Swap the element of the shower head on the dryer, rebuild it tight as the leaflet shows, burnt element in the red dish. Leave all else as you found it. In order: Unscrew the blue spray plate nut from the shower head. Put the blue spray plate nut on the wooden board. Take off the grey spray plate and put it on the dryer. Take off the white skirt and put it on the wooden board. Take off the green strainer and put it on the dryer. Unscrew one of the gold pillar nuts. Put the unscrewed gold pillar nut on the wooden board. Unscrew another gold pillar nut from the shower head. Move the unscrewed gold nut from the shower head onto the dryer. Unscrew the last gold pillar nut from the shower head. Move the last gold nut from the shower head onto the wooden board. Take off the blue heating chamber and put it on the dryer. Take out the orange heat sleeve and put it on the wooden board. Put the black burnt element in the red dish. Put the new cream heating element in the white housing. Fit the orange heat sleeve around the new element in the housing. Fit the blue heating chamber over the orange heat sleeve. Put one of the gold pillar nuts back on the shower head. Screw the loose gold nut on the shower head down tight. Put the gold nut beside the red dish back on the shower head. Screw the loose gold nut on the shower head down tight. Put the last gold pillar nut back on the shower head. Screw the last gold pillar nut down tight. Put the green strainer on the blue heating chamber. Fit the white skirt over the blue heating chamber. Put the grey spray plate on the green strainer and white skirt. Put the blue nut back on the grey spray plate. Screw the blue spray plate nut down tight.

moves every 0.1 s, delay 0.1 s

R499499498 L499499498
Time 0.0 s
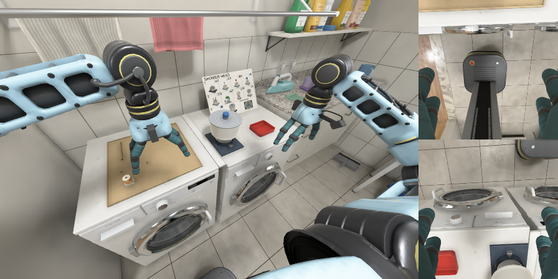C542 R574581341500600500410500456112t519434631i519566631m481566631r481434631e613559284 L467571312500600500590500544112t519566631i519434631m481434631r481566631e411527260 E474542

R499496498 L500497498
R500489499e500490501 L500490498e501491501
R500480499e500481501 L500481499e501482501
R500473499e500473501 L499473498e501474501
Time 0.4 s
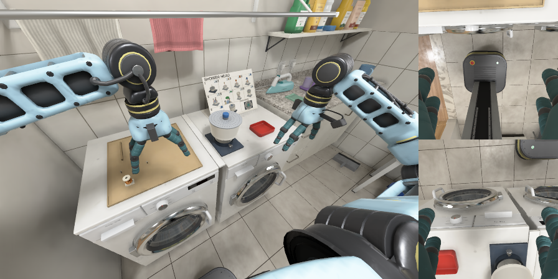C542 R574581341500600500410500456112t519434631i519566631m481566631r481434631e613560284 L467571312500600500590500543112t519566631i519434631m481434631r481566631e411528260 E474542

R499470498e500472501 L499471498e501472500
R499473498e500473500 L499473498e501474501
R499480498e500478499 L499481499e500480501
L500490499
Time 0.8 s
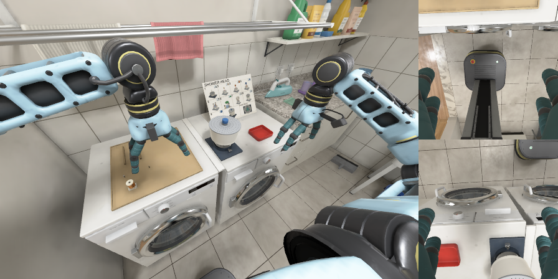C542 R574580341500600500410500456112t519434631i519566631m481566631r481434631e613560284 L466570312500600500590500543112t519566631i519434631m481434631r481566631e411528260 E474542

hold
hold
hold
hold
B501498500
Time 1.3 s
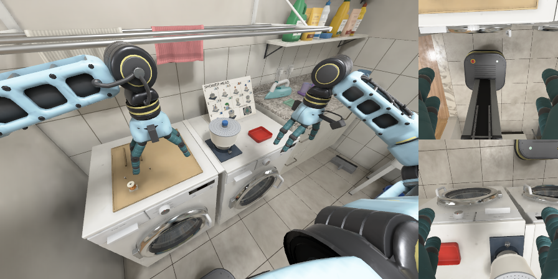C542 R574581341500600500410500456112t519434631i519566631m481566631r481434631e613559284 L467571312500600500590500543112t519566631i519434631m481434631r481566631e411527260 E474542

L499499498 B503492500
B507483501
R502501501 B511473501
B514464502
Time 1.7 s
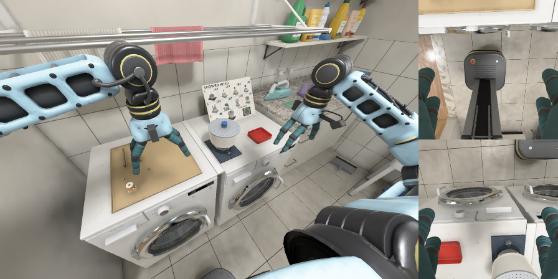C542 R574581341500600500410500456112t519434631i519566631m481566631r481434631e615559286 L467571313500600500590500543112t519566631i519434631m481434631r481566631e413527263 E474542

B516456502
B519451502
B520447502
B521445502
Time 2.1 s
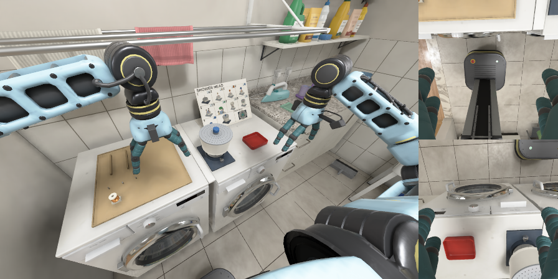C542 R574581341500600500410500456112t519434631i519566631m481566631r481434631e613559284 L467571313500600500590500543112t519566631i519434631m481434631r481566631e411527261 E474542

B521445502
B521446502
B520449503
B518455502
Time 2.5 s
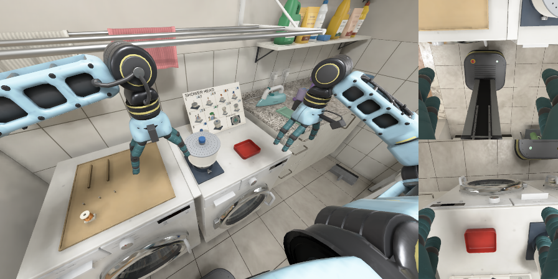C542 R574581341500600500410500456112t519434631i519566631m481566631r481434631e613559284 L467571312500600500590500543112t519566631i519434631m481434631r481566631e411527260 E474542

B515461502
B512469501
B508478501
B504488500
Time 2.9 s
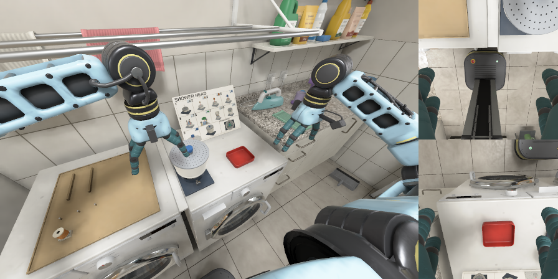C542 R573581340500600500410500456112t519434631i519566631m481566631r481434631e613559284 L466571312500600500590500543112t519566631i519434631m481434631r481566631e411527260 E474542

hold
hold
B501499501
B501497501
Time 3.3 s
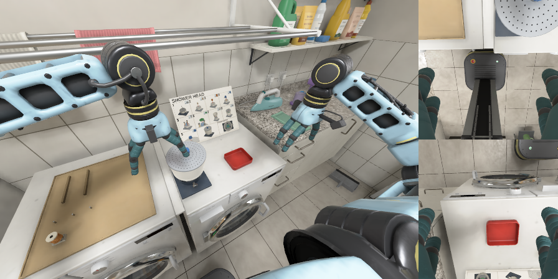C542 R573581340500600500410500456112t519434631i519566631m481566631r481434631e612559283 L466571312500600500590500543112t519566631i519434631m481434631r481566631e410527260 E474542

B502496500
B502495500
B502494500
B502494500
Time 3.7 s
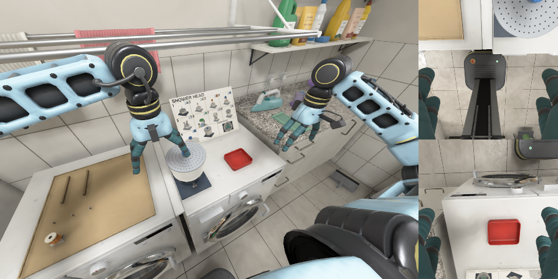C542 R574581341500600500410500456112t519434631i519566631m481566631r481434631e613559284 L467571313500600500590500543112t519566631i519434631m481434631r481566631e411527260 E474542

B503494500
B503493501
B503491501
B503491500
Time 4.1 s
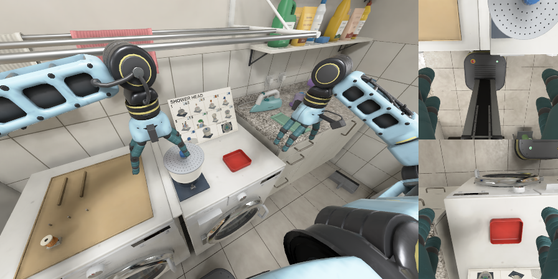C542 R574581341500600500410500456112t519434631i519566631m481566631r481434631e613559284 L467571313500600500590500543112t519566631i519434631m481434631r481566631e411527261 E474542

B504491500
B504491500
B504490501
B504490501
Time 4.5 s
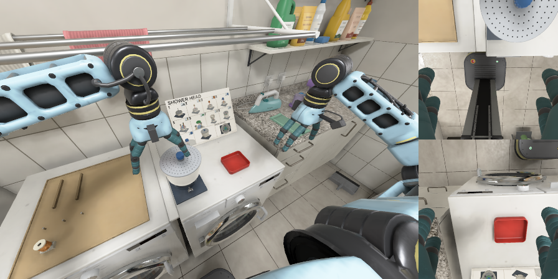C542 R574581341500600500410500456112t519434631i519566631m481566631r481434631e613559284 L467571312500600500590500543112t519566631i519434631m481434631r481566631e411527261 E474542

B504490500
B503490500
B503490500
B504490501
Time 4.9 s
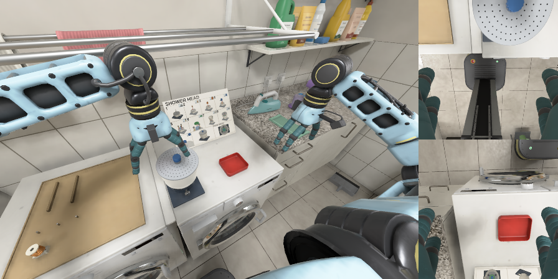C542 R574581341500600500410500456112t519434631i519566631m481566631r481434631e613559284 L467571312500600500590500543112t519566631i519434631m481434631r481566631e411527260 E474542

B504491501
B503492500
B503492500
B503492500
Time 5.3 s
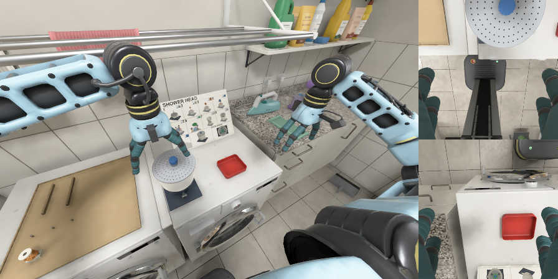C542 R574581341500600500410500456112t519434631i519566631m481566631r481434631e613559284 L466571312500600500590500543112t519566631i519434631m481434631r481566631e411527260 E474542

B503493500
B502494500
B502494501
B502495501
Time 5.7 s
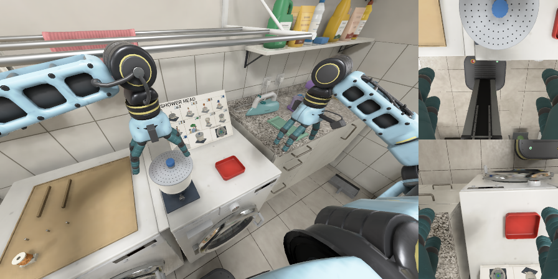C542 R574581341500600500410500456112t519434631i519566631m481566631r481434631e613559284 L467571312500600500590500543112t519566631i519434631m481434631r481566631e411527260 E474542

B502496500
B501497500
hold
hold
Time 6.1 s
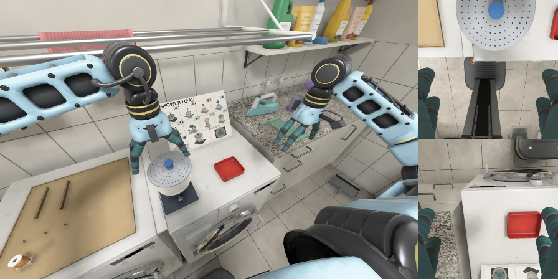C542 R574581341500600500410500456112t519434631i519566631m481566631r481434631e613559284 L466571312500600500590500543112t519566631i519434631m481434631r481566631e411527260 E474542

B500499500
hold
B501498500
B502497500
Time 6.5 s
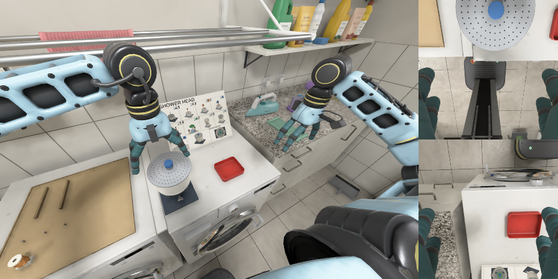C542 R574581341500600500410500456112t519434631i519566631m481566631r481434631e613559284 L467571312500600500590500543112t519566631i519434631m481434631r481566631e411527261 E474542

B502496500
B501496500
B501496500
B502496500
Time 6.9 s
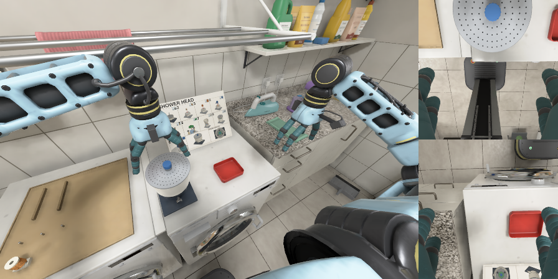C542 R574581341500600500410500456112t519434631i519566631m481566631r481434631e613559284 L467571312500600500590500543112t519566631i519434631m481434631r481566631e411527260 E474542

B502496500
B502496500
B502496500
B501496500
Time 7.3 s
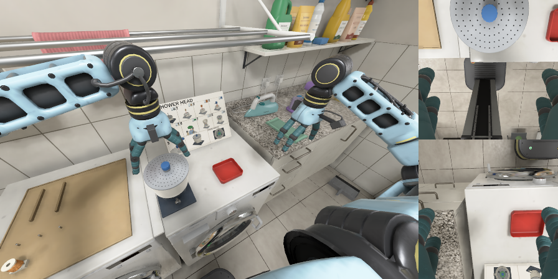C542 R574581341500600500410500456112t519434631i519566631m481566631r481434631e613559284 L467571312500600500590500543112t519566631i519434631m481434631r481566631e411527261 E474542

hold
B501498500
hold
hold
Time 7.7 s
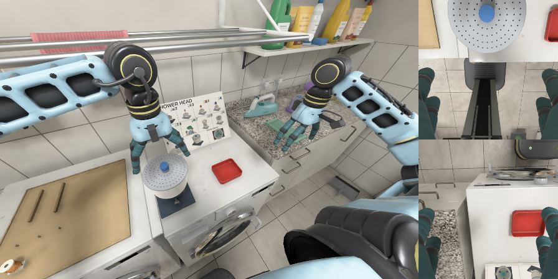C542 R574581341500600500410500456112t519434631i519566631m481566631r481434631e613559285 L467571313500600500590500543112t519566631i519434631m481434631r481566631e411528262 E474542

hold
B498506500
B496511500
L497500498
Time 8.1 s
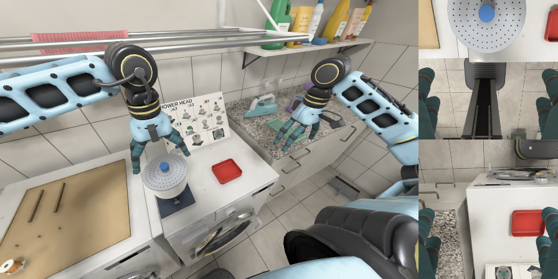C542 R574581341500600500410500456112t519434631i519566631m481566631r481434631e612559285 L467571313500600500590500543112t519566631i519434631m481434631r481566631e411527261 E474542

hold
hold
hold
hold
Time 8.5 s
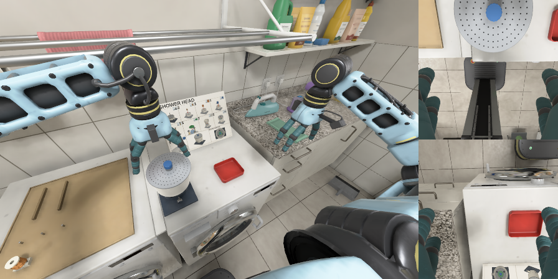C542 R574581341500600500410500456112t519434631i519566631m481566631r481434631e614559285 L467571313500600500590500543112t519566631i519434631m481434631r481566631e412527261 E474542

hold
hold
hold
hold
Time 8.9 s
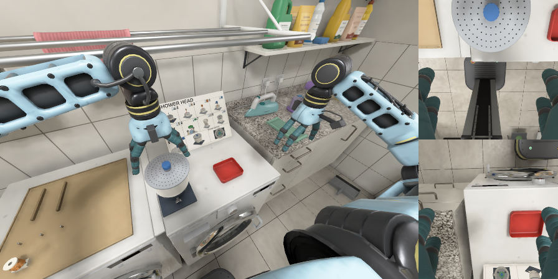C542 R573581341500600500410500456112t519434631i519566631m481566631r481434631e613559284 L466571312500600500590500543112t519566631i519434631m481434631r481566631e411527260 E474542

hold
hold
hold
hold
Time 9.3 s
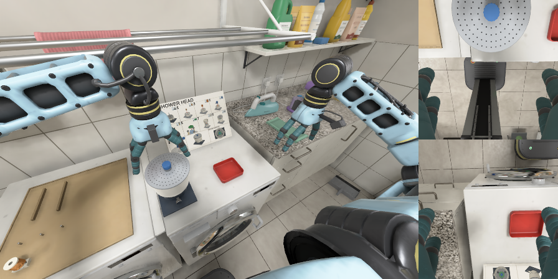C542 R574581341500600500410500456112t519434631i519566631m481566631r481434631e613559284 L467571312500600500590500543112t519566631i519434631m481434631r481566631e411527260 E474542

hold
hold
E509502
E533509
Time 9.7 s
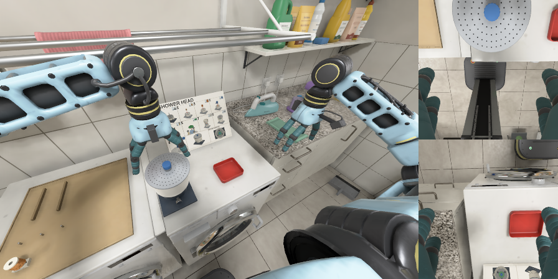C542 R574581341500600500410500456112t519434631i519566631m481566631r481434631e613559284 L467571312500600500590500543112t519566631i519434631m481434631r481566631e411527261 E474542

E565518
E591525
E599528
E586524
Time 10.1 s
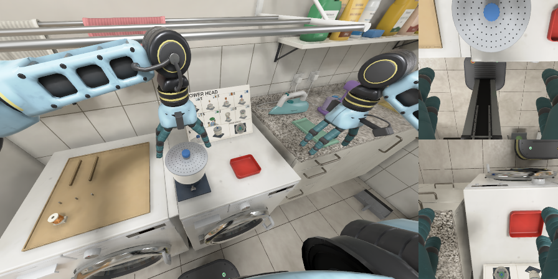C544 R591580327500600500404500472112t519434631i519566631m481566631r481434631e621558265 L481570317500600500596500528112t519566631i519434631m481434631r481566631e417526275 E484544

E556515
hold
hold
hold
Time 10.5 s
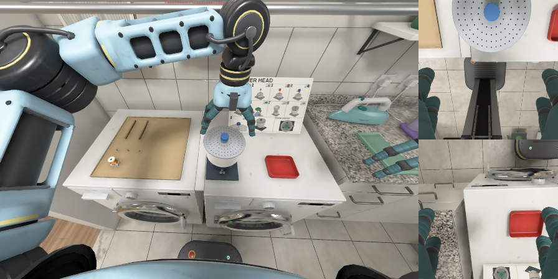C550 R619578291500600500400500507112t519434631i519566631m481566631r481434631e626556222 L512568319500600500600500493112t519566631i519434631m481434631r481566631e438524302 E504550

hold
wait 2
E498498
E482482
E453453
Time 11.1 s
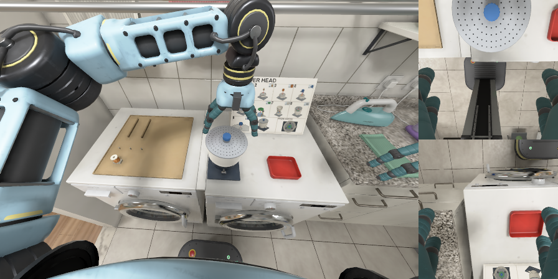C550 R620578290500600500400500507112t519434631i519566631m481566631r481434631e625556221 L513568319500600500600500493112t519566631i519434631m481434631r481566631e439525302 E504550

E419419
E392391
E378377
E382381
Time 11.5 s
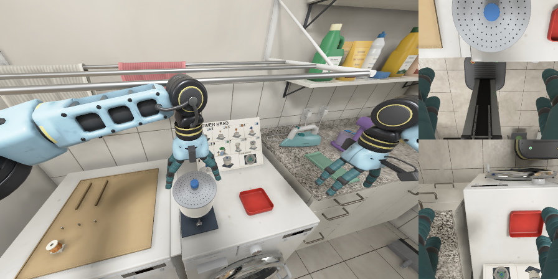C530 R592586324500600500404500473112t519434631i519566631m481566631r481434631e621563261 L482576315500600500596500527112t519566631i519434631m481434631r481566631e418532274 E484530

E403402
E437436
hold
hold
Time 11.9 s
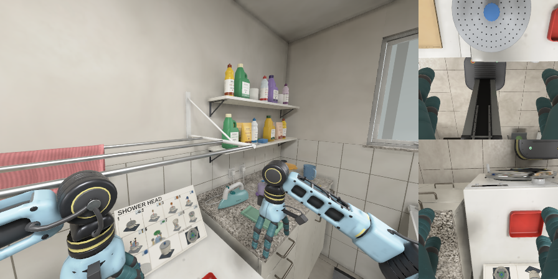C508 R550595352500600500421500439112t519434631i519566631m481566631r481434631e600572304 L451585302500600500579500561112t519566631i519434631m481434631r481566631e406541240 E462508

hold
hold
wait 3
R499499499
R495500501502499501500
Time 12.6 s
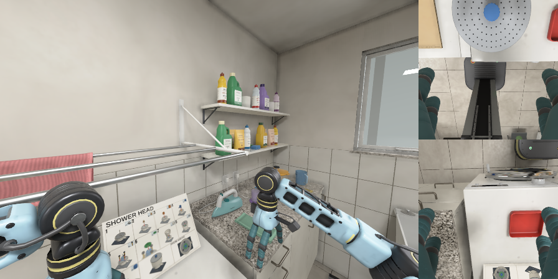C505 R544596354500600500423500436112t519434631i519566631m481566631r481434631e596573308 L447586300500600500577500564112t519566631i519434631m481434631r481566631e406542236 E460505

R490500504504498503500
R483501507507496505500
R475501511509495508500e496502504
R468500515512493510500e494503506
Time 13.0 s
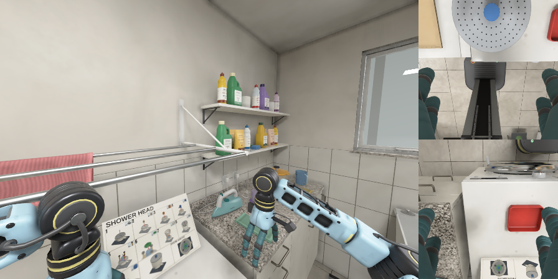C505 R540596356496600505425500434112t519434631i519566631m481566631r481434631e596573309 L447586300500600500577500564112t519566631i519434631m481434631r481566631e406542236 E460505

R460498518515491512500e495504506
R453495520518489514500e493503507
R447491521521488516500e492502508
R441484520524486518500e492500508
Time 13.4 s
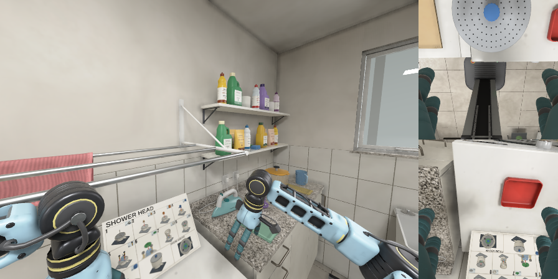C505 R526596363482596520432503426112t519434631i519566631m481566631r481434631e594574311 L447586300500600500577500564112t519566631i519434631m481434631r481566631e406542236 E460505

R437478518526484519500e493499507
R434471514529481520500e493499508 Le500502501
R432463510531480521500e493498507 Le500501501
R432456503533478522500e494497506 Le500500501
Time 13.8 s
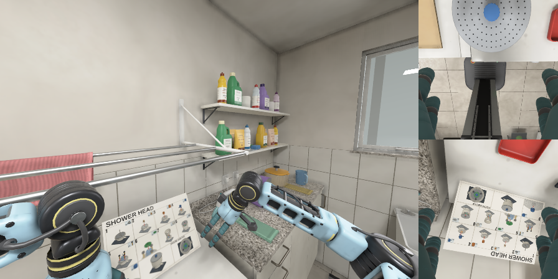C505 R504588371457581541446514417112t519434631i519566631m481566631r481434631e591572315 L447586300500600500577500564112t519566631i519434631m481434631r481566631e406542236 E460505

R435454496535476521500e495496505 Le500500500
R445468492539475512500e496500504
R461498493545476494500e497505504
R477529495551479477500e497511503
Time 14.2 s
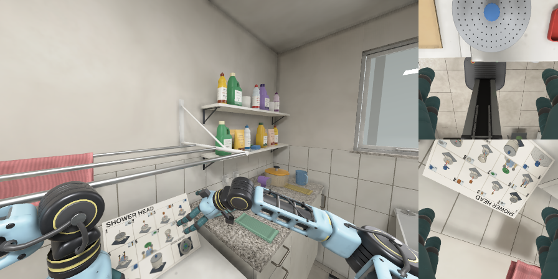C505 R483576371432551553465541416112t519434631i519566631m481566631r481434631e589569317 L447586300500600500577500564112t519566631i519434631m481434631r481566631e406542236 E460505

R486547493554480466500e497514503
R487545488554480465500e497511503
R485528484549479473500e499501502
R485509484539478486500e504488497
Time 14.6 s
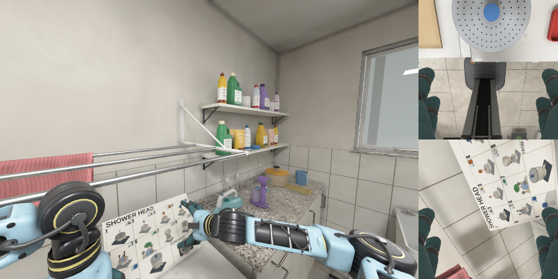C505 R477589370435538565506588454112t519434631i519566631m481566631r481434631e588573318 L447586300500600500577500564112t519566631i519434631m481434631r481566631e406542236 E460505

R491497488527477496500e509478491 Le501500501
R501494491517477500500e515475485
R512496493510479501500e517477480
R522502493506481500500e519483476
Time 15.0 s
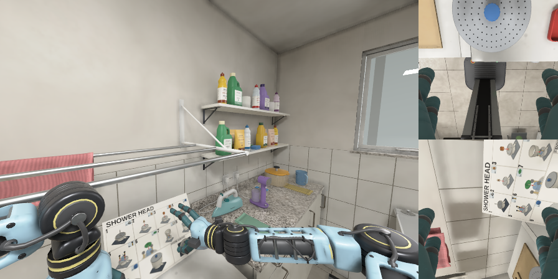C505 R474589366421523556520597488112t519434631i519566631m481566631r481434631e591567315 L447586300500600500577500564112t519566631i519434631m481434631r481566631e406542236 E460505

R528508492503483499500
R531512490500484499500
R532515488497486499500
R532516486496488499500
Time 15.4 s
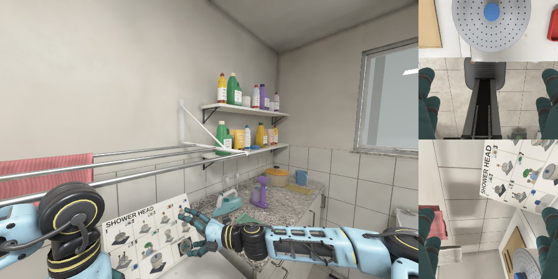C505 R483592363411522540522597496112t519434631i519566631m481566631r481434631e597562307 L447586300500600500577500564112t519566631i519434631m481434631r481566631e406542236 E460505

R530516485495489499500e514505477
R526516485495491499500e512506480
R522514486494492499500e509507484
R517512488495494499500e506507488
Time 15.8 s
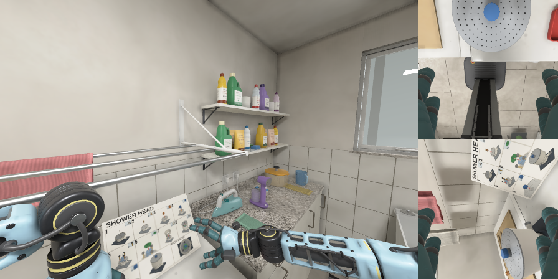C505 R493598358407525528524597494112t519434631i519566631m481566631r481434631e602564298 L447586300500600500577500564112t519566631i519434631m481434631r481566631e406542236 E460505

R512509490496495499500e504505492
R508506493e502505495
Re501501498
hold
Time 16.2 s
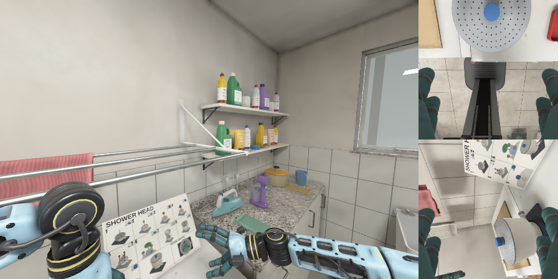C505 R497600355406527522525596491112t519434631i519566631m481566631r481434631e604566294 L447586300500600500577500564112t519566631i519434631m481434631r481566631e406542236 E460505

R500499498
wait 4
R500498497
hold
hold
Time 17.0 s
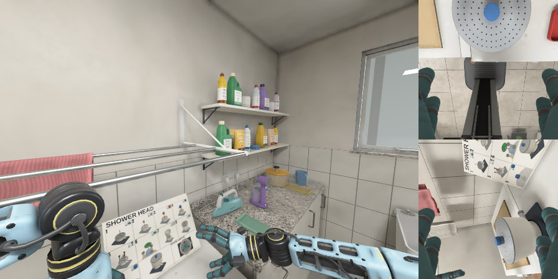C505 R497601355406527522525596491112t519434631i519566631m481566631r481434631e604566294 L447586300500600500577500564112t519566631i519434631m481434631r481566631e406542236 E460505

hold
E501501
E515513
E542537
E576567
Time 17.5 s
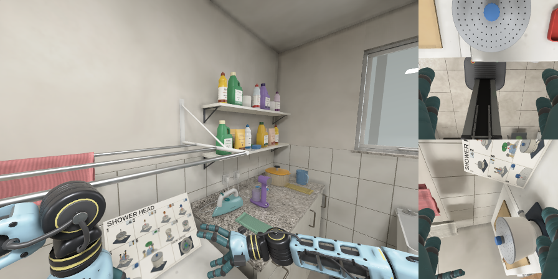C505 R498600355406527522525596491112t519434631i519566631m481566631r481434631e605565293 L448586300500600500577500564112t519566631i519434631m481434631r481566631e406542237 E460505

R499499498 E606593
E626610
E630614
E619605
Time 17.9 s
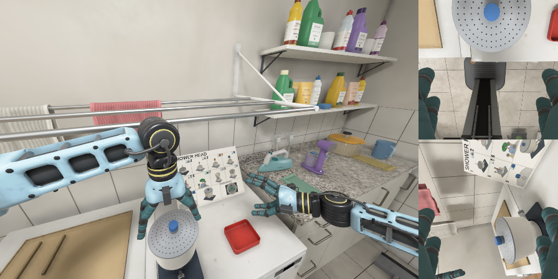C522 R539594348418527551521596483112t519434631i519566631m481566631r481434631e621559255 L474579313500600500594500535112t519566631i519434631m481434631r481566631e414535266 E479522

E594583
E559552
hold
hold
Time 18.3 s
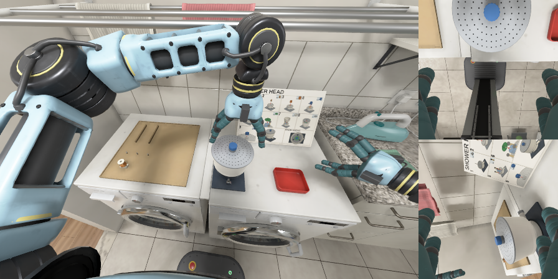C548 R594584315455527585510596475112t519434631i519566631m481566631r481434631e619549194 L520569317500600500599500484112t519566631i519434631m481434631r481566631e445525306 E509548

hold
hold
hold
hold
L498505499500508500500t500495500i500505500m500505500r500495500
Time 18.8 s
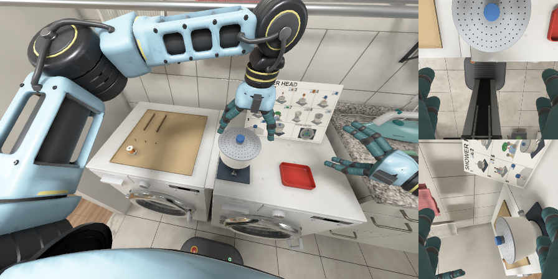C550 R597583312458527587509596475112t519434631i519566631m481566631r481434631e617548190 L524568317500600500598500480112t519566631i519434631m481434631r481566631e448524309 E511550

L498511499500517500500t500488500i500512500m500512500r500488500
L498520499500528500500t500488500i500512500m500512500r500488500
L497527498500537500500t500489500i500511500m500511500r500489500
L497532498500545499500t500489500i500511500m500511500r500489500
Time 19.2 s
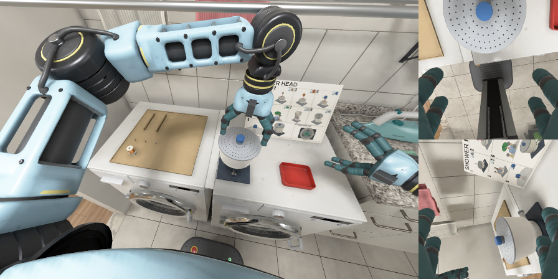C550 R597583312458527587509596475112t519434631i519566631m481566631r481434631e617548190 L524573317500600500591500459093t519554631i519445631m481445631r481555631e448527310 E511550

L496533500500549499500t500489500i500511500m500511500r500489500
L495529504500551499500t500489500i500511500m500511500r500489500
L493524509500552500500t500489500i500511500m500511500r500489500
L492517515501552500500t500489500i500511500m500511500r500489500
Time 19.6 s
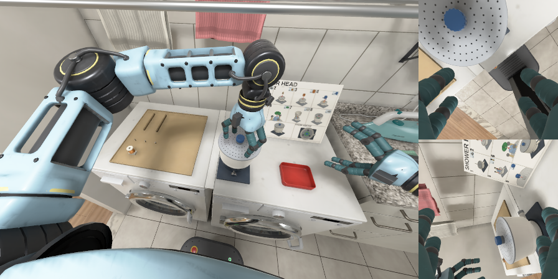C550 R597583312458527587509596475112t519434631i519566631m481566631r481434631e617548190 L523584317500600500555500416068t519541631i519457631m481457631r481543631e446534312 E511550

L490511520501552500500t500488500i500511500m500511500r500489500
L489506525500552500500t500495500i500511500m500511500r500489500
L488504527500552500500t500495500i500505500m500505500r500495500
L488503528500551500500i500505500m500505500r500495500
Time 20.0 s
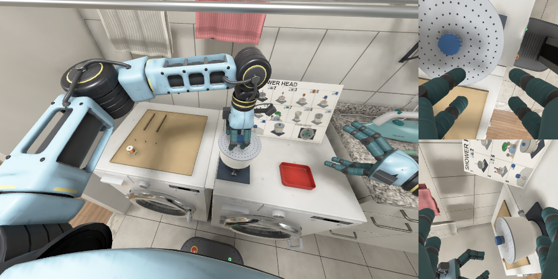C550 R597583312458527587509596475112t519434631i519566631m481566631r481434631e617548190 L520588325500600500496500400044t519530631i519469632m481469632r481531632e444539314 E511550

L488502527500550500500t500490498i500513497m500513497r500487497
L489501524500545500500t500498499i500502499m500502499r500498499
L490501521501539500500t500501500
L492500516501530499500i500496501m500496501r500504501
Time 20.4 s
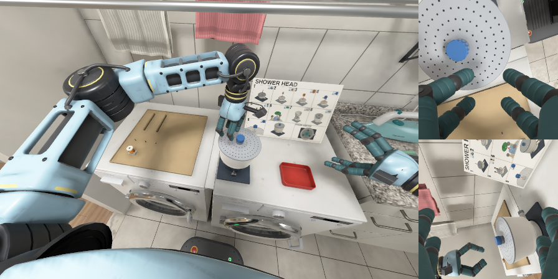C550 R597583312458527587509596475112t519434631i519566631m481566631r481434631e617548190 L516589334500600499443499418032t519524630i519476630m481476630r481524630e443542314 E511550

L494500512501522500500
L496500506500513500500
hold
hold
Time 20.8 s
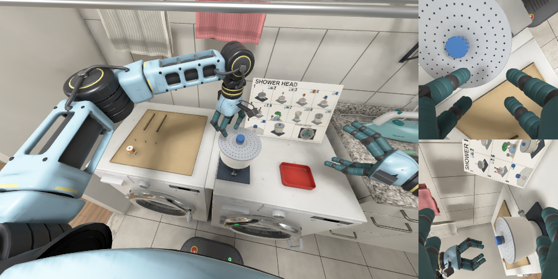C550 R597583312458527587509596475112t519434631i519566631m481566631r481434631e617548190 L515589338500600500424500435038t519527631i519473631m481473631r481527631e442542314 E511550

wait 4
L498499499
hold
hold
R496499499500499501500 L498499498
R485497500499493502500
R465495501497483502500e509508517
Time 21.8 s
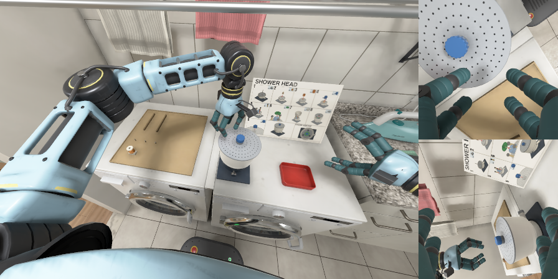C550 R597583312458527587509596475112t519434631i519566631m481566631r481434631e617548190 L515589338500600500424500435038t519527631i519473631m481473631r481527631e442542314 E511550

R443495499493470502500e514512530 Le499496499
R429499492486460498500e519514543
R427508482476454490500e519510556
R441519475467455478500
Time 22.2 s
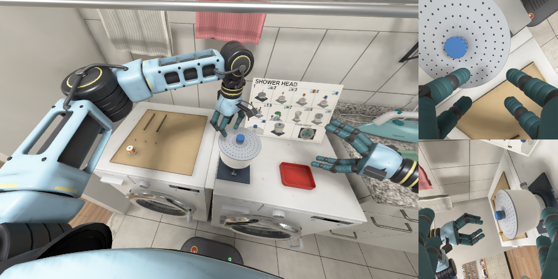C550 R581582311434531569515595471112t519434631i519566631m481566631r481434631e621551198 L515589338500600500424500435038t519527631i519473631m481473631r481527631e442541314 E511550

R468526474461464464500
R499524482461478450500e506493576 Le502500500
R525513495467494442500e499485572
R540498507477506440500
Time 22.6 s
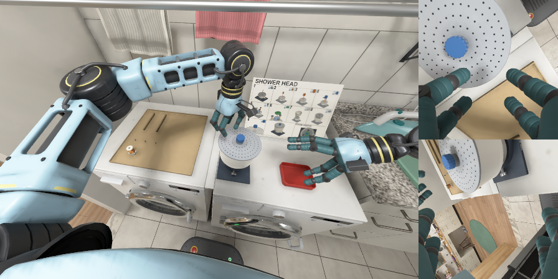C550 R566590302432572515559566453112t519434631i519566631m481566631r481434631e626552220 L514588337500600500424500435038t519527631i519473631m481473631r481527631e442541314 E511550

R542485513487513446500
R533479513495514457500
R520483509499510473500
R510490504500505486500
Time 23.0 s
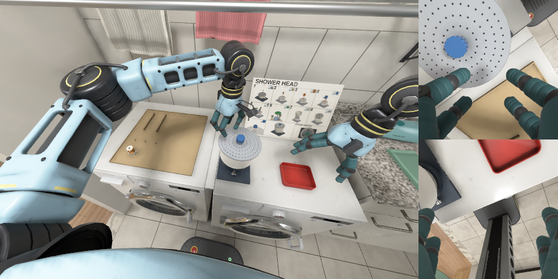C550 R579590304482598500578514439112t519434631i519566631m481566631r481434631e624546238 L515589337500600500424500435038t519527631i519473631m481473631r481527631e442541314 E511550

hold
hold
R499499499500500499500
hold
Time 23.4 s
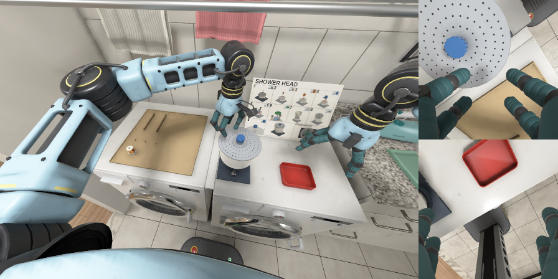C550 R584586306499600500575500434112t519434631i519566631m481566631r481434631e623544241 L515588337500600500424500435038t519527631i519473631m481473631r481527631e442541314 E511550

hold
B504494501
B512481502
B519470502
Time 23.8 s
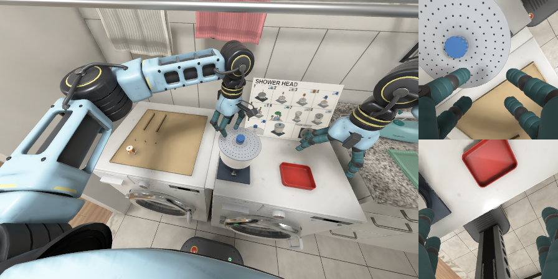C550 R584586306500600500575500434112t519434631i519566631m481566631r481434631e624544242 L515588337500600500424500435038t519527631i519473631m481473631r481527631e443541314 E511550

B521466502
B518471502
L499499498 B511483502
hold
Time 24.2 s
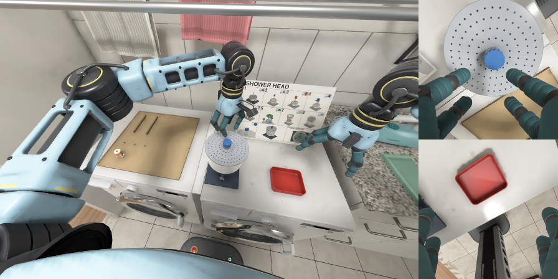C550 R583587306499600499575500434112t519434631i519566631m481566631r481434631e621544241 L514589337499600499424499435038t519527631i519473631m481473631r481527631e440541313 E511550

hold
hold
L502500500500501500500
hold
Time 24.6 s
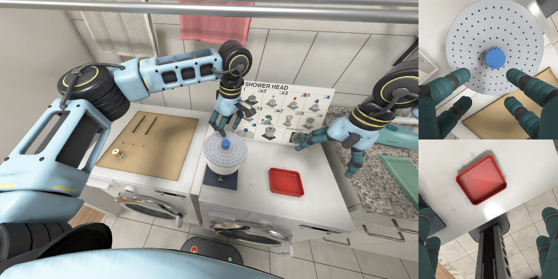C550 R583586306501600500575500434112t519434631i519566631m481566631r481434631e625544242 L514588337501600500424501435038t519527631i519473631m481473631r481527631e443541314 E511550

hold
hold
hold
hold
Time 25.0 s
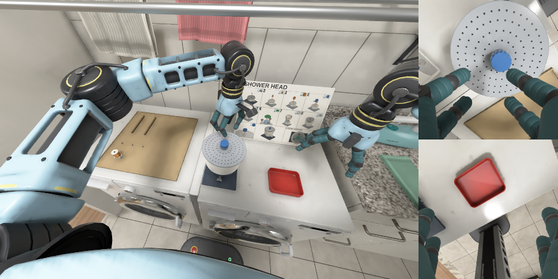C550 R584587306499600500575500434112t519434631i519566631m481566631r481434631e622544241 L514589337500600500424500436038t519527631i519473631m481473631r481527631e441541313 E511550

hold
hold
hold
Rt500501500i500499500m500499500r500501500 L499501499
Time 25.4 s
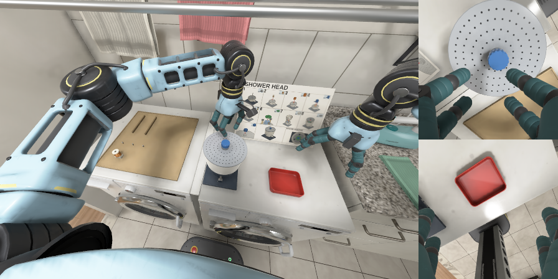C550 R584586306500600500575500434112t519434631i519566631m481566631r481434631e623544241 L515588338500600500424500436038t519527631i519473631m481473631r481527631e442541314 E511550

Rt500512500i500488500m500488500r500512500 L495509497500503500500
L492519495500506500500
Rt500511500i500489500m500489500r500511500 L491528494500507500500
Rt500511499i500490499m500490499r500511499 L492533494500507500500
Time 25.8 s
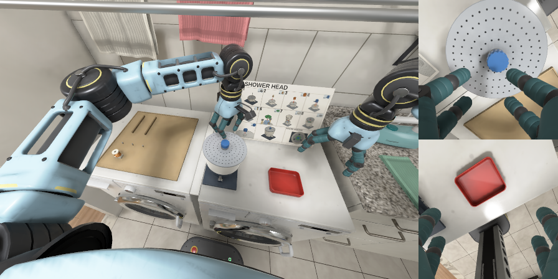C550 R584586306500600500575500434098t519443632i519558632m481558632r481442632e623544241 L514591337500600500422500438038t519527631i519473631m481473631r481527631e441543314 E511550

R499499499t500511500i500489500m500489500r500511500 L494531495500505500500
Rt500511500i500489500m500489500r500511500 L496525497t500495500i500505500m500505500r500495500
Rt500512500i500488500m500488500r500512500 L497515498
Rt500512500i500489500m500489500r500511500 Lt500495500i500505500m500505500r500495500
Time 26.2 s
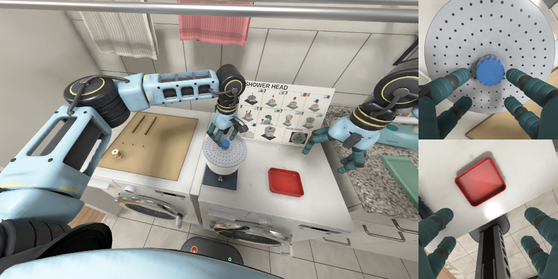C550 R584586306500600500575500434073t519456631i519546631m481546631r481454631e623544241 L512602336500600500418500443036t519526631i519474631m481474631r481526631e438547314 E511550

Rt500512500i500489500m500489500r500511500 Lt500501500i500505500m500505500r500495500
Rt500507500i500488500m500488500r500512500 Lt500501500i500505500m500505500r500495500
Rt500505500i500495500m500495500r500505500 Lt500495498i500507498m500506498r500494498
Rt500504500i500495500m500495500r500505500 Lt500484495i500521492m500520492r500480492
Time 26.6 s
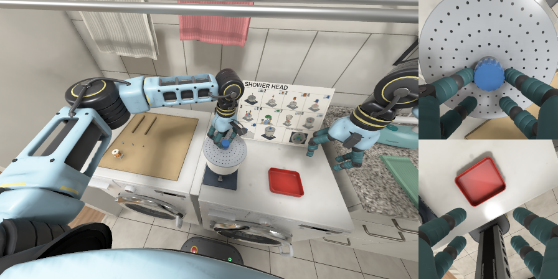C550 R584586306500600500575500434047t519470631i519533631m481533631r481467631e623544241 L512603336500600500418500443029t519524631i519479631m481480631r481520631e438548315 E511550

Rt500504499i500494499m500494499r500506499 Lt500475490i500533482m500531483r500469483
Rt500512497i500481495m500481495r500519495 L499499499t500473488i500537478m500530481r500470481
Rt500505499i500493498m500493498r500507498 Lt500473488i500538477m500522486r500478486
Rt500497501i500503501m500503501r500497501 Li500538478m500521487r500479487
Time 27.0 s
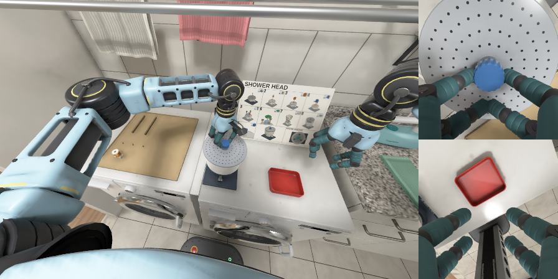C550 R584586306500600500575500434037t519474631i519527631m481527631r481473631e623544241 L512604335500600500418500443025t519521630i519480631m481495626r481505625e438548314 E511550

Ri500508502m500508502
hold
hold
Rr500499500
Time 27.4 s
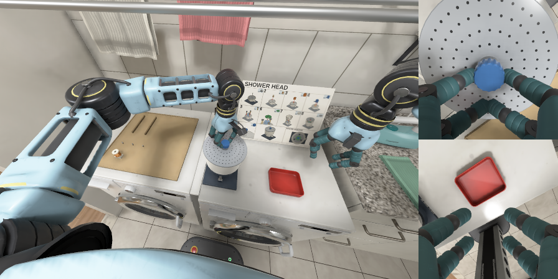C550 R584586306500600500575500434036t519474631i519526631m481526631r481474631e623544241 L512604336500600500418500443024t519521630i519481631m481495626r481505626e438548314 E511550

L498499498500487500500
L495499495500463500500
L494498492500442500500
L494498489500430500500
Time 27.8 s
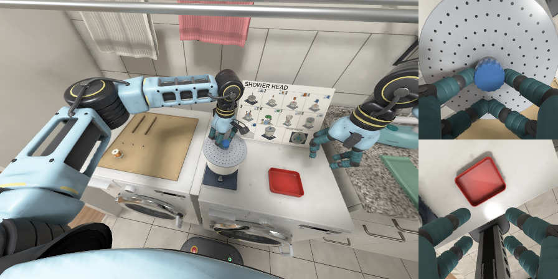C550 R584586306500600500575500434037t519473631i519526631m481526631r481474631e623544241 L511604335500600500427500432024t518521630i519481631m481495626r481505626e438548314 E511550

L496499488500425500500
L498499487500424500500
L501499487500424499500e500496500
L504499488500424499500e503494500
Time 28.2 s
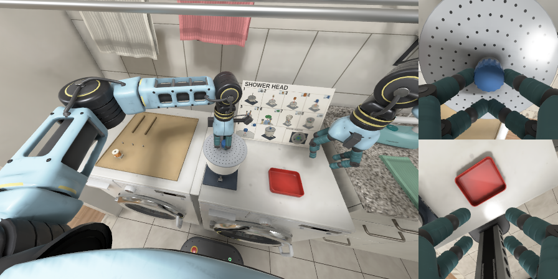C550 R584586306500600500575500434037t519473631i519526631m481526631r481474631e623544241 L510604331500600500513500401024t518521630i519481631m481495626r481505626e436548314 E511550

L506499489500424500500
L508498491500424500500
L510499493500424500500
L511499495500424500500
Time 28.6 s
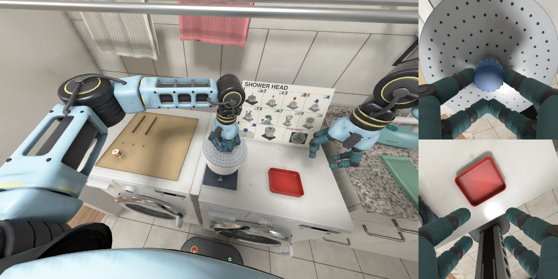C550 R584586306500600500575500434037t519473631i519526631m481526631r481474631e623544241 L512604328500600500585500448024t518521630i519480631m481495626r481505626e436546314 E511550

L512499498500424499500
L512499501500424499500
L511499503501425500500
L510499506500425500500
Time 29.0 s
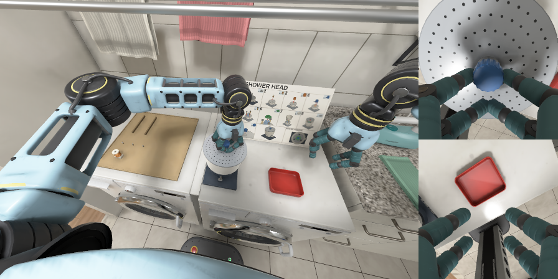C550 R584586306500600500575500434037t519473631i519526631m481526631r481474631e623544241 L516604328500600500594500534024t518520630i519480631m481495626r481505626e440546315 E511550

L508499508500425500500e511494499
L506498510501424499500
L503498511501424500500
L501499511501425500500
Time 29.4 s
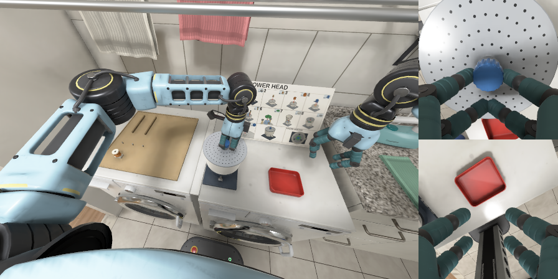C550 R584586306500600500575500434037t519473631i519526631m481526631r481474631e623544241 L519603330500600500533500595024t518520630i519480631m481495626r481505626e444544314 E511550

L498499511500425500500
L496498511501425500500
L493498509501424500500
L491498508501425500500
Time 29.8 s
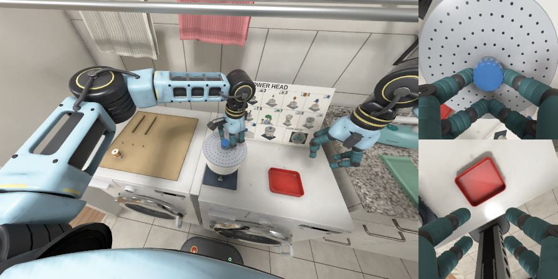C550 R584586306500600500575500434037t519473631i519526631m481526631r481474631e623544241 L518603334500600500447500585024t519520630i519480631m481495626r481505626e444542314 E511550

L492499505500438500500
L494499503500462500500
L497499501500483500500
hold
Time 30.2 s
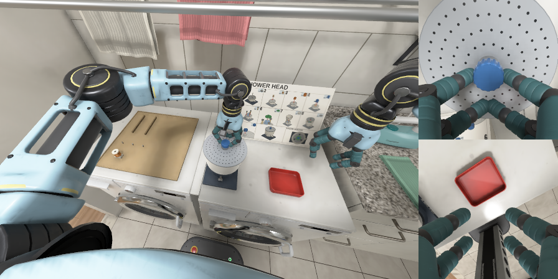C550 R584586306500600500575500434037t519473631i519526631m481526631r481474631e623544241 L516603336500600500407500536024t519520630i519480631m481495626r481505626e443541314 E511550

hold
Li500539476
L500499499500504500500t500480492i500531484m500516490r500484490
L503499497500525500500t500493498i500511496m500506497r500494497
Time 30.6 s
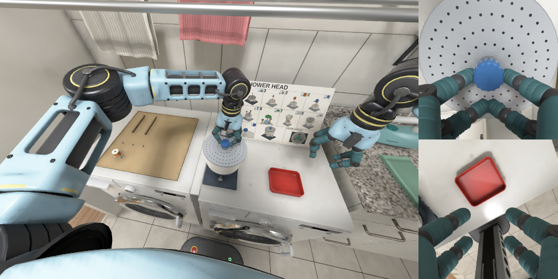C550 R584586306500600500575500434037t519473631i519526631m481526631r481474631e623544241 L516603336500600500406500534024t519520630i519480631m481495626r481505626e443541314 E511550

L506499495500549500500t500501500i500499500m500499500r500501500
L507499492500566500500t500503500i500497500m500497500r500503500
L506499490501573500500t500504500i500496500m500496500r500504500
L504499488500575500500
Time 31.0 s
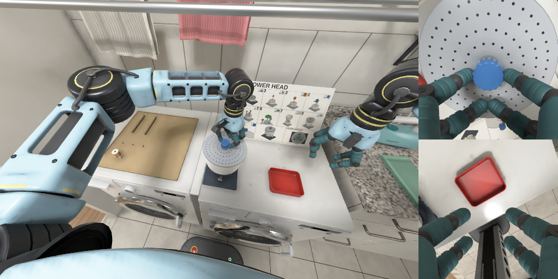C550 R584586306500600500575500434037t519473631i519526631m481526631r481474631e623544241 L518603335500600500437500578030t519523631i519477631m481492626r481508626e444542314 E511550

L501499487500575500500t500501500
L498499487500575500500t500499500m500490503r500510503
L496500488500575500500t500499500m500488504r500512504e495500500
L494500489500576500500m500488504r500512504
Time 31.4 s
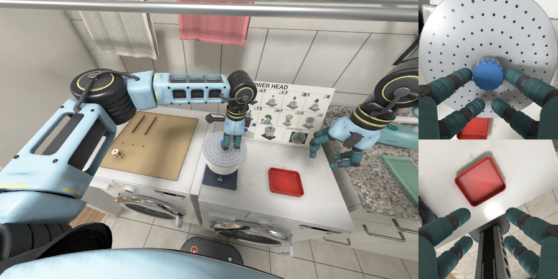C550 R584586306500600500575500434037t519473631i519526631m481526631r481474631e623544241 L519603331500600500521500598034t519525631i519475631m481486628r481514627e444544314 E511550

L492500490500576500500m500492503r500508503
L490499491500575500500t500501500m500495501r500505501
L488500493500575500500r500503501
L487500496500575500500m500498500
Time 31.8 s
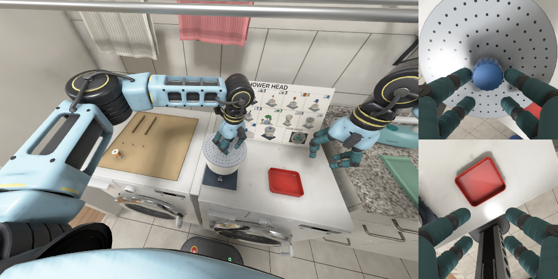C550 R584586306500600500575500434037t519473631i519526631m481526631r481474631e623544241 L516603328500600500589500545034t519525631i519475631m481477631r481523631e441544314 E511550

L487499499500575500500
L488499502500575500500
L488500504500576500500
L489500506500576500500
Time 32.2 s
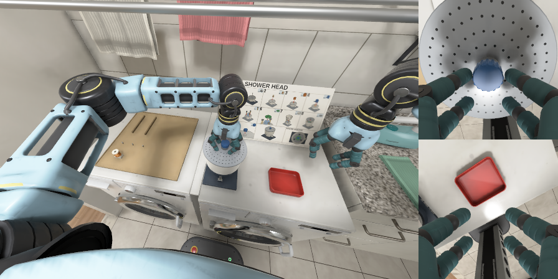C550 R584586306500600500575500434037t519473631i519526631m481526631r481474631e623544241 L513603328500600500591500459034t519525631i519475631m481475631r481525631e437546314 E511550

L491500507500576500500
L494499509500575500500
L496499510500575500500
L498499511500575500500e503499500
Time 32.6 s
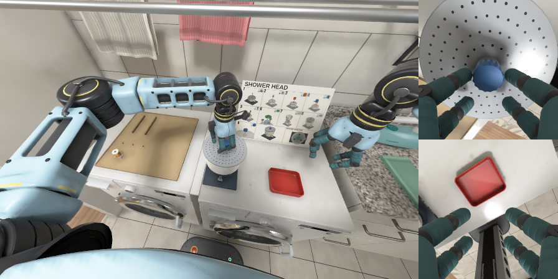C550 R584586306500600500575500434037t519473631i519526631m481526631r481474631e623544241 L510603330500600500525500403034t519525631i519475631m481475631r481525631e435547314 E511550

L500500511500575500500t500496501i500505500m500504501r500495500
L503500510500576500500
L505499508500567500500t500496500i500505500m500505500r500495500
L502499502501526500500t500499500i500501500m500502500r500499500
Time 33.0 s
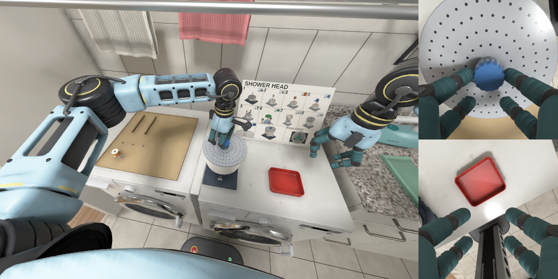C550 R584586306500600500575500434037t519473631i519526631m481526631r481474631e623544241 L510602334500600500450500413030t519523631i519478631m481478631r481522631e436547314 E511550

L497499496501479500500t500494498i500508497m500508497r500492497
L494499492501444500500t500489496i500516494m500514494r500486494
L494499489500430500500t500486495i500520493m500518493r500482493
L496499488500426500500i500519493
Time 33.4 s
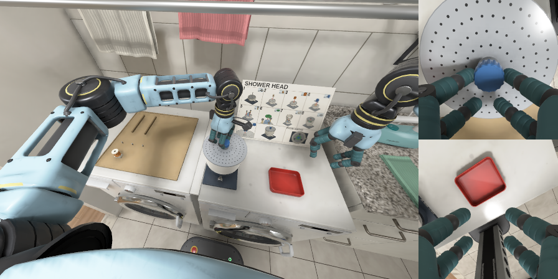C550 R584586306500600500575500434037t519473631i519526631m481526631r481474631e623544241 L510602333500600500460500408026t519522631i519480631m481488628r481511628e436547314 E511550

L499499487500425500500t500486495i500520492
L501499488500424500500
L504499488500424499500t500487496e502495500
L506499490500424499500e505493500
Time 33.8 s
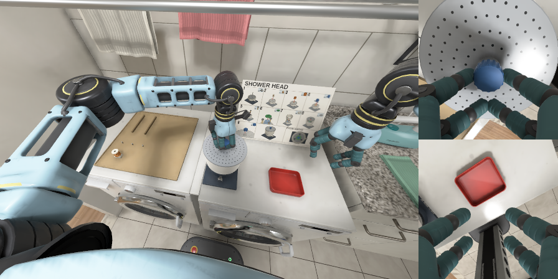C550 R584586306500600500575500434037t519473631i519526631m481526631r481474631e623544241 L510602330500600500545500411025t519521630i519480631m481494626r481506626e435547314 E511550

L508499491500425499500e507494500
L510499494500425500500
L511499496500424500500
L511499499500424500500
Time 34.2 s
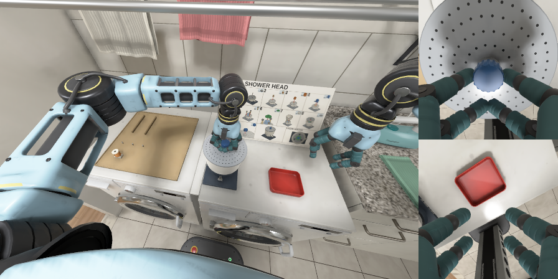C550 R584586306500600500575500434037t519473631i519526631m481526631r481474631e623544241 L513603327500600500598500479025t519521630i519479631m481494626r481506626e437545314 E511550

L511499501500424499500
L510499504500425499500
L509499506500425500500
L507499508500425500500
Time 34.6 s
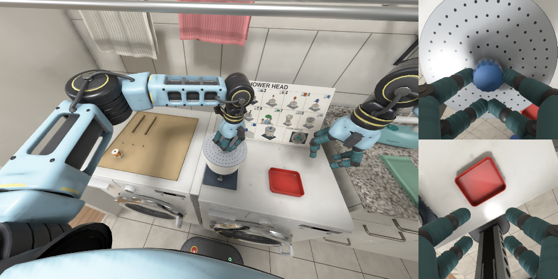C550 R584586306500600500575500434037t519473631i519526631m481526631r481474631e623544241 L517603328500600500578500563025t519520630i519479631m481494626r481506626e441544314 E511550

L505499509501425500500
L502499510501425500500
L500499511501424500500
L497499510500424500500
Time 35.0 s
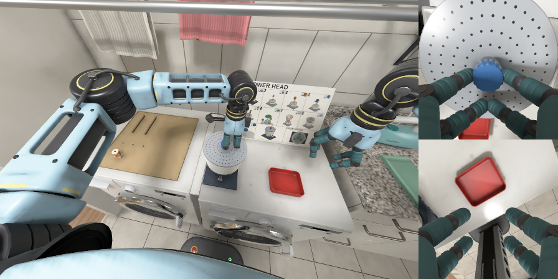C550 R584586306500600500575500434037t519473631i519526631m481526631r481474631e623544241 L519603332500600500500500600025t519521630i519479631m481494626r481506626e444543314 E511550

L495499510500424500500
L492499509500425500500e497492499
L491499507501429500500e495492499
L493499504501449500500
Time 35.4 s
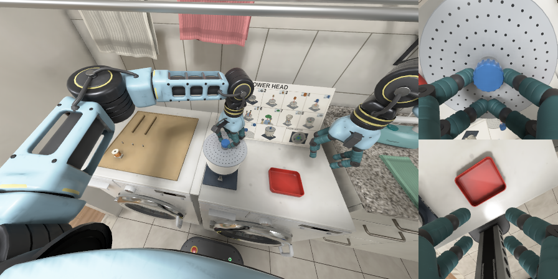C550 R584586306500600500575500434037t519473631i519526631m481526631r481474631e623544241 L517603335500600500423500563025t519521631i519479631m481494626r481506626e444542314 E511550

hold
L498499501500490500500
hold
hold
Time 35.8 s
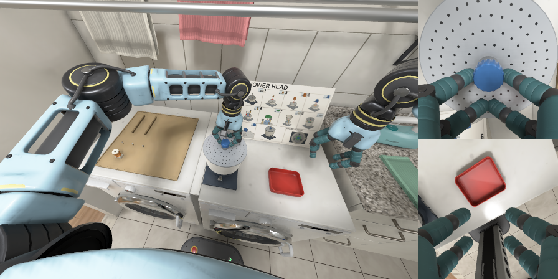C550 R584586306500600500575500434037t519473631i519526631m481526631r481474631e623544241 L516603336500600500406500534025t519521631i519479631m481494626r481506626e443541314 E511550

hold
L503499497500525500500t500493498i500511497m500502499r500498499
L506499495500550500500t500501500i500501500m500501500r500501500
L507499492500568500500t500502500i500498500m500498500r500502500
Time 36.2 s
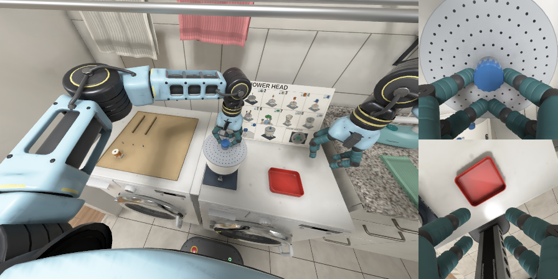C550 R584586306500600500575500434037t519473631i519526631m481526631r481474631e623544241 L516603336500600500411500546026t519521631i519479631m481493626r481506626e443541314 E511550

L506499490500574500500t500504500i500496500m500496500r500504500
L504500488500575500500i500496500m500496500
L501500487500576500500
L498500488500575500500t500499500i500499500m500490503r500510503
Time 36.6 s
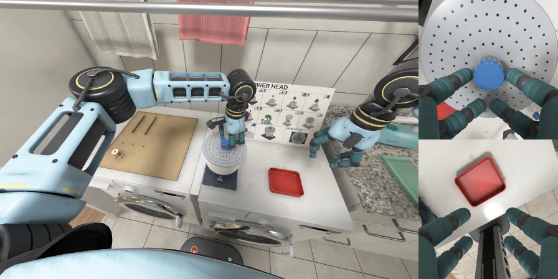C550 R584586306500600500575500434037t519473631i519526631m481526631r481474631e623544241 L519603332500600500477500597034t519525631i519475631m481490626r481510626e444543314 E511550

L496499488500575500500t500499500m500488504r500512504
L494499489500575500500m500489504r500512504
L492500490500576500500m500492502
L490500492500576500500r500505501
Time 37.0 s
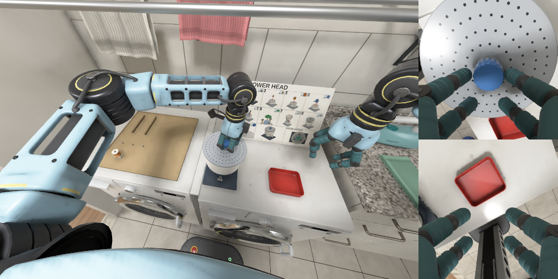C550 R584586306500600500575500434037t519473631i519526631m481526631r481474631e623544241 L518603329500600500561500579034t519525631i519475631m481479630r481521630e443544314 E511550

L489499493500575500500
L487499496499575500500e490501500
L487500498499575500500e490502500
L487500501500575500500e490503500
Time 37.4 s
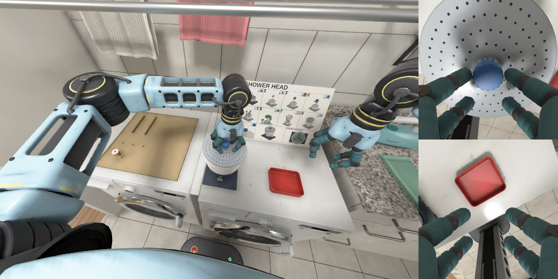C550 R584586306500600500575500434037t519473631i519526631m481526631r481474631e623544241 L514603327500600500600500502034t519525631i519475631m481476631r481524631e439545314 E511550

L488500504500575500500e492504500
L489500506500576500500e493504500
L491499508500576500500e496504500
L494499509500576500500e498503500
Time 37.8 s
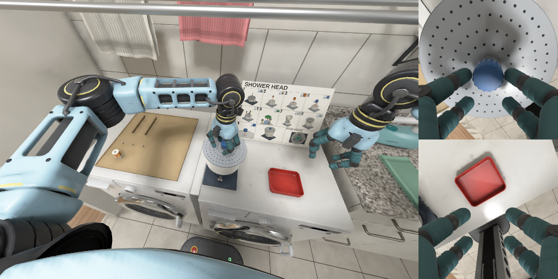C550 R584587306500600500575500434037t519473631i519526631m481526631r481474631e623544241 L511603329500600500565500424034t519525631i519475631m481476631r481525631e436547314 E511550

L496499510500575500500e500502500
L498499511500575500500
L500500511500575500500t500496500i500505500m500504500r500496500
L503500510500575500500
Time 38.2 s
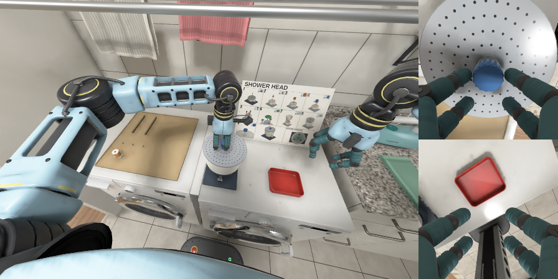C550 R584586306500600500575500434037t519473631i519526631m481526631r481474631e623544241 L510603332500600500493500400034t519525631i519475631m481476631r481525631e435547314 E511550

L504500508500567500500t500496500m500504500r500496500
L501499502500526500500t500501500i500500501m500504500r500496500
L497499496500479500500t500498500i500503500m500502500r500498500
L494499491500445500500t499493498i500511497m500509498r500491498
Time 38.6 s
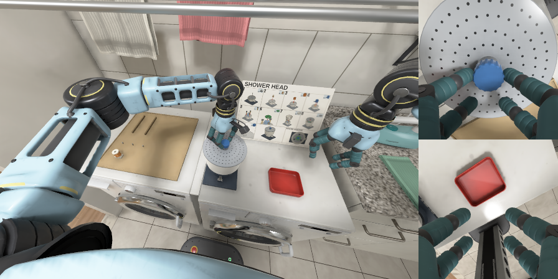C550 R584586306500600500575500434037t519473631i519526631m481526631r481474631e623544241 L511603335500600500430500428030t519523631i519477632m481480631r481520631e437548314 E511550

L494499489500430500500t499487496i500519493m500515494r500485494
L496499488500426500500t500487495i500521492m500516493r500484493e495494499
L499499487500425500500t500486496i500522492m500513495r500487495e497494499
L501499488500424500500m500506498r500494498
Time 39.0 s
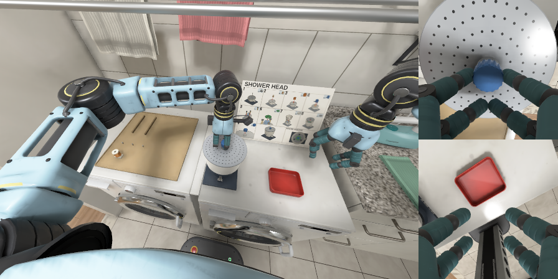C550 R584586306500600500575500434037t519473631i519526631m481526631r481474631e623544241 L510603331500600500502500400026t518521630i519479631m481494626r481507626e435548314 E511550

L504499489500424500500
L506499490500424500500
L507499491500424500500
L509499493500425500500
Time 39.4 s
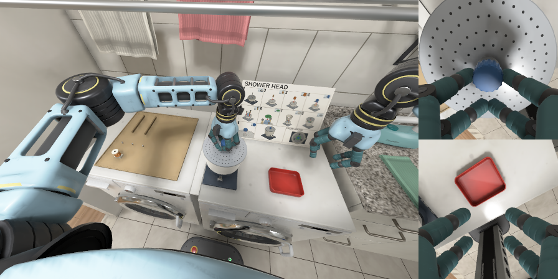C550 R584586306500600500575500434037t519473631i519526631m481526631r481474631e623544241 L511602328500600500572500431025t518520631i519479631m481494626r481506626e436546314 E511550

L510499496500425500500
L510499498500425500500
L510499501501424500500
L509499503501424500500
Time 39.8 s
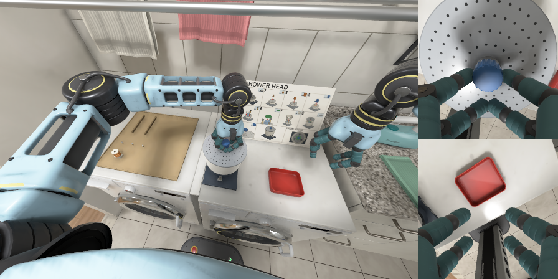C550 R584586306500600500575500434037t519473631i519526631m481526631r481474631e623544241 L515602327500600500597500523025t518520631i519479631m481494626r481506626e439545314 E511550

L508499505501424500500
L506499507500425500500
L504499509500425499500e510495500
L502499510500424499500e505493499
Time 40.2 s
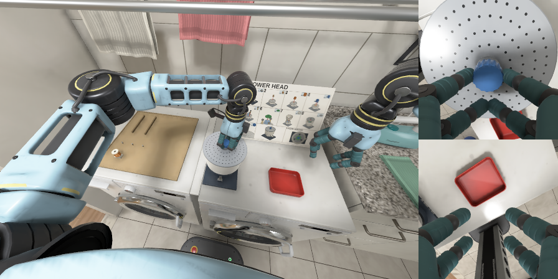C550 R584586306500600500575500434037t519473631i519526631m481526631r481474631e623544241 L518602329500600500553500585025t518521631i519479631m481494626r481506626e443544314 E511550

L500499510500424500500e504494499
L497499510500424500500i499522492r500495498
L495499509500425500500i499522492
L492499508500425500500i499521492
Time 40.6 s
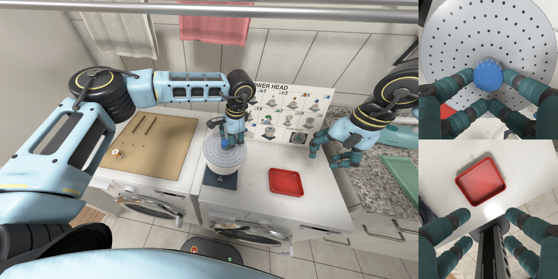C550 R584586306500600500575500434037t519473631i519526631m481526631r481474631e623544241 L518603333500600500467500595025t518521631i519479631m481494626r481506626e444542314 E511550

L491499506500428500500i499521492
L493499504500449500500i499521491
L496499502501473500500i498521491
L498499500501490500500i498521491
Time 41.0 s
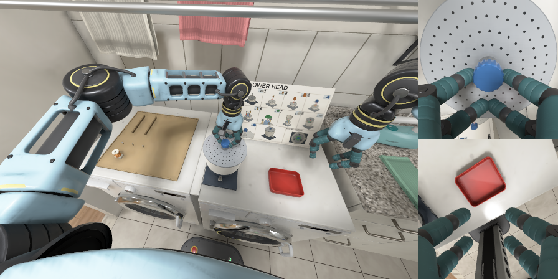C550 R584586306500600500575500434037t519473631i519526631m481526631r481474631e623544241 L516603336500600500407500538025t518521631i519479631m481494626r481506627e443541314 E511550

Li498521491
Li498521492
Li498521492
L501499499500514500500t500493498i499511497m500503499r500497499
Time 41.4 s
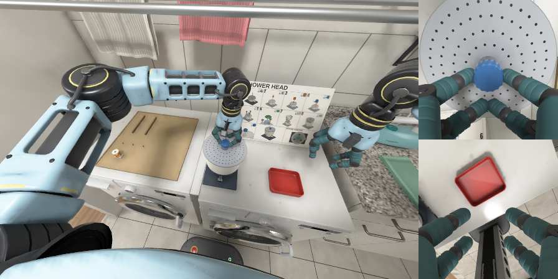C550 R584586306500600500575500434037t519473631i519526631m481526631r481474631e623544241 L516603336500600500406500533025t518521631i519479631m481494626r481506627e442541314 E511550

L504500496500537500500t500501500i500500499m500500501r500501500
L507500494500558500500t500502500i500498500m500498500r500502500
L507500491500570500500t500504500i500496500m500496500r500504500
L505500489500574500500t500505500i500495500m500489502r500510502
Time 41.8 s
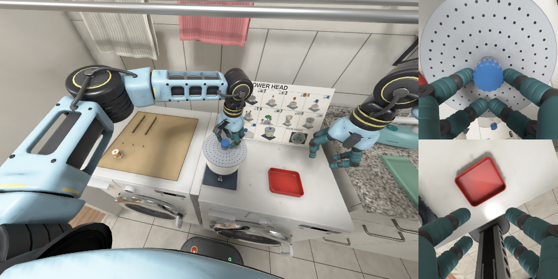C550 R584586306500600500575500434037t519473631i519526631m481526631r481474631e623544241 L517603335500600500429500571030t518523631i519477631m481492627r481508627e443542314 E511550

L503499488500575500500t500504500m500487503r500513503
L500499488500575500500t500501500i500499500m500488503r500512503
L497499487500576500500t500499500i500501500m500491502r500509502
L495500488500576500500t500498500
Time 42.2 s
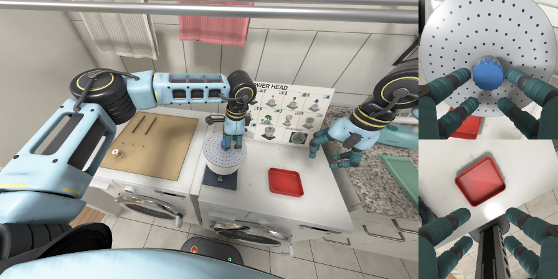C550 R584586306500600500575500434037t519473631i519526631m481526631r481474631e623544241 L519603331500600500510500600037t518527631i519473631m481480630r481520630e444544314 E511550

L492500489500575500500r500504501
L491500491500575500500m500498501
L489499492500575500500
L488499495500575500500
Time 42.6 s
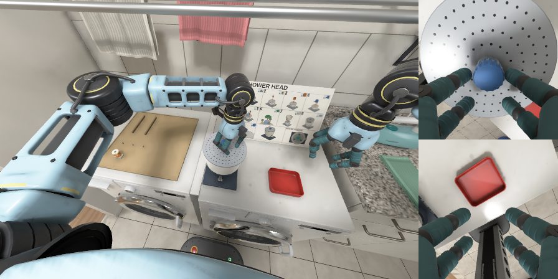C550 R584586306500600500575500434037t519473631i519526631m481526631r481474631e623544241 L517603328500600500584500555035t518525631i519475631m481476631r481525631e441545314 E511550

L487500497500575500500e491502500
L487500500500576500500e489500499
L488500503500576500500
L489499505500576500500
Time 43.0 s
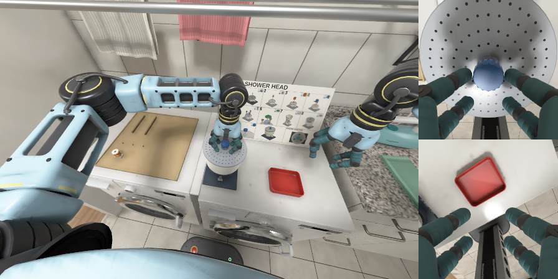C550 R584586306500600500575500434037t519473631i519526631m481526631r481474631e623544241 L513602327500600500595500469034t518525631i519475631m481475631r481525631e437545314 E511550

L490499507500575500500
L492499508500575500500
L494500510500575500500
L497500511500575500500
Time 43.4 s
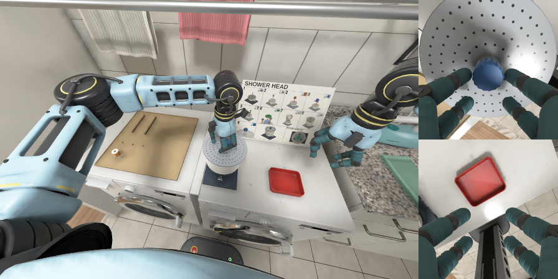C550 R584586306500600500575500434037t519473631i519526631m481526631r481474631e623544241 L510602329500600500546500411034t518525631i519475631m481475631r481525631e435546314 E511550

L499500511500575500500
L502499510500576500500t500495500i500506500m500506500r500496500
L505499509501576500500e509500501
L504499505501549500500t500495500i500506500m500506500r500496500e508499501
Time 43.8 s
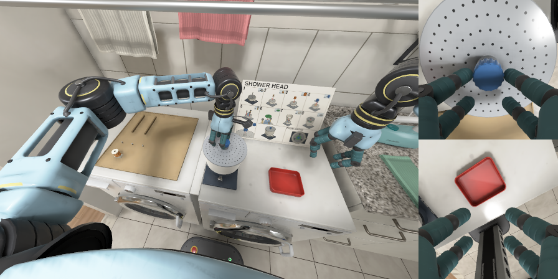C550 R584586306500600500575500434037t519473631i519526631m481526631r481474631e623544241 L510602333500600500460500408032t518524631i519476631m481476631r481524631e436548314 E511550

L499500499500502500500t500500499i500501500r500496501e501497500
L495500493500459500500t500496499i500505499m500504499r500497500
L493500490500435500500t500491497i500513496m500510496r500491497
L495499488500427500500t500487496i500520493m500517493r500484494
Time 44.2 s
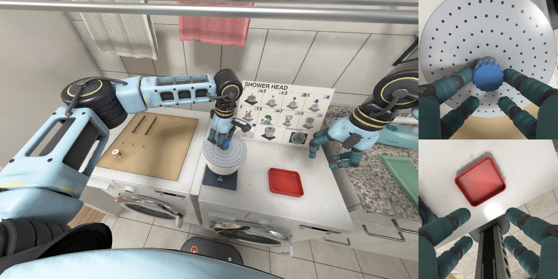C550 R584587306500600500575500434037t519473631i519526631m481526631r481474631e623544241 L510603334500600500450500413028t518522631i519478632m481483631r481519631e436548314 E511550

L497499488500425500500t500486495i500522491m500516493r500484493
L500499488500424500500t500486496i500523491m500512495r500488495
L502499488500424500500m500506497r500494497
L505499489500424500500m500505498
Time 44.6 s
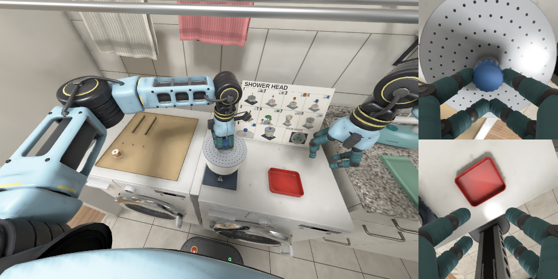C550 R584586306500600500575500434037t519473631i519526631m481526631r481474631e623544241 L510603330500600500535500406025t518520631i519479631m481495626r481508627e435547314 E511550

L507499490500425500500
L508499493500425500500e509494500
L509499495500424500500
L510499497501424500500
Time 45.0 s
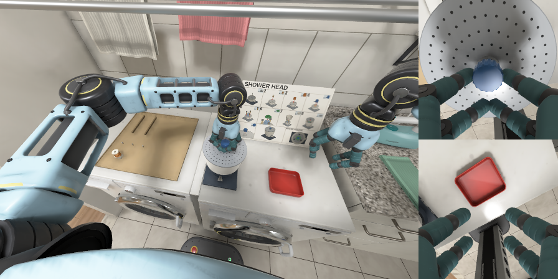C550 R584586306500600500575500434037t519473631i519526631m481526631r481474631e623544241 L513603327500600500595500468025t518520631i519479631m481495626r481508627e437546314 E511550

L510499499500424500500
L509499502500425500500
L508499504500425500500
L507499506501424500500
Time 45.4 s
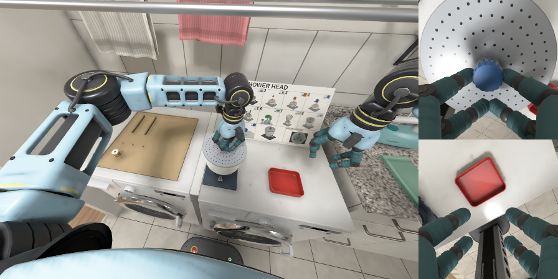C550 R584586306500600500575500434037t519473631i519526631m481526631r481474631e623544241 L516602328500600500584500554025t518520631i519479631m481495626r481508627e440544314 E511550

L505499508501424500500
L503499509500424500500
L500499510500425500500
L498499510500425500500
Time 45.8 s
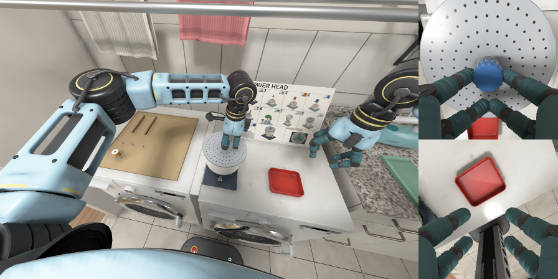C550 R584586306500600500575500434037t519473631i519526631m481526631r481474631e623544241 L519602331500600500511500599025t518521631i519479631m481495626r481508627e444544314 E511550

L496499510500424500500
L493499509501424500500e498493499
L491499507501424500500
L491499505500438500500
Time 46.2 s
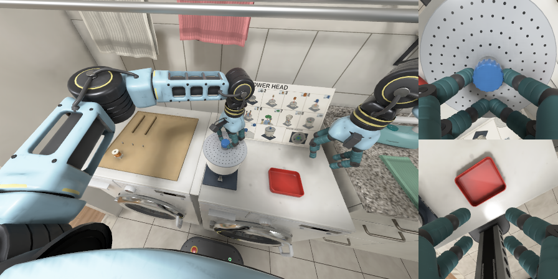C550 R584586306500600500575500434037t519473631i519526631m481526631r481474631e623544241 L517602335500600500430500571025t518520631i519479631m481495626r481508627e444542314 E511550

L494499502500461499500
hold
hold
hold
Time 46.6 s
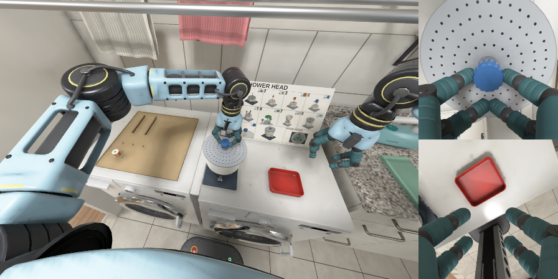C550 R584586306500600500575500434037t519473631i519526631m481526631r481474631e623544241 L516603336500600500406500534025t518521631i519479631m481495626r481508627e442541314 E511550

hold
L503499497500525500500t500489496i500517494m500504498r500496498
L506499495500550500500t500496499i500506498m500501499r500499499
L507499492500568500500t500501500i500499500m500499500r500501500
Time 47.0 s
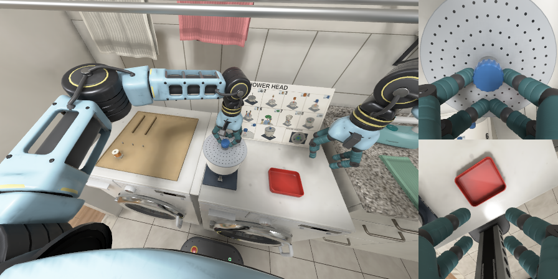C550 R584586306500600500575500434037t519473631i519526631m481526631r481474631e623544241 L516603335500600500411500547026t518521631i519479631m481495626r481508627e442541314 E511550

L506499490500573500500t500503500i500497500m500497500r500503500
L504499488500575500500t500505500i500495500m500495501r500505501
L502500488500575500500t500505500i500495500m500487503r500511503
L499500488500575500500i500498500m500485504r500512504
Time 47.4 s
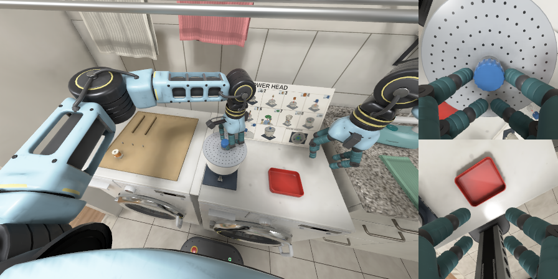C550 R584586306500600500575500434037t519473631i519526631m481526631r481474631e623544241 L518602332500600500477500597034t518525631i519475632m481491627r481511627e444543314 E511550

L496500488500575500500t500499500m500487504r500510503
L493500489500575500500i500501500m500492502r500507502
L492500490500576500500m500495501
L490499492500576500500
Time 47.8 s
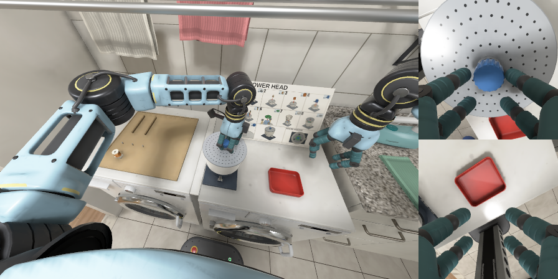C550 R584586306500600500575500434037t519473631i519526631m481526631r481474631e623544241 L517603329500600500561500579036t518526631i519474632m481478631r481523631e442544314 E511550

L489499493500575500500r500502500
L487499496500575500500e490501500
L487500498500575500500e490502500
L487500501500575500500e491502500
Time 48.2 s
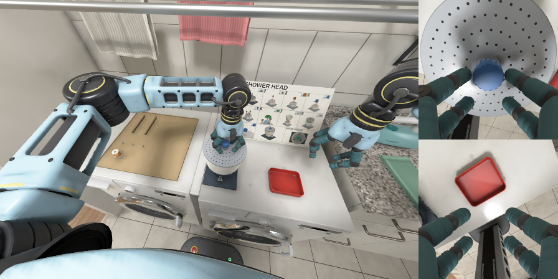C550 R584586306500600500575500434037t519473631i519526631m481526631r481474631e623544241 L514602327500600500600500502035t518525631i519474632m481476631r481525631e439545314 E511550

L488500503500576500500e492504500
L489499506500576500500e494504500
L491499508500576500500e496504500
L493499510500575500500e498503500
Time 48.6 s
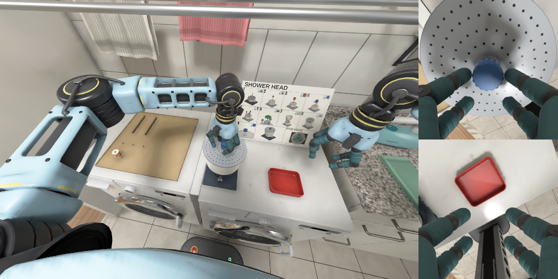C550 R584587306500600500575500434037t519473631i519526631m481526631r481474631e623544241 L511603328500600500564500423035t518525631i519474632m481476631r481525631e435547314 E511550

L495500511500575500500e499503500
L498500511500575500500e502502500
L501500510500575500500t500495500i500506499m500505500r500495500
L504499509500576500500
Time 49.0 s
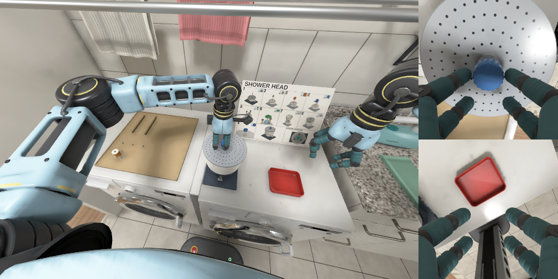C550 R584586306500600500575500434037t519473631i519526631m481526631r481474631e623544241 L510602332500600500481500402035t518525631i519474632m481476631r481525631e435547314 E511550

L505499508500567500500t500494500i500506500r500495500
L501499502500526500500t500499500i500501500r500498500
L496499497500479500500t500494498i500508498m500506498r500493498
L494500492501444500500t500489496i500516494m500513495r500487495
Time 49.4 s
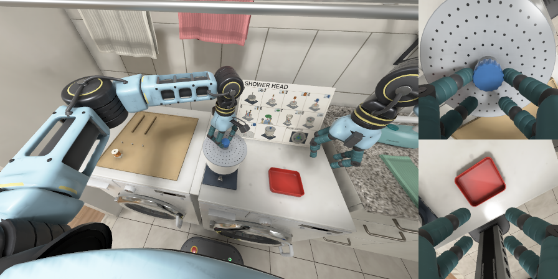C550 R584586306500600500575500434037t519473631i519526631m481526631r481474631e623544241 L511602335500600500430500428029t519522632i519477632m481480631r481520631e437547314 E511550

L494500489501430500500t500487495i500519493m500516494r500484494
L496499488500426500500t500486495i500520492m500513494r500487494
L498499488500425500500t500487495m500507497r500493497
L501499488500424500500
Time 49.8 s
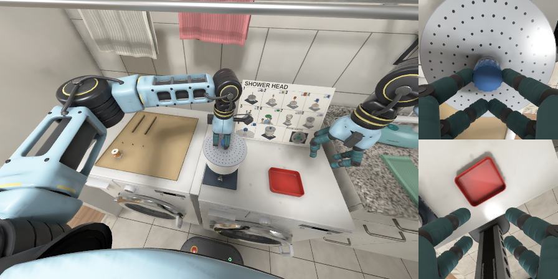C550 R584586306500600500575500434037t519473631i519526631m481526631r481474631e623544241 L510602331500600500502500400026t518520631i519478631m481494626r481507626e435547314 E511550

L503499489500424500500e503494500
L506499490500424500500
L507499492500424499500
L509499494500424499500
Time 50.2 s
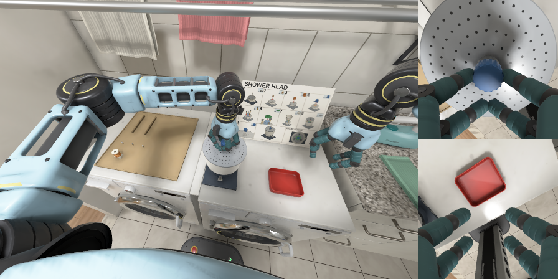C550 R584586306500600500575500434037t519473631i519526631m481526631r481474631e623544241 L511602328499600500572500430026t518521631i519479631m481494626r481507626e436546314 E511550

L509499496500425500500
L510499499500425500500
L510499501500425500500
L509499503501424500500
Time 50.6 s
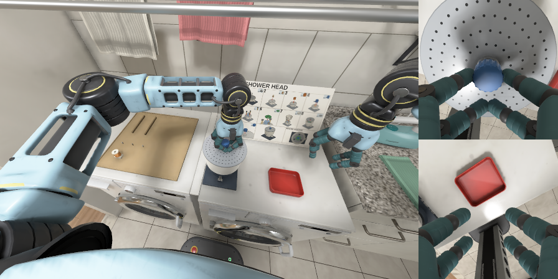C550 R584586306500600500575500434037t519473631i519526631m481526631r481474631e623544241 L515602327500600500597500523026t518521631i519479631m481494626r481507626e439545314 E511550

L508499505501424500500
L506499507501424500500e510494499
L504498509500424500500
L501498510500425500500
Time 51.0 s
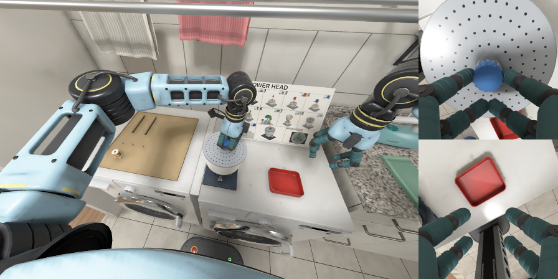C550 R584586306500600500575500434037t519473631i519526631m481526631r481474631e623544241 L518602329500600500543500590026t518521631i519479631m481494626r481507626e443544314 E511550

L499499510500425500500
L496499510501425500500
L494498509501424500500
L492498508501424500500
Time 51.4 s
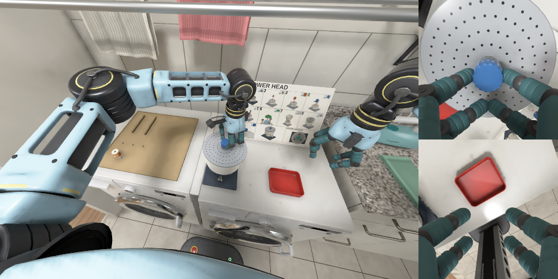C550 R584586306500600500575500434037t519473631i519526631m481526631r481474631e623544241 L518602333500600500458500591026t518521631i519479631m481494626r481507626e444542314 E511550

L491499506500428500500
L493499504500449500500
L495499501500473500500
hold
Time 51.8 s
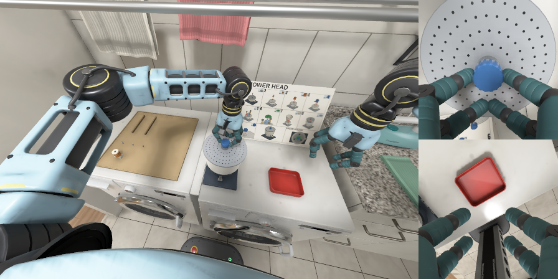C550 R584586306500600500575500434037t519473631i519526631m481526631r481474631e623544241 L516602336500600500409500542026t518521631i519479631m481494626r481507626e443541314 E511550

hold
hold
hold
L502499497500522500500t500493498i500510497m500502499r500498499
L505499495500545500500t500501500i500501500m500501500r500501500
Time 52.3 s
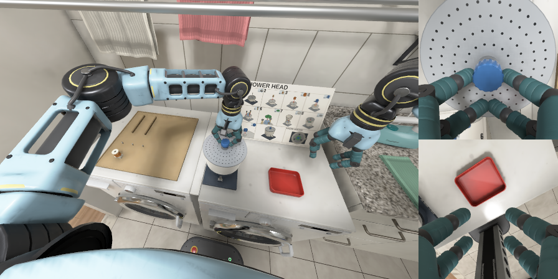C550 R584586306500600500575500434037t519473631i519526631m481526631r481474631e623544241 L516602336500600500406500534026t518521631i519479631m481494626r481507626e442541314 E511550

L507499493500561500500t500502500i500498500m500498500r500502500
L506499491500567499500t500504500i500496500m500496500r500504500
L504499490500568499500m500496500r500503500
L502499489500568500500
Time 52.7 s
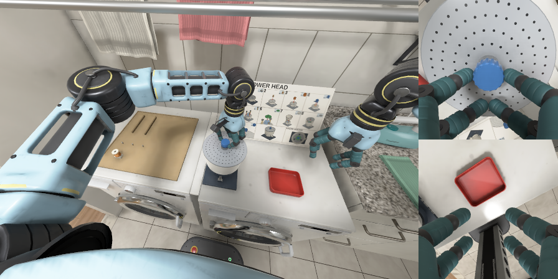C550 R584586306500600500575500434037t519473631i519526631m481526631r481474631e623544241 L518602334500600500441500581031t519524631i519477631m481492626r481509626e444542314 E511550

L500499489500568500500t500499500i500501500m500493502r500507502e500500500
L498500488500568500500t500499500i500501500m500490503r500510503
L496500489500568500500m500489504r500511504
L493500490500568500500m500491503r500509503
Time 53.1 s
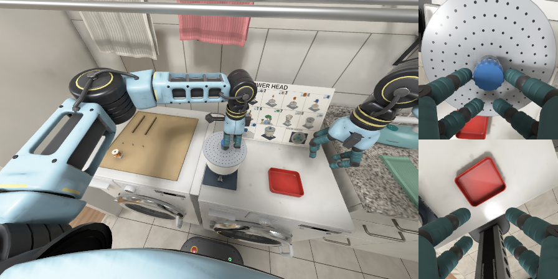C550 R584586306500600500575500434037t519473631i519526631m481526631r481474631e623544241 L519602331500600500518500598033t519524631i519475631m481485627r481515628e444543314 E511550

L491499491500569500500t500501500m500494502r500506502
L490499492500569500500m500496501
L490499494500568500500
L489500496500568500500t500496500i500505500m500504500r500496500
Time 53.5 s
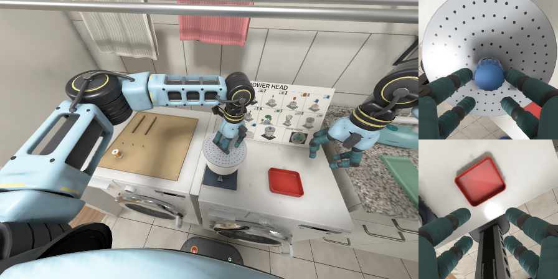C550 R584586306500600500575500434037t519473631i519526631m481526631r481474631e623544241 L517602328500600500578500563033t519525631i519475631m481477630r481523630e441544314 E511550

L488500498500568500500m500504500
L489500500500561500500t500496500i500505500
L495499499500524500500t500501500i500499500m500504500r500496500
L502499498500481500500t500496499i500507498m500505499r500495499
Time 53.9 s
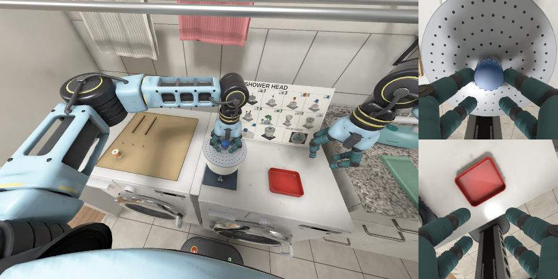C550 R584586306500600500575500434037t519473631i519526631m481526631r481474631e623544241 L513602327500600500598500479028t519523631i519478631m481479631r481520631e437546314 E511550

L507499498500449500500t500491497i500515495m500512496r500488496
L509500500500436500500t500487495i500520492m500516493r500484493e512495500
L509499502500432500500t500487496i500519493
L508499504500432499500t500487496i500520492m500509496r500491496
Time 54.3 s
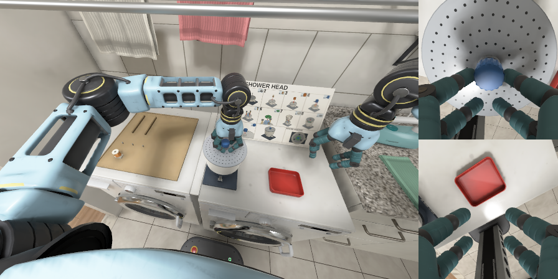C550 R584586306500600500575500434037t519473631i519526631m481526631r481474631e623544241 L515602327500600500599500517026t518522630i519480631m481490628r481510628e439545314 E511550

L507499506500432499500m500505499r500495499
L506499507501431500500
L504499509500431500500
L502499509500431500500
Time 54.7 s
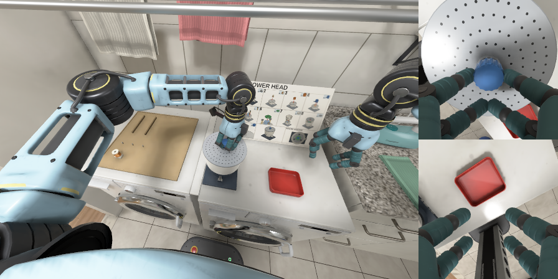C550 R584586306500600500575500434037t519473631i519526631m481526631r481474631e623544241 L518602329500600500556500583025t518521630i519480631m481494626r481506626e442544314 E511550

L499499510500432500500
L497499509501432500500
L495499509501432500500
L493498508501432500500
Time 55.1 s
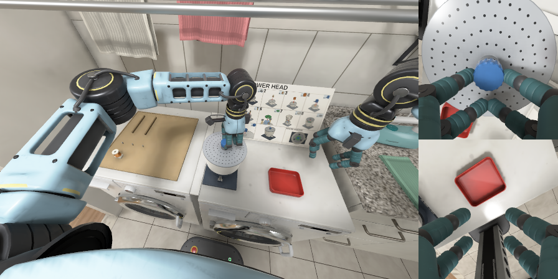C550 R584586306500600500575500434037t519473631i519526631m481526631r481474631e623544241 L518602332500600500479500598025t518521630i519480631m481494627r481506627e444543314 E511550

L491497507500432500500e497493499
L490496506500435500500
L492497503500454500500
L495498501500475500500
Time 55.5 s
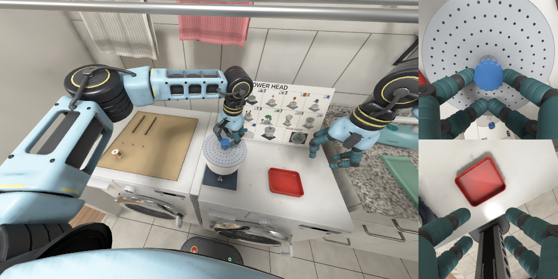C550 R584586306500600500575500434037t519473631i519526631m481526631r481474631e623544241 L516602335500600500415500553025t518521630i519480631m481494627r481506627e443541314 E511550

hold
hold
hold
hold
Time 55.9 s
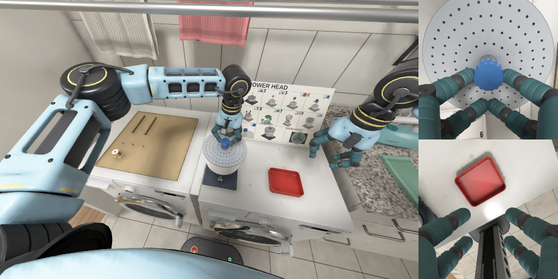C550 R584586306500600500575500434037t519473631i519526631m481526631r481474631e623544241 L515601336500600500406500533025t518521630i519480631m481494627r481506627e442540314 E511550

R488500502 L498487499
R477502506 L495475500500501500500
R461504511 L480471502500506499500
R449506515 L462476506500512500500
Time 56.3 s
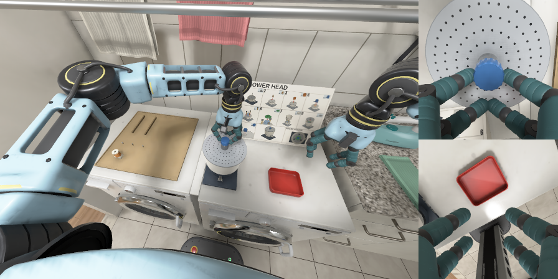C550 R581587307500600500575500434037t519473631i519526631m481526631r481474631e622544244 L515598336500600500406500534025t518521630i519480631m481494627r481506627e442539314 E511550

R438507518 L442488509500518500500
R432507519 L428499512500522500500
R429508520e464492551 L421508513500525500500
R428509520 L419514513500525500500
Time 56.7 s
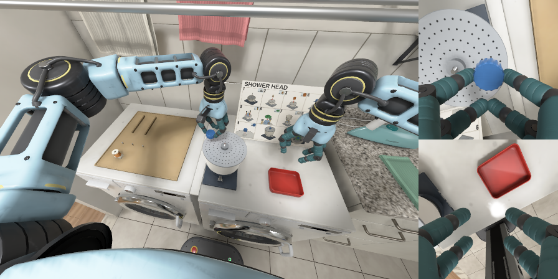C550 R562589313500600499575499434037t519473631i519526631m481526631r481473631e615542258 L499592339500600500413500550025t518521630i519480631m481494627r481506627e427538312 E511550

R429509520 L421521512500525501500
R430509519 L423527511500524501500
R431508519 L425533511500523501500e454516473
R434508519 L426536511500523501500e461514473
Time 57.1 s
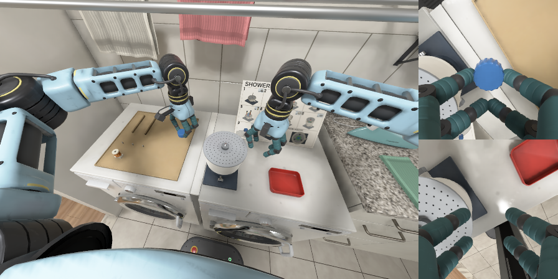C550 R539592320501600499575499434037t519473631i519526631m481526631r481473631e600540275 L473598344501600501431500573025t518521630i519480631m481494627r481506627e407543304 E511550

R441507516 L427538511500523501500
R450507514 L429538511500523501500
R464508510 L431539510500522501500
R476509507 L436542509500521501500
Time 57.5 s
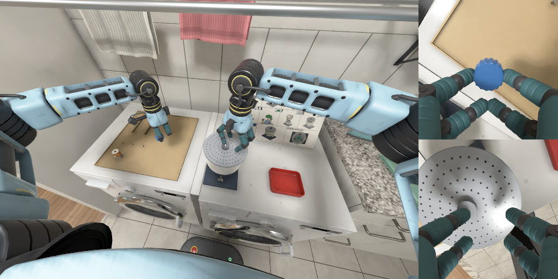C550 R518594326501600499575499434037t519473631i519526631m481526631r481473631e583540285 L448611348501600500453501589025t518521630i519480631m481494627r481506627e394548294 E511550

R488507503 L449547507501516501500
L465551505501511501500
L481552502
L492550500
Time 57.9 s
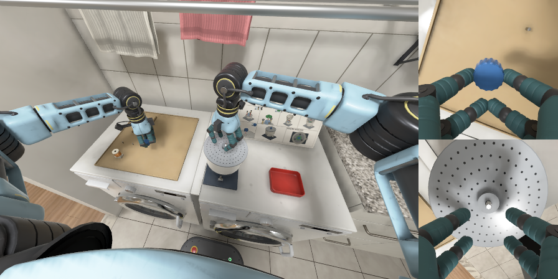C550 R512597328500600499575499434037t519473631i519526631m481526631r481473631e577542288 L430627351501600499473501596025t518521630i519480631m481494627r481506627e389553289 E511550

L498541499501501501500
L500531499e507507507
L501522499e507504507
L501515499
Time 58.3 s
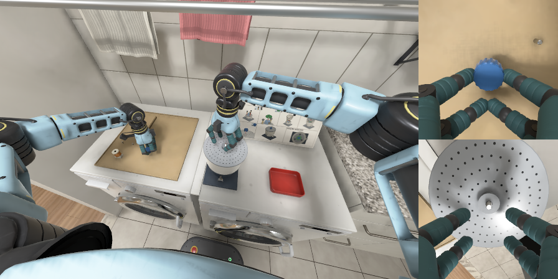C550 R512597328500600500575500434037t519473631i519526631m481526631r481473631e577542288 L427642351500600499475501597025t518521630i519480631m481494627r481506627e391557291 E511550

L501509498
hold
hold
hold
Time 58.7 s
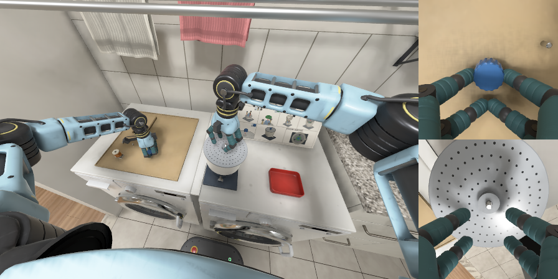C550 R512598328500600500575500434037t519473631i519526631m481526631r481473631e577542288 L427647352500600500475500597025t518521630i519480631m481494627r481506627e392558292 E511550

L501500499
hold
R503500499
hold
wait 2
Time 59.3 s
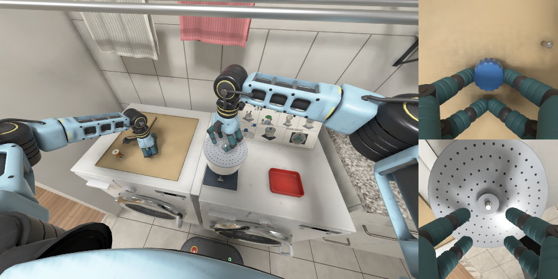C550 R512598328500600500575500434037t519473631i519526631m481526631r481473631e577542288 L427647352500600500475500597025t518521630i519480631m481494627r481506627e392559292 E511550

hold
R500510498 Lt500493499i500512497m500503499r500497499
R499520498 Lt500499500i500501500m500501500r500499500
R499525498501499500500 L501499499t500502500i500498500m500498500r500502500
R500523499t500506500i500495500m500495500r500506500 L501498499t500504500i500496500m500496500r500504500
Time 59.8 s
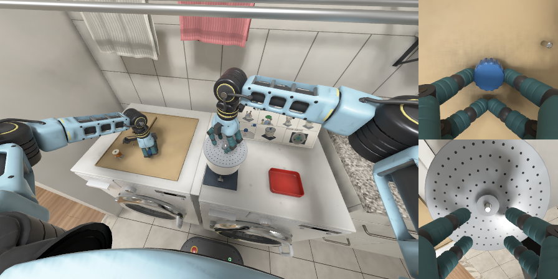C550 R512600328500600500575500434037t519473631i519526631m481526631r481473631e577543288 L427647352500600500475500597026t518522631i519480631m481493627r481506627e392559292 E511550

R501515499t500503500i500498500m500498500r500502500 L501490499t500506500i500494500m500488502r500512502
R501508498500500500500t500506498i500492498m500492498r500509498 L500479499t500506500i500494500m500485503r500515503
R501502498t500505500i500496500m500496500r500505500 L500467499t500501500i500497500m500486503r500514503
Ri500496500m500496500 L501459498m500490502r500510502
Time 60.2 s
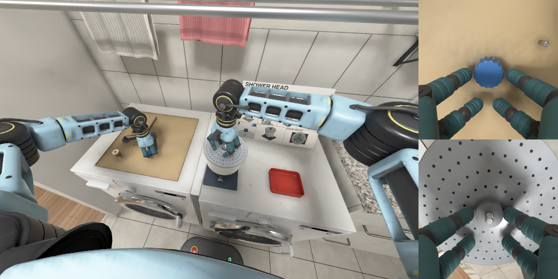C550 R512607328500600500576500435029t519478631i519523631m481523631r481477631e577546288 L427644351500600500475500597038t518528631i519474631m481484629r481516629e391558291 E511550

Rt500498501i500502501m500497501r500503501 L501457499r500506501
Rm500497501r500504501 L501459499m500496501r500504501
Rm500496501 L501465499
Rt500506499i500494499m500496499r500505498 L501473499
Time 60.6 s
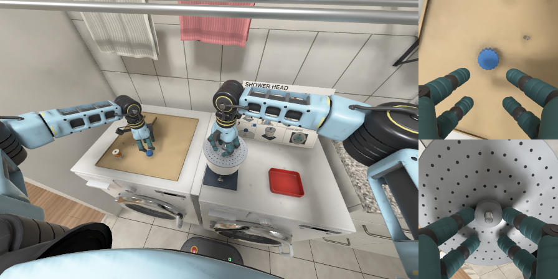C550 R512607328500600500576500435027t519479631i519522631m481519631r481482631e577546288 L427632352500600501475499597038t518527631i519473631m481475631r481525631e388554288 E511550

Rt500511497i500486496m500489496r500511495 L501484498
Rt500516495i500479492m500483492r500518491 L501492499
Rr500515493
Ri500479492
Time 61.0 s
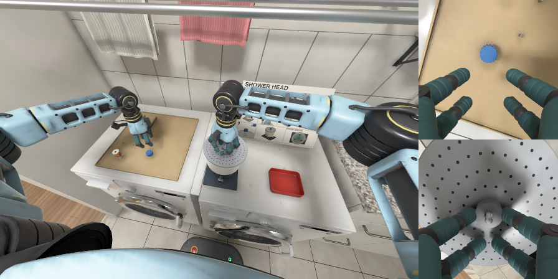C550 R512607328500600500576500435023t519481631i519521631m481511629r481490629e577546288 L427624352500600500475500597038t518527631i519473631m481473631r481526631e388553287 E511550

hold
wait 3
L502499498
hold
hold
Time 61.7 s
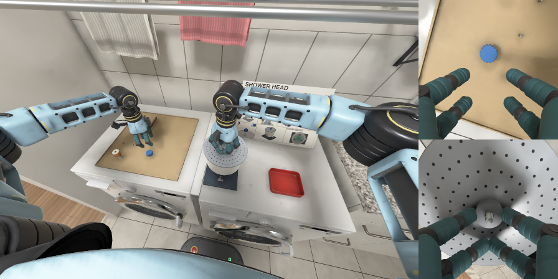C550 R512607328500600500576500435022t519482631i519520631m481507627r481495626e577546288 L428624352500600500475500597038t518527631i519473631m481473631r481527631e388553287 E511550

hold
R501488498 L511493494501504500500t500495501i500506500m500505500r500495500
R501475498 L523486488501508500500t500490501i500510500
R503462498 L539476481502514501500t500495500i500505500m500505500r500495500
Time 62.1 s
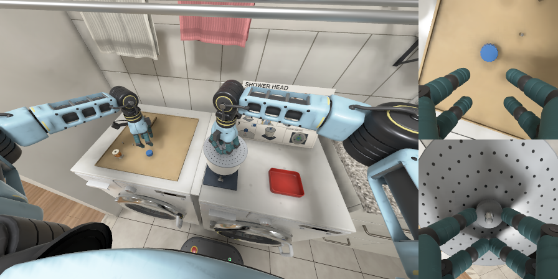C550 R512606328500600500576500435022t519482631i519520631m481507627r481495626e577546288 L428623351500600500476500597036t518526631i519473631m481474631r481526631e388553287 E511550

R509456496 L550469475503518501500t500495500i500505500m500505500r500495500
R525464491 L559464471504521500500i500504500m500505500r500495500e509487510
R544478485 L563462468503523500500t500497499i500504499m500503499r500497499
R561492480 L566461467503525500500t500492498i500510497m500509497r500490497
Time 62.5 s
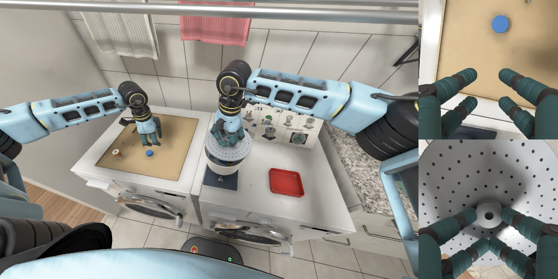C550 R515594327500600500576500435022t519482631i519520631m481507627r481495626e580540287 L444614344500600504495496600021t518518631i519481631m481480631r481520631e389550289 E511550

R570501477 L568462466503525500500t500499500i500501500m500502500r500499500
R574506475 L569465466503526499500t500502501r500500501
R574509474e556507455 L570471465503526498500
R574512474e551508451 L570479464503527498500t500502500
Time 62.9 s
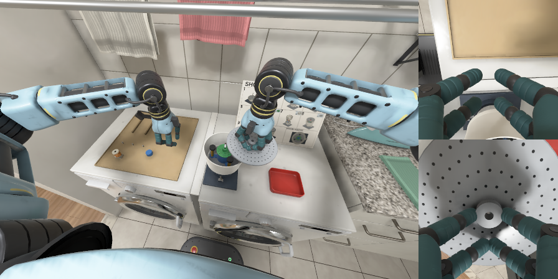C550 R533592321499600501576501435022t519482631i519520631m481507627r481495626e599541276 L463602335501600508520492598012t518514630i519486630m481485630r481515630e396545296 E511550

R573515474e546510447 L570487464503527498500
R572520475 L565494466503525497500e547490525
R571524476 L557498470503522497500e543493520
R570528476 L543502478502517497500e534496514
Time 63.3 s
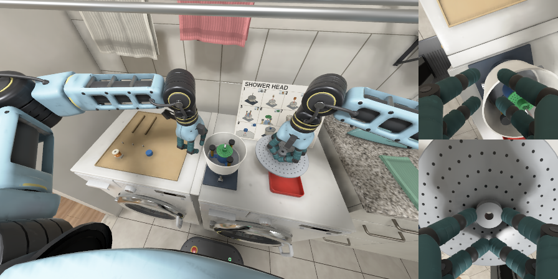C550 R557596313499600501576501435022t519482631i519520631m481507627r481495626e616544259 L486596324505599511549488587017t518517631i519484631m481483631r481517631e410540306 E511550

R568530476 L529506484501511498500
R567531476 L516505491500506498500
R567531476 L506503495500503499500
R567531476 L501501498
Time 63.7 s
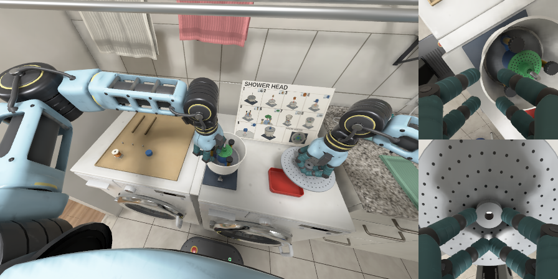C550 R584607305499600500576501435022t519482631i519520631m481507627r481495626e624549239 L501597317509599512564485575018t518517631i519484631m481483631r481517631e419539310 E511550

R566531477
R562534478
R554539480
R539546485
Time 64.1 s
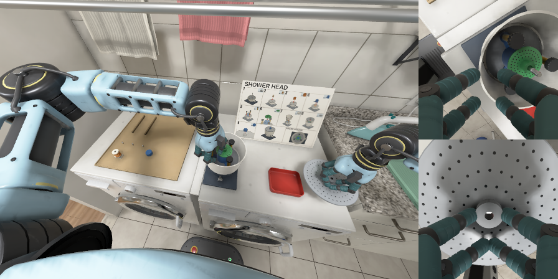C550 R604616299499600500576501435022t519482631i519520631m481507627r481495626e626553224 L502597316510599512565484575018t518517631i519484631m481483631r481517631e419539310 E511550

R524550491
R512550495
R504546498
R500537498
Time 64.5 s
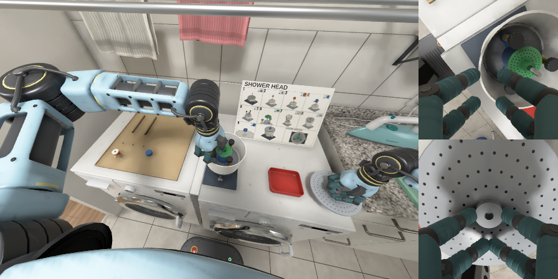C550 R617634294499600500576500435022t519482631i519520631m481507627r481495626e626555222 L501597316510599512565484575018t518517631i519484631m481483631r481517631e419539310 E511550

R498527499
R498519498
R498514499
R499508499
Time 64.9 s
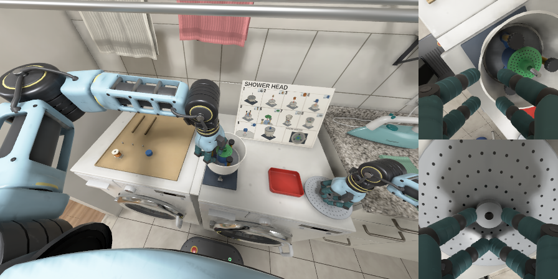C550 R618644294500600500576500435022t519482631i519520631m481507627r481495626e626557225 L501597316510599512565484575018t518517631i519484631m481483631r481517631e419539310 E511550

hold
hold
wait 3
L498500500
L497500500
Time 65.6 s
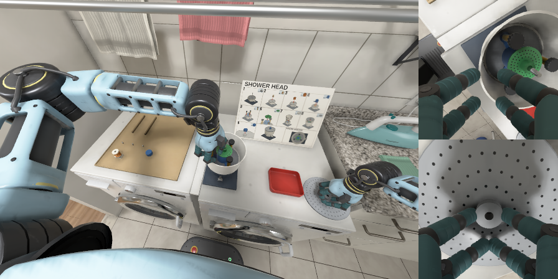C550 R618647294500600500576500435022t519482631i519520631m481507627r481495626e626558226 L502597316510599512565484575018t518517631i519484631m481483631r481517631e419539310 E511550

hold
hold
hold
Rt500510497i500484495m500494498r500506498 L499510499
Rt500503499i500494498m500498499r500502499 L499522499
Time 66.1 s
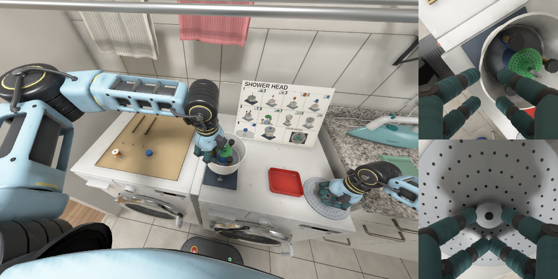C550 R618647294500600500576500435022t519482631i519520631m481507627r481495626e626558226 L501597317510599512565484575018t518517631i519484631m481483631r481517631e419540310 E511550

Rt500499500i500501500m500501500r500499500 L498533499
R499498500t500497500i500503500m500503500r500497500 L498537500
R499490499t500495500i500505500m500505500r500495500 L498534500
R499479499t500492500i500508500m500513502r500485502 L499527499t500496500i500504500m500505500r500495500
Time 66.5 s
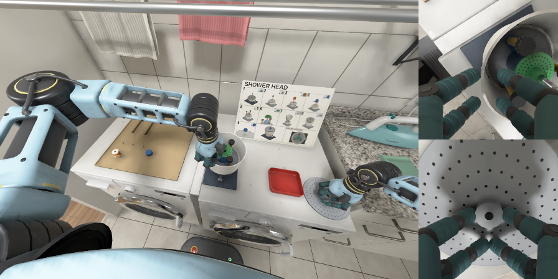C550 R618647294500600500576500435026t519480631i519522631m481508628r481493627e626558226 L501607317510599512565485575018t518517631i519484631m481483631r481517631e419544311 E511550

R499466499t500495500i500506500m500514503r500484503 L499516499
R499457499i500501500m500513503r500486503 Lt500496500i500505500r500494500
R499455499 Lt500496500i500505500m500505500r500494500
R499457499m500505501r500495501 Lt500496500i500504500m500505500r500494500
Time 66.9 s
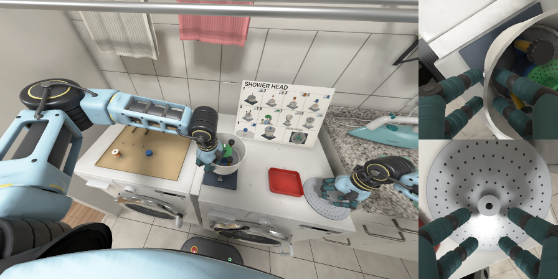C550 R618640294500600500576500435039t519473631i519529631m481520630r481480629e626556222 L501614317510599512565485575011t518514631i519487631m481487631r481513631e420547311 E511550

R499464499r500497501 Lt500496500i500505500m500505500r500494500
R499472500 Lt500495500i500505500m500501500r500495500
R499483500 Lt500495500i500505500m500499499r500499499
R499492499 Lt500499500i500501500m500502500r500497499
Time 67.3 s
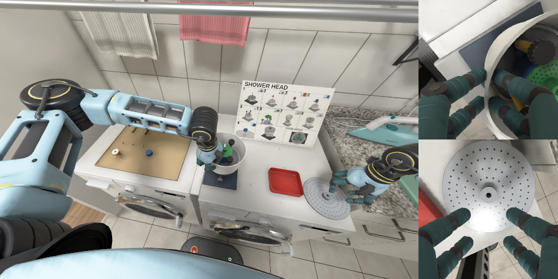C550 R618625294500600501576500435037t519474631i519527631m481526631r481474631e626554219 L501614317510599512565484575001t518509631i519492631m481491632r481508632e420547311 E511550

Lt500487493i500521488m500523488r500477487
Lt500475483i500538470m500540471r500461470
Lt500467474i500546453m500547454r500454452
Lt500469475r500455453
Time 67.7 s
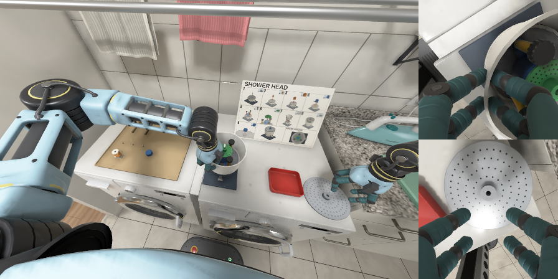C550 R618623294500600500576500435037t519474631i519527631m481526631r481473631e626554219 L501614317510599512565485575000t518506630i519494631m481493631r481505631e420547311 E511550

hold
Lt501470476
R497499500 Li500544455
hold
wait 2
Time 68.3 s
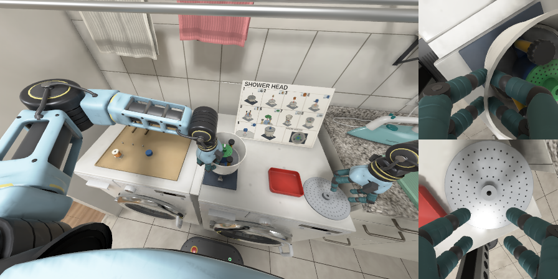C550 R617623294500600500576500435037t519474631i519527631m481526631r481473631e626554219 L501614317510599512565485575000t518505629i519494630m481493631r481505631e420547311 E511550

hold
R487494503t500503499i500495499m500495499r500505499 L498487499501500499500
R474489507t500516495i500476492m500476492r500524492 L498473499
R457481513t500504500i500494499m500493499r500507499e500495521 L498459499502500499500e497491497
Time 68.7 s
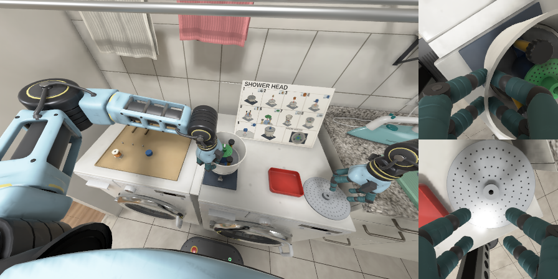C550 R615622295500600500576500435033t519475630i519525631m481524631r481476631e626554219 L501612317510599512565484575000t518505629i519494630m481493631r481505631e419547311 E511550

R444476516t500516495i500475490m500475490r500525490 L499450499502500498500e496476495
R434472520t500495503i500509504m500510504r500491504 L499446499502500498500
R429471521m500511504 L497445500502500498500
R427469521m500515505e490489553 L486452507502500498500
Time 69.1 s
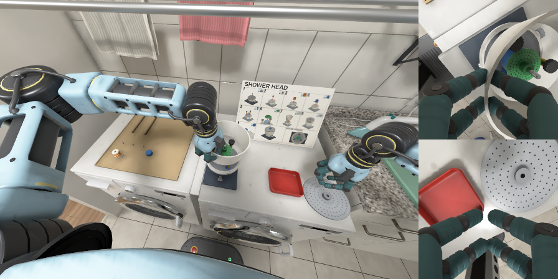C550 R597615301500600500576500435010t519485629i519511628m481511628r481489628e626552228 L501596317512598514564481574000t518505629i519494630m481493631r481505631e418540310 E511550

R426469522t500496501i500507502e486485556 L473461517
R425469522r500497500 L456476529
R425469522 L443488538
R424472522 L435496543
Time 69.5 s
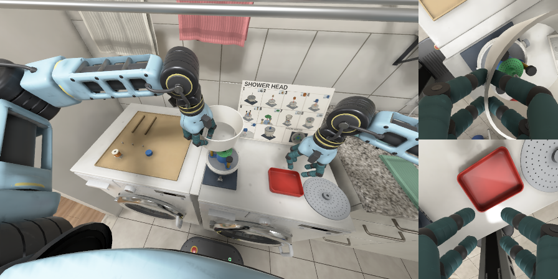C550 R572604309501600500576499435027t519478631i519521631m481522631r481479631e621548247 L491583323514598515564479574000t518505629i519494630m481493631r481505631e410536305 E511550

R423475523 L432499545
R422482523e452486558 L431500545
R422487523 L432502545
R422493523 L434510544
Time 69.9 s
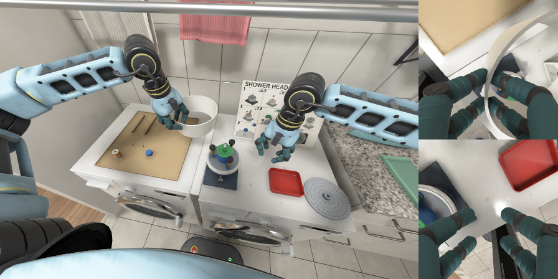C550 R547596317501600499576499435027t519478631i519522631m481522631r481478631e609543267 L469583339514598515564479574000t518505629i519494630m481493631r481505631e396541296 E511550

R424496523 L436521542e483509483
R430499521 L443536537t501470478m500545454e487512487
R440500518 L451549533e491513491
R455503513 L460560526
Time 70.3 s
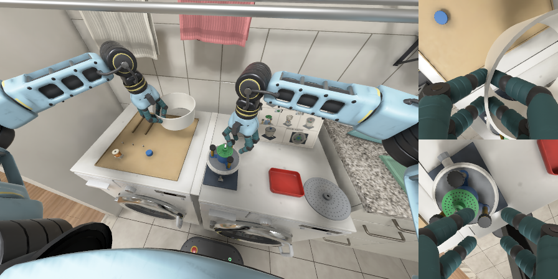C550 R522595325501600499576498435027t519478631i519522631m481522631r481478631e589541283 L449591353514598514564480574000t518506629i519494630m481493631r481505631e390545289 E511550

R470506509 L468564521
R485506504 L477564514
L486562509
R499501499 L493558504
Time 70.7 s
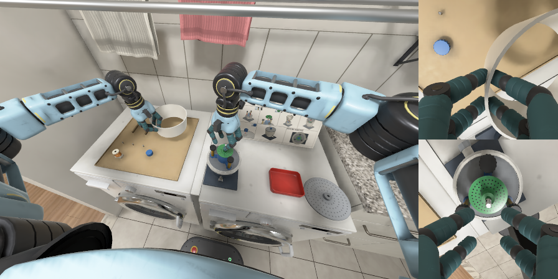C550 R512597328501600499576499435027t519478631i519522631m481522631r481478631e577542288 L438613361514598514564480574000t518506629i519494630m481493631r481505631e389551288 E511550

L498552501
L500542499
L501532498
L501523498
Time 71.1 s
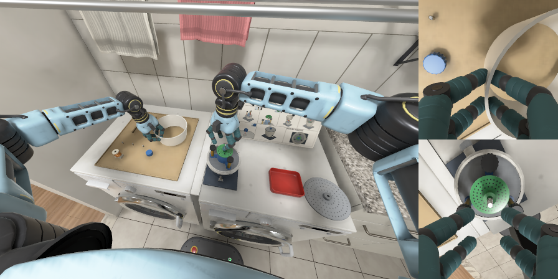C550 R511597328500600500576500435027t519478631i519522631m481522631r481478631e577542288 L436630362514598515564480574000t518506629i519494630m481493631r481505631e390555290 E511550

L502516498
hold
hold
hold
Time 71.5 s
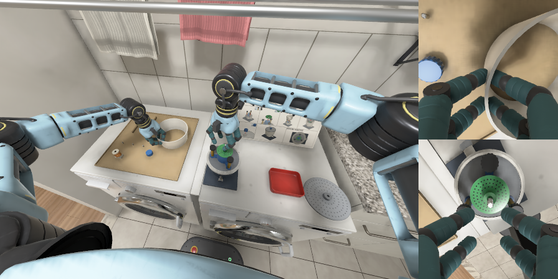C550 R511597328500600500576500435027t519478631i519522631m481522631r481478631e577542288 L436635362514598515564480574000t518506629i519494630m481493631r481505631e391557291 E511550

L501500499501500500500
hold
R502500499
R503500499
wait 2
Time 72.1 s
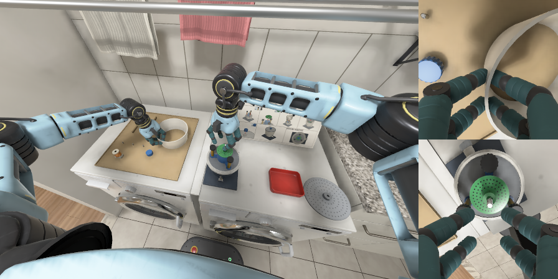C550 R511597328500600500576500435027t519478631i519522631m481522631r481478631e577542288 L436635362514598516564479574000t518506629i519494630m481493630r481505631e391558291 E511550

hold
R501509498 Lt501475483i499539466m499540465r499460465
R501519498 Lt500490495i500518490m500518490r500482490
R502529499 Lt500501500i500499500m500499500r500501500
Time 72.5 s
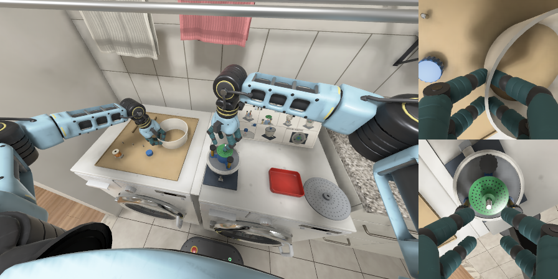C550 R512599328500600500576500435027t519478631i519522631m481522631r481478631e577542288 L436635362514598516564479574000t518506629i519494630m481493631r481505631e391558291 E511550

R502532499 Lt500503500i500497500m500497500r500503500
R501529499 Lt500504500i500495500m500495500r500504500
R501523499t500506500i500494500m500494500r500506500 L500497498t500509500i500491500m500492500r500511499
R501514498t500503500i500497500m500498500r500502500 L500486498t501509501i500491500m500492500r500511499
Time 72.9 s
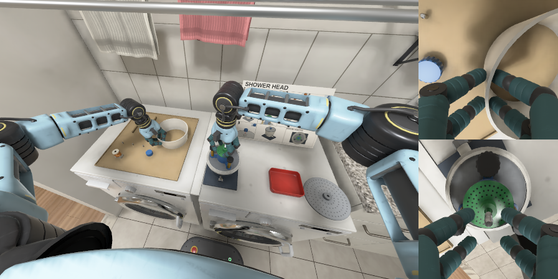C550 R512609328500600500576500435027t519478631i519521631m481522631r481478631e577547288 L436635362514598516564479574004t518510630i519490631m481489631r481509631e391558291 E511550

R501506498t500505499i500492498m500492498r500507499 L499473497t501505501i500494500m500495500r500507500
Rt500506500i500494500m500495500r500505500 L499466496r500502500
Rt500505500 L499468496
Rt500499500i500501500m500497500r500504500 L500478497
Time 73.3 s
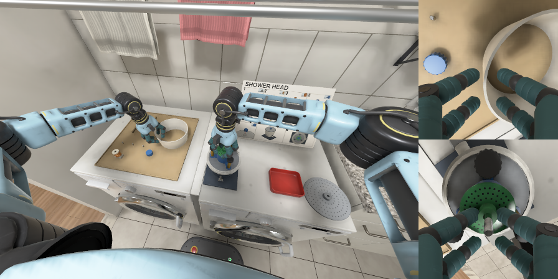C550 R512612328500600500576500435016t519483631i519516631m481516630r481484631e577548288 L436629361514598516564479574018t519517631i519483631m481483631r481518631e389556289 E511550

Rt500502499i500498499m500499500r500501500
Rt500506498i500492497m500495498r500505498 L501496499
Rt500509497i500487495m500491496r500509496
Ri500487495m500491496
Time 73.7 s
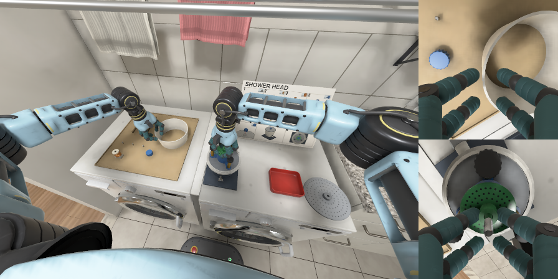C550 R512612328500600500576500435015t519484631i519516631m481513631r481487630e577548289 L436623361514598516564479574018t519517631i519483631m481483631r481517631e388555288 E511550

Rt500508497i500487495
hold
hold
L502498498
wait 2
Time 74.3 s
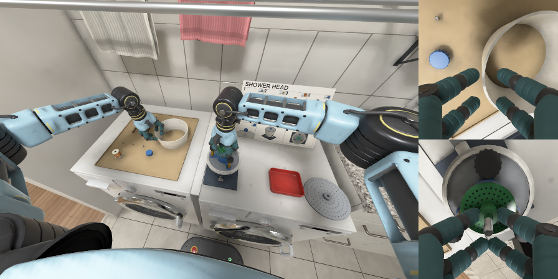C550 R512612328500600500576500435014t519485631i519515631m481507628r481493628e577548288 L436623361514598516564479574018t519517631i519483631m481483631r481517631e388555288 E511550

hold
R501488499 L512493497499498500500t500506500i500495500m500495500r500505500
R501476499 L524485494499497501500t500507500i500494500m500494500r500506500e507493510
R501462499 L540475490498495502500
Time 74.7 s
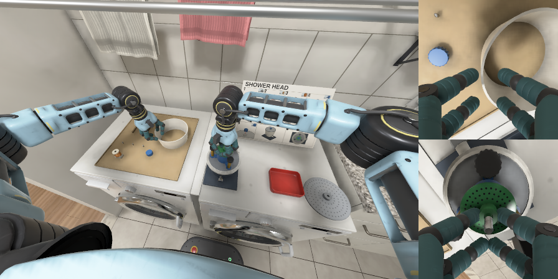C550 R512610328500600500576500435014t519485631i519515631m481507628r481493628e578548288 L438622360514598516563479575023t519520631i519481631m481481631r481519631e389554288 E511550

R502455497 L552467487497493502500m500497500
R507454491 L561461485497491502500
R515459484 L566459484497490503500
R528475471 L568458483496490503500
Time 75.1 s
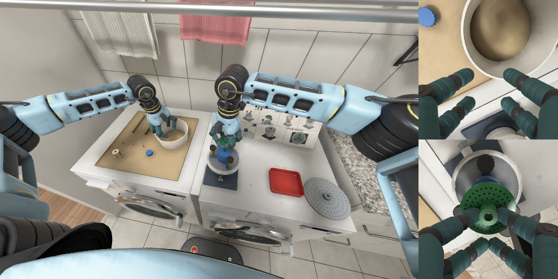C550 R512597327500600500576500435014t519485631i519515631m481507628r481493628e578542287 L452613357511598514558482580031t519524631i519477631m481477631r481523631e394551294 E511550

R540491458 L570460483496490502500e546480532
R549504448 L573466482496490502500
R551512445 L576474481496490502500
R549524447 L578483481495489502500
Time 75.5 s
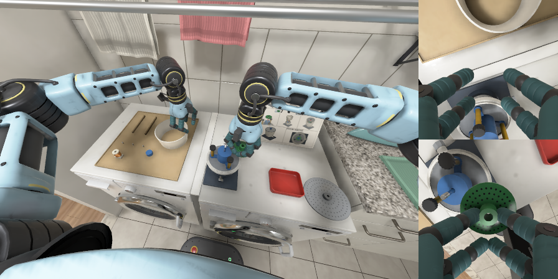C550 R524592316500600501576501435014t519485631i519515631m481507628r481493628e593540281 L476600352506599511548488587031t519524631i519477631m481477631r481523631e408545305 E511550

R543537452 L579491481495488502500
R534552462e534523470 L578496481495488502500
R525563471e523525478 L576499482496489501500
R516566479e513526487 L569500483496490500500
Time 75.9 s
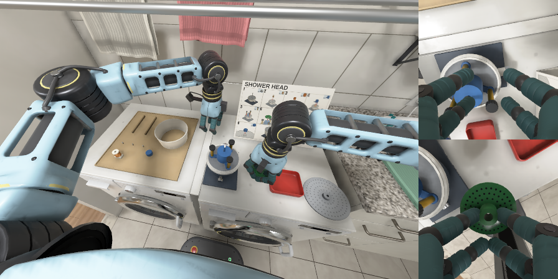C550 R538603300500600501576501435014t519485631i519515631m481507628r481493628e608545269 L502595346501600505536495593031t519524631i519477631m481477631r481523631e430542313 E511550

R510564485 L560501485497491500500
R505560490 L544503488498493500500
R503557494 L530506492
R500552496 L515506496500498499500
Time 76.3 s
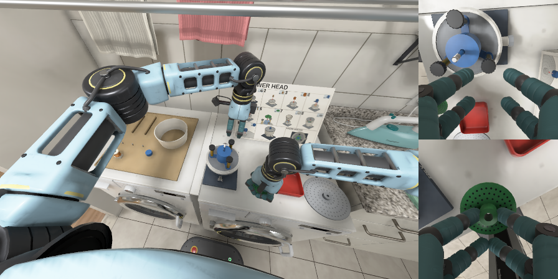C550 R543625295500600500576500435014t519485631i519515631m481507628r481493628e611554265 L523595341499600500526500597031t519524631i519477631m481477631r481523631e451542313 E511550

R499546498
R499536499
R499526499
R499518499 L499499499
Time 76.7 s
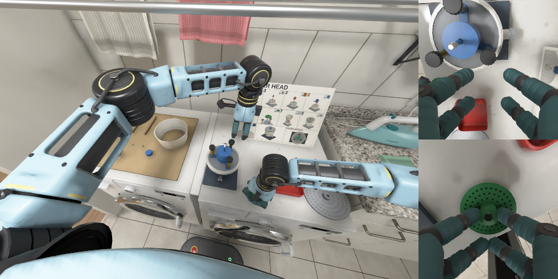C550 R543643294500600499576499435014t519485631i519515631m481507628r481493628e610562266 L528597340500600500524500597031t519524631i519477631m481477631r481523631e456543312 E511550

R499513499
R499508499
hold
hold
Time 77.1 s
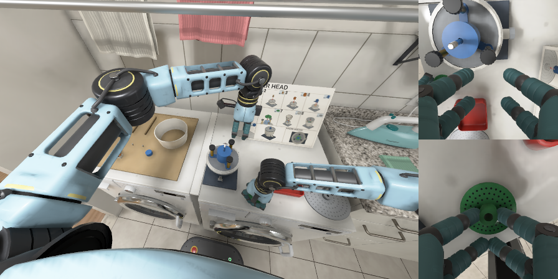C550 R543647294500600500576500435014t519485631i519515631m481507628r481493628e609564266 L528597340500600500524500597031t519524631i519477631m481477631r481523631e456543313 E511550

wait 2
R499500500
R498500500 L497500499
hold
L497500500
hold
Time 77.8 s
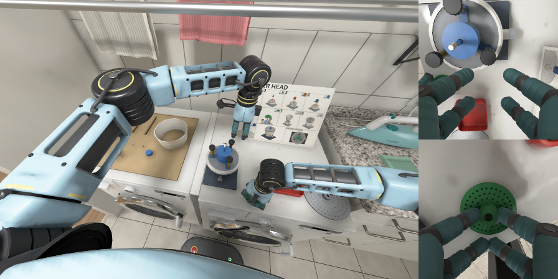C550 R543647294500600500576500435014t519486631i519515631m481507628r481493628e609564267 L527597340500600500524500597031t519524631i519477631m481477631r481523631e455543313 E511550

hold
hold
Rt500506498i500489496 L499509498500503500500
Rt500502500i500496499m500499500r500501500 L498520497500505500500
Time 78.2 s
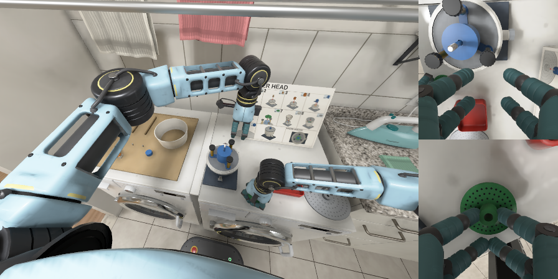C550 R543647294500600500576500435014t519485631i519515631m481507628r481493628e609564267 L527597340500600500524500597031t519524631i519477631m481477631r481523631e455543313 E511550

Rt500499500i500501500m500501500r500499500 L498530498500505500500
R499498500t500497500i500503500m500503500r500497500 L499534498
R499490499t500495500i500505500m500505500r500495500e501492501 L499531499
R499479499t500493500i500506500m500510502r500490502 L499525499t500494500i500505500m500505500r500495500
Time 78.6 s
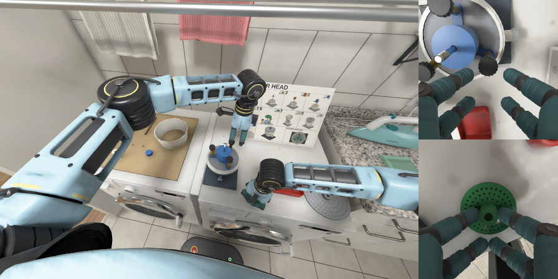C550 R543647294500600500576500435018t519483631i519518631m481509628r481492628e609564267 L527607340500600500529500596031t519524631i519477631m481477631r481523631e455547313 E511550

R499466499t500496500i500504500m500510502r500490502 L499515499t500490500i500510500r500490500
R499458499m500509502r500491502 Lt500495500i500506500r500496500
R499455499m500506502r500494502 Lt500498500i500499500m500505500r500495500
R499458499r500496501 Lt500501500m500505500r500497500
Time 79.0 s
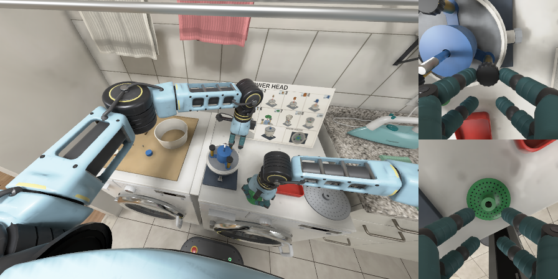C550 R543638294500600500576500435028t519478631i519522631m481518630r481482630e610559266 L527612340500600500529500596021t519518631i519481631m481481631r481517631e455550313 E511550

R499465499m500502501 Lt500499500i500501500m500502500r500499500
R499473499 Lt500489496i500517495m500513495r500487495
R499483499m500501500 Lt500480491i500531486m500525486r500474486
Lt500474486i500539477m500533478r500467478
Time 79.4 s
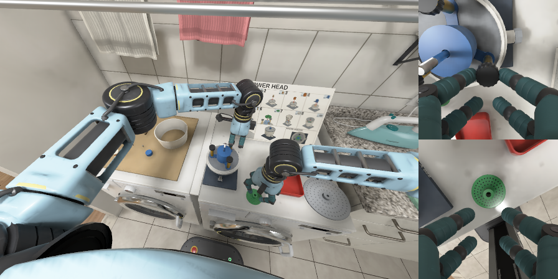C550 R543624294500600500576500435028t519478631i519522631m481521631r481479631e612554265 L527613340500600500529500596020t519517631i519481631m481490629r481510629e455550313 E511550

Lm500524483r500476483
Lt500475487i500538477m500524484r500476484
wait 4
L499498498
hold
hold
L499498501500480500500
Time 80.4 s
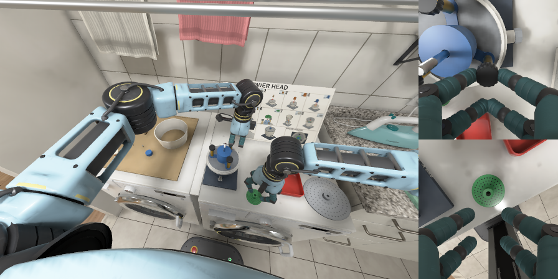C550 R543623294500600500576500435028t519478631i519522631m481522631r481478631e612553264 L527613340500600500529500596018t519516630i519482631m481495626r481504627e455550313 E511550

L499498504500459500500
L498498507500444500500
L497498507500439500500
L496498507500438500500
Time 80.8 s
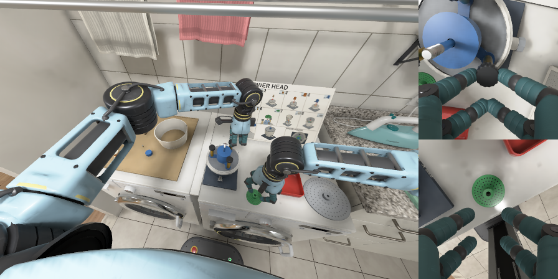C550 R543623294500600500576500435028t519478631i519522631m481522631r481478631e612553264 L527613341500600500493500600018t519516630i519482631m481495626r481504627e455550313 E511550

L494498506500437500500
L493498505500437500500e500494500
L492498504500437500500e497493500
L491498503500437501500e497495500
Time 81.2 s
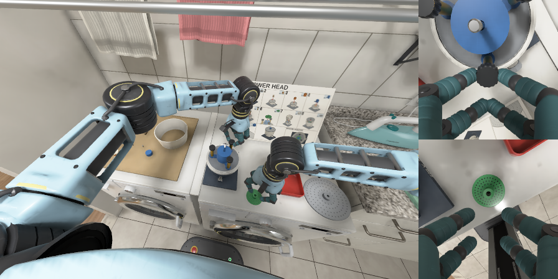C550 R543623294500600500576500435028t519478631i519522631m481522631r481478631e612553264 L526613344500600500429501570018t519516630i519482631m481495626r481504627e455549313 E511550

L491498501500441501500
L493498500500458500500
hold
L499498499500492500500t500476488i500539476
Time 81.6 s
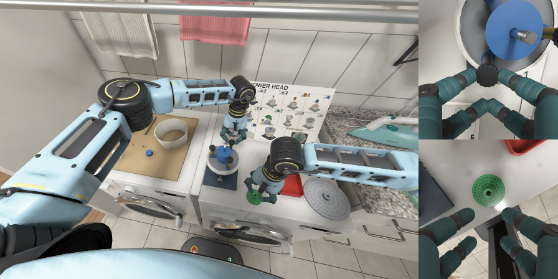C550 R543623294500600500576500435028t519478631i519522631m481522631r481478631e612554264 L523613345500600500401500511018t519516630i519482631m481495626r481504627e454548313 E511550

hold
L500498498
hold
hold
L503498498500521500500t500487495i500521491m500513493r500487493
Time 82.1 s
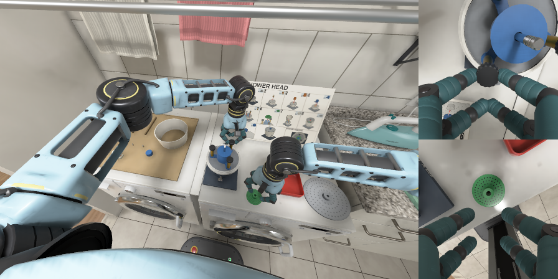C550 R543623294500600500576500435028t519478631i519522631m481522631r481478631e612554264 L523613345500600500400500503018t519516630i519482631m481495626r481504627e453548313 E511550

L506498497500543500500t500501500i500501500m500499500r500499500
L508498495500559500500t500502500i500498500m500498500r500502500
L508498493500564500500t500503500i500496500m500496500r500504500
L507499492500565500500
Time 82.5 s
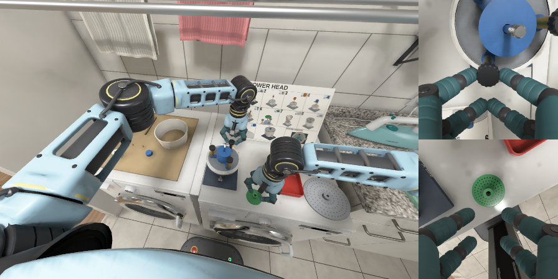C550 R543623294500600500576500435028t519478631i519522631m481522631r481478631e612554264 L524613345500600500409500541022t519519631i519481631m481492627r481506627e455548313 E511550

L506500491500565500500
L504500490500565500500i500500499
L502500490500566500500t500496500i500505500m500496504r500505504
L500499489500566500500t500501500r500505504
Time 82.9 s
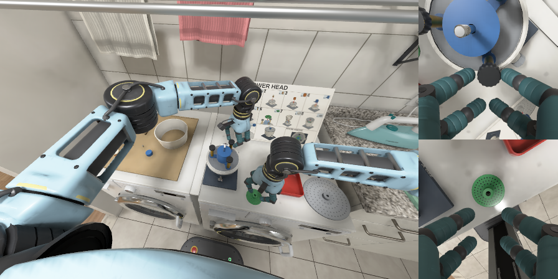C550 R543623294500600500576500435028t519478631i519522631m481522631r481478631e612554265 L527613342500600500463500593026t519521631i519478631m481490627r481509627e456549313 E511550

R499499499 L498499490500559499500
L498499495500522499500t500498499i500503499r500501500
L499499502500481500500t500492498i500510496m500507497r500492497
L499500507500451500500t500488496i500517493m500515493r500485493
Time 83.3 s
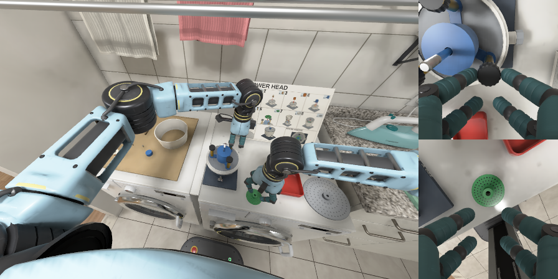C550 R543623294500600500576500435028t519478631i519522631m481522631r481478631e612554265 L527612340500600500526500597023t519521631i519481631m481486631r481514631e455550313 E511550

L498500509500439500500t500487496i500519492m500516492r500484493
L496499509501435500500i500519492
L494499508500434500500
L492499507500434500500m500509496
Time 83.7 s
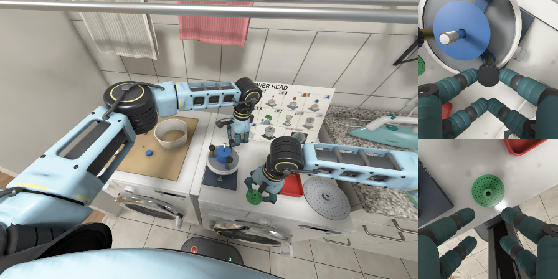C550 R543623294500600500576500435028t519478631i519522631m481522631r481478631e612554265 L527613343500600500464500593019t519518630i519483631m481494627r481505627e456550313 E511550

L491499506500435500500
L490499504500435500500
L490499502500442500500t500491498i500515495m500507497r500493497
L495499500500477500500t500497499i500505498m500502499r500498499
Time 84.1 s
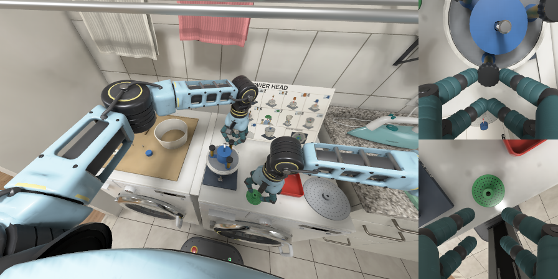C550 R543623294500600500576500435028t519478631i519522631m481522631r481478631e612554265 L524612345500600500409500541019t519518630i519483631m481494628r481505627e455549313 E511550

L501499498500518500500t500501500i500499500m500499500r500501500
L506499496500548500500t500503500i500497500m500497500r500503500
L508500494500561500500t500503500m500497500r500503500
L507500492501565500500
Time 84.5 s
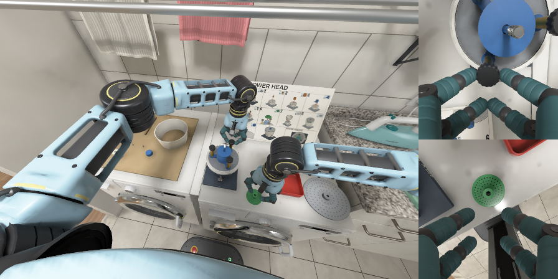C550 R543623294500600500576500435028t519478631i519522631m481522631r481478631e612554265 L524612345500600500409500541023t519519630i519480631m481492628r481507628e455549313 E511550

L506499491501566500500m500497500r500503500
L504499490500566500500t500499500m500492502r500509502
L502499489500566500500t500496500i500505500m500496503r500505503
L500500489500566500500t500496501r500503503
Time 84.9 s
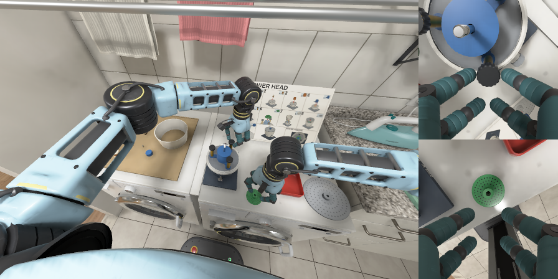C550 R543623294500600500576500435028t519478631i519522631m481522631r481478631e612554265 L527612343500600500463500593026t519521630i519479631m481488628r481511628e456550313 E511550

L498500490500558500500t500499501i500505500
L498500495500522500500t500499500i500504499m500501500r500499500
L499499502500481500500t500493497i500511495m500508496r500492496
L499499507500451500500t500488495i500518492m500515493r500485493
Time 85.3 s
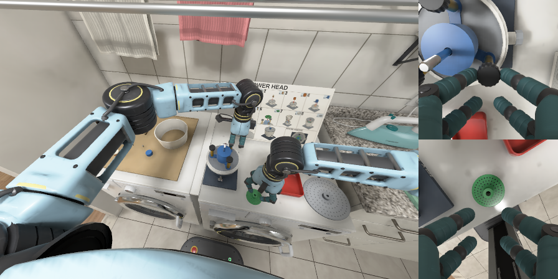C550 R543623294500600500576500435028t519478631i519522631m481522631r481478631e612554265 L527612340500600500525500597022t519520632i519482632m481486631r481514631e455550313 E511550

L498499509500439500500t500487495i500519492m500515493r500485493e506497499
L496499509500435500500t500487495i500520492m500511495r500489495e503497499
L494498508500435500500e502497500
L493498507500434500500e497497499
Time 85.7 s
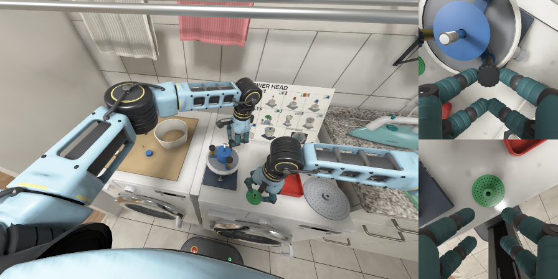C550 R543623294500600500576500435028t519478631i519522631m481522631r481478631e612554265 L527613342500600500464500593019t519518630i519483631m481494627r481506627e456550313 E511550

L491498506501434500500
L490499504501434500500
L490499502500438500500
L492499501500456500500
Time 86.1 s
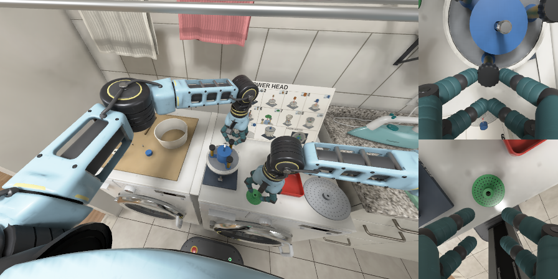C550 R543623294500600500576500435028t519478631i519522631m481522631r481478631e612553264 L524612345500600500409500541019t519518630i519483631m481494627r481506627e455548313 E511550

hold
L497499499500492500500
hold
hold
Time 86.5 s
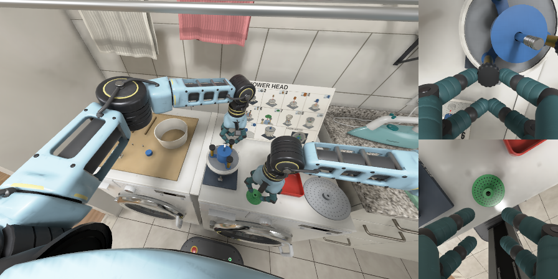C550 R543623294500600500576500435028t519478631i519522631m481522631r481478631e612553265 L523612346500600500400500504019t519518630i519483631m481494627r481506627e453547313 E511550

hold
L502499498500521500500t500494498i500510497m500505498r500496498
L506499497500543500500t500501500i500501500m500501500r500501500
L508499496500559500500t500502500i500498500m500498500r500502500
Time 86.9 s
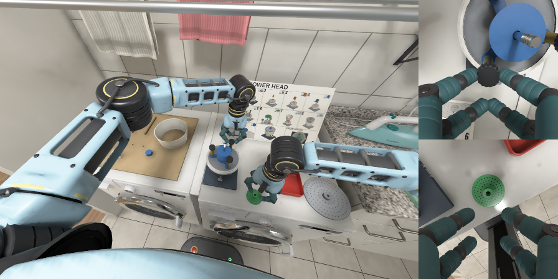C550 R543623294500600500576500435028t519478631i519522631m481522631r481478631e612553265 L523612345500600500400500509019t519518630i519482631m481494627r481506627e453547313 E511550

L508499494500564500500t500503500i500497500m500496500r500503500
L506499492500565500500m500497500
L505499491500566500500
L504500490500566500500t500499500m500493502r500507502
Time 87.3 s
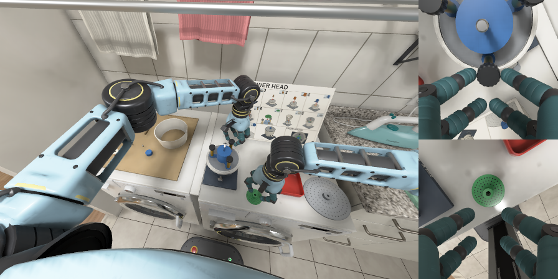C550 R543623294500600500576500435028t519478631i519522631m481522631r481478631e612553265 L526612344500600500438500578026t519521630i519479631m481491627r481509627e456548313 E511550

L502500489500566500500t500496501i500505500m500495504r500505504
L500500489500565499500
L498499490500558499500t500499500i500505500m500499502
L499499495500522500500t500497499i500505499m500502500r500499500
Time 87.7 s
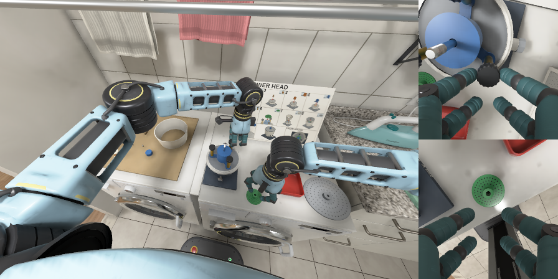C550 R543623294500600500576500435028t519478631i519522631m481522631r481478631e612553265 L527612341500600500510500599022t519519632i519481632m481486631r481514631e456549313 E511550

L500499502500482500500t500492497i500512495m500509496r500491496
L499499507500451500500t500487495i500518492m500516492r500484492
L498499509500439500500i500520491m500515492r500484492
L496499509500435500500t500486495i500520491m500511495r500489495
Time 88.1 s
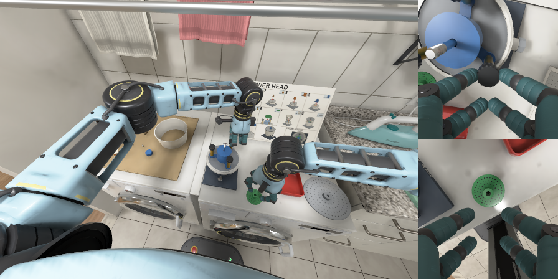C550 R543623294500600500576500435028t519478631i519522631m481522631r481478631e612553265 L527612341500600500492500600019t519518631i519483631m481494627r481506627e456549313 E511550

L494499508501434500500
L492499507501434500500
L491498506500434500500
L490499504500435500500
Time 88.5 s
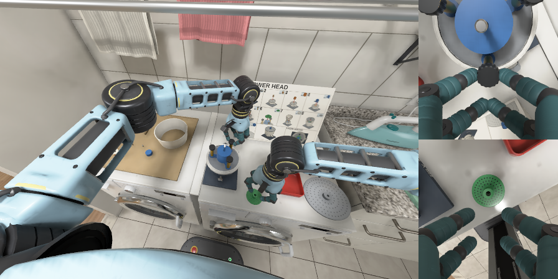C550 R543623294500600500576500435028t519478631i519522631m481522631r481478631e612553264 L525612344500600500424500565019t519517630i519483631m481494627r481506627e455549313 E511550

L490499502500442500500t500490497i500516494m500507497r500493497
L496499500500477500500t500497499i500505498m500502499r500498499
L502499498500518500500t500501500i500499500m500499500r500501500
L506499496500549500500t500503500i500497500m500497500r500503500
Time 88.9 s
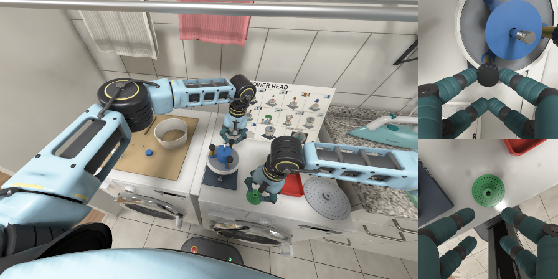C550 R543623294500600500576500435028t519478631i519522631m481522631r481478631e612553265 L523612345500600500402500520020t519518631i519482631m481494628r481506628e454548313 E511550

L507499494500562500500t500504500i500496500m500496500r500504500
L507499492500565500500
L506499491500565500500t500501500i500499500m500493501r500507501
L504499490500565500500t500499500m500492502r500508502
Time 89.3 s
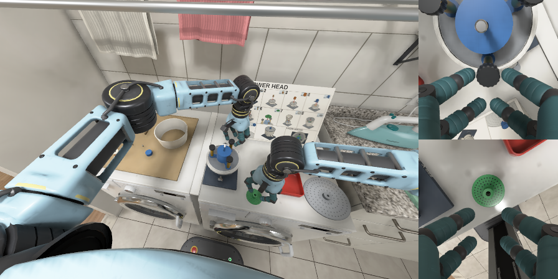C550 R543623294500600500576500435028t519478631i519522631m481522631r481478631e612553265 L525612344500600500431500572027t519522631i519478631m481490628r481510628e455549313 E511550

L502500489500566500500t500496500i500505500m500497503r500503503
L500500488500566500500t500496500
L498500490500559500500t500496501i500505500
L498499495500522500500t499500500i500502499m500499500r500501500e499498500
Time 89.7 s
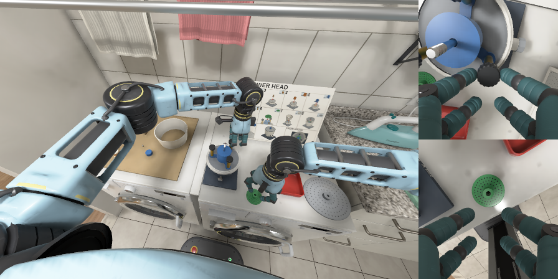C550 R543623294500600500576500435028t519478631i519522631m481522631r481478631e612553265 L527612340500600500510500599023t519519631i519481631m481485631r481515631e456550313 E511550

L499499502500481500500t500495498i500508497m500506497r500494497e502498499
L499499507500451500500t500490496i500516494m500513494r500487494
L499499509500439500500t500487495i500519492m500517492r500482492
L497499509501435500500m500513494r500487494
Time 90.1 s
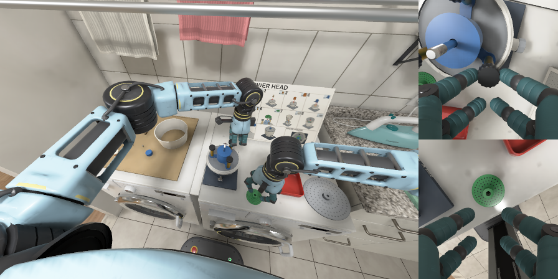C550 R543623294500600500576500435028t519478631i519522631m481522631r481478631e612553265 L527612341500600500492500600019t519518631i519483631m481493628r481507628e456549313 E511550

L494499508501434500500t500487495i500520492m500510496r500490496
L492498507501434500500
L491498506500434500500
L490499504500435500500
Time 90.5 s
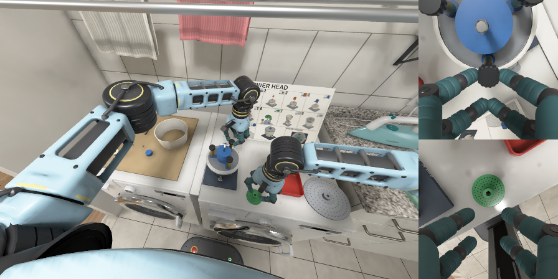C550 R543623294500600500576500435028t519478631i519522631m481522631r481478631e612553265 L525612344500600500424500565019t519518630i519483631m481494628r481506628e456549313 E511550

L490499503500438500500
L492499501500456500500
L495499500500476500500
hold
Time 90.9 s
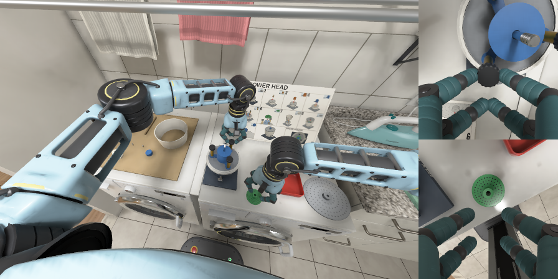C550 R543623294500600500576500435028t519478631i519522631m481522631r481478631e612553265 L523612346500600500400500507019t519518630i519483631m481494628r481506628e454548314 E511550

hold
hold
hold
L502499498500522500500t500494498i500510497m500505498r500495498
L505499497500543500500t499500500i500501500m500501500r500501500
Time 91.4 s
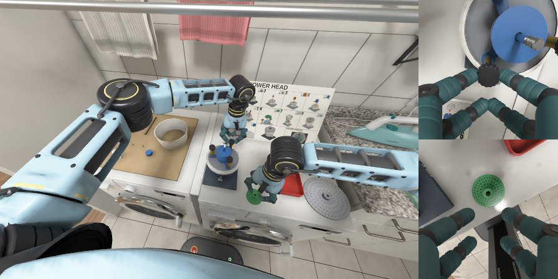C550 R543623294500600500576500435028t519478631i519522631m481522631r481478631e612553265 L523612346500600500400500503019t519518630i519483631m481494628r481506628e453548314 E511550

L508499496500559500500t500502500i500498500m500498500r500502500
L508499494500564500500t500504500i500496500m500496500r500504500
L507499492500565500500
L505499491500566499500
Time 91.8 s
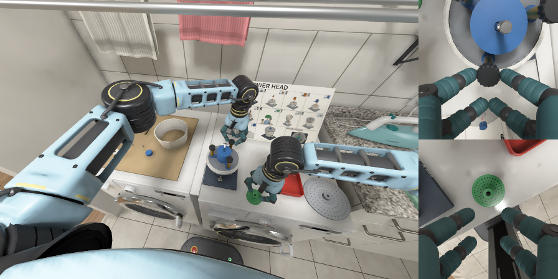C550 R543623294500600500576500435028t519478631i519522631m481522631r481478631e612553265 L525612345500600500418500557024t519520631i519480631m481492628r481508628e455549313 E511550

L504499490500566499500t500499500i500500499m500492501r500508501
L502500489500566500500t500496501i500505500m500496503r500504503
L500500488500566500500
L498500490500558500500t500496500
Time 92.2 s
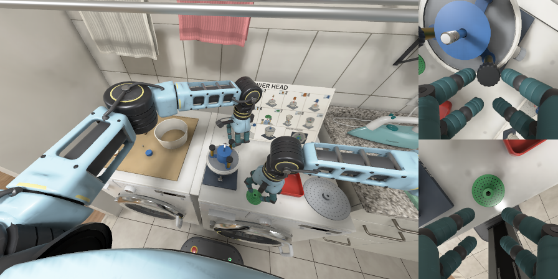C550 R543623294500600500576500435028t519478631i519522631m481522631r481478631e612553265 L527612342500600500482500598025t519520631i519479631m481486629r481514629e456550313 E511550

L498499495500522500500t500498499i500501499m500499500r500501500
L499499502500481500500t500494498i500509497m500506498r500494498
L499499506500451500500t500489496i500516494m500514494r500486494e506496499
L498499508500439500500t500486495i500520492m500517492r500483492
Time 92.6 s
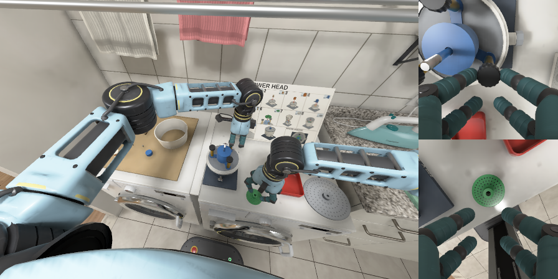C550 R543623294500600500576500435028t519478631i519522631m481522631r481478631e612553265 L527612340500600500523500597022t519519631i519481631m481486631r481514631e455550313 E511550

L496499509501435500500t500487495
L495499508501435500500t500486495i500519492m500510495r500490495
L493499507501434500500
L491499506500434500500
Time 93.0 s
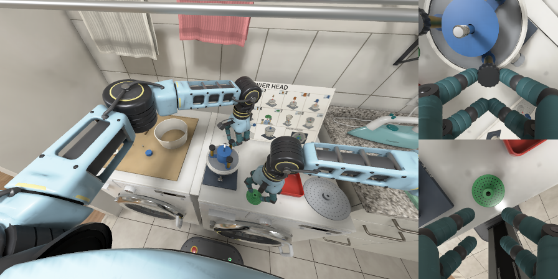C550 R543623294500600500576500435028t519478631i519522631m481522631r481478631e612553264 L526612343500600500447500585019t518518631i519483631m481494627r481506627e456549313 E511550

L490499504500434500500
L490499502500442500500t500490497i500515495m500507497r500493497
L495499500500478500500t500497499i500505498m500502499r500498499
L502499498500518500500t500501500i500499500m500499500r500501500
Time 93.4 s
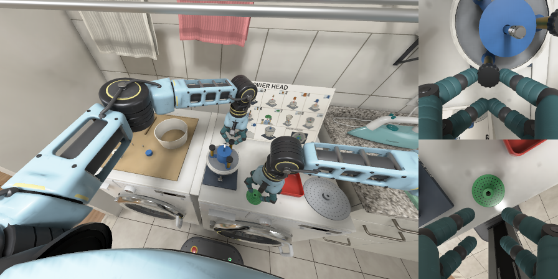C550 R543623294500600500576500435028t519478631i519522631m481522631r481478631e612553264 L524612345500600500403500525019t518518631i519483631m481494627r481506627e454548313 E511550

L506499496500548500500t500503500i500497500m500497500r500503500
L508499494500561500500t500504500i500497500m500496500r500504500
L507499492500565500500m500497500r500503500
L506500491500566500500t500501500i500499500m500495501r500505501
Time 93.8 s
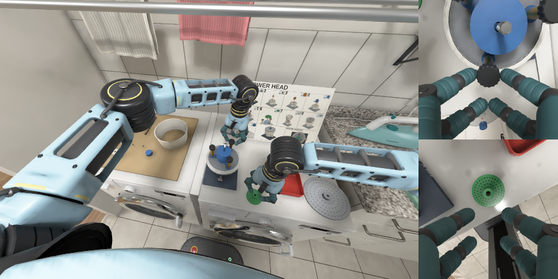C550 R543623294500600500576500435028t519478631i519522631m481522631r481478631e612553265 L525612345500600500418500557025t518521631i519480631m481491628r481509628e455548313 E511550

L503500490500566500500t500499500m500492502r500508502
L502499489500566499500t500495500i500505500m500497503r500503503
L500499489500565499500
L498499490500558500500t500495500i500505500
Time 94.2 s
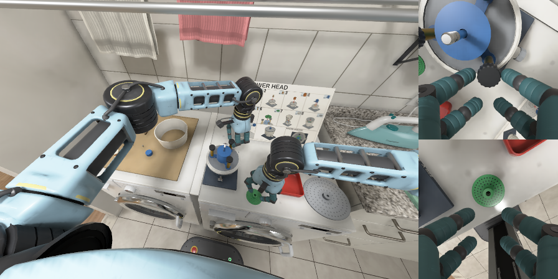C550 R543623294500600500576500435028t519478631i519522631m481522631r481478631e612553265 L527612342500600500482500598025t518520631i519479631m481485629r481515629e456549313 E511550

L499499495500523500500t500498499i500503499m500501500r500499500
L499499502500482500500t500493498i500511496m500508497r500492497
L499499506500451500500t500489495i500518492m500514493r500486493
L498499508500438500500t500487495i500520492m500516493r500484493
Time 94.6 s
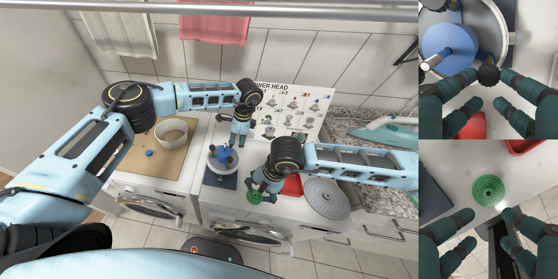C550 R543623294500600500576500435028t519478631i519522631m481522631r481478631e612553265 L527612340500600500523500597021t518519631i519482631m481486631r481514631e455549313 E511550

L496499509500435500500t500486495i500520492
L495499508500435500500
L493499507501434500500
L491499506501434500500
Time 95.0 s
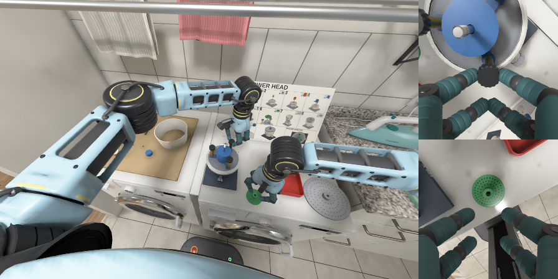C550 R543623294500600500576500435028t519478631i519522631m481522631r481478631e612553264 L526612343500600500447500585019t518517630i519483631m481494627r481506627e456549313 E511550

L490499504500434500500
L490499502500438500500
L492499501500456500500
L495499500500476500500
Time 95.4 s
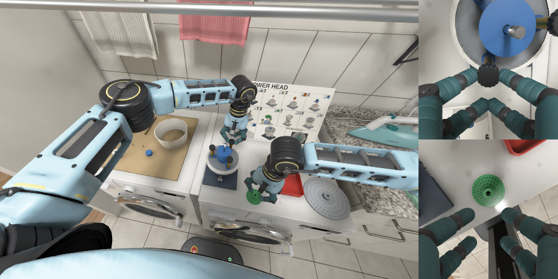C550 R543623294500600500576500435028t519478631i519522631m481522631r481478631e612553265 L523612345500600500403500524019t518517630i519483631m481494628r481506628e454549313 E511550

hold
hold
hold
hold
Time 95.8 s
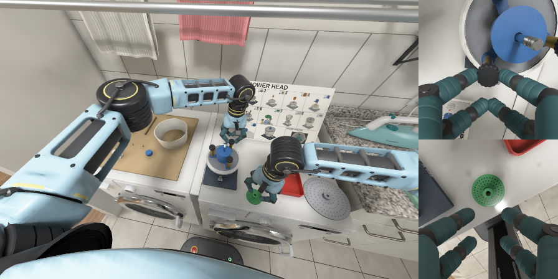C550 R543623294500600500576500435028t519478631i519522631m481522631r481478631e612553265 L522612346500600500400500503019t518517630i519483631m481494628r481506628e453548314 E511550

L503499498500522500500t500494498i500511496m500505498r500495498
L506499497500543500500t499500500i500501500m500500499r500499500
L508499495500559500500t500502500i500498500m500498500r500502500
L508499494500564500500t500504500i500496500m500496500r500504500
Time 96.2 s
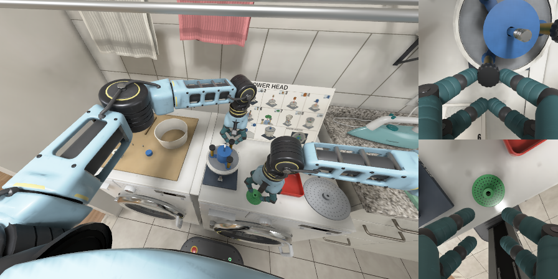C550 R543623294500600500576500435028t519478631i519522631m481522631r481478631e612553265 L524612345500600500405500532021t518519631i519482631m481493628r481506628e454549313 E511550

L507499492500566500500
L506499491500566500500
L504500490500566500500t500499500m500493502r500507502
L502500489500565500500t500496500i500505500m500496503r500504503
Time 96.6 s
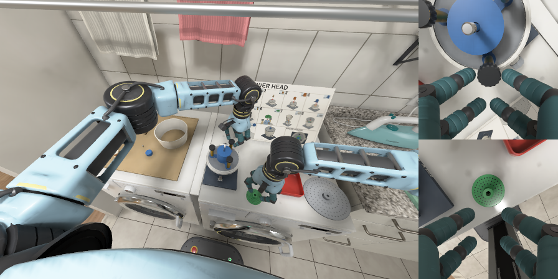C550 R543623294500600500576500435028t519478631i519522631m481522631r481478631e612553265 L526612343500600500446500584027t518522631i519479631m481490628r481510628e456550313 E511550

L499500489500565500500
L498499490500558499500t500496501i500505500
L498499495500523499500t501500500i500501500m500499501r500501501
L499499502500482500500t500495498i500509497m500506498r500494498e503497499
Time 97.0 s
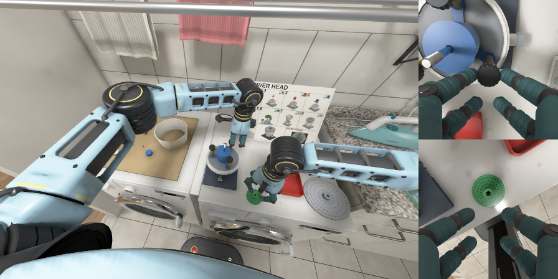C550 R543623294500600500576500435028t519478631i519522631m481522631r481478631e612553265 L527612340500600500518500598022t518520631i519481632m481486631r481514631e455550313 E511550

L499500507500451500500t500490496i500516494m500514494r500486494
L498499509500438500500t500487495i500520492m500518492r500482492
L497499509500435500500i500519492m500513494
L495499508500435500500t500487495i500520491m500511495
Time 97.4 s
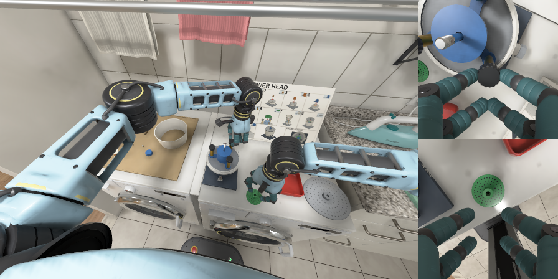C550 R543623294500600500576500435028t519478631i519522631m481522631r481478631e612553265 L527612342500600500473500596019t518518631i519483631m481494628r481506628e456549313 E511550

L493499507501435500500
L491499506501434500500
L490499504500434500500
L490499502500441500500t500490497i500515494m500508496r500492496
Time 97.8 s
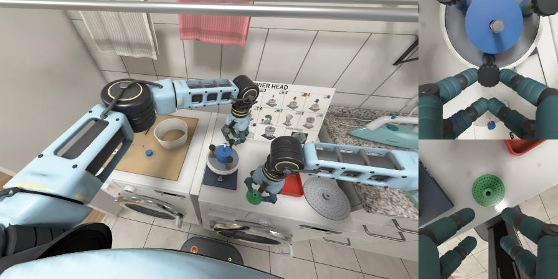C550 R543623294500600500576500435028t519478631i519522631m481522631r481478631e612553265 L525612345500600500413500550019t518518630i519483631m481494628r481506628e455548313 E511550

L495499500500477500500t500497499i500505498m500503499r500497499
L501499498500518500500t500501500i500499500m500499500r500501500
L506499496500549500500t500503500i500497500m500497500r500503500
L508499494500562500500t500504500i500497500m500496500r500504500
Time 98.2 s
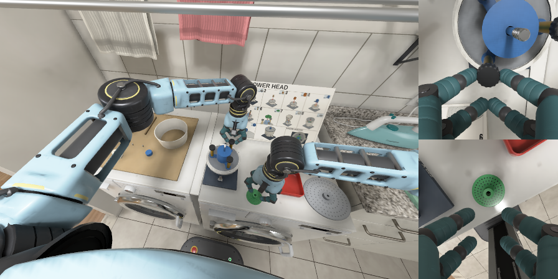C550 R543623294500600500576500435028t519478631i519522631m481522631r481478631e612553265 L524612345500600500405500533022t518519631i519481631m481493628r481507628e454548313 E511550

L507499492500565500500
L505499491500565500500m500495501r500505501
L504499490500566500500t500499500m500491502r500509502
L502500489500566500500t500496501i500505500m500496503r500503503
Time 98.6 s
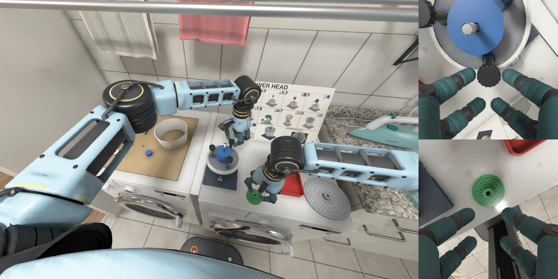C550 R543623294500600500576500435028t519478631i519522631m481522631r481478631e612553265 L526612343500600500454500589028t518522631i519479631m481489629r481512629e456549313 E511550

L500500489500566500500m500499502r500501502
L498500490500558500500t500496500i500505500
L498499495500522500500t500499500i500502500m500501500
L499499502500481500500t500494498i500509497m500507497r500493497
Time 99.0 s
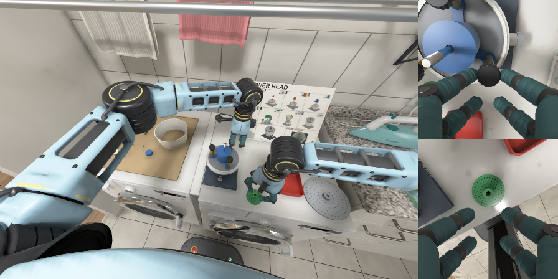C550 R543623294500600500576500435028t519478631i519522631m481522631r481478631e612553265 L527612340500600500518500598022t518520632i519481632m481486631r481514631e455550313 E511550

L499499507500451500500t500489496i500516494m500514494r500486494
L498499509500439500500t500486494i500520491m500517492r500483492
L496499509501435500500m500512494
L494499508501435500500t500487495i500521491m500510495r500489495
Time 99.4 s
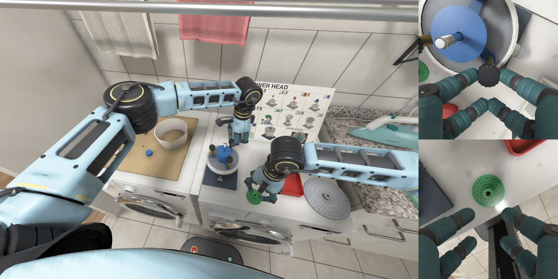C550 R543623294500600500576500435028t519478631i519522631m481522631r481478631e612553265 L527612342500600500482500598019t518518631i519483631m481494628r481506628e456550313 E511550

L493499507501434500500
L491499505500434500500
L490498504500434500500e496496501
L490498502500438500500e495495501
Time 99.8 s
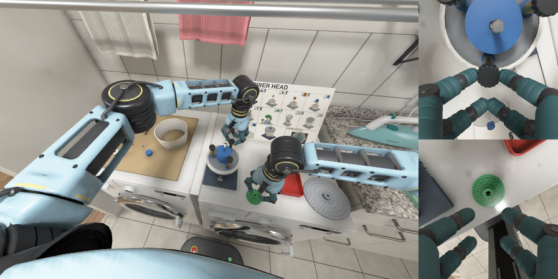C550 R543623294500600500576500435028t519478631i519522631m481522631r481478631e612553264 L525612345500600500413500550019t518518630i519483631m481494628r481505628e455549313 E511550

L492499501500456500500e495495500
hold
L498499499500492500500
hold
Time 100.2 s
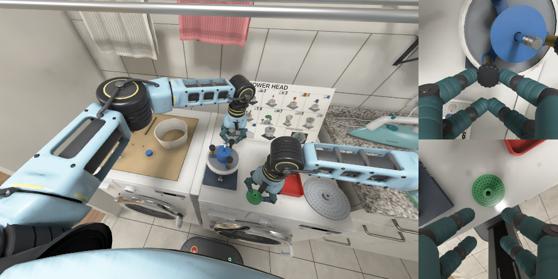C550 R543623294500600500576500435028t519478631i519522631m481522631r481478631e612553265 L523612345500600500400500504019t518517630i519483631m481494628r481505628e453548313 E511550

hold
hold
L502499498500521500500t500494498i500511496m500505498r500495498
L505499497500543500500t500501500i500501500m500499500r500499500
L507499495500559500500t500502500i500498500m500498500r500502500
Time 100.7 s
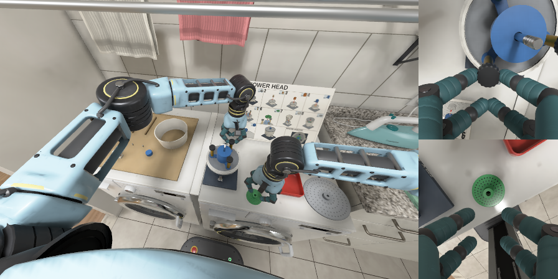C550 R543623294500600500576500435028t519478631i519522631m481522631r481478631e612553265 L523612345500600500400500509019t518518630i519483631m481494628r481506628e454548313 E511550

L508499494500564500500t500504500i500496500m500496500r500504500
L507499492500565500500
L506499491500565500500
L503500490500566500500t500499500m500493501r500508501
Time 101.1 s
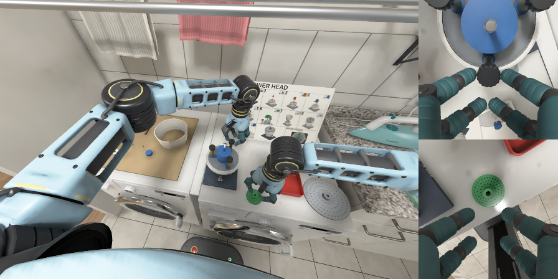C550 R543623294500600500576500435028t519478631i519522631m481522631r481478631e612554265 L525612344500600500424500565025t518521631i519480631m481491628r481508628e456549313 E511550

L502500489500566500500t501496501i500505500m500496503r500505503
L500500489500566499500
L498499490500558499500t500496500i500505500
L498499495500522500500t500498499i500503499r500499500
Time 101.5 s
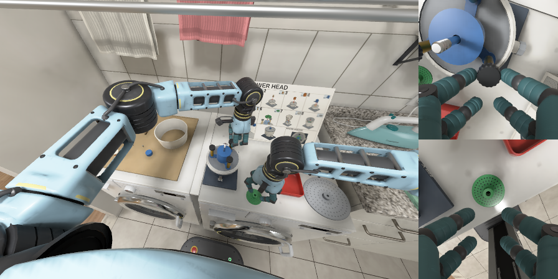C550 R543623294500600500576500435028t519478631i519522631m481522631r481478631e612553265 L527612341500600500491500600024t518520631i519480631m481486630r481514630e456549313 E511550

L499499502500481500500t500493497i500511496m500508497r500491497
L500499507500451500500t500488495i500518493m500515493r500485493
L499499508500439500500t500487495i500519492m500516492r500484492
L496499508500435500500t500487495i500520491r500488494
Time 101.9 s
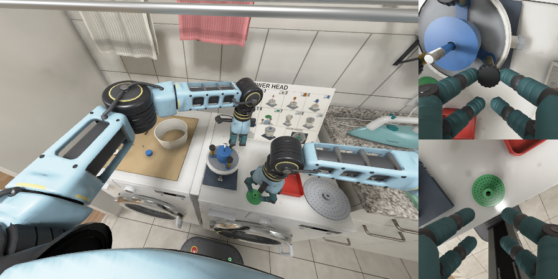C550 R543623294500600500576500435028t519478631i519522631m481522631r481478631e612553265 L527612341500600500501500600020t519518631i519482631m481492628r481508629e455549313 E511550

L494499508500435500500m500509496
L493498507500434500500r500491496
L491498506501434500500
L490498504501434500500
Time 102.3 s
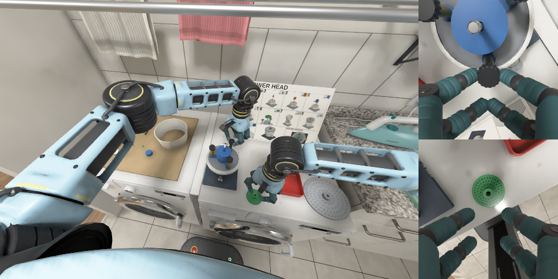C550 R543623294500600500576500435028t519478631i519522631m481522631r481478631e612553264 L526612344500600500431500573019t519518630i519483631m481494627r481505627e455549313 E511550

L490499502500442500500t500490497i500515494m500507497r500493497
L495499500500478500500t500497499i500505498m500502499r500498499
L501499498500518500500t500501500i500499500m500499500r500501500
L506499496500548500500t500503500i500497500m500497500r500503500
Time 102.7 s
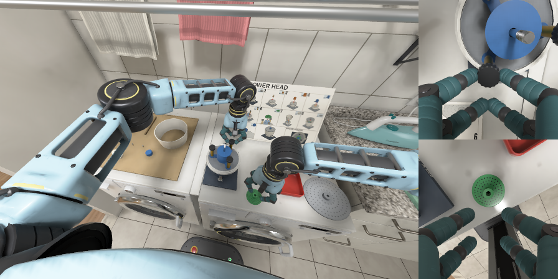C550 R543623294500600500576500435028t519478631i519522631m481522631r481478631e612553264 L523612345500600500402500518020t519518630i519482631m481494628r481506628e453548313 E511550

L508499494500561500500t500504500m500497500r500503500
L507499492500565500500i500498500
L506499491500566500500t500501500i500499500m500495501r500505501
L504499490500566500500t500499500m500492502r500509502
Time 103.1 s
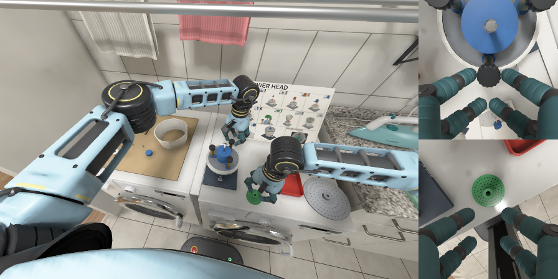C550 R543623294500600500576500435028t519478631i519522631m481522631r481478631e612554265 L526612344500600500430500572026t519522630i519479631m481491628r481509628e455549313 E511550

L502500489500566500500t500496501i500505500m500496503r500504503
L499500489500566500500
L498500490500558500500t500496500i500505500
L498499495500522500500t500498499i500504499m500501500r500499500
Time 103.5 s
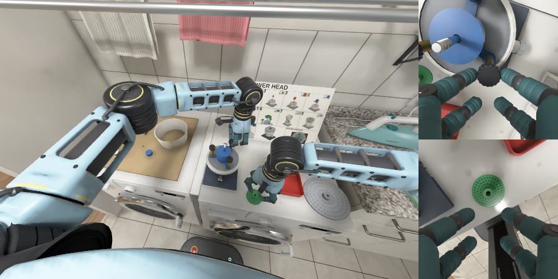C550 R543623294500600500576500435028t519478631i519522631m481522631r481478631e612553265 L527612341500600500501500600023t519520631i519481631m481485630r481515630e455550313 E511550

L499499502500481500500t500493497i500511496m500508496r500492496
L499499507500451500500t500488495i500518492m500515493r500485493
L498499509500439500500t500487495i500519492m500516493r500484493
L496499508501435500500t500487496i500520492e502495499
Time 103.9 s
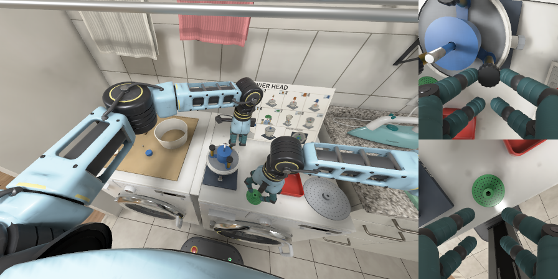C550 R543623294500600500576500435028t519478631i519522631m481522631r481478631e612554265 L527612341500600500501500600020t519518630i519483631m481492628r481508628e455550313 E511550

L494499508501435500500
L493498507500434500500
L491499506500434500500
L490499504500434500500
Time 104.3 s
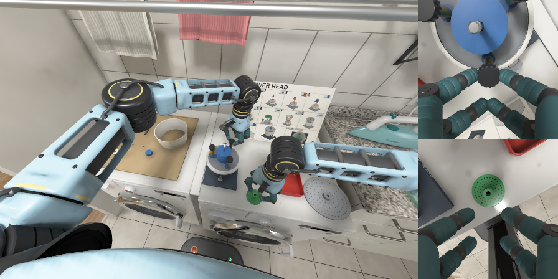C550 R543623294500600500576500435028t519478631i519522631m481522631r481478631e612553264 L526612344500600500431500573019t518518631i519483631m481494627r481506627e455548313 E511550

L490499502500438500500
L492499501500456500500
hold
hold
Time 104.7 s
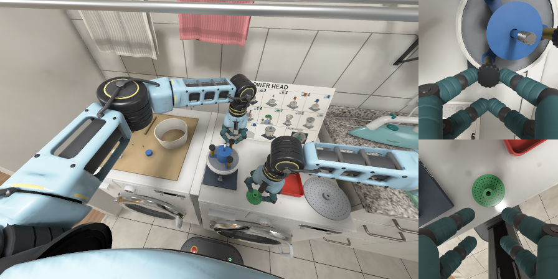C550 R543623294500600500576500435028t519478631i519522631m481522631r481478631e612553264 L523612345500600500401500510019t518518631i519483631m481494627r481506627e453547313 E511550

L498499499500498500500
hold
L499499499
L501499499500512500500t500494498i500510496m500505498r500495498
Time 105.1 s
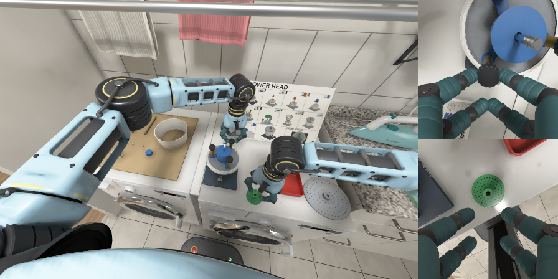C550 R543623294500600500576500435028t519478631i519522631m481522631r481478631e612553265 L522612345500600500400500503019t518518631i519483631m481494627r481506627e453547313 E511550

L504499498500532500500t500501500i500501500m500499500r500499500
L507499496500551500500t500502500i500498500m500498500r500502500
L508499495500561500500t500504500i500496500m500496500r500504500
L507499493500564500500
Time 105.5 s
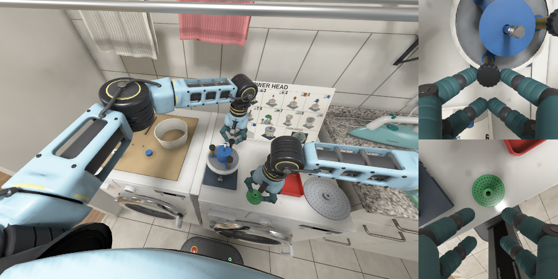C550 R543623294500600500576500435028t519478631i519522631m481522631r481478631e612553265 L524611345500600500409500541023t519520631i519481631m481492628r481507628e455548313 E511550

L506500491500565500500
L504500490500566499500t500499500m500493502r500508502
L503500489500566499500t500499500m500491502r500510502
L501499489500566500500t500496500i500505500m500497503r500503503
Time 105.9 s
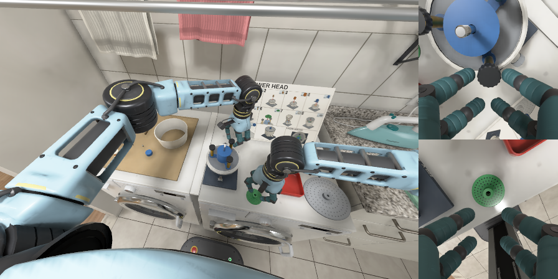C550 R543623294500600500576500435028t519478631i519522631m481522631r481478631e612553265 L527611342500600500463500593027t519521631i519478631m481487629r481513629e456549313 E511550

L499499489500565500500t500496500
L498499492500542500500t500496500i500505500r500498501
L499499499500501500500t500499500i500501500m500499500r500501500
L499499505500464500500t500495498i500508497m500506497r500494497
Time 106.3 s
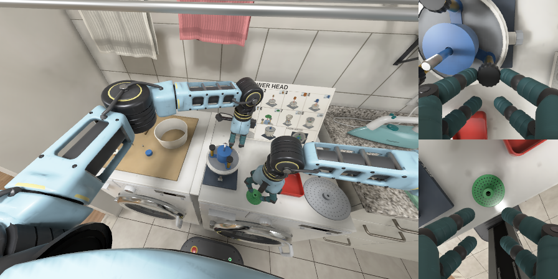C550 R543623294500600500576500435028t519478631i519522631m481522631r481478631e612553265 L527611340500600500525500597022t519519631i519481632m481485631r481515631e455549313 E511550

L499500508500443500500t500490496i500515494m500513494r500487494
L497500509501436500500t500487495i500520491m500518492r500482492
L495499508501435500500m500513495
L493499507501435500500i500520492r500491496
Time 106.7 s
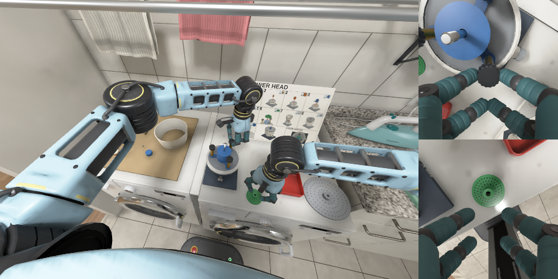C550 R543623294500600500576500435028t519478631i519522631m481522631r481478631e612553264 L527612342500600500464500593019t518518630i519483631m481494627r481506627e456549313 E511550

L492499506500434500500t500488496
L491499505500434499500m500509496
L490499503500434499500
L492499501500458500500t500494498i500510497m500504498r500495498
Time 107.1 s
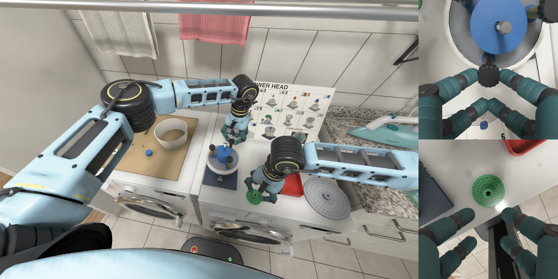C550 R543623294500600500576500435028t519478631i519522631m481522631r481478631e612553264 L524611345500600500409500541019t518518630i519483631m481494627r481506627e455549313 E511550

L499499499500499500500t500499500i500499500m500499500r500499500
L504499497500536500500t500502500i500498500m500498500r500502500
L507499495500556500500t500504500i500497500m500497500r500504500
L507499493500563500500r500503500
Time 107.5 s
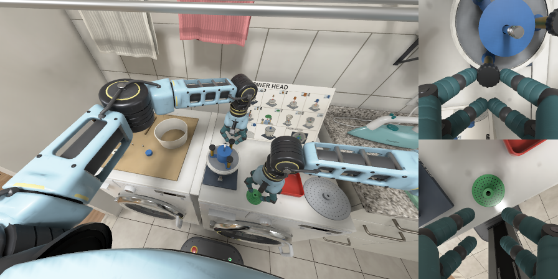C550 R543623294500600500576500435028t519478631i519522631m481522631r481478631e612553265 L524611345500600500409500541023t518520631i519480631m481492628r481507628e454549313 E511550

L507500492500565500500m500498500
L505500490500566500500t500499500m500492502r500507502
L503499489500566500500m500490503r500509503
L501499489500566500500t500496501i500505500m500497503r500503503
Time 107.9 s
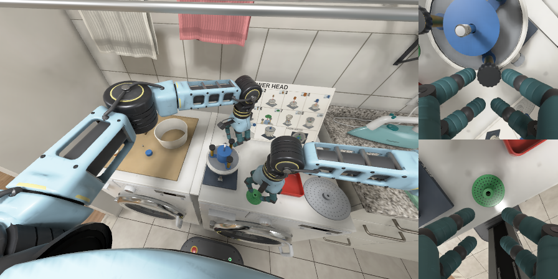C550 R543623294500600500576500435028t519478631i519522631m481522631r481478631e612553265 L526611343500600500454500589027t518522631i519479631m481489628r481511628e456549313 E511550

L499499489500566500500m500500502r500500502
L498500493500542500500t500501500i500505500
L499499499500501500500t500497499i500504499m500502499r500498499e500497499
L499499505500464499500t500492497i500511496m500509496r500491496
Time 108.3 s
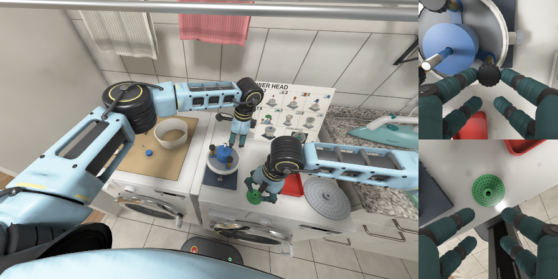C550 R543623294500600500576500435028t519478631i519522631m481522631r481478631e612553265 L527611340500600500525500597022t518520631i519482632m481485631r481514631e455550313 E511550

L499499508501444500500t500487496i500518493m500515493r500485493
L497499509500436500500t500487495i500520491m500515493r500485493
L495499508500435500500t500487495i500521491m500511495r500489495
L493499508500434500500
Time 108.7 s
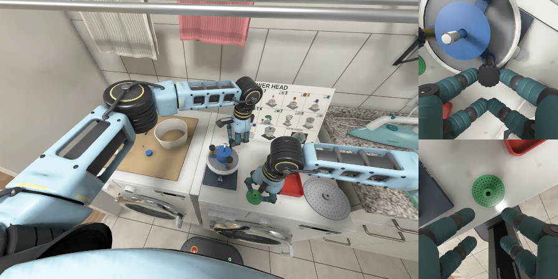C550 R543623294500600500576500435028t519478631i519522631m481522631r481478631e612554265 L527612342500600500464500593019t518518631i519483631m481494627r481506627e456549313 E511550

L492499506501434500500
L491499505501434500500i500520492
L490499503500434500500
L491499501500446500500
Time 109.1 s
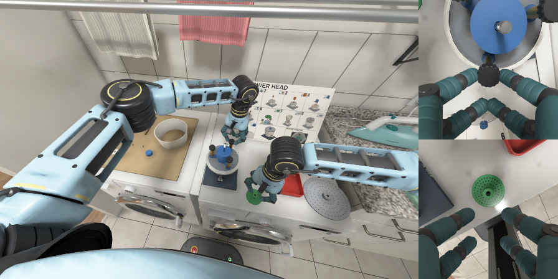C550 R543623294500600500576500435028t519478631i519522631m481522631r481478631e612554265 L524612345500600500409500541019t518518630i519483631m481494627r481506627e455549313 E511550

L493499500500467500500
L496499499500485500500
L498499499
hold
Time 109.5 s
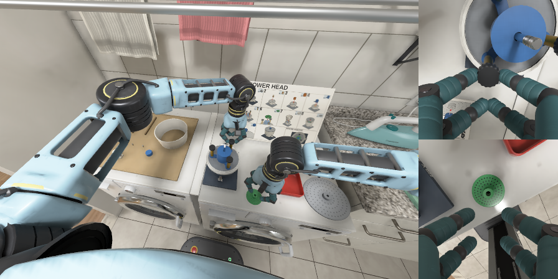C550 R543623294500600500576500435028t519478631i519522631m481522631r481478631e612554265 L522612345500600500400500503019t518518630i519483631m481494627r481506627e453548313 E511550

hold
L502499498500522500500t500491497i500516494m500507497r500493497
L506499497500544500500t500497499i500505498m500502499r500498499
L508499495500559500500t500501500i500499500m500499500r500501500
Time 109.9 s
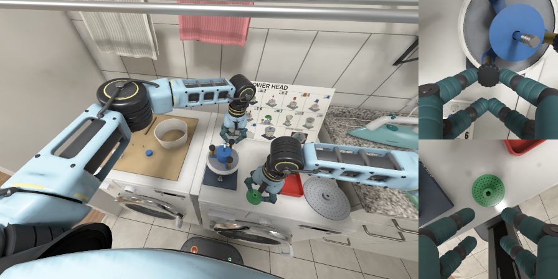C550 R543623294500600500576500435028t519478631i519522631m481522631r481478631e612554265 L523612345500600500400500508019t518518630i519483631m481494627r481506627e453548313 E511550

L508499494500564500500t500503500i500497500m500497500r500503500
L507499492500565500500t500503500i500496500m500497500r500503500
L505500491500566500500m500497500r500503500
L504500490500566500500
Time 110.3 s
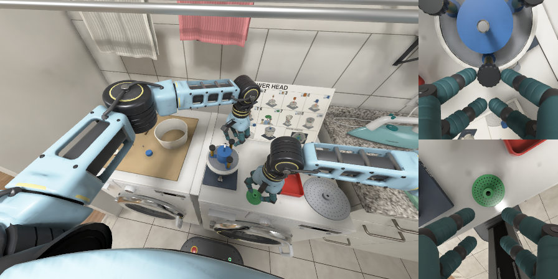C550 R543623294500600500576500435028t519478631i519522631m481522631r481478631e612554265 L526612344500600500438500578026t518521631i519479631m481491628r481509628e456549313 E511550

L502500489500566500500t500496500i500506499m500495503r500505503
L500499489500565500500i500506499
L498499490500558500500i500505500m500497503
L498499495500522499500t501500500i500501500m500498501r500502501
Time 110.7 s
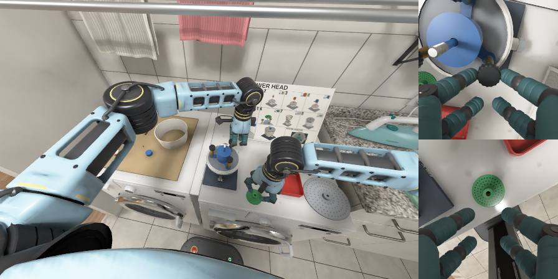C550 R543623294500600500576500435028t519478631i519522631m481522631r481478631e612554265 L527612340500600500510500599022t518520631i519481631m481487630r481513630e456550313 E511550

L499499502500482499500t500495498i500508497m500506498r500494498
L499500507500451500500t500490496i500516494m500513494r500487494
L498500509500439500500t500487495i500520492m500517492r500483492
L496499509500435500500
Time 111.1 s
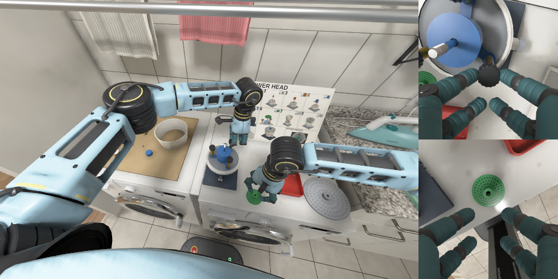C550 R543623294500600500576500435028t519478631i519522631m481522631r481478631e612554265 L527612341500600500492500600019t518518630i519483631m481493628r481507628e455550313 E511550

L495499508500434500500
L493499507500434500500t500488496m500510496r500491496
L491499506500434500500e496495500
L490499504500435500500
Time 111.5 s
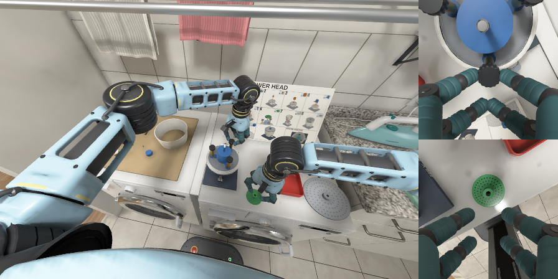C550 R543623294500600500576500435028t519478631i519522631m481522631r481478631e612554265 L526612344500600500431500572019t518518630i519483631m481494627r481506627e456550313 E511550

L490499502500442500500t500491498i500514495m500507497r500493497
L495499500500477500500t500497500i500505499m500502499r500497499
L501499498500518500500t500501500i500499500m500499500r500501500
L506499496500549500500t500503500i500497500m500497500r500503500
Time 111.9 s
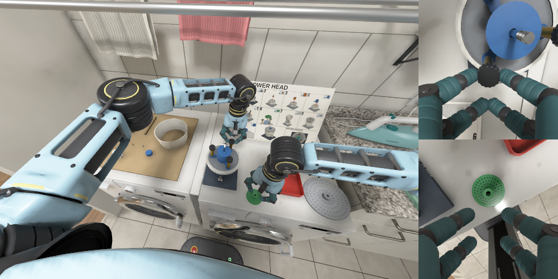C550 R543623294500600500576500435028t519478631i519522631m481522631r481478631e612554265 L523612345500600500402500520020t518518631i519482631m481494628r481506628e454548313 E511550

L508500494500562500500m500497500
L507500492501565500500t500502500
L506500491501565500500m500494501r500506501
L504499490500565500500t500499500i500499500m500491502r500509502
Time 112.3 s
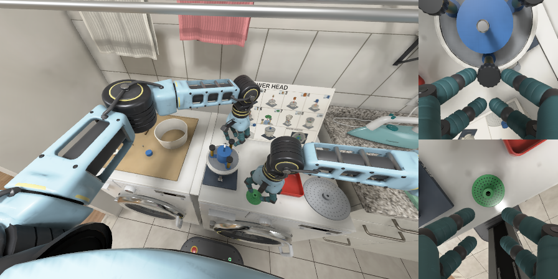C550 R543623294500600500576500435028t519478631i519522631m481522631r481478631e612554265 L526612344500600500431500572025t518521631i519480631m481491628r481509628e456549313 E511550

L502499489500566500500t500496501i500505500m500496503r500504503
L500499489500566500500t500496500m500499502
L498499490500559500500t500501500i500505500
L498499495500522500500t500497499i500505498m500502499r500498499
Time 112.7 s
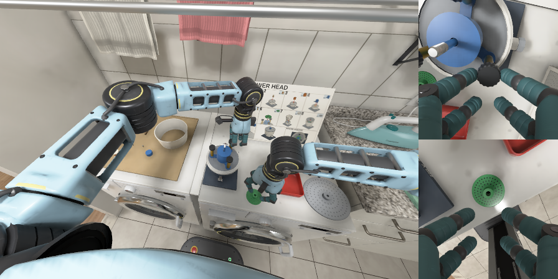C550 R543623294500600500576500435028t519478631i519522631m481522631r481478631e612554265 L527612341500600500501500600022t518520631i519481631m481485631r481515631e456549313 E511550

L499499502500481500500t500492497i500511495m500509496r500491496
L499500507500451500500t500486495i500518492m500516492r500485492
L498500509500439500500i500518492m500515493r500486493
L496499509500435500500t500487495i500519492
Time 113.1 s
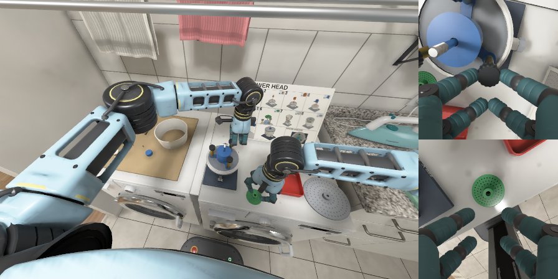C550 R543623294500600500576500435028t519478631i519522631m481522631r481478631e612554265 L527612341500600500501500600019t518518630i519483631m481493628r481507628e456549313 E511550

L494499508500434500500
L492499507501434500500
L491499506501435500500r500492497
L490499504500435500500
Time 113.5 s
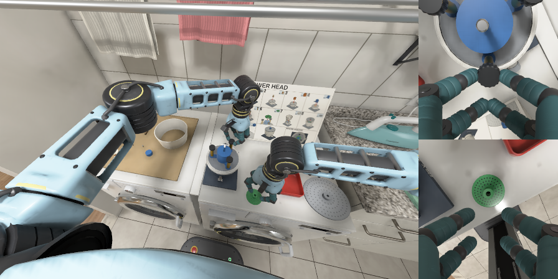C550 R543623294500600500576500435028t519478631i519522631m481522631r481478631e612554264 L525612344500600500424500565019t518518630i519483631m481494627r481506627e456549313 E511550

L489499502500438500500
L492499500500456500500
L495499499500476500500
hold
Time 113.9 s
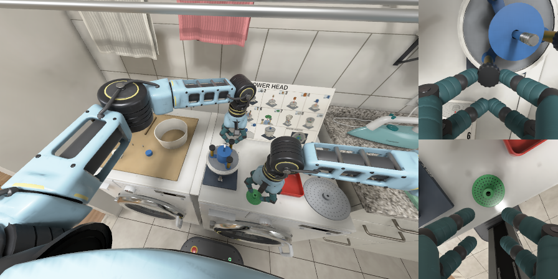C550 R543623294500600500576500435028t519478631i519522631m481522631r481478631e612553264 L523612345500600500401500511019t518518630i519483631m481494627r481506627e453548313 E511550

hold
hold
hold
L502499498500522500500t500494498i500510496m500504498r500496498
L505499497500543500500t500501500i500501500m500501500r500501500
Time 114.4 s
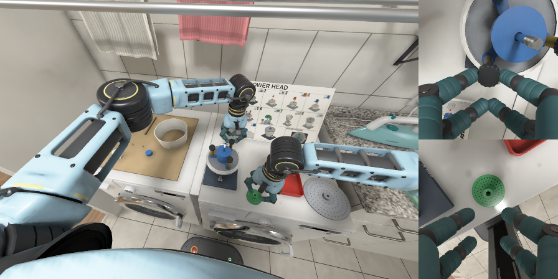C550 R543623294500600500576500435028t519478631i519522631m481522631r481478631e612553264 L523612345500600500400500503019t518518630i519483631m481494627r481506627e453548313 E511550

L507499495500559500500t500502500i500498500m500498500r500502500
L508499494500564500500t500503500i500497500m500497500r500503500
L507499493500565500500
L506499491500566499500
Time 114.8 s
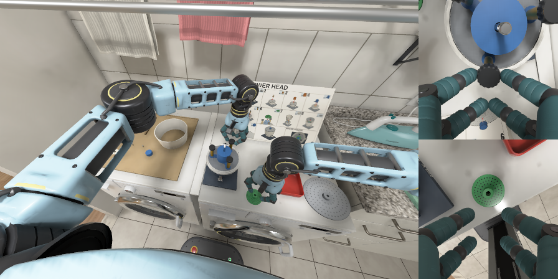C550 R543623294500600500576500435028t519478631i519522631m481522631r481478631e612553265 L525612345500600500413500549023t518520630i519481631m481493627r481508628e455549313 E511550

L504500490500566499500t500499500m500493502r500507502
L501500489500566500500t501497501i500504501m500495504r500505504
L499499489501565500500i500504500r500504503
L498499490500558500500t500499501i500505500
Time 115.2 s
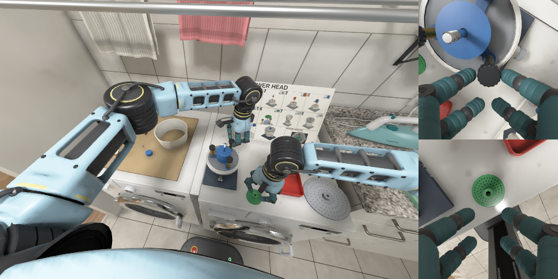C550 R543623294500600500576500435028t519478631i519522631m481522631r481478631e612554265 L527612342500600500482500598024t518520630i519480631m481487629r481513629e456550313 E511550

L499499495500523500500t500498499i500504498m500501499r500498499
L500500502500482500500t500493497i500511496m500509496r500491496
L500499507500451500500t500488495i500517493m500515493r500485493e504497498
L498499509500438500500t500491497i500514495m500511496r500489496e506496499
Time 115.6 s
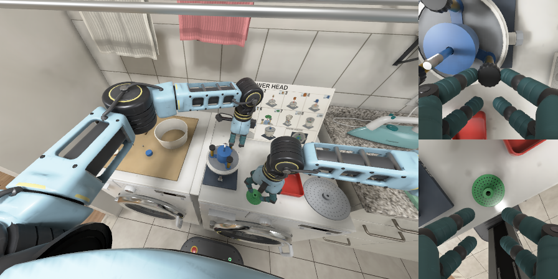C550 R543623294500600500576500435028t519478631i519522631m481522631r481478631e612554265 L527612340500600500518500598021t519519631i519482631m481488630r481512630e455550313 E511550

L496499509500435500500t500490497i500516494m500508497r500492497
L494499508501434500500t500489496i500518493m500508496r500492496
L493499507501434500500i500519492m500509495r500491495
L491499506501434500500
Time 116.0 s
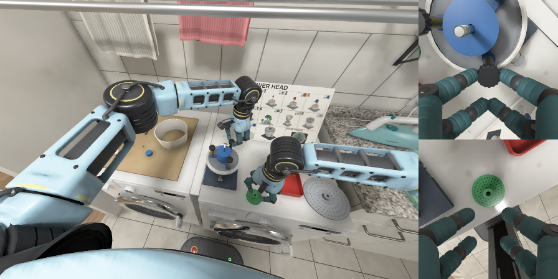C550 R543623294500600500576500435028t519478631i519522631m481522631r481478631e612554265 L526612343500600500446500584019t518518630i519483631m481494628r481506628e456549313 E511550

L490499504500435500500r500491496
L490499502500442500500t500491497i500514495m500507497r500493497
L495499500500477500500t500497499i500505498m500502499r500498499
L501499498500518500500t500501500i500499500m500499500r500501500
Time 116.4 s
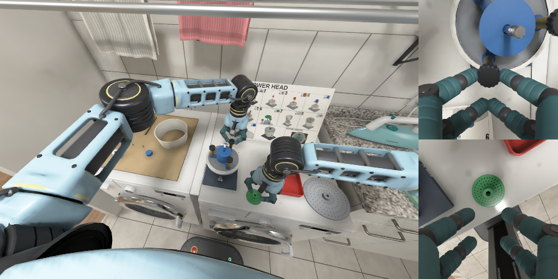C550 R543623294500600500576500435028t519478631i519522631m481522631r481478631e612554265 L524612345500600500405500533019t518518630i519483631m481494627r481506627e454548313 E511550

L506499496500549500500t500503500i500497500m500497500r500503500
L508499494500562500500t500503500m500497500r500503500
L507499492500565500500
L506499491500565500500m500496501r500505501
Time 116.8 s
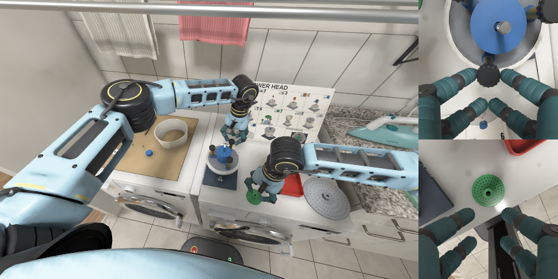C550 R543623294500600500576500435028t519478631i519522631m481522631r481478631e612554265 L525612345500600500413500549024t518520630i519480631m481492628r481508628e455549313 E511550

L504499490500565500500t500499500i500499500m500491502r500508502
L502500489500566500500t500497501i500504500m500496503r500504503
L499500489500566500500
L498500490500559500500t500499501
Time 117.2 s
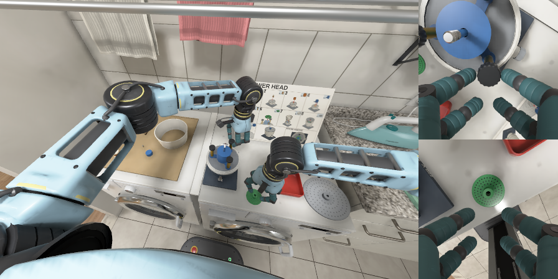C550 R543623294500600500576500435028t519478631i519522631m481522631r481478631e612554265 L527612342500600500472500596025t518521630i519479631m481486629r481514629e456549313 E511550

L498499495500523500500t500498499i500503499m500501500r500499500
L499499502500481500500t500493497i500510496m500508496r500492496
L499499507500451500500t500488495i500517493m500515493r500485493
L498499509500438500500t500487495i500519492m500516492r500485492
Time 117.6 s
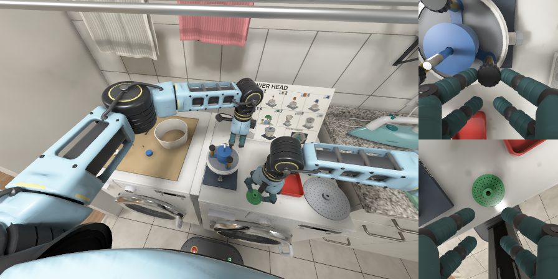C550 R543623294500600500576500435028t519478631i519522631m481522631r481478631e612554265 L527612340500600500517500598021t518519631i519482631m481487630r481513630e455550313 E511550

L496499509500435500500m500511495r500489495
L494499508500434500500i500519492
L493499507501435500500
L491499506501435500500
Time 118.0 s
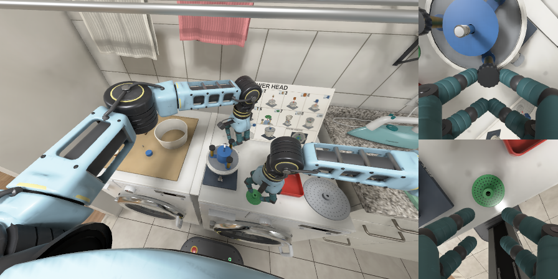C550 R543623294500600500576500435028t519478631i519522631m481522631r481478631e612554265 L526612343500600500446500584019t518518630i519483630m481494627r481506627e456550313 E511550

L490499504501434500500
L490499502500438499500
L492499501500456499500
L495499500500476500500
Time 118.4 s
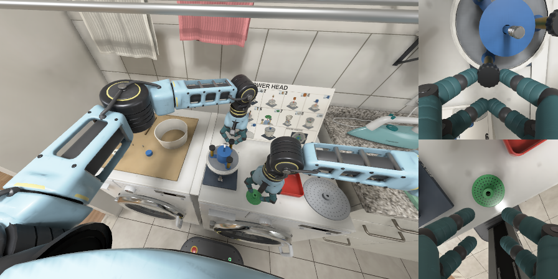C550 R543623294500600500576500435028t519478631i519522631m481522631r481478631e612554265 L523612345500600500403500524019t518518630i519483630m481494627r481506627e454549313 E511550

hold
L499499499500498500500
hold
hold
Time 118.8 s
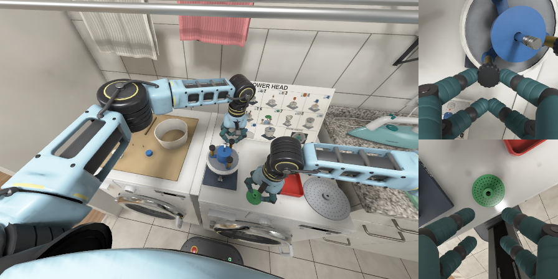C550 R543623294500600500576500435028t519478631i519522631m481522631r481478631e612554265 L523612345500600500400500503019t518518630i519483630m481494627r481506627e453549314 E511550

L502499498500522500500t500494498i500510497m500505498r500496498
L505499497500543500500t500500501i500500499m500499500r500499500
L508500495500559500500t500502500i500498500m500498500r500502500
L508500494500564500500t500503500i500497500m500497500r500503500
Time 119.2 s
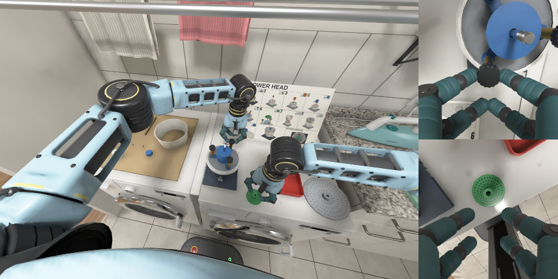C550 R543623294500600500576500435028t519478631i519522631m481522631r481478631e612554265 L523612345500600500403500524020t518518630i519482631m481494627r481506627e454549313 E511550

L507499492500565500500
L505499491500566500500
L504499490500566500500t500499500m500492502r500508502
L502500489500566500500t500497501i500504501m500495504r500505504
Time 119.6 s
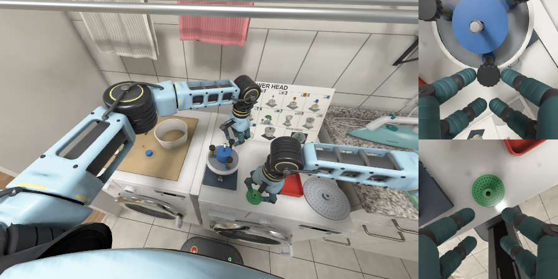C550 R543623294500600500576500435028t519478631i519522631m481522631r481478631e612554265 L526612343500600500446500584026t518521630i519479631m481491628r481509627e456550313 E511550

L500500489500565500500i500504500m500496503
L498500490500558500500t500496500i500504500
L499499495500522500500t500497499i500504499m500502500r500499500
L499499502500482499500t500493497i500511496m500509496r500491496e503498500
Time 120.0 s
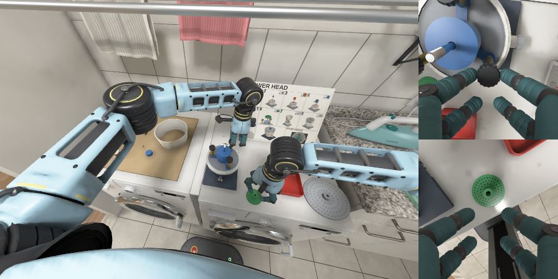C550 R543623294500600500576500435028t519478631i519522631m481522631r481478631e612554265 L527612340500600500510500599022t518519631i519481631m481486631r481514631e455550313 E511550

L499499506500451499500t500488495i500518492m500516492r500484492
L498499508500439500500t500487495i500519492m500516493r500485493
L496499508500435500500t500487495i500519492r500489495
L495499508500434500500
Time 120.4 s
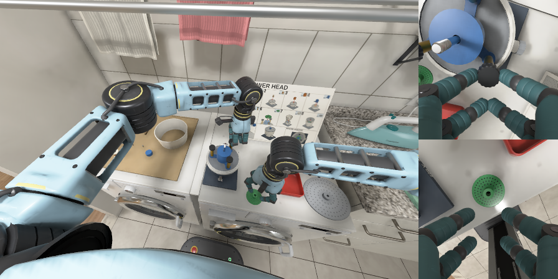C550 R543623294500600500576500435028t519478631i519522631m481522631r481478631e612553264 L527611342500600500482500598019t518518630i519483631m481494627r481506627e456549313 E511550

L494498507501434500500
L492498506500434500500
L490497504500434500500
L490496503500438500500
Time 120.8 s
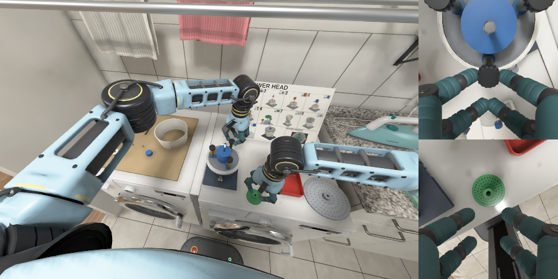C550 R543623294500600500576500435028t519478631i519522631m481522631r481478631e612554264 L525611344500600500425500566019t518518630i519483631m481495628r481506628e455549313 E511550

L493497501500456500500
L496497501500476500500
L498499501500491500500
hold
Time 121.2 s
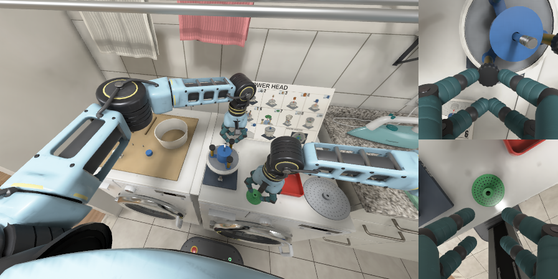C550 R543623294500600500576500435028t519478631i519522631m481522631r481478631e612554265 L523611345500600500400500506019t518517630i519483631m481494628r481506628e453548314 E511550

hold
hold
L499486499
R499498499 L499473499
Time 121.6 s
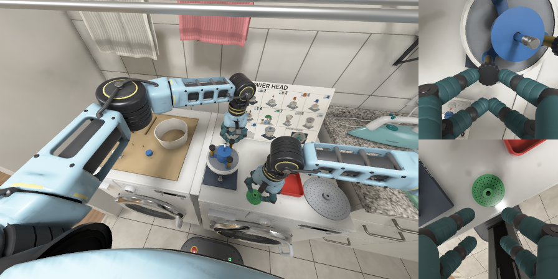C550 R543623294500600500576500435028t519478631i519522631m481522631r481478631e612554265 L523611346500600500400500503019t518517630i519483631m481494628r481506628e453548314 E511550

R499488499 L499458499
R499475499 L498451498t500496499i500508497m500510495r500489495
R496458503 L497446498t500508504i500490505m500492503r500507503
R494455504e497479503 L496453498t500505503r500508503
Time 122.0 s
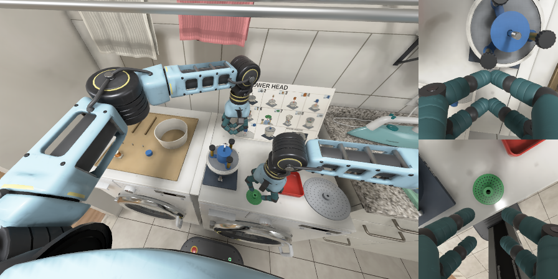C550 R543618294500600500576500435028t519478631i519522631m481522631r481478631e612552264 L522597345500600500400500503000t518508627i519496626m481494628r481506628e453543313 E511550

R494468504 L496471499t500505503m500492503
hold
Lr500502501
hold
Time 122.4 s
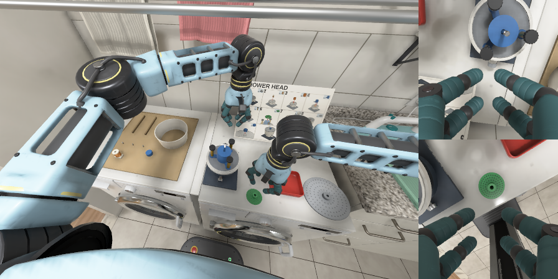C550 R542608296500600500576500435028t519478631i519522631m481522631r481478631e611547265 L522587346500600500400500503011t518514631i519487630m481487631r481513630e453538312 E511550

hold
L500501497500509500500t501503500i500497500m500497500r500503500
L501502496500519500500t501509500i500490500m500490500r500510500
L502505495500532500500m500491500r500509500
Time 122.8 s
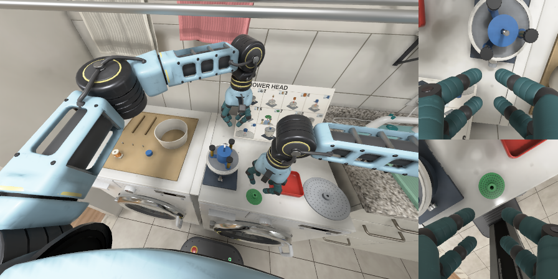C550 R541608296500600500576500435028t519478631i519522631m481522631r481478631e611547265 L522588345500600500400500509015t518516631i519485631m481485631r481515631e453538312 E511550

L503506495500542500500t500506500
L504508494500550500500
L505508493500555500500
L505509492500556500500
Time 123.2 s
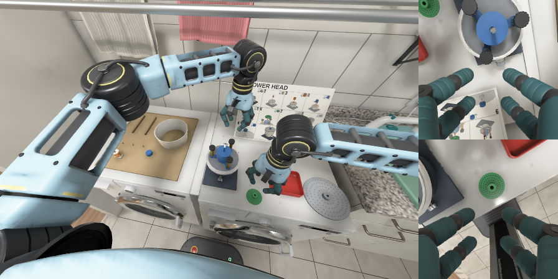C550 R541608296500600500576500435028t519478631i519522631m481522631r481478631e611547265 L523590344500600500416500555031t519523631i519476631m481477631r481523631e453539312 E511550

L505509492500557500500
L504508492500556500500
L504508493500555500500
L504508494500551499500
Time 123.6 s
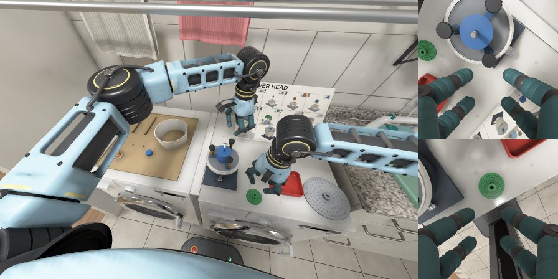C550 R541608296500600500576500435028t519478631i519522631m481522631r481478631e611547265 L525593341500600500469500595031t519523631i519476631m481477631r481523631e454541313 E511550

L503507494500544499500
L502508495500533500500
L501509496500522500500
L500507497500512500500
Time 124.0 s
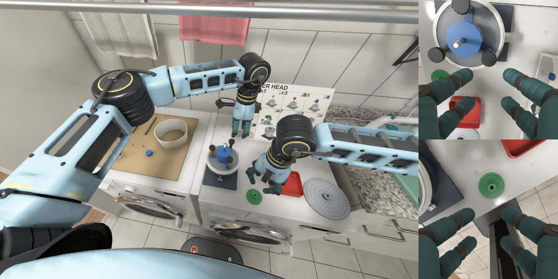C550 R541608296500600500576500435028t519478631i519522631m481522631r481478631e611547265 L527596340500600500517500599031t519523631i519476631m481477631r481523631e455543313 E511550

hold
hold
hold
hold
L499509499501502500500
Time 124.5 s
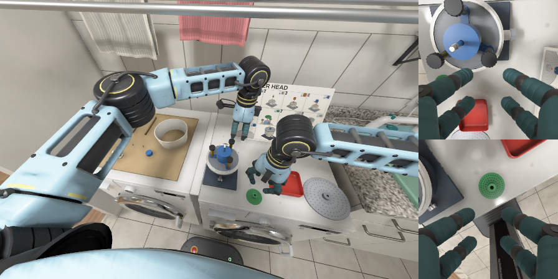C550 R541608296500600500576500435028t519478631i519522631m481522631r481478631e611547265 L527597340500600500524500597031t519523631i519476631m481477631r481523631e455544313 E511550

L499519499501505500500
L499529499
L499532499
L499529499
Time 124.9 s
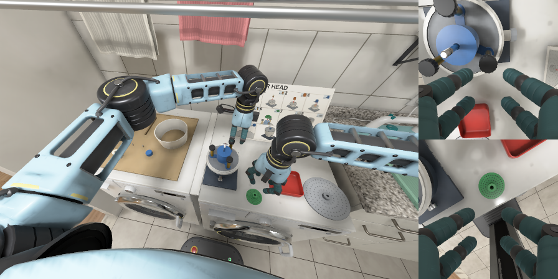C550 R541608296500600500576500435028t519478631i519522631m481522631r481478631e611547265 L527604340500600500528500596031t519523631i519476631m481477631r481523631e455547313 E511550

L498523498t500494500i500505500m500506500r500495500
L499514498t500490500i500510500m500510500
Lt500495500m500505500r500495500
Lt500501500i500504500m500505500r500495500
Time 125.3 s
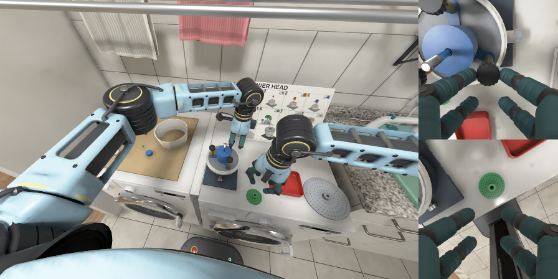C550 R541608296500600500576500435028t519478631i519522631m481522631r481478631e611547265 L527611340500600500529500596023t519519631i519480631m481481631r481520631e455551313 E511550

Li500499500m500503500r500495500
Lt500495499i500505499m500504499r500496499
Lt500489497i500512496m500510496r500490496
Lt500485494i500520492m500516492r500484492
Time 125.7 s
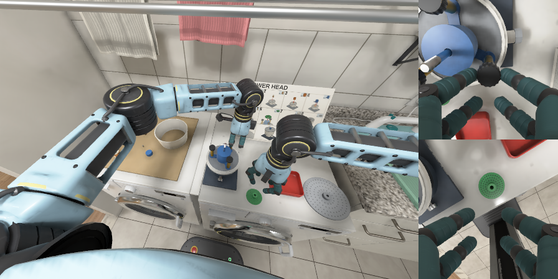C550 R541608296500600500576500435028t519478631i519522631m481522631r481478631e611547265 L527612340500600500528500596022t519519631i519481631m481487631r481515631e455551313 E511550

Lt500486495i500521491m500515493r500485493
Lt500486495i500522491
L498499499t500488496i500519493m500506498r500495498
Lt500492498i500513496m500500501r500500501
Lt500493498i500510497m500498501r500502501
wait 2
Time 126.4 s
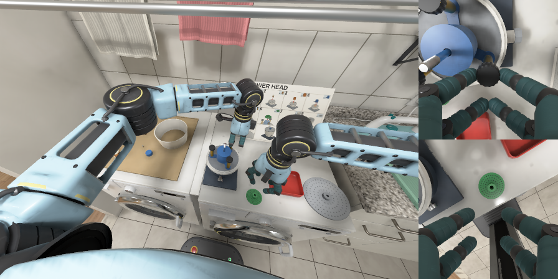C550 R541608296500600500576500435028t519478631i519522631m481522631r481478631e611547265 L527612340500600500529500596020t519518631i519482631m481494628r481508628e455551313 E511550

hold
L499499502500480499500t500491497i500513495m500502499r500498499
L499499505500460499500t500487496i500519493m500508497r500493497
L498499508500445500500t500486495i500520492m500509496r500491496
L497499508500440500500t500484494i500524489m500512494r500488494
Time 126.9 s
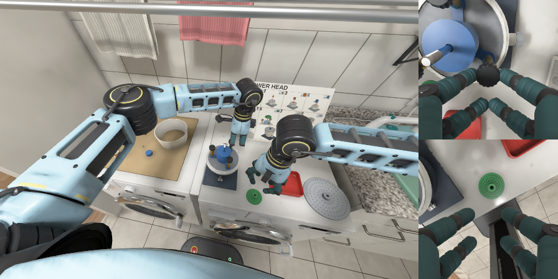C550 R541608296500600500576500435028t519478631i519522631m481522631r481478631e611547265 L527612341500600500510500600019t519517631i519482631m481494628r481508628e455551313 E511550

L496499508500438500500i500525489
L495499507500438499500t500483493i500527488m500513493r500487493
L494499507500438500500t500481492i500529485m500516491r500484491
L492499505500438500500t501480491i500531484m500517490r500483490
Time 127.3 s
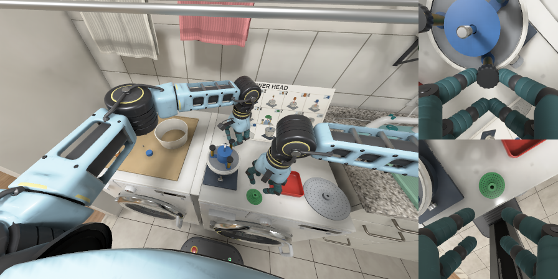C550 R542608296500600500576500435028t519478631i519522631m481522631r481478631e611547265 L526612344500600500442500582018t518517631i519482631m481495627r481506627e456551313 E511550

L491499503500437500500t501478490i500533482m500519488r500481488
L490499501500441500500t501477488i500535479m500521485r500478486
L492499500500458500500m500521486
L496499498500477500500t501477489
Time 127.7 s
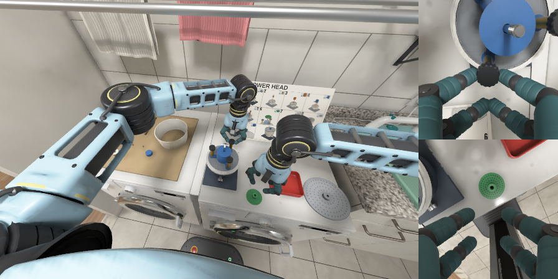C550 R541608295500600500576500435028t519478631i519522631m481522631r481478631e611547265 L523612346500600500403500523018t518516631i519483631m481496627r481506627e454551313 E511550

Lt501477488i499537477m500523484r500477484
Lt501476488i499538476m500524483r500476483
Li499537477
Li499537477
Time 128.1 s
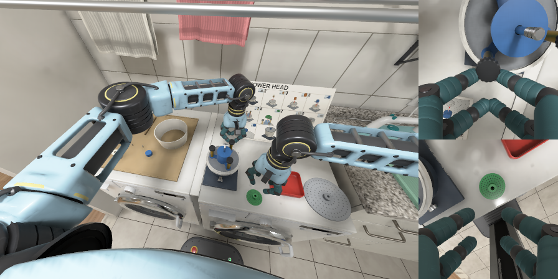C550 R541608295500600500576500435028t519478631i519522631m481522631r481478631e611547264 L522612346500600501400500502015t518515630i519484630m481496627r481506627e453550312 E511550

L501498493499513500500t500488495i500520491m500513493r500487493
L504499492499533500500t500500499i500499500m500499500r500501500
L507499491499552500500t500502500i500498500m500498500r500502500
L508499490500562500500t500504500i500497500m500496500r500504500
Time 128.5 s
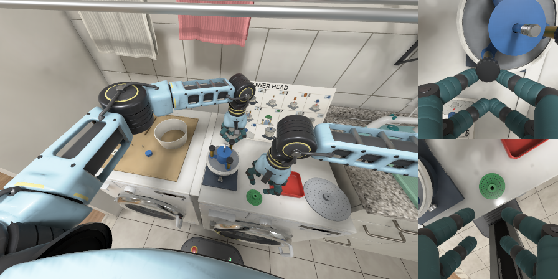C550 R541608295500600500576500435028t519478631i519522631m481522631r481478631e611547264 L523612346500600500401500515017t517516630i519482631m481495627r481507627e453550312 E511550

L507499491500566500500i500498499m500497500
L506500492500567500500
L505500492500566500500i500500499
L504500491500566500500t501500500i500501500
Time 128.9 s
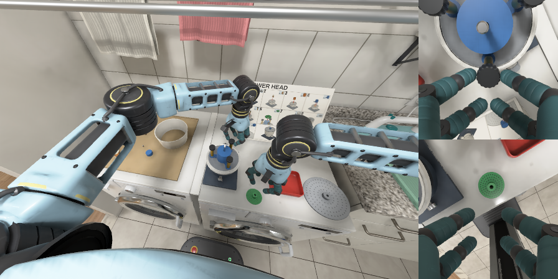C550 R541608296500600500576500435028t519478631i519522631m481522631r481478631e611547265 L526612344500600500438500578024t517520630i519479630m481492628r481510627e455551313 E511550

L501499489501566500500t501497501i500503501m500495504r500503504
L499499488501566500500i500498501
L498499492500542500500r500503503
L499499499500501500500i500504499m500501500r500499500
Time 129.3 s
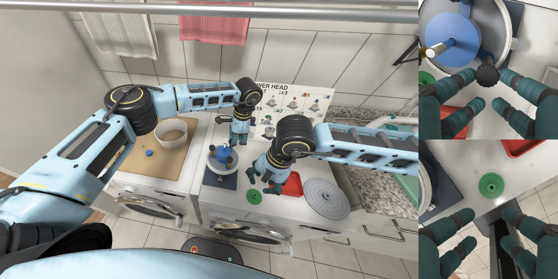C550 R541608296500600500576500435028t519478631i519522631m481522631r481478631e611547265 L527612341500600500511500599023t518518631i519479631m481488630r481513630e455551313 E511550

L500499505500464500500t500494498i500512497m500510496r500492497
L499499508500443500500t500490495i500519493m500517492r500485493
L497499509500436500500t500488495i500519493m500516492r500485493
L495499508500435500500t500488495i500521492m500512494r500487494
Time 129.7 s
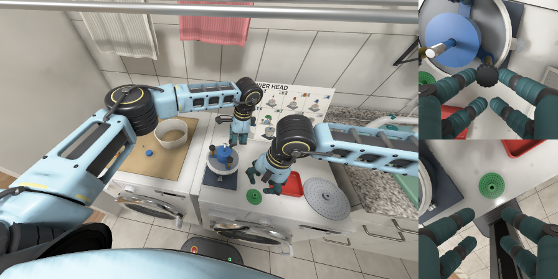C550 R541608296500600500576500435028t519478631i519522631m481522631r481478631e611547265 L527612341500600500501500600020t518517631i519481631m481492629r481510629e456551313 E511550

L493499508500434500500
L492499507500434500500r500489495
L491499505500434500500i500520492e495496500
L489500502500434500500
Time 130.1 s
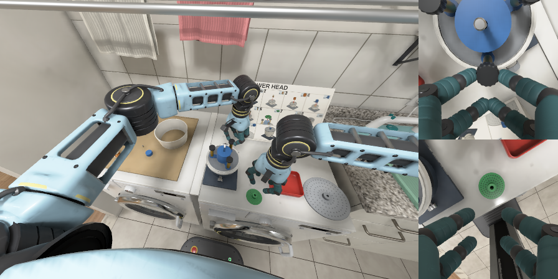C550 R541608296500600500576500435028t519478631i519522631m481522631r481478631e611547265 L525612345500600500424500566019t518517630i519482631m481495628r481506628e455551313 E511550

L492499500501457500500t500494498i500510496m500506497r500494497
L498499498500498500500t500499500i500499500m500499500r500499500
L504499495500536500500t500502500i500497500m500498500r500502500
L507499493500557500500t500505500i500496500m500496500r500504500
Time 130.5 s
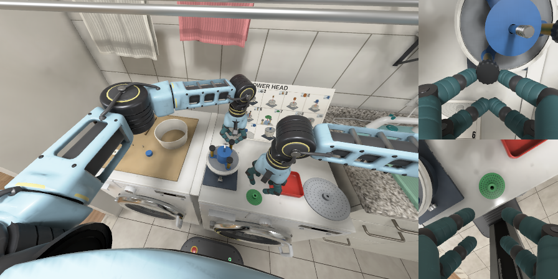C550 R541609295500600500576500435028t519478631i519522631m481522631r481478631e611547265 L523612346500600500402500520019t517517630i519481631m481494628r481507628e454550313 E511550

L508500492500565500500
L507500491500566500500
L505500491500566500500t501500501i500501500m500491502r500508502
L503499490500565500500i500501500m500490502r500509502
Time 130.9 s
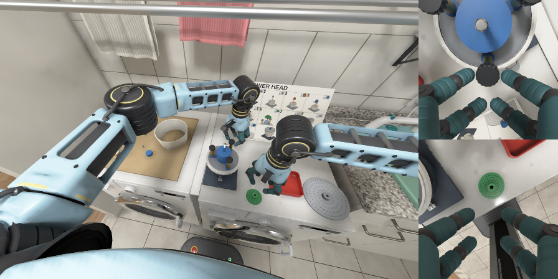C550 R541609296500600500576500435028t519478631i519522631m481522631r481478631e611547265 L526612344500600500438500578028t517521630i519477631m481491628r481510628e456551313 E511550

L501499489500565500500t501497501i500505500m500497503r500502502
L499499488500566500500t500496500
L498500492500543500500t500495500i500504500
L499500499500502500500t500499500i500501500m500501500r500501500
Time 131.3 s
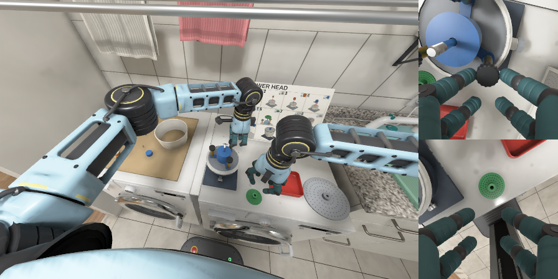C550 R541609296500600500576500435028t519478631i519522631m481522631r481478631e611547265 L527612341500600500500500600024t518520631i519480631m481484631r481516630e455551313 E511550

L499500505500464500500t500495498i500509497m500507497r500494498
L499499508500443500500t500490496i500516494m500514494r500487495
L497499509500436500500t500488495i500520492m500517492r500483492
L495499509501434500500m500512494
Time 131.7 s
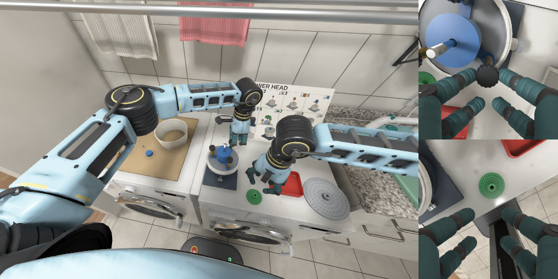C550 R541609296500600500576500435028t519478631i519522631m481522631r481478631e611547265 L527612341500600500501500600020t518517631i519481631m481489630r481512630e456551313 E511550

L493499508501434500500t501487495i500521492m500510495r500490495
L491498506501434500500
L490497505500434499500
L489497503500434499500
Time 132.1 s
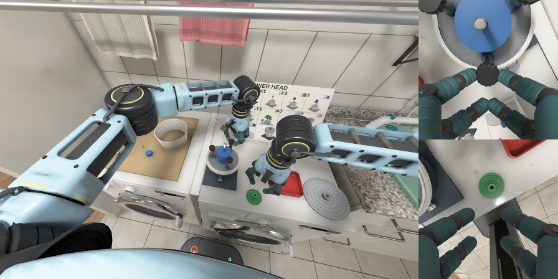C550 R541609295500600500576500435028t519478631i519522631m481522631r481478631e611547265 L526612344500600500431500573019t518517630i519481631m481495628r481506627e455551313 E511550

L491496501500446500500
L494497499500467500500
L497498497500485500500
hold
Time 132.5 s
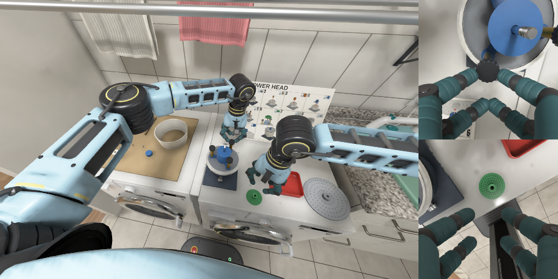C550 R541609295500600500576500435028t519478631i519522631m481522631r481478631e611547265 L523611346500600501401500511018t518516630i519482631m481495627r481506628e453550313 E511550

L499498495
hold
L500498495499504500500t500491497i500515495m500507497r500492497
L503500494499522500500t500497499i500505498m500502499r500497499
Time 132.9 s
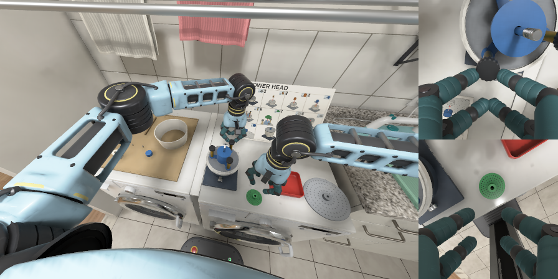C550 R541609295500600500576500435028t519478631i519522631m481522631r481478631e611547264 L522611346500600501400500502017t518516630i519483631m481495627r481506628e452550313 E511550

L506502493499542500500t500501500i500499500m500499500r500501500
L507502492500557500500t500503500i500497500m500497500r500503500
L508501492500563500500t500504500i500497500m500496500r500504500
L507501492500564500500
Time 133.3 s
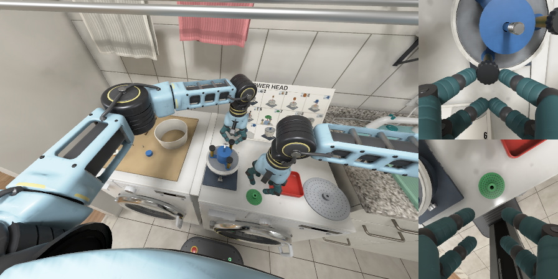C550 R541609295500600500576500435028t519478631i519522631m481522631r481478631e611547265 L524612345500600500408500539022t518518631i519480631m481493628r481508628e454551313 E511550

L506500492500564500500t501501500i500505500m500494503r500505503
L504500491500564500500t501501500
L502499491500557500500
L500499496501522500500t500498500i500505498m500501500r500499500
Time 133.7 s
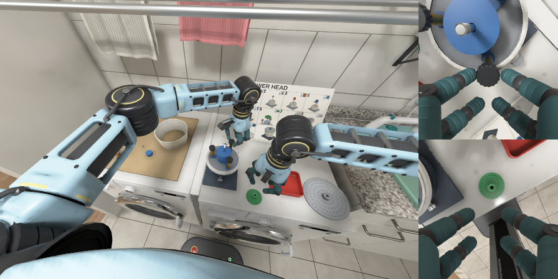C550 R541609296500600500576500435028t519478631i519522631m481522631r481478631e611547265 L526612343500600500452500587025t518521631i519480631m481488629r481512629e456552313 E511550

L497500502501482500500t500493498i500512495m500509496r500490496
L495500507500453500500t500488496i500519491m500516492r500484492
L494499508500440500500t500489496i500519492m500515493r500485493
L492499508500437500500t500489497i500520492m500511495r500489495
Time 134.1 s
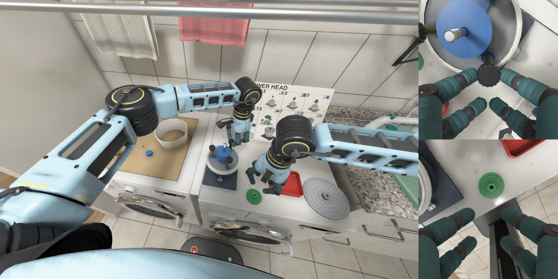C550 R541609296500600500576500435028t519478631i519522631m481522631r481478631e611547265 L527612343500600500468500595021t519519630i519482631m481491629r481509629e456552313 E511550

L491499506500436500500
L489499504500436500500
Re500500500 L489499502500442500500t500492498i500515495m500508497r500492497e494496501
L494499500500477500500t500497499i500505499m500503499r500497499
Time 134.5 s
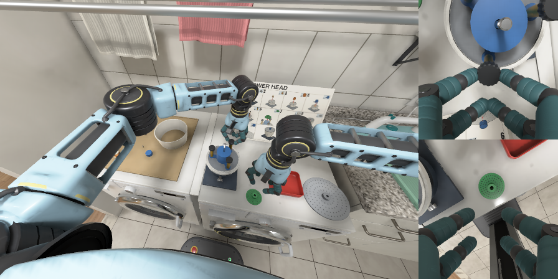C550 R541609295500600500576500435028t519478631i519522631m481522631r481478631e611547265 L524612345500600500409500541019t518518630i519483631m481494627r481506628e454551313 E511550

L501499498500518500500t500501500i500499500m500499500r500501500
L506499495500548500500t500504500i500497500m500497500r500503500
L507500493500560500500
L506500492500563500500i500499499
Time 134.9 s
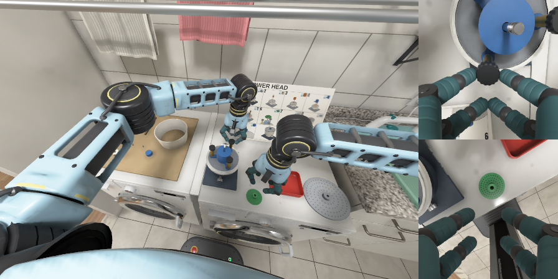C550 R541608295500600500576500435028t519478631i519522631m481522631r481478631e611546265 L524612346500600500405500532022t518519630i519480631m481493628r481507628e454550313 E511550

L506500491500564500500t501497501i500506500m500494503r500506503
L504499491500564500500i500505500
L503499491500557500500t500496500i500502500
L500499496500522500500t500495500i500499499
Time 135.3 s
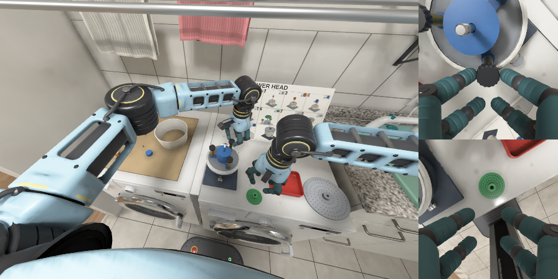C550 R541608296500600500576500435028t519478631i519522631m481522631r481478631e611547265 L527612343500600500460500592022t519519631i519481632m481488630r481512630e456551313 E511550

L497500502500482500500t500495498i500510497m500506498r500493498
L495500506500453499500t500491496i500518493m500513494r500486494
L494499507500440499500t500488495i500524491m500518492r500481491
L493498507500437500500r500486493
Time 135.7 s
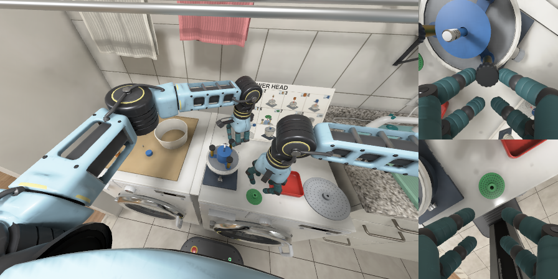C550 R541608296500600500576500435028t519478631i519522631m481522631r481478631e611547265 L527612343500600500468500595021t519517631i519480631m481489630r481511630e456551313 E511550

L492498506500436500500
L490497504500436500500
L489496501500439500500
L491496500500457500500
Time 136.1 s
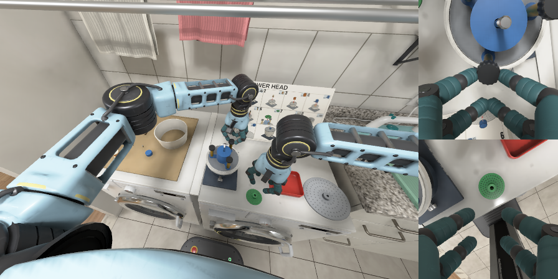C550 R541608295500600500576500435028t519478631i519522631m481522631r481478631e611546265 L525612345500600500413500549019t518517631i519482631m481494628r481505628e454550313 E511550

L495497498500477500500
hold
hold
hold
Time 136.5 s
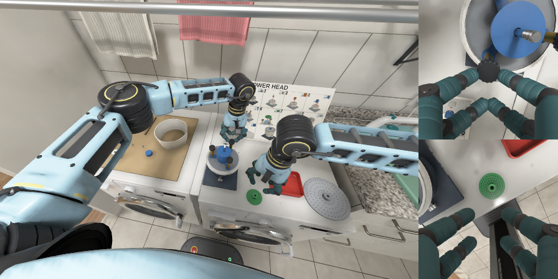C550 R541608295500600500576500435028t519478631i519522631m481522631r481478631e611546265 L523611346500600500400500503018t518517631i519483631m481494628r481505628e453550313 E511550

hold
L502501497500521500500t500494498i500511497m500506498r500494498
L505502496500542500500t499500500i500501500m500501500r500501500
L508502494500558500500t500502500i500498500m500498500r500502500
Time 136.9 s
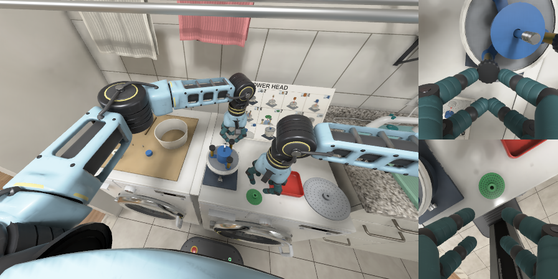C550 R541608295500600500576500435028t519478631i519522631m481522631r481478631e611546265 L523611346500600501400500508019t518517631i519482631m481494628r481506628e453550313 E511550

L508502493500563500500t500504500i500496499m500496500r500504500
L507501492500565500500t500504500i500497499m500496500r500503500
L505500492500564500500t501500501i500506500m500494503r500506503
L504499491500564500500t501495499i500510498m500502500r500498500
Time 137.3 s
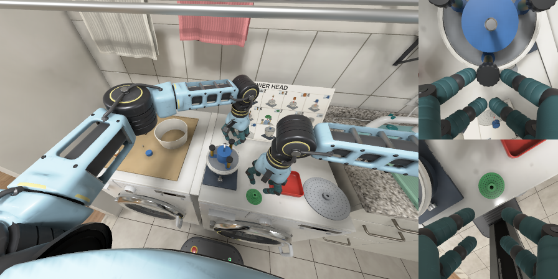C550 R541608296500600500576500435028t519478631i519522631m481522631r481478631e611547265 L526612344500600500429500570026t518521631i519479631m481491628r481509629e455551313 E511550

L502499491500557500500t501496500i500504500m500497502r500504502
L500499496500522500500t500495500i500499499
L497499502500482500500t500497500i500507498m500502500r500498500
L496499506500453500500t500493497i500515495m500510496r500489496
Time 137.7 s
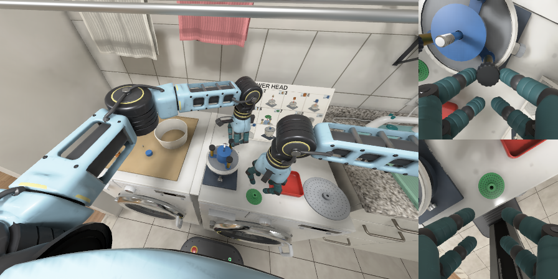C550 R541608296500600500576500435028t519478631i519522631m481522631r481478631e611547265 L527612342500600500483500599022t519518631i519480632m481488630r481512630e456551313 E511550

L494500507500440500500t500489495i500523491m500517492r500482492
L493499507501437500500t500489495r500485492
L491499506500436500500t500487495i500522491m500513494r500487494
L490499504500436500500m500512494
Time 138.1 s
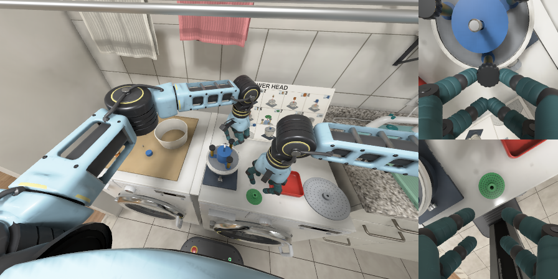C550 R541608296500600500576500435028t519478631i519522631m481522631r481478631e611547265 L526612344500600500430500571019t519517630i519483631m481494628r481505628e455551313 E511550

L490499502500443500500t500491497i500516494m500509496r500491496
L495499500500478500500t500497499i500506498m500503498r500497498
L502499498500518500500t500501500i500499500m500499500r500501500
L506499496500548500500t500503500i500497500m500497500r500503500
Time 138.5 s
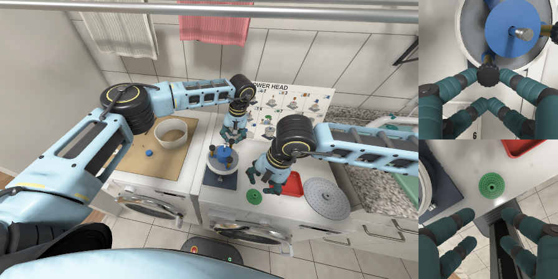C550 R541608296500600500576500435028t519478631i519522631m481522631r481478631e611547265 L523612346500600500401500517019t519518631i519482631m481494628r481506629e453551314 E511550

L508500494500560500500t500504500i500496500m500496500r500504500
L507499493500563500500
L505499491500564500500t500496501i500505500m500495503r500506503
L504499490501564500500t500496501i500505500
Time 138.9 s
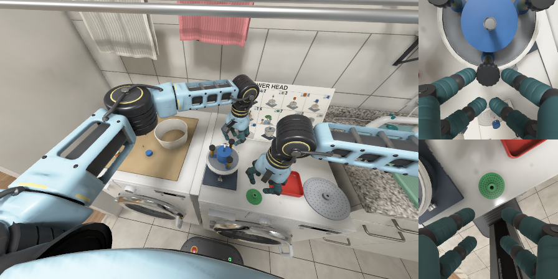C550 R541608296500600500576500435028t519478631i519522631m481522631r481478631e611547265 L525612345500600500423500564026t519521631i519479631m481491628r481509629e455551313 E511550

L502500490501557500500t500495500i500505500m500497502r500504502
L500500496500522500500i500504499m500501500r500498500
L498500502500482500500t500493497i500511496m500509496r500490496
L496499506500452500500t500489495i500519492m500516492r500483492
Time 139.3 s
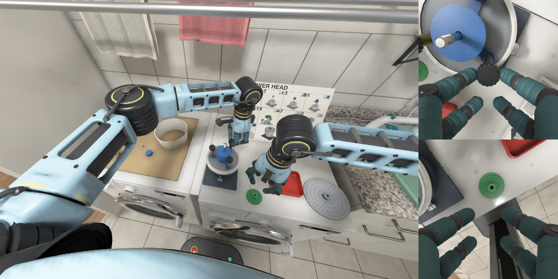C550 R541608296500600500576500435028t519478631i519522631m481522631r481478631e611547265 L527612342500600500483500599021t519518632i519481632m481487631r481513631e456551313 E511550

L494499507500440500500t500487495i500521491m500517492r500483492
L493499507500437499500i500521491e497496500
L491498506500436499500
L490497504500436500500
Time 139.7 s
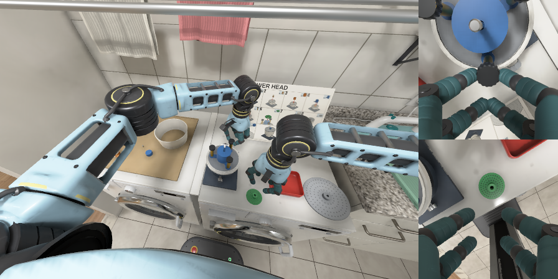C550 R541608296500600500576500435028t519478631i519522631m481522631r481478631e611547265 L526612344500600500430500571019t519517630i519482631m481494628r481505628e455551313 E511550

L490496502500440500500
L492497501500457500500
hold
hold
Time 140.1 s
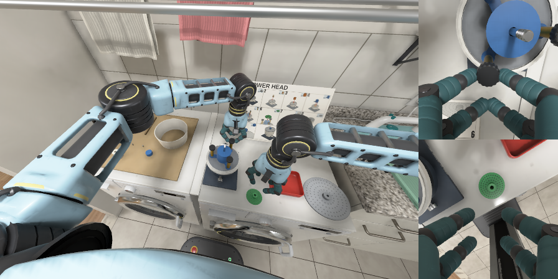C550 R541608296500600500576500435028t519478631i519522631m481522631r481478631e611546265 L523611346500600500401500516019t519517630i519482631m481494628r481505628e453549314 E511550

L499499499500498500500
hold
hold
Rt500498500i500501500m500502500r500498500 L499486499
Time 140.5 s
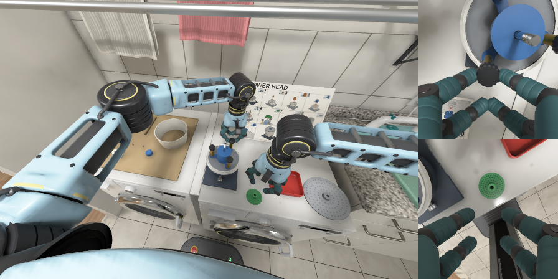C550 R541608296500600500576500435028t519478631i519522631m481522631r481478631e611546265 L523611346500600500400500503019t519517630i519482631m481494628r481505628e453549314 E511550

L499473499
L499459499
R499498499i500501500 L498451498
R497490501500502500500 L497446498
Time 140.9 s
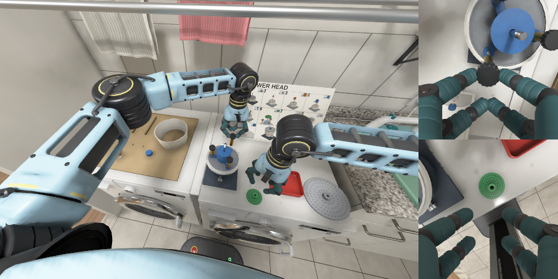C550 R541608295500600500576500435031t519476631i519523631m481524631r481477631e611546265 L523601346500600500400500503019t519517630i519482631m481494628r481505628e453546313 E511550

R493482505500506500500 L492447498500502500500
R486481513500519500500 L474459497500512500500
R478485521500532500500 L453473495500524500500
R470489528500543500500 L434487494499534500500
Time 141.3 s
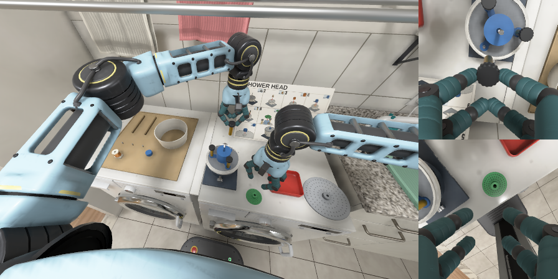C550 R540604298500600500570500429031t519476631i519523631m481524631r481477631e609545267 L520586346500600501400500507019t519517630i519482631m481494628r481505628e450538313 E511550

R465491533500549500500 L422495493499540501500
R463492535501552500500 L418500492499542501500
R464493535501553500500 L418503491499543501500
R464493535501553500500 L419509490499543501500
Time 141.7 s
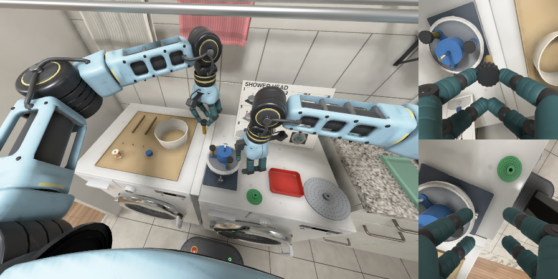C550 R528600310500600499516499401031t519476631i519523631m481524631r481476631e599543276 L493583343501600501415500553019t519517630i519482631m481494628r481505628e427538311 E511550

R465494535501553500500 L420515490500542501500
R465494535501553500500 L421523491500541501500
R465494535501553500500e455493517 L423528491499540501500
R466493535501553500500 L424532491499540502500
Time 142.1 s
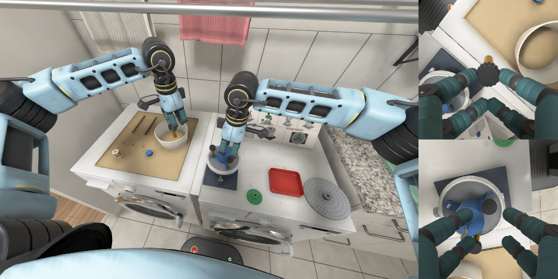C550 R516598322500600499455499411031t519476631i519524631m481524631r481476631e585541285 L466589341501600501450500587019t519517630i519482631m481494628r481505628e404544302 E511550

R467493534502551500500 L425533491499539502500
R471494530502546500500 L426534491500539501500
R476496525502539500500 L427534491500539501500
R483500518501529500500 L429535491500539501500
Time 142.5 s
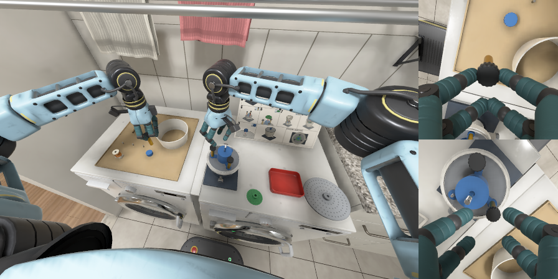C550 R505597334501600499413500450031t519476631i519524631m481524631r481476631e569540289 L441601339501600500494500600019t519517630i519482631m481494628r481505628e388550287 E511550

R489503512501520501500 L434536492500537501500
R495504506 L448542493500529501500
L464548495501519501500
R501501500501501500500 L480551497501510501500
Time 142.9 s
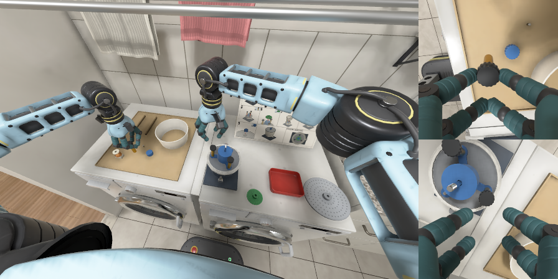C550 R501597338500600499404500471031t519476631i519524631m481524631r481476631e562541290 L420614337501600499534500594019t519517630i519482631m481494628r481505628e380553273 E511550

L492549498
L498540498
R501499498 L501531498
L502521499
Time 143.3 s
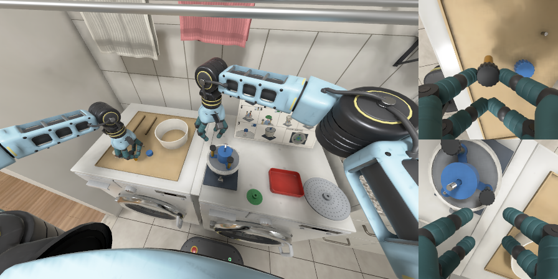C550 R501598338500600500404500472031t519476631i519524631m481524631r481476631e561541290 L416630336500600499539500592019t519517630i519482631m481494628r481505628e379555272 E511550

L501515498
L501508499
hold
hold
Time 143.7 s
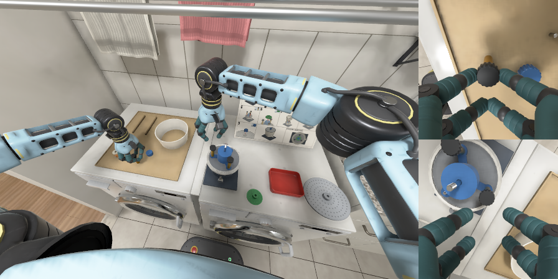C550 R501598338500600500404500472031t519476631i519524631m481524631r481476631e561541290 L416635336500600500539500592019t519517630i519482631m481494628r481505628e379556273 E511550

hold
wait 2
R502499499
hold
hold
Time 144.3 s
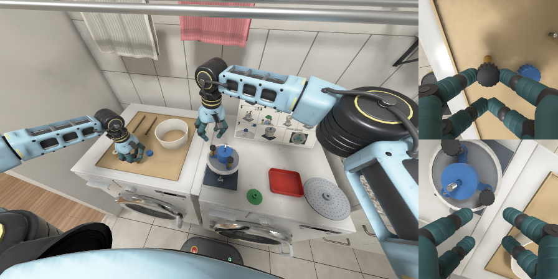C550 R501598338500600500404500472031t519476631i519524631m481524631r481476631e561541290 L416635337500600500539500592019t519517630i519482631m481494628r481505628e380556273 E511550

hold
hold
R502510498500503500500 Lt500494498i500511496m500506497r500494497
R503520498500506500500 Lt500501500i500500501m500500499r500499500
R503530499 Lt500502500i500498500m500498500r500502500
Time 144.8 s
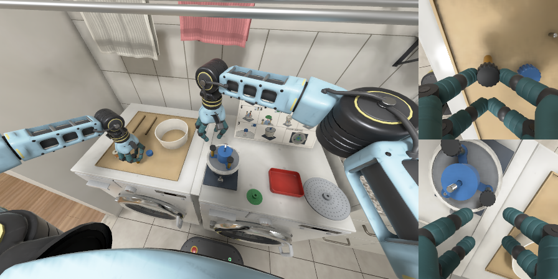C550 R501599338500600500404500473031t519476631i519524631m481524631r481476631e561541291 L416635337500600500539500592019t519517631i519482631m481494628r481506628e380556273 E511550

R502534499 L501497499t500504500i500496500m500496500r500504500
R501532499 L501487499t500506500i500494499m500489501r500512501
R501525498t500506500i500495500m500494500r500505500 L500474499t500506500i500494499m500488502r500514502
R501514498t500510500m500490500r500510500 L500468498t500502500i500498500m500489502r500512502
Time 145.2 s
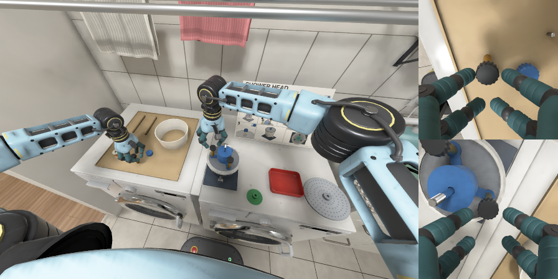C550 R502610338500600500403500477031t519476631i519523631m481524631r481477631e562546291 L416633337500600500539500592030t519523631i519477631m481487629r481513629e379556273 E511550

R501506498t500505500i500495500m500495500r500506500 L500469498m500493502r500508501
Rt500500499i500495500m500495500r500504500 L501479498m500495501
Rt500506498i500492498m500493498r500506498 L501489499m500497501
Rt500516494i500478491m500479491r500520491
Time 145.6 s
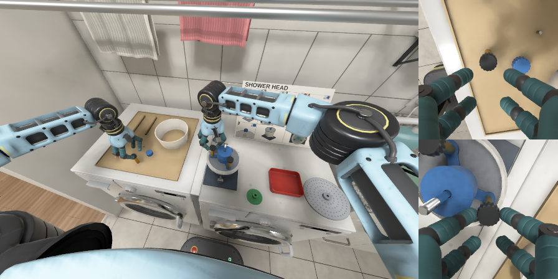C550 R502613338500600500403500477022t519481631i519519632m481516631r481484631e561547291 L416624337500600500539499592032t519524631i519476631m481478631r481522631e378554271 E511550

R501500499t500525489i500466481m500468481r500531482
Rt500527487i500463478m500471480r500529481
Ri500463477m500475483
Rt500526487r500524484
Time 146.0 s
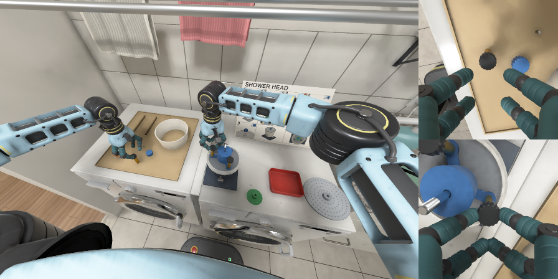C550 R502613338500600500403500477018t519484630i519518631m481505627r481495626e561548291 L416624337500600500539500592031t519524631i519476631m481477631r481523631e378554271 E511550

hold
L502499499
hold
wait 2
R497499497500479500500
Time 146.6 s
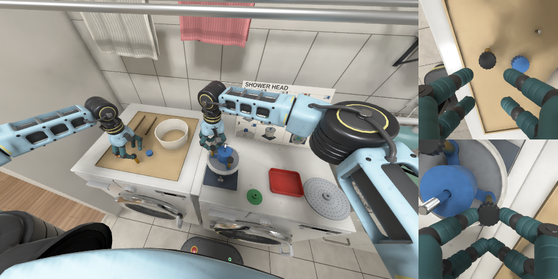C550 R502613338500600500403500477018t519484630i519518631m481504627r481495626e562548291 L416624337500600500539500592031t519524631i519476631m481477631r481523631e378554271 E511550

R494499495500458500500
R492499493500442500500
R492499492500437500500
R494499490500435500500
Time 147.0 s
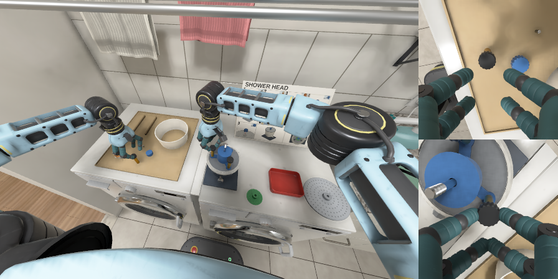C550 R500613337500600500418500442018t519484630i519517631m481504627r481495626e561548291 L416624336500600500539500592031t519524631i519476631m481477631r481523631e378554271 E511550

R496499489500435501500
R498499488500435501500
R499499488500435500500
R502499488500435500500
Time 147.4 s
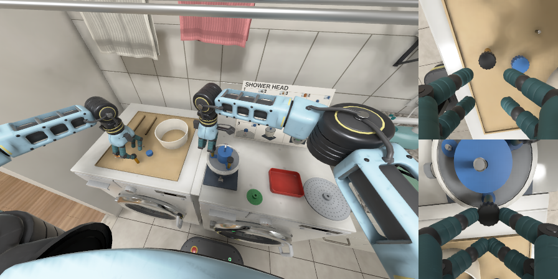C550 R498613335500600500481500402018t519484630i519518631m481504627r481495626e561549291 L416624336500600500539500592031t519524631i519476631m481477631r481523631e379554271 E511550

R504499488500435500500
R506499489500435500500
R507499490500439500500
R506499493500456500500
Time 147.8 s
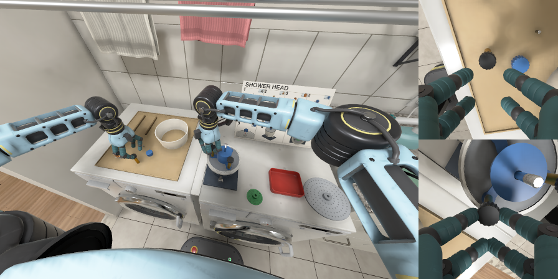C550 R499613332500600500546500411018t519484630i519517631m481504627r481495626e564549291 L416624336500600500539500592031t519524631i519476631m481477631r481523631e379554271 E511550

hold
hold
hold
hold
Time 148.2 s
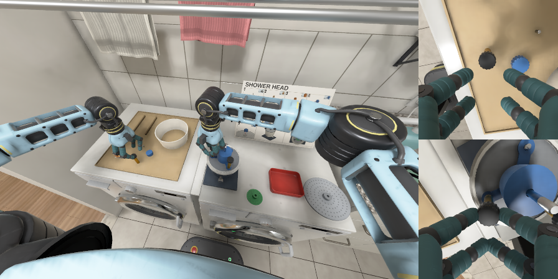C550 R500613330500600500582500443018t519484630i519517631m481504627r481495626e566549291 L416624336500600500539500592031t519524631i519476631m481477631r481523631e379554271 E511550

hold
R498499501500522500500t500514495i500479491m500487493r500513493
R496499504500545500500t500501500i500501500m500499500r500499500
R495499506500561500500t500498500i500502500m500502500r500498500
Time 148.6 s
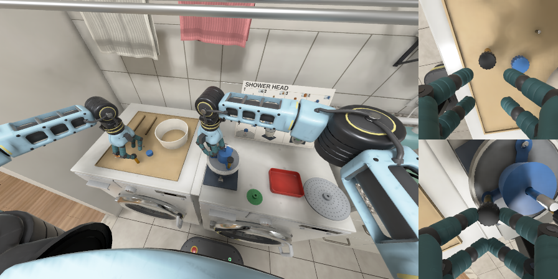C550 R500613330500600500574500433018t519483631i519518631m481505627r481494627e566549291 L416624336500600500539500592031t519524631i519476631m481477631r481523631e379554271 E511550

R496500508500566500500t500496500i500504500m500504500r500496500
R498500509501567500500
R500500509501568500500
R502499509501568500500i500499500m500507502r500494502
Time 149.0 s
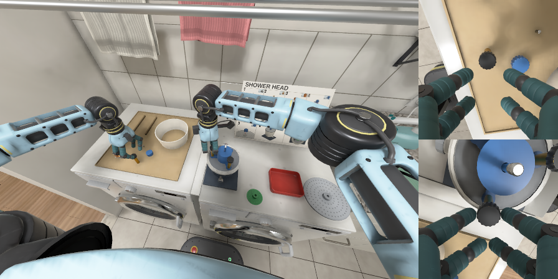C550 R498613334500600500507500400026t519479631i519522631m481508627r481490627e562549291 L416624337500600500539500592031t519524631i519476631m481477631r481523631e379554271 E511550

R504499508500568500500i500499500m500509503r500492503
R506499507500568500500m500510503r500491503
R508499507500568500500t500504500i500495500m500501502r500499503
R510499505500568500500r500501502
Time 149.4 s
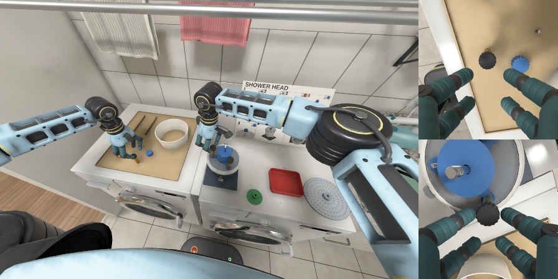C550 R499613337500600500433500426026t519479631i519521631m481517630r481483630e561549291 L416624337500600500539500592031t519524631i519476631m481477631r481523631e379554271 E511550

R510499503500561500500t500505500i500495500
R504500500500523500500t500502499i500496498m500498499r500502499
R498500497500479500500t500507498i500489496m500492497r500509497
R493499494500447500500t500511495i500481492m500485493r500516493
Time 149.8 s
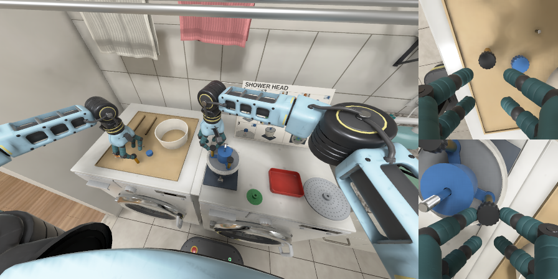C550 R501613338500600500405500470021t519481631i519519631m481514630r481485631e562548291 L416624337500600500539500592031t519524631i519476631m481477631r481523631e378554271 E511550

R492499492500433500500t500512495i500480492m500485493r500516493
R493499490500430500500t500513495i500479492m500488495r500512494
R495499489500429501500r500509496
R498499488500429501500
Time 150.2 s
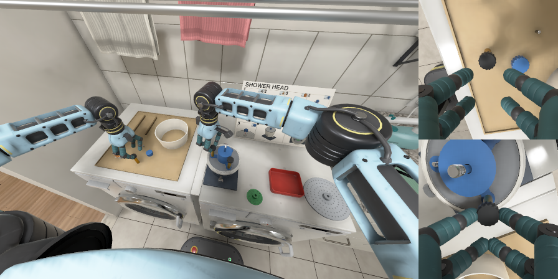C550 R499613336500600500451500413019t519483630i519517631m481506627r481494627e561549291 L416624336500600500539500592031t519524631i519476631m481477631r481523631e379554271 E511550

R500499487500429500500m500491496
R502499488500429500500
R504499488500429500500
R507499489500429500500
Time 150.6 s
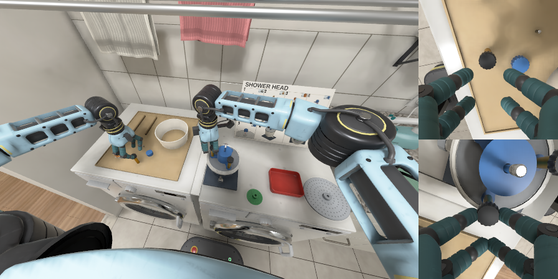C550 R498613332500600500533500405019t519483630i519517631m481505627r481494628e563550291 L416624337500600500539500592031t519524631i519476631m481477631r481523631e379554271 E511550

R508499491500437500500t500509497i500484494m500494497r500507497
R503499496500476500500t500503499i500495498m500498499r500502499
R498499501500520500500t500499500i500501500m500501500r500499500
R495499506500552500500t500497500i500503500m500503500r500497500
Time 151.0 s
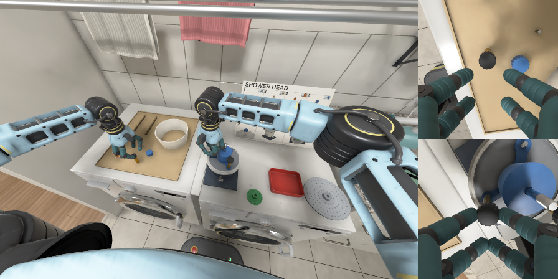C550 R500613330500600500577500437020t519482630i519518631m481506628r481493628e566550291 L416624337500600500539500592031t519524631i519476631m481477631r481523631e378554271 E511550

R496499508500566500500t500496500i500503500m500504500r500496500
R497499509501570500500m500503500r500497500e490497500
R499499509501571500500t500501500e491497500
R502499509501571500500t500501500m500508502r500493502e492495500
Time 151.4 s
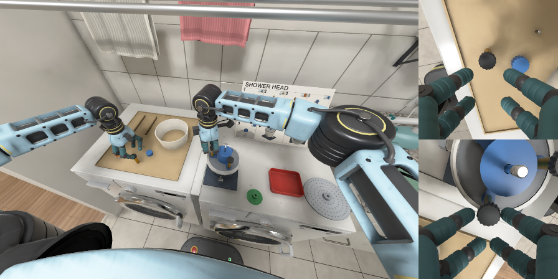C550 R498613333500600500513500401027t519478631i519521631m481509628r481489628e562550291 L416624337500600500539500592031t519524631i519476631m481477631r481523631e379554271 E511550

R504500509500571500500m500510502r500491502
R506500508500571500500m500509503
R508500507500571500500t500504501i500495500m500500502r500501502
R509499506501571500500m500498502r500502502
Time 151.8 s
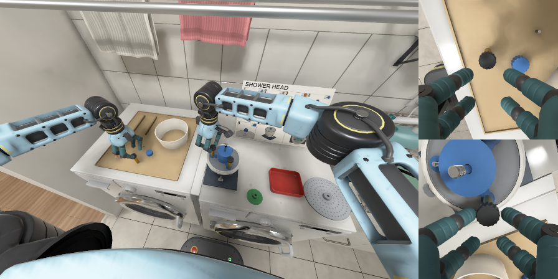C550 R499612337500600499435500424026t519480631i519522631m481518630r481482630e560548291 L416623337500600500539500592031t519524631i519476631m481477631r481523631e379554271 E511550

R510499504501563500500t500502501i500495500m500496501r500503501
R504499500501525500500t500503499i500496499m500498499r500502499
R498499497500482500500t500508497i500489496m500491496r500509496
R494499494500450500500t500512495i500482493m500485493r500516493
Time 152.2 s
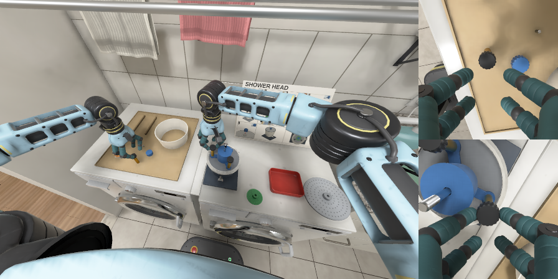C550 R501612338500600500405500470021t519481632i519519632m481514631r481485631e561547291 L416623337500600500539500592031t519524631i519476631m481477631r481523631e378554271 E511550

R493499493500437500500t500513495i500480492m500484493r500516493
R493499491500433500500t500514495i500479492m500488495r500512495
R495499489500432500500i500479491
R497499488500432500500m500491496
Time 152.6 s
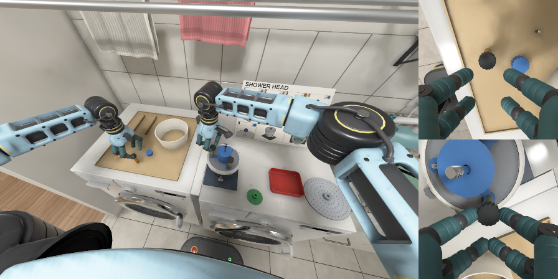C550 R499612336500600500448500415019t519483631i519518631m481506627r481494627e561548291 L416623336500600500539500592031t519524631i519476631m481477631r481523631e379554271 E511550

R499499488500432500500
R502499488500432500500
R504499488500432500500
R506499489500432500500
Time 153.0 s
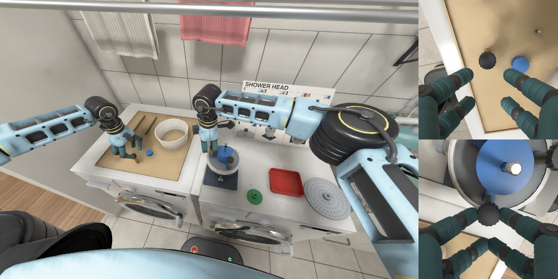C550 R498612333500600500526500403018t519483631i519518631m481506627r481494628e562548291 L416623337500600500539500592031t519524631i519476631m481477631r481523631e379554271 E511550

R507499490500436500500
R506499493500454500500
hold
hold
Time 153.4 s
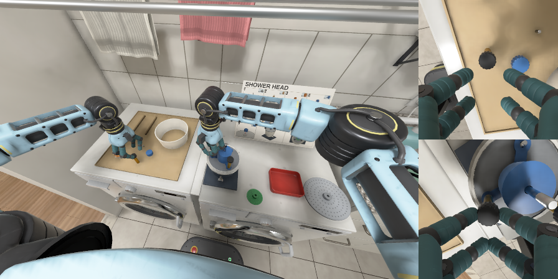C550 R500612330500600500580500440018t519483631i519518631m481506627r481494628e566549291 L416623337500600500539500592031t519524631i519476631m481477631r481523631e379554271 E511550

R501499499500498500500
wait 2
R501499499500500500500
L501500499
R499499500500512500500t500507498i500489496m500495498r500505498
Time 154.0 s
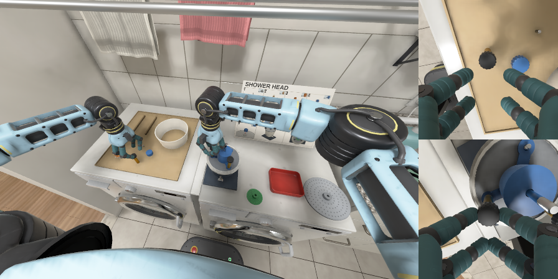C550 R500612330500600500582500443018t519483631i519518631m481506627r481494628e566549291 L416623337500600500539500592031t519524631i519476631m481477631r481523631e379554271 E511550

R497499502500533500500t500499500i500499500m500501500r500501500
R495499505500552500500t500498500i500502500m500502500r500498500
R495499507500563500500t500496500i500504500m500504500r500496500
R497499508500567500500t500496500i500504500m500504500r500496500
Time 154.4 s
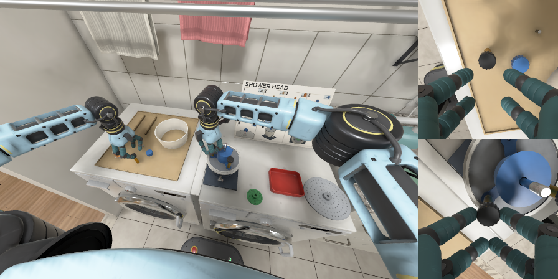C550 R499612331500600500554500416023t519481631i519520632m481508628r481493628e564549291 L416624337500600500539500592031t519524631i519476631m481477631r481523631e379554271 E511550

R499499509501568500500t500498500m500503500
R501499509501568500500i500500499m500507502r500492502
R503500509501568500500i500499500m500508502r500491502
R506500508500568500500m500508502r500491502
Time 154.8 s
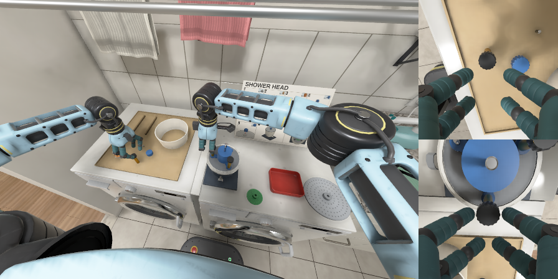C550 R498612335500600500477500403028t519478631i519522631m481513629r481487629e561549291 L417624337500600500539500592031t519524631i519476631m481477631r481523631e379554271 E511550

R507499507500568500500m500506502
R509499506500568500500t500505500i500494500m500498501r500502501
R510499504500568500500m500497501r500503501
R507499502500543500500t500505500i500494500
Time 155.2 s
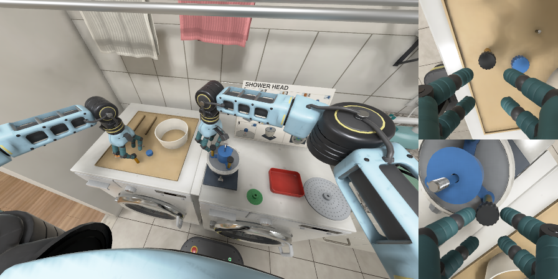C550 R500612337500600500419500441026t519479631i519521631m481519631r481481630e561548291 L417624337500600500539500592031t519524631i519476631m481477631r481523631e379554271 E511550

R501499498500500500500t500503499i500496498m500498499r500502499
R495499496500460500500t500507497i500489495m500491496r500509496
R492499493500439500500t500511495i500481492m500485493r500515493
R493499491500431500500t500513495i500479491m500484493r500516493
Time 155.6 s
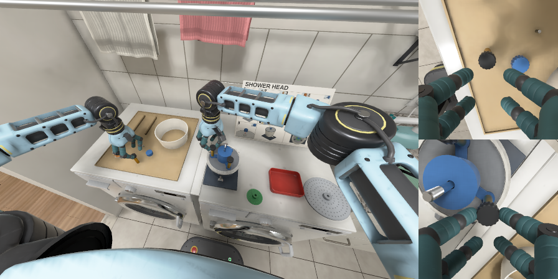C550 R500612338500600500415500448020t519482631i519518631m481512629r481488629e561548291 L416624337500600500539500592031t519524631i519476631m481477631r481523631e378554271 E511550

R494499489500429500500
R497499488500429501500m500492497r500508497
R499499488500429501500
R501499488500429500500
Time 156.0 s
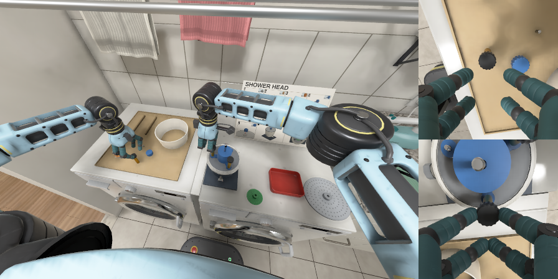C550 R498612335500600500481500402019t519482631i519517631m481506627r481494627e561549291 L417624337500600500539500592031t519524631i519476631m481477631r481523631e379554271 E511550

R503499488500429500500
R505499489500429500500
R507499490500429500500
R506499494500454500500t500506498i500489496m500496498r500504498
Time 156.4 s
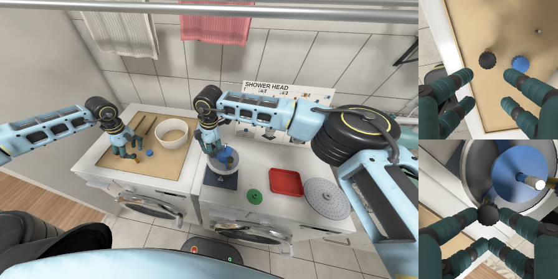C550 R499612331500600500560500420019t519483630i519517631m481506627r481494627e564549291 L416624337500600500539500592031t519524631i519476631m481477631r481523631e379554271 E511550

R501499499500498500500t500499500i500499500m500500499r500500499
R497499504500539500500t500498500i500502500m500502500r500498500
R495499507500561500500t500496500i500504500m500504500r500496500
R496499508500569500500
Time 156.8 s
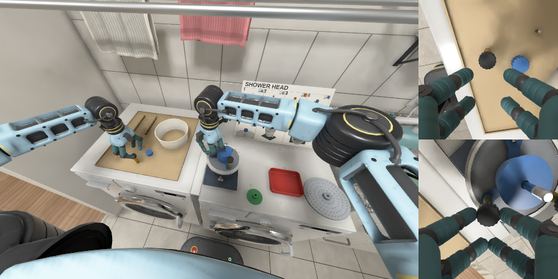C550 R499612331500600500560500420023t519480631i519520631m481507627r481492627e565550291 L416624337500600500539500592031t519524631i519476631m481477631r481523631e378554271 E511550

R498499509500571500500t500499500
R500499509501571500500t500501500i500500499m500506501r500494501
R502499509501571500500i500499500m500508503r500492503e492495500
R505499509501571500500t499500500i500499500m500509503r500492503
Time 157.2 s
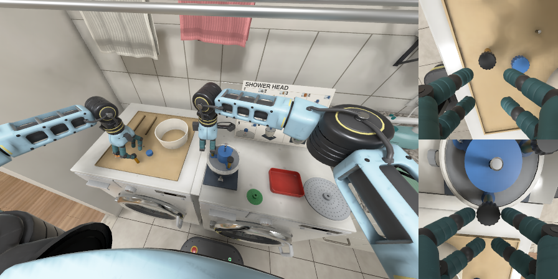C550 R498612335500600500482500402026t519479631i519522631m481512628r481488628e562549291 L417624337500600500539500592031t519524631i519476631m481477631r481523631e379554271 E511550

R507500508500571500500i500500501m500507502r500493502
R509500506500571500500t500504500i500495500m500499501r500501501
R510499504500571500500m500497501r500503501
R508499502500546500500i500494500m500497501r500503501
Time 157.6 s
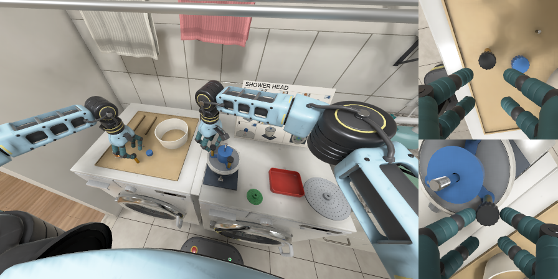C550 R500612338500600500415500448023t519480631i519519631m481518630r481482630e561548291 L417624337500600500539500592031t519524631i519476631m481477631r481523631e379554271 E511550

R501499499500503500500t499500500i500499500
R496499496500463500500t500505498i500492497m500495498r500505498
R493499493500441500500t500509497i500484494m500488495r500513495
R493499491500434500500t500513495i500479491m500483492r500517492
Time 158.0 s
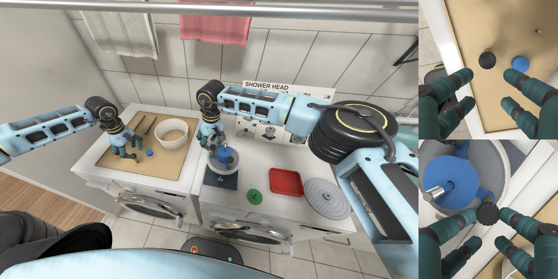C550 R500612338500600500414500449021t518481631i519518631m481514630r481486630e561547291 L416623337500600500539500592031t519524631i519476631m481477631r481523631e379554271 E511550

R494499490500432500500m500487494r500513494
R496499489500432500500t500514495i500479491m500491496r500509496
R498499488500432501500
R500499488500432501500
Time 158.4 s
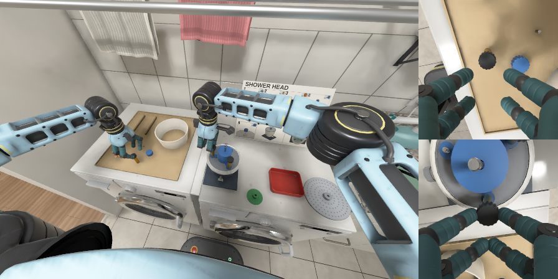C550 R498612335501600500467500406019t519482630i519517631m481506627r481494627e561548291 L417624337500600500539500592031t519524631i519476631m481477631r481523631e379554271 E511550

R503499488500432500500
R505499489500432500500
R506499490500432500500
R506499492500444500500
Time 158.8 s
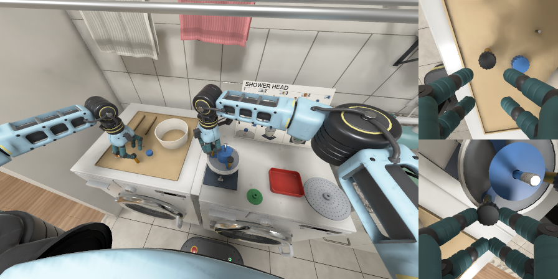C550 R499612332500600500545500410019t519483630i519517631m481506627r481494627e564549291 L417624337500600500539500592031t519524631i519476631m481477631r481523631e379554271 E511550

R505499495500465500500
hold
hold
hold
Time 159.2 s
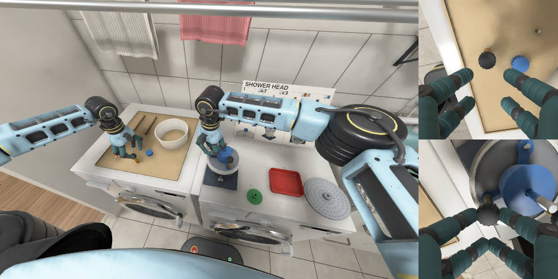C550 R500612330500600500582500443019t519483630i519517631m481506627r481494627e566549291 L416624337500600500539500592031t519524631i519476631m481477631r481523631e378554271 E511550

hold
R498499501500523500500t500509497i500484494m500494497r500506497
R496499504500545500500t500503499i500494498m500498499r500502499
R495499507500561500500t500499500i500501500m500501500r500499500
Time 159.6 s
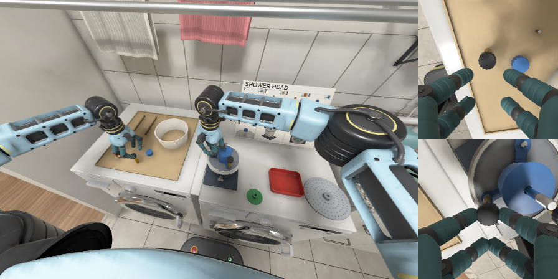C550 R500612330500600500574500433019t519482630i519517631m481506627r481494627e565549291 L416623337500600500539500592031t519524631i519476631m481477631r481523631e378554271 E511550

R496500508501566500500t500497500i500503500m500503500r500497500
R498500509501567500500t500497500i500503500m500503500r500497500
R500500509501568500500
R502499509500568500500m500502500r500498500
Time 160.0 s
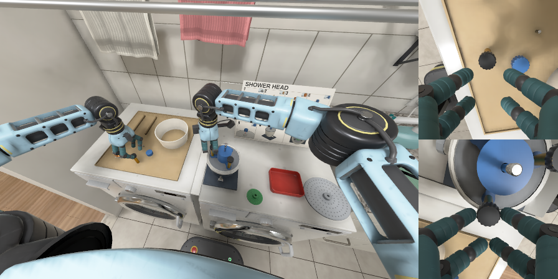C550 R498612334500600500507500400025t519479630i519521631m481509627r481491627e562549291 L416624337500600500539500592031t519524631i519476631m481477631r481523631e379554271 E511550

R504499508500568500500t500501500m500507502r500492502
R506499507500568500500t500500501m500509503r500490503
R508499506501568500500t500504500i500494499m500503503r500497503
R509499505501568500500t500504500r500500502
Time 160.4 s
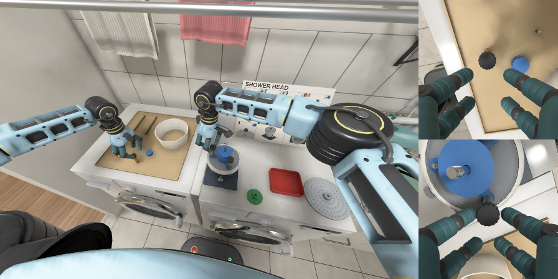C550 R499612337500600500433500426026t519479631i519521631m481516629r481484629e561548291 L417624337500600500539500592031t519524631i519476631m481477631r481523631e379554271 E511550

R509499503500560500500t500505500i500494500
R504499500500522500500t500502500i500497499m500499500r500501500
R498499497500479500500t500507498i500490497m500492497r500508497
R493500494500447500500t500511495i500483492m500486493r500515493
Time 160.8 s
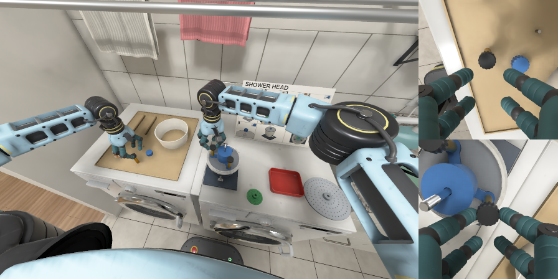C550 R501612338500600500405500469021t518481632i519518631m481514631r481485631e562548291 L416623337500600500539500592031t519524631i519476631m481477631r481523631e378554271 E511550

R492500492500434500500t500513495i500480492m500484493r500516493
R494499490500430500500t500514495i500479492m500488495r500512495
R495499489500429501500i500480492
R498499488500429501500
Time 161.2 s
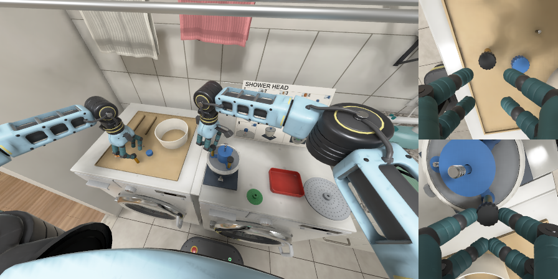C550 R499612336500600500443500418019t519482631i519517631m481506627r481494627e561549291 L416624337500600500539500592031t519524631i519476631m481477631r481523631e379554271 E511550

R500499488500429500500
R502499488500429500500
R504499488500429500500
R506499489500429500500
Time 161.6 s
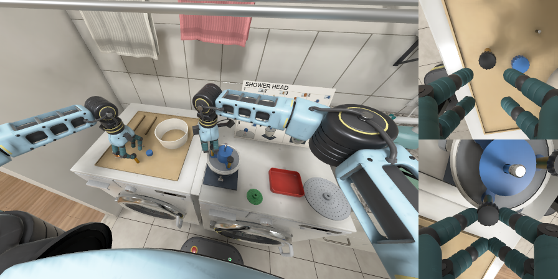C550 R498612333500600500523500403018t519483631i519517631m481506628r481494628e563549291 L416624337500600500539500592031t519524631i519476631m481477631r481523631e379554271 E511550

R507499491500437500500t500510497i500484494m500493497r500507497
R503499496500476500500t500503499i500495498m500498499r500502499
R498499501500520500500t500499500i500501500m500501500r500499500
R495499505500552500500t500497500i500503500m500503500r500497500
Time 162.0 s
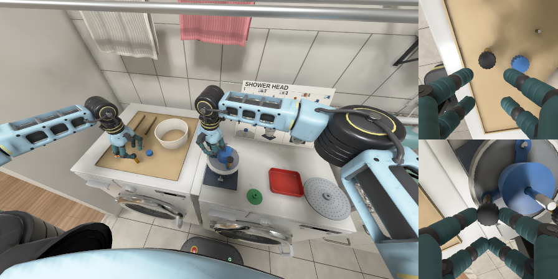C550 R500612330500600500577500437020t519482631i519518631m481506628r481493628e565549291 L416623337500600500539500592031t519524631i519476631m481477631r481523631e378554271 E511550

R495500508500566500500t500496500i500504500m500504500r500496500e487497501
R497500509500570500500
R500499510501571500500t500499500i500501500m500507501r500493501
R502499509501571500500m500509502r500492502
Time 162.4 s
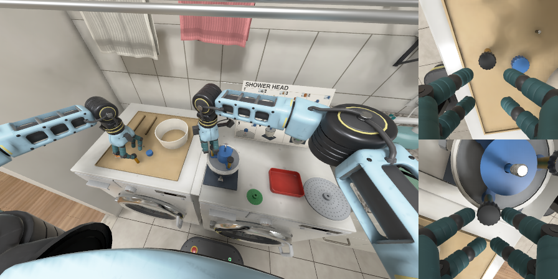C550 R498612333500600500513499401028t519478631i519522631m481510628r481490628e562549291 L417624337500600500539500592031t519524631i519476631m481477631r481523631e379554271 E511550

R504499509501571500500m500509502r500491502
R506500508500571500500m500507502
R508500507500571500500t500505500i500494499m500499501r500502501
R509499505500571500500i500494500m500498501r500503501
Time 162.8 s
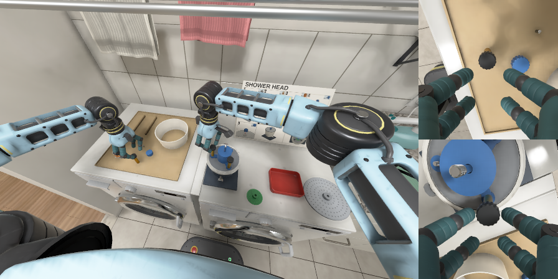C550 R499612337500600500435500424027t519479631i519522631m481519630r481481630e561548291 L417624337500600500539500592031t519524631i519476631m481477631r481523631e379554271 E511550

R510499504501563500500t500505500m500497501
R505499500500525500500t500501500i500499500
R498499497500482500500t500505498i500492497m500494498r500506498
R494499494500450500500t500510496i500484493m500487494r500513494
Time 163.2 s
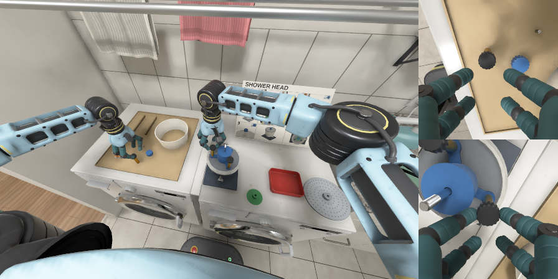C550 R501612338500600500404500472022t519481632i519519632m481517631r481484631e562548291 L416624337500600500539500592031t519524631i519476631m481477631r481523631e378554271 E511550

R492499493500437500500t500513495i500479491m500483492r500517492
R494499491500433500500i500481492m500487494
R495499490500432501500t500513495i500480492
R497499488500432501500r500508497
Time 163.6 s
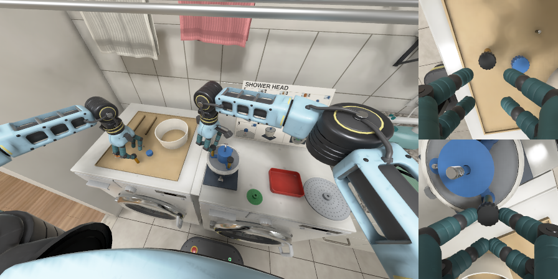C550 R499612336501600500440500420019t519482631i519517631m481506627r481494627e561549291 L416624337500600500539500592031t519524631i519476631m481477631r481523631e379554271 E511550

R499499488500432500500
R501499488500432500500
R503499488500432500500
R505499489500432500500
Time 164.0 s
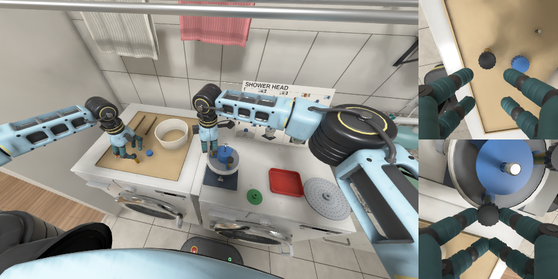C550 R498612333500600500526500403019t519483630i519517631m481507627r481495627e562549291 L416624337500600500539500592031t519524631i519476631m481477631r481523631e379554271 E511550

R507499490500436500500
R506499493500454500500
hold
R501499498500491500500
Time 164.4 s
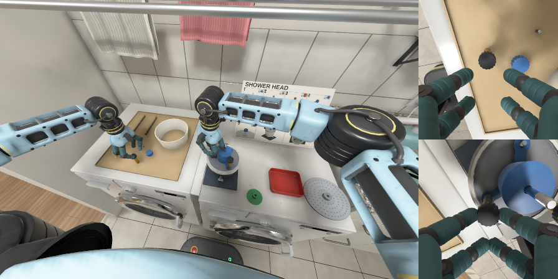C550 R500612330500600500580500440019t519483630i519517631m481507627r481495627e566549291 L416624337500600500539500592031t519524631i519476631m481477631r481523631e378554271 E511550

hold
hold
hold
R498499501500522500500t500506498i500489496m500496498r500504498
R496499504500545500500t500499500i500499500m500499500r500499500
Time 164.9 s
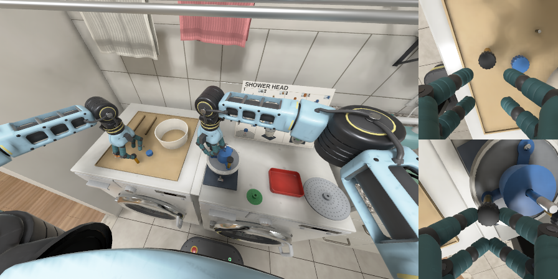C550 R500612330500600500582500443019t519483630i519518631m481507627r481495627e566550291 L416624337500600500539500592031t519524631i519476631m481477631r481523631e378554271 E511550

R495499507500561500500t500498500i500502500m500502500r500498500
R496499508501566500500t500496500i500504500m500504500r500496500
R498499509501567500500
R500499509501568500500t500498500
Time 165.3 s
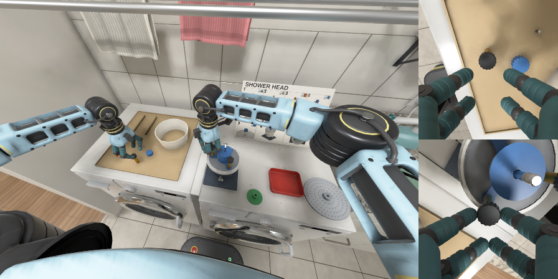C550 R499612332500600499545499411023t519481631i519520631m481508627r481493628e563549291 L416624337500600500539500592031t519524631i519476631m481477631r481523631e379554271 E511550

R503499509500568500500t500501500i500500499m500506502r500492502
R505500508500568500500t500501500i500499500m500508503r500491503
R506500507500568500500m500509503r500491503
R508500507501568500500t500504500i500496500m500500502r500500502
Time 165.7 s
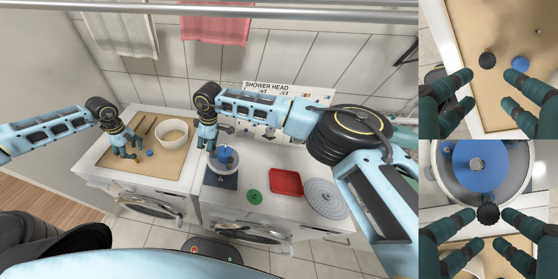C550 R499612336500600500458500409026t519479631i519522631m481514629r481486629e561549291 L417624337500600500539500592031t519524631i519476631m481477631r481523631e379554271 E511550

R509499505501568500500i500495500m500498501r500502501e500494500
R509499503500561500500m500497501
R504499500500523500500t500501500m500499500
R498499497500479500500t500506498i500490497m500492497r500508497
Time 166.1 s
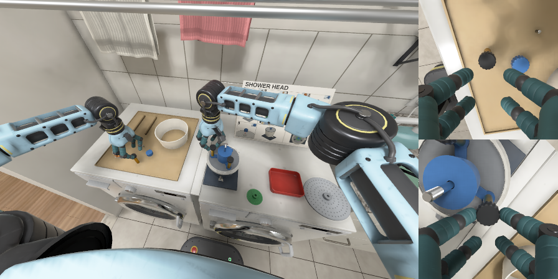C550 R501612338500600500406500466022t519481631i519519631m481515631r481485631e561547291 L416624337500600500539500592031t519524631i519476631m481477631r481523631e379554271 E511550

R493499494500447500500t500511496i500483493m500485493r500515493
R492499492500433500500t500513495i500481492m500484493r500516493
R494499490500430500500t500514495i500480491m500488494r500512494
R496499489500429500500i500481492m500491496r500509496
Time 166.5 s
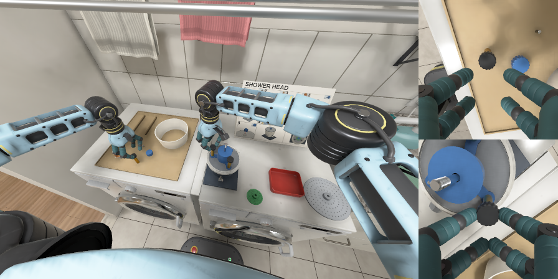C550 R500612337500600500427500432019t519482630i519517631m481506627r481494627e561548291 L416624337500600500539500592031t519524631i519476631m481477631r481523631e379554271 E511550

R498499488500429500500
R500499488500429500500
R502499488500429500500
R504499488500429500500
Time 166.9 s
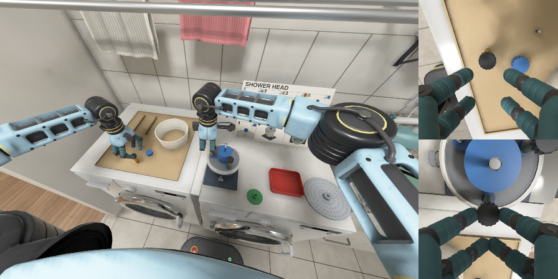C550 R498612334500600500491500400019t519483630i519518631m481506627r481494627e562548291 L417624337500600500539500592031t519524631i519476631m481477631r481523631e379554271 E511550

R507499489500429500500
R508499491499437500500t500509497i500485494m500493497r500507497
R504499496500475500500t500503499i500495498m500498499r500502499
R499499501500520500500t500499500i500501500m500501500r500499500
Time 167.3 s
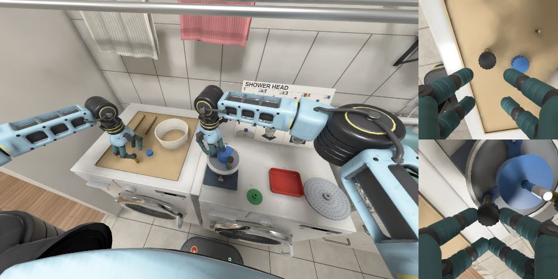C550 R500612330500600500574500433019t519483630i519518631m481506627r481494627e565549291 L417624337500600500539500592031t519524631i519476631m481477631r481523631e379554271 E511550

R496499505500553500500t500497500i500503500m500503500r500497500
R495499508500566500500t500497500i500503500m500503500r500497500
R497499509500570500500
R499499509500571500500
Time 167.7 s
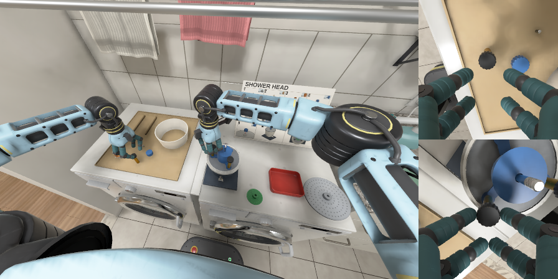C550 R499612332500600500543500410025t519480631i519521631m481509628r481492628e563549291 L416624337500600500539500592031t519524631i519476631m481477631r481523631e379554271 E511550

R501499509500571500500t500501500m500507502r500493502
R504499509501571500500t500500501m500509502r500491502
R506499508501571500500m500509503r500490503
R508500507501571500500t500504500i500495500m500500502r500500502
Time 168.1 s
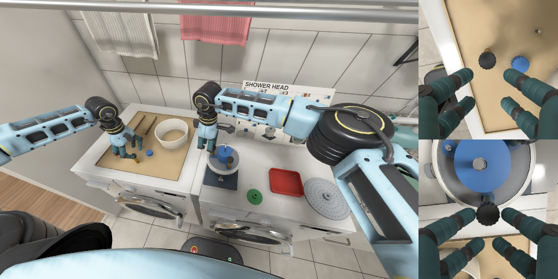C550 R499612336500600500462500408026t519479631i519522631m481514629r481486629e561549291 L417624337500600500539500592031t519524631i519476631m481477631r481523631e379554271 E511550

R509500505500571500500t500506500m500498502r500502502
R510499504500563500500t500506500i500495500m500497501r500503501
R504499500500525500500t500502500i500499500m500499500r500501500
R498499497500482500500t500506497i500491497m500493497r500507497
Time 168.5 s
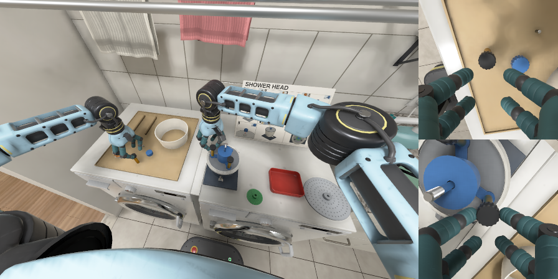C550 R501612338500600500406500465022t519481632i519519631m481515631r481485631e561548291 L416624337500600500539500592031t519524631i519476631m481477631r481523631e378554271 E511550

R493499494500450500500t500510495i500483493m500486493r500514493
R492499493500437500500t500513494i500480491m500483492r500517492
R493499491500433501500i500481492m500488494r500512494
R495499489500432501500t500514495i500480492m500491496r500509496
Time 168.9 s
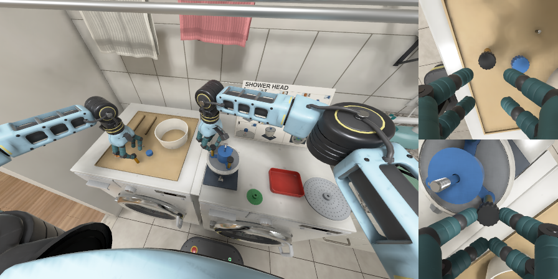C550 R500612337500600500425500434019t519483631i519518631m481506627r481494627e561548291 L416624336500600500539500592031t519524631i519476631m481477631r481523631e379554271 E511550

R497498488500432500500
R499498488500432500500
R501499488500432500500
R504499488500432500500
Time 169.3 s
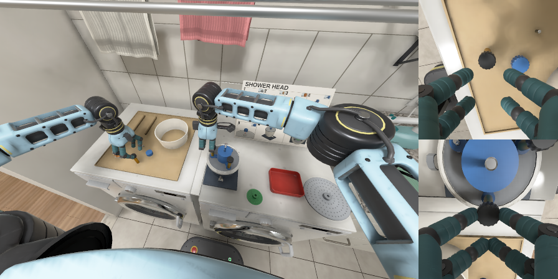C550 R498612334500600500496500400019t519483631i519518631m481506627r481494627e562549291 L416624336500600500539500592031t519524631i519476631m481477631r481523631e378554271 E511550

R506499489500432500500
R507498490500436500500
R506498493500454500500
hold
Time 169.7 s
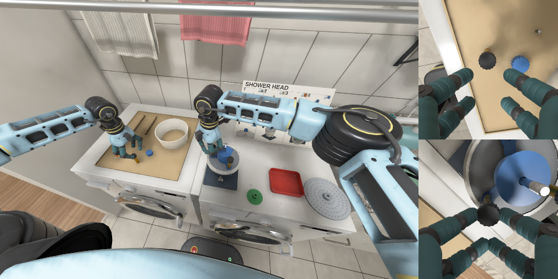C550 R499612331500600500568500427019t519483631i519518631m481506627r481494627e565549291 L417624337500600500539500592031t519524631i519476631m481477631r481523631e379554271 E511550

R502499498500491500500
hold
hold
hold
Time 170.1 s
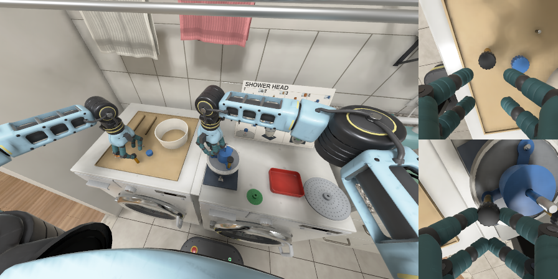C550 R500612330500600500582500443019t519483631i519518631m481506627r481494627e566550291 L416624337500600500539500592031t519524631i519476631m481477631r481523631e379554271 E511550

R498499501500522500500t500506498i500489496m500496498r500504498
R496499504501545500500t500501500i500501500m500499500r500499500
R495499506501561500500t500498500i500502500m500502500r500498500
R496499508501566500500t500496500i500504500m500504500r500496500
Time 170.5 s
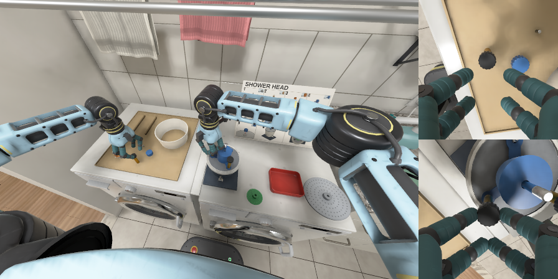C550 R499612331500600500561500421021t519482631i519519631m481506628r481493628e565549291 L416624337500600500539500592031t519524631i519476631m481477631r481523631e379554271 E511550

R498499508500568500500
R500499509500568500500
R502499509500568500500t499500500i500499500m500507502r500493502e492497500
R504499509501568500500t499500500i500499500m500509503r500491503e494496500
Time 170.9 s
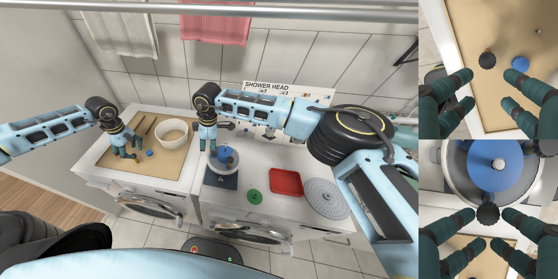C550 R498612334500600500497500400027t519479631i519522631m481510627r481490627e562549291 L417624337500600500539500592031t519524631i519476631m481477631r481523631e379554271 E511550

R507500508501568500500t500500501m500509503r500491503e497495500
R508500506501568500500t500504500i500495500m500500502r500500502e499497500
R510499505500568501500t500505500m500498501r500502501
R510499503500560501500t500506500i500495500
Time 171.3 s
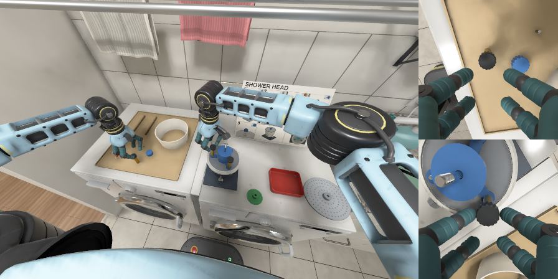C550 R500612337500600500419500441023t518480631i519520631m481517631r481483631e561548291 L417624337500600500539500592031t519524631i519476631m481477631r481523631e379554271 E511550

R504499500500522500500t500501500i500499500m500499500r500501500
R497499497500479500500t500505498i500490497m500493498r500507498
R493499494500447500500t500510495i500483493m500486494r500514494
R492499492500434500500t500513494i500479491m500483492r500517492
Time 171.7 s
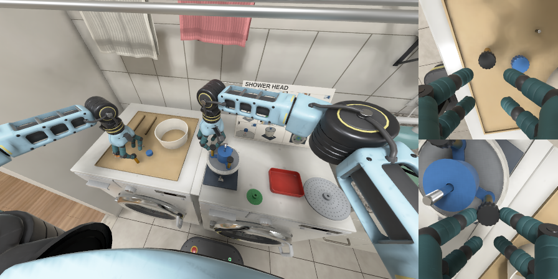C550 R501612338500600500410500456020t518482631i519518631m481512630r481487630e561547291 L416624337500600500539500592031t519524631i519476631m481477631r481523631e378554271 E511550

R494499490500430500500i500481492m500488494r500512494
R495499489500429500500t500514495i500480492m500491496r500509496
R498499488500429500500
R500499488500429500500
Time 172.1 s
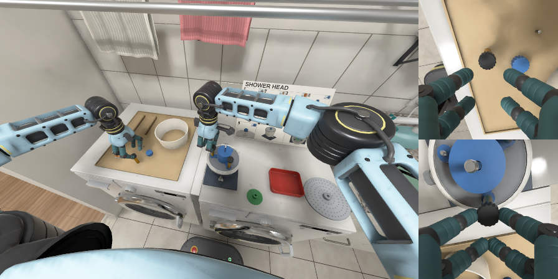C550 R499612335500600500461500408019t518483630i519517631m481506627r481494627e561548291 L416624337500600500539500592031t519524631i519476631m481477631r481523631e379554271 E511550

R502499488500429500500
R504499488500429500500
R506499489500429500500
R507499491500437500500t500509497i500484494m500493497r500507497
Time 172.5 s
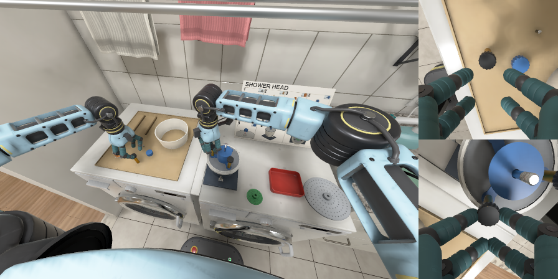C550 R499612331500600500552500414018t518483630i519518631m481506627r481494627e563549291 L417624337500600500539500592031t519524631i519476631m481477631r481523631e379554271 E511550

R504499496500476500500t500503499i500495498m500498499r500502499
R499499501500520500500t500499500i500501500m500501500r500499500
R496499505500552500500t500497500i500503500m500503500r500497500
R495499508500566500500t500497500i500504500m500504500r500496500
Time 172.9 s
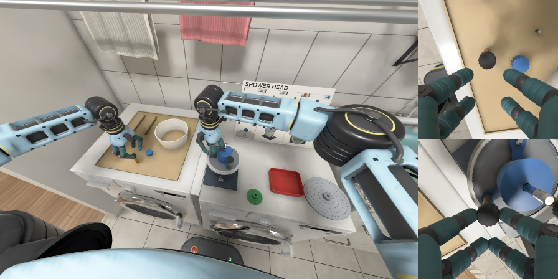C550 R499612331500600500568500426022t518481631i519519631m481507628r481493628e565549291 L416624337500600500539500592031t519524631i519476631m481477631r481523631e378554271 E511550

R497499509500570500500
R499499509501571500500t500499500i500501500m500507501r500494501
R502499509501571500500m500508502r500492502
R504499509501571500500m500509502r500492502
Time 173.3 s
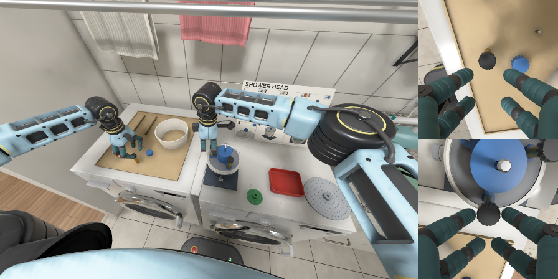C550 R498612334500600500492500400027t518479631i519522631m481512628r481488628e562549291 L417624337500600500539500592031t519524631i519476631m481477631r481523631e379554271 E511550

R506500508500571500500m500507502r500493502
R508500507500571500500t500504500i500495500m500499502r500501502
R509499505500571500500m500498501r500502501
R509499504501563500500t500504501i500495500m500497501r500503501
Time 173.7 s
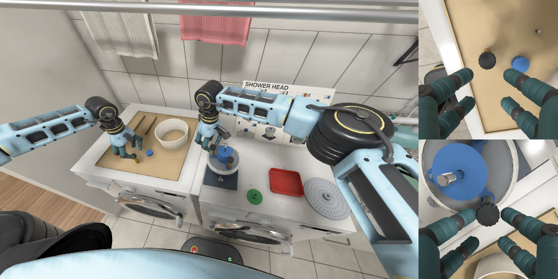C550 R500612337500600500428500431026t518480631i519521631m481519630r481481630e561548291 L417624337500600500539500592031t519524631i519476631m481477631r481523631e379554271 E511550

R504499500501525500500t500501500i500497499m500498500r500502500
R498499497500482500500t500506498i500490497m500491497r500509497
R494499494500450500500t500511495i500483493m500485493r500515493
R493499493500437500500t500513495i500481492m500484493r500516493
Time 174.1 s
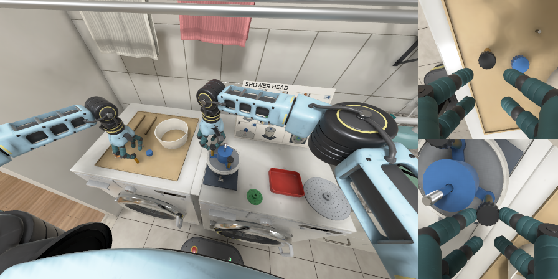C550 R501612338500600500407500464021t518481631i519518631m481514631r481486631e561548291 L416624337500600500539500592031t519524631i519476631m481477631r481523631e378554271 E511550

R494499491500433501500t500514494i500479491m500487494r500513494
R495499489500432500500t500513495i500480492m500491496r500509496
R497499488500432500500
R499499488500432500500
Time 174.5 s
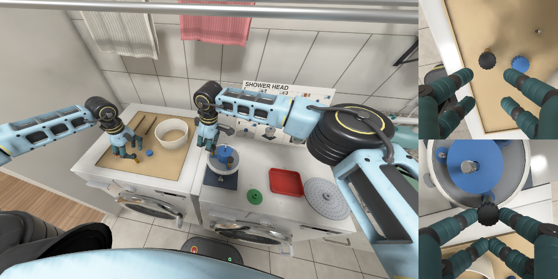C550 R498612335500600500466500406019t518483630i519517631m481506627r481494627e561549291 L416624337500600500539500592031t519524631i519476631m481477631r481523631e379554271 E511550

R501499488500432500500
R504499488500432500500
R506499489500432500500
R507499491500436500500
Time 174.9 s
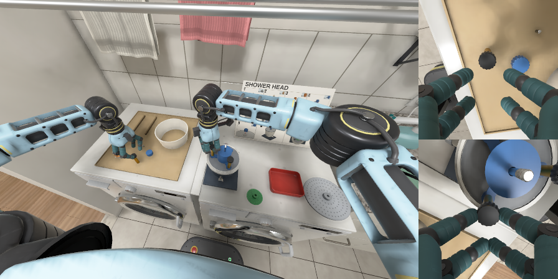C550 R499612332500600500544500410019t518483630i519517631m481506627r481494627e563549291 L416624337500600500539500592031t519524631i519476631m481477631r481523631e379554271 E511550

R505499493500454500500
hold
R502499498500491500500
hold
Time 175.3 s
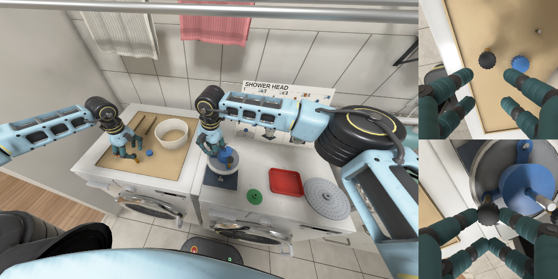C550 R500612330500600500582500442019t518483630i519517631m481506627r481494627e566550291 L416624337500600500539500592031t519524631i519476631m481477631r481523631e378554271 E511550

hold
hold
R498499501500523500500t500507498i500489496m500496498r500504498
R496499504500545500500t500501500i500501500m500499500r500499500
R495499507500561500500t500498500i500502500m500502500r500498500
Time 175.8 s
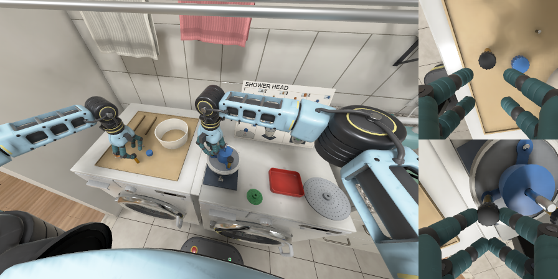C550 R500612330500600500579500439019t518483630i519518631m481506627r481494627e566550291 L416624337500600500539500592031t519524631i519476631m481477631r481523631e379554271 E511550

R496499508501566500500t500496500i500504500m500504500r500496500
R498499509501567500500
R500499509501568500500t500498500r500498500e491495500
R502500509500568500500t500501500i500500499m500507502r500493502
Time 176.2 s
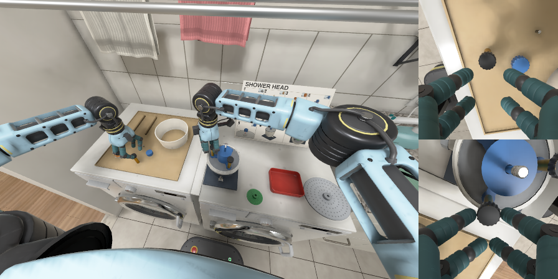C550 R498612333500600500517500401026t518479631i519521631m481509627r481491627e563549291 L417624337500600500539500592031t519524631i519476631m481477631r481523631e379554271 E511550

R504500508500568500500t500501500i500499500m500509503r500491503
R506500507500568500500t501500500m500509503r500491503
R508499506501568500500t500504500i500496500m500500502r500500502
R510499505501568500500i500495500m500498501r500502501
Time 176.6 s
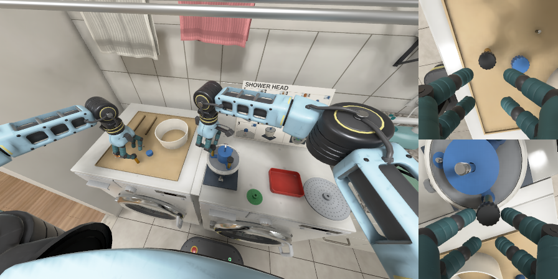C550 R499612336500600500449500414026t518479631i519521631m481516629r481484629e561548291 L417624337500600500539500592031t519524631i519476631m481477631r481523631e379554271 E511550

R510499503501560500500t500504500
R504499500500522500500t500501500i500499500m500499500r500501500
R497499497500479500500t500505498i500491497m500493498r500507498
R493499494500447500500t500510496i500484493m500486494r500514494
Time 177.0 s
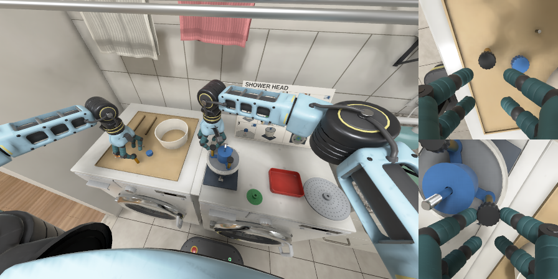C550 R502612338500600500404500472022t518481631i519519631m481515631r481485631e562547291 L416624337500600500539500592031t519524631i519476631m481477631r481523631e378554271 E511550

R492499492500434500500t500513495i500480491m500483492r500517492
R494499491500430500500i500481492m500488494r500512494
R495499489500429500500t500513495i500480492m500491496r500509496
R498499488500429500500
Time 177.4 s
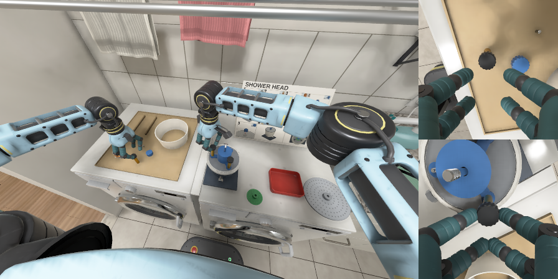C550 R499612336500600500443500418019t518482630i519518630m481506627r481494627e561548291 L416624337500600500539500592031t519524631i519476631m481477631r481523631e379554271 E511550

R500499488500429500500
R502499488500429500500
R504499488500429500500
R506499489500429500500
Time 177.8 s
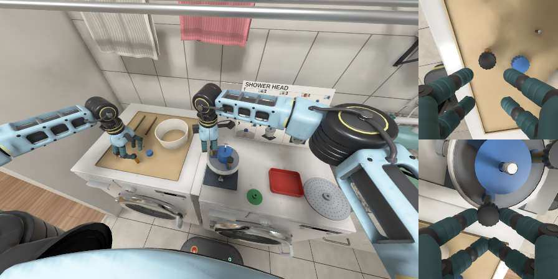C550 R498612333500600500523500403019t518483630i519518631m481506627r481494627e563549291 L417624337500600500539500592031t519524631i519476631m481477631r481523631e379554271 E511550

R507499491500437500500t500509497i500485495m500493497r500507497
R503499496500475500500t500503499i500495498m500498499r500502499
R499499501500520500500t500499500i500501500m500501500r500499500
R495499505500553500500t500497500i500503500m500503500r500497500
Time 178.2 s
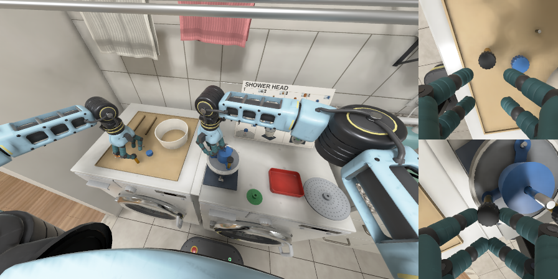C550 R500612330500600501578500438019t518483630i519518631m481506627r481494627e566549291 L416624337500600500539500592031t519524631i519476631m481477631r481523631e378554271 E511550

R495499508500566500500t500497500i500503500m500503500r500497500
R497499509500570500500
R500499510500571500500t500501500
R502499509500571500500t500501500i500499500m500508502r500492502
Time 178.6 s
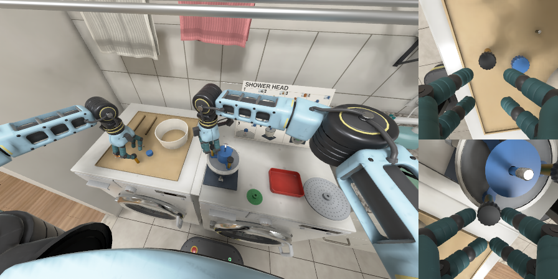C550 R498612333500600500524500403026t518479630i519521631m481509628r481491628e563549291 L416624337500600500539500592031t519524631i519476631m481477631r481523631e379554271 E511550

R504499509500571500500t500500501i500499500m500510502r500491502
R506499508501571500500m500510503r500491503
R508500507501571500500t500504500i500495500m500500502r500500502
R509500505501571500500t500505500m500498501r500502501
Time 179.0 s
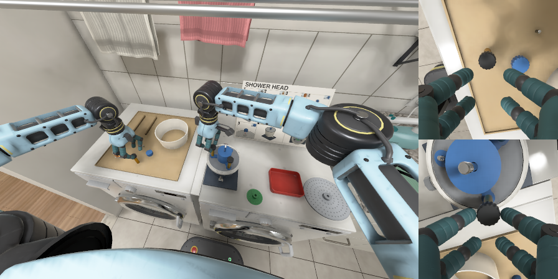C550 R499612336500600500443500418025t518479631i519521631m481517630r481483630e561549291 L417624337500600500539500592031t519524631i519476631m481477631r481523631e379554271 E511550

R510499503500563501500t500505500
R504499500500525501500t500503499i500496499m500498499r500503499
R498499497500482500500t500508497i500488496m500491497r500509497
R493499495500450500500t500512495i500481492m500484493r500516493
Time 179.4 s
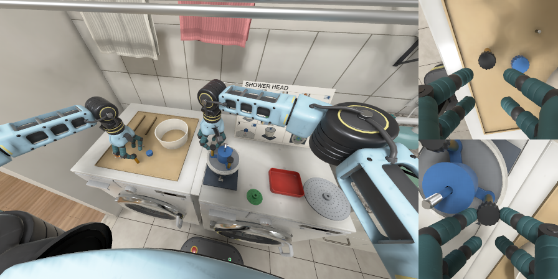C550 R502612338500600500404500472021t518482632i519519632m481515631r481485631e562548291 L416624337500600500539500592031t519524631i519476631m481477631r481523631e378554271 E511550

R492499493500437500500t500512495i500480492m500485493r500515493
R493499491500433500500t500514495i500479492m500488495r500511495
R495499489500432500500m500491496
R497499488500432500500
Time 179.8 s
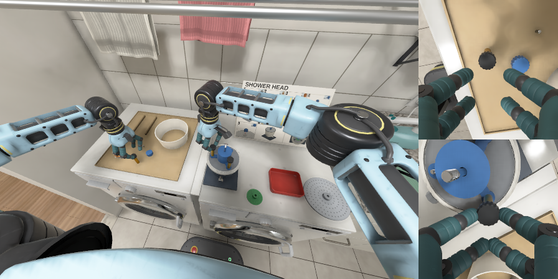C550 R499612337500600500440500420019t518483631i519518631m481506627r481494627e561549291 L416624337500600500539500592031t519524631i519476631m481477631r481523631e379554271 E511550

R499499488500432500500
R502499488500432500500
R504499488500432500500
R506499489500432500500
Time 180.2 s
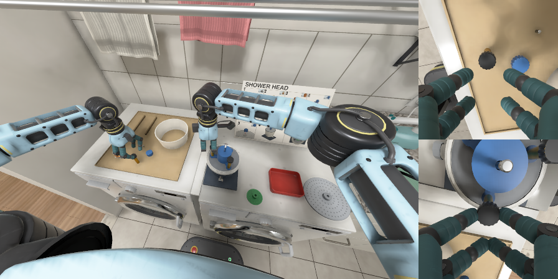C550 R498612334500600500506500400019t518483631i519518631m481506627r481494627e562549291 L416624337500600500539500592031t519524631i519476631m481477631r481523631e379554271 E511550

R507499490500436500500
R506499493500454500500
hold
hold
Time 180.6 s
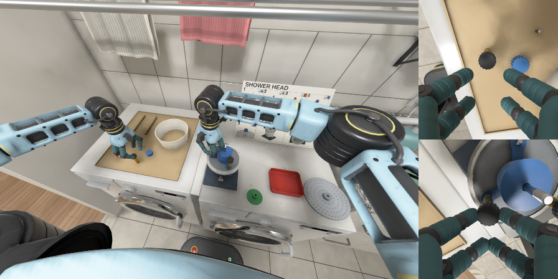C550 R500612330500600500578500437019t518483631i519518631m481506627r481494627e566550291 L416624337500600500539500592031t519524631i519476631m481477631r481523631e379554271 E511550

R501499499500498500500
hold
hold
hold
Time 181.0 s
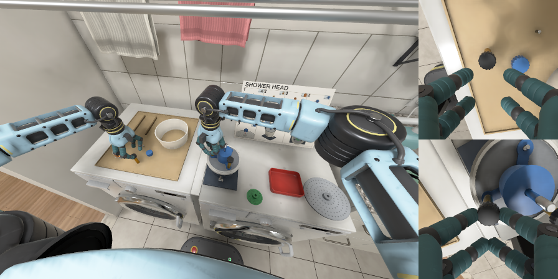C550 R500612330500600500582500443019t518483631i519518631m481506627r481494627e566550291 L416624337500600500539500592031t519524631i519476631m481477631r481523631e379554271 E511550

R498500501500522500500t500507498i500489496m500496498r500504498
R496500504500545500500t500500501i500500499m500499500r500499500
R495500506500561500500t500498500i500502500m500502500r500498500
R496499508501566500500t500496499i500504500m500504500r500496500
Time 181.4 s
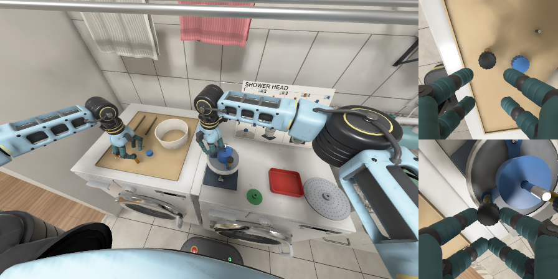C550 R499612331500600500568500427020t518482631i519519631m481506627r481493627e565550291 L416624337500600500539500592031t519524631i519476631m481477631r481523631e378554271 E511550

R498499509501567500500t500496499m500504500
R500499509501568500500i500503500
R502499509500568500500t500500501i500501500m500507502r500493502e491495500
R504499508500568500500i500499500m500509503r500491503e494497500
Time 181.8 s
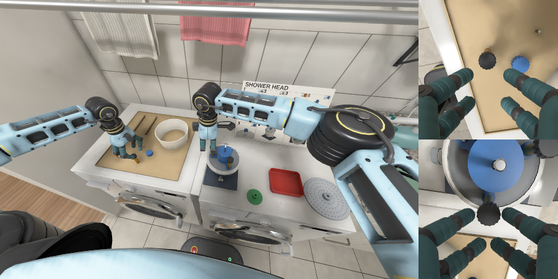C550 R498612334500600500487500401029t518478631i519523631m481510628r481490627e562549291 L417624337500600500539500592031t519524631i519476631m481477631r481523631e379554271 E511550

R506499507500568500500m500509503r500491503e496496500
R508500506501568501500t500506500i500494500m500500502r500500502e501497500
R509500505501568500500m500498501r500502501e501499500
R510499504500561500500t500506500i500494500m500496501e502499500
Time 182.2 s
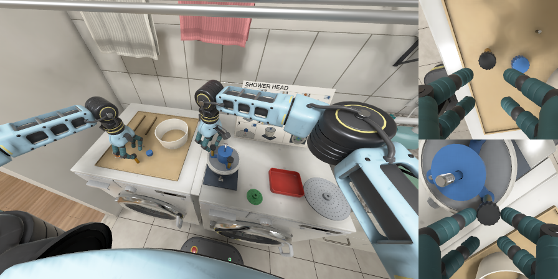C550 R500612337500600500419500441023t518481632i519520632m481517631r481483631e561548291 L417624337500600500539500592031t519524631i519476631m481477631r481523631e379554271 E511550

R504499501500524500500t500503498i500494498m500497499r500502499
R498500497500481500500t500508496i500486495m500491496r500509496
R493500494500449500500t500513494i500480491m500485492r500516493
R492499492500436500500t500514494i500480491m500486493r500515493
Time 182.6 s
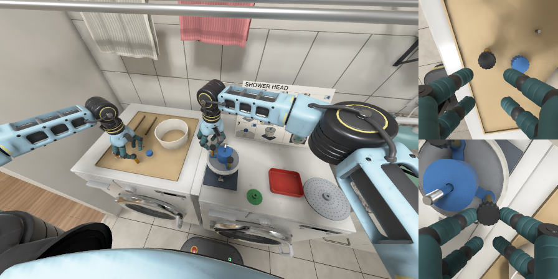C550 R501612338500600500409500457020t518482631i519518631m481511629r481489629e561548291 L416624337500600500539500592031t519524631i519476631m481477631r481523631e378554271 E511550

R494498490500433500500t500514495i500480492m500490496
R495499489500432500500r500507497
R497499488500432500500t500513496i500482493m500494498r500506498
R499499488500432501500t500513495i500480492m500493497r500507497
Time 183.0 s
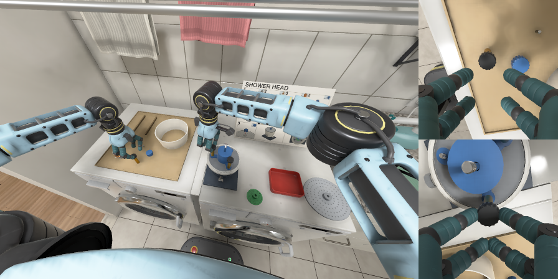C550 R499612335500600500466500406019t519483631i519518631m481506627r481494627e561548291 L416624336500600500539500592031t519524631i519476631m481477631r481523631e379554271 E511550

R501499488500432501500t499512496i500483493m500495498r500505498
R501498488500431500500t499513496i500481493m500493497r500507497
R504497489500431500500t499513495i500480492m500492496r500508496
R505496489500435500500
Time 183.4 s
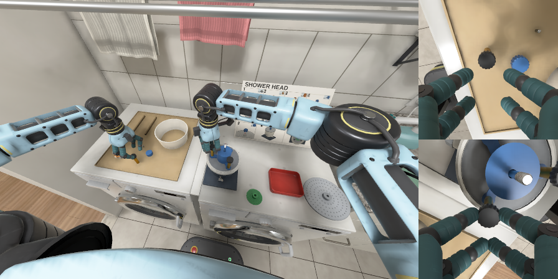C550 R499612332500600500544500410018t519483631i519518631m481506627r481494627e563549291 L416624337500600500539500592031t519524631i519476631m481477631r481523631e378554271 E511550

R505497492500454500500
Rt500511496i501482493m500495498r500505498
Rt500509497i501484494m500497499r500503499
R503498500500498500500t500510497i501482493m500495498r500505498
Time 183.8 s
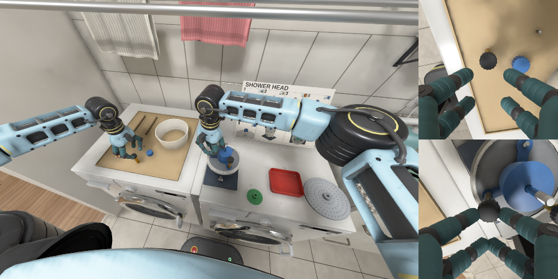C550 R500611330500600500582500442019t519484631i519519631m481506627r481494627e566549291 L417624337500600500539500592031t519524631i519476631m481477631r481523631e379554271 E511550

Rt500512495i501480491m500493496r500507496
Rt500513495i501479491m500492496r500508496
R500500501500512500500t500507498i500489496m500496498r500504498
R498502504500534500500t500500501i500501500m500501500r500499500
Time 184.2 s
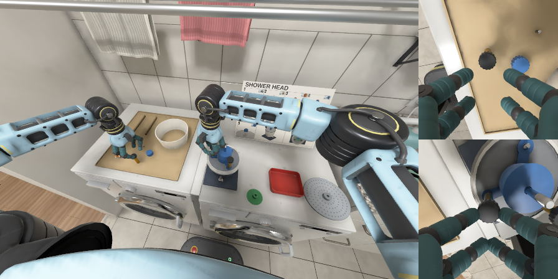C550 R500611330500600500583500444019t519484631i519518631m481506627r481494627e566549291 L417624337500600500539500592031t519524631i519476631m481477631r481523631e379554271 E511550

R497502506500553500500t500498500i500502500m500503500r500497500
R497502508500564499500t500496500i500504500m500504501r500496501
R497501509500568499500t500496499i500504500m500504500r500496500
R499500509501568500500i500502500
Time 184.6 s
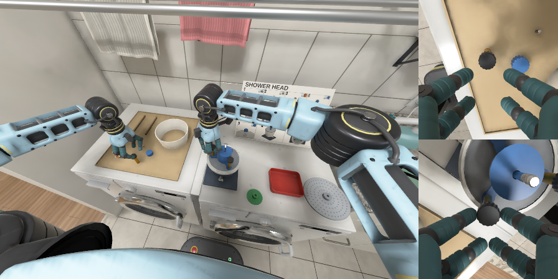C550 R499612332500600499536499407025t518480631i519521631m481509628r481491628e564549291 L417624337500600500539500592031t519524631i519476631m481477631r481523631e379554271 E511550

R501499509501568500500t500499500m500508502r500493502
R503499508501568500500i500499499m500509502r500492502
R505499508500568500500i500499500m500509503r500492503
R507500507500568500500i500499500r500494502
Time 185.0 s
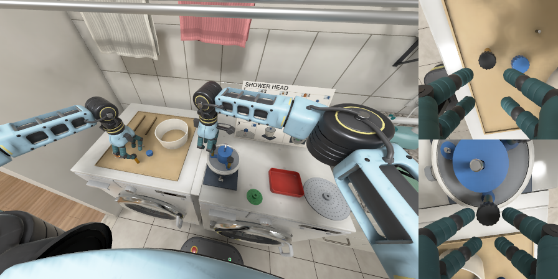C550 R499612336500600500458500409028t518478631i519522631m481516629r481484629e561549291 L417624337500600500539500592031t519524631i519476631m481477631r481523631e379554271 E511550

R509500506500568500500t500505500i500495500m500498501r500502501
R510499504500568500500
R507499502500544500500t500505500i500495500
R501499499500501500500t500501500i500499500m500500501r500500501
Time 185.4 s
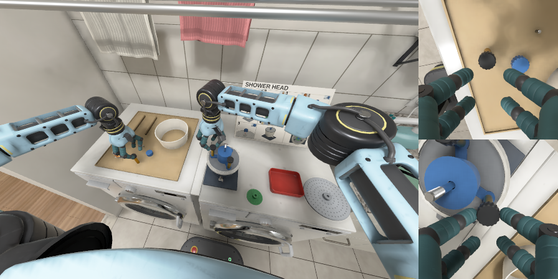C550 R501612338500600500409500458022t518481631i519519631m481517631r481483631e562548291 L417624337500600500539500592031t519524631i519476631m481477631r481523631e379554271 E511550

R495499496501463500500t500506498i500491497m500494498r500506498
R492499493501442500500t500510496i500483494m500487495r500513495
R493499491500434500500t500513495i500479491m500482492r500518492
R494499490500432500500i500481492m500487494r500513494
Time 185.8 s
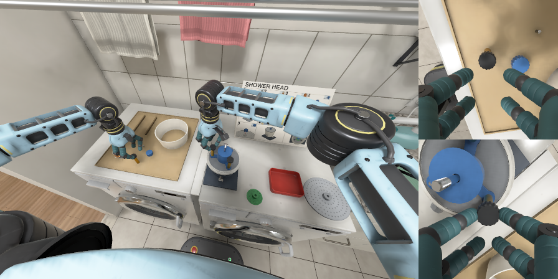C550 R500612337500600500425500434019t519482631i519518631m481509628r481491628e561549291 L416624337500600500539500592031t519524631i519476631m481477631r481523631e379554271 E511550

R496499489500432500500t500514495i500479492m500491496r500509496
R498499488500432500500
R500499488500432500500
R502499488500432500500
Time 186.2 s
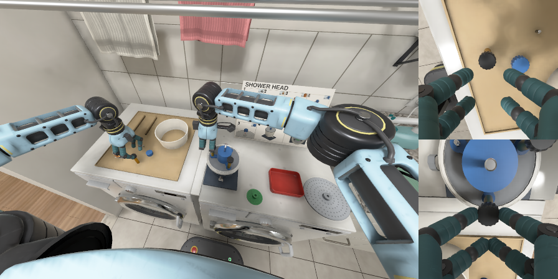C550 R498612334500600500495500400019t519483631i519518631m481506627r481494627e562549291 L416624337500600500539500592031t519524631i519476631m481477631r481523631e379554271 E511550

R504498489500432500500
R507497490500431500500
R509496493500444500500
R506497495500465500500
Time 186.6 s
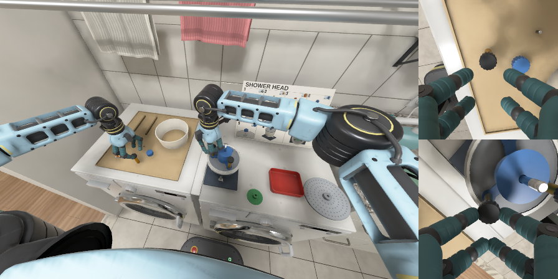C550 R499611331500600500568500427019t519483631i519518632m481506627r481494627e565549291 L417624337500600500539500592031t519524631i519476631m481477631r481523631e379554271 E511550

hold
Ri501478490
R502499499500499500500
hold
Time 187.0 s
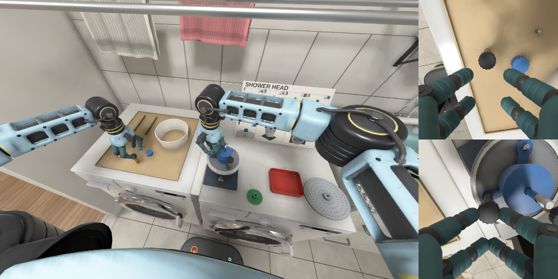C550 R500611330500600500582500443019t519483631i519518631m481506627r481494627e566549291 L417624337500600500539500592031t519524631i519476631m481477631r481523631e379554271 E511550

hold
R499501502500522500500t500510496i501484493m500494497r500506497
R496502504500545500500t500503499i500494498m500498499r500502499
R495502507500561500500t500499500i500501500m500501500r500499500
R496502508500566500500t500497500i500503500m500503500r500497500
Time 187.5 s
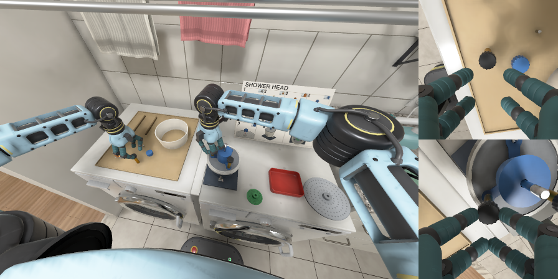C550 R499611331500600500561500421020t519482631i519519631m481506627r481494627e565549291 L417624337500600500539500592031t519524631i519476631m481477631r481523631e379554271 E511550

R498501509500568500500t500496500i500504500m500504500r500496500
R500500509500568500500
R502499509501568500500t500499500i500501500m500507501r500493501
R504499508501568500500m500508503r500491503
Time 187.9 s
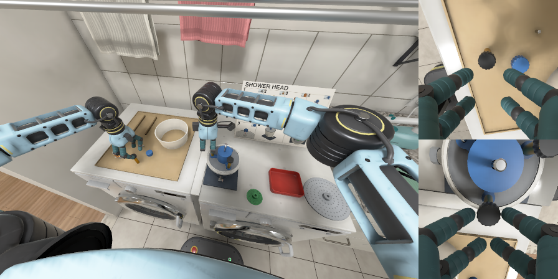C550 R498612334500600500487500401028t519478631i519522631m481510627r481490628e562550291 L417624337500600500539500592031t519524631i519476631m481477631r481523631e379554271 E511550

R506499507500568500500m500509503r500491503
R508499507500568500500t500505500i500494500m500501503r500499503e499495499
R510499505500568500500
R510499503500561500500t500505500i500494500
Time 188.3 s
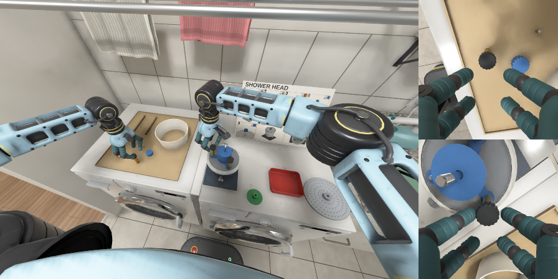C550 R500612337500600500426500433026t519480631i519521631m481518630r481482630e561549291 L417624337500600500539500592031t519524631i519476631m481477631r481523631e379554271 E511550

R504499500500523500500t500502499i500496498m500498499r500503499
R498499497500481500500t500507497i500488495m500491496r500509496
R493499495500449500500t500511495i500481492m500484493r500516493
R492499493500436500500t500513495i500480492m500484493r500516493
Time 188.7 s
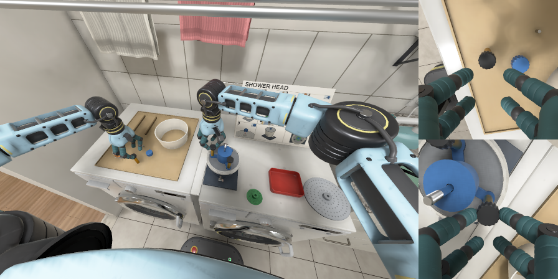C550 R501612338500600500406500465021t519482631i519518631m481513630r481487630e561548291 L416624337500600500539500592031t519524631i519476631m481477631r481523631e378554271 E511550

R494499491500433500500i500480492
R495499489500432500500t500513496
R497499488500432500500
R499499488500432501500
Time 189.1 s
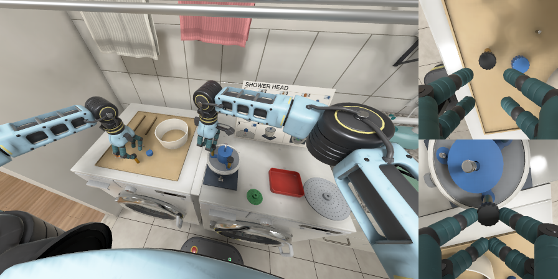C550 R498611335500600500466500406019t519483630i519518631m481506627r481494627e561548291 L417624337500600500539500592031t519524631i519476631m481477631r481523631e379554271 E511550

R502499488500432501500
R504499488500432500500
R506498489500432500500
R507496490500436500500
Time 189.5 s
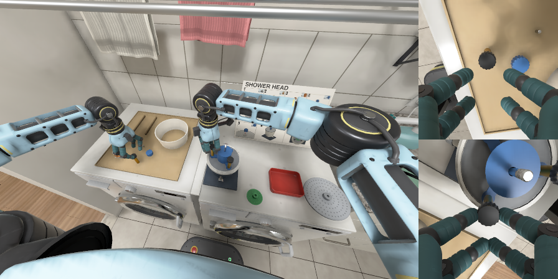C550 R498611332500600500535500406019t519483631i519518631m481506627r481494627e563549291 L417624337500600500539500592031t519524631i519476631m481477631r481523631e379554271 E511550

R506497493500455500500
R503498496500476500500
hold
R501499499
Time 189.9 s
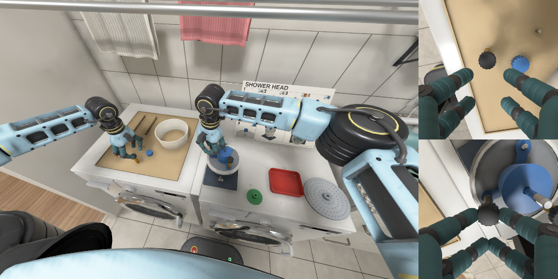C550 R500611330500600500582500442019t519483631i519518631m481506627r481494627e566549291 L416624337500600500539500592031t519524631i519476631m481477631r481523631e378554271 E511550

hold
hold
R501486498 L511494496500505500500
R501473498 L523488494500512500500
R501459499 L539480491500521500500
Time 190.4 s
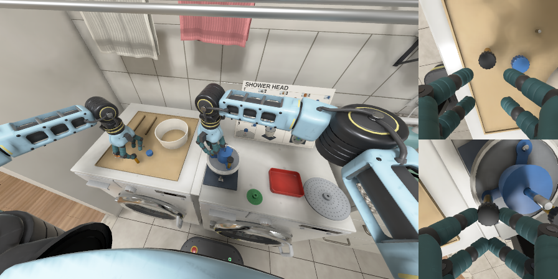C550 R500610330500600500582500443019t519483631i519518631m481506627r481494627e566548291 L417624336500600500540500592031t519524631i519476631m481477631r481523631e379554271 E511550

R501451499 L550475489500528500500e508496521
R503446499 L560471487500533500500e512494527
R508447499 L565468486500536500500e516493532
R526459500500504500500 L568467485500537500500e522493536
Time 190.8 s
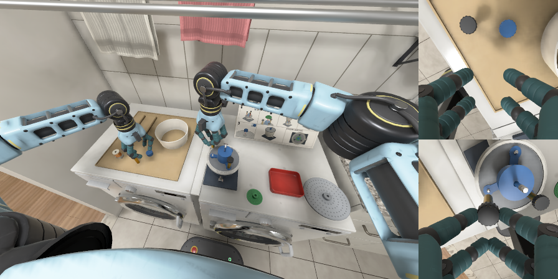C550 R500595330500600500582500443019t519483631i519518631m481506627r481494627e566542290 L432616334500600500565500576031t519524631i519476631m481477631r481523631e381554277 E511550

R547473502500509500500 L569466485500538500500e527489539
R566486504500513500500 L570467485500538500500
R578494505500515500500 L571469484500539500500
R582499505500515500500 L572473484499539500500
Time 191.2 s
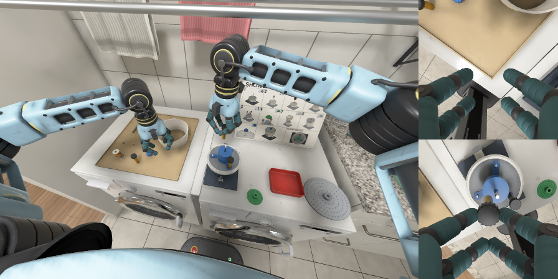C550 R513583331500600500577501436019t519483631i519518631m481506627r481494627e576537287 L455605329500600501591500541031t519524631i519476631m481477631r481523631e390550290 E511550

R583501505499516499500 L572478484499540499500
R582506505499516499500 L574485483499541499500
R581512505499516499500 L574491483500542499500
R578523504500515499500 L575495483500542499500e565494529
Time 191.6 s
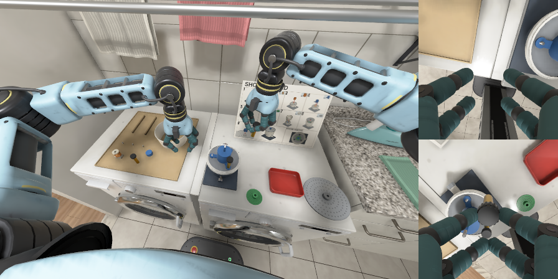C550 R536583333499600501566501425019t519483631i519518631m481506627r481494627e594538279 L476598325499600500600501501031t519524631i519476631m481477631r481523631e406547304 E511550

R575533504500514499500 L573498484500540499500
R570543504500513499500 L566499486500536499500
R565549503500512499500e522517480 L556500487500531499500
R558553503500511499500e517520484 L541503490500523498500
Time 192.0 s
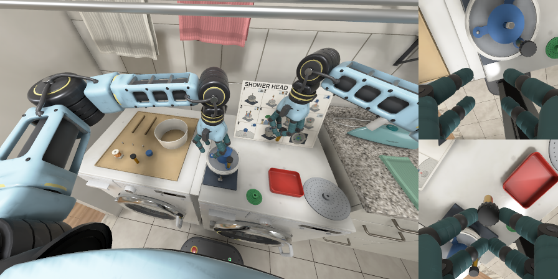C550 R565593336499600500550500414019t519483631i519518631m481506627r481494627e606544270 L503596319499600500586501449031t519524631i519476631m481477631r481523631e428545313 E511550

R551554502500511499500e512519488 L527506493500516498500
R538556502500508499500 L513506497
R525557501 L505504499500504499500
R512556500
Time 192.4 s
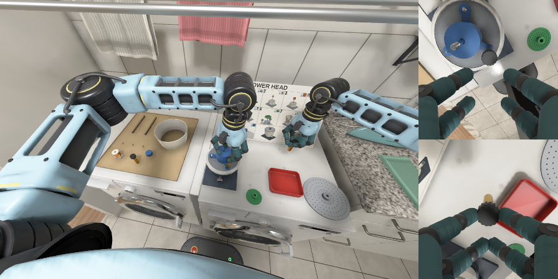C550 R582609337499600499540500408019t519483631i519518631m481506627r481494627e611550266 L514597316499600500573500432031t519524631i519476631m481477631r481523631e438545314 E511550

R504552499
R500542499
R499531499
R498522499
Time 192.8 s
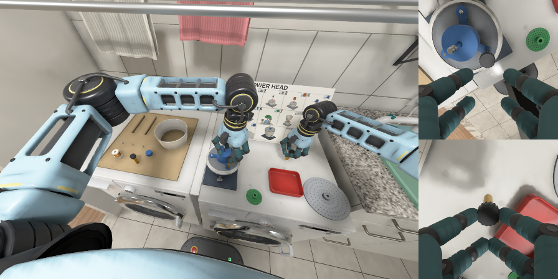C550 R587630337500600499538499408019t519483631i519518631m481506627r481494627e610557266 L516598316500600500572500431031t519524631i519476631m481477631r481523631e439546314 E511550

R498515499501500500500
R498509499
hold
hold
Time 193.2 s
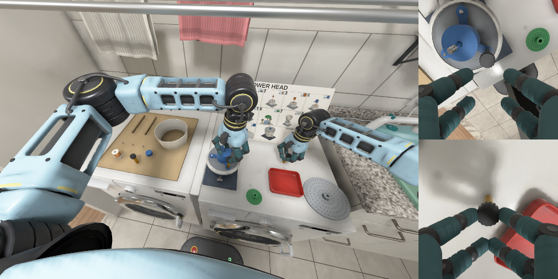C550 R587636337500600500538500408019t519483631i519518631m481506627r481494627e609560267 L516598316500600500572500431031t519524631i519476631m481477631r481523631e439546314 E511550

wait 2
L498500499
hold
L497500499
hold
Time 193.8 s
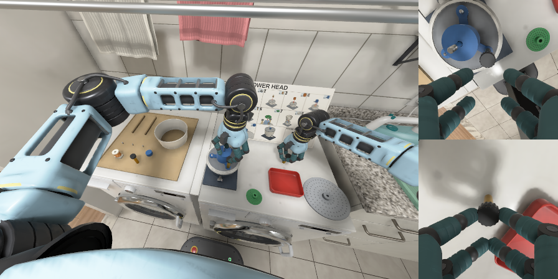C550 R587636337500600500538500408019t519483631i519518631m481506627r481494627e609560267 L515598316500600500572500431031t519524631i519476631m481477631r481523631e439546314 E511550

hold
hold
Rt500509497i500484494m500493497r500506497 L499509499500503500500
Rt500503499i500495498m500498499r500502499 L499520500500505500500
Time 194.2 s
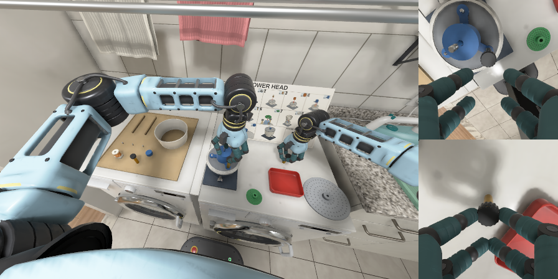C550 R587636337500600500538500408019t519483631i519518631m481506627r481494627e609560267 L515598316500600500572500431031t519524631i519476631m481477631r481523631e439546314 E511550

R499499499t500499500i500501500m500501500r500499500 L498530500500505500500
R499498499t500497500i500503500m500503500r500497500 L498534500
R499491499t500495500i500505500m500505500r500495500 L498531499
R499482499t500493500i500506500m500511502r500488502 L499524498t500495501i500506500m500505500r500495501
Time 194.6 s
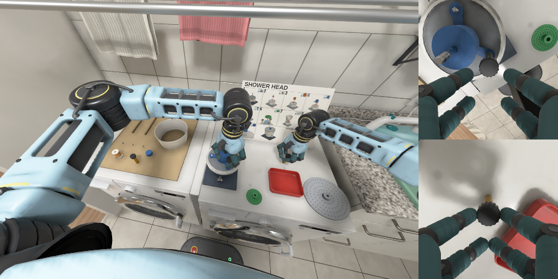C550 R587636337500600500538500408023t519481631i519520631m481508628r481492628e609560267 L515606317500600500569500427031t519524631i519476631m481477631r481523631e439550314 E511550

R499473499t500497500i500503500m500512503r500488503 L499514498t500490501i500510500r500491501
R499469498m500511503r500489503 L499507498t500493500i500505500m500505500r500496500
R499472499 L499502499t500499500i500502500m500505500r500494500
R499477499i500499500m500504501r500496501 Li500500499m500505500
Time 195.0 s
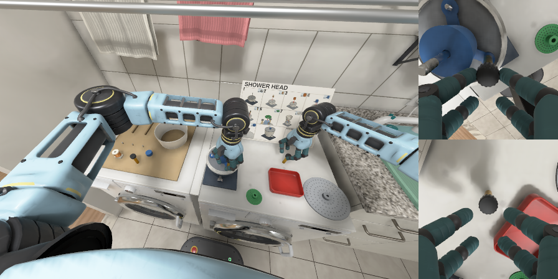C550 R587629337500600500538500407032t519476631i519524631m481519630r481481630e611557266 L515613316500600500568500427021t519518632i519481632m481481631r481517631e439553314 E511550

R499486499 Lt500493498i500510497m500507498r500492498
Rm500502500 Lt500482493i500525490m500520491r500479490
R499497499r500499500 Lt500473487i500536480m500531481r500469480
Lt500472485i500538477m500528481r500472480
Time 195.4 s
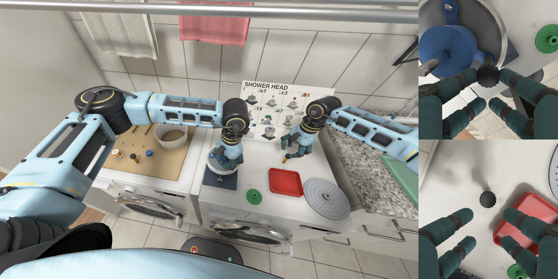C550 R587623337500600500538500408031t519476631i519524631m481523631r481477631e611555265 L515613317500600500568500427019t519517631i519482631m481490629r481508629e439553315 E511550

Li500538477r500476483
Lt500473486i500539476
hold
hold
R497499500
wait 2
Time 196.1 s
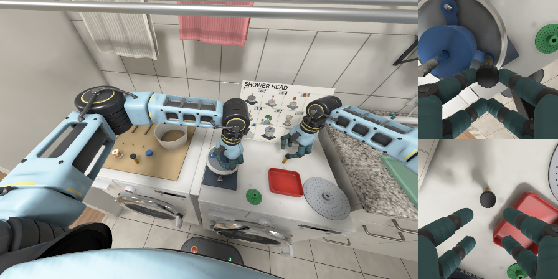C550 R587623337500600500538500408031t519476631i519523631m481524631r481477631e611555265 L515613316500600500568500427018t519516631i519482631m481494627r481504627e439553315 E511550

hold
hold
L501499498500478500500
L504499496500457500500
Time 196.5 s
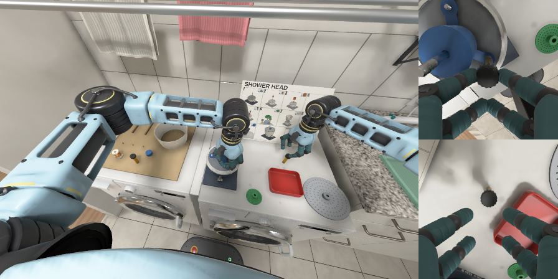C550 R586623337500600500538500408031t519476631i519523631m481524631r481477631e611555266 L515613316500600500569500428018t519516631i519482631m481494627r481504627e439553315 E511550

L507499495501441500500
L508499496501436499500
L508499498501435499500
L508499500500435499500
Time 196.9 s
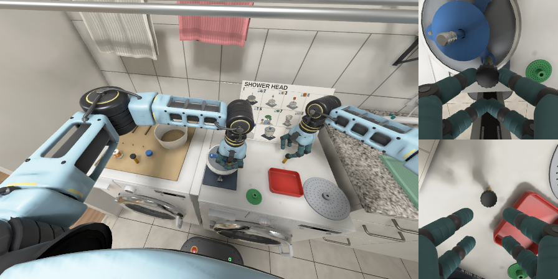C550 R586623337500600500538500408031t519476631i519523631m481524631r481477631e611555266 L517613315500600500597501476018t519516631i519482631m481494627r481504627e441553315 E511550

L508499502500435500500
L508499503500435500500
L507499505500435500500e509497500
Re499497502 L506499506500435499500e507499499
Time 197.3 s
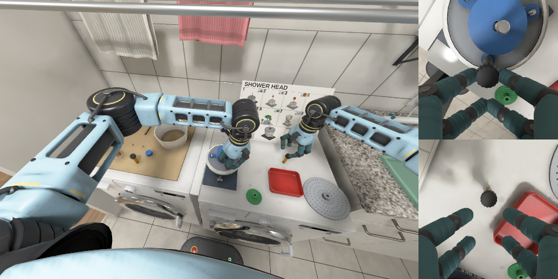C550 R586623337500600500538500408031t519476631i519523631m481524631r481477631e611555266 L521613316500600500582500558018t518516631i519482631m481494627r481504627e444554315 E511550

L504499507501435499500e507498500
L502499508501438500500
L501499505500456500500
hold
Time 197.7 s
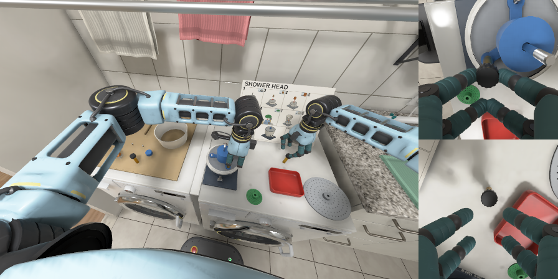C550 R586623337500600500538500408031t519476631i519523631m481524631r481477631e611554265 L523612318500600500529500596018t519516631i519482631m481494627r481504627e446553314 E511550

hold
L499499499
hold
L499499499501500500500
hold
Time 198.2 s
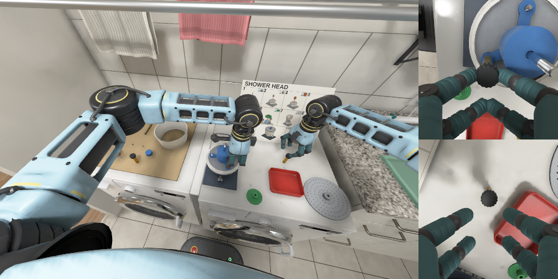C550 R587622337500600500538500408031t519476631i519523631m481524631r481477631e611554265 L523612319500600500509500600017t519516631i519482631m481494627r481504627e447553314 E511550

hold
L498499495500522500500t500486495i500522491m500513493r500487493
L497499492500544500500t500501500i500501500m500501500r500501500
L495499490500561500500t500502500i500498500m500498500r500502500
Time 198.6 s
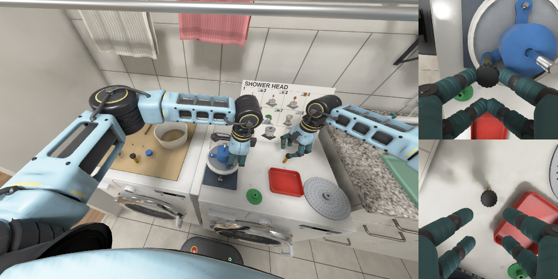C550 R587623337500600500538500408031t519476631i519523631m481524631r481477631e611554265 L523612319500600500521500598018t519517631i519482631m481494627r481504627e446552314 E511550

L493499490500566500500t500504500i500496500m500496500r500504500
L491499492500567500500i500496500m500496500
L490499493500568500500
L489499495500568500500i500500499m500494501r500507501
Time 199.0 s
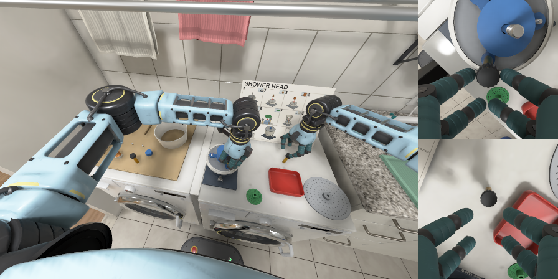C550 R587623337500600500538500408031t519476631i519523631m481524631r481477631e611554266 L521612316500600500583500556027t519521631i519478631m481490628r481508627e445552315 E511550

L488500497500568500500i500501500m500492502r500509503
L488500499500568500500m500492503r500510503
L489500501500568500500t500495500i500505500m500499503r500501503
L489499503500568500500i500505500m500501502r500499502
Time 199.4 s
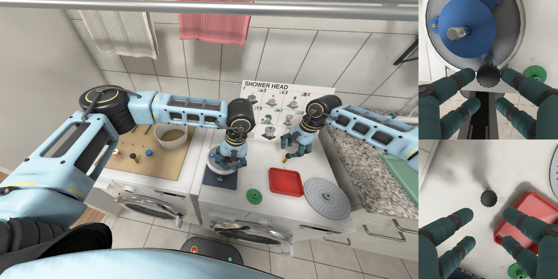C550 R587623337500600500538500408031t519476631i519523631m481524631r481477631e611554266 L518612315500600500599500488027t519521631i519478631m481483629r481516629e441552315 E511550

L491499504500560500500t500495500i500506500m500503501
L496499501500522500500t500498499i500504499m500502499r500499499
L501500497500479500500t500493497i500511496m500509496r500492496
L506500495500447500500t500488495i500518492m500515493r500485493e508497501
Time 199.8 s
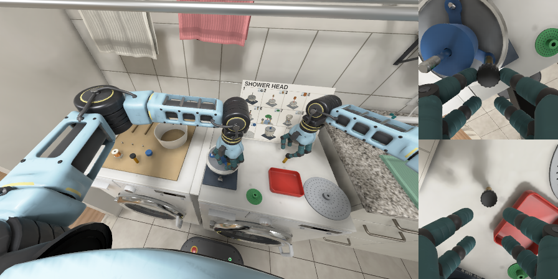C550 R587623337500600500538500408031t519476631i519523631m481524631r481477631e611554265 L515612316500600500574500433021t519519631i519481632m481485631r481515631e439552314 E511550

L508499495500434500500t500487495i500520492m500516493r500484493e510497500
L510499497500430500500t500486495i500520492
L510499499500429500500
L510499502500429500500t500487495
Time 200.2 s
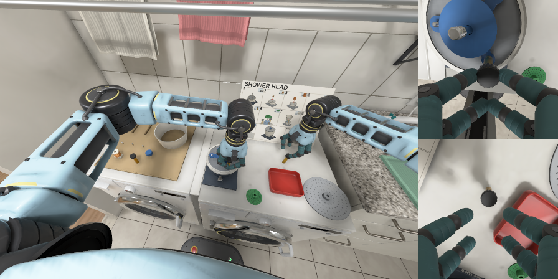C550 R587623337500600500538500408031t519476631i519523631m481524631r481477631e611554266 L518613315500600500600500501019t519517631i519482631m481494627r481506627e441552315 E511550

L509499504501429500500
L507499505501429500500
L506499507501429499500
L504499508500429499500
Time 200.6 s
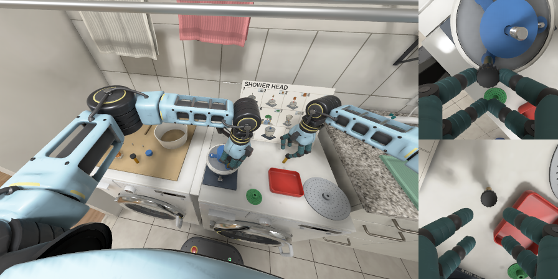C550 R587623337500600500538500408031t519476631i519523631m481524631r481477631e611554266 L521613316499600500573500568019t519517630i519482631m481494627r481506627e445553314 E511550

L502499508500437499500t500490497i500515494m500506497r500494497
L500499503500475500500t500497499i500505498m500502499r500498499
L498499496500520500500t500501500i500499500m500499500r500501500
L496499491501553500500t500503500i500497500m500497500r500503500
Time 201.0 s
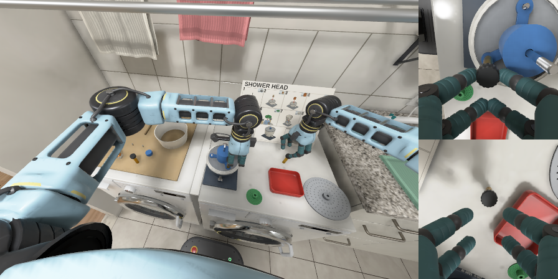C550 R587623337500600500538500408031t519476631i519523631m481524631r481477631e611554265 L523613319500600500513500599019t519517631i519482631m481494627r481506627e446553314 E511550

L494499490501566500500t500504500i500497500m500496500r500504500
L492499491500570500500m500497500r500503500
L490500492500571500500t500501500i500499500m500494501r500506501
L489500494500571500500m500492503r500508503
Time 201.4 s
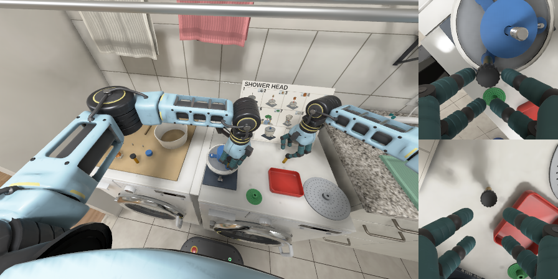C550 R587623337500600500538500408031t519476631i519523631m481524631r481477631e611554266 L521612316500600500579500561027t519522631i519478631m481490627r481510627e445553315 E511550

L488500496500571500500m500492503r500509503
L488499499500571500500m500493503r500507503
L488499501500571500500t500496501i500506500m500501502r500499502
L488499503500571500500t500496500
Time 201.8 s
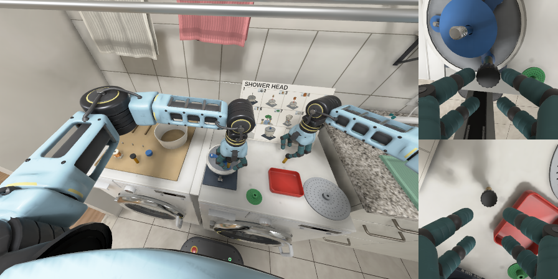C550 R587623337500600500538500408031t519476631i519523631m481524631r481477631e611554266 L518612315500600500598500481027t519521631i519478631m481481630r481519630e441553315 E511550

L490500504500563500500t500495500m500504500
L495500501500525500500t500497499i500504499m500503499r500497499
L501500497500482500500t500492497i500511495m500510496r500491496
L506499495500450500500t500488495i500517492m500515493r500485493e508497501
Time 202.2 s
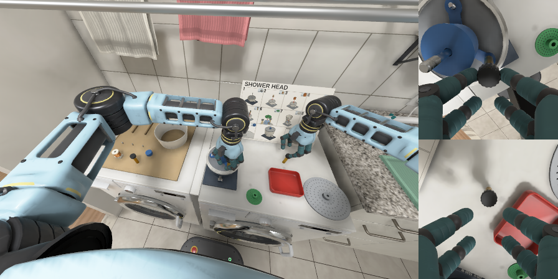C550 R587623337500600500538500408031t519476631i519523631m481524631r481477631e611554266 L515612316500600500572500431021t519519632i519482632m481485631r481515631e438553314 E511550

L508499495500437500500t500490496i500514494m500511495r500489495
L509499497500433500500t500490496i500516494m500507497r500493497
L509499499500432500500t500489496i500518493m500507497r500493497
L509499501500432500500t500488495i500519492r500492496
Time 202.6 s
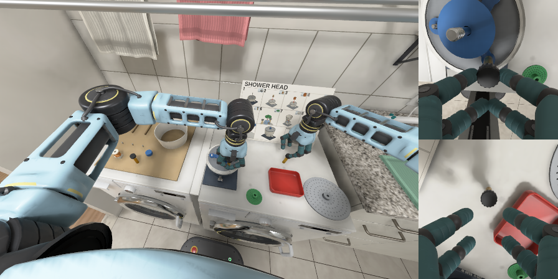C550 R587623337500600500538500408031t519476631i519523631m481524631r481477631e611554266 L518612315500600500599500487019t519517631i519482631m481494627r481506627e441552315 E511550

L509499503500432500500
L508499505500432500500
L507499506501432500500
L505499508501432500500
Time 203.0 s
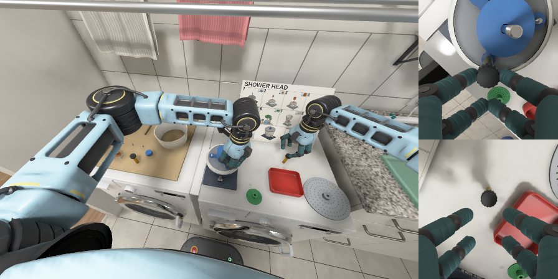C550 R587623337500600500538500408031t519476631i519523631m481524631r481477631e611554266 L521613317500600499571501570019t519517630i519482631m481494627r481506627e445553314 E511550

L503499508501435500500
L501498506500454499500
L500498503500475499500
hold
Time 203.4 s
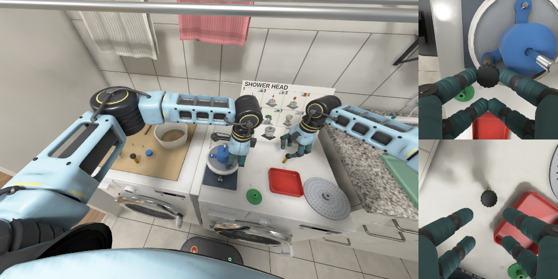C550 R587623337500600500538500408031t519476631i519523631m481524631r481477631e611554266 L523612319500600500516500599019t519517630i519482631m481494627r481506627e446553314 E511550

Lt500491497i500517493m500505498r500496498
L499499499t500495499i500511497m500499501r500501501
Lt500496499i500509497m500497501r500503501
L499499497501513500500t500498499i500505498m500499500r500501500
L498499494501534500500t500499499i500500499m500501499r500499499
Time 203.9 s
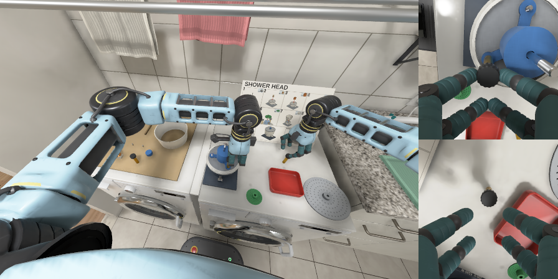C550 R587623337500600500538500408031t519476631i519523631m481524631r481477631e611554266 L523612319501600500508500600020t519518631i519482631m481493628r481508628e446553314 E511550

L496499491500553500500t500501500i500498500m500500499r500500499
L494500490500563500500t500503500i500497500m500498500r500502500
L492500491500567500500
L490500492500568500500i500499500m500498500
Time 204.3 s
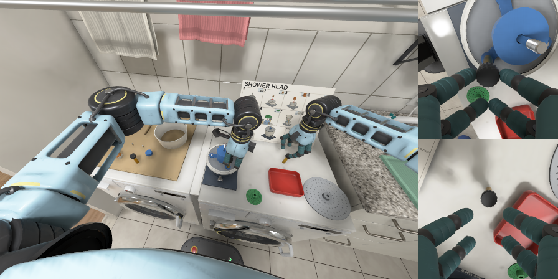C550 R586623337500600500538500408031t519476631i519523631m481524631r481477631e611554265 L522612317500600500555500583024t519520631i519479631m481492627r481508627e445553314 E511550

L489499494500568500500t500499500m500492502r500508502
L488499496500568500500t500500501m500490503r500510503
L488499498500568500500m500490503r500509503
L489500500500568500500r500506502
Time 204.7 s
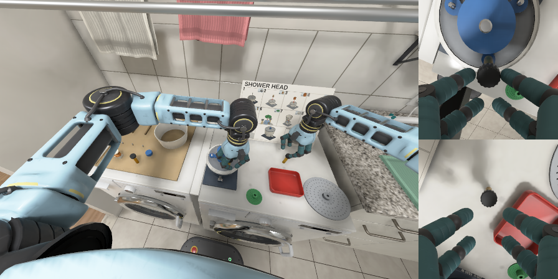C550 R587623337500600500538500408031t519476631i519523631m481524631r481477631e611554266 L519612315500600500598500518026t519521631i519479631m481486629r481514629e442553315 E511550

L489500502500568500500t500495500i500505500m500503501r500498501
L490500504500568500500t500494500m500504501
L493499503500543500500t500494500i500505500r500496500
L498499499500499500500t500497499i500504499m500502499r500498499e499498500
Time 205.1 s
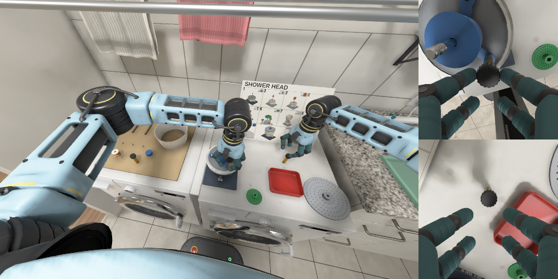C550 R587623337500600500538500408031t519476631i519523631m481524631r481477631e611554266 L516612316500600500581500442022t519519632i519481631m481483631r481517631e439553315 E511550

L504499496500460500500t500492497i500511496m500509496r500491497e506496501
L507500495500439500500t500487494i500518492m500516492r500485493e509498500
L509500496500431500500t500486494i500520492m500516493r500484493
L509499498500429500500t500485495i500521492m500512495r500488495
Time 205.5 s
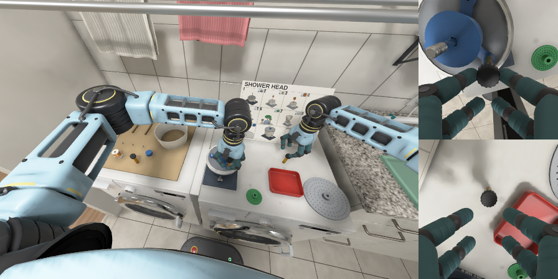C550 R587623337500600500538500408031t519476631i519523631m481524631r481477631e611554266 L516613316500600500588500452020t519518631i519482631m481489629r481512629e440552315 E511550

L509499500501429500500t500486495i500520492
L509499503501429500500
L508499505500429500500
L507499506500429500500
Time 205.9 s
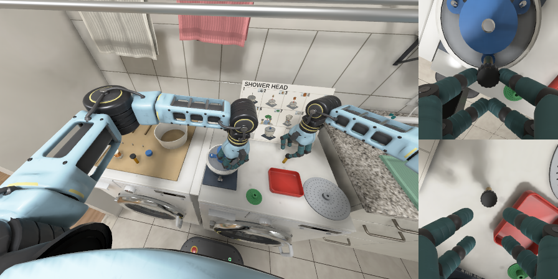C550 R586623337500600500538500408031t519476631i519523631m481524631r481477631e611554266 L520612316500600500591500542019t519517631i519482631m481494627r481506628e443553314 E511550

L505499508500429500500
L503499509501429500500
L501499506501454500500t500493498i500510497m500504498r500496498
L499499499500498499500t500501500i500501500m500500499r500500499
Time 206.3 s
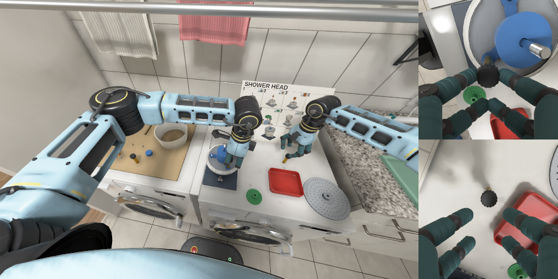C550 R586623337500600500538500408031t519476631i519523631m481524631r481477631e611554265 L522612318500600500530500596019t519517631i519482631m481494627r481506628e446553314 E511550

L497499493500539499500t500502500i500498500m500498500r500502500
L495499490500561500500t500504500i500496500m500496500r500504500
L493499490500569500500t500504499m500496500r500504500
L491500491500571500500
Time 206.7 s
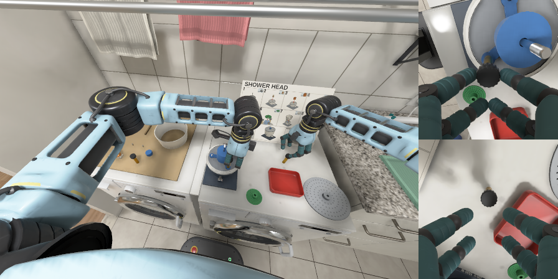C550 R587623337500600500538500408031t519476631i519523631m481524631r481477631e611554266 L522612318500600500548500588024t519520631i519480631m481492627r481508628e446553314 E511550

L489500493500571500500t500501500i500500499m500492502r500507502
L488500495500571500500i500501500m500491503r500508503
L488499498500571500500m500491503r500508503
L488499500500571500500t500499500m500494502r500506502
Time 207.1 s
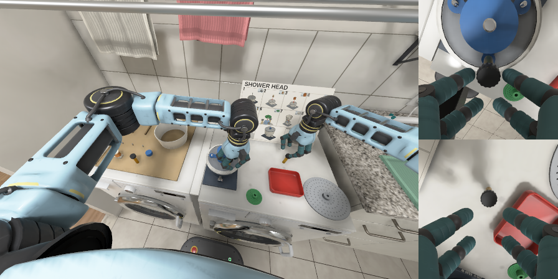C550 R587623337500600500538500408031t519476631i519523631m481524631r481477631e611554266 L520612315500600500594500533028t519523631i519478631m481487628r481513629e443553315 E511550

L488499502500571500500t500495500i500505500m500502501r500497501
L489500504500571500500i500506500r500496501
L493500503500546500500t500495500r500495500
L498500499500503500500t500498499i500504499r500498499
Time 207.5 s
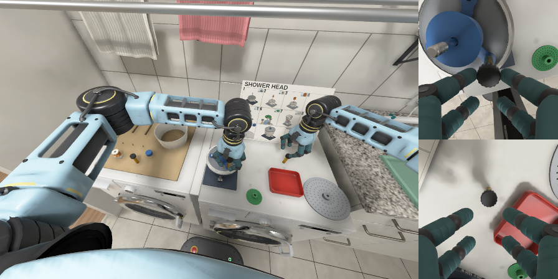C550 R587623337500600500538500408031t519476631i519523631m481524631r481477631e611554266 L516612316500600500582500443022t519519631i519481631m481483631r481517631e439553315 E511550

L504499496500463500500t500493497i500511496m500508497r500491496e505497501
L507499495500442500500t500489495i500518492m500515493r500485493
L509499496500434500500t500487495i500520491m500516492r500484492
L509499497500432500500t500487496i500520492m500512495r500488495
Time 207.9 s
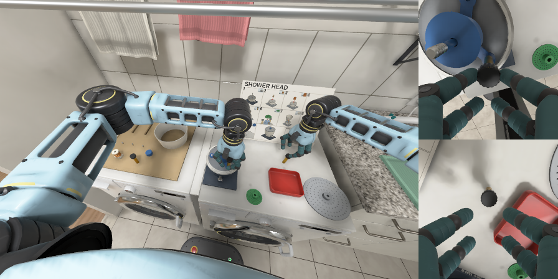C550 R587623337500600500538500408031t519476631i519523631m481524631r481477631e611554266 L516612316500600500591500459019t519518630i519483631m481490628r481508628e440552315 E511550

L510499500500432500500i500520492r500492497
L509499502500432500500m500508497
L508499504501432500500r500492496
L507499505501432500500
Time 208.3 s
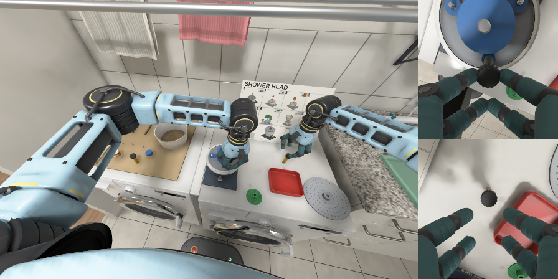C550 R587623337500600500538500408031t519476631i519523631m481524631r481477631e611554266 L520612316500600499593501537019t518517631i519483631m481494627r481505627e444553315 E511550

L506499507501432499500
L504499508500432499500
L502499507500444499500
L501499504500465500500
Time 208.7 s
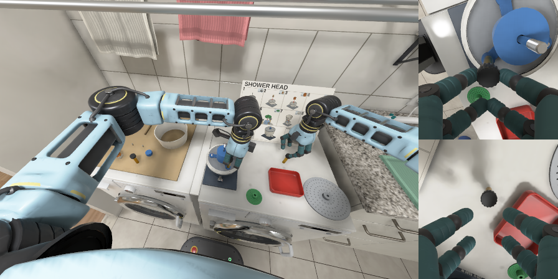C550 R587623337500600500538500408031t519476631i519523631m481524631r481477631e611554266 L522612318500600500538500592019t518517631i519483631m481493627r481505627e446553314 E511550

hold
L499499500
hold
hold
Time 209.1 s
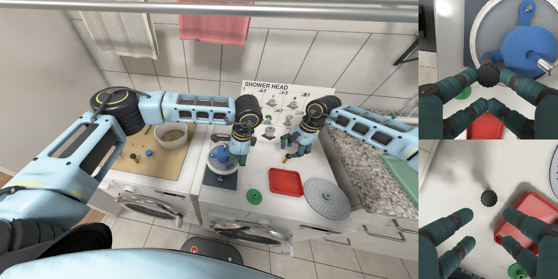C550 R587623337500600500538500408031t519476631i519523631m481524631r481477631e611554265 L523612319500600500508500600019t518517631i519483631m481493627r481505627e446553314 E511550

L498499496500522500500t500494498i500511496m500504498r500496498
L497499492500545500500t500501500i500501500m500499500r500499500
L495500490500561500500t500502500i500498500m500498500r500502500
L493500490501566500500t500504500i500496500m500496500r500504500
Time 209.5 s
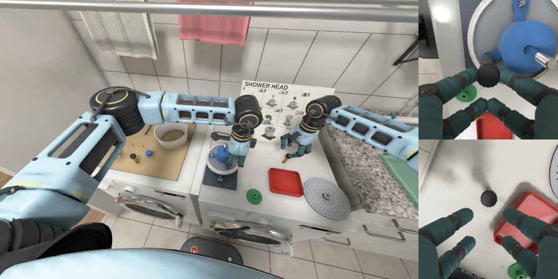C550 R587623337500600500538500408031t519476631i519523631m481524631r481477631e611554266 L523612319500600500521500598019t518518631i519482631m481493628r481505627e446553314 E511550

L491500492500567500500r500504500
L490499493500568500500
L489499495500568500500t500499500m500493502r500508502
L488499497500568500500t500499500m500492502r500510502
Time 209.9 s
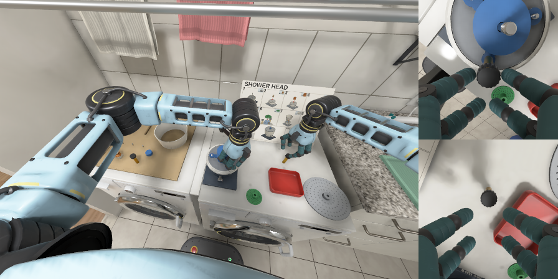C550 R587623337500600500538500408031t519476631i519523631m481524631r481477631e611554266 L521612316500600500583500556027t519522631i519479631m481489628r481509628e444553315 E511550

L488500499500568500500m500492503r500510503
L488500501500568500500t500496500i500506499m500500502r500500502
L489500503500568500500r500498501
L491499504500561500500t500496501i500506500r500497501
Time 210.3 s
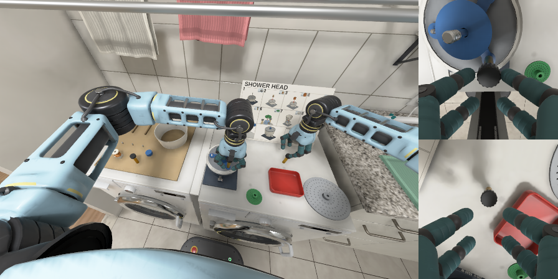C550 R587623337500600500538500408031t519476631i519523631m481524631r481477631e611554266 L517612315500600500595500469025t519520631i519479631m481482630r481518630e440553315 E511550

L496499501500523500500t500499500i500501500m500501500r500499500e499498500
L502499497500479500500t500494497i500509497m500507497r500493497e504496501
L506500495500447500500t500489495i500516493m500514494r500486494
L508500495500433500500t500487494i500520491m500517492r500483492
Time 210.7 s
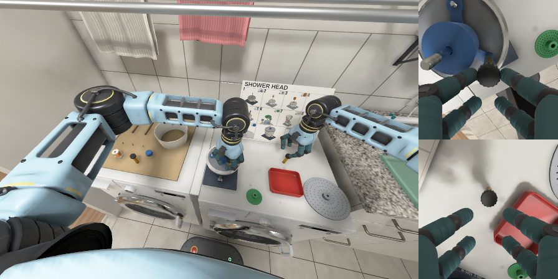C550 R587623337500600500538500408031t519476631i519523631m481524631r481477631e611554266 L515612316500600500578500437021t519519631i519481631m481486630r481514630e439553314 E511550

L509499497500430500500i500519492r500488495
L510499499500429500500t500487495i500519492m500509496
L510499502500429500500t500487496
L509499504500429499500
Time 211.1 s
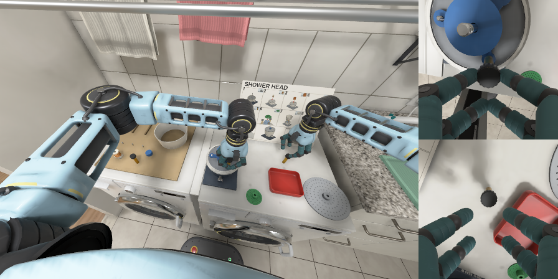C550 R586623337500600500538500408031t519476631i519523631m481524631r481477631e611554266 L518613315500600500600500501019t518518630i519483631m481494627r481506627e442553315 E511550

L508499506501429499500
L506499507501429500500
L504499509500429500500
L502499509500436500500t500490497i500515494m500506497r500494497
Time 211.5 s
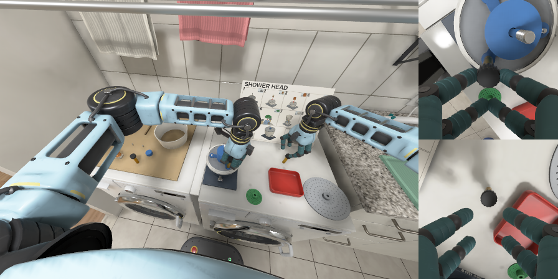C550 R587623337500600500538500408031t519476631i519523631m481524631r481477631e611554266 L522612317500600500558500582019t518518630i519483631m481494627r481506627e445553315 E511550

L500499503500475500500t500497499i500505498m500502499r500498499
L498499496500520500500t500501500i500499500m500499500r500501500
L496499491500553499500t500503500i500497500m500497500r500503500
L493499489500566499500t500504500i500497500m500497500r500503500
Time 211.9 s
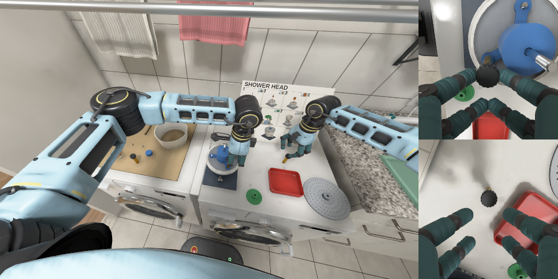C550 R586623337500600500538500408031t519476631i519523631m481524631r481477631e611554266 L523612319500600500516500599020t518518631i519481631m481494627r481507627e446553314 E511550

L491499490501570500500
L490500492501571500500t500501500i500500499m500497501r500503501
L489500494500571500500t500499500i500501500m500492502r500508502
L488500497500571500500t500499500i500500501m500490503r500509503
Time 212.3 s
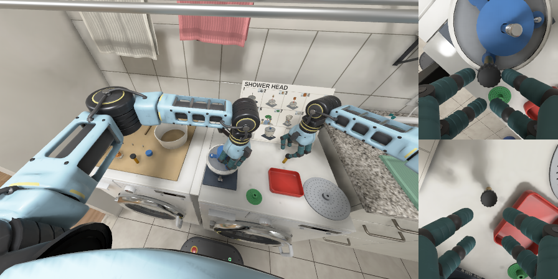C550 R587623337500600500538500408031t519476631i519523631m481524631r481477631e611554266 L521612316500600501585500552027t518522631i519479631m481491628r481510628e444553315 E511550

L488499499500571500500m500491502r500509502
L488499501500571500500t500496500i500504500m500500502r500499502
L489499503500571500500i500506499m500502501r500498501
L490499504500564500500t500496501i500506500
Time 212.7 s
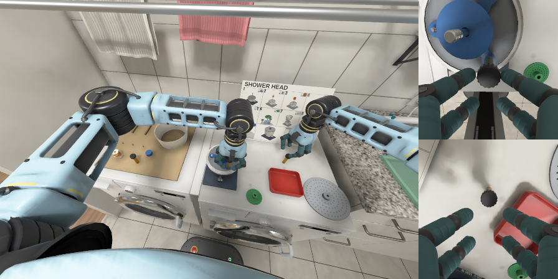C550 R587623337500600500538500408031t519476631i519523631m481524631r481477631e611554266 L517612315500600500598500482026t518521631i519479631m481482630r481518630e440553315 E511550

L495500501500526500500t500498499i500504498m500502499r500498499
L501500497500482500500t500493497i500511496m500508496r500491496e504496501
L506500495500450500500t500488495i500517492m500515493r500485493
L508499495500436500500t500487495i500519492m500515493r500484493
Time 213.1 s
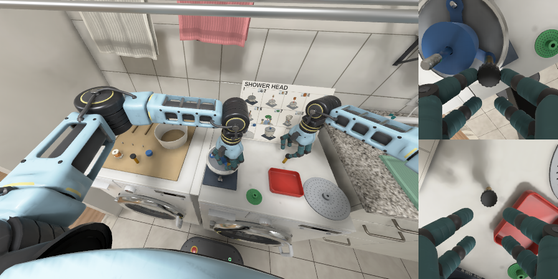C550 R587623337500600500538500408031t519476631i519523631m481524631r481477631e611554266 L515612316500600500577500436020t518519631i519482631m481486630r481514630e439553314 E511550

L509499497500433500500i500519492
L510499499500432500500m500508497r500492497
L509499501500432500500
L509499503500432500500
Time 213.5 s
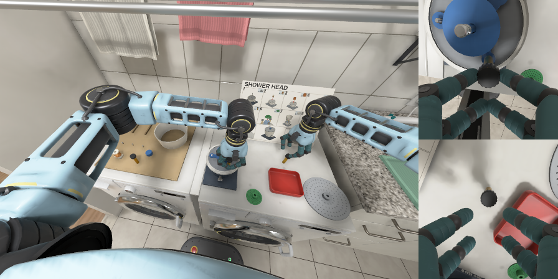C550 R587623337500600500538500408031t519476631i519523631m481524631r481477631e611554266 L519612315500600500600500507019t518518630i519483631m481494627r481505627e442552315 E511550

L508499505500432500500
L507499506501432500500
L505499508501432500500
L503499509501435500500
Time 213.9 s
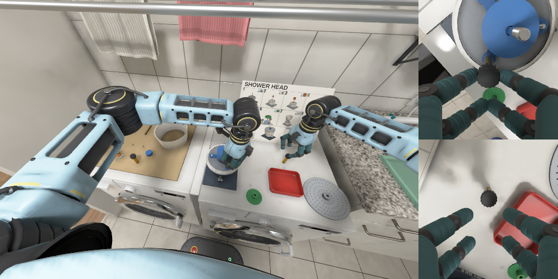C550 R587623337500600500538500408031t519476631i519523631m481524631r481477631e611554266 L522612317500600500564500577019t518518630i519483631m481494627r481506627e445553315 E511550

L501499506500454499500
hold
hold
L499499500500498500500
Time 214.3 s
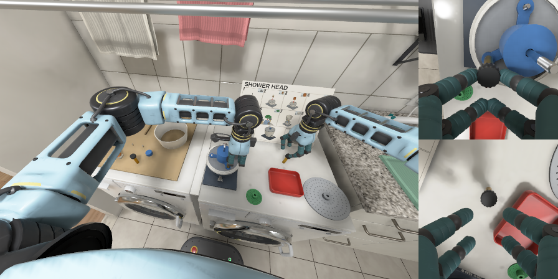C550 R586623337500600500538500408031t519476631i519523631m481524631r481477631e611554266 L523612319500600500512500599019t518518630i519483631m481494627r481506627e446553314 E511550

hold
hold
hold
L498499496501522500500t500494498i500510497m500504498r500496498
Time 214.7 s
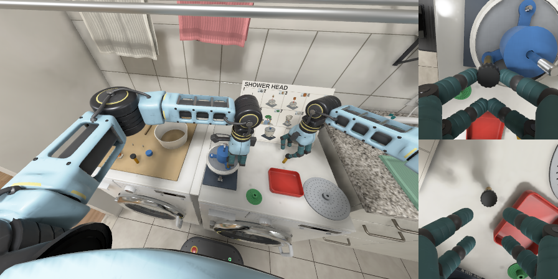C550 R587623337500600500538500408031t519476631i519523631m481524631r481477631e611554266 L523612319500600500508500600019t518518630i519483631m481494627r481506627e446553314 E511550

L496499492501545500500t500501500i500501500m500499500r500499500
L494499490500561500500t500502500i500498500m500498500r500502500
L493499490500566500500t500503500i500497500m500497500r500503500
L491499491500567500500r500503500
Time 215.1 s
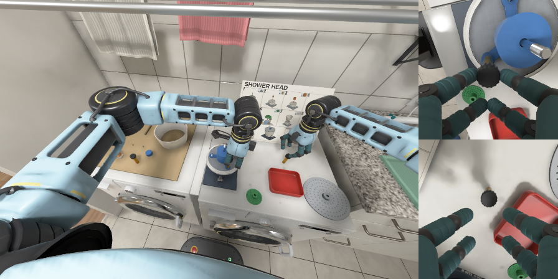C550 R587623337500600500538500408031t519476631i519523631m481524631r481477631e611554266 L522612318500600500547500588022t518519630i519481631m481492627r481506628e445553314 E511550

L490500493500568500500
L489500495500568500500t500499500m500494501r500508501
L489500497500568500500t500500501m500491503r500510503
L488499499500568500500
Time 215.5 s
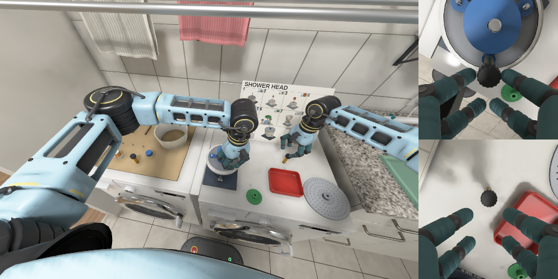C550 R587623337500600500538500408031t519476631i519523631m481524631r481477631e611554266 L520612315500600500593500538026t518521630i519479631m481490627r481509628e443553315 E511550

L488499501500568500500t500496501i500505500m500499503r500501503
L489499503500568500500t500495500
L491500504500561500500t500494500i500505500r500497501
L496500501500523500500t500497499i500503499m500502499r500498499
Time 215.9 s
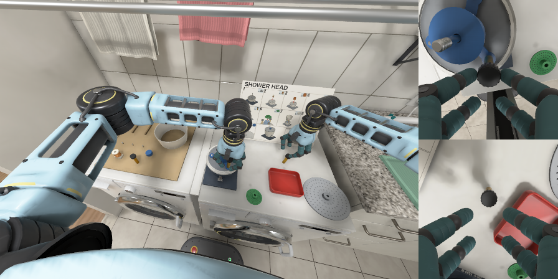C550 R587623337500600500538500408031t519476631i519523631m481524631r481477631e611554266 L516612316500600500587500451022t518519632i519481631m481484631r481516631e439553315 E511550

L501500497500479500500t500492497i500511496m500508496r500491496
L506500495500447500500t500488495i500518492m500515493r500484493e508497501
L509499495500433500500t500486494i500520491m500516492r500484492e511498500
L510499497500430500500t500486495i500521492m500512495r500488495e512499500
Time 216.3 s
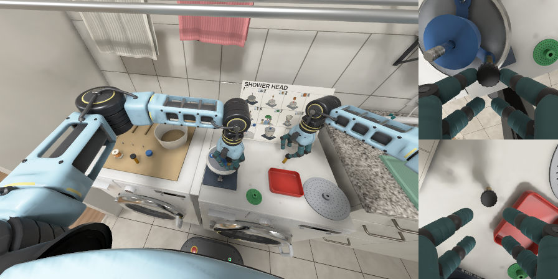C550 R587623337500600500538500408031t519476631i519523631m481524631r481477631e611554266 L516612316500600500588500452019t518518631i519482631m481491628r481508628e439553315 E511550

L510499499500429500500m500509496r500491496
L509499502500429500500i500520492
L508499504500429500500i500521491
L507499506500429500500
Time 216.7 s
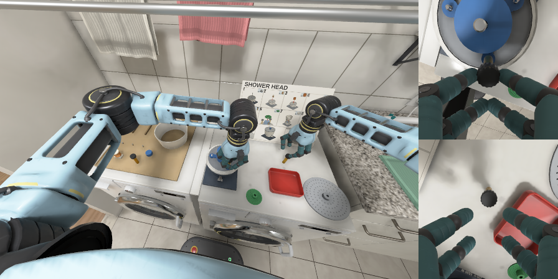C550 R587623337500600500538500408031t519476631i519523631m481524631r481477631e611554266 L519612315500600500598500522019t518517631i519483631m481494627r481506627e443553315 E511550

L506499507501429500500
L504499508501429500500
L502499508501436500500t500490496i500516494m500507497r500493497
L499499503500475499500t500496499i500505498m500502499r500498499
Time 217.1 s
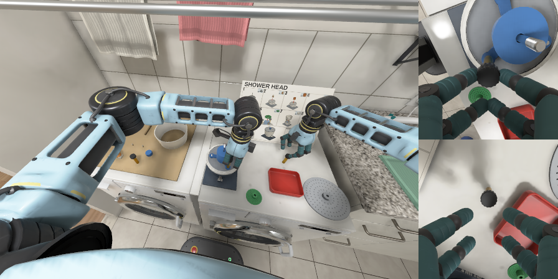C550 R586623337500600500538500408031t519476631i519523631m481524631r481477631e611554266 L522612318500600500540500592019t518517631i519483631m481494627r481506627e446553314 E511550

L497499496500520499500t500501500i500499500m500499500r500501500
L495499491500553500500t500503500i500497500m500497500r500503500
L494499490500566500500t500504500i500496500m500496500r500504500
L492500490500570500500
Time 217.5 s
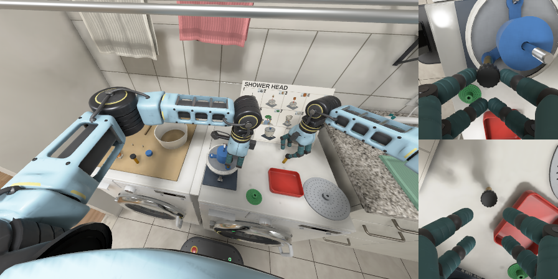C550 R586623337500600500538500408031t519476631i519523631m481524631r481477631e611554265 L522612318500600500539500592023t518519631i519480631m481492628r481507628e445553314 E511550

L491500492500571500500i500499500m500496501r500504501
L489500494500571500500m500493502r500508502
L488499497500571500500m500491503r500509503
L487499499500571500500t501499500m500492502r500508502
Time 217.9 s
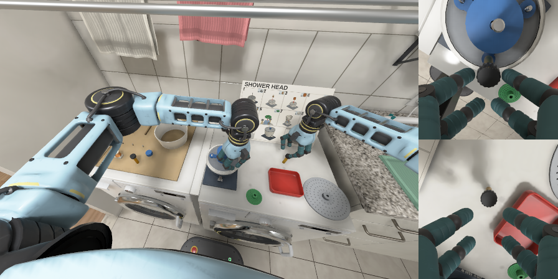C550 R587623337500600500538500408031t519476631i519523631m481524631r481477631e611554266 L520612315500600500590500543028t518522631i519478631m481489628r481511628e443553315 E511550

L488499501500571500500t501495500i500505500m500501502r500499502
L489500503500571500500m500502501r500497501
L491500504500563500500t500495500i500505500m500503501
L495500501500525500500t500498499i500502499
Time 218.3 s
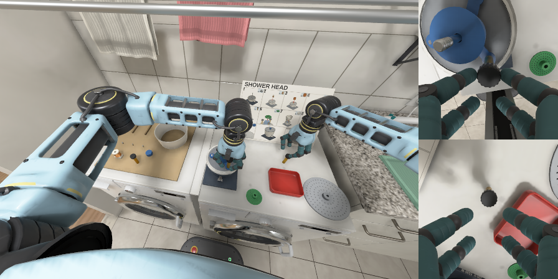C550 R587623337500600500538500408031t519476631i519523631m481524631r481477631e611554266 L516612316500600500588500452023t519519631i519481631m481483631r481516631e440553315 E511550

L501499497500482500500t500494498i500509497m500507497r500492497e502496501
L505499495500450500500t500489496i500516494m500514494r500486494
L508499495500437500500t500486495i500520492m500517492r500483492
L509499497500433500500
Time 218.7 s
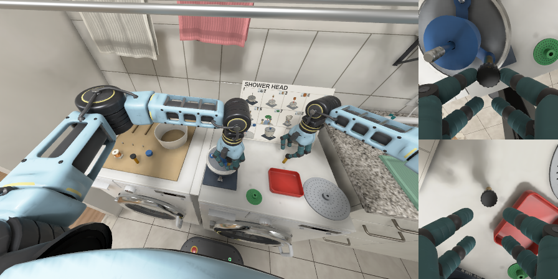C550 R587623337500600500538500408031t519476631i519523631m481524631r481477631e611554266 L516612316500600500582500443020t519518631i519482631m481487630r481512630e440552314 E511550

L509499498500432500500t500486495i500520492m500510496
L509499501500432500500r500491496
L508499503500432500500
L507499505501432500500
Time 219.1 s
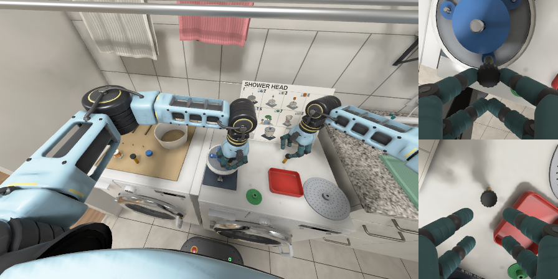C550 R586623337500600500538500408031t519476631i519523631m481524631r481477631e611554266 L519612315500600500596500527019t519517631i519483631m481494628r481506627e443553315 E511550

L506499506501432500500
L505499508501432500500
L503499508500435499500
L501499506500454499500
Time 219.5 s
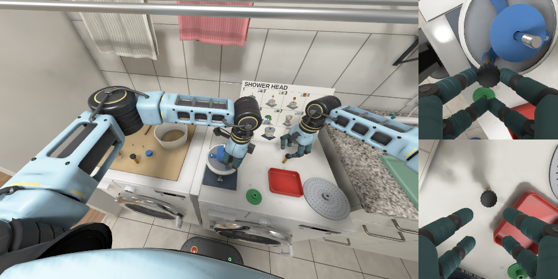C550 R586623337500600500538500408031t519476631i519523631m481524631r481477631e611554266 L522612317500600500547500588019t519517631i519483631m481494628r481506628e446553314 E511550

L500499503500475500500
L499499500
hold
hold
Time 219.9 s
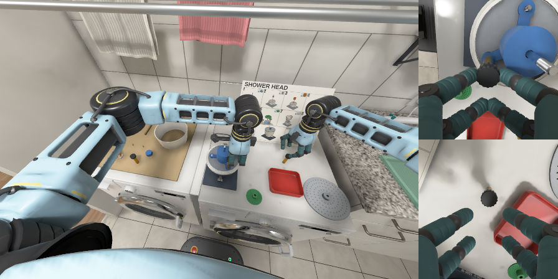C550 R587623337500600500538500408031t519476631i519523631m481524631r481477631e611554265 L523612319500600500508500600019t519517631i519483631m481494628r481506628e446553314 E511550

hold
hold
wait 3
L497499495501522500500t500493498i500511497m500505498r500495498
L496499491501545499500t499500500i500499500m500501500r500500499
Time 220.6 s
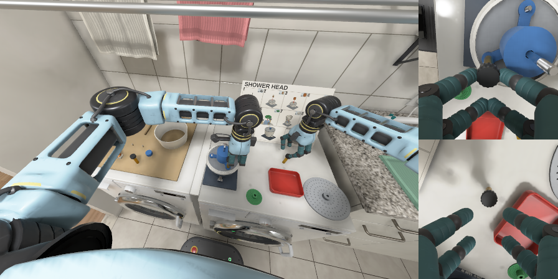C550 R587623337500600500538500408031t519476631i519523631m481524631r481477631e611554265 L523612319500600500510500600019t519517631i519483631m481494628r481506628e446553314 E511550

L494499489500561500500t500502500i500498500m500498500r500502500
L493499490500566500500t500504500i500496500m500496500r500504500
L491499491500567500500t500503500i500496500m500495500r500504500
L490499493500568500500i500498500
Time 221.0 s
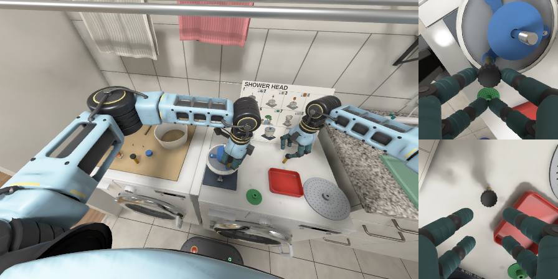C550 R587623337500600500538500408031t519476631i519523631m481524631r481477631e611554265 L521612316500600500571500571026t519521631i519480631m481491628r481509628e445553314 E511550

L489500495500568500500t500500499m500493501r500507501
L489500497500568500500t500499500m500492502r500508502
L489500499500568500500m500492502r500508502
L489499501500568500500t500495500i500506500m500500502r500500502
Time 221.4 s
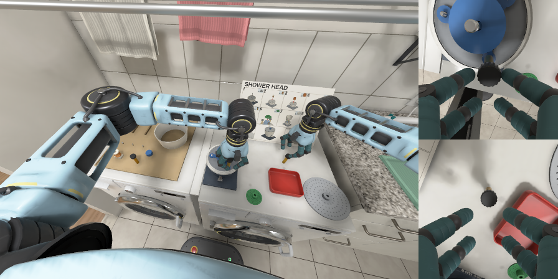C550 R587623337500600500538500408031t519476631i519523631m481524631r481477631e611554266 L518612315500600500600500509027t519522631i519478631m481485629r481515629e442553315 E511550

L489499503500568500500t500495500r500498502
L491499504500560500500t500495500i500506500m500503501r500497501
L496500501500522500500t500498499i500505498m500502499r500498499
L502500498500479500500t500493497i500513495m500508496r500492496
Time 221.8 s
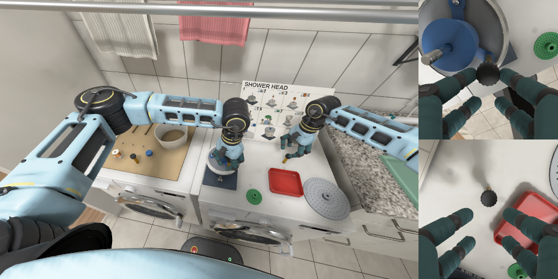C550 R587623337500600500538500408031t519476631i519523631m481524631r481477631e611554266 L515612316500600500573500431021t519518632i519481632m481485631r481515631e439553315 E511550

L506500495500447500500t500488495i500519492m500515493r500485493e508497501
L509499495500434500500t500487495i500520491m500515493r500485493
L510499497500430500500t500486495i500521491m500511495
L510499499500429500500m500508497r500492497
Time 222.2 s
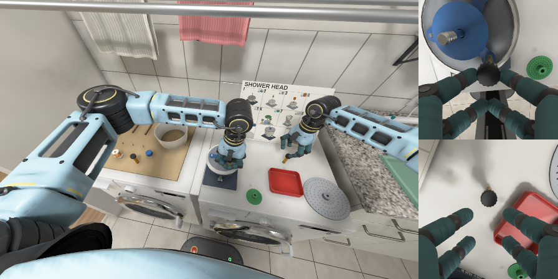C550 R587623337500600500538500408031t519476631i519523631m481524631r481477631e611554266 L517612315500600500598500481019t518518631i519482631m481494627r481506627e440552315 E511550

L509499502500429500500
L508499504500429500500
L507499506500429500500
L505499507501429500500
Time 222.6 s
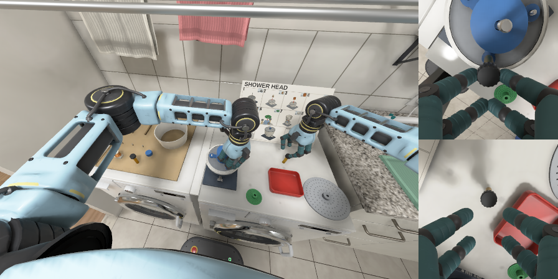C550 R586623337500600500538500408031t519476631i519523631m481524631r481477631e611554266 L520612316500600500586500551019t518517631i519483631m481494627r481506627e444553315 E511550

L503499508501429500500
L501499508500436500500t500490496i500516494m500506497r500494497
L499499502500475500500t500497499i500505498m500502499r500498499
L497499495500520500500t500501500i500499500m500499500r500501500
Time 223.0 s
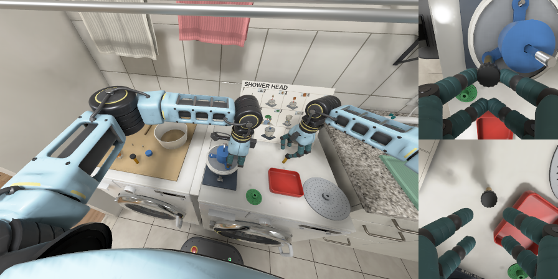C550 R586623337500600500538500408031t519476631i519523631m481524631r481477631e610554265 L522612319500600500515500599019t518518631i519483631m481494627r481506627e446553314 E511550

L495499491501553500500t500503500i500497500m500497500r500503500
L493499490500566499500t500503500i500496500m500496500r500504500
L492499491500570500500
L491499492500571500500
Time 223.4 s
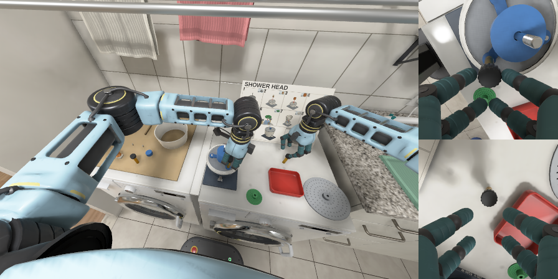C550 R587623337500600500538500408031t519476631i519523631m481524631r481477631e611554266 L521612316500600500565500576026t518522631i519480631m481491627r481509628e445553314 E511550

L489499494500571500500t500499500m500494502r500506502
L488500496500571500500m500492502r500508502
L487500499500571500500m500491503r500509503
L488500501500571500500t500495500i500505500m500500502r500500502
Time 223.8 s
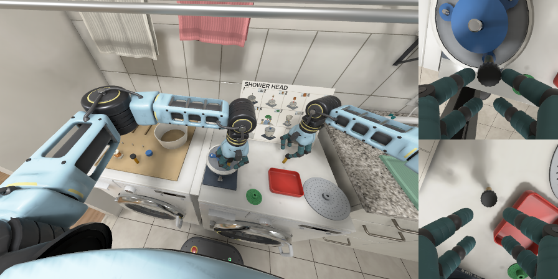C550 R587623337500600500538500408031t519476631i519523631m481524631r481477631e611554266 L519612315500600500599500513027t518521631i519478631m481486629r481514629e442553315 E511550

L489499503500571500500m500501502r500498502
L491499504500563500500t501500500i500505500m500503501r500497501
L495499501500525500500t500499500i500502500m500501500r500499500
L501500497500482500500t500494498i500510497m500507497r500493497
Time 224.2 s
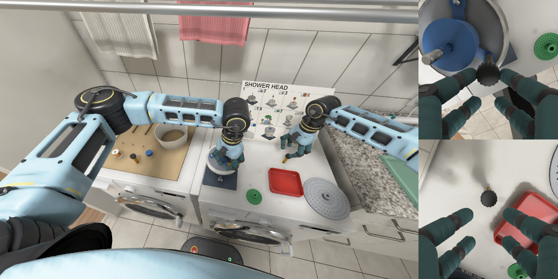C550 R587623337500600500538500408031t519476631i519523631m481524631r481477631e611554266 L515612316500600500573500432022t519519631i519481632m481484631r481515631e439553315 E511550

L506500495500450500500t500489496i500515494m500513494r500487494e508497501
L509499495500437500500i500515494
L509499497500433500500t500489496i500516493m500510496r500491496
L509499499500432500500t500488496i500518493m500507497r500493497
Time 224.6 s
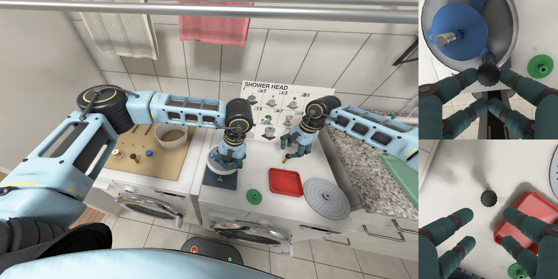C550 R587623337500600500538500408031t519476631i519523631m481524631r481477631e611554266 L517612315500600500597500478019t518518631i519482631m481493627r481506627e440552315 E511550

L509499501500432500500i500519492m500508496r500492496
L508499503500432500500
L507499505500432500500
L506499506501432500500
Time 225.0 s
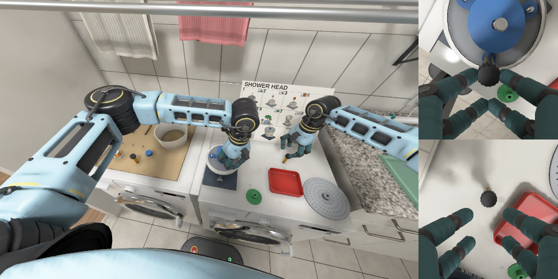C550 R586623337500600500538500408031t519476631i519523631m481524631r481477631e611554266 L521612316500600500584500554019t518518631i519483631m481494627r481506627e444553315 E511550

L504499508501432500500
L502499508501435500500
L500499506500454499500
L499499503500475499500
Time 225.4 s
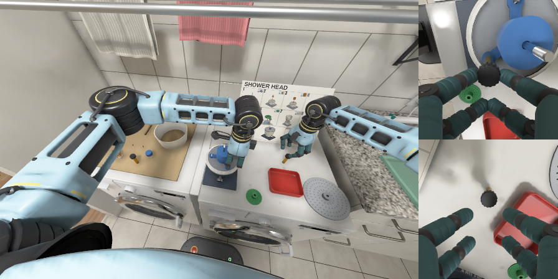C550 R586623337500600500538500408031t519476631i519523631m481524631r481477631e611554265 L522612318500600500530500596019t518518631i519483631m481494627r481506627e446553314 E511550

L498499500
hold
hold
hold
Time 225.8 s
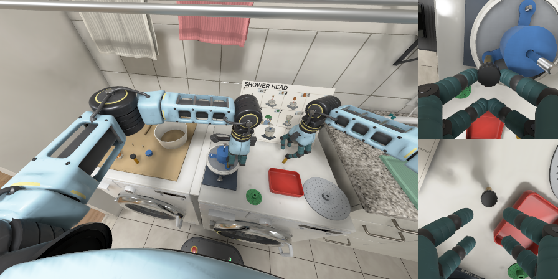C550 R586623337500600500538500408031t519476631i519523631m481524631r481477631e611554265 L523612319501600500508500600019t518518631i519483631m481494627r481506627e446553314 E511550

L497499495500523500500t500494498i500509497m500504498r500496498
L496499492500545500500t500501500i500501500m500501500r500501500
L494499490500562500500t500502500i500498500m500498500r500502500
L492499490501567500500t500504500i500496500m500496500r500504500
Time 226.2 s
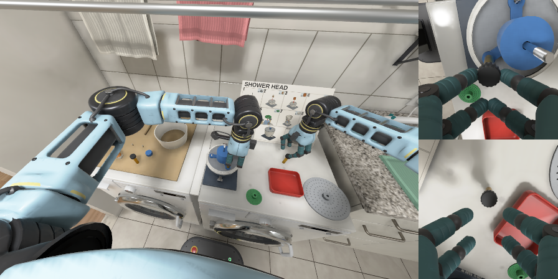C550 R586623337500600500538500408031t519476631i519523631m481524631r481477631e611554265 L522612318500600500537500593021t518519631i519482631m481494627r481507627e446553314 E511550

L491500492501568500500
L491500493500568500500i500498500r500502500
L490500495500568500500t500499500m500493502r500507502
L489499497500568500500m500491503r500508503
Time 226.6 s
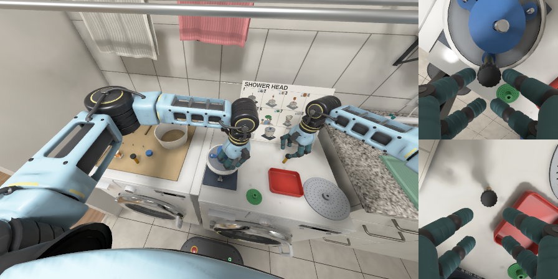C550 R587623337500600500538500408031t519476631i519523631m481524631r481477631e611554266 L520612315500600500593500538028t518523631i519479631m481490627r481510627e444553315 E511550

L488499499500568500500m500491503r500509503
L488499501500568500500t500496500i500505500m500500502r500500502
L489500503500568500500t500496500m500502501r500498501
L491500504500560500500t500496500i500505500m500503501
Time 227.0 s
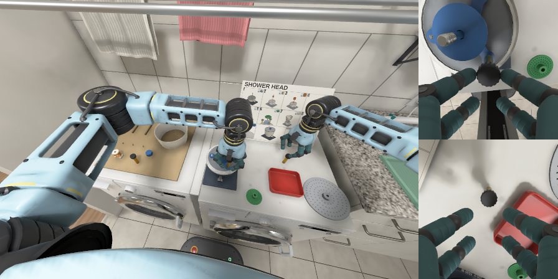C550 R587623337500600500538500408031t519476631i519523631m481524631r481477631e611554266 L516612315500600500591500459023t518520631i519481631m481483630r481517631e440553315 E511550

L496500501500522500500t500498500i500504499m500501500
L502499497500479500500t500494498i500512496m500508497r500492497
L506499495500447500500t500489495i500518492m500515493r500485493e508497501
L509499495500434500500
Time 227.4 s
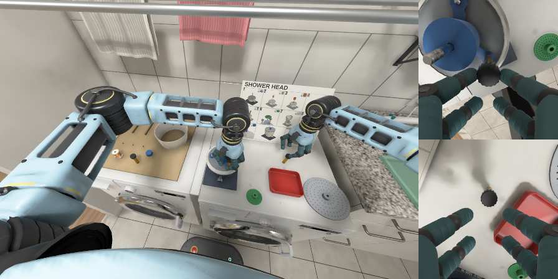C550 R587623337500600500538500408031t519476631i519523631m481524631r481477631e611554266 L516612316500600500583500444020t518518631i519482631m481488630r481512630e439553314 E511550

L510499497500430500500t500489496i500519492m500510495r500489495
L510499499500429500500r500493497
L510499501500429500500
L509499503500429500500
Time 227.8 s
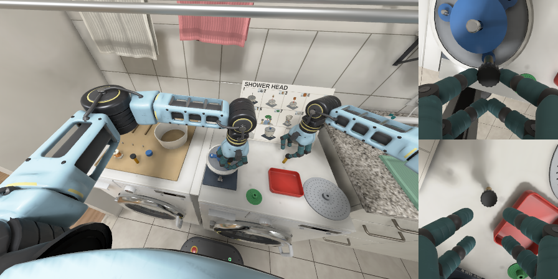C550 R587623337500600500538500408031t519476631i519523631m481524631r481477631e611554266 L519612315500600500598500522019t518518630i519483631m481494627r481506627e442552315 E511550

L508499506501429500500
L506499508501429500500
L504499509501429500500
L502499508500436500500t500491497i500514494m500505497r500495497
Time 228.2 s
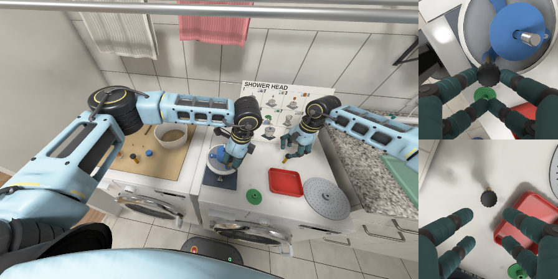C550 R586623337500600500538500408031t519476631i519523631m481524631r481477631e611554266 L522612317500600500549500587019t518518630i519483631m481494627r481506627e445553314 E511550

L499499503500475500500t500497499i500505498m500502499r500498499
L497499496500520500500t500501500i500499500m500499500r500501500
L495499491500553499500t500503500i500497500m500497500r500503500
L493499489500566499500t500503500m500497500r500503500
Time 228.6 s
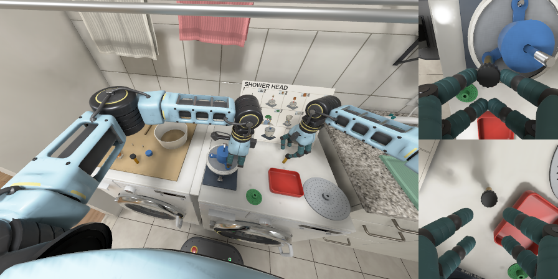C550 R586623337500600500538500408031t519476631i519523631m481524631r481477631e611554265 L523612318500600500522500597021t518519630i519482631m481493627r481507627e446553314 E511550

L492499490500570500500i500498500
L490499492501571500500i500499500
L489500494500571500500m500495501r500506501
L488500497500571500500t500499500m500492503r500509503
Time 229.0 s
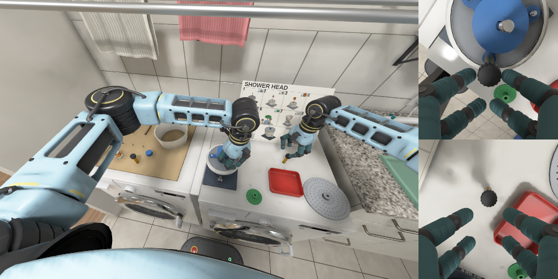C550 R587623337500600500538500408031t519476631i519523631m481524631r481477631e611554266 L520612315500600500590500543026t518522630i519479631m481490627r481510627e444553315 E511550

L488500499500571500500m500491503r500509503
L488499501500571500500t501497501i500505500m500498503r500501503
L489499503500571500500t501497501r500499502
L491499504500563500500t500496500r500497501
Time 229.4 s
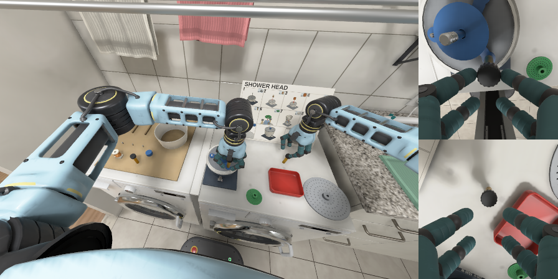C550 R587623337500600500538500408031t519476631i519523631m481524631r481477631e611554266 L516612315500600500592500462023t518520631i519481631m481483630r481517631e440553315 E511550

L496500501500525500500t500498499i500503499m500502499r500498499
L501500497500482500500t500494497i500511495m500508496r500491496e503497501
L506500495500450500500t500489495i500518492m500515493r500485493
L508499495500437500500t500488495i500520492m500515493r500485493
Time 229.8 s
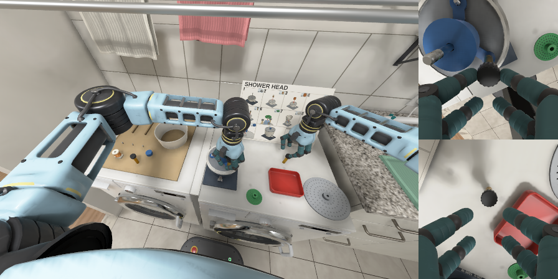C550 R587623337500600500538500408031t519476631i519523631m481524631r481477631e611554265 L516612316500600500582500443020t519518630i519482631m481488629r481511629e439553314 E511550

L509499496500433500500t500488496
L509499498500432500500m500508497
L509499501500432500500
L509499503500432500500
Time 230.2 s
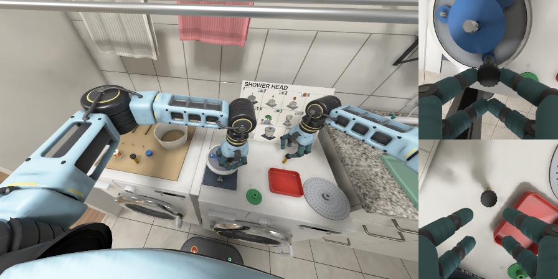C550 R586623337500600500538500408031t519476631i519523631m481524631r481477631e611554266 L519612315500600500598500518019t518518630i519483630m481494627r481506627e442552315 E511550

L508499505501432500500
L507499506501432500500
L505499508501432500500
L503499508500436499500
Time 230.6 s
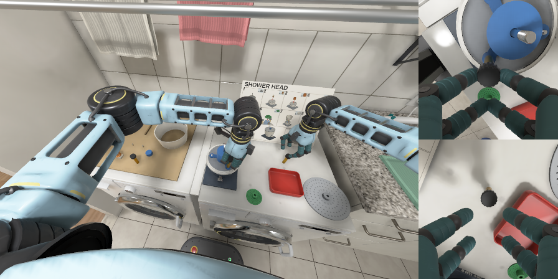C550 R587623337500600500538500408031t519476631i519523631m481524631r481477631e611554266 L522612317500600500556500583019t519518630i519483631m481494627r481506627e445553314 E511550

L501499506500454499500
hold
hold
hold
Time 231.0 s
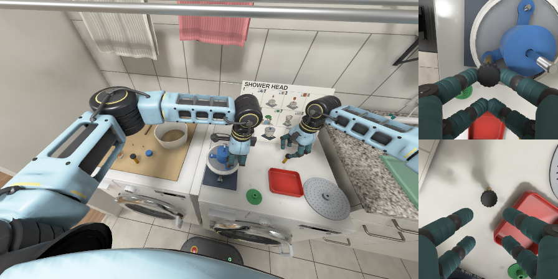C550 R587623337500600500538500408031t519476631i519523631m481524631r481477631e611554265 L523612319500600500510500599019t519518630i519483631m481494627r481506627e446553314 E511550

hold
hold
L498499496500522500500t500494498i500510496m500504498r500496498
L496500492500544500500t500499500i500499500m500501500r500500499
L494500490500561500500t500502500i500498500m500498500r500502500
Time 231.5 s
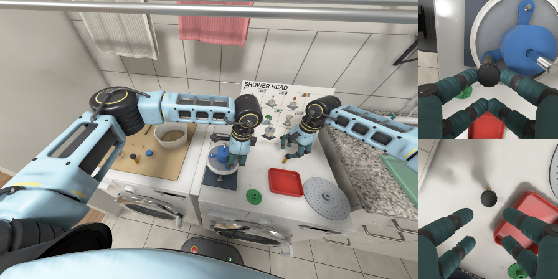C550 R587623337500600500538500408031t519476631i519523631m481524631r481477631e611554266 L523612319500600500514500599019t519518630i519483631m481494627r481506627e446553314 E511550

L493500490501566500500t500503500i500497500m500497500r500503500
L491499491501568500500m500497500
L490499493500568500500i500499500
L489499495500568500500m500496501r500504501
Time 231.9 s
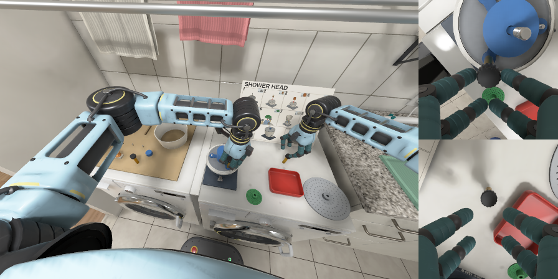C550 R587623337500600500538500408031t519476631i519523631m481524631r481477631e611554266 L521612316500600500571500571024t519520630i519480631m481492627r481509627e444553314 E511550

L489500497500568500500
L488500499500568500500t500499500m500493502r500507502
L488500501500568500500t500497500i500504500m500497503r500503503
L489499504500568500500t500497501
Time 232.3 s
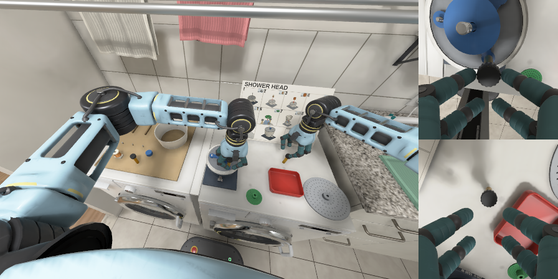C550 R587623337500600500538500408031t519476631i519523631m481524631r481477631e611554266 L518612315500600500599500488026t519521630i519479631m481488628r481513628e441553315 E511550

L491499504500560500500t500497501i500504500r500500502
L496499501500522500500t500499500i500503499m500501500
L502499497500479500500t500494498i500510497m500508497r500492497e504497501
L507500495500447500500t500490495i500517493m500515493r500485493
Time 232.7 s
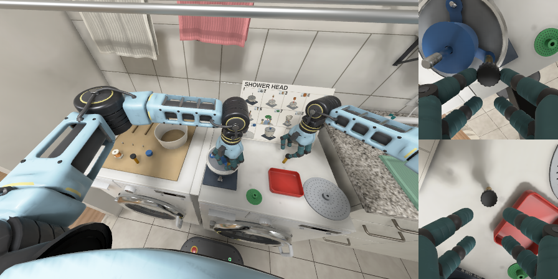C550 R587623337500600500538500408031t519476631i519523631m481524631r481477631e611554266 L515612316500600500572500430022t519519631i519481631m481486631r481515631e438553314 E511550

L509499495500434500500t500488495i500519492m500515492r500484492
L510499497500430500500t500487496i500520492m500512495r500488495
L510499499500429500500
L509500501500429500500
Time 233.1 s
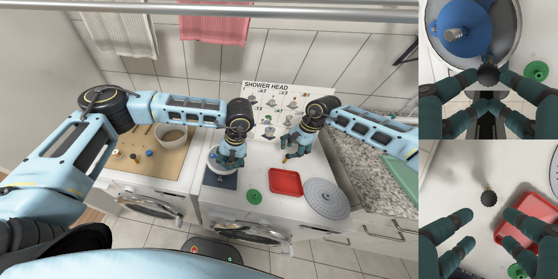C550 R587623337500600500538500408031t519476631i519523631m481524631r481477631e611554266 L518612315500600500600500491019t518518630i519483631m481494627r481506627e441552315 E511550

L509500503500429500500
L507500507500428500500
L506499508500428500500
L503499509501428500500
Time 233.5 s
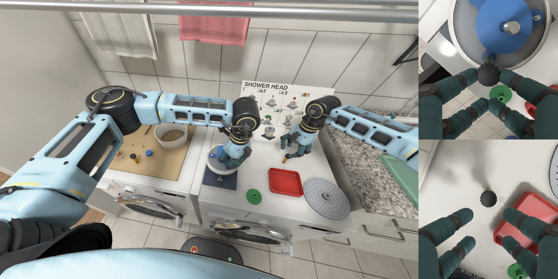C550 R586623337500600500538500408031t519476631i519523631m481524631r481477631e611554266 L521612316500600500574500568019t518518631i519483631m481494628r481506628e445553315 E511550

L501499509501437500500t501490497i500515495m500507497r500493497
L499499502500475500500t500497499i500505499m500502499r500498499
L498500495500520500500t500501500i500499500m500499500r500501500
L496500491500552500500t500503500i500497500m500497500r500503500
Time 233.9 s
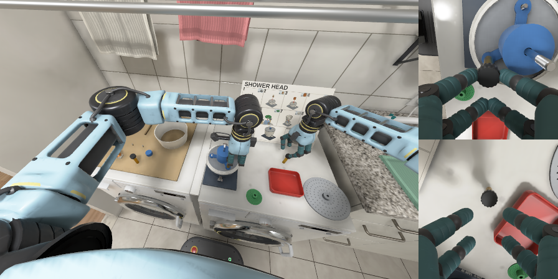C550 R586623337500600500538500408031t519476631i519523631m481524631r481477631e611554265 L523612319500600500515500599019t518518631i519483631m481494628r481506628e446553314 E511550

L494500490500566500500t500504500i500496500m500496500r500504500
L492499491500570500500
L490499492500571500500t500501500i500499500m500495501r500505501
L489499494500571500500t500499500m500491502r500508502
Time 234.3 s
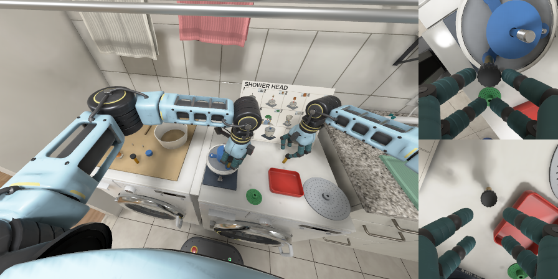C550 R587623337500600500538500408031t519476631i519523631m481524631r481477631e611554266 L521612316500600500572500569027t518522631i519479631m481491628r481510628e445553314 E511550

L488500496500571500500m500491502r500509502
L488500499500571500500m500492502
L488500501500571500500t501495500i500505500m500502502r500498502
L488499503500571500500m500503501r500497501e490497500
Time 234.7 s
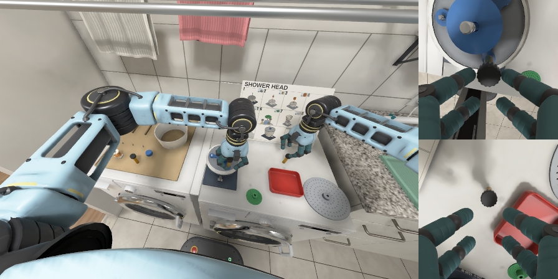C550 R587623337500600500538500408031t519476631i519523631m481524631r481477631e611554266 L518612315500600500600500492027t518522631i519479631m481482630r481518630e441553315 E511550

L490499504500563500500t500495500i500505500e492496500
L495499501500525500500t500497499i500504499m500503499r500497499
L501500497499482500500t500493497i500512495m500510496r500491496
L506500495499450500500t500488495i500519492m500516493r500484493
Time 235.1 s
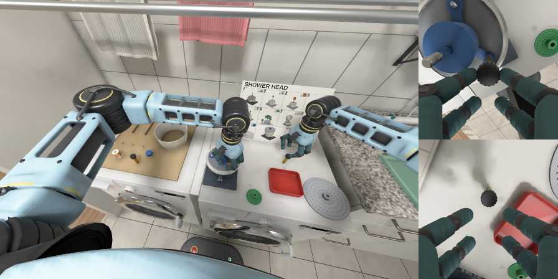C550 R587623337500600500538500408031t519476631i519523631m481524631r481477631e611554266 L515612316500600501573500432021t519519632i519481632m481484631r481515631e438552314 E511550

L508499495500437500500t500487495i500520492m500515493r500485493
L509499497500433500500t500486495i500520492m500511495r500489495
L510499499501432500500
L510499503501431500500
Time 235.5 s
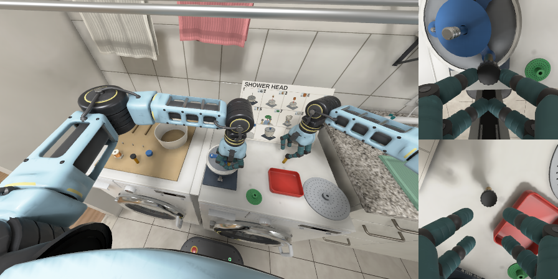C550 R587623337500600500538500408031t519476631i519523631m481524631r481477631e611554266 L517612315500600500597500477019t518518631i519483631m481494627r481506627e441553315 E511550

L509499504501432500500
L507499507501432499500
L505499508500432499500
L503498509500431499500
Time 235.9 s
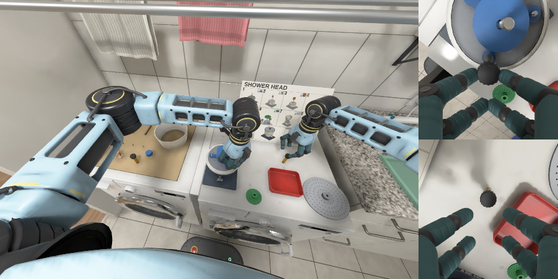C550 R586623337500600500538500408031t519476631i519523631m481524631r481477631e610554266 L521612316500600500578500562019t518517631i519483631m481494627r481506627e444553315 E511550

L501497509500435500500
L500497506500454500500
L500497502500475500500
hold
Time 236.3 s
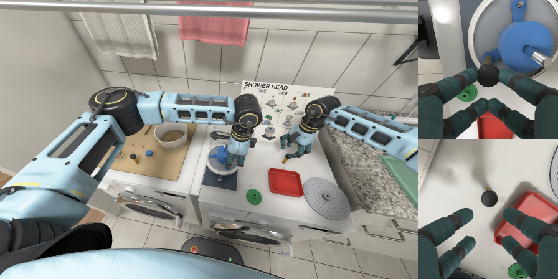C550 R586623337500600500538500408031t519476631i519523631m481524631r481477631e611554265 L523611319500600500516500599019t518517631i519483631m481494627r481506627e446553314 E511550

hold
hold
hold
L498500495501522500500t500493498i500511496m500504498r500496498
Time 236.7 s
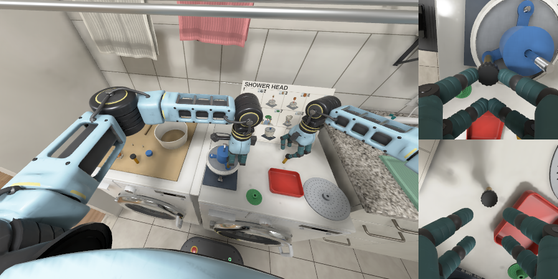C550 R587623337500600500538500408031t519476631i519523631m481524631r481477631e611554265 L523611319500600500508500600019t518517631i519483631m481494627r481506627e446553314 E511550

L497502491501545500500t499500500i500501500m500501500r500501500
L495502490500561500500t500502500i500498500m500498500r500502500
L493502490500566500500t500504500i500496500m500496500r500504500
L491501492500567500500i500496500m500496500
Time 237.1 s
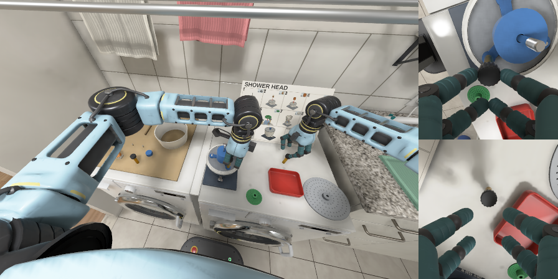C550 R587623337500600500538500408031t519476631i519523631m481524631r481477631e611554266 L522612317500600500555500583023t518520631i519481632m481493628r481508628e445553314 E511550

L490500493500568500500
L489500495500568500500t500499500i500499500m500492502r500507502
L488500497500568500500t500499500m500491503r500508503e491496501
L488499499500568500500m500491503r500509503
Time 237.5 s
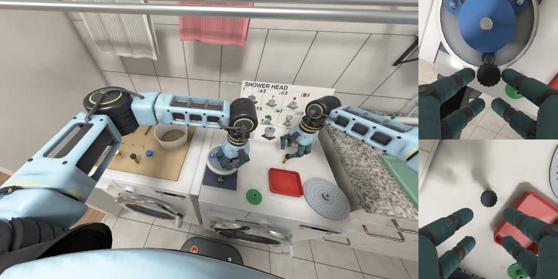C550 R587623337500600500538500408031t519476631i519523631m481524631r481477631e611554266 L519612315500600500598500518027t518521631i519478632m481487629r481513628e443553315 E511550

L488499501500568500500t500495500i500506499m500500502r500500502
L489499503500568500500r500498501
L491500504500560500500t500495500i500506500
L496500501500523500500t500497499i500503499m500502499
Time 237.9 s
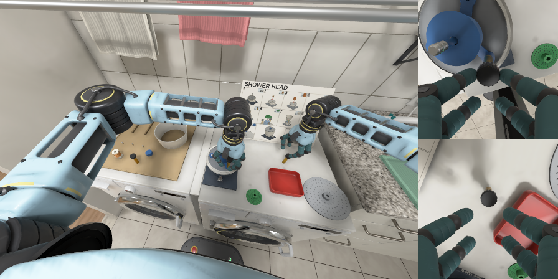C550 R587623337500600500538500408031t519476631i519523631m481524631r481477631e611554266 L515612316500600500582500442022t518519632i519481631m481484631r481516631e439552315 E511550

L501500497500481500500t500493497i500511496m500509496r500492497
L506499495500450500500t500489496i500518493m500515494r500485494
L508499495500437500500t500488496i500518493m500514494r500486494
L509499497500433500500t500487495i500519492m500511495r500489495
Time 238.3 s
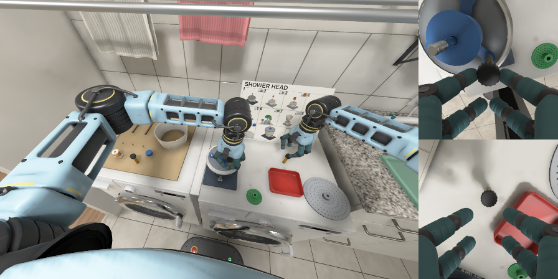C550 R587623337500600500538500408031t519476631i519523631m481524631r481477631e611554266 L516612315500600500591500459019t518518631i519482631m481494627r481507628e439552315 E511550

L510499499500432500500i500519492m500508496
L510499501500432500500
L509499503501432500500
L508499504501432500500
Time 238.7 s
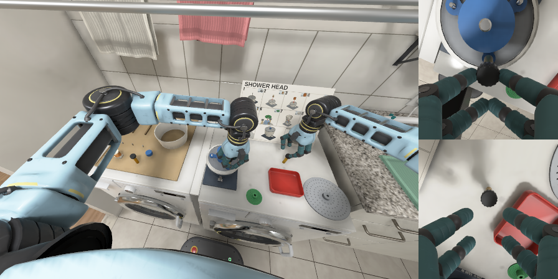C550 R587623337500600500538500408031t519476631i519523631m481524631r481477631e611554266 L520612315500600500593500537019t518517631i519482631m481494627r481506628e443553315 E511550

L506498506501432500500
L504497508500432500500
L503497508500436500500e505496500
L501497506500454500500
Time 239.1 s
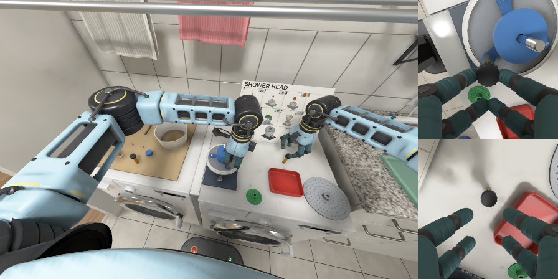C550 R587623337500600500538500408031t519476631i519523631m481524631r481477631e611554266 L522611318500600500538500592019t518517631i519482631m481494627r481506628e446553314 E511550

hold
L499499500500491499500
L499499499
hold
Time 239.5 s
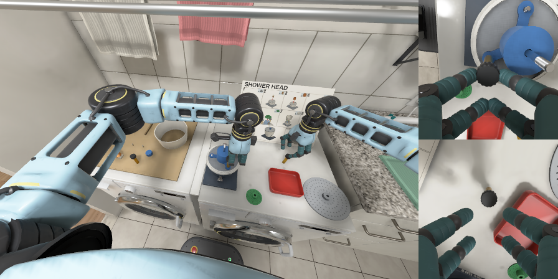C550 R587623337500600500538500408031t519476631i519523631m481524631r481477631e611554266 L523611319500600500509500600019t518517631i519482631m481494627r481506628e446552314 E511550

hold
R490491498500502500500t500488500i500512500m500512500r500488500 L499487499
R480482497500504500500 L499474499
R467470496500507500500i500510500m500510500 L498460499
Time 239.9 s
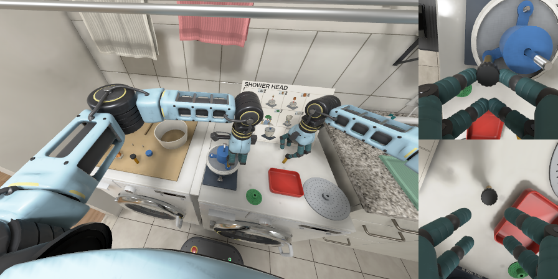C550 R585622337500600500537500407041t519471631i519528631m481528631r481472631e611554265 L523609319501600500508500600019t518517631i519482631m481494627r481506628e446552314 E511550

R456462495500510500500t500497500 L497452499
R447455495500512500500 L497447499
R442452495500513500500 L493448500
R438455494500513500500 L476458502500502501500
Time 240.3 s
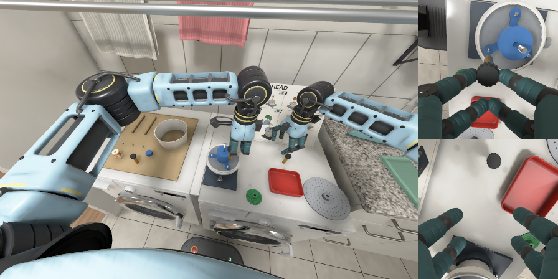C550 R573611336500600500528501404054t519465631i519535631m481535631r481465631e609550268 L523595319501600500508500600019t518517631i519482631m481494627r481506628e446545314 E511550

R433461494499514500500 L456472505500504501500
R427472493499516500500 L437485508500505500500
R423482493499517500500 L425494509500506500500
R423491493500517500500 L420500510500506500500
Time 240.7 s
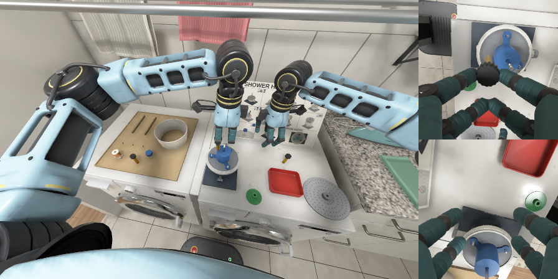C550 R551598335500600500511500401054t519465631i519535631m481535631r481465631e600544276 L511584321501600500512500599019t518517631i519482631m481494627r481506628e435541313 E511550

R426496493500517501500 L419503510500506501500
R434498493500515501500 L420509510499506502500
R444500493500513501500 L422516509499506502500
R458503495500510501500 L426527508499506501500
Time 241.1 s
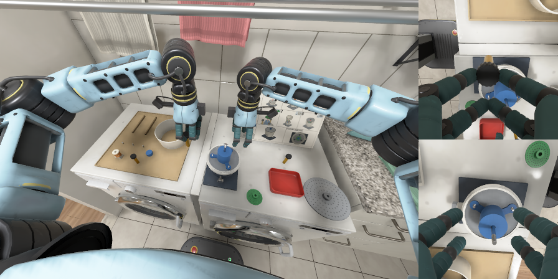C550 R524595332501600500489500401054t519465631i519535631m481535631r481465631e586542284 L481585325501600500519499598019t518517631i519482631m481494627r481506628e411544307 E511550

R471506496501507501500 L429535508500505501500
R485505497 L432542508500505501500
R494503498 L435545507500505502500
L439547507500505502500
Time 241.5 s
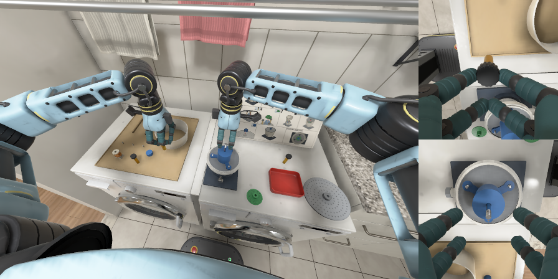C550 R514597332500600500481500402054t519465631i519535631m481535631r481465631e578543288 L457597329502600500525500597019t518517631i519482631m481494627r481506628e393550293 E511550

L444549506500505501500
L457552504
L470554502501502501500
L484553500
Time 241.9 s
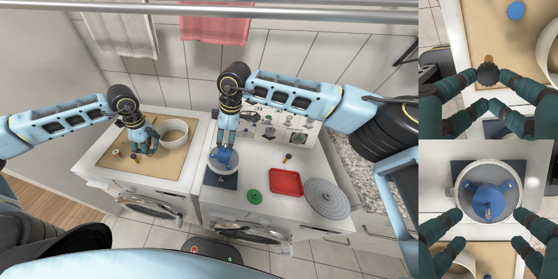C550 R514597332500600500481500402054t519465631i519535631m481535631r481465631e578543288 L440614331501600499530500595019t518517631i519482631m481494627r481506628e383554281 E511550

L494550499
L499540499t500489496i500520491
L501531498
L501521498e503502505
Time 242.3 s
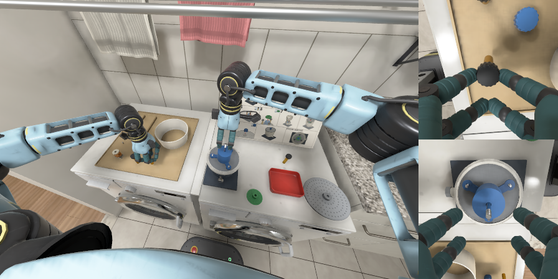C550 R514597332500600500481500402054t519465631i519535631m481535631r481465631e578543288 L437630332500600500531500595019t518517631i519482631m481494627r481506628e383558280 E511550

L501515498
L501508499
hold
hold
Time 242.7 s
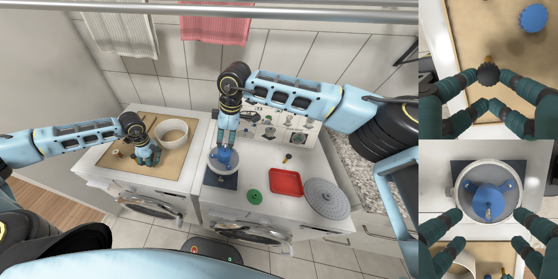C550 R514597332500600500481500402054t519465631i519535631m481535631r481465631e578543288 L437635332500600500531500595019t518517631i519482631m481494627r481506628e383558281 E511550

hold
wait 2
R503500498 L502500499
hold
L502500499
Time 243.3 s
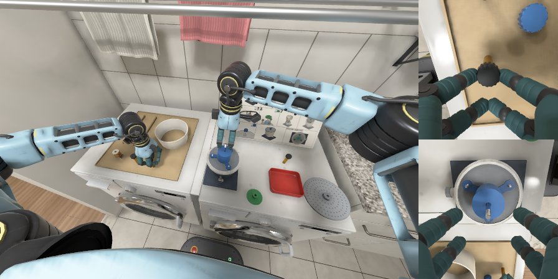C550 R514597332500600500481500402054t519465631i519535631m481535631r481465631e578543288 L437635332500600500531500595019t518517631i519483631m481494627r481506628e383558281 E511550

hold
hold
R501508499500502500500 Lt500491497i500516494m500506497r500494497
R502518499500503500500 Lt500496499i500506498m500502499r500498499
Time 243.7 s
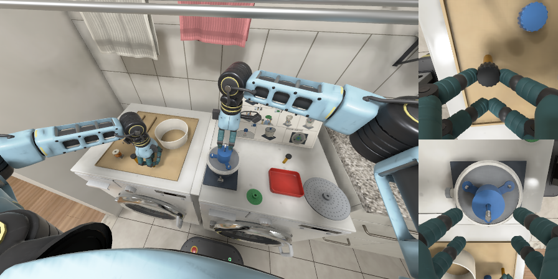C550 R515598332500600500481500402054t519465631i519535631m481535631r481465631e578543288 L437635332500600500531500595019t518517631i519482631m481494627r481506628e384559281 E511550

R502529498 Lt500501500i500499500m500499500r500501500
R502535498 L501497499t500503500i500497500m500497500r500503500
R501537499500501500500 L501486499t500505500i500496500m500495500r500505500
R501535499 L501474499t500506500i500494500m500488502r500511502
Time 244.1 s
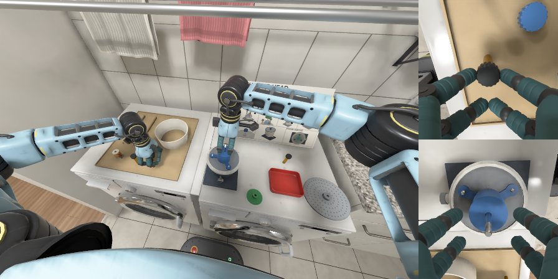C550 R515606332500600500479500402054t519465631i519535631m481535631r481465631e578547288 L437635332500600500531500595023t518519631i519480631m481493628r481508628e384558281 E511550

R501529498e497510501 L501468498t500503500m500487503r500512503
R501522498t500506500i500494500m500494500r500506500 L501469498i500499500m500489503r500510503
R501513498t500502500i500497500m500498500r500502500 L501479498m500493502r500507502
Rt500507499i500489498m500489498r500511498 L501488499m500496501
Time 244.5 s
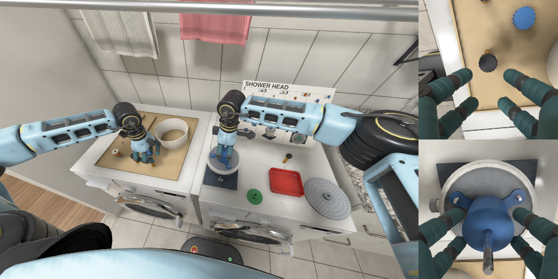C550 R515616331500600500478500402049t519468631i519533631m481533631r481467631e578550289 L437624332500600501531499595032t518524631i519476631m481480630r481520631e382556279 E511550

R501502499t500505500i500495500m500495500r500505500
Ri500499500m500495500r500501500
Rt500504500i500493499m500493499r500507499 Lr500501500
Rt500510498i500482496m500483496r500517496 Lm500499500
Rt500516495i500473491m500474492r500526492
hold
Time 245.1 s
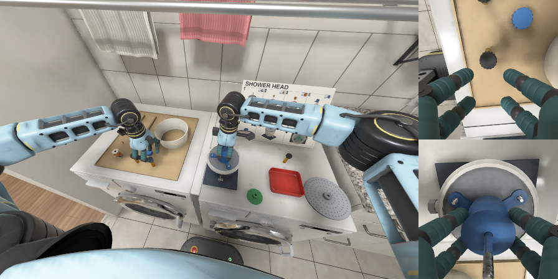C550 R515617332500600500478500402040t519472631i519528631m481529631r481471631e578550289 L437623332500600500531500595031t518524631i519476631m481477631r481523631e382556279 E511550

Ri500476492
Ri500476492
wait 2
R501487499 L510492499500501500500t500507500i500492500m500492500r500508500
R501474499 L522484499500502500500
R501459499 L537472499500503500500e515495524
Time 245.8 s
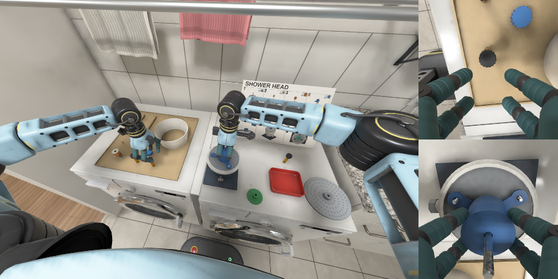C550 R515615331500600500478500402039t519472630i519528631m481528631r481472631e578550288 L439622332500600500531500595037t518527631i519473631m481473631r481526631e383556280 E511550

R501450498 L549464499500504500500i500497500m500497500e523492533
R501446498 L558457499500505500500
R501445499 L563455498500505500500
R506447500 L566456498500505500500
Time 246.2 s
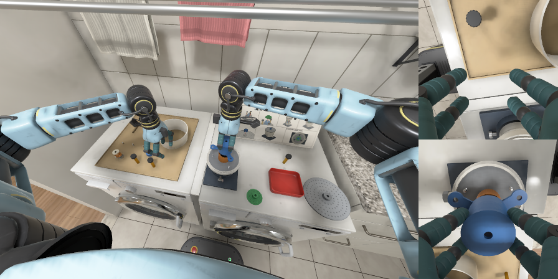C550 R515602331500600500478500402039t519472630i519528631m481528631r481472631e579544288 L452612332500600500535500594045t518531631i519469631m481469631r481531631e389555289 E511550

R514452503 L570460498500506500500
R533472509 L574470498500506500500e559487541
R553493515 L578480498500507500500
R568510519 L580489498500507500500
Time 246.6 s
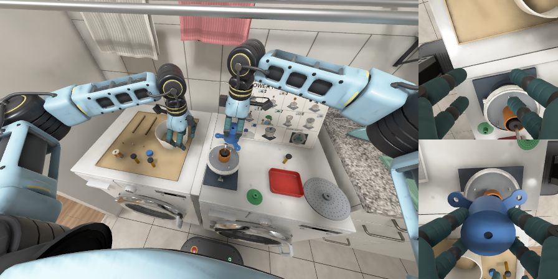C550 R519586333500600500478500402039t519472630i519528631m481528631r481472631e581537286 L476599332500600500541500591045t518531631i519469631m481469631r481531631e405551304 E511550

R574518521 L579495498500507499500
R574522520 L571498498501506499500
R568527518 L561500498501505499500
R553536514 L545503498
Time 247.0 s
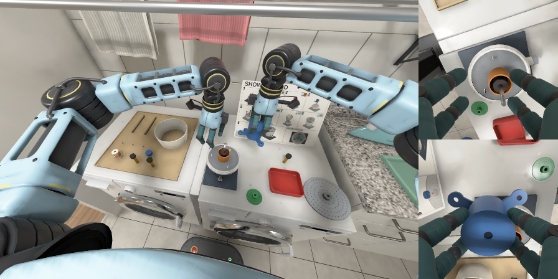C550 R545592341499600500478500402039t519472630i519528631m481528631r481472631e591540281 L504595331499600499549501587045t518531631i519469631m481469631r481531631e428548313 E511550

R537545510 L530506499501502498500
R520554505 L516506500
R508558502
R501561500
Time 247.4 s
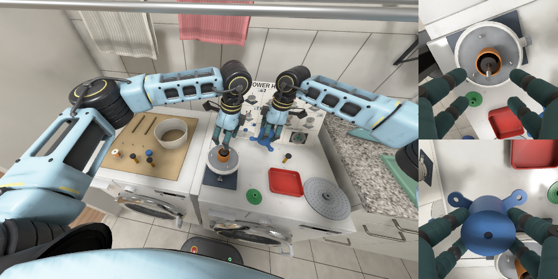C550 R558607345499600499478499402039t519472630i519528631m481528631r481472631e597547279 L514597331500600500551500586045t518531631i519469631m481469631r481531631e440548314 E511550

R498560499
R498557498
R498552498
R498542498
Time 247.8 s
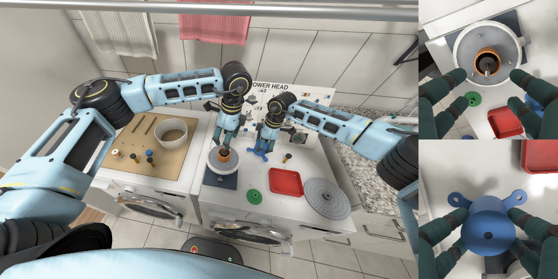C550 R559625345500600499478499402039t519472630i519528631m481528631r481472631e596556279 L515597331500600500551500586045t518531631i519469631m481469631r481531631e440548314 E511550

R498532498
R498522498
R498515499
R498509499
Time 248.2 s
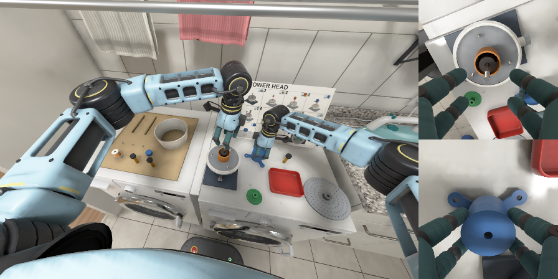C550 R558638345500600500478500402039t519472630i519528631m481528631r481472631e594562280 L515597331500600500551500586045t518531631i519469631m481469631r481531631e440548314 E511550

R499504499
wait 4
L499499499
L498499499
hold
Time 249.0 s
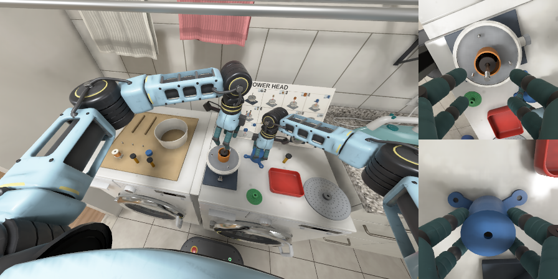C550 R558640345500600500478500402039t519472630i519528631m481528631r481472631e594563280 L515597331500600500551500586045t518531631i519469631m481469631r481531631e440548314 E511550

hold
hold
Rt499510498i501481495m501482495r501519495 L499510499
Rt500503500i500494499m500494499r500506499 L499521499
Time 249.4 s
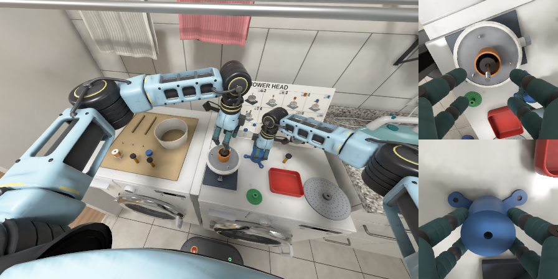C550 R558640345500600500478500402039t519472630i519528631m481528631r481472631e594563280 L514597331500600500551500586045t518531631i519469631m481469631r481531631e440548314 E511550

Rt500499500i500501500m500501500r500499500 L499533499
R500498499t500497500i500503500m500503500r500497500 L499539499
R500489499t500496500i500505500m500505500r500495500 L499541499
R499477499t500495500i500506500m500506500r500495500 L499540499
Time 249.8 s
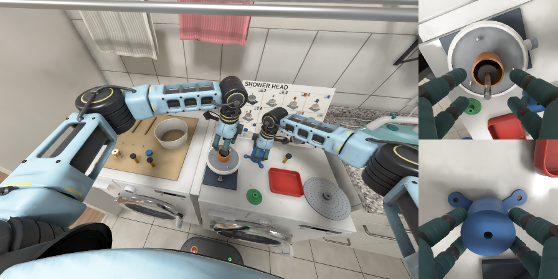C550 R558640345500600500478500402044t519470631i519530631m481530631r481469631e594563280 L514606332500600500551500586045t518531631i519469631m481469631r481531631e440553314 E511550

R499465499t500496500 L499533498
R499459499m500502500 L499525498t500494500i500506500m500506500r500494500
R500463499i500501500e502482501 L499515498t500499500i500502500m500502500r500498500
R500470499 Lt500495499i500509499m500509499r500491498
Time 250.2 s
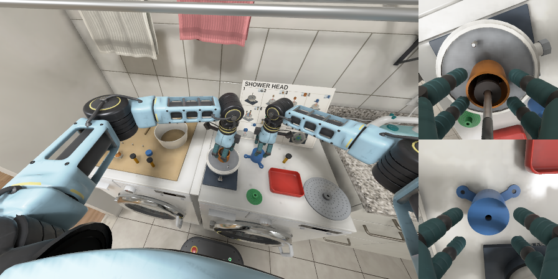C550 R558629345500600501478500402054t519465631i519535631m481535631r481465631e596559279 L514619331500600500551500586041t518528631i519471631m481471631r481529631e440558314 E511550

R499481499 Lt500495500i500505500m500505500r500494500
Lt500496500
Lt501500500i500501500r500499500
Lt500496499i500510498m500510498r500491498
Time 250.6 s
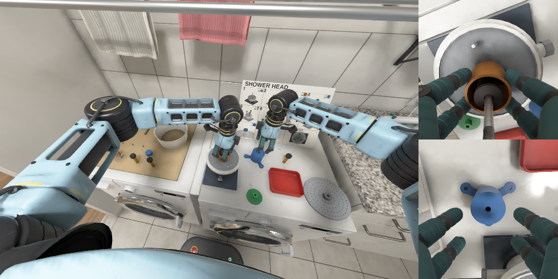C550 R558623345500600500478500402054t519465631i519535631m481535631r481465631e596554279 L514620331500600500551500586034t518525631i519475631m481475631r481525631e440559314 E511550

Lt500491497i500517495m500517495r500484495
Lt500488496i500520493m500520493r500480493
Li500518494m500518494
Lt500489497
R499499499
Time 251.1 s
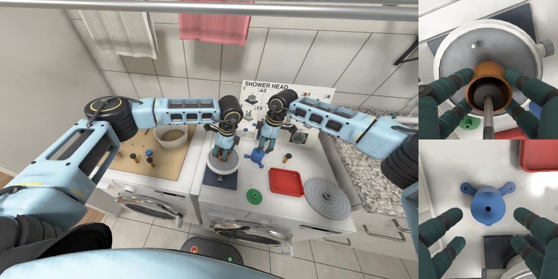C550 R558623345500600500478500402054t519465631i519535631m481535631r481465631e596554279 L514620331500600500551500586031t519524630i519477631m481477631r481524631e439559314 E511550

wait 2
L500487499
L500473499
L499459499
R499498499 L499451499
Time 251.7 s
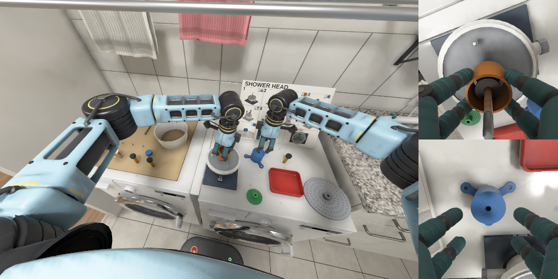C550 R558622345500600500478500402054t519465631i519535631m481535631r481465631e596554279 L514615331500600500551500586031t519524630i519477631m481477631r481524631e439557314 E511550

R499488499 L499446499
R498475498 L499445499
R495459497 L495446499
R489448495500499500500t500505500i500495500m500495500r500505500 L486451499
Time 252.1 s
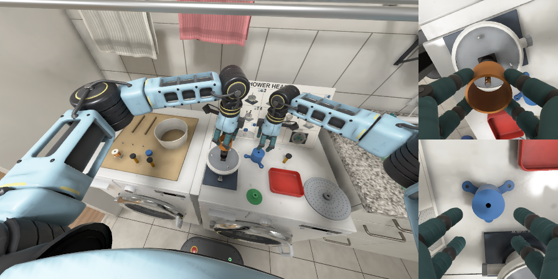C550 R558618345500600500478500402054t519465631i519535631m481535631r481465631e596553279 L514597331501600501551499586031t519524630i519477631m481477631r481524631e439550314 E511550

R471450491500495500500 L465466499
R452459485500490500500t500505500i500495500m500495500 L444485498
R437471481499486499500t500504500i500495500m500495500r500505500 L427500499
R429480479499485499500t500504500i500495500m500495500r500505500 L420509499e431506480
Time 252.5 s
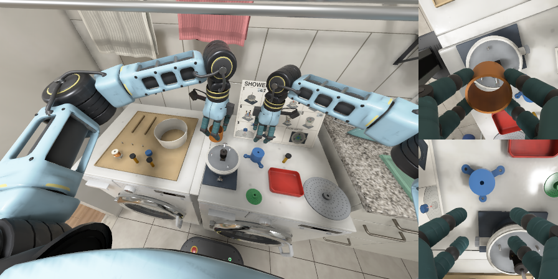C550 R549603343499600501483501401045t519470631i519531631m481531631r481469631e594546280 L505587332501600501551499586031t519524630i519477631m481477631r481524631e430545313 E511550

R428486479499485500500t500504500 L420519499
R431489479500486501500i500496500m500496500r500504500 L424529498
R439491480500487501500t500506499i500489498m500490498r500510498 L432542497
R448492483500489501500t500502500i500495499m500496499r500504499 L440552497
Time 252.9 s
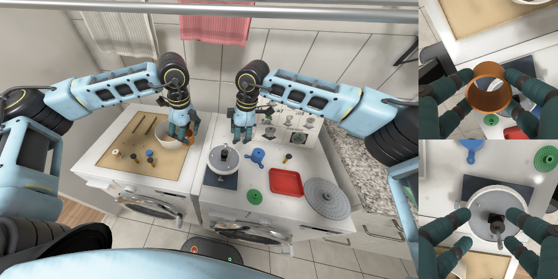C550 R524598335500600500503500400035t519474631i519526631m481526631r481474631e585544285 L476594332501600501551498586031t519524630i519477631m481477631r481524631e408549305 E511550

R462497487500492501500t500499500i500501500m500501500r500499500 L448559497
R474501491500494501500i500505501m500504501r500496501 L456562498
R486503494 L467562498
L478560498
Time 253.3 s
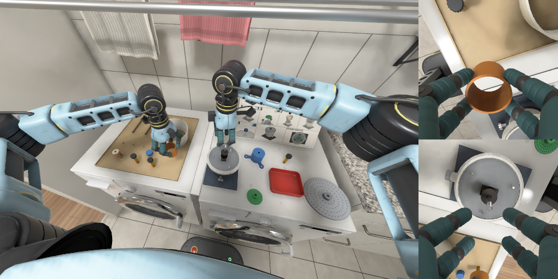C550 R511597331500600500512500401033t519475630i519524631m481524631r481476630e575543289 L459614332501600500551500586031t519524630i519477631m481477631r481523631e393555294 E511550

L489556498
L496551498e504512502
L499541499
L501531499t499490498i501518494m501518494r501481494
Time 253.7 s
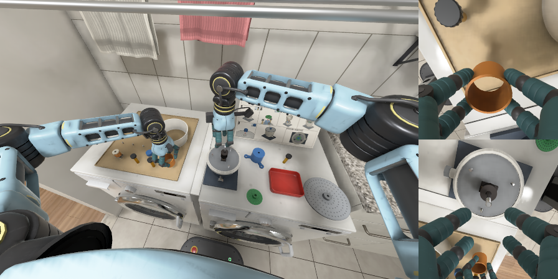C550 R510597331500600500513500401035t519474630i519525631m481525631r481475631e574543289 L454632331500600500551500586031t519524630i519477631m481477631r481523631e391561291 E511550

L501522499
L501515498i501518494m501518494r501481494
L501509498i501518494m501518494r501481494
Li501518494m501518494r501481494
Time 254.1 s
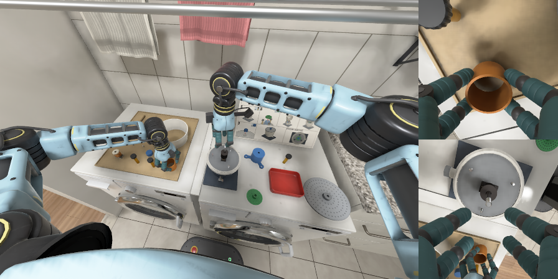C550 R510597331500600500513500401035t519474630i519525631m481525631r481475631e574543289 L454642331500600500551500586031t518524630i519477631m481477631r481524631e392563292 E511550

Li501518494m501518494r501481494
L501499499i501518494m501518493r501481493
Li501518494m501518493r501481493
Li501518494m501518494r501481494
Li501518494m501518494r501481493
Li501518494m501518494r501481493
R502499498 L502499499i501518494m501518494r501481493
Li501518494m501518494r501481493
Li501518494m501518494r501481493
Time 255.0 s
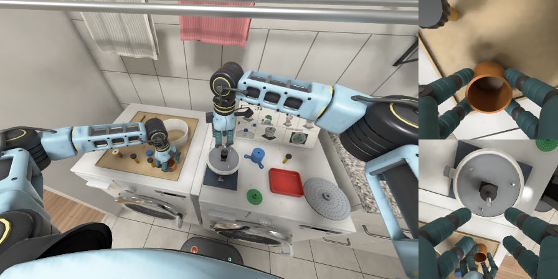C550 R510597331500600500513500401035t519474630i519525631m481525631r481475631e574543289 L454642331500600500551500586031t518524630i519477631m481477631r481523631e393564292 E511550

Li501518494m501518494r501481493
R501500499 Li501518494m501518494r501481494
Li501518494m501518494r501481494
Li501518494m501518494r501481493
R501505498 Lt500495498i501509497m501509497r501490497
R502514498 Lt500499500i500499500m500499500r500499500
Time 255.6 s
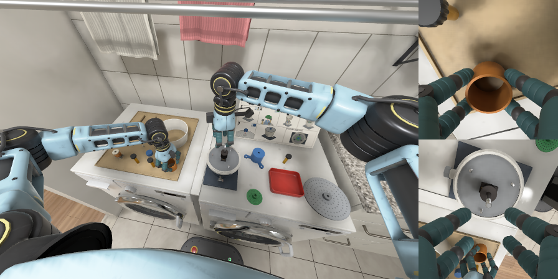C550 R510598331500600500513500401035t519474630i519525631m481525631r481475631e574543289 L454642331500600500551500586031t518524630i519477631m481477631r481524631e393564292 E511550

R502524499 Lt500502500i500498500m500498500r500502500
R501534499 Lt500504500i500496500m500496500r500504500
R501538499 L501492499t500506500i500494500m500494500r500506500
R501539498 L501482499t500506500i500493500m500494500r500506500
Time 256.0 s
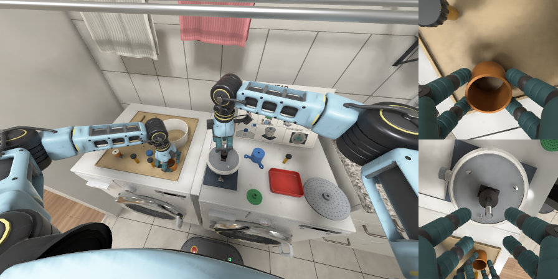C550 R510606331500600500513500401035t519474630i519525631m481525631r481475631e575547289 L454642331500600500551500586038t519527630i519474631m481474631r481527631e393564292 E511550

R501534498 L501469499t500503500i500496500m500496500r500504500
R501528498 L501460499r500502500
R501519498t500511500i500489500m500489500r500511500 L500458498
L500464498
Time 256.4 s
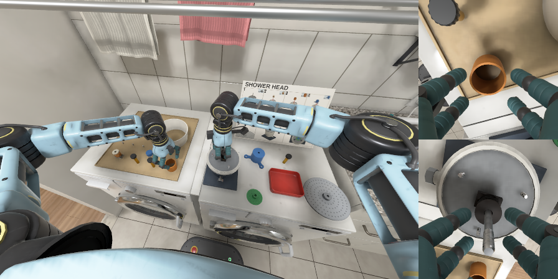C550 R510618331500600500513500401034t519475631i519525631m481525631r481475631e574552289 L454632331501600501551499586046t519531630i519469631m481469631r481531631e391561291 E511550

Rt500503501i500498500m500498500r500502500 L500474499
Rt500501499i500494497m500496498r500503498 L501486499
Rt500505497i500488495m500492496r500508496
Rt500508496i500485494m500488495r500512495 L501498499
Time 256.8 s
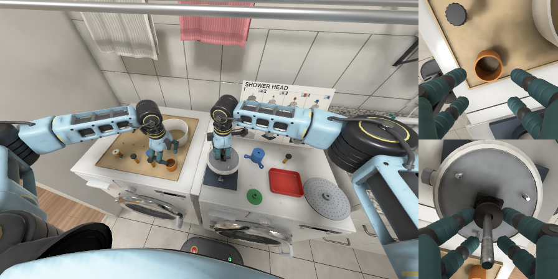C550 R510619331500600500513500401025t519480631i519521631m481518631r481482631e574553290 L454624332501600501551499586046t519531630i519469631m481469631r481531631e390558290 E511550

Ri500487496r500509497
Rt500509497i500486495m500494498r500506498
R500498499i500486496 L499499499500501500500t500496500i500505500m500504500r500495500
R501489499r500502500 L489499500500505500500
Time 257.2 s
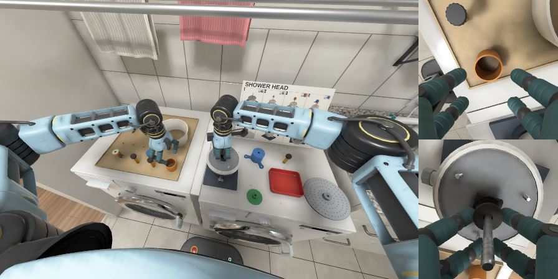C550 R510619331500600500513500401023t519480630i519519630m481507626r481492627e574554289 L454623331500600500551500586046t519531630i519469631m481469631r481531631e390558290 E511550

R501478499 L475499503500510500500t500496500m500504500
R501468499 L457500506500517500500t500499500
R500463498 L442500508500523501500t500496500i500507499m500507499r500493499
R500461498 L431500510500527501500t500499500i500502500m500502500r500498500
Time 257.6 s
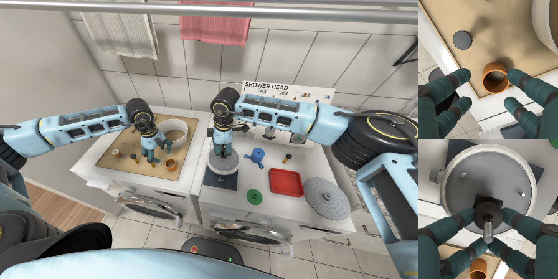C550 R510614331500600500513500401022t519481630i519519631m481507627r481493627e575551289 L447623333501600500559500580038t519527631i519473631m481473631r481527631e387558286 E511550

R501461499 L425499511500529501500t500495499i500508498m500507498r500492498
R501461499 L422499511500530500500t500500501i500498501m500498501r500502501
R501461499 L421500511501531500500m500498501
R502458498 L422500510501531501500r500504501
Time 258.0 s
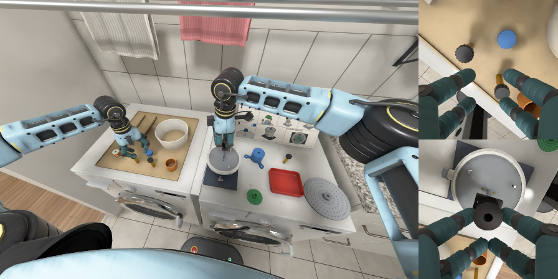C550 R510601331500600500513500401022t519481630i519519631m481507627r481493627e575545289 L423624337501600500582500557029t519524630i519479630m481478630r481521630e380555274 E511550

R507458497 L424500511501530501500
R524468492 L433504509501527501500i500499500
R543483487 L444509507500523501500
R561496482 L465516504500515501500
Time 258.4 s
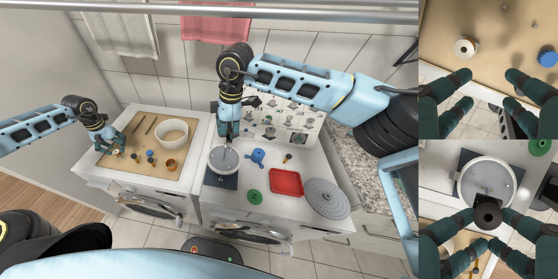C550 R515586330500600500513501401022t519481630i519519631m481507627r481493627e578539288 L394625341501600500598499522035t519526631i519475631m481475631r481525631e378554268 E511550

R571504479 L483519502
R575509477e559505465 L495515500
R575513476499500499500 L499508500501501501500
R572520477
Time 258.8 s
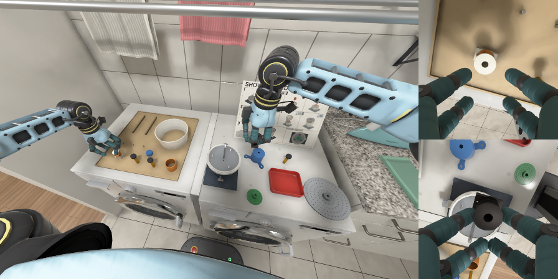C550 R537587323499600501513501401022t519481630i519519631m481507627r481493627e596540278 L387630342501600499599500512035t519526631i519475631m481475631r481525631e377555269 E511550

R568530478
R563541480
R558549482 L501499499
R553553483
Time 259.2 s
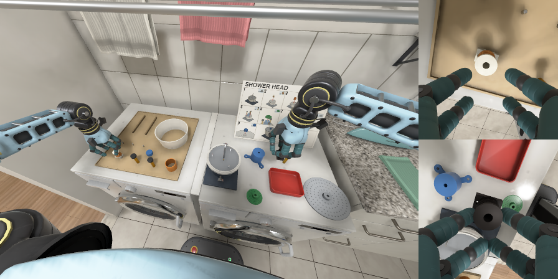C550 R560598317499600501513501401022t519481630i519519631m481507627r481493627e613545264 L387631343500600500599500512035t519526631i519475631m481475631r481525631e378555269 E511550

R548554484
R538551487
R527548490
R515540494
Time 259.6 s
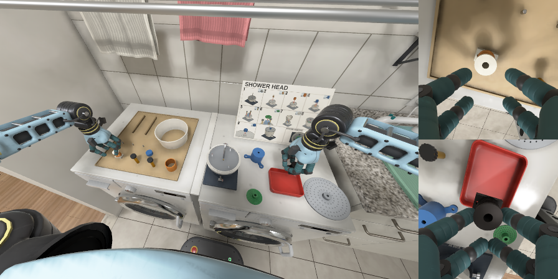C550 R574614313499600500513500401022t519481630i519519631m481507627r481493627e620552252 L387631343500600500599500512035t519526631i519475631m481475631r481525631e377555269 E511550

R507531497
R502519498
hold
hold
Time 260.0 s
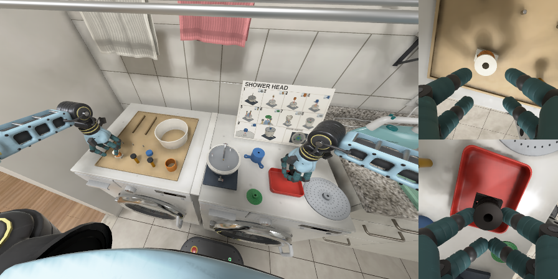C550 R577626311500600500513500401022t519481630i519519631m481507627r481493627e621556250 L387631343500600500599500512035t519526631i519475631m481475631r481525631e377555269 E511550

hold
R501499499
hold
R501504499 L500505499
R501513499t500508498i500485494e498501504 L498516498500499500500
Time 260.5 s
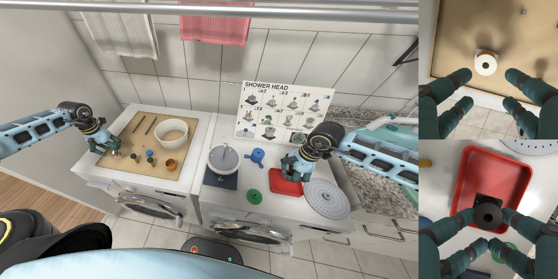C550 R578627311500600500513500401022t519481630i519519631m481507627r481493627e621556250 L387631343500600500599500512035t519526631i519475631m481475631r481525631e377555269 E511550

R500522499 L498524498
R500528499 L498526499
R500527499 L500520499t500488500i500511500m500511500r500489500
R501522499 L500511499t500496499i500505499m500505499r500495499
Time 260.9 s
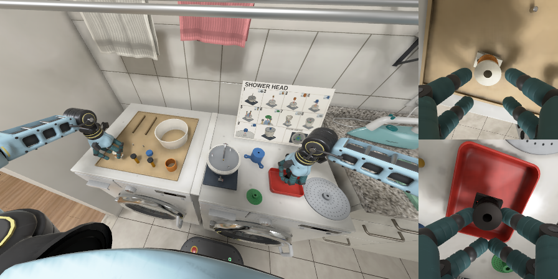C550 R578634312500600500513500401022t519480630i519518630m481507627r481493627e620558251 L386639343500600499599500513034t519525631i519475631m481475631r481525631e378556271 E511550

R501516498 Lt500496500i500504500m500504500r500496500
R501512498 Li500500499m500505500r500495500
R500509499 Lt500499500r500496500
R500505499 Li500501500m500505500r500495500
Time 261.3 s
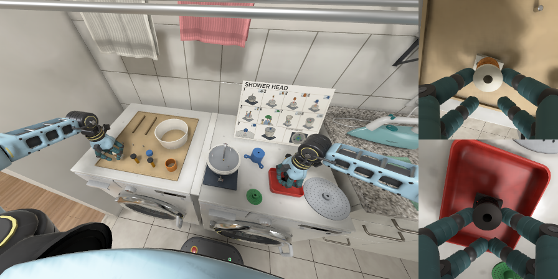C550 R578640311500600500513500401022t519480630i519518630m481507627r481493627e620560252 L386641343500600500599500513026t519520632i519479631m481481631r481519631e378557272 E511550

Lt500496499i500505499m500503499r500497499
Lt500492498i500511497m500507497r500493497
Lt500489496i500516495m500512495r500488495
hold
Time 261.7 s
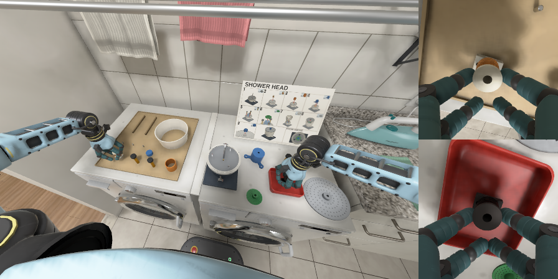C550 R578641311500600500513500401022t519480630i519518630m481507627r481493627e619561252 L386641342500600500599500513023t519519631i519479631m481488630r481512629e378557272 E511550

Rt500507499i500490497m500499500 L501497499t500489497i500517495m500508497r500492497
Rt500502500i500496499r500501500 L501486499t500490497i500517494m500504498r500496498
Rt500499500i500501500m500501500r500499500 L501472499
Rt500497499i500503500m500503500r500497500 L503454499
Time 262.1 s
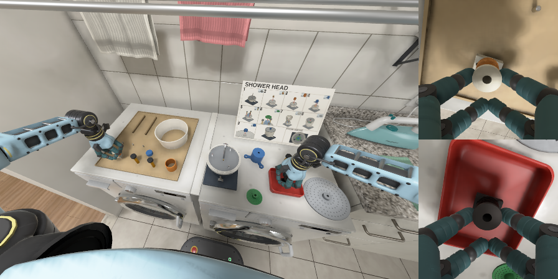C550 R578641311500600500513500401023t519480631i519519631m481507627r481493627e619561252 L386640342500600500599500513022t519518631i519480631m481494628r481507627e378557271 E511550

R501497499t500495499i500505499m500505500r500494500 L508440498500498500500
R501487499t500496500i500504500 L526438497500492500500
R500474500t500495500i500505500m500511502r500488502 L545444495500484500500
R498461504t500490501i500511501m500520504r500480504 L562456494500478500500
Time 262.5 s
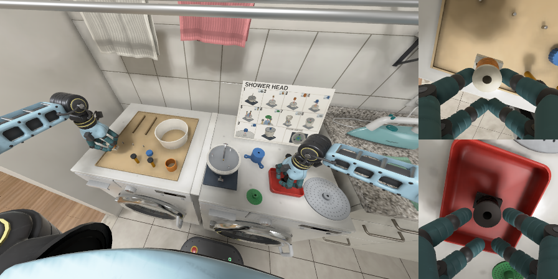C550 R578639311500600500513500401033t519475630i519524630m481512627r481487627e620560252 L391620342500600501598500518022t519518631i519480631m481494628r481507627e377554267 E511550

R493454511500502500500i500511500m500520503r500481503 L572466493499475500500
R483462529500508500500m500515502r500486502 L577472493499474500500
R473476547500515500500i500504500m500509501r500492501e474493547 L579474493499474499500e513499532
R465489561500519500500e461497558 L580475494499473499500e518496537
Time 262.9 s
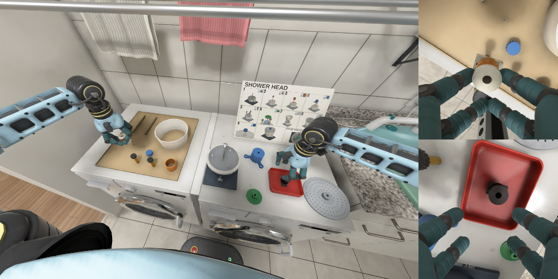C550 R574625318500600500508500400052t519466631i519534631m481531631r481468631e619556255 L415608341499600501589500545022t519518631i519480631m481494627r481507627e378553272 E511550

R462497565500520500500 L580475494500473499500
R464503559501519500500 L580475493500473500500
R470509548501516500500 L580475491500473500500
R480516531 L580474491500473499500
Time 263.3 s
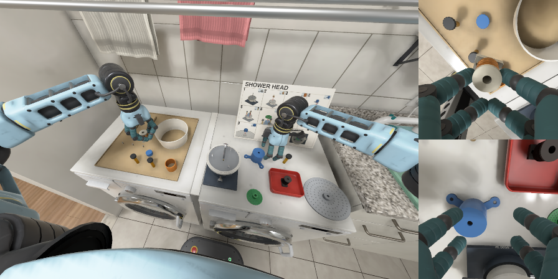C550 R564624336500600499488499401053t519465631i519535631m481534631r481466631e605556273 L438601338499600500574500568022t519518631i519480631m481494627r481507627e385552283 E511550

R490521516502505500500 L581475491500473499500e547489547
R497517505 L582477492500474499500
L582481492500473499500
L583486492500473499500
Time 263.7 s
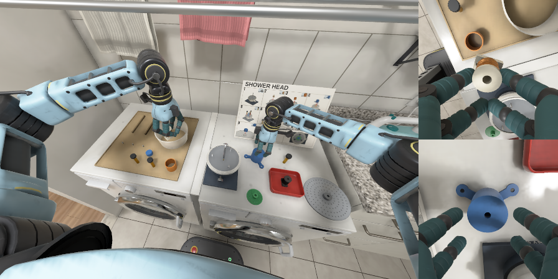C550 R558630345500600500479500402053t519465631i519535631m481534631r481466631e596559279 L469592336499600500546500589022t519518631i519480631m481494627r481507627e399549299 E511550

L583491492500472499500
L582496492500473499500
L580498492500473499500
L573500492500475499500
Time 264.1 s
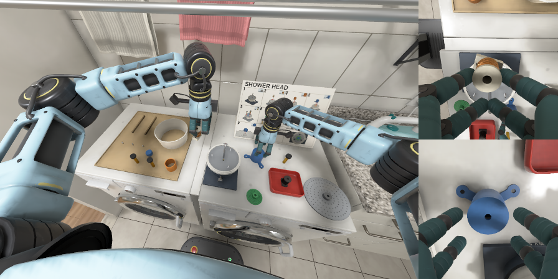C550 R558630345500600500479500402053t519465631i519535631m481534631r481466631e596560279 L493589334499600500519500598022t519518631i519480631m481494627r481507627e421546311 E511550

L564500493501479499500
L547504494501484499500
L531508496501489499500
L516507498
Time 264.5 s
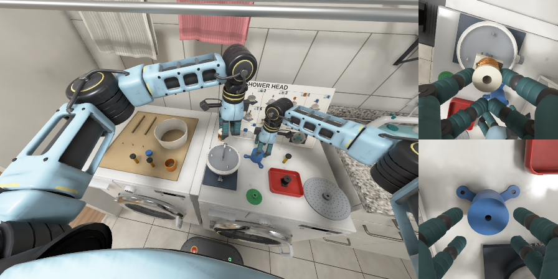C550 R558630345500600500479500402053t519465631i519535631m481534631r481466631e595560279 L516589332499600500491500600022t519518631i519480631m481494627r481507627e441544314 E511550

L506504499
hold
hold
L499500499
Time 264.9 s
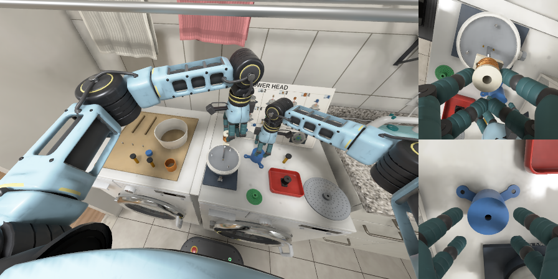C550 R558630345500600500479500402053t519465631i519535631m481534631r481466631e596560279 L519591332500600500488500599022t519518631i519480631m481494627r481507627e446545314 E511550

hold
hold
hold
R498499500 L498500499
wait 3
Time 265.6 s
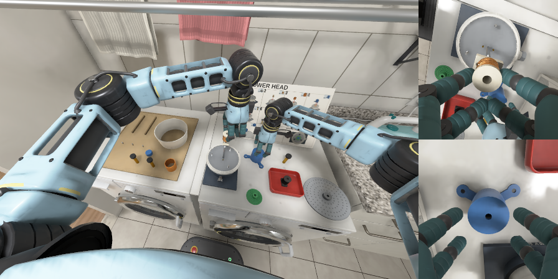C550 R558630345500600500479500402053t519465631i519535631m481534631r481466631e595560279 L519591332500600500488500599022t519518631i519480631m481494627r481507627e445545314 E511550

hold
L499504499
L498508499500501500500
L498511499
L499510499
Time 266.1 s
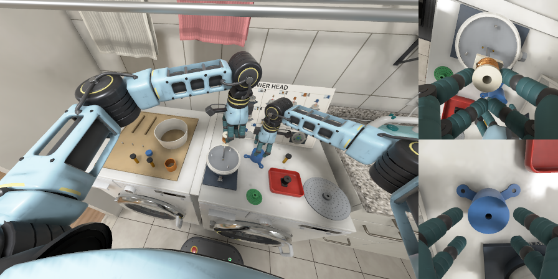C550 R558630345500600500479500402053t519465631i519535631m481534631r481466631e595560279 L519593332500600500488500599022t519518631i519480631m481494627r481507627e445546314 E511550

L499507499
hold
hold
hold
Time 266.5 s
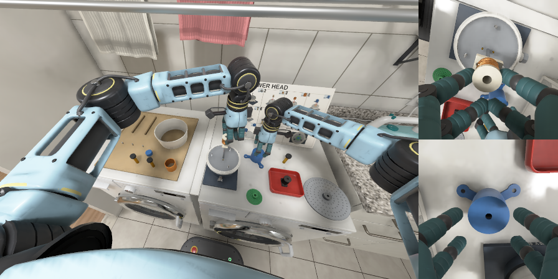C550 R558630345500600500479500402053t519465631i519535631m481534631r481466631e595560279 L519595332500600500489500599022t519518631i519480631m481494627r481507627e445547314 E511550

L499507499
L499517499
L499528499
L500536499
L499538499
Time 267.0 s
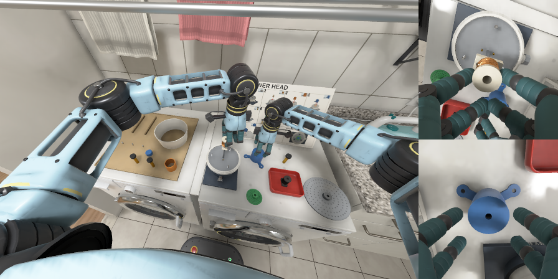C550 R558630345500600500479500402053t519465631i519535631m481534631r481466631e595560279 L519600332500600500489500599022t519518631i519480631m481494627r481507627e444549314 E511550

L499536499
L499530499
L499523498
L499516499
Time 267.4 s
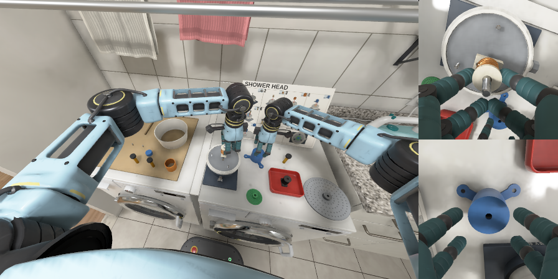C550 R558630345500600500479500402053t519465631i519535631m481534631r481466631e595560279 L519611332500600500489500599022t519518631i519480631m481494627r481507627e444555314 E511550

L499512499
L499510499
L500508499
L500506499
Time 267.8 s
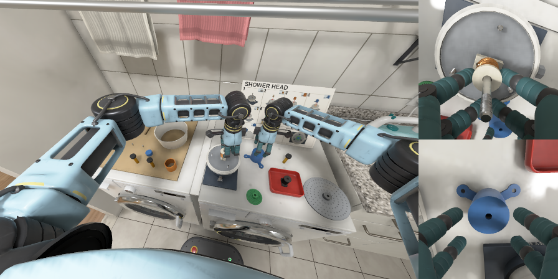C550 R558630345500600500479500402053t519465631i519535631m481534631r481466631e595560279 L519618332500600500489500599022t519518631i519480631m481494627r481507627e444557314 E511550

hold
hold
hold
Lt500495498i500509497m500502499r500498499
Lt500499500i500499500m500501500r500501500
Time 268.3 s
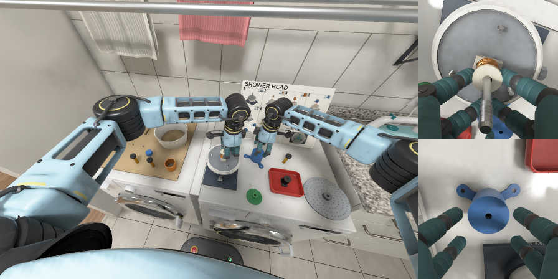C550 R558630345500600500479500402053t519465631i519535631m481534631r481466631e595560279 L519619332500600500489500599023t519519631i519479631m481493628r481507627e445558314 E511550

L499499499t500502500i500498500m500498500r500502500
Lt500504500i500496500m500496500r500504500
Lt500508500i500493500m500487502r500512502
Li500493500m500486503r500514503
Lt500503500i500498500m500487503r500512503
Li500501500m500491502r500508502
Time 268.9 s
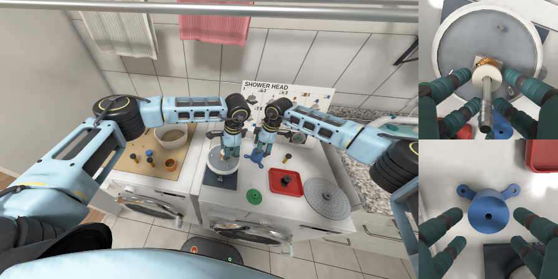C550 R558630345500600500479500402053t519465631i519535631m481534631r481466631e595560279 L519619332500600500489500599037t519526631i519473631m481484629r481516629e445558314 E511550

Lr500505501
Li500502500
L499493498m500498500
L499482498
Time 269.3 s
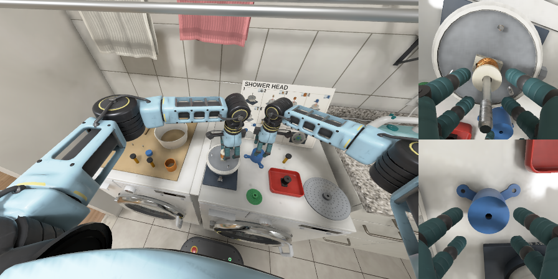C550 R558630345500600500479500402053t519465631i519535631m481534631r481466631e595560279 L519619332500600500489500599036t519526631i519474631m481476631r481524631e445558314 E511550

L499467499r500501500
L499454499
L495448499500501500500t500505500i500495500m500494500r500506500
L488448499500504500500
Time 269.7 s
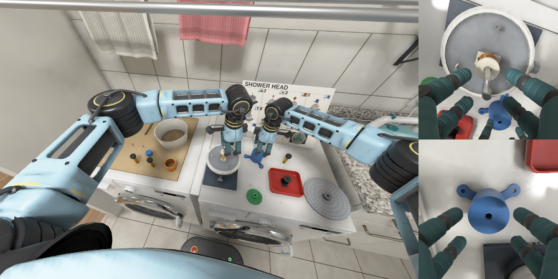C550 R558630345500600500479500402053t519465631i519535631m481534631r481466631e595560279 L519610332500600500489500599036t519526631i519474631m481475631r481525631e444554314 E511550

L472458499500508500500i500495500
L451475498500514500500
L433490498499519500500
L423498498499522500500e430499485
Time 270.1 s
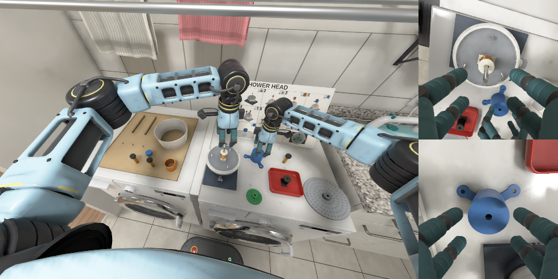C550 R558630345500600500479500402053t519465631i519535631m481534631r481466631e595560279 L511596332500600501497499600045t519531631i519470631m481469631r481530631e436548314 E511550

L420504498499523501500e431502479
L420510497499524501500
L425521497499523501500
L432534497500520501500
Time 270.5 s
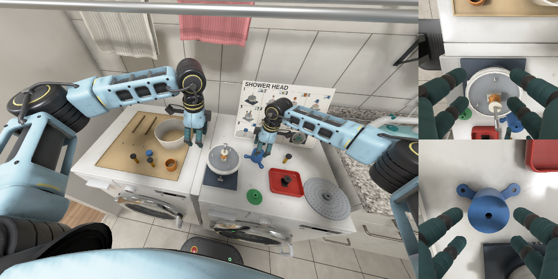C550 R558630345500600500479500402053t519465631i519535631m481534631r481466631e596560279 L485596332501600501523499597046t519531631i519469631m481469631r481531631e412549308 E511550

L440547497500516501500
L447555497500514501500
L456557497499512501500
L466554497500510501500
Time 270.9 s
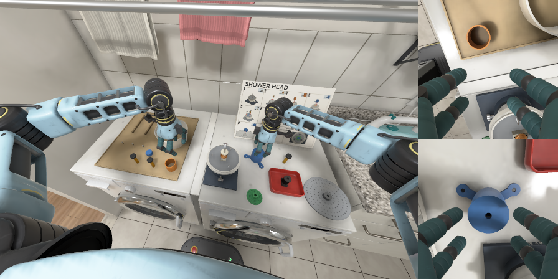C550 R558630345500600500479500402053t519465631i519535631m481534631r481466631e596560280 L464610332501600500543499590046t519531631i519469631m481469631r481531631e395554296 E511550

L477546498500507501500
L487537498
L495525499
hold
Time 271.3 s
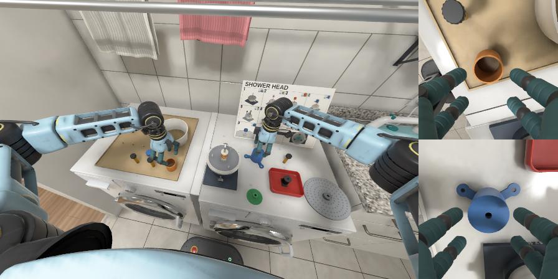C550 R558630345500600500479500402053t519465631i519535631m481534631r481466631e596560280 L454627331500600499551500586046t519531631i519469631m481469631r481531631e391559291 E511550

L500505499
hold
hold
hold
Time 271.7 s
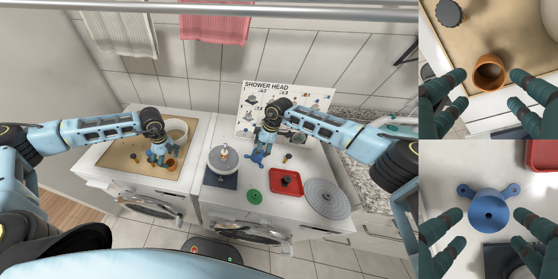C550 R558630345500600500479500402053t519465631i519535631m481534631r481466631e596560279 L454631331500600500551500586046t519531631i519469631m481469631r481531631e391560291 E511550

hold
hold
L501499499
L502498499
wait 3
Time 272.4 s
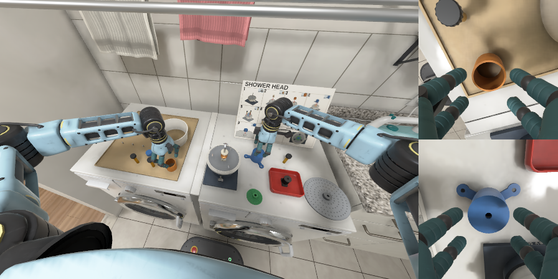C550 R558630345500600500479500402053t519465631i519535631m481534631r481466631e596560280 L454630331500600500551500586046t519531631i519469631m481469631r481531631e391560291 E511550

hold
L500512499
L500524500e505506504
L500530500e506507505
L500528499t500494500i500506500m500506500r500494500e506506505
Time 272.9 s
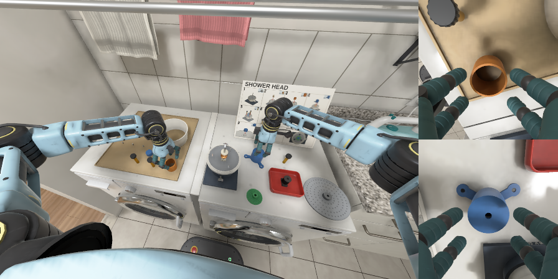C550 R558630345500600500479500402053t519465631i519535631m481534631r481466631e596560280 L454636332500600500551500586046t519531631i519469631m481469631r481531631e391561291 E511550

L501518499t500498500i500502500m500502500r500498500
L501509499t500494499i500509499m500509499r500491499
Lt500495500i500505500m500505500r500495500
L500500498i500505500m500505500
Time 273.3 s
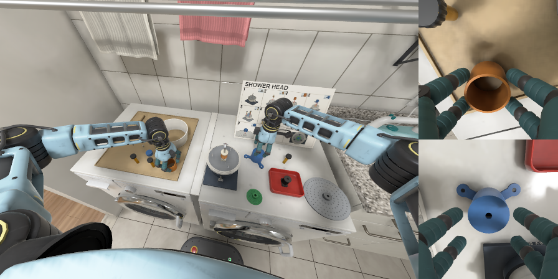C550 R558630345500600500479500402053t519465631i519535631m481534631r481466631e596560279 L454642332500600500551500586036t519526631i519474631m481474631r481525631e393563293 E511550

Lt500499500i500502500m500502500r500499500
Lt500495498i500510497m500510497r500491497
Lt500490497i500517495m500517495r500483495
Lt500487496i500520493m500520493r500480493
hold
Lm500518494
Lt500489497
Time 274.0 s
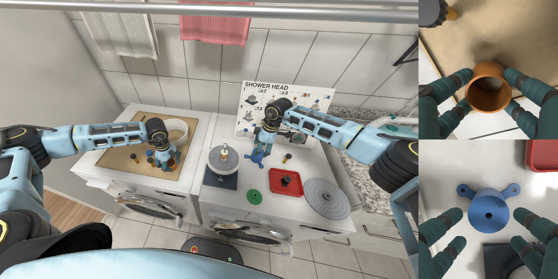C550 R558630345500600500479500402053t519465631i519535631m481534631r481466631e596560280 L454642332500600500551500586030t519523630i519477631m481477631r481523630e393563292 E511550

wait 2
L500487499
L500472499
L502453499
L505440499
L513431499
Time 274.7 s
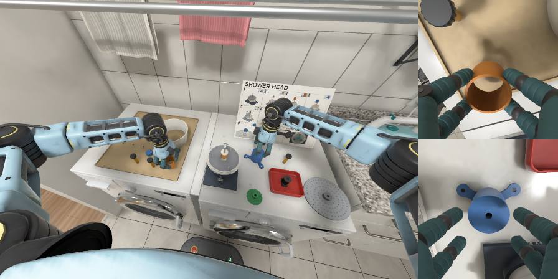C550 R558630345500600500479500402053t519465631i519535631m481534631r481466631e596560279 L454634332500600500551500586030t519523630i519477631m481477631r481523630e391561291 E511550

L523427499
L535429499
Re499501500 L545433499e532478530
L555440498
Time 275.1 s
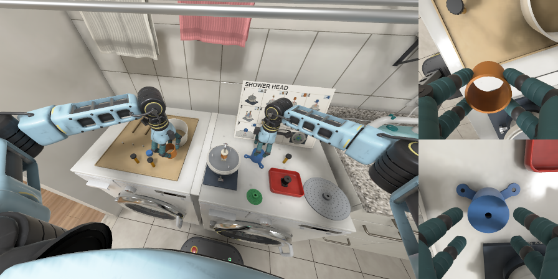C550 R558630345500600500479500402053t519465631i519535631m481534631r481466631e596560280 L461611332500600501551499586030t519523630i519477631m481477631r481523630e394555295 E511550

L563449498
L571464498
L577478498
L579489498
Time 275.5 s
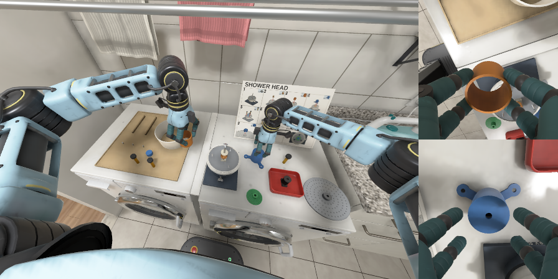C550 R558631345500600500479500402053t519465631i519535631m481534631r481466631e595560279 L481593332500600500551500586030t519523630i519477631m481477631r481523630e409548306 E511550

L578497497
L567509497
L553521498
L532535498
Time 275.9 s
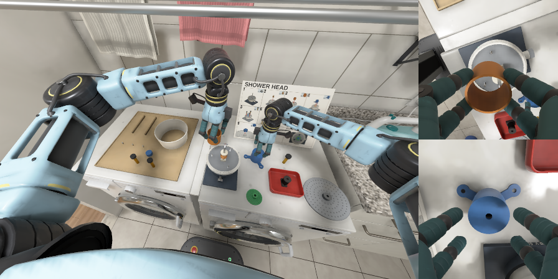C550 R558631345500600500479500402053t519465631i519535631m481534631r481466631e595560279 L506591331499600499551501586030t519523630i519477631m481477631r481523630e433546314 E511550

L515544499
L504549499
L499550499
L499544499
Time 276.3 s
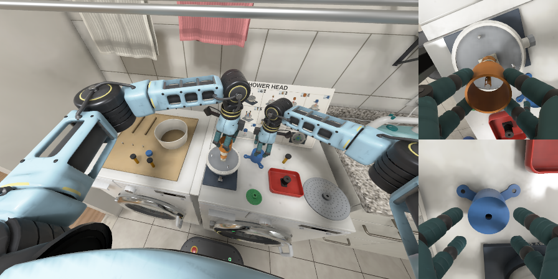C550 R558631345500600500479500402053t519465631i519535631m481534631r481466631e595560279 L515604331499600499551501586030t519523630i519477631m481477631r481523630e440552314 E511550

L499535499
L499521499
hold
hold
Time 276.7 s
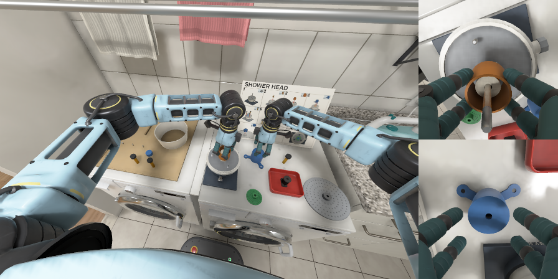C550 R558631345500600500479500402053t519465631i519535631m481534631r481466631e595560279 L515617331500600499551501586030t519523630i519477631m481477631r481523630e440558314 E511550

hold
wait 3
L498500499
hold
hold
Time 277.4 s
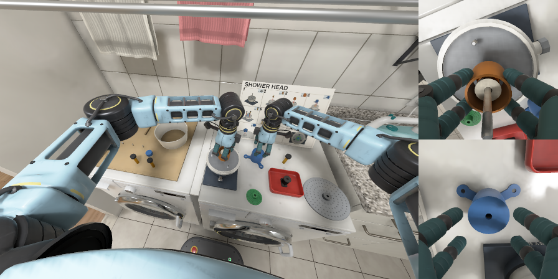C550 R558631345500600500479500402053t519465631i519535631m481534631r481466631e595560279 L514618331500600500551500586030t519523630i519477631m481477631r481523630e440558314 E511550

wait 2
L500500499
L500501499
L500503499
L499505499
L499507499
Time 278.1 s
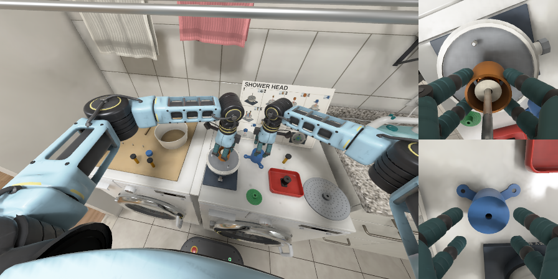C550 R558631345500600500479500402053t519465631i519535631m481534631r481466631e595560279 L514619331500600500551500586030t519523630i519477631m481477631r481523630e440558314 E511550

L499508499
hold
Lt499489497i501518494m501518494r501481494
Li501518494m501518494r501481494
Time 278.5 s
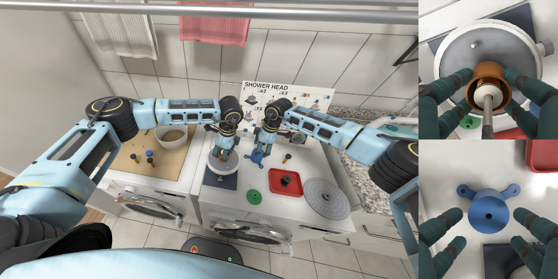C550 R558631345500600500479500402053t519465631i519535631m481534631r481466631e595560279 L514621331500600500551500586030t519523630i519477631m481477631r481523630e440559314 E511550

Li501519494m501518494r501481494
Li501519494m501518494r501481494
Li501518494m501518494r501482494
R500506499 Lt500494498i501510497m501509497r501490497
R501517499500499500500 Lt501500500i500501500m500501500r500499500
R501525499 Lt500502500i500498500m500498500r500502500
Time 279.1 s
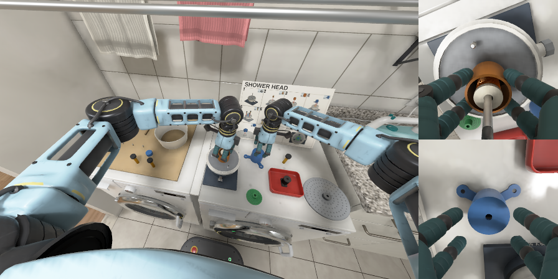C550 R558631345500600500479500402053t519465631i519535631m481534631r481466631e595560279 L514621331500600500551500586031t519523630i519477631m481477631r481523630e440559314 E511550

R501526498 Lt500504500i500496500m500496500r500504500
R500520499t499511500i500489500m500490500r500510500 L499494499t499506500i500494500m500494500r500506500
R499512499t499505499i500493499m500493499r500507499 L499484499t499506500i500494500m500493500r500506500
Rt500504500i500496500m500496500r500504500 L499471498i500496500m500496500r500504500
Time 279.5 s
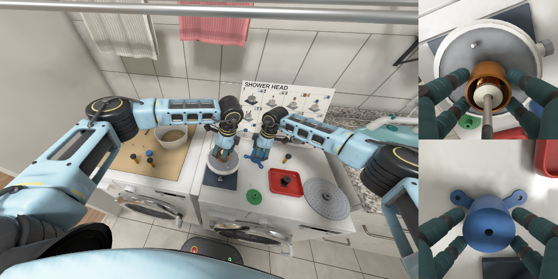C550 R558640345500600500480500402050t519467631i519533631m481533631r481467632e594564280 L514621331500600500551500586039t519528631i519473631m481473631r481527631e440559314 E511550

Rt500503499i500495499m500495499r500505499 L499459498t500501500
Rt500510498i500486497m500486497r500515497 L500453499
Rt500516496i500477494m500476494r500524493 L500452499
Rt500517495i500475492m500475492r500526491 L500458499
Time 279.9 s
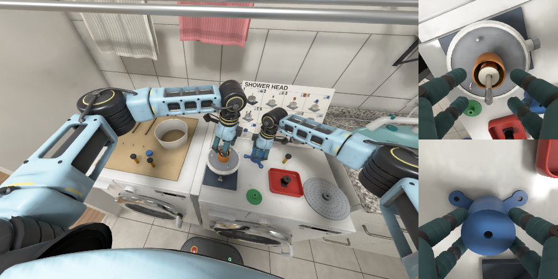C550 R558641345500600500480500402041t519472631i519529631m481529631r481471631e593565280 L514607331500600500551500586046t518531631i519469631m481469631r481531631e439554314 E511550

L499466499
L499477499
Rr500524492 L499487499
hold
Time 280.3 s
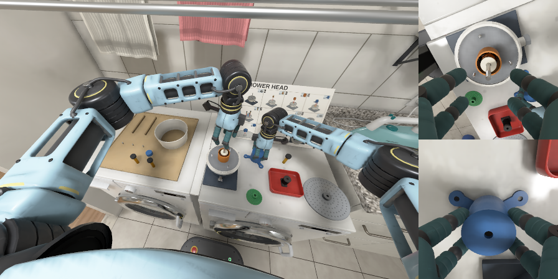C550 R558641345500600500480500402039t519473630i519528631m481528631r481472631e593565280 L514596331500600500551500586046t518531631i519469631m481469631r481531631e440549314 E511550

L500498499
hold
hold
R500487498 L487500499500499500500t500496500i500505500m500505500r500496500e488496499
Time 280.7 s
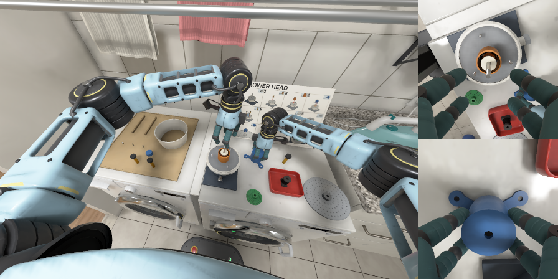C550 R558641345500600500480500402039t519473630i519528631m481528631r481472631e593565280 L514595331500600500551500586046t518531631i519469631m481469631r481531631e440548314 E511550

R500472498 L472500499500498500500e474498498
R499451499 L452500499500497500500t500496500r500496500
R497436499 L437500498500496500500t500496500i500505500m500505500r500496500
R494425498 L426502498500494500500t500496500r500496500
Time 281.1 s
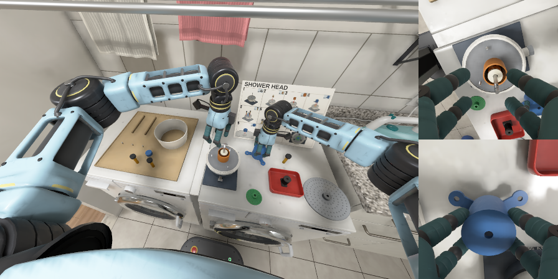C550 R558630345500600501479501402039t519473630i519528631m481528631r481472631e595561279 L504595331500600500549500587038t518527631i519473631m481473631r481527631e432547313 E511550

R490420496 L420504498500494500500i500506499m500506499r500494499
R485419494e496464502 L419511499499494501500i500501500m500501500r500498500
R477422491 L420519499499494501500t500495499i500509498m500509498r500492498
R461434487499499500500 L424531498499494501500t500500501i500499501m500499501r500500501
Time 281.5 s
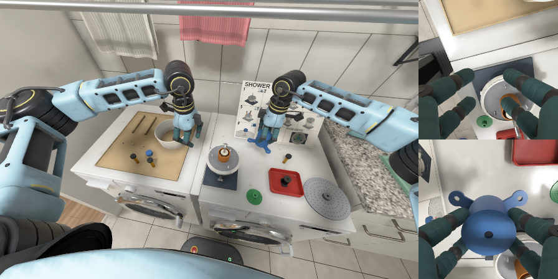C550 R555604344500600501479501402039t519473630i519528631m481528631r481472631e597550279 L478597332501600501543499590030t518523631i519478631m481478630r481523630e409549306 E511550

R445450482 L428539498499495501500t500501501r500501501
R432470478 L432545498499495501500
R427485477499499500500 L435546498500495501500t500501500
R431495477 L442542498500496501500i500499500
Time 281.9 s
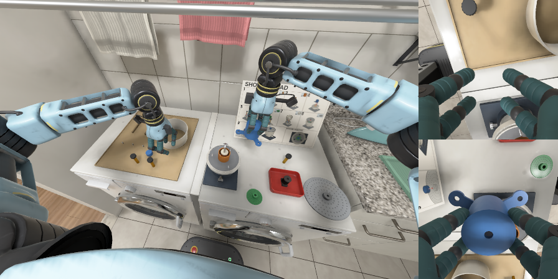C550 R536588338500600501480501402039t519473630i519528631m481528631r481472631e591541282 L454611332501600500537500593030t518523631i519477631m481477631r481523631e391554292 E511550

R440499480 L451537498501497501500r500501500
R456504484500499501500 L465531498501497501500
R471507489 L479526498
R486507493 L491517499500499501500
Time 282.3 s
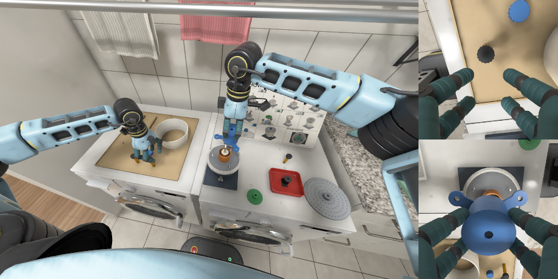C550 R517588333501600500481500402039t519473630i519528631m481528631r481472631e580540287 L439624332501600500534500594031t518523631i519477631m481477631r481523631e383556280 E511550

hold
hold
hold
L500499498
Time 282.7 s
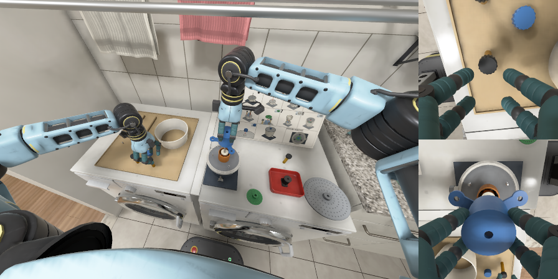C550 R514590332500600500481500402039t519473630i519528631m481528631r481472631e577541288 L437627332500600500533500594031t518523631i519477631m481477631r481524631e382557279 E511550

hold
hold
hold
R502500499 L502499499
hold
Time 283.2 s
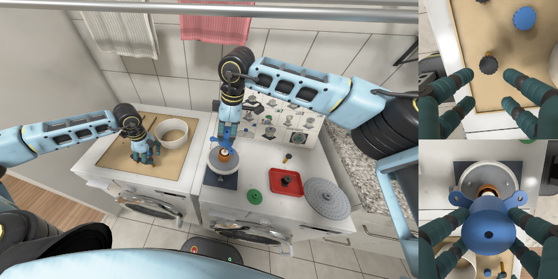C550 R514590332500600500481500402039t519473630i519528631m481528631r481472631e577541288 L437627331500600500533500594031t518523631i519477631m481477631r481524631e382557279 E511550

L502499499
hold
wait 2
R501507498500499500500 L501499498
R501515498
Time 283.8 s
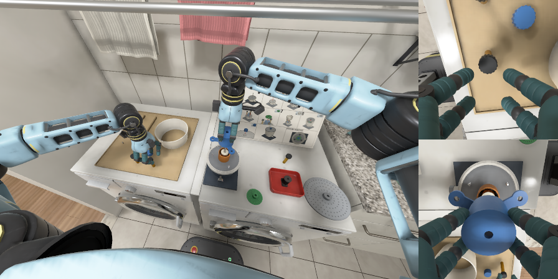C550 R515590332500600500481500402039t519473630i519528631m481528631r481472631e578541288 L437627332500600500533500594031t518523631i519477631m481477631r481524631e383557280 E511550

R501524498500499500500
R501528499t499515497i501475492m501475492r501524492 L501499499
R501527499
R501524498
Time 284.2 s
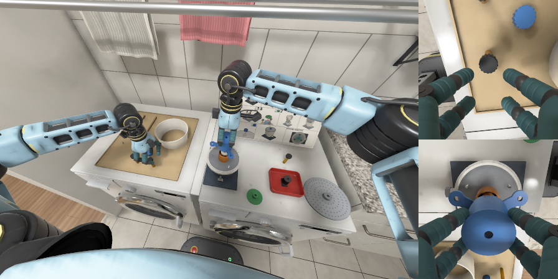C550 R515598332500600500483500402039t519473630i519528631m481528631r481472631e578544288 L437627331500600500533500594031t518523631i519477631m481477631r481524631e382557279 E511550

R501518498
R501513498
R501510499
R501508499
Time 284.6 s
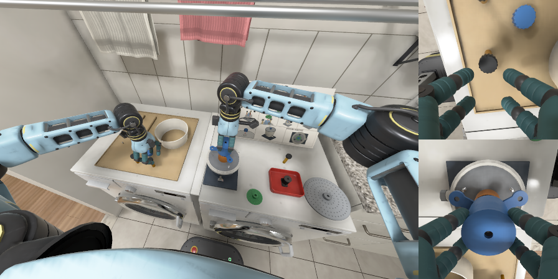C550 R515604331500600500483500402040t519473631i519528631m481528631r481472631e578547288 L437627331500600500533500594031t518523631i519477631m481477631r481524631e383557280 E511550

hold
R501502498
hold
hold
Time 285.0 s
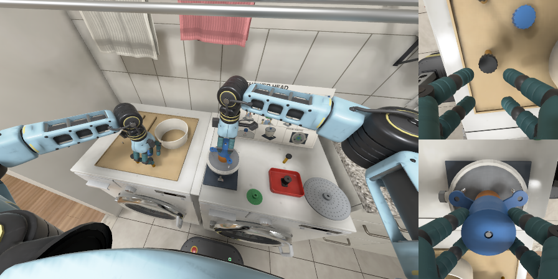C550 R515606331500600500483500402040t519473631i519528631m481528631r481472631e578548288 L437627331500600500533500594031t518523631i519477631m481477631r481524631e383557279 E511550

hold
R501506499
R501513499
R501517499
R501517499
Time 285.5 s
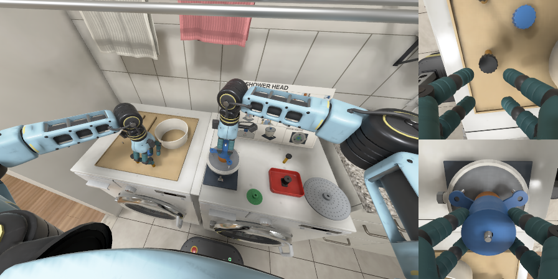C550 R515608331500600500483500402040t519473631i519528631m481528631r481472631e578549288 L437627331500600500533500594031t518523631i519477631m481477631r481524631e383557280 E511550

R501515498
R501512498
R501510498
R501510499
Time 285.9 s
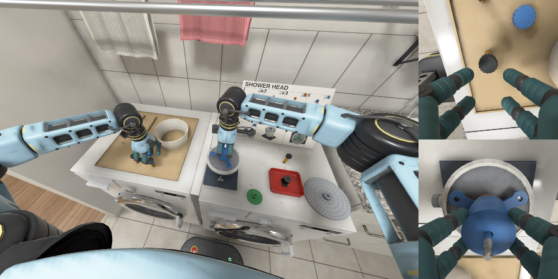C550 R515614331500600500483500402040t519473631i519528631m481528631r481472631e578552288 L437627331500600500533500594031t518523631i519477631m481477631r481524631e383557279 E511550

R501510499
R500510499
hold
hold
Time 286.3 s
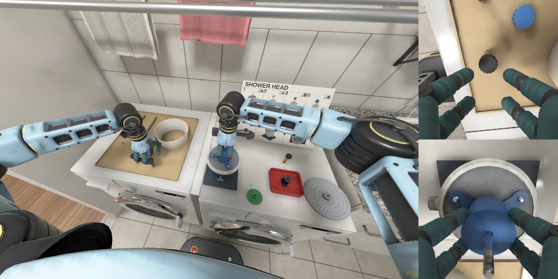C550 R515618331500600500483500402040t519473631i519528631m481528631r481472631e578553288 L437627331500600500533500594031t518523631i519477631m481477631r481524631e383557280 E511550

hold
Rt500511498i501481495m501481495r501518495 L500509499
Rt500504500i500493499m500493499r500506499 L499518499
Rt500499500i500501500m500501500r500499500 L499522499
R501499499t500497500i500503500m500503500r500497500 L500520499t500495500i500505500m500506500r500494500e503502505
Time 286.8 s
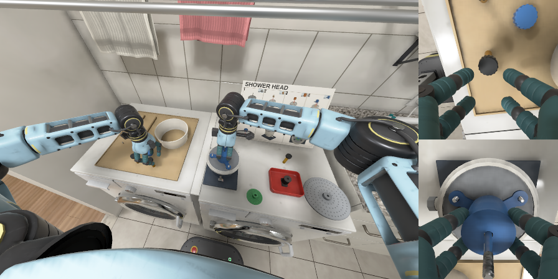C550 R515618332500600500483500402040t519472631i519529631m481529631r481472631e578554289 L437629332500600500533500594031t518523631i519477631m481477631r481524631e383558280 E511550

R501491499t500495500i500505500m500505500r500496500 L500513499r500490500
R501480499t500494500i500506500m500506500r500494500 L501506499t500495500i500505500m500506500r500495500
R501467498i500505500 Lt500495500i500506500m500506500r500495500
R501459498i500502500m500502500r500497500 Lt500497499i500505499m500504499r500496499
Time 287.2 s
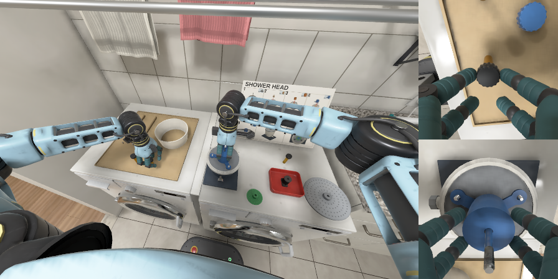C550 R515615332500600500483500402050t519467631i519533631m481533631r481468631e578553288 L437635331500600500533500594023t518519631i519480631m481482631r481517631e383558281 E511550

R501457498 Lt500492497i500514495m500512495r500487495
R501459499 Lt500486494i500522490m500519491r500480491
R501466499 Lt500485493i500525488m500520490r500480490
R501474499 Lt500484493i500526488
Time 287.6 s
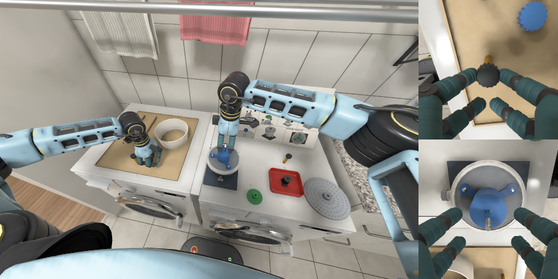C550 R515602332500600500482500402055t519465631i519535631m481535631r481465631e578546288 L437635332500600500533500594019t518517631i519482631m481493628r481506628e383558281 E511550

R501484498 Lt500484494
hold
hold
hold
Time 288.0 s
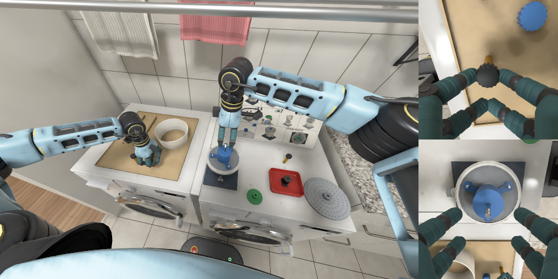C550 R515595331500600500483500402055t519465631i519535631m481535631r481465631e578543288 L437635331500600500533500594018t518517630i519482631m481494627r481505627e383558281 E511550

hold
R512500500500497500500t500512500i500488500m500488500r500511500 L501488499
R527500501500494500500t500504500i500494500m500494500r500506500 L501474499
R546500502500490500500t500503500i500496500m500496500r500504500 L502457498
R561500503500487500500t500505500i500495500m500495500r500505500 L505444498
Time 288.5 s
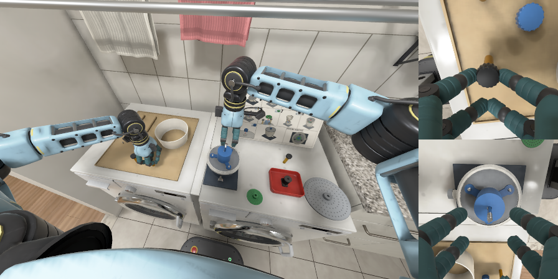C550 R518595332500600500485500401042t519471631i519529631m481529631r481471631e581544287 L437632331500600500533500594018t518517630i519482631m481494627r481505627e383557280 E511550

R571501504500485500500t500505500m500495500r500505500 L515437496500499500500
R577503505500484500500t500505500i500495500r500505500e544502474 L527435495500498500500
R578510505500483500500t500506499i500491498m500491498r500509498 L542441493500497500500
R577518505500483499500t500501500i500499500m500499500r500501500 L553447492499497501500
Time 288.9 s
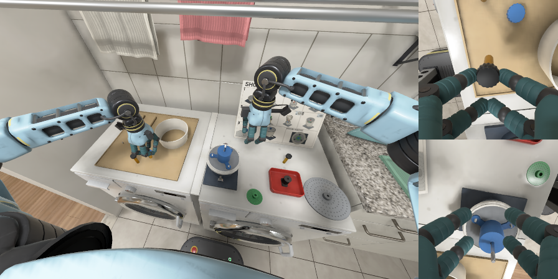C550 R540595334499600500502500400034t519475631i519525631m481525631r481475631e595545280 L441612331501600501532499595018t518517630i519482631m481494627r481505627e383554280 E511550

R572531504500485499500 L560452491499496501500
R568540504500486499500 L563455490499496500500e538484543
R563547503500487499500 L565458489500496500500e544481542
R559549502501488499500 L567463489500496500500e549480540
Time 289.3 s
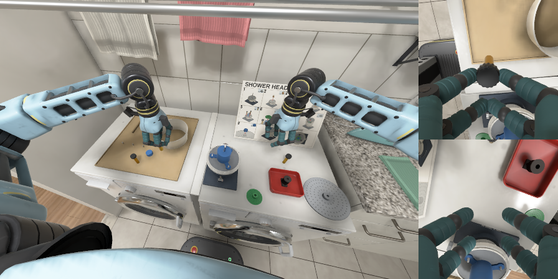C550 R565605336499600500520500402030t519476631i519523631m481523631r481477631e606549271 L459595328500600500528500596018t518517630i519482631m481494627r481505627e392550293 E511550

R551546502501489499500 L570471488500495500500
R543541502501490499500 L572480488500495499500
R529535501 L574488488500495499500
R516529500 L575494488500495499500
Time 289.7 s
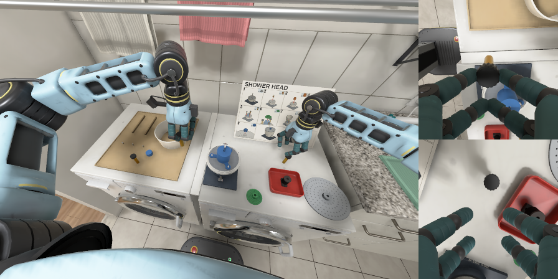C550 R581619337500600500532500405031t519476631i519524631m481523631r481476631e611555266 L479585325499600500524500597018t518517630i519482631m481494627r481505627e410544306 E511550

R506518499 L575498487500495499500
R501508499 L574501487500495499500
L566507488500495499500
R499500499500500500500 L555514490501496499500
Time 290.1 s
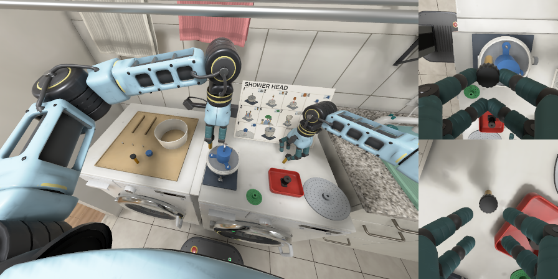C550 R587628337500600500536500407031t519476631i519524631m481523631r481476631e611558265 L505583322499600500518501598018t518517630i519482631m481494627r481505627e433541313 E511550

L536526494
L519535497501499498500
L506536499
L500530499
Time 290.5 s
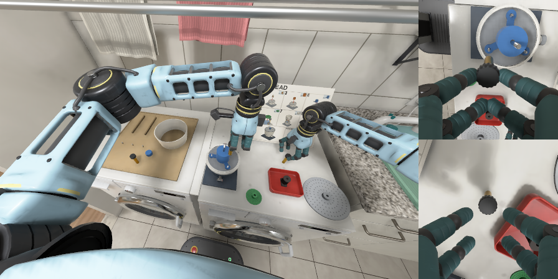C550 R587628337500600500536500407031t519476631i519524631m481523631r481476631e610558266 L522591319499600500514500599018t518517630i519482631m481494627r481505627e447543314 E511550

L499519499
L499509499
hold
hold
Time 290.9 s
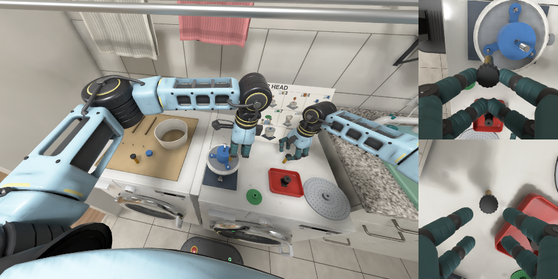C550 R587628337500600500536500407031t519476631i519524631m481523631r481476631e611558265 L523599319500600500514500599018t518517630i519482631m481494627r481505627e447547314 E511550

hold
hold
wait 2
R497498499 L497500499
hold
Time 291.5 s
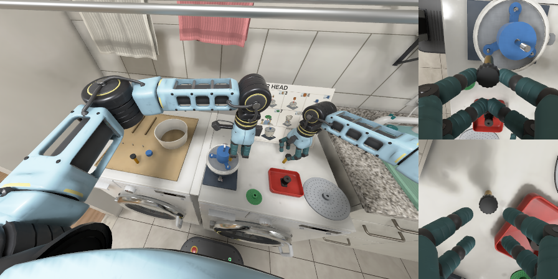C550 R587628337500600500536500407031t519476631i519524631m481523631r481476631e611558266 L523599319500600500514500599018t518517630i519482631m481494627r481505627e447547314 E511550

hold
hold
R498499499 L498499499
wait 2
L498507499
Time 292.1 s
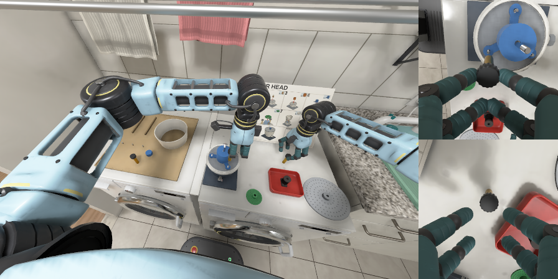C550 R586628337500600500536500407031t519476631i519524631m481523631r481476631e610558266 L523599319500600500514500599018t518517630i519482631m481494627r481505627e446547314 E511550

L498516499
L498522498
L499523499
L499519499
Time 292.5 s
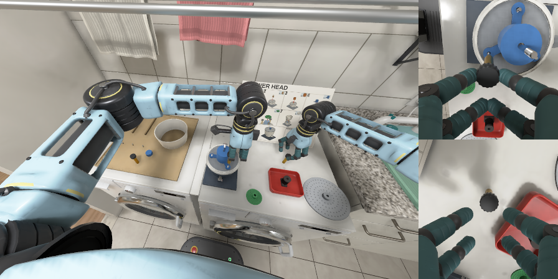C550 R586628337500600500536500407031t519476631i519524631m481523631r481476631e610558266 L523604319500600500514500599018t518517630i519482631m481494627r481505627e446549314 E511550

L499515499
L499511499t500485495i500526487
L498509499
L498506499
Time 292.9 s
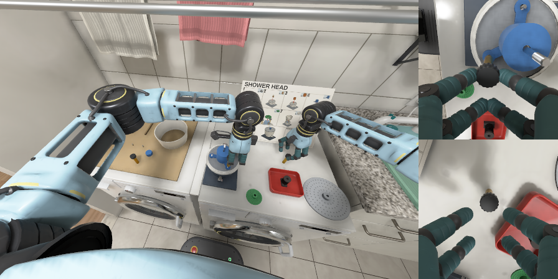C550 R586628337500600500536500407031t519476631i519524631m481523631r481476631e610558266 L523610319500600500514500599018t518517631i519483631m481494627r481505627e446552314 E511550

hold
hold
hold
L499501499
L499502499500504500500t500486494i500524489m500512494r500489494
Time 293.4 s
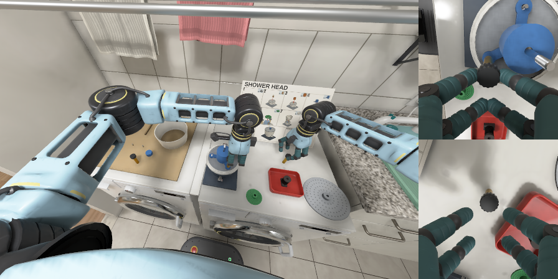C550 R586628337500600500536500407031t519476631i519524631m481523631r481476631e610558266 L523611319500600500514500599018t518517631i519483631m481494627r481505627e446553314 E511550

L498502497500522500500t500486495i500523490m500511495r500489495
L497501493500542500500i500522490r500490495
L495500491500557500500t500487495m500510495
L493499491500564500500r500490495
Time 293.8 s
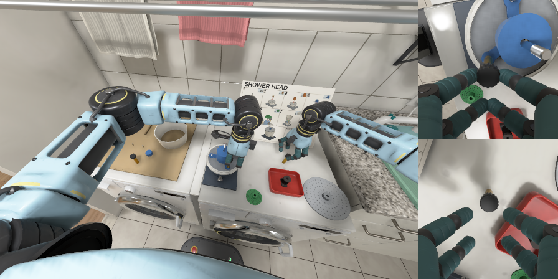C550 R586628337500600500536500407031t519476631i519524631m481523631r481476631e610558266 L522612318500600500542500591018t519517631i519483631m481494628r481505627e446553314 E511550

L491499492500566500500
L490499493500567500500
L489500495500566500500
L488500497500566500500e490497501
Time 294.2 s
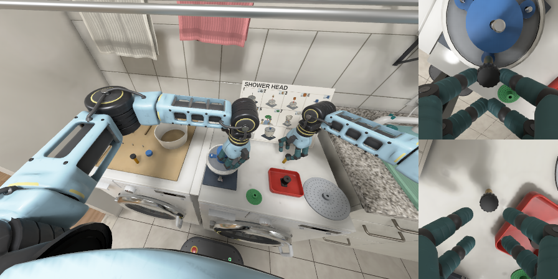C550 R586628337500600500536500407031t519476631i519524631m481523631r481476631e610558266 L520612315500600500594500535018t519517631i519483631m481494628r481505627e444553314 E511550

L488500500500566500500e490496500
L488499501500567500500i500521491r500491496
L489499504500567500500
L491500504500559500500t500490497i500516494m500507497r500493497
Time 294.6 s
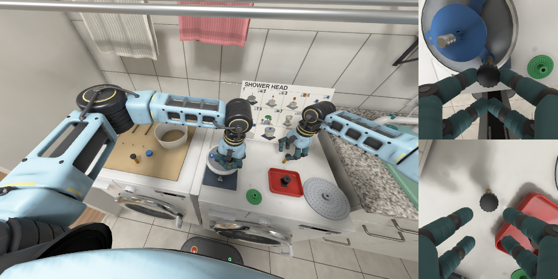C550 R586628337500600500536500407031t519476631i519524631m481523631r481476631e610558266 L516612316500600500591500459018t519517631i519483631m481494628r481506628e440552315 E511550

L496500501500522500500t500497499i500506498m500502499r500497499
L501500497500479500500t500501500i500499500m500499500r500501500
L506500495500447500500t500503500i500497500m500497500r500503500
L508500495500433500500t500504500i500496500m500496500r500504500
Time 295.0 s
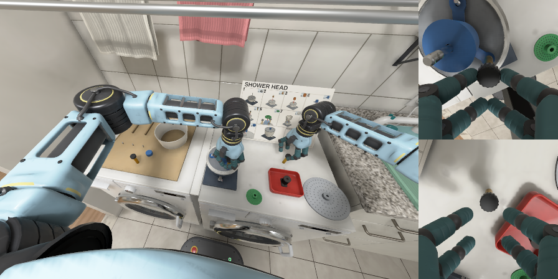C550 R586628337500600500536500407031t519476631i519524631m481523631r481476631e610558266 L516612316500600500583500444022t519519631i519481631m481493628r481507628e439552315 E511550

L510499497500430500500
L510499499500429500500t500501500i500499500m500493501r500507501
L510499501500429500500t500499500m500492502r500509502
L509499503500429500500t500499500m500492502r500509502
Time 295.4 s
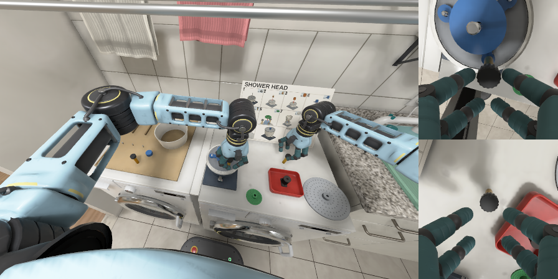C550 R586628337500600500536500407031t519476631i519524631m481523631r481476631e610558266 L519612315500600500599500512028t519522631i519478631m481489628r481511628e442553315 E511550

L508499505500429500500m500493502r500507502
L506499507500429500500t500495500i500505500m500501502r500499502
L504500509501429500500m500503501e506498500
L502500509501436500500t500495500i500505500e504497500
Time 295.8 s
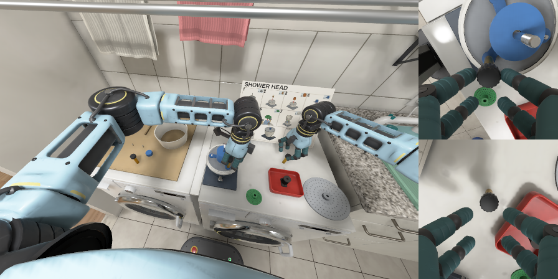C550 R586628337500600500536500407031t519476631i519524631m481523631r481476631e610558266 L522612317500600500549500587023t519520631i519480631m481482631r481518631e445553314 E511550

L500500503501474500500t500497499i500504499m500503499r500497499
L498499496500518499500t500493497i500511496m500509496r500491496
L496499491500551500500t500489495i500519492m500516493r500484493
L494499490500564500500t500488495i500520491m500516493r500484493
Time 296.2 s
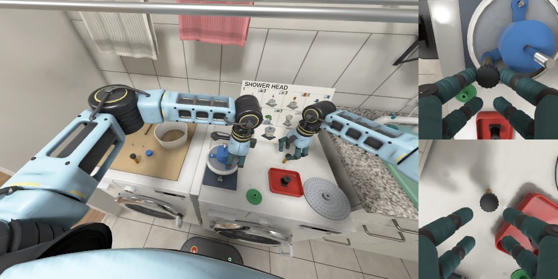C550 R586628337500600500536500407031t519476631i519524631m481523631r481476631e610558266 L522612318500600500529500596020t519518631i519482631m481488629r481512629e446552314 E511550

L492499490500567500500t500487495i500521491
R499499499 L491499492500568500500
L489499494500568500500
L488499496500568500500
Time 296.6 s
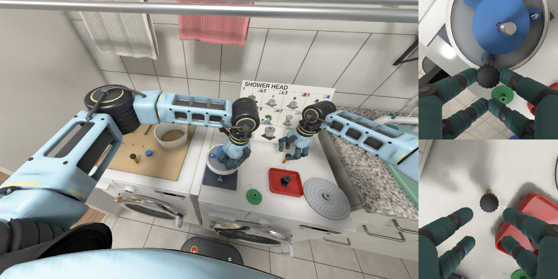C550 R586628337500600500536500407031t519476631i519524631m481523631r481476631e610558266 L521612316500600500583500556019t519517630i519482631m481494627r481506627e444552314 E511550

L488499498500568500500
L488499500500568500500
L488499502500568500500
L489499503500564500500
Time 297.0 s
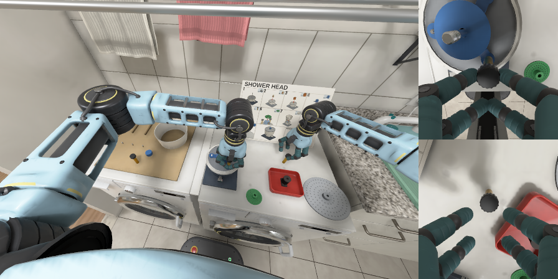C550 R586628337500600500536500407031t519476631i519524631m481523631r481476631e610558266 L517612315500600500595500469019t519517631i519483631m481494627r481506627e440552314 E511550

L492499503500546500500
hold
hold
hold
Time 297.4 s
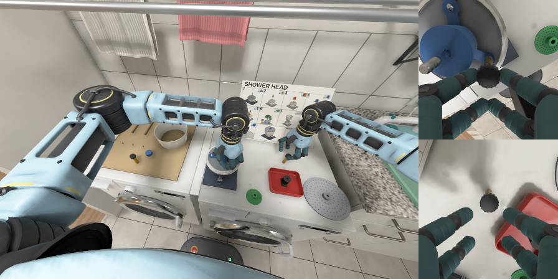C550 R586628337500600500536500407031t519476631i519524631m481523631r481476631e610558266 L515612316500600500569500427019t519517631i519483631m481494627r481506627e438552314 E511550

hold
hold
L501499497500477500500t500493498i500511496m500504498r500496498
L504498495500455500500t500499500i500499500m500501500r500501500
L507498494501439500500t500502500i500498500m500498500r500502500
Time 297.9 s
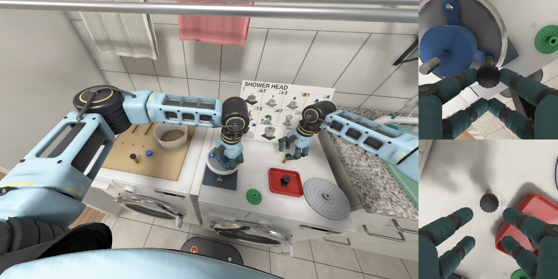C550 R586628337500600500536500407031t519476631i519524631m481523631r481476631e610558266 L515612316500600500572500431019t519517631i519483631m481494627r481506627e438552314 E511550

L509499495501433500500t500504500i500496500m500496500r500504500e511498501
L510499498500432500500e512498501
L510499500500432500500r500502500e511498500
L509500502500432500500t500499500i500499500m500493502r500507502
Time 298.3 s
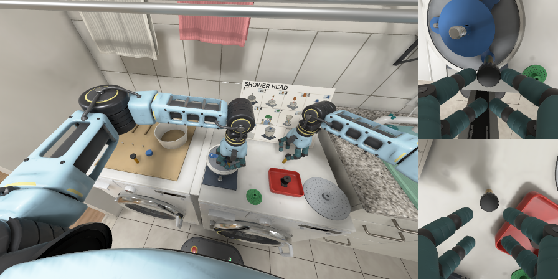C550 R586628337500600500536500407031t519476631i519524631m481523631r481476631e610558266 L518612315500600500600500498026t519521631i519479631m481491627r481510627e442552315 E511550

L508500504500432500500t500499500m500491503r500509503
L507500505500432500500m500491503r500509503
L506499507501432500500t500495500i500504500m500500502r500500502
L504499508501432500500m500502501r500498501
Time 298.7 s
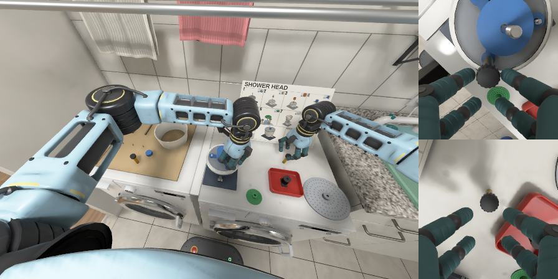C550 R586628337500600500536500407031t519476631i519524631m481523631r481476631e610558266 L521612317500600500571500571027t519521631i519478631m481483630r481517630e445552314 E511550

L502499508501439500500t500495500i500504500m500503501r500496501
L499499502500477499500t500499500i500501500m500499500r500499500
L498500495500521499500t500494498i500509497m500506498r500493497
L495500491500553500500t500490496i500516494m500513494r500487494
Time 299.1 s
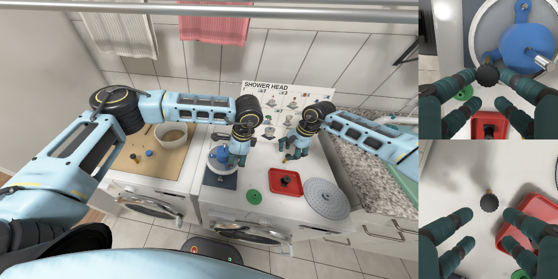C550 R586628337500600500536500407031t519476631i519524631m481523631r481476631e610558266 L523612319500600500513500599022t519518632i519480631m481485631r481515631e446552314 E511550

L494500490500567500500t500487494i500520492m500517492r500483492
L491499490500570500500m500513494r500488494
L490499492500571500500t500486495i500520492m500509496r500491496
L488499494500571500500
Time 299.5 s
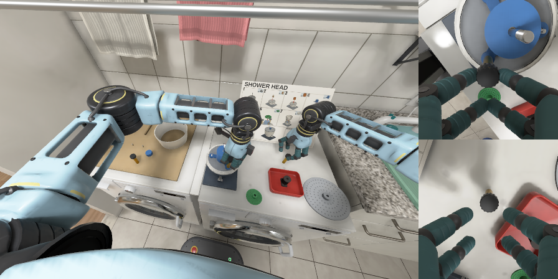C550 R586628337500600500536500407031t519476631i519524631m481523631r481476631e610558266 L521612316500600500573500569019t519517630i519482631m481494627r481506627e445553314 E511550

L488499496500571500500
L487499499500571500500
L488499501500571500500
L488499503500571500500
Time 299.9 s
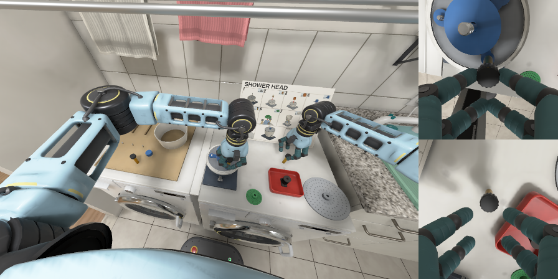C550 R586628337500600500536500407031t519476631i519524631m481523631r481476631e610558266 L518612315500600500600500492019t519517631i519482631m481494627r481506627e441553315 E511550

L490499504500563500500t500490496i500515494m500507497r500494497
L495499502500524500500t500497499i500505498m500502499r500498499
L501499498500480500500t500501500i500499500m500499500r500501500e503498501
L506499495500448500500t500503500i500497500m500497500r500503500
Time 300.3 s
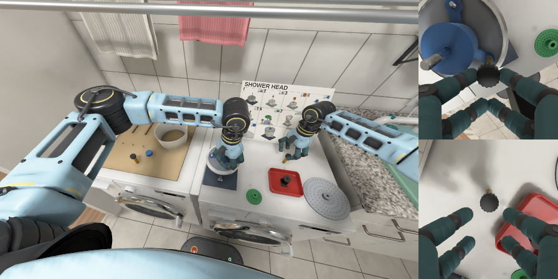C550 R586628337500600500536500407031t519476631i519524631m481523631r481476631e610558266 L515612316500600500573500432019t519517631i519482631m481494627r481506627e438553314 E511550

L509499495500434500500t500503500i500496500m500496500r500504500
L509500497500430500500r500503500
L510500499500429500500i500499500m500495501r500505501
L509500501500429500500m500492502r500508502
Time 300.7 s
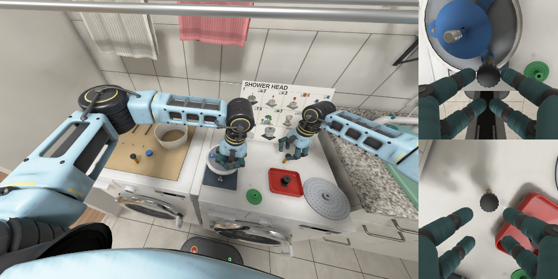C550 R586628337500600500536500407031t519476631i519524631m481523631r481476631e610558266 L517612315500600500598500481026t519521631i519479631m481490627r481509627e441552315 E511550

L509499503501429500500m500492503r500509503
L508499505501429500500m500493502r500508502
L507499507501429500500t500495500i500504500m500501502r500500502
L505500508500429499500m500502501
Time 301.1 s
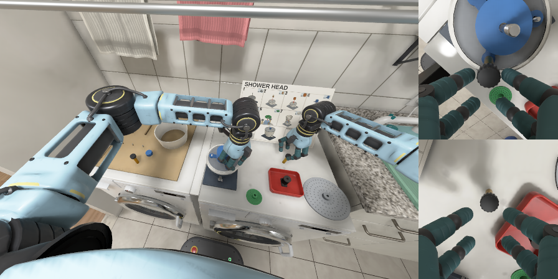C550 R586628337500600500536500407031t519476631i519524631m481523631r481476631e610558266 L521612316500600500580500560027t519522631i519478631m481483630r481517630e445553314 E511550

L502500509500436499500t500495500i500504500m500503501
L499500503500474500500t500499500i500501500m500501500r500499500
L497499496500518500500t500494498i500508498m500507498r500493498
L496499491500551500500t500490496i500516494m500514494r500487494
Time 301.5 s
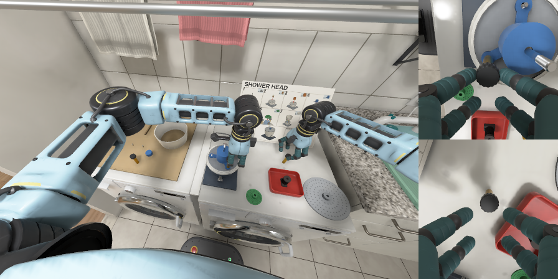C550 R586628337500600500536500407031t519476631i519524631m481523631r481476631e610558266 L523612319500600500513500599022t519518631i519480631m481484631r481516631e446553314 E511550

L494499490500564500500t500487494i500519492m500517492r500483492e496496501
L492499491500567500500t500488495r500488494
L491499492500568500500t500486495i500520492m500509496r500491496
L489499494500568500500
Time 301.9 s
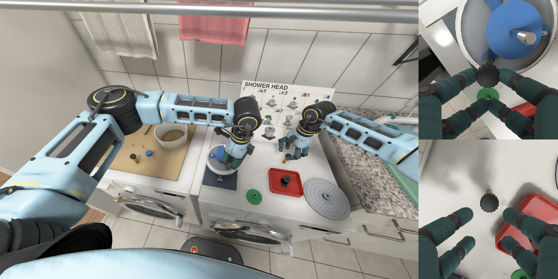C550 R586628337500600500536500407031t519476631i519524631m481523631r481476631e610558266 L521612316500600500570500571019t519517630i519482631m481494627r481506627e445552314 E511550

L488499496500568500500
L488499498500568500500
L488499500500568500500
L488499502500568500500
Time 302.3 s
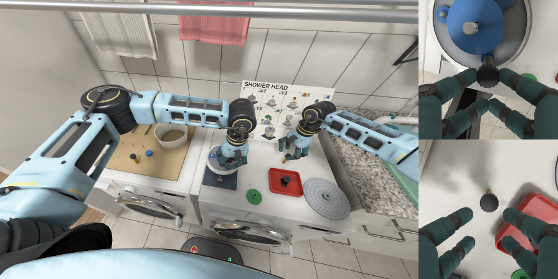C550 R586628337500600500536500407031t519476631i519524631m481523631r481476631e610558266 L518612315500600500600500499019t519517631i519482631m481494627r481506627e442552315 E511550

L489499503500564500500
L492499503500546500500
hold
hold
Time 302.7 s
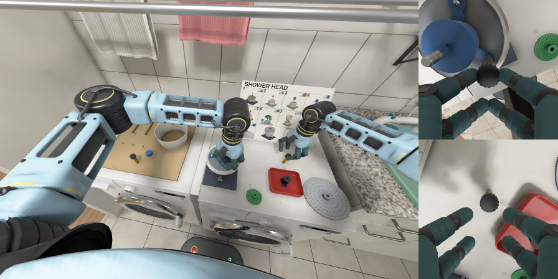C550 R586628337500600500536500407031t519476631i519524631m481523631r481476631e610558266 L515612316500600500574500432019t519517631i519482631m481494627r481506627e439552314 E511550

hold
hold
hold
L501499497500478500500t500493498i500510497m500504498r500496498
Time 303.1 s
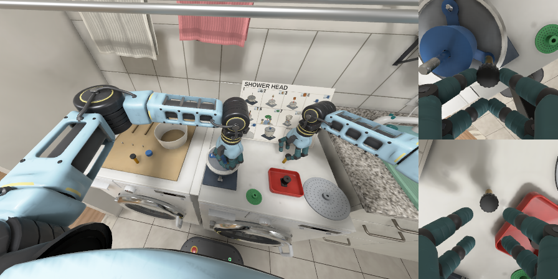C550 R586628337500600500536500407031t519476631i519524631m481523631r481476631e610558266 L515612316500600500568500427019t519517631i519482631m481494627r481506627e438552314 E511550

L505499495500455500500t500499500i500499500m500499500r500499500
L507499495500439500500t500502500i500498500m500498500r500502500
L509499496501434500500t500504500i500496500m500496500r500504500
L509499498501432500500
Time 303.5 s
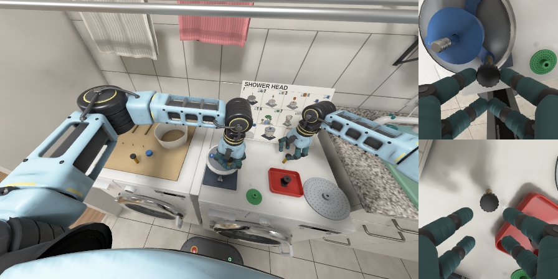C550 R586628337500600500536500407031t519476631i519524631m481523631r481476631e610558266 L517612315500600500595500469023t519519631i519480631m481492628r481507627e440553315 E511550

L510499500501432499500e511498501
L509500502500432499500i500501500m500492502r500507502e510498500
L509500503500432499500i500501500m500491503r500509503
L507500505500432500500m500491503r500509503
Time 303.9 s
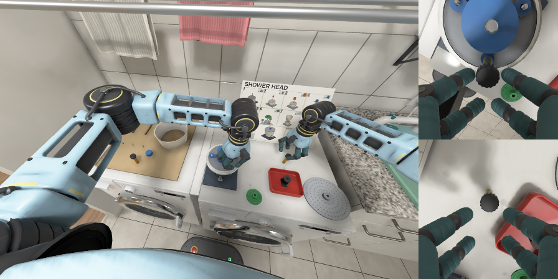C550 R586628337500600500536500407031t519476631i519524631m481523631r481476631e610558266 L520612316500600500593500537028t519522631i519478631m481489628r481511628e444552314 E511550

L505499507500432500500t500495500i500504500m500500502r500500502
L503499508500432500500m500502501r500498501
L502499508500439500500t500495500i500504500
L500500502500478500500t500498499i500503499
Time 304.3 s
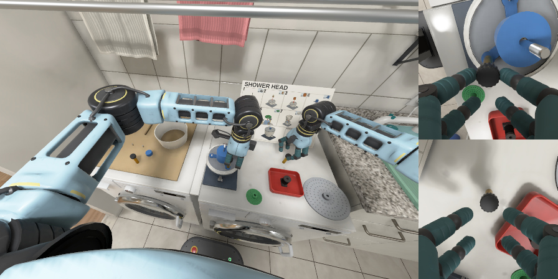C550 R586628337500600500536500407031t519476631i519524631m481523631r481476631e610558266 L522612318500600500538500593022t519519631i519480631m481484631r481516631e446552314 E511550

L498500495500521500500t500493497i500511496m500508497r500492497
L496500491500553500500t500489496i500518493m500515494r500485494
L494499490500566500500t500487495i500520492m500516492r500484492
L492499491500570500500t500486495i500520492m500512494r500488494
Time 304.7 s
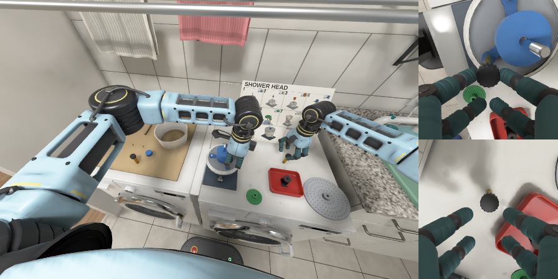C550 R586628337500600500536500407031t519476631i519524631m481523631r481476631e610558266 L522612317500600500548500588020t519517631i519482631m481493628r481507628e446552314 E511550

L490499492500571499500m500509496r500491496
L488499494500571499500i500520492
L488499496500571500500
L487499499500571500500
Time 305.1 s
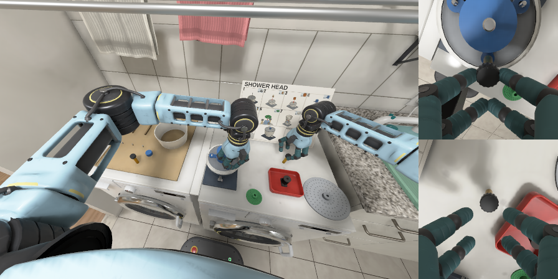C550 R586628337500600500536500407031t519476631i519524631m481523631r481476631e610558266 L519612315500600500597500523019t519517631i519482631m481494627r481506627e443553315 E511550

L488499501500571500500
L488499504500571500500
L490499505500564500500t500490497i500515495m500507497r500494497
L496499502500525500500t500497499i500505498m500502499r500498499
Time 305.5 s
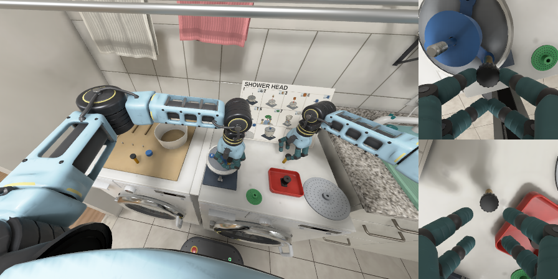C550 R586628337500600500536500407031t519476631i519524631m481523631r481476631e610558266 L516612316500600500583500444019t519517631i519482631m481494627r481506627e440553315 E511550

L502499498500480500500t500501500i500499500m500499500r500501500
L506499495500447500500t500503500i500497500m500497500r500503500e508498501
L508500495501434500500t500503500i500496500m500496500r500504500e510497501
L509500497501430500500m500497500r500503500
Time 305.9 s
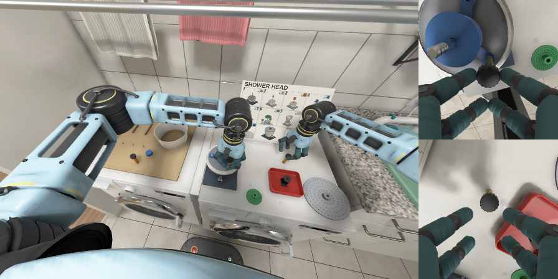C550 R586628337500600500536500407031t519476631i519524631m481523631r481476631e610558266 L517612316500600500592500461024t519520631i519480631m481492628r481508628e440553315 E511550

L510500498500429500500i500499500m500495501r500505501
L510499501500429500500i500501500m500492502r500508502
L509499503500429500500i500501500m500491503r500509503
L508499505501429500500m500492502r500508502
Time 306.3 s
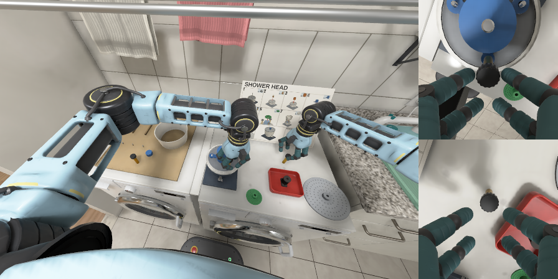C550 R586628337500600500536500407031t519476631i519524631m481523631r481476631e610558266 L520612316500600500591500542027t519521631i519478631m481486629r481514629e443552315 E511550

L506500507501429500500t499495500i500504500m500501502r500499502
L504500508501429499500m500503501r500497501
L502500509500436499500t500495500i500504500
L500499503500474499500t500498499m500502499r500498499
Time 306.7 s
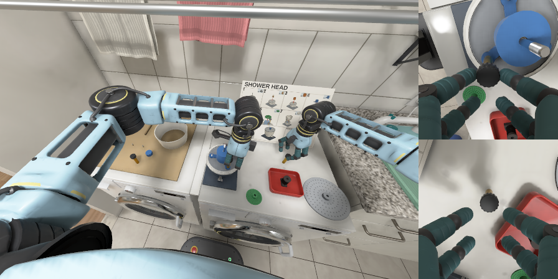C550 R586628337500600500536500407031t519476631i519524631m481523631r481476631e610558266 L522612318500600500539500592022t518519631i519480631m481483631r481517631e446553314 E511550

L498499496500518500500t500493497i500510496m500509496r500492496
L496499491500551500500t500489495i500518493m500515493r500485493
L494499490500564500500t500487495i500520492m500516493r500484493
L492499491500567500500
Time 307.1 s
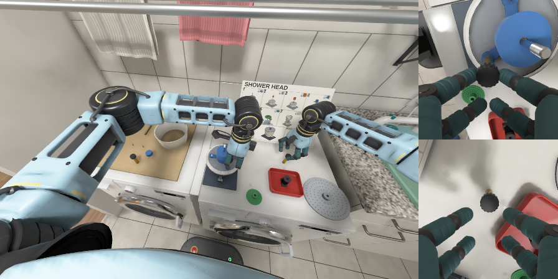C550 R586628337500600500536500407031t519476631i519524631m481523631r481476631e610558266 L522613317500600500546500589019t518517630i519482631m481493627r481507627e446553314 E511550

L490499492500568500500r500492497
L489499494500568500500
L488499496500568500500
L488499498500568500500
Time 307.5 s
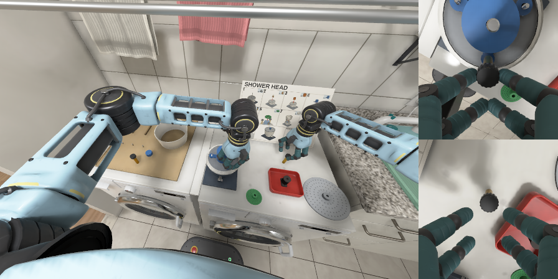C550 R586628337500600500536500407031t519476631i519524631m481523631r481476631e610558266 L520613315500600500596500529019t519517630i519482631m481494627r481506627e443553315 E511550

L488499500500568500500
L489499502500568500500
L490499504500564500500
L493499503500546500500
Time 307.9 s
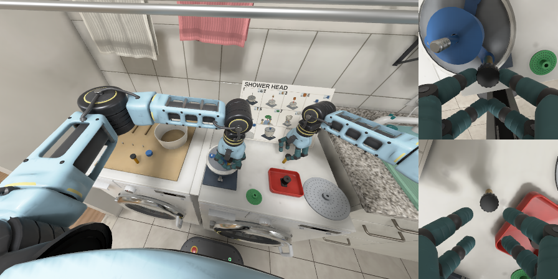C550 R586628337500600500536500407031t519476631i519524631m481523631r481476631e610558266 L516613316500600500587500451019t519517630i519482631m481494627r481506627e440553315 E511550

hold
hold
hold
hold
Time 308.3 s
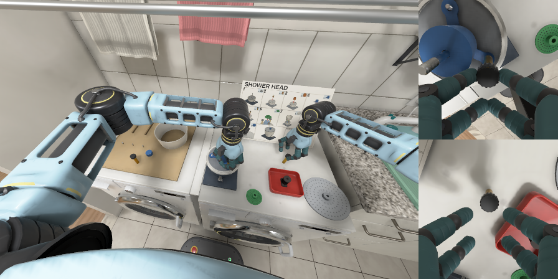C550 R586628337500600500536500407031t519476631i519524631m481523631r481476631e610558266 L515613316500600500569500427019t519517630i519482631m481494627r481506627e439553314 E511550

hold
L501499497500478500500t500494498i500510497m500504498r500496498e503497501
L504499495500456499500t500501500i500501500m500501500r500501500
L507499495501439500500t500502500i500498500m500498500r500502500
L509499496500434500500t500503500i500496500m500496500r500504500
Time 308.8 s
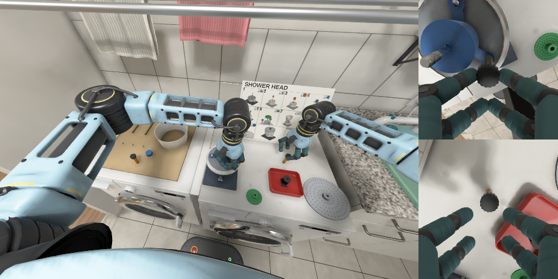C550 R586628337500600500536500407031t519476631i519524631m481523631r481476631e610558266 L515613316500600500577500436020t518517630i519482631m481494627r481506627e439552314 E511550

L510499498500432500500
L510500500500432500500r500502500
L509500502500432500500i500501500m500493502r500507502
L508499503501432500500i500501500m500491503r500509503
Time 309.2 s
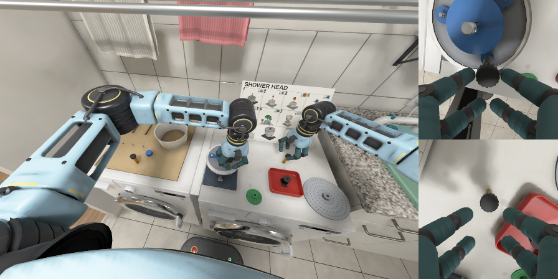C550 R586628337500600500536500407031t519476631i519524631m481523631r481476631e610558266 L519612315500600500598500518027t518521631i519478631m481490627r481510627e443552315 E511550

L507499505501432500500m500491503r500509503
L505499507501432500500t500496500i500505500m500500502r500500502
L504499508500432499500m500502501r500498501
L502499508500439499500i500505500m500503501
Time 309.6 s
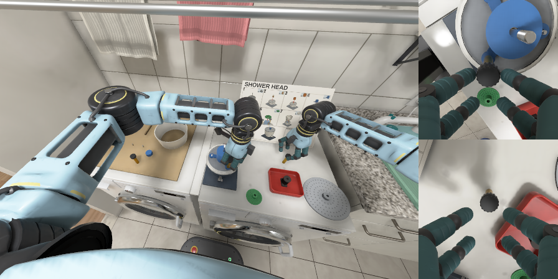C550 R586628337500600500536500407031t519476631i519524631m481523631r481476631e610558266 L522612317499600500555500583024t518520631i519480631m481482630r481518630e446553314 E511550

L500500503500478499500i500504498m500502499r500498499
L498500496500521500500t500494498i500511496m500509497r500491497
L495500491500553500500t500489495i500518492m500515493r500485493
L493499490500566500500t500488495i500520492m500515493r500485493
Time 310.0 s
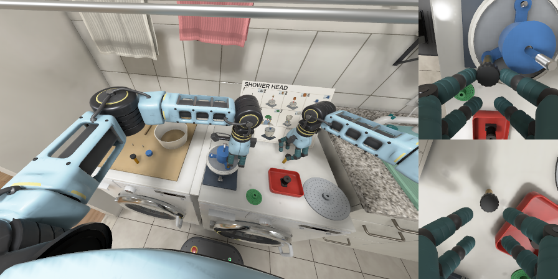C550 R586628337500600500536500407031t519476631i519524631m481523631r481476631e610558266 L523612319500600500516500599022t518519631i519481631m481485630r481515630e446553314 E511550

L491499491500570500500t500487496i500520492m500511495r500489495
L490499492500571500500t500488496
L489499494500571500500e491496501
L488499496500571500500
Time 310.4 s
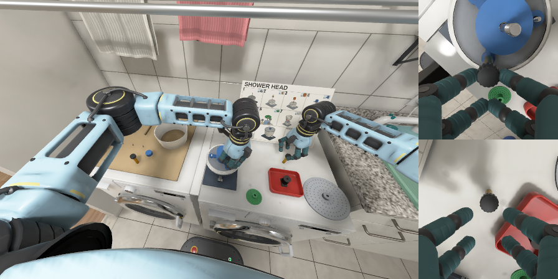C550 R586628337500600500536500407031t519476631i519524631m481523631r481476631e610558266 L521612316500600500579500561019t518517630i519482630m481494627r481506627e444553314 E511550

L488499499500571500500
L488499501500571500500
L489499504500571500500
L490499505500564500500t500491497i500515495m500506497r500494497
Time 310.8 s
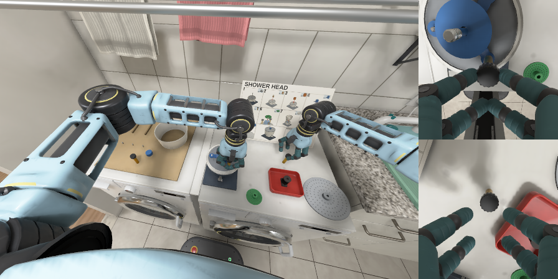C550 R586628337500600500536500407031t519476631i519524631m481523631r481476631e610558266 L517612315500600500596500472019t518517630i519482631m481494627r481506627e441552315 E511550

L496499501500525500500t500497499i500505498m500502499r500498499
L501500497500480500500t500501500i500499500m500499500r500501500
L506500495500447500500t500503500i500497500m500497500r500503500
L509500495500434500500t500503500i500497500m500497500r500503500
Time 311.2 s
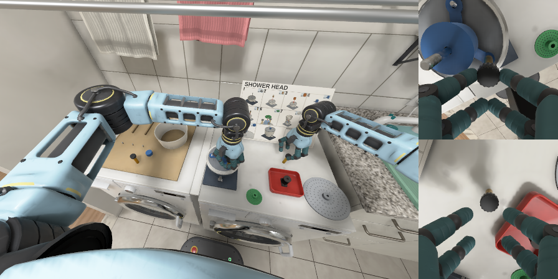C550 R586628337500600500536500407031t519476631i519524631m481523631r481476631e610558266 L516612316500600500578500437021t518519631i519481631m481493627r481507627e439552315 E511550

L510499497500430500500
L510499499501429500500t500500499i500499500m500493501r500507501
L509499501501429500500t500499500m500491502r500509502
L509499503501429500500t500500501m500491503r500509503e510498500
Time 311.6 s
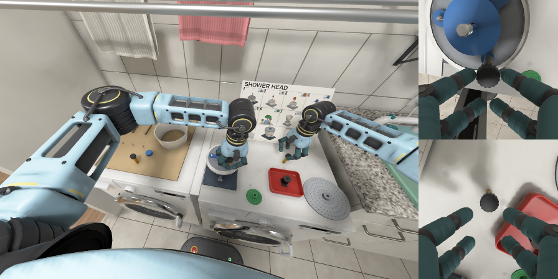C550 R586628337500600500536500407031t519476631i519524631m481523631r481476631e610558266 L519612315500600500599500512026t518521630i519479631m481490628r481510628e442553315 E511550

L508499505500429499500m500493503r500507503e509497500
L507500507500429499500t500496500i500504500m500501502r500500502
L504500509500429500500t500495500
L502500509500437500500t500495500i500504500m500504500r500496500
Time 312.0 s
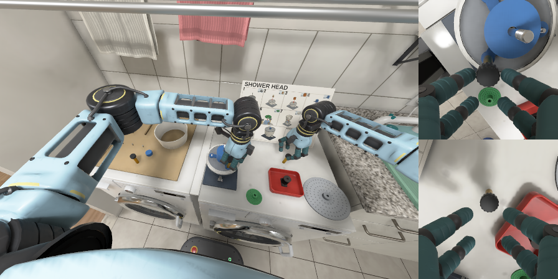C550 R586628337500600500536500407031t519476631i519524631m481523631r481476631e610558266 L522612317500600500557500582025t518520631i519479631m481481631r481519631e445552314 E511550

L500499503500475500500t500498499i500503499
L498499496500518500500t500494497i500511496m500509496r500491496
L496500491500550500500t500490495i500518492m500515493r500485493
L494500490500563500500t500488496i500520492m500516493r500484493
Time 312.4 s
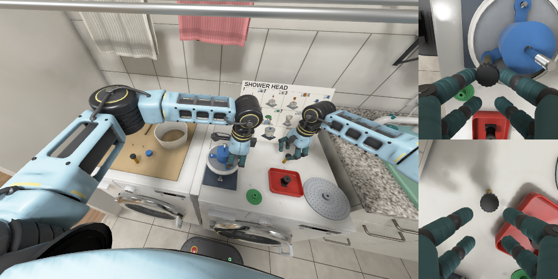C550 R586628337500600500536500407031t519476631i519524631m481523631r481476631e610558266 L523612319500600500522500598021t518518631i519481631m481486630r481514630e446552314 E511550

L492499490500567500500t500488496
L490499492500568500500
L489499494500568500500
L488499496500568500500
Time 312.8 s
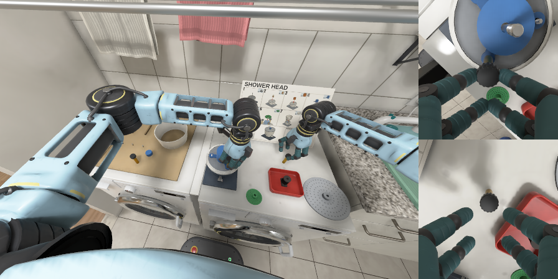C550 R586628337500600500536500407031t519476631i519524631m481523631r481476631e610558266 L521612316500600500583500556019t518517630i519482630m481494627r481506627e444552314 E511550

L488499498500568500500
L488499500500568500500
L489499503500568500500
L490499504500564500500
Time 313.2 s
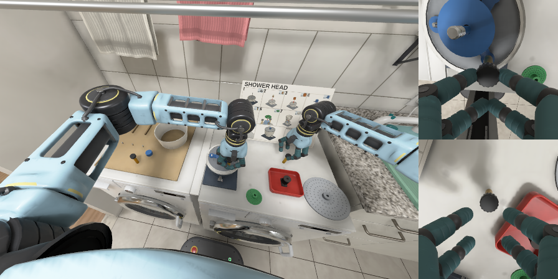C550 R586628337500600500536500407031t519476631i519524631m481523631r481476631e610558266 L517612315500600500598500479019t518517630i519482630m481494627r481506627e441552315 E511550

L493499503500546500500
hold
L498499500500509500500
hold
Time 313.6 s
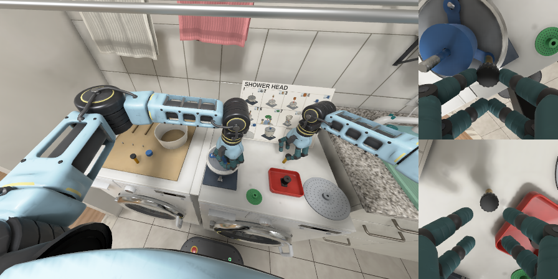C550 R586628337500600500536500407031t519476631i519524631m481523631r481476631e610558266 L515612316500600500571500430019t518517630i519482630m481494627r481506627e439552315 E511550

hold
hold
L502499497500478500500t500494498i500510497m500504498r500496498
L505499496500455500500t500499500i500499500m500501500r500501500
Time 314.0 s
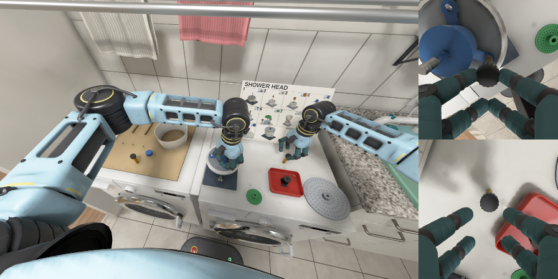C550 R586628337500600500536500407031t519476631i519524631m481523631r481476631e610558266 L515612316500600500568500427019t518517630i519482630m481494627r481506627e439552314 E511550

L507499495500439500500t500502500i500498500m500498500r500502500
L509499496501434499500t500504500i500497500m500496500r500503500
L509499498501432500500e510498501
L509499500500432500500m500498500e511497500
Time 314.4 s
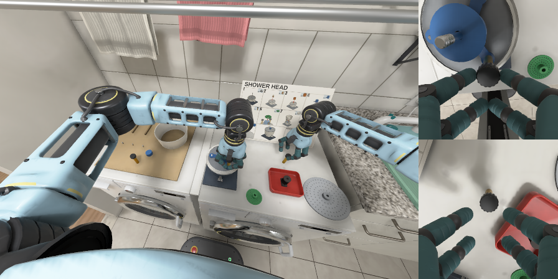C550 R586628337500600500536500407031t519476631i519524631m481523631r481476631e610558266 L517612315500600500595500469023t518519631i519480631m481493627r481508627e441553315 E511550

L509500502500432500500t500499500i500501500m500493502r500506502
L508500503500432500500t500499500i500501500m500491503r500509503
L507500505500432500500t500500501i500500501m500491503r500509503
L506499507501432500500t500496500i500504500m500500502r500501502
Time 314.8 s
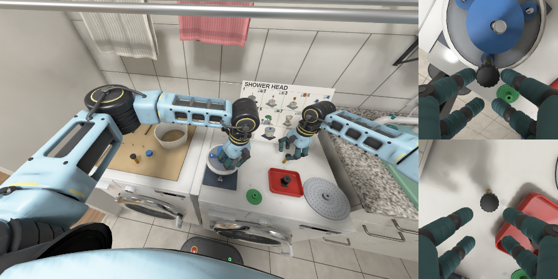C550 R586628337500600500536500407031t519476631i519524631m481523631r481476631e610558266 L521612316500600500589500546026t518521631i519479631m481488628r481512628e444552314 E511550

L504499508501432500500t500496500m500502501
L502499508501439500500t500495500i500505500m500503501r500497501
L500500502500477499500t500498500i500504499m500501500r500499500
L498500496500521499500t500493497i500511496m500508497r500492497
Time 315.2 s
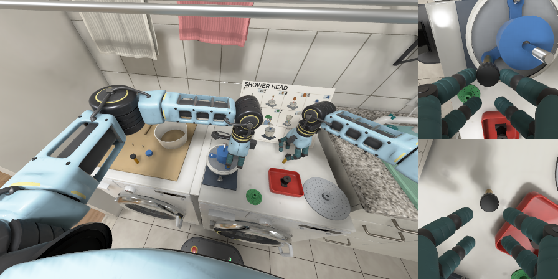C550 R586628337500600500536500407031t519476631i519524631m481523631r481476631e610558266 L523612319499600500520500598022t518519631i519480631m481485631r481515631e447552314 E511550

L495500491500553500500t500489495i500518492m500515493r500486493
L493500490500567500500t500487495i500520492m500516493r500485493
L491499491500570500500t500487495i500520492r500488495
L490499492500571500500r500491496
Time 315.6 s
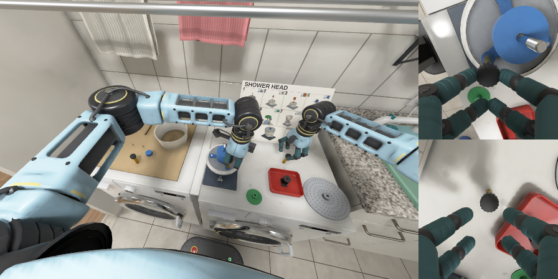C550 R586628337500600500536500407031t519476631i519524631m481523631r481476631e610558266 L522613317500600500557500582019t518517631i519482631m481494627r481506627e446553314 E511550

L489499494500571500500i500520492
L488499497500571500500r500492496
L488499499500571500500
L488499501500571500500
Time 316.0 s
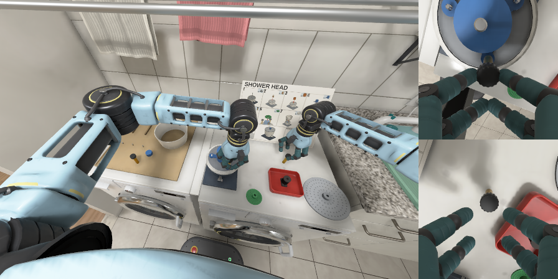C550 R586628337500600500536500407031t519476631i519524631m481523631r481476631e610558266 L519613315500600500599500513019t518517630i519482631m481494627r481506627e442553315 E511550

L488499504500571500500
L490499505500563500500t500490497i500515494m500506497r500494497
L496499502500525500500t500497499i500505498m500502499r500498499
L502499498500480500500t500501500i500499500m500499500r500501500
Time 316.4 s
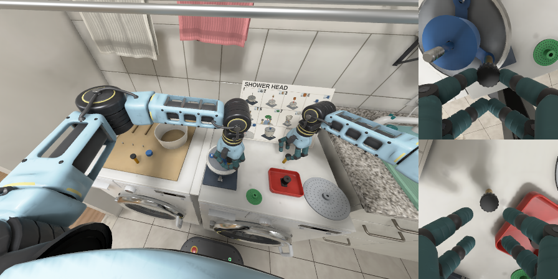C550 R586628337500600500536500407031t519476631i519524631m481523631r481476631e610558266 L516613316500600500583500444019t518517630i519482631m481494627r481506627e439553315 E511550

L506499495500448500500t500503500i500497500m500497500r500503500e508498501
L509500495500434500500t500503500i500496500m500497500r500503500
L510500497500430500500
L510500498500429500500i500499500m500495501r500505501
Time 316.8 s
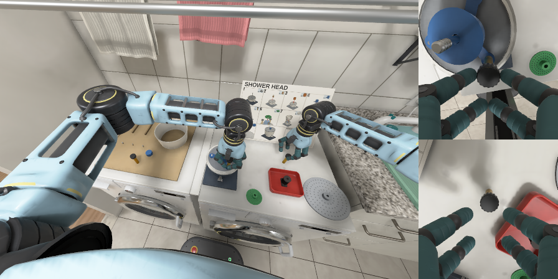C550 R586628337500600500536500407031t519476631i519524631m481523631r481476631e610558266 L517612315500600500596500470025t518521631i519479631m481492627r481509627e441552315 E511550

L509499501500429500500m500491502r500508502
L509499503501429500500m500490503r500509503
L507499506501429500500r500508502
L506500507501429500500t500496500i500505500m500501502r500500502
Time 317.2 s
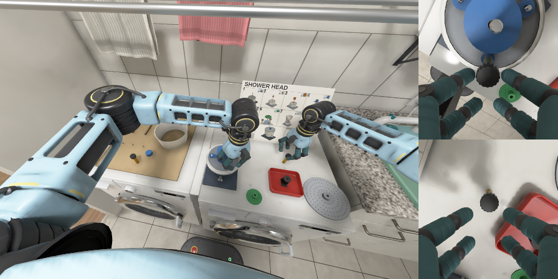C550 R586628337500600500536500407031t519476631i519524631m481523631r481476631e610558266 L520612316500600500591500542027t518521631i519478631m481486629r481514629e444553315 E511550

L504500508500429499500m500503501
L502500508500436499500t500496500
L500499503500474500500t500499500i500501500m500501500r500499500
L498499496500518500500t500495498i500509497m500507497r500494497
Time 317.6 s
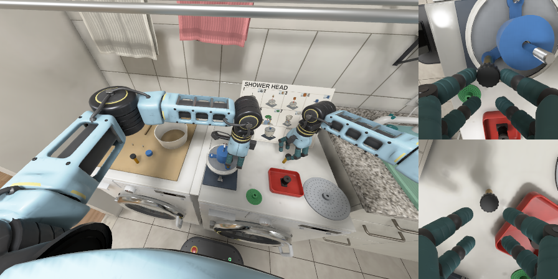C550 R586628337500600500536500407031t519476631i519524631m481523631r481476631e610558266 L523613318500600500530500595023t518519631i519481631m481484631r481516631e446553314 E511550

L496499491500550500500t500490496i500516494m500514494r500487494
L494499490500564500500t500488495i500520492m500517492r500483493
L492499491500567500500m500512494r500488494
L491499492500568500500t500487495i500520492m500509496r500491496
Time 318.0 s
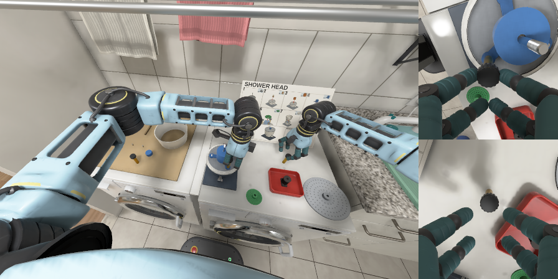C550 R586628337500600500536500407031t519476631i519524631m481523631r481476631e610558266 L522613317500600500555500584019t518518630i519482631m481494627r481507627e445553314 E511550

L490499494500568500500
L489499496500568500500t500488496r500492497
L488499498500568500500
L488499500500568500500
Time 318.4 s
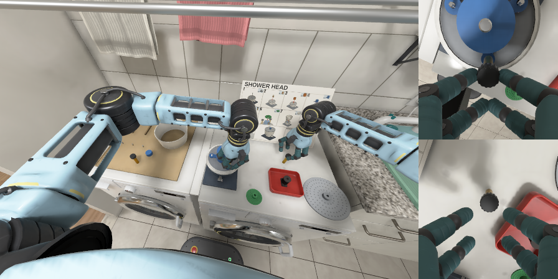C550 R586628337500600500536500407031t519476631i519524631m481523631r481476631e610558266 L520613315500600500596500529019t518517630i519482631m481495627r481506627e443553314 E511550

L489499502500568500500e490496501
L490499504500564500500
L493499503500546500500
L496499501500525500500
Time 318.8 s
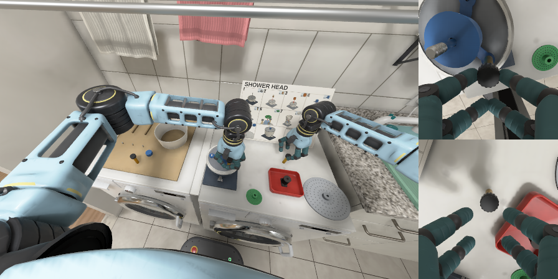C550 R586628337500600500536500407031t519476631i519524631m481523631r481476631e610558266 L516613316500600500583500444019t518517630i519483631m481495627r481506627e439552314 E511550

hold
hold
hold
hold
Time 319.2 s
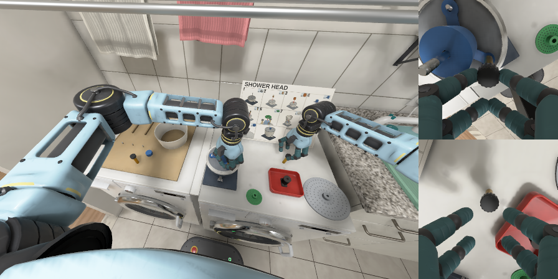C550 R586628337500600500536500407031t519476631i519524631m481523631r481476631e610558266 L515613316500600500568500427019t518517630i519483631m481495627r481506627e439552314 E511550

L499499499
L499499499500496500500t500491497i500515494m500506497r500494497
L502499497500478500500t500497499i500505498m500502499r500498499
L505499495500456500500t500501500i500499500m500499500r500501500
L507499495500441499500t500503500i500497500m500497500r500503500
L508499496500434499500t500504500i500497500m500497500r500503500
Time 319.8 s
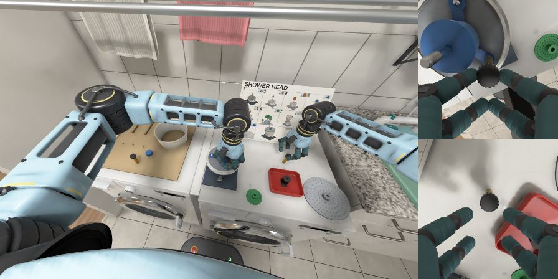C550 R586628337500600500536500407031t519476631i519524631m481523631r481476631e610558266 L516613316500600500583500444021t518518631i519481631m481494627r481507628e440552315 E511550

L509499498500433500500r500503500
L510499500500432500500t500501500i500499500m500495501r500505501
L509500502500432500500t500499500m500491502r500508502
L509500503501432500500m500490503r500509503
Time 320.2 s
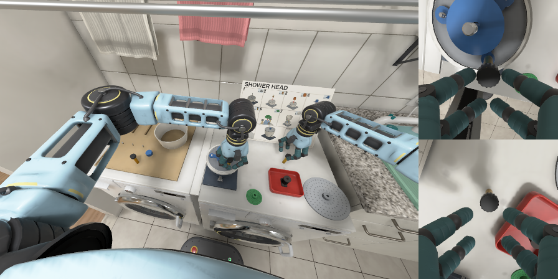C550 R586628337500600500536500407031t519476631i519524631m481523631r481476631e610558266 L519613315500600500600500508027t518522631i519479631m481491627r481510628e443553315 E511550

L507500505501432500500m500492502r500508502
L506499507500432500500t500496501i500505500m500501502r500499502
L504499508500432500500m500502501r500497501
L502499508500440500500t500496500i500505500m500503501e505497500
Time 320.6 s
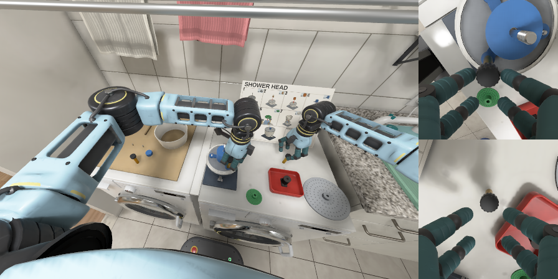C550 R586628337500600500536500407031t519476631i519524631m481523631r481476631e610558266 L522613317500600500555500583025t518520631i519479631m481482630r481519630e446553314 E511550

L500499502500478500500i500504499m500502499r500498499
L498499496500521499500t500492497i500511496m500509497r500491497
L495500491500553499500t500488495i500518492m500515493r500485493
L493500490500566500500t500487495i500520492m500516493r500484493
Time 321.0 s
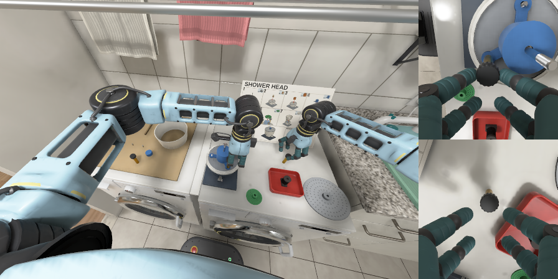C550 R586628337500600500536500407031t519476631i519524631m481523631r481476631e610558266 L523612319500600500522500597021t518518631i519481631m481486630r481514630e446552314 E511550

L491499491501570500500t500486495i500521492m500512495r500488495
L490499492501571500500
L488499494500571500500
L488499497500571500500i500521491
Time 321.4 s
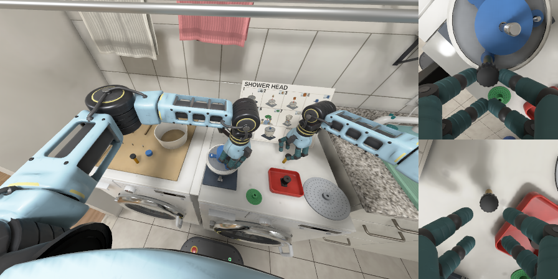C550 R586628337500600500536500407031t519476631i519524631m481523631r481476631e610558266 L521612316500600500585500552019t518517631i519482631m481494627r481506627e444552315 E511550

L487499499500571500500
L488499501500571500500
L488499504500571500500
L490499505500563500500t500490497i500516494m500506497r500494497
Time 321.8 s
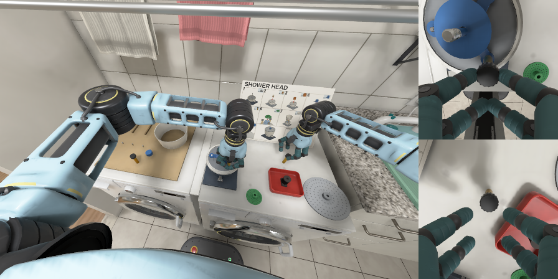C550 R586628337500600500536500407031t519476631i519524631m481523631r481476631e610558266 L517613315500600500596500472019t518517631i519482631m481494627r481506628e440552315 E511550

L496499502500525500500t500497499i500506498m500502499r500498499
L502499498500480500500t500501500i500499500m500499500r500501500
L506500495500447500500t500503500i500496500m500497500r500503500
L509500495500434500500t500504500i500495500m500496500r500504500
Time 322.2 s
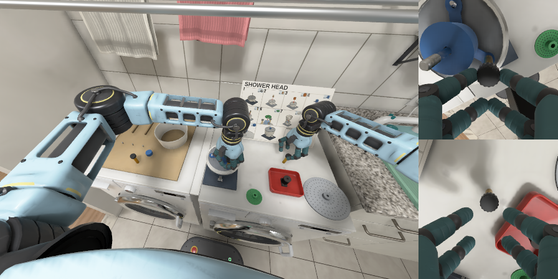C550 R586628337500600500536500407031t519476631i519524631m481523631r481476631e610558266 L516612316500600500578500437021t518518631i519482631m481493628r481507628e439553315 E511550

L510500497500430500500e511497501
L510499499501429500500t500501500i500499500m500494501r500507501e512496500
L509499501501429500500i500501500m500492502r500508502
L509499503500429500500m500491503r500509503
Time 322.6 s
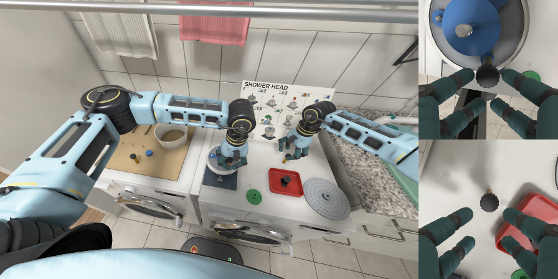C550 R586628337500600500536500407031t519476631i519524631m481523631r481476631e610558266 L519613315500600500599500512029t518522631i519477631m481489628r481511628e442552315 E511550

L508499505500429500500m500493502r500507502
L506500507500429500500t501494500i500505500m500501502r500499502
L504500508500429500500i500505500m500503501r500497501
L502500508500437500500t500494500i500505500
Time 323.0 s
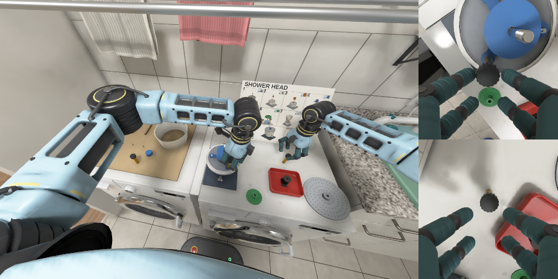C550 R586628337500600500536500407031t519476631i519524631m481523631r481476631e610558266 L522612317500600500557500582025t518521631i519479631m481481631r481519631e446552314 E511550

L500499503500475500500t500497499i500505499m500503499r500497499
L498499496500518500500t500493497i500512496m500509496r500491496
L496499491501550499500t500488495i500519492m500516493r500484493
L494500490500563499500t500487495i500520491m500515493r500484493
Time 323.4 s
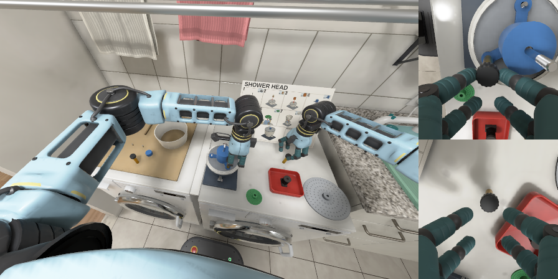C550 R586628337500600500536500407031t519476631i519524631m481523631r481476631e610558266 L523613319500600500522501598020t519518631i519481632m481486630r481514630e446553314 E511550

L492499491500567500500t500486495i500521491m500512495r500488495
L490499492500568500500m500509496r500491496
L489499494500568500500
L488499496500568500500
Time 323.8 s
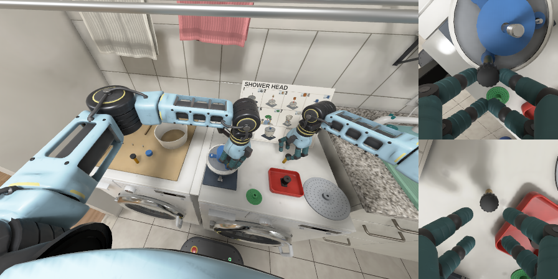C550 R586628337500600500536500407031t519476631i519524631m481523631r481476631e610558266 L521613316500600500583500556019t519517631i519482631m481494627r481506627e444553315 E511550

L488499498500568500500
L488499500500568500500
L489499503500568500500
L490499504500564500500
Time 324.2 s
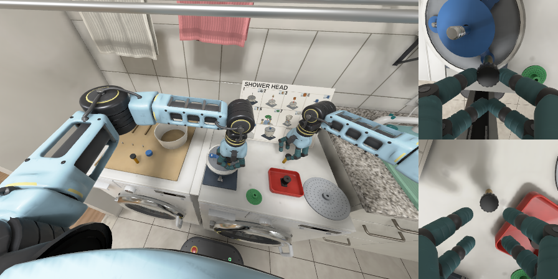C550 R586628337500600500536500407031t519476631i519524631m481523631r481476631e610558266 L517613315500600500598500479019t519517631i519482631m481494627r481506627e441553315 E511550

L493499503500546500500
L496499502
hold
hold
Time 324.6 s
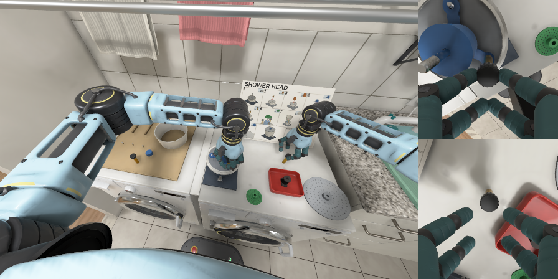C550 R586628337500600500536500407031t519476631i519524631m481523631r481476631e610558266 L515613316500600500570500428019t519517631i519482631m481494627r481506627e439553315 E511550

hold
hold
L502499497501478499500t500493497i500511496m500504498r500496498
L504499495501456500500t500499500i500499500m500499500r500499500
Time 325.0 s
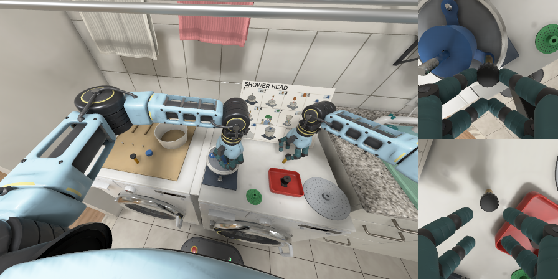C550 R586628337500600500536500407031t519476631i519524631m481523631r481476631e610558266 L515613316500600500570500428019t519517631i519482631m481494627r481506627e439553315 E511550

L507499495500439500500t500502500i500498500m500498500r500502500e508497501
L509499496500434500500t500504500i500496500m500496500r500504500
L509499498500432500500t500504500i500496500r500504500
L509500499500432500500m500497500
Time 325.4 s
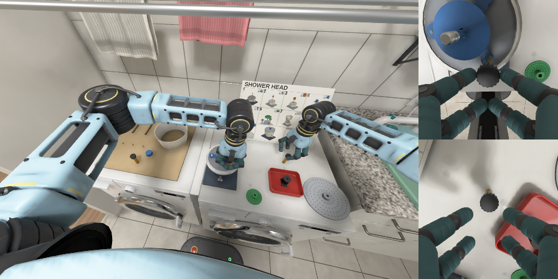C550 R586628337500600500536500407031t519476631i519524631m481523631r481476631e610558266 L518613315500600500599500488025t519520631i519479631m481491627r481509628e441552315 E511550

L509500501500432500500t500501500i500500499m500493502r500507502
L508500503500432500500t500499500i500501500m500492503r500509503
L507499506501432500500t500499500m500492503r500509503
L506499507501432500500t500495500i500504500m500500502r500500502
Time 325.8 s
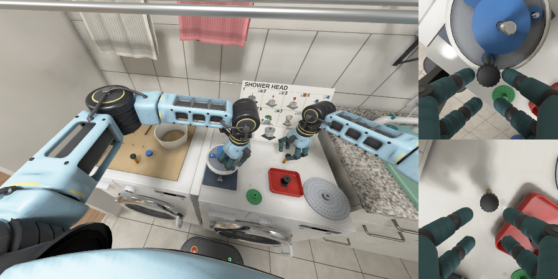C550 R586628337500600500536500407031t519476631i519524631m481523631r481476631e610558266 L521613316500600500577501563028t519522631i519478631m481484629r481516630e444553315 E511550

L504499508501432500500t500495500i500505500
L502500508500440499500t500495500i500505500
L500500503500478499500t500499500i500501500m500499500r500499500
L498499496500521499500t500494498i500508498m500506498r500493498
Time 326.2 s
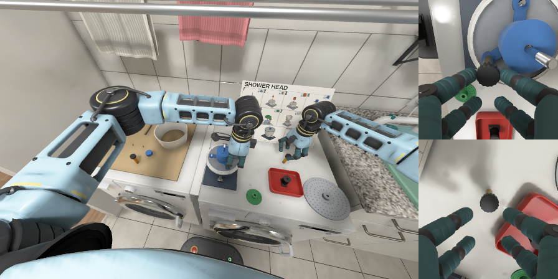C550 R586628337500600500536500407031t519476631i519524631m481523631r481476631e610558266 L523613319500600500514500599022t518519632i519481631m481485631r481515631e446553314 E511550

L495499491500553500500t500489495i500515494m500513494r500487494
L493499490500566500500t500486494i500521491m500518492r500482491
L491500490500570500500r500487494
L490499492500571500500t500487495m500510496r500490496
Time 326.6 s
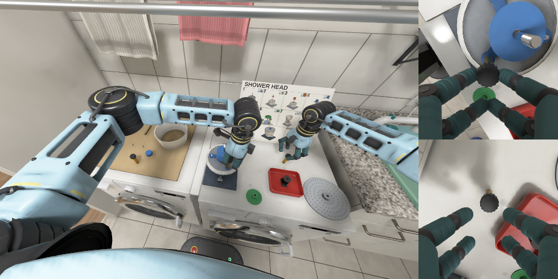C550 R586628337500600500536500407031t519476631i519524631m481523631r481476631e610558266 L522613317500600500565500576019t519517631i519482631m481494627r481506627e445553314 E511550

L488499494500571500500i500520492
L488499496500571500500
L487499499500571500500
L488499501500571500500
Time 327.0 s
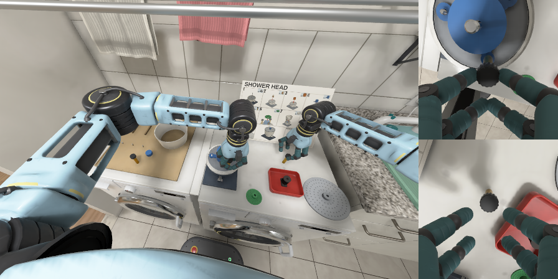C550 R586628337500600500536500407031t519476631i519524631m481523631r481476631e610558266 L518613315500600500600500502019t519517631i519482631m481494628r481505628e442553315 E511550

L488499504500571500500
L490499504500563500500t500490496i500515494m500507496r500493496
L495499501500524500500t500497499i500505498m500502499r500498499
L501500497500480500500t500501500i500499500m500499500r500501500e502497501
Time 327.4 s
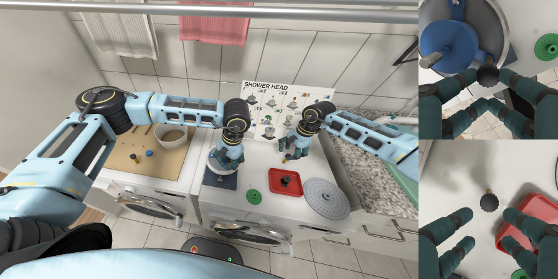C550 R586628337500600500536500407031t519476631i519524631m481523631r481476631e610558266 L515613316500600500573500432019t519517631i519482631m481494628r481506628e439553315 E511550

L506500495500448500500t500503500i500496500m500497500r500503500
L509500495500434500500t500504500i500495500m500496500r500504500
L510499497500430500500
L510499499501429500500i500499500m500495501r500505501
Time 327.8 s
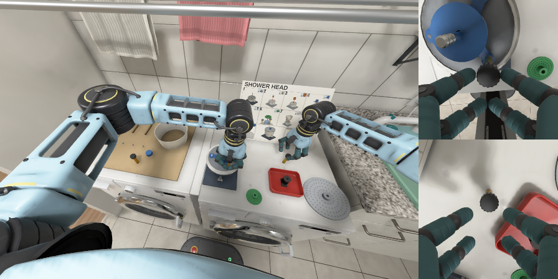C550 R586628337500600500536500407031t519476631i519524631m481523631r481476631e610558266 L518613315500600500598500481027t519521631i519478631m481490628r481509628e441552315 E511550

L509499501501429500500t500499500i500501500m500492502r500509502
L509500503501429500500t500499500m500491502r500509502
L507500506500429499500r500508502
L506500507500429499500t500496500i500505500m500501501r500498501
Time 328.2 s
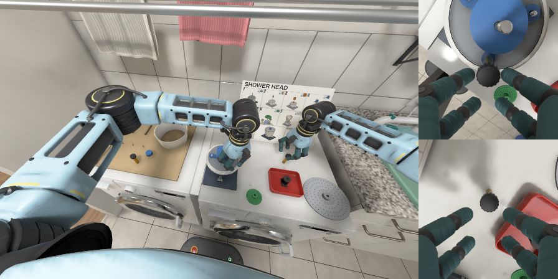C550 R586628337500600500536500407031t519476631i519524631m481523631r481476631e610558266 L521613316500600500580500560027t519521631i519478631m481483630r481517630e444552315 E511550

L504499509500429499500m500502501r500497501
L502499508500437500500t500496500i500505500
L500499503500475500500t499500500i500501500m500499500r500501500
L498499496500518500500t500495498i500509497m500506498r500494497
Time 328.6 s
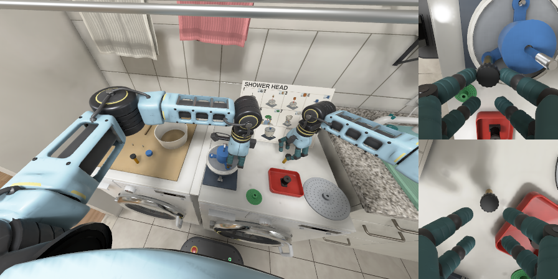C550 R586628337500600500536500407031t519476631i519524631m481523631r481476631e610558266 L523613319500600500515500599022t519519631i519481631m481484631r481515631e446553314 E511550

L496499491500550500500t500491496i500516494m500513495r500486494
L494500490501563500500t500487495i500520491m500518492r500482492
L493500491500567500500i500519492m500513494r500487494
L492499492500568500500
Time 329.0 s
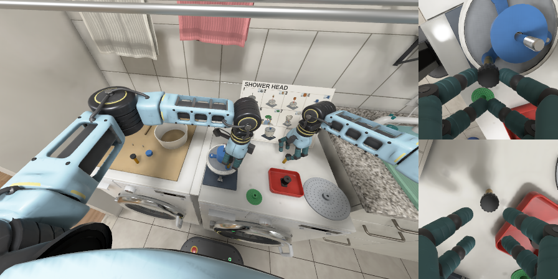C550 R586628337500600500536500407031t519476631i519524631m481523631r481476631e610558266 L522613317500600500562500578019t519518630i519483630m481493627r481505627e445553314 E511550

L490499494500569500500t499489497i500516494m500505498r500495498
L489499495500569500500i500517494m500506498r500494498
L489499497500568500500t500488496i500519493m500508497r500492497
L489500499500568500500i500520492
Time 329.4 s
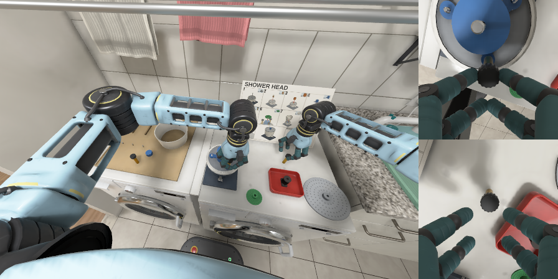C550 R586628337500600500536500407031t519476631i519524631m481523631r481476631e610558266 L519613315500600500598500519019t519518631i519482631m481493627r481505627e443553314 E511550

L489500500499568500500i500519492
L489500502500565500500
L492500502500546500500
L495500500500525500500
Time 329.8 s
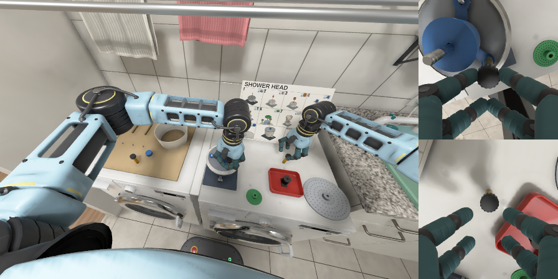C550 R586628337500600500536500407031t519476631i519524631m481523631r481476631e610558266 L516613316500600500583500444019t520517630i519483631m481493628r481505627e439553314 E511550

hold
hold
hold
hold
L502499497500479500500t499494498i500510497m500504498r500496498e504497501
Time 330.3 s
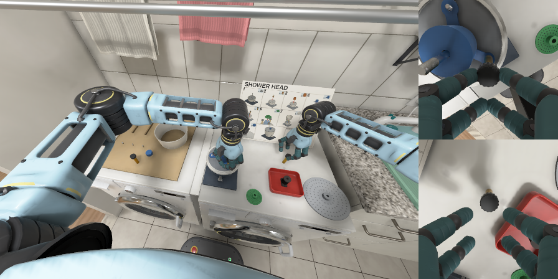C550 R586628337500600500536500407031t519476631i519524631m481523631r481476631e610558266 L515613316500600500569500427019t520517630i519483631m481493628r481505627e438553314 E511550

L504499495500458500500t500501500i500501500m500499500r500499500
L507499495500443500500t500502500i500498500m500498500r500502500
L508500496500438500500t499501501i500501500m500498504r500503504
L509500498500437500500t499500500i500501499m500498503
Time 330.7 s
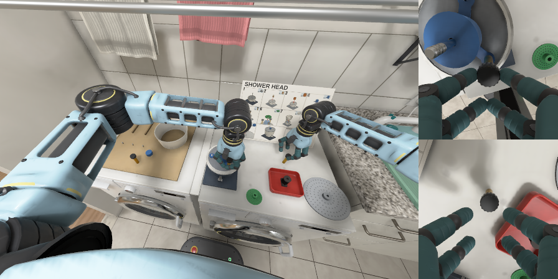C550 R586628337500600500536500407031t519476631i519524631m481523631r481476631e610558266 L516613316500600500586500450021t519519631i519481631m481492628r481506628e440552315 E511550

L509500499500440500500t499500500i500501500m500500503
L506499499500457500500m500503501r500497501
L503499499500477500500m500505500r500496500
Lm500503500r500498500
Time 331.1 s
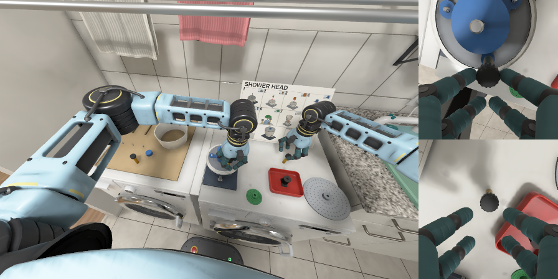C550 R586628337500600500536500407031t519476631i519524631m481523631r481476631e610558266 L520613315500600500597500524024t518520631i519480631m481491631r481508631e443553314 E511550

L499500499t500488496i500520493m500517491r500483491
Lt500476489i500536480m500532477r500468477
Lt500469482i500545467m500540463r500460463
Lm500539465r500461464
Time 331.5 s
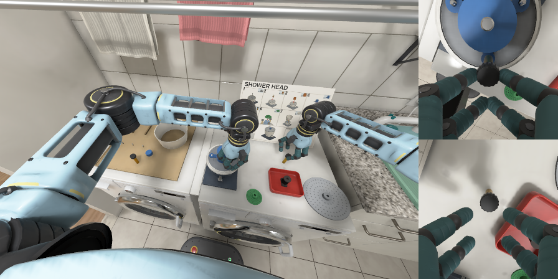C550 R586628337500600500536500407031t519476631i519524631m481523631r481476631e610558266 L520613315500600500595500531019t518518630i519482631m481494631r481505631e443553315 E511550

Lm500539465r500461464
Lt500471484
hold
L498499499501504499500
L497499499501512499500
L496499499500519500500
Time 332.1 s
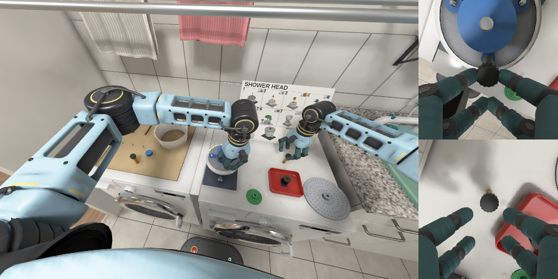C550 R586628337500600500536500407031t519476631i519524631m481523631r481476631e610558266 L520613315500600500595500530017t518516629i519483631m481495630r481504630e443553314 E511550

L495499499500523500500
L495499499500524500500
L495499499500524500500
L495499499500524500500
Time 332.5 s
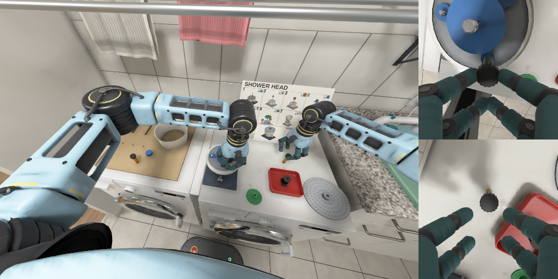C550 R586628337500600500536500407031t519476631i519524631m481523631r481476631e610558266 L519613315500600500599500511017t518516630i519483631m481495630r481504630e442553315 E511550

L495499500500524499500
L495499500500522499500
L496499500500517499500
L500500499500494500500
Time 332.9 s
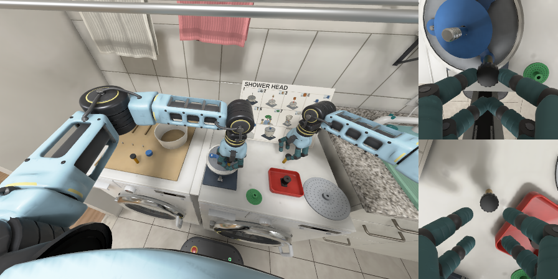C550 R586628337500600500536500407031t519476631i519524631m481523631r481476631e610558266 L517613315500600500598500480018t519516630i519483631m481495630r481504630e441553315 E511550

hold
hold
hold
hold
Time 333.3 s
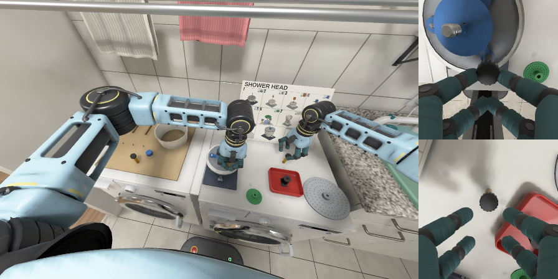C550 R586628338500600500536500407031t519476631i519524631m481523631r481476631e610558266 L518613315500600499599500484016t517516629i519483631m481495630r481504630e441553315 E511550

L499500500500500500500
hold
hold
hold
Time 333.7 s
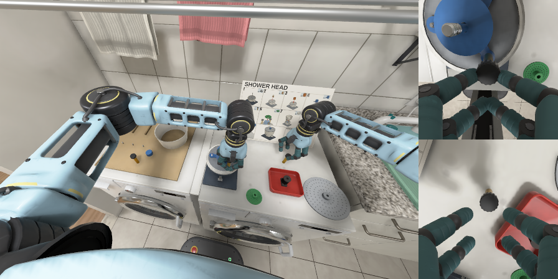C550 R586628338500600500536500407031t519476631i519524631m481523631r481476631e610558266 L518613315500600499599500484016t517516629i519483631m481495630r481504630e441553315 E511550

L499500499500500500500
hold
Lm500538465r500462464
Lm500537465r500463464
L499500499500500500500
Lt501472485m500536465r500464465
Lr500465465
Lm500535466
R499500499 Lt501476488i500539474m500530473r500470473
R500507499 L499499501t500489496i500519492m500511491r500489491
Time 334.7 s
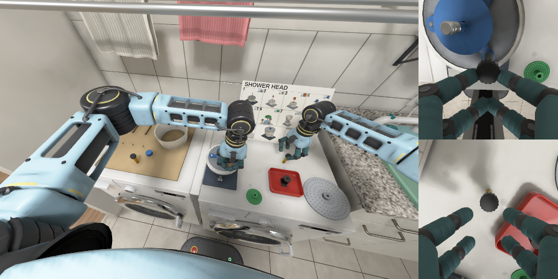C550 R586628338500600500536500407031t519476631i519524631m481523631r481476631e610558266 L517613314499600499599501483016t518516629i519484631m481495629r481504629e441553315 E511550

R501516499 L500499503500498499500t500501500i500499500m500493501r500507501
R501521499 Lt500503500i500497500m500490501r500510501
R500521499t500504500i500497500m500496500r500504500 Lt500504500i500496500m500489502r500511502
R499515499t500510500i500490500m500495500r500505500 L499499501t500508500i500494499m500483502r500518502
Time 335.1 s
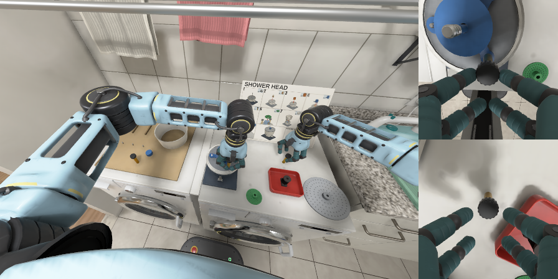C550 R587633338500600500536500407031t519476631i519524631m481523631r481476631e610560267 L518613315500600499599500485023t518519630i519480631m481489628r481511628e441553315 E511550

R499508499t500505500i500493500m500495500r500505500 Lt500509501i500494500
Rt500505500m500495500r500505500 L498499498501500500500t500504501i500497500m500491501r500510501
Rt499500500i500501500m500495500r500505500 L499499498t500499501i500500501m500496501r500504501
Rt500501500i500498500m500498500r500503500 Li500501500m500499501
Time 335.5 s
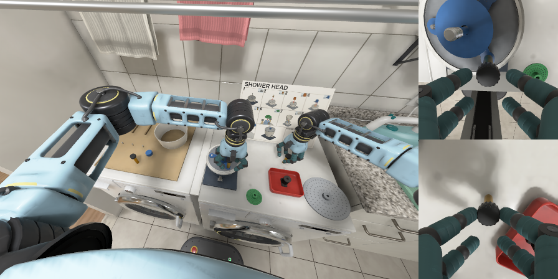C550 R587636337500600500536500407021t519482632i519519632m481518631r481482631e609561266 L518613315500600500599500485035t518526631i519475631m481475630r481525630e441553315 E511550

Rt500507497i500489496m500493497r500507497 Lr500500501
Rt500513495i500480492m500485493r500515493 Li500501500m500501500
Rt500517493i500474488m500479490r500521490 L499499499m500501500r500499500
Rr500516492 L498490499m500501500r500499500
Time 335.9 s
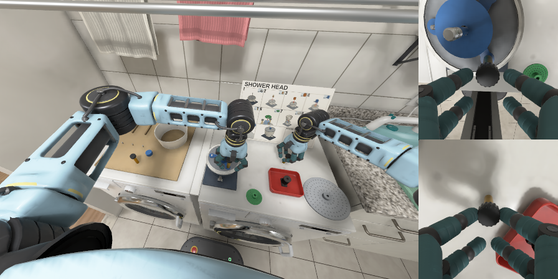C550 R587636337500600500536500407019t519483631i519518631m481507627r481493627e609562266 L518613315500600500599500485032t518524631i519476631m481474631r481526631e441553314 E511550

Rt500517493i500474488 L498479499m500501500r500499500
L499468499r500499500
L499461498m500501500r500498500
L499462499m500501500r500499500
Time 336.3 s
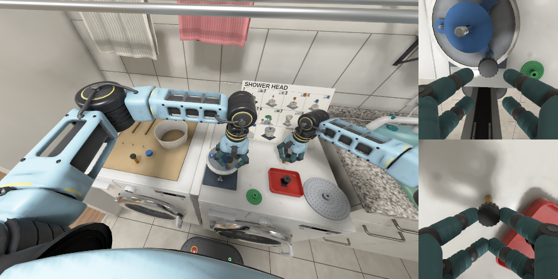C550 R587636337500600500536500407018t519484631i519518631m481506627r481494627e609562266 L518607315500600500599500485031t518524631i519476631m481475631r481525631e441550314 E511550

L499467499
L499479499
L499489499
hold
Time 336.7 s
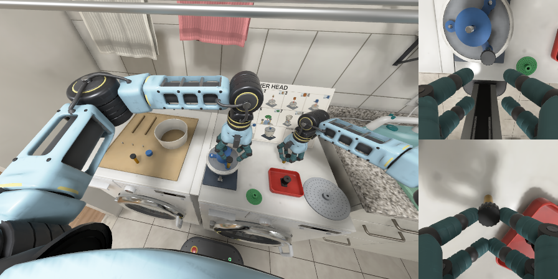C550 R587636337500600500536500407018t519484631i519518631m481506627r481494627e609562266 L518595315500600500599500485031t518524631i519477631m481476631r481524631e441545314 E511550

hold
hold
R498487499 L487500501500495500500
R498473499 L473500504500489500500
R498455499 L455500509500480500500
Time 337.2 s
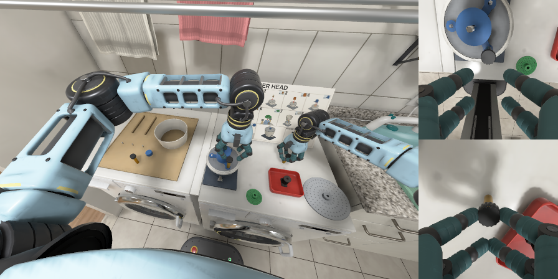C550 R587636337500600500536500407018t519484631i519518631m481506627r481494627e609561266 L517595315500600500599500486031t518524631i519477631m481476631r481524631e440545314 E511550

R495442499 L441501512500474500500
R486434498500498500500 L430501514500469500500
R475432497500496500500 L424502515500467500500
R460437496499493500500 L422504515499465501500
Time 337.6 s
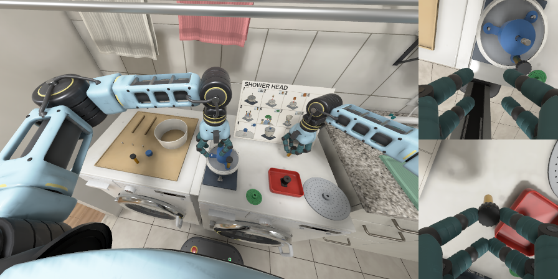C550 R586618337500600501536501407018t519484631i519518631m481506627r481494627e611555265 L500595319501600500599499513031t518524631i519477631m481476631r481524631e423546312 E511550

R449443495499491500500 L422509515499465501500
R441448494499489500500 L423515516499465501500
R438451494499489500500e476477522 L424521516500466501500
R434456494499488500500 L426527515500467501500
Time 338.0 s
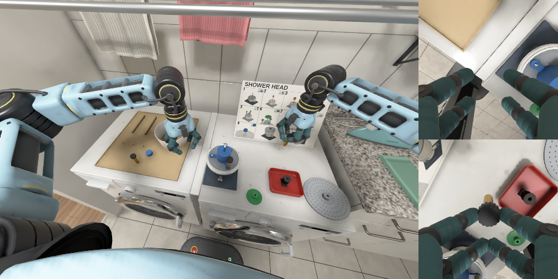C550 R571598336500600500545500411018t519484631i519518631m481506627r481494627e608548269 L474598325501600500586499551031t518524631i519477631m481476631r481524631e401549301 E511550

R431463493500488500500 L427530514500468501500
R428473492500487500500 L428533514500468501500
R426483492500487500500 L429533514500468501500
R424491492500486501500 L430533514500468501500
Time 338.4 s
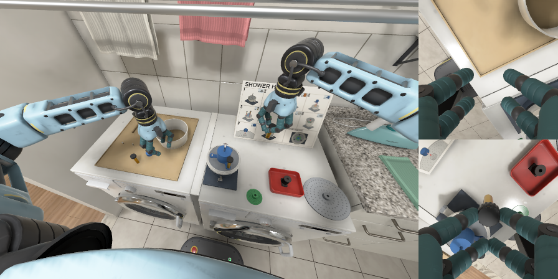C550 R548585334501600500557500418018t519484631i519518631m481506627r481494627e598541277 L450608330501600500560499580031t518524631i519477631m481476631r481524631e386552286 E511550

R423496492500486501500 L432532514501469501500
R423499492500486501500 L438529512501472501500
R425501492500487501500 L447525510501476502500
R432506493500488501500 L462523507500483501500
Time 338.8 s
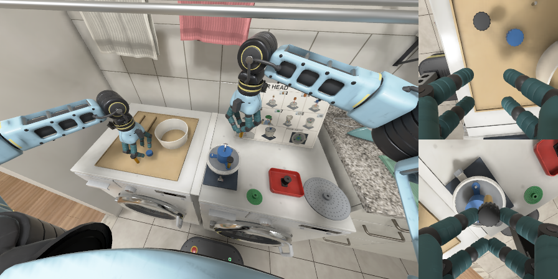C550 R522583332501600500570499428018t519484631i519518631m481506627r481494627e582539286 L427619335501600500528500596031t518524631i519477631m481476631r481524631e380554275 E511550

R443513494500489501500 L477520504500489501500
R462525495 L490514501
R480535497501496501500
R494536498
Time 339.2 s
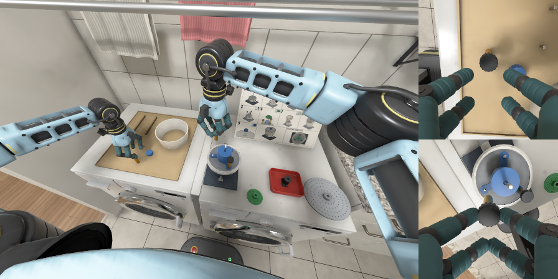C550 R503586331501600499578499437018t519484631i519518631m481506627r481494627e566540290 L417626338501600499513500599031t518524631i519477631m481476631r481524631e380555273 E511550

R500530498
R501519498
hold
hold
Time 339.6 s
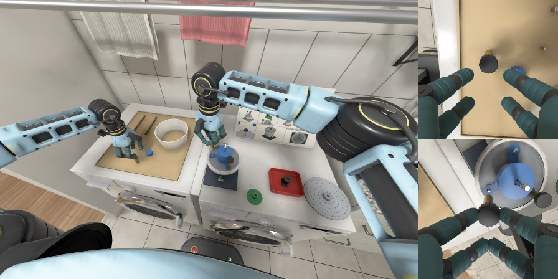C550 R499598330500600500579500439018t519484631i519518631m481506627r481494627e565545291 L416627338500600500512500599031t518524631i519477631m481476631r481524631e379555272 E511550

L500499499
hold
hold
hold
hold
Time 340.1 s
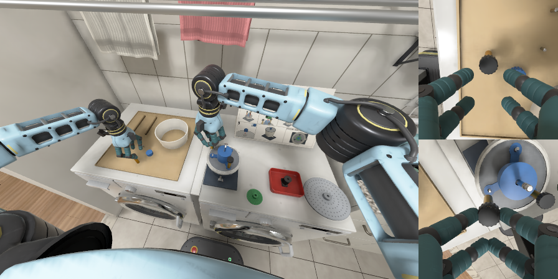C550 R499599330500600500579500439018t519484631i519518631m481506627r481494627e565546291 L416627338500600500512500599031t518524631i519477631m481476631r481524631e379555272 E511550

R503500498 L502499499
Rt500516494i499473488 L503499499
hold
R502499499i499474488
hold
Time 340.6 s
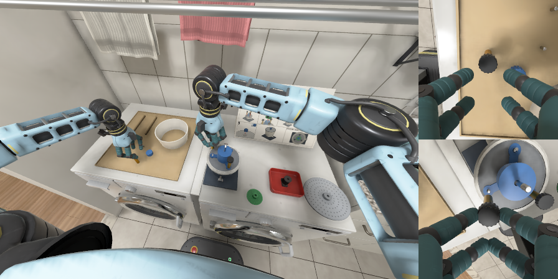C550 R500599330500600500579500439018t519484631i519518631m481506627r481494627e566546291 L417627338500600500512500599031t518524631i519477631m481476631r481524631e379555273 E511550

Ri499474488
hold
R501502498i499474488
R501510498i499474488
R501518498i499474488
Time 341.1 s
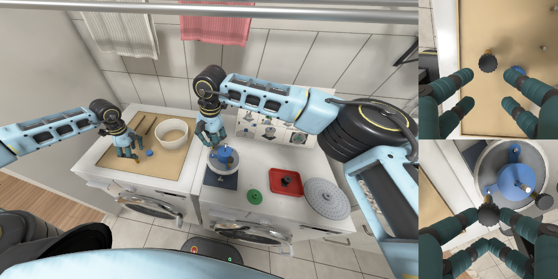C550 R500599330500600500579500439018t519484631i519518631m481506627r481494627e566546291 L417627338500600500512500599031t518524631i519477631m481476631r481524631e379555273 E511550

R501522499i499474488
R501522499i499474488
R501518498i499474488
R501513498i499474488
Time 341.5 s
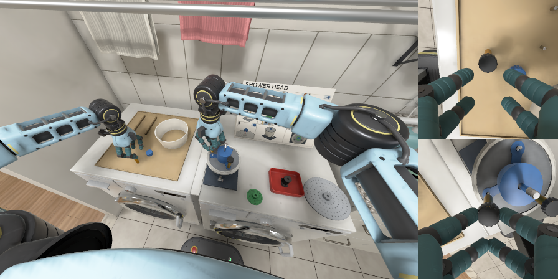C550 R500606330500600500579500439018t519484631i519518631m481506627r481494627e566549291 L417627338500600500512500599031t518524631i519477631m481476631r481524631e379555273 E511550

R501510498i499474488
R501508498i498474488
Ri498474488
R501502499i498474488
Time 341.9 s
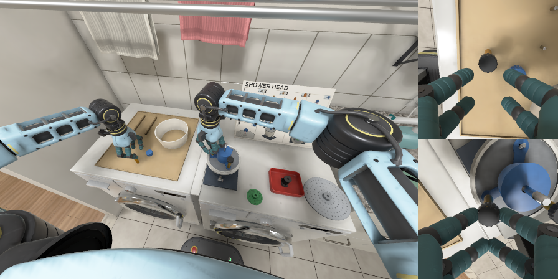C550 R500610330500600500579500439018t519484631i519518631m481506627r481494627e566551291 L417627338500600500512500599031t518524631i519477631m481476631r481524631e379555273 E511550

Ri498474488
Ri498474488
Ri498474488
Rt500515494i498474488m500489495r500511495
R501500498i498475489m500490495r500510495
R501502499500501500500t500514495i498476490m500491496r500509496
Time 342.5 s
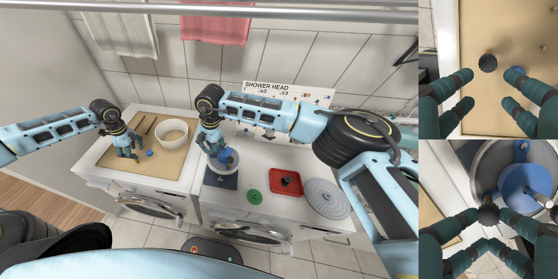C550 R500611330500600500579500439018t519484631i519518631m481506627r481494627e566551291 L417627338500600500512500599031t518524631i519477631m481476631r481524631e379555273 E511550

R499502501500518500500i498477490
R497502503500539500500i498477490m500492496r500508496
R496500506500556500500t500513495i498477490
R496500508501563500500i498478490
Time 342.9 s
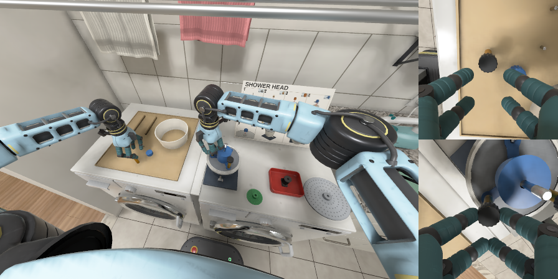C550 R499612331500600500560500420018t519483631i519518631m481506627r481494627e565552291 L417627338500600500512500599031t518524631i519477631m481476631r481524631e379555273 E511550

R498499509501565500500i498478490
R500499509501566500500i498478490
R502499509500567500500i498478490
R504500509500567500500i498478490
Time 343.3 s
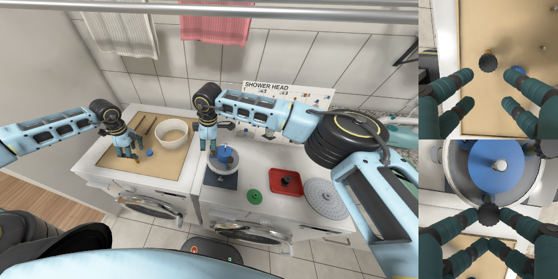C550 R498612335500600500488500401018t519483631i519518631m481506627r481494627e562552291 L417627338500600500512500599031t518524631i519477631m481476631r481524631e379555273 E511550

R505499508500566500500i498478490r500507496
R507499506501566500500i498478490
R509499505501566500500i498478490m500493496
R509500503500564500500t500511496i498481493m500494497r500506497
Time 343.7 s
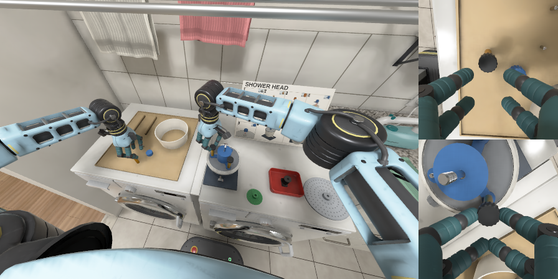C550 R500612338500600500421500438018t519483631i519518631m481506627r481494627e561552291 L417627338500600500512500599031t518524631i519477631m481476631r481524631e379555273 E511550

R505499501500531500500t500505499i499492498m500497499r500503499
R498499498500487500500t500499500i500501500m500501500r500499500
R493499495500451500500t500497500i500503500m500503500r500497500
R492500493500435500500t500496499i500504499m500504500r500496500
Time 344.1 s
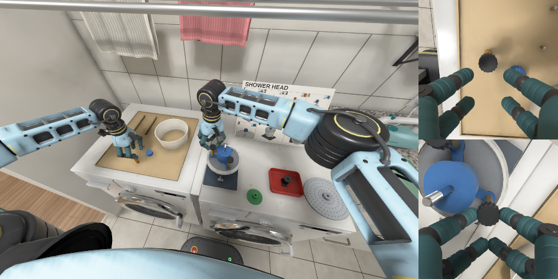C550 R501612338500600500409500459022t519481631i519519631m481507627r481493627e562552291 L417627338500600500512500599031t518524631i519477631m481476631r481524631e379555273 E511550

R493500491500430500500
R495500489500429500500t500499500i500501500m500504501r500496501
R498499488500429500500m500508502r500493502
R500499487500429500500m500509503r500491503
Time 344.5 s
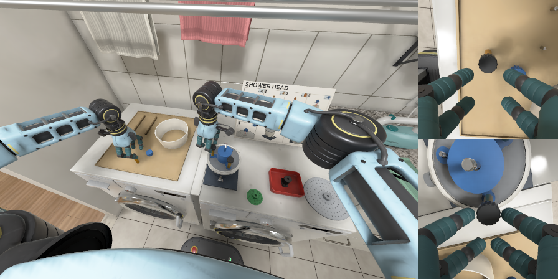C550 R498612335500600500467500406027t519478631i519522631m481511628r481489628e561552291 L417627338500600500512500599031t518524631i519477631m481476631r481524631e379555273 E511550

R502499488500429500500m500508502
R504500488500429500500t500503500i500497500m500501502r500499502
R506500489500429500500t500505500i500495500m500498501r500502501
R508500490499433500500r500503501
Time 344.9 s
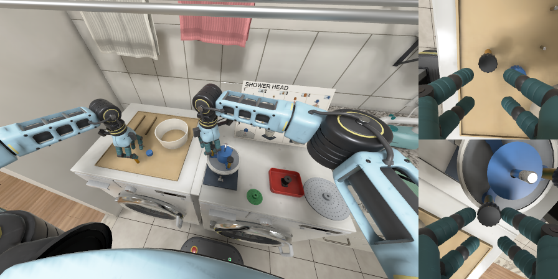C550 R499612332500600500548500413025t519480631i519521631m481518630r481482631e563552291 L417627338500600500512500599031t518524631i519477631m481476631r481524631e379555273 E511550

R504499495499466500500i500501500m500497500r500503500
R499499500500510500500t500504498i500493497m500495498r500505498
R496499504500545500500t500508497i500486495m500488496r500512495
R495500507500562500500t500512495i500479492m500483493r500517492
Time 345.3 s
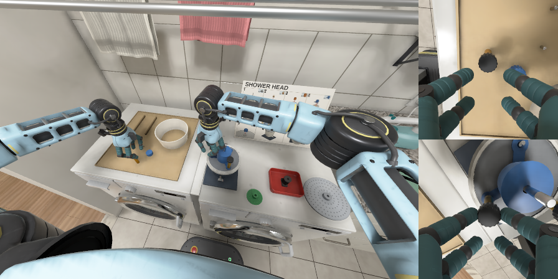C550 R499612331500600500571500430021t519483631i519519631m481514630r481487630e565552291 L417627338500600500512500599031t518524631i519477631m481476631r481524631e379555273 E511550

R496499508500567500500m500487494r500513494
R498499509501568500500t500513496i500479492m500491496r500509496
R500499509501568500500t500512496
R502499509501568500500
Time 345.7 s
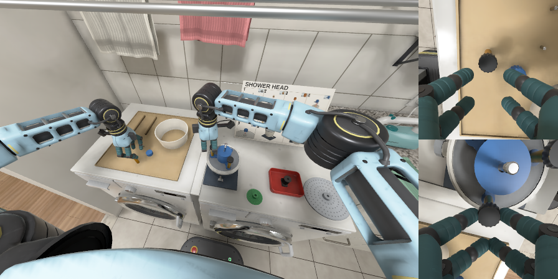C550 R498612334500600499501499400019t519484630i519518631m481506627r481494627e562552291 L417627338500600500512500599031t518524631i519477631m481476631r481524631e379555273 E511550

R504499508501568500500
R506499507501568500500
R508499506500568500500
R509499505500567500500
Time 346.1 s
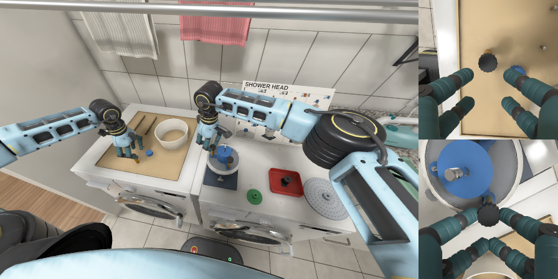C550 R499612337500600500429500430018t519483631i519518631m481506628r481494627e561552291 L417627338500600500512500599031t518524631i519477631m481476631r481524631e379555273 E511550

R507499503500550500500
R504499501501528500500
R502499500501511500500
hold
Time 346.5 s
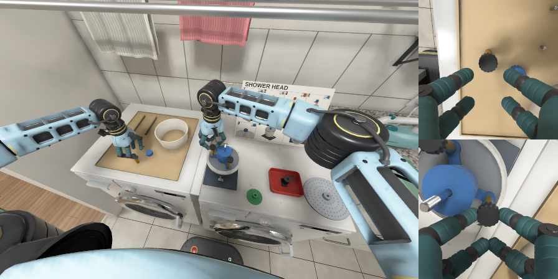C550 R501612338500600500403500476018t519483631i519517631m481506628r481494627e562552292 L417627338500600500512500599031t518524631i519477631m481476631r481524631e379555273 E511550

hold
hold
R497499497500477500500t500508498i500488496m500495498r500505498
R494498496500455500500t500501500i500498500m500499500r500501500
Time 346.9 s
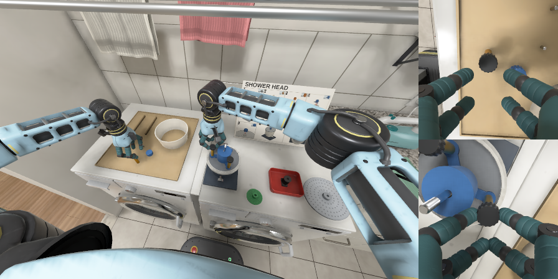C550 R502612339500600500403500476019t519483631i519518631m481506628r481494627e562552292 L417627338500600500512500599031t518524631i519477631m481476631r481524631e379555273 E511550

R492498493500438500500t500498500i500502500m500502500r500498500
R493499492500433500500t500496500i500504500m500504500r500496500
R495499490500432500500
R497499489500432500500
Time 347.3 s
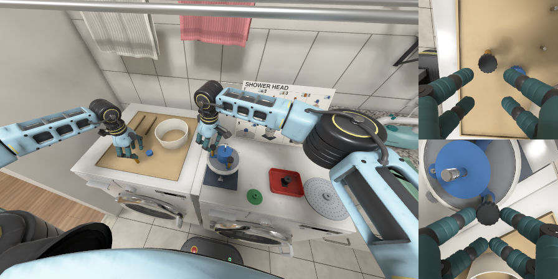C550 R499612337500600500441500420025t519479631i519521631m481509628r481492627e561552291 L417627338500600500512500599031t518524631i519477631m481476631r481524631e379555273 E511550

R499499488500432500500i500500499m500508502r500492502
R501500488499432500500i500499500m500509503r500491503
R502500488499432500500i500499500m500509502r500491503
R504500488500432500500t499506500i500496500m500499502r500500502
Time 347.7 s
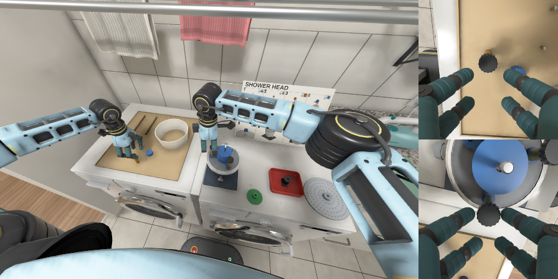C550 R498612334500600500507500400027t519478631i519521631m481515629r481486629e562552291 L417627338500600500512500599031t518524631i519477631m481476631r481524631e379555273 E511550

R506499490500433500500i500496500m500497501
R507499491500440500500t500506500i500496501
R503499496500478500500t500503499i500496499m500498499r500502499
R499500501500521500500t500507497i500488496m500491496r500509496
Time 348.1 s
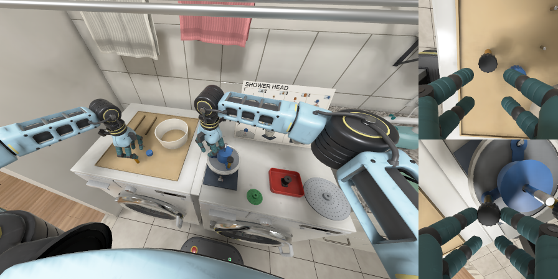C550 R500612330500600500579500438022t519482632i519520632m481515631r481485631e566552291 L417627338500600500512500599031t518524631i519477631m481476631r481524631e379555273 E511550

R496500505500553500500t500512495i500481492m500485493r500515493
R496500507500566500500t500513494i500480491m500485493r500515493
R497499509500570500500t500514495i500479492m500489495r500511495
R499499509500571500500
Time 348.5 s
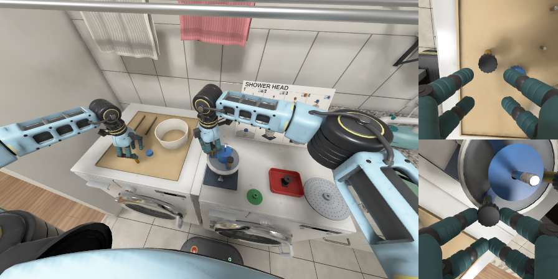C550 R499612332501600500543500410019t519483631i519518631m481506627r481494627e564552291 L417627338500600500512500599031t518524631i519477631m481476631r481524631e379555273 E511550

R502499509501571500500
R504499509501571500500i500479491
R506499508501571500500
R508499507501571500500
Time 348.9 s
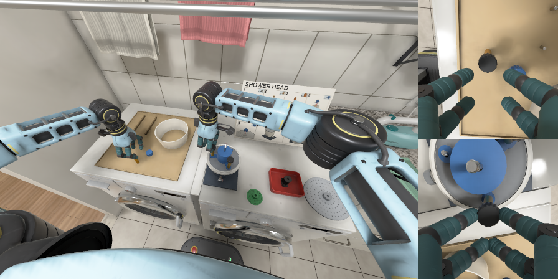C550 R499612336500600500453500412019t518483631i519518631m481506627r481494627e561552291 L417627338500600500512500599031t518524631i519477631m481476631r481524631e379555273 E511550

R509499505500571500500
R509499503500564500500t500510496i500485494m500493497r500507497
R504499500500525500500t500504499i500495498m500498499r500502499
R498499497500480500500t500499500i500501500m500501500r500499500
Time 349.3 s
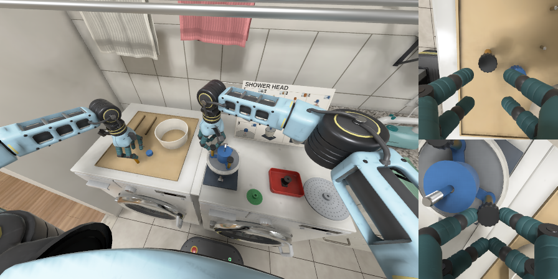C550 R501612338500600500406500465019t518483631i519518631m481506627r481494627e562552291 L417627338500600500512500599031t518524631i519477631m481476631r481524631e379555273 E511550

R493499495500447500500t500497500i500503500m500503500r500497500
R492499493500434500500t500496500i500504500m500504500r500496500
R493499491500430500500
R496500489500429501500i500501500m500504501r500496501
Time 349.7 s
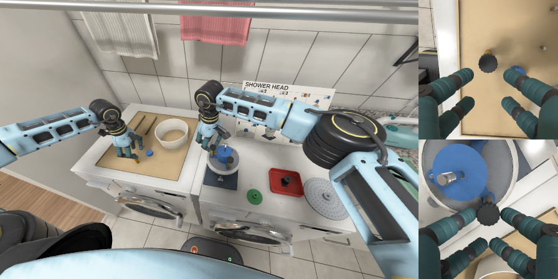C550 R499612337500600500434500424026t518479631i519522631m481509628r481491627e561552291 L417627338500600500512500599031t518524631i519477631m481476631r481524631e379555273 E511550

R498500488500429501500m500507502r500492502
R500500487500429501500i500499500m500509503r500491503
R502499487500429500500r500492503
R504499488500429500500t500505500i500495500m500499502r500500502
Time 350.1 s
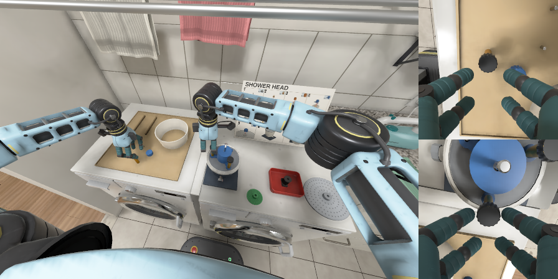C550 R498612334500600500502500400028t518478631i519522631m481515629r481485629e562552291 L417627338500600500512500599031t518524631i519477631m481476631r481524631e379555273 E511550

R506499489500429500500i500495500m500497501
R508499491500437500500t500505500i500495500r500504501
R504500496500475500500t500502499i500496499m500498499r500502499
R499500501500518500500t500507497i500489496m500491496r500509496
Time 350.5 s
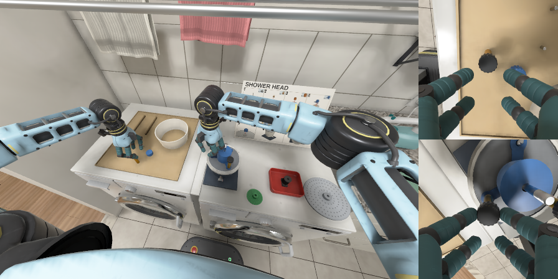C550 R500612330500600500578500438022t519482632i519519632m481515631r481484631e566552291 L417627338500600500512500599031t518524631i519477631m481476631r481524631e379555273 E511550

R495500505500550500500t500511495i500482493m500485493r500515493
R495499507500563500500t500513495i500480492m500484493r500516493
R497499508500567500500
R499499509501568500500i500480491
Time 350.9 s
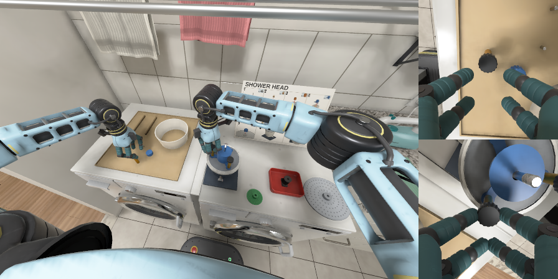C550 R499612332500600500546499411019t518483630i519518631m481506627r481494627e564552291 L417627338500600500512500599031t518524631i519477631m481476631r481524631e379555273 E511550

R501499509501568500500t500512496
R503499509501568500500
R505499508500568500500
R507499507500568500500
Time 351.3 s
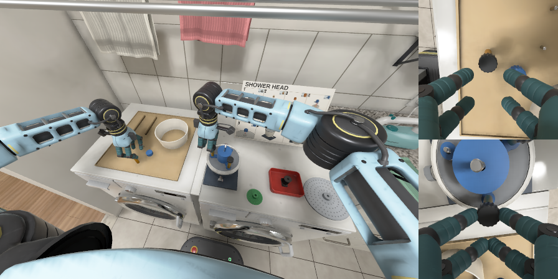C550 R499612336500600500459500409019t518483630i519518631m481506627r481494627e561552291 L417627338500600500512500599031t518524631i519477631m481476631r481524631e379555273 E511550

R508499506500568500500
R509499504501565500500e501495500
R507499502501546500500
hold
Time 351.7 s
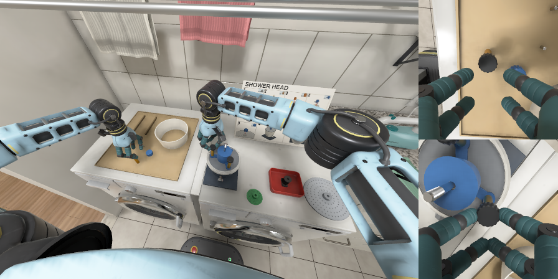C550 R501612338500600500407500464019t518483631i519517631m481506627r481494627e562552291 L417627338500600500512500599031t518524631i519477631m481476631r481524631e379555273 E511550

R502499500500509500500
hold
hold
hold
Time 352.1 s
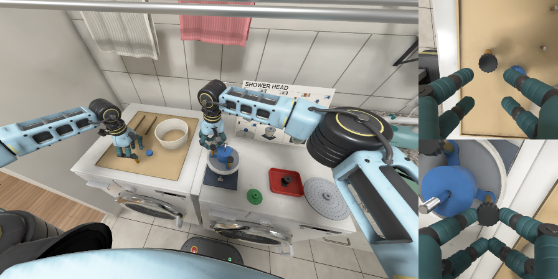C550 R502612338500600500403500477019t518483631i519517631m481506627r481494627e562551291 L417627338500600500512500599031t518524631i519477631m481476631r481524631e379555273 E511550

R497499497500477500500t500507498i500490497m500496498r500504498
R494499495500455500500t499500500i500499500m500499500r500499500
R493499493500438500500t500498500i500502500m500502500r500498500
R493499492500434500500t500496500i500504500m500504500r500496500
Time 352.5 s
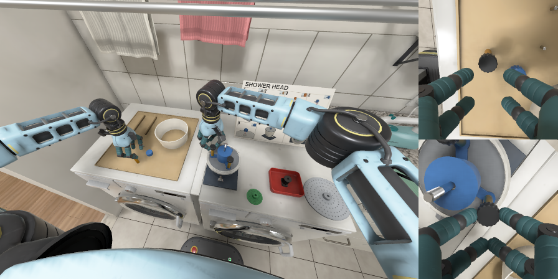C550 R500612338500600500414500449021t518481631i519518631m481506627r481492627e562551291 L417627338500600500512500599031t518524631i519477631m481476631r481524631e379555273 E511550

R495499490500432500500
R496499489500432500500r500498500
R499499488500432500500t500501500i500500499m500507502r500493502
R501499488500432500500t500501500i500499500m500509503r500492503
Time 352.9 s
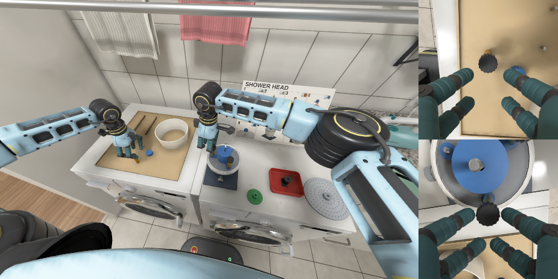C550 R499612335500600500467500406027t518478631i519522631m481509627r481490627e562551291 L417627338500600500512500599031t518524631i519477631m481476631r481524631e379555273 E511550

R503500488500432500500m500509503r500491503
R504500489500432500500t500504500i500496500m500500502r500500502
R506499490500432500500i500496500m500498501r500502501
R507499491499440500500t500504500i500495500m500497501r500503501
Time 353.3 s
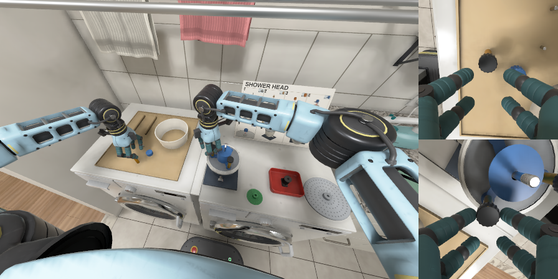C550 R499612332500600500545500411024t518480631i519520631m481517630r481482630e564551291 L417627338500600500512500599031t518524631i519477631m481476631r481524631e379555273 E511550

R503499496499478500500t500502499i500497499m500499499r500502499
R498500501500521500500t500507498i500489497m500492497r500508497
R495500505500553500500t500511495i500483493m500485493r500515493
R495499507500566500500t500513495i500480492m500484493r500515493
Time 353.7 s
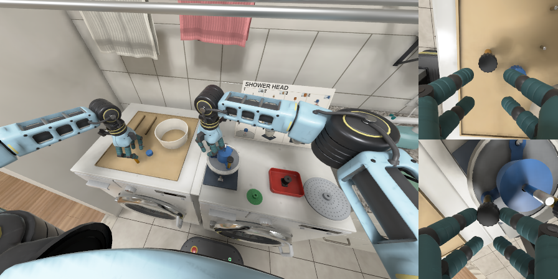C550 R500612330500600500574500432021t518482631i519519631m481513630r481486630e565551291 L417627338500600500512500599031t518524631i519477631m481476631r481524631e379555273 E511550

R497499508500570500500t500513495i500479491m500488495r500512495
R499499509501571500500i500480492r500509497
R502499509501571500500
R504499509501571500500m500492496
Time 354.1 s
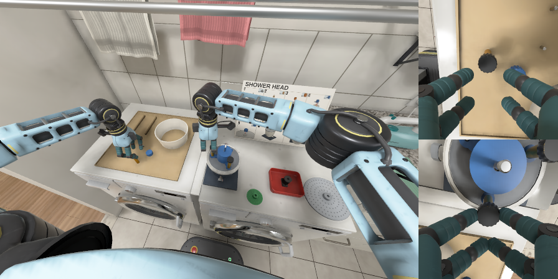C550 R498612334500600500493500400019t518483630i519518631m481506627r481494627e562551291 L417627338500600500512500599031t518524631i519477631m481476631r481524631e379555273 E511550

R506499508500571500500 L501499498
R508499507500571500500
R509499505500571500500
R509499503500564500500t500510497i500485494m500494497r500506497
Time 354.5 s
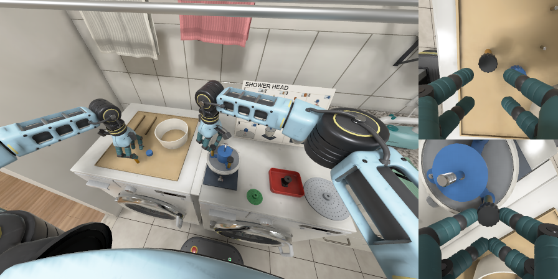C550 R500612337500600500428500431019t518483630i519518631m481506627r481494628e561551291 L417627338500600500512500599031t518524631i519477631m481476631r481524631e379555273 E511550

R504499500500525500500t500503499i500495498m500498499r500502499
R498499497500480500500t500499500i500501500m500501500r500499500
R493499494500447500500t500497500i500503500m500503500r500497500
R492499492500434500500t500497500i500503500m500503500r500496500
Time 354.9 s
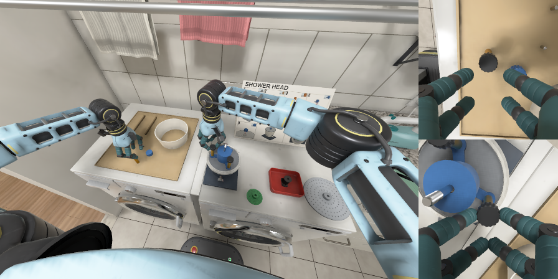C550 R501612338500600499410500456022t518481631i519519631m481507628r481493628e562551291 L417627338500600500512500599031t518524631i519477631m481476631r481524631e379555273 E511550

R494499491501430500500r500497500
R496500489501429500500t500499500i500501500
R498500488500429500500t500501500m500507501r500493501
R500499488500429500500m500509502r500491502
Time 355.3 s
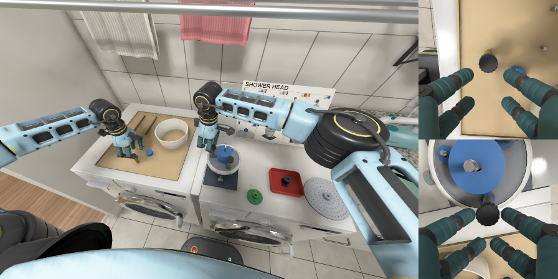C550 R499612335500600500471500404027t518479631i519521631m481510628r481490628e562551291 L417627338500600500512500599031t518524631i519477631m481476631r481524631e379555273 E511550

R502499488500429500500t500500501m500509502r500491502
R504499488500429500500t500504500i500495500m500501502r500500502
R506499489500429500500m500499502r500502501
R507499491500437500500t500505500i500495500r500503501
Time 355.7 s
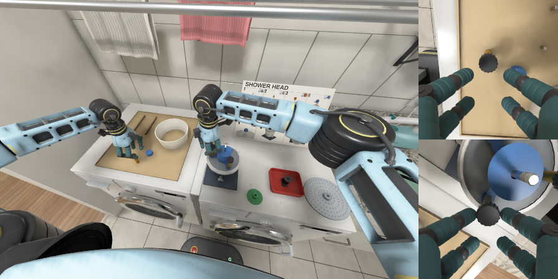C550 R499612331500600500552500415023t518481631i519520631m481517630r481483630e564551291 L417627338500600500512500599031t518524631i519477631m481476631r481524631e379555273 E511550

R504500496500475500500t500501500i500498499m500501500r500499500
R499500501500518500500t500505498i500490496m500494497r500506497
R496500505500550500500t500510495i500483493m500487494r500514494
R495500507500563500500t500513495i500480492m500483493r500517493
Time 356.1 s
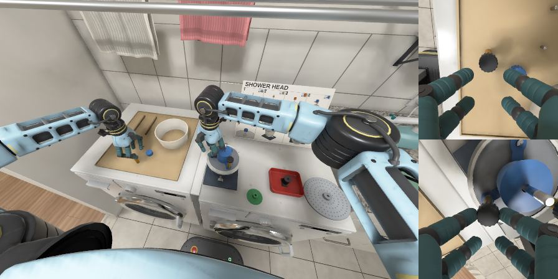C550 R499612331500600500569500427020t518482631i519518631m481514630r481486630e565551291 L417627338500600500512500599031t518524631i519477631m481476631r481524631e379555273 E511550

R497499508500567500500
R499499509500568500500i500480492m500492497
R501499509500568500500
R503499509501568500500
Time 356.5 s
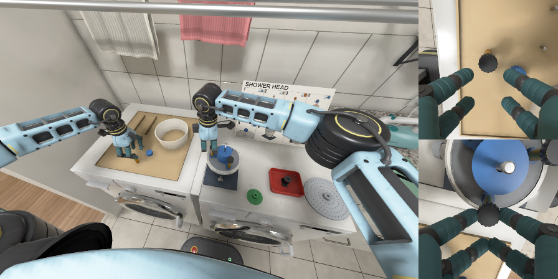C550 R498612334500600499497499400019t518483630i519518631m481506627r481494627e562551291 L417627338500600500512500599031t518524631i519477631m481476631r481524631e379555273 E511550

R505499508501568500500
R507499507501568500500
R509499506500568500500
R509499504500565500500
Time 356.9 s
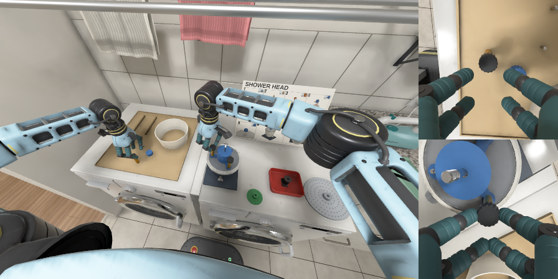C550 R499612337500600500433500425019t518483630i519518631m481506627r481494627e561551291 L417627338500600500512500599031t518524631i519477631m481476631r481524631e379555273 E511550

R507499502500546500500
R504499500501525500500
hold
R501499499500502500500
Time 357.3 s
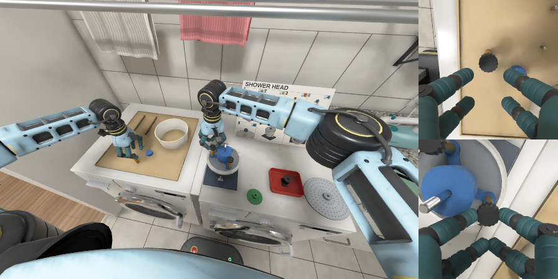C550 R502612338500600500403500476019t518483630i519518631m481506627r481494627e562551291 L417627338500600500512500599031t518524631i519477631m481476631r481524631e379555273 E511550

hold
hold
hold
R497499497500478500500t500506498i500490496m500496498r500504498
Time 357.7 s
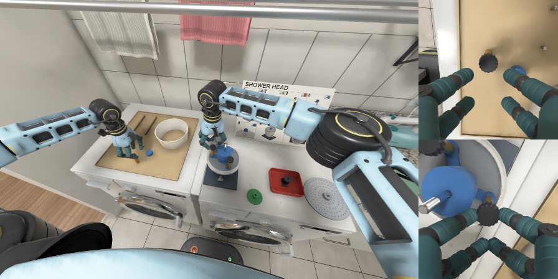C550 R502612338500600500403500477019t518483630i519518631m481506627r481494627e562551291 L417627338500600500512500599031t518524631i519477631m481476631r481524631e379555273 E511550

R494499495500455500500t499500500i500499500m500501500r500501500
R493499493500439500500t500498500i500502500m500502500r500498500
R493499491500434500500t500497500i500504500m500503500r500496500
R495499490500433500500
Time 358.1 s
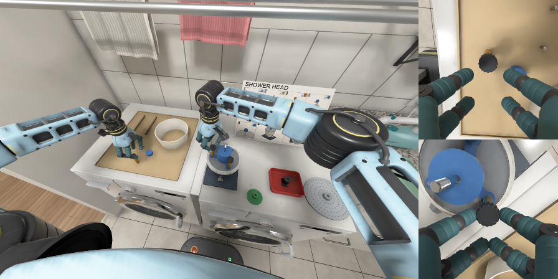C550 R500612337500600500426500433023t518480631i519519631m481508627r481493627e561551291 L417627338500600500512500599031t518524631i519477631m481476631r481524631e379555273 E511550

R496499489500432500500m500502500
R499499488500432500500i500499500m500506501r500495501
R501499488500432501500i500499500m500508502r500492502
R503500488500432501500m500508502r500492502
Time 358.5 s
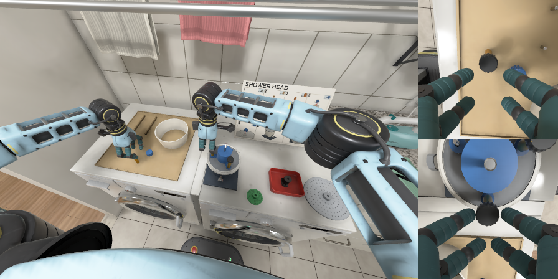C550 R498612334500600500496500400026t518479631i519521631m481512628r481488627e562551291 L417627338500600500512500599031t518524631i519477631m481476631r481524631e379555273 E511550

R504500489500432500500t500504500i500496500m500502503r500498503
R506500490500432500500r500499502
R507499492500440500500i500496501r500501502
R503499496500477500500t501500500i500499500m500501500r500499501
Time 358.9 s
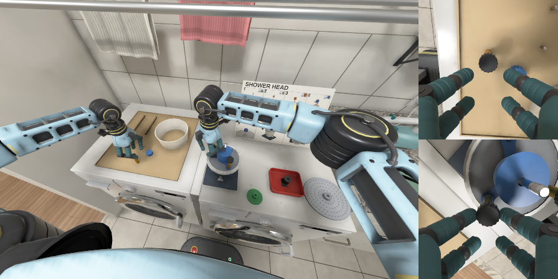C550 R499612331500600500569500428022t518481631i519519631m481516631r481484630e565552291 L417627338500600500512500599031t518524631i519477631m481476631r481524631e379555273 E511550

R499499501500521500500t500505499i500491497m500494498r500506498
R496500505500553500500t500510496i500484493m500487494r500513494
R495500507500567500500t500513495i500480491m500482492r500517492
R497500509500570500500i500481492m500487494r500513494
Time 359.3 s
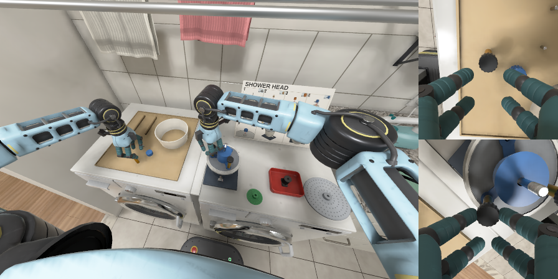C550 R499612331500600500561500420020t518482631i519518631m481511629r481488629e565552291 L417627338500600500512500599031t518524631i519477631m481476631r481524631e379555273 E511550

R499499509500571500500t500513496i500480492
R502499509500571500500m500492497r500508497
R503499509501571500500
R506499508501571500500
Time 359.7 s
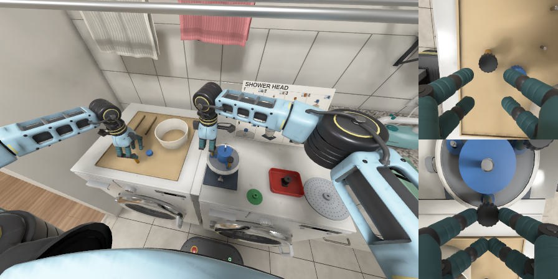C550 R498612334500600499482499402019t518482631i519517631m481506627r481494627e562552291 L417627338500600500512500599031t518524631i519477631m481476631r481524631e379555273 E511550

R508499507501571500500
R509499505500571500500
R509499503500563500500t500510496i500485494m500494497r500506497
R504499500500525500500t500503499i500495498m500498499r500502499
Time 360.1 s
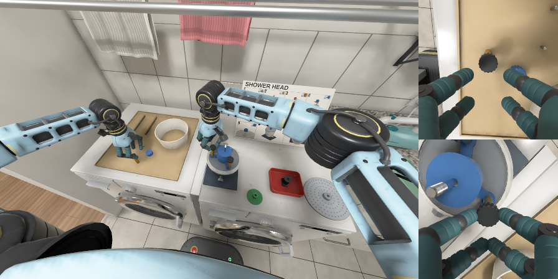C550 R501612338500600500410500456019t518482631i519517631m481505627r481494627e562551291 L417627338500600500512500599031t518524631i519477631m481476631r481524631e379555273 E511550

R498499497500480500500t500499500i500501500m500501500r500499500
R494499495500447500500t500497500i500503500m500503500r500497500
R492499492500434500500t500496500i500503500m500504500r500496500
R494500491500430500500r500497500
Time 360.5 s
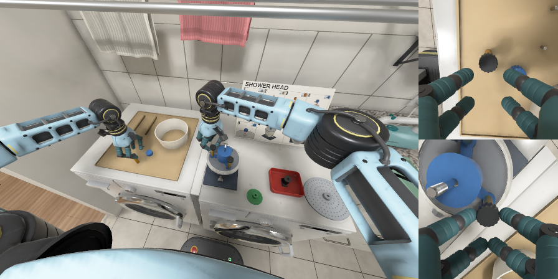C550 R500612337500600500421500439024t518480631i519520631m481508628r481491627e562551291 L417627338500600500512500599031t518524631i519477631m481476631r481524631e379555273 E511550

R495500489500429500500t500499500i500501500m500507501r500494501
R498500488500429500500t500501500m500509502r500492502
R500499487500429500500m500509503r500492503
R503499488500429500500m500507502r500493502
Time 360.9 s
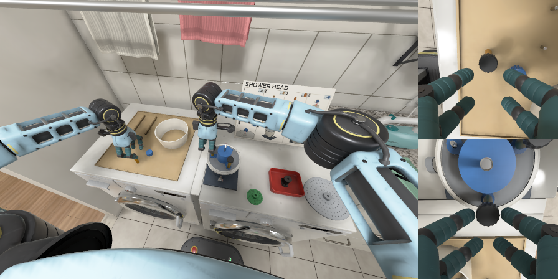C550 R498612334500600500492500400027t518478631i519521631m481515629r481485629e562552291 L417627338500600500512500599031t518524631i519477631m481476631r481524631e379555273 E511550

R504499488500429500500t501504500i500496500m500499502r500501502
R506499489499429500500r500502501
R507499491499437500500t500504500i500496500r500503501
R504500495499475500500t500502499m500498499r500502499
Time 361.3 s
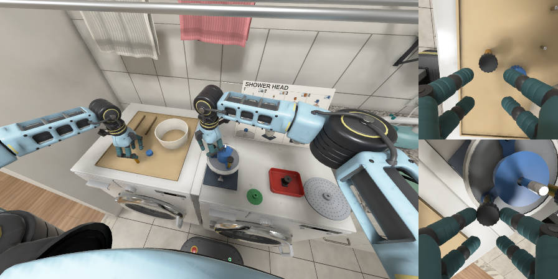C550 R499612331500600500568500427022t519481631i519519631m481517631r481483631e565552291 L417627338500600500512500599031t518524631i519477631m481476631r481524631e379555273 E511550

R499500501500518500500t500506498i500490497m500492497r500508497
R496500505500550500500t500511495i500483493m500485493r500515493
R495500507500564500500t500513495i500481492m500484493r500516493
R497499508501567500500t500513496i500481492m500488495r500512495
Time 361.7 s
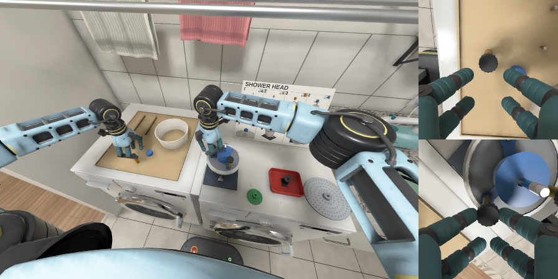C550 R499612331500600499554499416019t519482630i519517631m481507627r481493627e565552291 L417627338500600500512500599031t518524631i519477631m481476631r481524631e379555273 E511550

R499499509501568500500
R501499509501568500500
R503499509501568500500i500481492
R505499508500568500500
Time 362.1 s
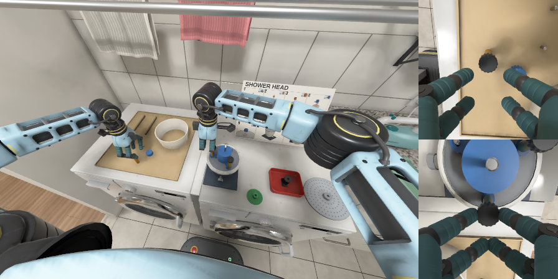C550 R498612335500600500477500403019t519483631i519517631m481506627r481494627e562552291 L417627338500600500512500599031t518524631i519477631m481476631r481524631e379555273 E511550

R507499507500568500500
R509499505500568500500
R509499504501564500500
R507499502501546500500
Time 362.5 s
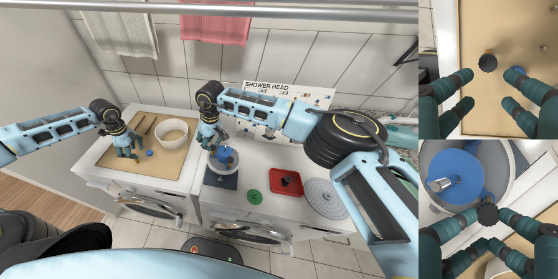C550 R500612337500600499420500440019t519483631i519517631m481506627r481494627e561552291 L417627338500600500512500599031t518524631i519477631m481476631r481524631e379555273 E511550

hold
R502499499500509500500
hold
hold
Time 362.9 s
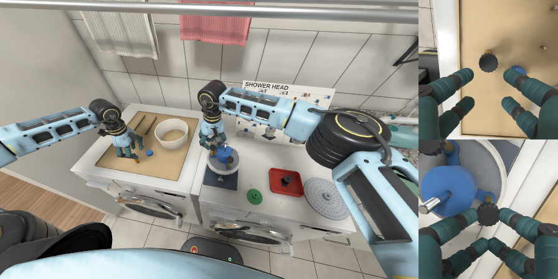C550 R502612338500600500403500477019t519483631i519517631m481506627r481494627e562551291 L417627338500600500512500599031t518524631i519477631m481476631r481524631e379555273 E511550

hold
R498499497500478500500t500506498i500490497m500496498r500504498
R494499495500455500500t500499500i500499500m500499500r500499500
R493499493500439500500t500498500i500502500m500502500r500498500
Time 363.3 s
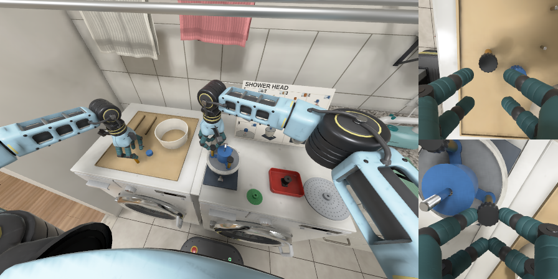C550 R501612338500600500406500465019t519482631i519518631m481506627r481494627e562551291 L417627338500600500512500599031t518524631i519477631m481476631r481524631e379555273 E511550

R493499491500434500500t500496500i500504500m500504500r500496500
R495499490500433500500
R496500489500432500500i500502500
R498500488500432501500t500501500i500500499m500508502r500493502
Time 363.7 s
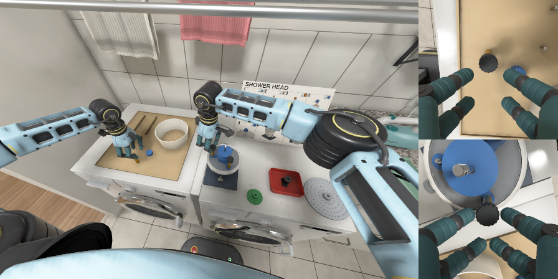C550 R499612336500600500457500410027t519478631i519521631m481509627r481490627e561552291 L417627338500600500512500599031t518524631i519477631m481476631r481524631e379555273 E511550

R501500488500432501500t500501500i500499500m500509503r500492503
R503499488500432500500i500499500m500509503r500491503
R505499489500432500500t500504500i500496500m500500502r500500502
R507499490500432500500i500496500m500498501r500502501
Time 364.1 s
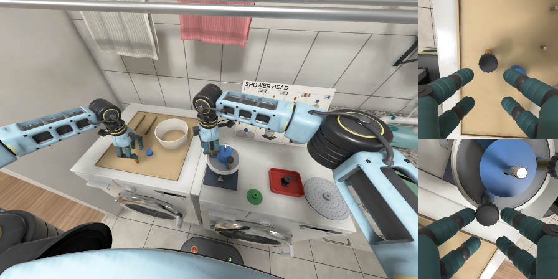C550 R498612332500600500526500403026t519479631i519521631m481517630r481483630e563552291 L417627338500600500512500599031t518524631i519477631m481476631r481524631e379555273 E511550

R507500491500440500500t500504500i500496500
R503500496500477500500t500502499m500498499
R498500501500521500500t500507498i500490497m500492497r500508497
R495499505500553500500t500511496i500484494m500485494r500514494
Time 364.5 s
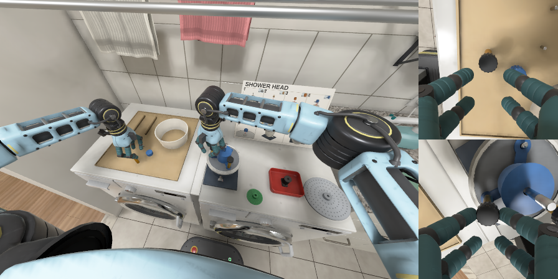C550 R500612330500600500578500437021t519481631i519519631m481515630r481485631e566552291 L417627338500600500512500599031t518524631i519477631m481476631r481524631e379555273 E511550

R495499507500567500500t500509496i500486494m500489495r500511495
R497499509500570500500t500510496i500484493m500492496r500508496
R500499509500571500500t500511496i500482493m500493497r500507497
R502499509500571500500i500482492m500492496r500508496
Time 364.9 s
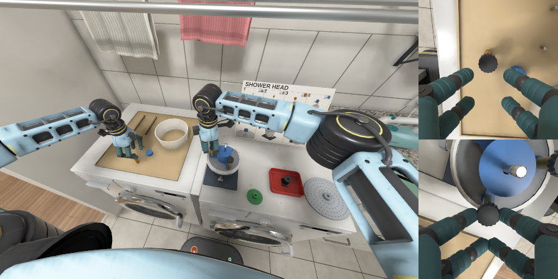C550 R498612333500600500513500401019t519482630i519518631m481506627r481493627e563552291 L417627338500600500512500599031t518524631i519477631m481476631r481524631e379555273 E511550

R504499509501571500500
R506499508501571500500
R508499507501571500500
R510499505500571500500
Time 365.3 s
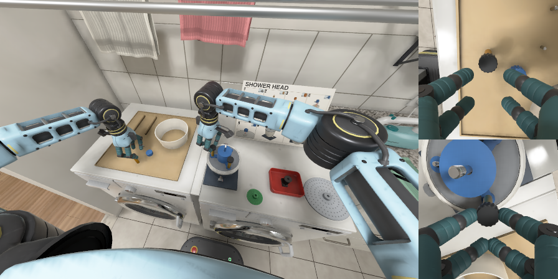C550 R499612337500600500435500424019t519482630i519517630m481506627r481494627e562552291 L417627338500600500512500599031t518524631i519477631m481476631r481524631e379555273 E511550

R510499503500563500500t500509497i500487495m500495498r500505498
R505499500500525500500t500503499i500495498m500498499r500502499
R498499497500480500500t500499500i500501500m500501500r500499500
R493499494500447500500t500496500i500503500m500503500r500497500
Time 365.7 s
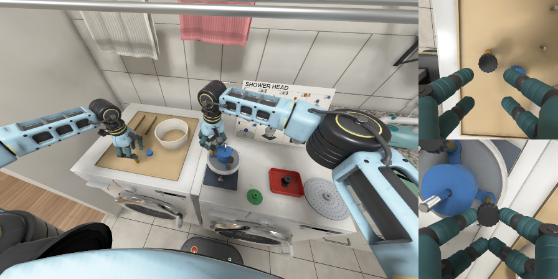C550 R502612338500600500405500469020t518482630i519518631m481506627r481493627e563552291 L417627338500600500512500599031t518524631i519477631m481476631r481524631e379555273 E511550

R492499492500434500500m500503500r500497500
R494499490500430500500
R496499489500429500500i500499500m500503500r500497500
R498500488500429500500t500501500i500500501m500508502r500492502
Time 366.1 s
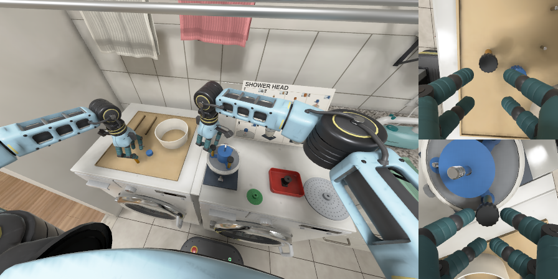C550 R499612336500600500452500412026t518478630i519521631m481509627r481490627e561552291 L417627338500600500512500599031t518524631i519477631m481476631r481524631e379555273 E511550

R500500488500429500500i500501500m500510503r500491503
R502500488500429500500t500500501i500501500m500509503r500492503
R504499488500429500500t500503501i500495500m500500502r500500502
R506499489500429500500i500495500m500498501
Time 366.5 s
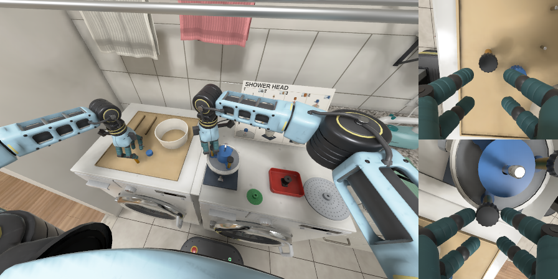C550 R499612332500600500533500406026t518479631i519521631m481518630r481482630e563552291 L417627338500600500512500599031t518524631i519477631m481476631r481524631e379555273 E511550

R507499491500437500500t500505500m500497501
R504499496500475500500t500503499i500497499m500498500
R499500501500518500500t500507497i500489496m500492497r500508497
R496500505500550500500t500511495i500482492m500485493r500515493
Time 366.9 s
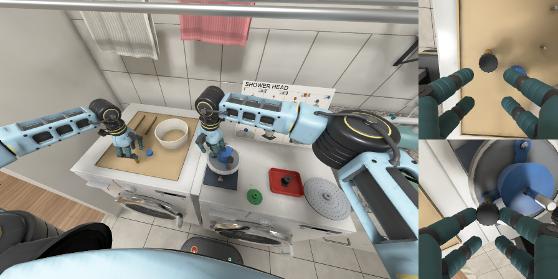C550 R500612330500600500578500437021t518481631i519518631m481515631r481485631e566552291 L417627338500600500512500599031t518524631i519477631m481476631r481524631e379555273 E511550

R495500507500563500500t500513495i500480492m500484493r500516493
R497499508500567500500i500480492
R499499509500568500500t500513496
R501499509500568500500
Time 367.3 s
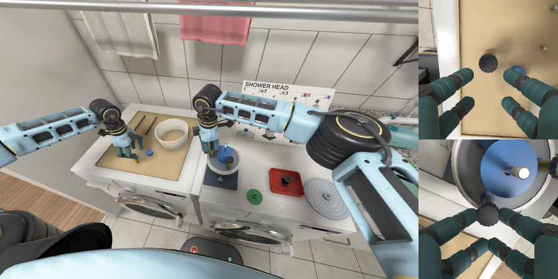C550 R498612333500600500517500402019t518482630i519517631m481506627r481494627e563552291 L417627338500600500512500599031t518524631i519477631m481476631r481524631e379555273 E511550

R503499509501568500500
R505499508501568500500
R507499507501568500500
R509499505500568500500
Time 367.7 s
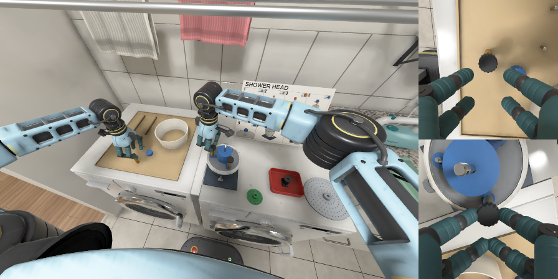C550 R499612336500600500450500414019t518483631i519517631m481506627r481494627e561552291 L417627338500600500512500599031t518524631i519477631m481476631r481524631e379555273 E511550

R510499504500565500500
R507499502500546500500
R504499500501525500500
hold
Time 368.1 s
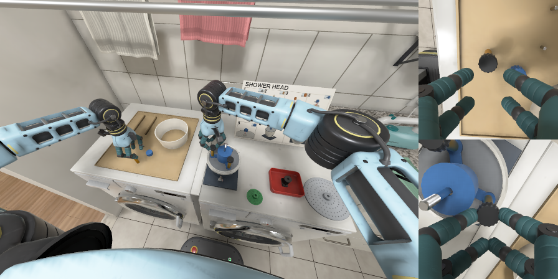C550 R501612338500600499405500470019t518483631i519517631m481506627r481494627e562552291 L417627338500600500512500599031t518524631i519477631m481476631r481524631e379555273 E511550

hold
R501499498500500500500
hold
R499499498500488500500t500506498i500489496m500496498r500504498
R496499496500466500500t500499500i500499500m500501500r500501500
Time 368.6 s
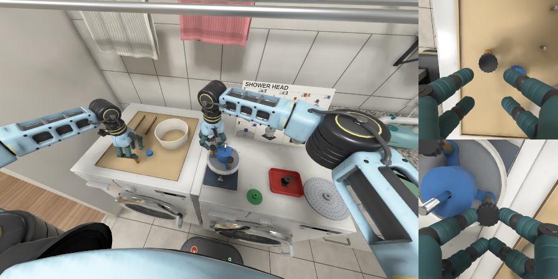C550 R502612338500600500403500477019t518483631i519517631m481506627r481494627e563552291 L417627338500600500512500599031t518524631i519477631m481476631r481524631e379555273 E511550

R494499494500447500500t500498500i500502500m500502500r500498500
R493499492500437500500t500496500i500504500m500504500r500496500
R494499491500433500500
R495499490500432500500
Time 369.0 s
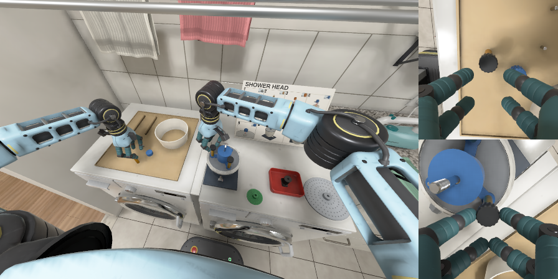C550 R500612337500600500420500440023t518480631i519519631m481508627r481493627e562552291 L417627338500600500512500599031t518524631i519477631m481476631r481524631e379555273 E511550

R497500489500432500500t500501500i500501500m500507502r500493502
R500500488500432500500t500501500m500508503r500491503
R502500488500432500500m500509503r500491503
R504499488500432500500r500493502
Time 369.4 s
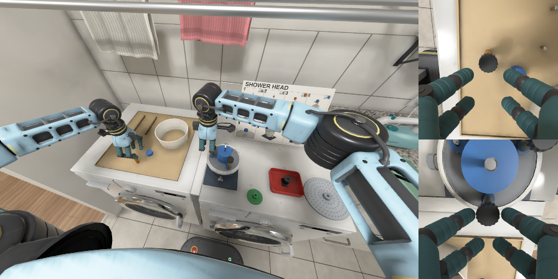C550 R498612334500600500486500401027t518479631i519522631m481513628r481488628e562552291 L417627338500600500512500599031t518524631i519477631m481476631r481524631e379555273 E511550

R505499489500432500500t500505500i500495500m500498501r500502501
R507499490500432500500m500497501r500503501
R505499494500457500500t500502500i500495500
R501500499499501500500i500498500m500499500r500501500
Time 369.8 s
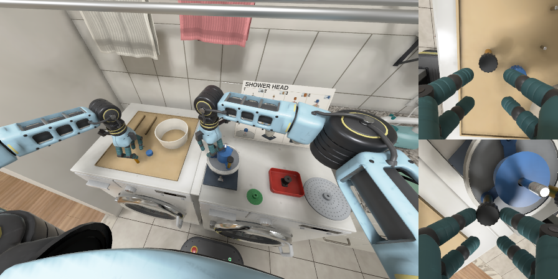C550 R499612330500600500570500428022t518481631i519519631m481517631r481483631e566552291 L417627338500600500512500599031t518524631i519477631m481476631r481524631e379555273 E511550

R497500503500540500500t500506498i500491497m500493497r500507497
R495500506500561500500t500511496i500484494m500486494r500514494
R496500508500569500500t500514495i500480492m500483493r500517493
R498499509500571500500i500481492r500512495
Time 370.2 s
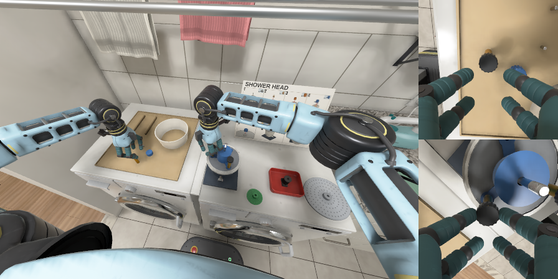C550 R499612331500600500552500415020t518482631i519518631m481511629r481489629e564552291 L417627338500600500512500599031t518524631i519477631m481476631r481524631e379555273 E511550

R501499509500571500500t500514495i500480491r500508496
R503499509501571500500
R505499508501571500500i500480492
R507499507501571500500
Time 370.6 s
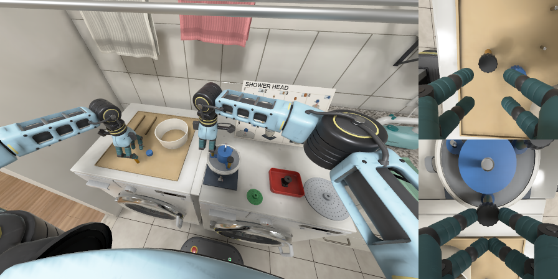C550 R498612334500600499482499402019t518482631i519517631m481506627r481494627e562552291 L417627338500600500512500599031t518524631i519477631m481476631r481524631e379555273 E511550

R509499506500571500500
R510499504500571500500
R508499501500546500500t500507498i500490496m500496498r500504498
R501499498500502500500t500499500i500499500m500499500r500499500
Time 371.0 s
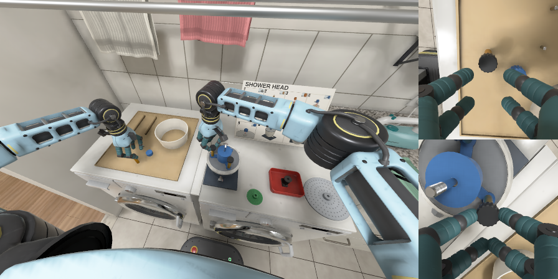C550 R500612337500600500415500447019t518482631i519517631m481506627r481494627e562552291 L417627338500600500512500599031t518524631i519477631m481476631r481524631e379555272 E511550

R495499495500461500500t500498500i500502500m500502500r500498500
R493499493500439500500t500496500i500504500m500504500r500496500
R493499491500431500500i500503500
R495500490500429500500
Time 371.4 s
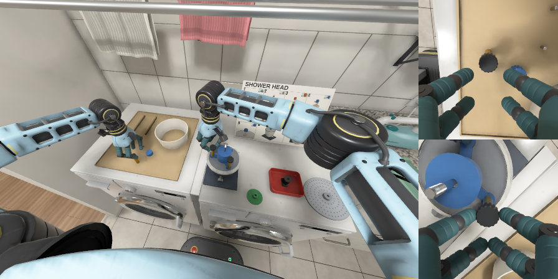C550 R500612337500600500420500439024t518480631i519520631m481508627r481491627e562552291 L417627338500600500512500599031t518524631i519477631m481476631r481524631e379555273 E511550

R496500489500429500500t500501500m500506502r500494502
R499500488500429501500t500501500m500509503r500492503
R501499488500429501500t501500500m500509503r500492503
R503499488500429500500m500507502r500493502
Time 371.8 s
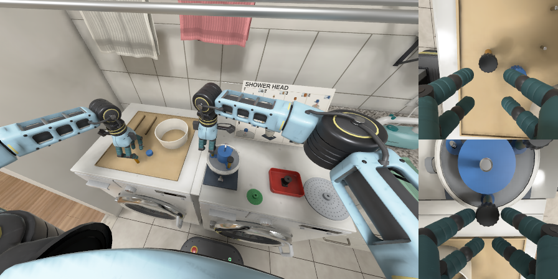C550 R498612334500600500481500402027t518479631i519521631m481512628r481487628e562552291 L417627338500600500512500599031t518524631i519477631m481476631r481524631e379555273 E511550

R505499488500429500500t500504500i500495500m500498501r500502501
R508499490500429500500m500497501r500503501
R506499493500454500500t500504500i500495500m500496500
R501500498500497500500t500502499i500497499r500502499
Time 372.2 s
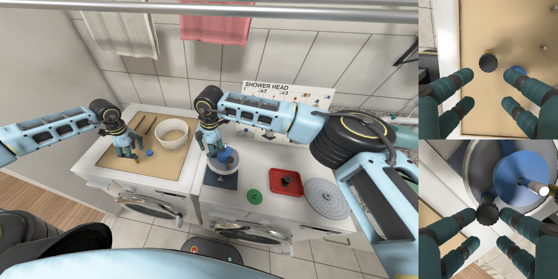C550 R499612331500600500561500420023t518480631i519520631m481518631r481482631e565552291 L417627338500600500512500599031t518524631i519477631m481476631r481524631e379555273 E511550

R497500503500537500500t500506498i500489496m500492497r500508497
R495500506500559500500t500511496i500483493m500485494r500515494
R496499508500566500500t500513495i500481492m500484492r500516493
R498499509500568500500t500514495i500480492m500488494r500512494
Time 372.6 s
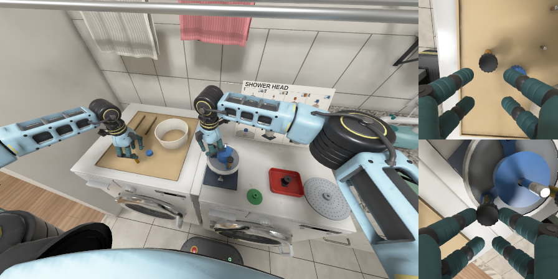C550 R499612331500600500554500416020t518482631i519517631m481509629r481491629e564552291 L417627338500600500512500599031t518524631i519477631m481476631r481524631e379555273 E511550

R500499509500568500500r500509496
R502499509501568500500
R504499508501568500500
R506499507501568500500
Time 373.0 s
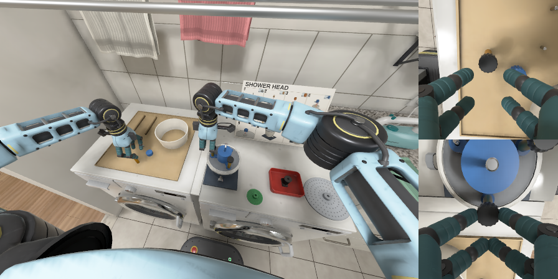C550 R498612335500600499477499403019t518483630i519517631m481506627r481494627e562552291 L417627338500600500512500599031t518524631i519477631m481476631r481524631e379555273 E511550

R508499506500568500500
R510499505500568500500
R509499503500556500500e503497500
R506499501500535500500e501497500
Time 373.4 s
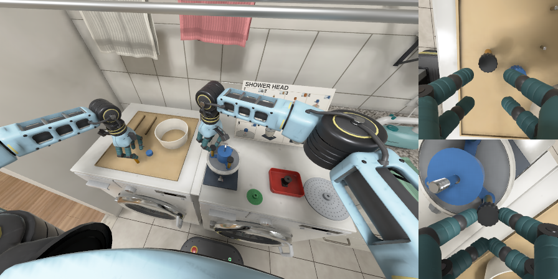C550 R500612337500600500414500449019t518483630i519517631m481506627r481494627e562552291 L417627338500600500512500599031t518524631i519477631m481476631r481524631e379555272 E511550

R503499499e499498500
Re498500500
hold
hold
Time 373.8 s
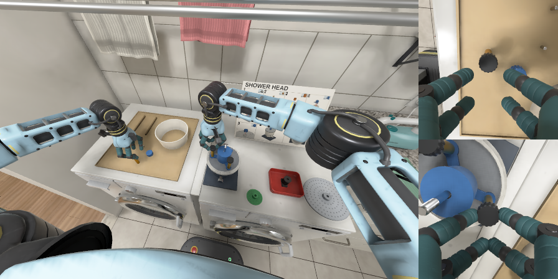C550 R502613338500600500403500477019t518483630i519517631m481506627r481494627e563552291 L417627338500600500512500599031t518524631i519477631m481476631r481524631e379555273 E511550

R498499497500478500500t500509497i500484494m500493497r500506497
R494499495500455500500t500503499i500495498m500498499r500502499
R493499493500439500500t500499500i500501500m500501500r500499500
R493499491500434500500t500497500i500503500m500503500r500497500
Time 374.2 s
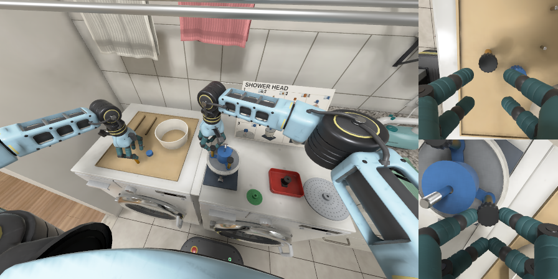C550 R501613338500600500410500457019t518482630i519518631m481506627r481494627e562552291 L417627338500600500512500599031t518524631i519477631m481476631r481524631e379555273 E511550

R495499490500432500500t500497500i500504500m500503500r500497500
R496499489500432500500
R498499488500432500500i500501500r500498500
R500499488500432501500t500501500m500508502r500492502
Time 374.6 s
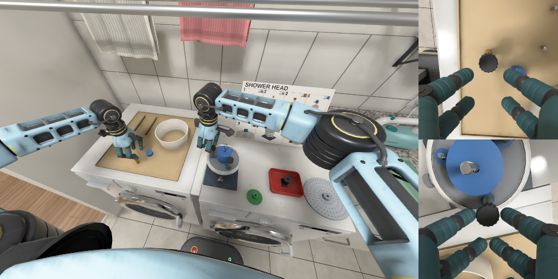C550 R499613335500600500467500406027t518479631i519521631m481509627r481491628e561552291 L417627338500600500512500599031t518524631i519477631m481476631r481524631e379555273 E511550

R503499488500432501500t500501500m500510503r500490503
R505500489500432500500t500504500i500495500m500503503r500497503
R507500490500432500500m500500502
R507500491500440500500t500499500i500495500
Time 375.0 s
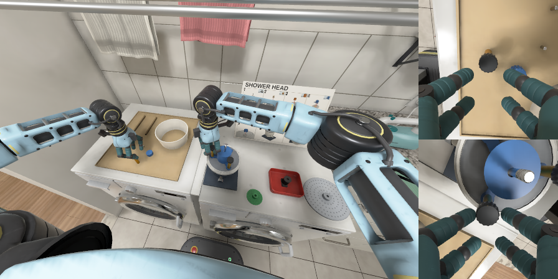C550 R499613332500600500545500411025t518480631i519521631m481516630r481483630e564552291 L417627338500600500512500599031t518524631i519477631m481476631r481524631e379555273 E511550

R503499496500478500500t501500500i500499500m500501500r500499500
R499499501500521500500t500505498i500492497m500494497r500506497
R496499506500553500500t500511496i500485494m500486494r500513494
R495500508500566500500t500514495i500480491m500482492r500518492
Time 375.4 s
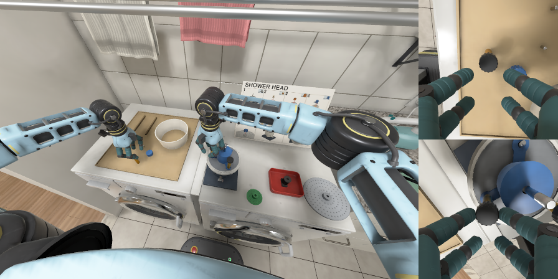C550 R500613330500600500578500437023t519480631i519519632m481515631r481485631e566552291 L417627338500600500512500599031t518524631i519477631m481476631r481524631e379555273 E511550

R497500509500570500500i500481492m500487494r500513494
R499499509500571500500m500491496r500509496
R502499509501571500500
R504499509501571500500
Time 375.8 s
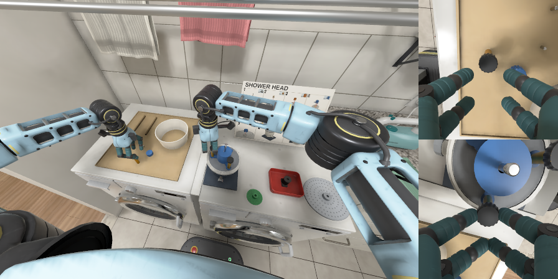C550 R498613334500600499503499400019t518482630i519517631m481506627r481494627e562552291 L417627338500600500512500599031t518524631i519477631m481476631r481524631e379555273 E511550

R506499508501571500500
R508499507500571500500
R510499505500571500500
R510499503500563500500t500509497i500485494m500494497r500507497
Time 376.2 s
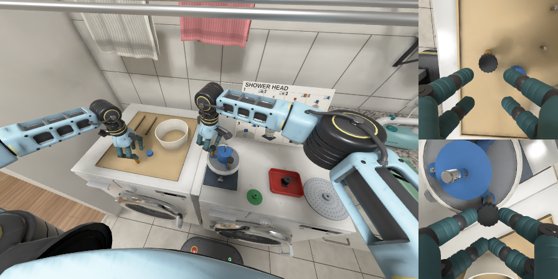C550 R499613337500600500435500424019t518482630i519517631m481506627r481494627e562552291 L417627338500600500512500599031t518524631i519477631m481476631r481524631e379555273 E511550

R504499500500525500500t500503499i500495498m500498499r500502499
R498499498500480500500t500499500i500501500m500501500r500499500
R493500495500448500500t500497500i500503500m500503500r500497500
R492500493500434500500t500497500r500497500
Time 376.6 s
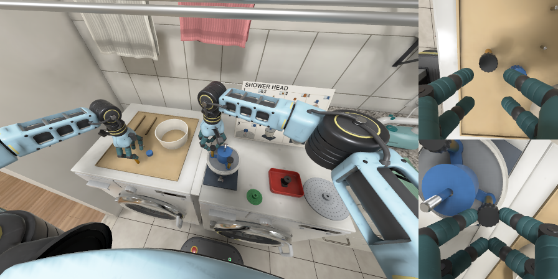C550 R501613338500600500407500463021t518482630i519519631m481507627r481493628e562552291 L417627338500600500512500599031t518524631i519477631m481476631r481524631e379555273 E511550

R493500490500430500500m500502500
R496499489500429500500
R498499487500429501500t500501500m500508502r500493502
R500499487500429501500t500500501m500510503r500491503
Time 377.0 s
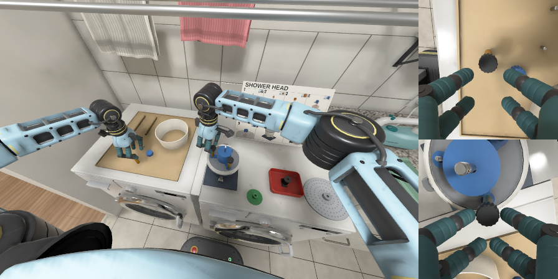C550 R499613335500600500461500408026t518479630i519521631m481509627r481490628e561552291 L417627338500600500512500599031t518524631i519477631m481476631r481524631e379555273 E511550

R502499488500429500500i500501500m500510503r500490503
R504500488500429500500t500503501i500496500m500500502r500500502
R507500489500429500500t500504500m500498501
R508500491500437500500t500505500i500495500
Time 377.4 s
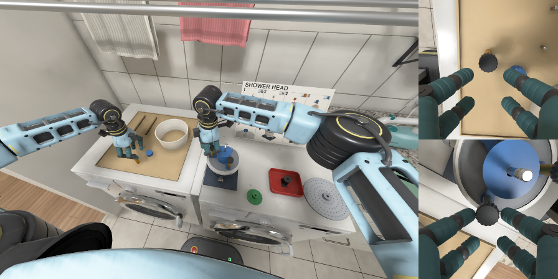C550 R499613332500600500543500410025t518479631i519521631m481518631r481482631e564552291 L417627338500600500512500599031t518524631i519477631m481476631r481524631e379555273 E511550

R504499496500475500500t500501500i500499500m500499500r500501500
R499499501500518500500t500506498i500492497m500493497r500506497
R495499504500550500500t500511496i500485494m500486494r500513494
R495499507500563500500t500514494i500481492m500483492r500517492
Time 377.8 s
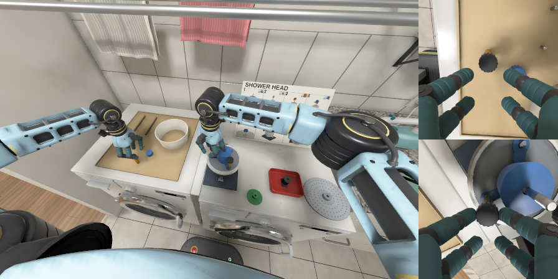C550 R500613330500600500578500437022t518481632i519518631m481515631r481486631e566552291 L417627338500600500512500599031t518524631i519477631m481476631r481524631e379555273 E511550

R497499508500567500500m500488494
R499499509501568500500i500480492m500491496
R501499509501569500500r500509496
R503499508501569500500
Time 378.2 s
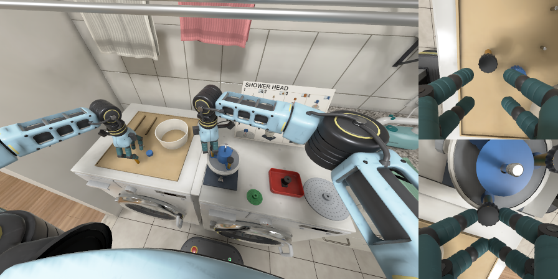C550 R498613333500600499508499400019t518483630i519517631m481506627r481494627e563553291 L417627338500600500512500599031t518524631i519477631m481476631r481524631e379555273 E511550

R506500508500569500500
R508499507500568500500
R509499505500568500500
R509499504501565500500
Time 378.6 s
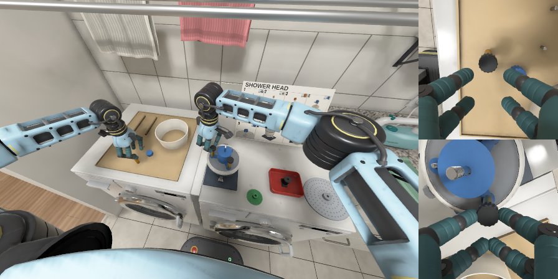C550 R499613337500600500433500425019t518482630i519517631m481506627r481494627e561553291 L417627338500600500512500599031t518524631i519477631m481476631r481524631e379555273 E511550

R507500502501546500500
R504500501500525500500
hold
hold
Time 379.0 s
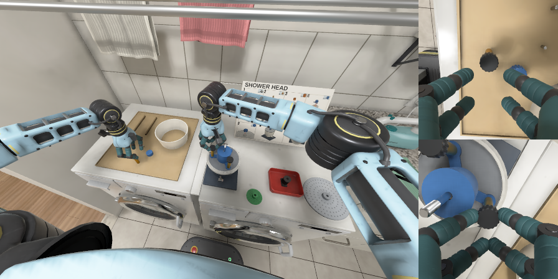C550 R502613338500600500403500475018t518483630i519517631m481506627r481494627e562552292 L417627338500600500512500599031t518524631i519477631m481476631r481524631e379555274 E511550

hold
hold
R497499499501475500500t500506498i500490496m500495498r500505498
R493499497501450500500t499500500i500499500m500499500r500499500
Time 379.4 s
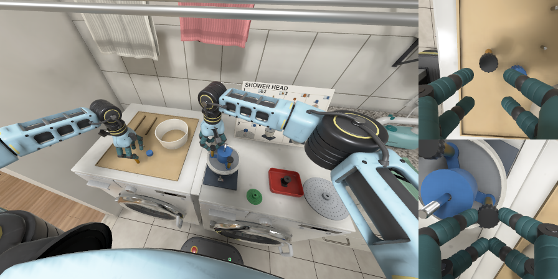C550 R502613338500600499403500477018t518483630i519517631m481506627r481494627e562553292 L417627338500600500512500599031t518524631i519477631m481476631r481524631e379555274 E511550

R491499494501431501500t500498500i500502500m500502500r500498500
R492499492500425501500t500497500i500503500m500503500r500497500
R494499489500424500500m500503500
R497499487500424500500
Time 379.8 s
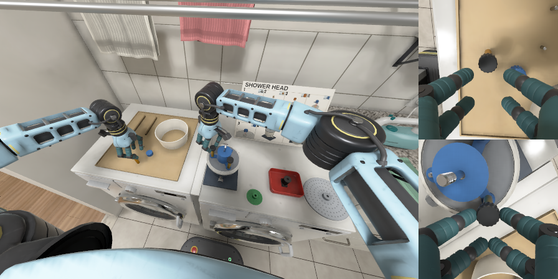C550 R499613337500600500438500422024t518480630i519520631m481508628r481492628e561553291 L417627338500600500512500599031t518524631i519477631m481476631r481524631e379555273 E511550

R500499486500424500500t500501500m500506501r500494501
R502500486500424500500t500503501i500495500m500502503r500498503
R505500487500425500500m500502503r500498503
R506500489500429500500t500498500i500495500
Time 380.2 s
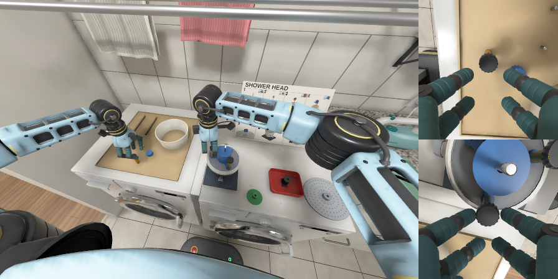C550 R498613333500600500522500403024t518480630i519520631m481512629r481488629e563553291 L417627338500600500512500599031t518524631i519477631m481476631r481524631e379555273 E511550

R505499492500449500500t500498500i500500499m500498501r500502501
R503499495i500501500m500496501r500504501
Rm500496500r500504500
Rm500495500r500505500
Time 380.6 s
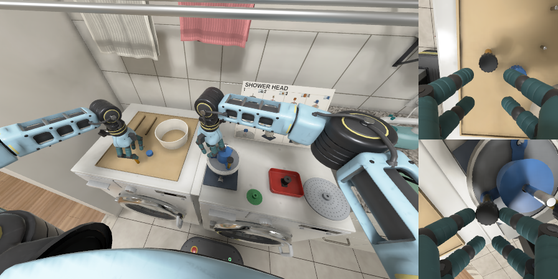C550 R500613330500600500577500436024t518479631i519519631m481511631r481489631e566552291 L417627338500600500512500599031t518524631i519477631m481476631r481524631e379555273 E511550

R501500499m500495500r500505500
Rt500513495i500481492m500483491r500517491
Rt500525489i500464480m500468477r500531477
Rt500527486i500460474m500464470r500536470
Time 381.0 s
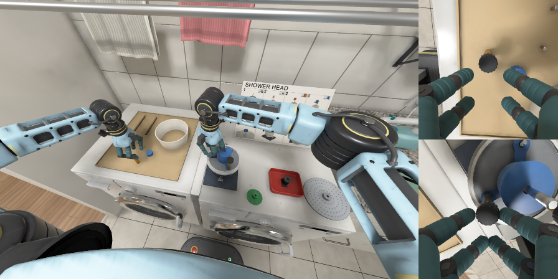C550 R500613330500600500578500437021t518481630i519518631m481506631r481494631e566553291 L417627338500600500512500599031t518524631i519477631m481476631r481524631e379555273 E511550

Ri500460474
Rt501527486i500459472m500463469r500537469
R501499500500504500500t501528485i500457468m500461465r500538465
R501499501500511500500
R500499502500518500500
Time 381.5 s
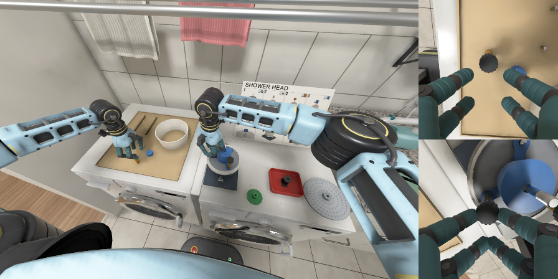C550 R500613330500600500578500437017t518483629i519516630m481505630r481496630e566553291 L417627338500600500512500599031t518524631i519477631m481476631r481524631e379555273 E511550

R499499502500522500500
R499499501501521500500
R499499501501516500500
R500499500501512500500
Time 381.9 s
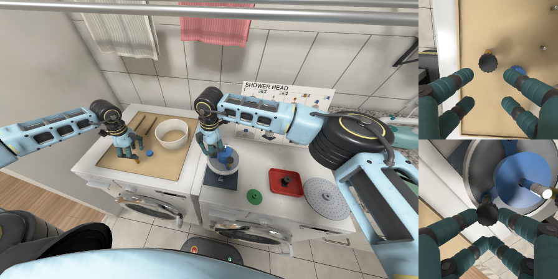C550 R499613331500600499562499421017t518483629i519516630m481505630r481496630e565553291 L417627338500600500512500599031t518524631i519477631m481476631r481524631e379555273 E511550

R500499500500509500500
R501499499500500500500
hold
hold
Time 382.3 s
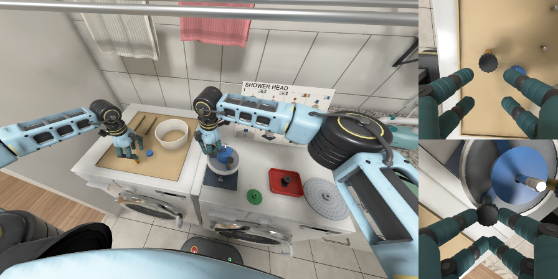C550 R499613331501600500553499415017t518483629i519516630m481505630r481496630e564553291 L417627338500600500512500599031t518524631i519477631m481476631r481524631e379555273 E511550

hold
hold
Rt500527486i500458470m500463467r500537467 L501501499
Rt500514494i500477489m500479487r500521487 L500509499
Rt500499500i500501500m500501500r500499500 L499517498
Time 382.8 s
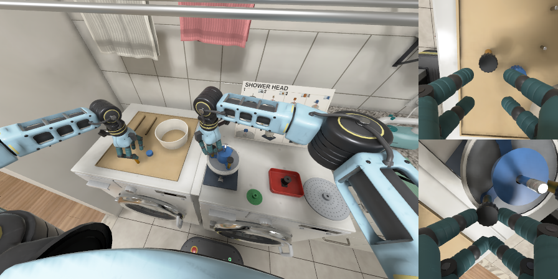C550 R499613331501600500556499417017t518483629i519516630m481505630r481496630e564553291 L417627338500600500512500599031t518524631i519477631m481476631r481524631e379555273 E511550

Rt500498500i500502500m500502500r500498500 L498521498
Rt500496500i500504500m500504500r500496500 L499520499t501494500i500505500m500505500r500494500
R501499498t500493501i500506500m500513500r500487500 L500513499t501490500m500510500r500490500
Rt501492501i500507500m500515500r500485500 Lt500495500i500505500r500495500
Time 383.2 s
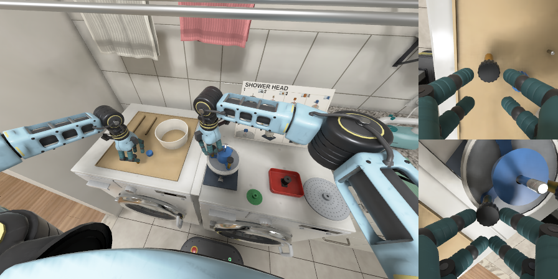C550 R499613331501600500556500417023t518480629i519519631m481508630r481493630e564553291 L416634338500600500512500599029t518523631i519477631m481477631r481523631e380556274 E511550

Rt501496501i500503500 L501501498t500501500i500502500m500505500r500495500
Rt500502500m500507500r500492500 L501500498t500497499i500505499m500502499r500496499
Rt500503500 Lt500490496i500513495m500510495r500487495
Lt500483494i500521491m500518491r500480491
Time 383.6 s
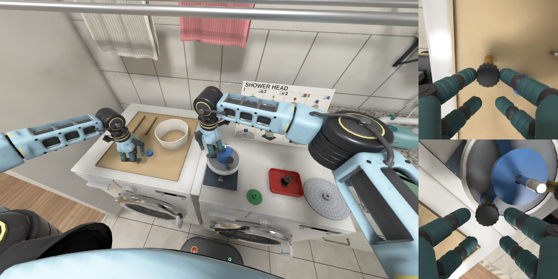C550 R499613331500600500556500417034t519474630i519524631m481522631r481479630e564553291 L416636338500600500512500599023t519519631i519480631m481485631r481516631e380557274 E511550

Lt500483493i500525489m500520490r500480490
R501497499 Lt500486495i500521491m500510496r500490495
R501488498t500500501r500500501 Lt500492498i500514495m500502500r500499499
R501477498 Li500500501r500498500
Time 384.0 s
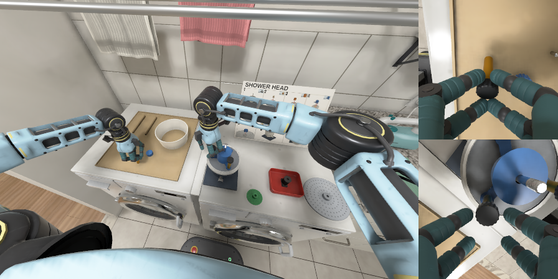C550 R499613331501600500556500417032t519476630i519524631m481523631r481477631e564552291 L416636338500600500512500599000t519506627i519494626m481494627r481505627e380557274 E511550

R500466498 Lt500500501
R500460499 Lt500505503i500494504m500495503r500505503
R501462499 Lt500501501i500500501m500501501r500500501
R501469498
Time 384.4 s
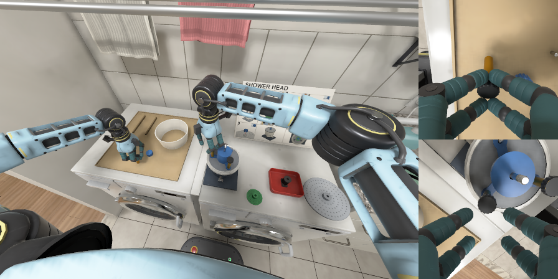C550 R499603331500600500556500417032t519476631i519524631m481523631r481476631e565548291 L416636338500600500512500599000t519508629i519492628m481492628r481507628e380557274 E511550

R501481498 Lt500499500i500501500m500501500r500500501
Lt500501500r500501500
Lm500499500
R501499499
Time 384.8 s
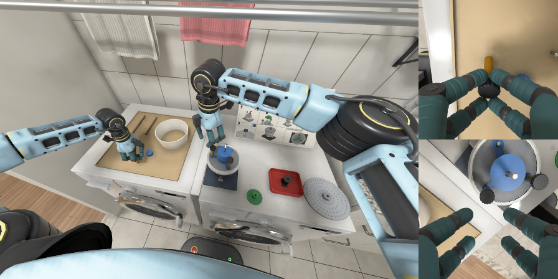C550 R499596331500600500556500417032t519476631i519524631m481523631r481476631e564544291 L416636338500600500512500599002t519509630i519492629m481492629r481508629e380557274 E511550

Li500499501r500501501
Lt500501501i500498501m500498501r500502501
R506500495500499500500t500503500i500497500m500498500r500504499 L501493499i500498501r500503501
R514502488500498500500t500508497i500489497m500490497r500512496 L501481499t500501501i500498501m500497501
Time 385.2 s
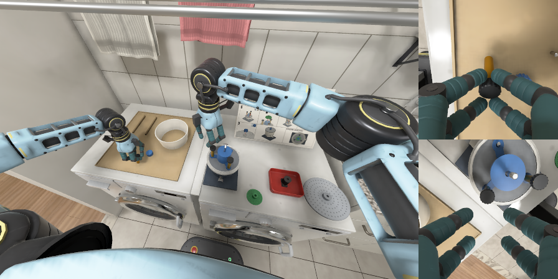C550 R499595331500600500556500417032t519476631i519524631m481523631r481476631e564544291 L416636338500600500512500599004t519511630i519491630m481491629r481509630e380557274 E511550

R526504478500496500500t500503499i500496499m500496499r500506498 L502465499
R539506467500494500500t500499501i500501501m500502501r500498501 L503449498t500502501i500496501m500496501r500503501
R548508460500492500500m500505502r500494502 L511441499500497500500
R538506468 L513456499500496500500
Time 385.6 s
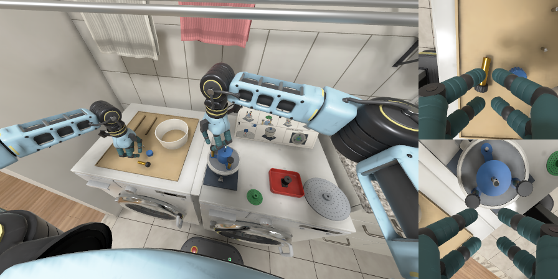C550 R506597325501600500559500419022t519480630i519519630m481518630r481483630e574545289 L417626338500600500512500599007t519512631i519489631m481489630r481511630e379555272 E511550

R522504481499496500500t500499500 Lt500501500
L504492500499498500500
hold
hold
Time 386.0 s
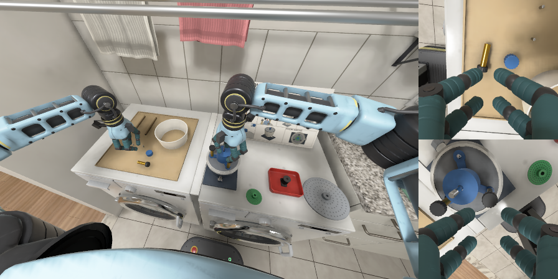C550 R515598318500600501563501423027t519478631i519522631m481522631r481478631e584546286 L419615338500600500508500600011t519514631i519486631m481487631r481513631e378554273 E511550

hold
R502499498
R503498497 L502499498500502500500t500508500i500492500m500492500r500509500
R508496493500499500500 L501500499500509500500t500512500i500488500m500487500r500513500
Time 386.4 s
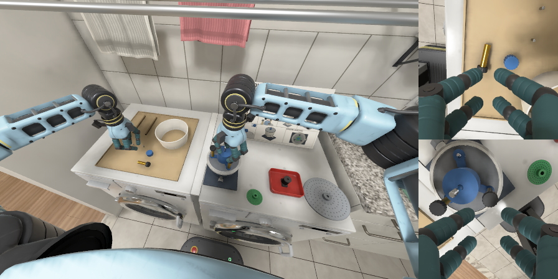C550 R515598317500600500564500423028t519478631i519522631m481522631r481478631e585546286 L419615338500600500508500600011t519514631i519486631m481487631r481513631e379554273 E511550

R516495486500497500500 L501501498499519499500i500489500m500489500
R528500476500495500500 L501502498499530499500
R540506467500493500500 L502503497499540499500
R549511460500492500500 L503503496499546499500
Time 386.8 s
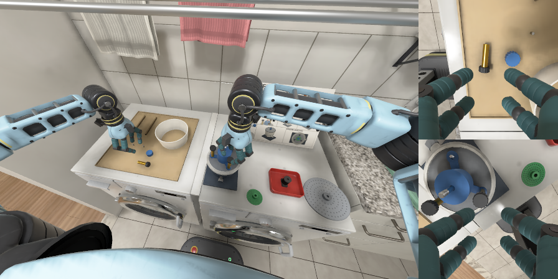C550 R518597315500600500565500424028t519478631i519522631m481522631r481478631e590546283 L420615338501600499521501598033t519525631i519476631m481476631r481524631e379554273 E511550

R552516456500491500500 L503503497498550499500
R551524457499491500500 L503504497498552499500
R544535463499492500500 L502505497497553500500
R530548474 L502505497497553500500
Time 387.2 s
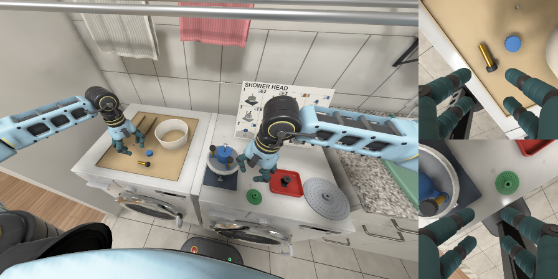C550 R536603301500600501573501431028t519478631i519522631m481522631r481478631e607549271 L420617337501600496574502567035t519526631i519474631m481474631r481526631e379554274 E511550

R517556485 L503504497498553501500
R507555493 L503504497498553501500
R503548496 L503505497498553501500
R501537498e497512502 L502505497498552501500
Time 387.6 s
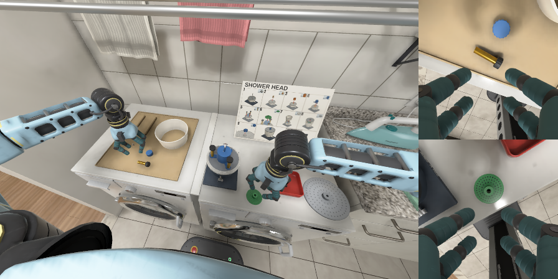C550 R543618295499600500576501435028t519478631i519522631m481522631r481478631e613557263 L420618337497600494598504519036t519526631i519474631m481474631r481526631e380555276 E511550

R500527498 L502504496498552502500
R500515498 L502504496499552502500
L503504496499553503500
L503504497499553503500
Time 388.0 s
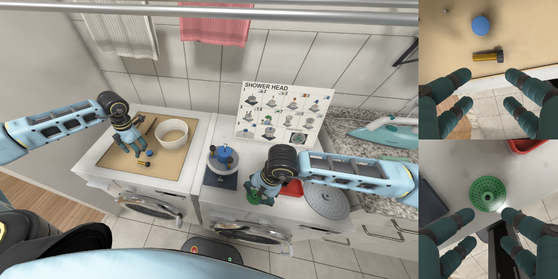C550 R544631294500600500576500435028t519478631i519522631m481522631r481478631e613561264 L421621336491599495587506451036t519526631i519474631m481474631r481526631e381556277 E511550

L502504497499553503500
L502504497500552502500
L502504496500552502500
L502505496501551502500
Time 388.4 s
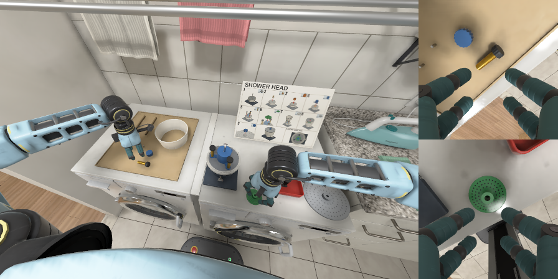C550 R544631294500600500576500435028t519478631i519522631m481522631r481478631e613561264 L422622335486599502541507409036t519526631i519474631m481474631r481526631e380556276 E511550

L501506496501549503500
L501508497501541502500
R501500499 L502512497501531501500
L502518497
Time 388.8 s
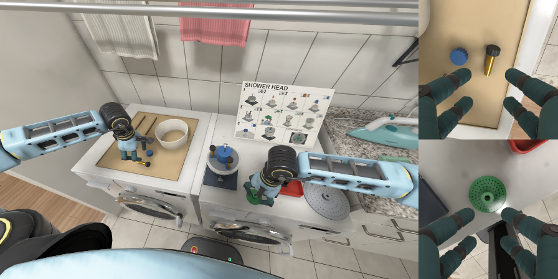C550 R544631294500600500576500435028t519478631i519522631m481522631r481478631e613561264 L422624335487599510485509401036t519526631i519474631m481474631r481526631e379556273 E511550

L502519497500508500500
L501513498
L501506499
hold
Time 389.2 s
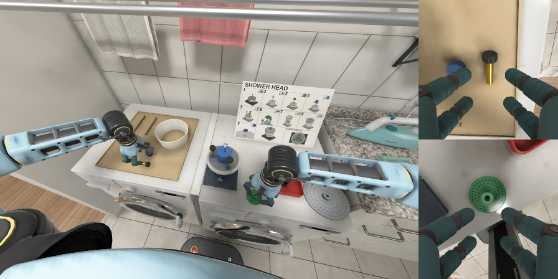C550 R544631294500600500576500435028t519478631i519522631m481522631r481478631e613561264 L423630334489599512470508405036t519526631i519474631m481474631r481526631e379557272 E511550

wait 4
R500500499
hold
hold
L499509499
L498518500500499500500
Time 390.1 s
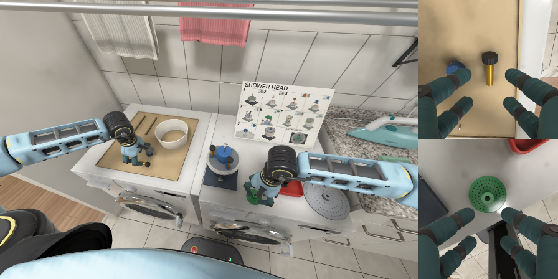C550 R544631294500600500576500435028t519478631i519522631m481522631r481478631e613561264 L423631334489599512470509405036t519526631i519474631m481474631r481526631e379557273 E511550

L497525501
L498526501
L498523501501499500500
L499519500
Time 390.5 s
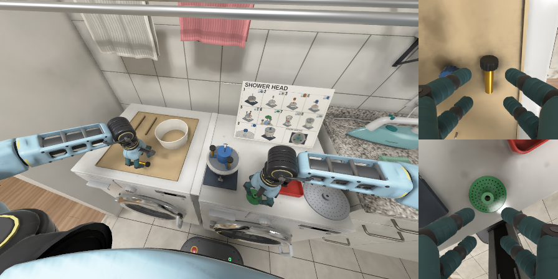C550 R544631294500600500576500435028t519478631i519522631m481522631r481478631e613561264 L422638335489599512471508405036t519526631i519474631m481474631r481526631e380559274 E511550

L499516500
L500514500t500494500i500506500m500505500r500494500
L500509500t500488500i500512500m500512500r500488500
L500505499
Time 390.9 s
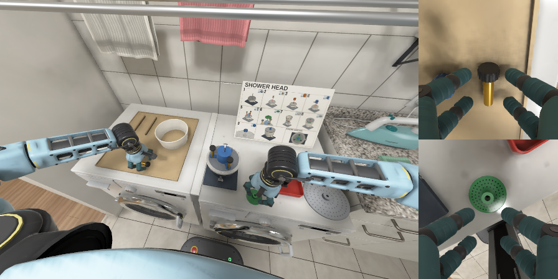C550 R544631294500600500576500435028t519478631i519522631m481522631r481478631e613561264 L421644335488599512472509404035t519526631i519474631m481474631r481526631e381560276 E511550

Lt500496498i500507498m500506498r500494498
Lt500491496i500515494m500512495r500488495
Lt500486493i500524489m500518491r500481491
Lt500485494i500524489m500518492r500482492
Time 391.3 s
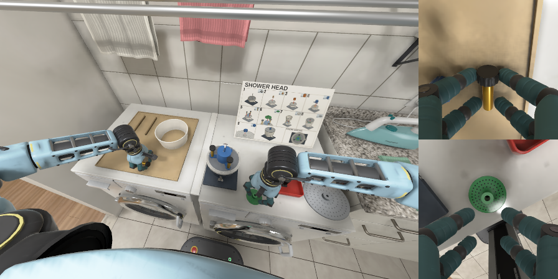C550 R544631294500600500576500435028t519478631i519522631m481522631r481478631e612561264 L421646335489599513472509405021t519518631i519481632m481485630r481515630e381561276 E511550

Lt500484494i500525489
hold
hold
hold
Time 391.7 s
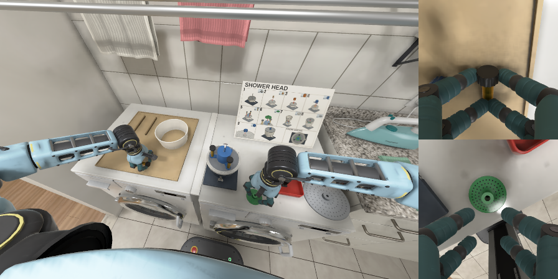C550 R544631294500600500576500435028t519478631i519522631m481522631r481478631e613561264 L421646335489599513472509405018t519516630i519482631m481494626r481506626e381561276 E511550

Le501507499
hold
Le500513495
L501499499e500514494
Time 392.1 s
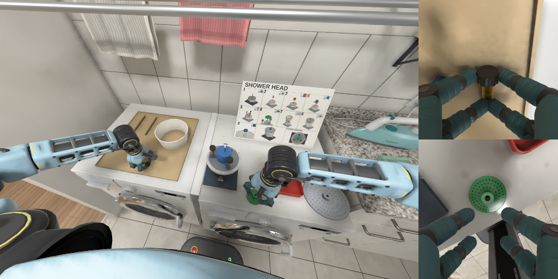C550 R544631294500600500576500435028t519478631i519522631m481522631r481478631e613561264 L421646335488599513472509405018t519516630i519482631m481494626r481506626e381562275 E511550

Le501516494
Le501516494
R500500499 Le501517493
Le502520492
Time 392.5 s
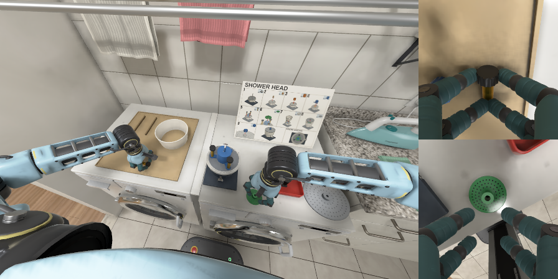C550 R544631294500600500576500435028t519478631i519522631m481522631r481478631e613561264 L421646335489599512472509404018t519516630i519482631m481494626r481506626e381567273 E511550

Le503523490
Le505527489
L500498499e507529488
L500489498500500501500e504519491
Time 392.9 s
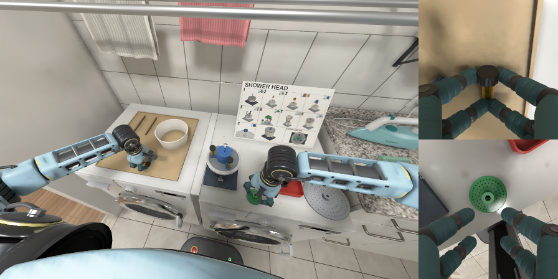C550 R544631294500600500576500435028t519478631i519522631m481522631r481478631e613561264 L421646335489599512472509405018t519516630i519482631m481494626r481506626e381574270 E511550

L501478497e500504496
L502466497e496491500
L502459497500500500500e495484502
L500453498499499498500
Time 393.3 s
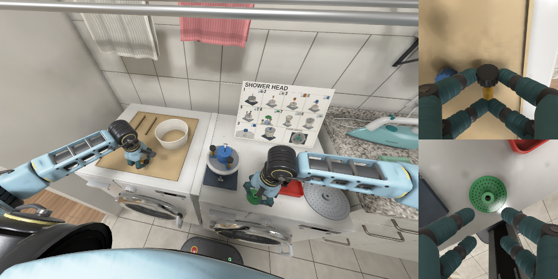C550 R544631294500600500576500435028t519478631i519522631m481522631r481478631e613561264 L422640335488598513472509405018t519516630i519482631m481494626r481506626e382576268 E511550

L496450500498497495500
L493461501496491487500
L492477501494484479500e490467492
L493489502494482475500e491473488
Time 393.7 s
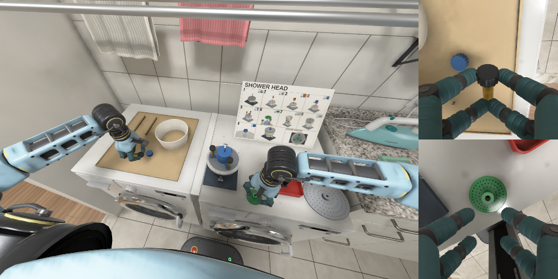C550 R544632294500600500576500435028t519478631i519522631m481522631r481478631e612561264 L420624335496599509478508403018t519516630i519482631m481494626r481506626e379568267 E511550

L494494502496483476500e495499484
L495496502498485478500
L493498501499483476500
L491498501500481473500
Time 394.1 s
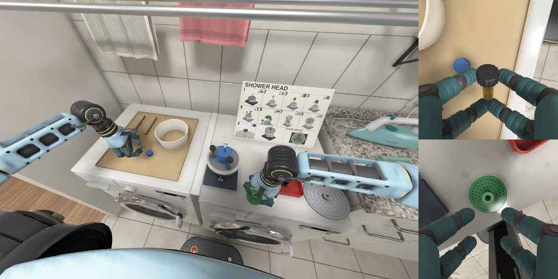C550 R544631294500600500576500435028t519478631i519522631m481522631r481478631e613561264 L419622336523597506500507400018t519516630i519482631m481494626r481506626e377565262 E511550

L490500500501479470500
L490501500503478469500i500526488e518551468
L491503500506477469500
L492504500508477469500
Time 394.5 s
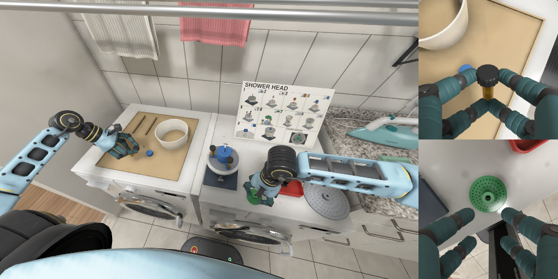C550 R544631294500600500576500435028t519478631i519522631m481522631r481478631e613561264 L416622337553583517526504404018t519516630i519482631m481494626r481506626e380581252 E511550

L493504499510478471500
L494505498512479473500
L494513499510484479500
L494525500507490487500
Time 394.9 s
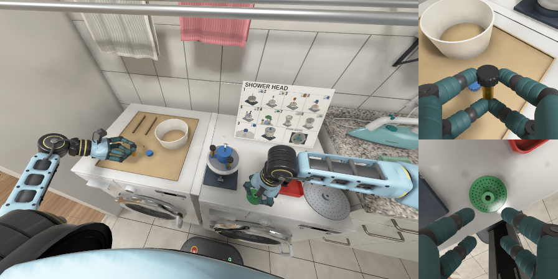C550 R544631294500600500576500435028t519478631i519522631m481522631r481478631e613561264 L414623338570558542551501414018t519516630i519482631m481494626r481506626e390596241 E511550

L495534501504495494500
L498538501
L500532500
L501524498
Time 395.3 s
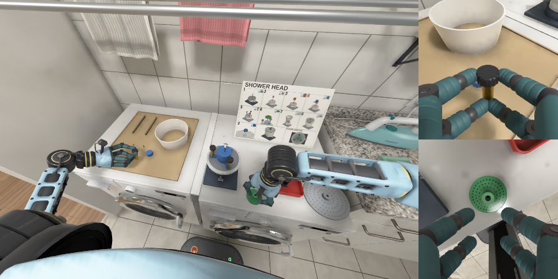C550 R544631294500600500576500435028t519478631i519522631m481522631r481478631e613561264 L412634338572550549556500417018t519516630i519482631m481494626r481506626e396602238 E511550

L500516498e507506503
L500511499e511509505
L498506498e520516508
L496503496e529522511
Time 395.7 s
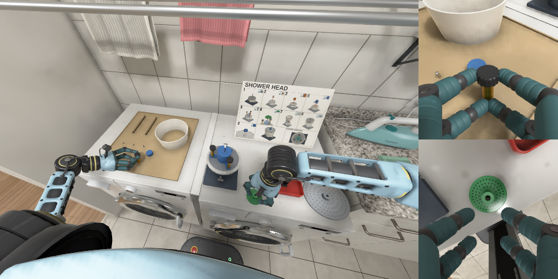C550 R544631294500600500576500435028t519478631i519522631m481522631r481478631e613561264 L412640338572550549556501417018t519516630i519482631m481494626r481506626e399605239 E511550

L496501495499500500500e527519510
Le517512507
hold
hold
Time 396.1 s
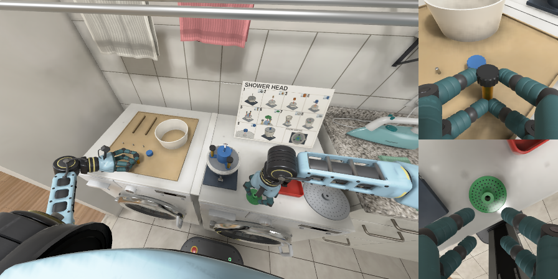C550 R544631294500600500576500435028t519478631i519522631m481522631r481478631e612561264 L411641337572550549556500417018t519516630i519482631m481494626r481506626e407611242 E511550

hold
L500500498500497500500
L499500497500495500500
L498501496500493500500
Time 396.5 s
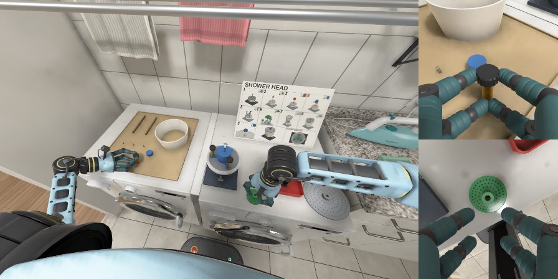C550 R544631294500600500576500435028t519478631i519522631m481522631r481478631e612561264 L411640337571550550557500418018t519516630i519482631m481494626r481506626e407611242 E511550

L497501495500492500500
L497501495500492500500
L497501496500492500500
hold
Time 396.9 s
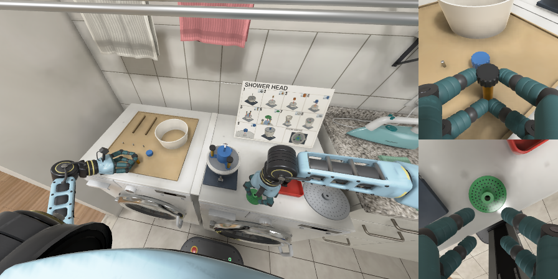C550 R544631294500600500576500435028t519478631i519522631m481522631r481478631e612561264 L409641336566550556564500424018t519516630i519482631m481494626r481506626e410612239 E511550

Lt500486495i500526487
hold
hold
L500499499
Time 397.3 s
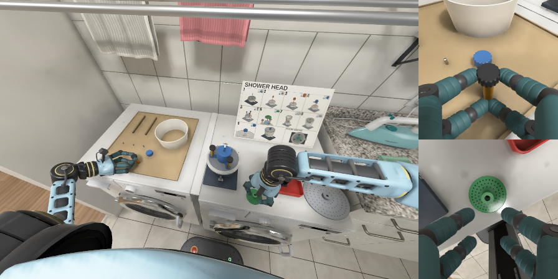C550 R544631294500600500576500435028t519478631i519522631m481522631r481478631e612561264 L409641336564550558567500426018t519517631i519483630m481494626r481506626e411613237 E511550

hold
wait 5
Lm500509495r500491495
Lt500489497i500518493m500506497r500494497
Lt500497499i500505498m500501499r500499499
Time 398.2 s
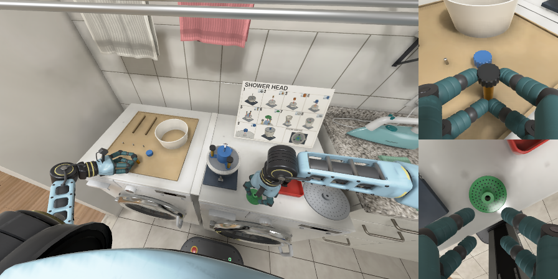C550 R544631294500600500576500435028t519478631i519522631m481522631r481478631e612561264 L409641336564550558567500426018t519517631i519483630m481494626r481506626e411613237 E511550

L501500499t500501500i500499500m500497500r500503500
Lt500503500i500496500m500495500r500505500
Lt500505500i500495500m500492501r500508501
Lt500508500i500491500m500486503r500514503
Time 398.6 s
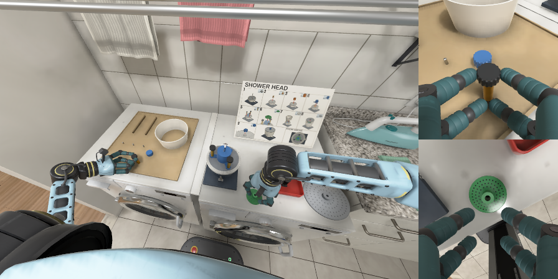C550 R544631294500600500576500435028t519478631i519522631m481522631r481478631e612561264 L409641336564550558567500426023t519520631i519481631m481492626r481508627e411613237 E511550

Lt500505500i500494501m500486504r500514504
Li500497500m500489503r500511503
Lm500493502r500507502
hold
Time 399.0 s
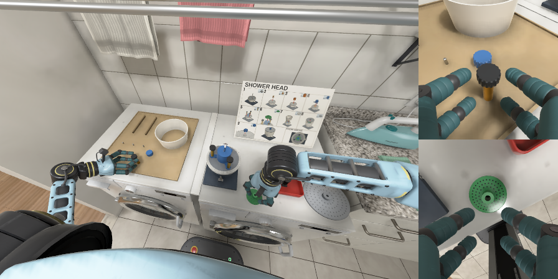C550 R544631294500600500576500435028t519478631i519522631m481522631r481478631e612561264 L409641336564550558567500426036t519526631i519474631m481477630r481523630e411613237 E511550

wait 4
L500497499
L497486497
L495474494t499499500m500501500r500499500
L494463491t499494499i500507499m500507499r500492499
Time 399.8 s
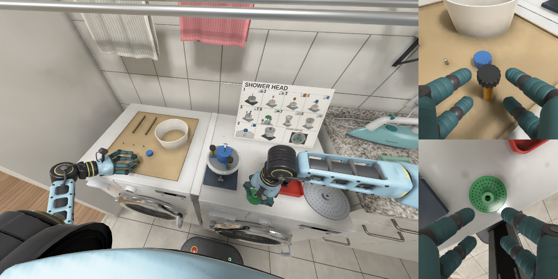C550 R544631294500600500576500435028t519478631i519522631m481522631r481478631e612561264 L409639335564550558567500426036t519526631i519474631m481474631r481526631e411612236 E511550

L495459491498497502500t500499500i500500501m500501500r500499500
L499468493490487508500t500493498i500510498m500510498r500490498e496494485
L505480496482476515500t500501501i500499501m500499501r500502501e497494483
L509489499474467518500e493494491
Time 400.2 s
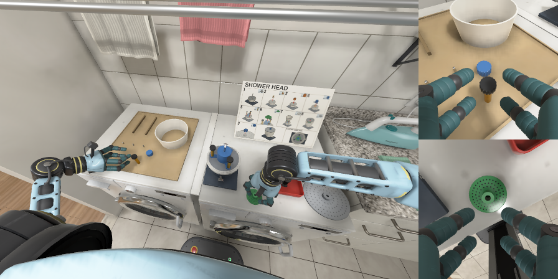C550 R544631294500600500576500435028t519478631i519522631m481522631r481478631e613561264 L407629333562552559569500427030t519523631i519477631m481478630r481522631e408610233 E511550

L511492501470463518500t500503501r500504501e485493508
L512492502468460515500e478492531
L511493503466459512500i500499500e473488551
L510494504465459508500e463475565
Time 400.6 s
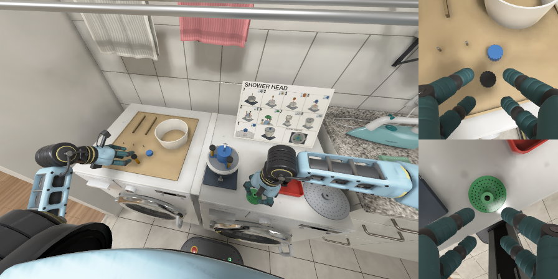C550 R544631294500600500576500435028t519478631i519522631m481522631r481478631e612561264 L409626333527580554590498457030t518523631i519477631m481478631r481523631e404608234 E511550

L508496504465461505500e458460570
L505497502467464501500e462453563
L502499500472469499500e473456551
L502504499481478498500e485469533
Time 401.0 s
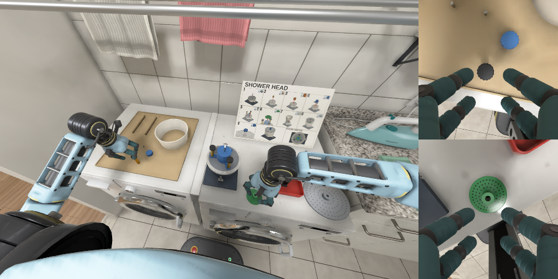C550 R544631294500600500576500435028t519478631i519522631m481522631r481478631e612561264 L413625334501597523600499503031t519523631i519476631m481477631r481523631e391597256 E511550

L502508499489487498500e493483518
L502508499495494498500e497493507
L502504499
hold
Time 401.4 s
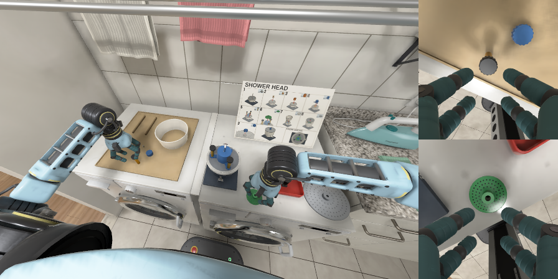C550 R544631294500600500576500435028t519478631i519522631m481522631r481478631e612561264 L413627334499600500596501528031t519523631i519476631m481477631r481523631e387589264 E511550

hold
hold
Le498497500
Le488480501
Le479461503
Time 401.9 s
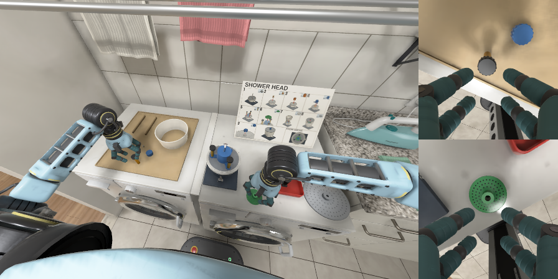C550 R544631294500600500576500435028t519478631i519522631m481522631r481478631e612561264 L414628334500600500596500529031t519523631i519476631m481477631r481523631e387589264 E511550

Le476448505
Le479443506
L500499498500500499500e485446507
Le490453506
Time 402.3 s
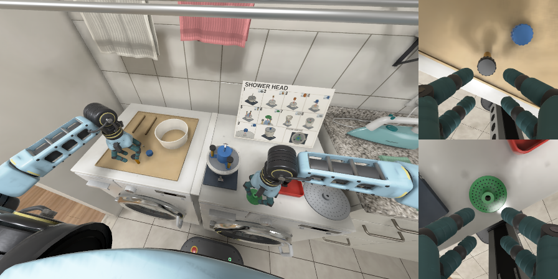C550 R544631294500600500576500435028t519478631i519522631m481522631r481478631e613561264 L414627334499600500596501529031t519523631i519476631m481477631r481523631e380574266 E511550

Le495463507
Le497474504
Le499483504
hold
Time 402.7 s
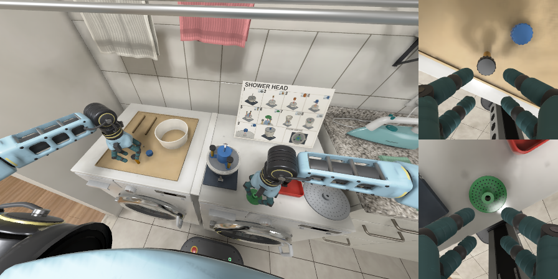C550 R544631294500600500576500435028t519478631i519522631m481522631r481478631e613561264 L414628334500600500596501528031t519523631i519476631m481477631r481523631e377560268 E511550

Le500493503
L500499499
hold
hold
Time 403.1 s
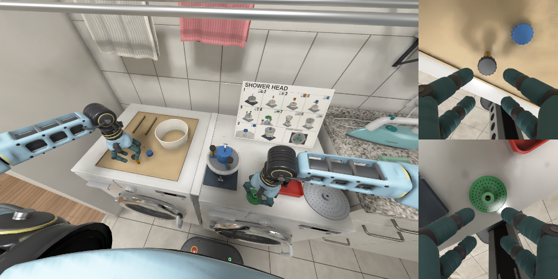C550 R544632294500600500576500435028t519478631i519522631m481522631r481478631e613561264 L414628334500600500596500529031t519523631i519476631m481477631r481523631e377557268 E511550

hold
hold
L500508497
L500517497
L500522497
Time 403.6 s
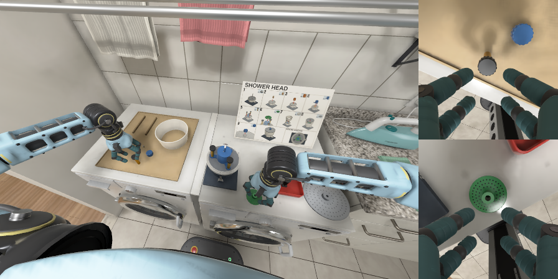C550 R544632294500600500576500435028t519478631i519522631m481522631r481478631e612561264 L414629334500600500596500529031t519523631i519476631m481477631r481523631e377557268 E511550

L500520498t500495500i500505500m500506500r500495500
L500513498
Lt500494500i500505500m500506500r500495500
Lt500494500i500505500m500506500r500495500
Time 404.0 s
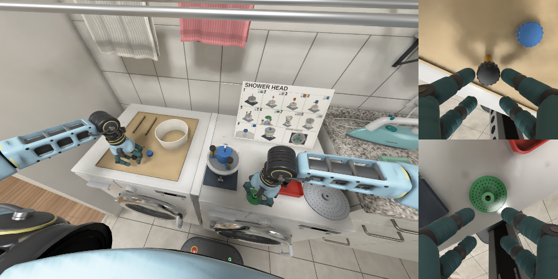C550 R544632294500600500576500435028t519478631i519522631m481522631r481478631e613561264 L413636333500600500596500529025t518520631i519479631m481481631r481520631e378560269 E511550

Lt500499500i500501500m500502500r500497500
Lt500494498i500511497m500509497r500491497
Lt500489495i500520492m500517492r500484493
Lt500484493i500526488m500522489r500479489
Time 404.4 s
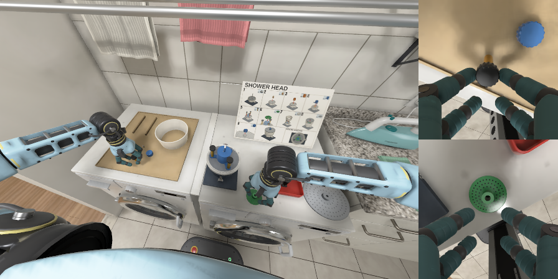C550 R544632294500600500576500435028t519478631i519522631m481522631r481478631e612561264 L413636333500600500596500529021t518518632i519481632m481486631r481515631e378560269 E511550

Lm500516491
Lt500483493i500526488m500513493r500486493
Lr500487494
hold
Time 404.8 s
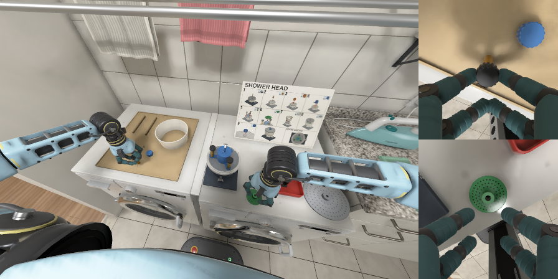C550 R544632294500600500576500435028t519478631i519522631m481522631r481478631e613561264 L413636333500600500596500529018t518516631i519482631m481495627r481506627e378560269 E511550

hold
L500488499
R500499500 L501474499
L502456499
L505444499500498500500
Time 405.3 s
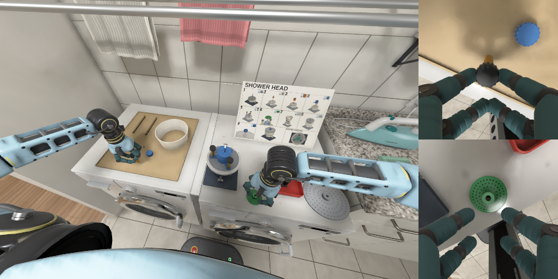C550 R544632294500600500576500435028t519478631i519522631m481522631r481478631e613561264 L413633333500600500596500529018t519516631i519482631m481495627r481506627e377558268 E511550

L516440500500489500500
L530443502500478500500
L547451504499465500500
R501500499 L559459506499455500500
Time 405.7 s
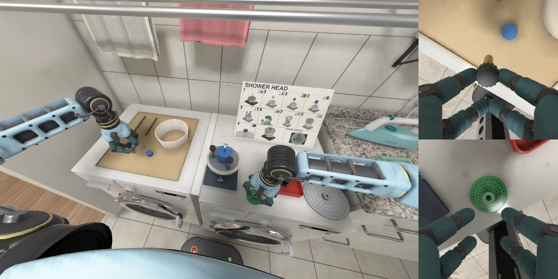C550 R544631294500600500576500435028t519478631i519522631m481522631r481478631e612561264 L420612334500600501590499543018t519516631i519482631m481495627r481506627e377556269 E511550

L566465507499449500500e534536552
L570468507500447500500e538520554
L572468506500447501500e541500555
L572468506500447501500e543487553
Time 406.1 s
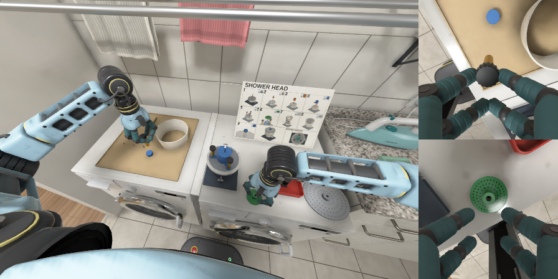C550 R544632294500600500576500435028t519478631i519522631m481522631r481478631e612561264 L442600336500600500551500586018t519516631i519482631m481495627r481506627e387567283 E511550

L571468506500447500500e543474548
L570469506500447500500e545466543
L570473507500447500500e546461537
Re500500500 L570478507501447500500e549457531
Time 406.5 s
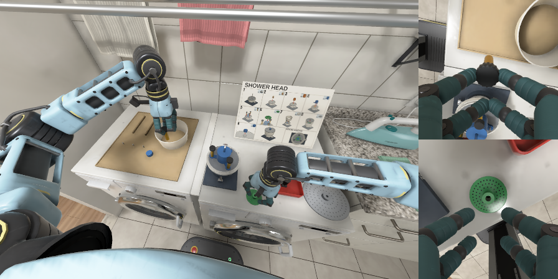C550 R543632294500600500576500435028t519478631i519522631m481522631r481478631e612561264 L465590339499600500491500600018t519516631i519482631m481495627r481506627e401561301 E511550

L570484507501447499500e553461526
L569489507501447499500
L569494507501447499500
L569498506501447499500
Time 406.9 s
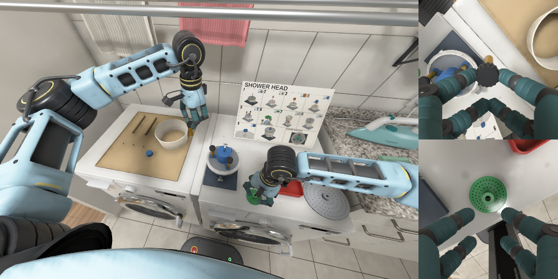C550 R543631294500600500576500435028t519478631i519522631m481522631r481478631e612561264 L486585342499600500441500581018t519516631i519482631m481495627r481506627e419547311 E511550

L569500506501447499500
L567501506501448498500t500484494
L559507505501454498500
L547515504501462499500
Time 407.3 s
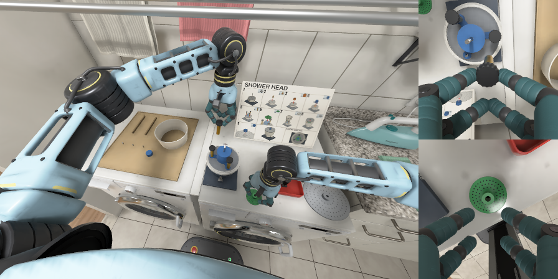C550 R543631294500600500576500435028t519478631i519522631m481522631r481478631e612561264 L512584344499600499403499524018t519516631i519482631m481495627r481506627e441544314 E511550

L530527502501476499500
L516536501501488499500
L506537500
L501531499
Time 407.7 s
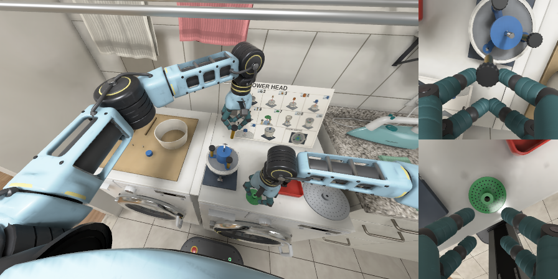C550 R543631294500600500576501435028t519478631i519522631m481522631r481478631e612561264 L522593346498600500400498497018t519516631i519482631m481495627r481506627e454546313 E511550

L499519499
hold
hold
L499500498500500499500
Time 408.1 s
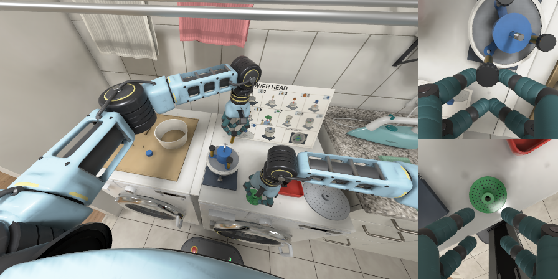C550 R543631294500600500576501435028t519478631i519522631m481522631r481478631e612561264 L523600346499600500400499497018t519516631i519482631m481495627r481506627e454550313 E511550

hold
hold
hold
hold
hold
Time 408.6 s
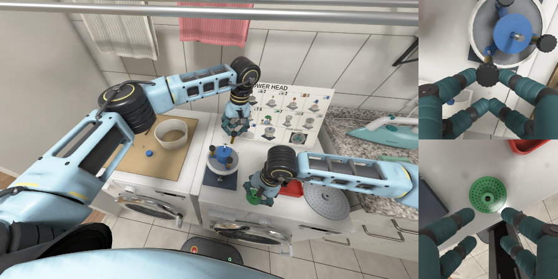C550 R543631294500600500576501435028t519478631i519522631m481522631r481478631e612561264 L523600346500600500400500497018t519516631i519482631m481495627r481506627e453550314 E511550

R498499499 L497500499
hold
hold
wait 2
L499507499
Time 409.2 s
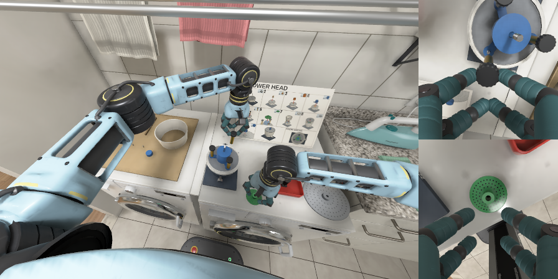C550 R543631294500600500576501435028t519478631i519522631m481522631r481478631e612561264 L522600346500600500400500497018t519516631i519482631m481495627r481506627e453551314 E511550

L499515499
L499521499
L499522499
L498519499t500485494i500527487
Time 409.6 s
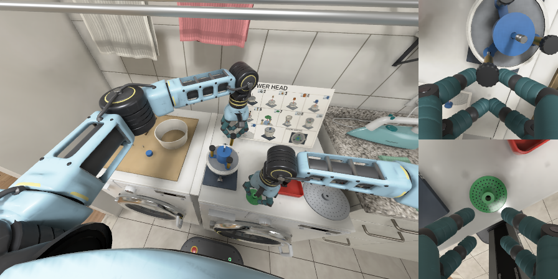C550 R543631294500600500576501435028t519478631i519522631m481522631r481478631e612561264 L522603346500600500400500497018t519516631i519482631m481495627r481506627e453553314 E511550

L498515499
L499511499
L499509498
hold
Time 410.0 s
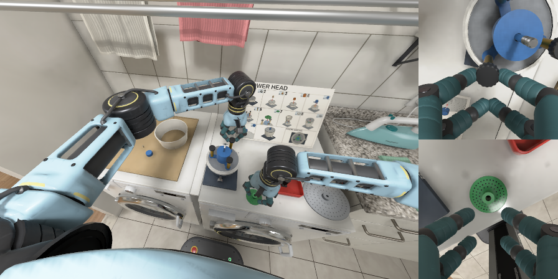C550 R543631294500600500576501435028t519478631i519522631m481522631r481478631e612561264 L522610346500600500400500497018t519516631i519482631m481495627r481506627e452555314 E511550

hold
L499500499
hold
hold
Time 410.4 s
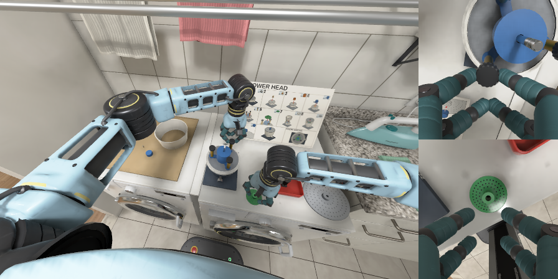C550 R543631294500600500576501435028t519478631i519522631m481522631r481478631e612561264 L522612346500600500400500497018t519516631i519482631m481495627r481506627e452556314 E511550

hold
L498501499
L499503499500503500500t500486495i500525488m500511494r500489494
L502503499500522500500i500524489m500511495r500489495
L506501498500543500500t500487495m500510495r500490495
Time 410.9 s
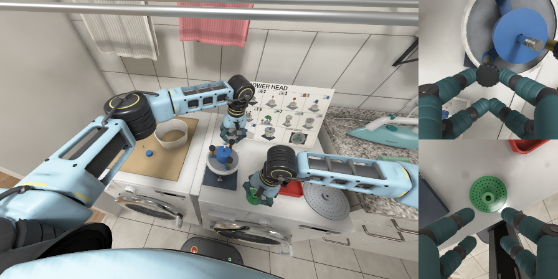C550 R543631294500600500576501435028t519478631i519522631m481522631r481478631e612561264 L522612346500600500400500499018t519516631i519482631m481495627r481506627e452556314 E511550

L508499496501559500500
L508499494501566500500t500487495i500523490m500510495
L507499492500568500500
L506500490500568500500
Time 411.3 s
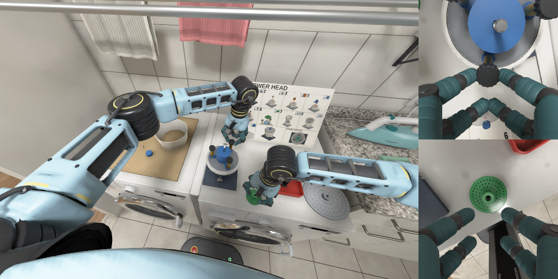C550 R543631294500600500576501435028t519478631i519522631m481522631r481478631e612561264 L525613345500600500421500561018t519517631i519482631m481495627r481506627e454556313 E511550

L504500489500568500500
L502499488500568500500
L499499488500568500500
L498500489500561500500t500490497i500517493m500507497r500493497
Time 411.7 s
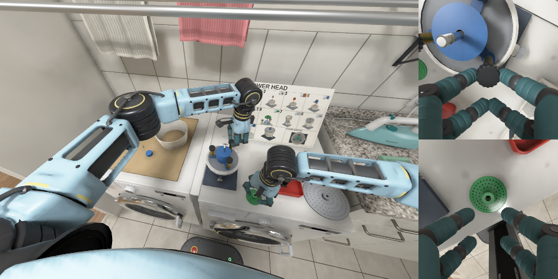C550 R543631294500600500576501435028t519478631i519522631m481522631r481478631e612561264 L527613341500600500489500599018t519517631i519483631m481495627r481506627e455556313 E511550

L498500495500524500500t500497499i500506498m500502499r500498499
L498499502500482500500t500501500i500499500m500499500r500501500
L498499507500451500500t500503500i500496500m500497500r500503500
L498500509500438500500t500504500i500495500m500496500r500504500
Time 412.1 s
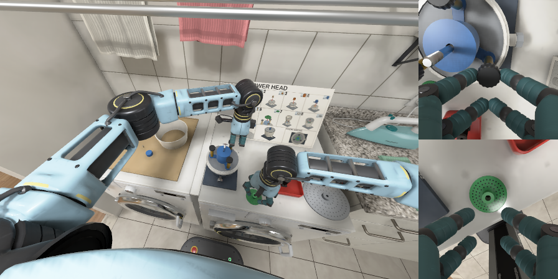C550 R543631294500600500576501435028t519478631i519522631m481522631r481478631e612561264 L527613341500600500510500600022t518519631i519481631m481493628r481508628e455556313 E511550

L497500509500435499500
L495499508500435499500t500501500i500499500m500493501r500506501
L493499507500435500500i500501500m500491502r500508502
L491499506500434500500t500494500i500505500m500496503r500503503
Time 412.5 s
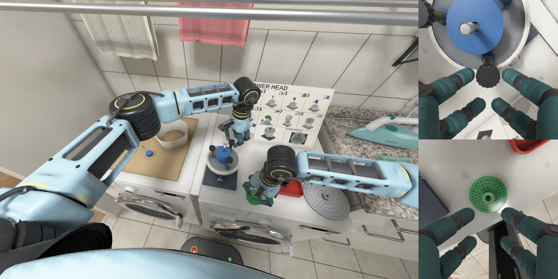C550 R543631294500600500576501435028t519478631i519522631m481522631r481478631e612561264 L526613344500600500438500579029t519522631i519478631m481488628r481513628e455556313 E511550

L490500504500434500500i500505500
L490500502500441500500t500494500i500505500
L495499500500476500500t500497499i500504499m500501500r500499500
L501499498500516500500t500493497i500511496m500508497r500492497
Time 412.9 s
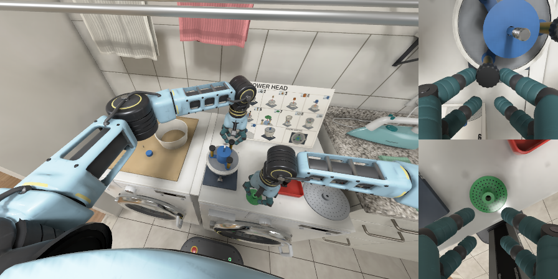C550 R543631294500600500576501435028t519478631i519522631m481522631r481478631e612561264 L523613345500600500402500518021t518518632i519481632m481485631r481515631e454556313 E511550

L506499496500546500500t500488495i500518492m500515493r500485493
L508499494500558500500t500488494i500520491m500516492r500484492
L507499493500562500500t500486494i500521491m500512494r500488494
L505499492500562500500t500486495i500520492m500509496r500491496
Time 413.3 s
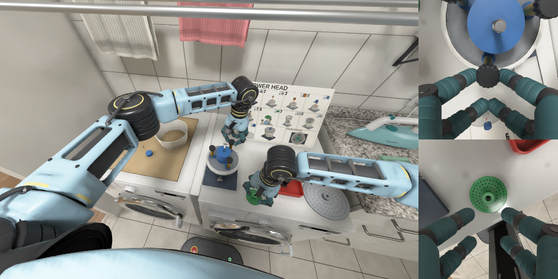C550 R543631294500600500576500435028t519478631i519522631m481522631r481478631e612561264 L525613344500600500421500562019t519517630i519482631m481494627r481506627e455556313 E511550

L504499490500562500500
L502499489500562500500
L501499489500562500500
L499499489500559500500
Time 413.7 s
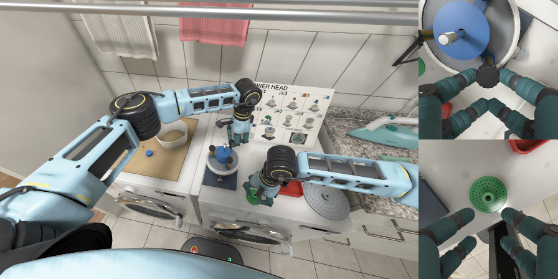C550 R543631294500600500576501435028t519478631i519522631m481522631r481478631e612561264 L527613342500600500483500599019t519517631i519482631m481494627r481506627e456556313 E511550

L498499492500542500500
hold
hold
hold
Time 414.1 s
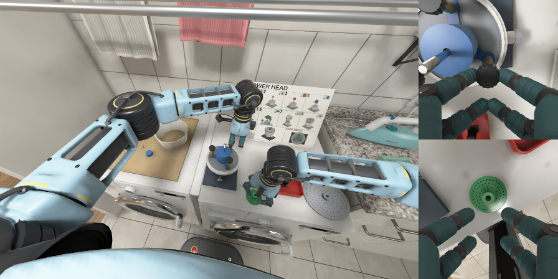C550 R543631294500600500576501435028t519478631i519522631m481522631r481478631e612561264 L527613340500600500528500596019t519517631i519482631m481494627r481506627e455556313 E511550

hold
hold
L499498502500480499500t500493498i500511497m500505498r500495498
L499498505500460499500t500501500i500501500m500499500r500499500
L498498507500444500500t500502500i500498500m500498500r500502500
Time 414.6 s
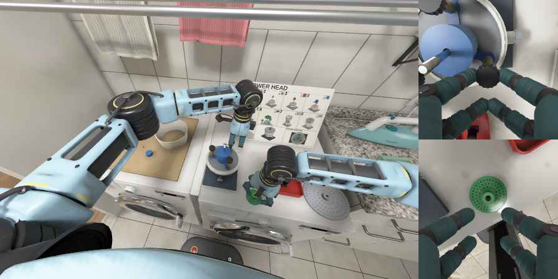C550 R543631294500600500576501435028t519478631i519522631m481522631r481478631e612561264 L527613340500600500528500596019t519517631i519482631m481494627r481506627e455556313 E511550

L497498508500439500500t500504500i500496500m500496500r500504500
L496499508500438500500r500504500
L495499508500438500500
L493499506500438500500i500501500m500493502r500508502
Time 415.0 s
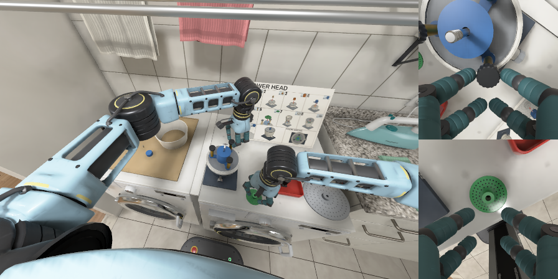C550 R543631294500600500576501435028t519478631i519522631m481522631r481478631e612561264 L526612343500600500457500590026t518521631i519478631m481491628r481509628e455556313 E511550

L491499505500438500500t500495500i500505500m500496503r500504503
L490500503500438500500m500497503
L490500502500445500500t500495500i500505500
L496500500500480500500t500498499i500504499r500499500
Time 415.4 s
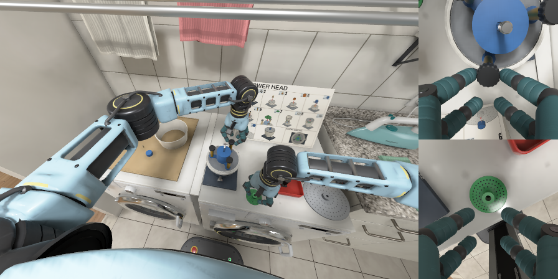C550 R543631294500600500576501435028t519478631i519522631m481522631r481478631e612561264 L524612345500600500408500539022t518519631i519480631m481486630r481515630e454556313 E511550

L502499498500520500500t500493498i500512496m500508497r500492497
L507499496500549500500t500489495i500519492m500515493r500485493
L508499494500562500500t500488495i500521491m500516492r500484493
L507499492500565500500t500486494i500522491m500512494
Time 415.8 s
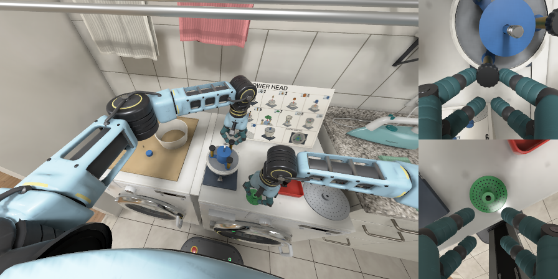C550 R543631294500600500576501435028t519478631i519522631m481522631r481478631e612561264 L524613345500600500409500541020t518517631i519482631m481492628r481508628e454556313 E511550

L505499491500566500500m500510496
L504499490500566500500t500487496
L502499489500566500500
L500499488500565499500
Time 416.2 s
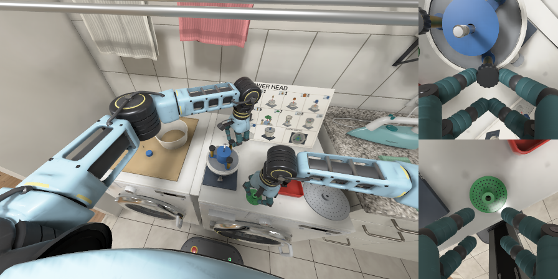C550 R543631294500600500576501435028t519478631i519522631m481522631r481478631e612561264 L526613343500600500454500589019t518517630i519482631m481494627r481506627e456556313 E511550

L498499490500558499500t500490496i500516494m500507496r500493496
L498499495500523500500t500496499i500505499m500502499r500497499
L499499502500482500500t500501500i500499500m500499500r500501500
L499499507500451500500t500503500i500497500m500497500r500503500
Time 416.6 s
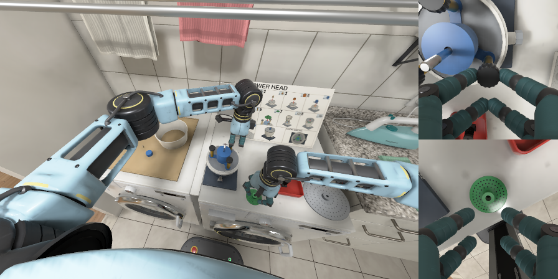C550 R543631294500600500576501435028t519478631i519522631m481522631r481478631e612561264 L527613340500600500525500597020t519518631i519482631m481494628r481506628e455556313 E511550

L498499509500438500500t500504500i500496500m500496500r500504500
L496499509500435500500
L495500508500434500500t500500499m500496501r500504501
L493500507500434500500t500499500i500500499m500492502r500508502
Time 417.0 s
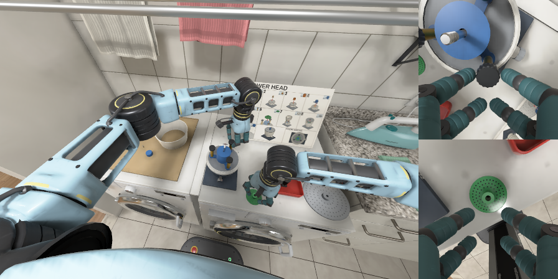C550 R543631294500600500576501435028t519478631i519522631m481522631r481478631e612561264 L526612343500600500463500593027t518522631i519478631m481491628r481510628e456556313 E511550

L491499505501434500500t500495500i500506500m500496503r500503503
L490499504501435500500
L490499502500442500500t500495500i500505500
L495500500500476500500t500498499i500504498m500502499r500499499
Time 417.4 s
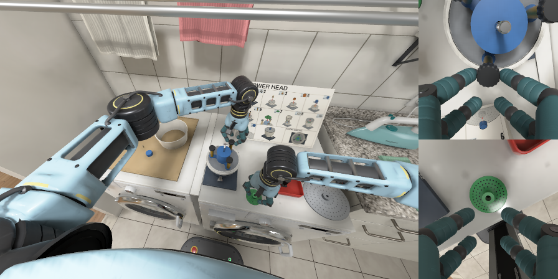C550 R543631294500600500576501435028t519478631i519522631m481522631r481478631e612561264 L524612345500600500409500541022t518519631i519481631m481485631r481515630e454556313 E511550

L501500498500516500500t500493497i500511495m500509496r500492496
L506500496500546500500t500489495i500519492m500516493r500485493
L507499495500558500500t500488495i500520492m500516493r500485493
L507499493500561500500t500488496i500520492
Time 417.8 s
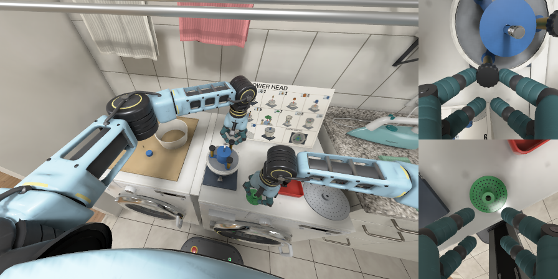C550 R543631294500600500576501435028t519478631i519522631m481522631r481478631e612561264 L524613345500600500405500531020t518517631i519481631m481490629r481510629e454556313 E511550

L506499492500562500500m500509496r500491496
L504499490500562500500i500520492
L502499489500562500500
L501499489500562500500
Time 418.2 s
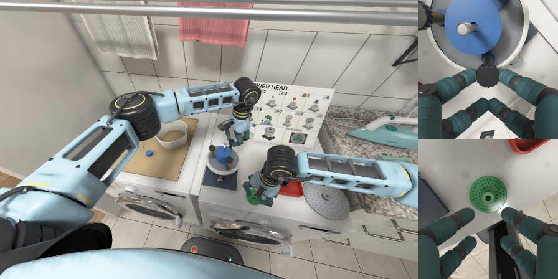C550 R543631294500600500576501435028t519478631i519522631m481522631r481478631e612561264 L526613343500600500457500590019t518517630i519482631m481495627r481506627e456556313 E511550

L499499490500559500500
L498499492500542500500
hold
L499499498500508500500
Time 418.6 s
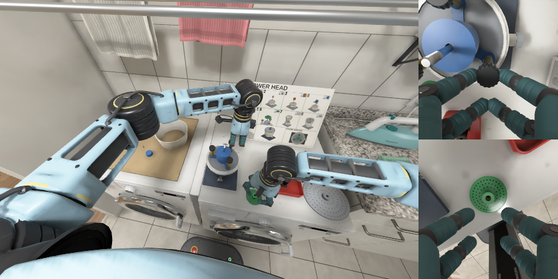C550 R543631294500600500576501435028t519478631i519522631m481522631r481478631e612561264 L527613340500600500522500598019t518517631i519482631m481494628r481506627e455555313 E511550

hold
hold
hold
L499499502500479500500t500494498i500510497m500505498r500495498
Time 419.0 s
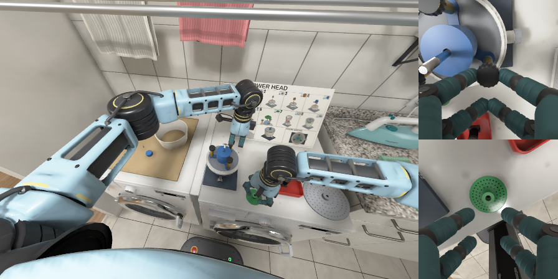C550 R543631294500600500576501435028t519478631i519522631m481522631r481478631e612561264 L527613340500600500529500596019t518517631i519482631m481494628r481506627e455555313 E511550

L499499505500459500500t500501500i500501500m500501500r500501500
L498499507500444500500t500502500i500498500m500498500r500502500
L497499508500440500500t500504500i500496500m500496500r500504500
L496499508500439500500
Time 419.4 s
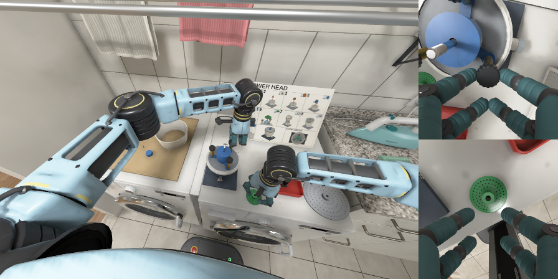C550 R543631294500600500576501435028t519478631i519522631m481522631r481478631e612561264 L527613341500600500501500600021t518518631i519481631m481494628r481507628e455556313 E511550

L494499508500438500500
L493499506500438500500t500499500i500501500m500492502r500507502
L491499505501438500500t500496500i500505500m500495503r500504503
L490499503501438500500m500497503
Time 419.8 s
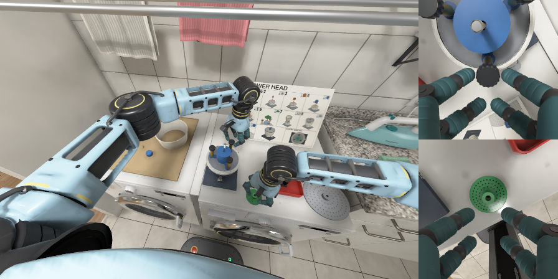C550 R543631294500600500576501435028t519478631i519522631m481522631r481478631e612561264 L526613344500600500435500576028t518522631i519478631m481490628r481511628e455556313 E511550

L490500502500445500500t500496500i500505500r500500502
L496500500500480499500t500499500i500504499m500501500r500499500
L502500499500520500500t500494498i500512496m500508496r500492497
L506499496500549500500t500490496i500519492m500515493r500485493
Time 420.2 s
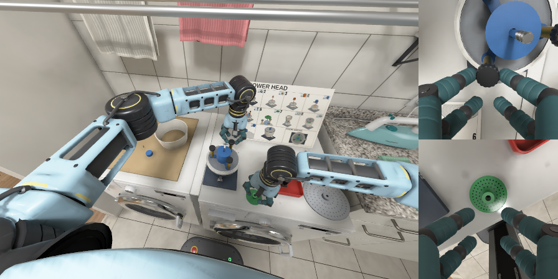C550 R543631294500600500576501435028t519478631i519522631m481522631r481478631e612561264 L523613345500600500402500518022t518518631i519480632m481486631r481514631e453556314 E511550

L508499494500561500500t500488495i500520491m500516492r500485492
L507499493500565500500t500487496i500521492m500512495r500489495
L506499491500566500500
L504499490500566500500t500488496
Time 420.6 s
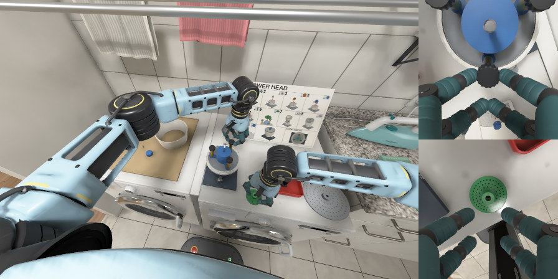C550 R543631294500600500576501435028t519478631i519522631m481522631r481478631e612561264 L525613344500600500430500572019t518517630i519482631m481494627r481506627e455556313 E511550

L502499489500566500500
L500499489500566500500
L499499490500558500500t500491497i500516494m500507497r500493497
L499499495500522500500t500497499i500505498m500502499r500497499
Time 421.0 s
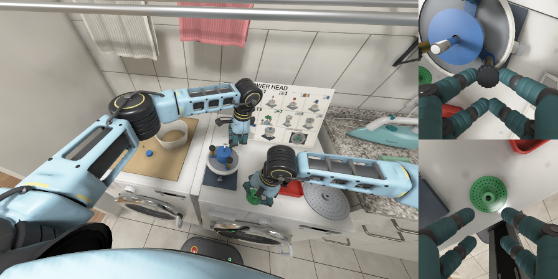C550 R543631294500600500576501435028t519478631i519522631m481522631r481478631e612561264 L527613341500600500501500600019t519517631i519482631m481495628r481506628e455555313 E511550

L500499502500481500500t500501500i500499500m500499500r500501500
L499499506500451500500t500503500i500497500m500497500r500503500
L498500508500439500500t500504500i500496500m500496500r500504500
L496500509500435499500
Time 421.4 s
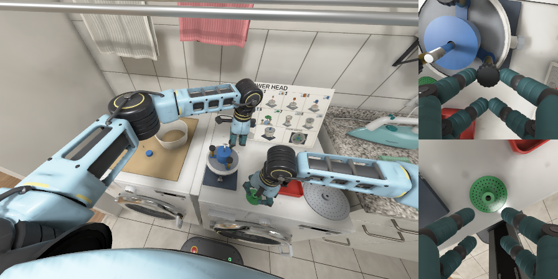C550 R543631294500600500576501435028t519478631i519522631m481522631r481478631e612561264 L527613341500600500501500600023t519519631i519480631m481493628r481508628e455555313 E511550

L494500509500435499500i500499500m500496500r500504500
L492499507500434500500t500499500m500492502r500507502
L491499505500434500500t500496500i500506500m500496503r500503503
L490499504500434500500
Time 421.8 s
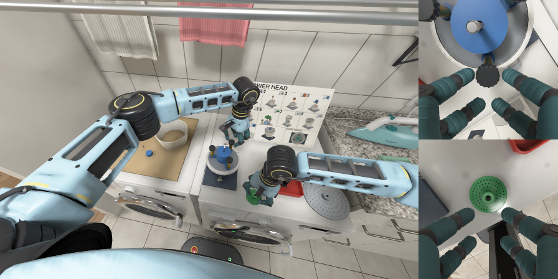C550 R543631294500600500576501435028t519478631i519522631m481522631r481478631e612561264 L525613344500600500431500572028t519522631i519478631m481488628r481513628e455556313 E511550

L491499503500441500500t500496500i500505500
L495500500500476500500t499500500i500501499m500499500r500501500
L501500498500517500500t500495499i500509497m500506498r500494498
L506500496500546500500t500491497i500517494m500513495r500487495
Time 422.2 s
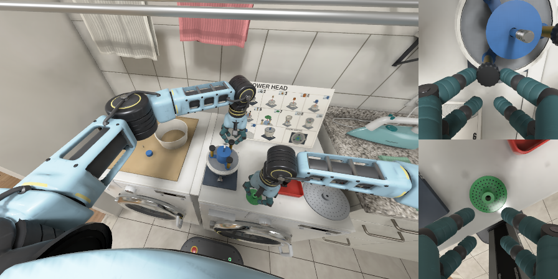C550 R543631294500600500576501435028t519478631i519522631m481522631r481478631e612561264 L523613346500600500401500516022t518519631i519481632m481486631r481514631e453556314 E511550

L507499495500558500500t500487495i500522491m500518492r500482492
L507499493500561500500t500488495
L505499492500562500500t500487495i500521491m500511495
L504499491500563500500
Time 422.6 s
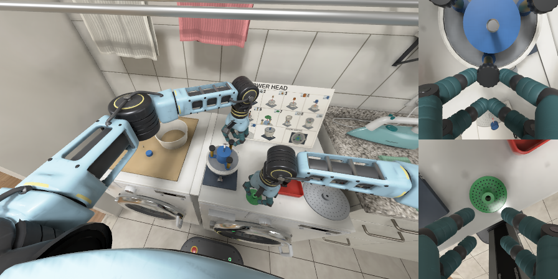C550 R543631294500600500576501435028t519478631i519522631m481522631r481478631e612561264 L525613344500600500427500569019t518517630i519482631m481494628r481506628e455556313 E511550

L502499490500563500500
L501499489500562499500
L499499489500559499500
L498499492500542500500
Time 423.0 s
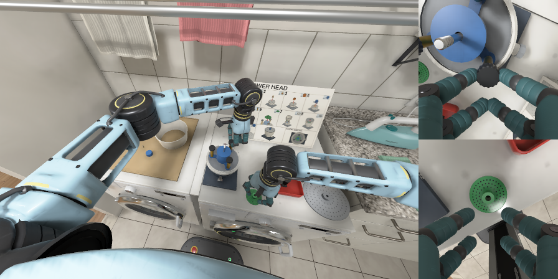C550 R543631294500600500576501435028t519478631i519522631m481522631r481478631e612561264 L527613341500600500492500600019t519517630i519482631m481494628r481506628e455556313 E511550

hold
hold
hold
hold
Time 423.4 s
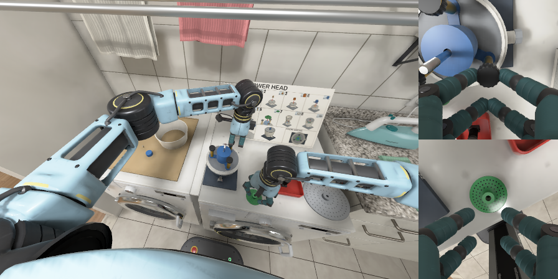C550 R543631294500600500576501435028t519478631i519522631m481522631r481478631e612561264 L527613340500600500529500596019t519517630i519483631m481494628r481506628e455555313 E511550

hold
L499499502500480500500t500494498i500511497m500505498r500495498
L500499505501459500500t501500500i500499500m500501500r500501500
L499499508501444500500t500502500i500498500m500498500r500502500
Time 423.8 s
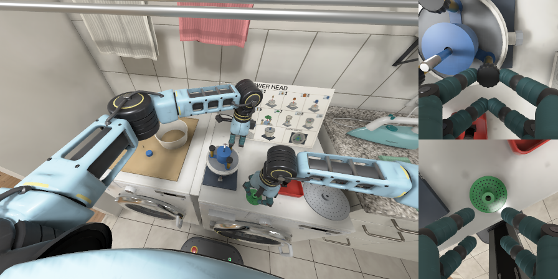C550 R543631294500600500576501435028t519478631i519522631m481522631r481478631e612561264 L527613340500600500518500598020t519518631i519482631m481494628r481506628e455555313 E511550

L497499509501439499500t500504500i500496500m500496500r500504500
L496499508500439499500m500496500
L494499508500438499500t500502500
L493499506500438500500t500499500m500491502r500508502
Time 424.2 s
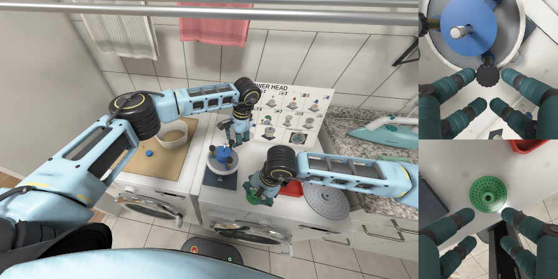C550 R543631294500600500576501435028t519478631i519522631m481522631r481478631e612561264 L526613343500600500458500591027t519521631i519479631m481491628r481510628e455556313 E511550

L491500505500438500500t500496501i500506500m500496503r500504503
L490500503500438500500
L490500502500445500500t500495500i500506499
L496499500500480500500t500497499m500502500r500499500
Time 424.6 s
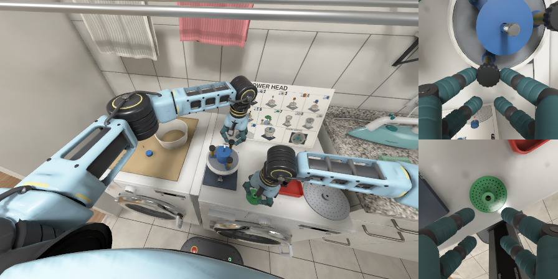C550 R543631294500600500576501435028t519478631i519522631m481522631r481478631e612561264 L524613345500600500405500531022t519519632i519481632m481486631r481515631e454556313 E511550

L502499498500520500500t500493497i500512495m500509496r500492496
L506499496500549500500t500489495i500519492m500516492r500485493
L508499494500561500500t500488495i500521491m500516492r500484493
L507499492500565500500t500487495i500522491r500488495
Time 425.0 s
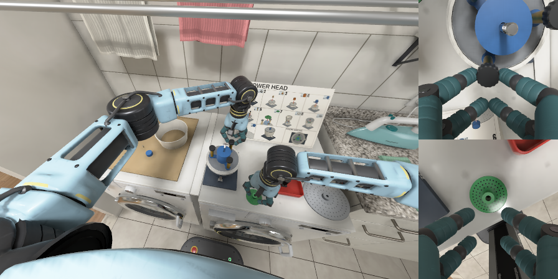C550 R543631294500600500576501435028t519478631i519522631m481522631r481478631e612561264 L524613345500600500409500541019t519517631i519482631m481493628r481508628e454556313 E511550

L505499491500566500500
L504499490500566500500
L502499489500566500500i500521491
L500499489500566500500
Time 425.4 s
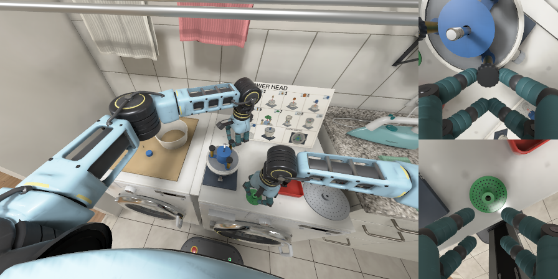C550 R543631294500600500576501435028t519478631i519522631m481522631r481478631e612561264 L527613342500600500472500596019t519517630i519482631m481495627r481506628e455556313 E511550

L498499490500558500500t500491497i500516494m500507497r500493497
L498499495500522500500t500497499i500506498m500503499r500498499
L499499502500481500500t500501500i500499500m500499500r500501500
L499499507500451500500t500503500i500497500m500497500r500503500
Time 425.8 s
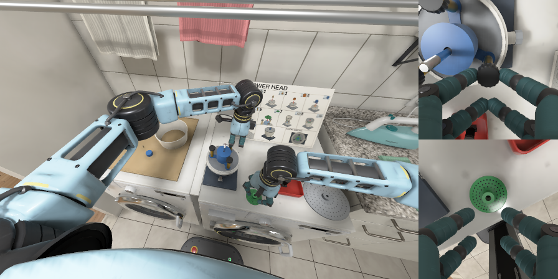C550 R543631294500600500576501435028t519478631i519522631m481522631r481478631e612561264 L527613340500600500522500597020t519518631i519482631m481494628r481507628e455556313 E511550

L498499509500439500500t500504500i500496500m500496500r500504500
L496499509500435500500
L494499508500435500500t500500499m500496500r500504500
L492499507500435500500t500499500i500500499m500492502r500508502
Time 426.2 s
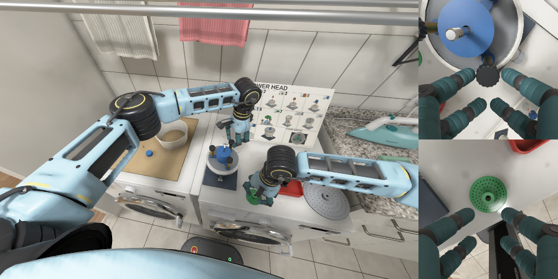C550 R543631294500600500576501435028t519478631i519522631m481522631r481478631e612561264 L526613343500600500463500593027t519522631i519478631m481491628r481510628e456556313 E511550

L491499505500434500500t500496501i500505500m500496503r500503503
L490500504501434500500
L490500502501441500500t500496500
L495500500500476500500t500498499i500503499m500501500r500499500
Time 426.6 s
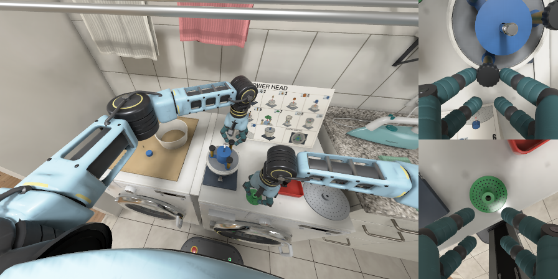C550 R543631294500600500576501435028t519478631i519522631m481522631r481478631e612561264 L524613345500600500409500541023t519519631i519480631m481485630r481515630e454556313 E511550

L502499498500516500500t500493497i500511496m500508497r500492497
L506499497500546500500t500489495i500518492m500515493r500485493
L508499495500558500500t500488495i500520491m500516492r500484492
L507499493500562500500t500488496i500520492m500512495
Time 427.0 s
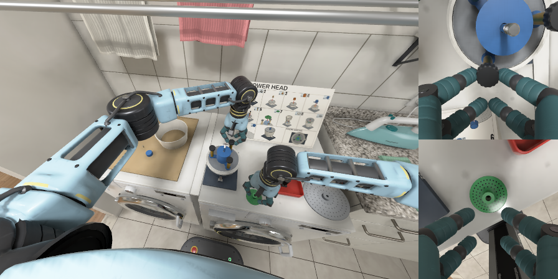C550 R543631294500600500576500435028t519478631i519522631m481522631r481478631e612561264 L524613345500600500412500547019t519517630i519482631m481494627r481506628e454556313 E511550

L505499491500562500500m500509496r500491496
L504499490500562500500
L502499490500562500500
L501499489500562500500
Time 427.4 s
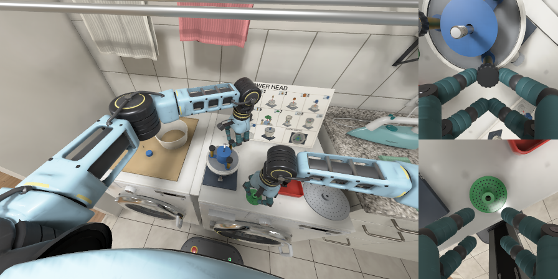C550 R543631294500600500576501435028t519478631i519522631m481522631r481478631e612561264 L526613343500600500465500594019t519517630i519482631m481494627r481506627e455556313 E511550

L499499490500559500500
L498499492500542500500
hold
L498499498500508500500
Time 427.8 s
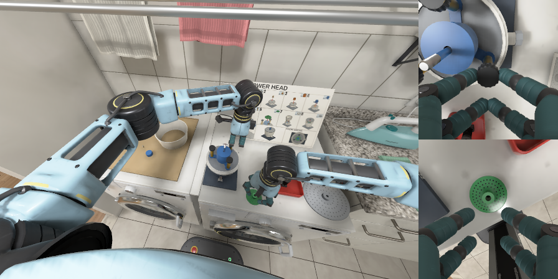C550 R543631294500600500576501435028t519478631i519522631m481522631r481478631e612561264 L527613340500600500522500598019t519517630i519482631m481494627r481506628e455556313 E511550

hold
hold
L499499499
L499499501500489500500t500494498i500510497m500505498r500495498
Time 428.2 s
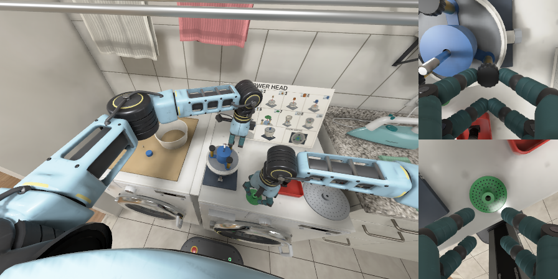C550 R543631294500600500576501435028t519478631i519522631m481522631r481478631e612561264 L527613340500600500529500596019t519517630i519482631m481494627r481506628e454555313 E511550

L499498504500469500500t500501500i500501500m500499500r500499500
L499498506500452500500t500502500i500498500m500498500r500502500
L498499508500442500500t500504500i500496500m500496500r500504500
L497499508500439500500
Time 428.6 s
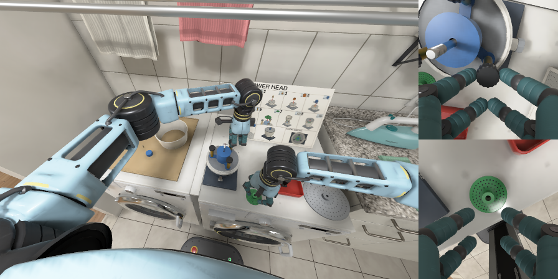C550 R543631294500600500576501435028t519478631i519522631m481522631r481478631e612561264 L527613341500600500492500600023t519519631i519480631m481492628r481507628e455556313 E511550

L495500508500438500500
L494499507500438499500t500500501i500501500m500493502r500508502
L492499506500438499500m500491502r500509502
L491499504500438500500t500496500i500505500m500497503r500503503
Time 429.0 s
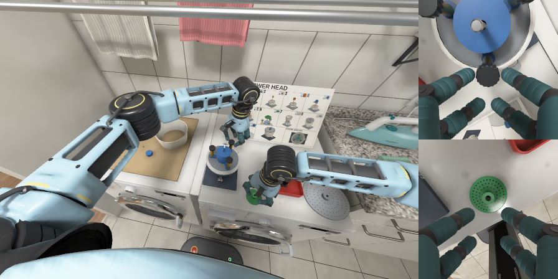C550 R543631294500600500576501435028t519478631i519522631m481522631r481478631e612561264 L525613344500600500428500569027t519521631i519478631m481487629r481513629e455556313 E511550

L490500502500438500500t499494500i500505500
L493500501500461500500i500505500
L499500499500501500500t500497499i500505498m500501499r500498499
L505500497500537500500t500493497i500512495m500508496r500491496
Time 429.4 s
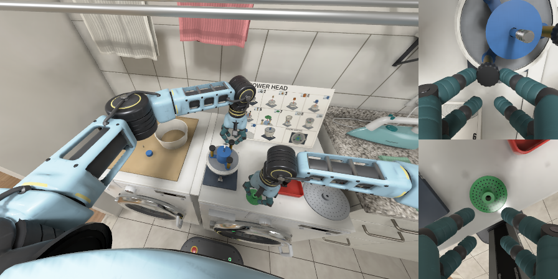C550 R543631294500600500576501435028t519478631i519522631m481522631r481478631e612561264 L523613346500600500401500517021t518518632i519481632m481486631r481515631e453556313 E511550

L507500495500557500500t500489495i500519492m500515493r500485493
L507499493500564500500t500488495i500520492m500514493r500486493
L506499491500565500500t500487495i500520492m500511495r500489495
L505499490500565500500i500521492
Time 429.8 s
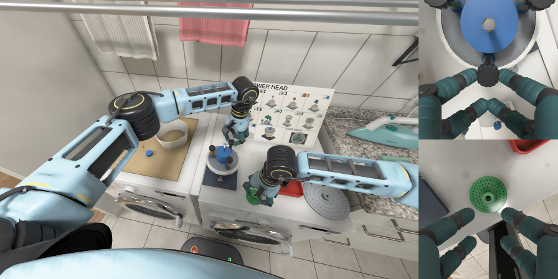C550 R543631294500600500576501435028t519478631i519522631m481522631r481478631e612561264 L525613344500600500424500565019t518517631i519482631m481494627r481506627e455556313 E511550

L503499489500566500500m500508497
L501499489500566500500
L499499488500566499500
L498499492500542499500t500493498i500511496m500504498r500496498
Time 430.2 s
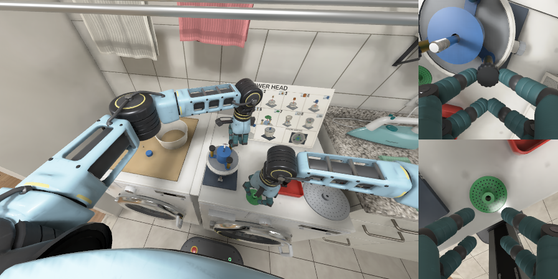C550 R543631294500600500576501435028t519478631i519522631m481522631r481478631e612561264 L527613341500600500501500600019t518517631i519482631m481494627r481506627e456556313 E511550

L498499499500501500500t500501500i500500499m500500499r500500499
L499499505500464500500t500502500i500498500m500498500r500502500
L498499508500443500500t500504500i500496500m500496500r500504500
L497499509500436500500
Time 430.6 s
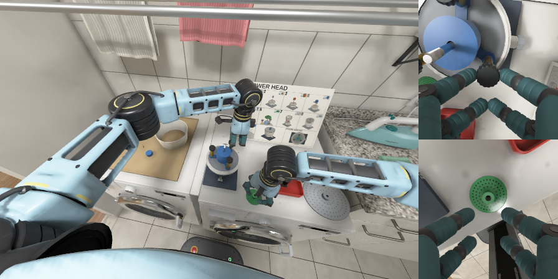C550 R543631294500600500576501435028t519478631i519522631m481522631r481478631e612561264 L527613341500600500509500600022t518519631i519481631m481493627r481507627e455556313 E511550

L495499508500435500500
L494499508500435500500t500499500i500501500m500493502r500507502
L492500506500434500500t500499500i500501500m500492503r500509503
L491500505500434500500t500495500i500505500m500497503r500503503
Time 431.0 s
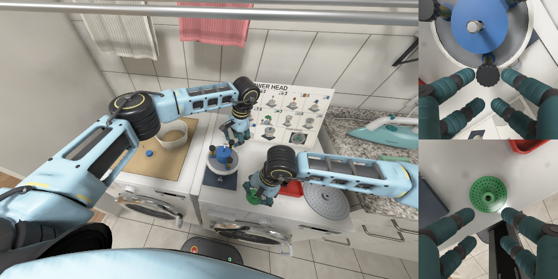C550 R543631294500600500576501435028t519478631i519522631m481522631r481478631e612561264 L526613344500600500431500572027t518521631i519478631m481487628r481512628e455556313 E511550

L489500503500434500500
L492499501500457500500t500495500i500505500
L499499499500497500500t500498499i500504498m500502499r500498499
L504499497500533500500t500494497i500512495m500509496r500492496
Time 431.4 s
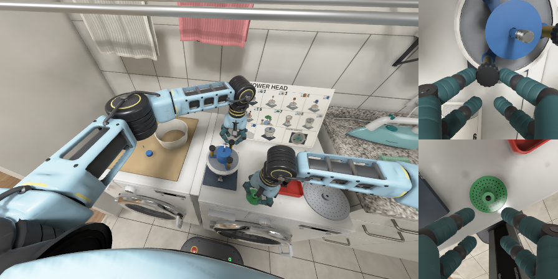C550 R543631294500600500576501435028t519478631i519522631m481522631r481478631e612561264 L523613345500600500401500517021t518518631i519481632m481485631r481514631e453556313 E511550

L507499495500553500500t500489495i500519492m500515493r500485493
L507499494501561500500t500488495i500519492m500514493r500486493
L506499492501562500500t500488496i500519493m500510496r500490496
L505499491500562500500
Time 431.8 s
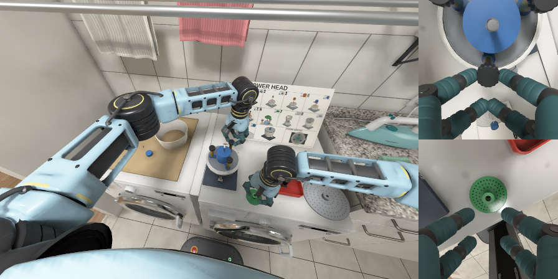C550 R543631294500600500576501435028t519478631i519522631m481522631r481478631e612561264 L525613344500600500427500569019t519517630i519482630m481494627r481506627e455556313 E511550

L503499490500562500500
L502499489500562500500
L500499489500562500500
L498499491500551500500
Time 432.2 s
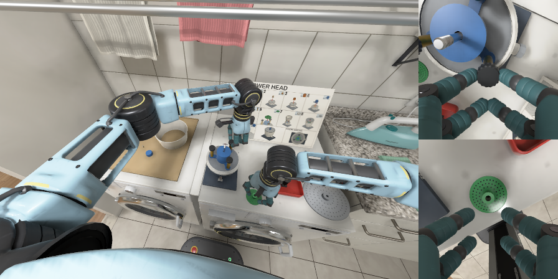C550 R543631294500600500576501435028t519478631i519522631m481522631r481478631e612561264 L527613341500600500492500600019t519517630i519482631m481494627r481506627e455556313 E511550

L498499494500532500500
hold
hold
hold
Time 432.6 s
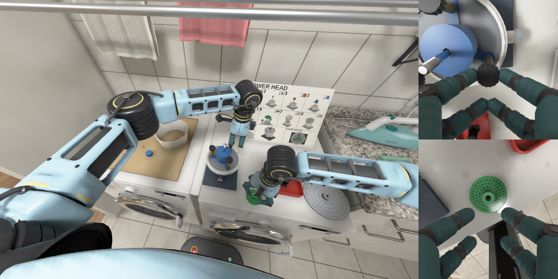C550 R543631294500600500576501435028t519478631i519522631m481522631r481478631e612561264 L527613340500600500528500596019t519517630i519482631m481494627r481506627e454556313 E511550

hold
L499499502500480500500t500491497i500515495m500506497r500494497
L499499506500459500500t500497499i500505498m500502499r500498499
L499499508500444500500t500501500i500499500m500499500r500501500
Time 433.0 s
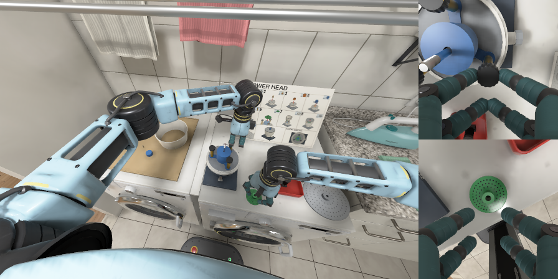C550 R543631294500600500576501435028t519478631i519522631m481522631r481478631e612561264 L527613340500600500518500598019t518517630i519482631m481494627r481506627e455556313 E511550

L497499508500439500500t500503500i500497500m500497500r500503500
L496499508500439500500t500504500i500497500m500497500r500503500
L494499507500438500500
L493499506500438500500t501500500
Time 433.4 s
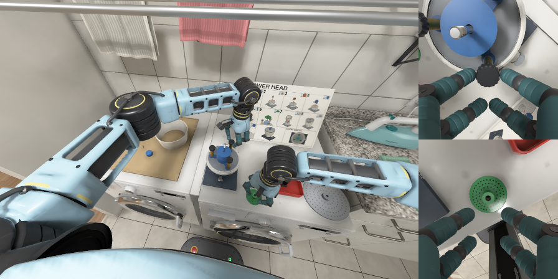C550 R543631294500600500576501435028t519478631i519522631m481522631r481478631e612561264 L526613343500600500458500591025t518520631i519479631m481492627r481509627e456556313 E511550

L491499505500438500500t500496500i500505500m500495503r500505503
L490499504500438500500i500505500
L491500502500445500500t500496500m500496503r500504503
L496500500500480500500t500499500i500503499m500499501r500501501
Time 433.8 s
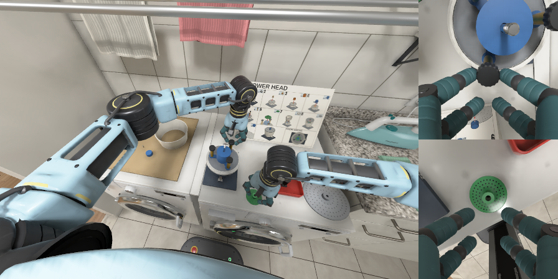C550 R543631294500600500576501435028t519478631i519522631m481522631r481478631e612561264 L524613345500600500405500531022t519519631i519481631m481487630r481513630e454556313 E511550

L502500498500520500500t500495498i500511496m500507497r500492497
L506499496500549500500t500490496i500518493m500515494r500485494
L508499494501561500500t500488496i500520492m500516493r500484493
L507499492501565500500t500488496i500520492m500512495r500488495
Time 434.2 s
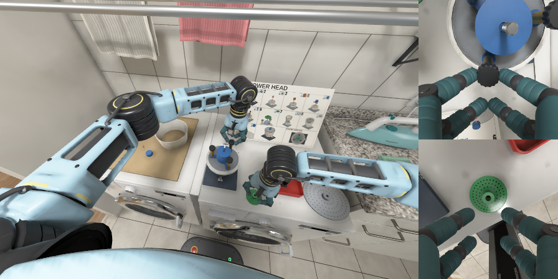C550 R543631294500600500576501435028t519478631i519522631m481522631r481478631e612561264 L525613345500600500413500549019t519517630i519482631m481494628r481506628e454556313 E511550

L505499491500566500500
L503499490500566500500
L502499489500566500500r500490495
L500499489500566500500
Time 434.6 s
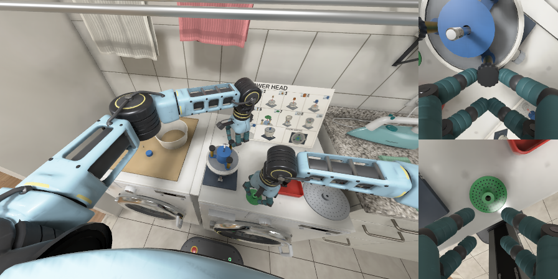C550 R543631294500600500576501435028t519478631i519522631m481522631r481478631e612561264 L527613342500600500472500596019t519517630i519482631m481494628r481506628e456556313 E511550

L498499490500558500500t500491497i500515494m500508496r500492496
L498499495500522500500t500497499i500505499m500503499r500497499
L499499502500481500500t500501500i500499500m500499500r500501500
L499499507500451500500t500503500i500497500m500497500r500503500
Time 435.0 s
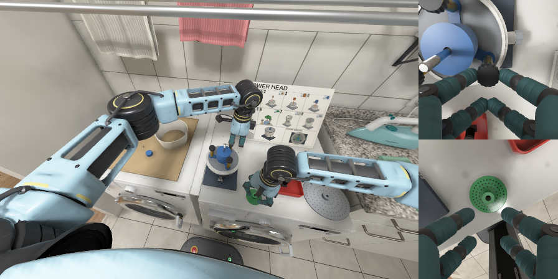C550 R543631294500600500576501435028t519478631i519522631m481522631r481478631e612561264 L527613340500600500525500597020t519518630i519482631m481494628r481506628e455555313 E511550

L498499509500439500500t500504500i500496500m500496500r500504500
L496500509500435500500
L494500508500435500500t500499500i500499500m500493501r500507501
L493500507500435500500t500499500i500501500m500491502r500509502
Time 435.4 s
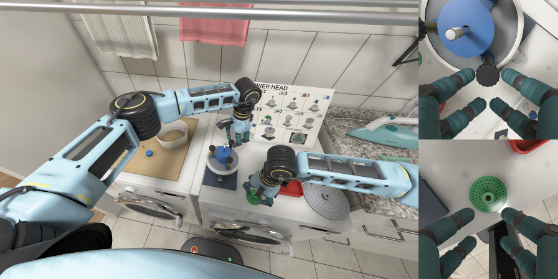C550 R543631294500600500576501435028t519478631i519522631m481522631r481478631e612561264 L527613343500600500463500593027t519522631i519478631m481490628r481509628e456556313 E511550

L491499506500434500500t500496501i500505500m500497503r500503503
L490499504501434500500t500496501m500500502r500500502
L490499502501441500500t500496500i500505500
L495499500500476499500t500498499i500504499m500502499r500498499
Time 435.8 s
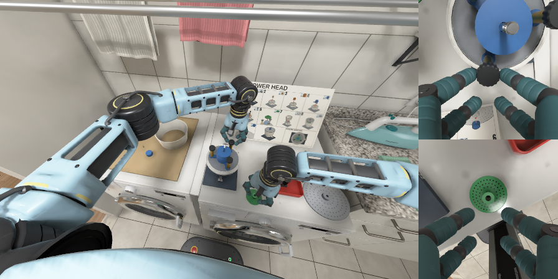C550 R543631294500600500576501435028t519478631i519522631m481522631r481478631e612561264 L524613345500600500405500532022t519519632i519481631m481485631r481515631e454556313 E511550

L502499498500516499500t500493497i500511496m500509496r500491496
L506500496500546500500t500489496i500519493m500515493r500484493
L507500494500558500500t500488495i500520491m500516492r500484492
L507499493500562500500t500487496i500521492m500512495r500488495
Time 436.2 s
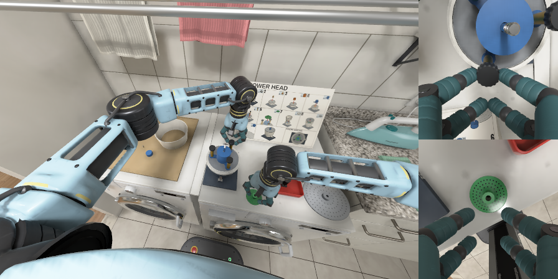C550 R543631294500600500576500435028t519478631i519522631m481522631r481478631e612561264 L525613345500600500412500547019t519517631i519482631m481494627r481506628e454556313 E511550

L505499492500562500500t500487495
L504499490500562500500i500520492
L502499489500562500500
L500499489500562500500
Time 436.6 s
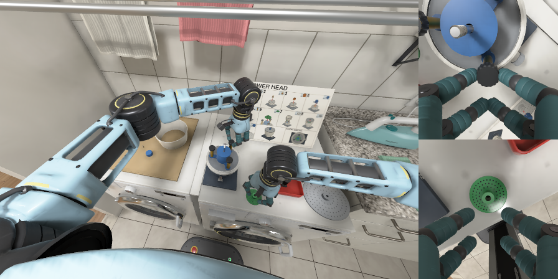C550 R543631294500600500576501435028t519478631i519522631m481522631r481478631e612561264 L527613343500600500465500594019t519517631i519482631m481494628r481506628e455556313 E511550

L499499489500559500500
L498499492500542500500
hold
L498499498500508500500
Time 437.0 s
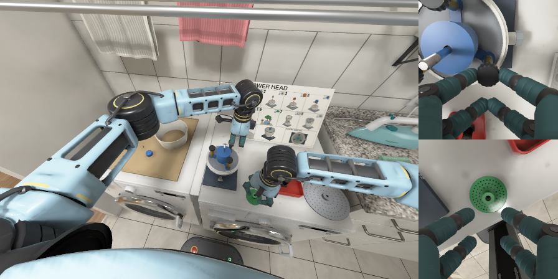C550 R543631294500600500576501435028t519478631i519522631m481522631r481478631e612561264 L527613340500600500525500597019t519517631i519482631m481494628r481506628e455556313 E511550

hold
hold
hold
L499499502500479500500t500494498i500511497m500505498r500495498
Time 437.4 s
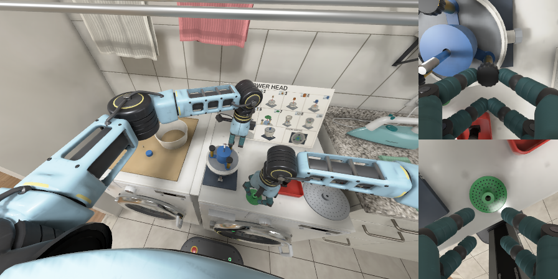C550 R543631294500600500576501435028t519478631i519522631m481522631r481478631e612561264 L527613340500600500529500596019t519517631i519482631m481494628r481506628e455556313 E511550

L499499505500459500500t500501500i500501500m500499500r500499500
L498499508500444500500t500502500i500498500m500498500r500502500
L497499508501440500500t500504500i500496500m500496500r500504500
L496499508501438500500i500496500r500504500
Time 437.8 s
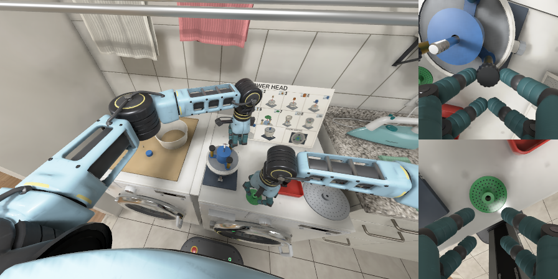C550 R543631294500600500576501435028t519478631i519522631m481522631r481478631e612561264 L527613342500600500484500599023t519519631i519480632m481492628r481507629e455556313 E511550

L495499508501438500500m500497500
L493500506500438500500t500499500i500500499m500492501r500509501
L491500505500438499500t500496501i500506500m500496503r500504503
L490499504500438499500t500496500r500503502
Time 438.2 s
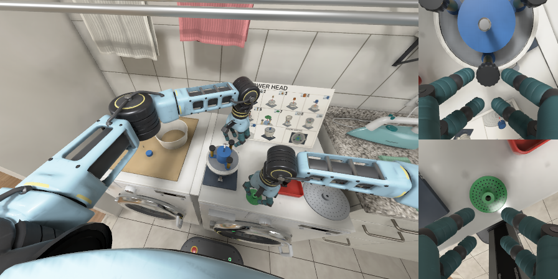C550 R543631294500600500576501435028t519478631i519522631m481522631r481478631e612561264 L525613345500600500422500562027t519521631i519478631m481487629r481513629e455556313 E511550

L491499502500445500500t500495500i500505500
L496499500500480500500t500497499i500504499m500501500r500498500
L502500498500520500500t500493497i500512495m500508496r500491496
L507499496500549500500t500489495i500519492m500515493r500484493
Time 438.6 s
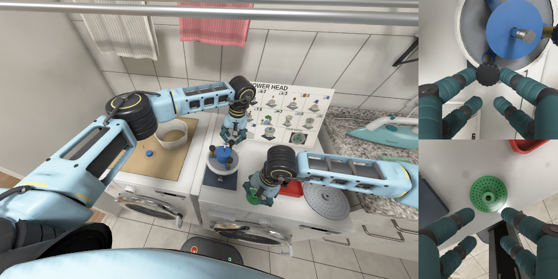C550 R543631294500600500576501435028t519478631i519522631m481522631r481478631e612561264 L523613346500600500402500520021t519518631i519481632m481486631r481514631e453556313 E511550

L508499494500561500500t500487495i500521491m500516492r500484492
L507499492500565500500r500489495
L505499490500566500500m500510496
L503499489500566500500m500509496
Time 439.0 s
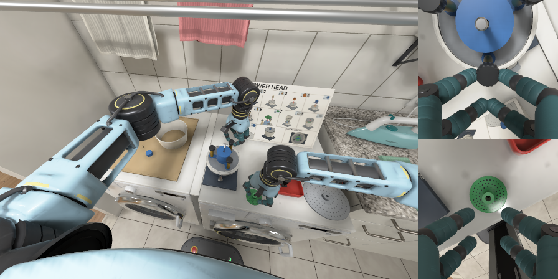C550 R543631294500600500576501435028t519478631i519522631m481522631r481478631e612561264 L526613344500600500438500578019t519517630i519482631m481494627r481505627e455556313 E511550

L502499489500566500500
L500499489500566500500
L498499490500558500500t500491497i500515494m500507497r500493497
L498499495500522500500t500497499i500505498m500502499r500498499
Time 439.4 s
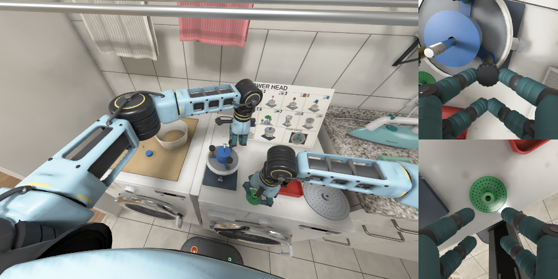C550 R543631294500600500576501435028t519478631i519522631m481522631r481478631e612561264 L527613341500600500510500599019t519517630i519482631m481494628r481505627e455556313 E511550

L499499502500481500500t500501500i500499500m500499500r500501500
L499499507500451500500t500503500i500497500m500497500r500503500
L498499509500439500500t500504500i500496500m500496500r500504500
L496499508500435500500m500497500r500503500
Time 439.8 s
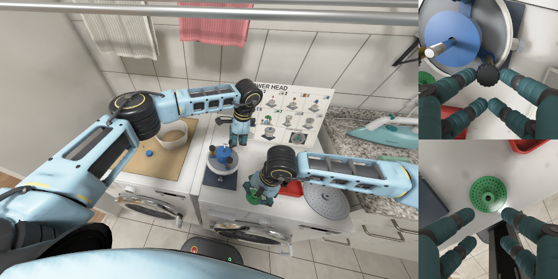C550 R543631294500600500576501435028t519478631i519522631m481522631r481478631e612561264 L527613341500600500501500600023t519519631i519480631m481492628r481507628e455556313 E511550

L494499508500435500500t500501500i500499500m500495501r500505501
L492499507501434500500i500501500m500492502r500508502
L491500506501434500500t500496500i500505500m500497503r500504503
L490500504500434500500i500505500
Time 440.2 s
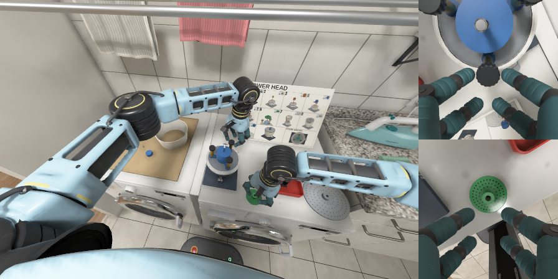C550 R543631294500600500576501435028t519478631i519522631m481522631r481478631e612561264 L525613345500600500424500565027t519521631i519478631m481485629r481514629e455556313 E511550

L490500502500441499500t500496501i500505500
L495499500500476499500t500499500i500503499m500501500r500499500
L502499498500517500500t500494498i500511496m500508497r500492497
L506499497500546500500t500490495i500518492m500515493r500485493
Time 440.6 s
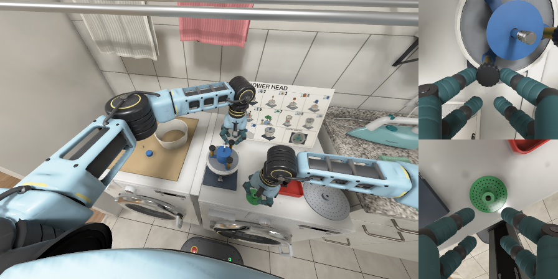C550 R543631294500600500576501435028t519478631i519522631m481522631r481478631e612561264 L523613345500600500402500519022t519519631i519481631m481486631r481514631e453556314 E511550

L507499495500558500500t500489495i500520491m500516492r500484492
L507499493500561500500t500487495i500521492m500512494r500488494
L505499492500562500500i500520492r500490496
L504499491500562500500t500488496
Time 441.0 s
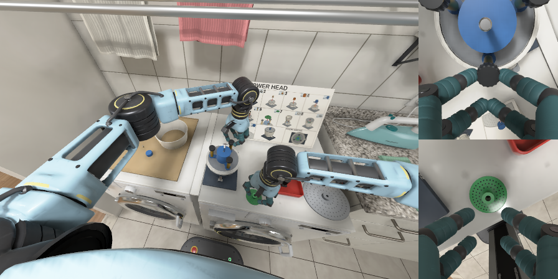C550 R543631294500600500576501435028t519478631i519522631m481522631r481478631e612561264 L526613344500600500434500575019t519517630i519482631m481494627r481506627e455556313 E511550

L502499490500563500500
L500499489500563500500
L499499490500559500500
L498499492500542500500
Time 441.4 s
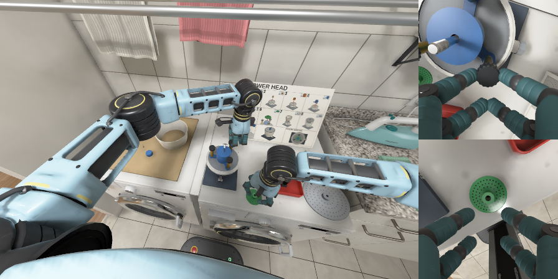C550 R543631294500600500576501435028t519478631i519522631m481522631r481478631e612561264 L527613341500600500501500600019t519517630i519482631m481494627r481505628e455556313 E511550

hold
hold
hold
hold
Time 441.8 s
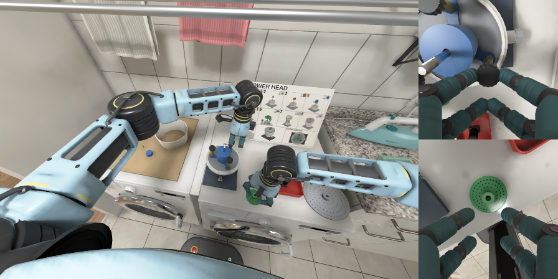C550 R543631294500600500576501435028t519478631i519522631m481522631r481478631e612561264 L527613340500600500529500596019t519517630i519482631m481494627r481505628e455556313 E511550

hold
L499498503500480500500t500494498i500510497m500505498r500495498
L499498506500459500500t500499500i500499500m500501500r500501500
L499499508501444500500t500502500i500498500m500498500r500502500
L498499508501439500500t500504500i500497500m500496500r500504500
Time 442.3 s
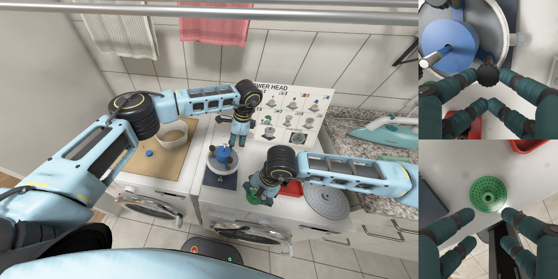C550 R543631294500600500576501435028t519478631i519522631m481522631r481478631e612561264 L527613340500600500518500598020t519517630i519482631m481494628r481506628e455556313 E511550

L496499508501439500500
L494499507500438500500m500498500r500502500
L492499506500438499500t500499500m500493501r500508501
L491500505500438499500t500497501i500505500m500496503r500505503
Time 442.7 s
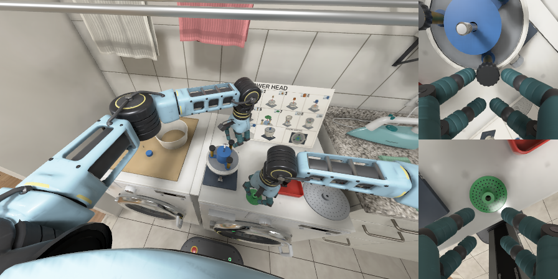C550 R543631294500600500576501435028t519478631i519522631m481522631r481478631e612561264 L526613343500600500450500586026t519521630i519479631m481490628r481509628e456556313 E511550

L490500504500438500500r500503503
L491500502500445500500t500496501i500505500
L496499500500480500500t500499500i500502500m500499501r500501501
L502499498500520500500t500495498i500510497m500506498r500494498
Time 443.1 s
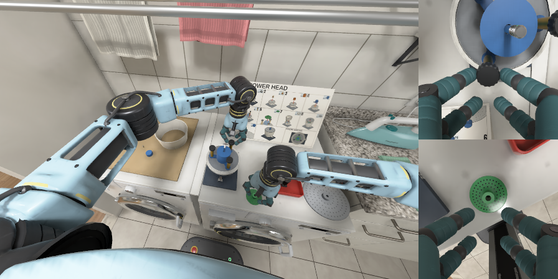C550 R543631294500600500576501435028t519478631i519522631m481522631r481478631e612561264 L524613345500600500405500531023t519519631i519480632m481486630r481514631e454556313 E511550

L506499496500549500500t500490496i500517493m500513494r500487494
L508499494500561500500t500487495i500522491m500517492r500483492
L507499492500565500500
L505499491500566500500t500487495i500521491r500490495
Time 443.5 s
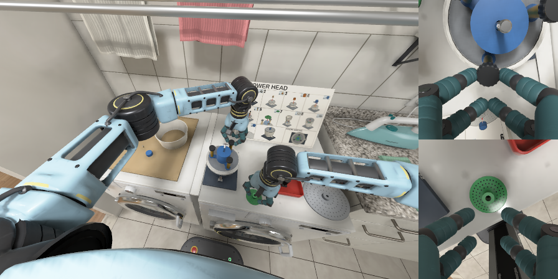C550 R543631294500600500576501435028t519478631i519522631m481522631r481478631e612561264 L525613345500600500413500549020t519518631i519482631m481493628r481507628e455556313 E511550

L503499490500566500500m500510496
L502499489500566500500
L500499489500566500500
L498499490500559500500t500490497i500516494m500507497r500493497
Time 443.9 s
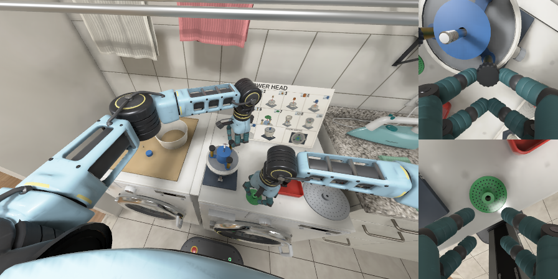C550 R543631294500600500576501435028t519478631i519522631m481522631r481478631e612561264 L527613342500600500481500598019t519517631i519482631m481494628r481506627e455556313 E511550

L498499496500523500500t500497499i500506498m500502499r500497499
L499499502500481500500t500501500i500499500m500499500r500501500
L499499507500451500500t500503500i500497500m500497500r500503500
L498499509500438500500t500504500i500496500m500496500r500504500
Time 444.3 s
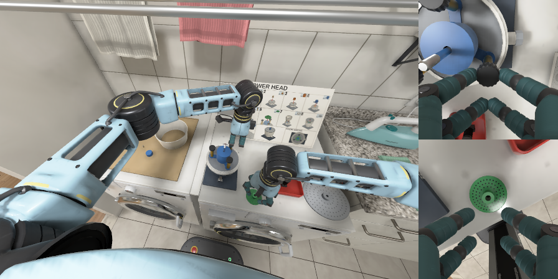C550 R543631294500600500576501435028t519478631i519522631m481522631r481478631e612561264 L527613340500600500517500599021t519518631i519481631m481493628r481507628e455556313 E511550

L496499509500435500500
L494499508500434500500t500501500
L493499507501435500500i500501500m500492502r500507502
L491500506501435500500t500496500i500506500m500496503r500504503
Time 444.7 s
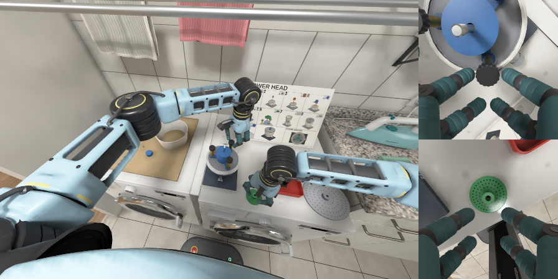C550 R543631294500600500576501435028t519478631i519522631m481522631r481478631e612561264 L526613344500600500446500584028t519522631i519477631m481490628r481510628e456556313 E511550

L490500504500434500500
L490500502500441499500t500496501i500506500
L495499500500476499500t500499500i500503499
L502499498500516500500t500495498i500510496m500507497r500493497
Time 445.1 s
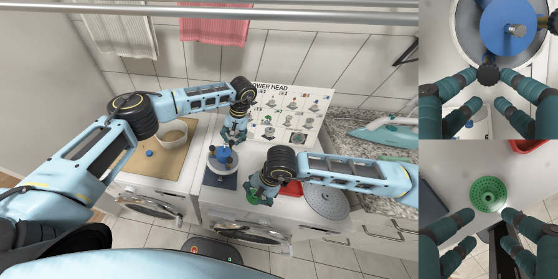C550 R543631294500600500576501435028t519478631i519522631m481522631r481478631e612561264 L523613346500600500403500524022t519519631i519481632m481486631r481515631e454556313 E511550

L506499496500546500500t500490496i500517493m500514494r500486494
L507499494500558500500t500488495i500521491m500517492r500483492
L506499493500562500500m500512494
L505499492500562500500t500487495i500521491m500510495r500489495
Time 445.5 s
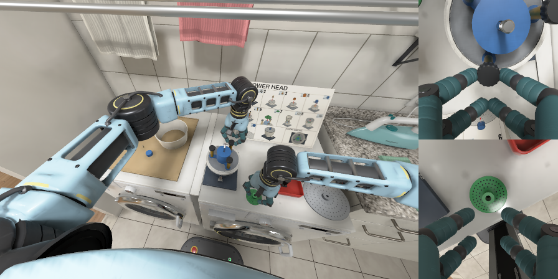C550 R543631294500600500576501435028t519478631i519522631m481522631r481478631e612561264 L525613345500600500412500547019t519518631i519482631m481493628r481507628e455556313 E511550

L504499491500562500500
L502499490500562500500
L500499489500562500500
L499499490500559500500
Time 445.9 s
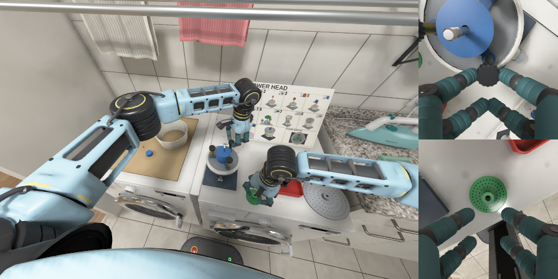C550 R543631294500600500576501435028t519478631i519522631m481522631r481478631e612561264 L527613342500600500474500597019t519517630i519482631m481494627r481506628e456556313 E511550

L498499493500542500500
hold
L498499498500508500500
hold
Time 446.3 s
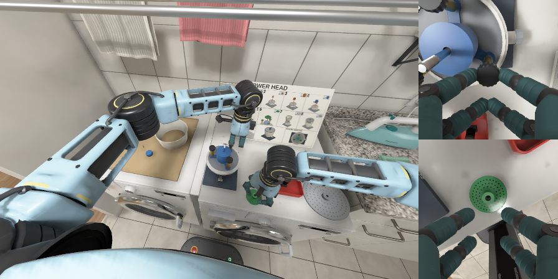C550 R543631294500600500576501435028t519478631i519522631m481522631r481478631e612561264 L527613340500600500525500597019t519517630i519482631m481494627r481506628e455556313 E511550

hold
hold
L499498502501480500500t500494498i500511496m500505498r500495498
L499498506501459500500t500499500i500499500m500501500r500501500
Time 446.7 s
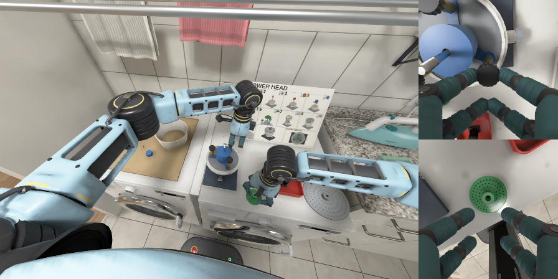C550 R543631294500600500576501435028t519478631i519522631m481522631r481478631e612561264 L527613340500600500529500596019t519517630i519482631m481494627r481506628e455556313 E511550

L499498508500444500500t500502500i500498500m500498500r500502500
L497499508500439500500t500504500i500496500m500496500r500504500
L496500508500438500500
L494500507500438500500
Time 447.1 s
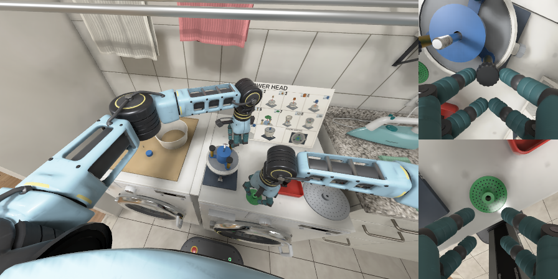C550 R543631294500600500576501435028t519478631i519522631m481522631r481478631e612561264 L527613342500600500475500597024t519520631i519479631m481492628r481508628e456556313 E511550

L493499506500438499500t500499500i500500499m500492502r500508502
L491499505500438500500t500496501i500506500m500496503r500504503
L490499504500438500500i500505500
L491499502500445500500t500496500
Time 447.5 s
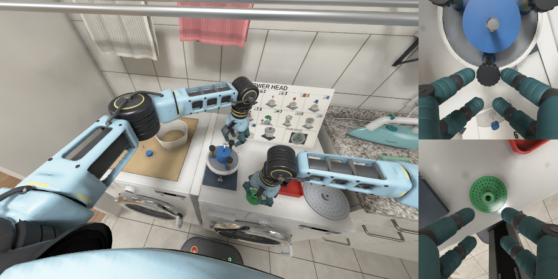C550 R543631294500600500576501435028t519478631i519522631m481522631r481478631e612561264 L525613345500600500422500562027t519521631i519478631m481487629r481513629e455556313 E511550

L496500500500480500500i500503499m500501500r500499500
L502500498500520500500t500493497i500511496m500509496r500491496
L507500496500550500500t500488495i500518493m500515493r500484493
L508499494501562500500t500488495i500520492m500516493r500484493
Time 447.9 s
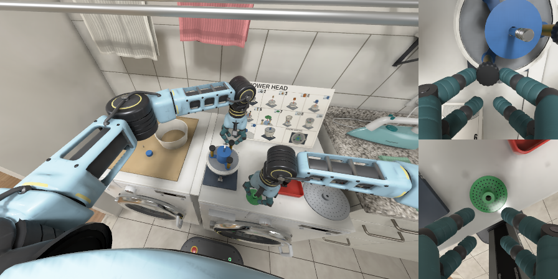C550 R543631294500600500576500435028t519478631i519522631m481522631r481478631e612561264 L524613346500600500403500525021t519518631i519481631m481488630r481512630e454556313 E511550

L507499492501565500500t499487495i500521492
L506499490500565500500
L504499489500565500500
L502499489500566500500r500490495
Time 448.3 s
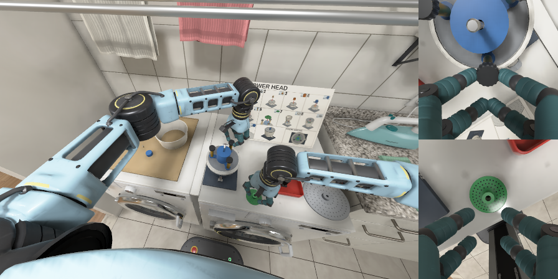C550 R543631294500600500576501435028t519478631i519522631m481522631r481478631e612561264 L526613344500600500438500578019t519517630i519482631m481494628r481506628e456556313 E511550

L500499489500566500500
L498499490500559500500t500491497i500515495m500507497r500493497
L498499495500523500500t500497499i500505498m500503499r500497499
L499499502500481500500t500501500i500499500m500499500r500501500
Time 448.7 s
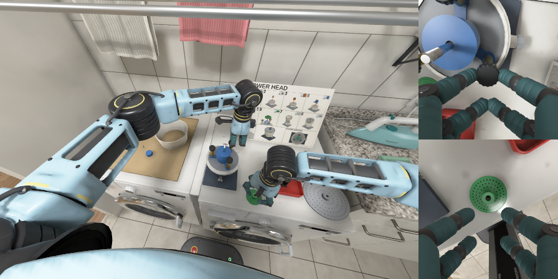C550 R543631294500600500576501435028t519478631i519522631m481522631r481478631e612561264 L527613341500600500510500599019t518517630i519482631m481494628r481506628e455556313 E511550

L499499507500451500500t500503500i500497500m500497500r500503500
L498499509500438500500t500504500i500496500m500496500r500504500
L496499508500435500500
L494500508500434500500t500501500i500499500m500495501r500505501
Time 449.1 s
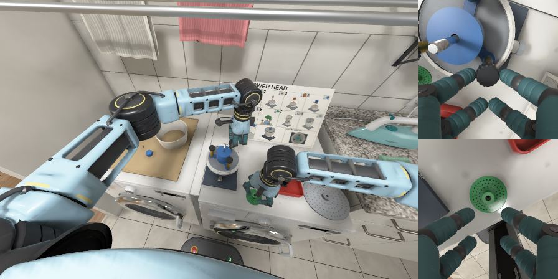C550 R543631294500600500576501435028t519478631i519522631m481522631r481478631e612561264 L527613342500600500482500598025t518520631i519479631m481491628r481509628e456556313 E511550

L493500507500435500500i500501500m500492502r500508502
L491500506500435500500t500496501i500505500m500497503r500503503
L490499504500434500500t500496500i500505500
L490499502501441500500t500495500i500505500r500499501
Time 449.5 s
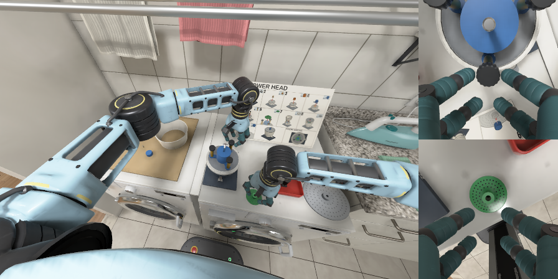C550 R543631294500600500576501435028t519478631i519522631m481522631r481478631e612561264 L525613345500600500424500565027t518521631i519478631m481486629r481514629e455556313 E511550

L495499500501476500500t500498499i500502499
L502499498500516500500t500494498i500509497m500507497r500493497
L506499496500546500500t500490496i500517493m500514494r500486494
L508499495500558500500t500487495i500521491m500517492r500483492
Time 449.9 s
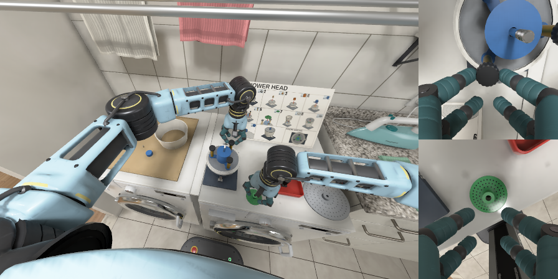C550 R543631294500600500576501435028t519478631i519522631m481522631r481478631e612561264 L523613345500600500403500524021t518518631i519481631m481487631r481513631e454556313 E511550

L507499493500562500500i500520492m500512494
L506499491500562500500t500487495i500521492m500510495
L503499490500562500500
L502499490500562500500
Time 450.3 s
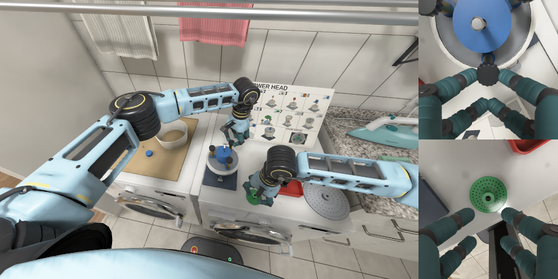C550 R543631294500600500576501435028t519478631i519522631m481522631r481478631e611561264 L526613344500600500441500581019t518517630i519482631m481494628r481506628e455556313 E511550

L501499490500563500500
L500500490500559500500
L500499492500542500500
L500500495500523500500
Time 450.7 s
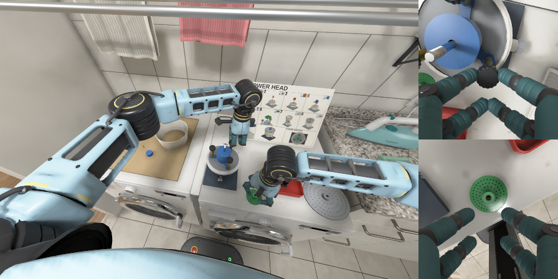C550 R543631294500600500576500435028t519478631i519522631m481522631r481478631e612561264 L527613341500600500509500600019t519517630i519482631m481494628r481506628e455556313 E511550

R500500499
hold
hold
hold
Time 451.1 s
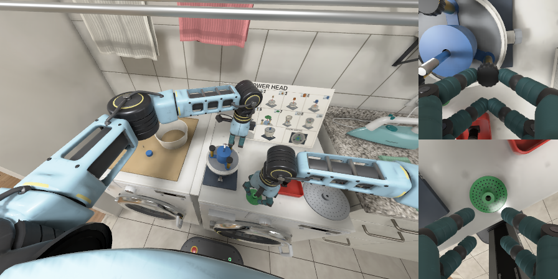C550 R543631294500600500576501435028t519478631i519522631m481522631r481478631e612561264 L527613340500600500529500596019t519517630i519482631m481494628r481506628e455556313 E511550

L500499502500479500500t500494498i500511496m500505498r500495498
L500499506500458500500t500501500i500501500m500499500r500499500
L499499508500443500500t500502500i500498500m500498500r500502500
L498499509500438500500t500501501i500501500m500499503r500502503
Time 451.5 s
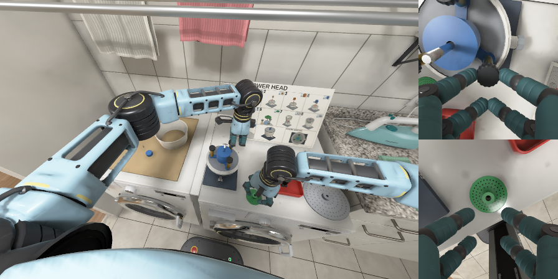C550 R543631294500600500576501435028t519478631i519522631m481522631r481478631e612561264 L527613341500600500509500600020t519518630i519482631m481494628r481506628e455556313 E511550

L496500508500436500500t500501501i500501500m500499503
L494500507500439500500m500500502
L495500505500457499500m500503501r500497501
Lm500504500r500496500
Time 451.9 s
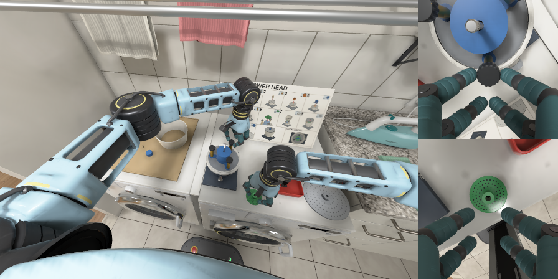C550 R543631294500600500576501435028t519478631i519522631m481522631r481478631e612561264 L526613344500600500440500580023t519520632i519480632m481492631r481508631e456556313 E511550

L498499500501492500500t500493497i500511496m500508496r500492496
Lt500480491i500529486m500524484r500476484
Lt500471484i500542472m500537469r500463469
Lt500469482i500545467m500539465r500461465
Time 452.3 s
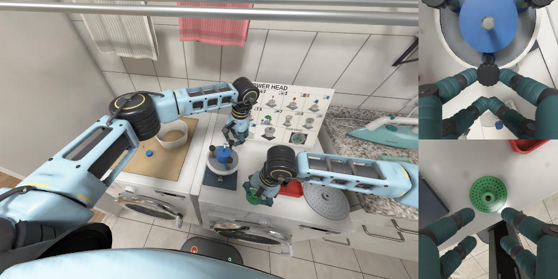C550 R543631294500600500576501435028t519478631i519522631m481522631r481478631e612561264 L525613345500600500425500566018t519517630i519483631m481495630r481505630e455556313 E511550

Lt500470483m500538466r500462466
hold
Lt499471484
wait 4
L499497499
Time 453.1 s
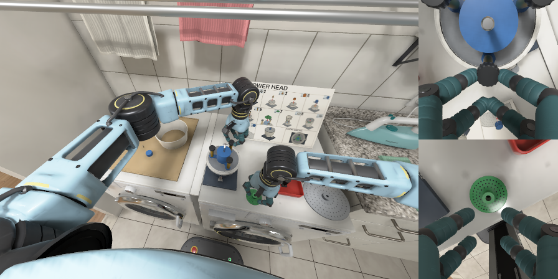C550 R543631294500600500576501435028t519478631i519522631m481522631r481478631e612561264 L525613344500600500425500566017t518516630i519483631m481495630r481505629e455556313 E511550

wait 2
L500498498500508500500
L501498497500516500500
L501498496500522500500
L501498495500524500500
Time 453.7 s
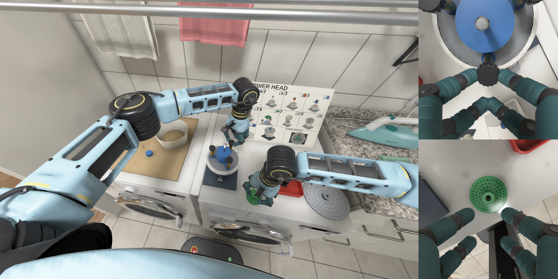C550 R543631294500600500576501435028t519478631i519522631m481522631r481478631e612561264 L526613344500600500433500574017t519516630i519483631m481495630r481505629e455556313 E511550

L501498495500525500500
L501498495500524500500
L499498495500519501500
L497498495500514501500
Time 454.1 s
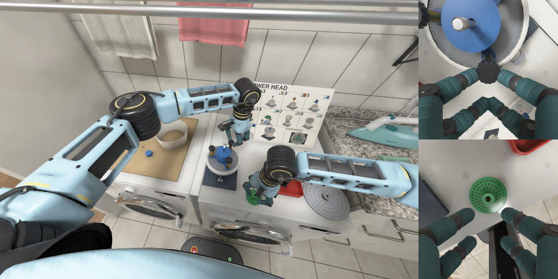C550 R543631294499600500576501435028t519478631i519522631m481522631r481478631e611561263 L527613343501600500455500590016t518516629i519484631m481495630r481505629e455556313 E511550

L496498496500510500500
L496498496500509500500
L496498496500509500500
L496498496500509501500
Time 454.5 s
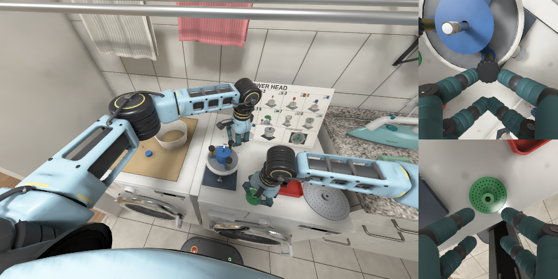C550 R543631294500600500576501435028t519478631i519522631m481522631r481478631e611561263 L527613342501600501467500594016t518516629i519484631m481495630r481505629e455556313 E511550

L496498497500508501500
L496498497499508501500
L494499496499508501500
L491500496500508501500i500531475m500539465r500461466
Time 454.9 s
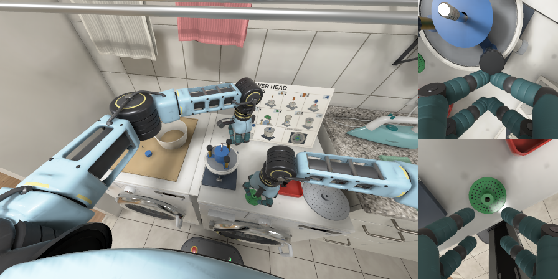C550 R542631294499600500576501435028t519478631i519522631m481522631r481478631e610561264 L527613342500600500476500597000t517506626i519498625m481495630r481505629e455555313 E511550

L491500498500508500500t501482490i500526480m500540465
L493500499500508500500t501506505i500491507m500500501r500499501
L494501498500512501500i500492507
L494501496500517501500t502503504i500494506m500501501r500499501
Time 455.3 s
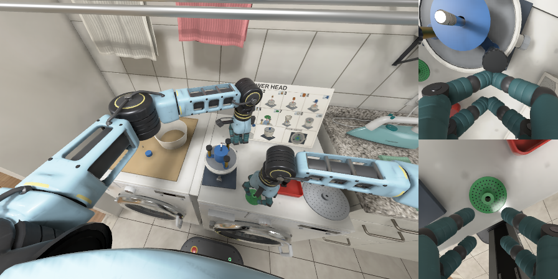C550 R542631294500600500576501435028t519478631i519522631m481522631r481478631e610561264 L527613341501600500487500599000t517507628i519498626m481494631r481506631e454555313 E511550

L493501496500521501500t502500502i500499503
L492501496500523500500t502497501i500497501
L491501496500524500500t502495500
L491501497500522501500t502494500
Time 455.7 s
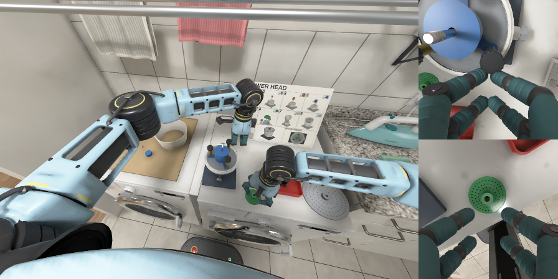C550 R542631294499600500576501435028t519478631i519522631m481522631r481478631e610561264 L527613340501600500508500600002t517510631i519492631m481493632r481507632e454555313 E511550

L491501498500515501500t502487493i500521489m500521488r500479488
Lt502476485i500538475m500536474r500465474
Lt502470477i500545462m500543460r500457461
Lt502477483i500539466m500542461
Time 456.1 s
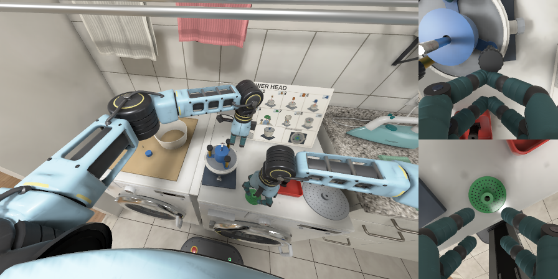C550 R542631294499600501576501435028t519478631i519522631m481522631r481478631e610561265 L527613339501600500529500596000t517501628i519496629m481495631r481505631e454555314 E511550

Lt502479485i500540465
Li500540464
L493501505500487501500t501484489i500537469m500538467r500462467
L493501509500463501500t501498497i500520486m500520485r500480485
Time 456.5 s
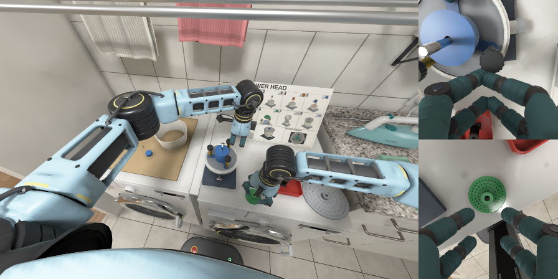C550 R542631294499600500576501435028t519478631i519522631m481522631r481478631e610561265 L527613339501600500528500596000t516499626i519494631m481496631r481505631e454556314 E511550

L492501512500442500500t501515504i500495498m500494498r500506498
L490501514501430500500t502522505i500485500m500483500r500517500
L488501514501425501500t502522506
L485501514500424501500t503525507r500512502
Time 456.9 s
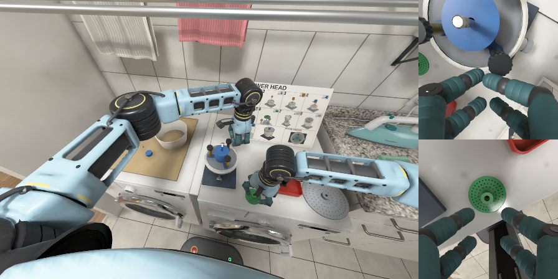C550 R542631295499600501576501435028t519478631i519522631m481522631r481478631e610561265 L527612342501600500466500594002t516503625i519485630m481487630r481513630e454556314 E511550

L483502512500424501500t503508507i500504501m500504501r500497501
L481503509500424500500t502506506i500505500m500504500r500496500
L482504505500437500500t502506506m500505500r500495500
L485503502500461500500t501506506i500506500m500506500r500495500
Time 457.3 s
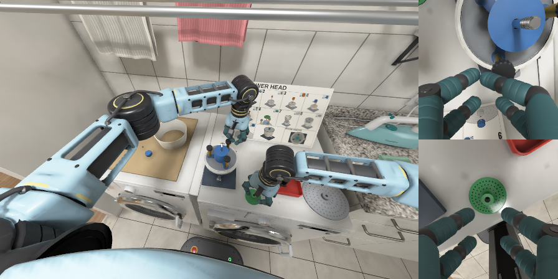C550 R542631294499600500576501435028t519478631i519522631m481522631r481478631e610561264 L524612345500600500406500533000t517497624i519484631m481484631r481516631e453556313 E511550

L489501500t501508507r500495500
Li500506499m500505500r500495500
L496504500500498501500i500508499m500505500r500495500
L497505500i500509499m500505500r500495500
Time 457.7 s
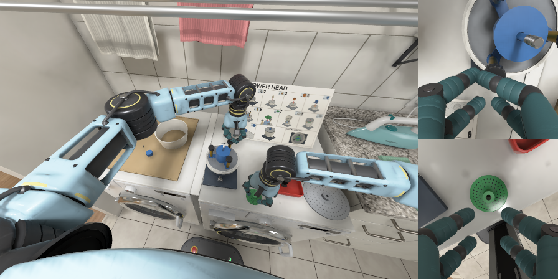C550 R543631294500600501576501435028t519478631i519522631m481522631r481478631e611561265 L523612346501600500401501511000t518495626i519484633m481490631r481511631e453556314 E511550

Lm500505500r500495500
Li500511498m500504500r500495500
Lt500506503i500512495m500506497r500494497
Lt500497498i500527486m500521488r500480488
L496505500500501500500t501488491i500540472m500535474r500466475
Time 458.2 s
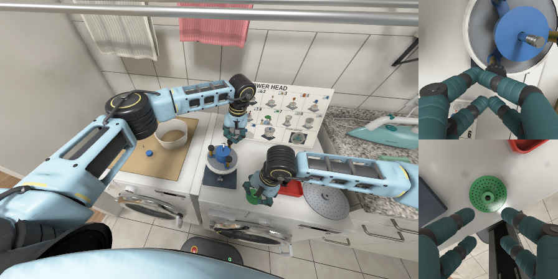C550 R543631294500600500576501435028t519478631i519522631m481522631r481478631e611561265 L523612346501600500401501510000t518495626i519486634m481493632r481507632e453556314 E511550

L498505499501508500500t501482486i500546460m500541463r500460464
L499504499501516500500t501485488i500543464m500538467r500463468
L501504498501522501500t500482486i500545460m500539463r500461464
L501504498500524501500i500545461
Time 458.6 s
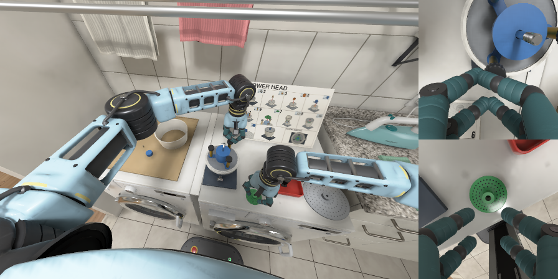C550 R543631294500600500576501435028t519478631i519522631m481522631r481478631e611561264 L524612346501600500402501518000t518495625i519488632m481496630r481505630e453556314 E511550

L501504497500525501500
L500504497500525500500i500545461
L500503497501525500500t501481487m500540464
L500503497501524500500i500546461
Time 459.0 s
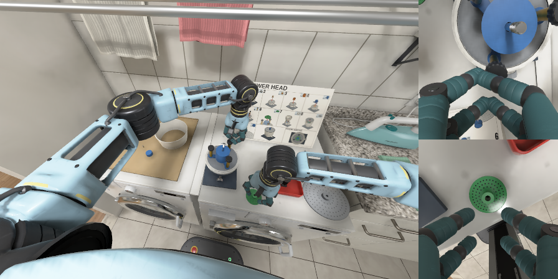C550 R543631294500600500576501435028t519478631i519522631m481522631r481478631e611561264 L525612345500600500411500545000t518495624i519489632m481496630r481505630e455556313 E511550

L500503497501525500500
L500504497500525500500
L500504497500525500500
L499504497500525500500
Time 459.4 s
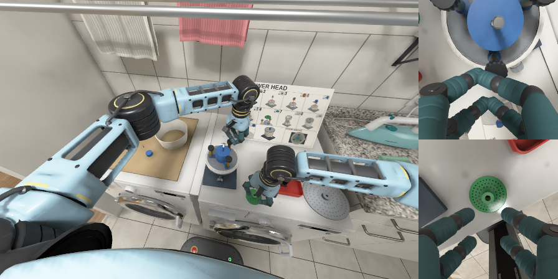C550 R543631294500600500576501435028t519478631i519522631m481522631r481478631e611561264 L526612344500600500428500569000t518495625i519489632m481496630r481505630e455555313 E511550

L499504497501525500500
L499504497501525500500
L498504497501525500500
L498504497500525500500
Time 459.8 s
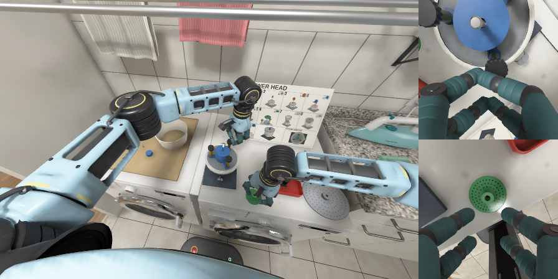C550 R543631294500600500576501435028t519478631i519522631m481522631r481478631e611561265 L527612344500600500448500585000t518495625i519488632m481496630r481505630e456555313 E511550

L497504497500525500500
L497504498500525500500
L497504498501525500500t500484488i500544464m500537467r500463468
L497504498501525500500t500489493i500537474m500531476r500470477
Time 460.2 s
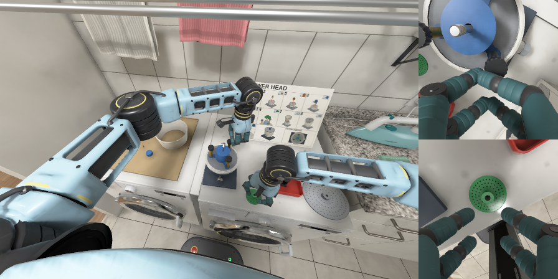C550 R543631294500600501576501435028t519478631i519522631m481522631r481478631e611561265 L527612342500600499478501598000t518495625i519488632m481496630r481505630e456555314 E511550

L496504498501525499500t500483487i500545461m500539464r500462465
L496504498500525499500i500546461
L496504498500525499500r500461465
L496504499500523500500
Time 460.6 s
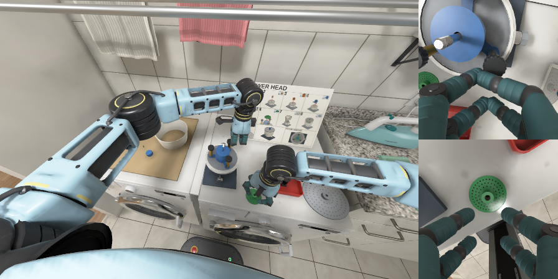C550 R543631295500600501576501435028t519478631i519522631m481522631r481478631e611561265 L527612341500600500504500600000t518494624i519488632m481496630r481505630e455555314 E511550

L496504500500516500500t501482488m500540464
L496504502500509500500
hold
L496504503t501482487
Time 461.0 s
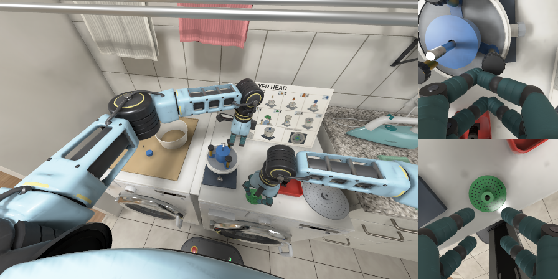C550 R543631295500600501576501435028t519478631i519522631m481522631r481478631e611561265 L527612340500600500527500596000t518494624i519488632m481496630r481505630e455555314 E511550

hold
hold
L496504507501475500500t501486490i500544466m500536469r500464470
L496504511501451500500t501501499i500526484m500519487r500482487
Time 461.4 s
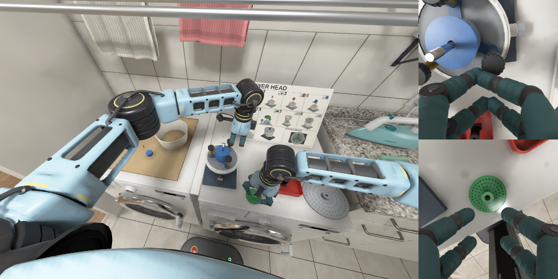C550 R543631295500600501576501435028t519478631i519522631m481522631r481478631e611561265 L527612340500600500529501596000t518494625i519488632m481496630r481505630e455555314 E511550

L495504514501433500500t501520505i500501496m500493498r500507499
L494504514500427499500t501527507i500490499m500483501r500516501
L492503513501425499500t500528508
L490504511500424499500t500512508i500504501m500501502r500499502
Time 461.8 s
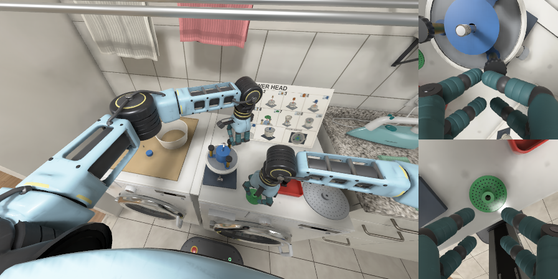C550 R543631295500600501576501435028t519478631i519522631m481522631r481478631e611561265 L527612343500600500455500589003t519504625i519484631m481487630r481513630e456555314 E511550

L488506509500424500500t500506506i500505500m500504501r500497501
L487507506500428500500m500505500
L490508502500449500500t500502504i500506500m500506500r500495500
L494508499501472500500t500502504m500506500r500495500
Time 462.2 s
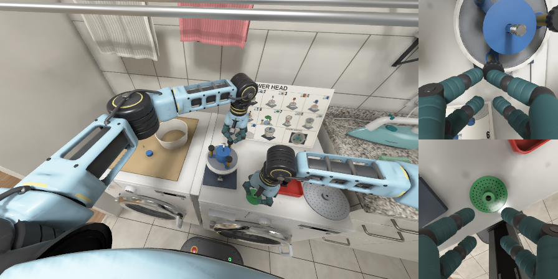C550 R543631294500600500576501435028t519478631i519522631m481522631r481478631e612561264 L524611346500600500403500525003t518506628i519487631m481488631r481513631e455555314 E511550

Lt500502503i500505500m500506500r500495500
Lt501501503i500500499m500505500r500494500
Lt501504502i500504498m500502499r500499499
Lt501493497i500522490m500519490r500482490
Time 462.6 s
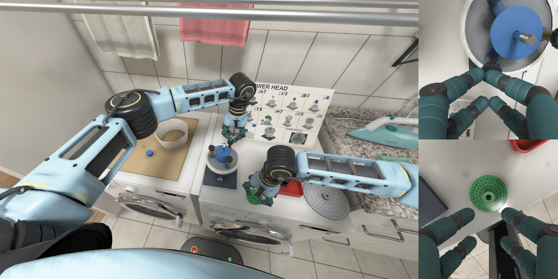C550 R543631294500600501576501435028t519478631i519522631m481522631r481478631e612561265 L523611346500600500401500511000t518504629i519489632m481493632r481508631e454555314 E511550

Lt501483489i500537476m500534475r500467476
Lt501476483i500543464m500541463r500459464
hold
hold
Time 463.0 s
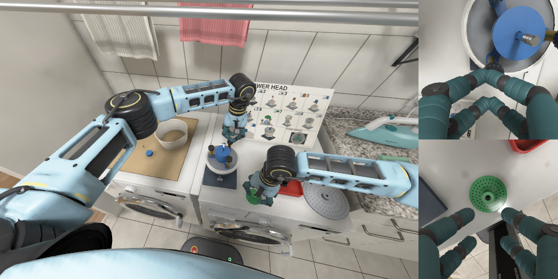C550 R543631294500600500576501435028t519478631i519522631m481522631r481478631e612561265 L523611346500600500401500510000t519502627i519494630m481496630r481506630e454555314 E511550

L500508499500508500500t500477484
L501508498500516500500
L502508498501522500500
L502508498501524500500
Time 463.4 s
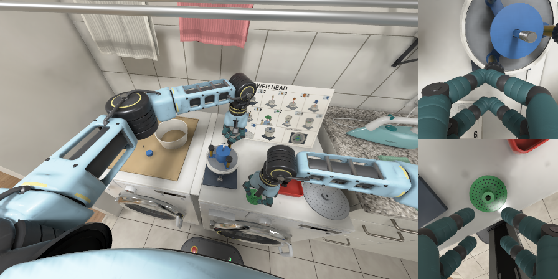C550 R543631294500600500576501435028t519478631i519522631m481522631r481478631e612561264 L524611346501600499402501521000t519502627i519494630m481496630r481505630e454555314 E511550

L502508497501525500500
L502508497501525501500
L502508497501525501500
L501508497501524501500
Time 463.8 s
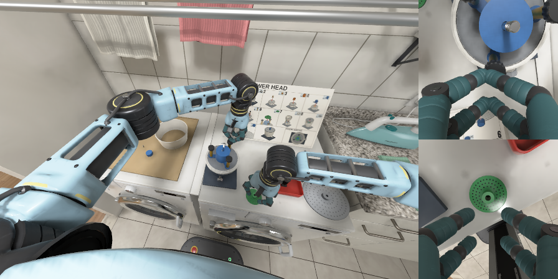C550 R543631294500600500576501435028t519478631i519522631m481522631r481478631e612561264 L525611346500600499413501548000t519502627i519494630m481496630r481505630e455555314 E511550

L501508496501525500500
L500508496501525500500
L500508496501525500500
L500508496500525500500
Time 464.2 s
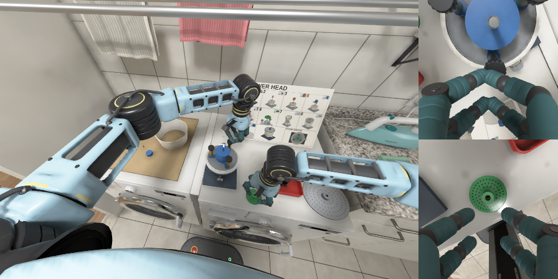C550 R543631294500600500576501435028t519478631i519522631m481522631r481478631e612561265 L526611345500600500430500572000t519502627i519493630m481496630r481505630e456555314 E511550

L500508496500525500500
L500507496500525500500t500478485
L499507496501524499500
L499507496501524499500
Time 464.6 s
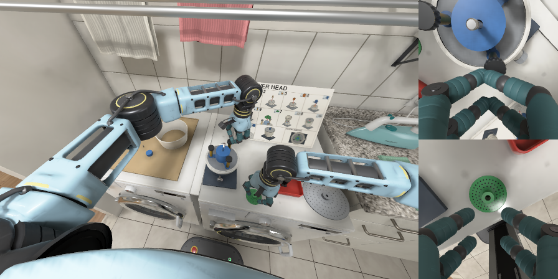C550 R543631294500600501576501435028t519478631i519522631m481522631r481478631e612561265 L527611344500600499451500587000t519501626i519493630m481496630r481505630e457555314 E511550

L498507496500525499500t500505505i500502501m500500501r500499501
L498507497500525500500t500504505
L498508497500525500500i500504501
L498509497500525500500t500504502i500508496m500507497r500493497
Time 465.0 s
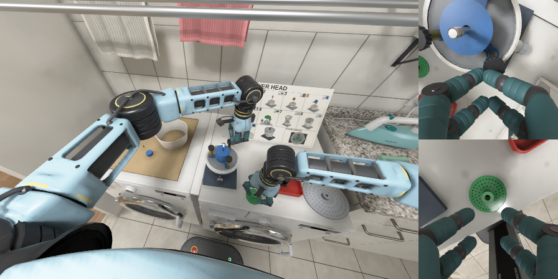C550 R543631295500600501576501435028t519478631i519522631m481522631r481478631e612561265 L527611342500600500478500598000t518501628i519490632m481494632r481507631e456555314 E511550

L498509496500525499500t500503501i500512494m500511495r500491495
L497509496500525499500t500501501i500514494m500512495r500490495
L497508497500525499500i500513495r500490496
L497508497500523499500
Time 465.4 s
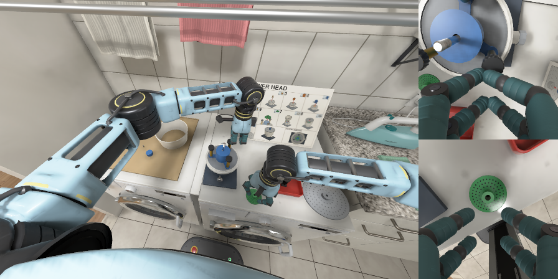C550 R543631295500600501576501435028t519478631i519522631m481522631r481478631e612561265 L527611341499600500511500599000t518501627i519490632m481495632r481506631e456555314 E511550

L497508498500517499500
hold
hold
hold
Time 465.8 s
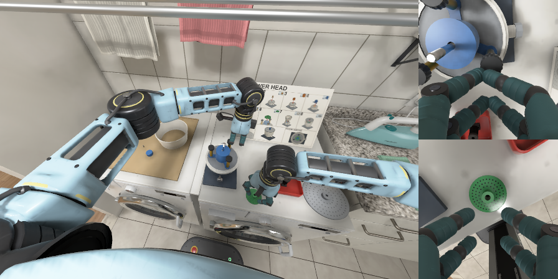C550 R543631295500600501576501435028t519478631i519522631m481522631r481478631e612561265 L527611340500600501529500596000t519501627i519490632m481495632r481507632e455555314 E511550

hold
L498508505499475499500t500503502i500510496m500508496r500492496
L498508509499451499500t500510503i500502498m500498498r500501498
L496508512500432499500t500518504i500492499m500487499r500511499
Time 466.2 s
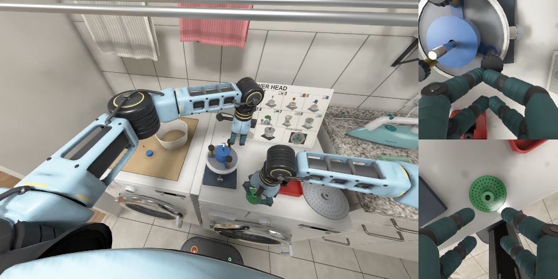C550 R543631295500600501576501435028t519478631i519522631m481522631r481478631e612561265 L527611341500600500516500599000t518501627i519490632m481495632r481507632e455555314 E511550

L495507512500426500500t500520504i500489499m500484499r500515500
L492507512500424500500t500523505i500490500
L490506511500424499500t500508506i500505500m500505500r500496500
L487507509500424499500t500505505i500505500m500504500r500495500
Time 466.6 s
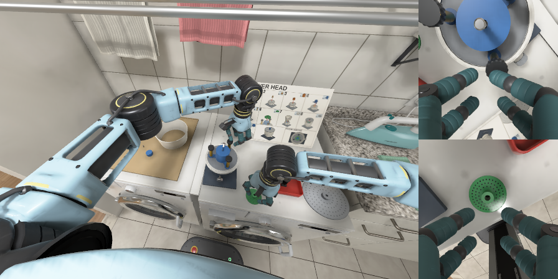C550 R543631295500600501576501435028t519478631i519522631m481522631r481478631e611561265 L526611344499600500437500577013t518510627i519481631m481481631r481520631e456555314 E511550

L486507506500429499500
L489508501500449499500t501502503i500505500m500505500r500495500
L494508499t501502503i500505500r500495500
L498508498501489500500i500505500m500505500r500495500
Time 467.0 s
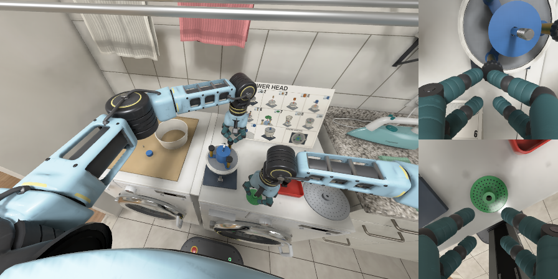C550 R543631294500600500576500435028t519478631i519522631m481522631r481478631e612561264 L524611346500600500402500519003t518506628i519487631m481486631r481513631e454555314 E511550

Lt501502504i500500499m500505500r500495500
Li500500499m500505500r500495500
Lt500501503m500505500r500495500
Lt500500502
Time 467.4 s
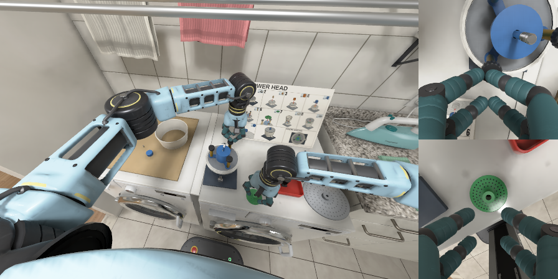C550 R543631294500600501576501435028t519478631i519522631m481522631r481478631e612561265 L523611347500600500401500510000t518504629i519488631m481493631r481507631e454555314 E511550

Lt500499499i500510496m500510495r500490495
Lt501487493i500528485m500527483r500472482
L501509498t501478485i500540470m500539467r500460466
Lt501476483i500540467m500541462r500459462
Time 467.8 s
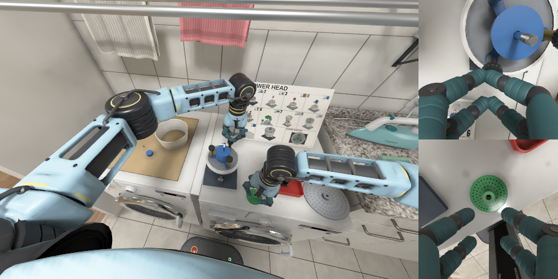C550 R543631294500600500576500435028t519478631i519522631m481522631r481478631e612561265 L523611346500600500401500511000t518502627i519492629m481495631r481505631e454555314 E511550

Lt500477484m500541463
L499508498500504500500
L501508498500512500500
L502508498500519500500
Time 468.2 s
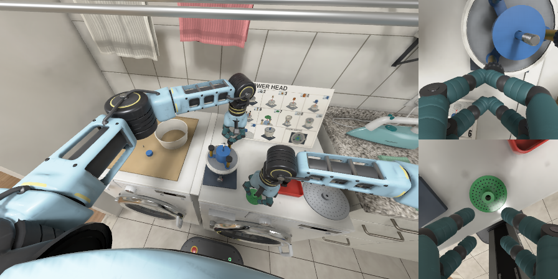C550 R543631294500600500576501435028t519478631i519522631m481522631r481478631e612561264 L523611346501600500401501513000t518502627i519493629m481495630r481504631e453555314 E511550

L502508498501523500500
L502508498501524501500
L502507497501524501500
L502507497501525500500
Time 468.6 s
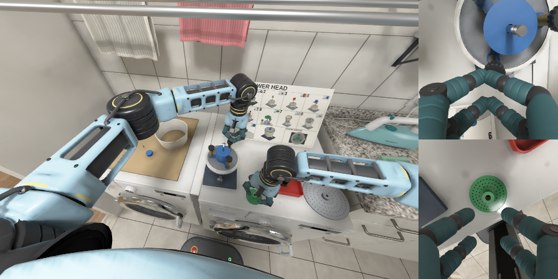C550 R543631294500600500576501435028t519478631i519522631m481522631r481478631e612561265 L524611346500600499408501538000t518501626i519493629m481495630r481504631e455555314 E511550

L502507497501525500500i500539468
L501507497501525500500
L501507497501525500500t500505505i500501502m500501501r500500501
L501507497501525500500
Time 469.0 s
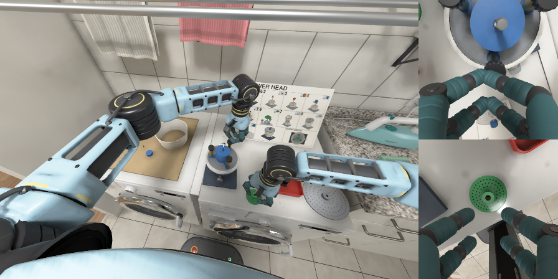C550 R543631294500600500576501435028t519478631i519522631m481522631r481478631e612561265 L526611345500600499423500563000t518501626i519492630m481495631r481504631e456555314 E511550

L501507497501525500500t500504505i500498501
L500508497501525500500t500503502i500510496m500510496r500490496
L500508497500525500500t500492495i500529483m500528482r500472482
L500508496500524499500t500482487i500543468m500540466r500459466
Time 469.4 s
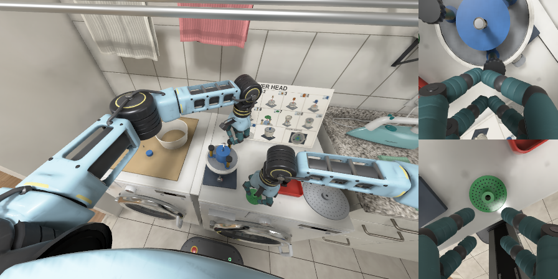C550 R543631294500600501576501435028t519478631i519522631m481522631r481478631e612561265 L527611344500600500445500583000t518499627i519489632m481494632r481506632e457555314 E511550

L500507496500524499500t500481487i500543465m500542463r500458463
L499506496501525499500t500485491i500538472m500537470r500462470
L498506496501525499500t500489494i500533478m500533476r500467476
L498506496501525500500t500493497i500529483m500528482r500472482
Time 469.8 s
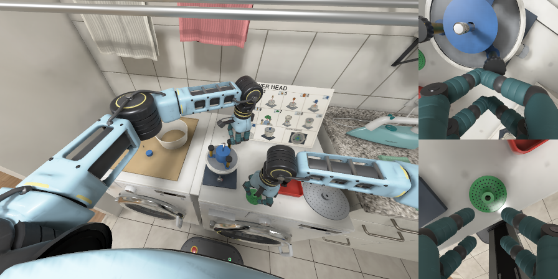C550 R543631294500600500576501435028t519478631i519522631m481522631r481478631e611561265 L527612343500600500467500595000t518498625i519491631m481495631r481505631e456555313 E511550

L497506497500525500500t500496500i500523488m500523487r500477487
L497506497500525500500t500500501i500517492m500517491r500483491
L496506497500525499500t500503503i500511495m500511495r500489495
L496507497500524499500t501504503i500511495m500510495
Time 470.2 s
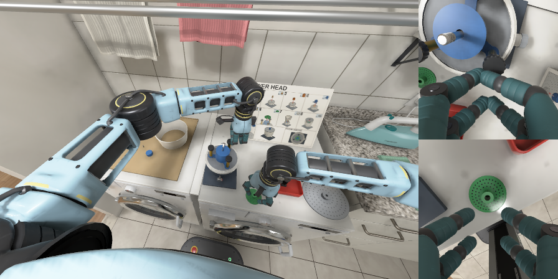C550 R543631295500600501576501435028t519478631i519522631m481522631r481478631e611561265 L527611341499600500500500600000t518498626i519490632m481495632r481505632e456555314 E511550

L496507498500524499500r500489495
L496507498500520499500
L496507499500513500500
hold
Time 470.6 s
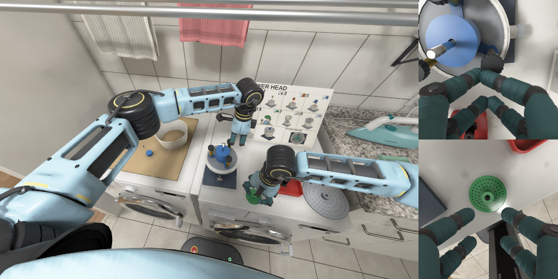C550 R543631295500600501576501435028t519478631i519522631m481522631r481478631e611561265 L527611340500600500526500597000t518498626i519489632m481494632r481506632e455555314 E511550

hold
L496507502500500499500
hold
hold
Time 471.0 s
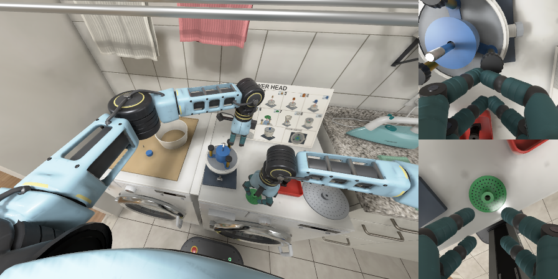C550 R543631295500600501576501435028t519478631i519522631m481522631r481478631e611561265 L527611340499600500529500596000t518499626i519489632m481494632r481506632e455555314 E511550

L497506506500475499500i500511495
L497506510500451499500t500509504i500506497m500504497r500496497
L495506512500433499500t500517505i500497499m500493499r500507499
L494506512500427500500t500522505i500491499m500486499r500515499
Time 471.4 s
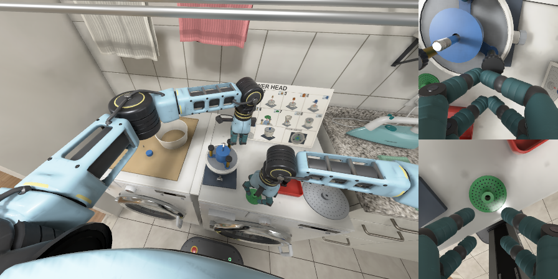C550 R543631295500600501576501435028t519478631i519522631m481522631r481478631e611561265 L527611342500600500497500600000t518499626i519488632m481493632r481506632e456555314 E511550

L492506511500424500500t500523506i500490500m500486500r500515500
L491506510500424500500t500509506i500505500m500503500r500497500
L488506509500424499500t500506505i500505500m500505500r500495500
L486507506500428499500m500505500
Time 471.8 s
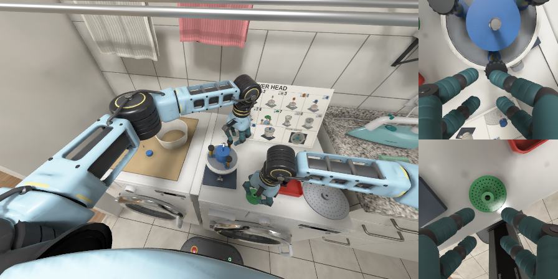C550 R543631295500600501576501435028t519478631i519522631m481522631r481478631e611561265 L525611345499600500421499562008t518508627i519484631m481485631r481515631e456555314 E511550

L489508502500449499500t500503504i500506500m500505500r500494500
L494508500501472500500t501503504m500505500
Li500503500m500505500r500495500
Lt501502503i500500499m500505500r500495500
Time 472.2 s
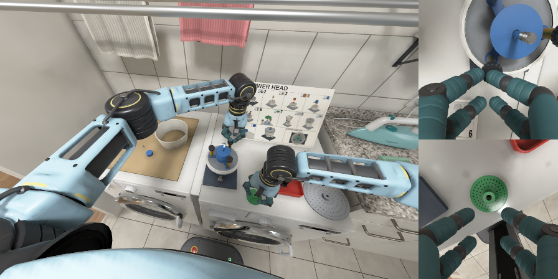C550 R543631294500600500576501435028t519478631i519522631m481522631r481478631e612561264 L523611346500600500401500512001t518505628i519488632m481491631r481508631e454555314 E511550

Lm500504500
Lt500501503
L500509498
Lt500501503
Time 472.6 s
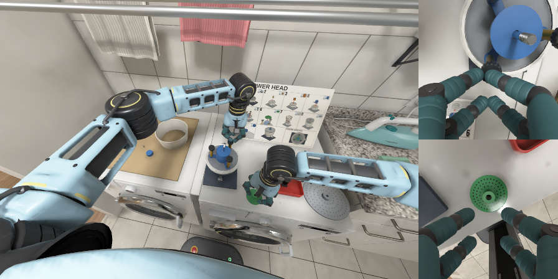C550 R543631294500600500576500435028t519478631i519522631m481522631r481478631e612561265 L523611346500600500401500511000t518503628i519487631m481493632r481507632e454555314 E511550

L501509498t501504502i500502499r500496498
Lt501494497i500519491m500521488r500479488
L502509498501503499500t501483490i500535478m500536474r500464474
L503508498501511499500t500476483i500541466m500544460r500457460
L503508498501519500500i500539468r500458461
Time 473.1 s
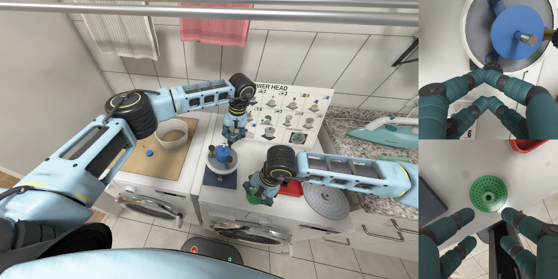C550 R543631294500600500576500435028t519478631i519522631m481522631r481478631e612561264 L523611346500600500401500512000t518502627i519492629m481495631r481505631e454555314 E511550

L503508498500523500500t500478485m500542461
L503508497500524500500
L502507497501524500500
L502507497501525500500
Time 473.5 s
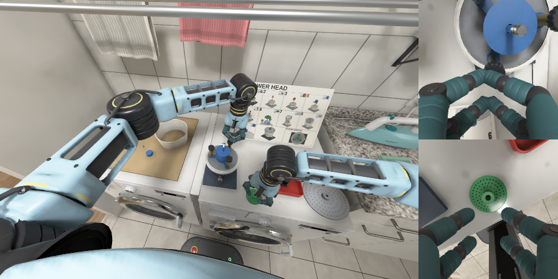C550 R543631294500600500576501435028t519478631i519522631m481522631r481478631e612561265 L524611346501600499406501535000t518501626i519492629m481496631r481505631e455555314 E511550

L502507497501525500500
L502507497501525500500
L501507497501525500500
L501507496501525500500
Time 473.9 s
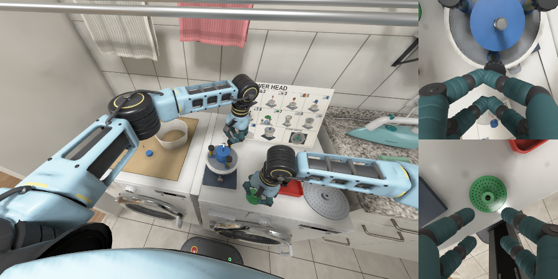C550 R543631294500600501576501435028t519478631i519522631m481522631r481478631e612561265 L526611345500600499423501564000t518500626i519492629m481496631r481505631e455555314 E511550

L501507496501524500500
L500506496501524500500t500480487m500542462
L500507496500525500500t500483490i500535474m500538468r500461468
L500507496500525500500t500486493i500531479m500535474r500465474
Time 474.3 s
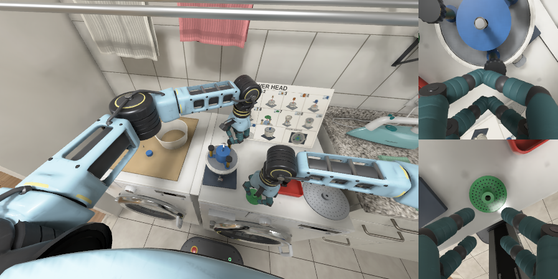C550 R543631294500600500576501435028t519478631i519522631m481522631r481478631e612561265 L526611344500600500444500583000t518500626i519492629m481496631r481505631e456555314 E511550

L499507496500525500500t500490495i500526484m500530479r500470479
L499506497501525499500t500493497i500521488m500525484r500475484
L499506497501525499500t500497500i500516492m500520489r500480489
L498506497500525499500t500501502i500510496m500514493r500486493
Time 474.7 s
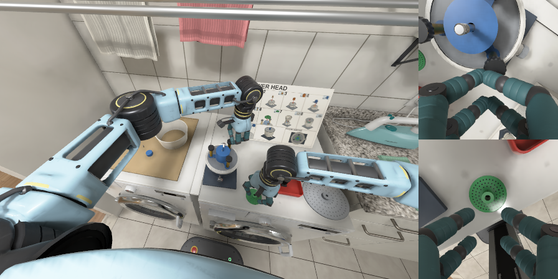C550 R543631294500600501576501435028t519478631i519522631m481522631r481478631e612561265 L527611343499600500467500595000t518500626i519491630m481495631r481505631e456555314 E511550

L498507497500525500500t500503503i500506498m500510496r500490496
L498507497500525500500
L497507497500525499500
L497507497500524499500
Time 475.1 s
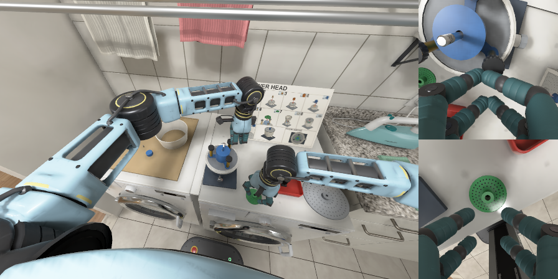C550 R543631295500600501576501435028t519478631i519522631m481522631r481478631e612561265 L527611341499600500500500600000t518500626i519489631m481494632r481506632e456555314 E511550

L497507497500524499500
L497507497500520499500
L497507498500513499500
L497507500
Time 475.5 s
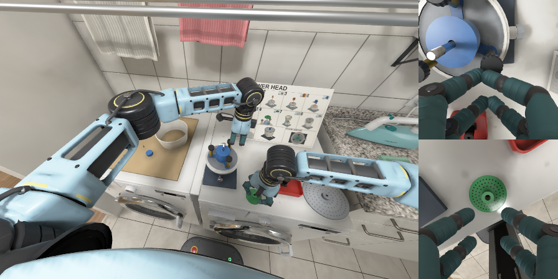C550 R543631295500600501576501435028t519478631i519522631m481522631r481478631e612561265 L527611340500600500526500597000t518500626i519489631m481494632r481506632e456555314 E511550

hold
hold
hold
L498507505500475499500t500505503i500506498m500508496r500492496
L498507509500451499500t500511504i500500499m500499498r500501498
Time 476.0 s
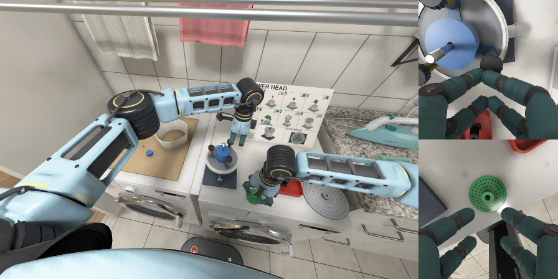C550 R543631295500600501576501435028t519478631i519522631m481522631r481478631e612561265 L527611340500600500529500596000t518500626i519489631m481494632r481506632e455555314 E511550

L496507511500433499500t500519505i500492500m500488499r500512499
L494507512500427499500t500521505i500490500m500485499r500515499
L492506512500424499500t500523506m500487500r500513500
L490506511500424499500t500508506i500504500m500505500r500495500
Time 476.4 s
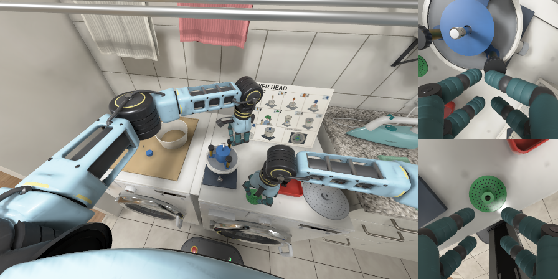C550 R543631295500600501576501435028t519478631i519522631m481522631r481478631e611561265 L527611343500600500466500594006t518505626i519484631m481486631r481514631e456555314 E511550

L487507509500424499500t500505505i500504500m500505500r500495500
L486508506500428499500
L490508501500449499500t501502503i500504500m500505500r500495500
L494508499500472500500t501502503i500504500m500505500r500495500
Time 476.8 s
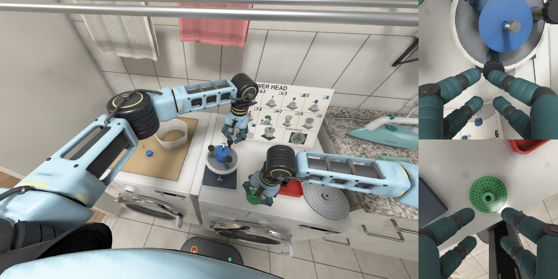C550 R543631294500600500576501435028t519478631i519522631m481522631r481478631e612561264 L524611346500600500406500534006t518507628i519484631m481486631r481513631e454555314 E511550

L498508497t501503504i500504500m500505500r500495500
Lt501503504i500504500m500505500r500495500
Lt501502503i500499500m500505500r500495500
Lt501501503
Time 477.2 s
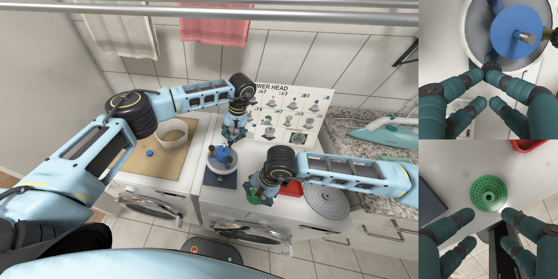C550 R543631294500600500576501435028t519478631i519522631m481522631r481478631e612561264 L523611346500600500401500511001t518505628i519488631m481492631r481508631e454555314 E511550

hold
Lt500501502
Lt501500500i500509497m500511495r500489495
Lt501489494i500527486m500528483r500472483
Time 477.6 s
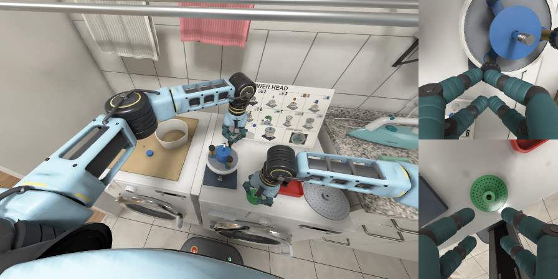C550 R543631294500600500576500435028t519478631i519522631m481522631r481478631e612561264 L523611346500600500401500511000t518503629i519486631m481493632r481507632e454555314 E511550

L502509498501503499500t501479486i500539472m500540467r500460467
L502508498501511500500t500478484i500540468m500543461r500458461
L502507498501519500500m500542461
L503507498500523500500i500538469
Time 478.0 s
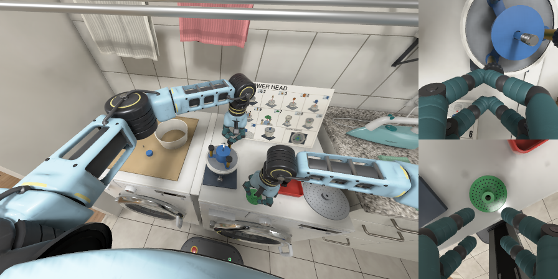C550 R543631294500600500576501435028t519478631i519522631m481522631r481478631e612561265 L523611346500600500401500515000t519501626i519492629m481495631r481504631e453556314 E511550

L503507498500524500500t500479486
L503507498501524500500
L502506497501525500500
L502506497501525500500
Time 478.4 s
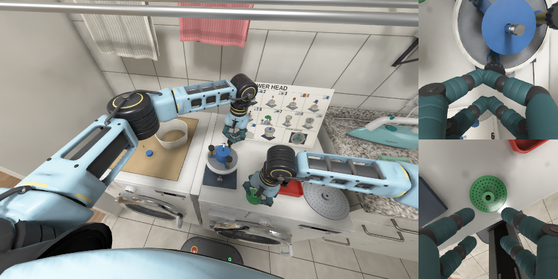C550 R543631294500600500576501435028t519478631i519522631m481522631r481478631e612561264 L525611346500600499409501542000t519500626i519492629m481495631r481504631e455556314 E511550

L502506497501525500500
L501506497501525500500t500481487i500538469m500541462r500459463
L501506496501525500500t500484490i500534475m500538468r500463469
L501506496500525500500t500487493i500530480m500534474r500467475
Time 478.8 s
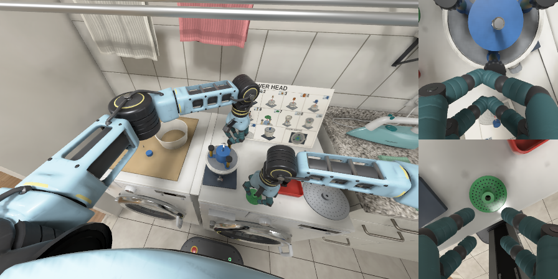C550 R543631294500600500576501435028t519478631i519522631m481522631r481478631e612561264 L526611345500600500425500566000t518499625i519491629m481495631r481504631e456555314 E511550

L500506496500524500500t500491496i500525485m500529480r500471480
L500506497500524500500t500494498i500520489m500524485r500476485
L500506496501525500500t500498501i500515493m500519490r500482490
L499506496501525500500t500502503i500509497m500513494r500488494
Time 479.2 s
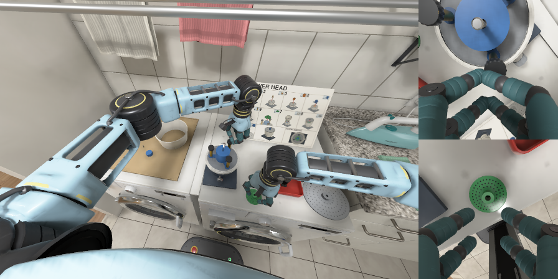C550 R543631294500600500576501435028t519478631i519522631m481522631r481478631e612561265 L527611344500600499444500583000t518500625i519491630m481495631r481505631e456555313 E511550

L499506496501525499500t500504503i500505498m500509496r500491496
L498507497500525499500t500503502i500507497m500511495r500490495
L498507497500525499500t500502502i500509496m500512494r500488494
L498507497500525500500t500501502i500511495m500513493r500487493
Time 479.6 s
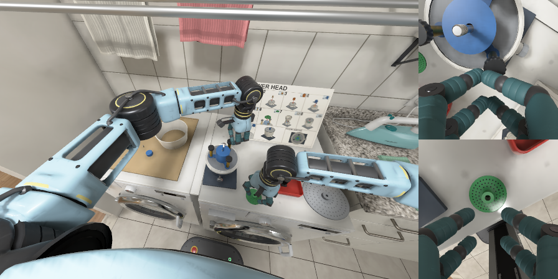C550 R543631294500600501576501435028t519478631i519522631m481522631r481478631e611561265 L527611342500600500474500597000t518500626i519489631m481494632r481506632e456555314 E511550

L498507496500525500500t500503503i500508497m500511495r500489495
L497507496500525499500t500504503i500507497m500510495r500491495
L497507497500524499500
L497507497500524499500i500508497r500490495
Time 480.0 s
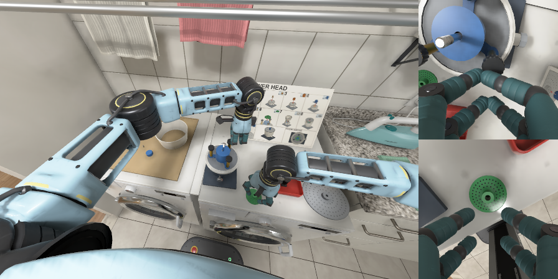C550 R543631294500600501576501435028t519478631i519522631m481522631r481478631e612561265 L527611341499600500500500600000t518499626i519488631m481494632r481506631e456555314 E511550

L497507498500520499500i500508497r500490496
L497507499500513499500
hold
hold
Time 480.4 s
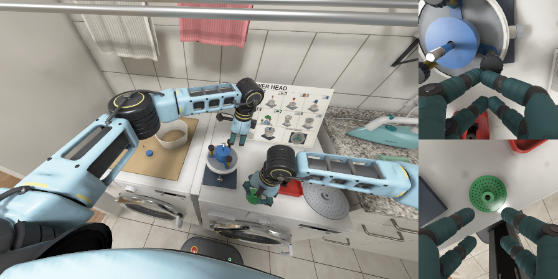C550 R543631295500600501576501435028t519478631i519522631m481522631r481478631e612561265 L527611340500600500527500596000t518499626i519488631m481495631r481506631e455555314 E511550

hold
hold
L497506505500475499500t500506503i500506497m500507496r500492496
L497506509500451499500t500513504i500500499m500498498r500501498
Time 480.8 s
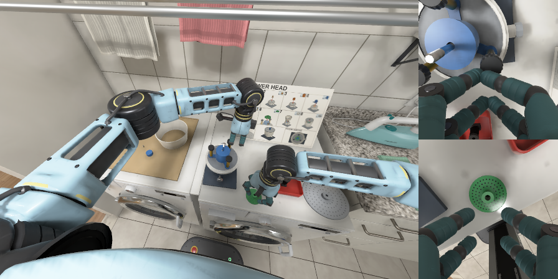C550 R543631295500600501576501435028t519478631i519522631m481522631r481478631e612561265 L527611340500600500529500596000t518499626i519488631m481495631r481506632e455555314 E511550

L496506512500433499500t501520505i500493500m500488499r500512499
L495506512500427499500t501522506i500491501m500485500r500515500
L493506511500424499500t500523507i500492501
L490506510500424500500t500508506i500504500m500504500r500496500
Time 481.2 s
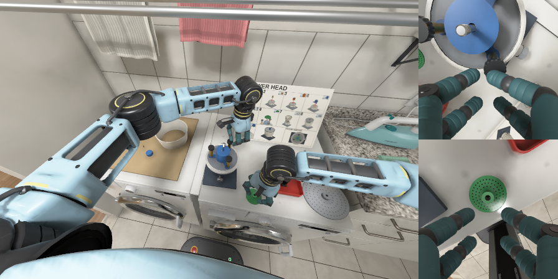C550 R543631295500600501576501435028t519478631i519522631m481522631r481478631e611561265 L527611343500600500466500594006t519506626i519483630m481486631r481514631e456555314 E511550

L487507509500424500500t500505505i500504500m500505500r500495500
L486508506500428499500i500505500
L490508502500449499500t500502503i500504500m500505500r500495500
L494508499500472499500t501502503i500504500r500495500
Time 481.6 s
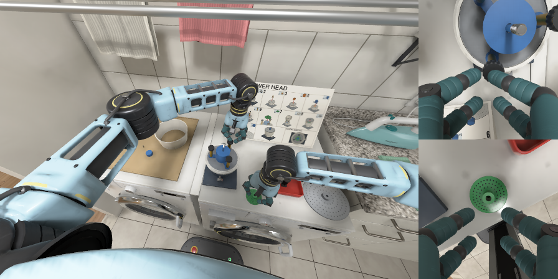C550 R543631294500600500576501435028t519478631i519522631m481522631r481478631e612561264 L524611346500600500403500525006t518507628i519485631m481486631r481513631e455555313 E511550

Li500504500m500505500r500495500
Lt501503504i500504500m500505500r500495500
Lt501502503i500499500m500505500r500495500
Lm500505500r500496500
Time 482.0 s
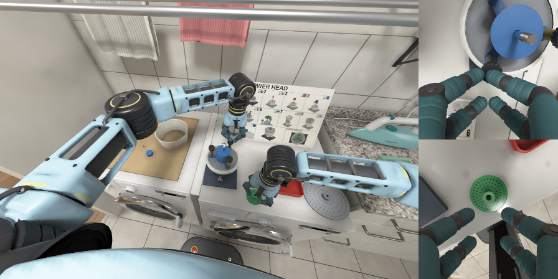C550 R543631294500600500576501435028t519478631i519522631m481522631r481478631e612561264 L523611346500600500401500511000t518505628i519488631m481492631r481508631e454555314 E511550

Lt500501503
hold
Lt500501503
Lt501500500i500509497m500511495r500489495
L502510498501503500500t501488493i500527485m500528482r500471482
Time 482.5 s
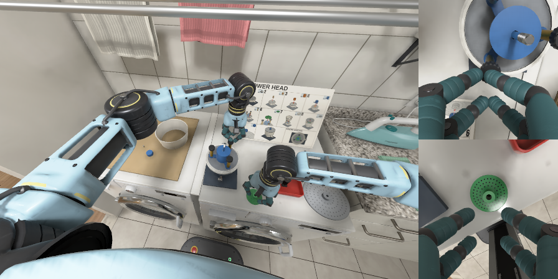C550 R543631294500600500576500435028t519478631i519522631m481522631r481478631e612561265 L523611346500600499401500511000t518503629i519486631m481494632r481507632e454555314 E511550

L504509498501511500500t501479485i500540471m500540466r500459466
L504508498501518500500t500477484i500540468m500543461r500457461
L503508497501523500500m500542461
L503507497501524500500i500538469
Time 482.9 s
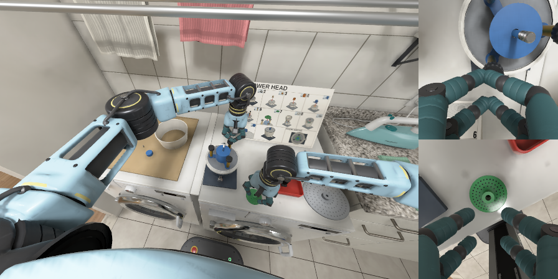C550 R543631294500600500576501435028t519478631i519522631m481522631r481478631e612561265 L523611346500600499402500521000t519501627i519492629m481495631r481505631e454556314 E511550

L503507497501525500500t500479485
L503507497501525500500
L502507497501525500500
L502507497501524500500t500480486
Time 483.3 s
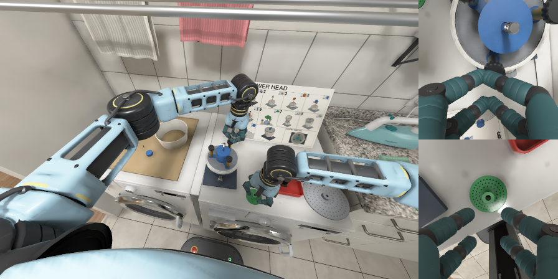C550 R543631294500600500576501435028t519478631i519522631m481522631r481478631e612561264 L525611345500600500413500549000t518500626i519492629m481496631r481505631e455555314 E511550

L502506497500524500500
L501506496500525500500t500481488i500538470m500541463r500459463
L501506496501525500500t500484490i500534475m500538469r500463469
L501506496501525500500t500487493i500530480m500534475r500467475
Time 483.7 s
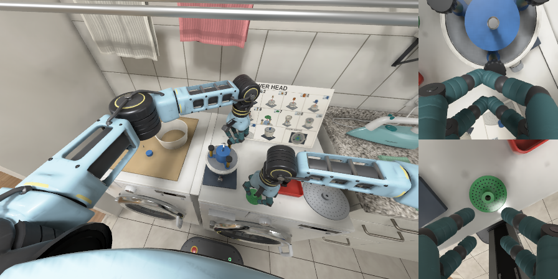C550 R543631294500600500576501435028t519478631i519522631m481522631r481478631e612561265 L526611345500600499430501571000t518499625i519491629m481496631r481505631e456555314 E511550

L500506496501525500500t501491496i500525485m500529480r500471480
L500506496500525499500t501494499i500520490m500524486r500476486
L499506497500525499500t500498500i500514493m500518490r500482490
L498507497500524499500t500501502i500509497m500513494r500487494
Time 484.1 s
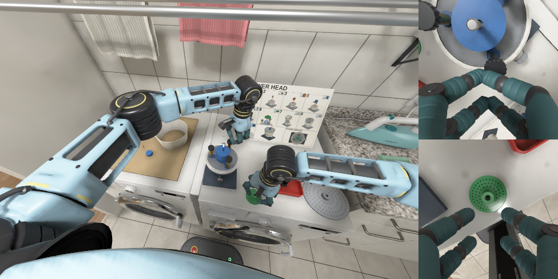C550 R543631294500600501576501435028t519478631i519522631m481522631r481478631e611561265 L527611343500600500454500589000t518500626i519491630m481495631r481505631e456555314 E511550

L498507497501524500500i500511496m500514493r500486493
L498507496501525500500t500502502i500509496m500512494r500488494
L498507496500525500500t500504503i500507497m500510495r500490495
L498507496500525499500
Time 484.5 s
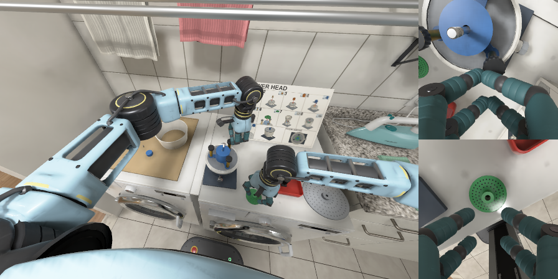C550 R543631294500600501576501435028t519478631i519522631m481522631r481478631e611561265 L527611342499600500481500598000t518500626i519489631m481495632r481506632e456555314 E511550

L497507497500525499500t500503503
L497507497500525499500i500509497m500512495r500488495
L497507497500525499500t500502502i500511496m500513494r500487494
L497507497500520499500t501504503i500508497m500510495r500490495
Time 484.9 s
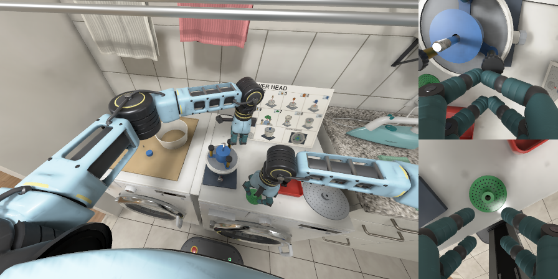C550 R543631295500600501576501435028t519478631i519522631m481522631r481478631e612561265 L527611341500600500511500599000t518499626i519488631m481494632r481506632e456555314 E511550

L497507499500512499500
hold
Lt500504503
hold
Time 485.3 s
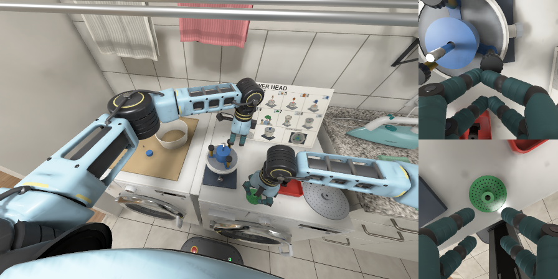C550 R543631295500600501576501435028t519478631i519522631m481522631r481478631e611561265 L527611340500600500528500596000t518499626i519488631m481494632r481506632e455555314 E511550

hold
L497507505500476500500t500506503i500506497m500508496r500492496
L497506509500451499500t500512504i500500499m500498498r500502498
L496506512500433499500t500519505i500493500m500488499r500512499
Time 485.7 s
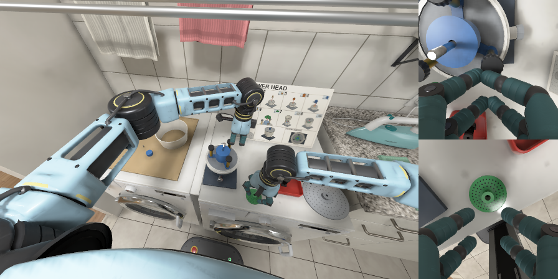C550 R543631295500600501576501435028t519478631i519522631m481522631r481478631e611561265 L527611341499600500516500599000t518500626i519488630m481494631r481506631e455555314 E511550

L495506512500426499500t500521505i500491501m500485500r500515500
L492506511500425499500t501524506i500492501
L490506510500424499500t500508506i500504500m500504500r500496500
L487507509500424499500t500505505i500504500m500505500r500495500
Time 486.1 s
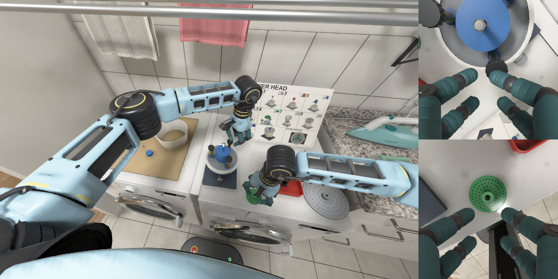C550 R543631295500600501576501435028t519478631i519522631m481522631r481478631e611561265 L527611344500600500446500584012t518509626i519481631m481482631r481518631e456555314 E511550

L486508506500428499500i500505500
L490508502500449499500t501502503i500504500m500505500r500495500
L494508499500472500500t501502503i500504500m500505500r500495500
Li500505500m500505500r500495500
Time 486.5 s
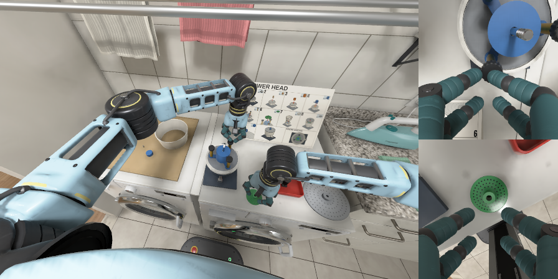C550 R543631294500600500576500435028t519478631i519522631m481522631r481478631e612561264 L523611346500600500402500519005t518507628i519486631m481487631r481513631e454555314 E511550

Lt501502503i500499500m500505500r500495500
Li500499500m500505500r500495500
Lt501502503m500504500r500495500
Lt500506503i500501500m500501500r500499500
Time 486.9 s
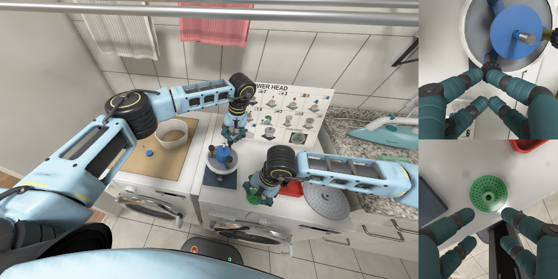C550 R543631294500600500576501435028t519478631i519522631m481522631r481478631e612561264 L523611346500600500401500511002t518505628i519487631m481493631r481507631e454555314 E511550

Lt500501501i500509497m500508496r500492496
Li500510497m500509496r500491496
Lt501500501i500509497m500509496r500491496
L501509498501503499500t501499500i500507497m500510495r500490495
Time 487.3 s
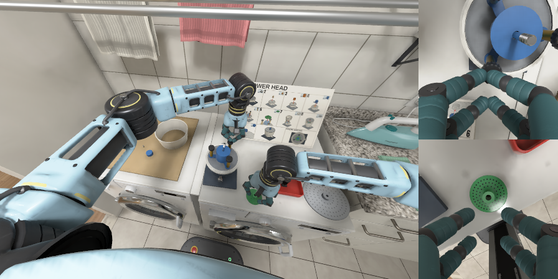C550 R543631294500600500576501435028t519478631i519522631m481522631r481478631e612561264 L523611346500600499401500511000t518505628i519491630m481494631r481506631e454555314 E511550

L502509498501511499500t501498500i500508497m500511495r500489495
L503508498501519500500i500509496m500513494r500488494
L504508497501523500500t500497500i500510496m500514493r500487493
L504508497500524500500t500496499i500511495m500515492r500485492
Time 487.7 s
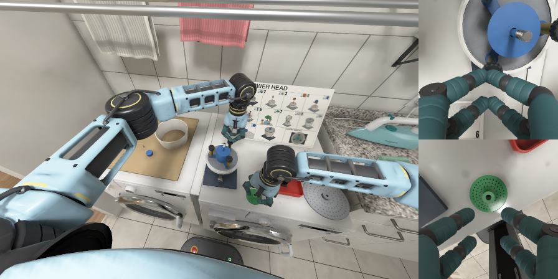C550 R543631294500600500576501435028t519478631i519522631m481522631r481478631e612561265 L524611346500600500403500525000t519504628i519493629m481494631r481506631e454555314 E511550

L503508497500524500500i500512495m500516492r500484492
L503508497501524500500t500495499i500512494m500517491r500483491
L503508497501525500500t500494498i500514493m500518490r500482490
L503508497501525500500i500515493m500519490r500481490
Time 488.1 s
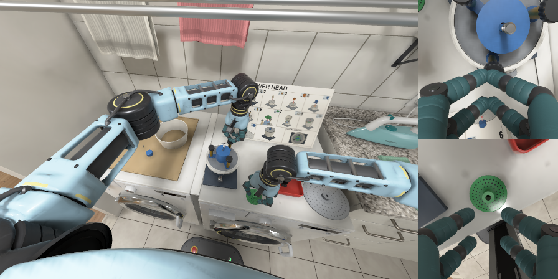C550 R543631294500600501576501435028t519478631i519522631m481522631r481478631e612561265 L525611345500600500414500551000t519504627i519493629m481495631r481505631e455555314 E511550

L503508497501525500500t500493498i500516492m500520489r500480489
L502508497501525500500t500492497i500517491m500521487r500479487
L502508497500525499500t500503504i500500502m500501500r500499500
L502508497500525499500
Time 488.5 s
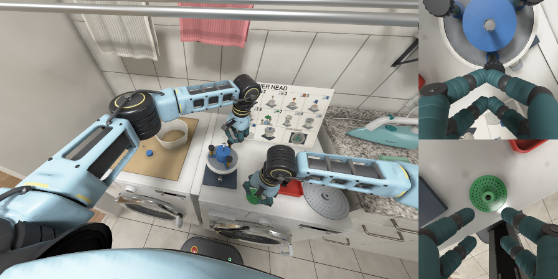C550 R543631295500600501576501435028t519478631i519522631m481522631r481478631e612561265 L526611345499600500433500574000t519504627i519493629m481495631r481505631e456555314 E511550

L502508497500525499500
L502509496500525499500t500501503i500505500
L502509496500524500500t500499500i500511495m500511495r500489495
L501510496500524500500t500488493i500528483m500529482r500472482
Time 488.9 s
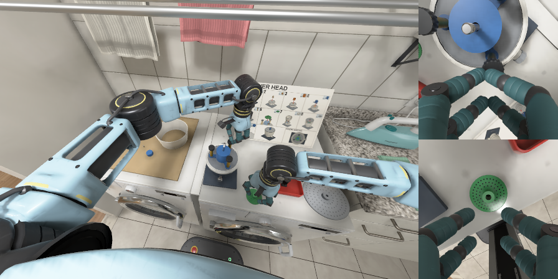C550 R543631295500600501576501435028t519478631i519522631m481522631r481478631e612561265 L527611344500600500457500590000t519503629i519491632m481493632r481507632e457555314 E511550

L501510495500525499500t500478485i500541467m500541466r500459466
L500509495500525499500t500476483i500542464m500542462r500458462
L499508496500525499500
L499508496500525499500
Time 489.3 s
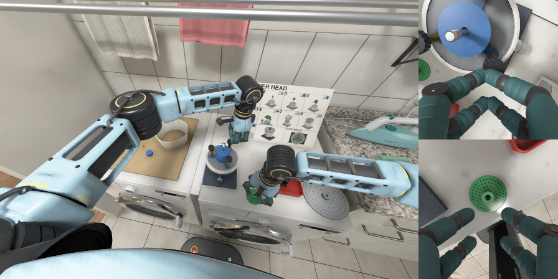C550 R543631295500600501576501435028t519478631i519522631m481522631r481478631e612561265 L527611342499600500485500599000t519502627i519494630m481496631r481505631e457555314 E511550

L498508496500525499500t499477484
L498508496500525499500
L497508497500524499500
L496508498500520499500
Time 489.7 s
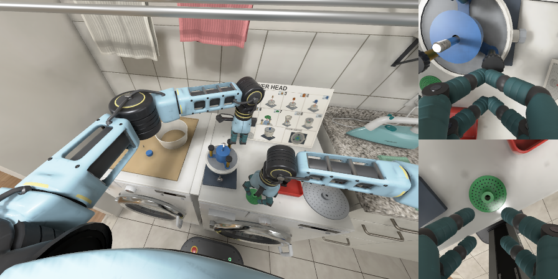C550 R543631295500600501576501435028t519478631i519522631m481522631r481478631e612561265 L527611341499600500515500599000t519502627i519493630m481496631r481505631e456555314 E511550

hold
L496508501500506499500
hold
hold
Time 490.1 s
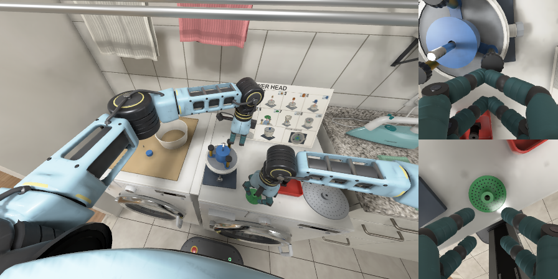C550 R543631295500600501576501435028t519478631i519522631m481522631r481478631e611561265 L527611340500600500529500596000t519502627i519493630m481496631r481505631e455555314 E511550

hold
L498513506500475499500t500478485i500540466r500459463
L499517509501450499500t500487492i500531478m500531476r500469476
L498518512501432499500t500505501i500507495m500506494r500494494
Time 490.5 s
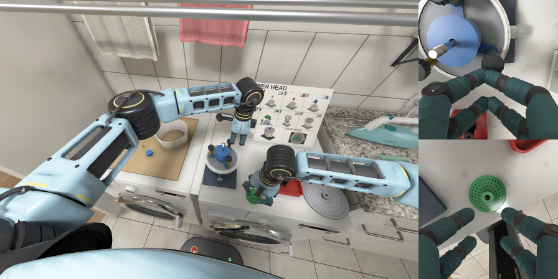C550 R543631295500600501576501435028t519478631i519522631m481522631r481478631e611561265 L527611341500600500516500599000t518501627i519493630m481496631r481505631e455555315 E511550

L496517512500426499500t500519505i500488501m500485500r500514500
L493516512500425498500t500521506i500486501m500483500r500516500
L491514511500424498500t500511508i500497501m500498502r500501502
L489514509500424498500t500511509i500499501m500503501r500497501
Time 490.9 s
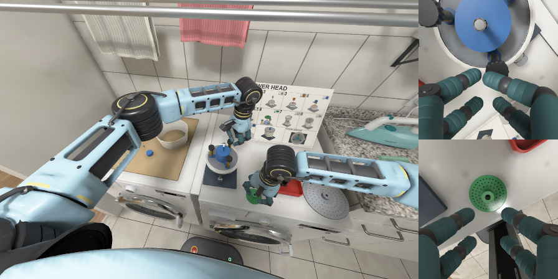C550 R543631295500600501576501435028t519478631i519522631m481522631r481478631e612561265 L527612344499600501446499584001t519502622i519485631m481487630r481513630e457556314 E511550

L488514506500427498500i500499500m500504500r500496500
L492514503500448499500t500510509i500498500m500506500r500494500
Lt500510509m500506500
L499514501501489500500r500495500
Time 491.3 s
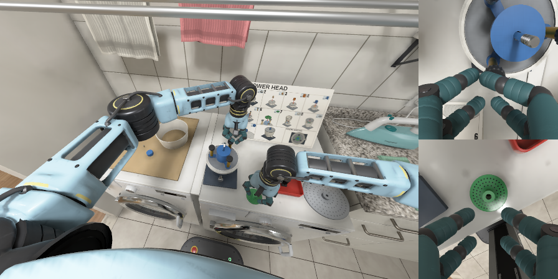C550 R543631295500600501576501435028t519478631i519522631m481522631r481478631e612561265 L524612346500600500402500519000t519499622i519483631m481489631r481511631e455557315 E511550

Lt500509508m500505500r500495500
hold
Lt500509508
Lt500509508
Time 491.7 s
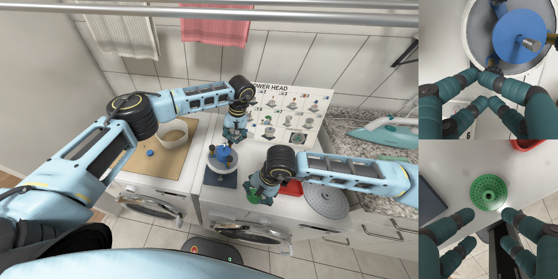C550 R543631295500600501576501435028t519478631i519522631m481522631r481478631e613561266 L524612346501600500401501510000t519497623i519482631m481493632r481507632e455557315 E511550

Lt500509508
Lt500509508
Lt500513507i500502499m500504498r500496498
L503515501501503501500t500502502i500521491m500523487r500477487
L505515501501511501500t500492496i500537479m500537472r500463472
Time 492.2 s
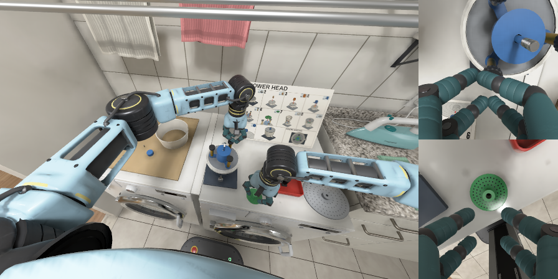C550 R543631295500600501576500435028t519478631i519522631m481522631r481478631e613561266 L524612347501600499401501510000t518496623i519483631m481494632r481506632e454557315 E511550

L505514500502518501500t500485491i500542469m500543460r500457460
L506513499502522501500t500486492m500543460r500457460
L503511499502524501500i500539471m500542461r500458461
L501511499501524501500i500538471
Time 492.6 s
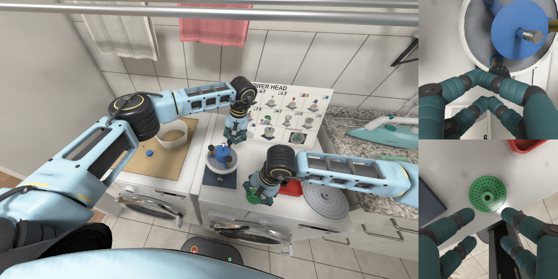C550 R543631295500600501576501435028t519478631i519522631m481522631r481478631e612561265 L525613346501600499404501527000t519495622i519489629m481495631r481504631e455557314 E511550

L498509500501525500500i500538471
L498508500501525500500
L498508500501522500500i500539470
L497508500501517500500i500540469
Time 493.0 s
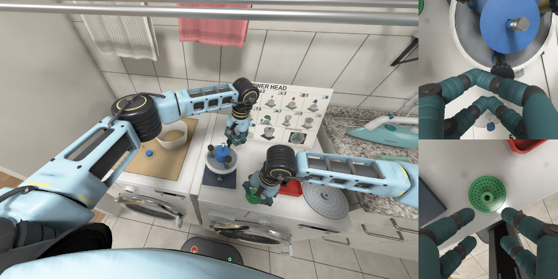C550 R543631295500600501576501435028t519478631i519522631m481522631r481478631e611561265 L526614345500600500418501557000t518494622i519487630m481495631r481504631e456557314 E511550

L496508501501512500500t500489492i500539469r500459461
L496507501501509499500m500541461r500460461
L498500501500498500500t500490492i500538470m500540461
Lt500491492m500539461r500461461
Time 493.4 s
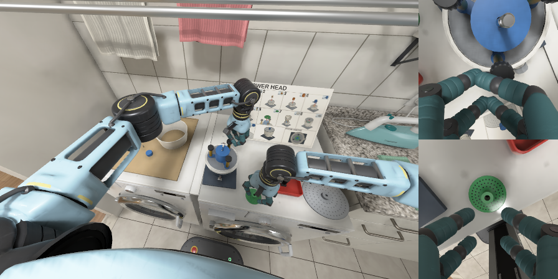C550 R543631295500600501576501435028t519478631i519522631m481522631r481478631e611561265 L527614344500600500427500568000t518494622i519487630m481495631r481504631e456557314 E511550

Li500537470r500462461
Lt500491492i500536472m500538462r500463462
Lt500491492i500534472m500537462r500464463
L497499500t500494494i500530477m500533468r500467469
L497491500t500517509i500494505m500494502r500506502
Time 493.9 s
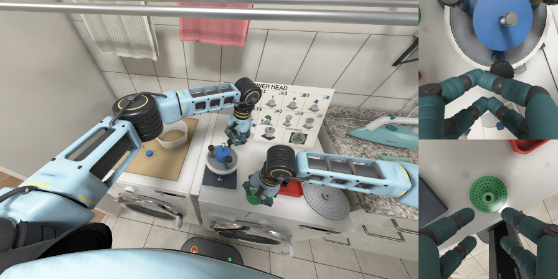C550 R543631294500600500576501435028t519478631i519522631m481522631r481478631e611561264 L527614344500600499424500564000t518496621i519489629m481496629r481504629e457556313 E511550

L496482500t500529508i500485504m500478502r500522502
L494472501t500531507i500481504m500474502r500526502
L491468502t500521503i500486502m500480501r500520501
L490468503t500507501i500494500m500491500r500509500
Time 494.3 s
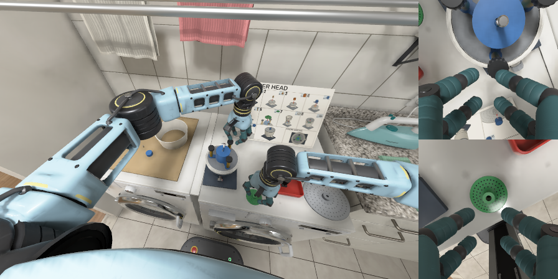C550 R543631294500600500576501435028t519478631i519522631m481522631r481478631e612561264 L527610344500600500423500564017t518515628i519482632m481485631r481515631e456554313 E511550

L491473503t500500501m500499500r500501500
L493483502501500500500t500498501i500501499m500502500
Lt500498501r500498500
L498497500t500498501i500502500m500502500r500498500
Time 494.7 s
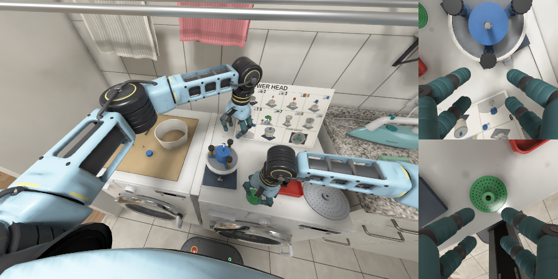C550 R543631294500600500576501435028t519478631i519522631m481522631r481478631e612561264 L524599346500600500423500564038t518527630i519473632m481472631r481528631e454550313 E511550

Li500501500m500502500r500498500
Li500501500r500498500
Lt500499500
Li500501499m500501500
Lm500501500r500499500
L499501499m500501500
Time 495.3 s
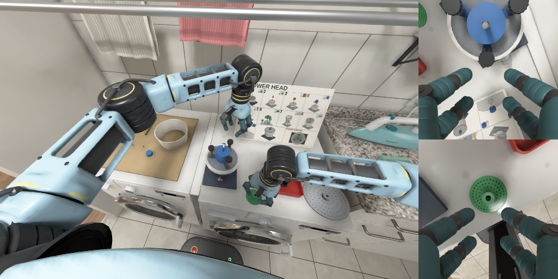C550 R543631294500600500576501435028t519478631i519522631m481522631r481478631e612561264 L524599346500600501423500564033t518525631i519475631m481475631r481525631e454549313 E511550

Lt500499500i500501500m500501500r500499500
Lm500501500r500499500
hold
hold
L500510498
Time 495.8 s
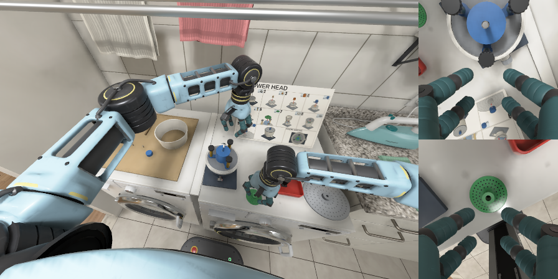C550 R543631294500600500576501435028t519478631i519522631m481522631r481478631e612561264 L524599346500600501423500564031t518524631i519476631m481476631r481524631e454550313 E511550

L500520498
L500530498
L500533498
L499530498
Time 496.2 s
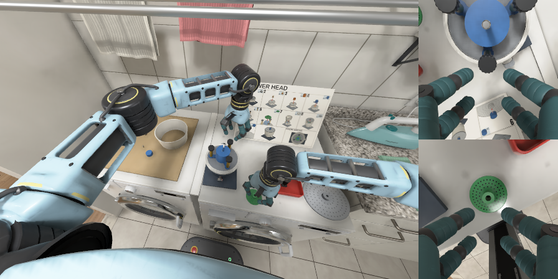C550 R543631294500600500576501435028t519478631i519522631m481522631r481478631e612561264 L524604346500600501423500564031t518524631i519476631m481476631r481524631e454552314 E511550

L499524499t500495500i500505500m500506500r500494500
L499514499t500490500m500510500r500490500
L499507499t500496500i500505500m500505500r500495500
Lt500498500i500505500m500505500r500495500
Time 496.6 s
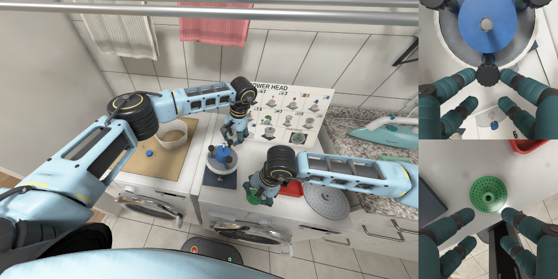C550 R543631294500600500576501435028t519478631i519522631m481522631r481478631e612561264 L524614345500600501423500564022t518518631i519480631m481482631r481518631e454556313 E511550

Lt500496498i500507498m500506498r500494498
Lt500487495i500519492m500518492r500482492
Lt500479491i500529485m500527485r500473485
Lt500478490i500532483m500525485r500475485
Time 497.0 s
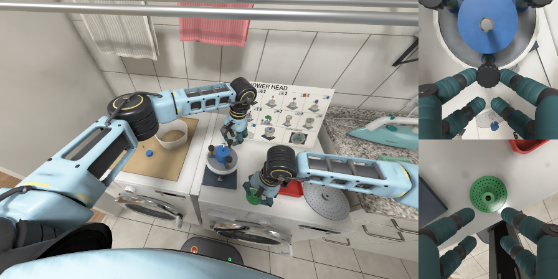C550 R543631294500600500576501435028t519478631i519522631m481522631r481478631e612561264 L524614346500600501423500564019t518517630i519482631m481493627r481507627e454556313 E511550

Lt500478490m500520488r500480488
Li500532483
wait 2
L500499498499508500500
L501499497500516500500
L502499496500522500500
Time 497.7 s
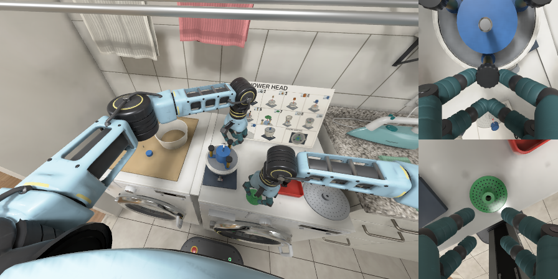C550 R543631294500600500576501435028t519478631i519522631m481522631r481478631e612561264 L524614345500600500425500566018t518516630i519482631m481495627r481505626e454557313 E511550

L502499495500524500500
L501499495500525500500
L501499495500525500500
L499499499500500500500
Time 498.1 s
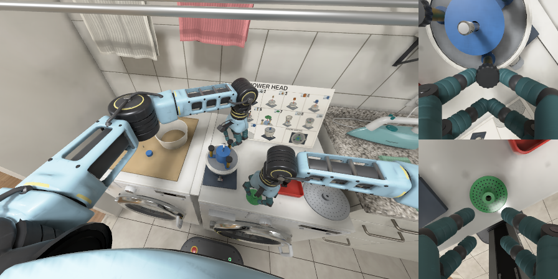C550 R543631294500600500576500435028t519478631i519522631m481522631r481478631e612561264 L525614344500600500445500583018t519516630i519482631m481495627r481505627e455556313 E511550

hold
hold
hold
hold
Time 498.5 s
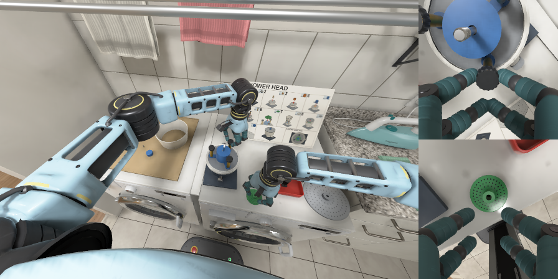C550 R543631294500600500576500435028t519478631i519522631m481522631r481478631e612561264 L525614344500600500446500584017t518516630i519482631m481495627r481505627e455557314 E511550

L500500499500500500500
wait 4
L500499499500500500500
Lm500519488r500481488
Lm500518488r500482488
Li500532482
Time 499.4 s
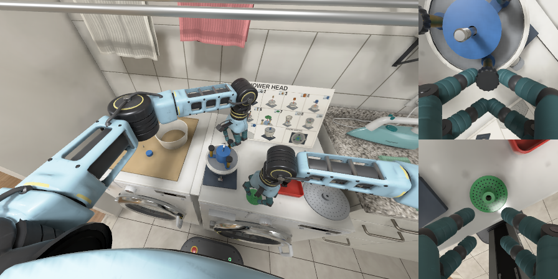C550 R543631294500600500576500435028t519478631i519522631m481522631r481478631e612561264 L524614344500600500446500584017t518516630i519483631m481495627r481505626e455557313 E511550

R500503499 Lt500486494i500522490m500511493r500489493
R500513499 L501499500t500497499i500505498m500500499r500500499
R499524499 L502499501501498499500t500502500i500498500m500495500r500505500
R499534499 Lt500503500i500497500m500493501r500507501
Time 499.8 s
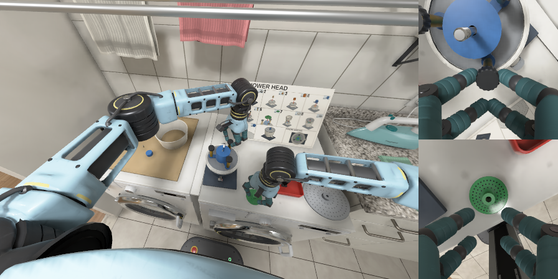C550 R543634294500600500576500435028t519478631i519522631m481522631r481478631e612561264 L525614344500600500446500584020t518517630i519481631m481493627r481506626e455556313 E511550

R499537499 L501499500t500505500i500495500m500489502r500511502
R500533499 Lt500506500i500495500m500487503r500513503
R499525499t500509500i500491500m500491500r500508500 L499495499i500497500m500489503r500511503
R499514499t500503499i500496499m500496499r500504499 L498485498t500501500i500499500m500492502r500508502
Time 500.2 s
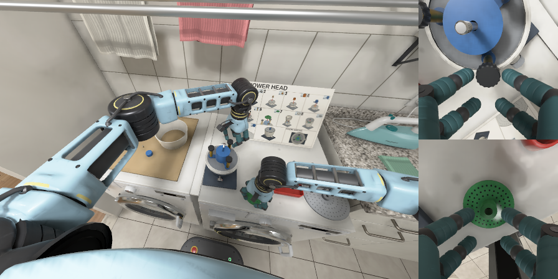C550 R543644294500600500576500435028t519478631i519522631m481522631r481478631e610567265 L525614345500600500445500583029t518522630i519477631m481484628r481516628e454556313 E511550

Rt500502500i500498500m500498500r500501500 L498474498t500500501i500501500m500495502r500505502
Rt500505500i500494500m500495500r500505500 L499463499
Rt500504500i500495500m500496500r500504500 L499459499
Rt500505500i500495500m500495500r500505500 L499462499
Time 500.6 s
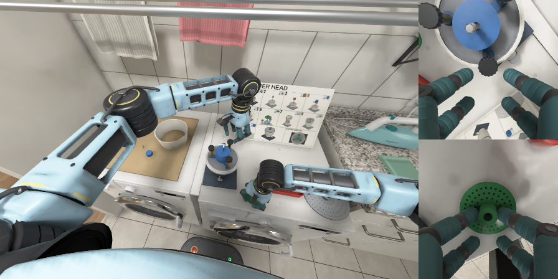C550 R543648294500600500576500435016t519484631i519516632m481516631r481484631e609568265 L525605345501600501445500583031t518524631i519476631m481476631r481524631e454553313 E511550

Rt500502499i500497499m500499500r500501500 L499471499
Rt500506498i500492497m500495498r500505498 L499483499m500501500r500499500
Rt500509497i500487495m500491496r500509496
Rt500509497i500486495m500490496r500509496
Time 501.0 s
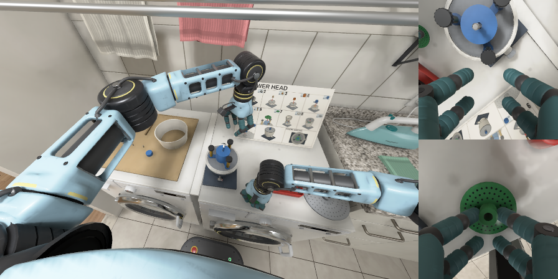C550 R543648294500600500576501435015t519485631i519515632m481512630r481488630e609568265 L525596345501600500445500583031t518524631i519477631m481476631r481524631e455548313 E511550

Rr500507497
hold
L498499499t500497500i500502500m500502500r500498500
R499490499 L490499500500503500500t500494500i500505500m500505500r500495500
R499477499 L479500502501508501500
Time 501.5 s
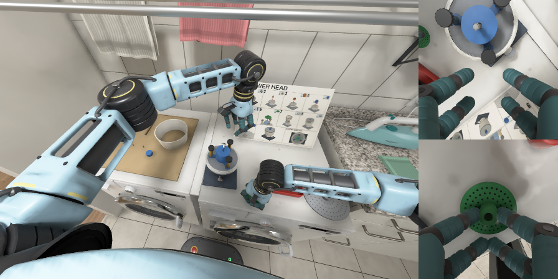C550 R543648294500600500576500435014t519485631i519515632m481506628r481493628e609568265 L525596344500600500445500583029t518522631i519477631m481477631r481523631e455548313 E511550

R499458499 L462500506502515501500t500496500i500505500m500505500r500495500
R498442500e507473499 L446501509502521501500t500496499i500504499m500504499r500496499
R496429502 L433500511503526501500t500499500i500501500m500501500r500499500
R493422505 L426501512503530502500i500501500m500501500r500499500
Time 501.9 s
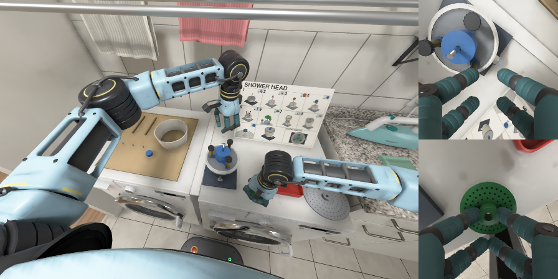C550 R543633294499600501575501434014t519486631i519515632m481506628r481493628e611563264 L512596347500600503461497592018t518517631i519483631m481482631r481517631e444548314 E511550

R488420510 L423503512504531502500
R483421516499499499500 L422506512504532501500
R473431527 L424513512503531501500
R462445538499498500500 L425521512503530501500
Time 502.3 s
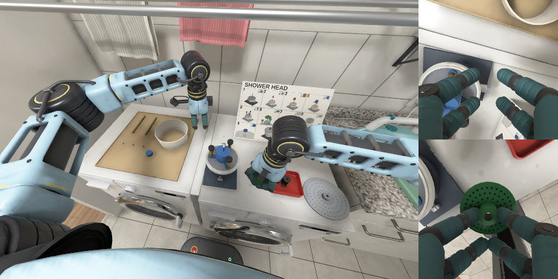C550 R539607299500600501576501435014t519486631i519515632m481506628r481493628e610552267 L486597352501600508496492600018t518517631i519483631m481483631r481517631e422549312 E511550

R452464548499498500500e449481542 L428530512503529501500
R446480554500497500500 L431537512503527500500
R447492553 L434540511503526500500
R452498547 L437540510503526499500
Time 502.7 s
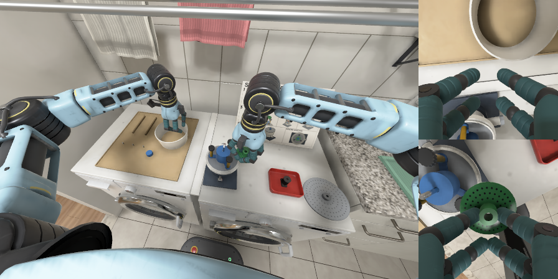C550 R526595312500600499577499436014t519486631i519515632m481506628r481493628e595545280 L465606356503599510526489596018t518517631i519483631m481483631r481517631e403554303 E511550

R463502536501499501500 L442537508504524499500
R475507525502499501500 L449532507503521499500
R486507514 L460526505503516500500
R495505506 L471520504502512500500
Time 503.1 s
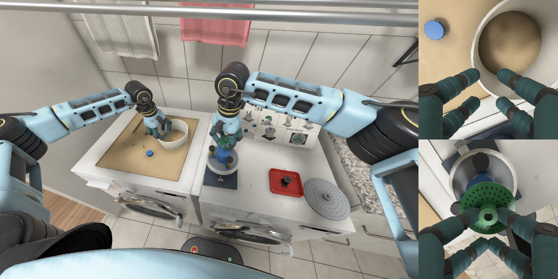C550 R512596327500600499578499438014t519486631i519515632m481506628r481493628e579545288 L444621360509599512554485583018t518517631i519483631m481483631r481517631e393558293 E511550

R499502502 L483513502502508500500
L492506500501504500500
L497502499
hold
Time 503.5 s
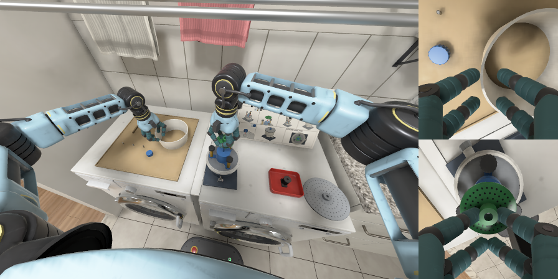C550 R511597328500600500578500438014t519486631i519515632m481506628r481493628e577546288 L437625361510599513561484577018t518517631i519483631m481483631r481517631e390559290 E511550

hold
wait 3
R502500498 L503498499
R503500498
L503498499
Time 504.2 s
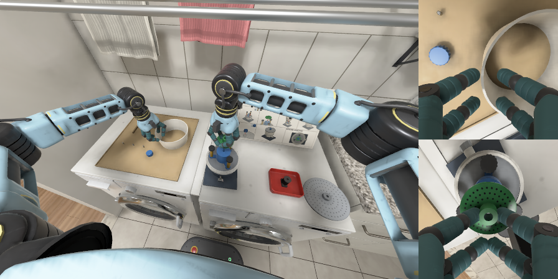C550 R511597328500600500578500438014t519486631i519515632m481506628r481493628e577546288 L437625361510599513561484577018t518517631i519483631m481483631r481517631e390559290 E511550

hold
hold
hold
R501504499
R501508499
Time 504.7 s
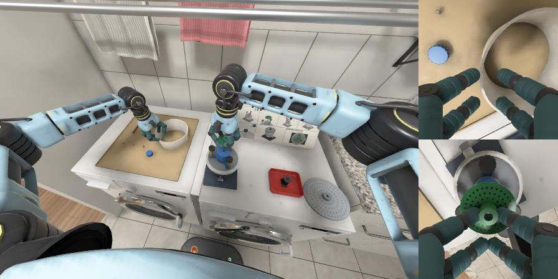C550 R511597328500600500578500438014t519486631i519515632m481506628r481493628e577546288 L438625361510599513561484577018t518517631i519483631m481483631r481517631e391559290 E511550

R501511498
R501510498
R501507498
hold
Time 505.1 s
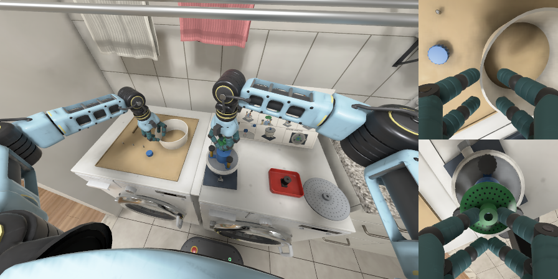C550 R511601328500600500578500438014t519486631i519515632m481506628r481493628e577547288 L438625361510599513561484577018t518517631i519483631m481483631r481517631e390559290 E511550

hold
hold
R501506499
R501513499
R501520499
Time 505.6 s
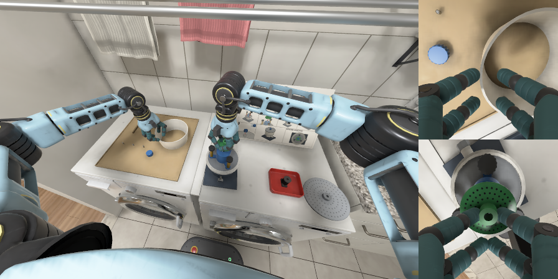C550 R511602328500600500578500438014t519486631i519515632m481506628r481493628e577548288 L438625361510599513561484577018t518517631i519483631m481483631r481517631e391559290 E511550

R501522499500500500500
R501519498
R500515498
R501511498
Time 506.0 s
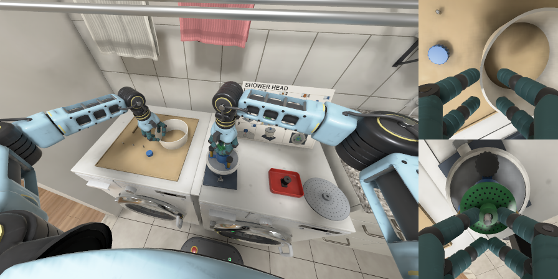C550 R511609328500600500578500438014t519486631i519515632m481506628r481493628e577551289 L438625361510599513561484577018t518517631i519483631m481483631r481517631e391559290 E511550

R501509499
R501506499
hold
hold
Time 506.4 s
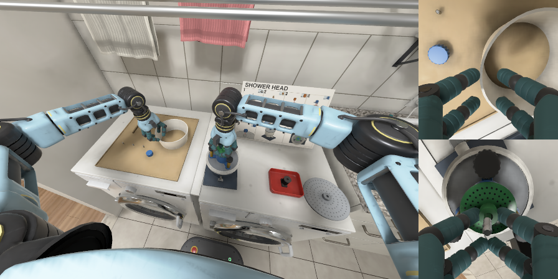C550 R511613328500600500578500438014t519486631i519515632m481506628r481493628e577553289 L438625361510599513561484577018t518517631i519483631m481483631r481517631e390559290 E511550

hold
Rt500506498i500489496m500498499r500503499 L501511499
Rt500502500i500496499m500499500r500501500 L500523499
R501499499t500499500i500501500m500501500r500499500 L500529499
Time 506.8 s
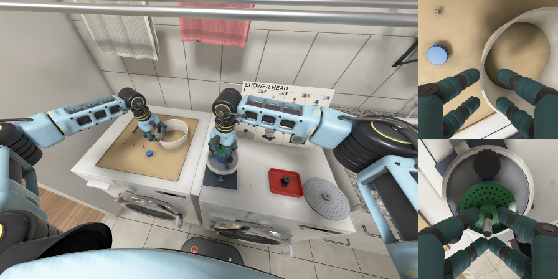C550 R511613328500600500578500438014t519485631i519515632m481506628r481493628e577553289 L438626361510599513561484577018t518517631i519483631m481483631r481517631e391559291 E511550

R501497499t500497500i500503500m500503500r500497500 L501527499t500494499i500504500m500504500r500496500
R501488499t500495500i500505500m500505500r500495500 L501518499
R501478498t500492499i500507499m500511501r500490501 Lt500495500i500504500m500505500r500496500
R500467498t500495499i500505499m500511502r500490502 Lt500496500i500504500m500505500r500496500
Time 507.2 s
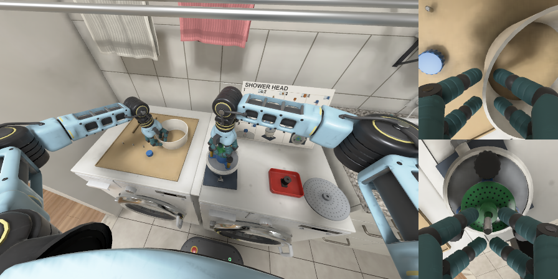C550 R511611328500600500578500438022t519481632i519519632m481510628r481489628e577552288 L438636361510599512561484577010t518512631i519486631m481486631r481514631e392562291 E511550

R501462498i500502499m500510502r500491502 Lt500496500i500504500m500505500r500496500
R501463499 Lt500495500i500504500m500505500r500496500
R501471499t500501500r500496501 Lt500496500i500504500m500505500r500496500
R501482498m500502501 Lt500496500i500505500m500505500r500496500
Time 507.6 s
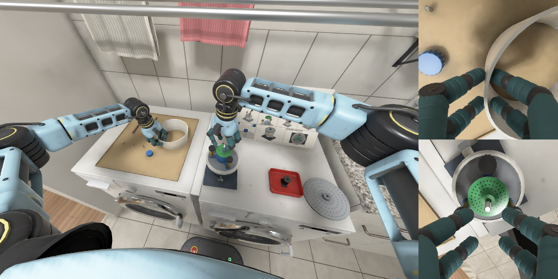C550 R511600328500600501578500438029t519477631i519522631m481520630r481480630e577547288 L438636361510599513561484577002t518508631i519490631m481490631r481510631e392562292 E511550

Lt500501500i500499500m500499500r500496500
Lt500493497i500510496m500511495r500491496
R501499499 Lt500479487i500530480m500531479r500471481
Lt500469478i500543463m500543462r500459464
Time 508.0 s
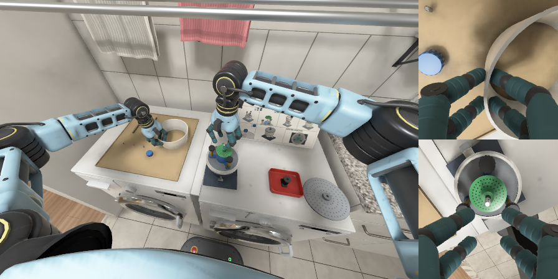C550 R511596328500600500578500438028t519478631i519522631m481522631r481478631e577545288 L438636361510599513561484577000t518506631i519491631m481492631r481507631e392562291 E511550

Lt500475483i500537471m500537471r500465472
R506499496t500495500i500504500m500504500r500495500 L501492498t501476484i500536472m500536472r500466473
R517500493 L501481498501500500500i500536473r500466474
R533500488i500504500m500504500 L501465498502500499500
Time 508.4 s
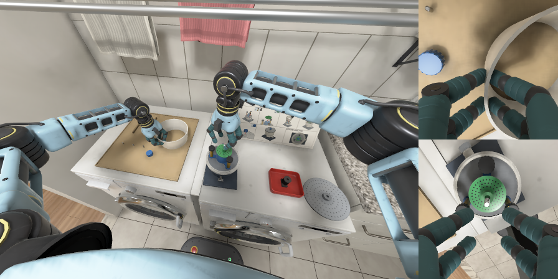C550 R512596328500600500578500438032t519476631i519524631m481524631r481476631e578545288 L438635361510599513561484577000t518505630i519493630m481494630r481506630e392562291 E511550

R549500483500501500500 L501449498503500498500e492482494
R561500479 L505436495t500475483i500538470m500538470r500464471e492481493
R569501476 L510429492502500498500t500472480i500541464m500541464r500461465e494481495
R573503475499501500500 L517427487501500498500t501469476i500543458m500543458r500458459
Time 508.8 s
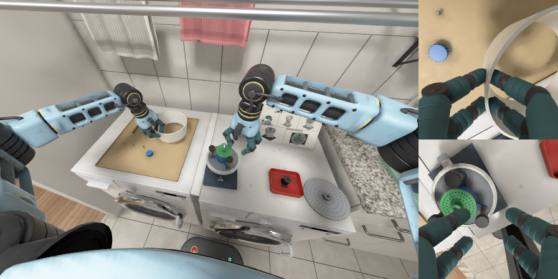C550 R528596323500600501578501437037t519473631i519527631m481526631r481473631e591546282 L438618360512598515561481577000t518505630i519493630m481494630r481506630e389557289 E511550

R574506475 L524428483t501468475i500544456m500544456r500457457
R574511475 L533433477
R573517475499501499500 L541441470500500500500
R573522475e537508445 L549453465
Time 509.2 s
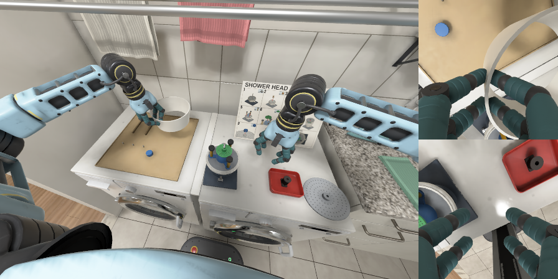C550 R553598315499600501577501437037t519473631i519527631m481526631r481473631e610548267 L446594355513598517561479577000t518505630i519493630m481494630r481506630e388552289 E511550

R571525475 L556468460
R570527476 L561482457
R569529476499501499500 L564492454
R569528476 L564497453e531492526
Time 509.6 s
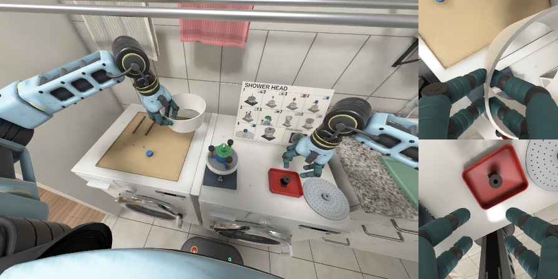C550 R577607307499600501577501436037t519473631i519527631m481526631r481473631e622552248 L465584342512598517561479577000t518505630i519493630m481494630r481506630e393548294 E511550

R569528476 L565499453e535490527
R568528476500501499500 L564500454
R567527477 L562500455
R561528478 L554506460
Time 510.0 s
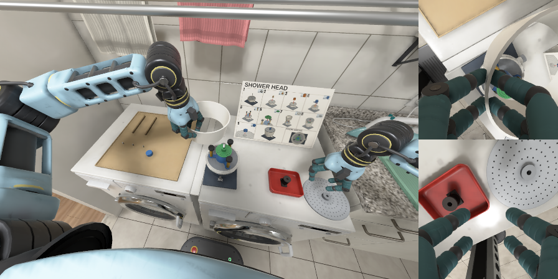C550 R600617300499600500576501435037t519473631i519527631m481526631r481473631e626554230 L487584327512598517561479577000t518505630i519493630m481494630r481506630e404545303 E511550

R550529482500501499500 L543518468
R535529487 L529531478
R519527493 L514541488
R507520496 L505546494
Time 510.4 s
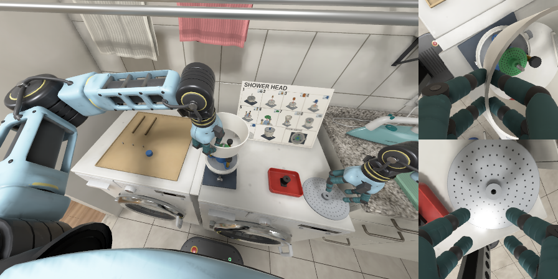C550 R616627294499600500576500435037t519473631i519527631m481526631r481473631e625554221 L500590317512598517561480577000t518505630i519493630m481494630r481506630e417545310 E511550

R501511498 L500548497
L499543498
L499536498
L499525498
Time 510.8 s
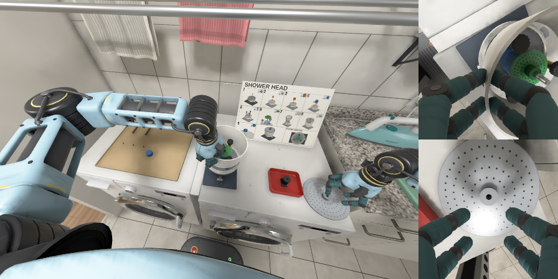C550 R618631294500600500576500435037t519473631i519527631m481526631r481473631e626555220 L502604317512598516561480577000t518505630i519493630m481494630r481506630e418552311 E511550

L499514499
hold
hold
hold
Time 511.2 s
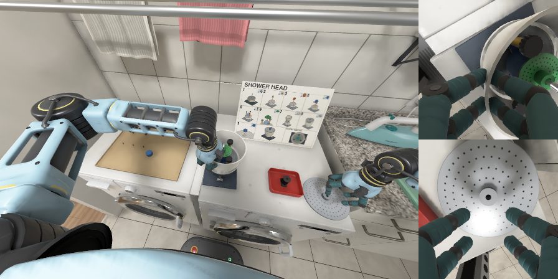C550 R618631294500600500576500435037t519473631i519527631m481526631r481473631e626555220 L502611317513598516561479577000t518505630i519493630m481494630r481506630e418555311 E511550

hold
hold
L498499499
R497499500 L497499499r500457456
L496499499
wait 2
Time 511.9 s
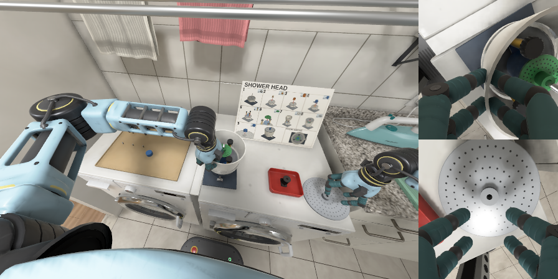C550 R617631294500600500576500435037t519473631i519527631m481526631r481473631e626555221 L501611317513598516561479577000t518505630i519493630m481494630r481506630e418555310 E511550

hold
L498501498502500498500
L498503496504500497500
L497505495505500497500
L496505495504500497500
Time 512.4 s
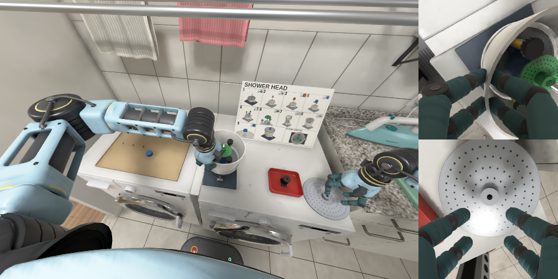C550 R617631294500600500576500435037t519473631i519527631m481526631r481473631e626555221 L501611316514597518560477576000t518505630i519493630m481494630r481506630e416555310 E511550

L497505496503500497500
L498506497
L499505499
L500503500
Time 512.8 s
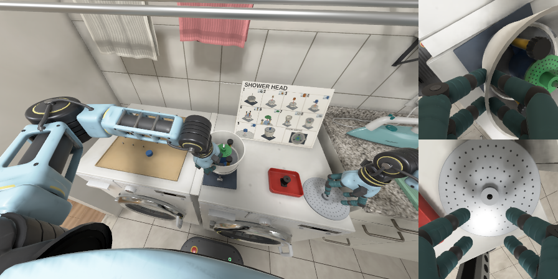C550 R617631294500600500576500435037t519473631i519527631m481526631r481473631e626555221 L500614315517596521560473576000t518505630i519493630m481494630r481506630e415556309 E511550

L500502501
L501501502500500500500
L502500503498500502500
L502500503496500503500
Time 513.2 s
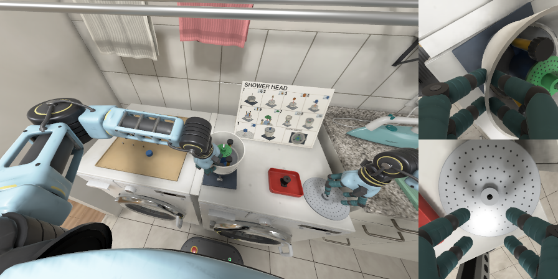C550 R617631294500600500576500435037t519473631i519527631m481526631r481473631e626555221 L501615316517596521559473576000t518505630i519493630m481494630r481506630e415557309 E511550

L501499502
hold
hold
hold
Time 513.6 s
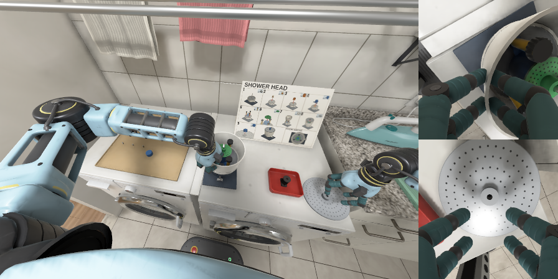C550 R617631294500600500576500435037t519473631i519527631m481526631r481473631e626555221 L501615317514597518560477577000t518505630i519493630m481494630r481506630e417557310 E511550

R499510499 L499499500500500501500t501483490i500527482m500527482r500473482
R500521499 Lt500499500i500499500m500500501r500501500e501497501
R500533499 Lt500502500i500498500m500498500r500502500
R500538498 Lt500504500i500496500m500496500r500504500
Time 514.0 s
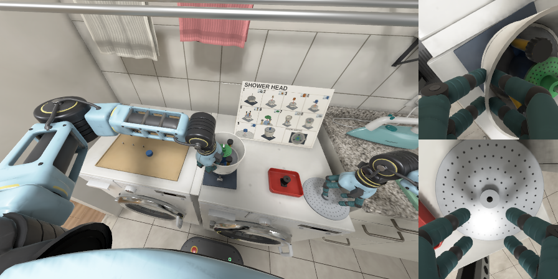C550 R617636294500600500576500435037t519473631i519527631m481526631r481473631e626556222 L501615317513598517561478576000t518506631i519491631m481492631r481507630e418557311 E511550

R500535499 Lt500509500i500492500m500492499r500508500
R500527498t500505500i500494500m500493500r500505500 L499498499t500510500i500491500m500491499r500509500
R499515499t500511500i500488500m500489500r500511500 L498488498i500494500m500493500r500506500
Rt500504500i500497500m500497499r500503500 L498476497t501503500i500498500m500497500
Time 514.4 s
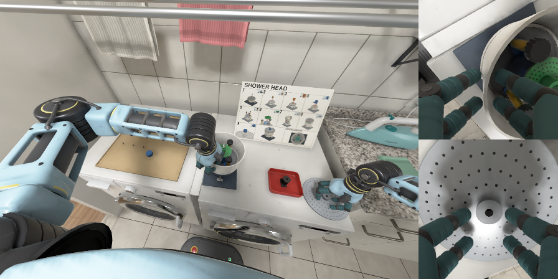C550 R618647294500600499576500435036t519474631i519526631m481525631r481474631e626558225 L501615317513598518560478577013t518514630i519485631m481486630r481514630e418557310 E511550

Rt500504499i500493498m500493498r500507498 L497463497r500501501
Rt500507497i500487495m500488495r500511496 L497457497t500500501m500500501
R499500499t500511496i500481493m500482493r500518494 L498459497
L498467498
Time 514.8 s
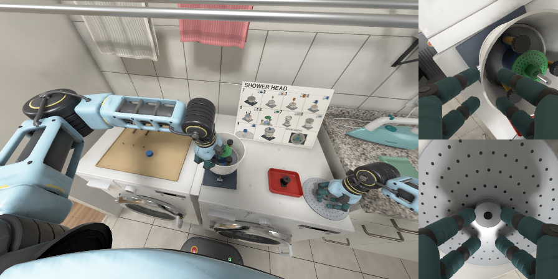C550 R618649294500600500576500435023t519480630i519520630m481513629r481486629e626559226 L501603316513597518560478576018t519517631i519483631m481483631r481517631e417552310 E511550

Rt500512496i500481493m500490496r500510496 L498480498
Rm500494498
Rr500505498
Rt500512496
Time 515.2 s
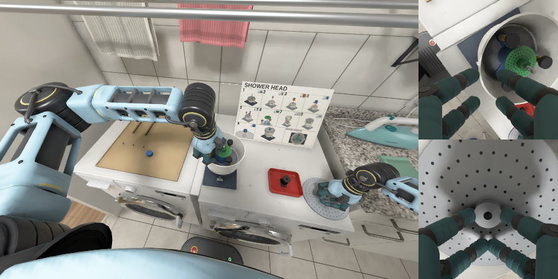C550 R618649294500600500576500435022t519481630i519519630m481506626r481493626e626559226 L501596316513598518560478577018t518517631i519483631m481483631r481517631e417549310 E511550

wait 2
R499487499 L489500504499496500500t500510500i500490501m500490500r500510500
R499473499 L477500510499492500500
R498453500 L461500517497486501500i500492500e471500486
R493439501 L448501523496482502500e462499480
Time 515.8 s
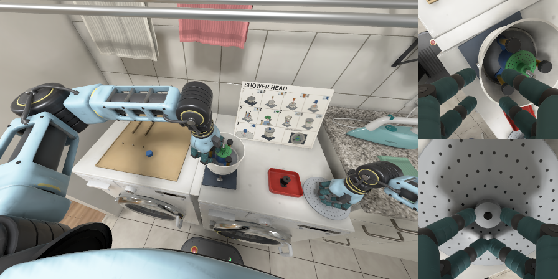C550 R618645294500600500576500435022t519481630i519519630m481505626r481493627e625558224 L498596317512598517558479579031t518524632i519477631m481477632r481523632e414549309 E511550

R480434505e501491494 L439503528495478503500
R465437510e501492506 L435506530495476503500i500499500
R449447516e501493522 L433513531495476503500
R438457520e500495535 L433521531495477502500
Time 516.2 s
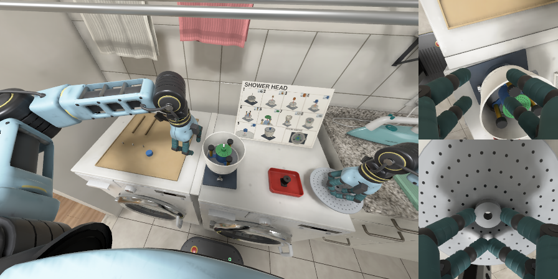C550 R613624296500600501576500435022t519481630i519519630m481505626r481493627e626554221 L479597326507599514538484591038t518527631i519473631m481473631r481527631e401548302 E511550

R431463522e496496546 L435528531495477502500
R429466522e494495551 L436533530495477501500
R428467521e488492556 L438536529495478501500
R428467521e483489559 L438537528496478501500
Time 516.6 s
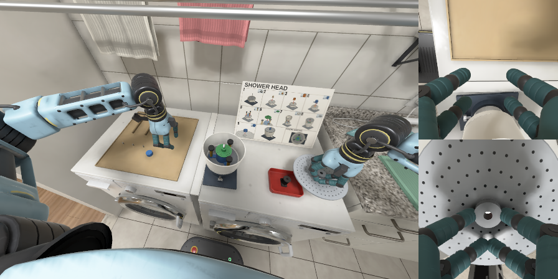C550 R591611303501600500576500434022t519481630i519519630m481505626r481493627e625553234 L458605337502600509512491599038t518527631i519473631m481473631r481527631e391551292 E511550

R428468521 L440537527496479501500
R427470522 L442537526496480501500
R426475523 L450536522496482500500
R425481523 L461535517498486500500
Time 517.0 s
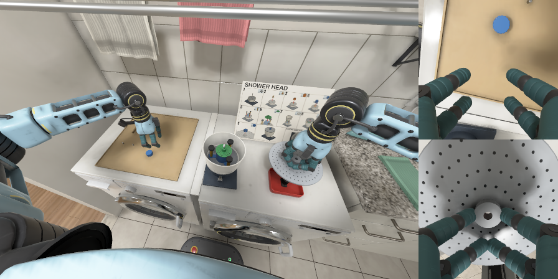C550 R567600310501600500576499435022t519481630i519519630m481505626r481493627e619549254 L438618346500600503487498599038t518527631i519473631m481473631r481527631e387555288 E511550

R424488523 L476532511499491500500
R423493523 L488527505
R424496522e442493546 L496517501
R426498522
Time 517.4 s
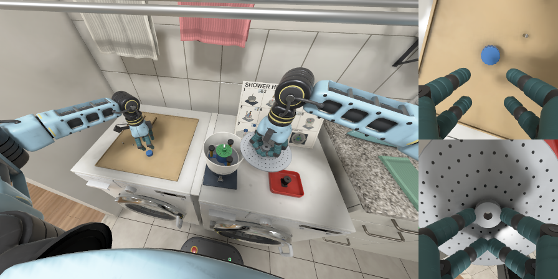C550 R542595319501600499576499435022t519481630i519519630m481505626r481493627e603546274 L427629351501600499474501597038t518527631i519473631m481473631r481527631e388557287 E511550

R432499520
R442500517
R457504512
R472508508
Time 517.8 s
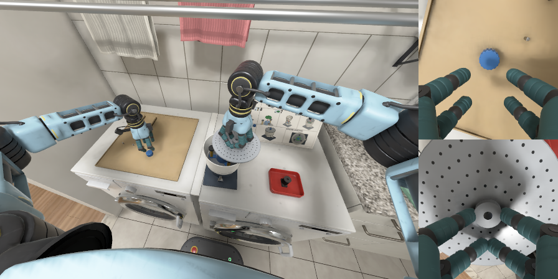C550 R518595326501600499576498435022t519481630i519519630m481505626r481493627e583545286 L427632351500600500474500597038t518527631i519473631m481473631r481527631e388558287 E511550

R486507504
hold
R500501500
R501500499501500501500
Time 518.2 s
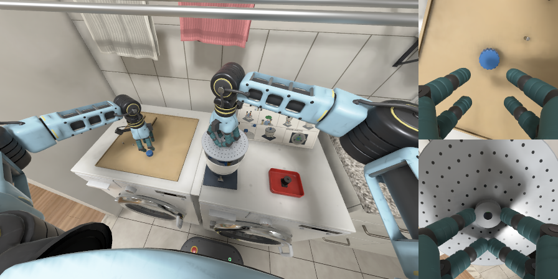C550 R510597328501600499576499435022t519481630i519519630m481505626r481493627e576545289 L427631351500600500474500597038t518527631i519473631m481473631r481527631e388558287 E511550

hold
hold
hold
hold
R503500498 L503499498
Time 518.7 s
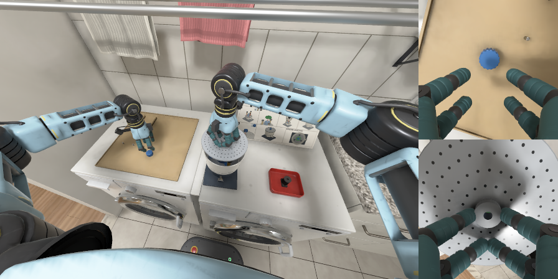C550 R510597329500600500576500435022t519481630i519519630m481505626r481493627e576546289 L427631351500600500474500597038t518527631i519473631m481473631r481527631e388558287 E511550

hold
hold
hold
hold
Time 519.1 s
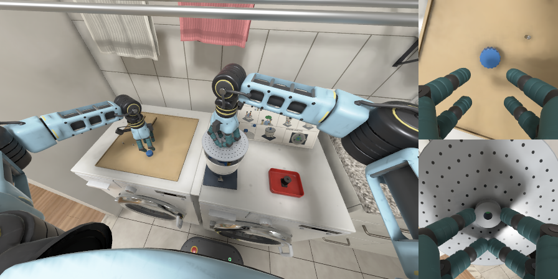C550 R511597328500600500576500435022t519481630i519519630m481505626r481493627e577546288 L428631351500600500474500597038t518527631i519473631m481473631r481527631e388558287 E511550

R502503498
R502508498
R502511498
R502510499
R501506499
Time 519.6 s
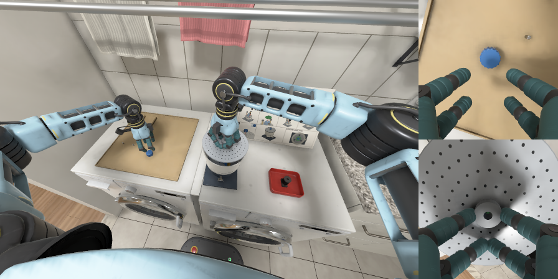C550 R511599328500600500576500435022t519481630i519519630m481505626r481493627e577547288 L428631351500600500474500597038t518527631i519473631m481473631r481527631e388558288 E511550

hold
hold
R501500498
hold
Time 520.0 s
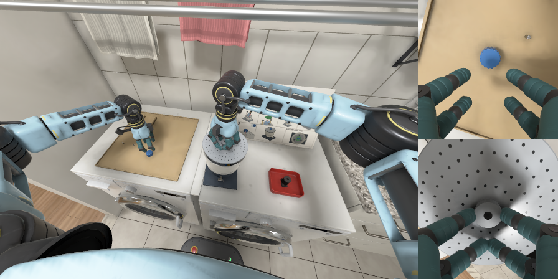C550 R511601328500600500576500435022t519481630i519519630m481505626r481493627e577548288 L428631351500600500474500597038t518527631i519473631m481473631r481527631e388558287 E511550

hold
R501505498
R501510498
R501512499
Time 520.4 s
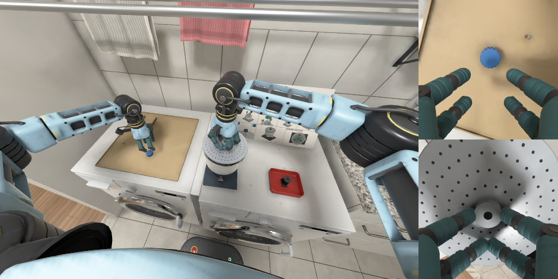C550 R511602328500600500576500435022t519481630i519519630m481505626r481493627e577548288 L428631351500600500474500597038t518527631i519473631m481473631r481527631e388558288 E511550

R501511499
R501509499
R501508498
hold
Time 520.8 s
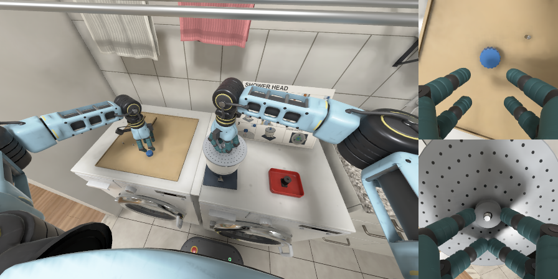C550 R511606328500600500576500435022t519481630i519519630m481505626r481493627e577550288 L428631351500600500474500597038t518527631i519473631m481473631r481527631e388558287 E511550

hold
R501500499
hold
hold
Rt500509497i500485495m500496498r500504498 L500509499
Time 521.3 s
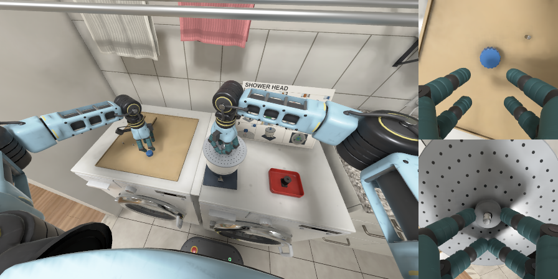C550 R511608328500600500576500435022t519481630i519519630m481505626r481493627e577550289 L428631351500600500474500597038t518527631i519473631m481473631r481527631e388558288 E511550

Rt500503499i500495498m500499499r500501499 L500520500
Rt500499500i500501500m500501500r500499500 L500531500
R501497499t500497500i500503500m500503500r500497500 L500535500
R501486498t500495500i500505500m500505500r500495500 L499532499
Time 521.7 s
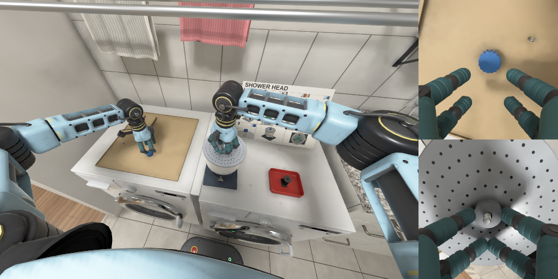C550 R511608328500600500576500435025t519480630i519520630m481506626r481492627e577550289 L428637351500600500474500597038t518527631i519473631m481473631r481527631e389560289 E511550

R501474498t500493500i500507500m500514503r500487502 L500525499t500494500i500505500m500506500r500494500
R500467498t500496501i500504501m500515504r500486504 L500514499
R501468498t500499501m500514504r500488504 Lt500494500i500505500m500506500r500494500
R500478498m500509502r500492502 L501501499t500494500i500505500m500506500r500494500
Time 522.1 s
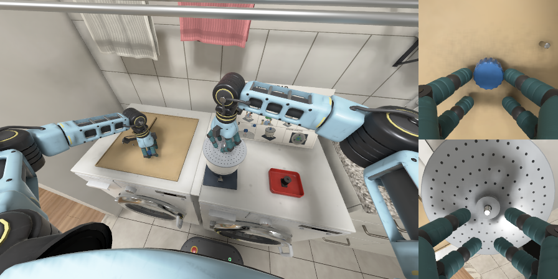C550 R511601328500600500576500435037t519473630i519526631m481517629r481482629e577547288 L427647351500600500474501597031t518523631i519476631m481476631r481523631e391563290 E511550

R501488499 Lt500497499i500505499m500505499r500495499
Rm500503501 Lt500492497i500513496m500512496r500488496
Lt500487494i500521492m500518492r500482492
Lt500486494i500522491m500517492r500483492
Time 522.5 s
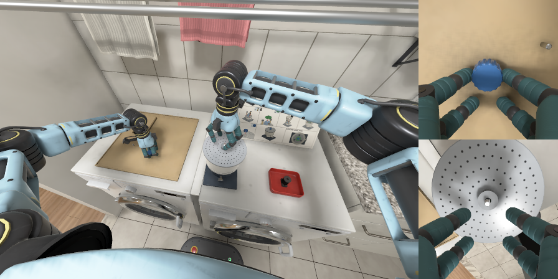C550 R511595328500600500576500435036t519474631i519526631m481525631r481474631e577545288 L427647352500600500474500597027t518520631i519478631m481483630r481516630e391563290 E511550

Rr500499500 Lt500485495i500524491m500512494r500488494
R506499495t500488500i500511500m500512500r500488501 L501493498m500507497r500493497
R516497488t500476500i500523500m500523500r500476501 L501482498i500523491
R529495479t500467500i500534500m500533500r500466500 L501466499
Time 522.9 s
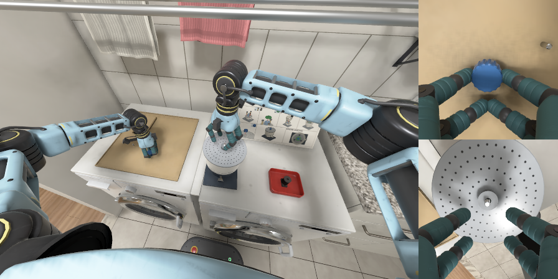C550 R511595328500600500576500435037t519474631i519527632m481527631r481474631e577545288 L427647352500600500474500597025t518519630i519478631m481494626r481506626e391563290 E511550

R544492469t500471499i500531499m500531499r500469499 L502451499
R555490462t500482499 L510441497500498500500
R562489457 L522437495500494500500
R565488455 L537441493500489501500e507484511
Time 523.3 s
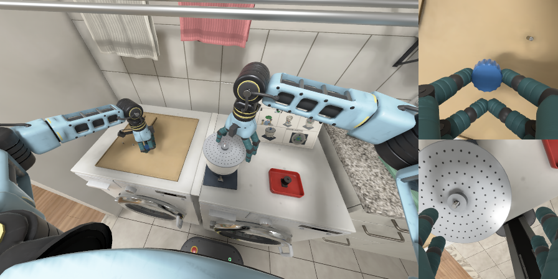C550 R524593320499600501576501435110t519436631i519562632m481562632r481437632e592545282 L428633351501600501474500596025t518519631i519478631m481494626r481506626e389559288 E511550

R566488454m500501500 L551449492499485501500
R566488455e551500443 L560456491499483500500
R565489455e546500437 L565460490499481500500
R561490457 L566462490499481500500
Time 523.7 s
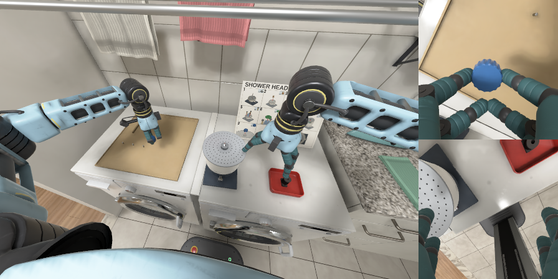C550 R546589305499600502576502435112t519434631i519566631m481566631r481434631e611545265 L443614350500600501459499591025t518519631i519478631m481494626r481506626e391554292 E511550

R554491461 L566463489500481500500
R544492468 L567465489500481500500
R534493475 L568469489500480499500
R523496483 L570475490500479499500
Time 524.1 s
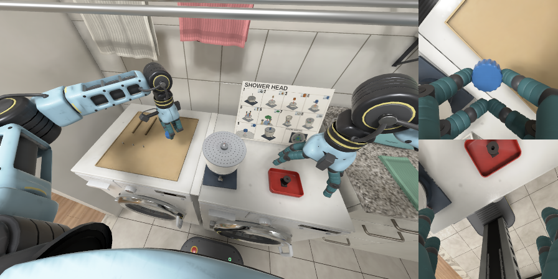C550 R564586292499600501576502435112t519434631i519566631m481566631r481434631e623546244 L465602346499600500440499580025t518519631i519478631m481494626r481506626e402550303 E511550

L571482489500479499500
R505499496 L572487489500479499500
L571491488500479499500
L566494489500480499500
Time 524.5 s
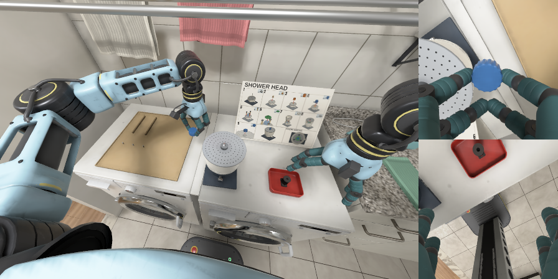C550 R570585288500600501576501435112t519434631i519566631m481566631r481434631e625547237 L489595343499600500422499562025t518519631i519478631m481494626r481506626e420547311 E511550

L559495490500482499500
L548496491501486499500
L536497493501489499500
L523498496501493499500
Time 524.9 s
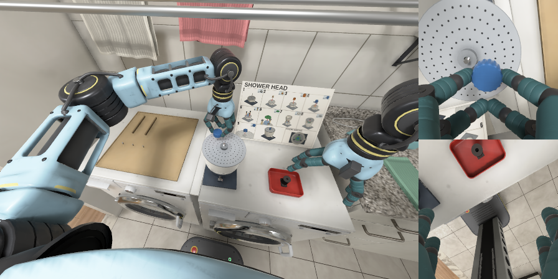C550 R570585288500600500576500435112t519434631i519566631m481566631r481434631e624547236 L510593340499600499410500544025t518519631i519478631m481494626r481506626e439546314 E511550

L511499498
hold
hold
hold
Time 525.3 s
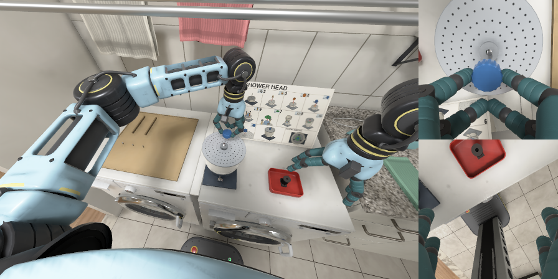C550 R570585288500600500576500435112t519434631i519566631m481566631r481434631e624547237 L517593339500600500408500538025t518519631i519478631m481494626r481506626e444545314 E511550

hold
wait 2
R498499499 L498500499
R496499499 L497500499500499500500
hold
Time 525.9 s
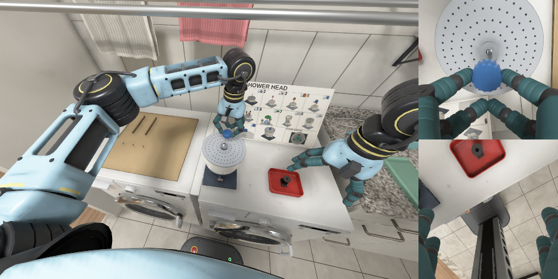C550 R570585288500600500576500435112t519434631i519566631m481566631r481434631e624547236 L517593339500600500408500539025t518519631i519478631m481494626r481506626e444545314 E511550

hold
hold
hold
L495504495
L493509491
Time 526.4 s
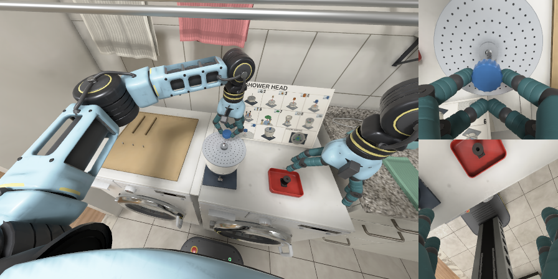C550 R569585288500600500576500435112t519434631i519566631m481566631r481434631e624547237 L516593339500600500407500538025t518519631i519478631m481494626r481506626e444546314 E511550

L493515491
L495517494
L498516497
L499513499
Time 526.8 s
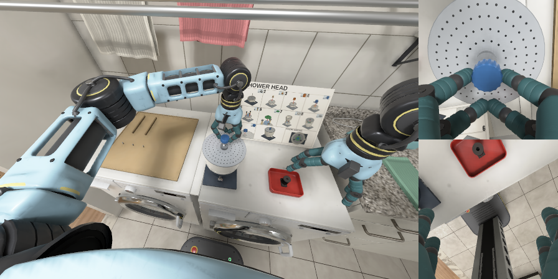C550 R569585288500600500576500435112t519434631i519566631m481566631r481434631e624547237 L515598337500600500407500538025t518519631i519478631m481494626r481506626e442547315 E511550

L499510499
L499509499
hold
Lt500487496i500524491
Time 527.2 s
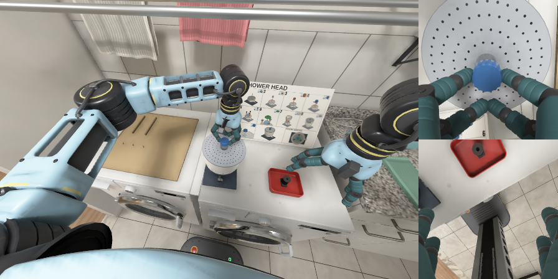C550 R569585288500600500576500435112t519434631i519566631m481566631r481434631e624547237 L515601337500600500407500538025t518519631i519478631m481494626r481506626e441549315 E511550

hold
hold
L499501499
L500503498500504500500
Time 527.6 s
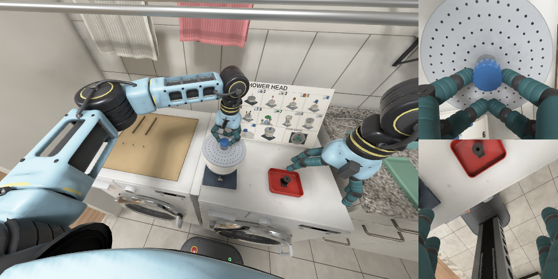C550 R569585288500600500576500435112t519434631i519566631m481566631r481434631e624547237 L515602337500600500407500538025t518520631i519479631m481494626r481506626e441550315 E511550

L503503497500524500500
L505501495500548500500
L507500492500565500500i500522492m500506498r500494498
L506500490500572500500
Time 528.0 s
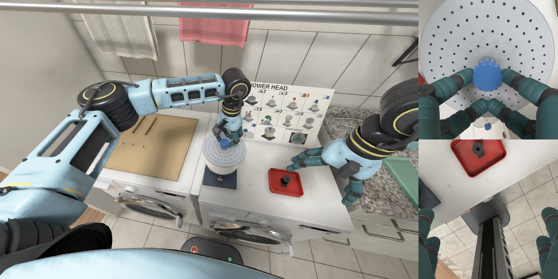C550 R569585288500600500576500435112t519434631i519566631m481566631r481434631e624547237 L516603336500600500425500566025t518520631i519479631m481494626r481506626e442550315 E511550

L504500489500574500500
L501500488500575499500
L499500487500575499500
L496500487500575500500
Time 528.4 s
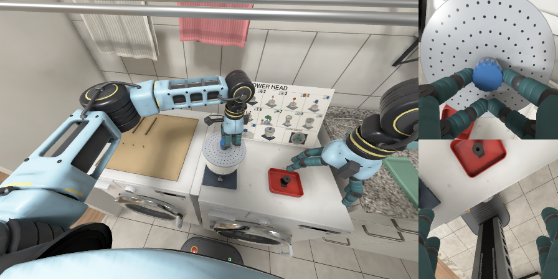C550 R569585288500600500576500435112t519434631i519566631m481566631r481434631e624547237 L518603332500600500502500600025t518520631i519479631m481494627r481506627e443551315 E511550

L494500488500574500500
L492500490500574500500
L490500492500574500500
L488500494500575500500
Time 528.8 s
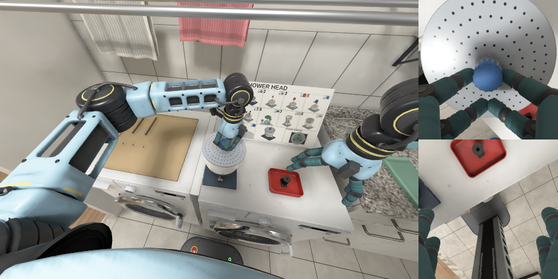C550 R569585288500600500576500435112t519434631i519566631m481566631r481434631e624547237 L516603329500600500571500570025t518520631i519479631m481494627r481506627e441551315 E511550

L487500496500575500500
L487500499500575500500
L487500502500575500500
L488500504500575500500
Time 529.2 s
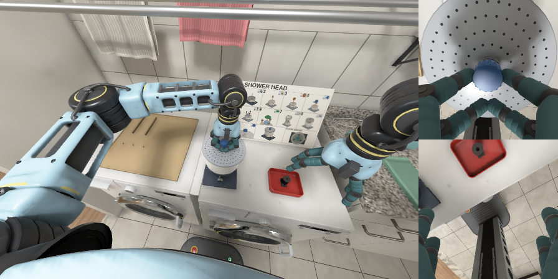C550 R569585288500600500576500435112t519434631i519566631m481566631r481434631e624547237 L512603328500600501598500479025t518520631i519479631m481494627r481506627e437551315 E511550

L489500506500574500500
L491500508500574501500e494497499
L493500510500574501500t500487496i500521492m500505497r500495497
L495500511500575501500
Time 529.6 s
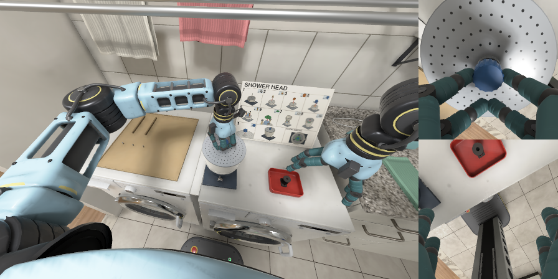C550 R569585288500600500576500435112t519434631i519566631m481566631r481434631e624547237 L509603330500600500546500411025t518520631i519479631m481494627r481506627e434551315 E511550

L498500511500575500500
L500500511500575500500m500506497
L503500510500575500500
L505500509500571500500
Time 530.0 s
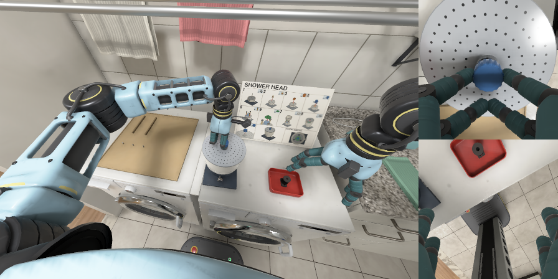C550 R569585288500600500576500435112t519434631i519566631m481566631r481434631e624547237 L509603334500600500461500408025t518520631i519479631m481494627r481506627e435551315 E511550

L504500506500550500500
L502500503501527500500
hold
hold
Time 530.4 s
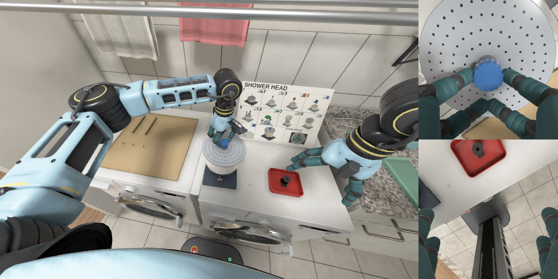C550 R569585288500600500576500435112t519434631i519566631m481566631r481434631e624547237 L511603336500600500418500442025t518520631i519479631m481494627r481506627e437551315 E511550

hold
hold
L496500497500475500500t500493498i500511497m500503499r500497499
L493499493500450500500t500499500i500499500m500501500r500501500
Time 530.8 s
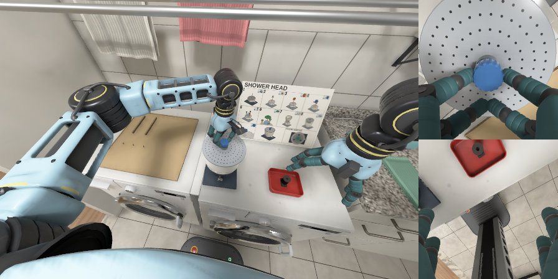C550 R570585288500600500576500435112t519434631i519566631m481566631r481434631e624547237 L511603336500600500418500442025t518520631i519479631m481494627r481506627e437551315 E511550

L493499490500431499500t500502500i500498500m500498500r500502500
L494499488500425499500t500504500i500496500m500496500r500504500
L496500488500424499500t500505500i500495500m500489502r500511502
L499500487500424500500t500504500i500495500m500487503r500513503
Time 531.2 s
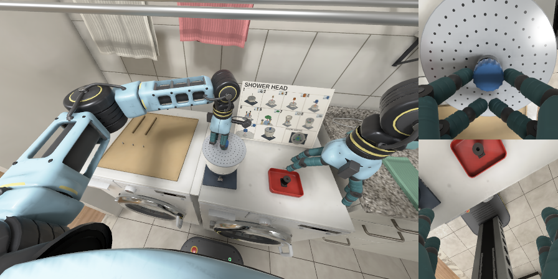C550 R570585288500600500576500435112t519434631i519566631m481566631r481434631e624547237 L509603333500600500481500402032t518524631i519476631m481491627r481509627e435551314 E511550

L502500487500425500500t500501500i500499500m500488503r500512503e502497500
L504499488500425500500t500499500i500502500m500491502r500509502
L506499490500425500500i500502500
L508499492500424500500m500496501
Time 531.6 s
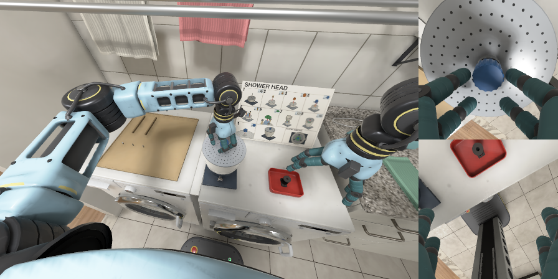C550 R569585288500600500576500435112t519434631i519566631m481566631r481434631e624546237 L510603329500600500564500423036t518526631i519474631m481478630r481522630e434551314 E511550

L509499495500424500500r500502501
L510500497500424500500
L511500499500425499500
L510500501500425499500
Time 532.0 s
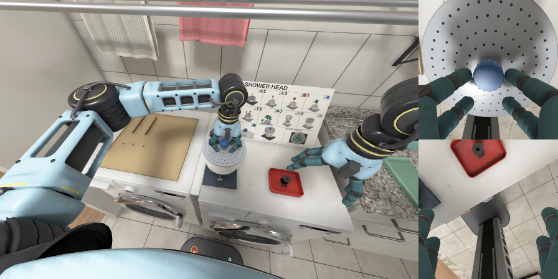C550 R569585288500600500576500435112t519434631i519566631m481566631r481434631e624546237 L513603328500600500600500502035t518525631i519475631m481475631r481525631e438550315 E511550

L509499504500425500500
L508499506500425500500
L506499508500425500500
L504500509501424500500
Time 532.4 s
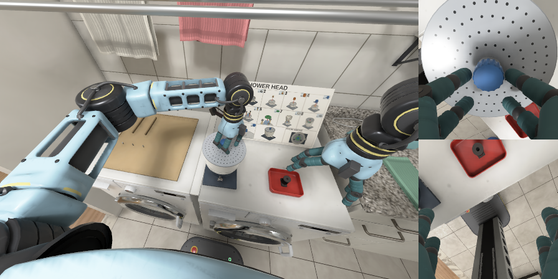C550 R569585288500600500576500435112t519434631i519566631m481566631r481434631e624546237 L517603329500600500562500579035t518525631i519475631m481475631r481525631e441551315 E511550

L501500510501424500500
L499499511500425500500
L496499511500425500500
L494499510500425500500t500494500i500505500m500505500r500495500
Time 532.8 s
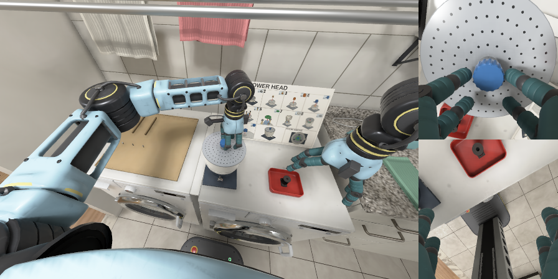C550 R569585288500600500576500435112t519434631i519566631m481566631r481434631e624546237 L518603333500600500488500599035t518525631i519475631m481475631r481525631e443550315 E511550

L491500508500424500500e496495500
L491500506501433500500t500494500i500505500m500505500r500495500e495495500
L496499501500474500500t500498499i500502500m500501500r500499500e499497500
L502499496500521500500t500494498i500509497m500507498r500492498
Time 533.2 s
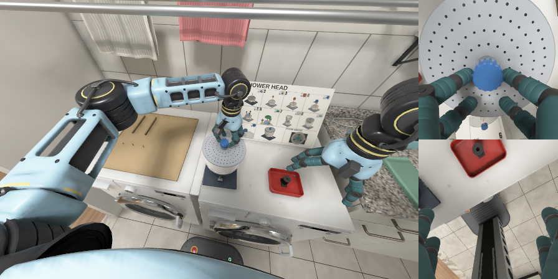C550 R569585288500600500576500435112t519434631i519566631m481566631r481434631e624547237 L515603336500600500413500549028t518521632i519477632m481480631r481520631e442549315 E511550

L505500492500556500500t500489496i500517494m500514495r500486495
L506500490500570500500t500486495i500521492m500518493r500482493
L504499488500575500500m500513495
R499499499 L502499487500575500500t500485495i500521492m500508497r500492496
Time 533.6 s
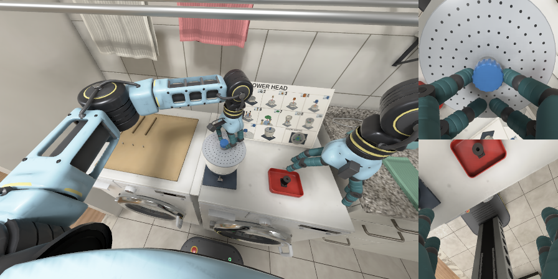C550 R569585288500600500576500435112t519434631i519566631m481566631r481434631e624547237 L517603334500600500455500589025t518520631i519479631m481493626r481507627e443550315 E511550

L499499487500576500500m500505498
L497499487500575500500r500495498
L494499488500575500500
L492499489500575500500
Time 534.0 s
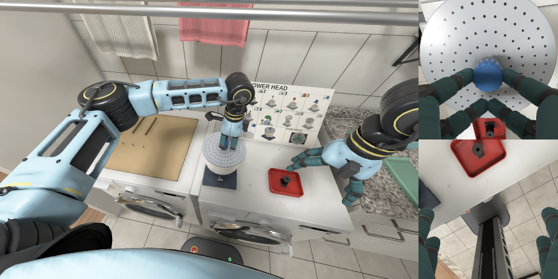C550 R570585288500600500576500435112t519434631i519566631m481566631r481434631e624547237 L517603330500600500541500591025t518520631i519479631m481494626r481506626e442550315 E511550

L489499491500576500500
L488499493500576500500
L487499496500575500500
L487499498500575500500
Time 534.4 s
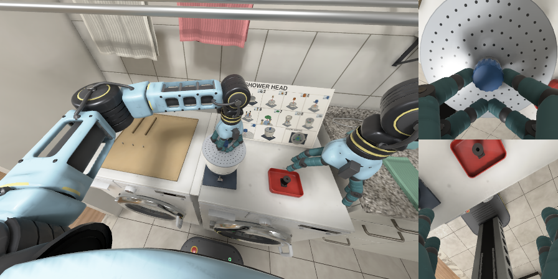C550 R570585288500600500576500435112t519434631i519566631m481566631r481434631e624547237 L514603328500600501597500525025t518520631i519479631m481494626r481506627e439551315 E511550

L487499501500575501500
L487499504500576501500
L489499506500575500500
L491499508500575500500
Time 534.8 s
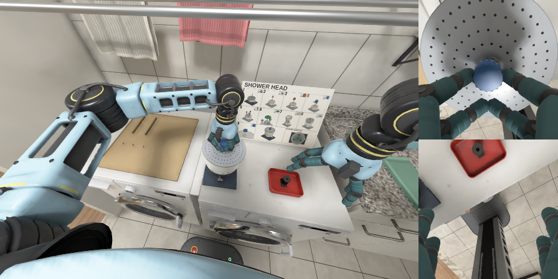C550 R570585288500600500576500435112t519434631i519566631m481566631r481434631e624547237 L511604328500600500586500450025t518520631i519479631m481494626r481506627e436551314 E511550

L493499510500575500500
L495499511500576500500
L498499511500576500500
L501499511500576500500
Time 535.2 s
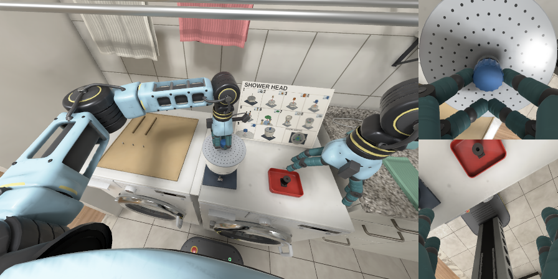C550 R570585288500600500576500435112t519434631i519566631m481566631r481434631e624547237 L509604332500600500504500400025t518520631i519479631m481494626r481506627e434552315 E511550

L503499510500575500500
L505499509500571500500
L504499505500551500500
L502499502
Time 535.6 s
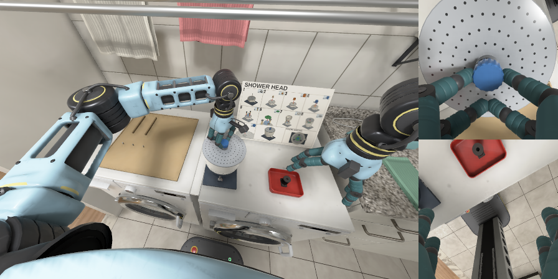C550 R570585288500600500576500435112t519434631i519566631m481566631r481434631e624547237 L510604335500600500434500425025t519520631i519479631m481494626r481506627e436552315 E511550

hold
hold
hold
hold
L496499496500476499500t500493498i500511497m500502499r500497499
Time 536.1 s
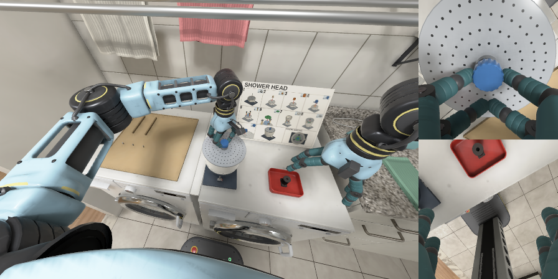C550 R570585288500600500576500435112t519434631i519566631m481566631r481434631e624547237 L511604336499600500418500443025t519520631i519479631m481494626r481506627e437552315 E511550

L494499493500451499500t500499500i500499500m500501500r500501500
L493499490500433499500t500502500i500498500m500498500r500502500e492497499
L494499489500427500500t500504500i500496500m500496500r500504500
L497499488500425500500t500504500i500496500m500495500r500504500
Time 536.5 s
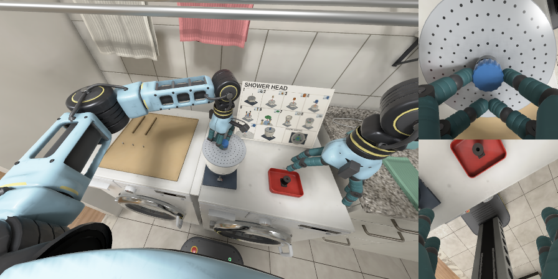C550 R570585288500600500576500435112t519434631i519566631m481566631r481434631e624547237 L509604334500600500450500413029t518522631i519477631m481493627r481508627e435552314 E511550

L499500488500424500500t500503500
L502500488500424500500t500501500i500501500m500491503r500509503
L504500488500424500500i500501500m500489503r500511503
L506499489500425500500m500489503r500511503
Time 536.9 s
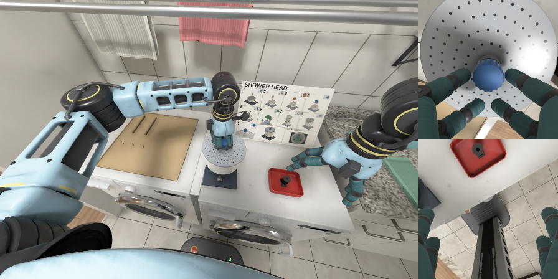C550 R570585288500600500576500435112t519434631i519566631m481566631r481434631e624547237 L509603331500600500536500407036t518526631i519474631m481487627r481512627e434551314 E511550

L508499491500425500500m500492502r500508502
L509499494500424500500
L510500497500424500500m500497501r500503501
L510500499500425499500
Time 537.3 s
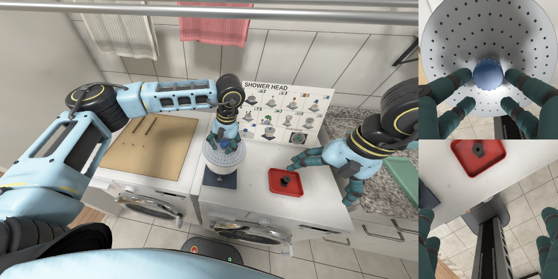C550 R570585288500600500576500435112t519434631i519566631m481566631r481434631e624547237 L512603328500600500595500469035t518525631i519475631m481477630r481523631e437551315 E511550

L510500502500425499500
L509499504500425500500
L508499506500424500500
L506499508500424500500
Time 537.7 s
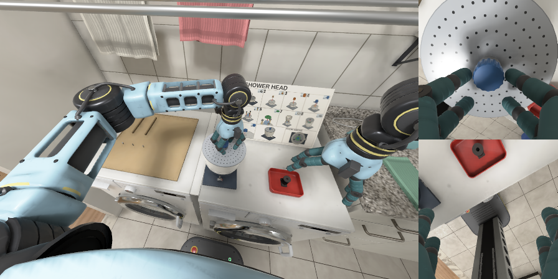C550 R570585288500600500576500435112t519434631i519566631m481566631r481434631e624547237 L515603328500600500589500545035t518525631i519475631m481475631r481524631e440551315 E511550

L504500510501425500500e509496500
L501500510501425500500
L499499511500425500500
L496499510500425499500
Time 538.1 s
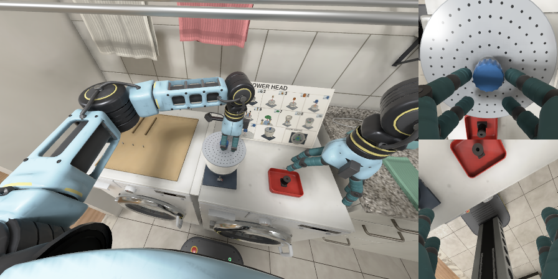C550 R570585288500600500576500435112t519434631i519566631m481566631r481434631e624547237 L518604332500600500510500599035t518525631i519475631m481475631r481525631e443550315 E511550

L494499510500425500500t500495500i500505500m500504500r500495500
L491499508500424500500
L491499506500432500500t500494500i500505500m500504500r500495500
L496499501501474500500t500500499i500500499m500504500r500496500
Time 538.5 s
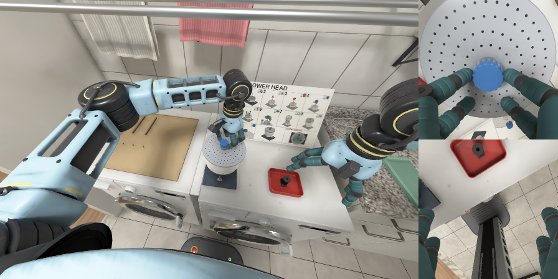C550 R570585288500600500576500435112t519434631i519566631m481566631r481434631e624547237 L516604335500600500429500571030t518523631i519477631m481478631r481522631e442550315 E511550

L502500497500521500500t500496499i500505499r500496499
L506500493500556500500t500491497i500513496m500510497r500489496
L506500490500570500500t500486496i500520493m500516494r500483493
L504499488500575500500t500486495i500521492m500516493r500485493
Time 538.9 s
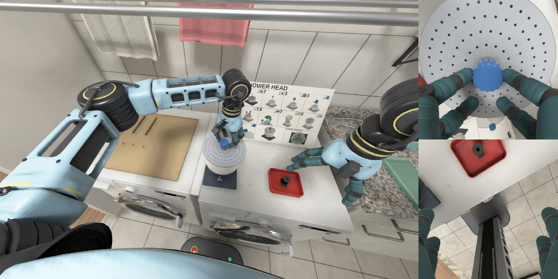C550 R570585288500600500576500435112t519434631i519566631m481566631r481434631e624547237 L516604335500600500429500570027t518521631i519478631m481483630r481516630e443550315 E511550

L502499487500576500500t500485495i500521492m500511495r500489495
L499499487500576500500m500506498r500495498
L497499487500575500500m500505498
L494499488500575500500
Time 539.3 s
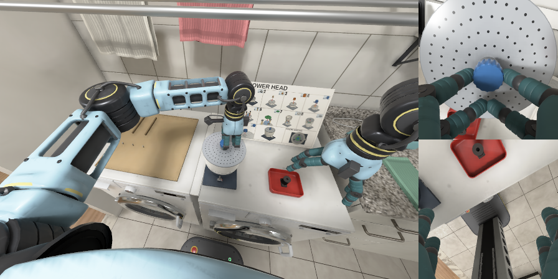C550 R570585288500600500576500435112t519434631i519566631m481566631r481434631e624547237 L518604332500600500498500600025t518521631i519479631m481493626r481505626e443550314 E511550

L492499489500575500500
L490499491500575500500
L488499493500575500500
L487499495500576500500
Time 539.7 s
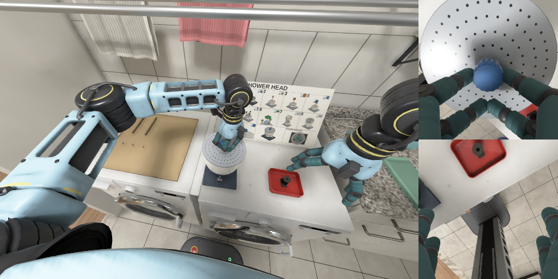C550 R570585288500600500576500435112t519434631i519566631m481566631r481434631e624547237 L516604328500600501583500556025t519520631i519479631m481493627r481506626e440551315 E511550

L487499498500576500500
L487499501500576500500
L488499503500575500500
L489499506500575501500
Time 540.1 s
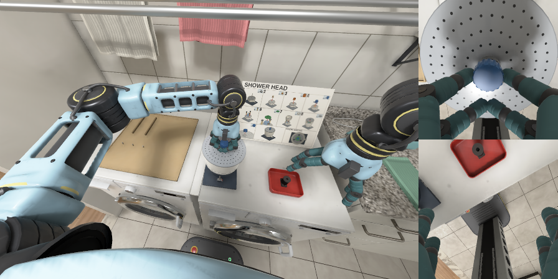C550 R570585288500600500576500435112t519434631i519566631m481566631r481434631e624547237 L512604328500600500595500470025t519520631i519479631m481493627r481506626e436551314 E511550

L491499508500575501500
L493499509500575500500
L495500510500575500500
L498500511500576500500
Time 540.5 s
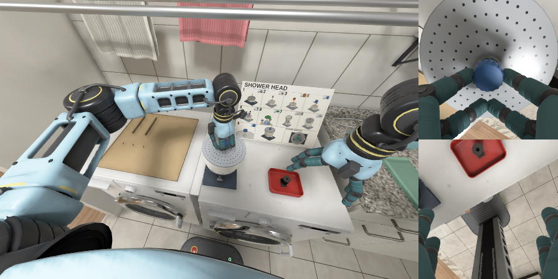C550 R570585288500600500576500435112t519434631i519566631m481566631r481434631e624547237 L509604330500600500547500412025t519520631i519479631m481493627r481506626e434552314 E511550

L500499511500576500500
L503499510500576500500
L505499508500571500500
L504499505500551500500
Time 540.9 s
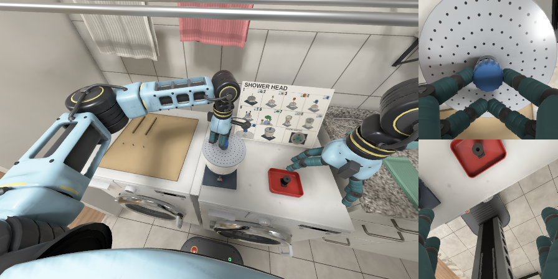C550 R570585288500600500576500435112t519434631i519566631m481566631r481434631e624547237 L509604334500600500451500413025t519520631i519479631m481493627r481506626e435552315 E511550

hold
L500499500500510499500
hold
hold
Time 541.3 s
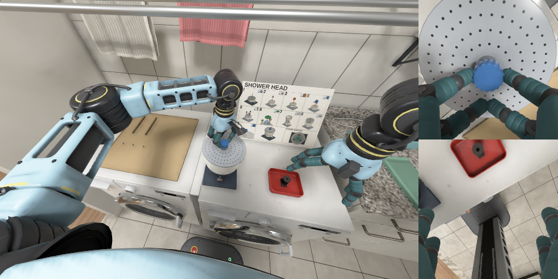C550 R570585288500600500576500435112t519434631i519566631m481566631r481434631e624547237 L511604336500600500419499442025t519520631i519479631m481493627r481506626e437552315 E511550

hold
L496499496501475500500t500493498i500511497m500503499r500497499
L493499493500450500500t500499500i500499500m500501500r500501500e495496499
L493499490500432500500t500502500i500498500m500498500r500502500
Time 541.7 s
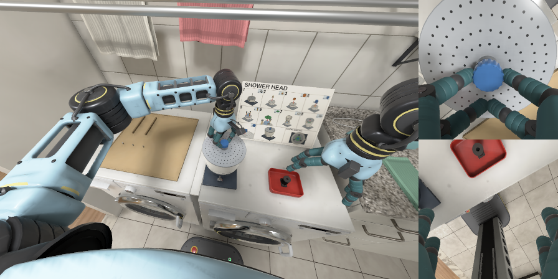C550 R570585288500600500576500435112t519434631i519566631m481566631r481434631e624547237 L511604336500600500422500438026t518520631i519479631m481493627r481506626e437552315 E511550

L494500489500427500500t500504500i500496500m500496500r500504500
L496500488500425500500t500504500i500496500m500495500r500504500
L499500488500425500500
L502500488500425500500t500501500i500501500m500491502r500509502
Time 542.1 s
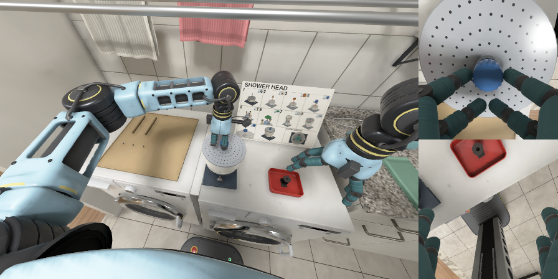C550 R570585288500600500576500435112t519434631i519566631m481566631r481434631e624547237 L509604333500600500492500400033t518524631i519475631m481490627r481509626e434551314 E511550

L504499488500425500500i500501500m500490503r500511504
L506499490500424500500m500490503r500511504
L508499491500424499500m500493502r500508503
L509500494500424499500m500495501r500506501
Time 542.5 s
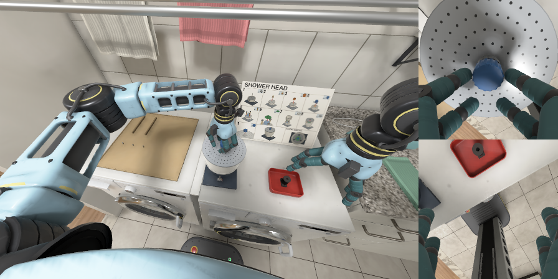C550 R570585288500600500576500435112t519434631i519566631m481566631r481434631e624547237 L510604329500600500572500431035t518525631i519475631m481480629r481519630e435551314 E511550

L510500496500425500500m500497501
L510500499500425500500
L510499502500425500500
L510499504500424500500
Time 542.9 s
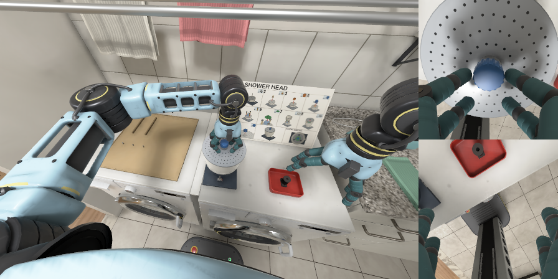C550 R570585288500600500576500435112t519434631i519566631m481566631r481434631e624547237 L514604328500600500599500513035t518525631i519475631m481476631r481524631e438551315 E511550

L508499506500424500500e511497500
L506500508500425500500e510497500
L504500510501425500500
L501499511501425500500
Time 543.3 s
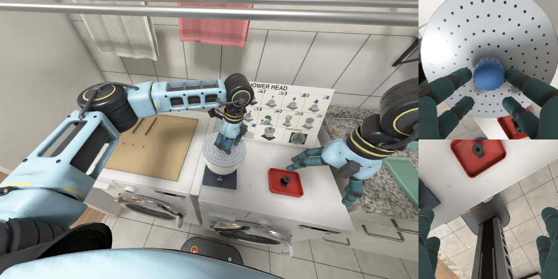C550 R570585288500600500576500435112t519434631i519566631m481566631r481434631e624547237 L517604329500600500561501579035t518525631i519475631m481475631r481525631e442551315 E511550

L499499511501425500500
L496499510501425499500
L494499509500424499500t500495500i500505500m500505500r500496500
L491499508500424500500
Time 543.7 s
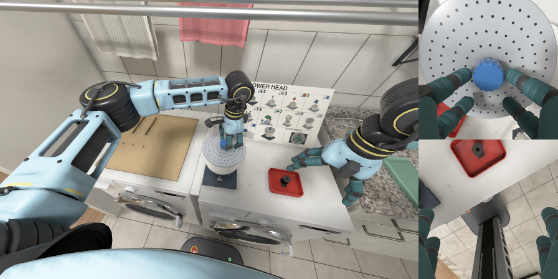C550 R570585288500600500576500435112t519434631i519566631m481566631r481434631e624547237 L518604334500600500467500594035t518525631i519475631m481475631r481525631e443550315 E511550

L491499506500433500500t500495500i500505500m500505500r500496500
L496500502500474500500t500501500i500501500m500504500r500496500
L502500497500521500500t500499499i500502499m500501500r500500501
L505500493500556500500t500493498i500510497m500507498r500493498
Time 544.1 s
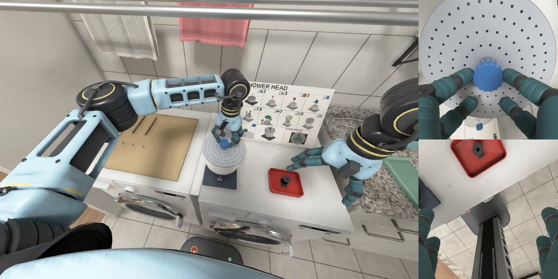C550 R570585288500600500576500435112t519434631i519566631m481566631r481434631e624547237 L516604336500600500413500549028t518522631i519478632m481480631r481521631e442550315 E511550

L506499490500571500500t500488496i500517494m500514495r500487495
L504499488500575500500t500486495i500521492m500518493r500482493
L502499487500575500500m500513494
L499499487500575500500t500486495i500521492
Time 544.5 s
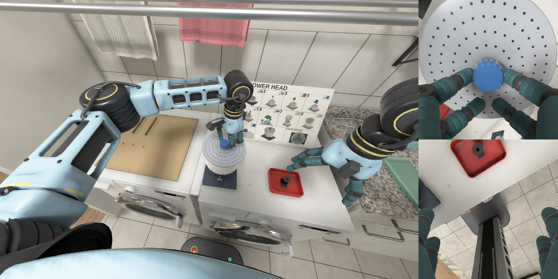C550 R570585288500600500576500435112t519434631i519566631m481566631r481434631e624547237 L517604334500600500466500594026t518521631i519479631m481492627r481510627e443551315 E511550

L497499487500575500500t500486496m500505498r500495498
L494499488500575500500
L492499489500576500500
L490499491500576500500
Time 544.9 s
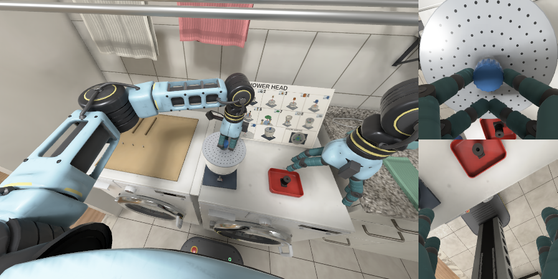C550 R570585288500600500576500435112t519434631i519566631m481566631r481434631e624547237 L517604330500600500551500586026t519521631i519479631m481494626r481507626e442551315 E511550

L488499493500575500500
L487499495500575500500
L487499498500575500500
L487499501500576500500
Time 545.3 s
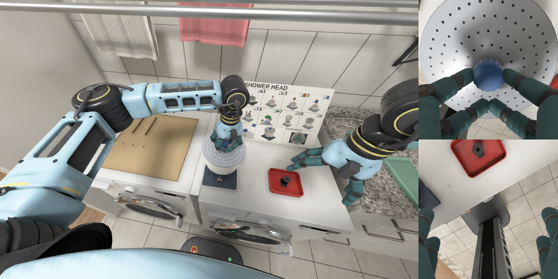C550 R570585288500600500576500435112t519434631i519566631m481566631r481434631e624547237 L514604328500600501597500525026t519521631i519479631m481495626r481507626e438551315 E511550

L488499503500576500500
L489499505500575500500
L491499507500575500500
L493499509500575500500
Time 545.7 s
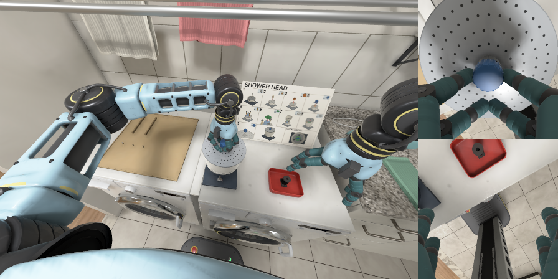C550 R570585288500600500576500435112t519434631i519566631m481566631r481434631e624547237 L511604328500600500580500440025t519520631i519479631m481495626r481507626e435552314 E511550

L495499510500576500500
L498499511501576500500e503497500
L501499510501576500500e507497501
L503499510501576500500e509498501
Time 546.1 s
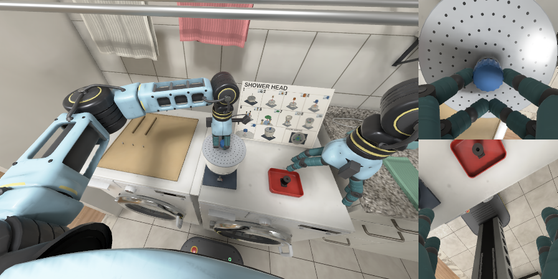C550 R570585288500600500576500435112t519434631i519566631m481566631r481434631e624547237 L509604332500600500493500400025t519520631i519479631m481495626r481507626e434552314 E511550

L505499508500571500500e510500501
L504499505500551500500e506499500
hold
hold
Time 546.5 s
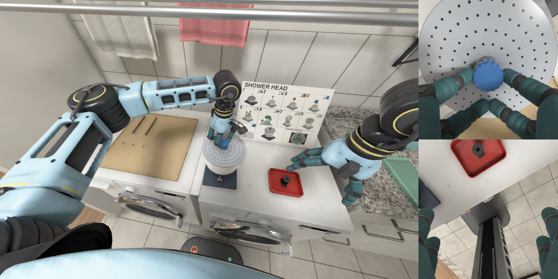C550 R570585288500600500576500435112t519434631i519566631m481566631r481434631e624547237 L510604336500600500423500436025t519520631i519479631m481495626r481507626e437551315 E511550

hold
hold
hold
L496499496500476500500t500493498i500511497m500502499r500498499
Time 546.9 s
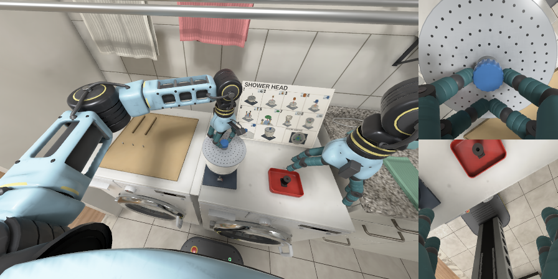C550 R570585288500600500576500435112t519434631i519566631m481566631r481434631e624546237 L511604336500600500418500443025t519520631i519479631m481495626r481507626e437551315 E511550

L493499493500451500500t500499500i500499500m500500499r500499500
L493499490500433500500t500502500i500498500m500498500r500502500
L494500489500427500500t500504500i500496500m500496500r500504500
L496500488500425500500t500505500i500496500m500496501r500505501
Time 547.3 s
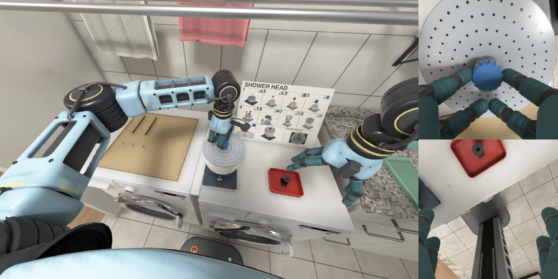C550 R570585288500600500576500435112t519434631i519566631m481566631r481434631e624546237 L509604334500600500460500408030t518522631i519476631m481493627r481508627e435551314 E511550

L499500488500424500500r500504501
L502499488500424500500t500501500i500501500m500490502r500508502
L504499488500424500500t500499500m500488503r500510503
L506500490500425500500m500488503r500510503
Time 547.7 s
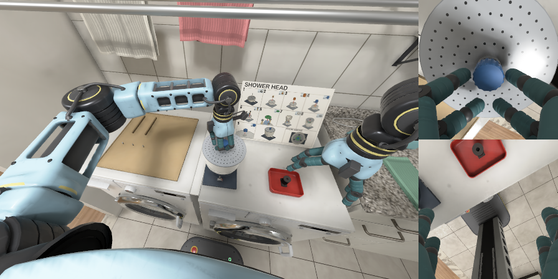C550 R570585288500600500576500435112t519434631i519566631m481566631r481434631e624547237 L509604330500600500546500411036t518526631i519474631m481486628r481515628e434551314 E511550

L508500491500425500500r500508502
L509500494500425500500m500495501
L510499496500424499500m500497501r500503501
L511499499501424500500
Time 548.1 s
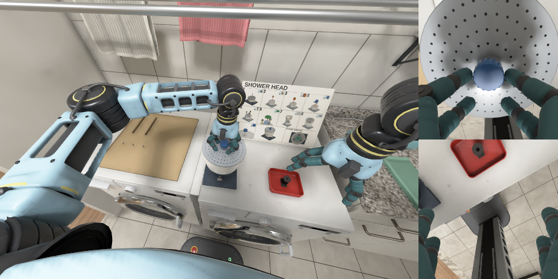C550 R570585288500600500576500435112t519434631i519566631m481566631r481434631e624546237 L512604328500600500598500480033t518525631i519475631m481477630r481523630e436551315 E511550

L510499502501424500500
L509500504500425500500
L508500506500425499500
L506500508500425499500e509496500
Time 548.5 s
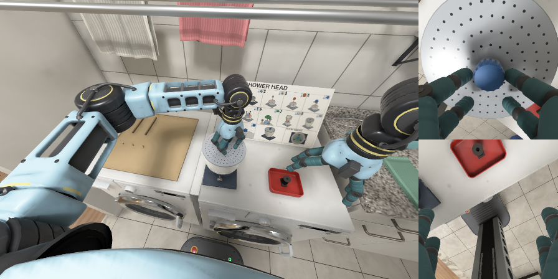C550 R570585288500600500576500435112t519434631i519566631m481566631r481434631e624546237 L516604329500600500577500564033t518525631i519475631m481475631r481525631e440551315 E511550

L504499510500425500500e509495500
L501499511500425500500
L499499511501424500500
L496499510501424500500
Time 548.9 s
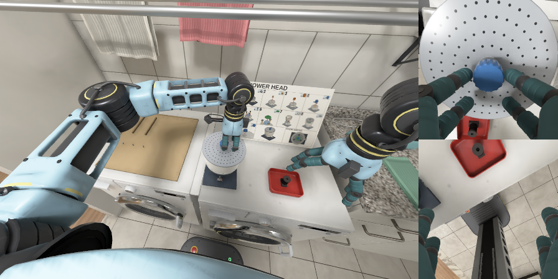C550 R570585288500600500576500435112t519434631i519566631m481566631r481434631e624547237 L518604332500600500500500600033t518525631i519475631m481475631r481525631e443550315 E511550

L494499509500425500500t500495500i500506500m500505500r500495500
L492499508500425500500
L491499506500433500500t500495500i500506500m500505500r500495500
L496500502500474500500t500499500i500503499m500501500r500499500
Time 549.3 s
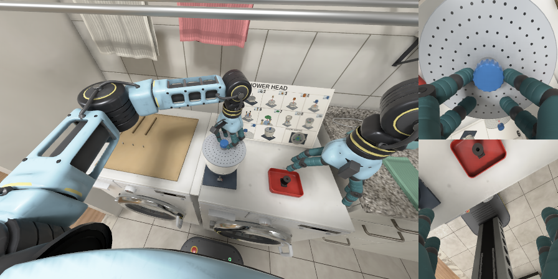C550 R570585288500600500576500435112t519434631i519566631m481566631r481434631e624547237 L516604336500600500422500563029t518522631i519478632m481479631r481521631e442550315 E511550

L501500497500521500500t500494498i500510497m500507498r500492498
L505500493500556500500t500489496i500518493m500514494r500486494
L506499490500570500500t500487495i500522491m500518493r500482493
L504499488500575500500m500513495
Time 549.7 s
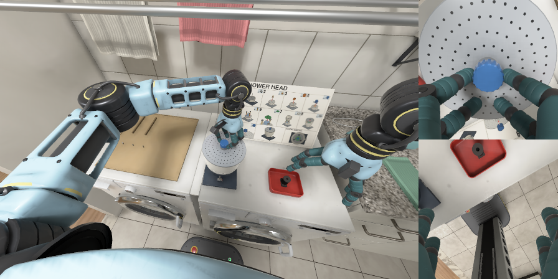C550 R570585288500600500576500435112t519434631i519566631m481566631r481434631e624547237 L517604335500600500437500578026t518521631i519479631m481488628r481511628e442550315 E511550

L502499488500575499500t500486495i500522491m500508497
L499499487500575499500i500522492m500505498
L497499487500575500500
L494499488500576500500
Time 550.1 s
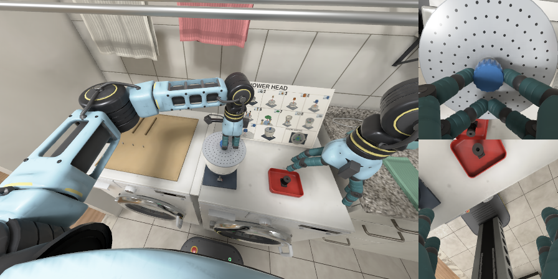C550 R570585288500600500576500435112t519434631i519566631m481566631r481434631e624547237 L518604331500600500520500598025t518521631i519480631m481494626r481506626e443551315 E511550

L492499489500576500500
L490499491500576500500
L489499493500575500500
L488499495500575500500
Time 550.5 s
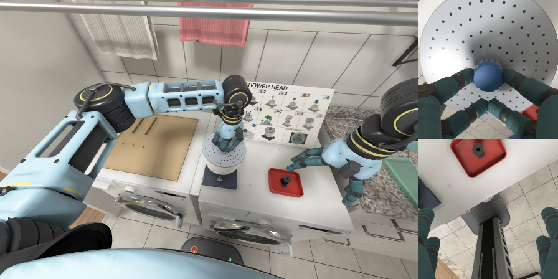C550 R570585288500600500576500435112t519434631i519566631m481566631r481434631e624547237 L516604328500600500583500555025t519521631i519479631m481494626r481506626e440551315 E511550

L487499498500575500500
L487499501500576500500
L488499503500576500500
L489499505500575500500
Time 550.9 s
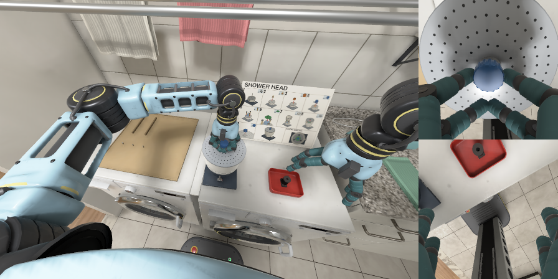C550 R570585288500600500576500435112t519434631i519566631m481566631r481434631e624547237 L511604328500600500591500460025t519521631i519479631m481494626r481506626e436552314 E511550

L491499507500575500500
L493499509500575500500
L495499510500576500500
L498499510500576500500
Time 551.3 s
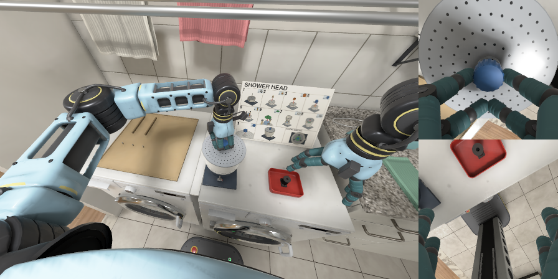C550 R570585288500600500576500435112t519434631i519566631m481566631r481434631e624547237 L509604331500600500527500404025t519521631i519479631m481494626r481506626e434552314 E511550

L500499510500576500500
L503499509500576499500
L504499508500571499500
L503499505500551500500
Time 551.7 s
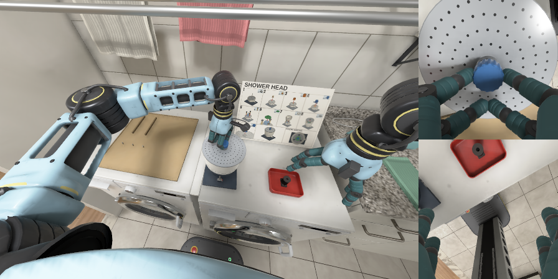C550 R570585288500600500576500435112t519434631i519566631m481566631r481434631e624547237 L510604335500600500442500419025t519521630i519479631m481494626r481506626e435552314 E511550

L501499502501527500500
hold
hold
hold
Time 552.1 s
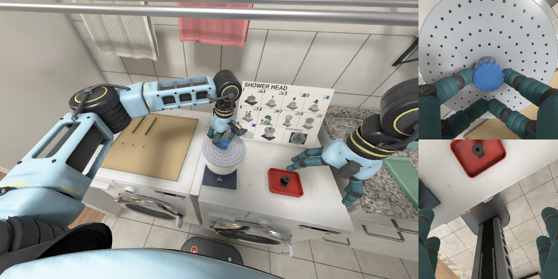C550 R570585288500600500576500435112t519434631i519566631m481566631r481434631e624547237 L511604336500600500418500443025t519521630i519479631m481494626r481506626e437552315 E511550

hold
L496499496500477500500t500493498i500512496m500502499r500497499e498497499
L494499494500454500500t500499500i500499500m500501500r500501500e496497500
L493499491500437500500t500502500i500498500m500498500r500502500e493498499
L494499489500431500500t500504500i500496500m500496500r500504500e493498499
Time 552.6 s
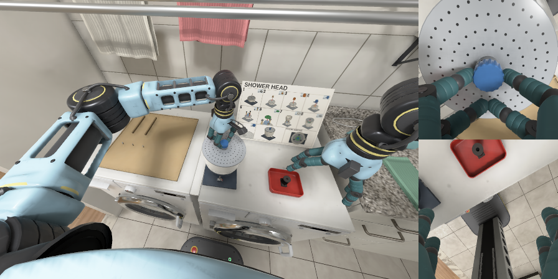C550 R570585288500600500576500435112t519434631i519566631m481566631r481434631e624547237 L510604335500600501432500426027t518521631i519478631m481493626r481507626e436551315 E511550

L496500488500429499500t500504500i500496500m500496500r500504500
L498500488500429499500
L501500488499429500500t500499500i500499500m500491502r500509502
L503499489499429500500t500496500i500506499m500493504r500507504
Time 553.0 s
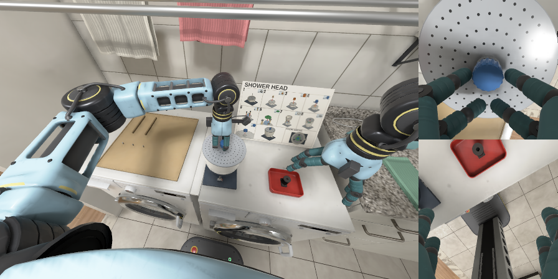C550 R570585288500600500576500435112t519434631i519566631m481566631r481434631e624547237 L509604332500600501497501400034t518525631i519474632m481490626r481510627e434551314 E511550

L505499490500429500500m500494504r500505504
L506499492500437500500t500496500i500506500
L502500496500476500500t500498500i500503499
L496500501500520500500t500494498i500510497m500508497r500493497
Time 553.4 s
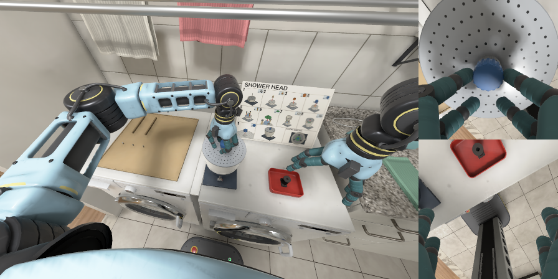C550 R570585288500600500576500435112t519434631i519566631m481566631r481434631e624547237 L510604329500600500572500431029t518523631i519477631m481483630r481517630e435551314 E511550

L493500505500552500500t500490496i500518493m500515494r500485494
L493500507500566500500t500488496i500520492m500516493r500484493
L495499509500570500500t500487496i500521492m500512495r500487495
L497499510500571500500r500493497
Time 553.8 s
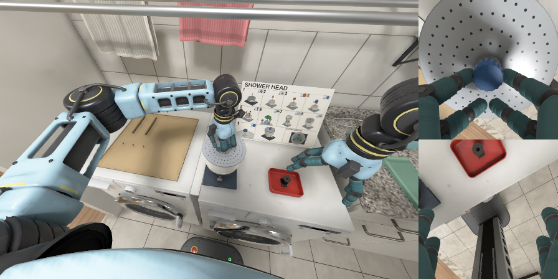C550 R570585288500600500576500435112t519434631i519566631m481566631r481434631e624547237 L509604330500600500549500413026t518521630i519479631m481493626r481507627e434552314 E511550

L499499510500571500500
L501499510500571500500
L504499509500571499500
L505499508500567499500
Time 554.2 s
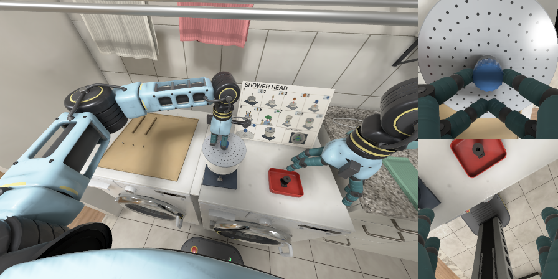C550 R570585288500600500576500435112t519434631i519566631m481566631r481434631e624547237 L509604334500600500468500405025t519520630i519479631m481494626r481506626e435552314 E511550

L504499504500548500500
L502499501500526500500
hold
hold
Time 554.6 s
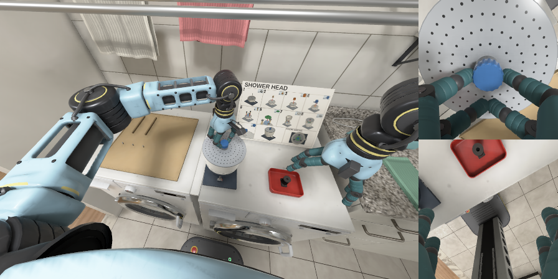C550 R570585288500600500576500435112t519434631i519566631m481566631r481434631e624547237 L511604336500600500419500441025t519520630i519479631m481494626r481506626e437552314 E511550

L499499499
hold
L498499497501488500500t500494498i500511497m500503499r500497499
L496499495501468500500t500499500i500499500m500501500r500501500
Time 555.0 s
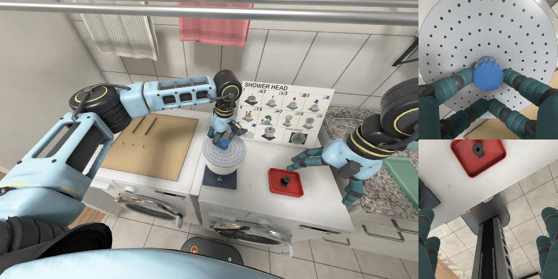C550 R570585288500600500576500435112t519434631i519566631m481566631r481434631e624547237 L511604336500600500418500442025t519520630i519479631m481494626r481506627e437552314 E511550

L494499493500449500500t500502500i500498500m500498500r500502500
L494499491500438499500t500504500i500496500m500496500r500504500e493497499
L495499490500434500500i500497500m500496500
L497499489500434500500
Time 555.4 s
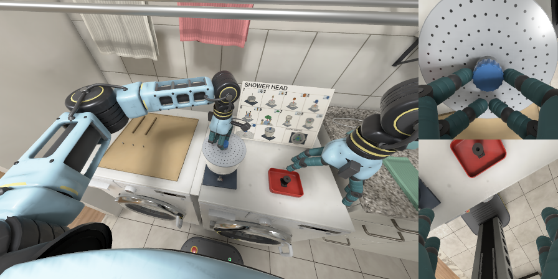C550 R570585288500600500576500435112t519434631i519566631m481566631r481434631e624547237 L509604334500600500463501407032t518524631i519475631m481491627r481509627e435552315 E511550

L498500489500434500500t500499500i500501500m500490502r500510502
L501500489500434500500t500500501i500501500m500488503r500512503
L503500489500433500500m500489503r500512503
L505500490500433499500m500492502
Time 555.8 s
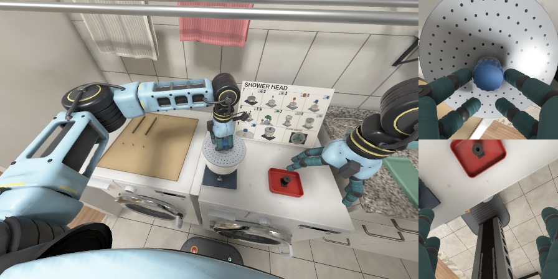C550 R570585288500600500576500435112t519434631i519566631m481566631r481434631e624547237 L509604330500600500539500408033t518524631i519475631m481482629r481518629e434551314 E511550

L506499491500433499500t500495500i500505500m500501502r500499502
L507499493500433500500t500494500
L506500495500445500500t500494500
L504500497500466500500t500500499i500499500m500505500r500495500
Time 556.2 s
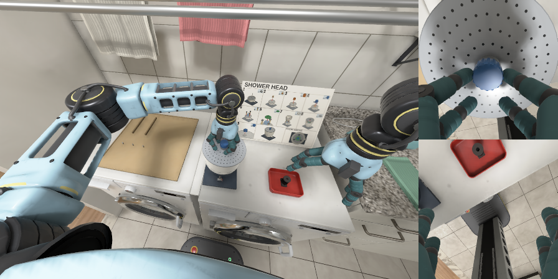C550 R570585288500600500576500435112t519434631i519566631m481566631r481434631e624547237 L512604328500600500593500463029t518522632i519477631m481480631r481520631e436551315 E511550

Lt500500499m500505500r500495500
Lm500505500r500495500
Lm500505500r500495500
Lm500505500r500495500
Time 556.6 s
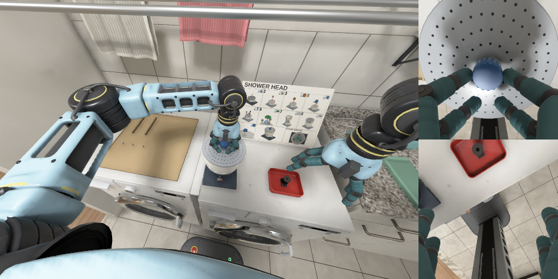C550 R570585288500600500576500435112t519434631i519566631m481566631r481434631e624547237 L513604328500600500598500483030t518522631i519476631m481485631r481515631e437551315 E511550

Lm500505500r500495500
Lm500505500r500495500
Lm500505500r500495500
Lm500505500r500495500
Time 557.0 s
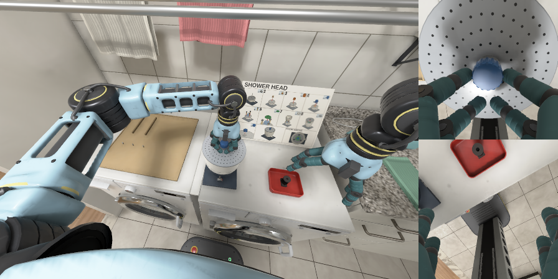C550 R570585288500600500576500435112t519434631i519566631m481566631r481434631e624547237 L513604328500600500598500482030t518522631i519476631m481491631r481509631e437551315 E511550

Lt500495499i500508498m500506497r500494497
Lt500487496i500521493m500518490r500482490
Lt500479491i500532485m500528481r500472481
Lt500478490i500534483m500529479r500471479
Lt500477490i500534483m500530479r500470479
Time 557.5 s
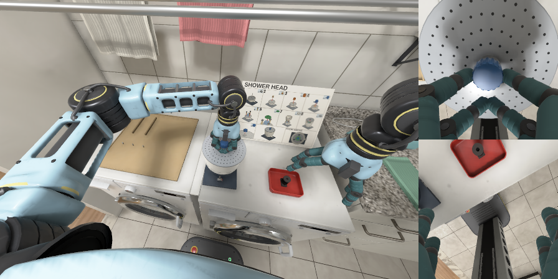C550 R570585288500600500576500435112t519434631i519566631m481566631r481434631e624547237 L513604327500600500598500482025t518520630i519479631m481495630r481505630e437551315 E511550

L498499499500501500500
L497499499500507500500
L496499500500515500500
L495499500500521500500
L494499501500524500500
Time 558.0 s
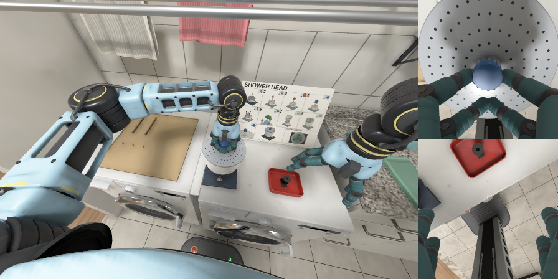C550 R570585288500600500576500435112t519434631i519566631m481566631r481434631e624547237 L512604328500600500597500475024t518519630i519479631m481495630r481505630e437551315 E511550

L494499501500525499500
L495499501500525499500
L495499501500525500500
L495499502500525500500
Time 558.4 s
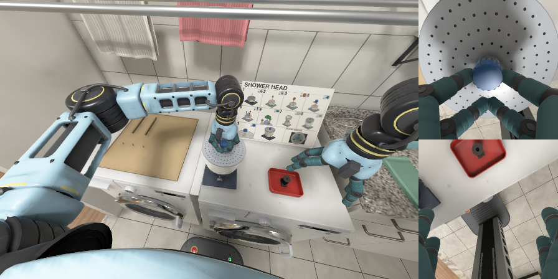C550 R570585288500600500576500435112t519434631i519566631m481566631r481434631e624547237 L511604328500600500586500449024t518519630i519479631m481495630r481505630e435552315 E511550

L496499502500525500500
L496499502500524500500
L496499502500524499500
L496499503500525499500
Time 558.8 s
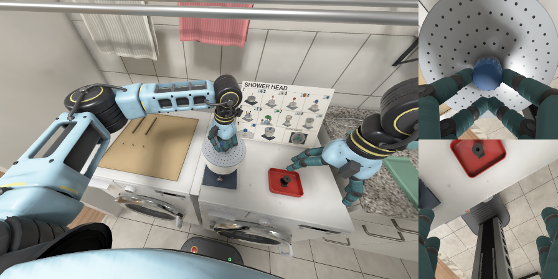C550 R570585288500600500576500435112t519434631i519566631m481566631r481434631e624547237 L510604329500600500570500428024t518519630i519479631m481495630r481505630e435552314 E511550

L497499503501525500500
L497499503501525500500
L498499502500520500500
L498499502500515500500
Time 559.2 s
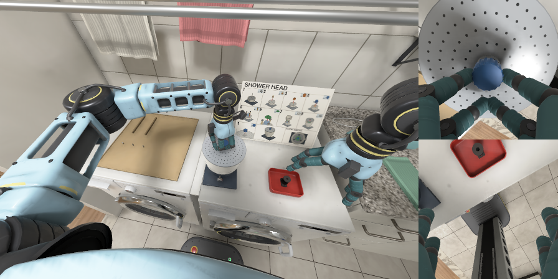C550 R570585288500600500576500435112t519434631i519566631m481566631r481434631e624547237 L509604330500600500543500410024t519519630i519479631m481495630r481505630e434552315 E511550

L498499501500511500500
L499500499500500500500
hold
hold
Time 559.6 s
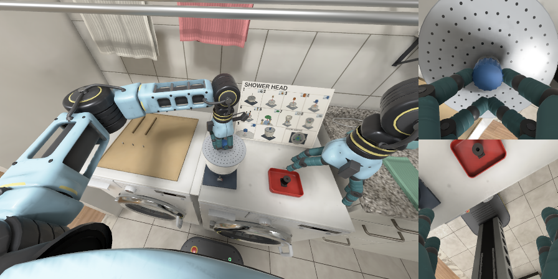C550 R570585288500600500576500435112t519434631i519566631m481566631r481434631e624547237 L509604331500600500531500405024t519519630i519479631m481495630r481505630e434552314 E511550

hold
hold
L499499499500501500500
L499499500500504500500
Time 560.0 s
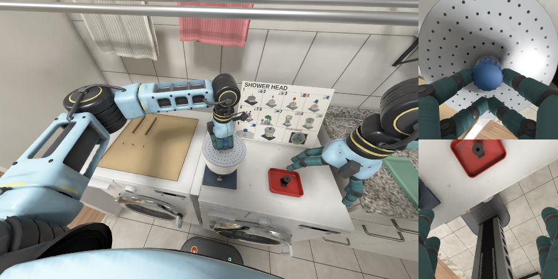C550 R570585288500600500576500435112t519434631i519566631m481566631r481434631e624547237 L509604330500600500535500406024t519519630i519479631m481495630r481505630e434552314 E511550

L498499501500508500500
L498499501500511500500
L498499501500512500500
L499500501500510499500
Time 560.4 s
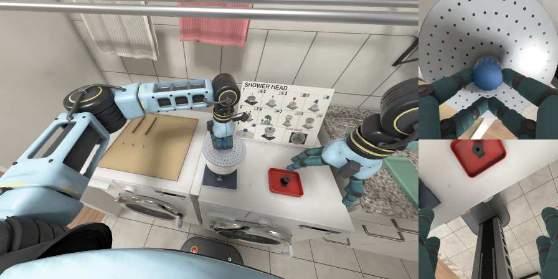C550 R570585288500600500576500435112t519434631i519566631m481566631r481434631e624547237 L509604331499600500527500404024t519519630i519479631m481495630r481505630e434552314 E511550

L499500499500497500500
hold
hold
hold
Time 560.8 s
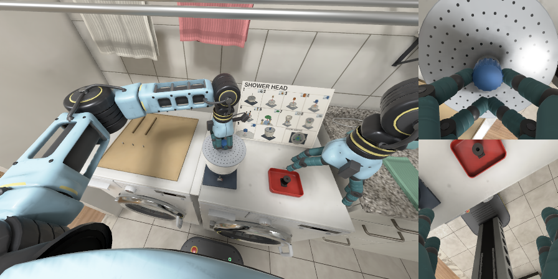C550 R570585288500600500576500435112t519434631i519566631m481566631r481434631e624547237 L509604331499600500527500404024t519519630i519479631m481495630r481505630e434552315 E511550

hold
Lt500488495i501520492m500517490r500483490
L498499499t500499499i500502499m500502499r500498499
Lt500502500i500498500m500498500r500502500
Lt500503500i500496500m500496500r500504500
Lt500509500i500491500m500487500r500513500
Lt500511501i500491500m500482501r500518501
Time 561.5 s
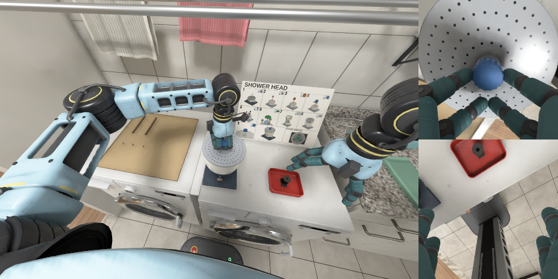C550 R570585288500600500576500435112t519434631i519566631m481566631r481434631e624547237 L509604331499600500528500404031t519523630i519476631m481492630r481508630e434552314 E511550

Lt500506501i500496500m500484501r500516501
Lt500498500i500502500
Lt500496500m500495500r500505500
hold
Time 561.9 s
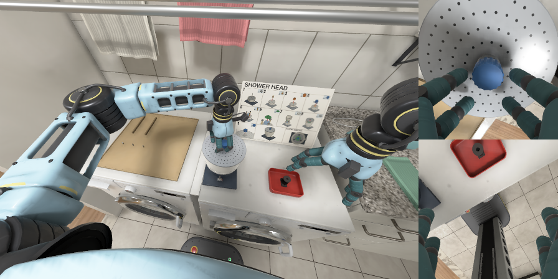C550 R570585288500600500576500435112t519434631i519566631m481566631r481434631e624547237 L509604331499600500527500404042t519529631i519471631m481475631r481525631e434552314 E511550

hold
L499499499m500499500r500501500
L499494499
L499483499
L490475496t500511500i500489500m500489500r500511500
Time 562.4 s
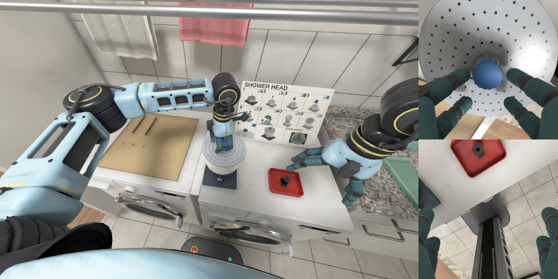C550 R570585288500600500576500435112t519434631i519566631m481566631r481434631e624547237 L509604331499600500527500404038t519527631i519473631m481473631r481527631e434552314 E511550

L473472490t500523500i500477500m500477500r500523500
L455474484t500533500i500467500m500467500r500533500
L439479479t500529500i500470500m500469500r500531500
L431484476
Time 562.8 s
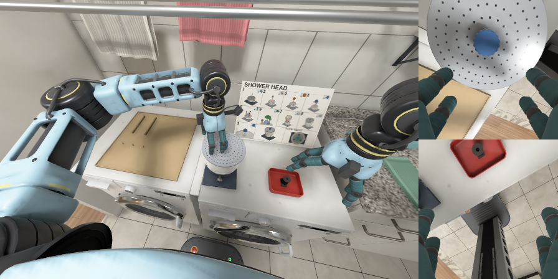C550 R569585288499600500576501435112t519434631i519566631m481566631r481434631e624547237 L502595328500600501527501404079t519549632i519454632m481454632r481546632e427548313 E511550

L427486474499500500500m500490499r500510499
L428487474
L429487474
L434488475
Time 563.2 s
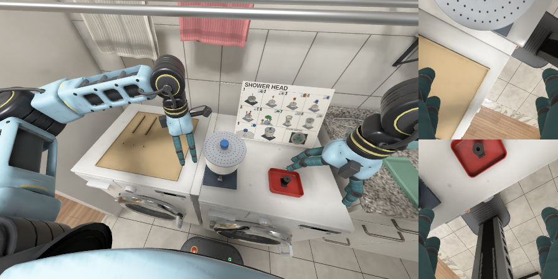C550 R570585288500600500576500435112t519434631i519566631m481566631r481434631e625547237 L476589319501600501527501404112t519567631i519434631m481434631r481566631e405548304 E511550

L441490478
L451492482
L462494486
L474496490
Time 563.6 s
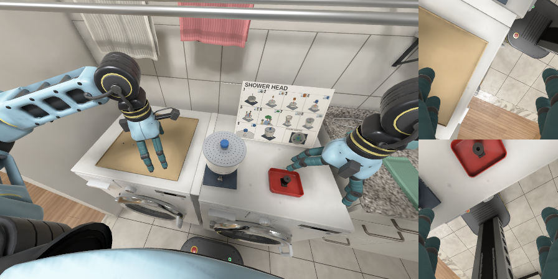C550 R570585288500600500576500435112t519434631i519566631m481566631r481434631e625547237 L457586313501600501527501404112t519567631i519434631m481434631r481566631e388548288 E511550

L485497494
hold
L498499498
L500500498500500500500
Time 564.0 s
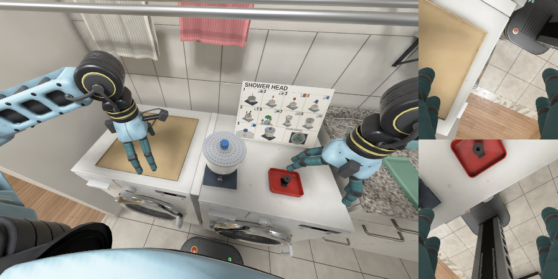C550 R570585288500600500576500435112t519434631i519566631m481566631r481434631e625547237 L452585311500600500527500404112t519567631i519434631m481434631r481566631e383549282 E511550

hold
hold
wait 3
L501499499
hold
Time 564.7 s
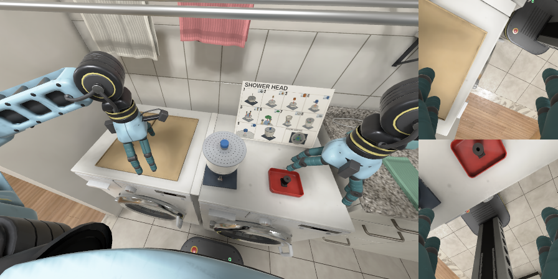C550 R570585288500600500576500435112t519434631i519566631m481566631r481434631e625547237 L452585311500600500527500404112t519567631i519434631m481434631r481566631e383549282 E511550

hold
L500500499
hold
hold
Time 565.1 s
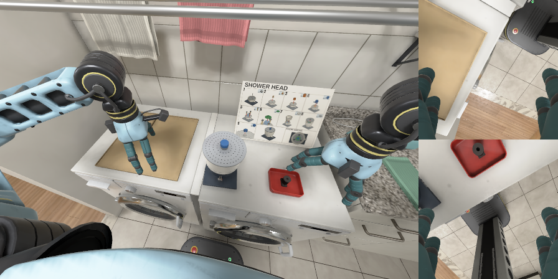C550 R570585288500600500576500435112t519434631i519566631m481566631r481434631e625547237 L452585311500600500527500404112t519567631i519434631m481434631r481566631e383549282 E511550

hold
hold
hold
hold
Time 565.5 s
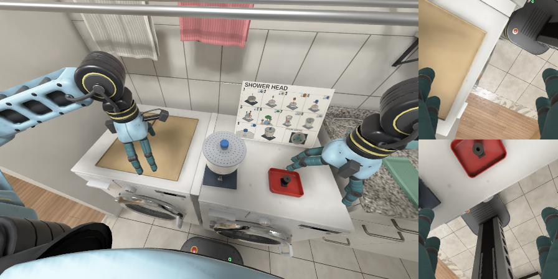C550 R570585288500600500576500435112t519434631i519566631m481566631r481434631e625547237 L452585311500600500527500404112t519567631i519434631m481434631r481566631e383549282 E511550

done
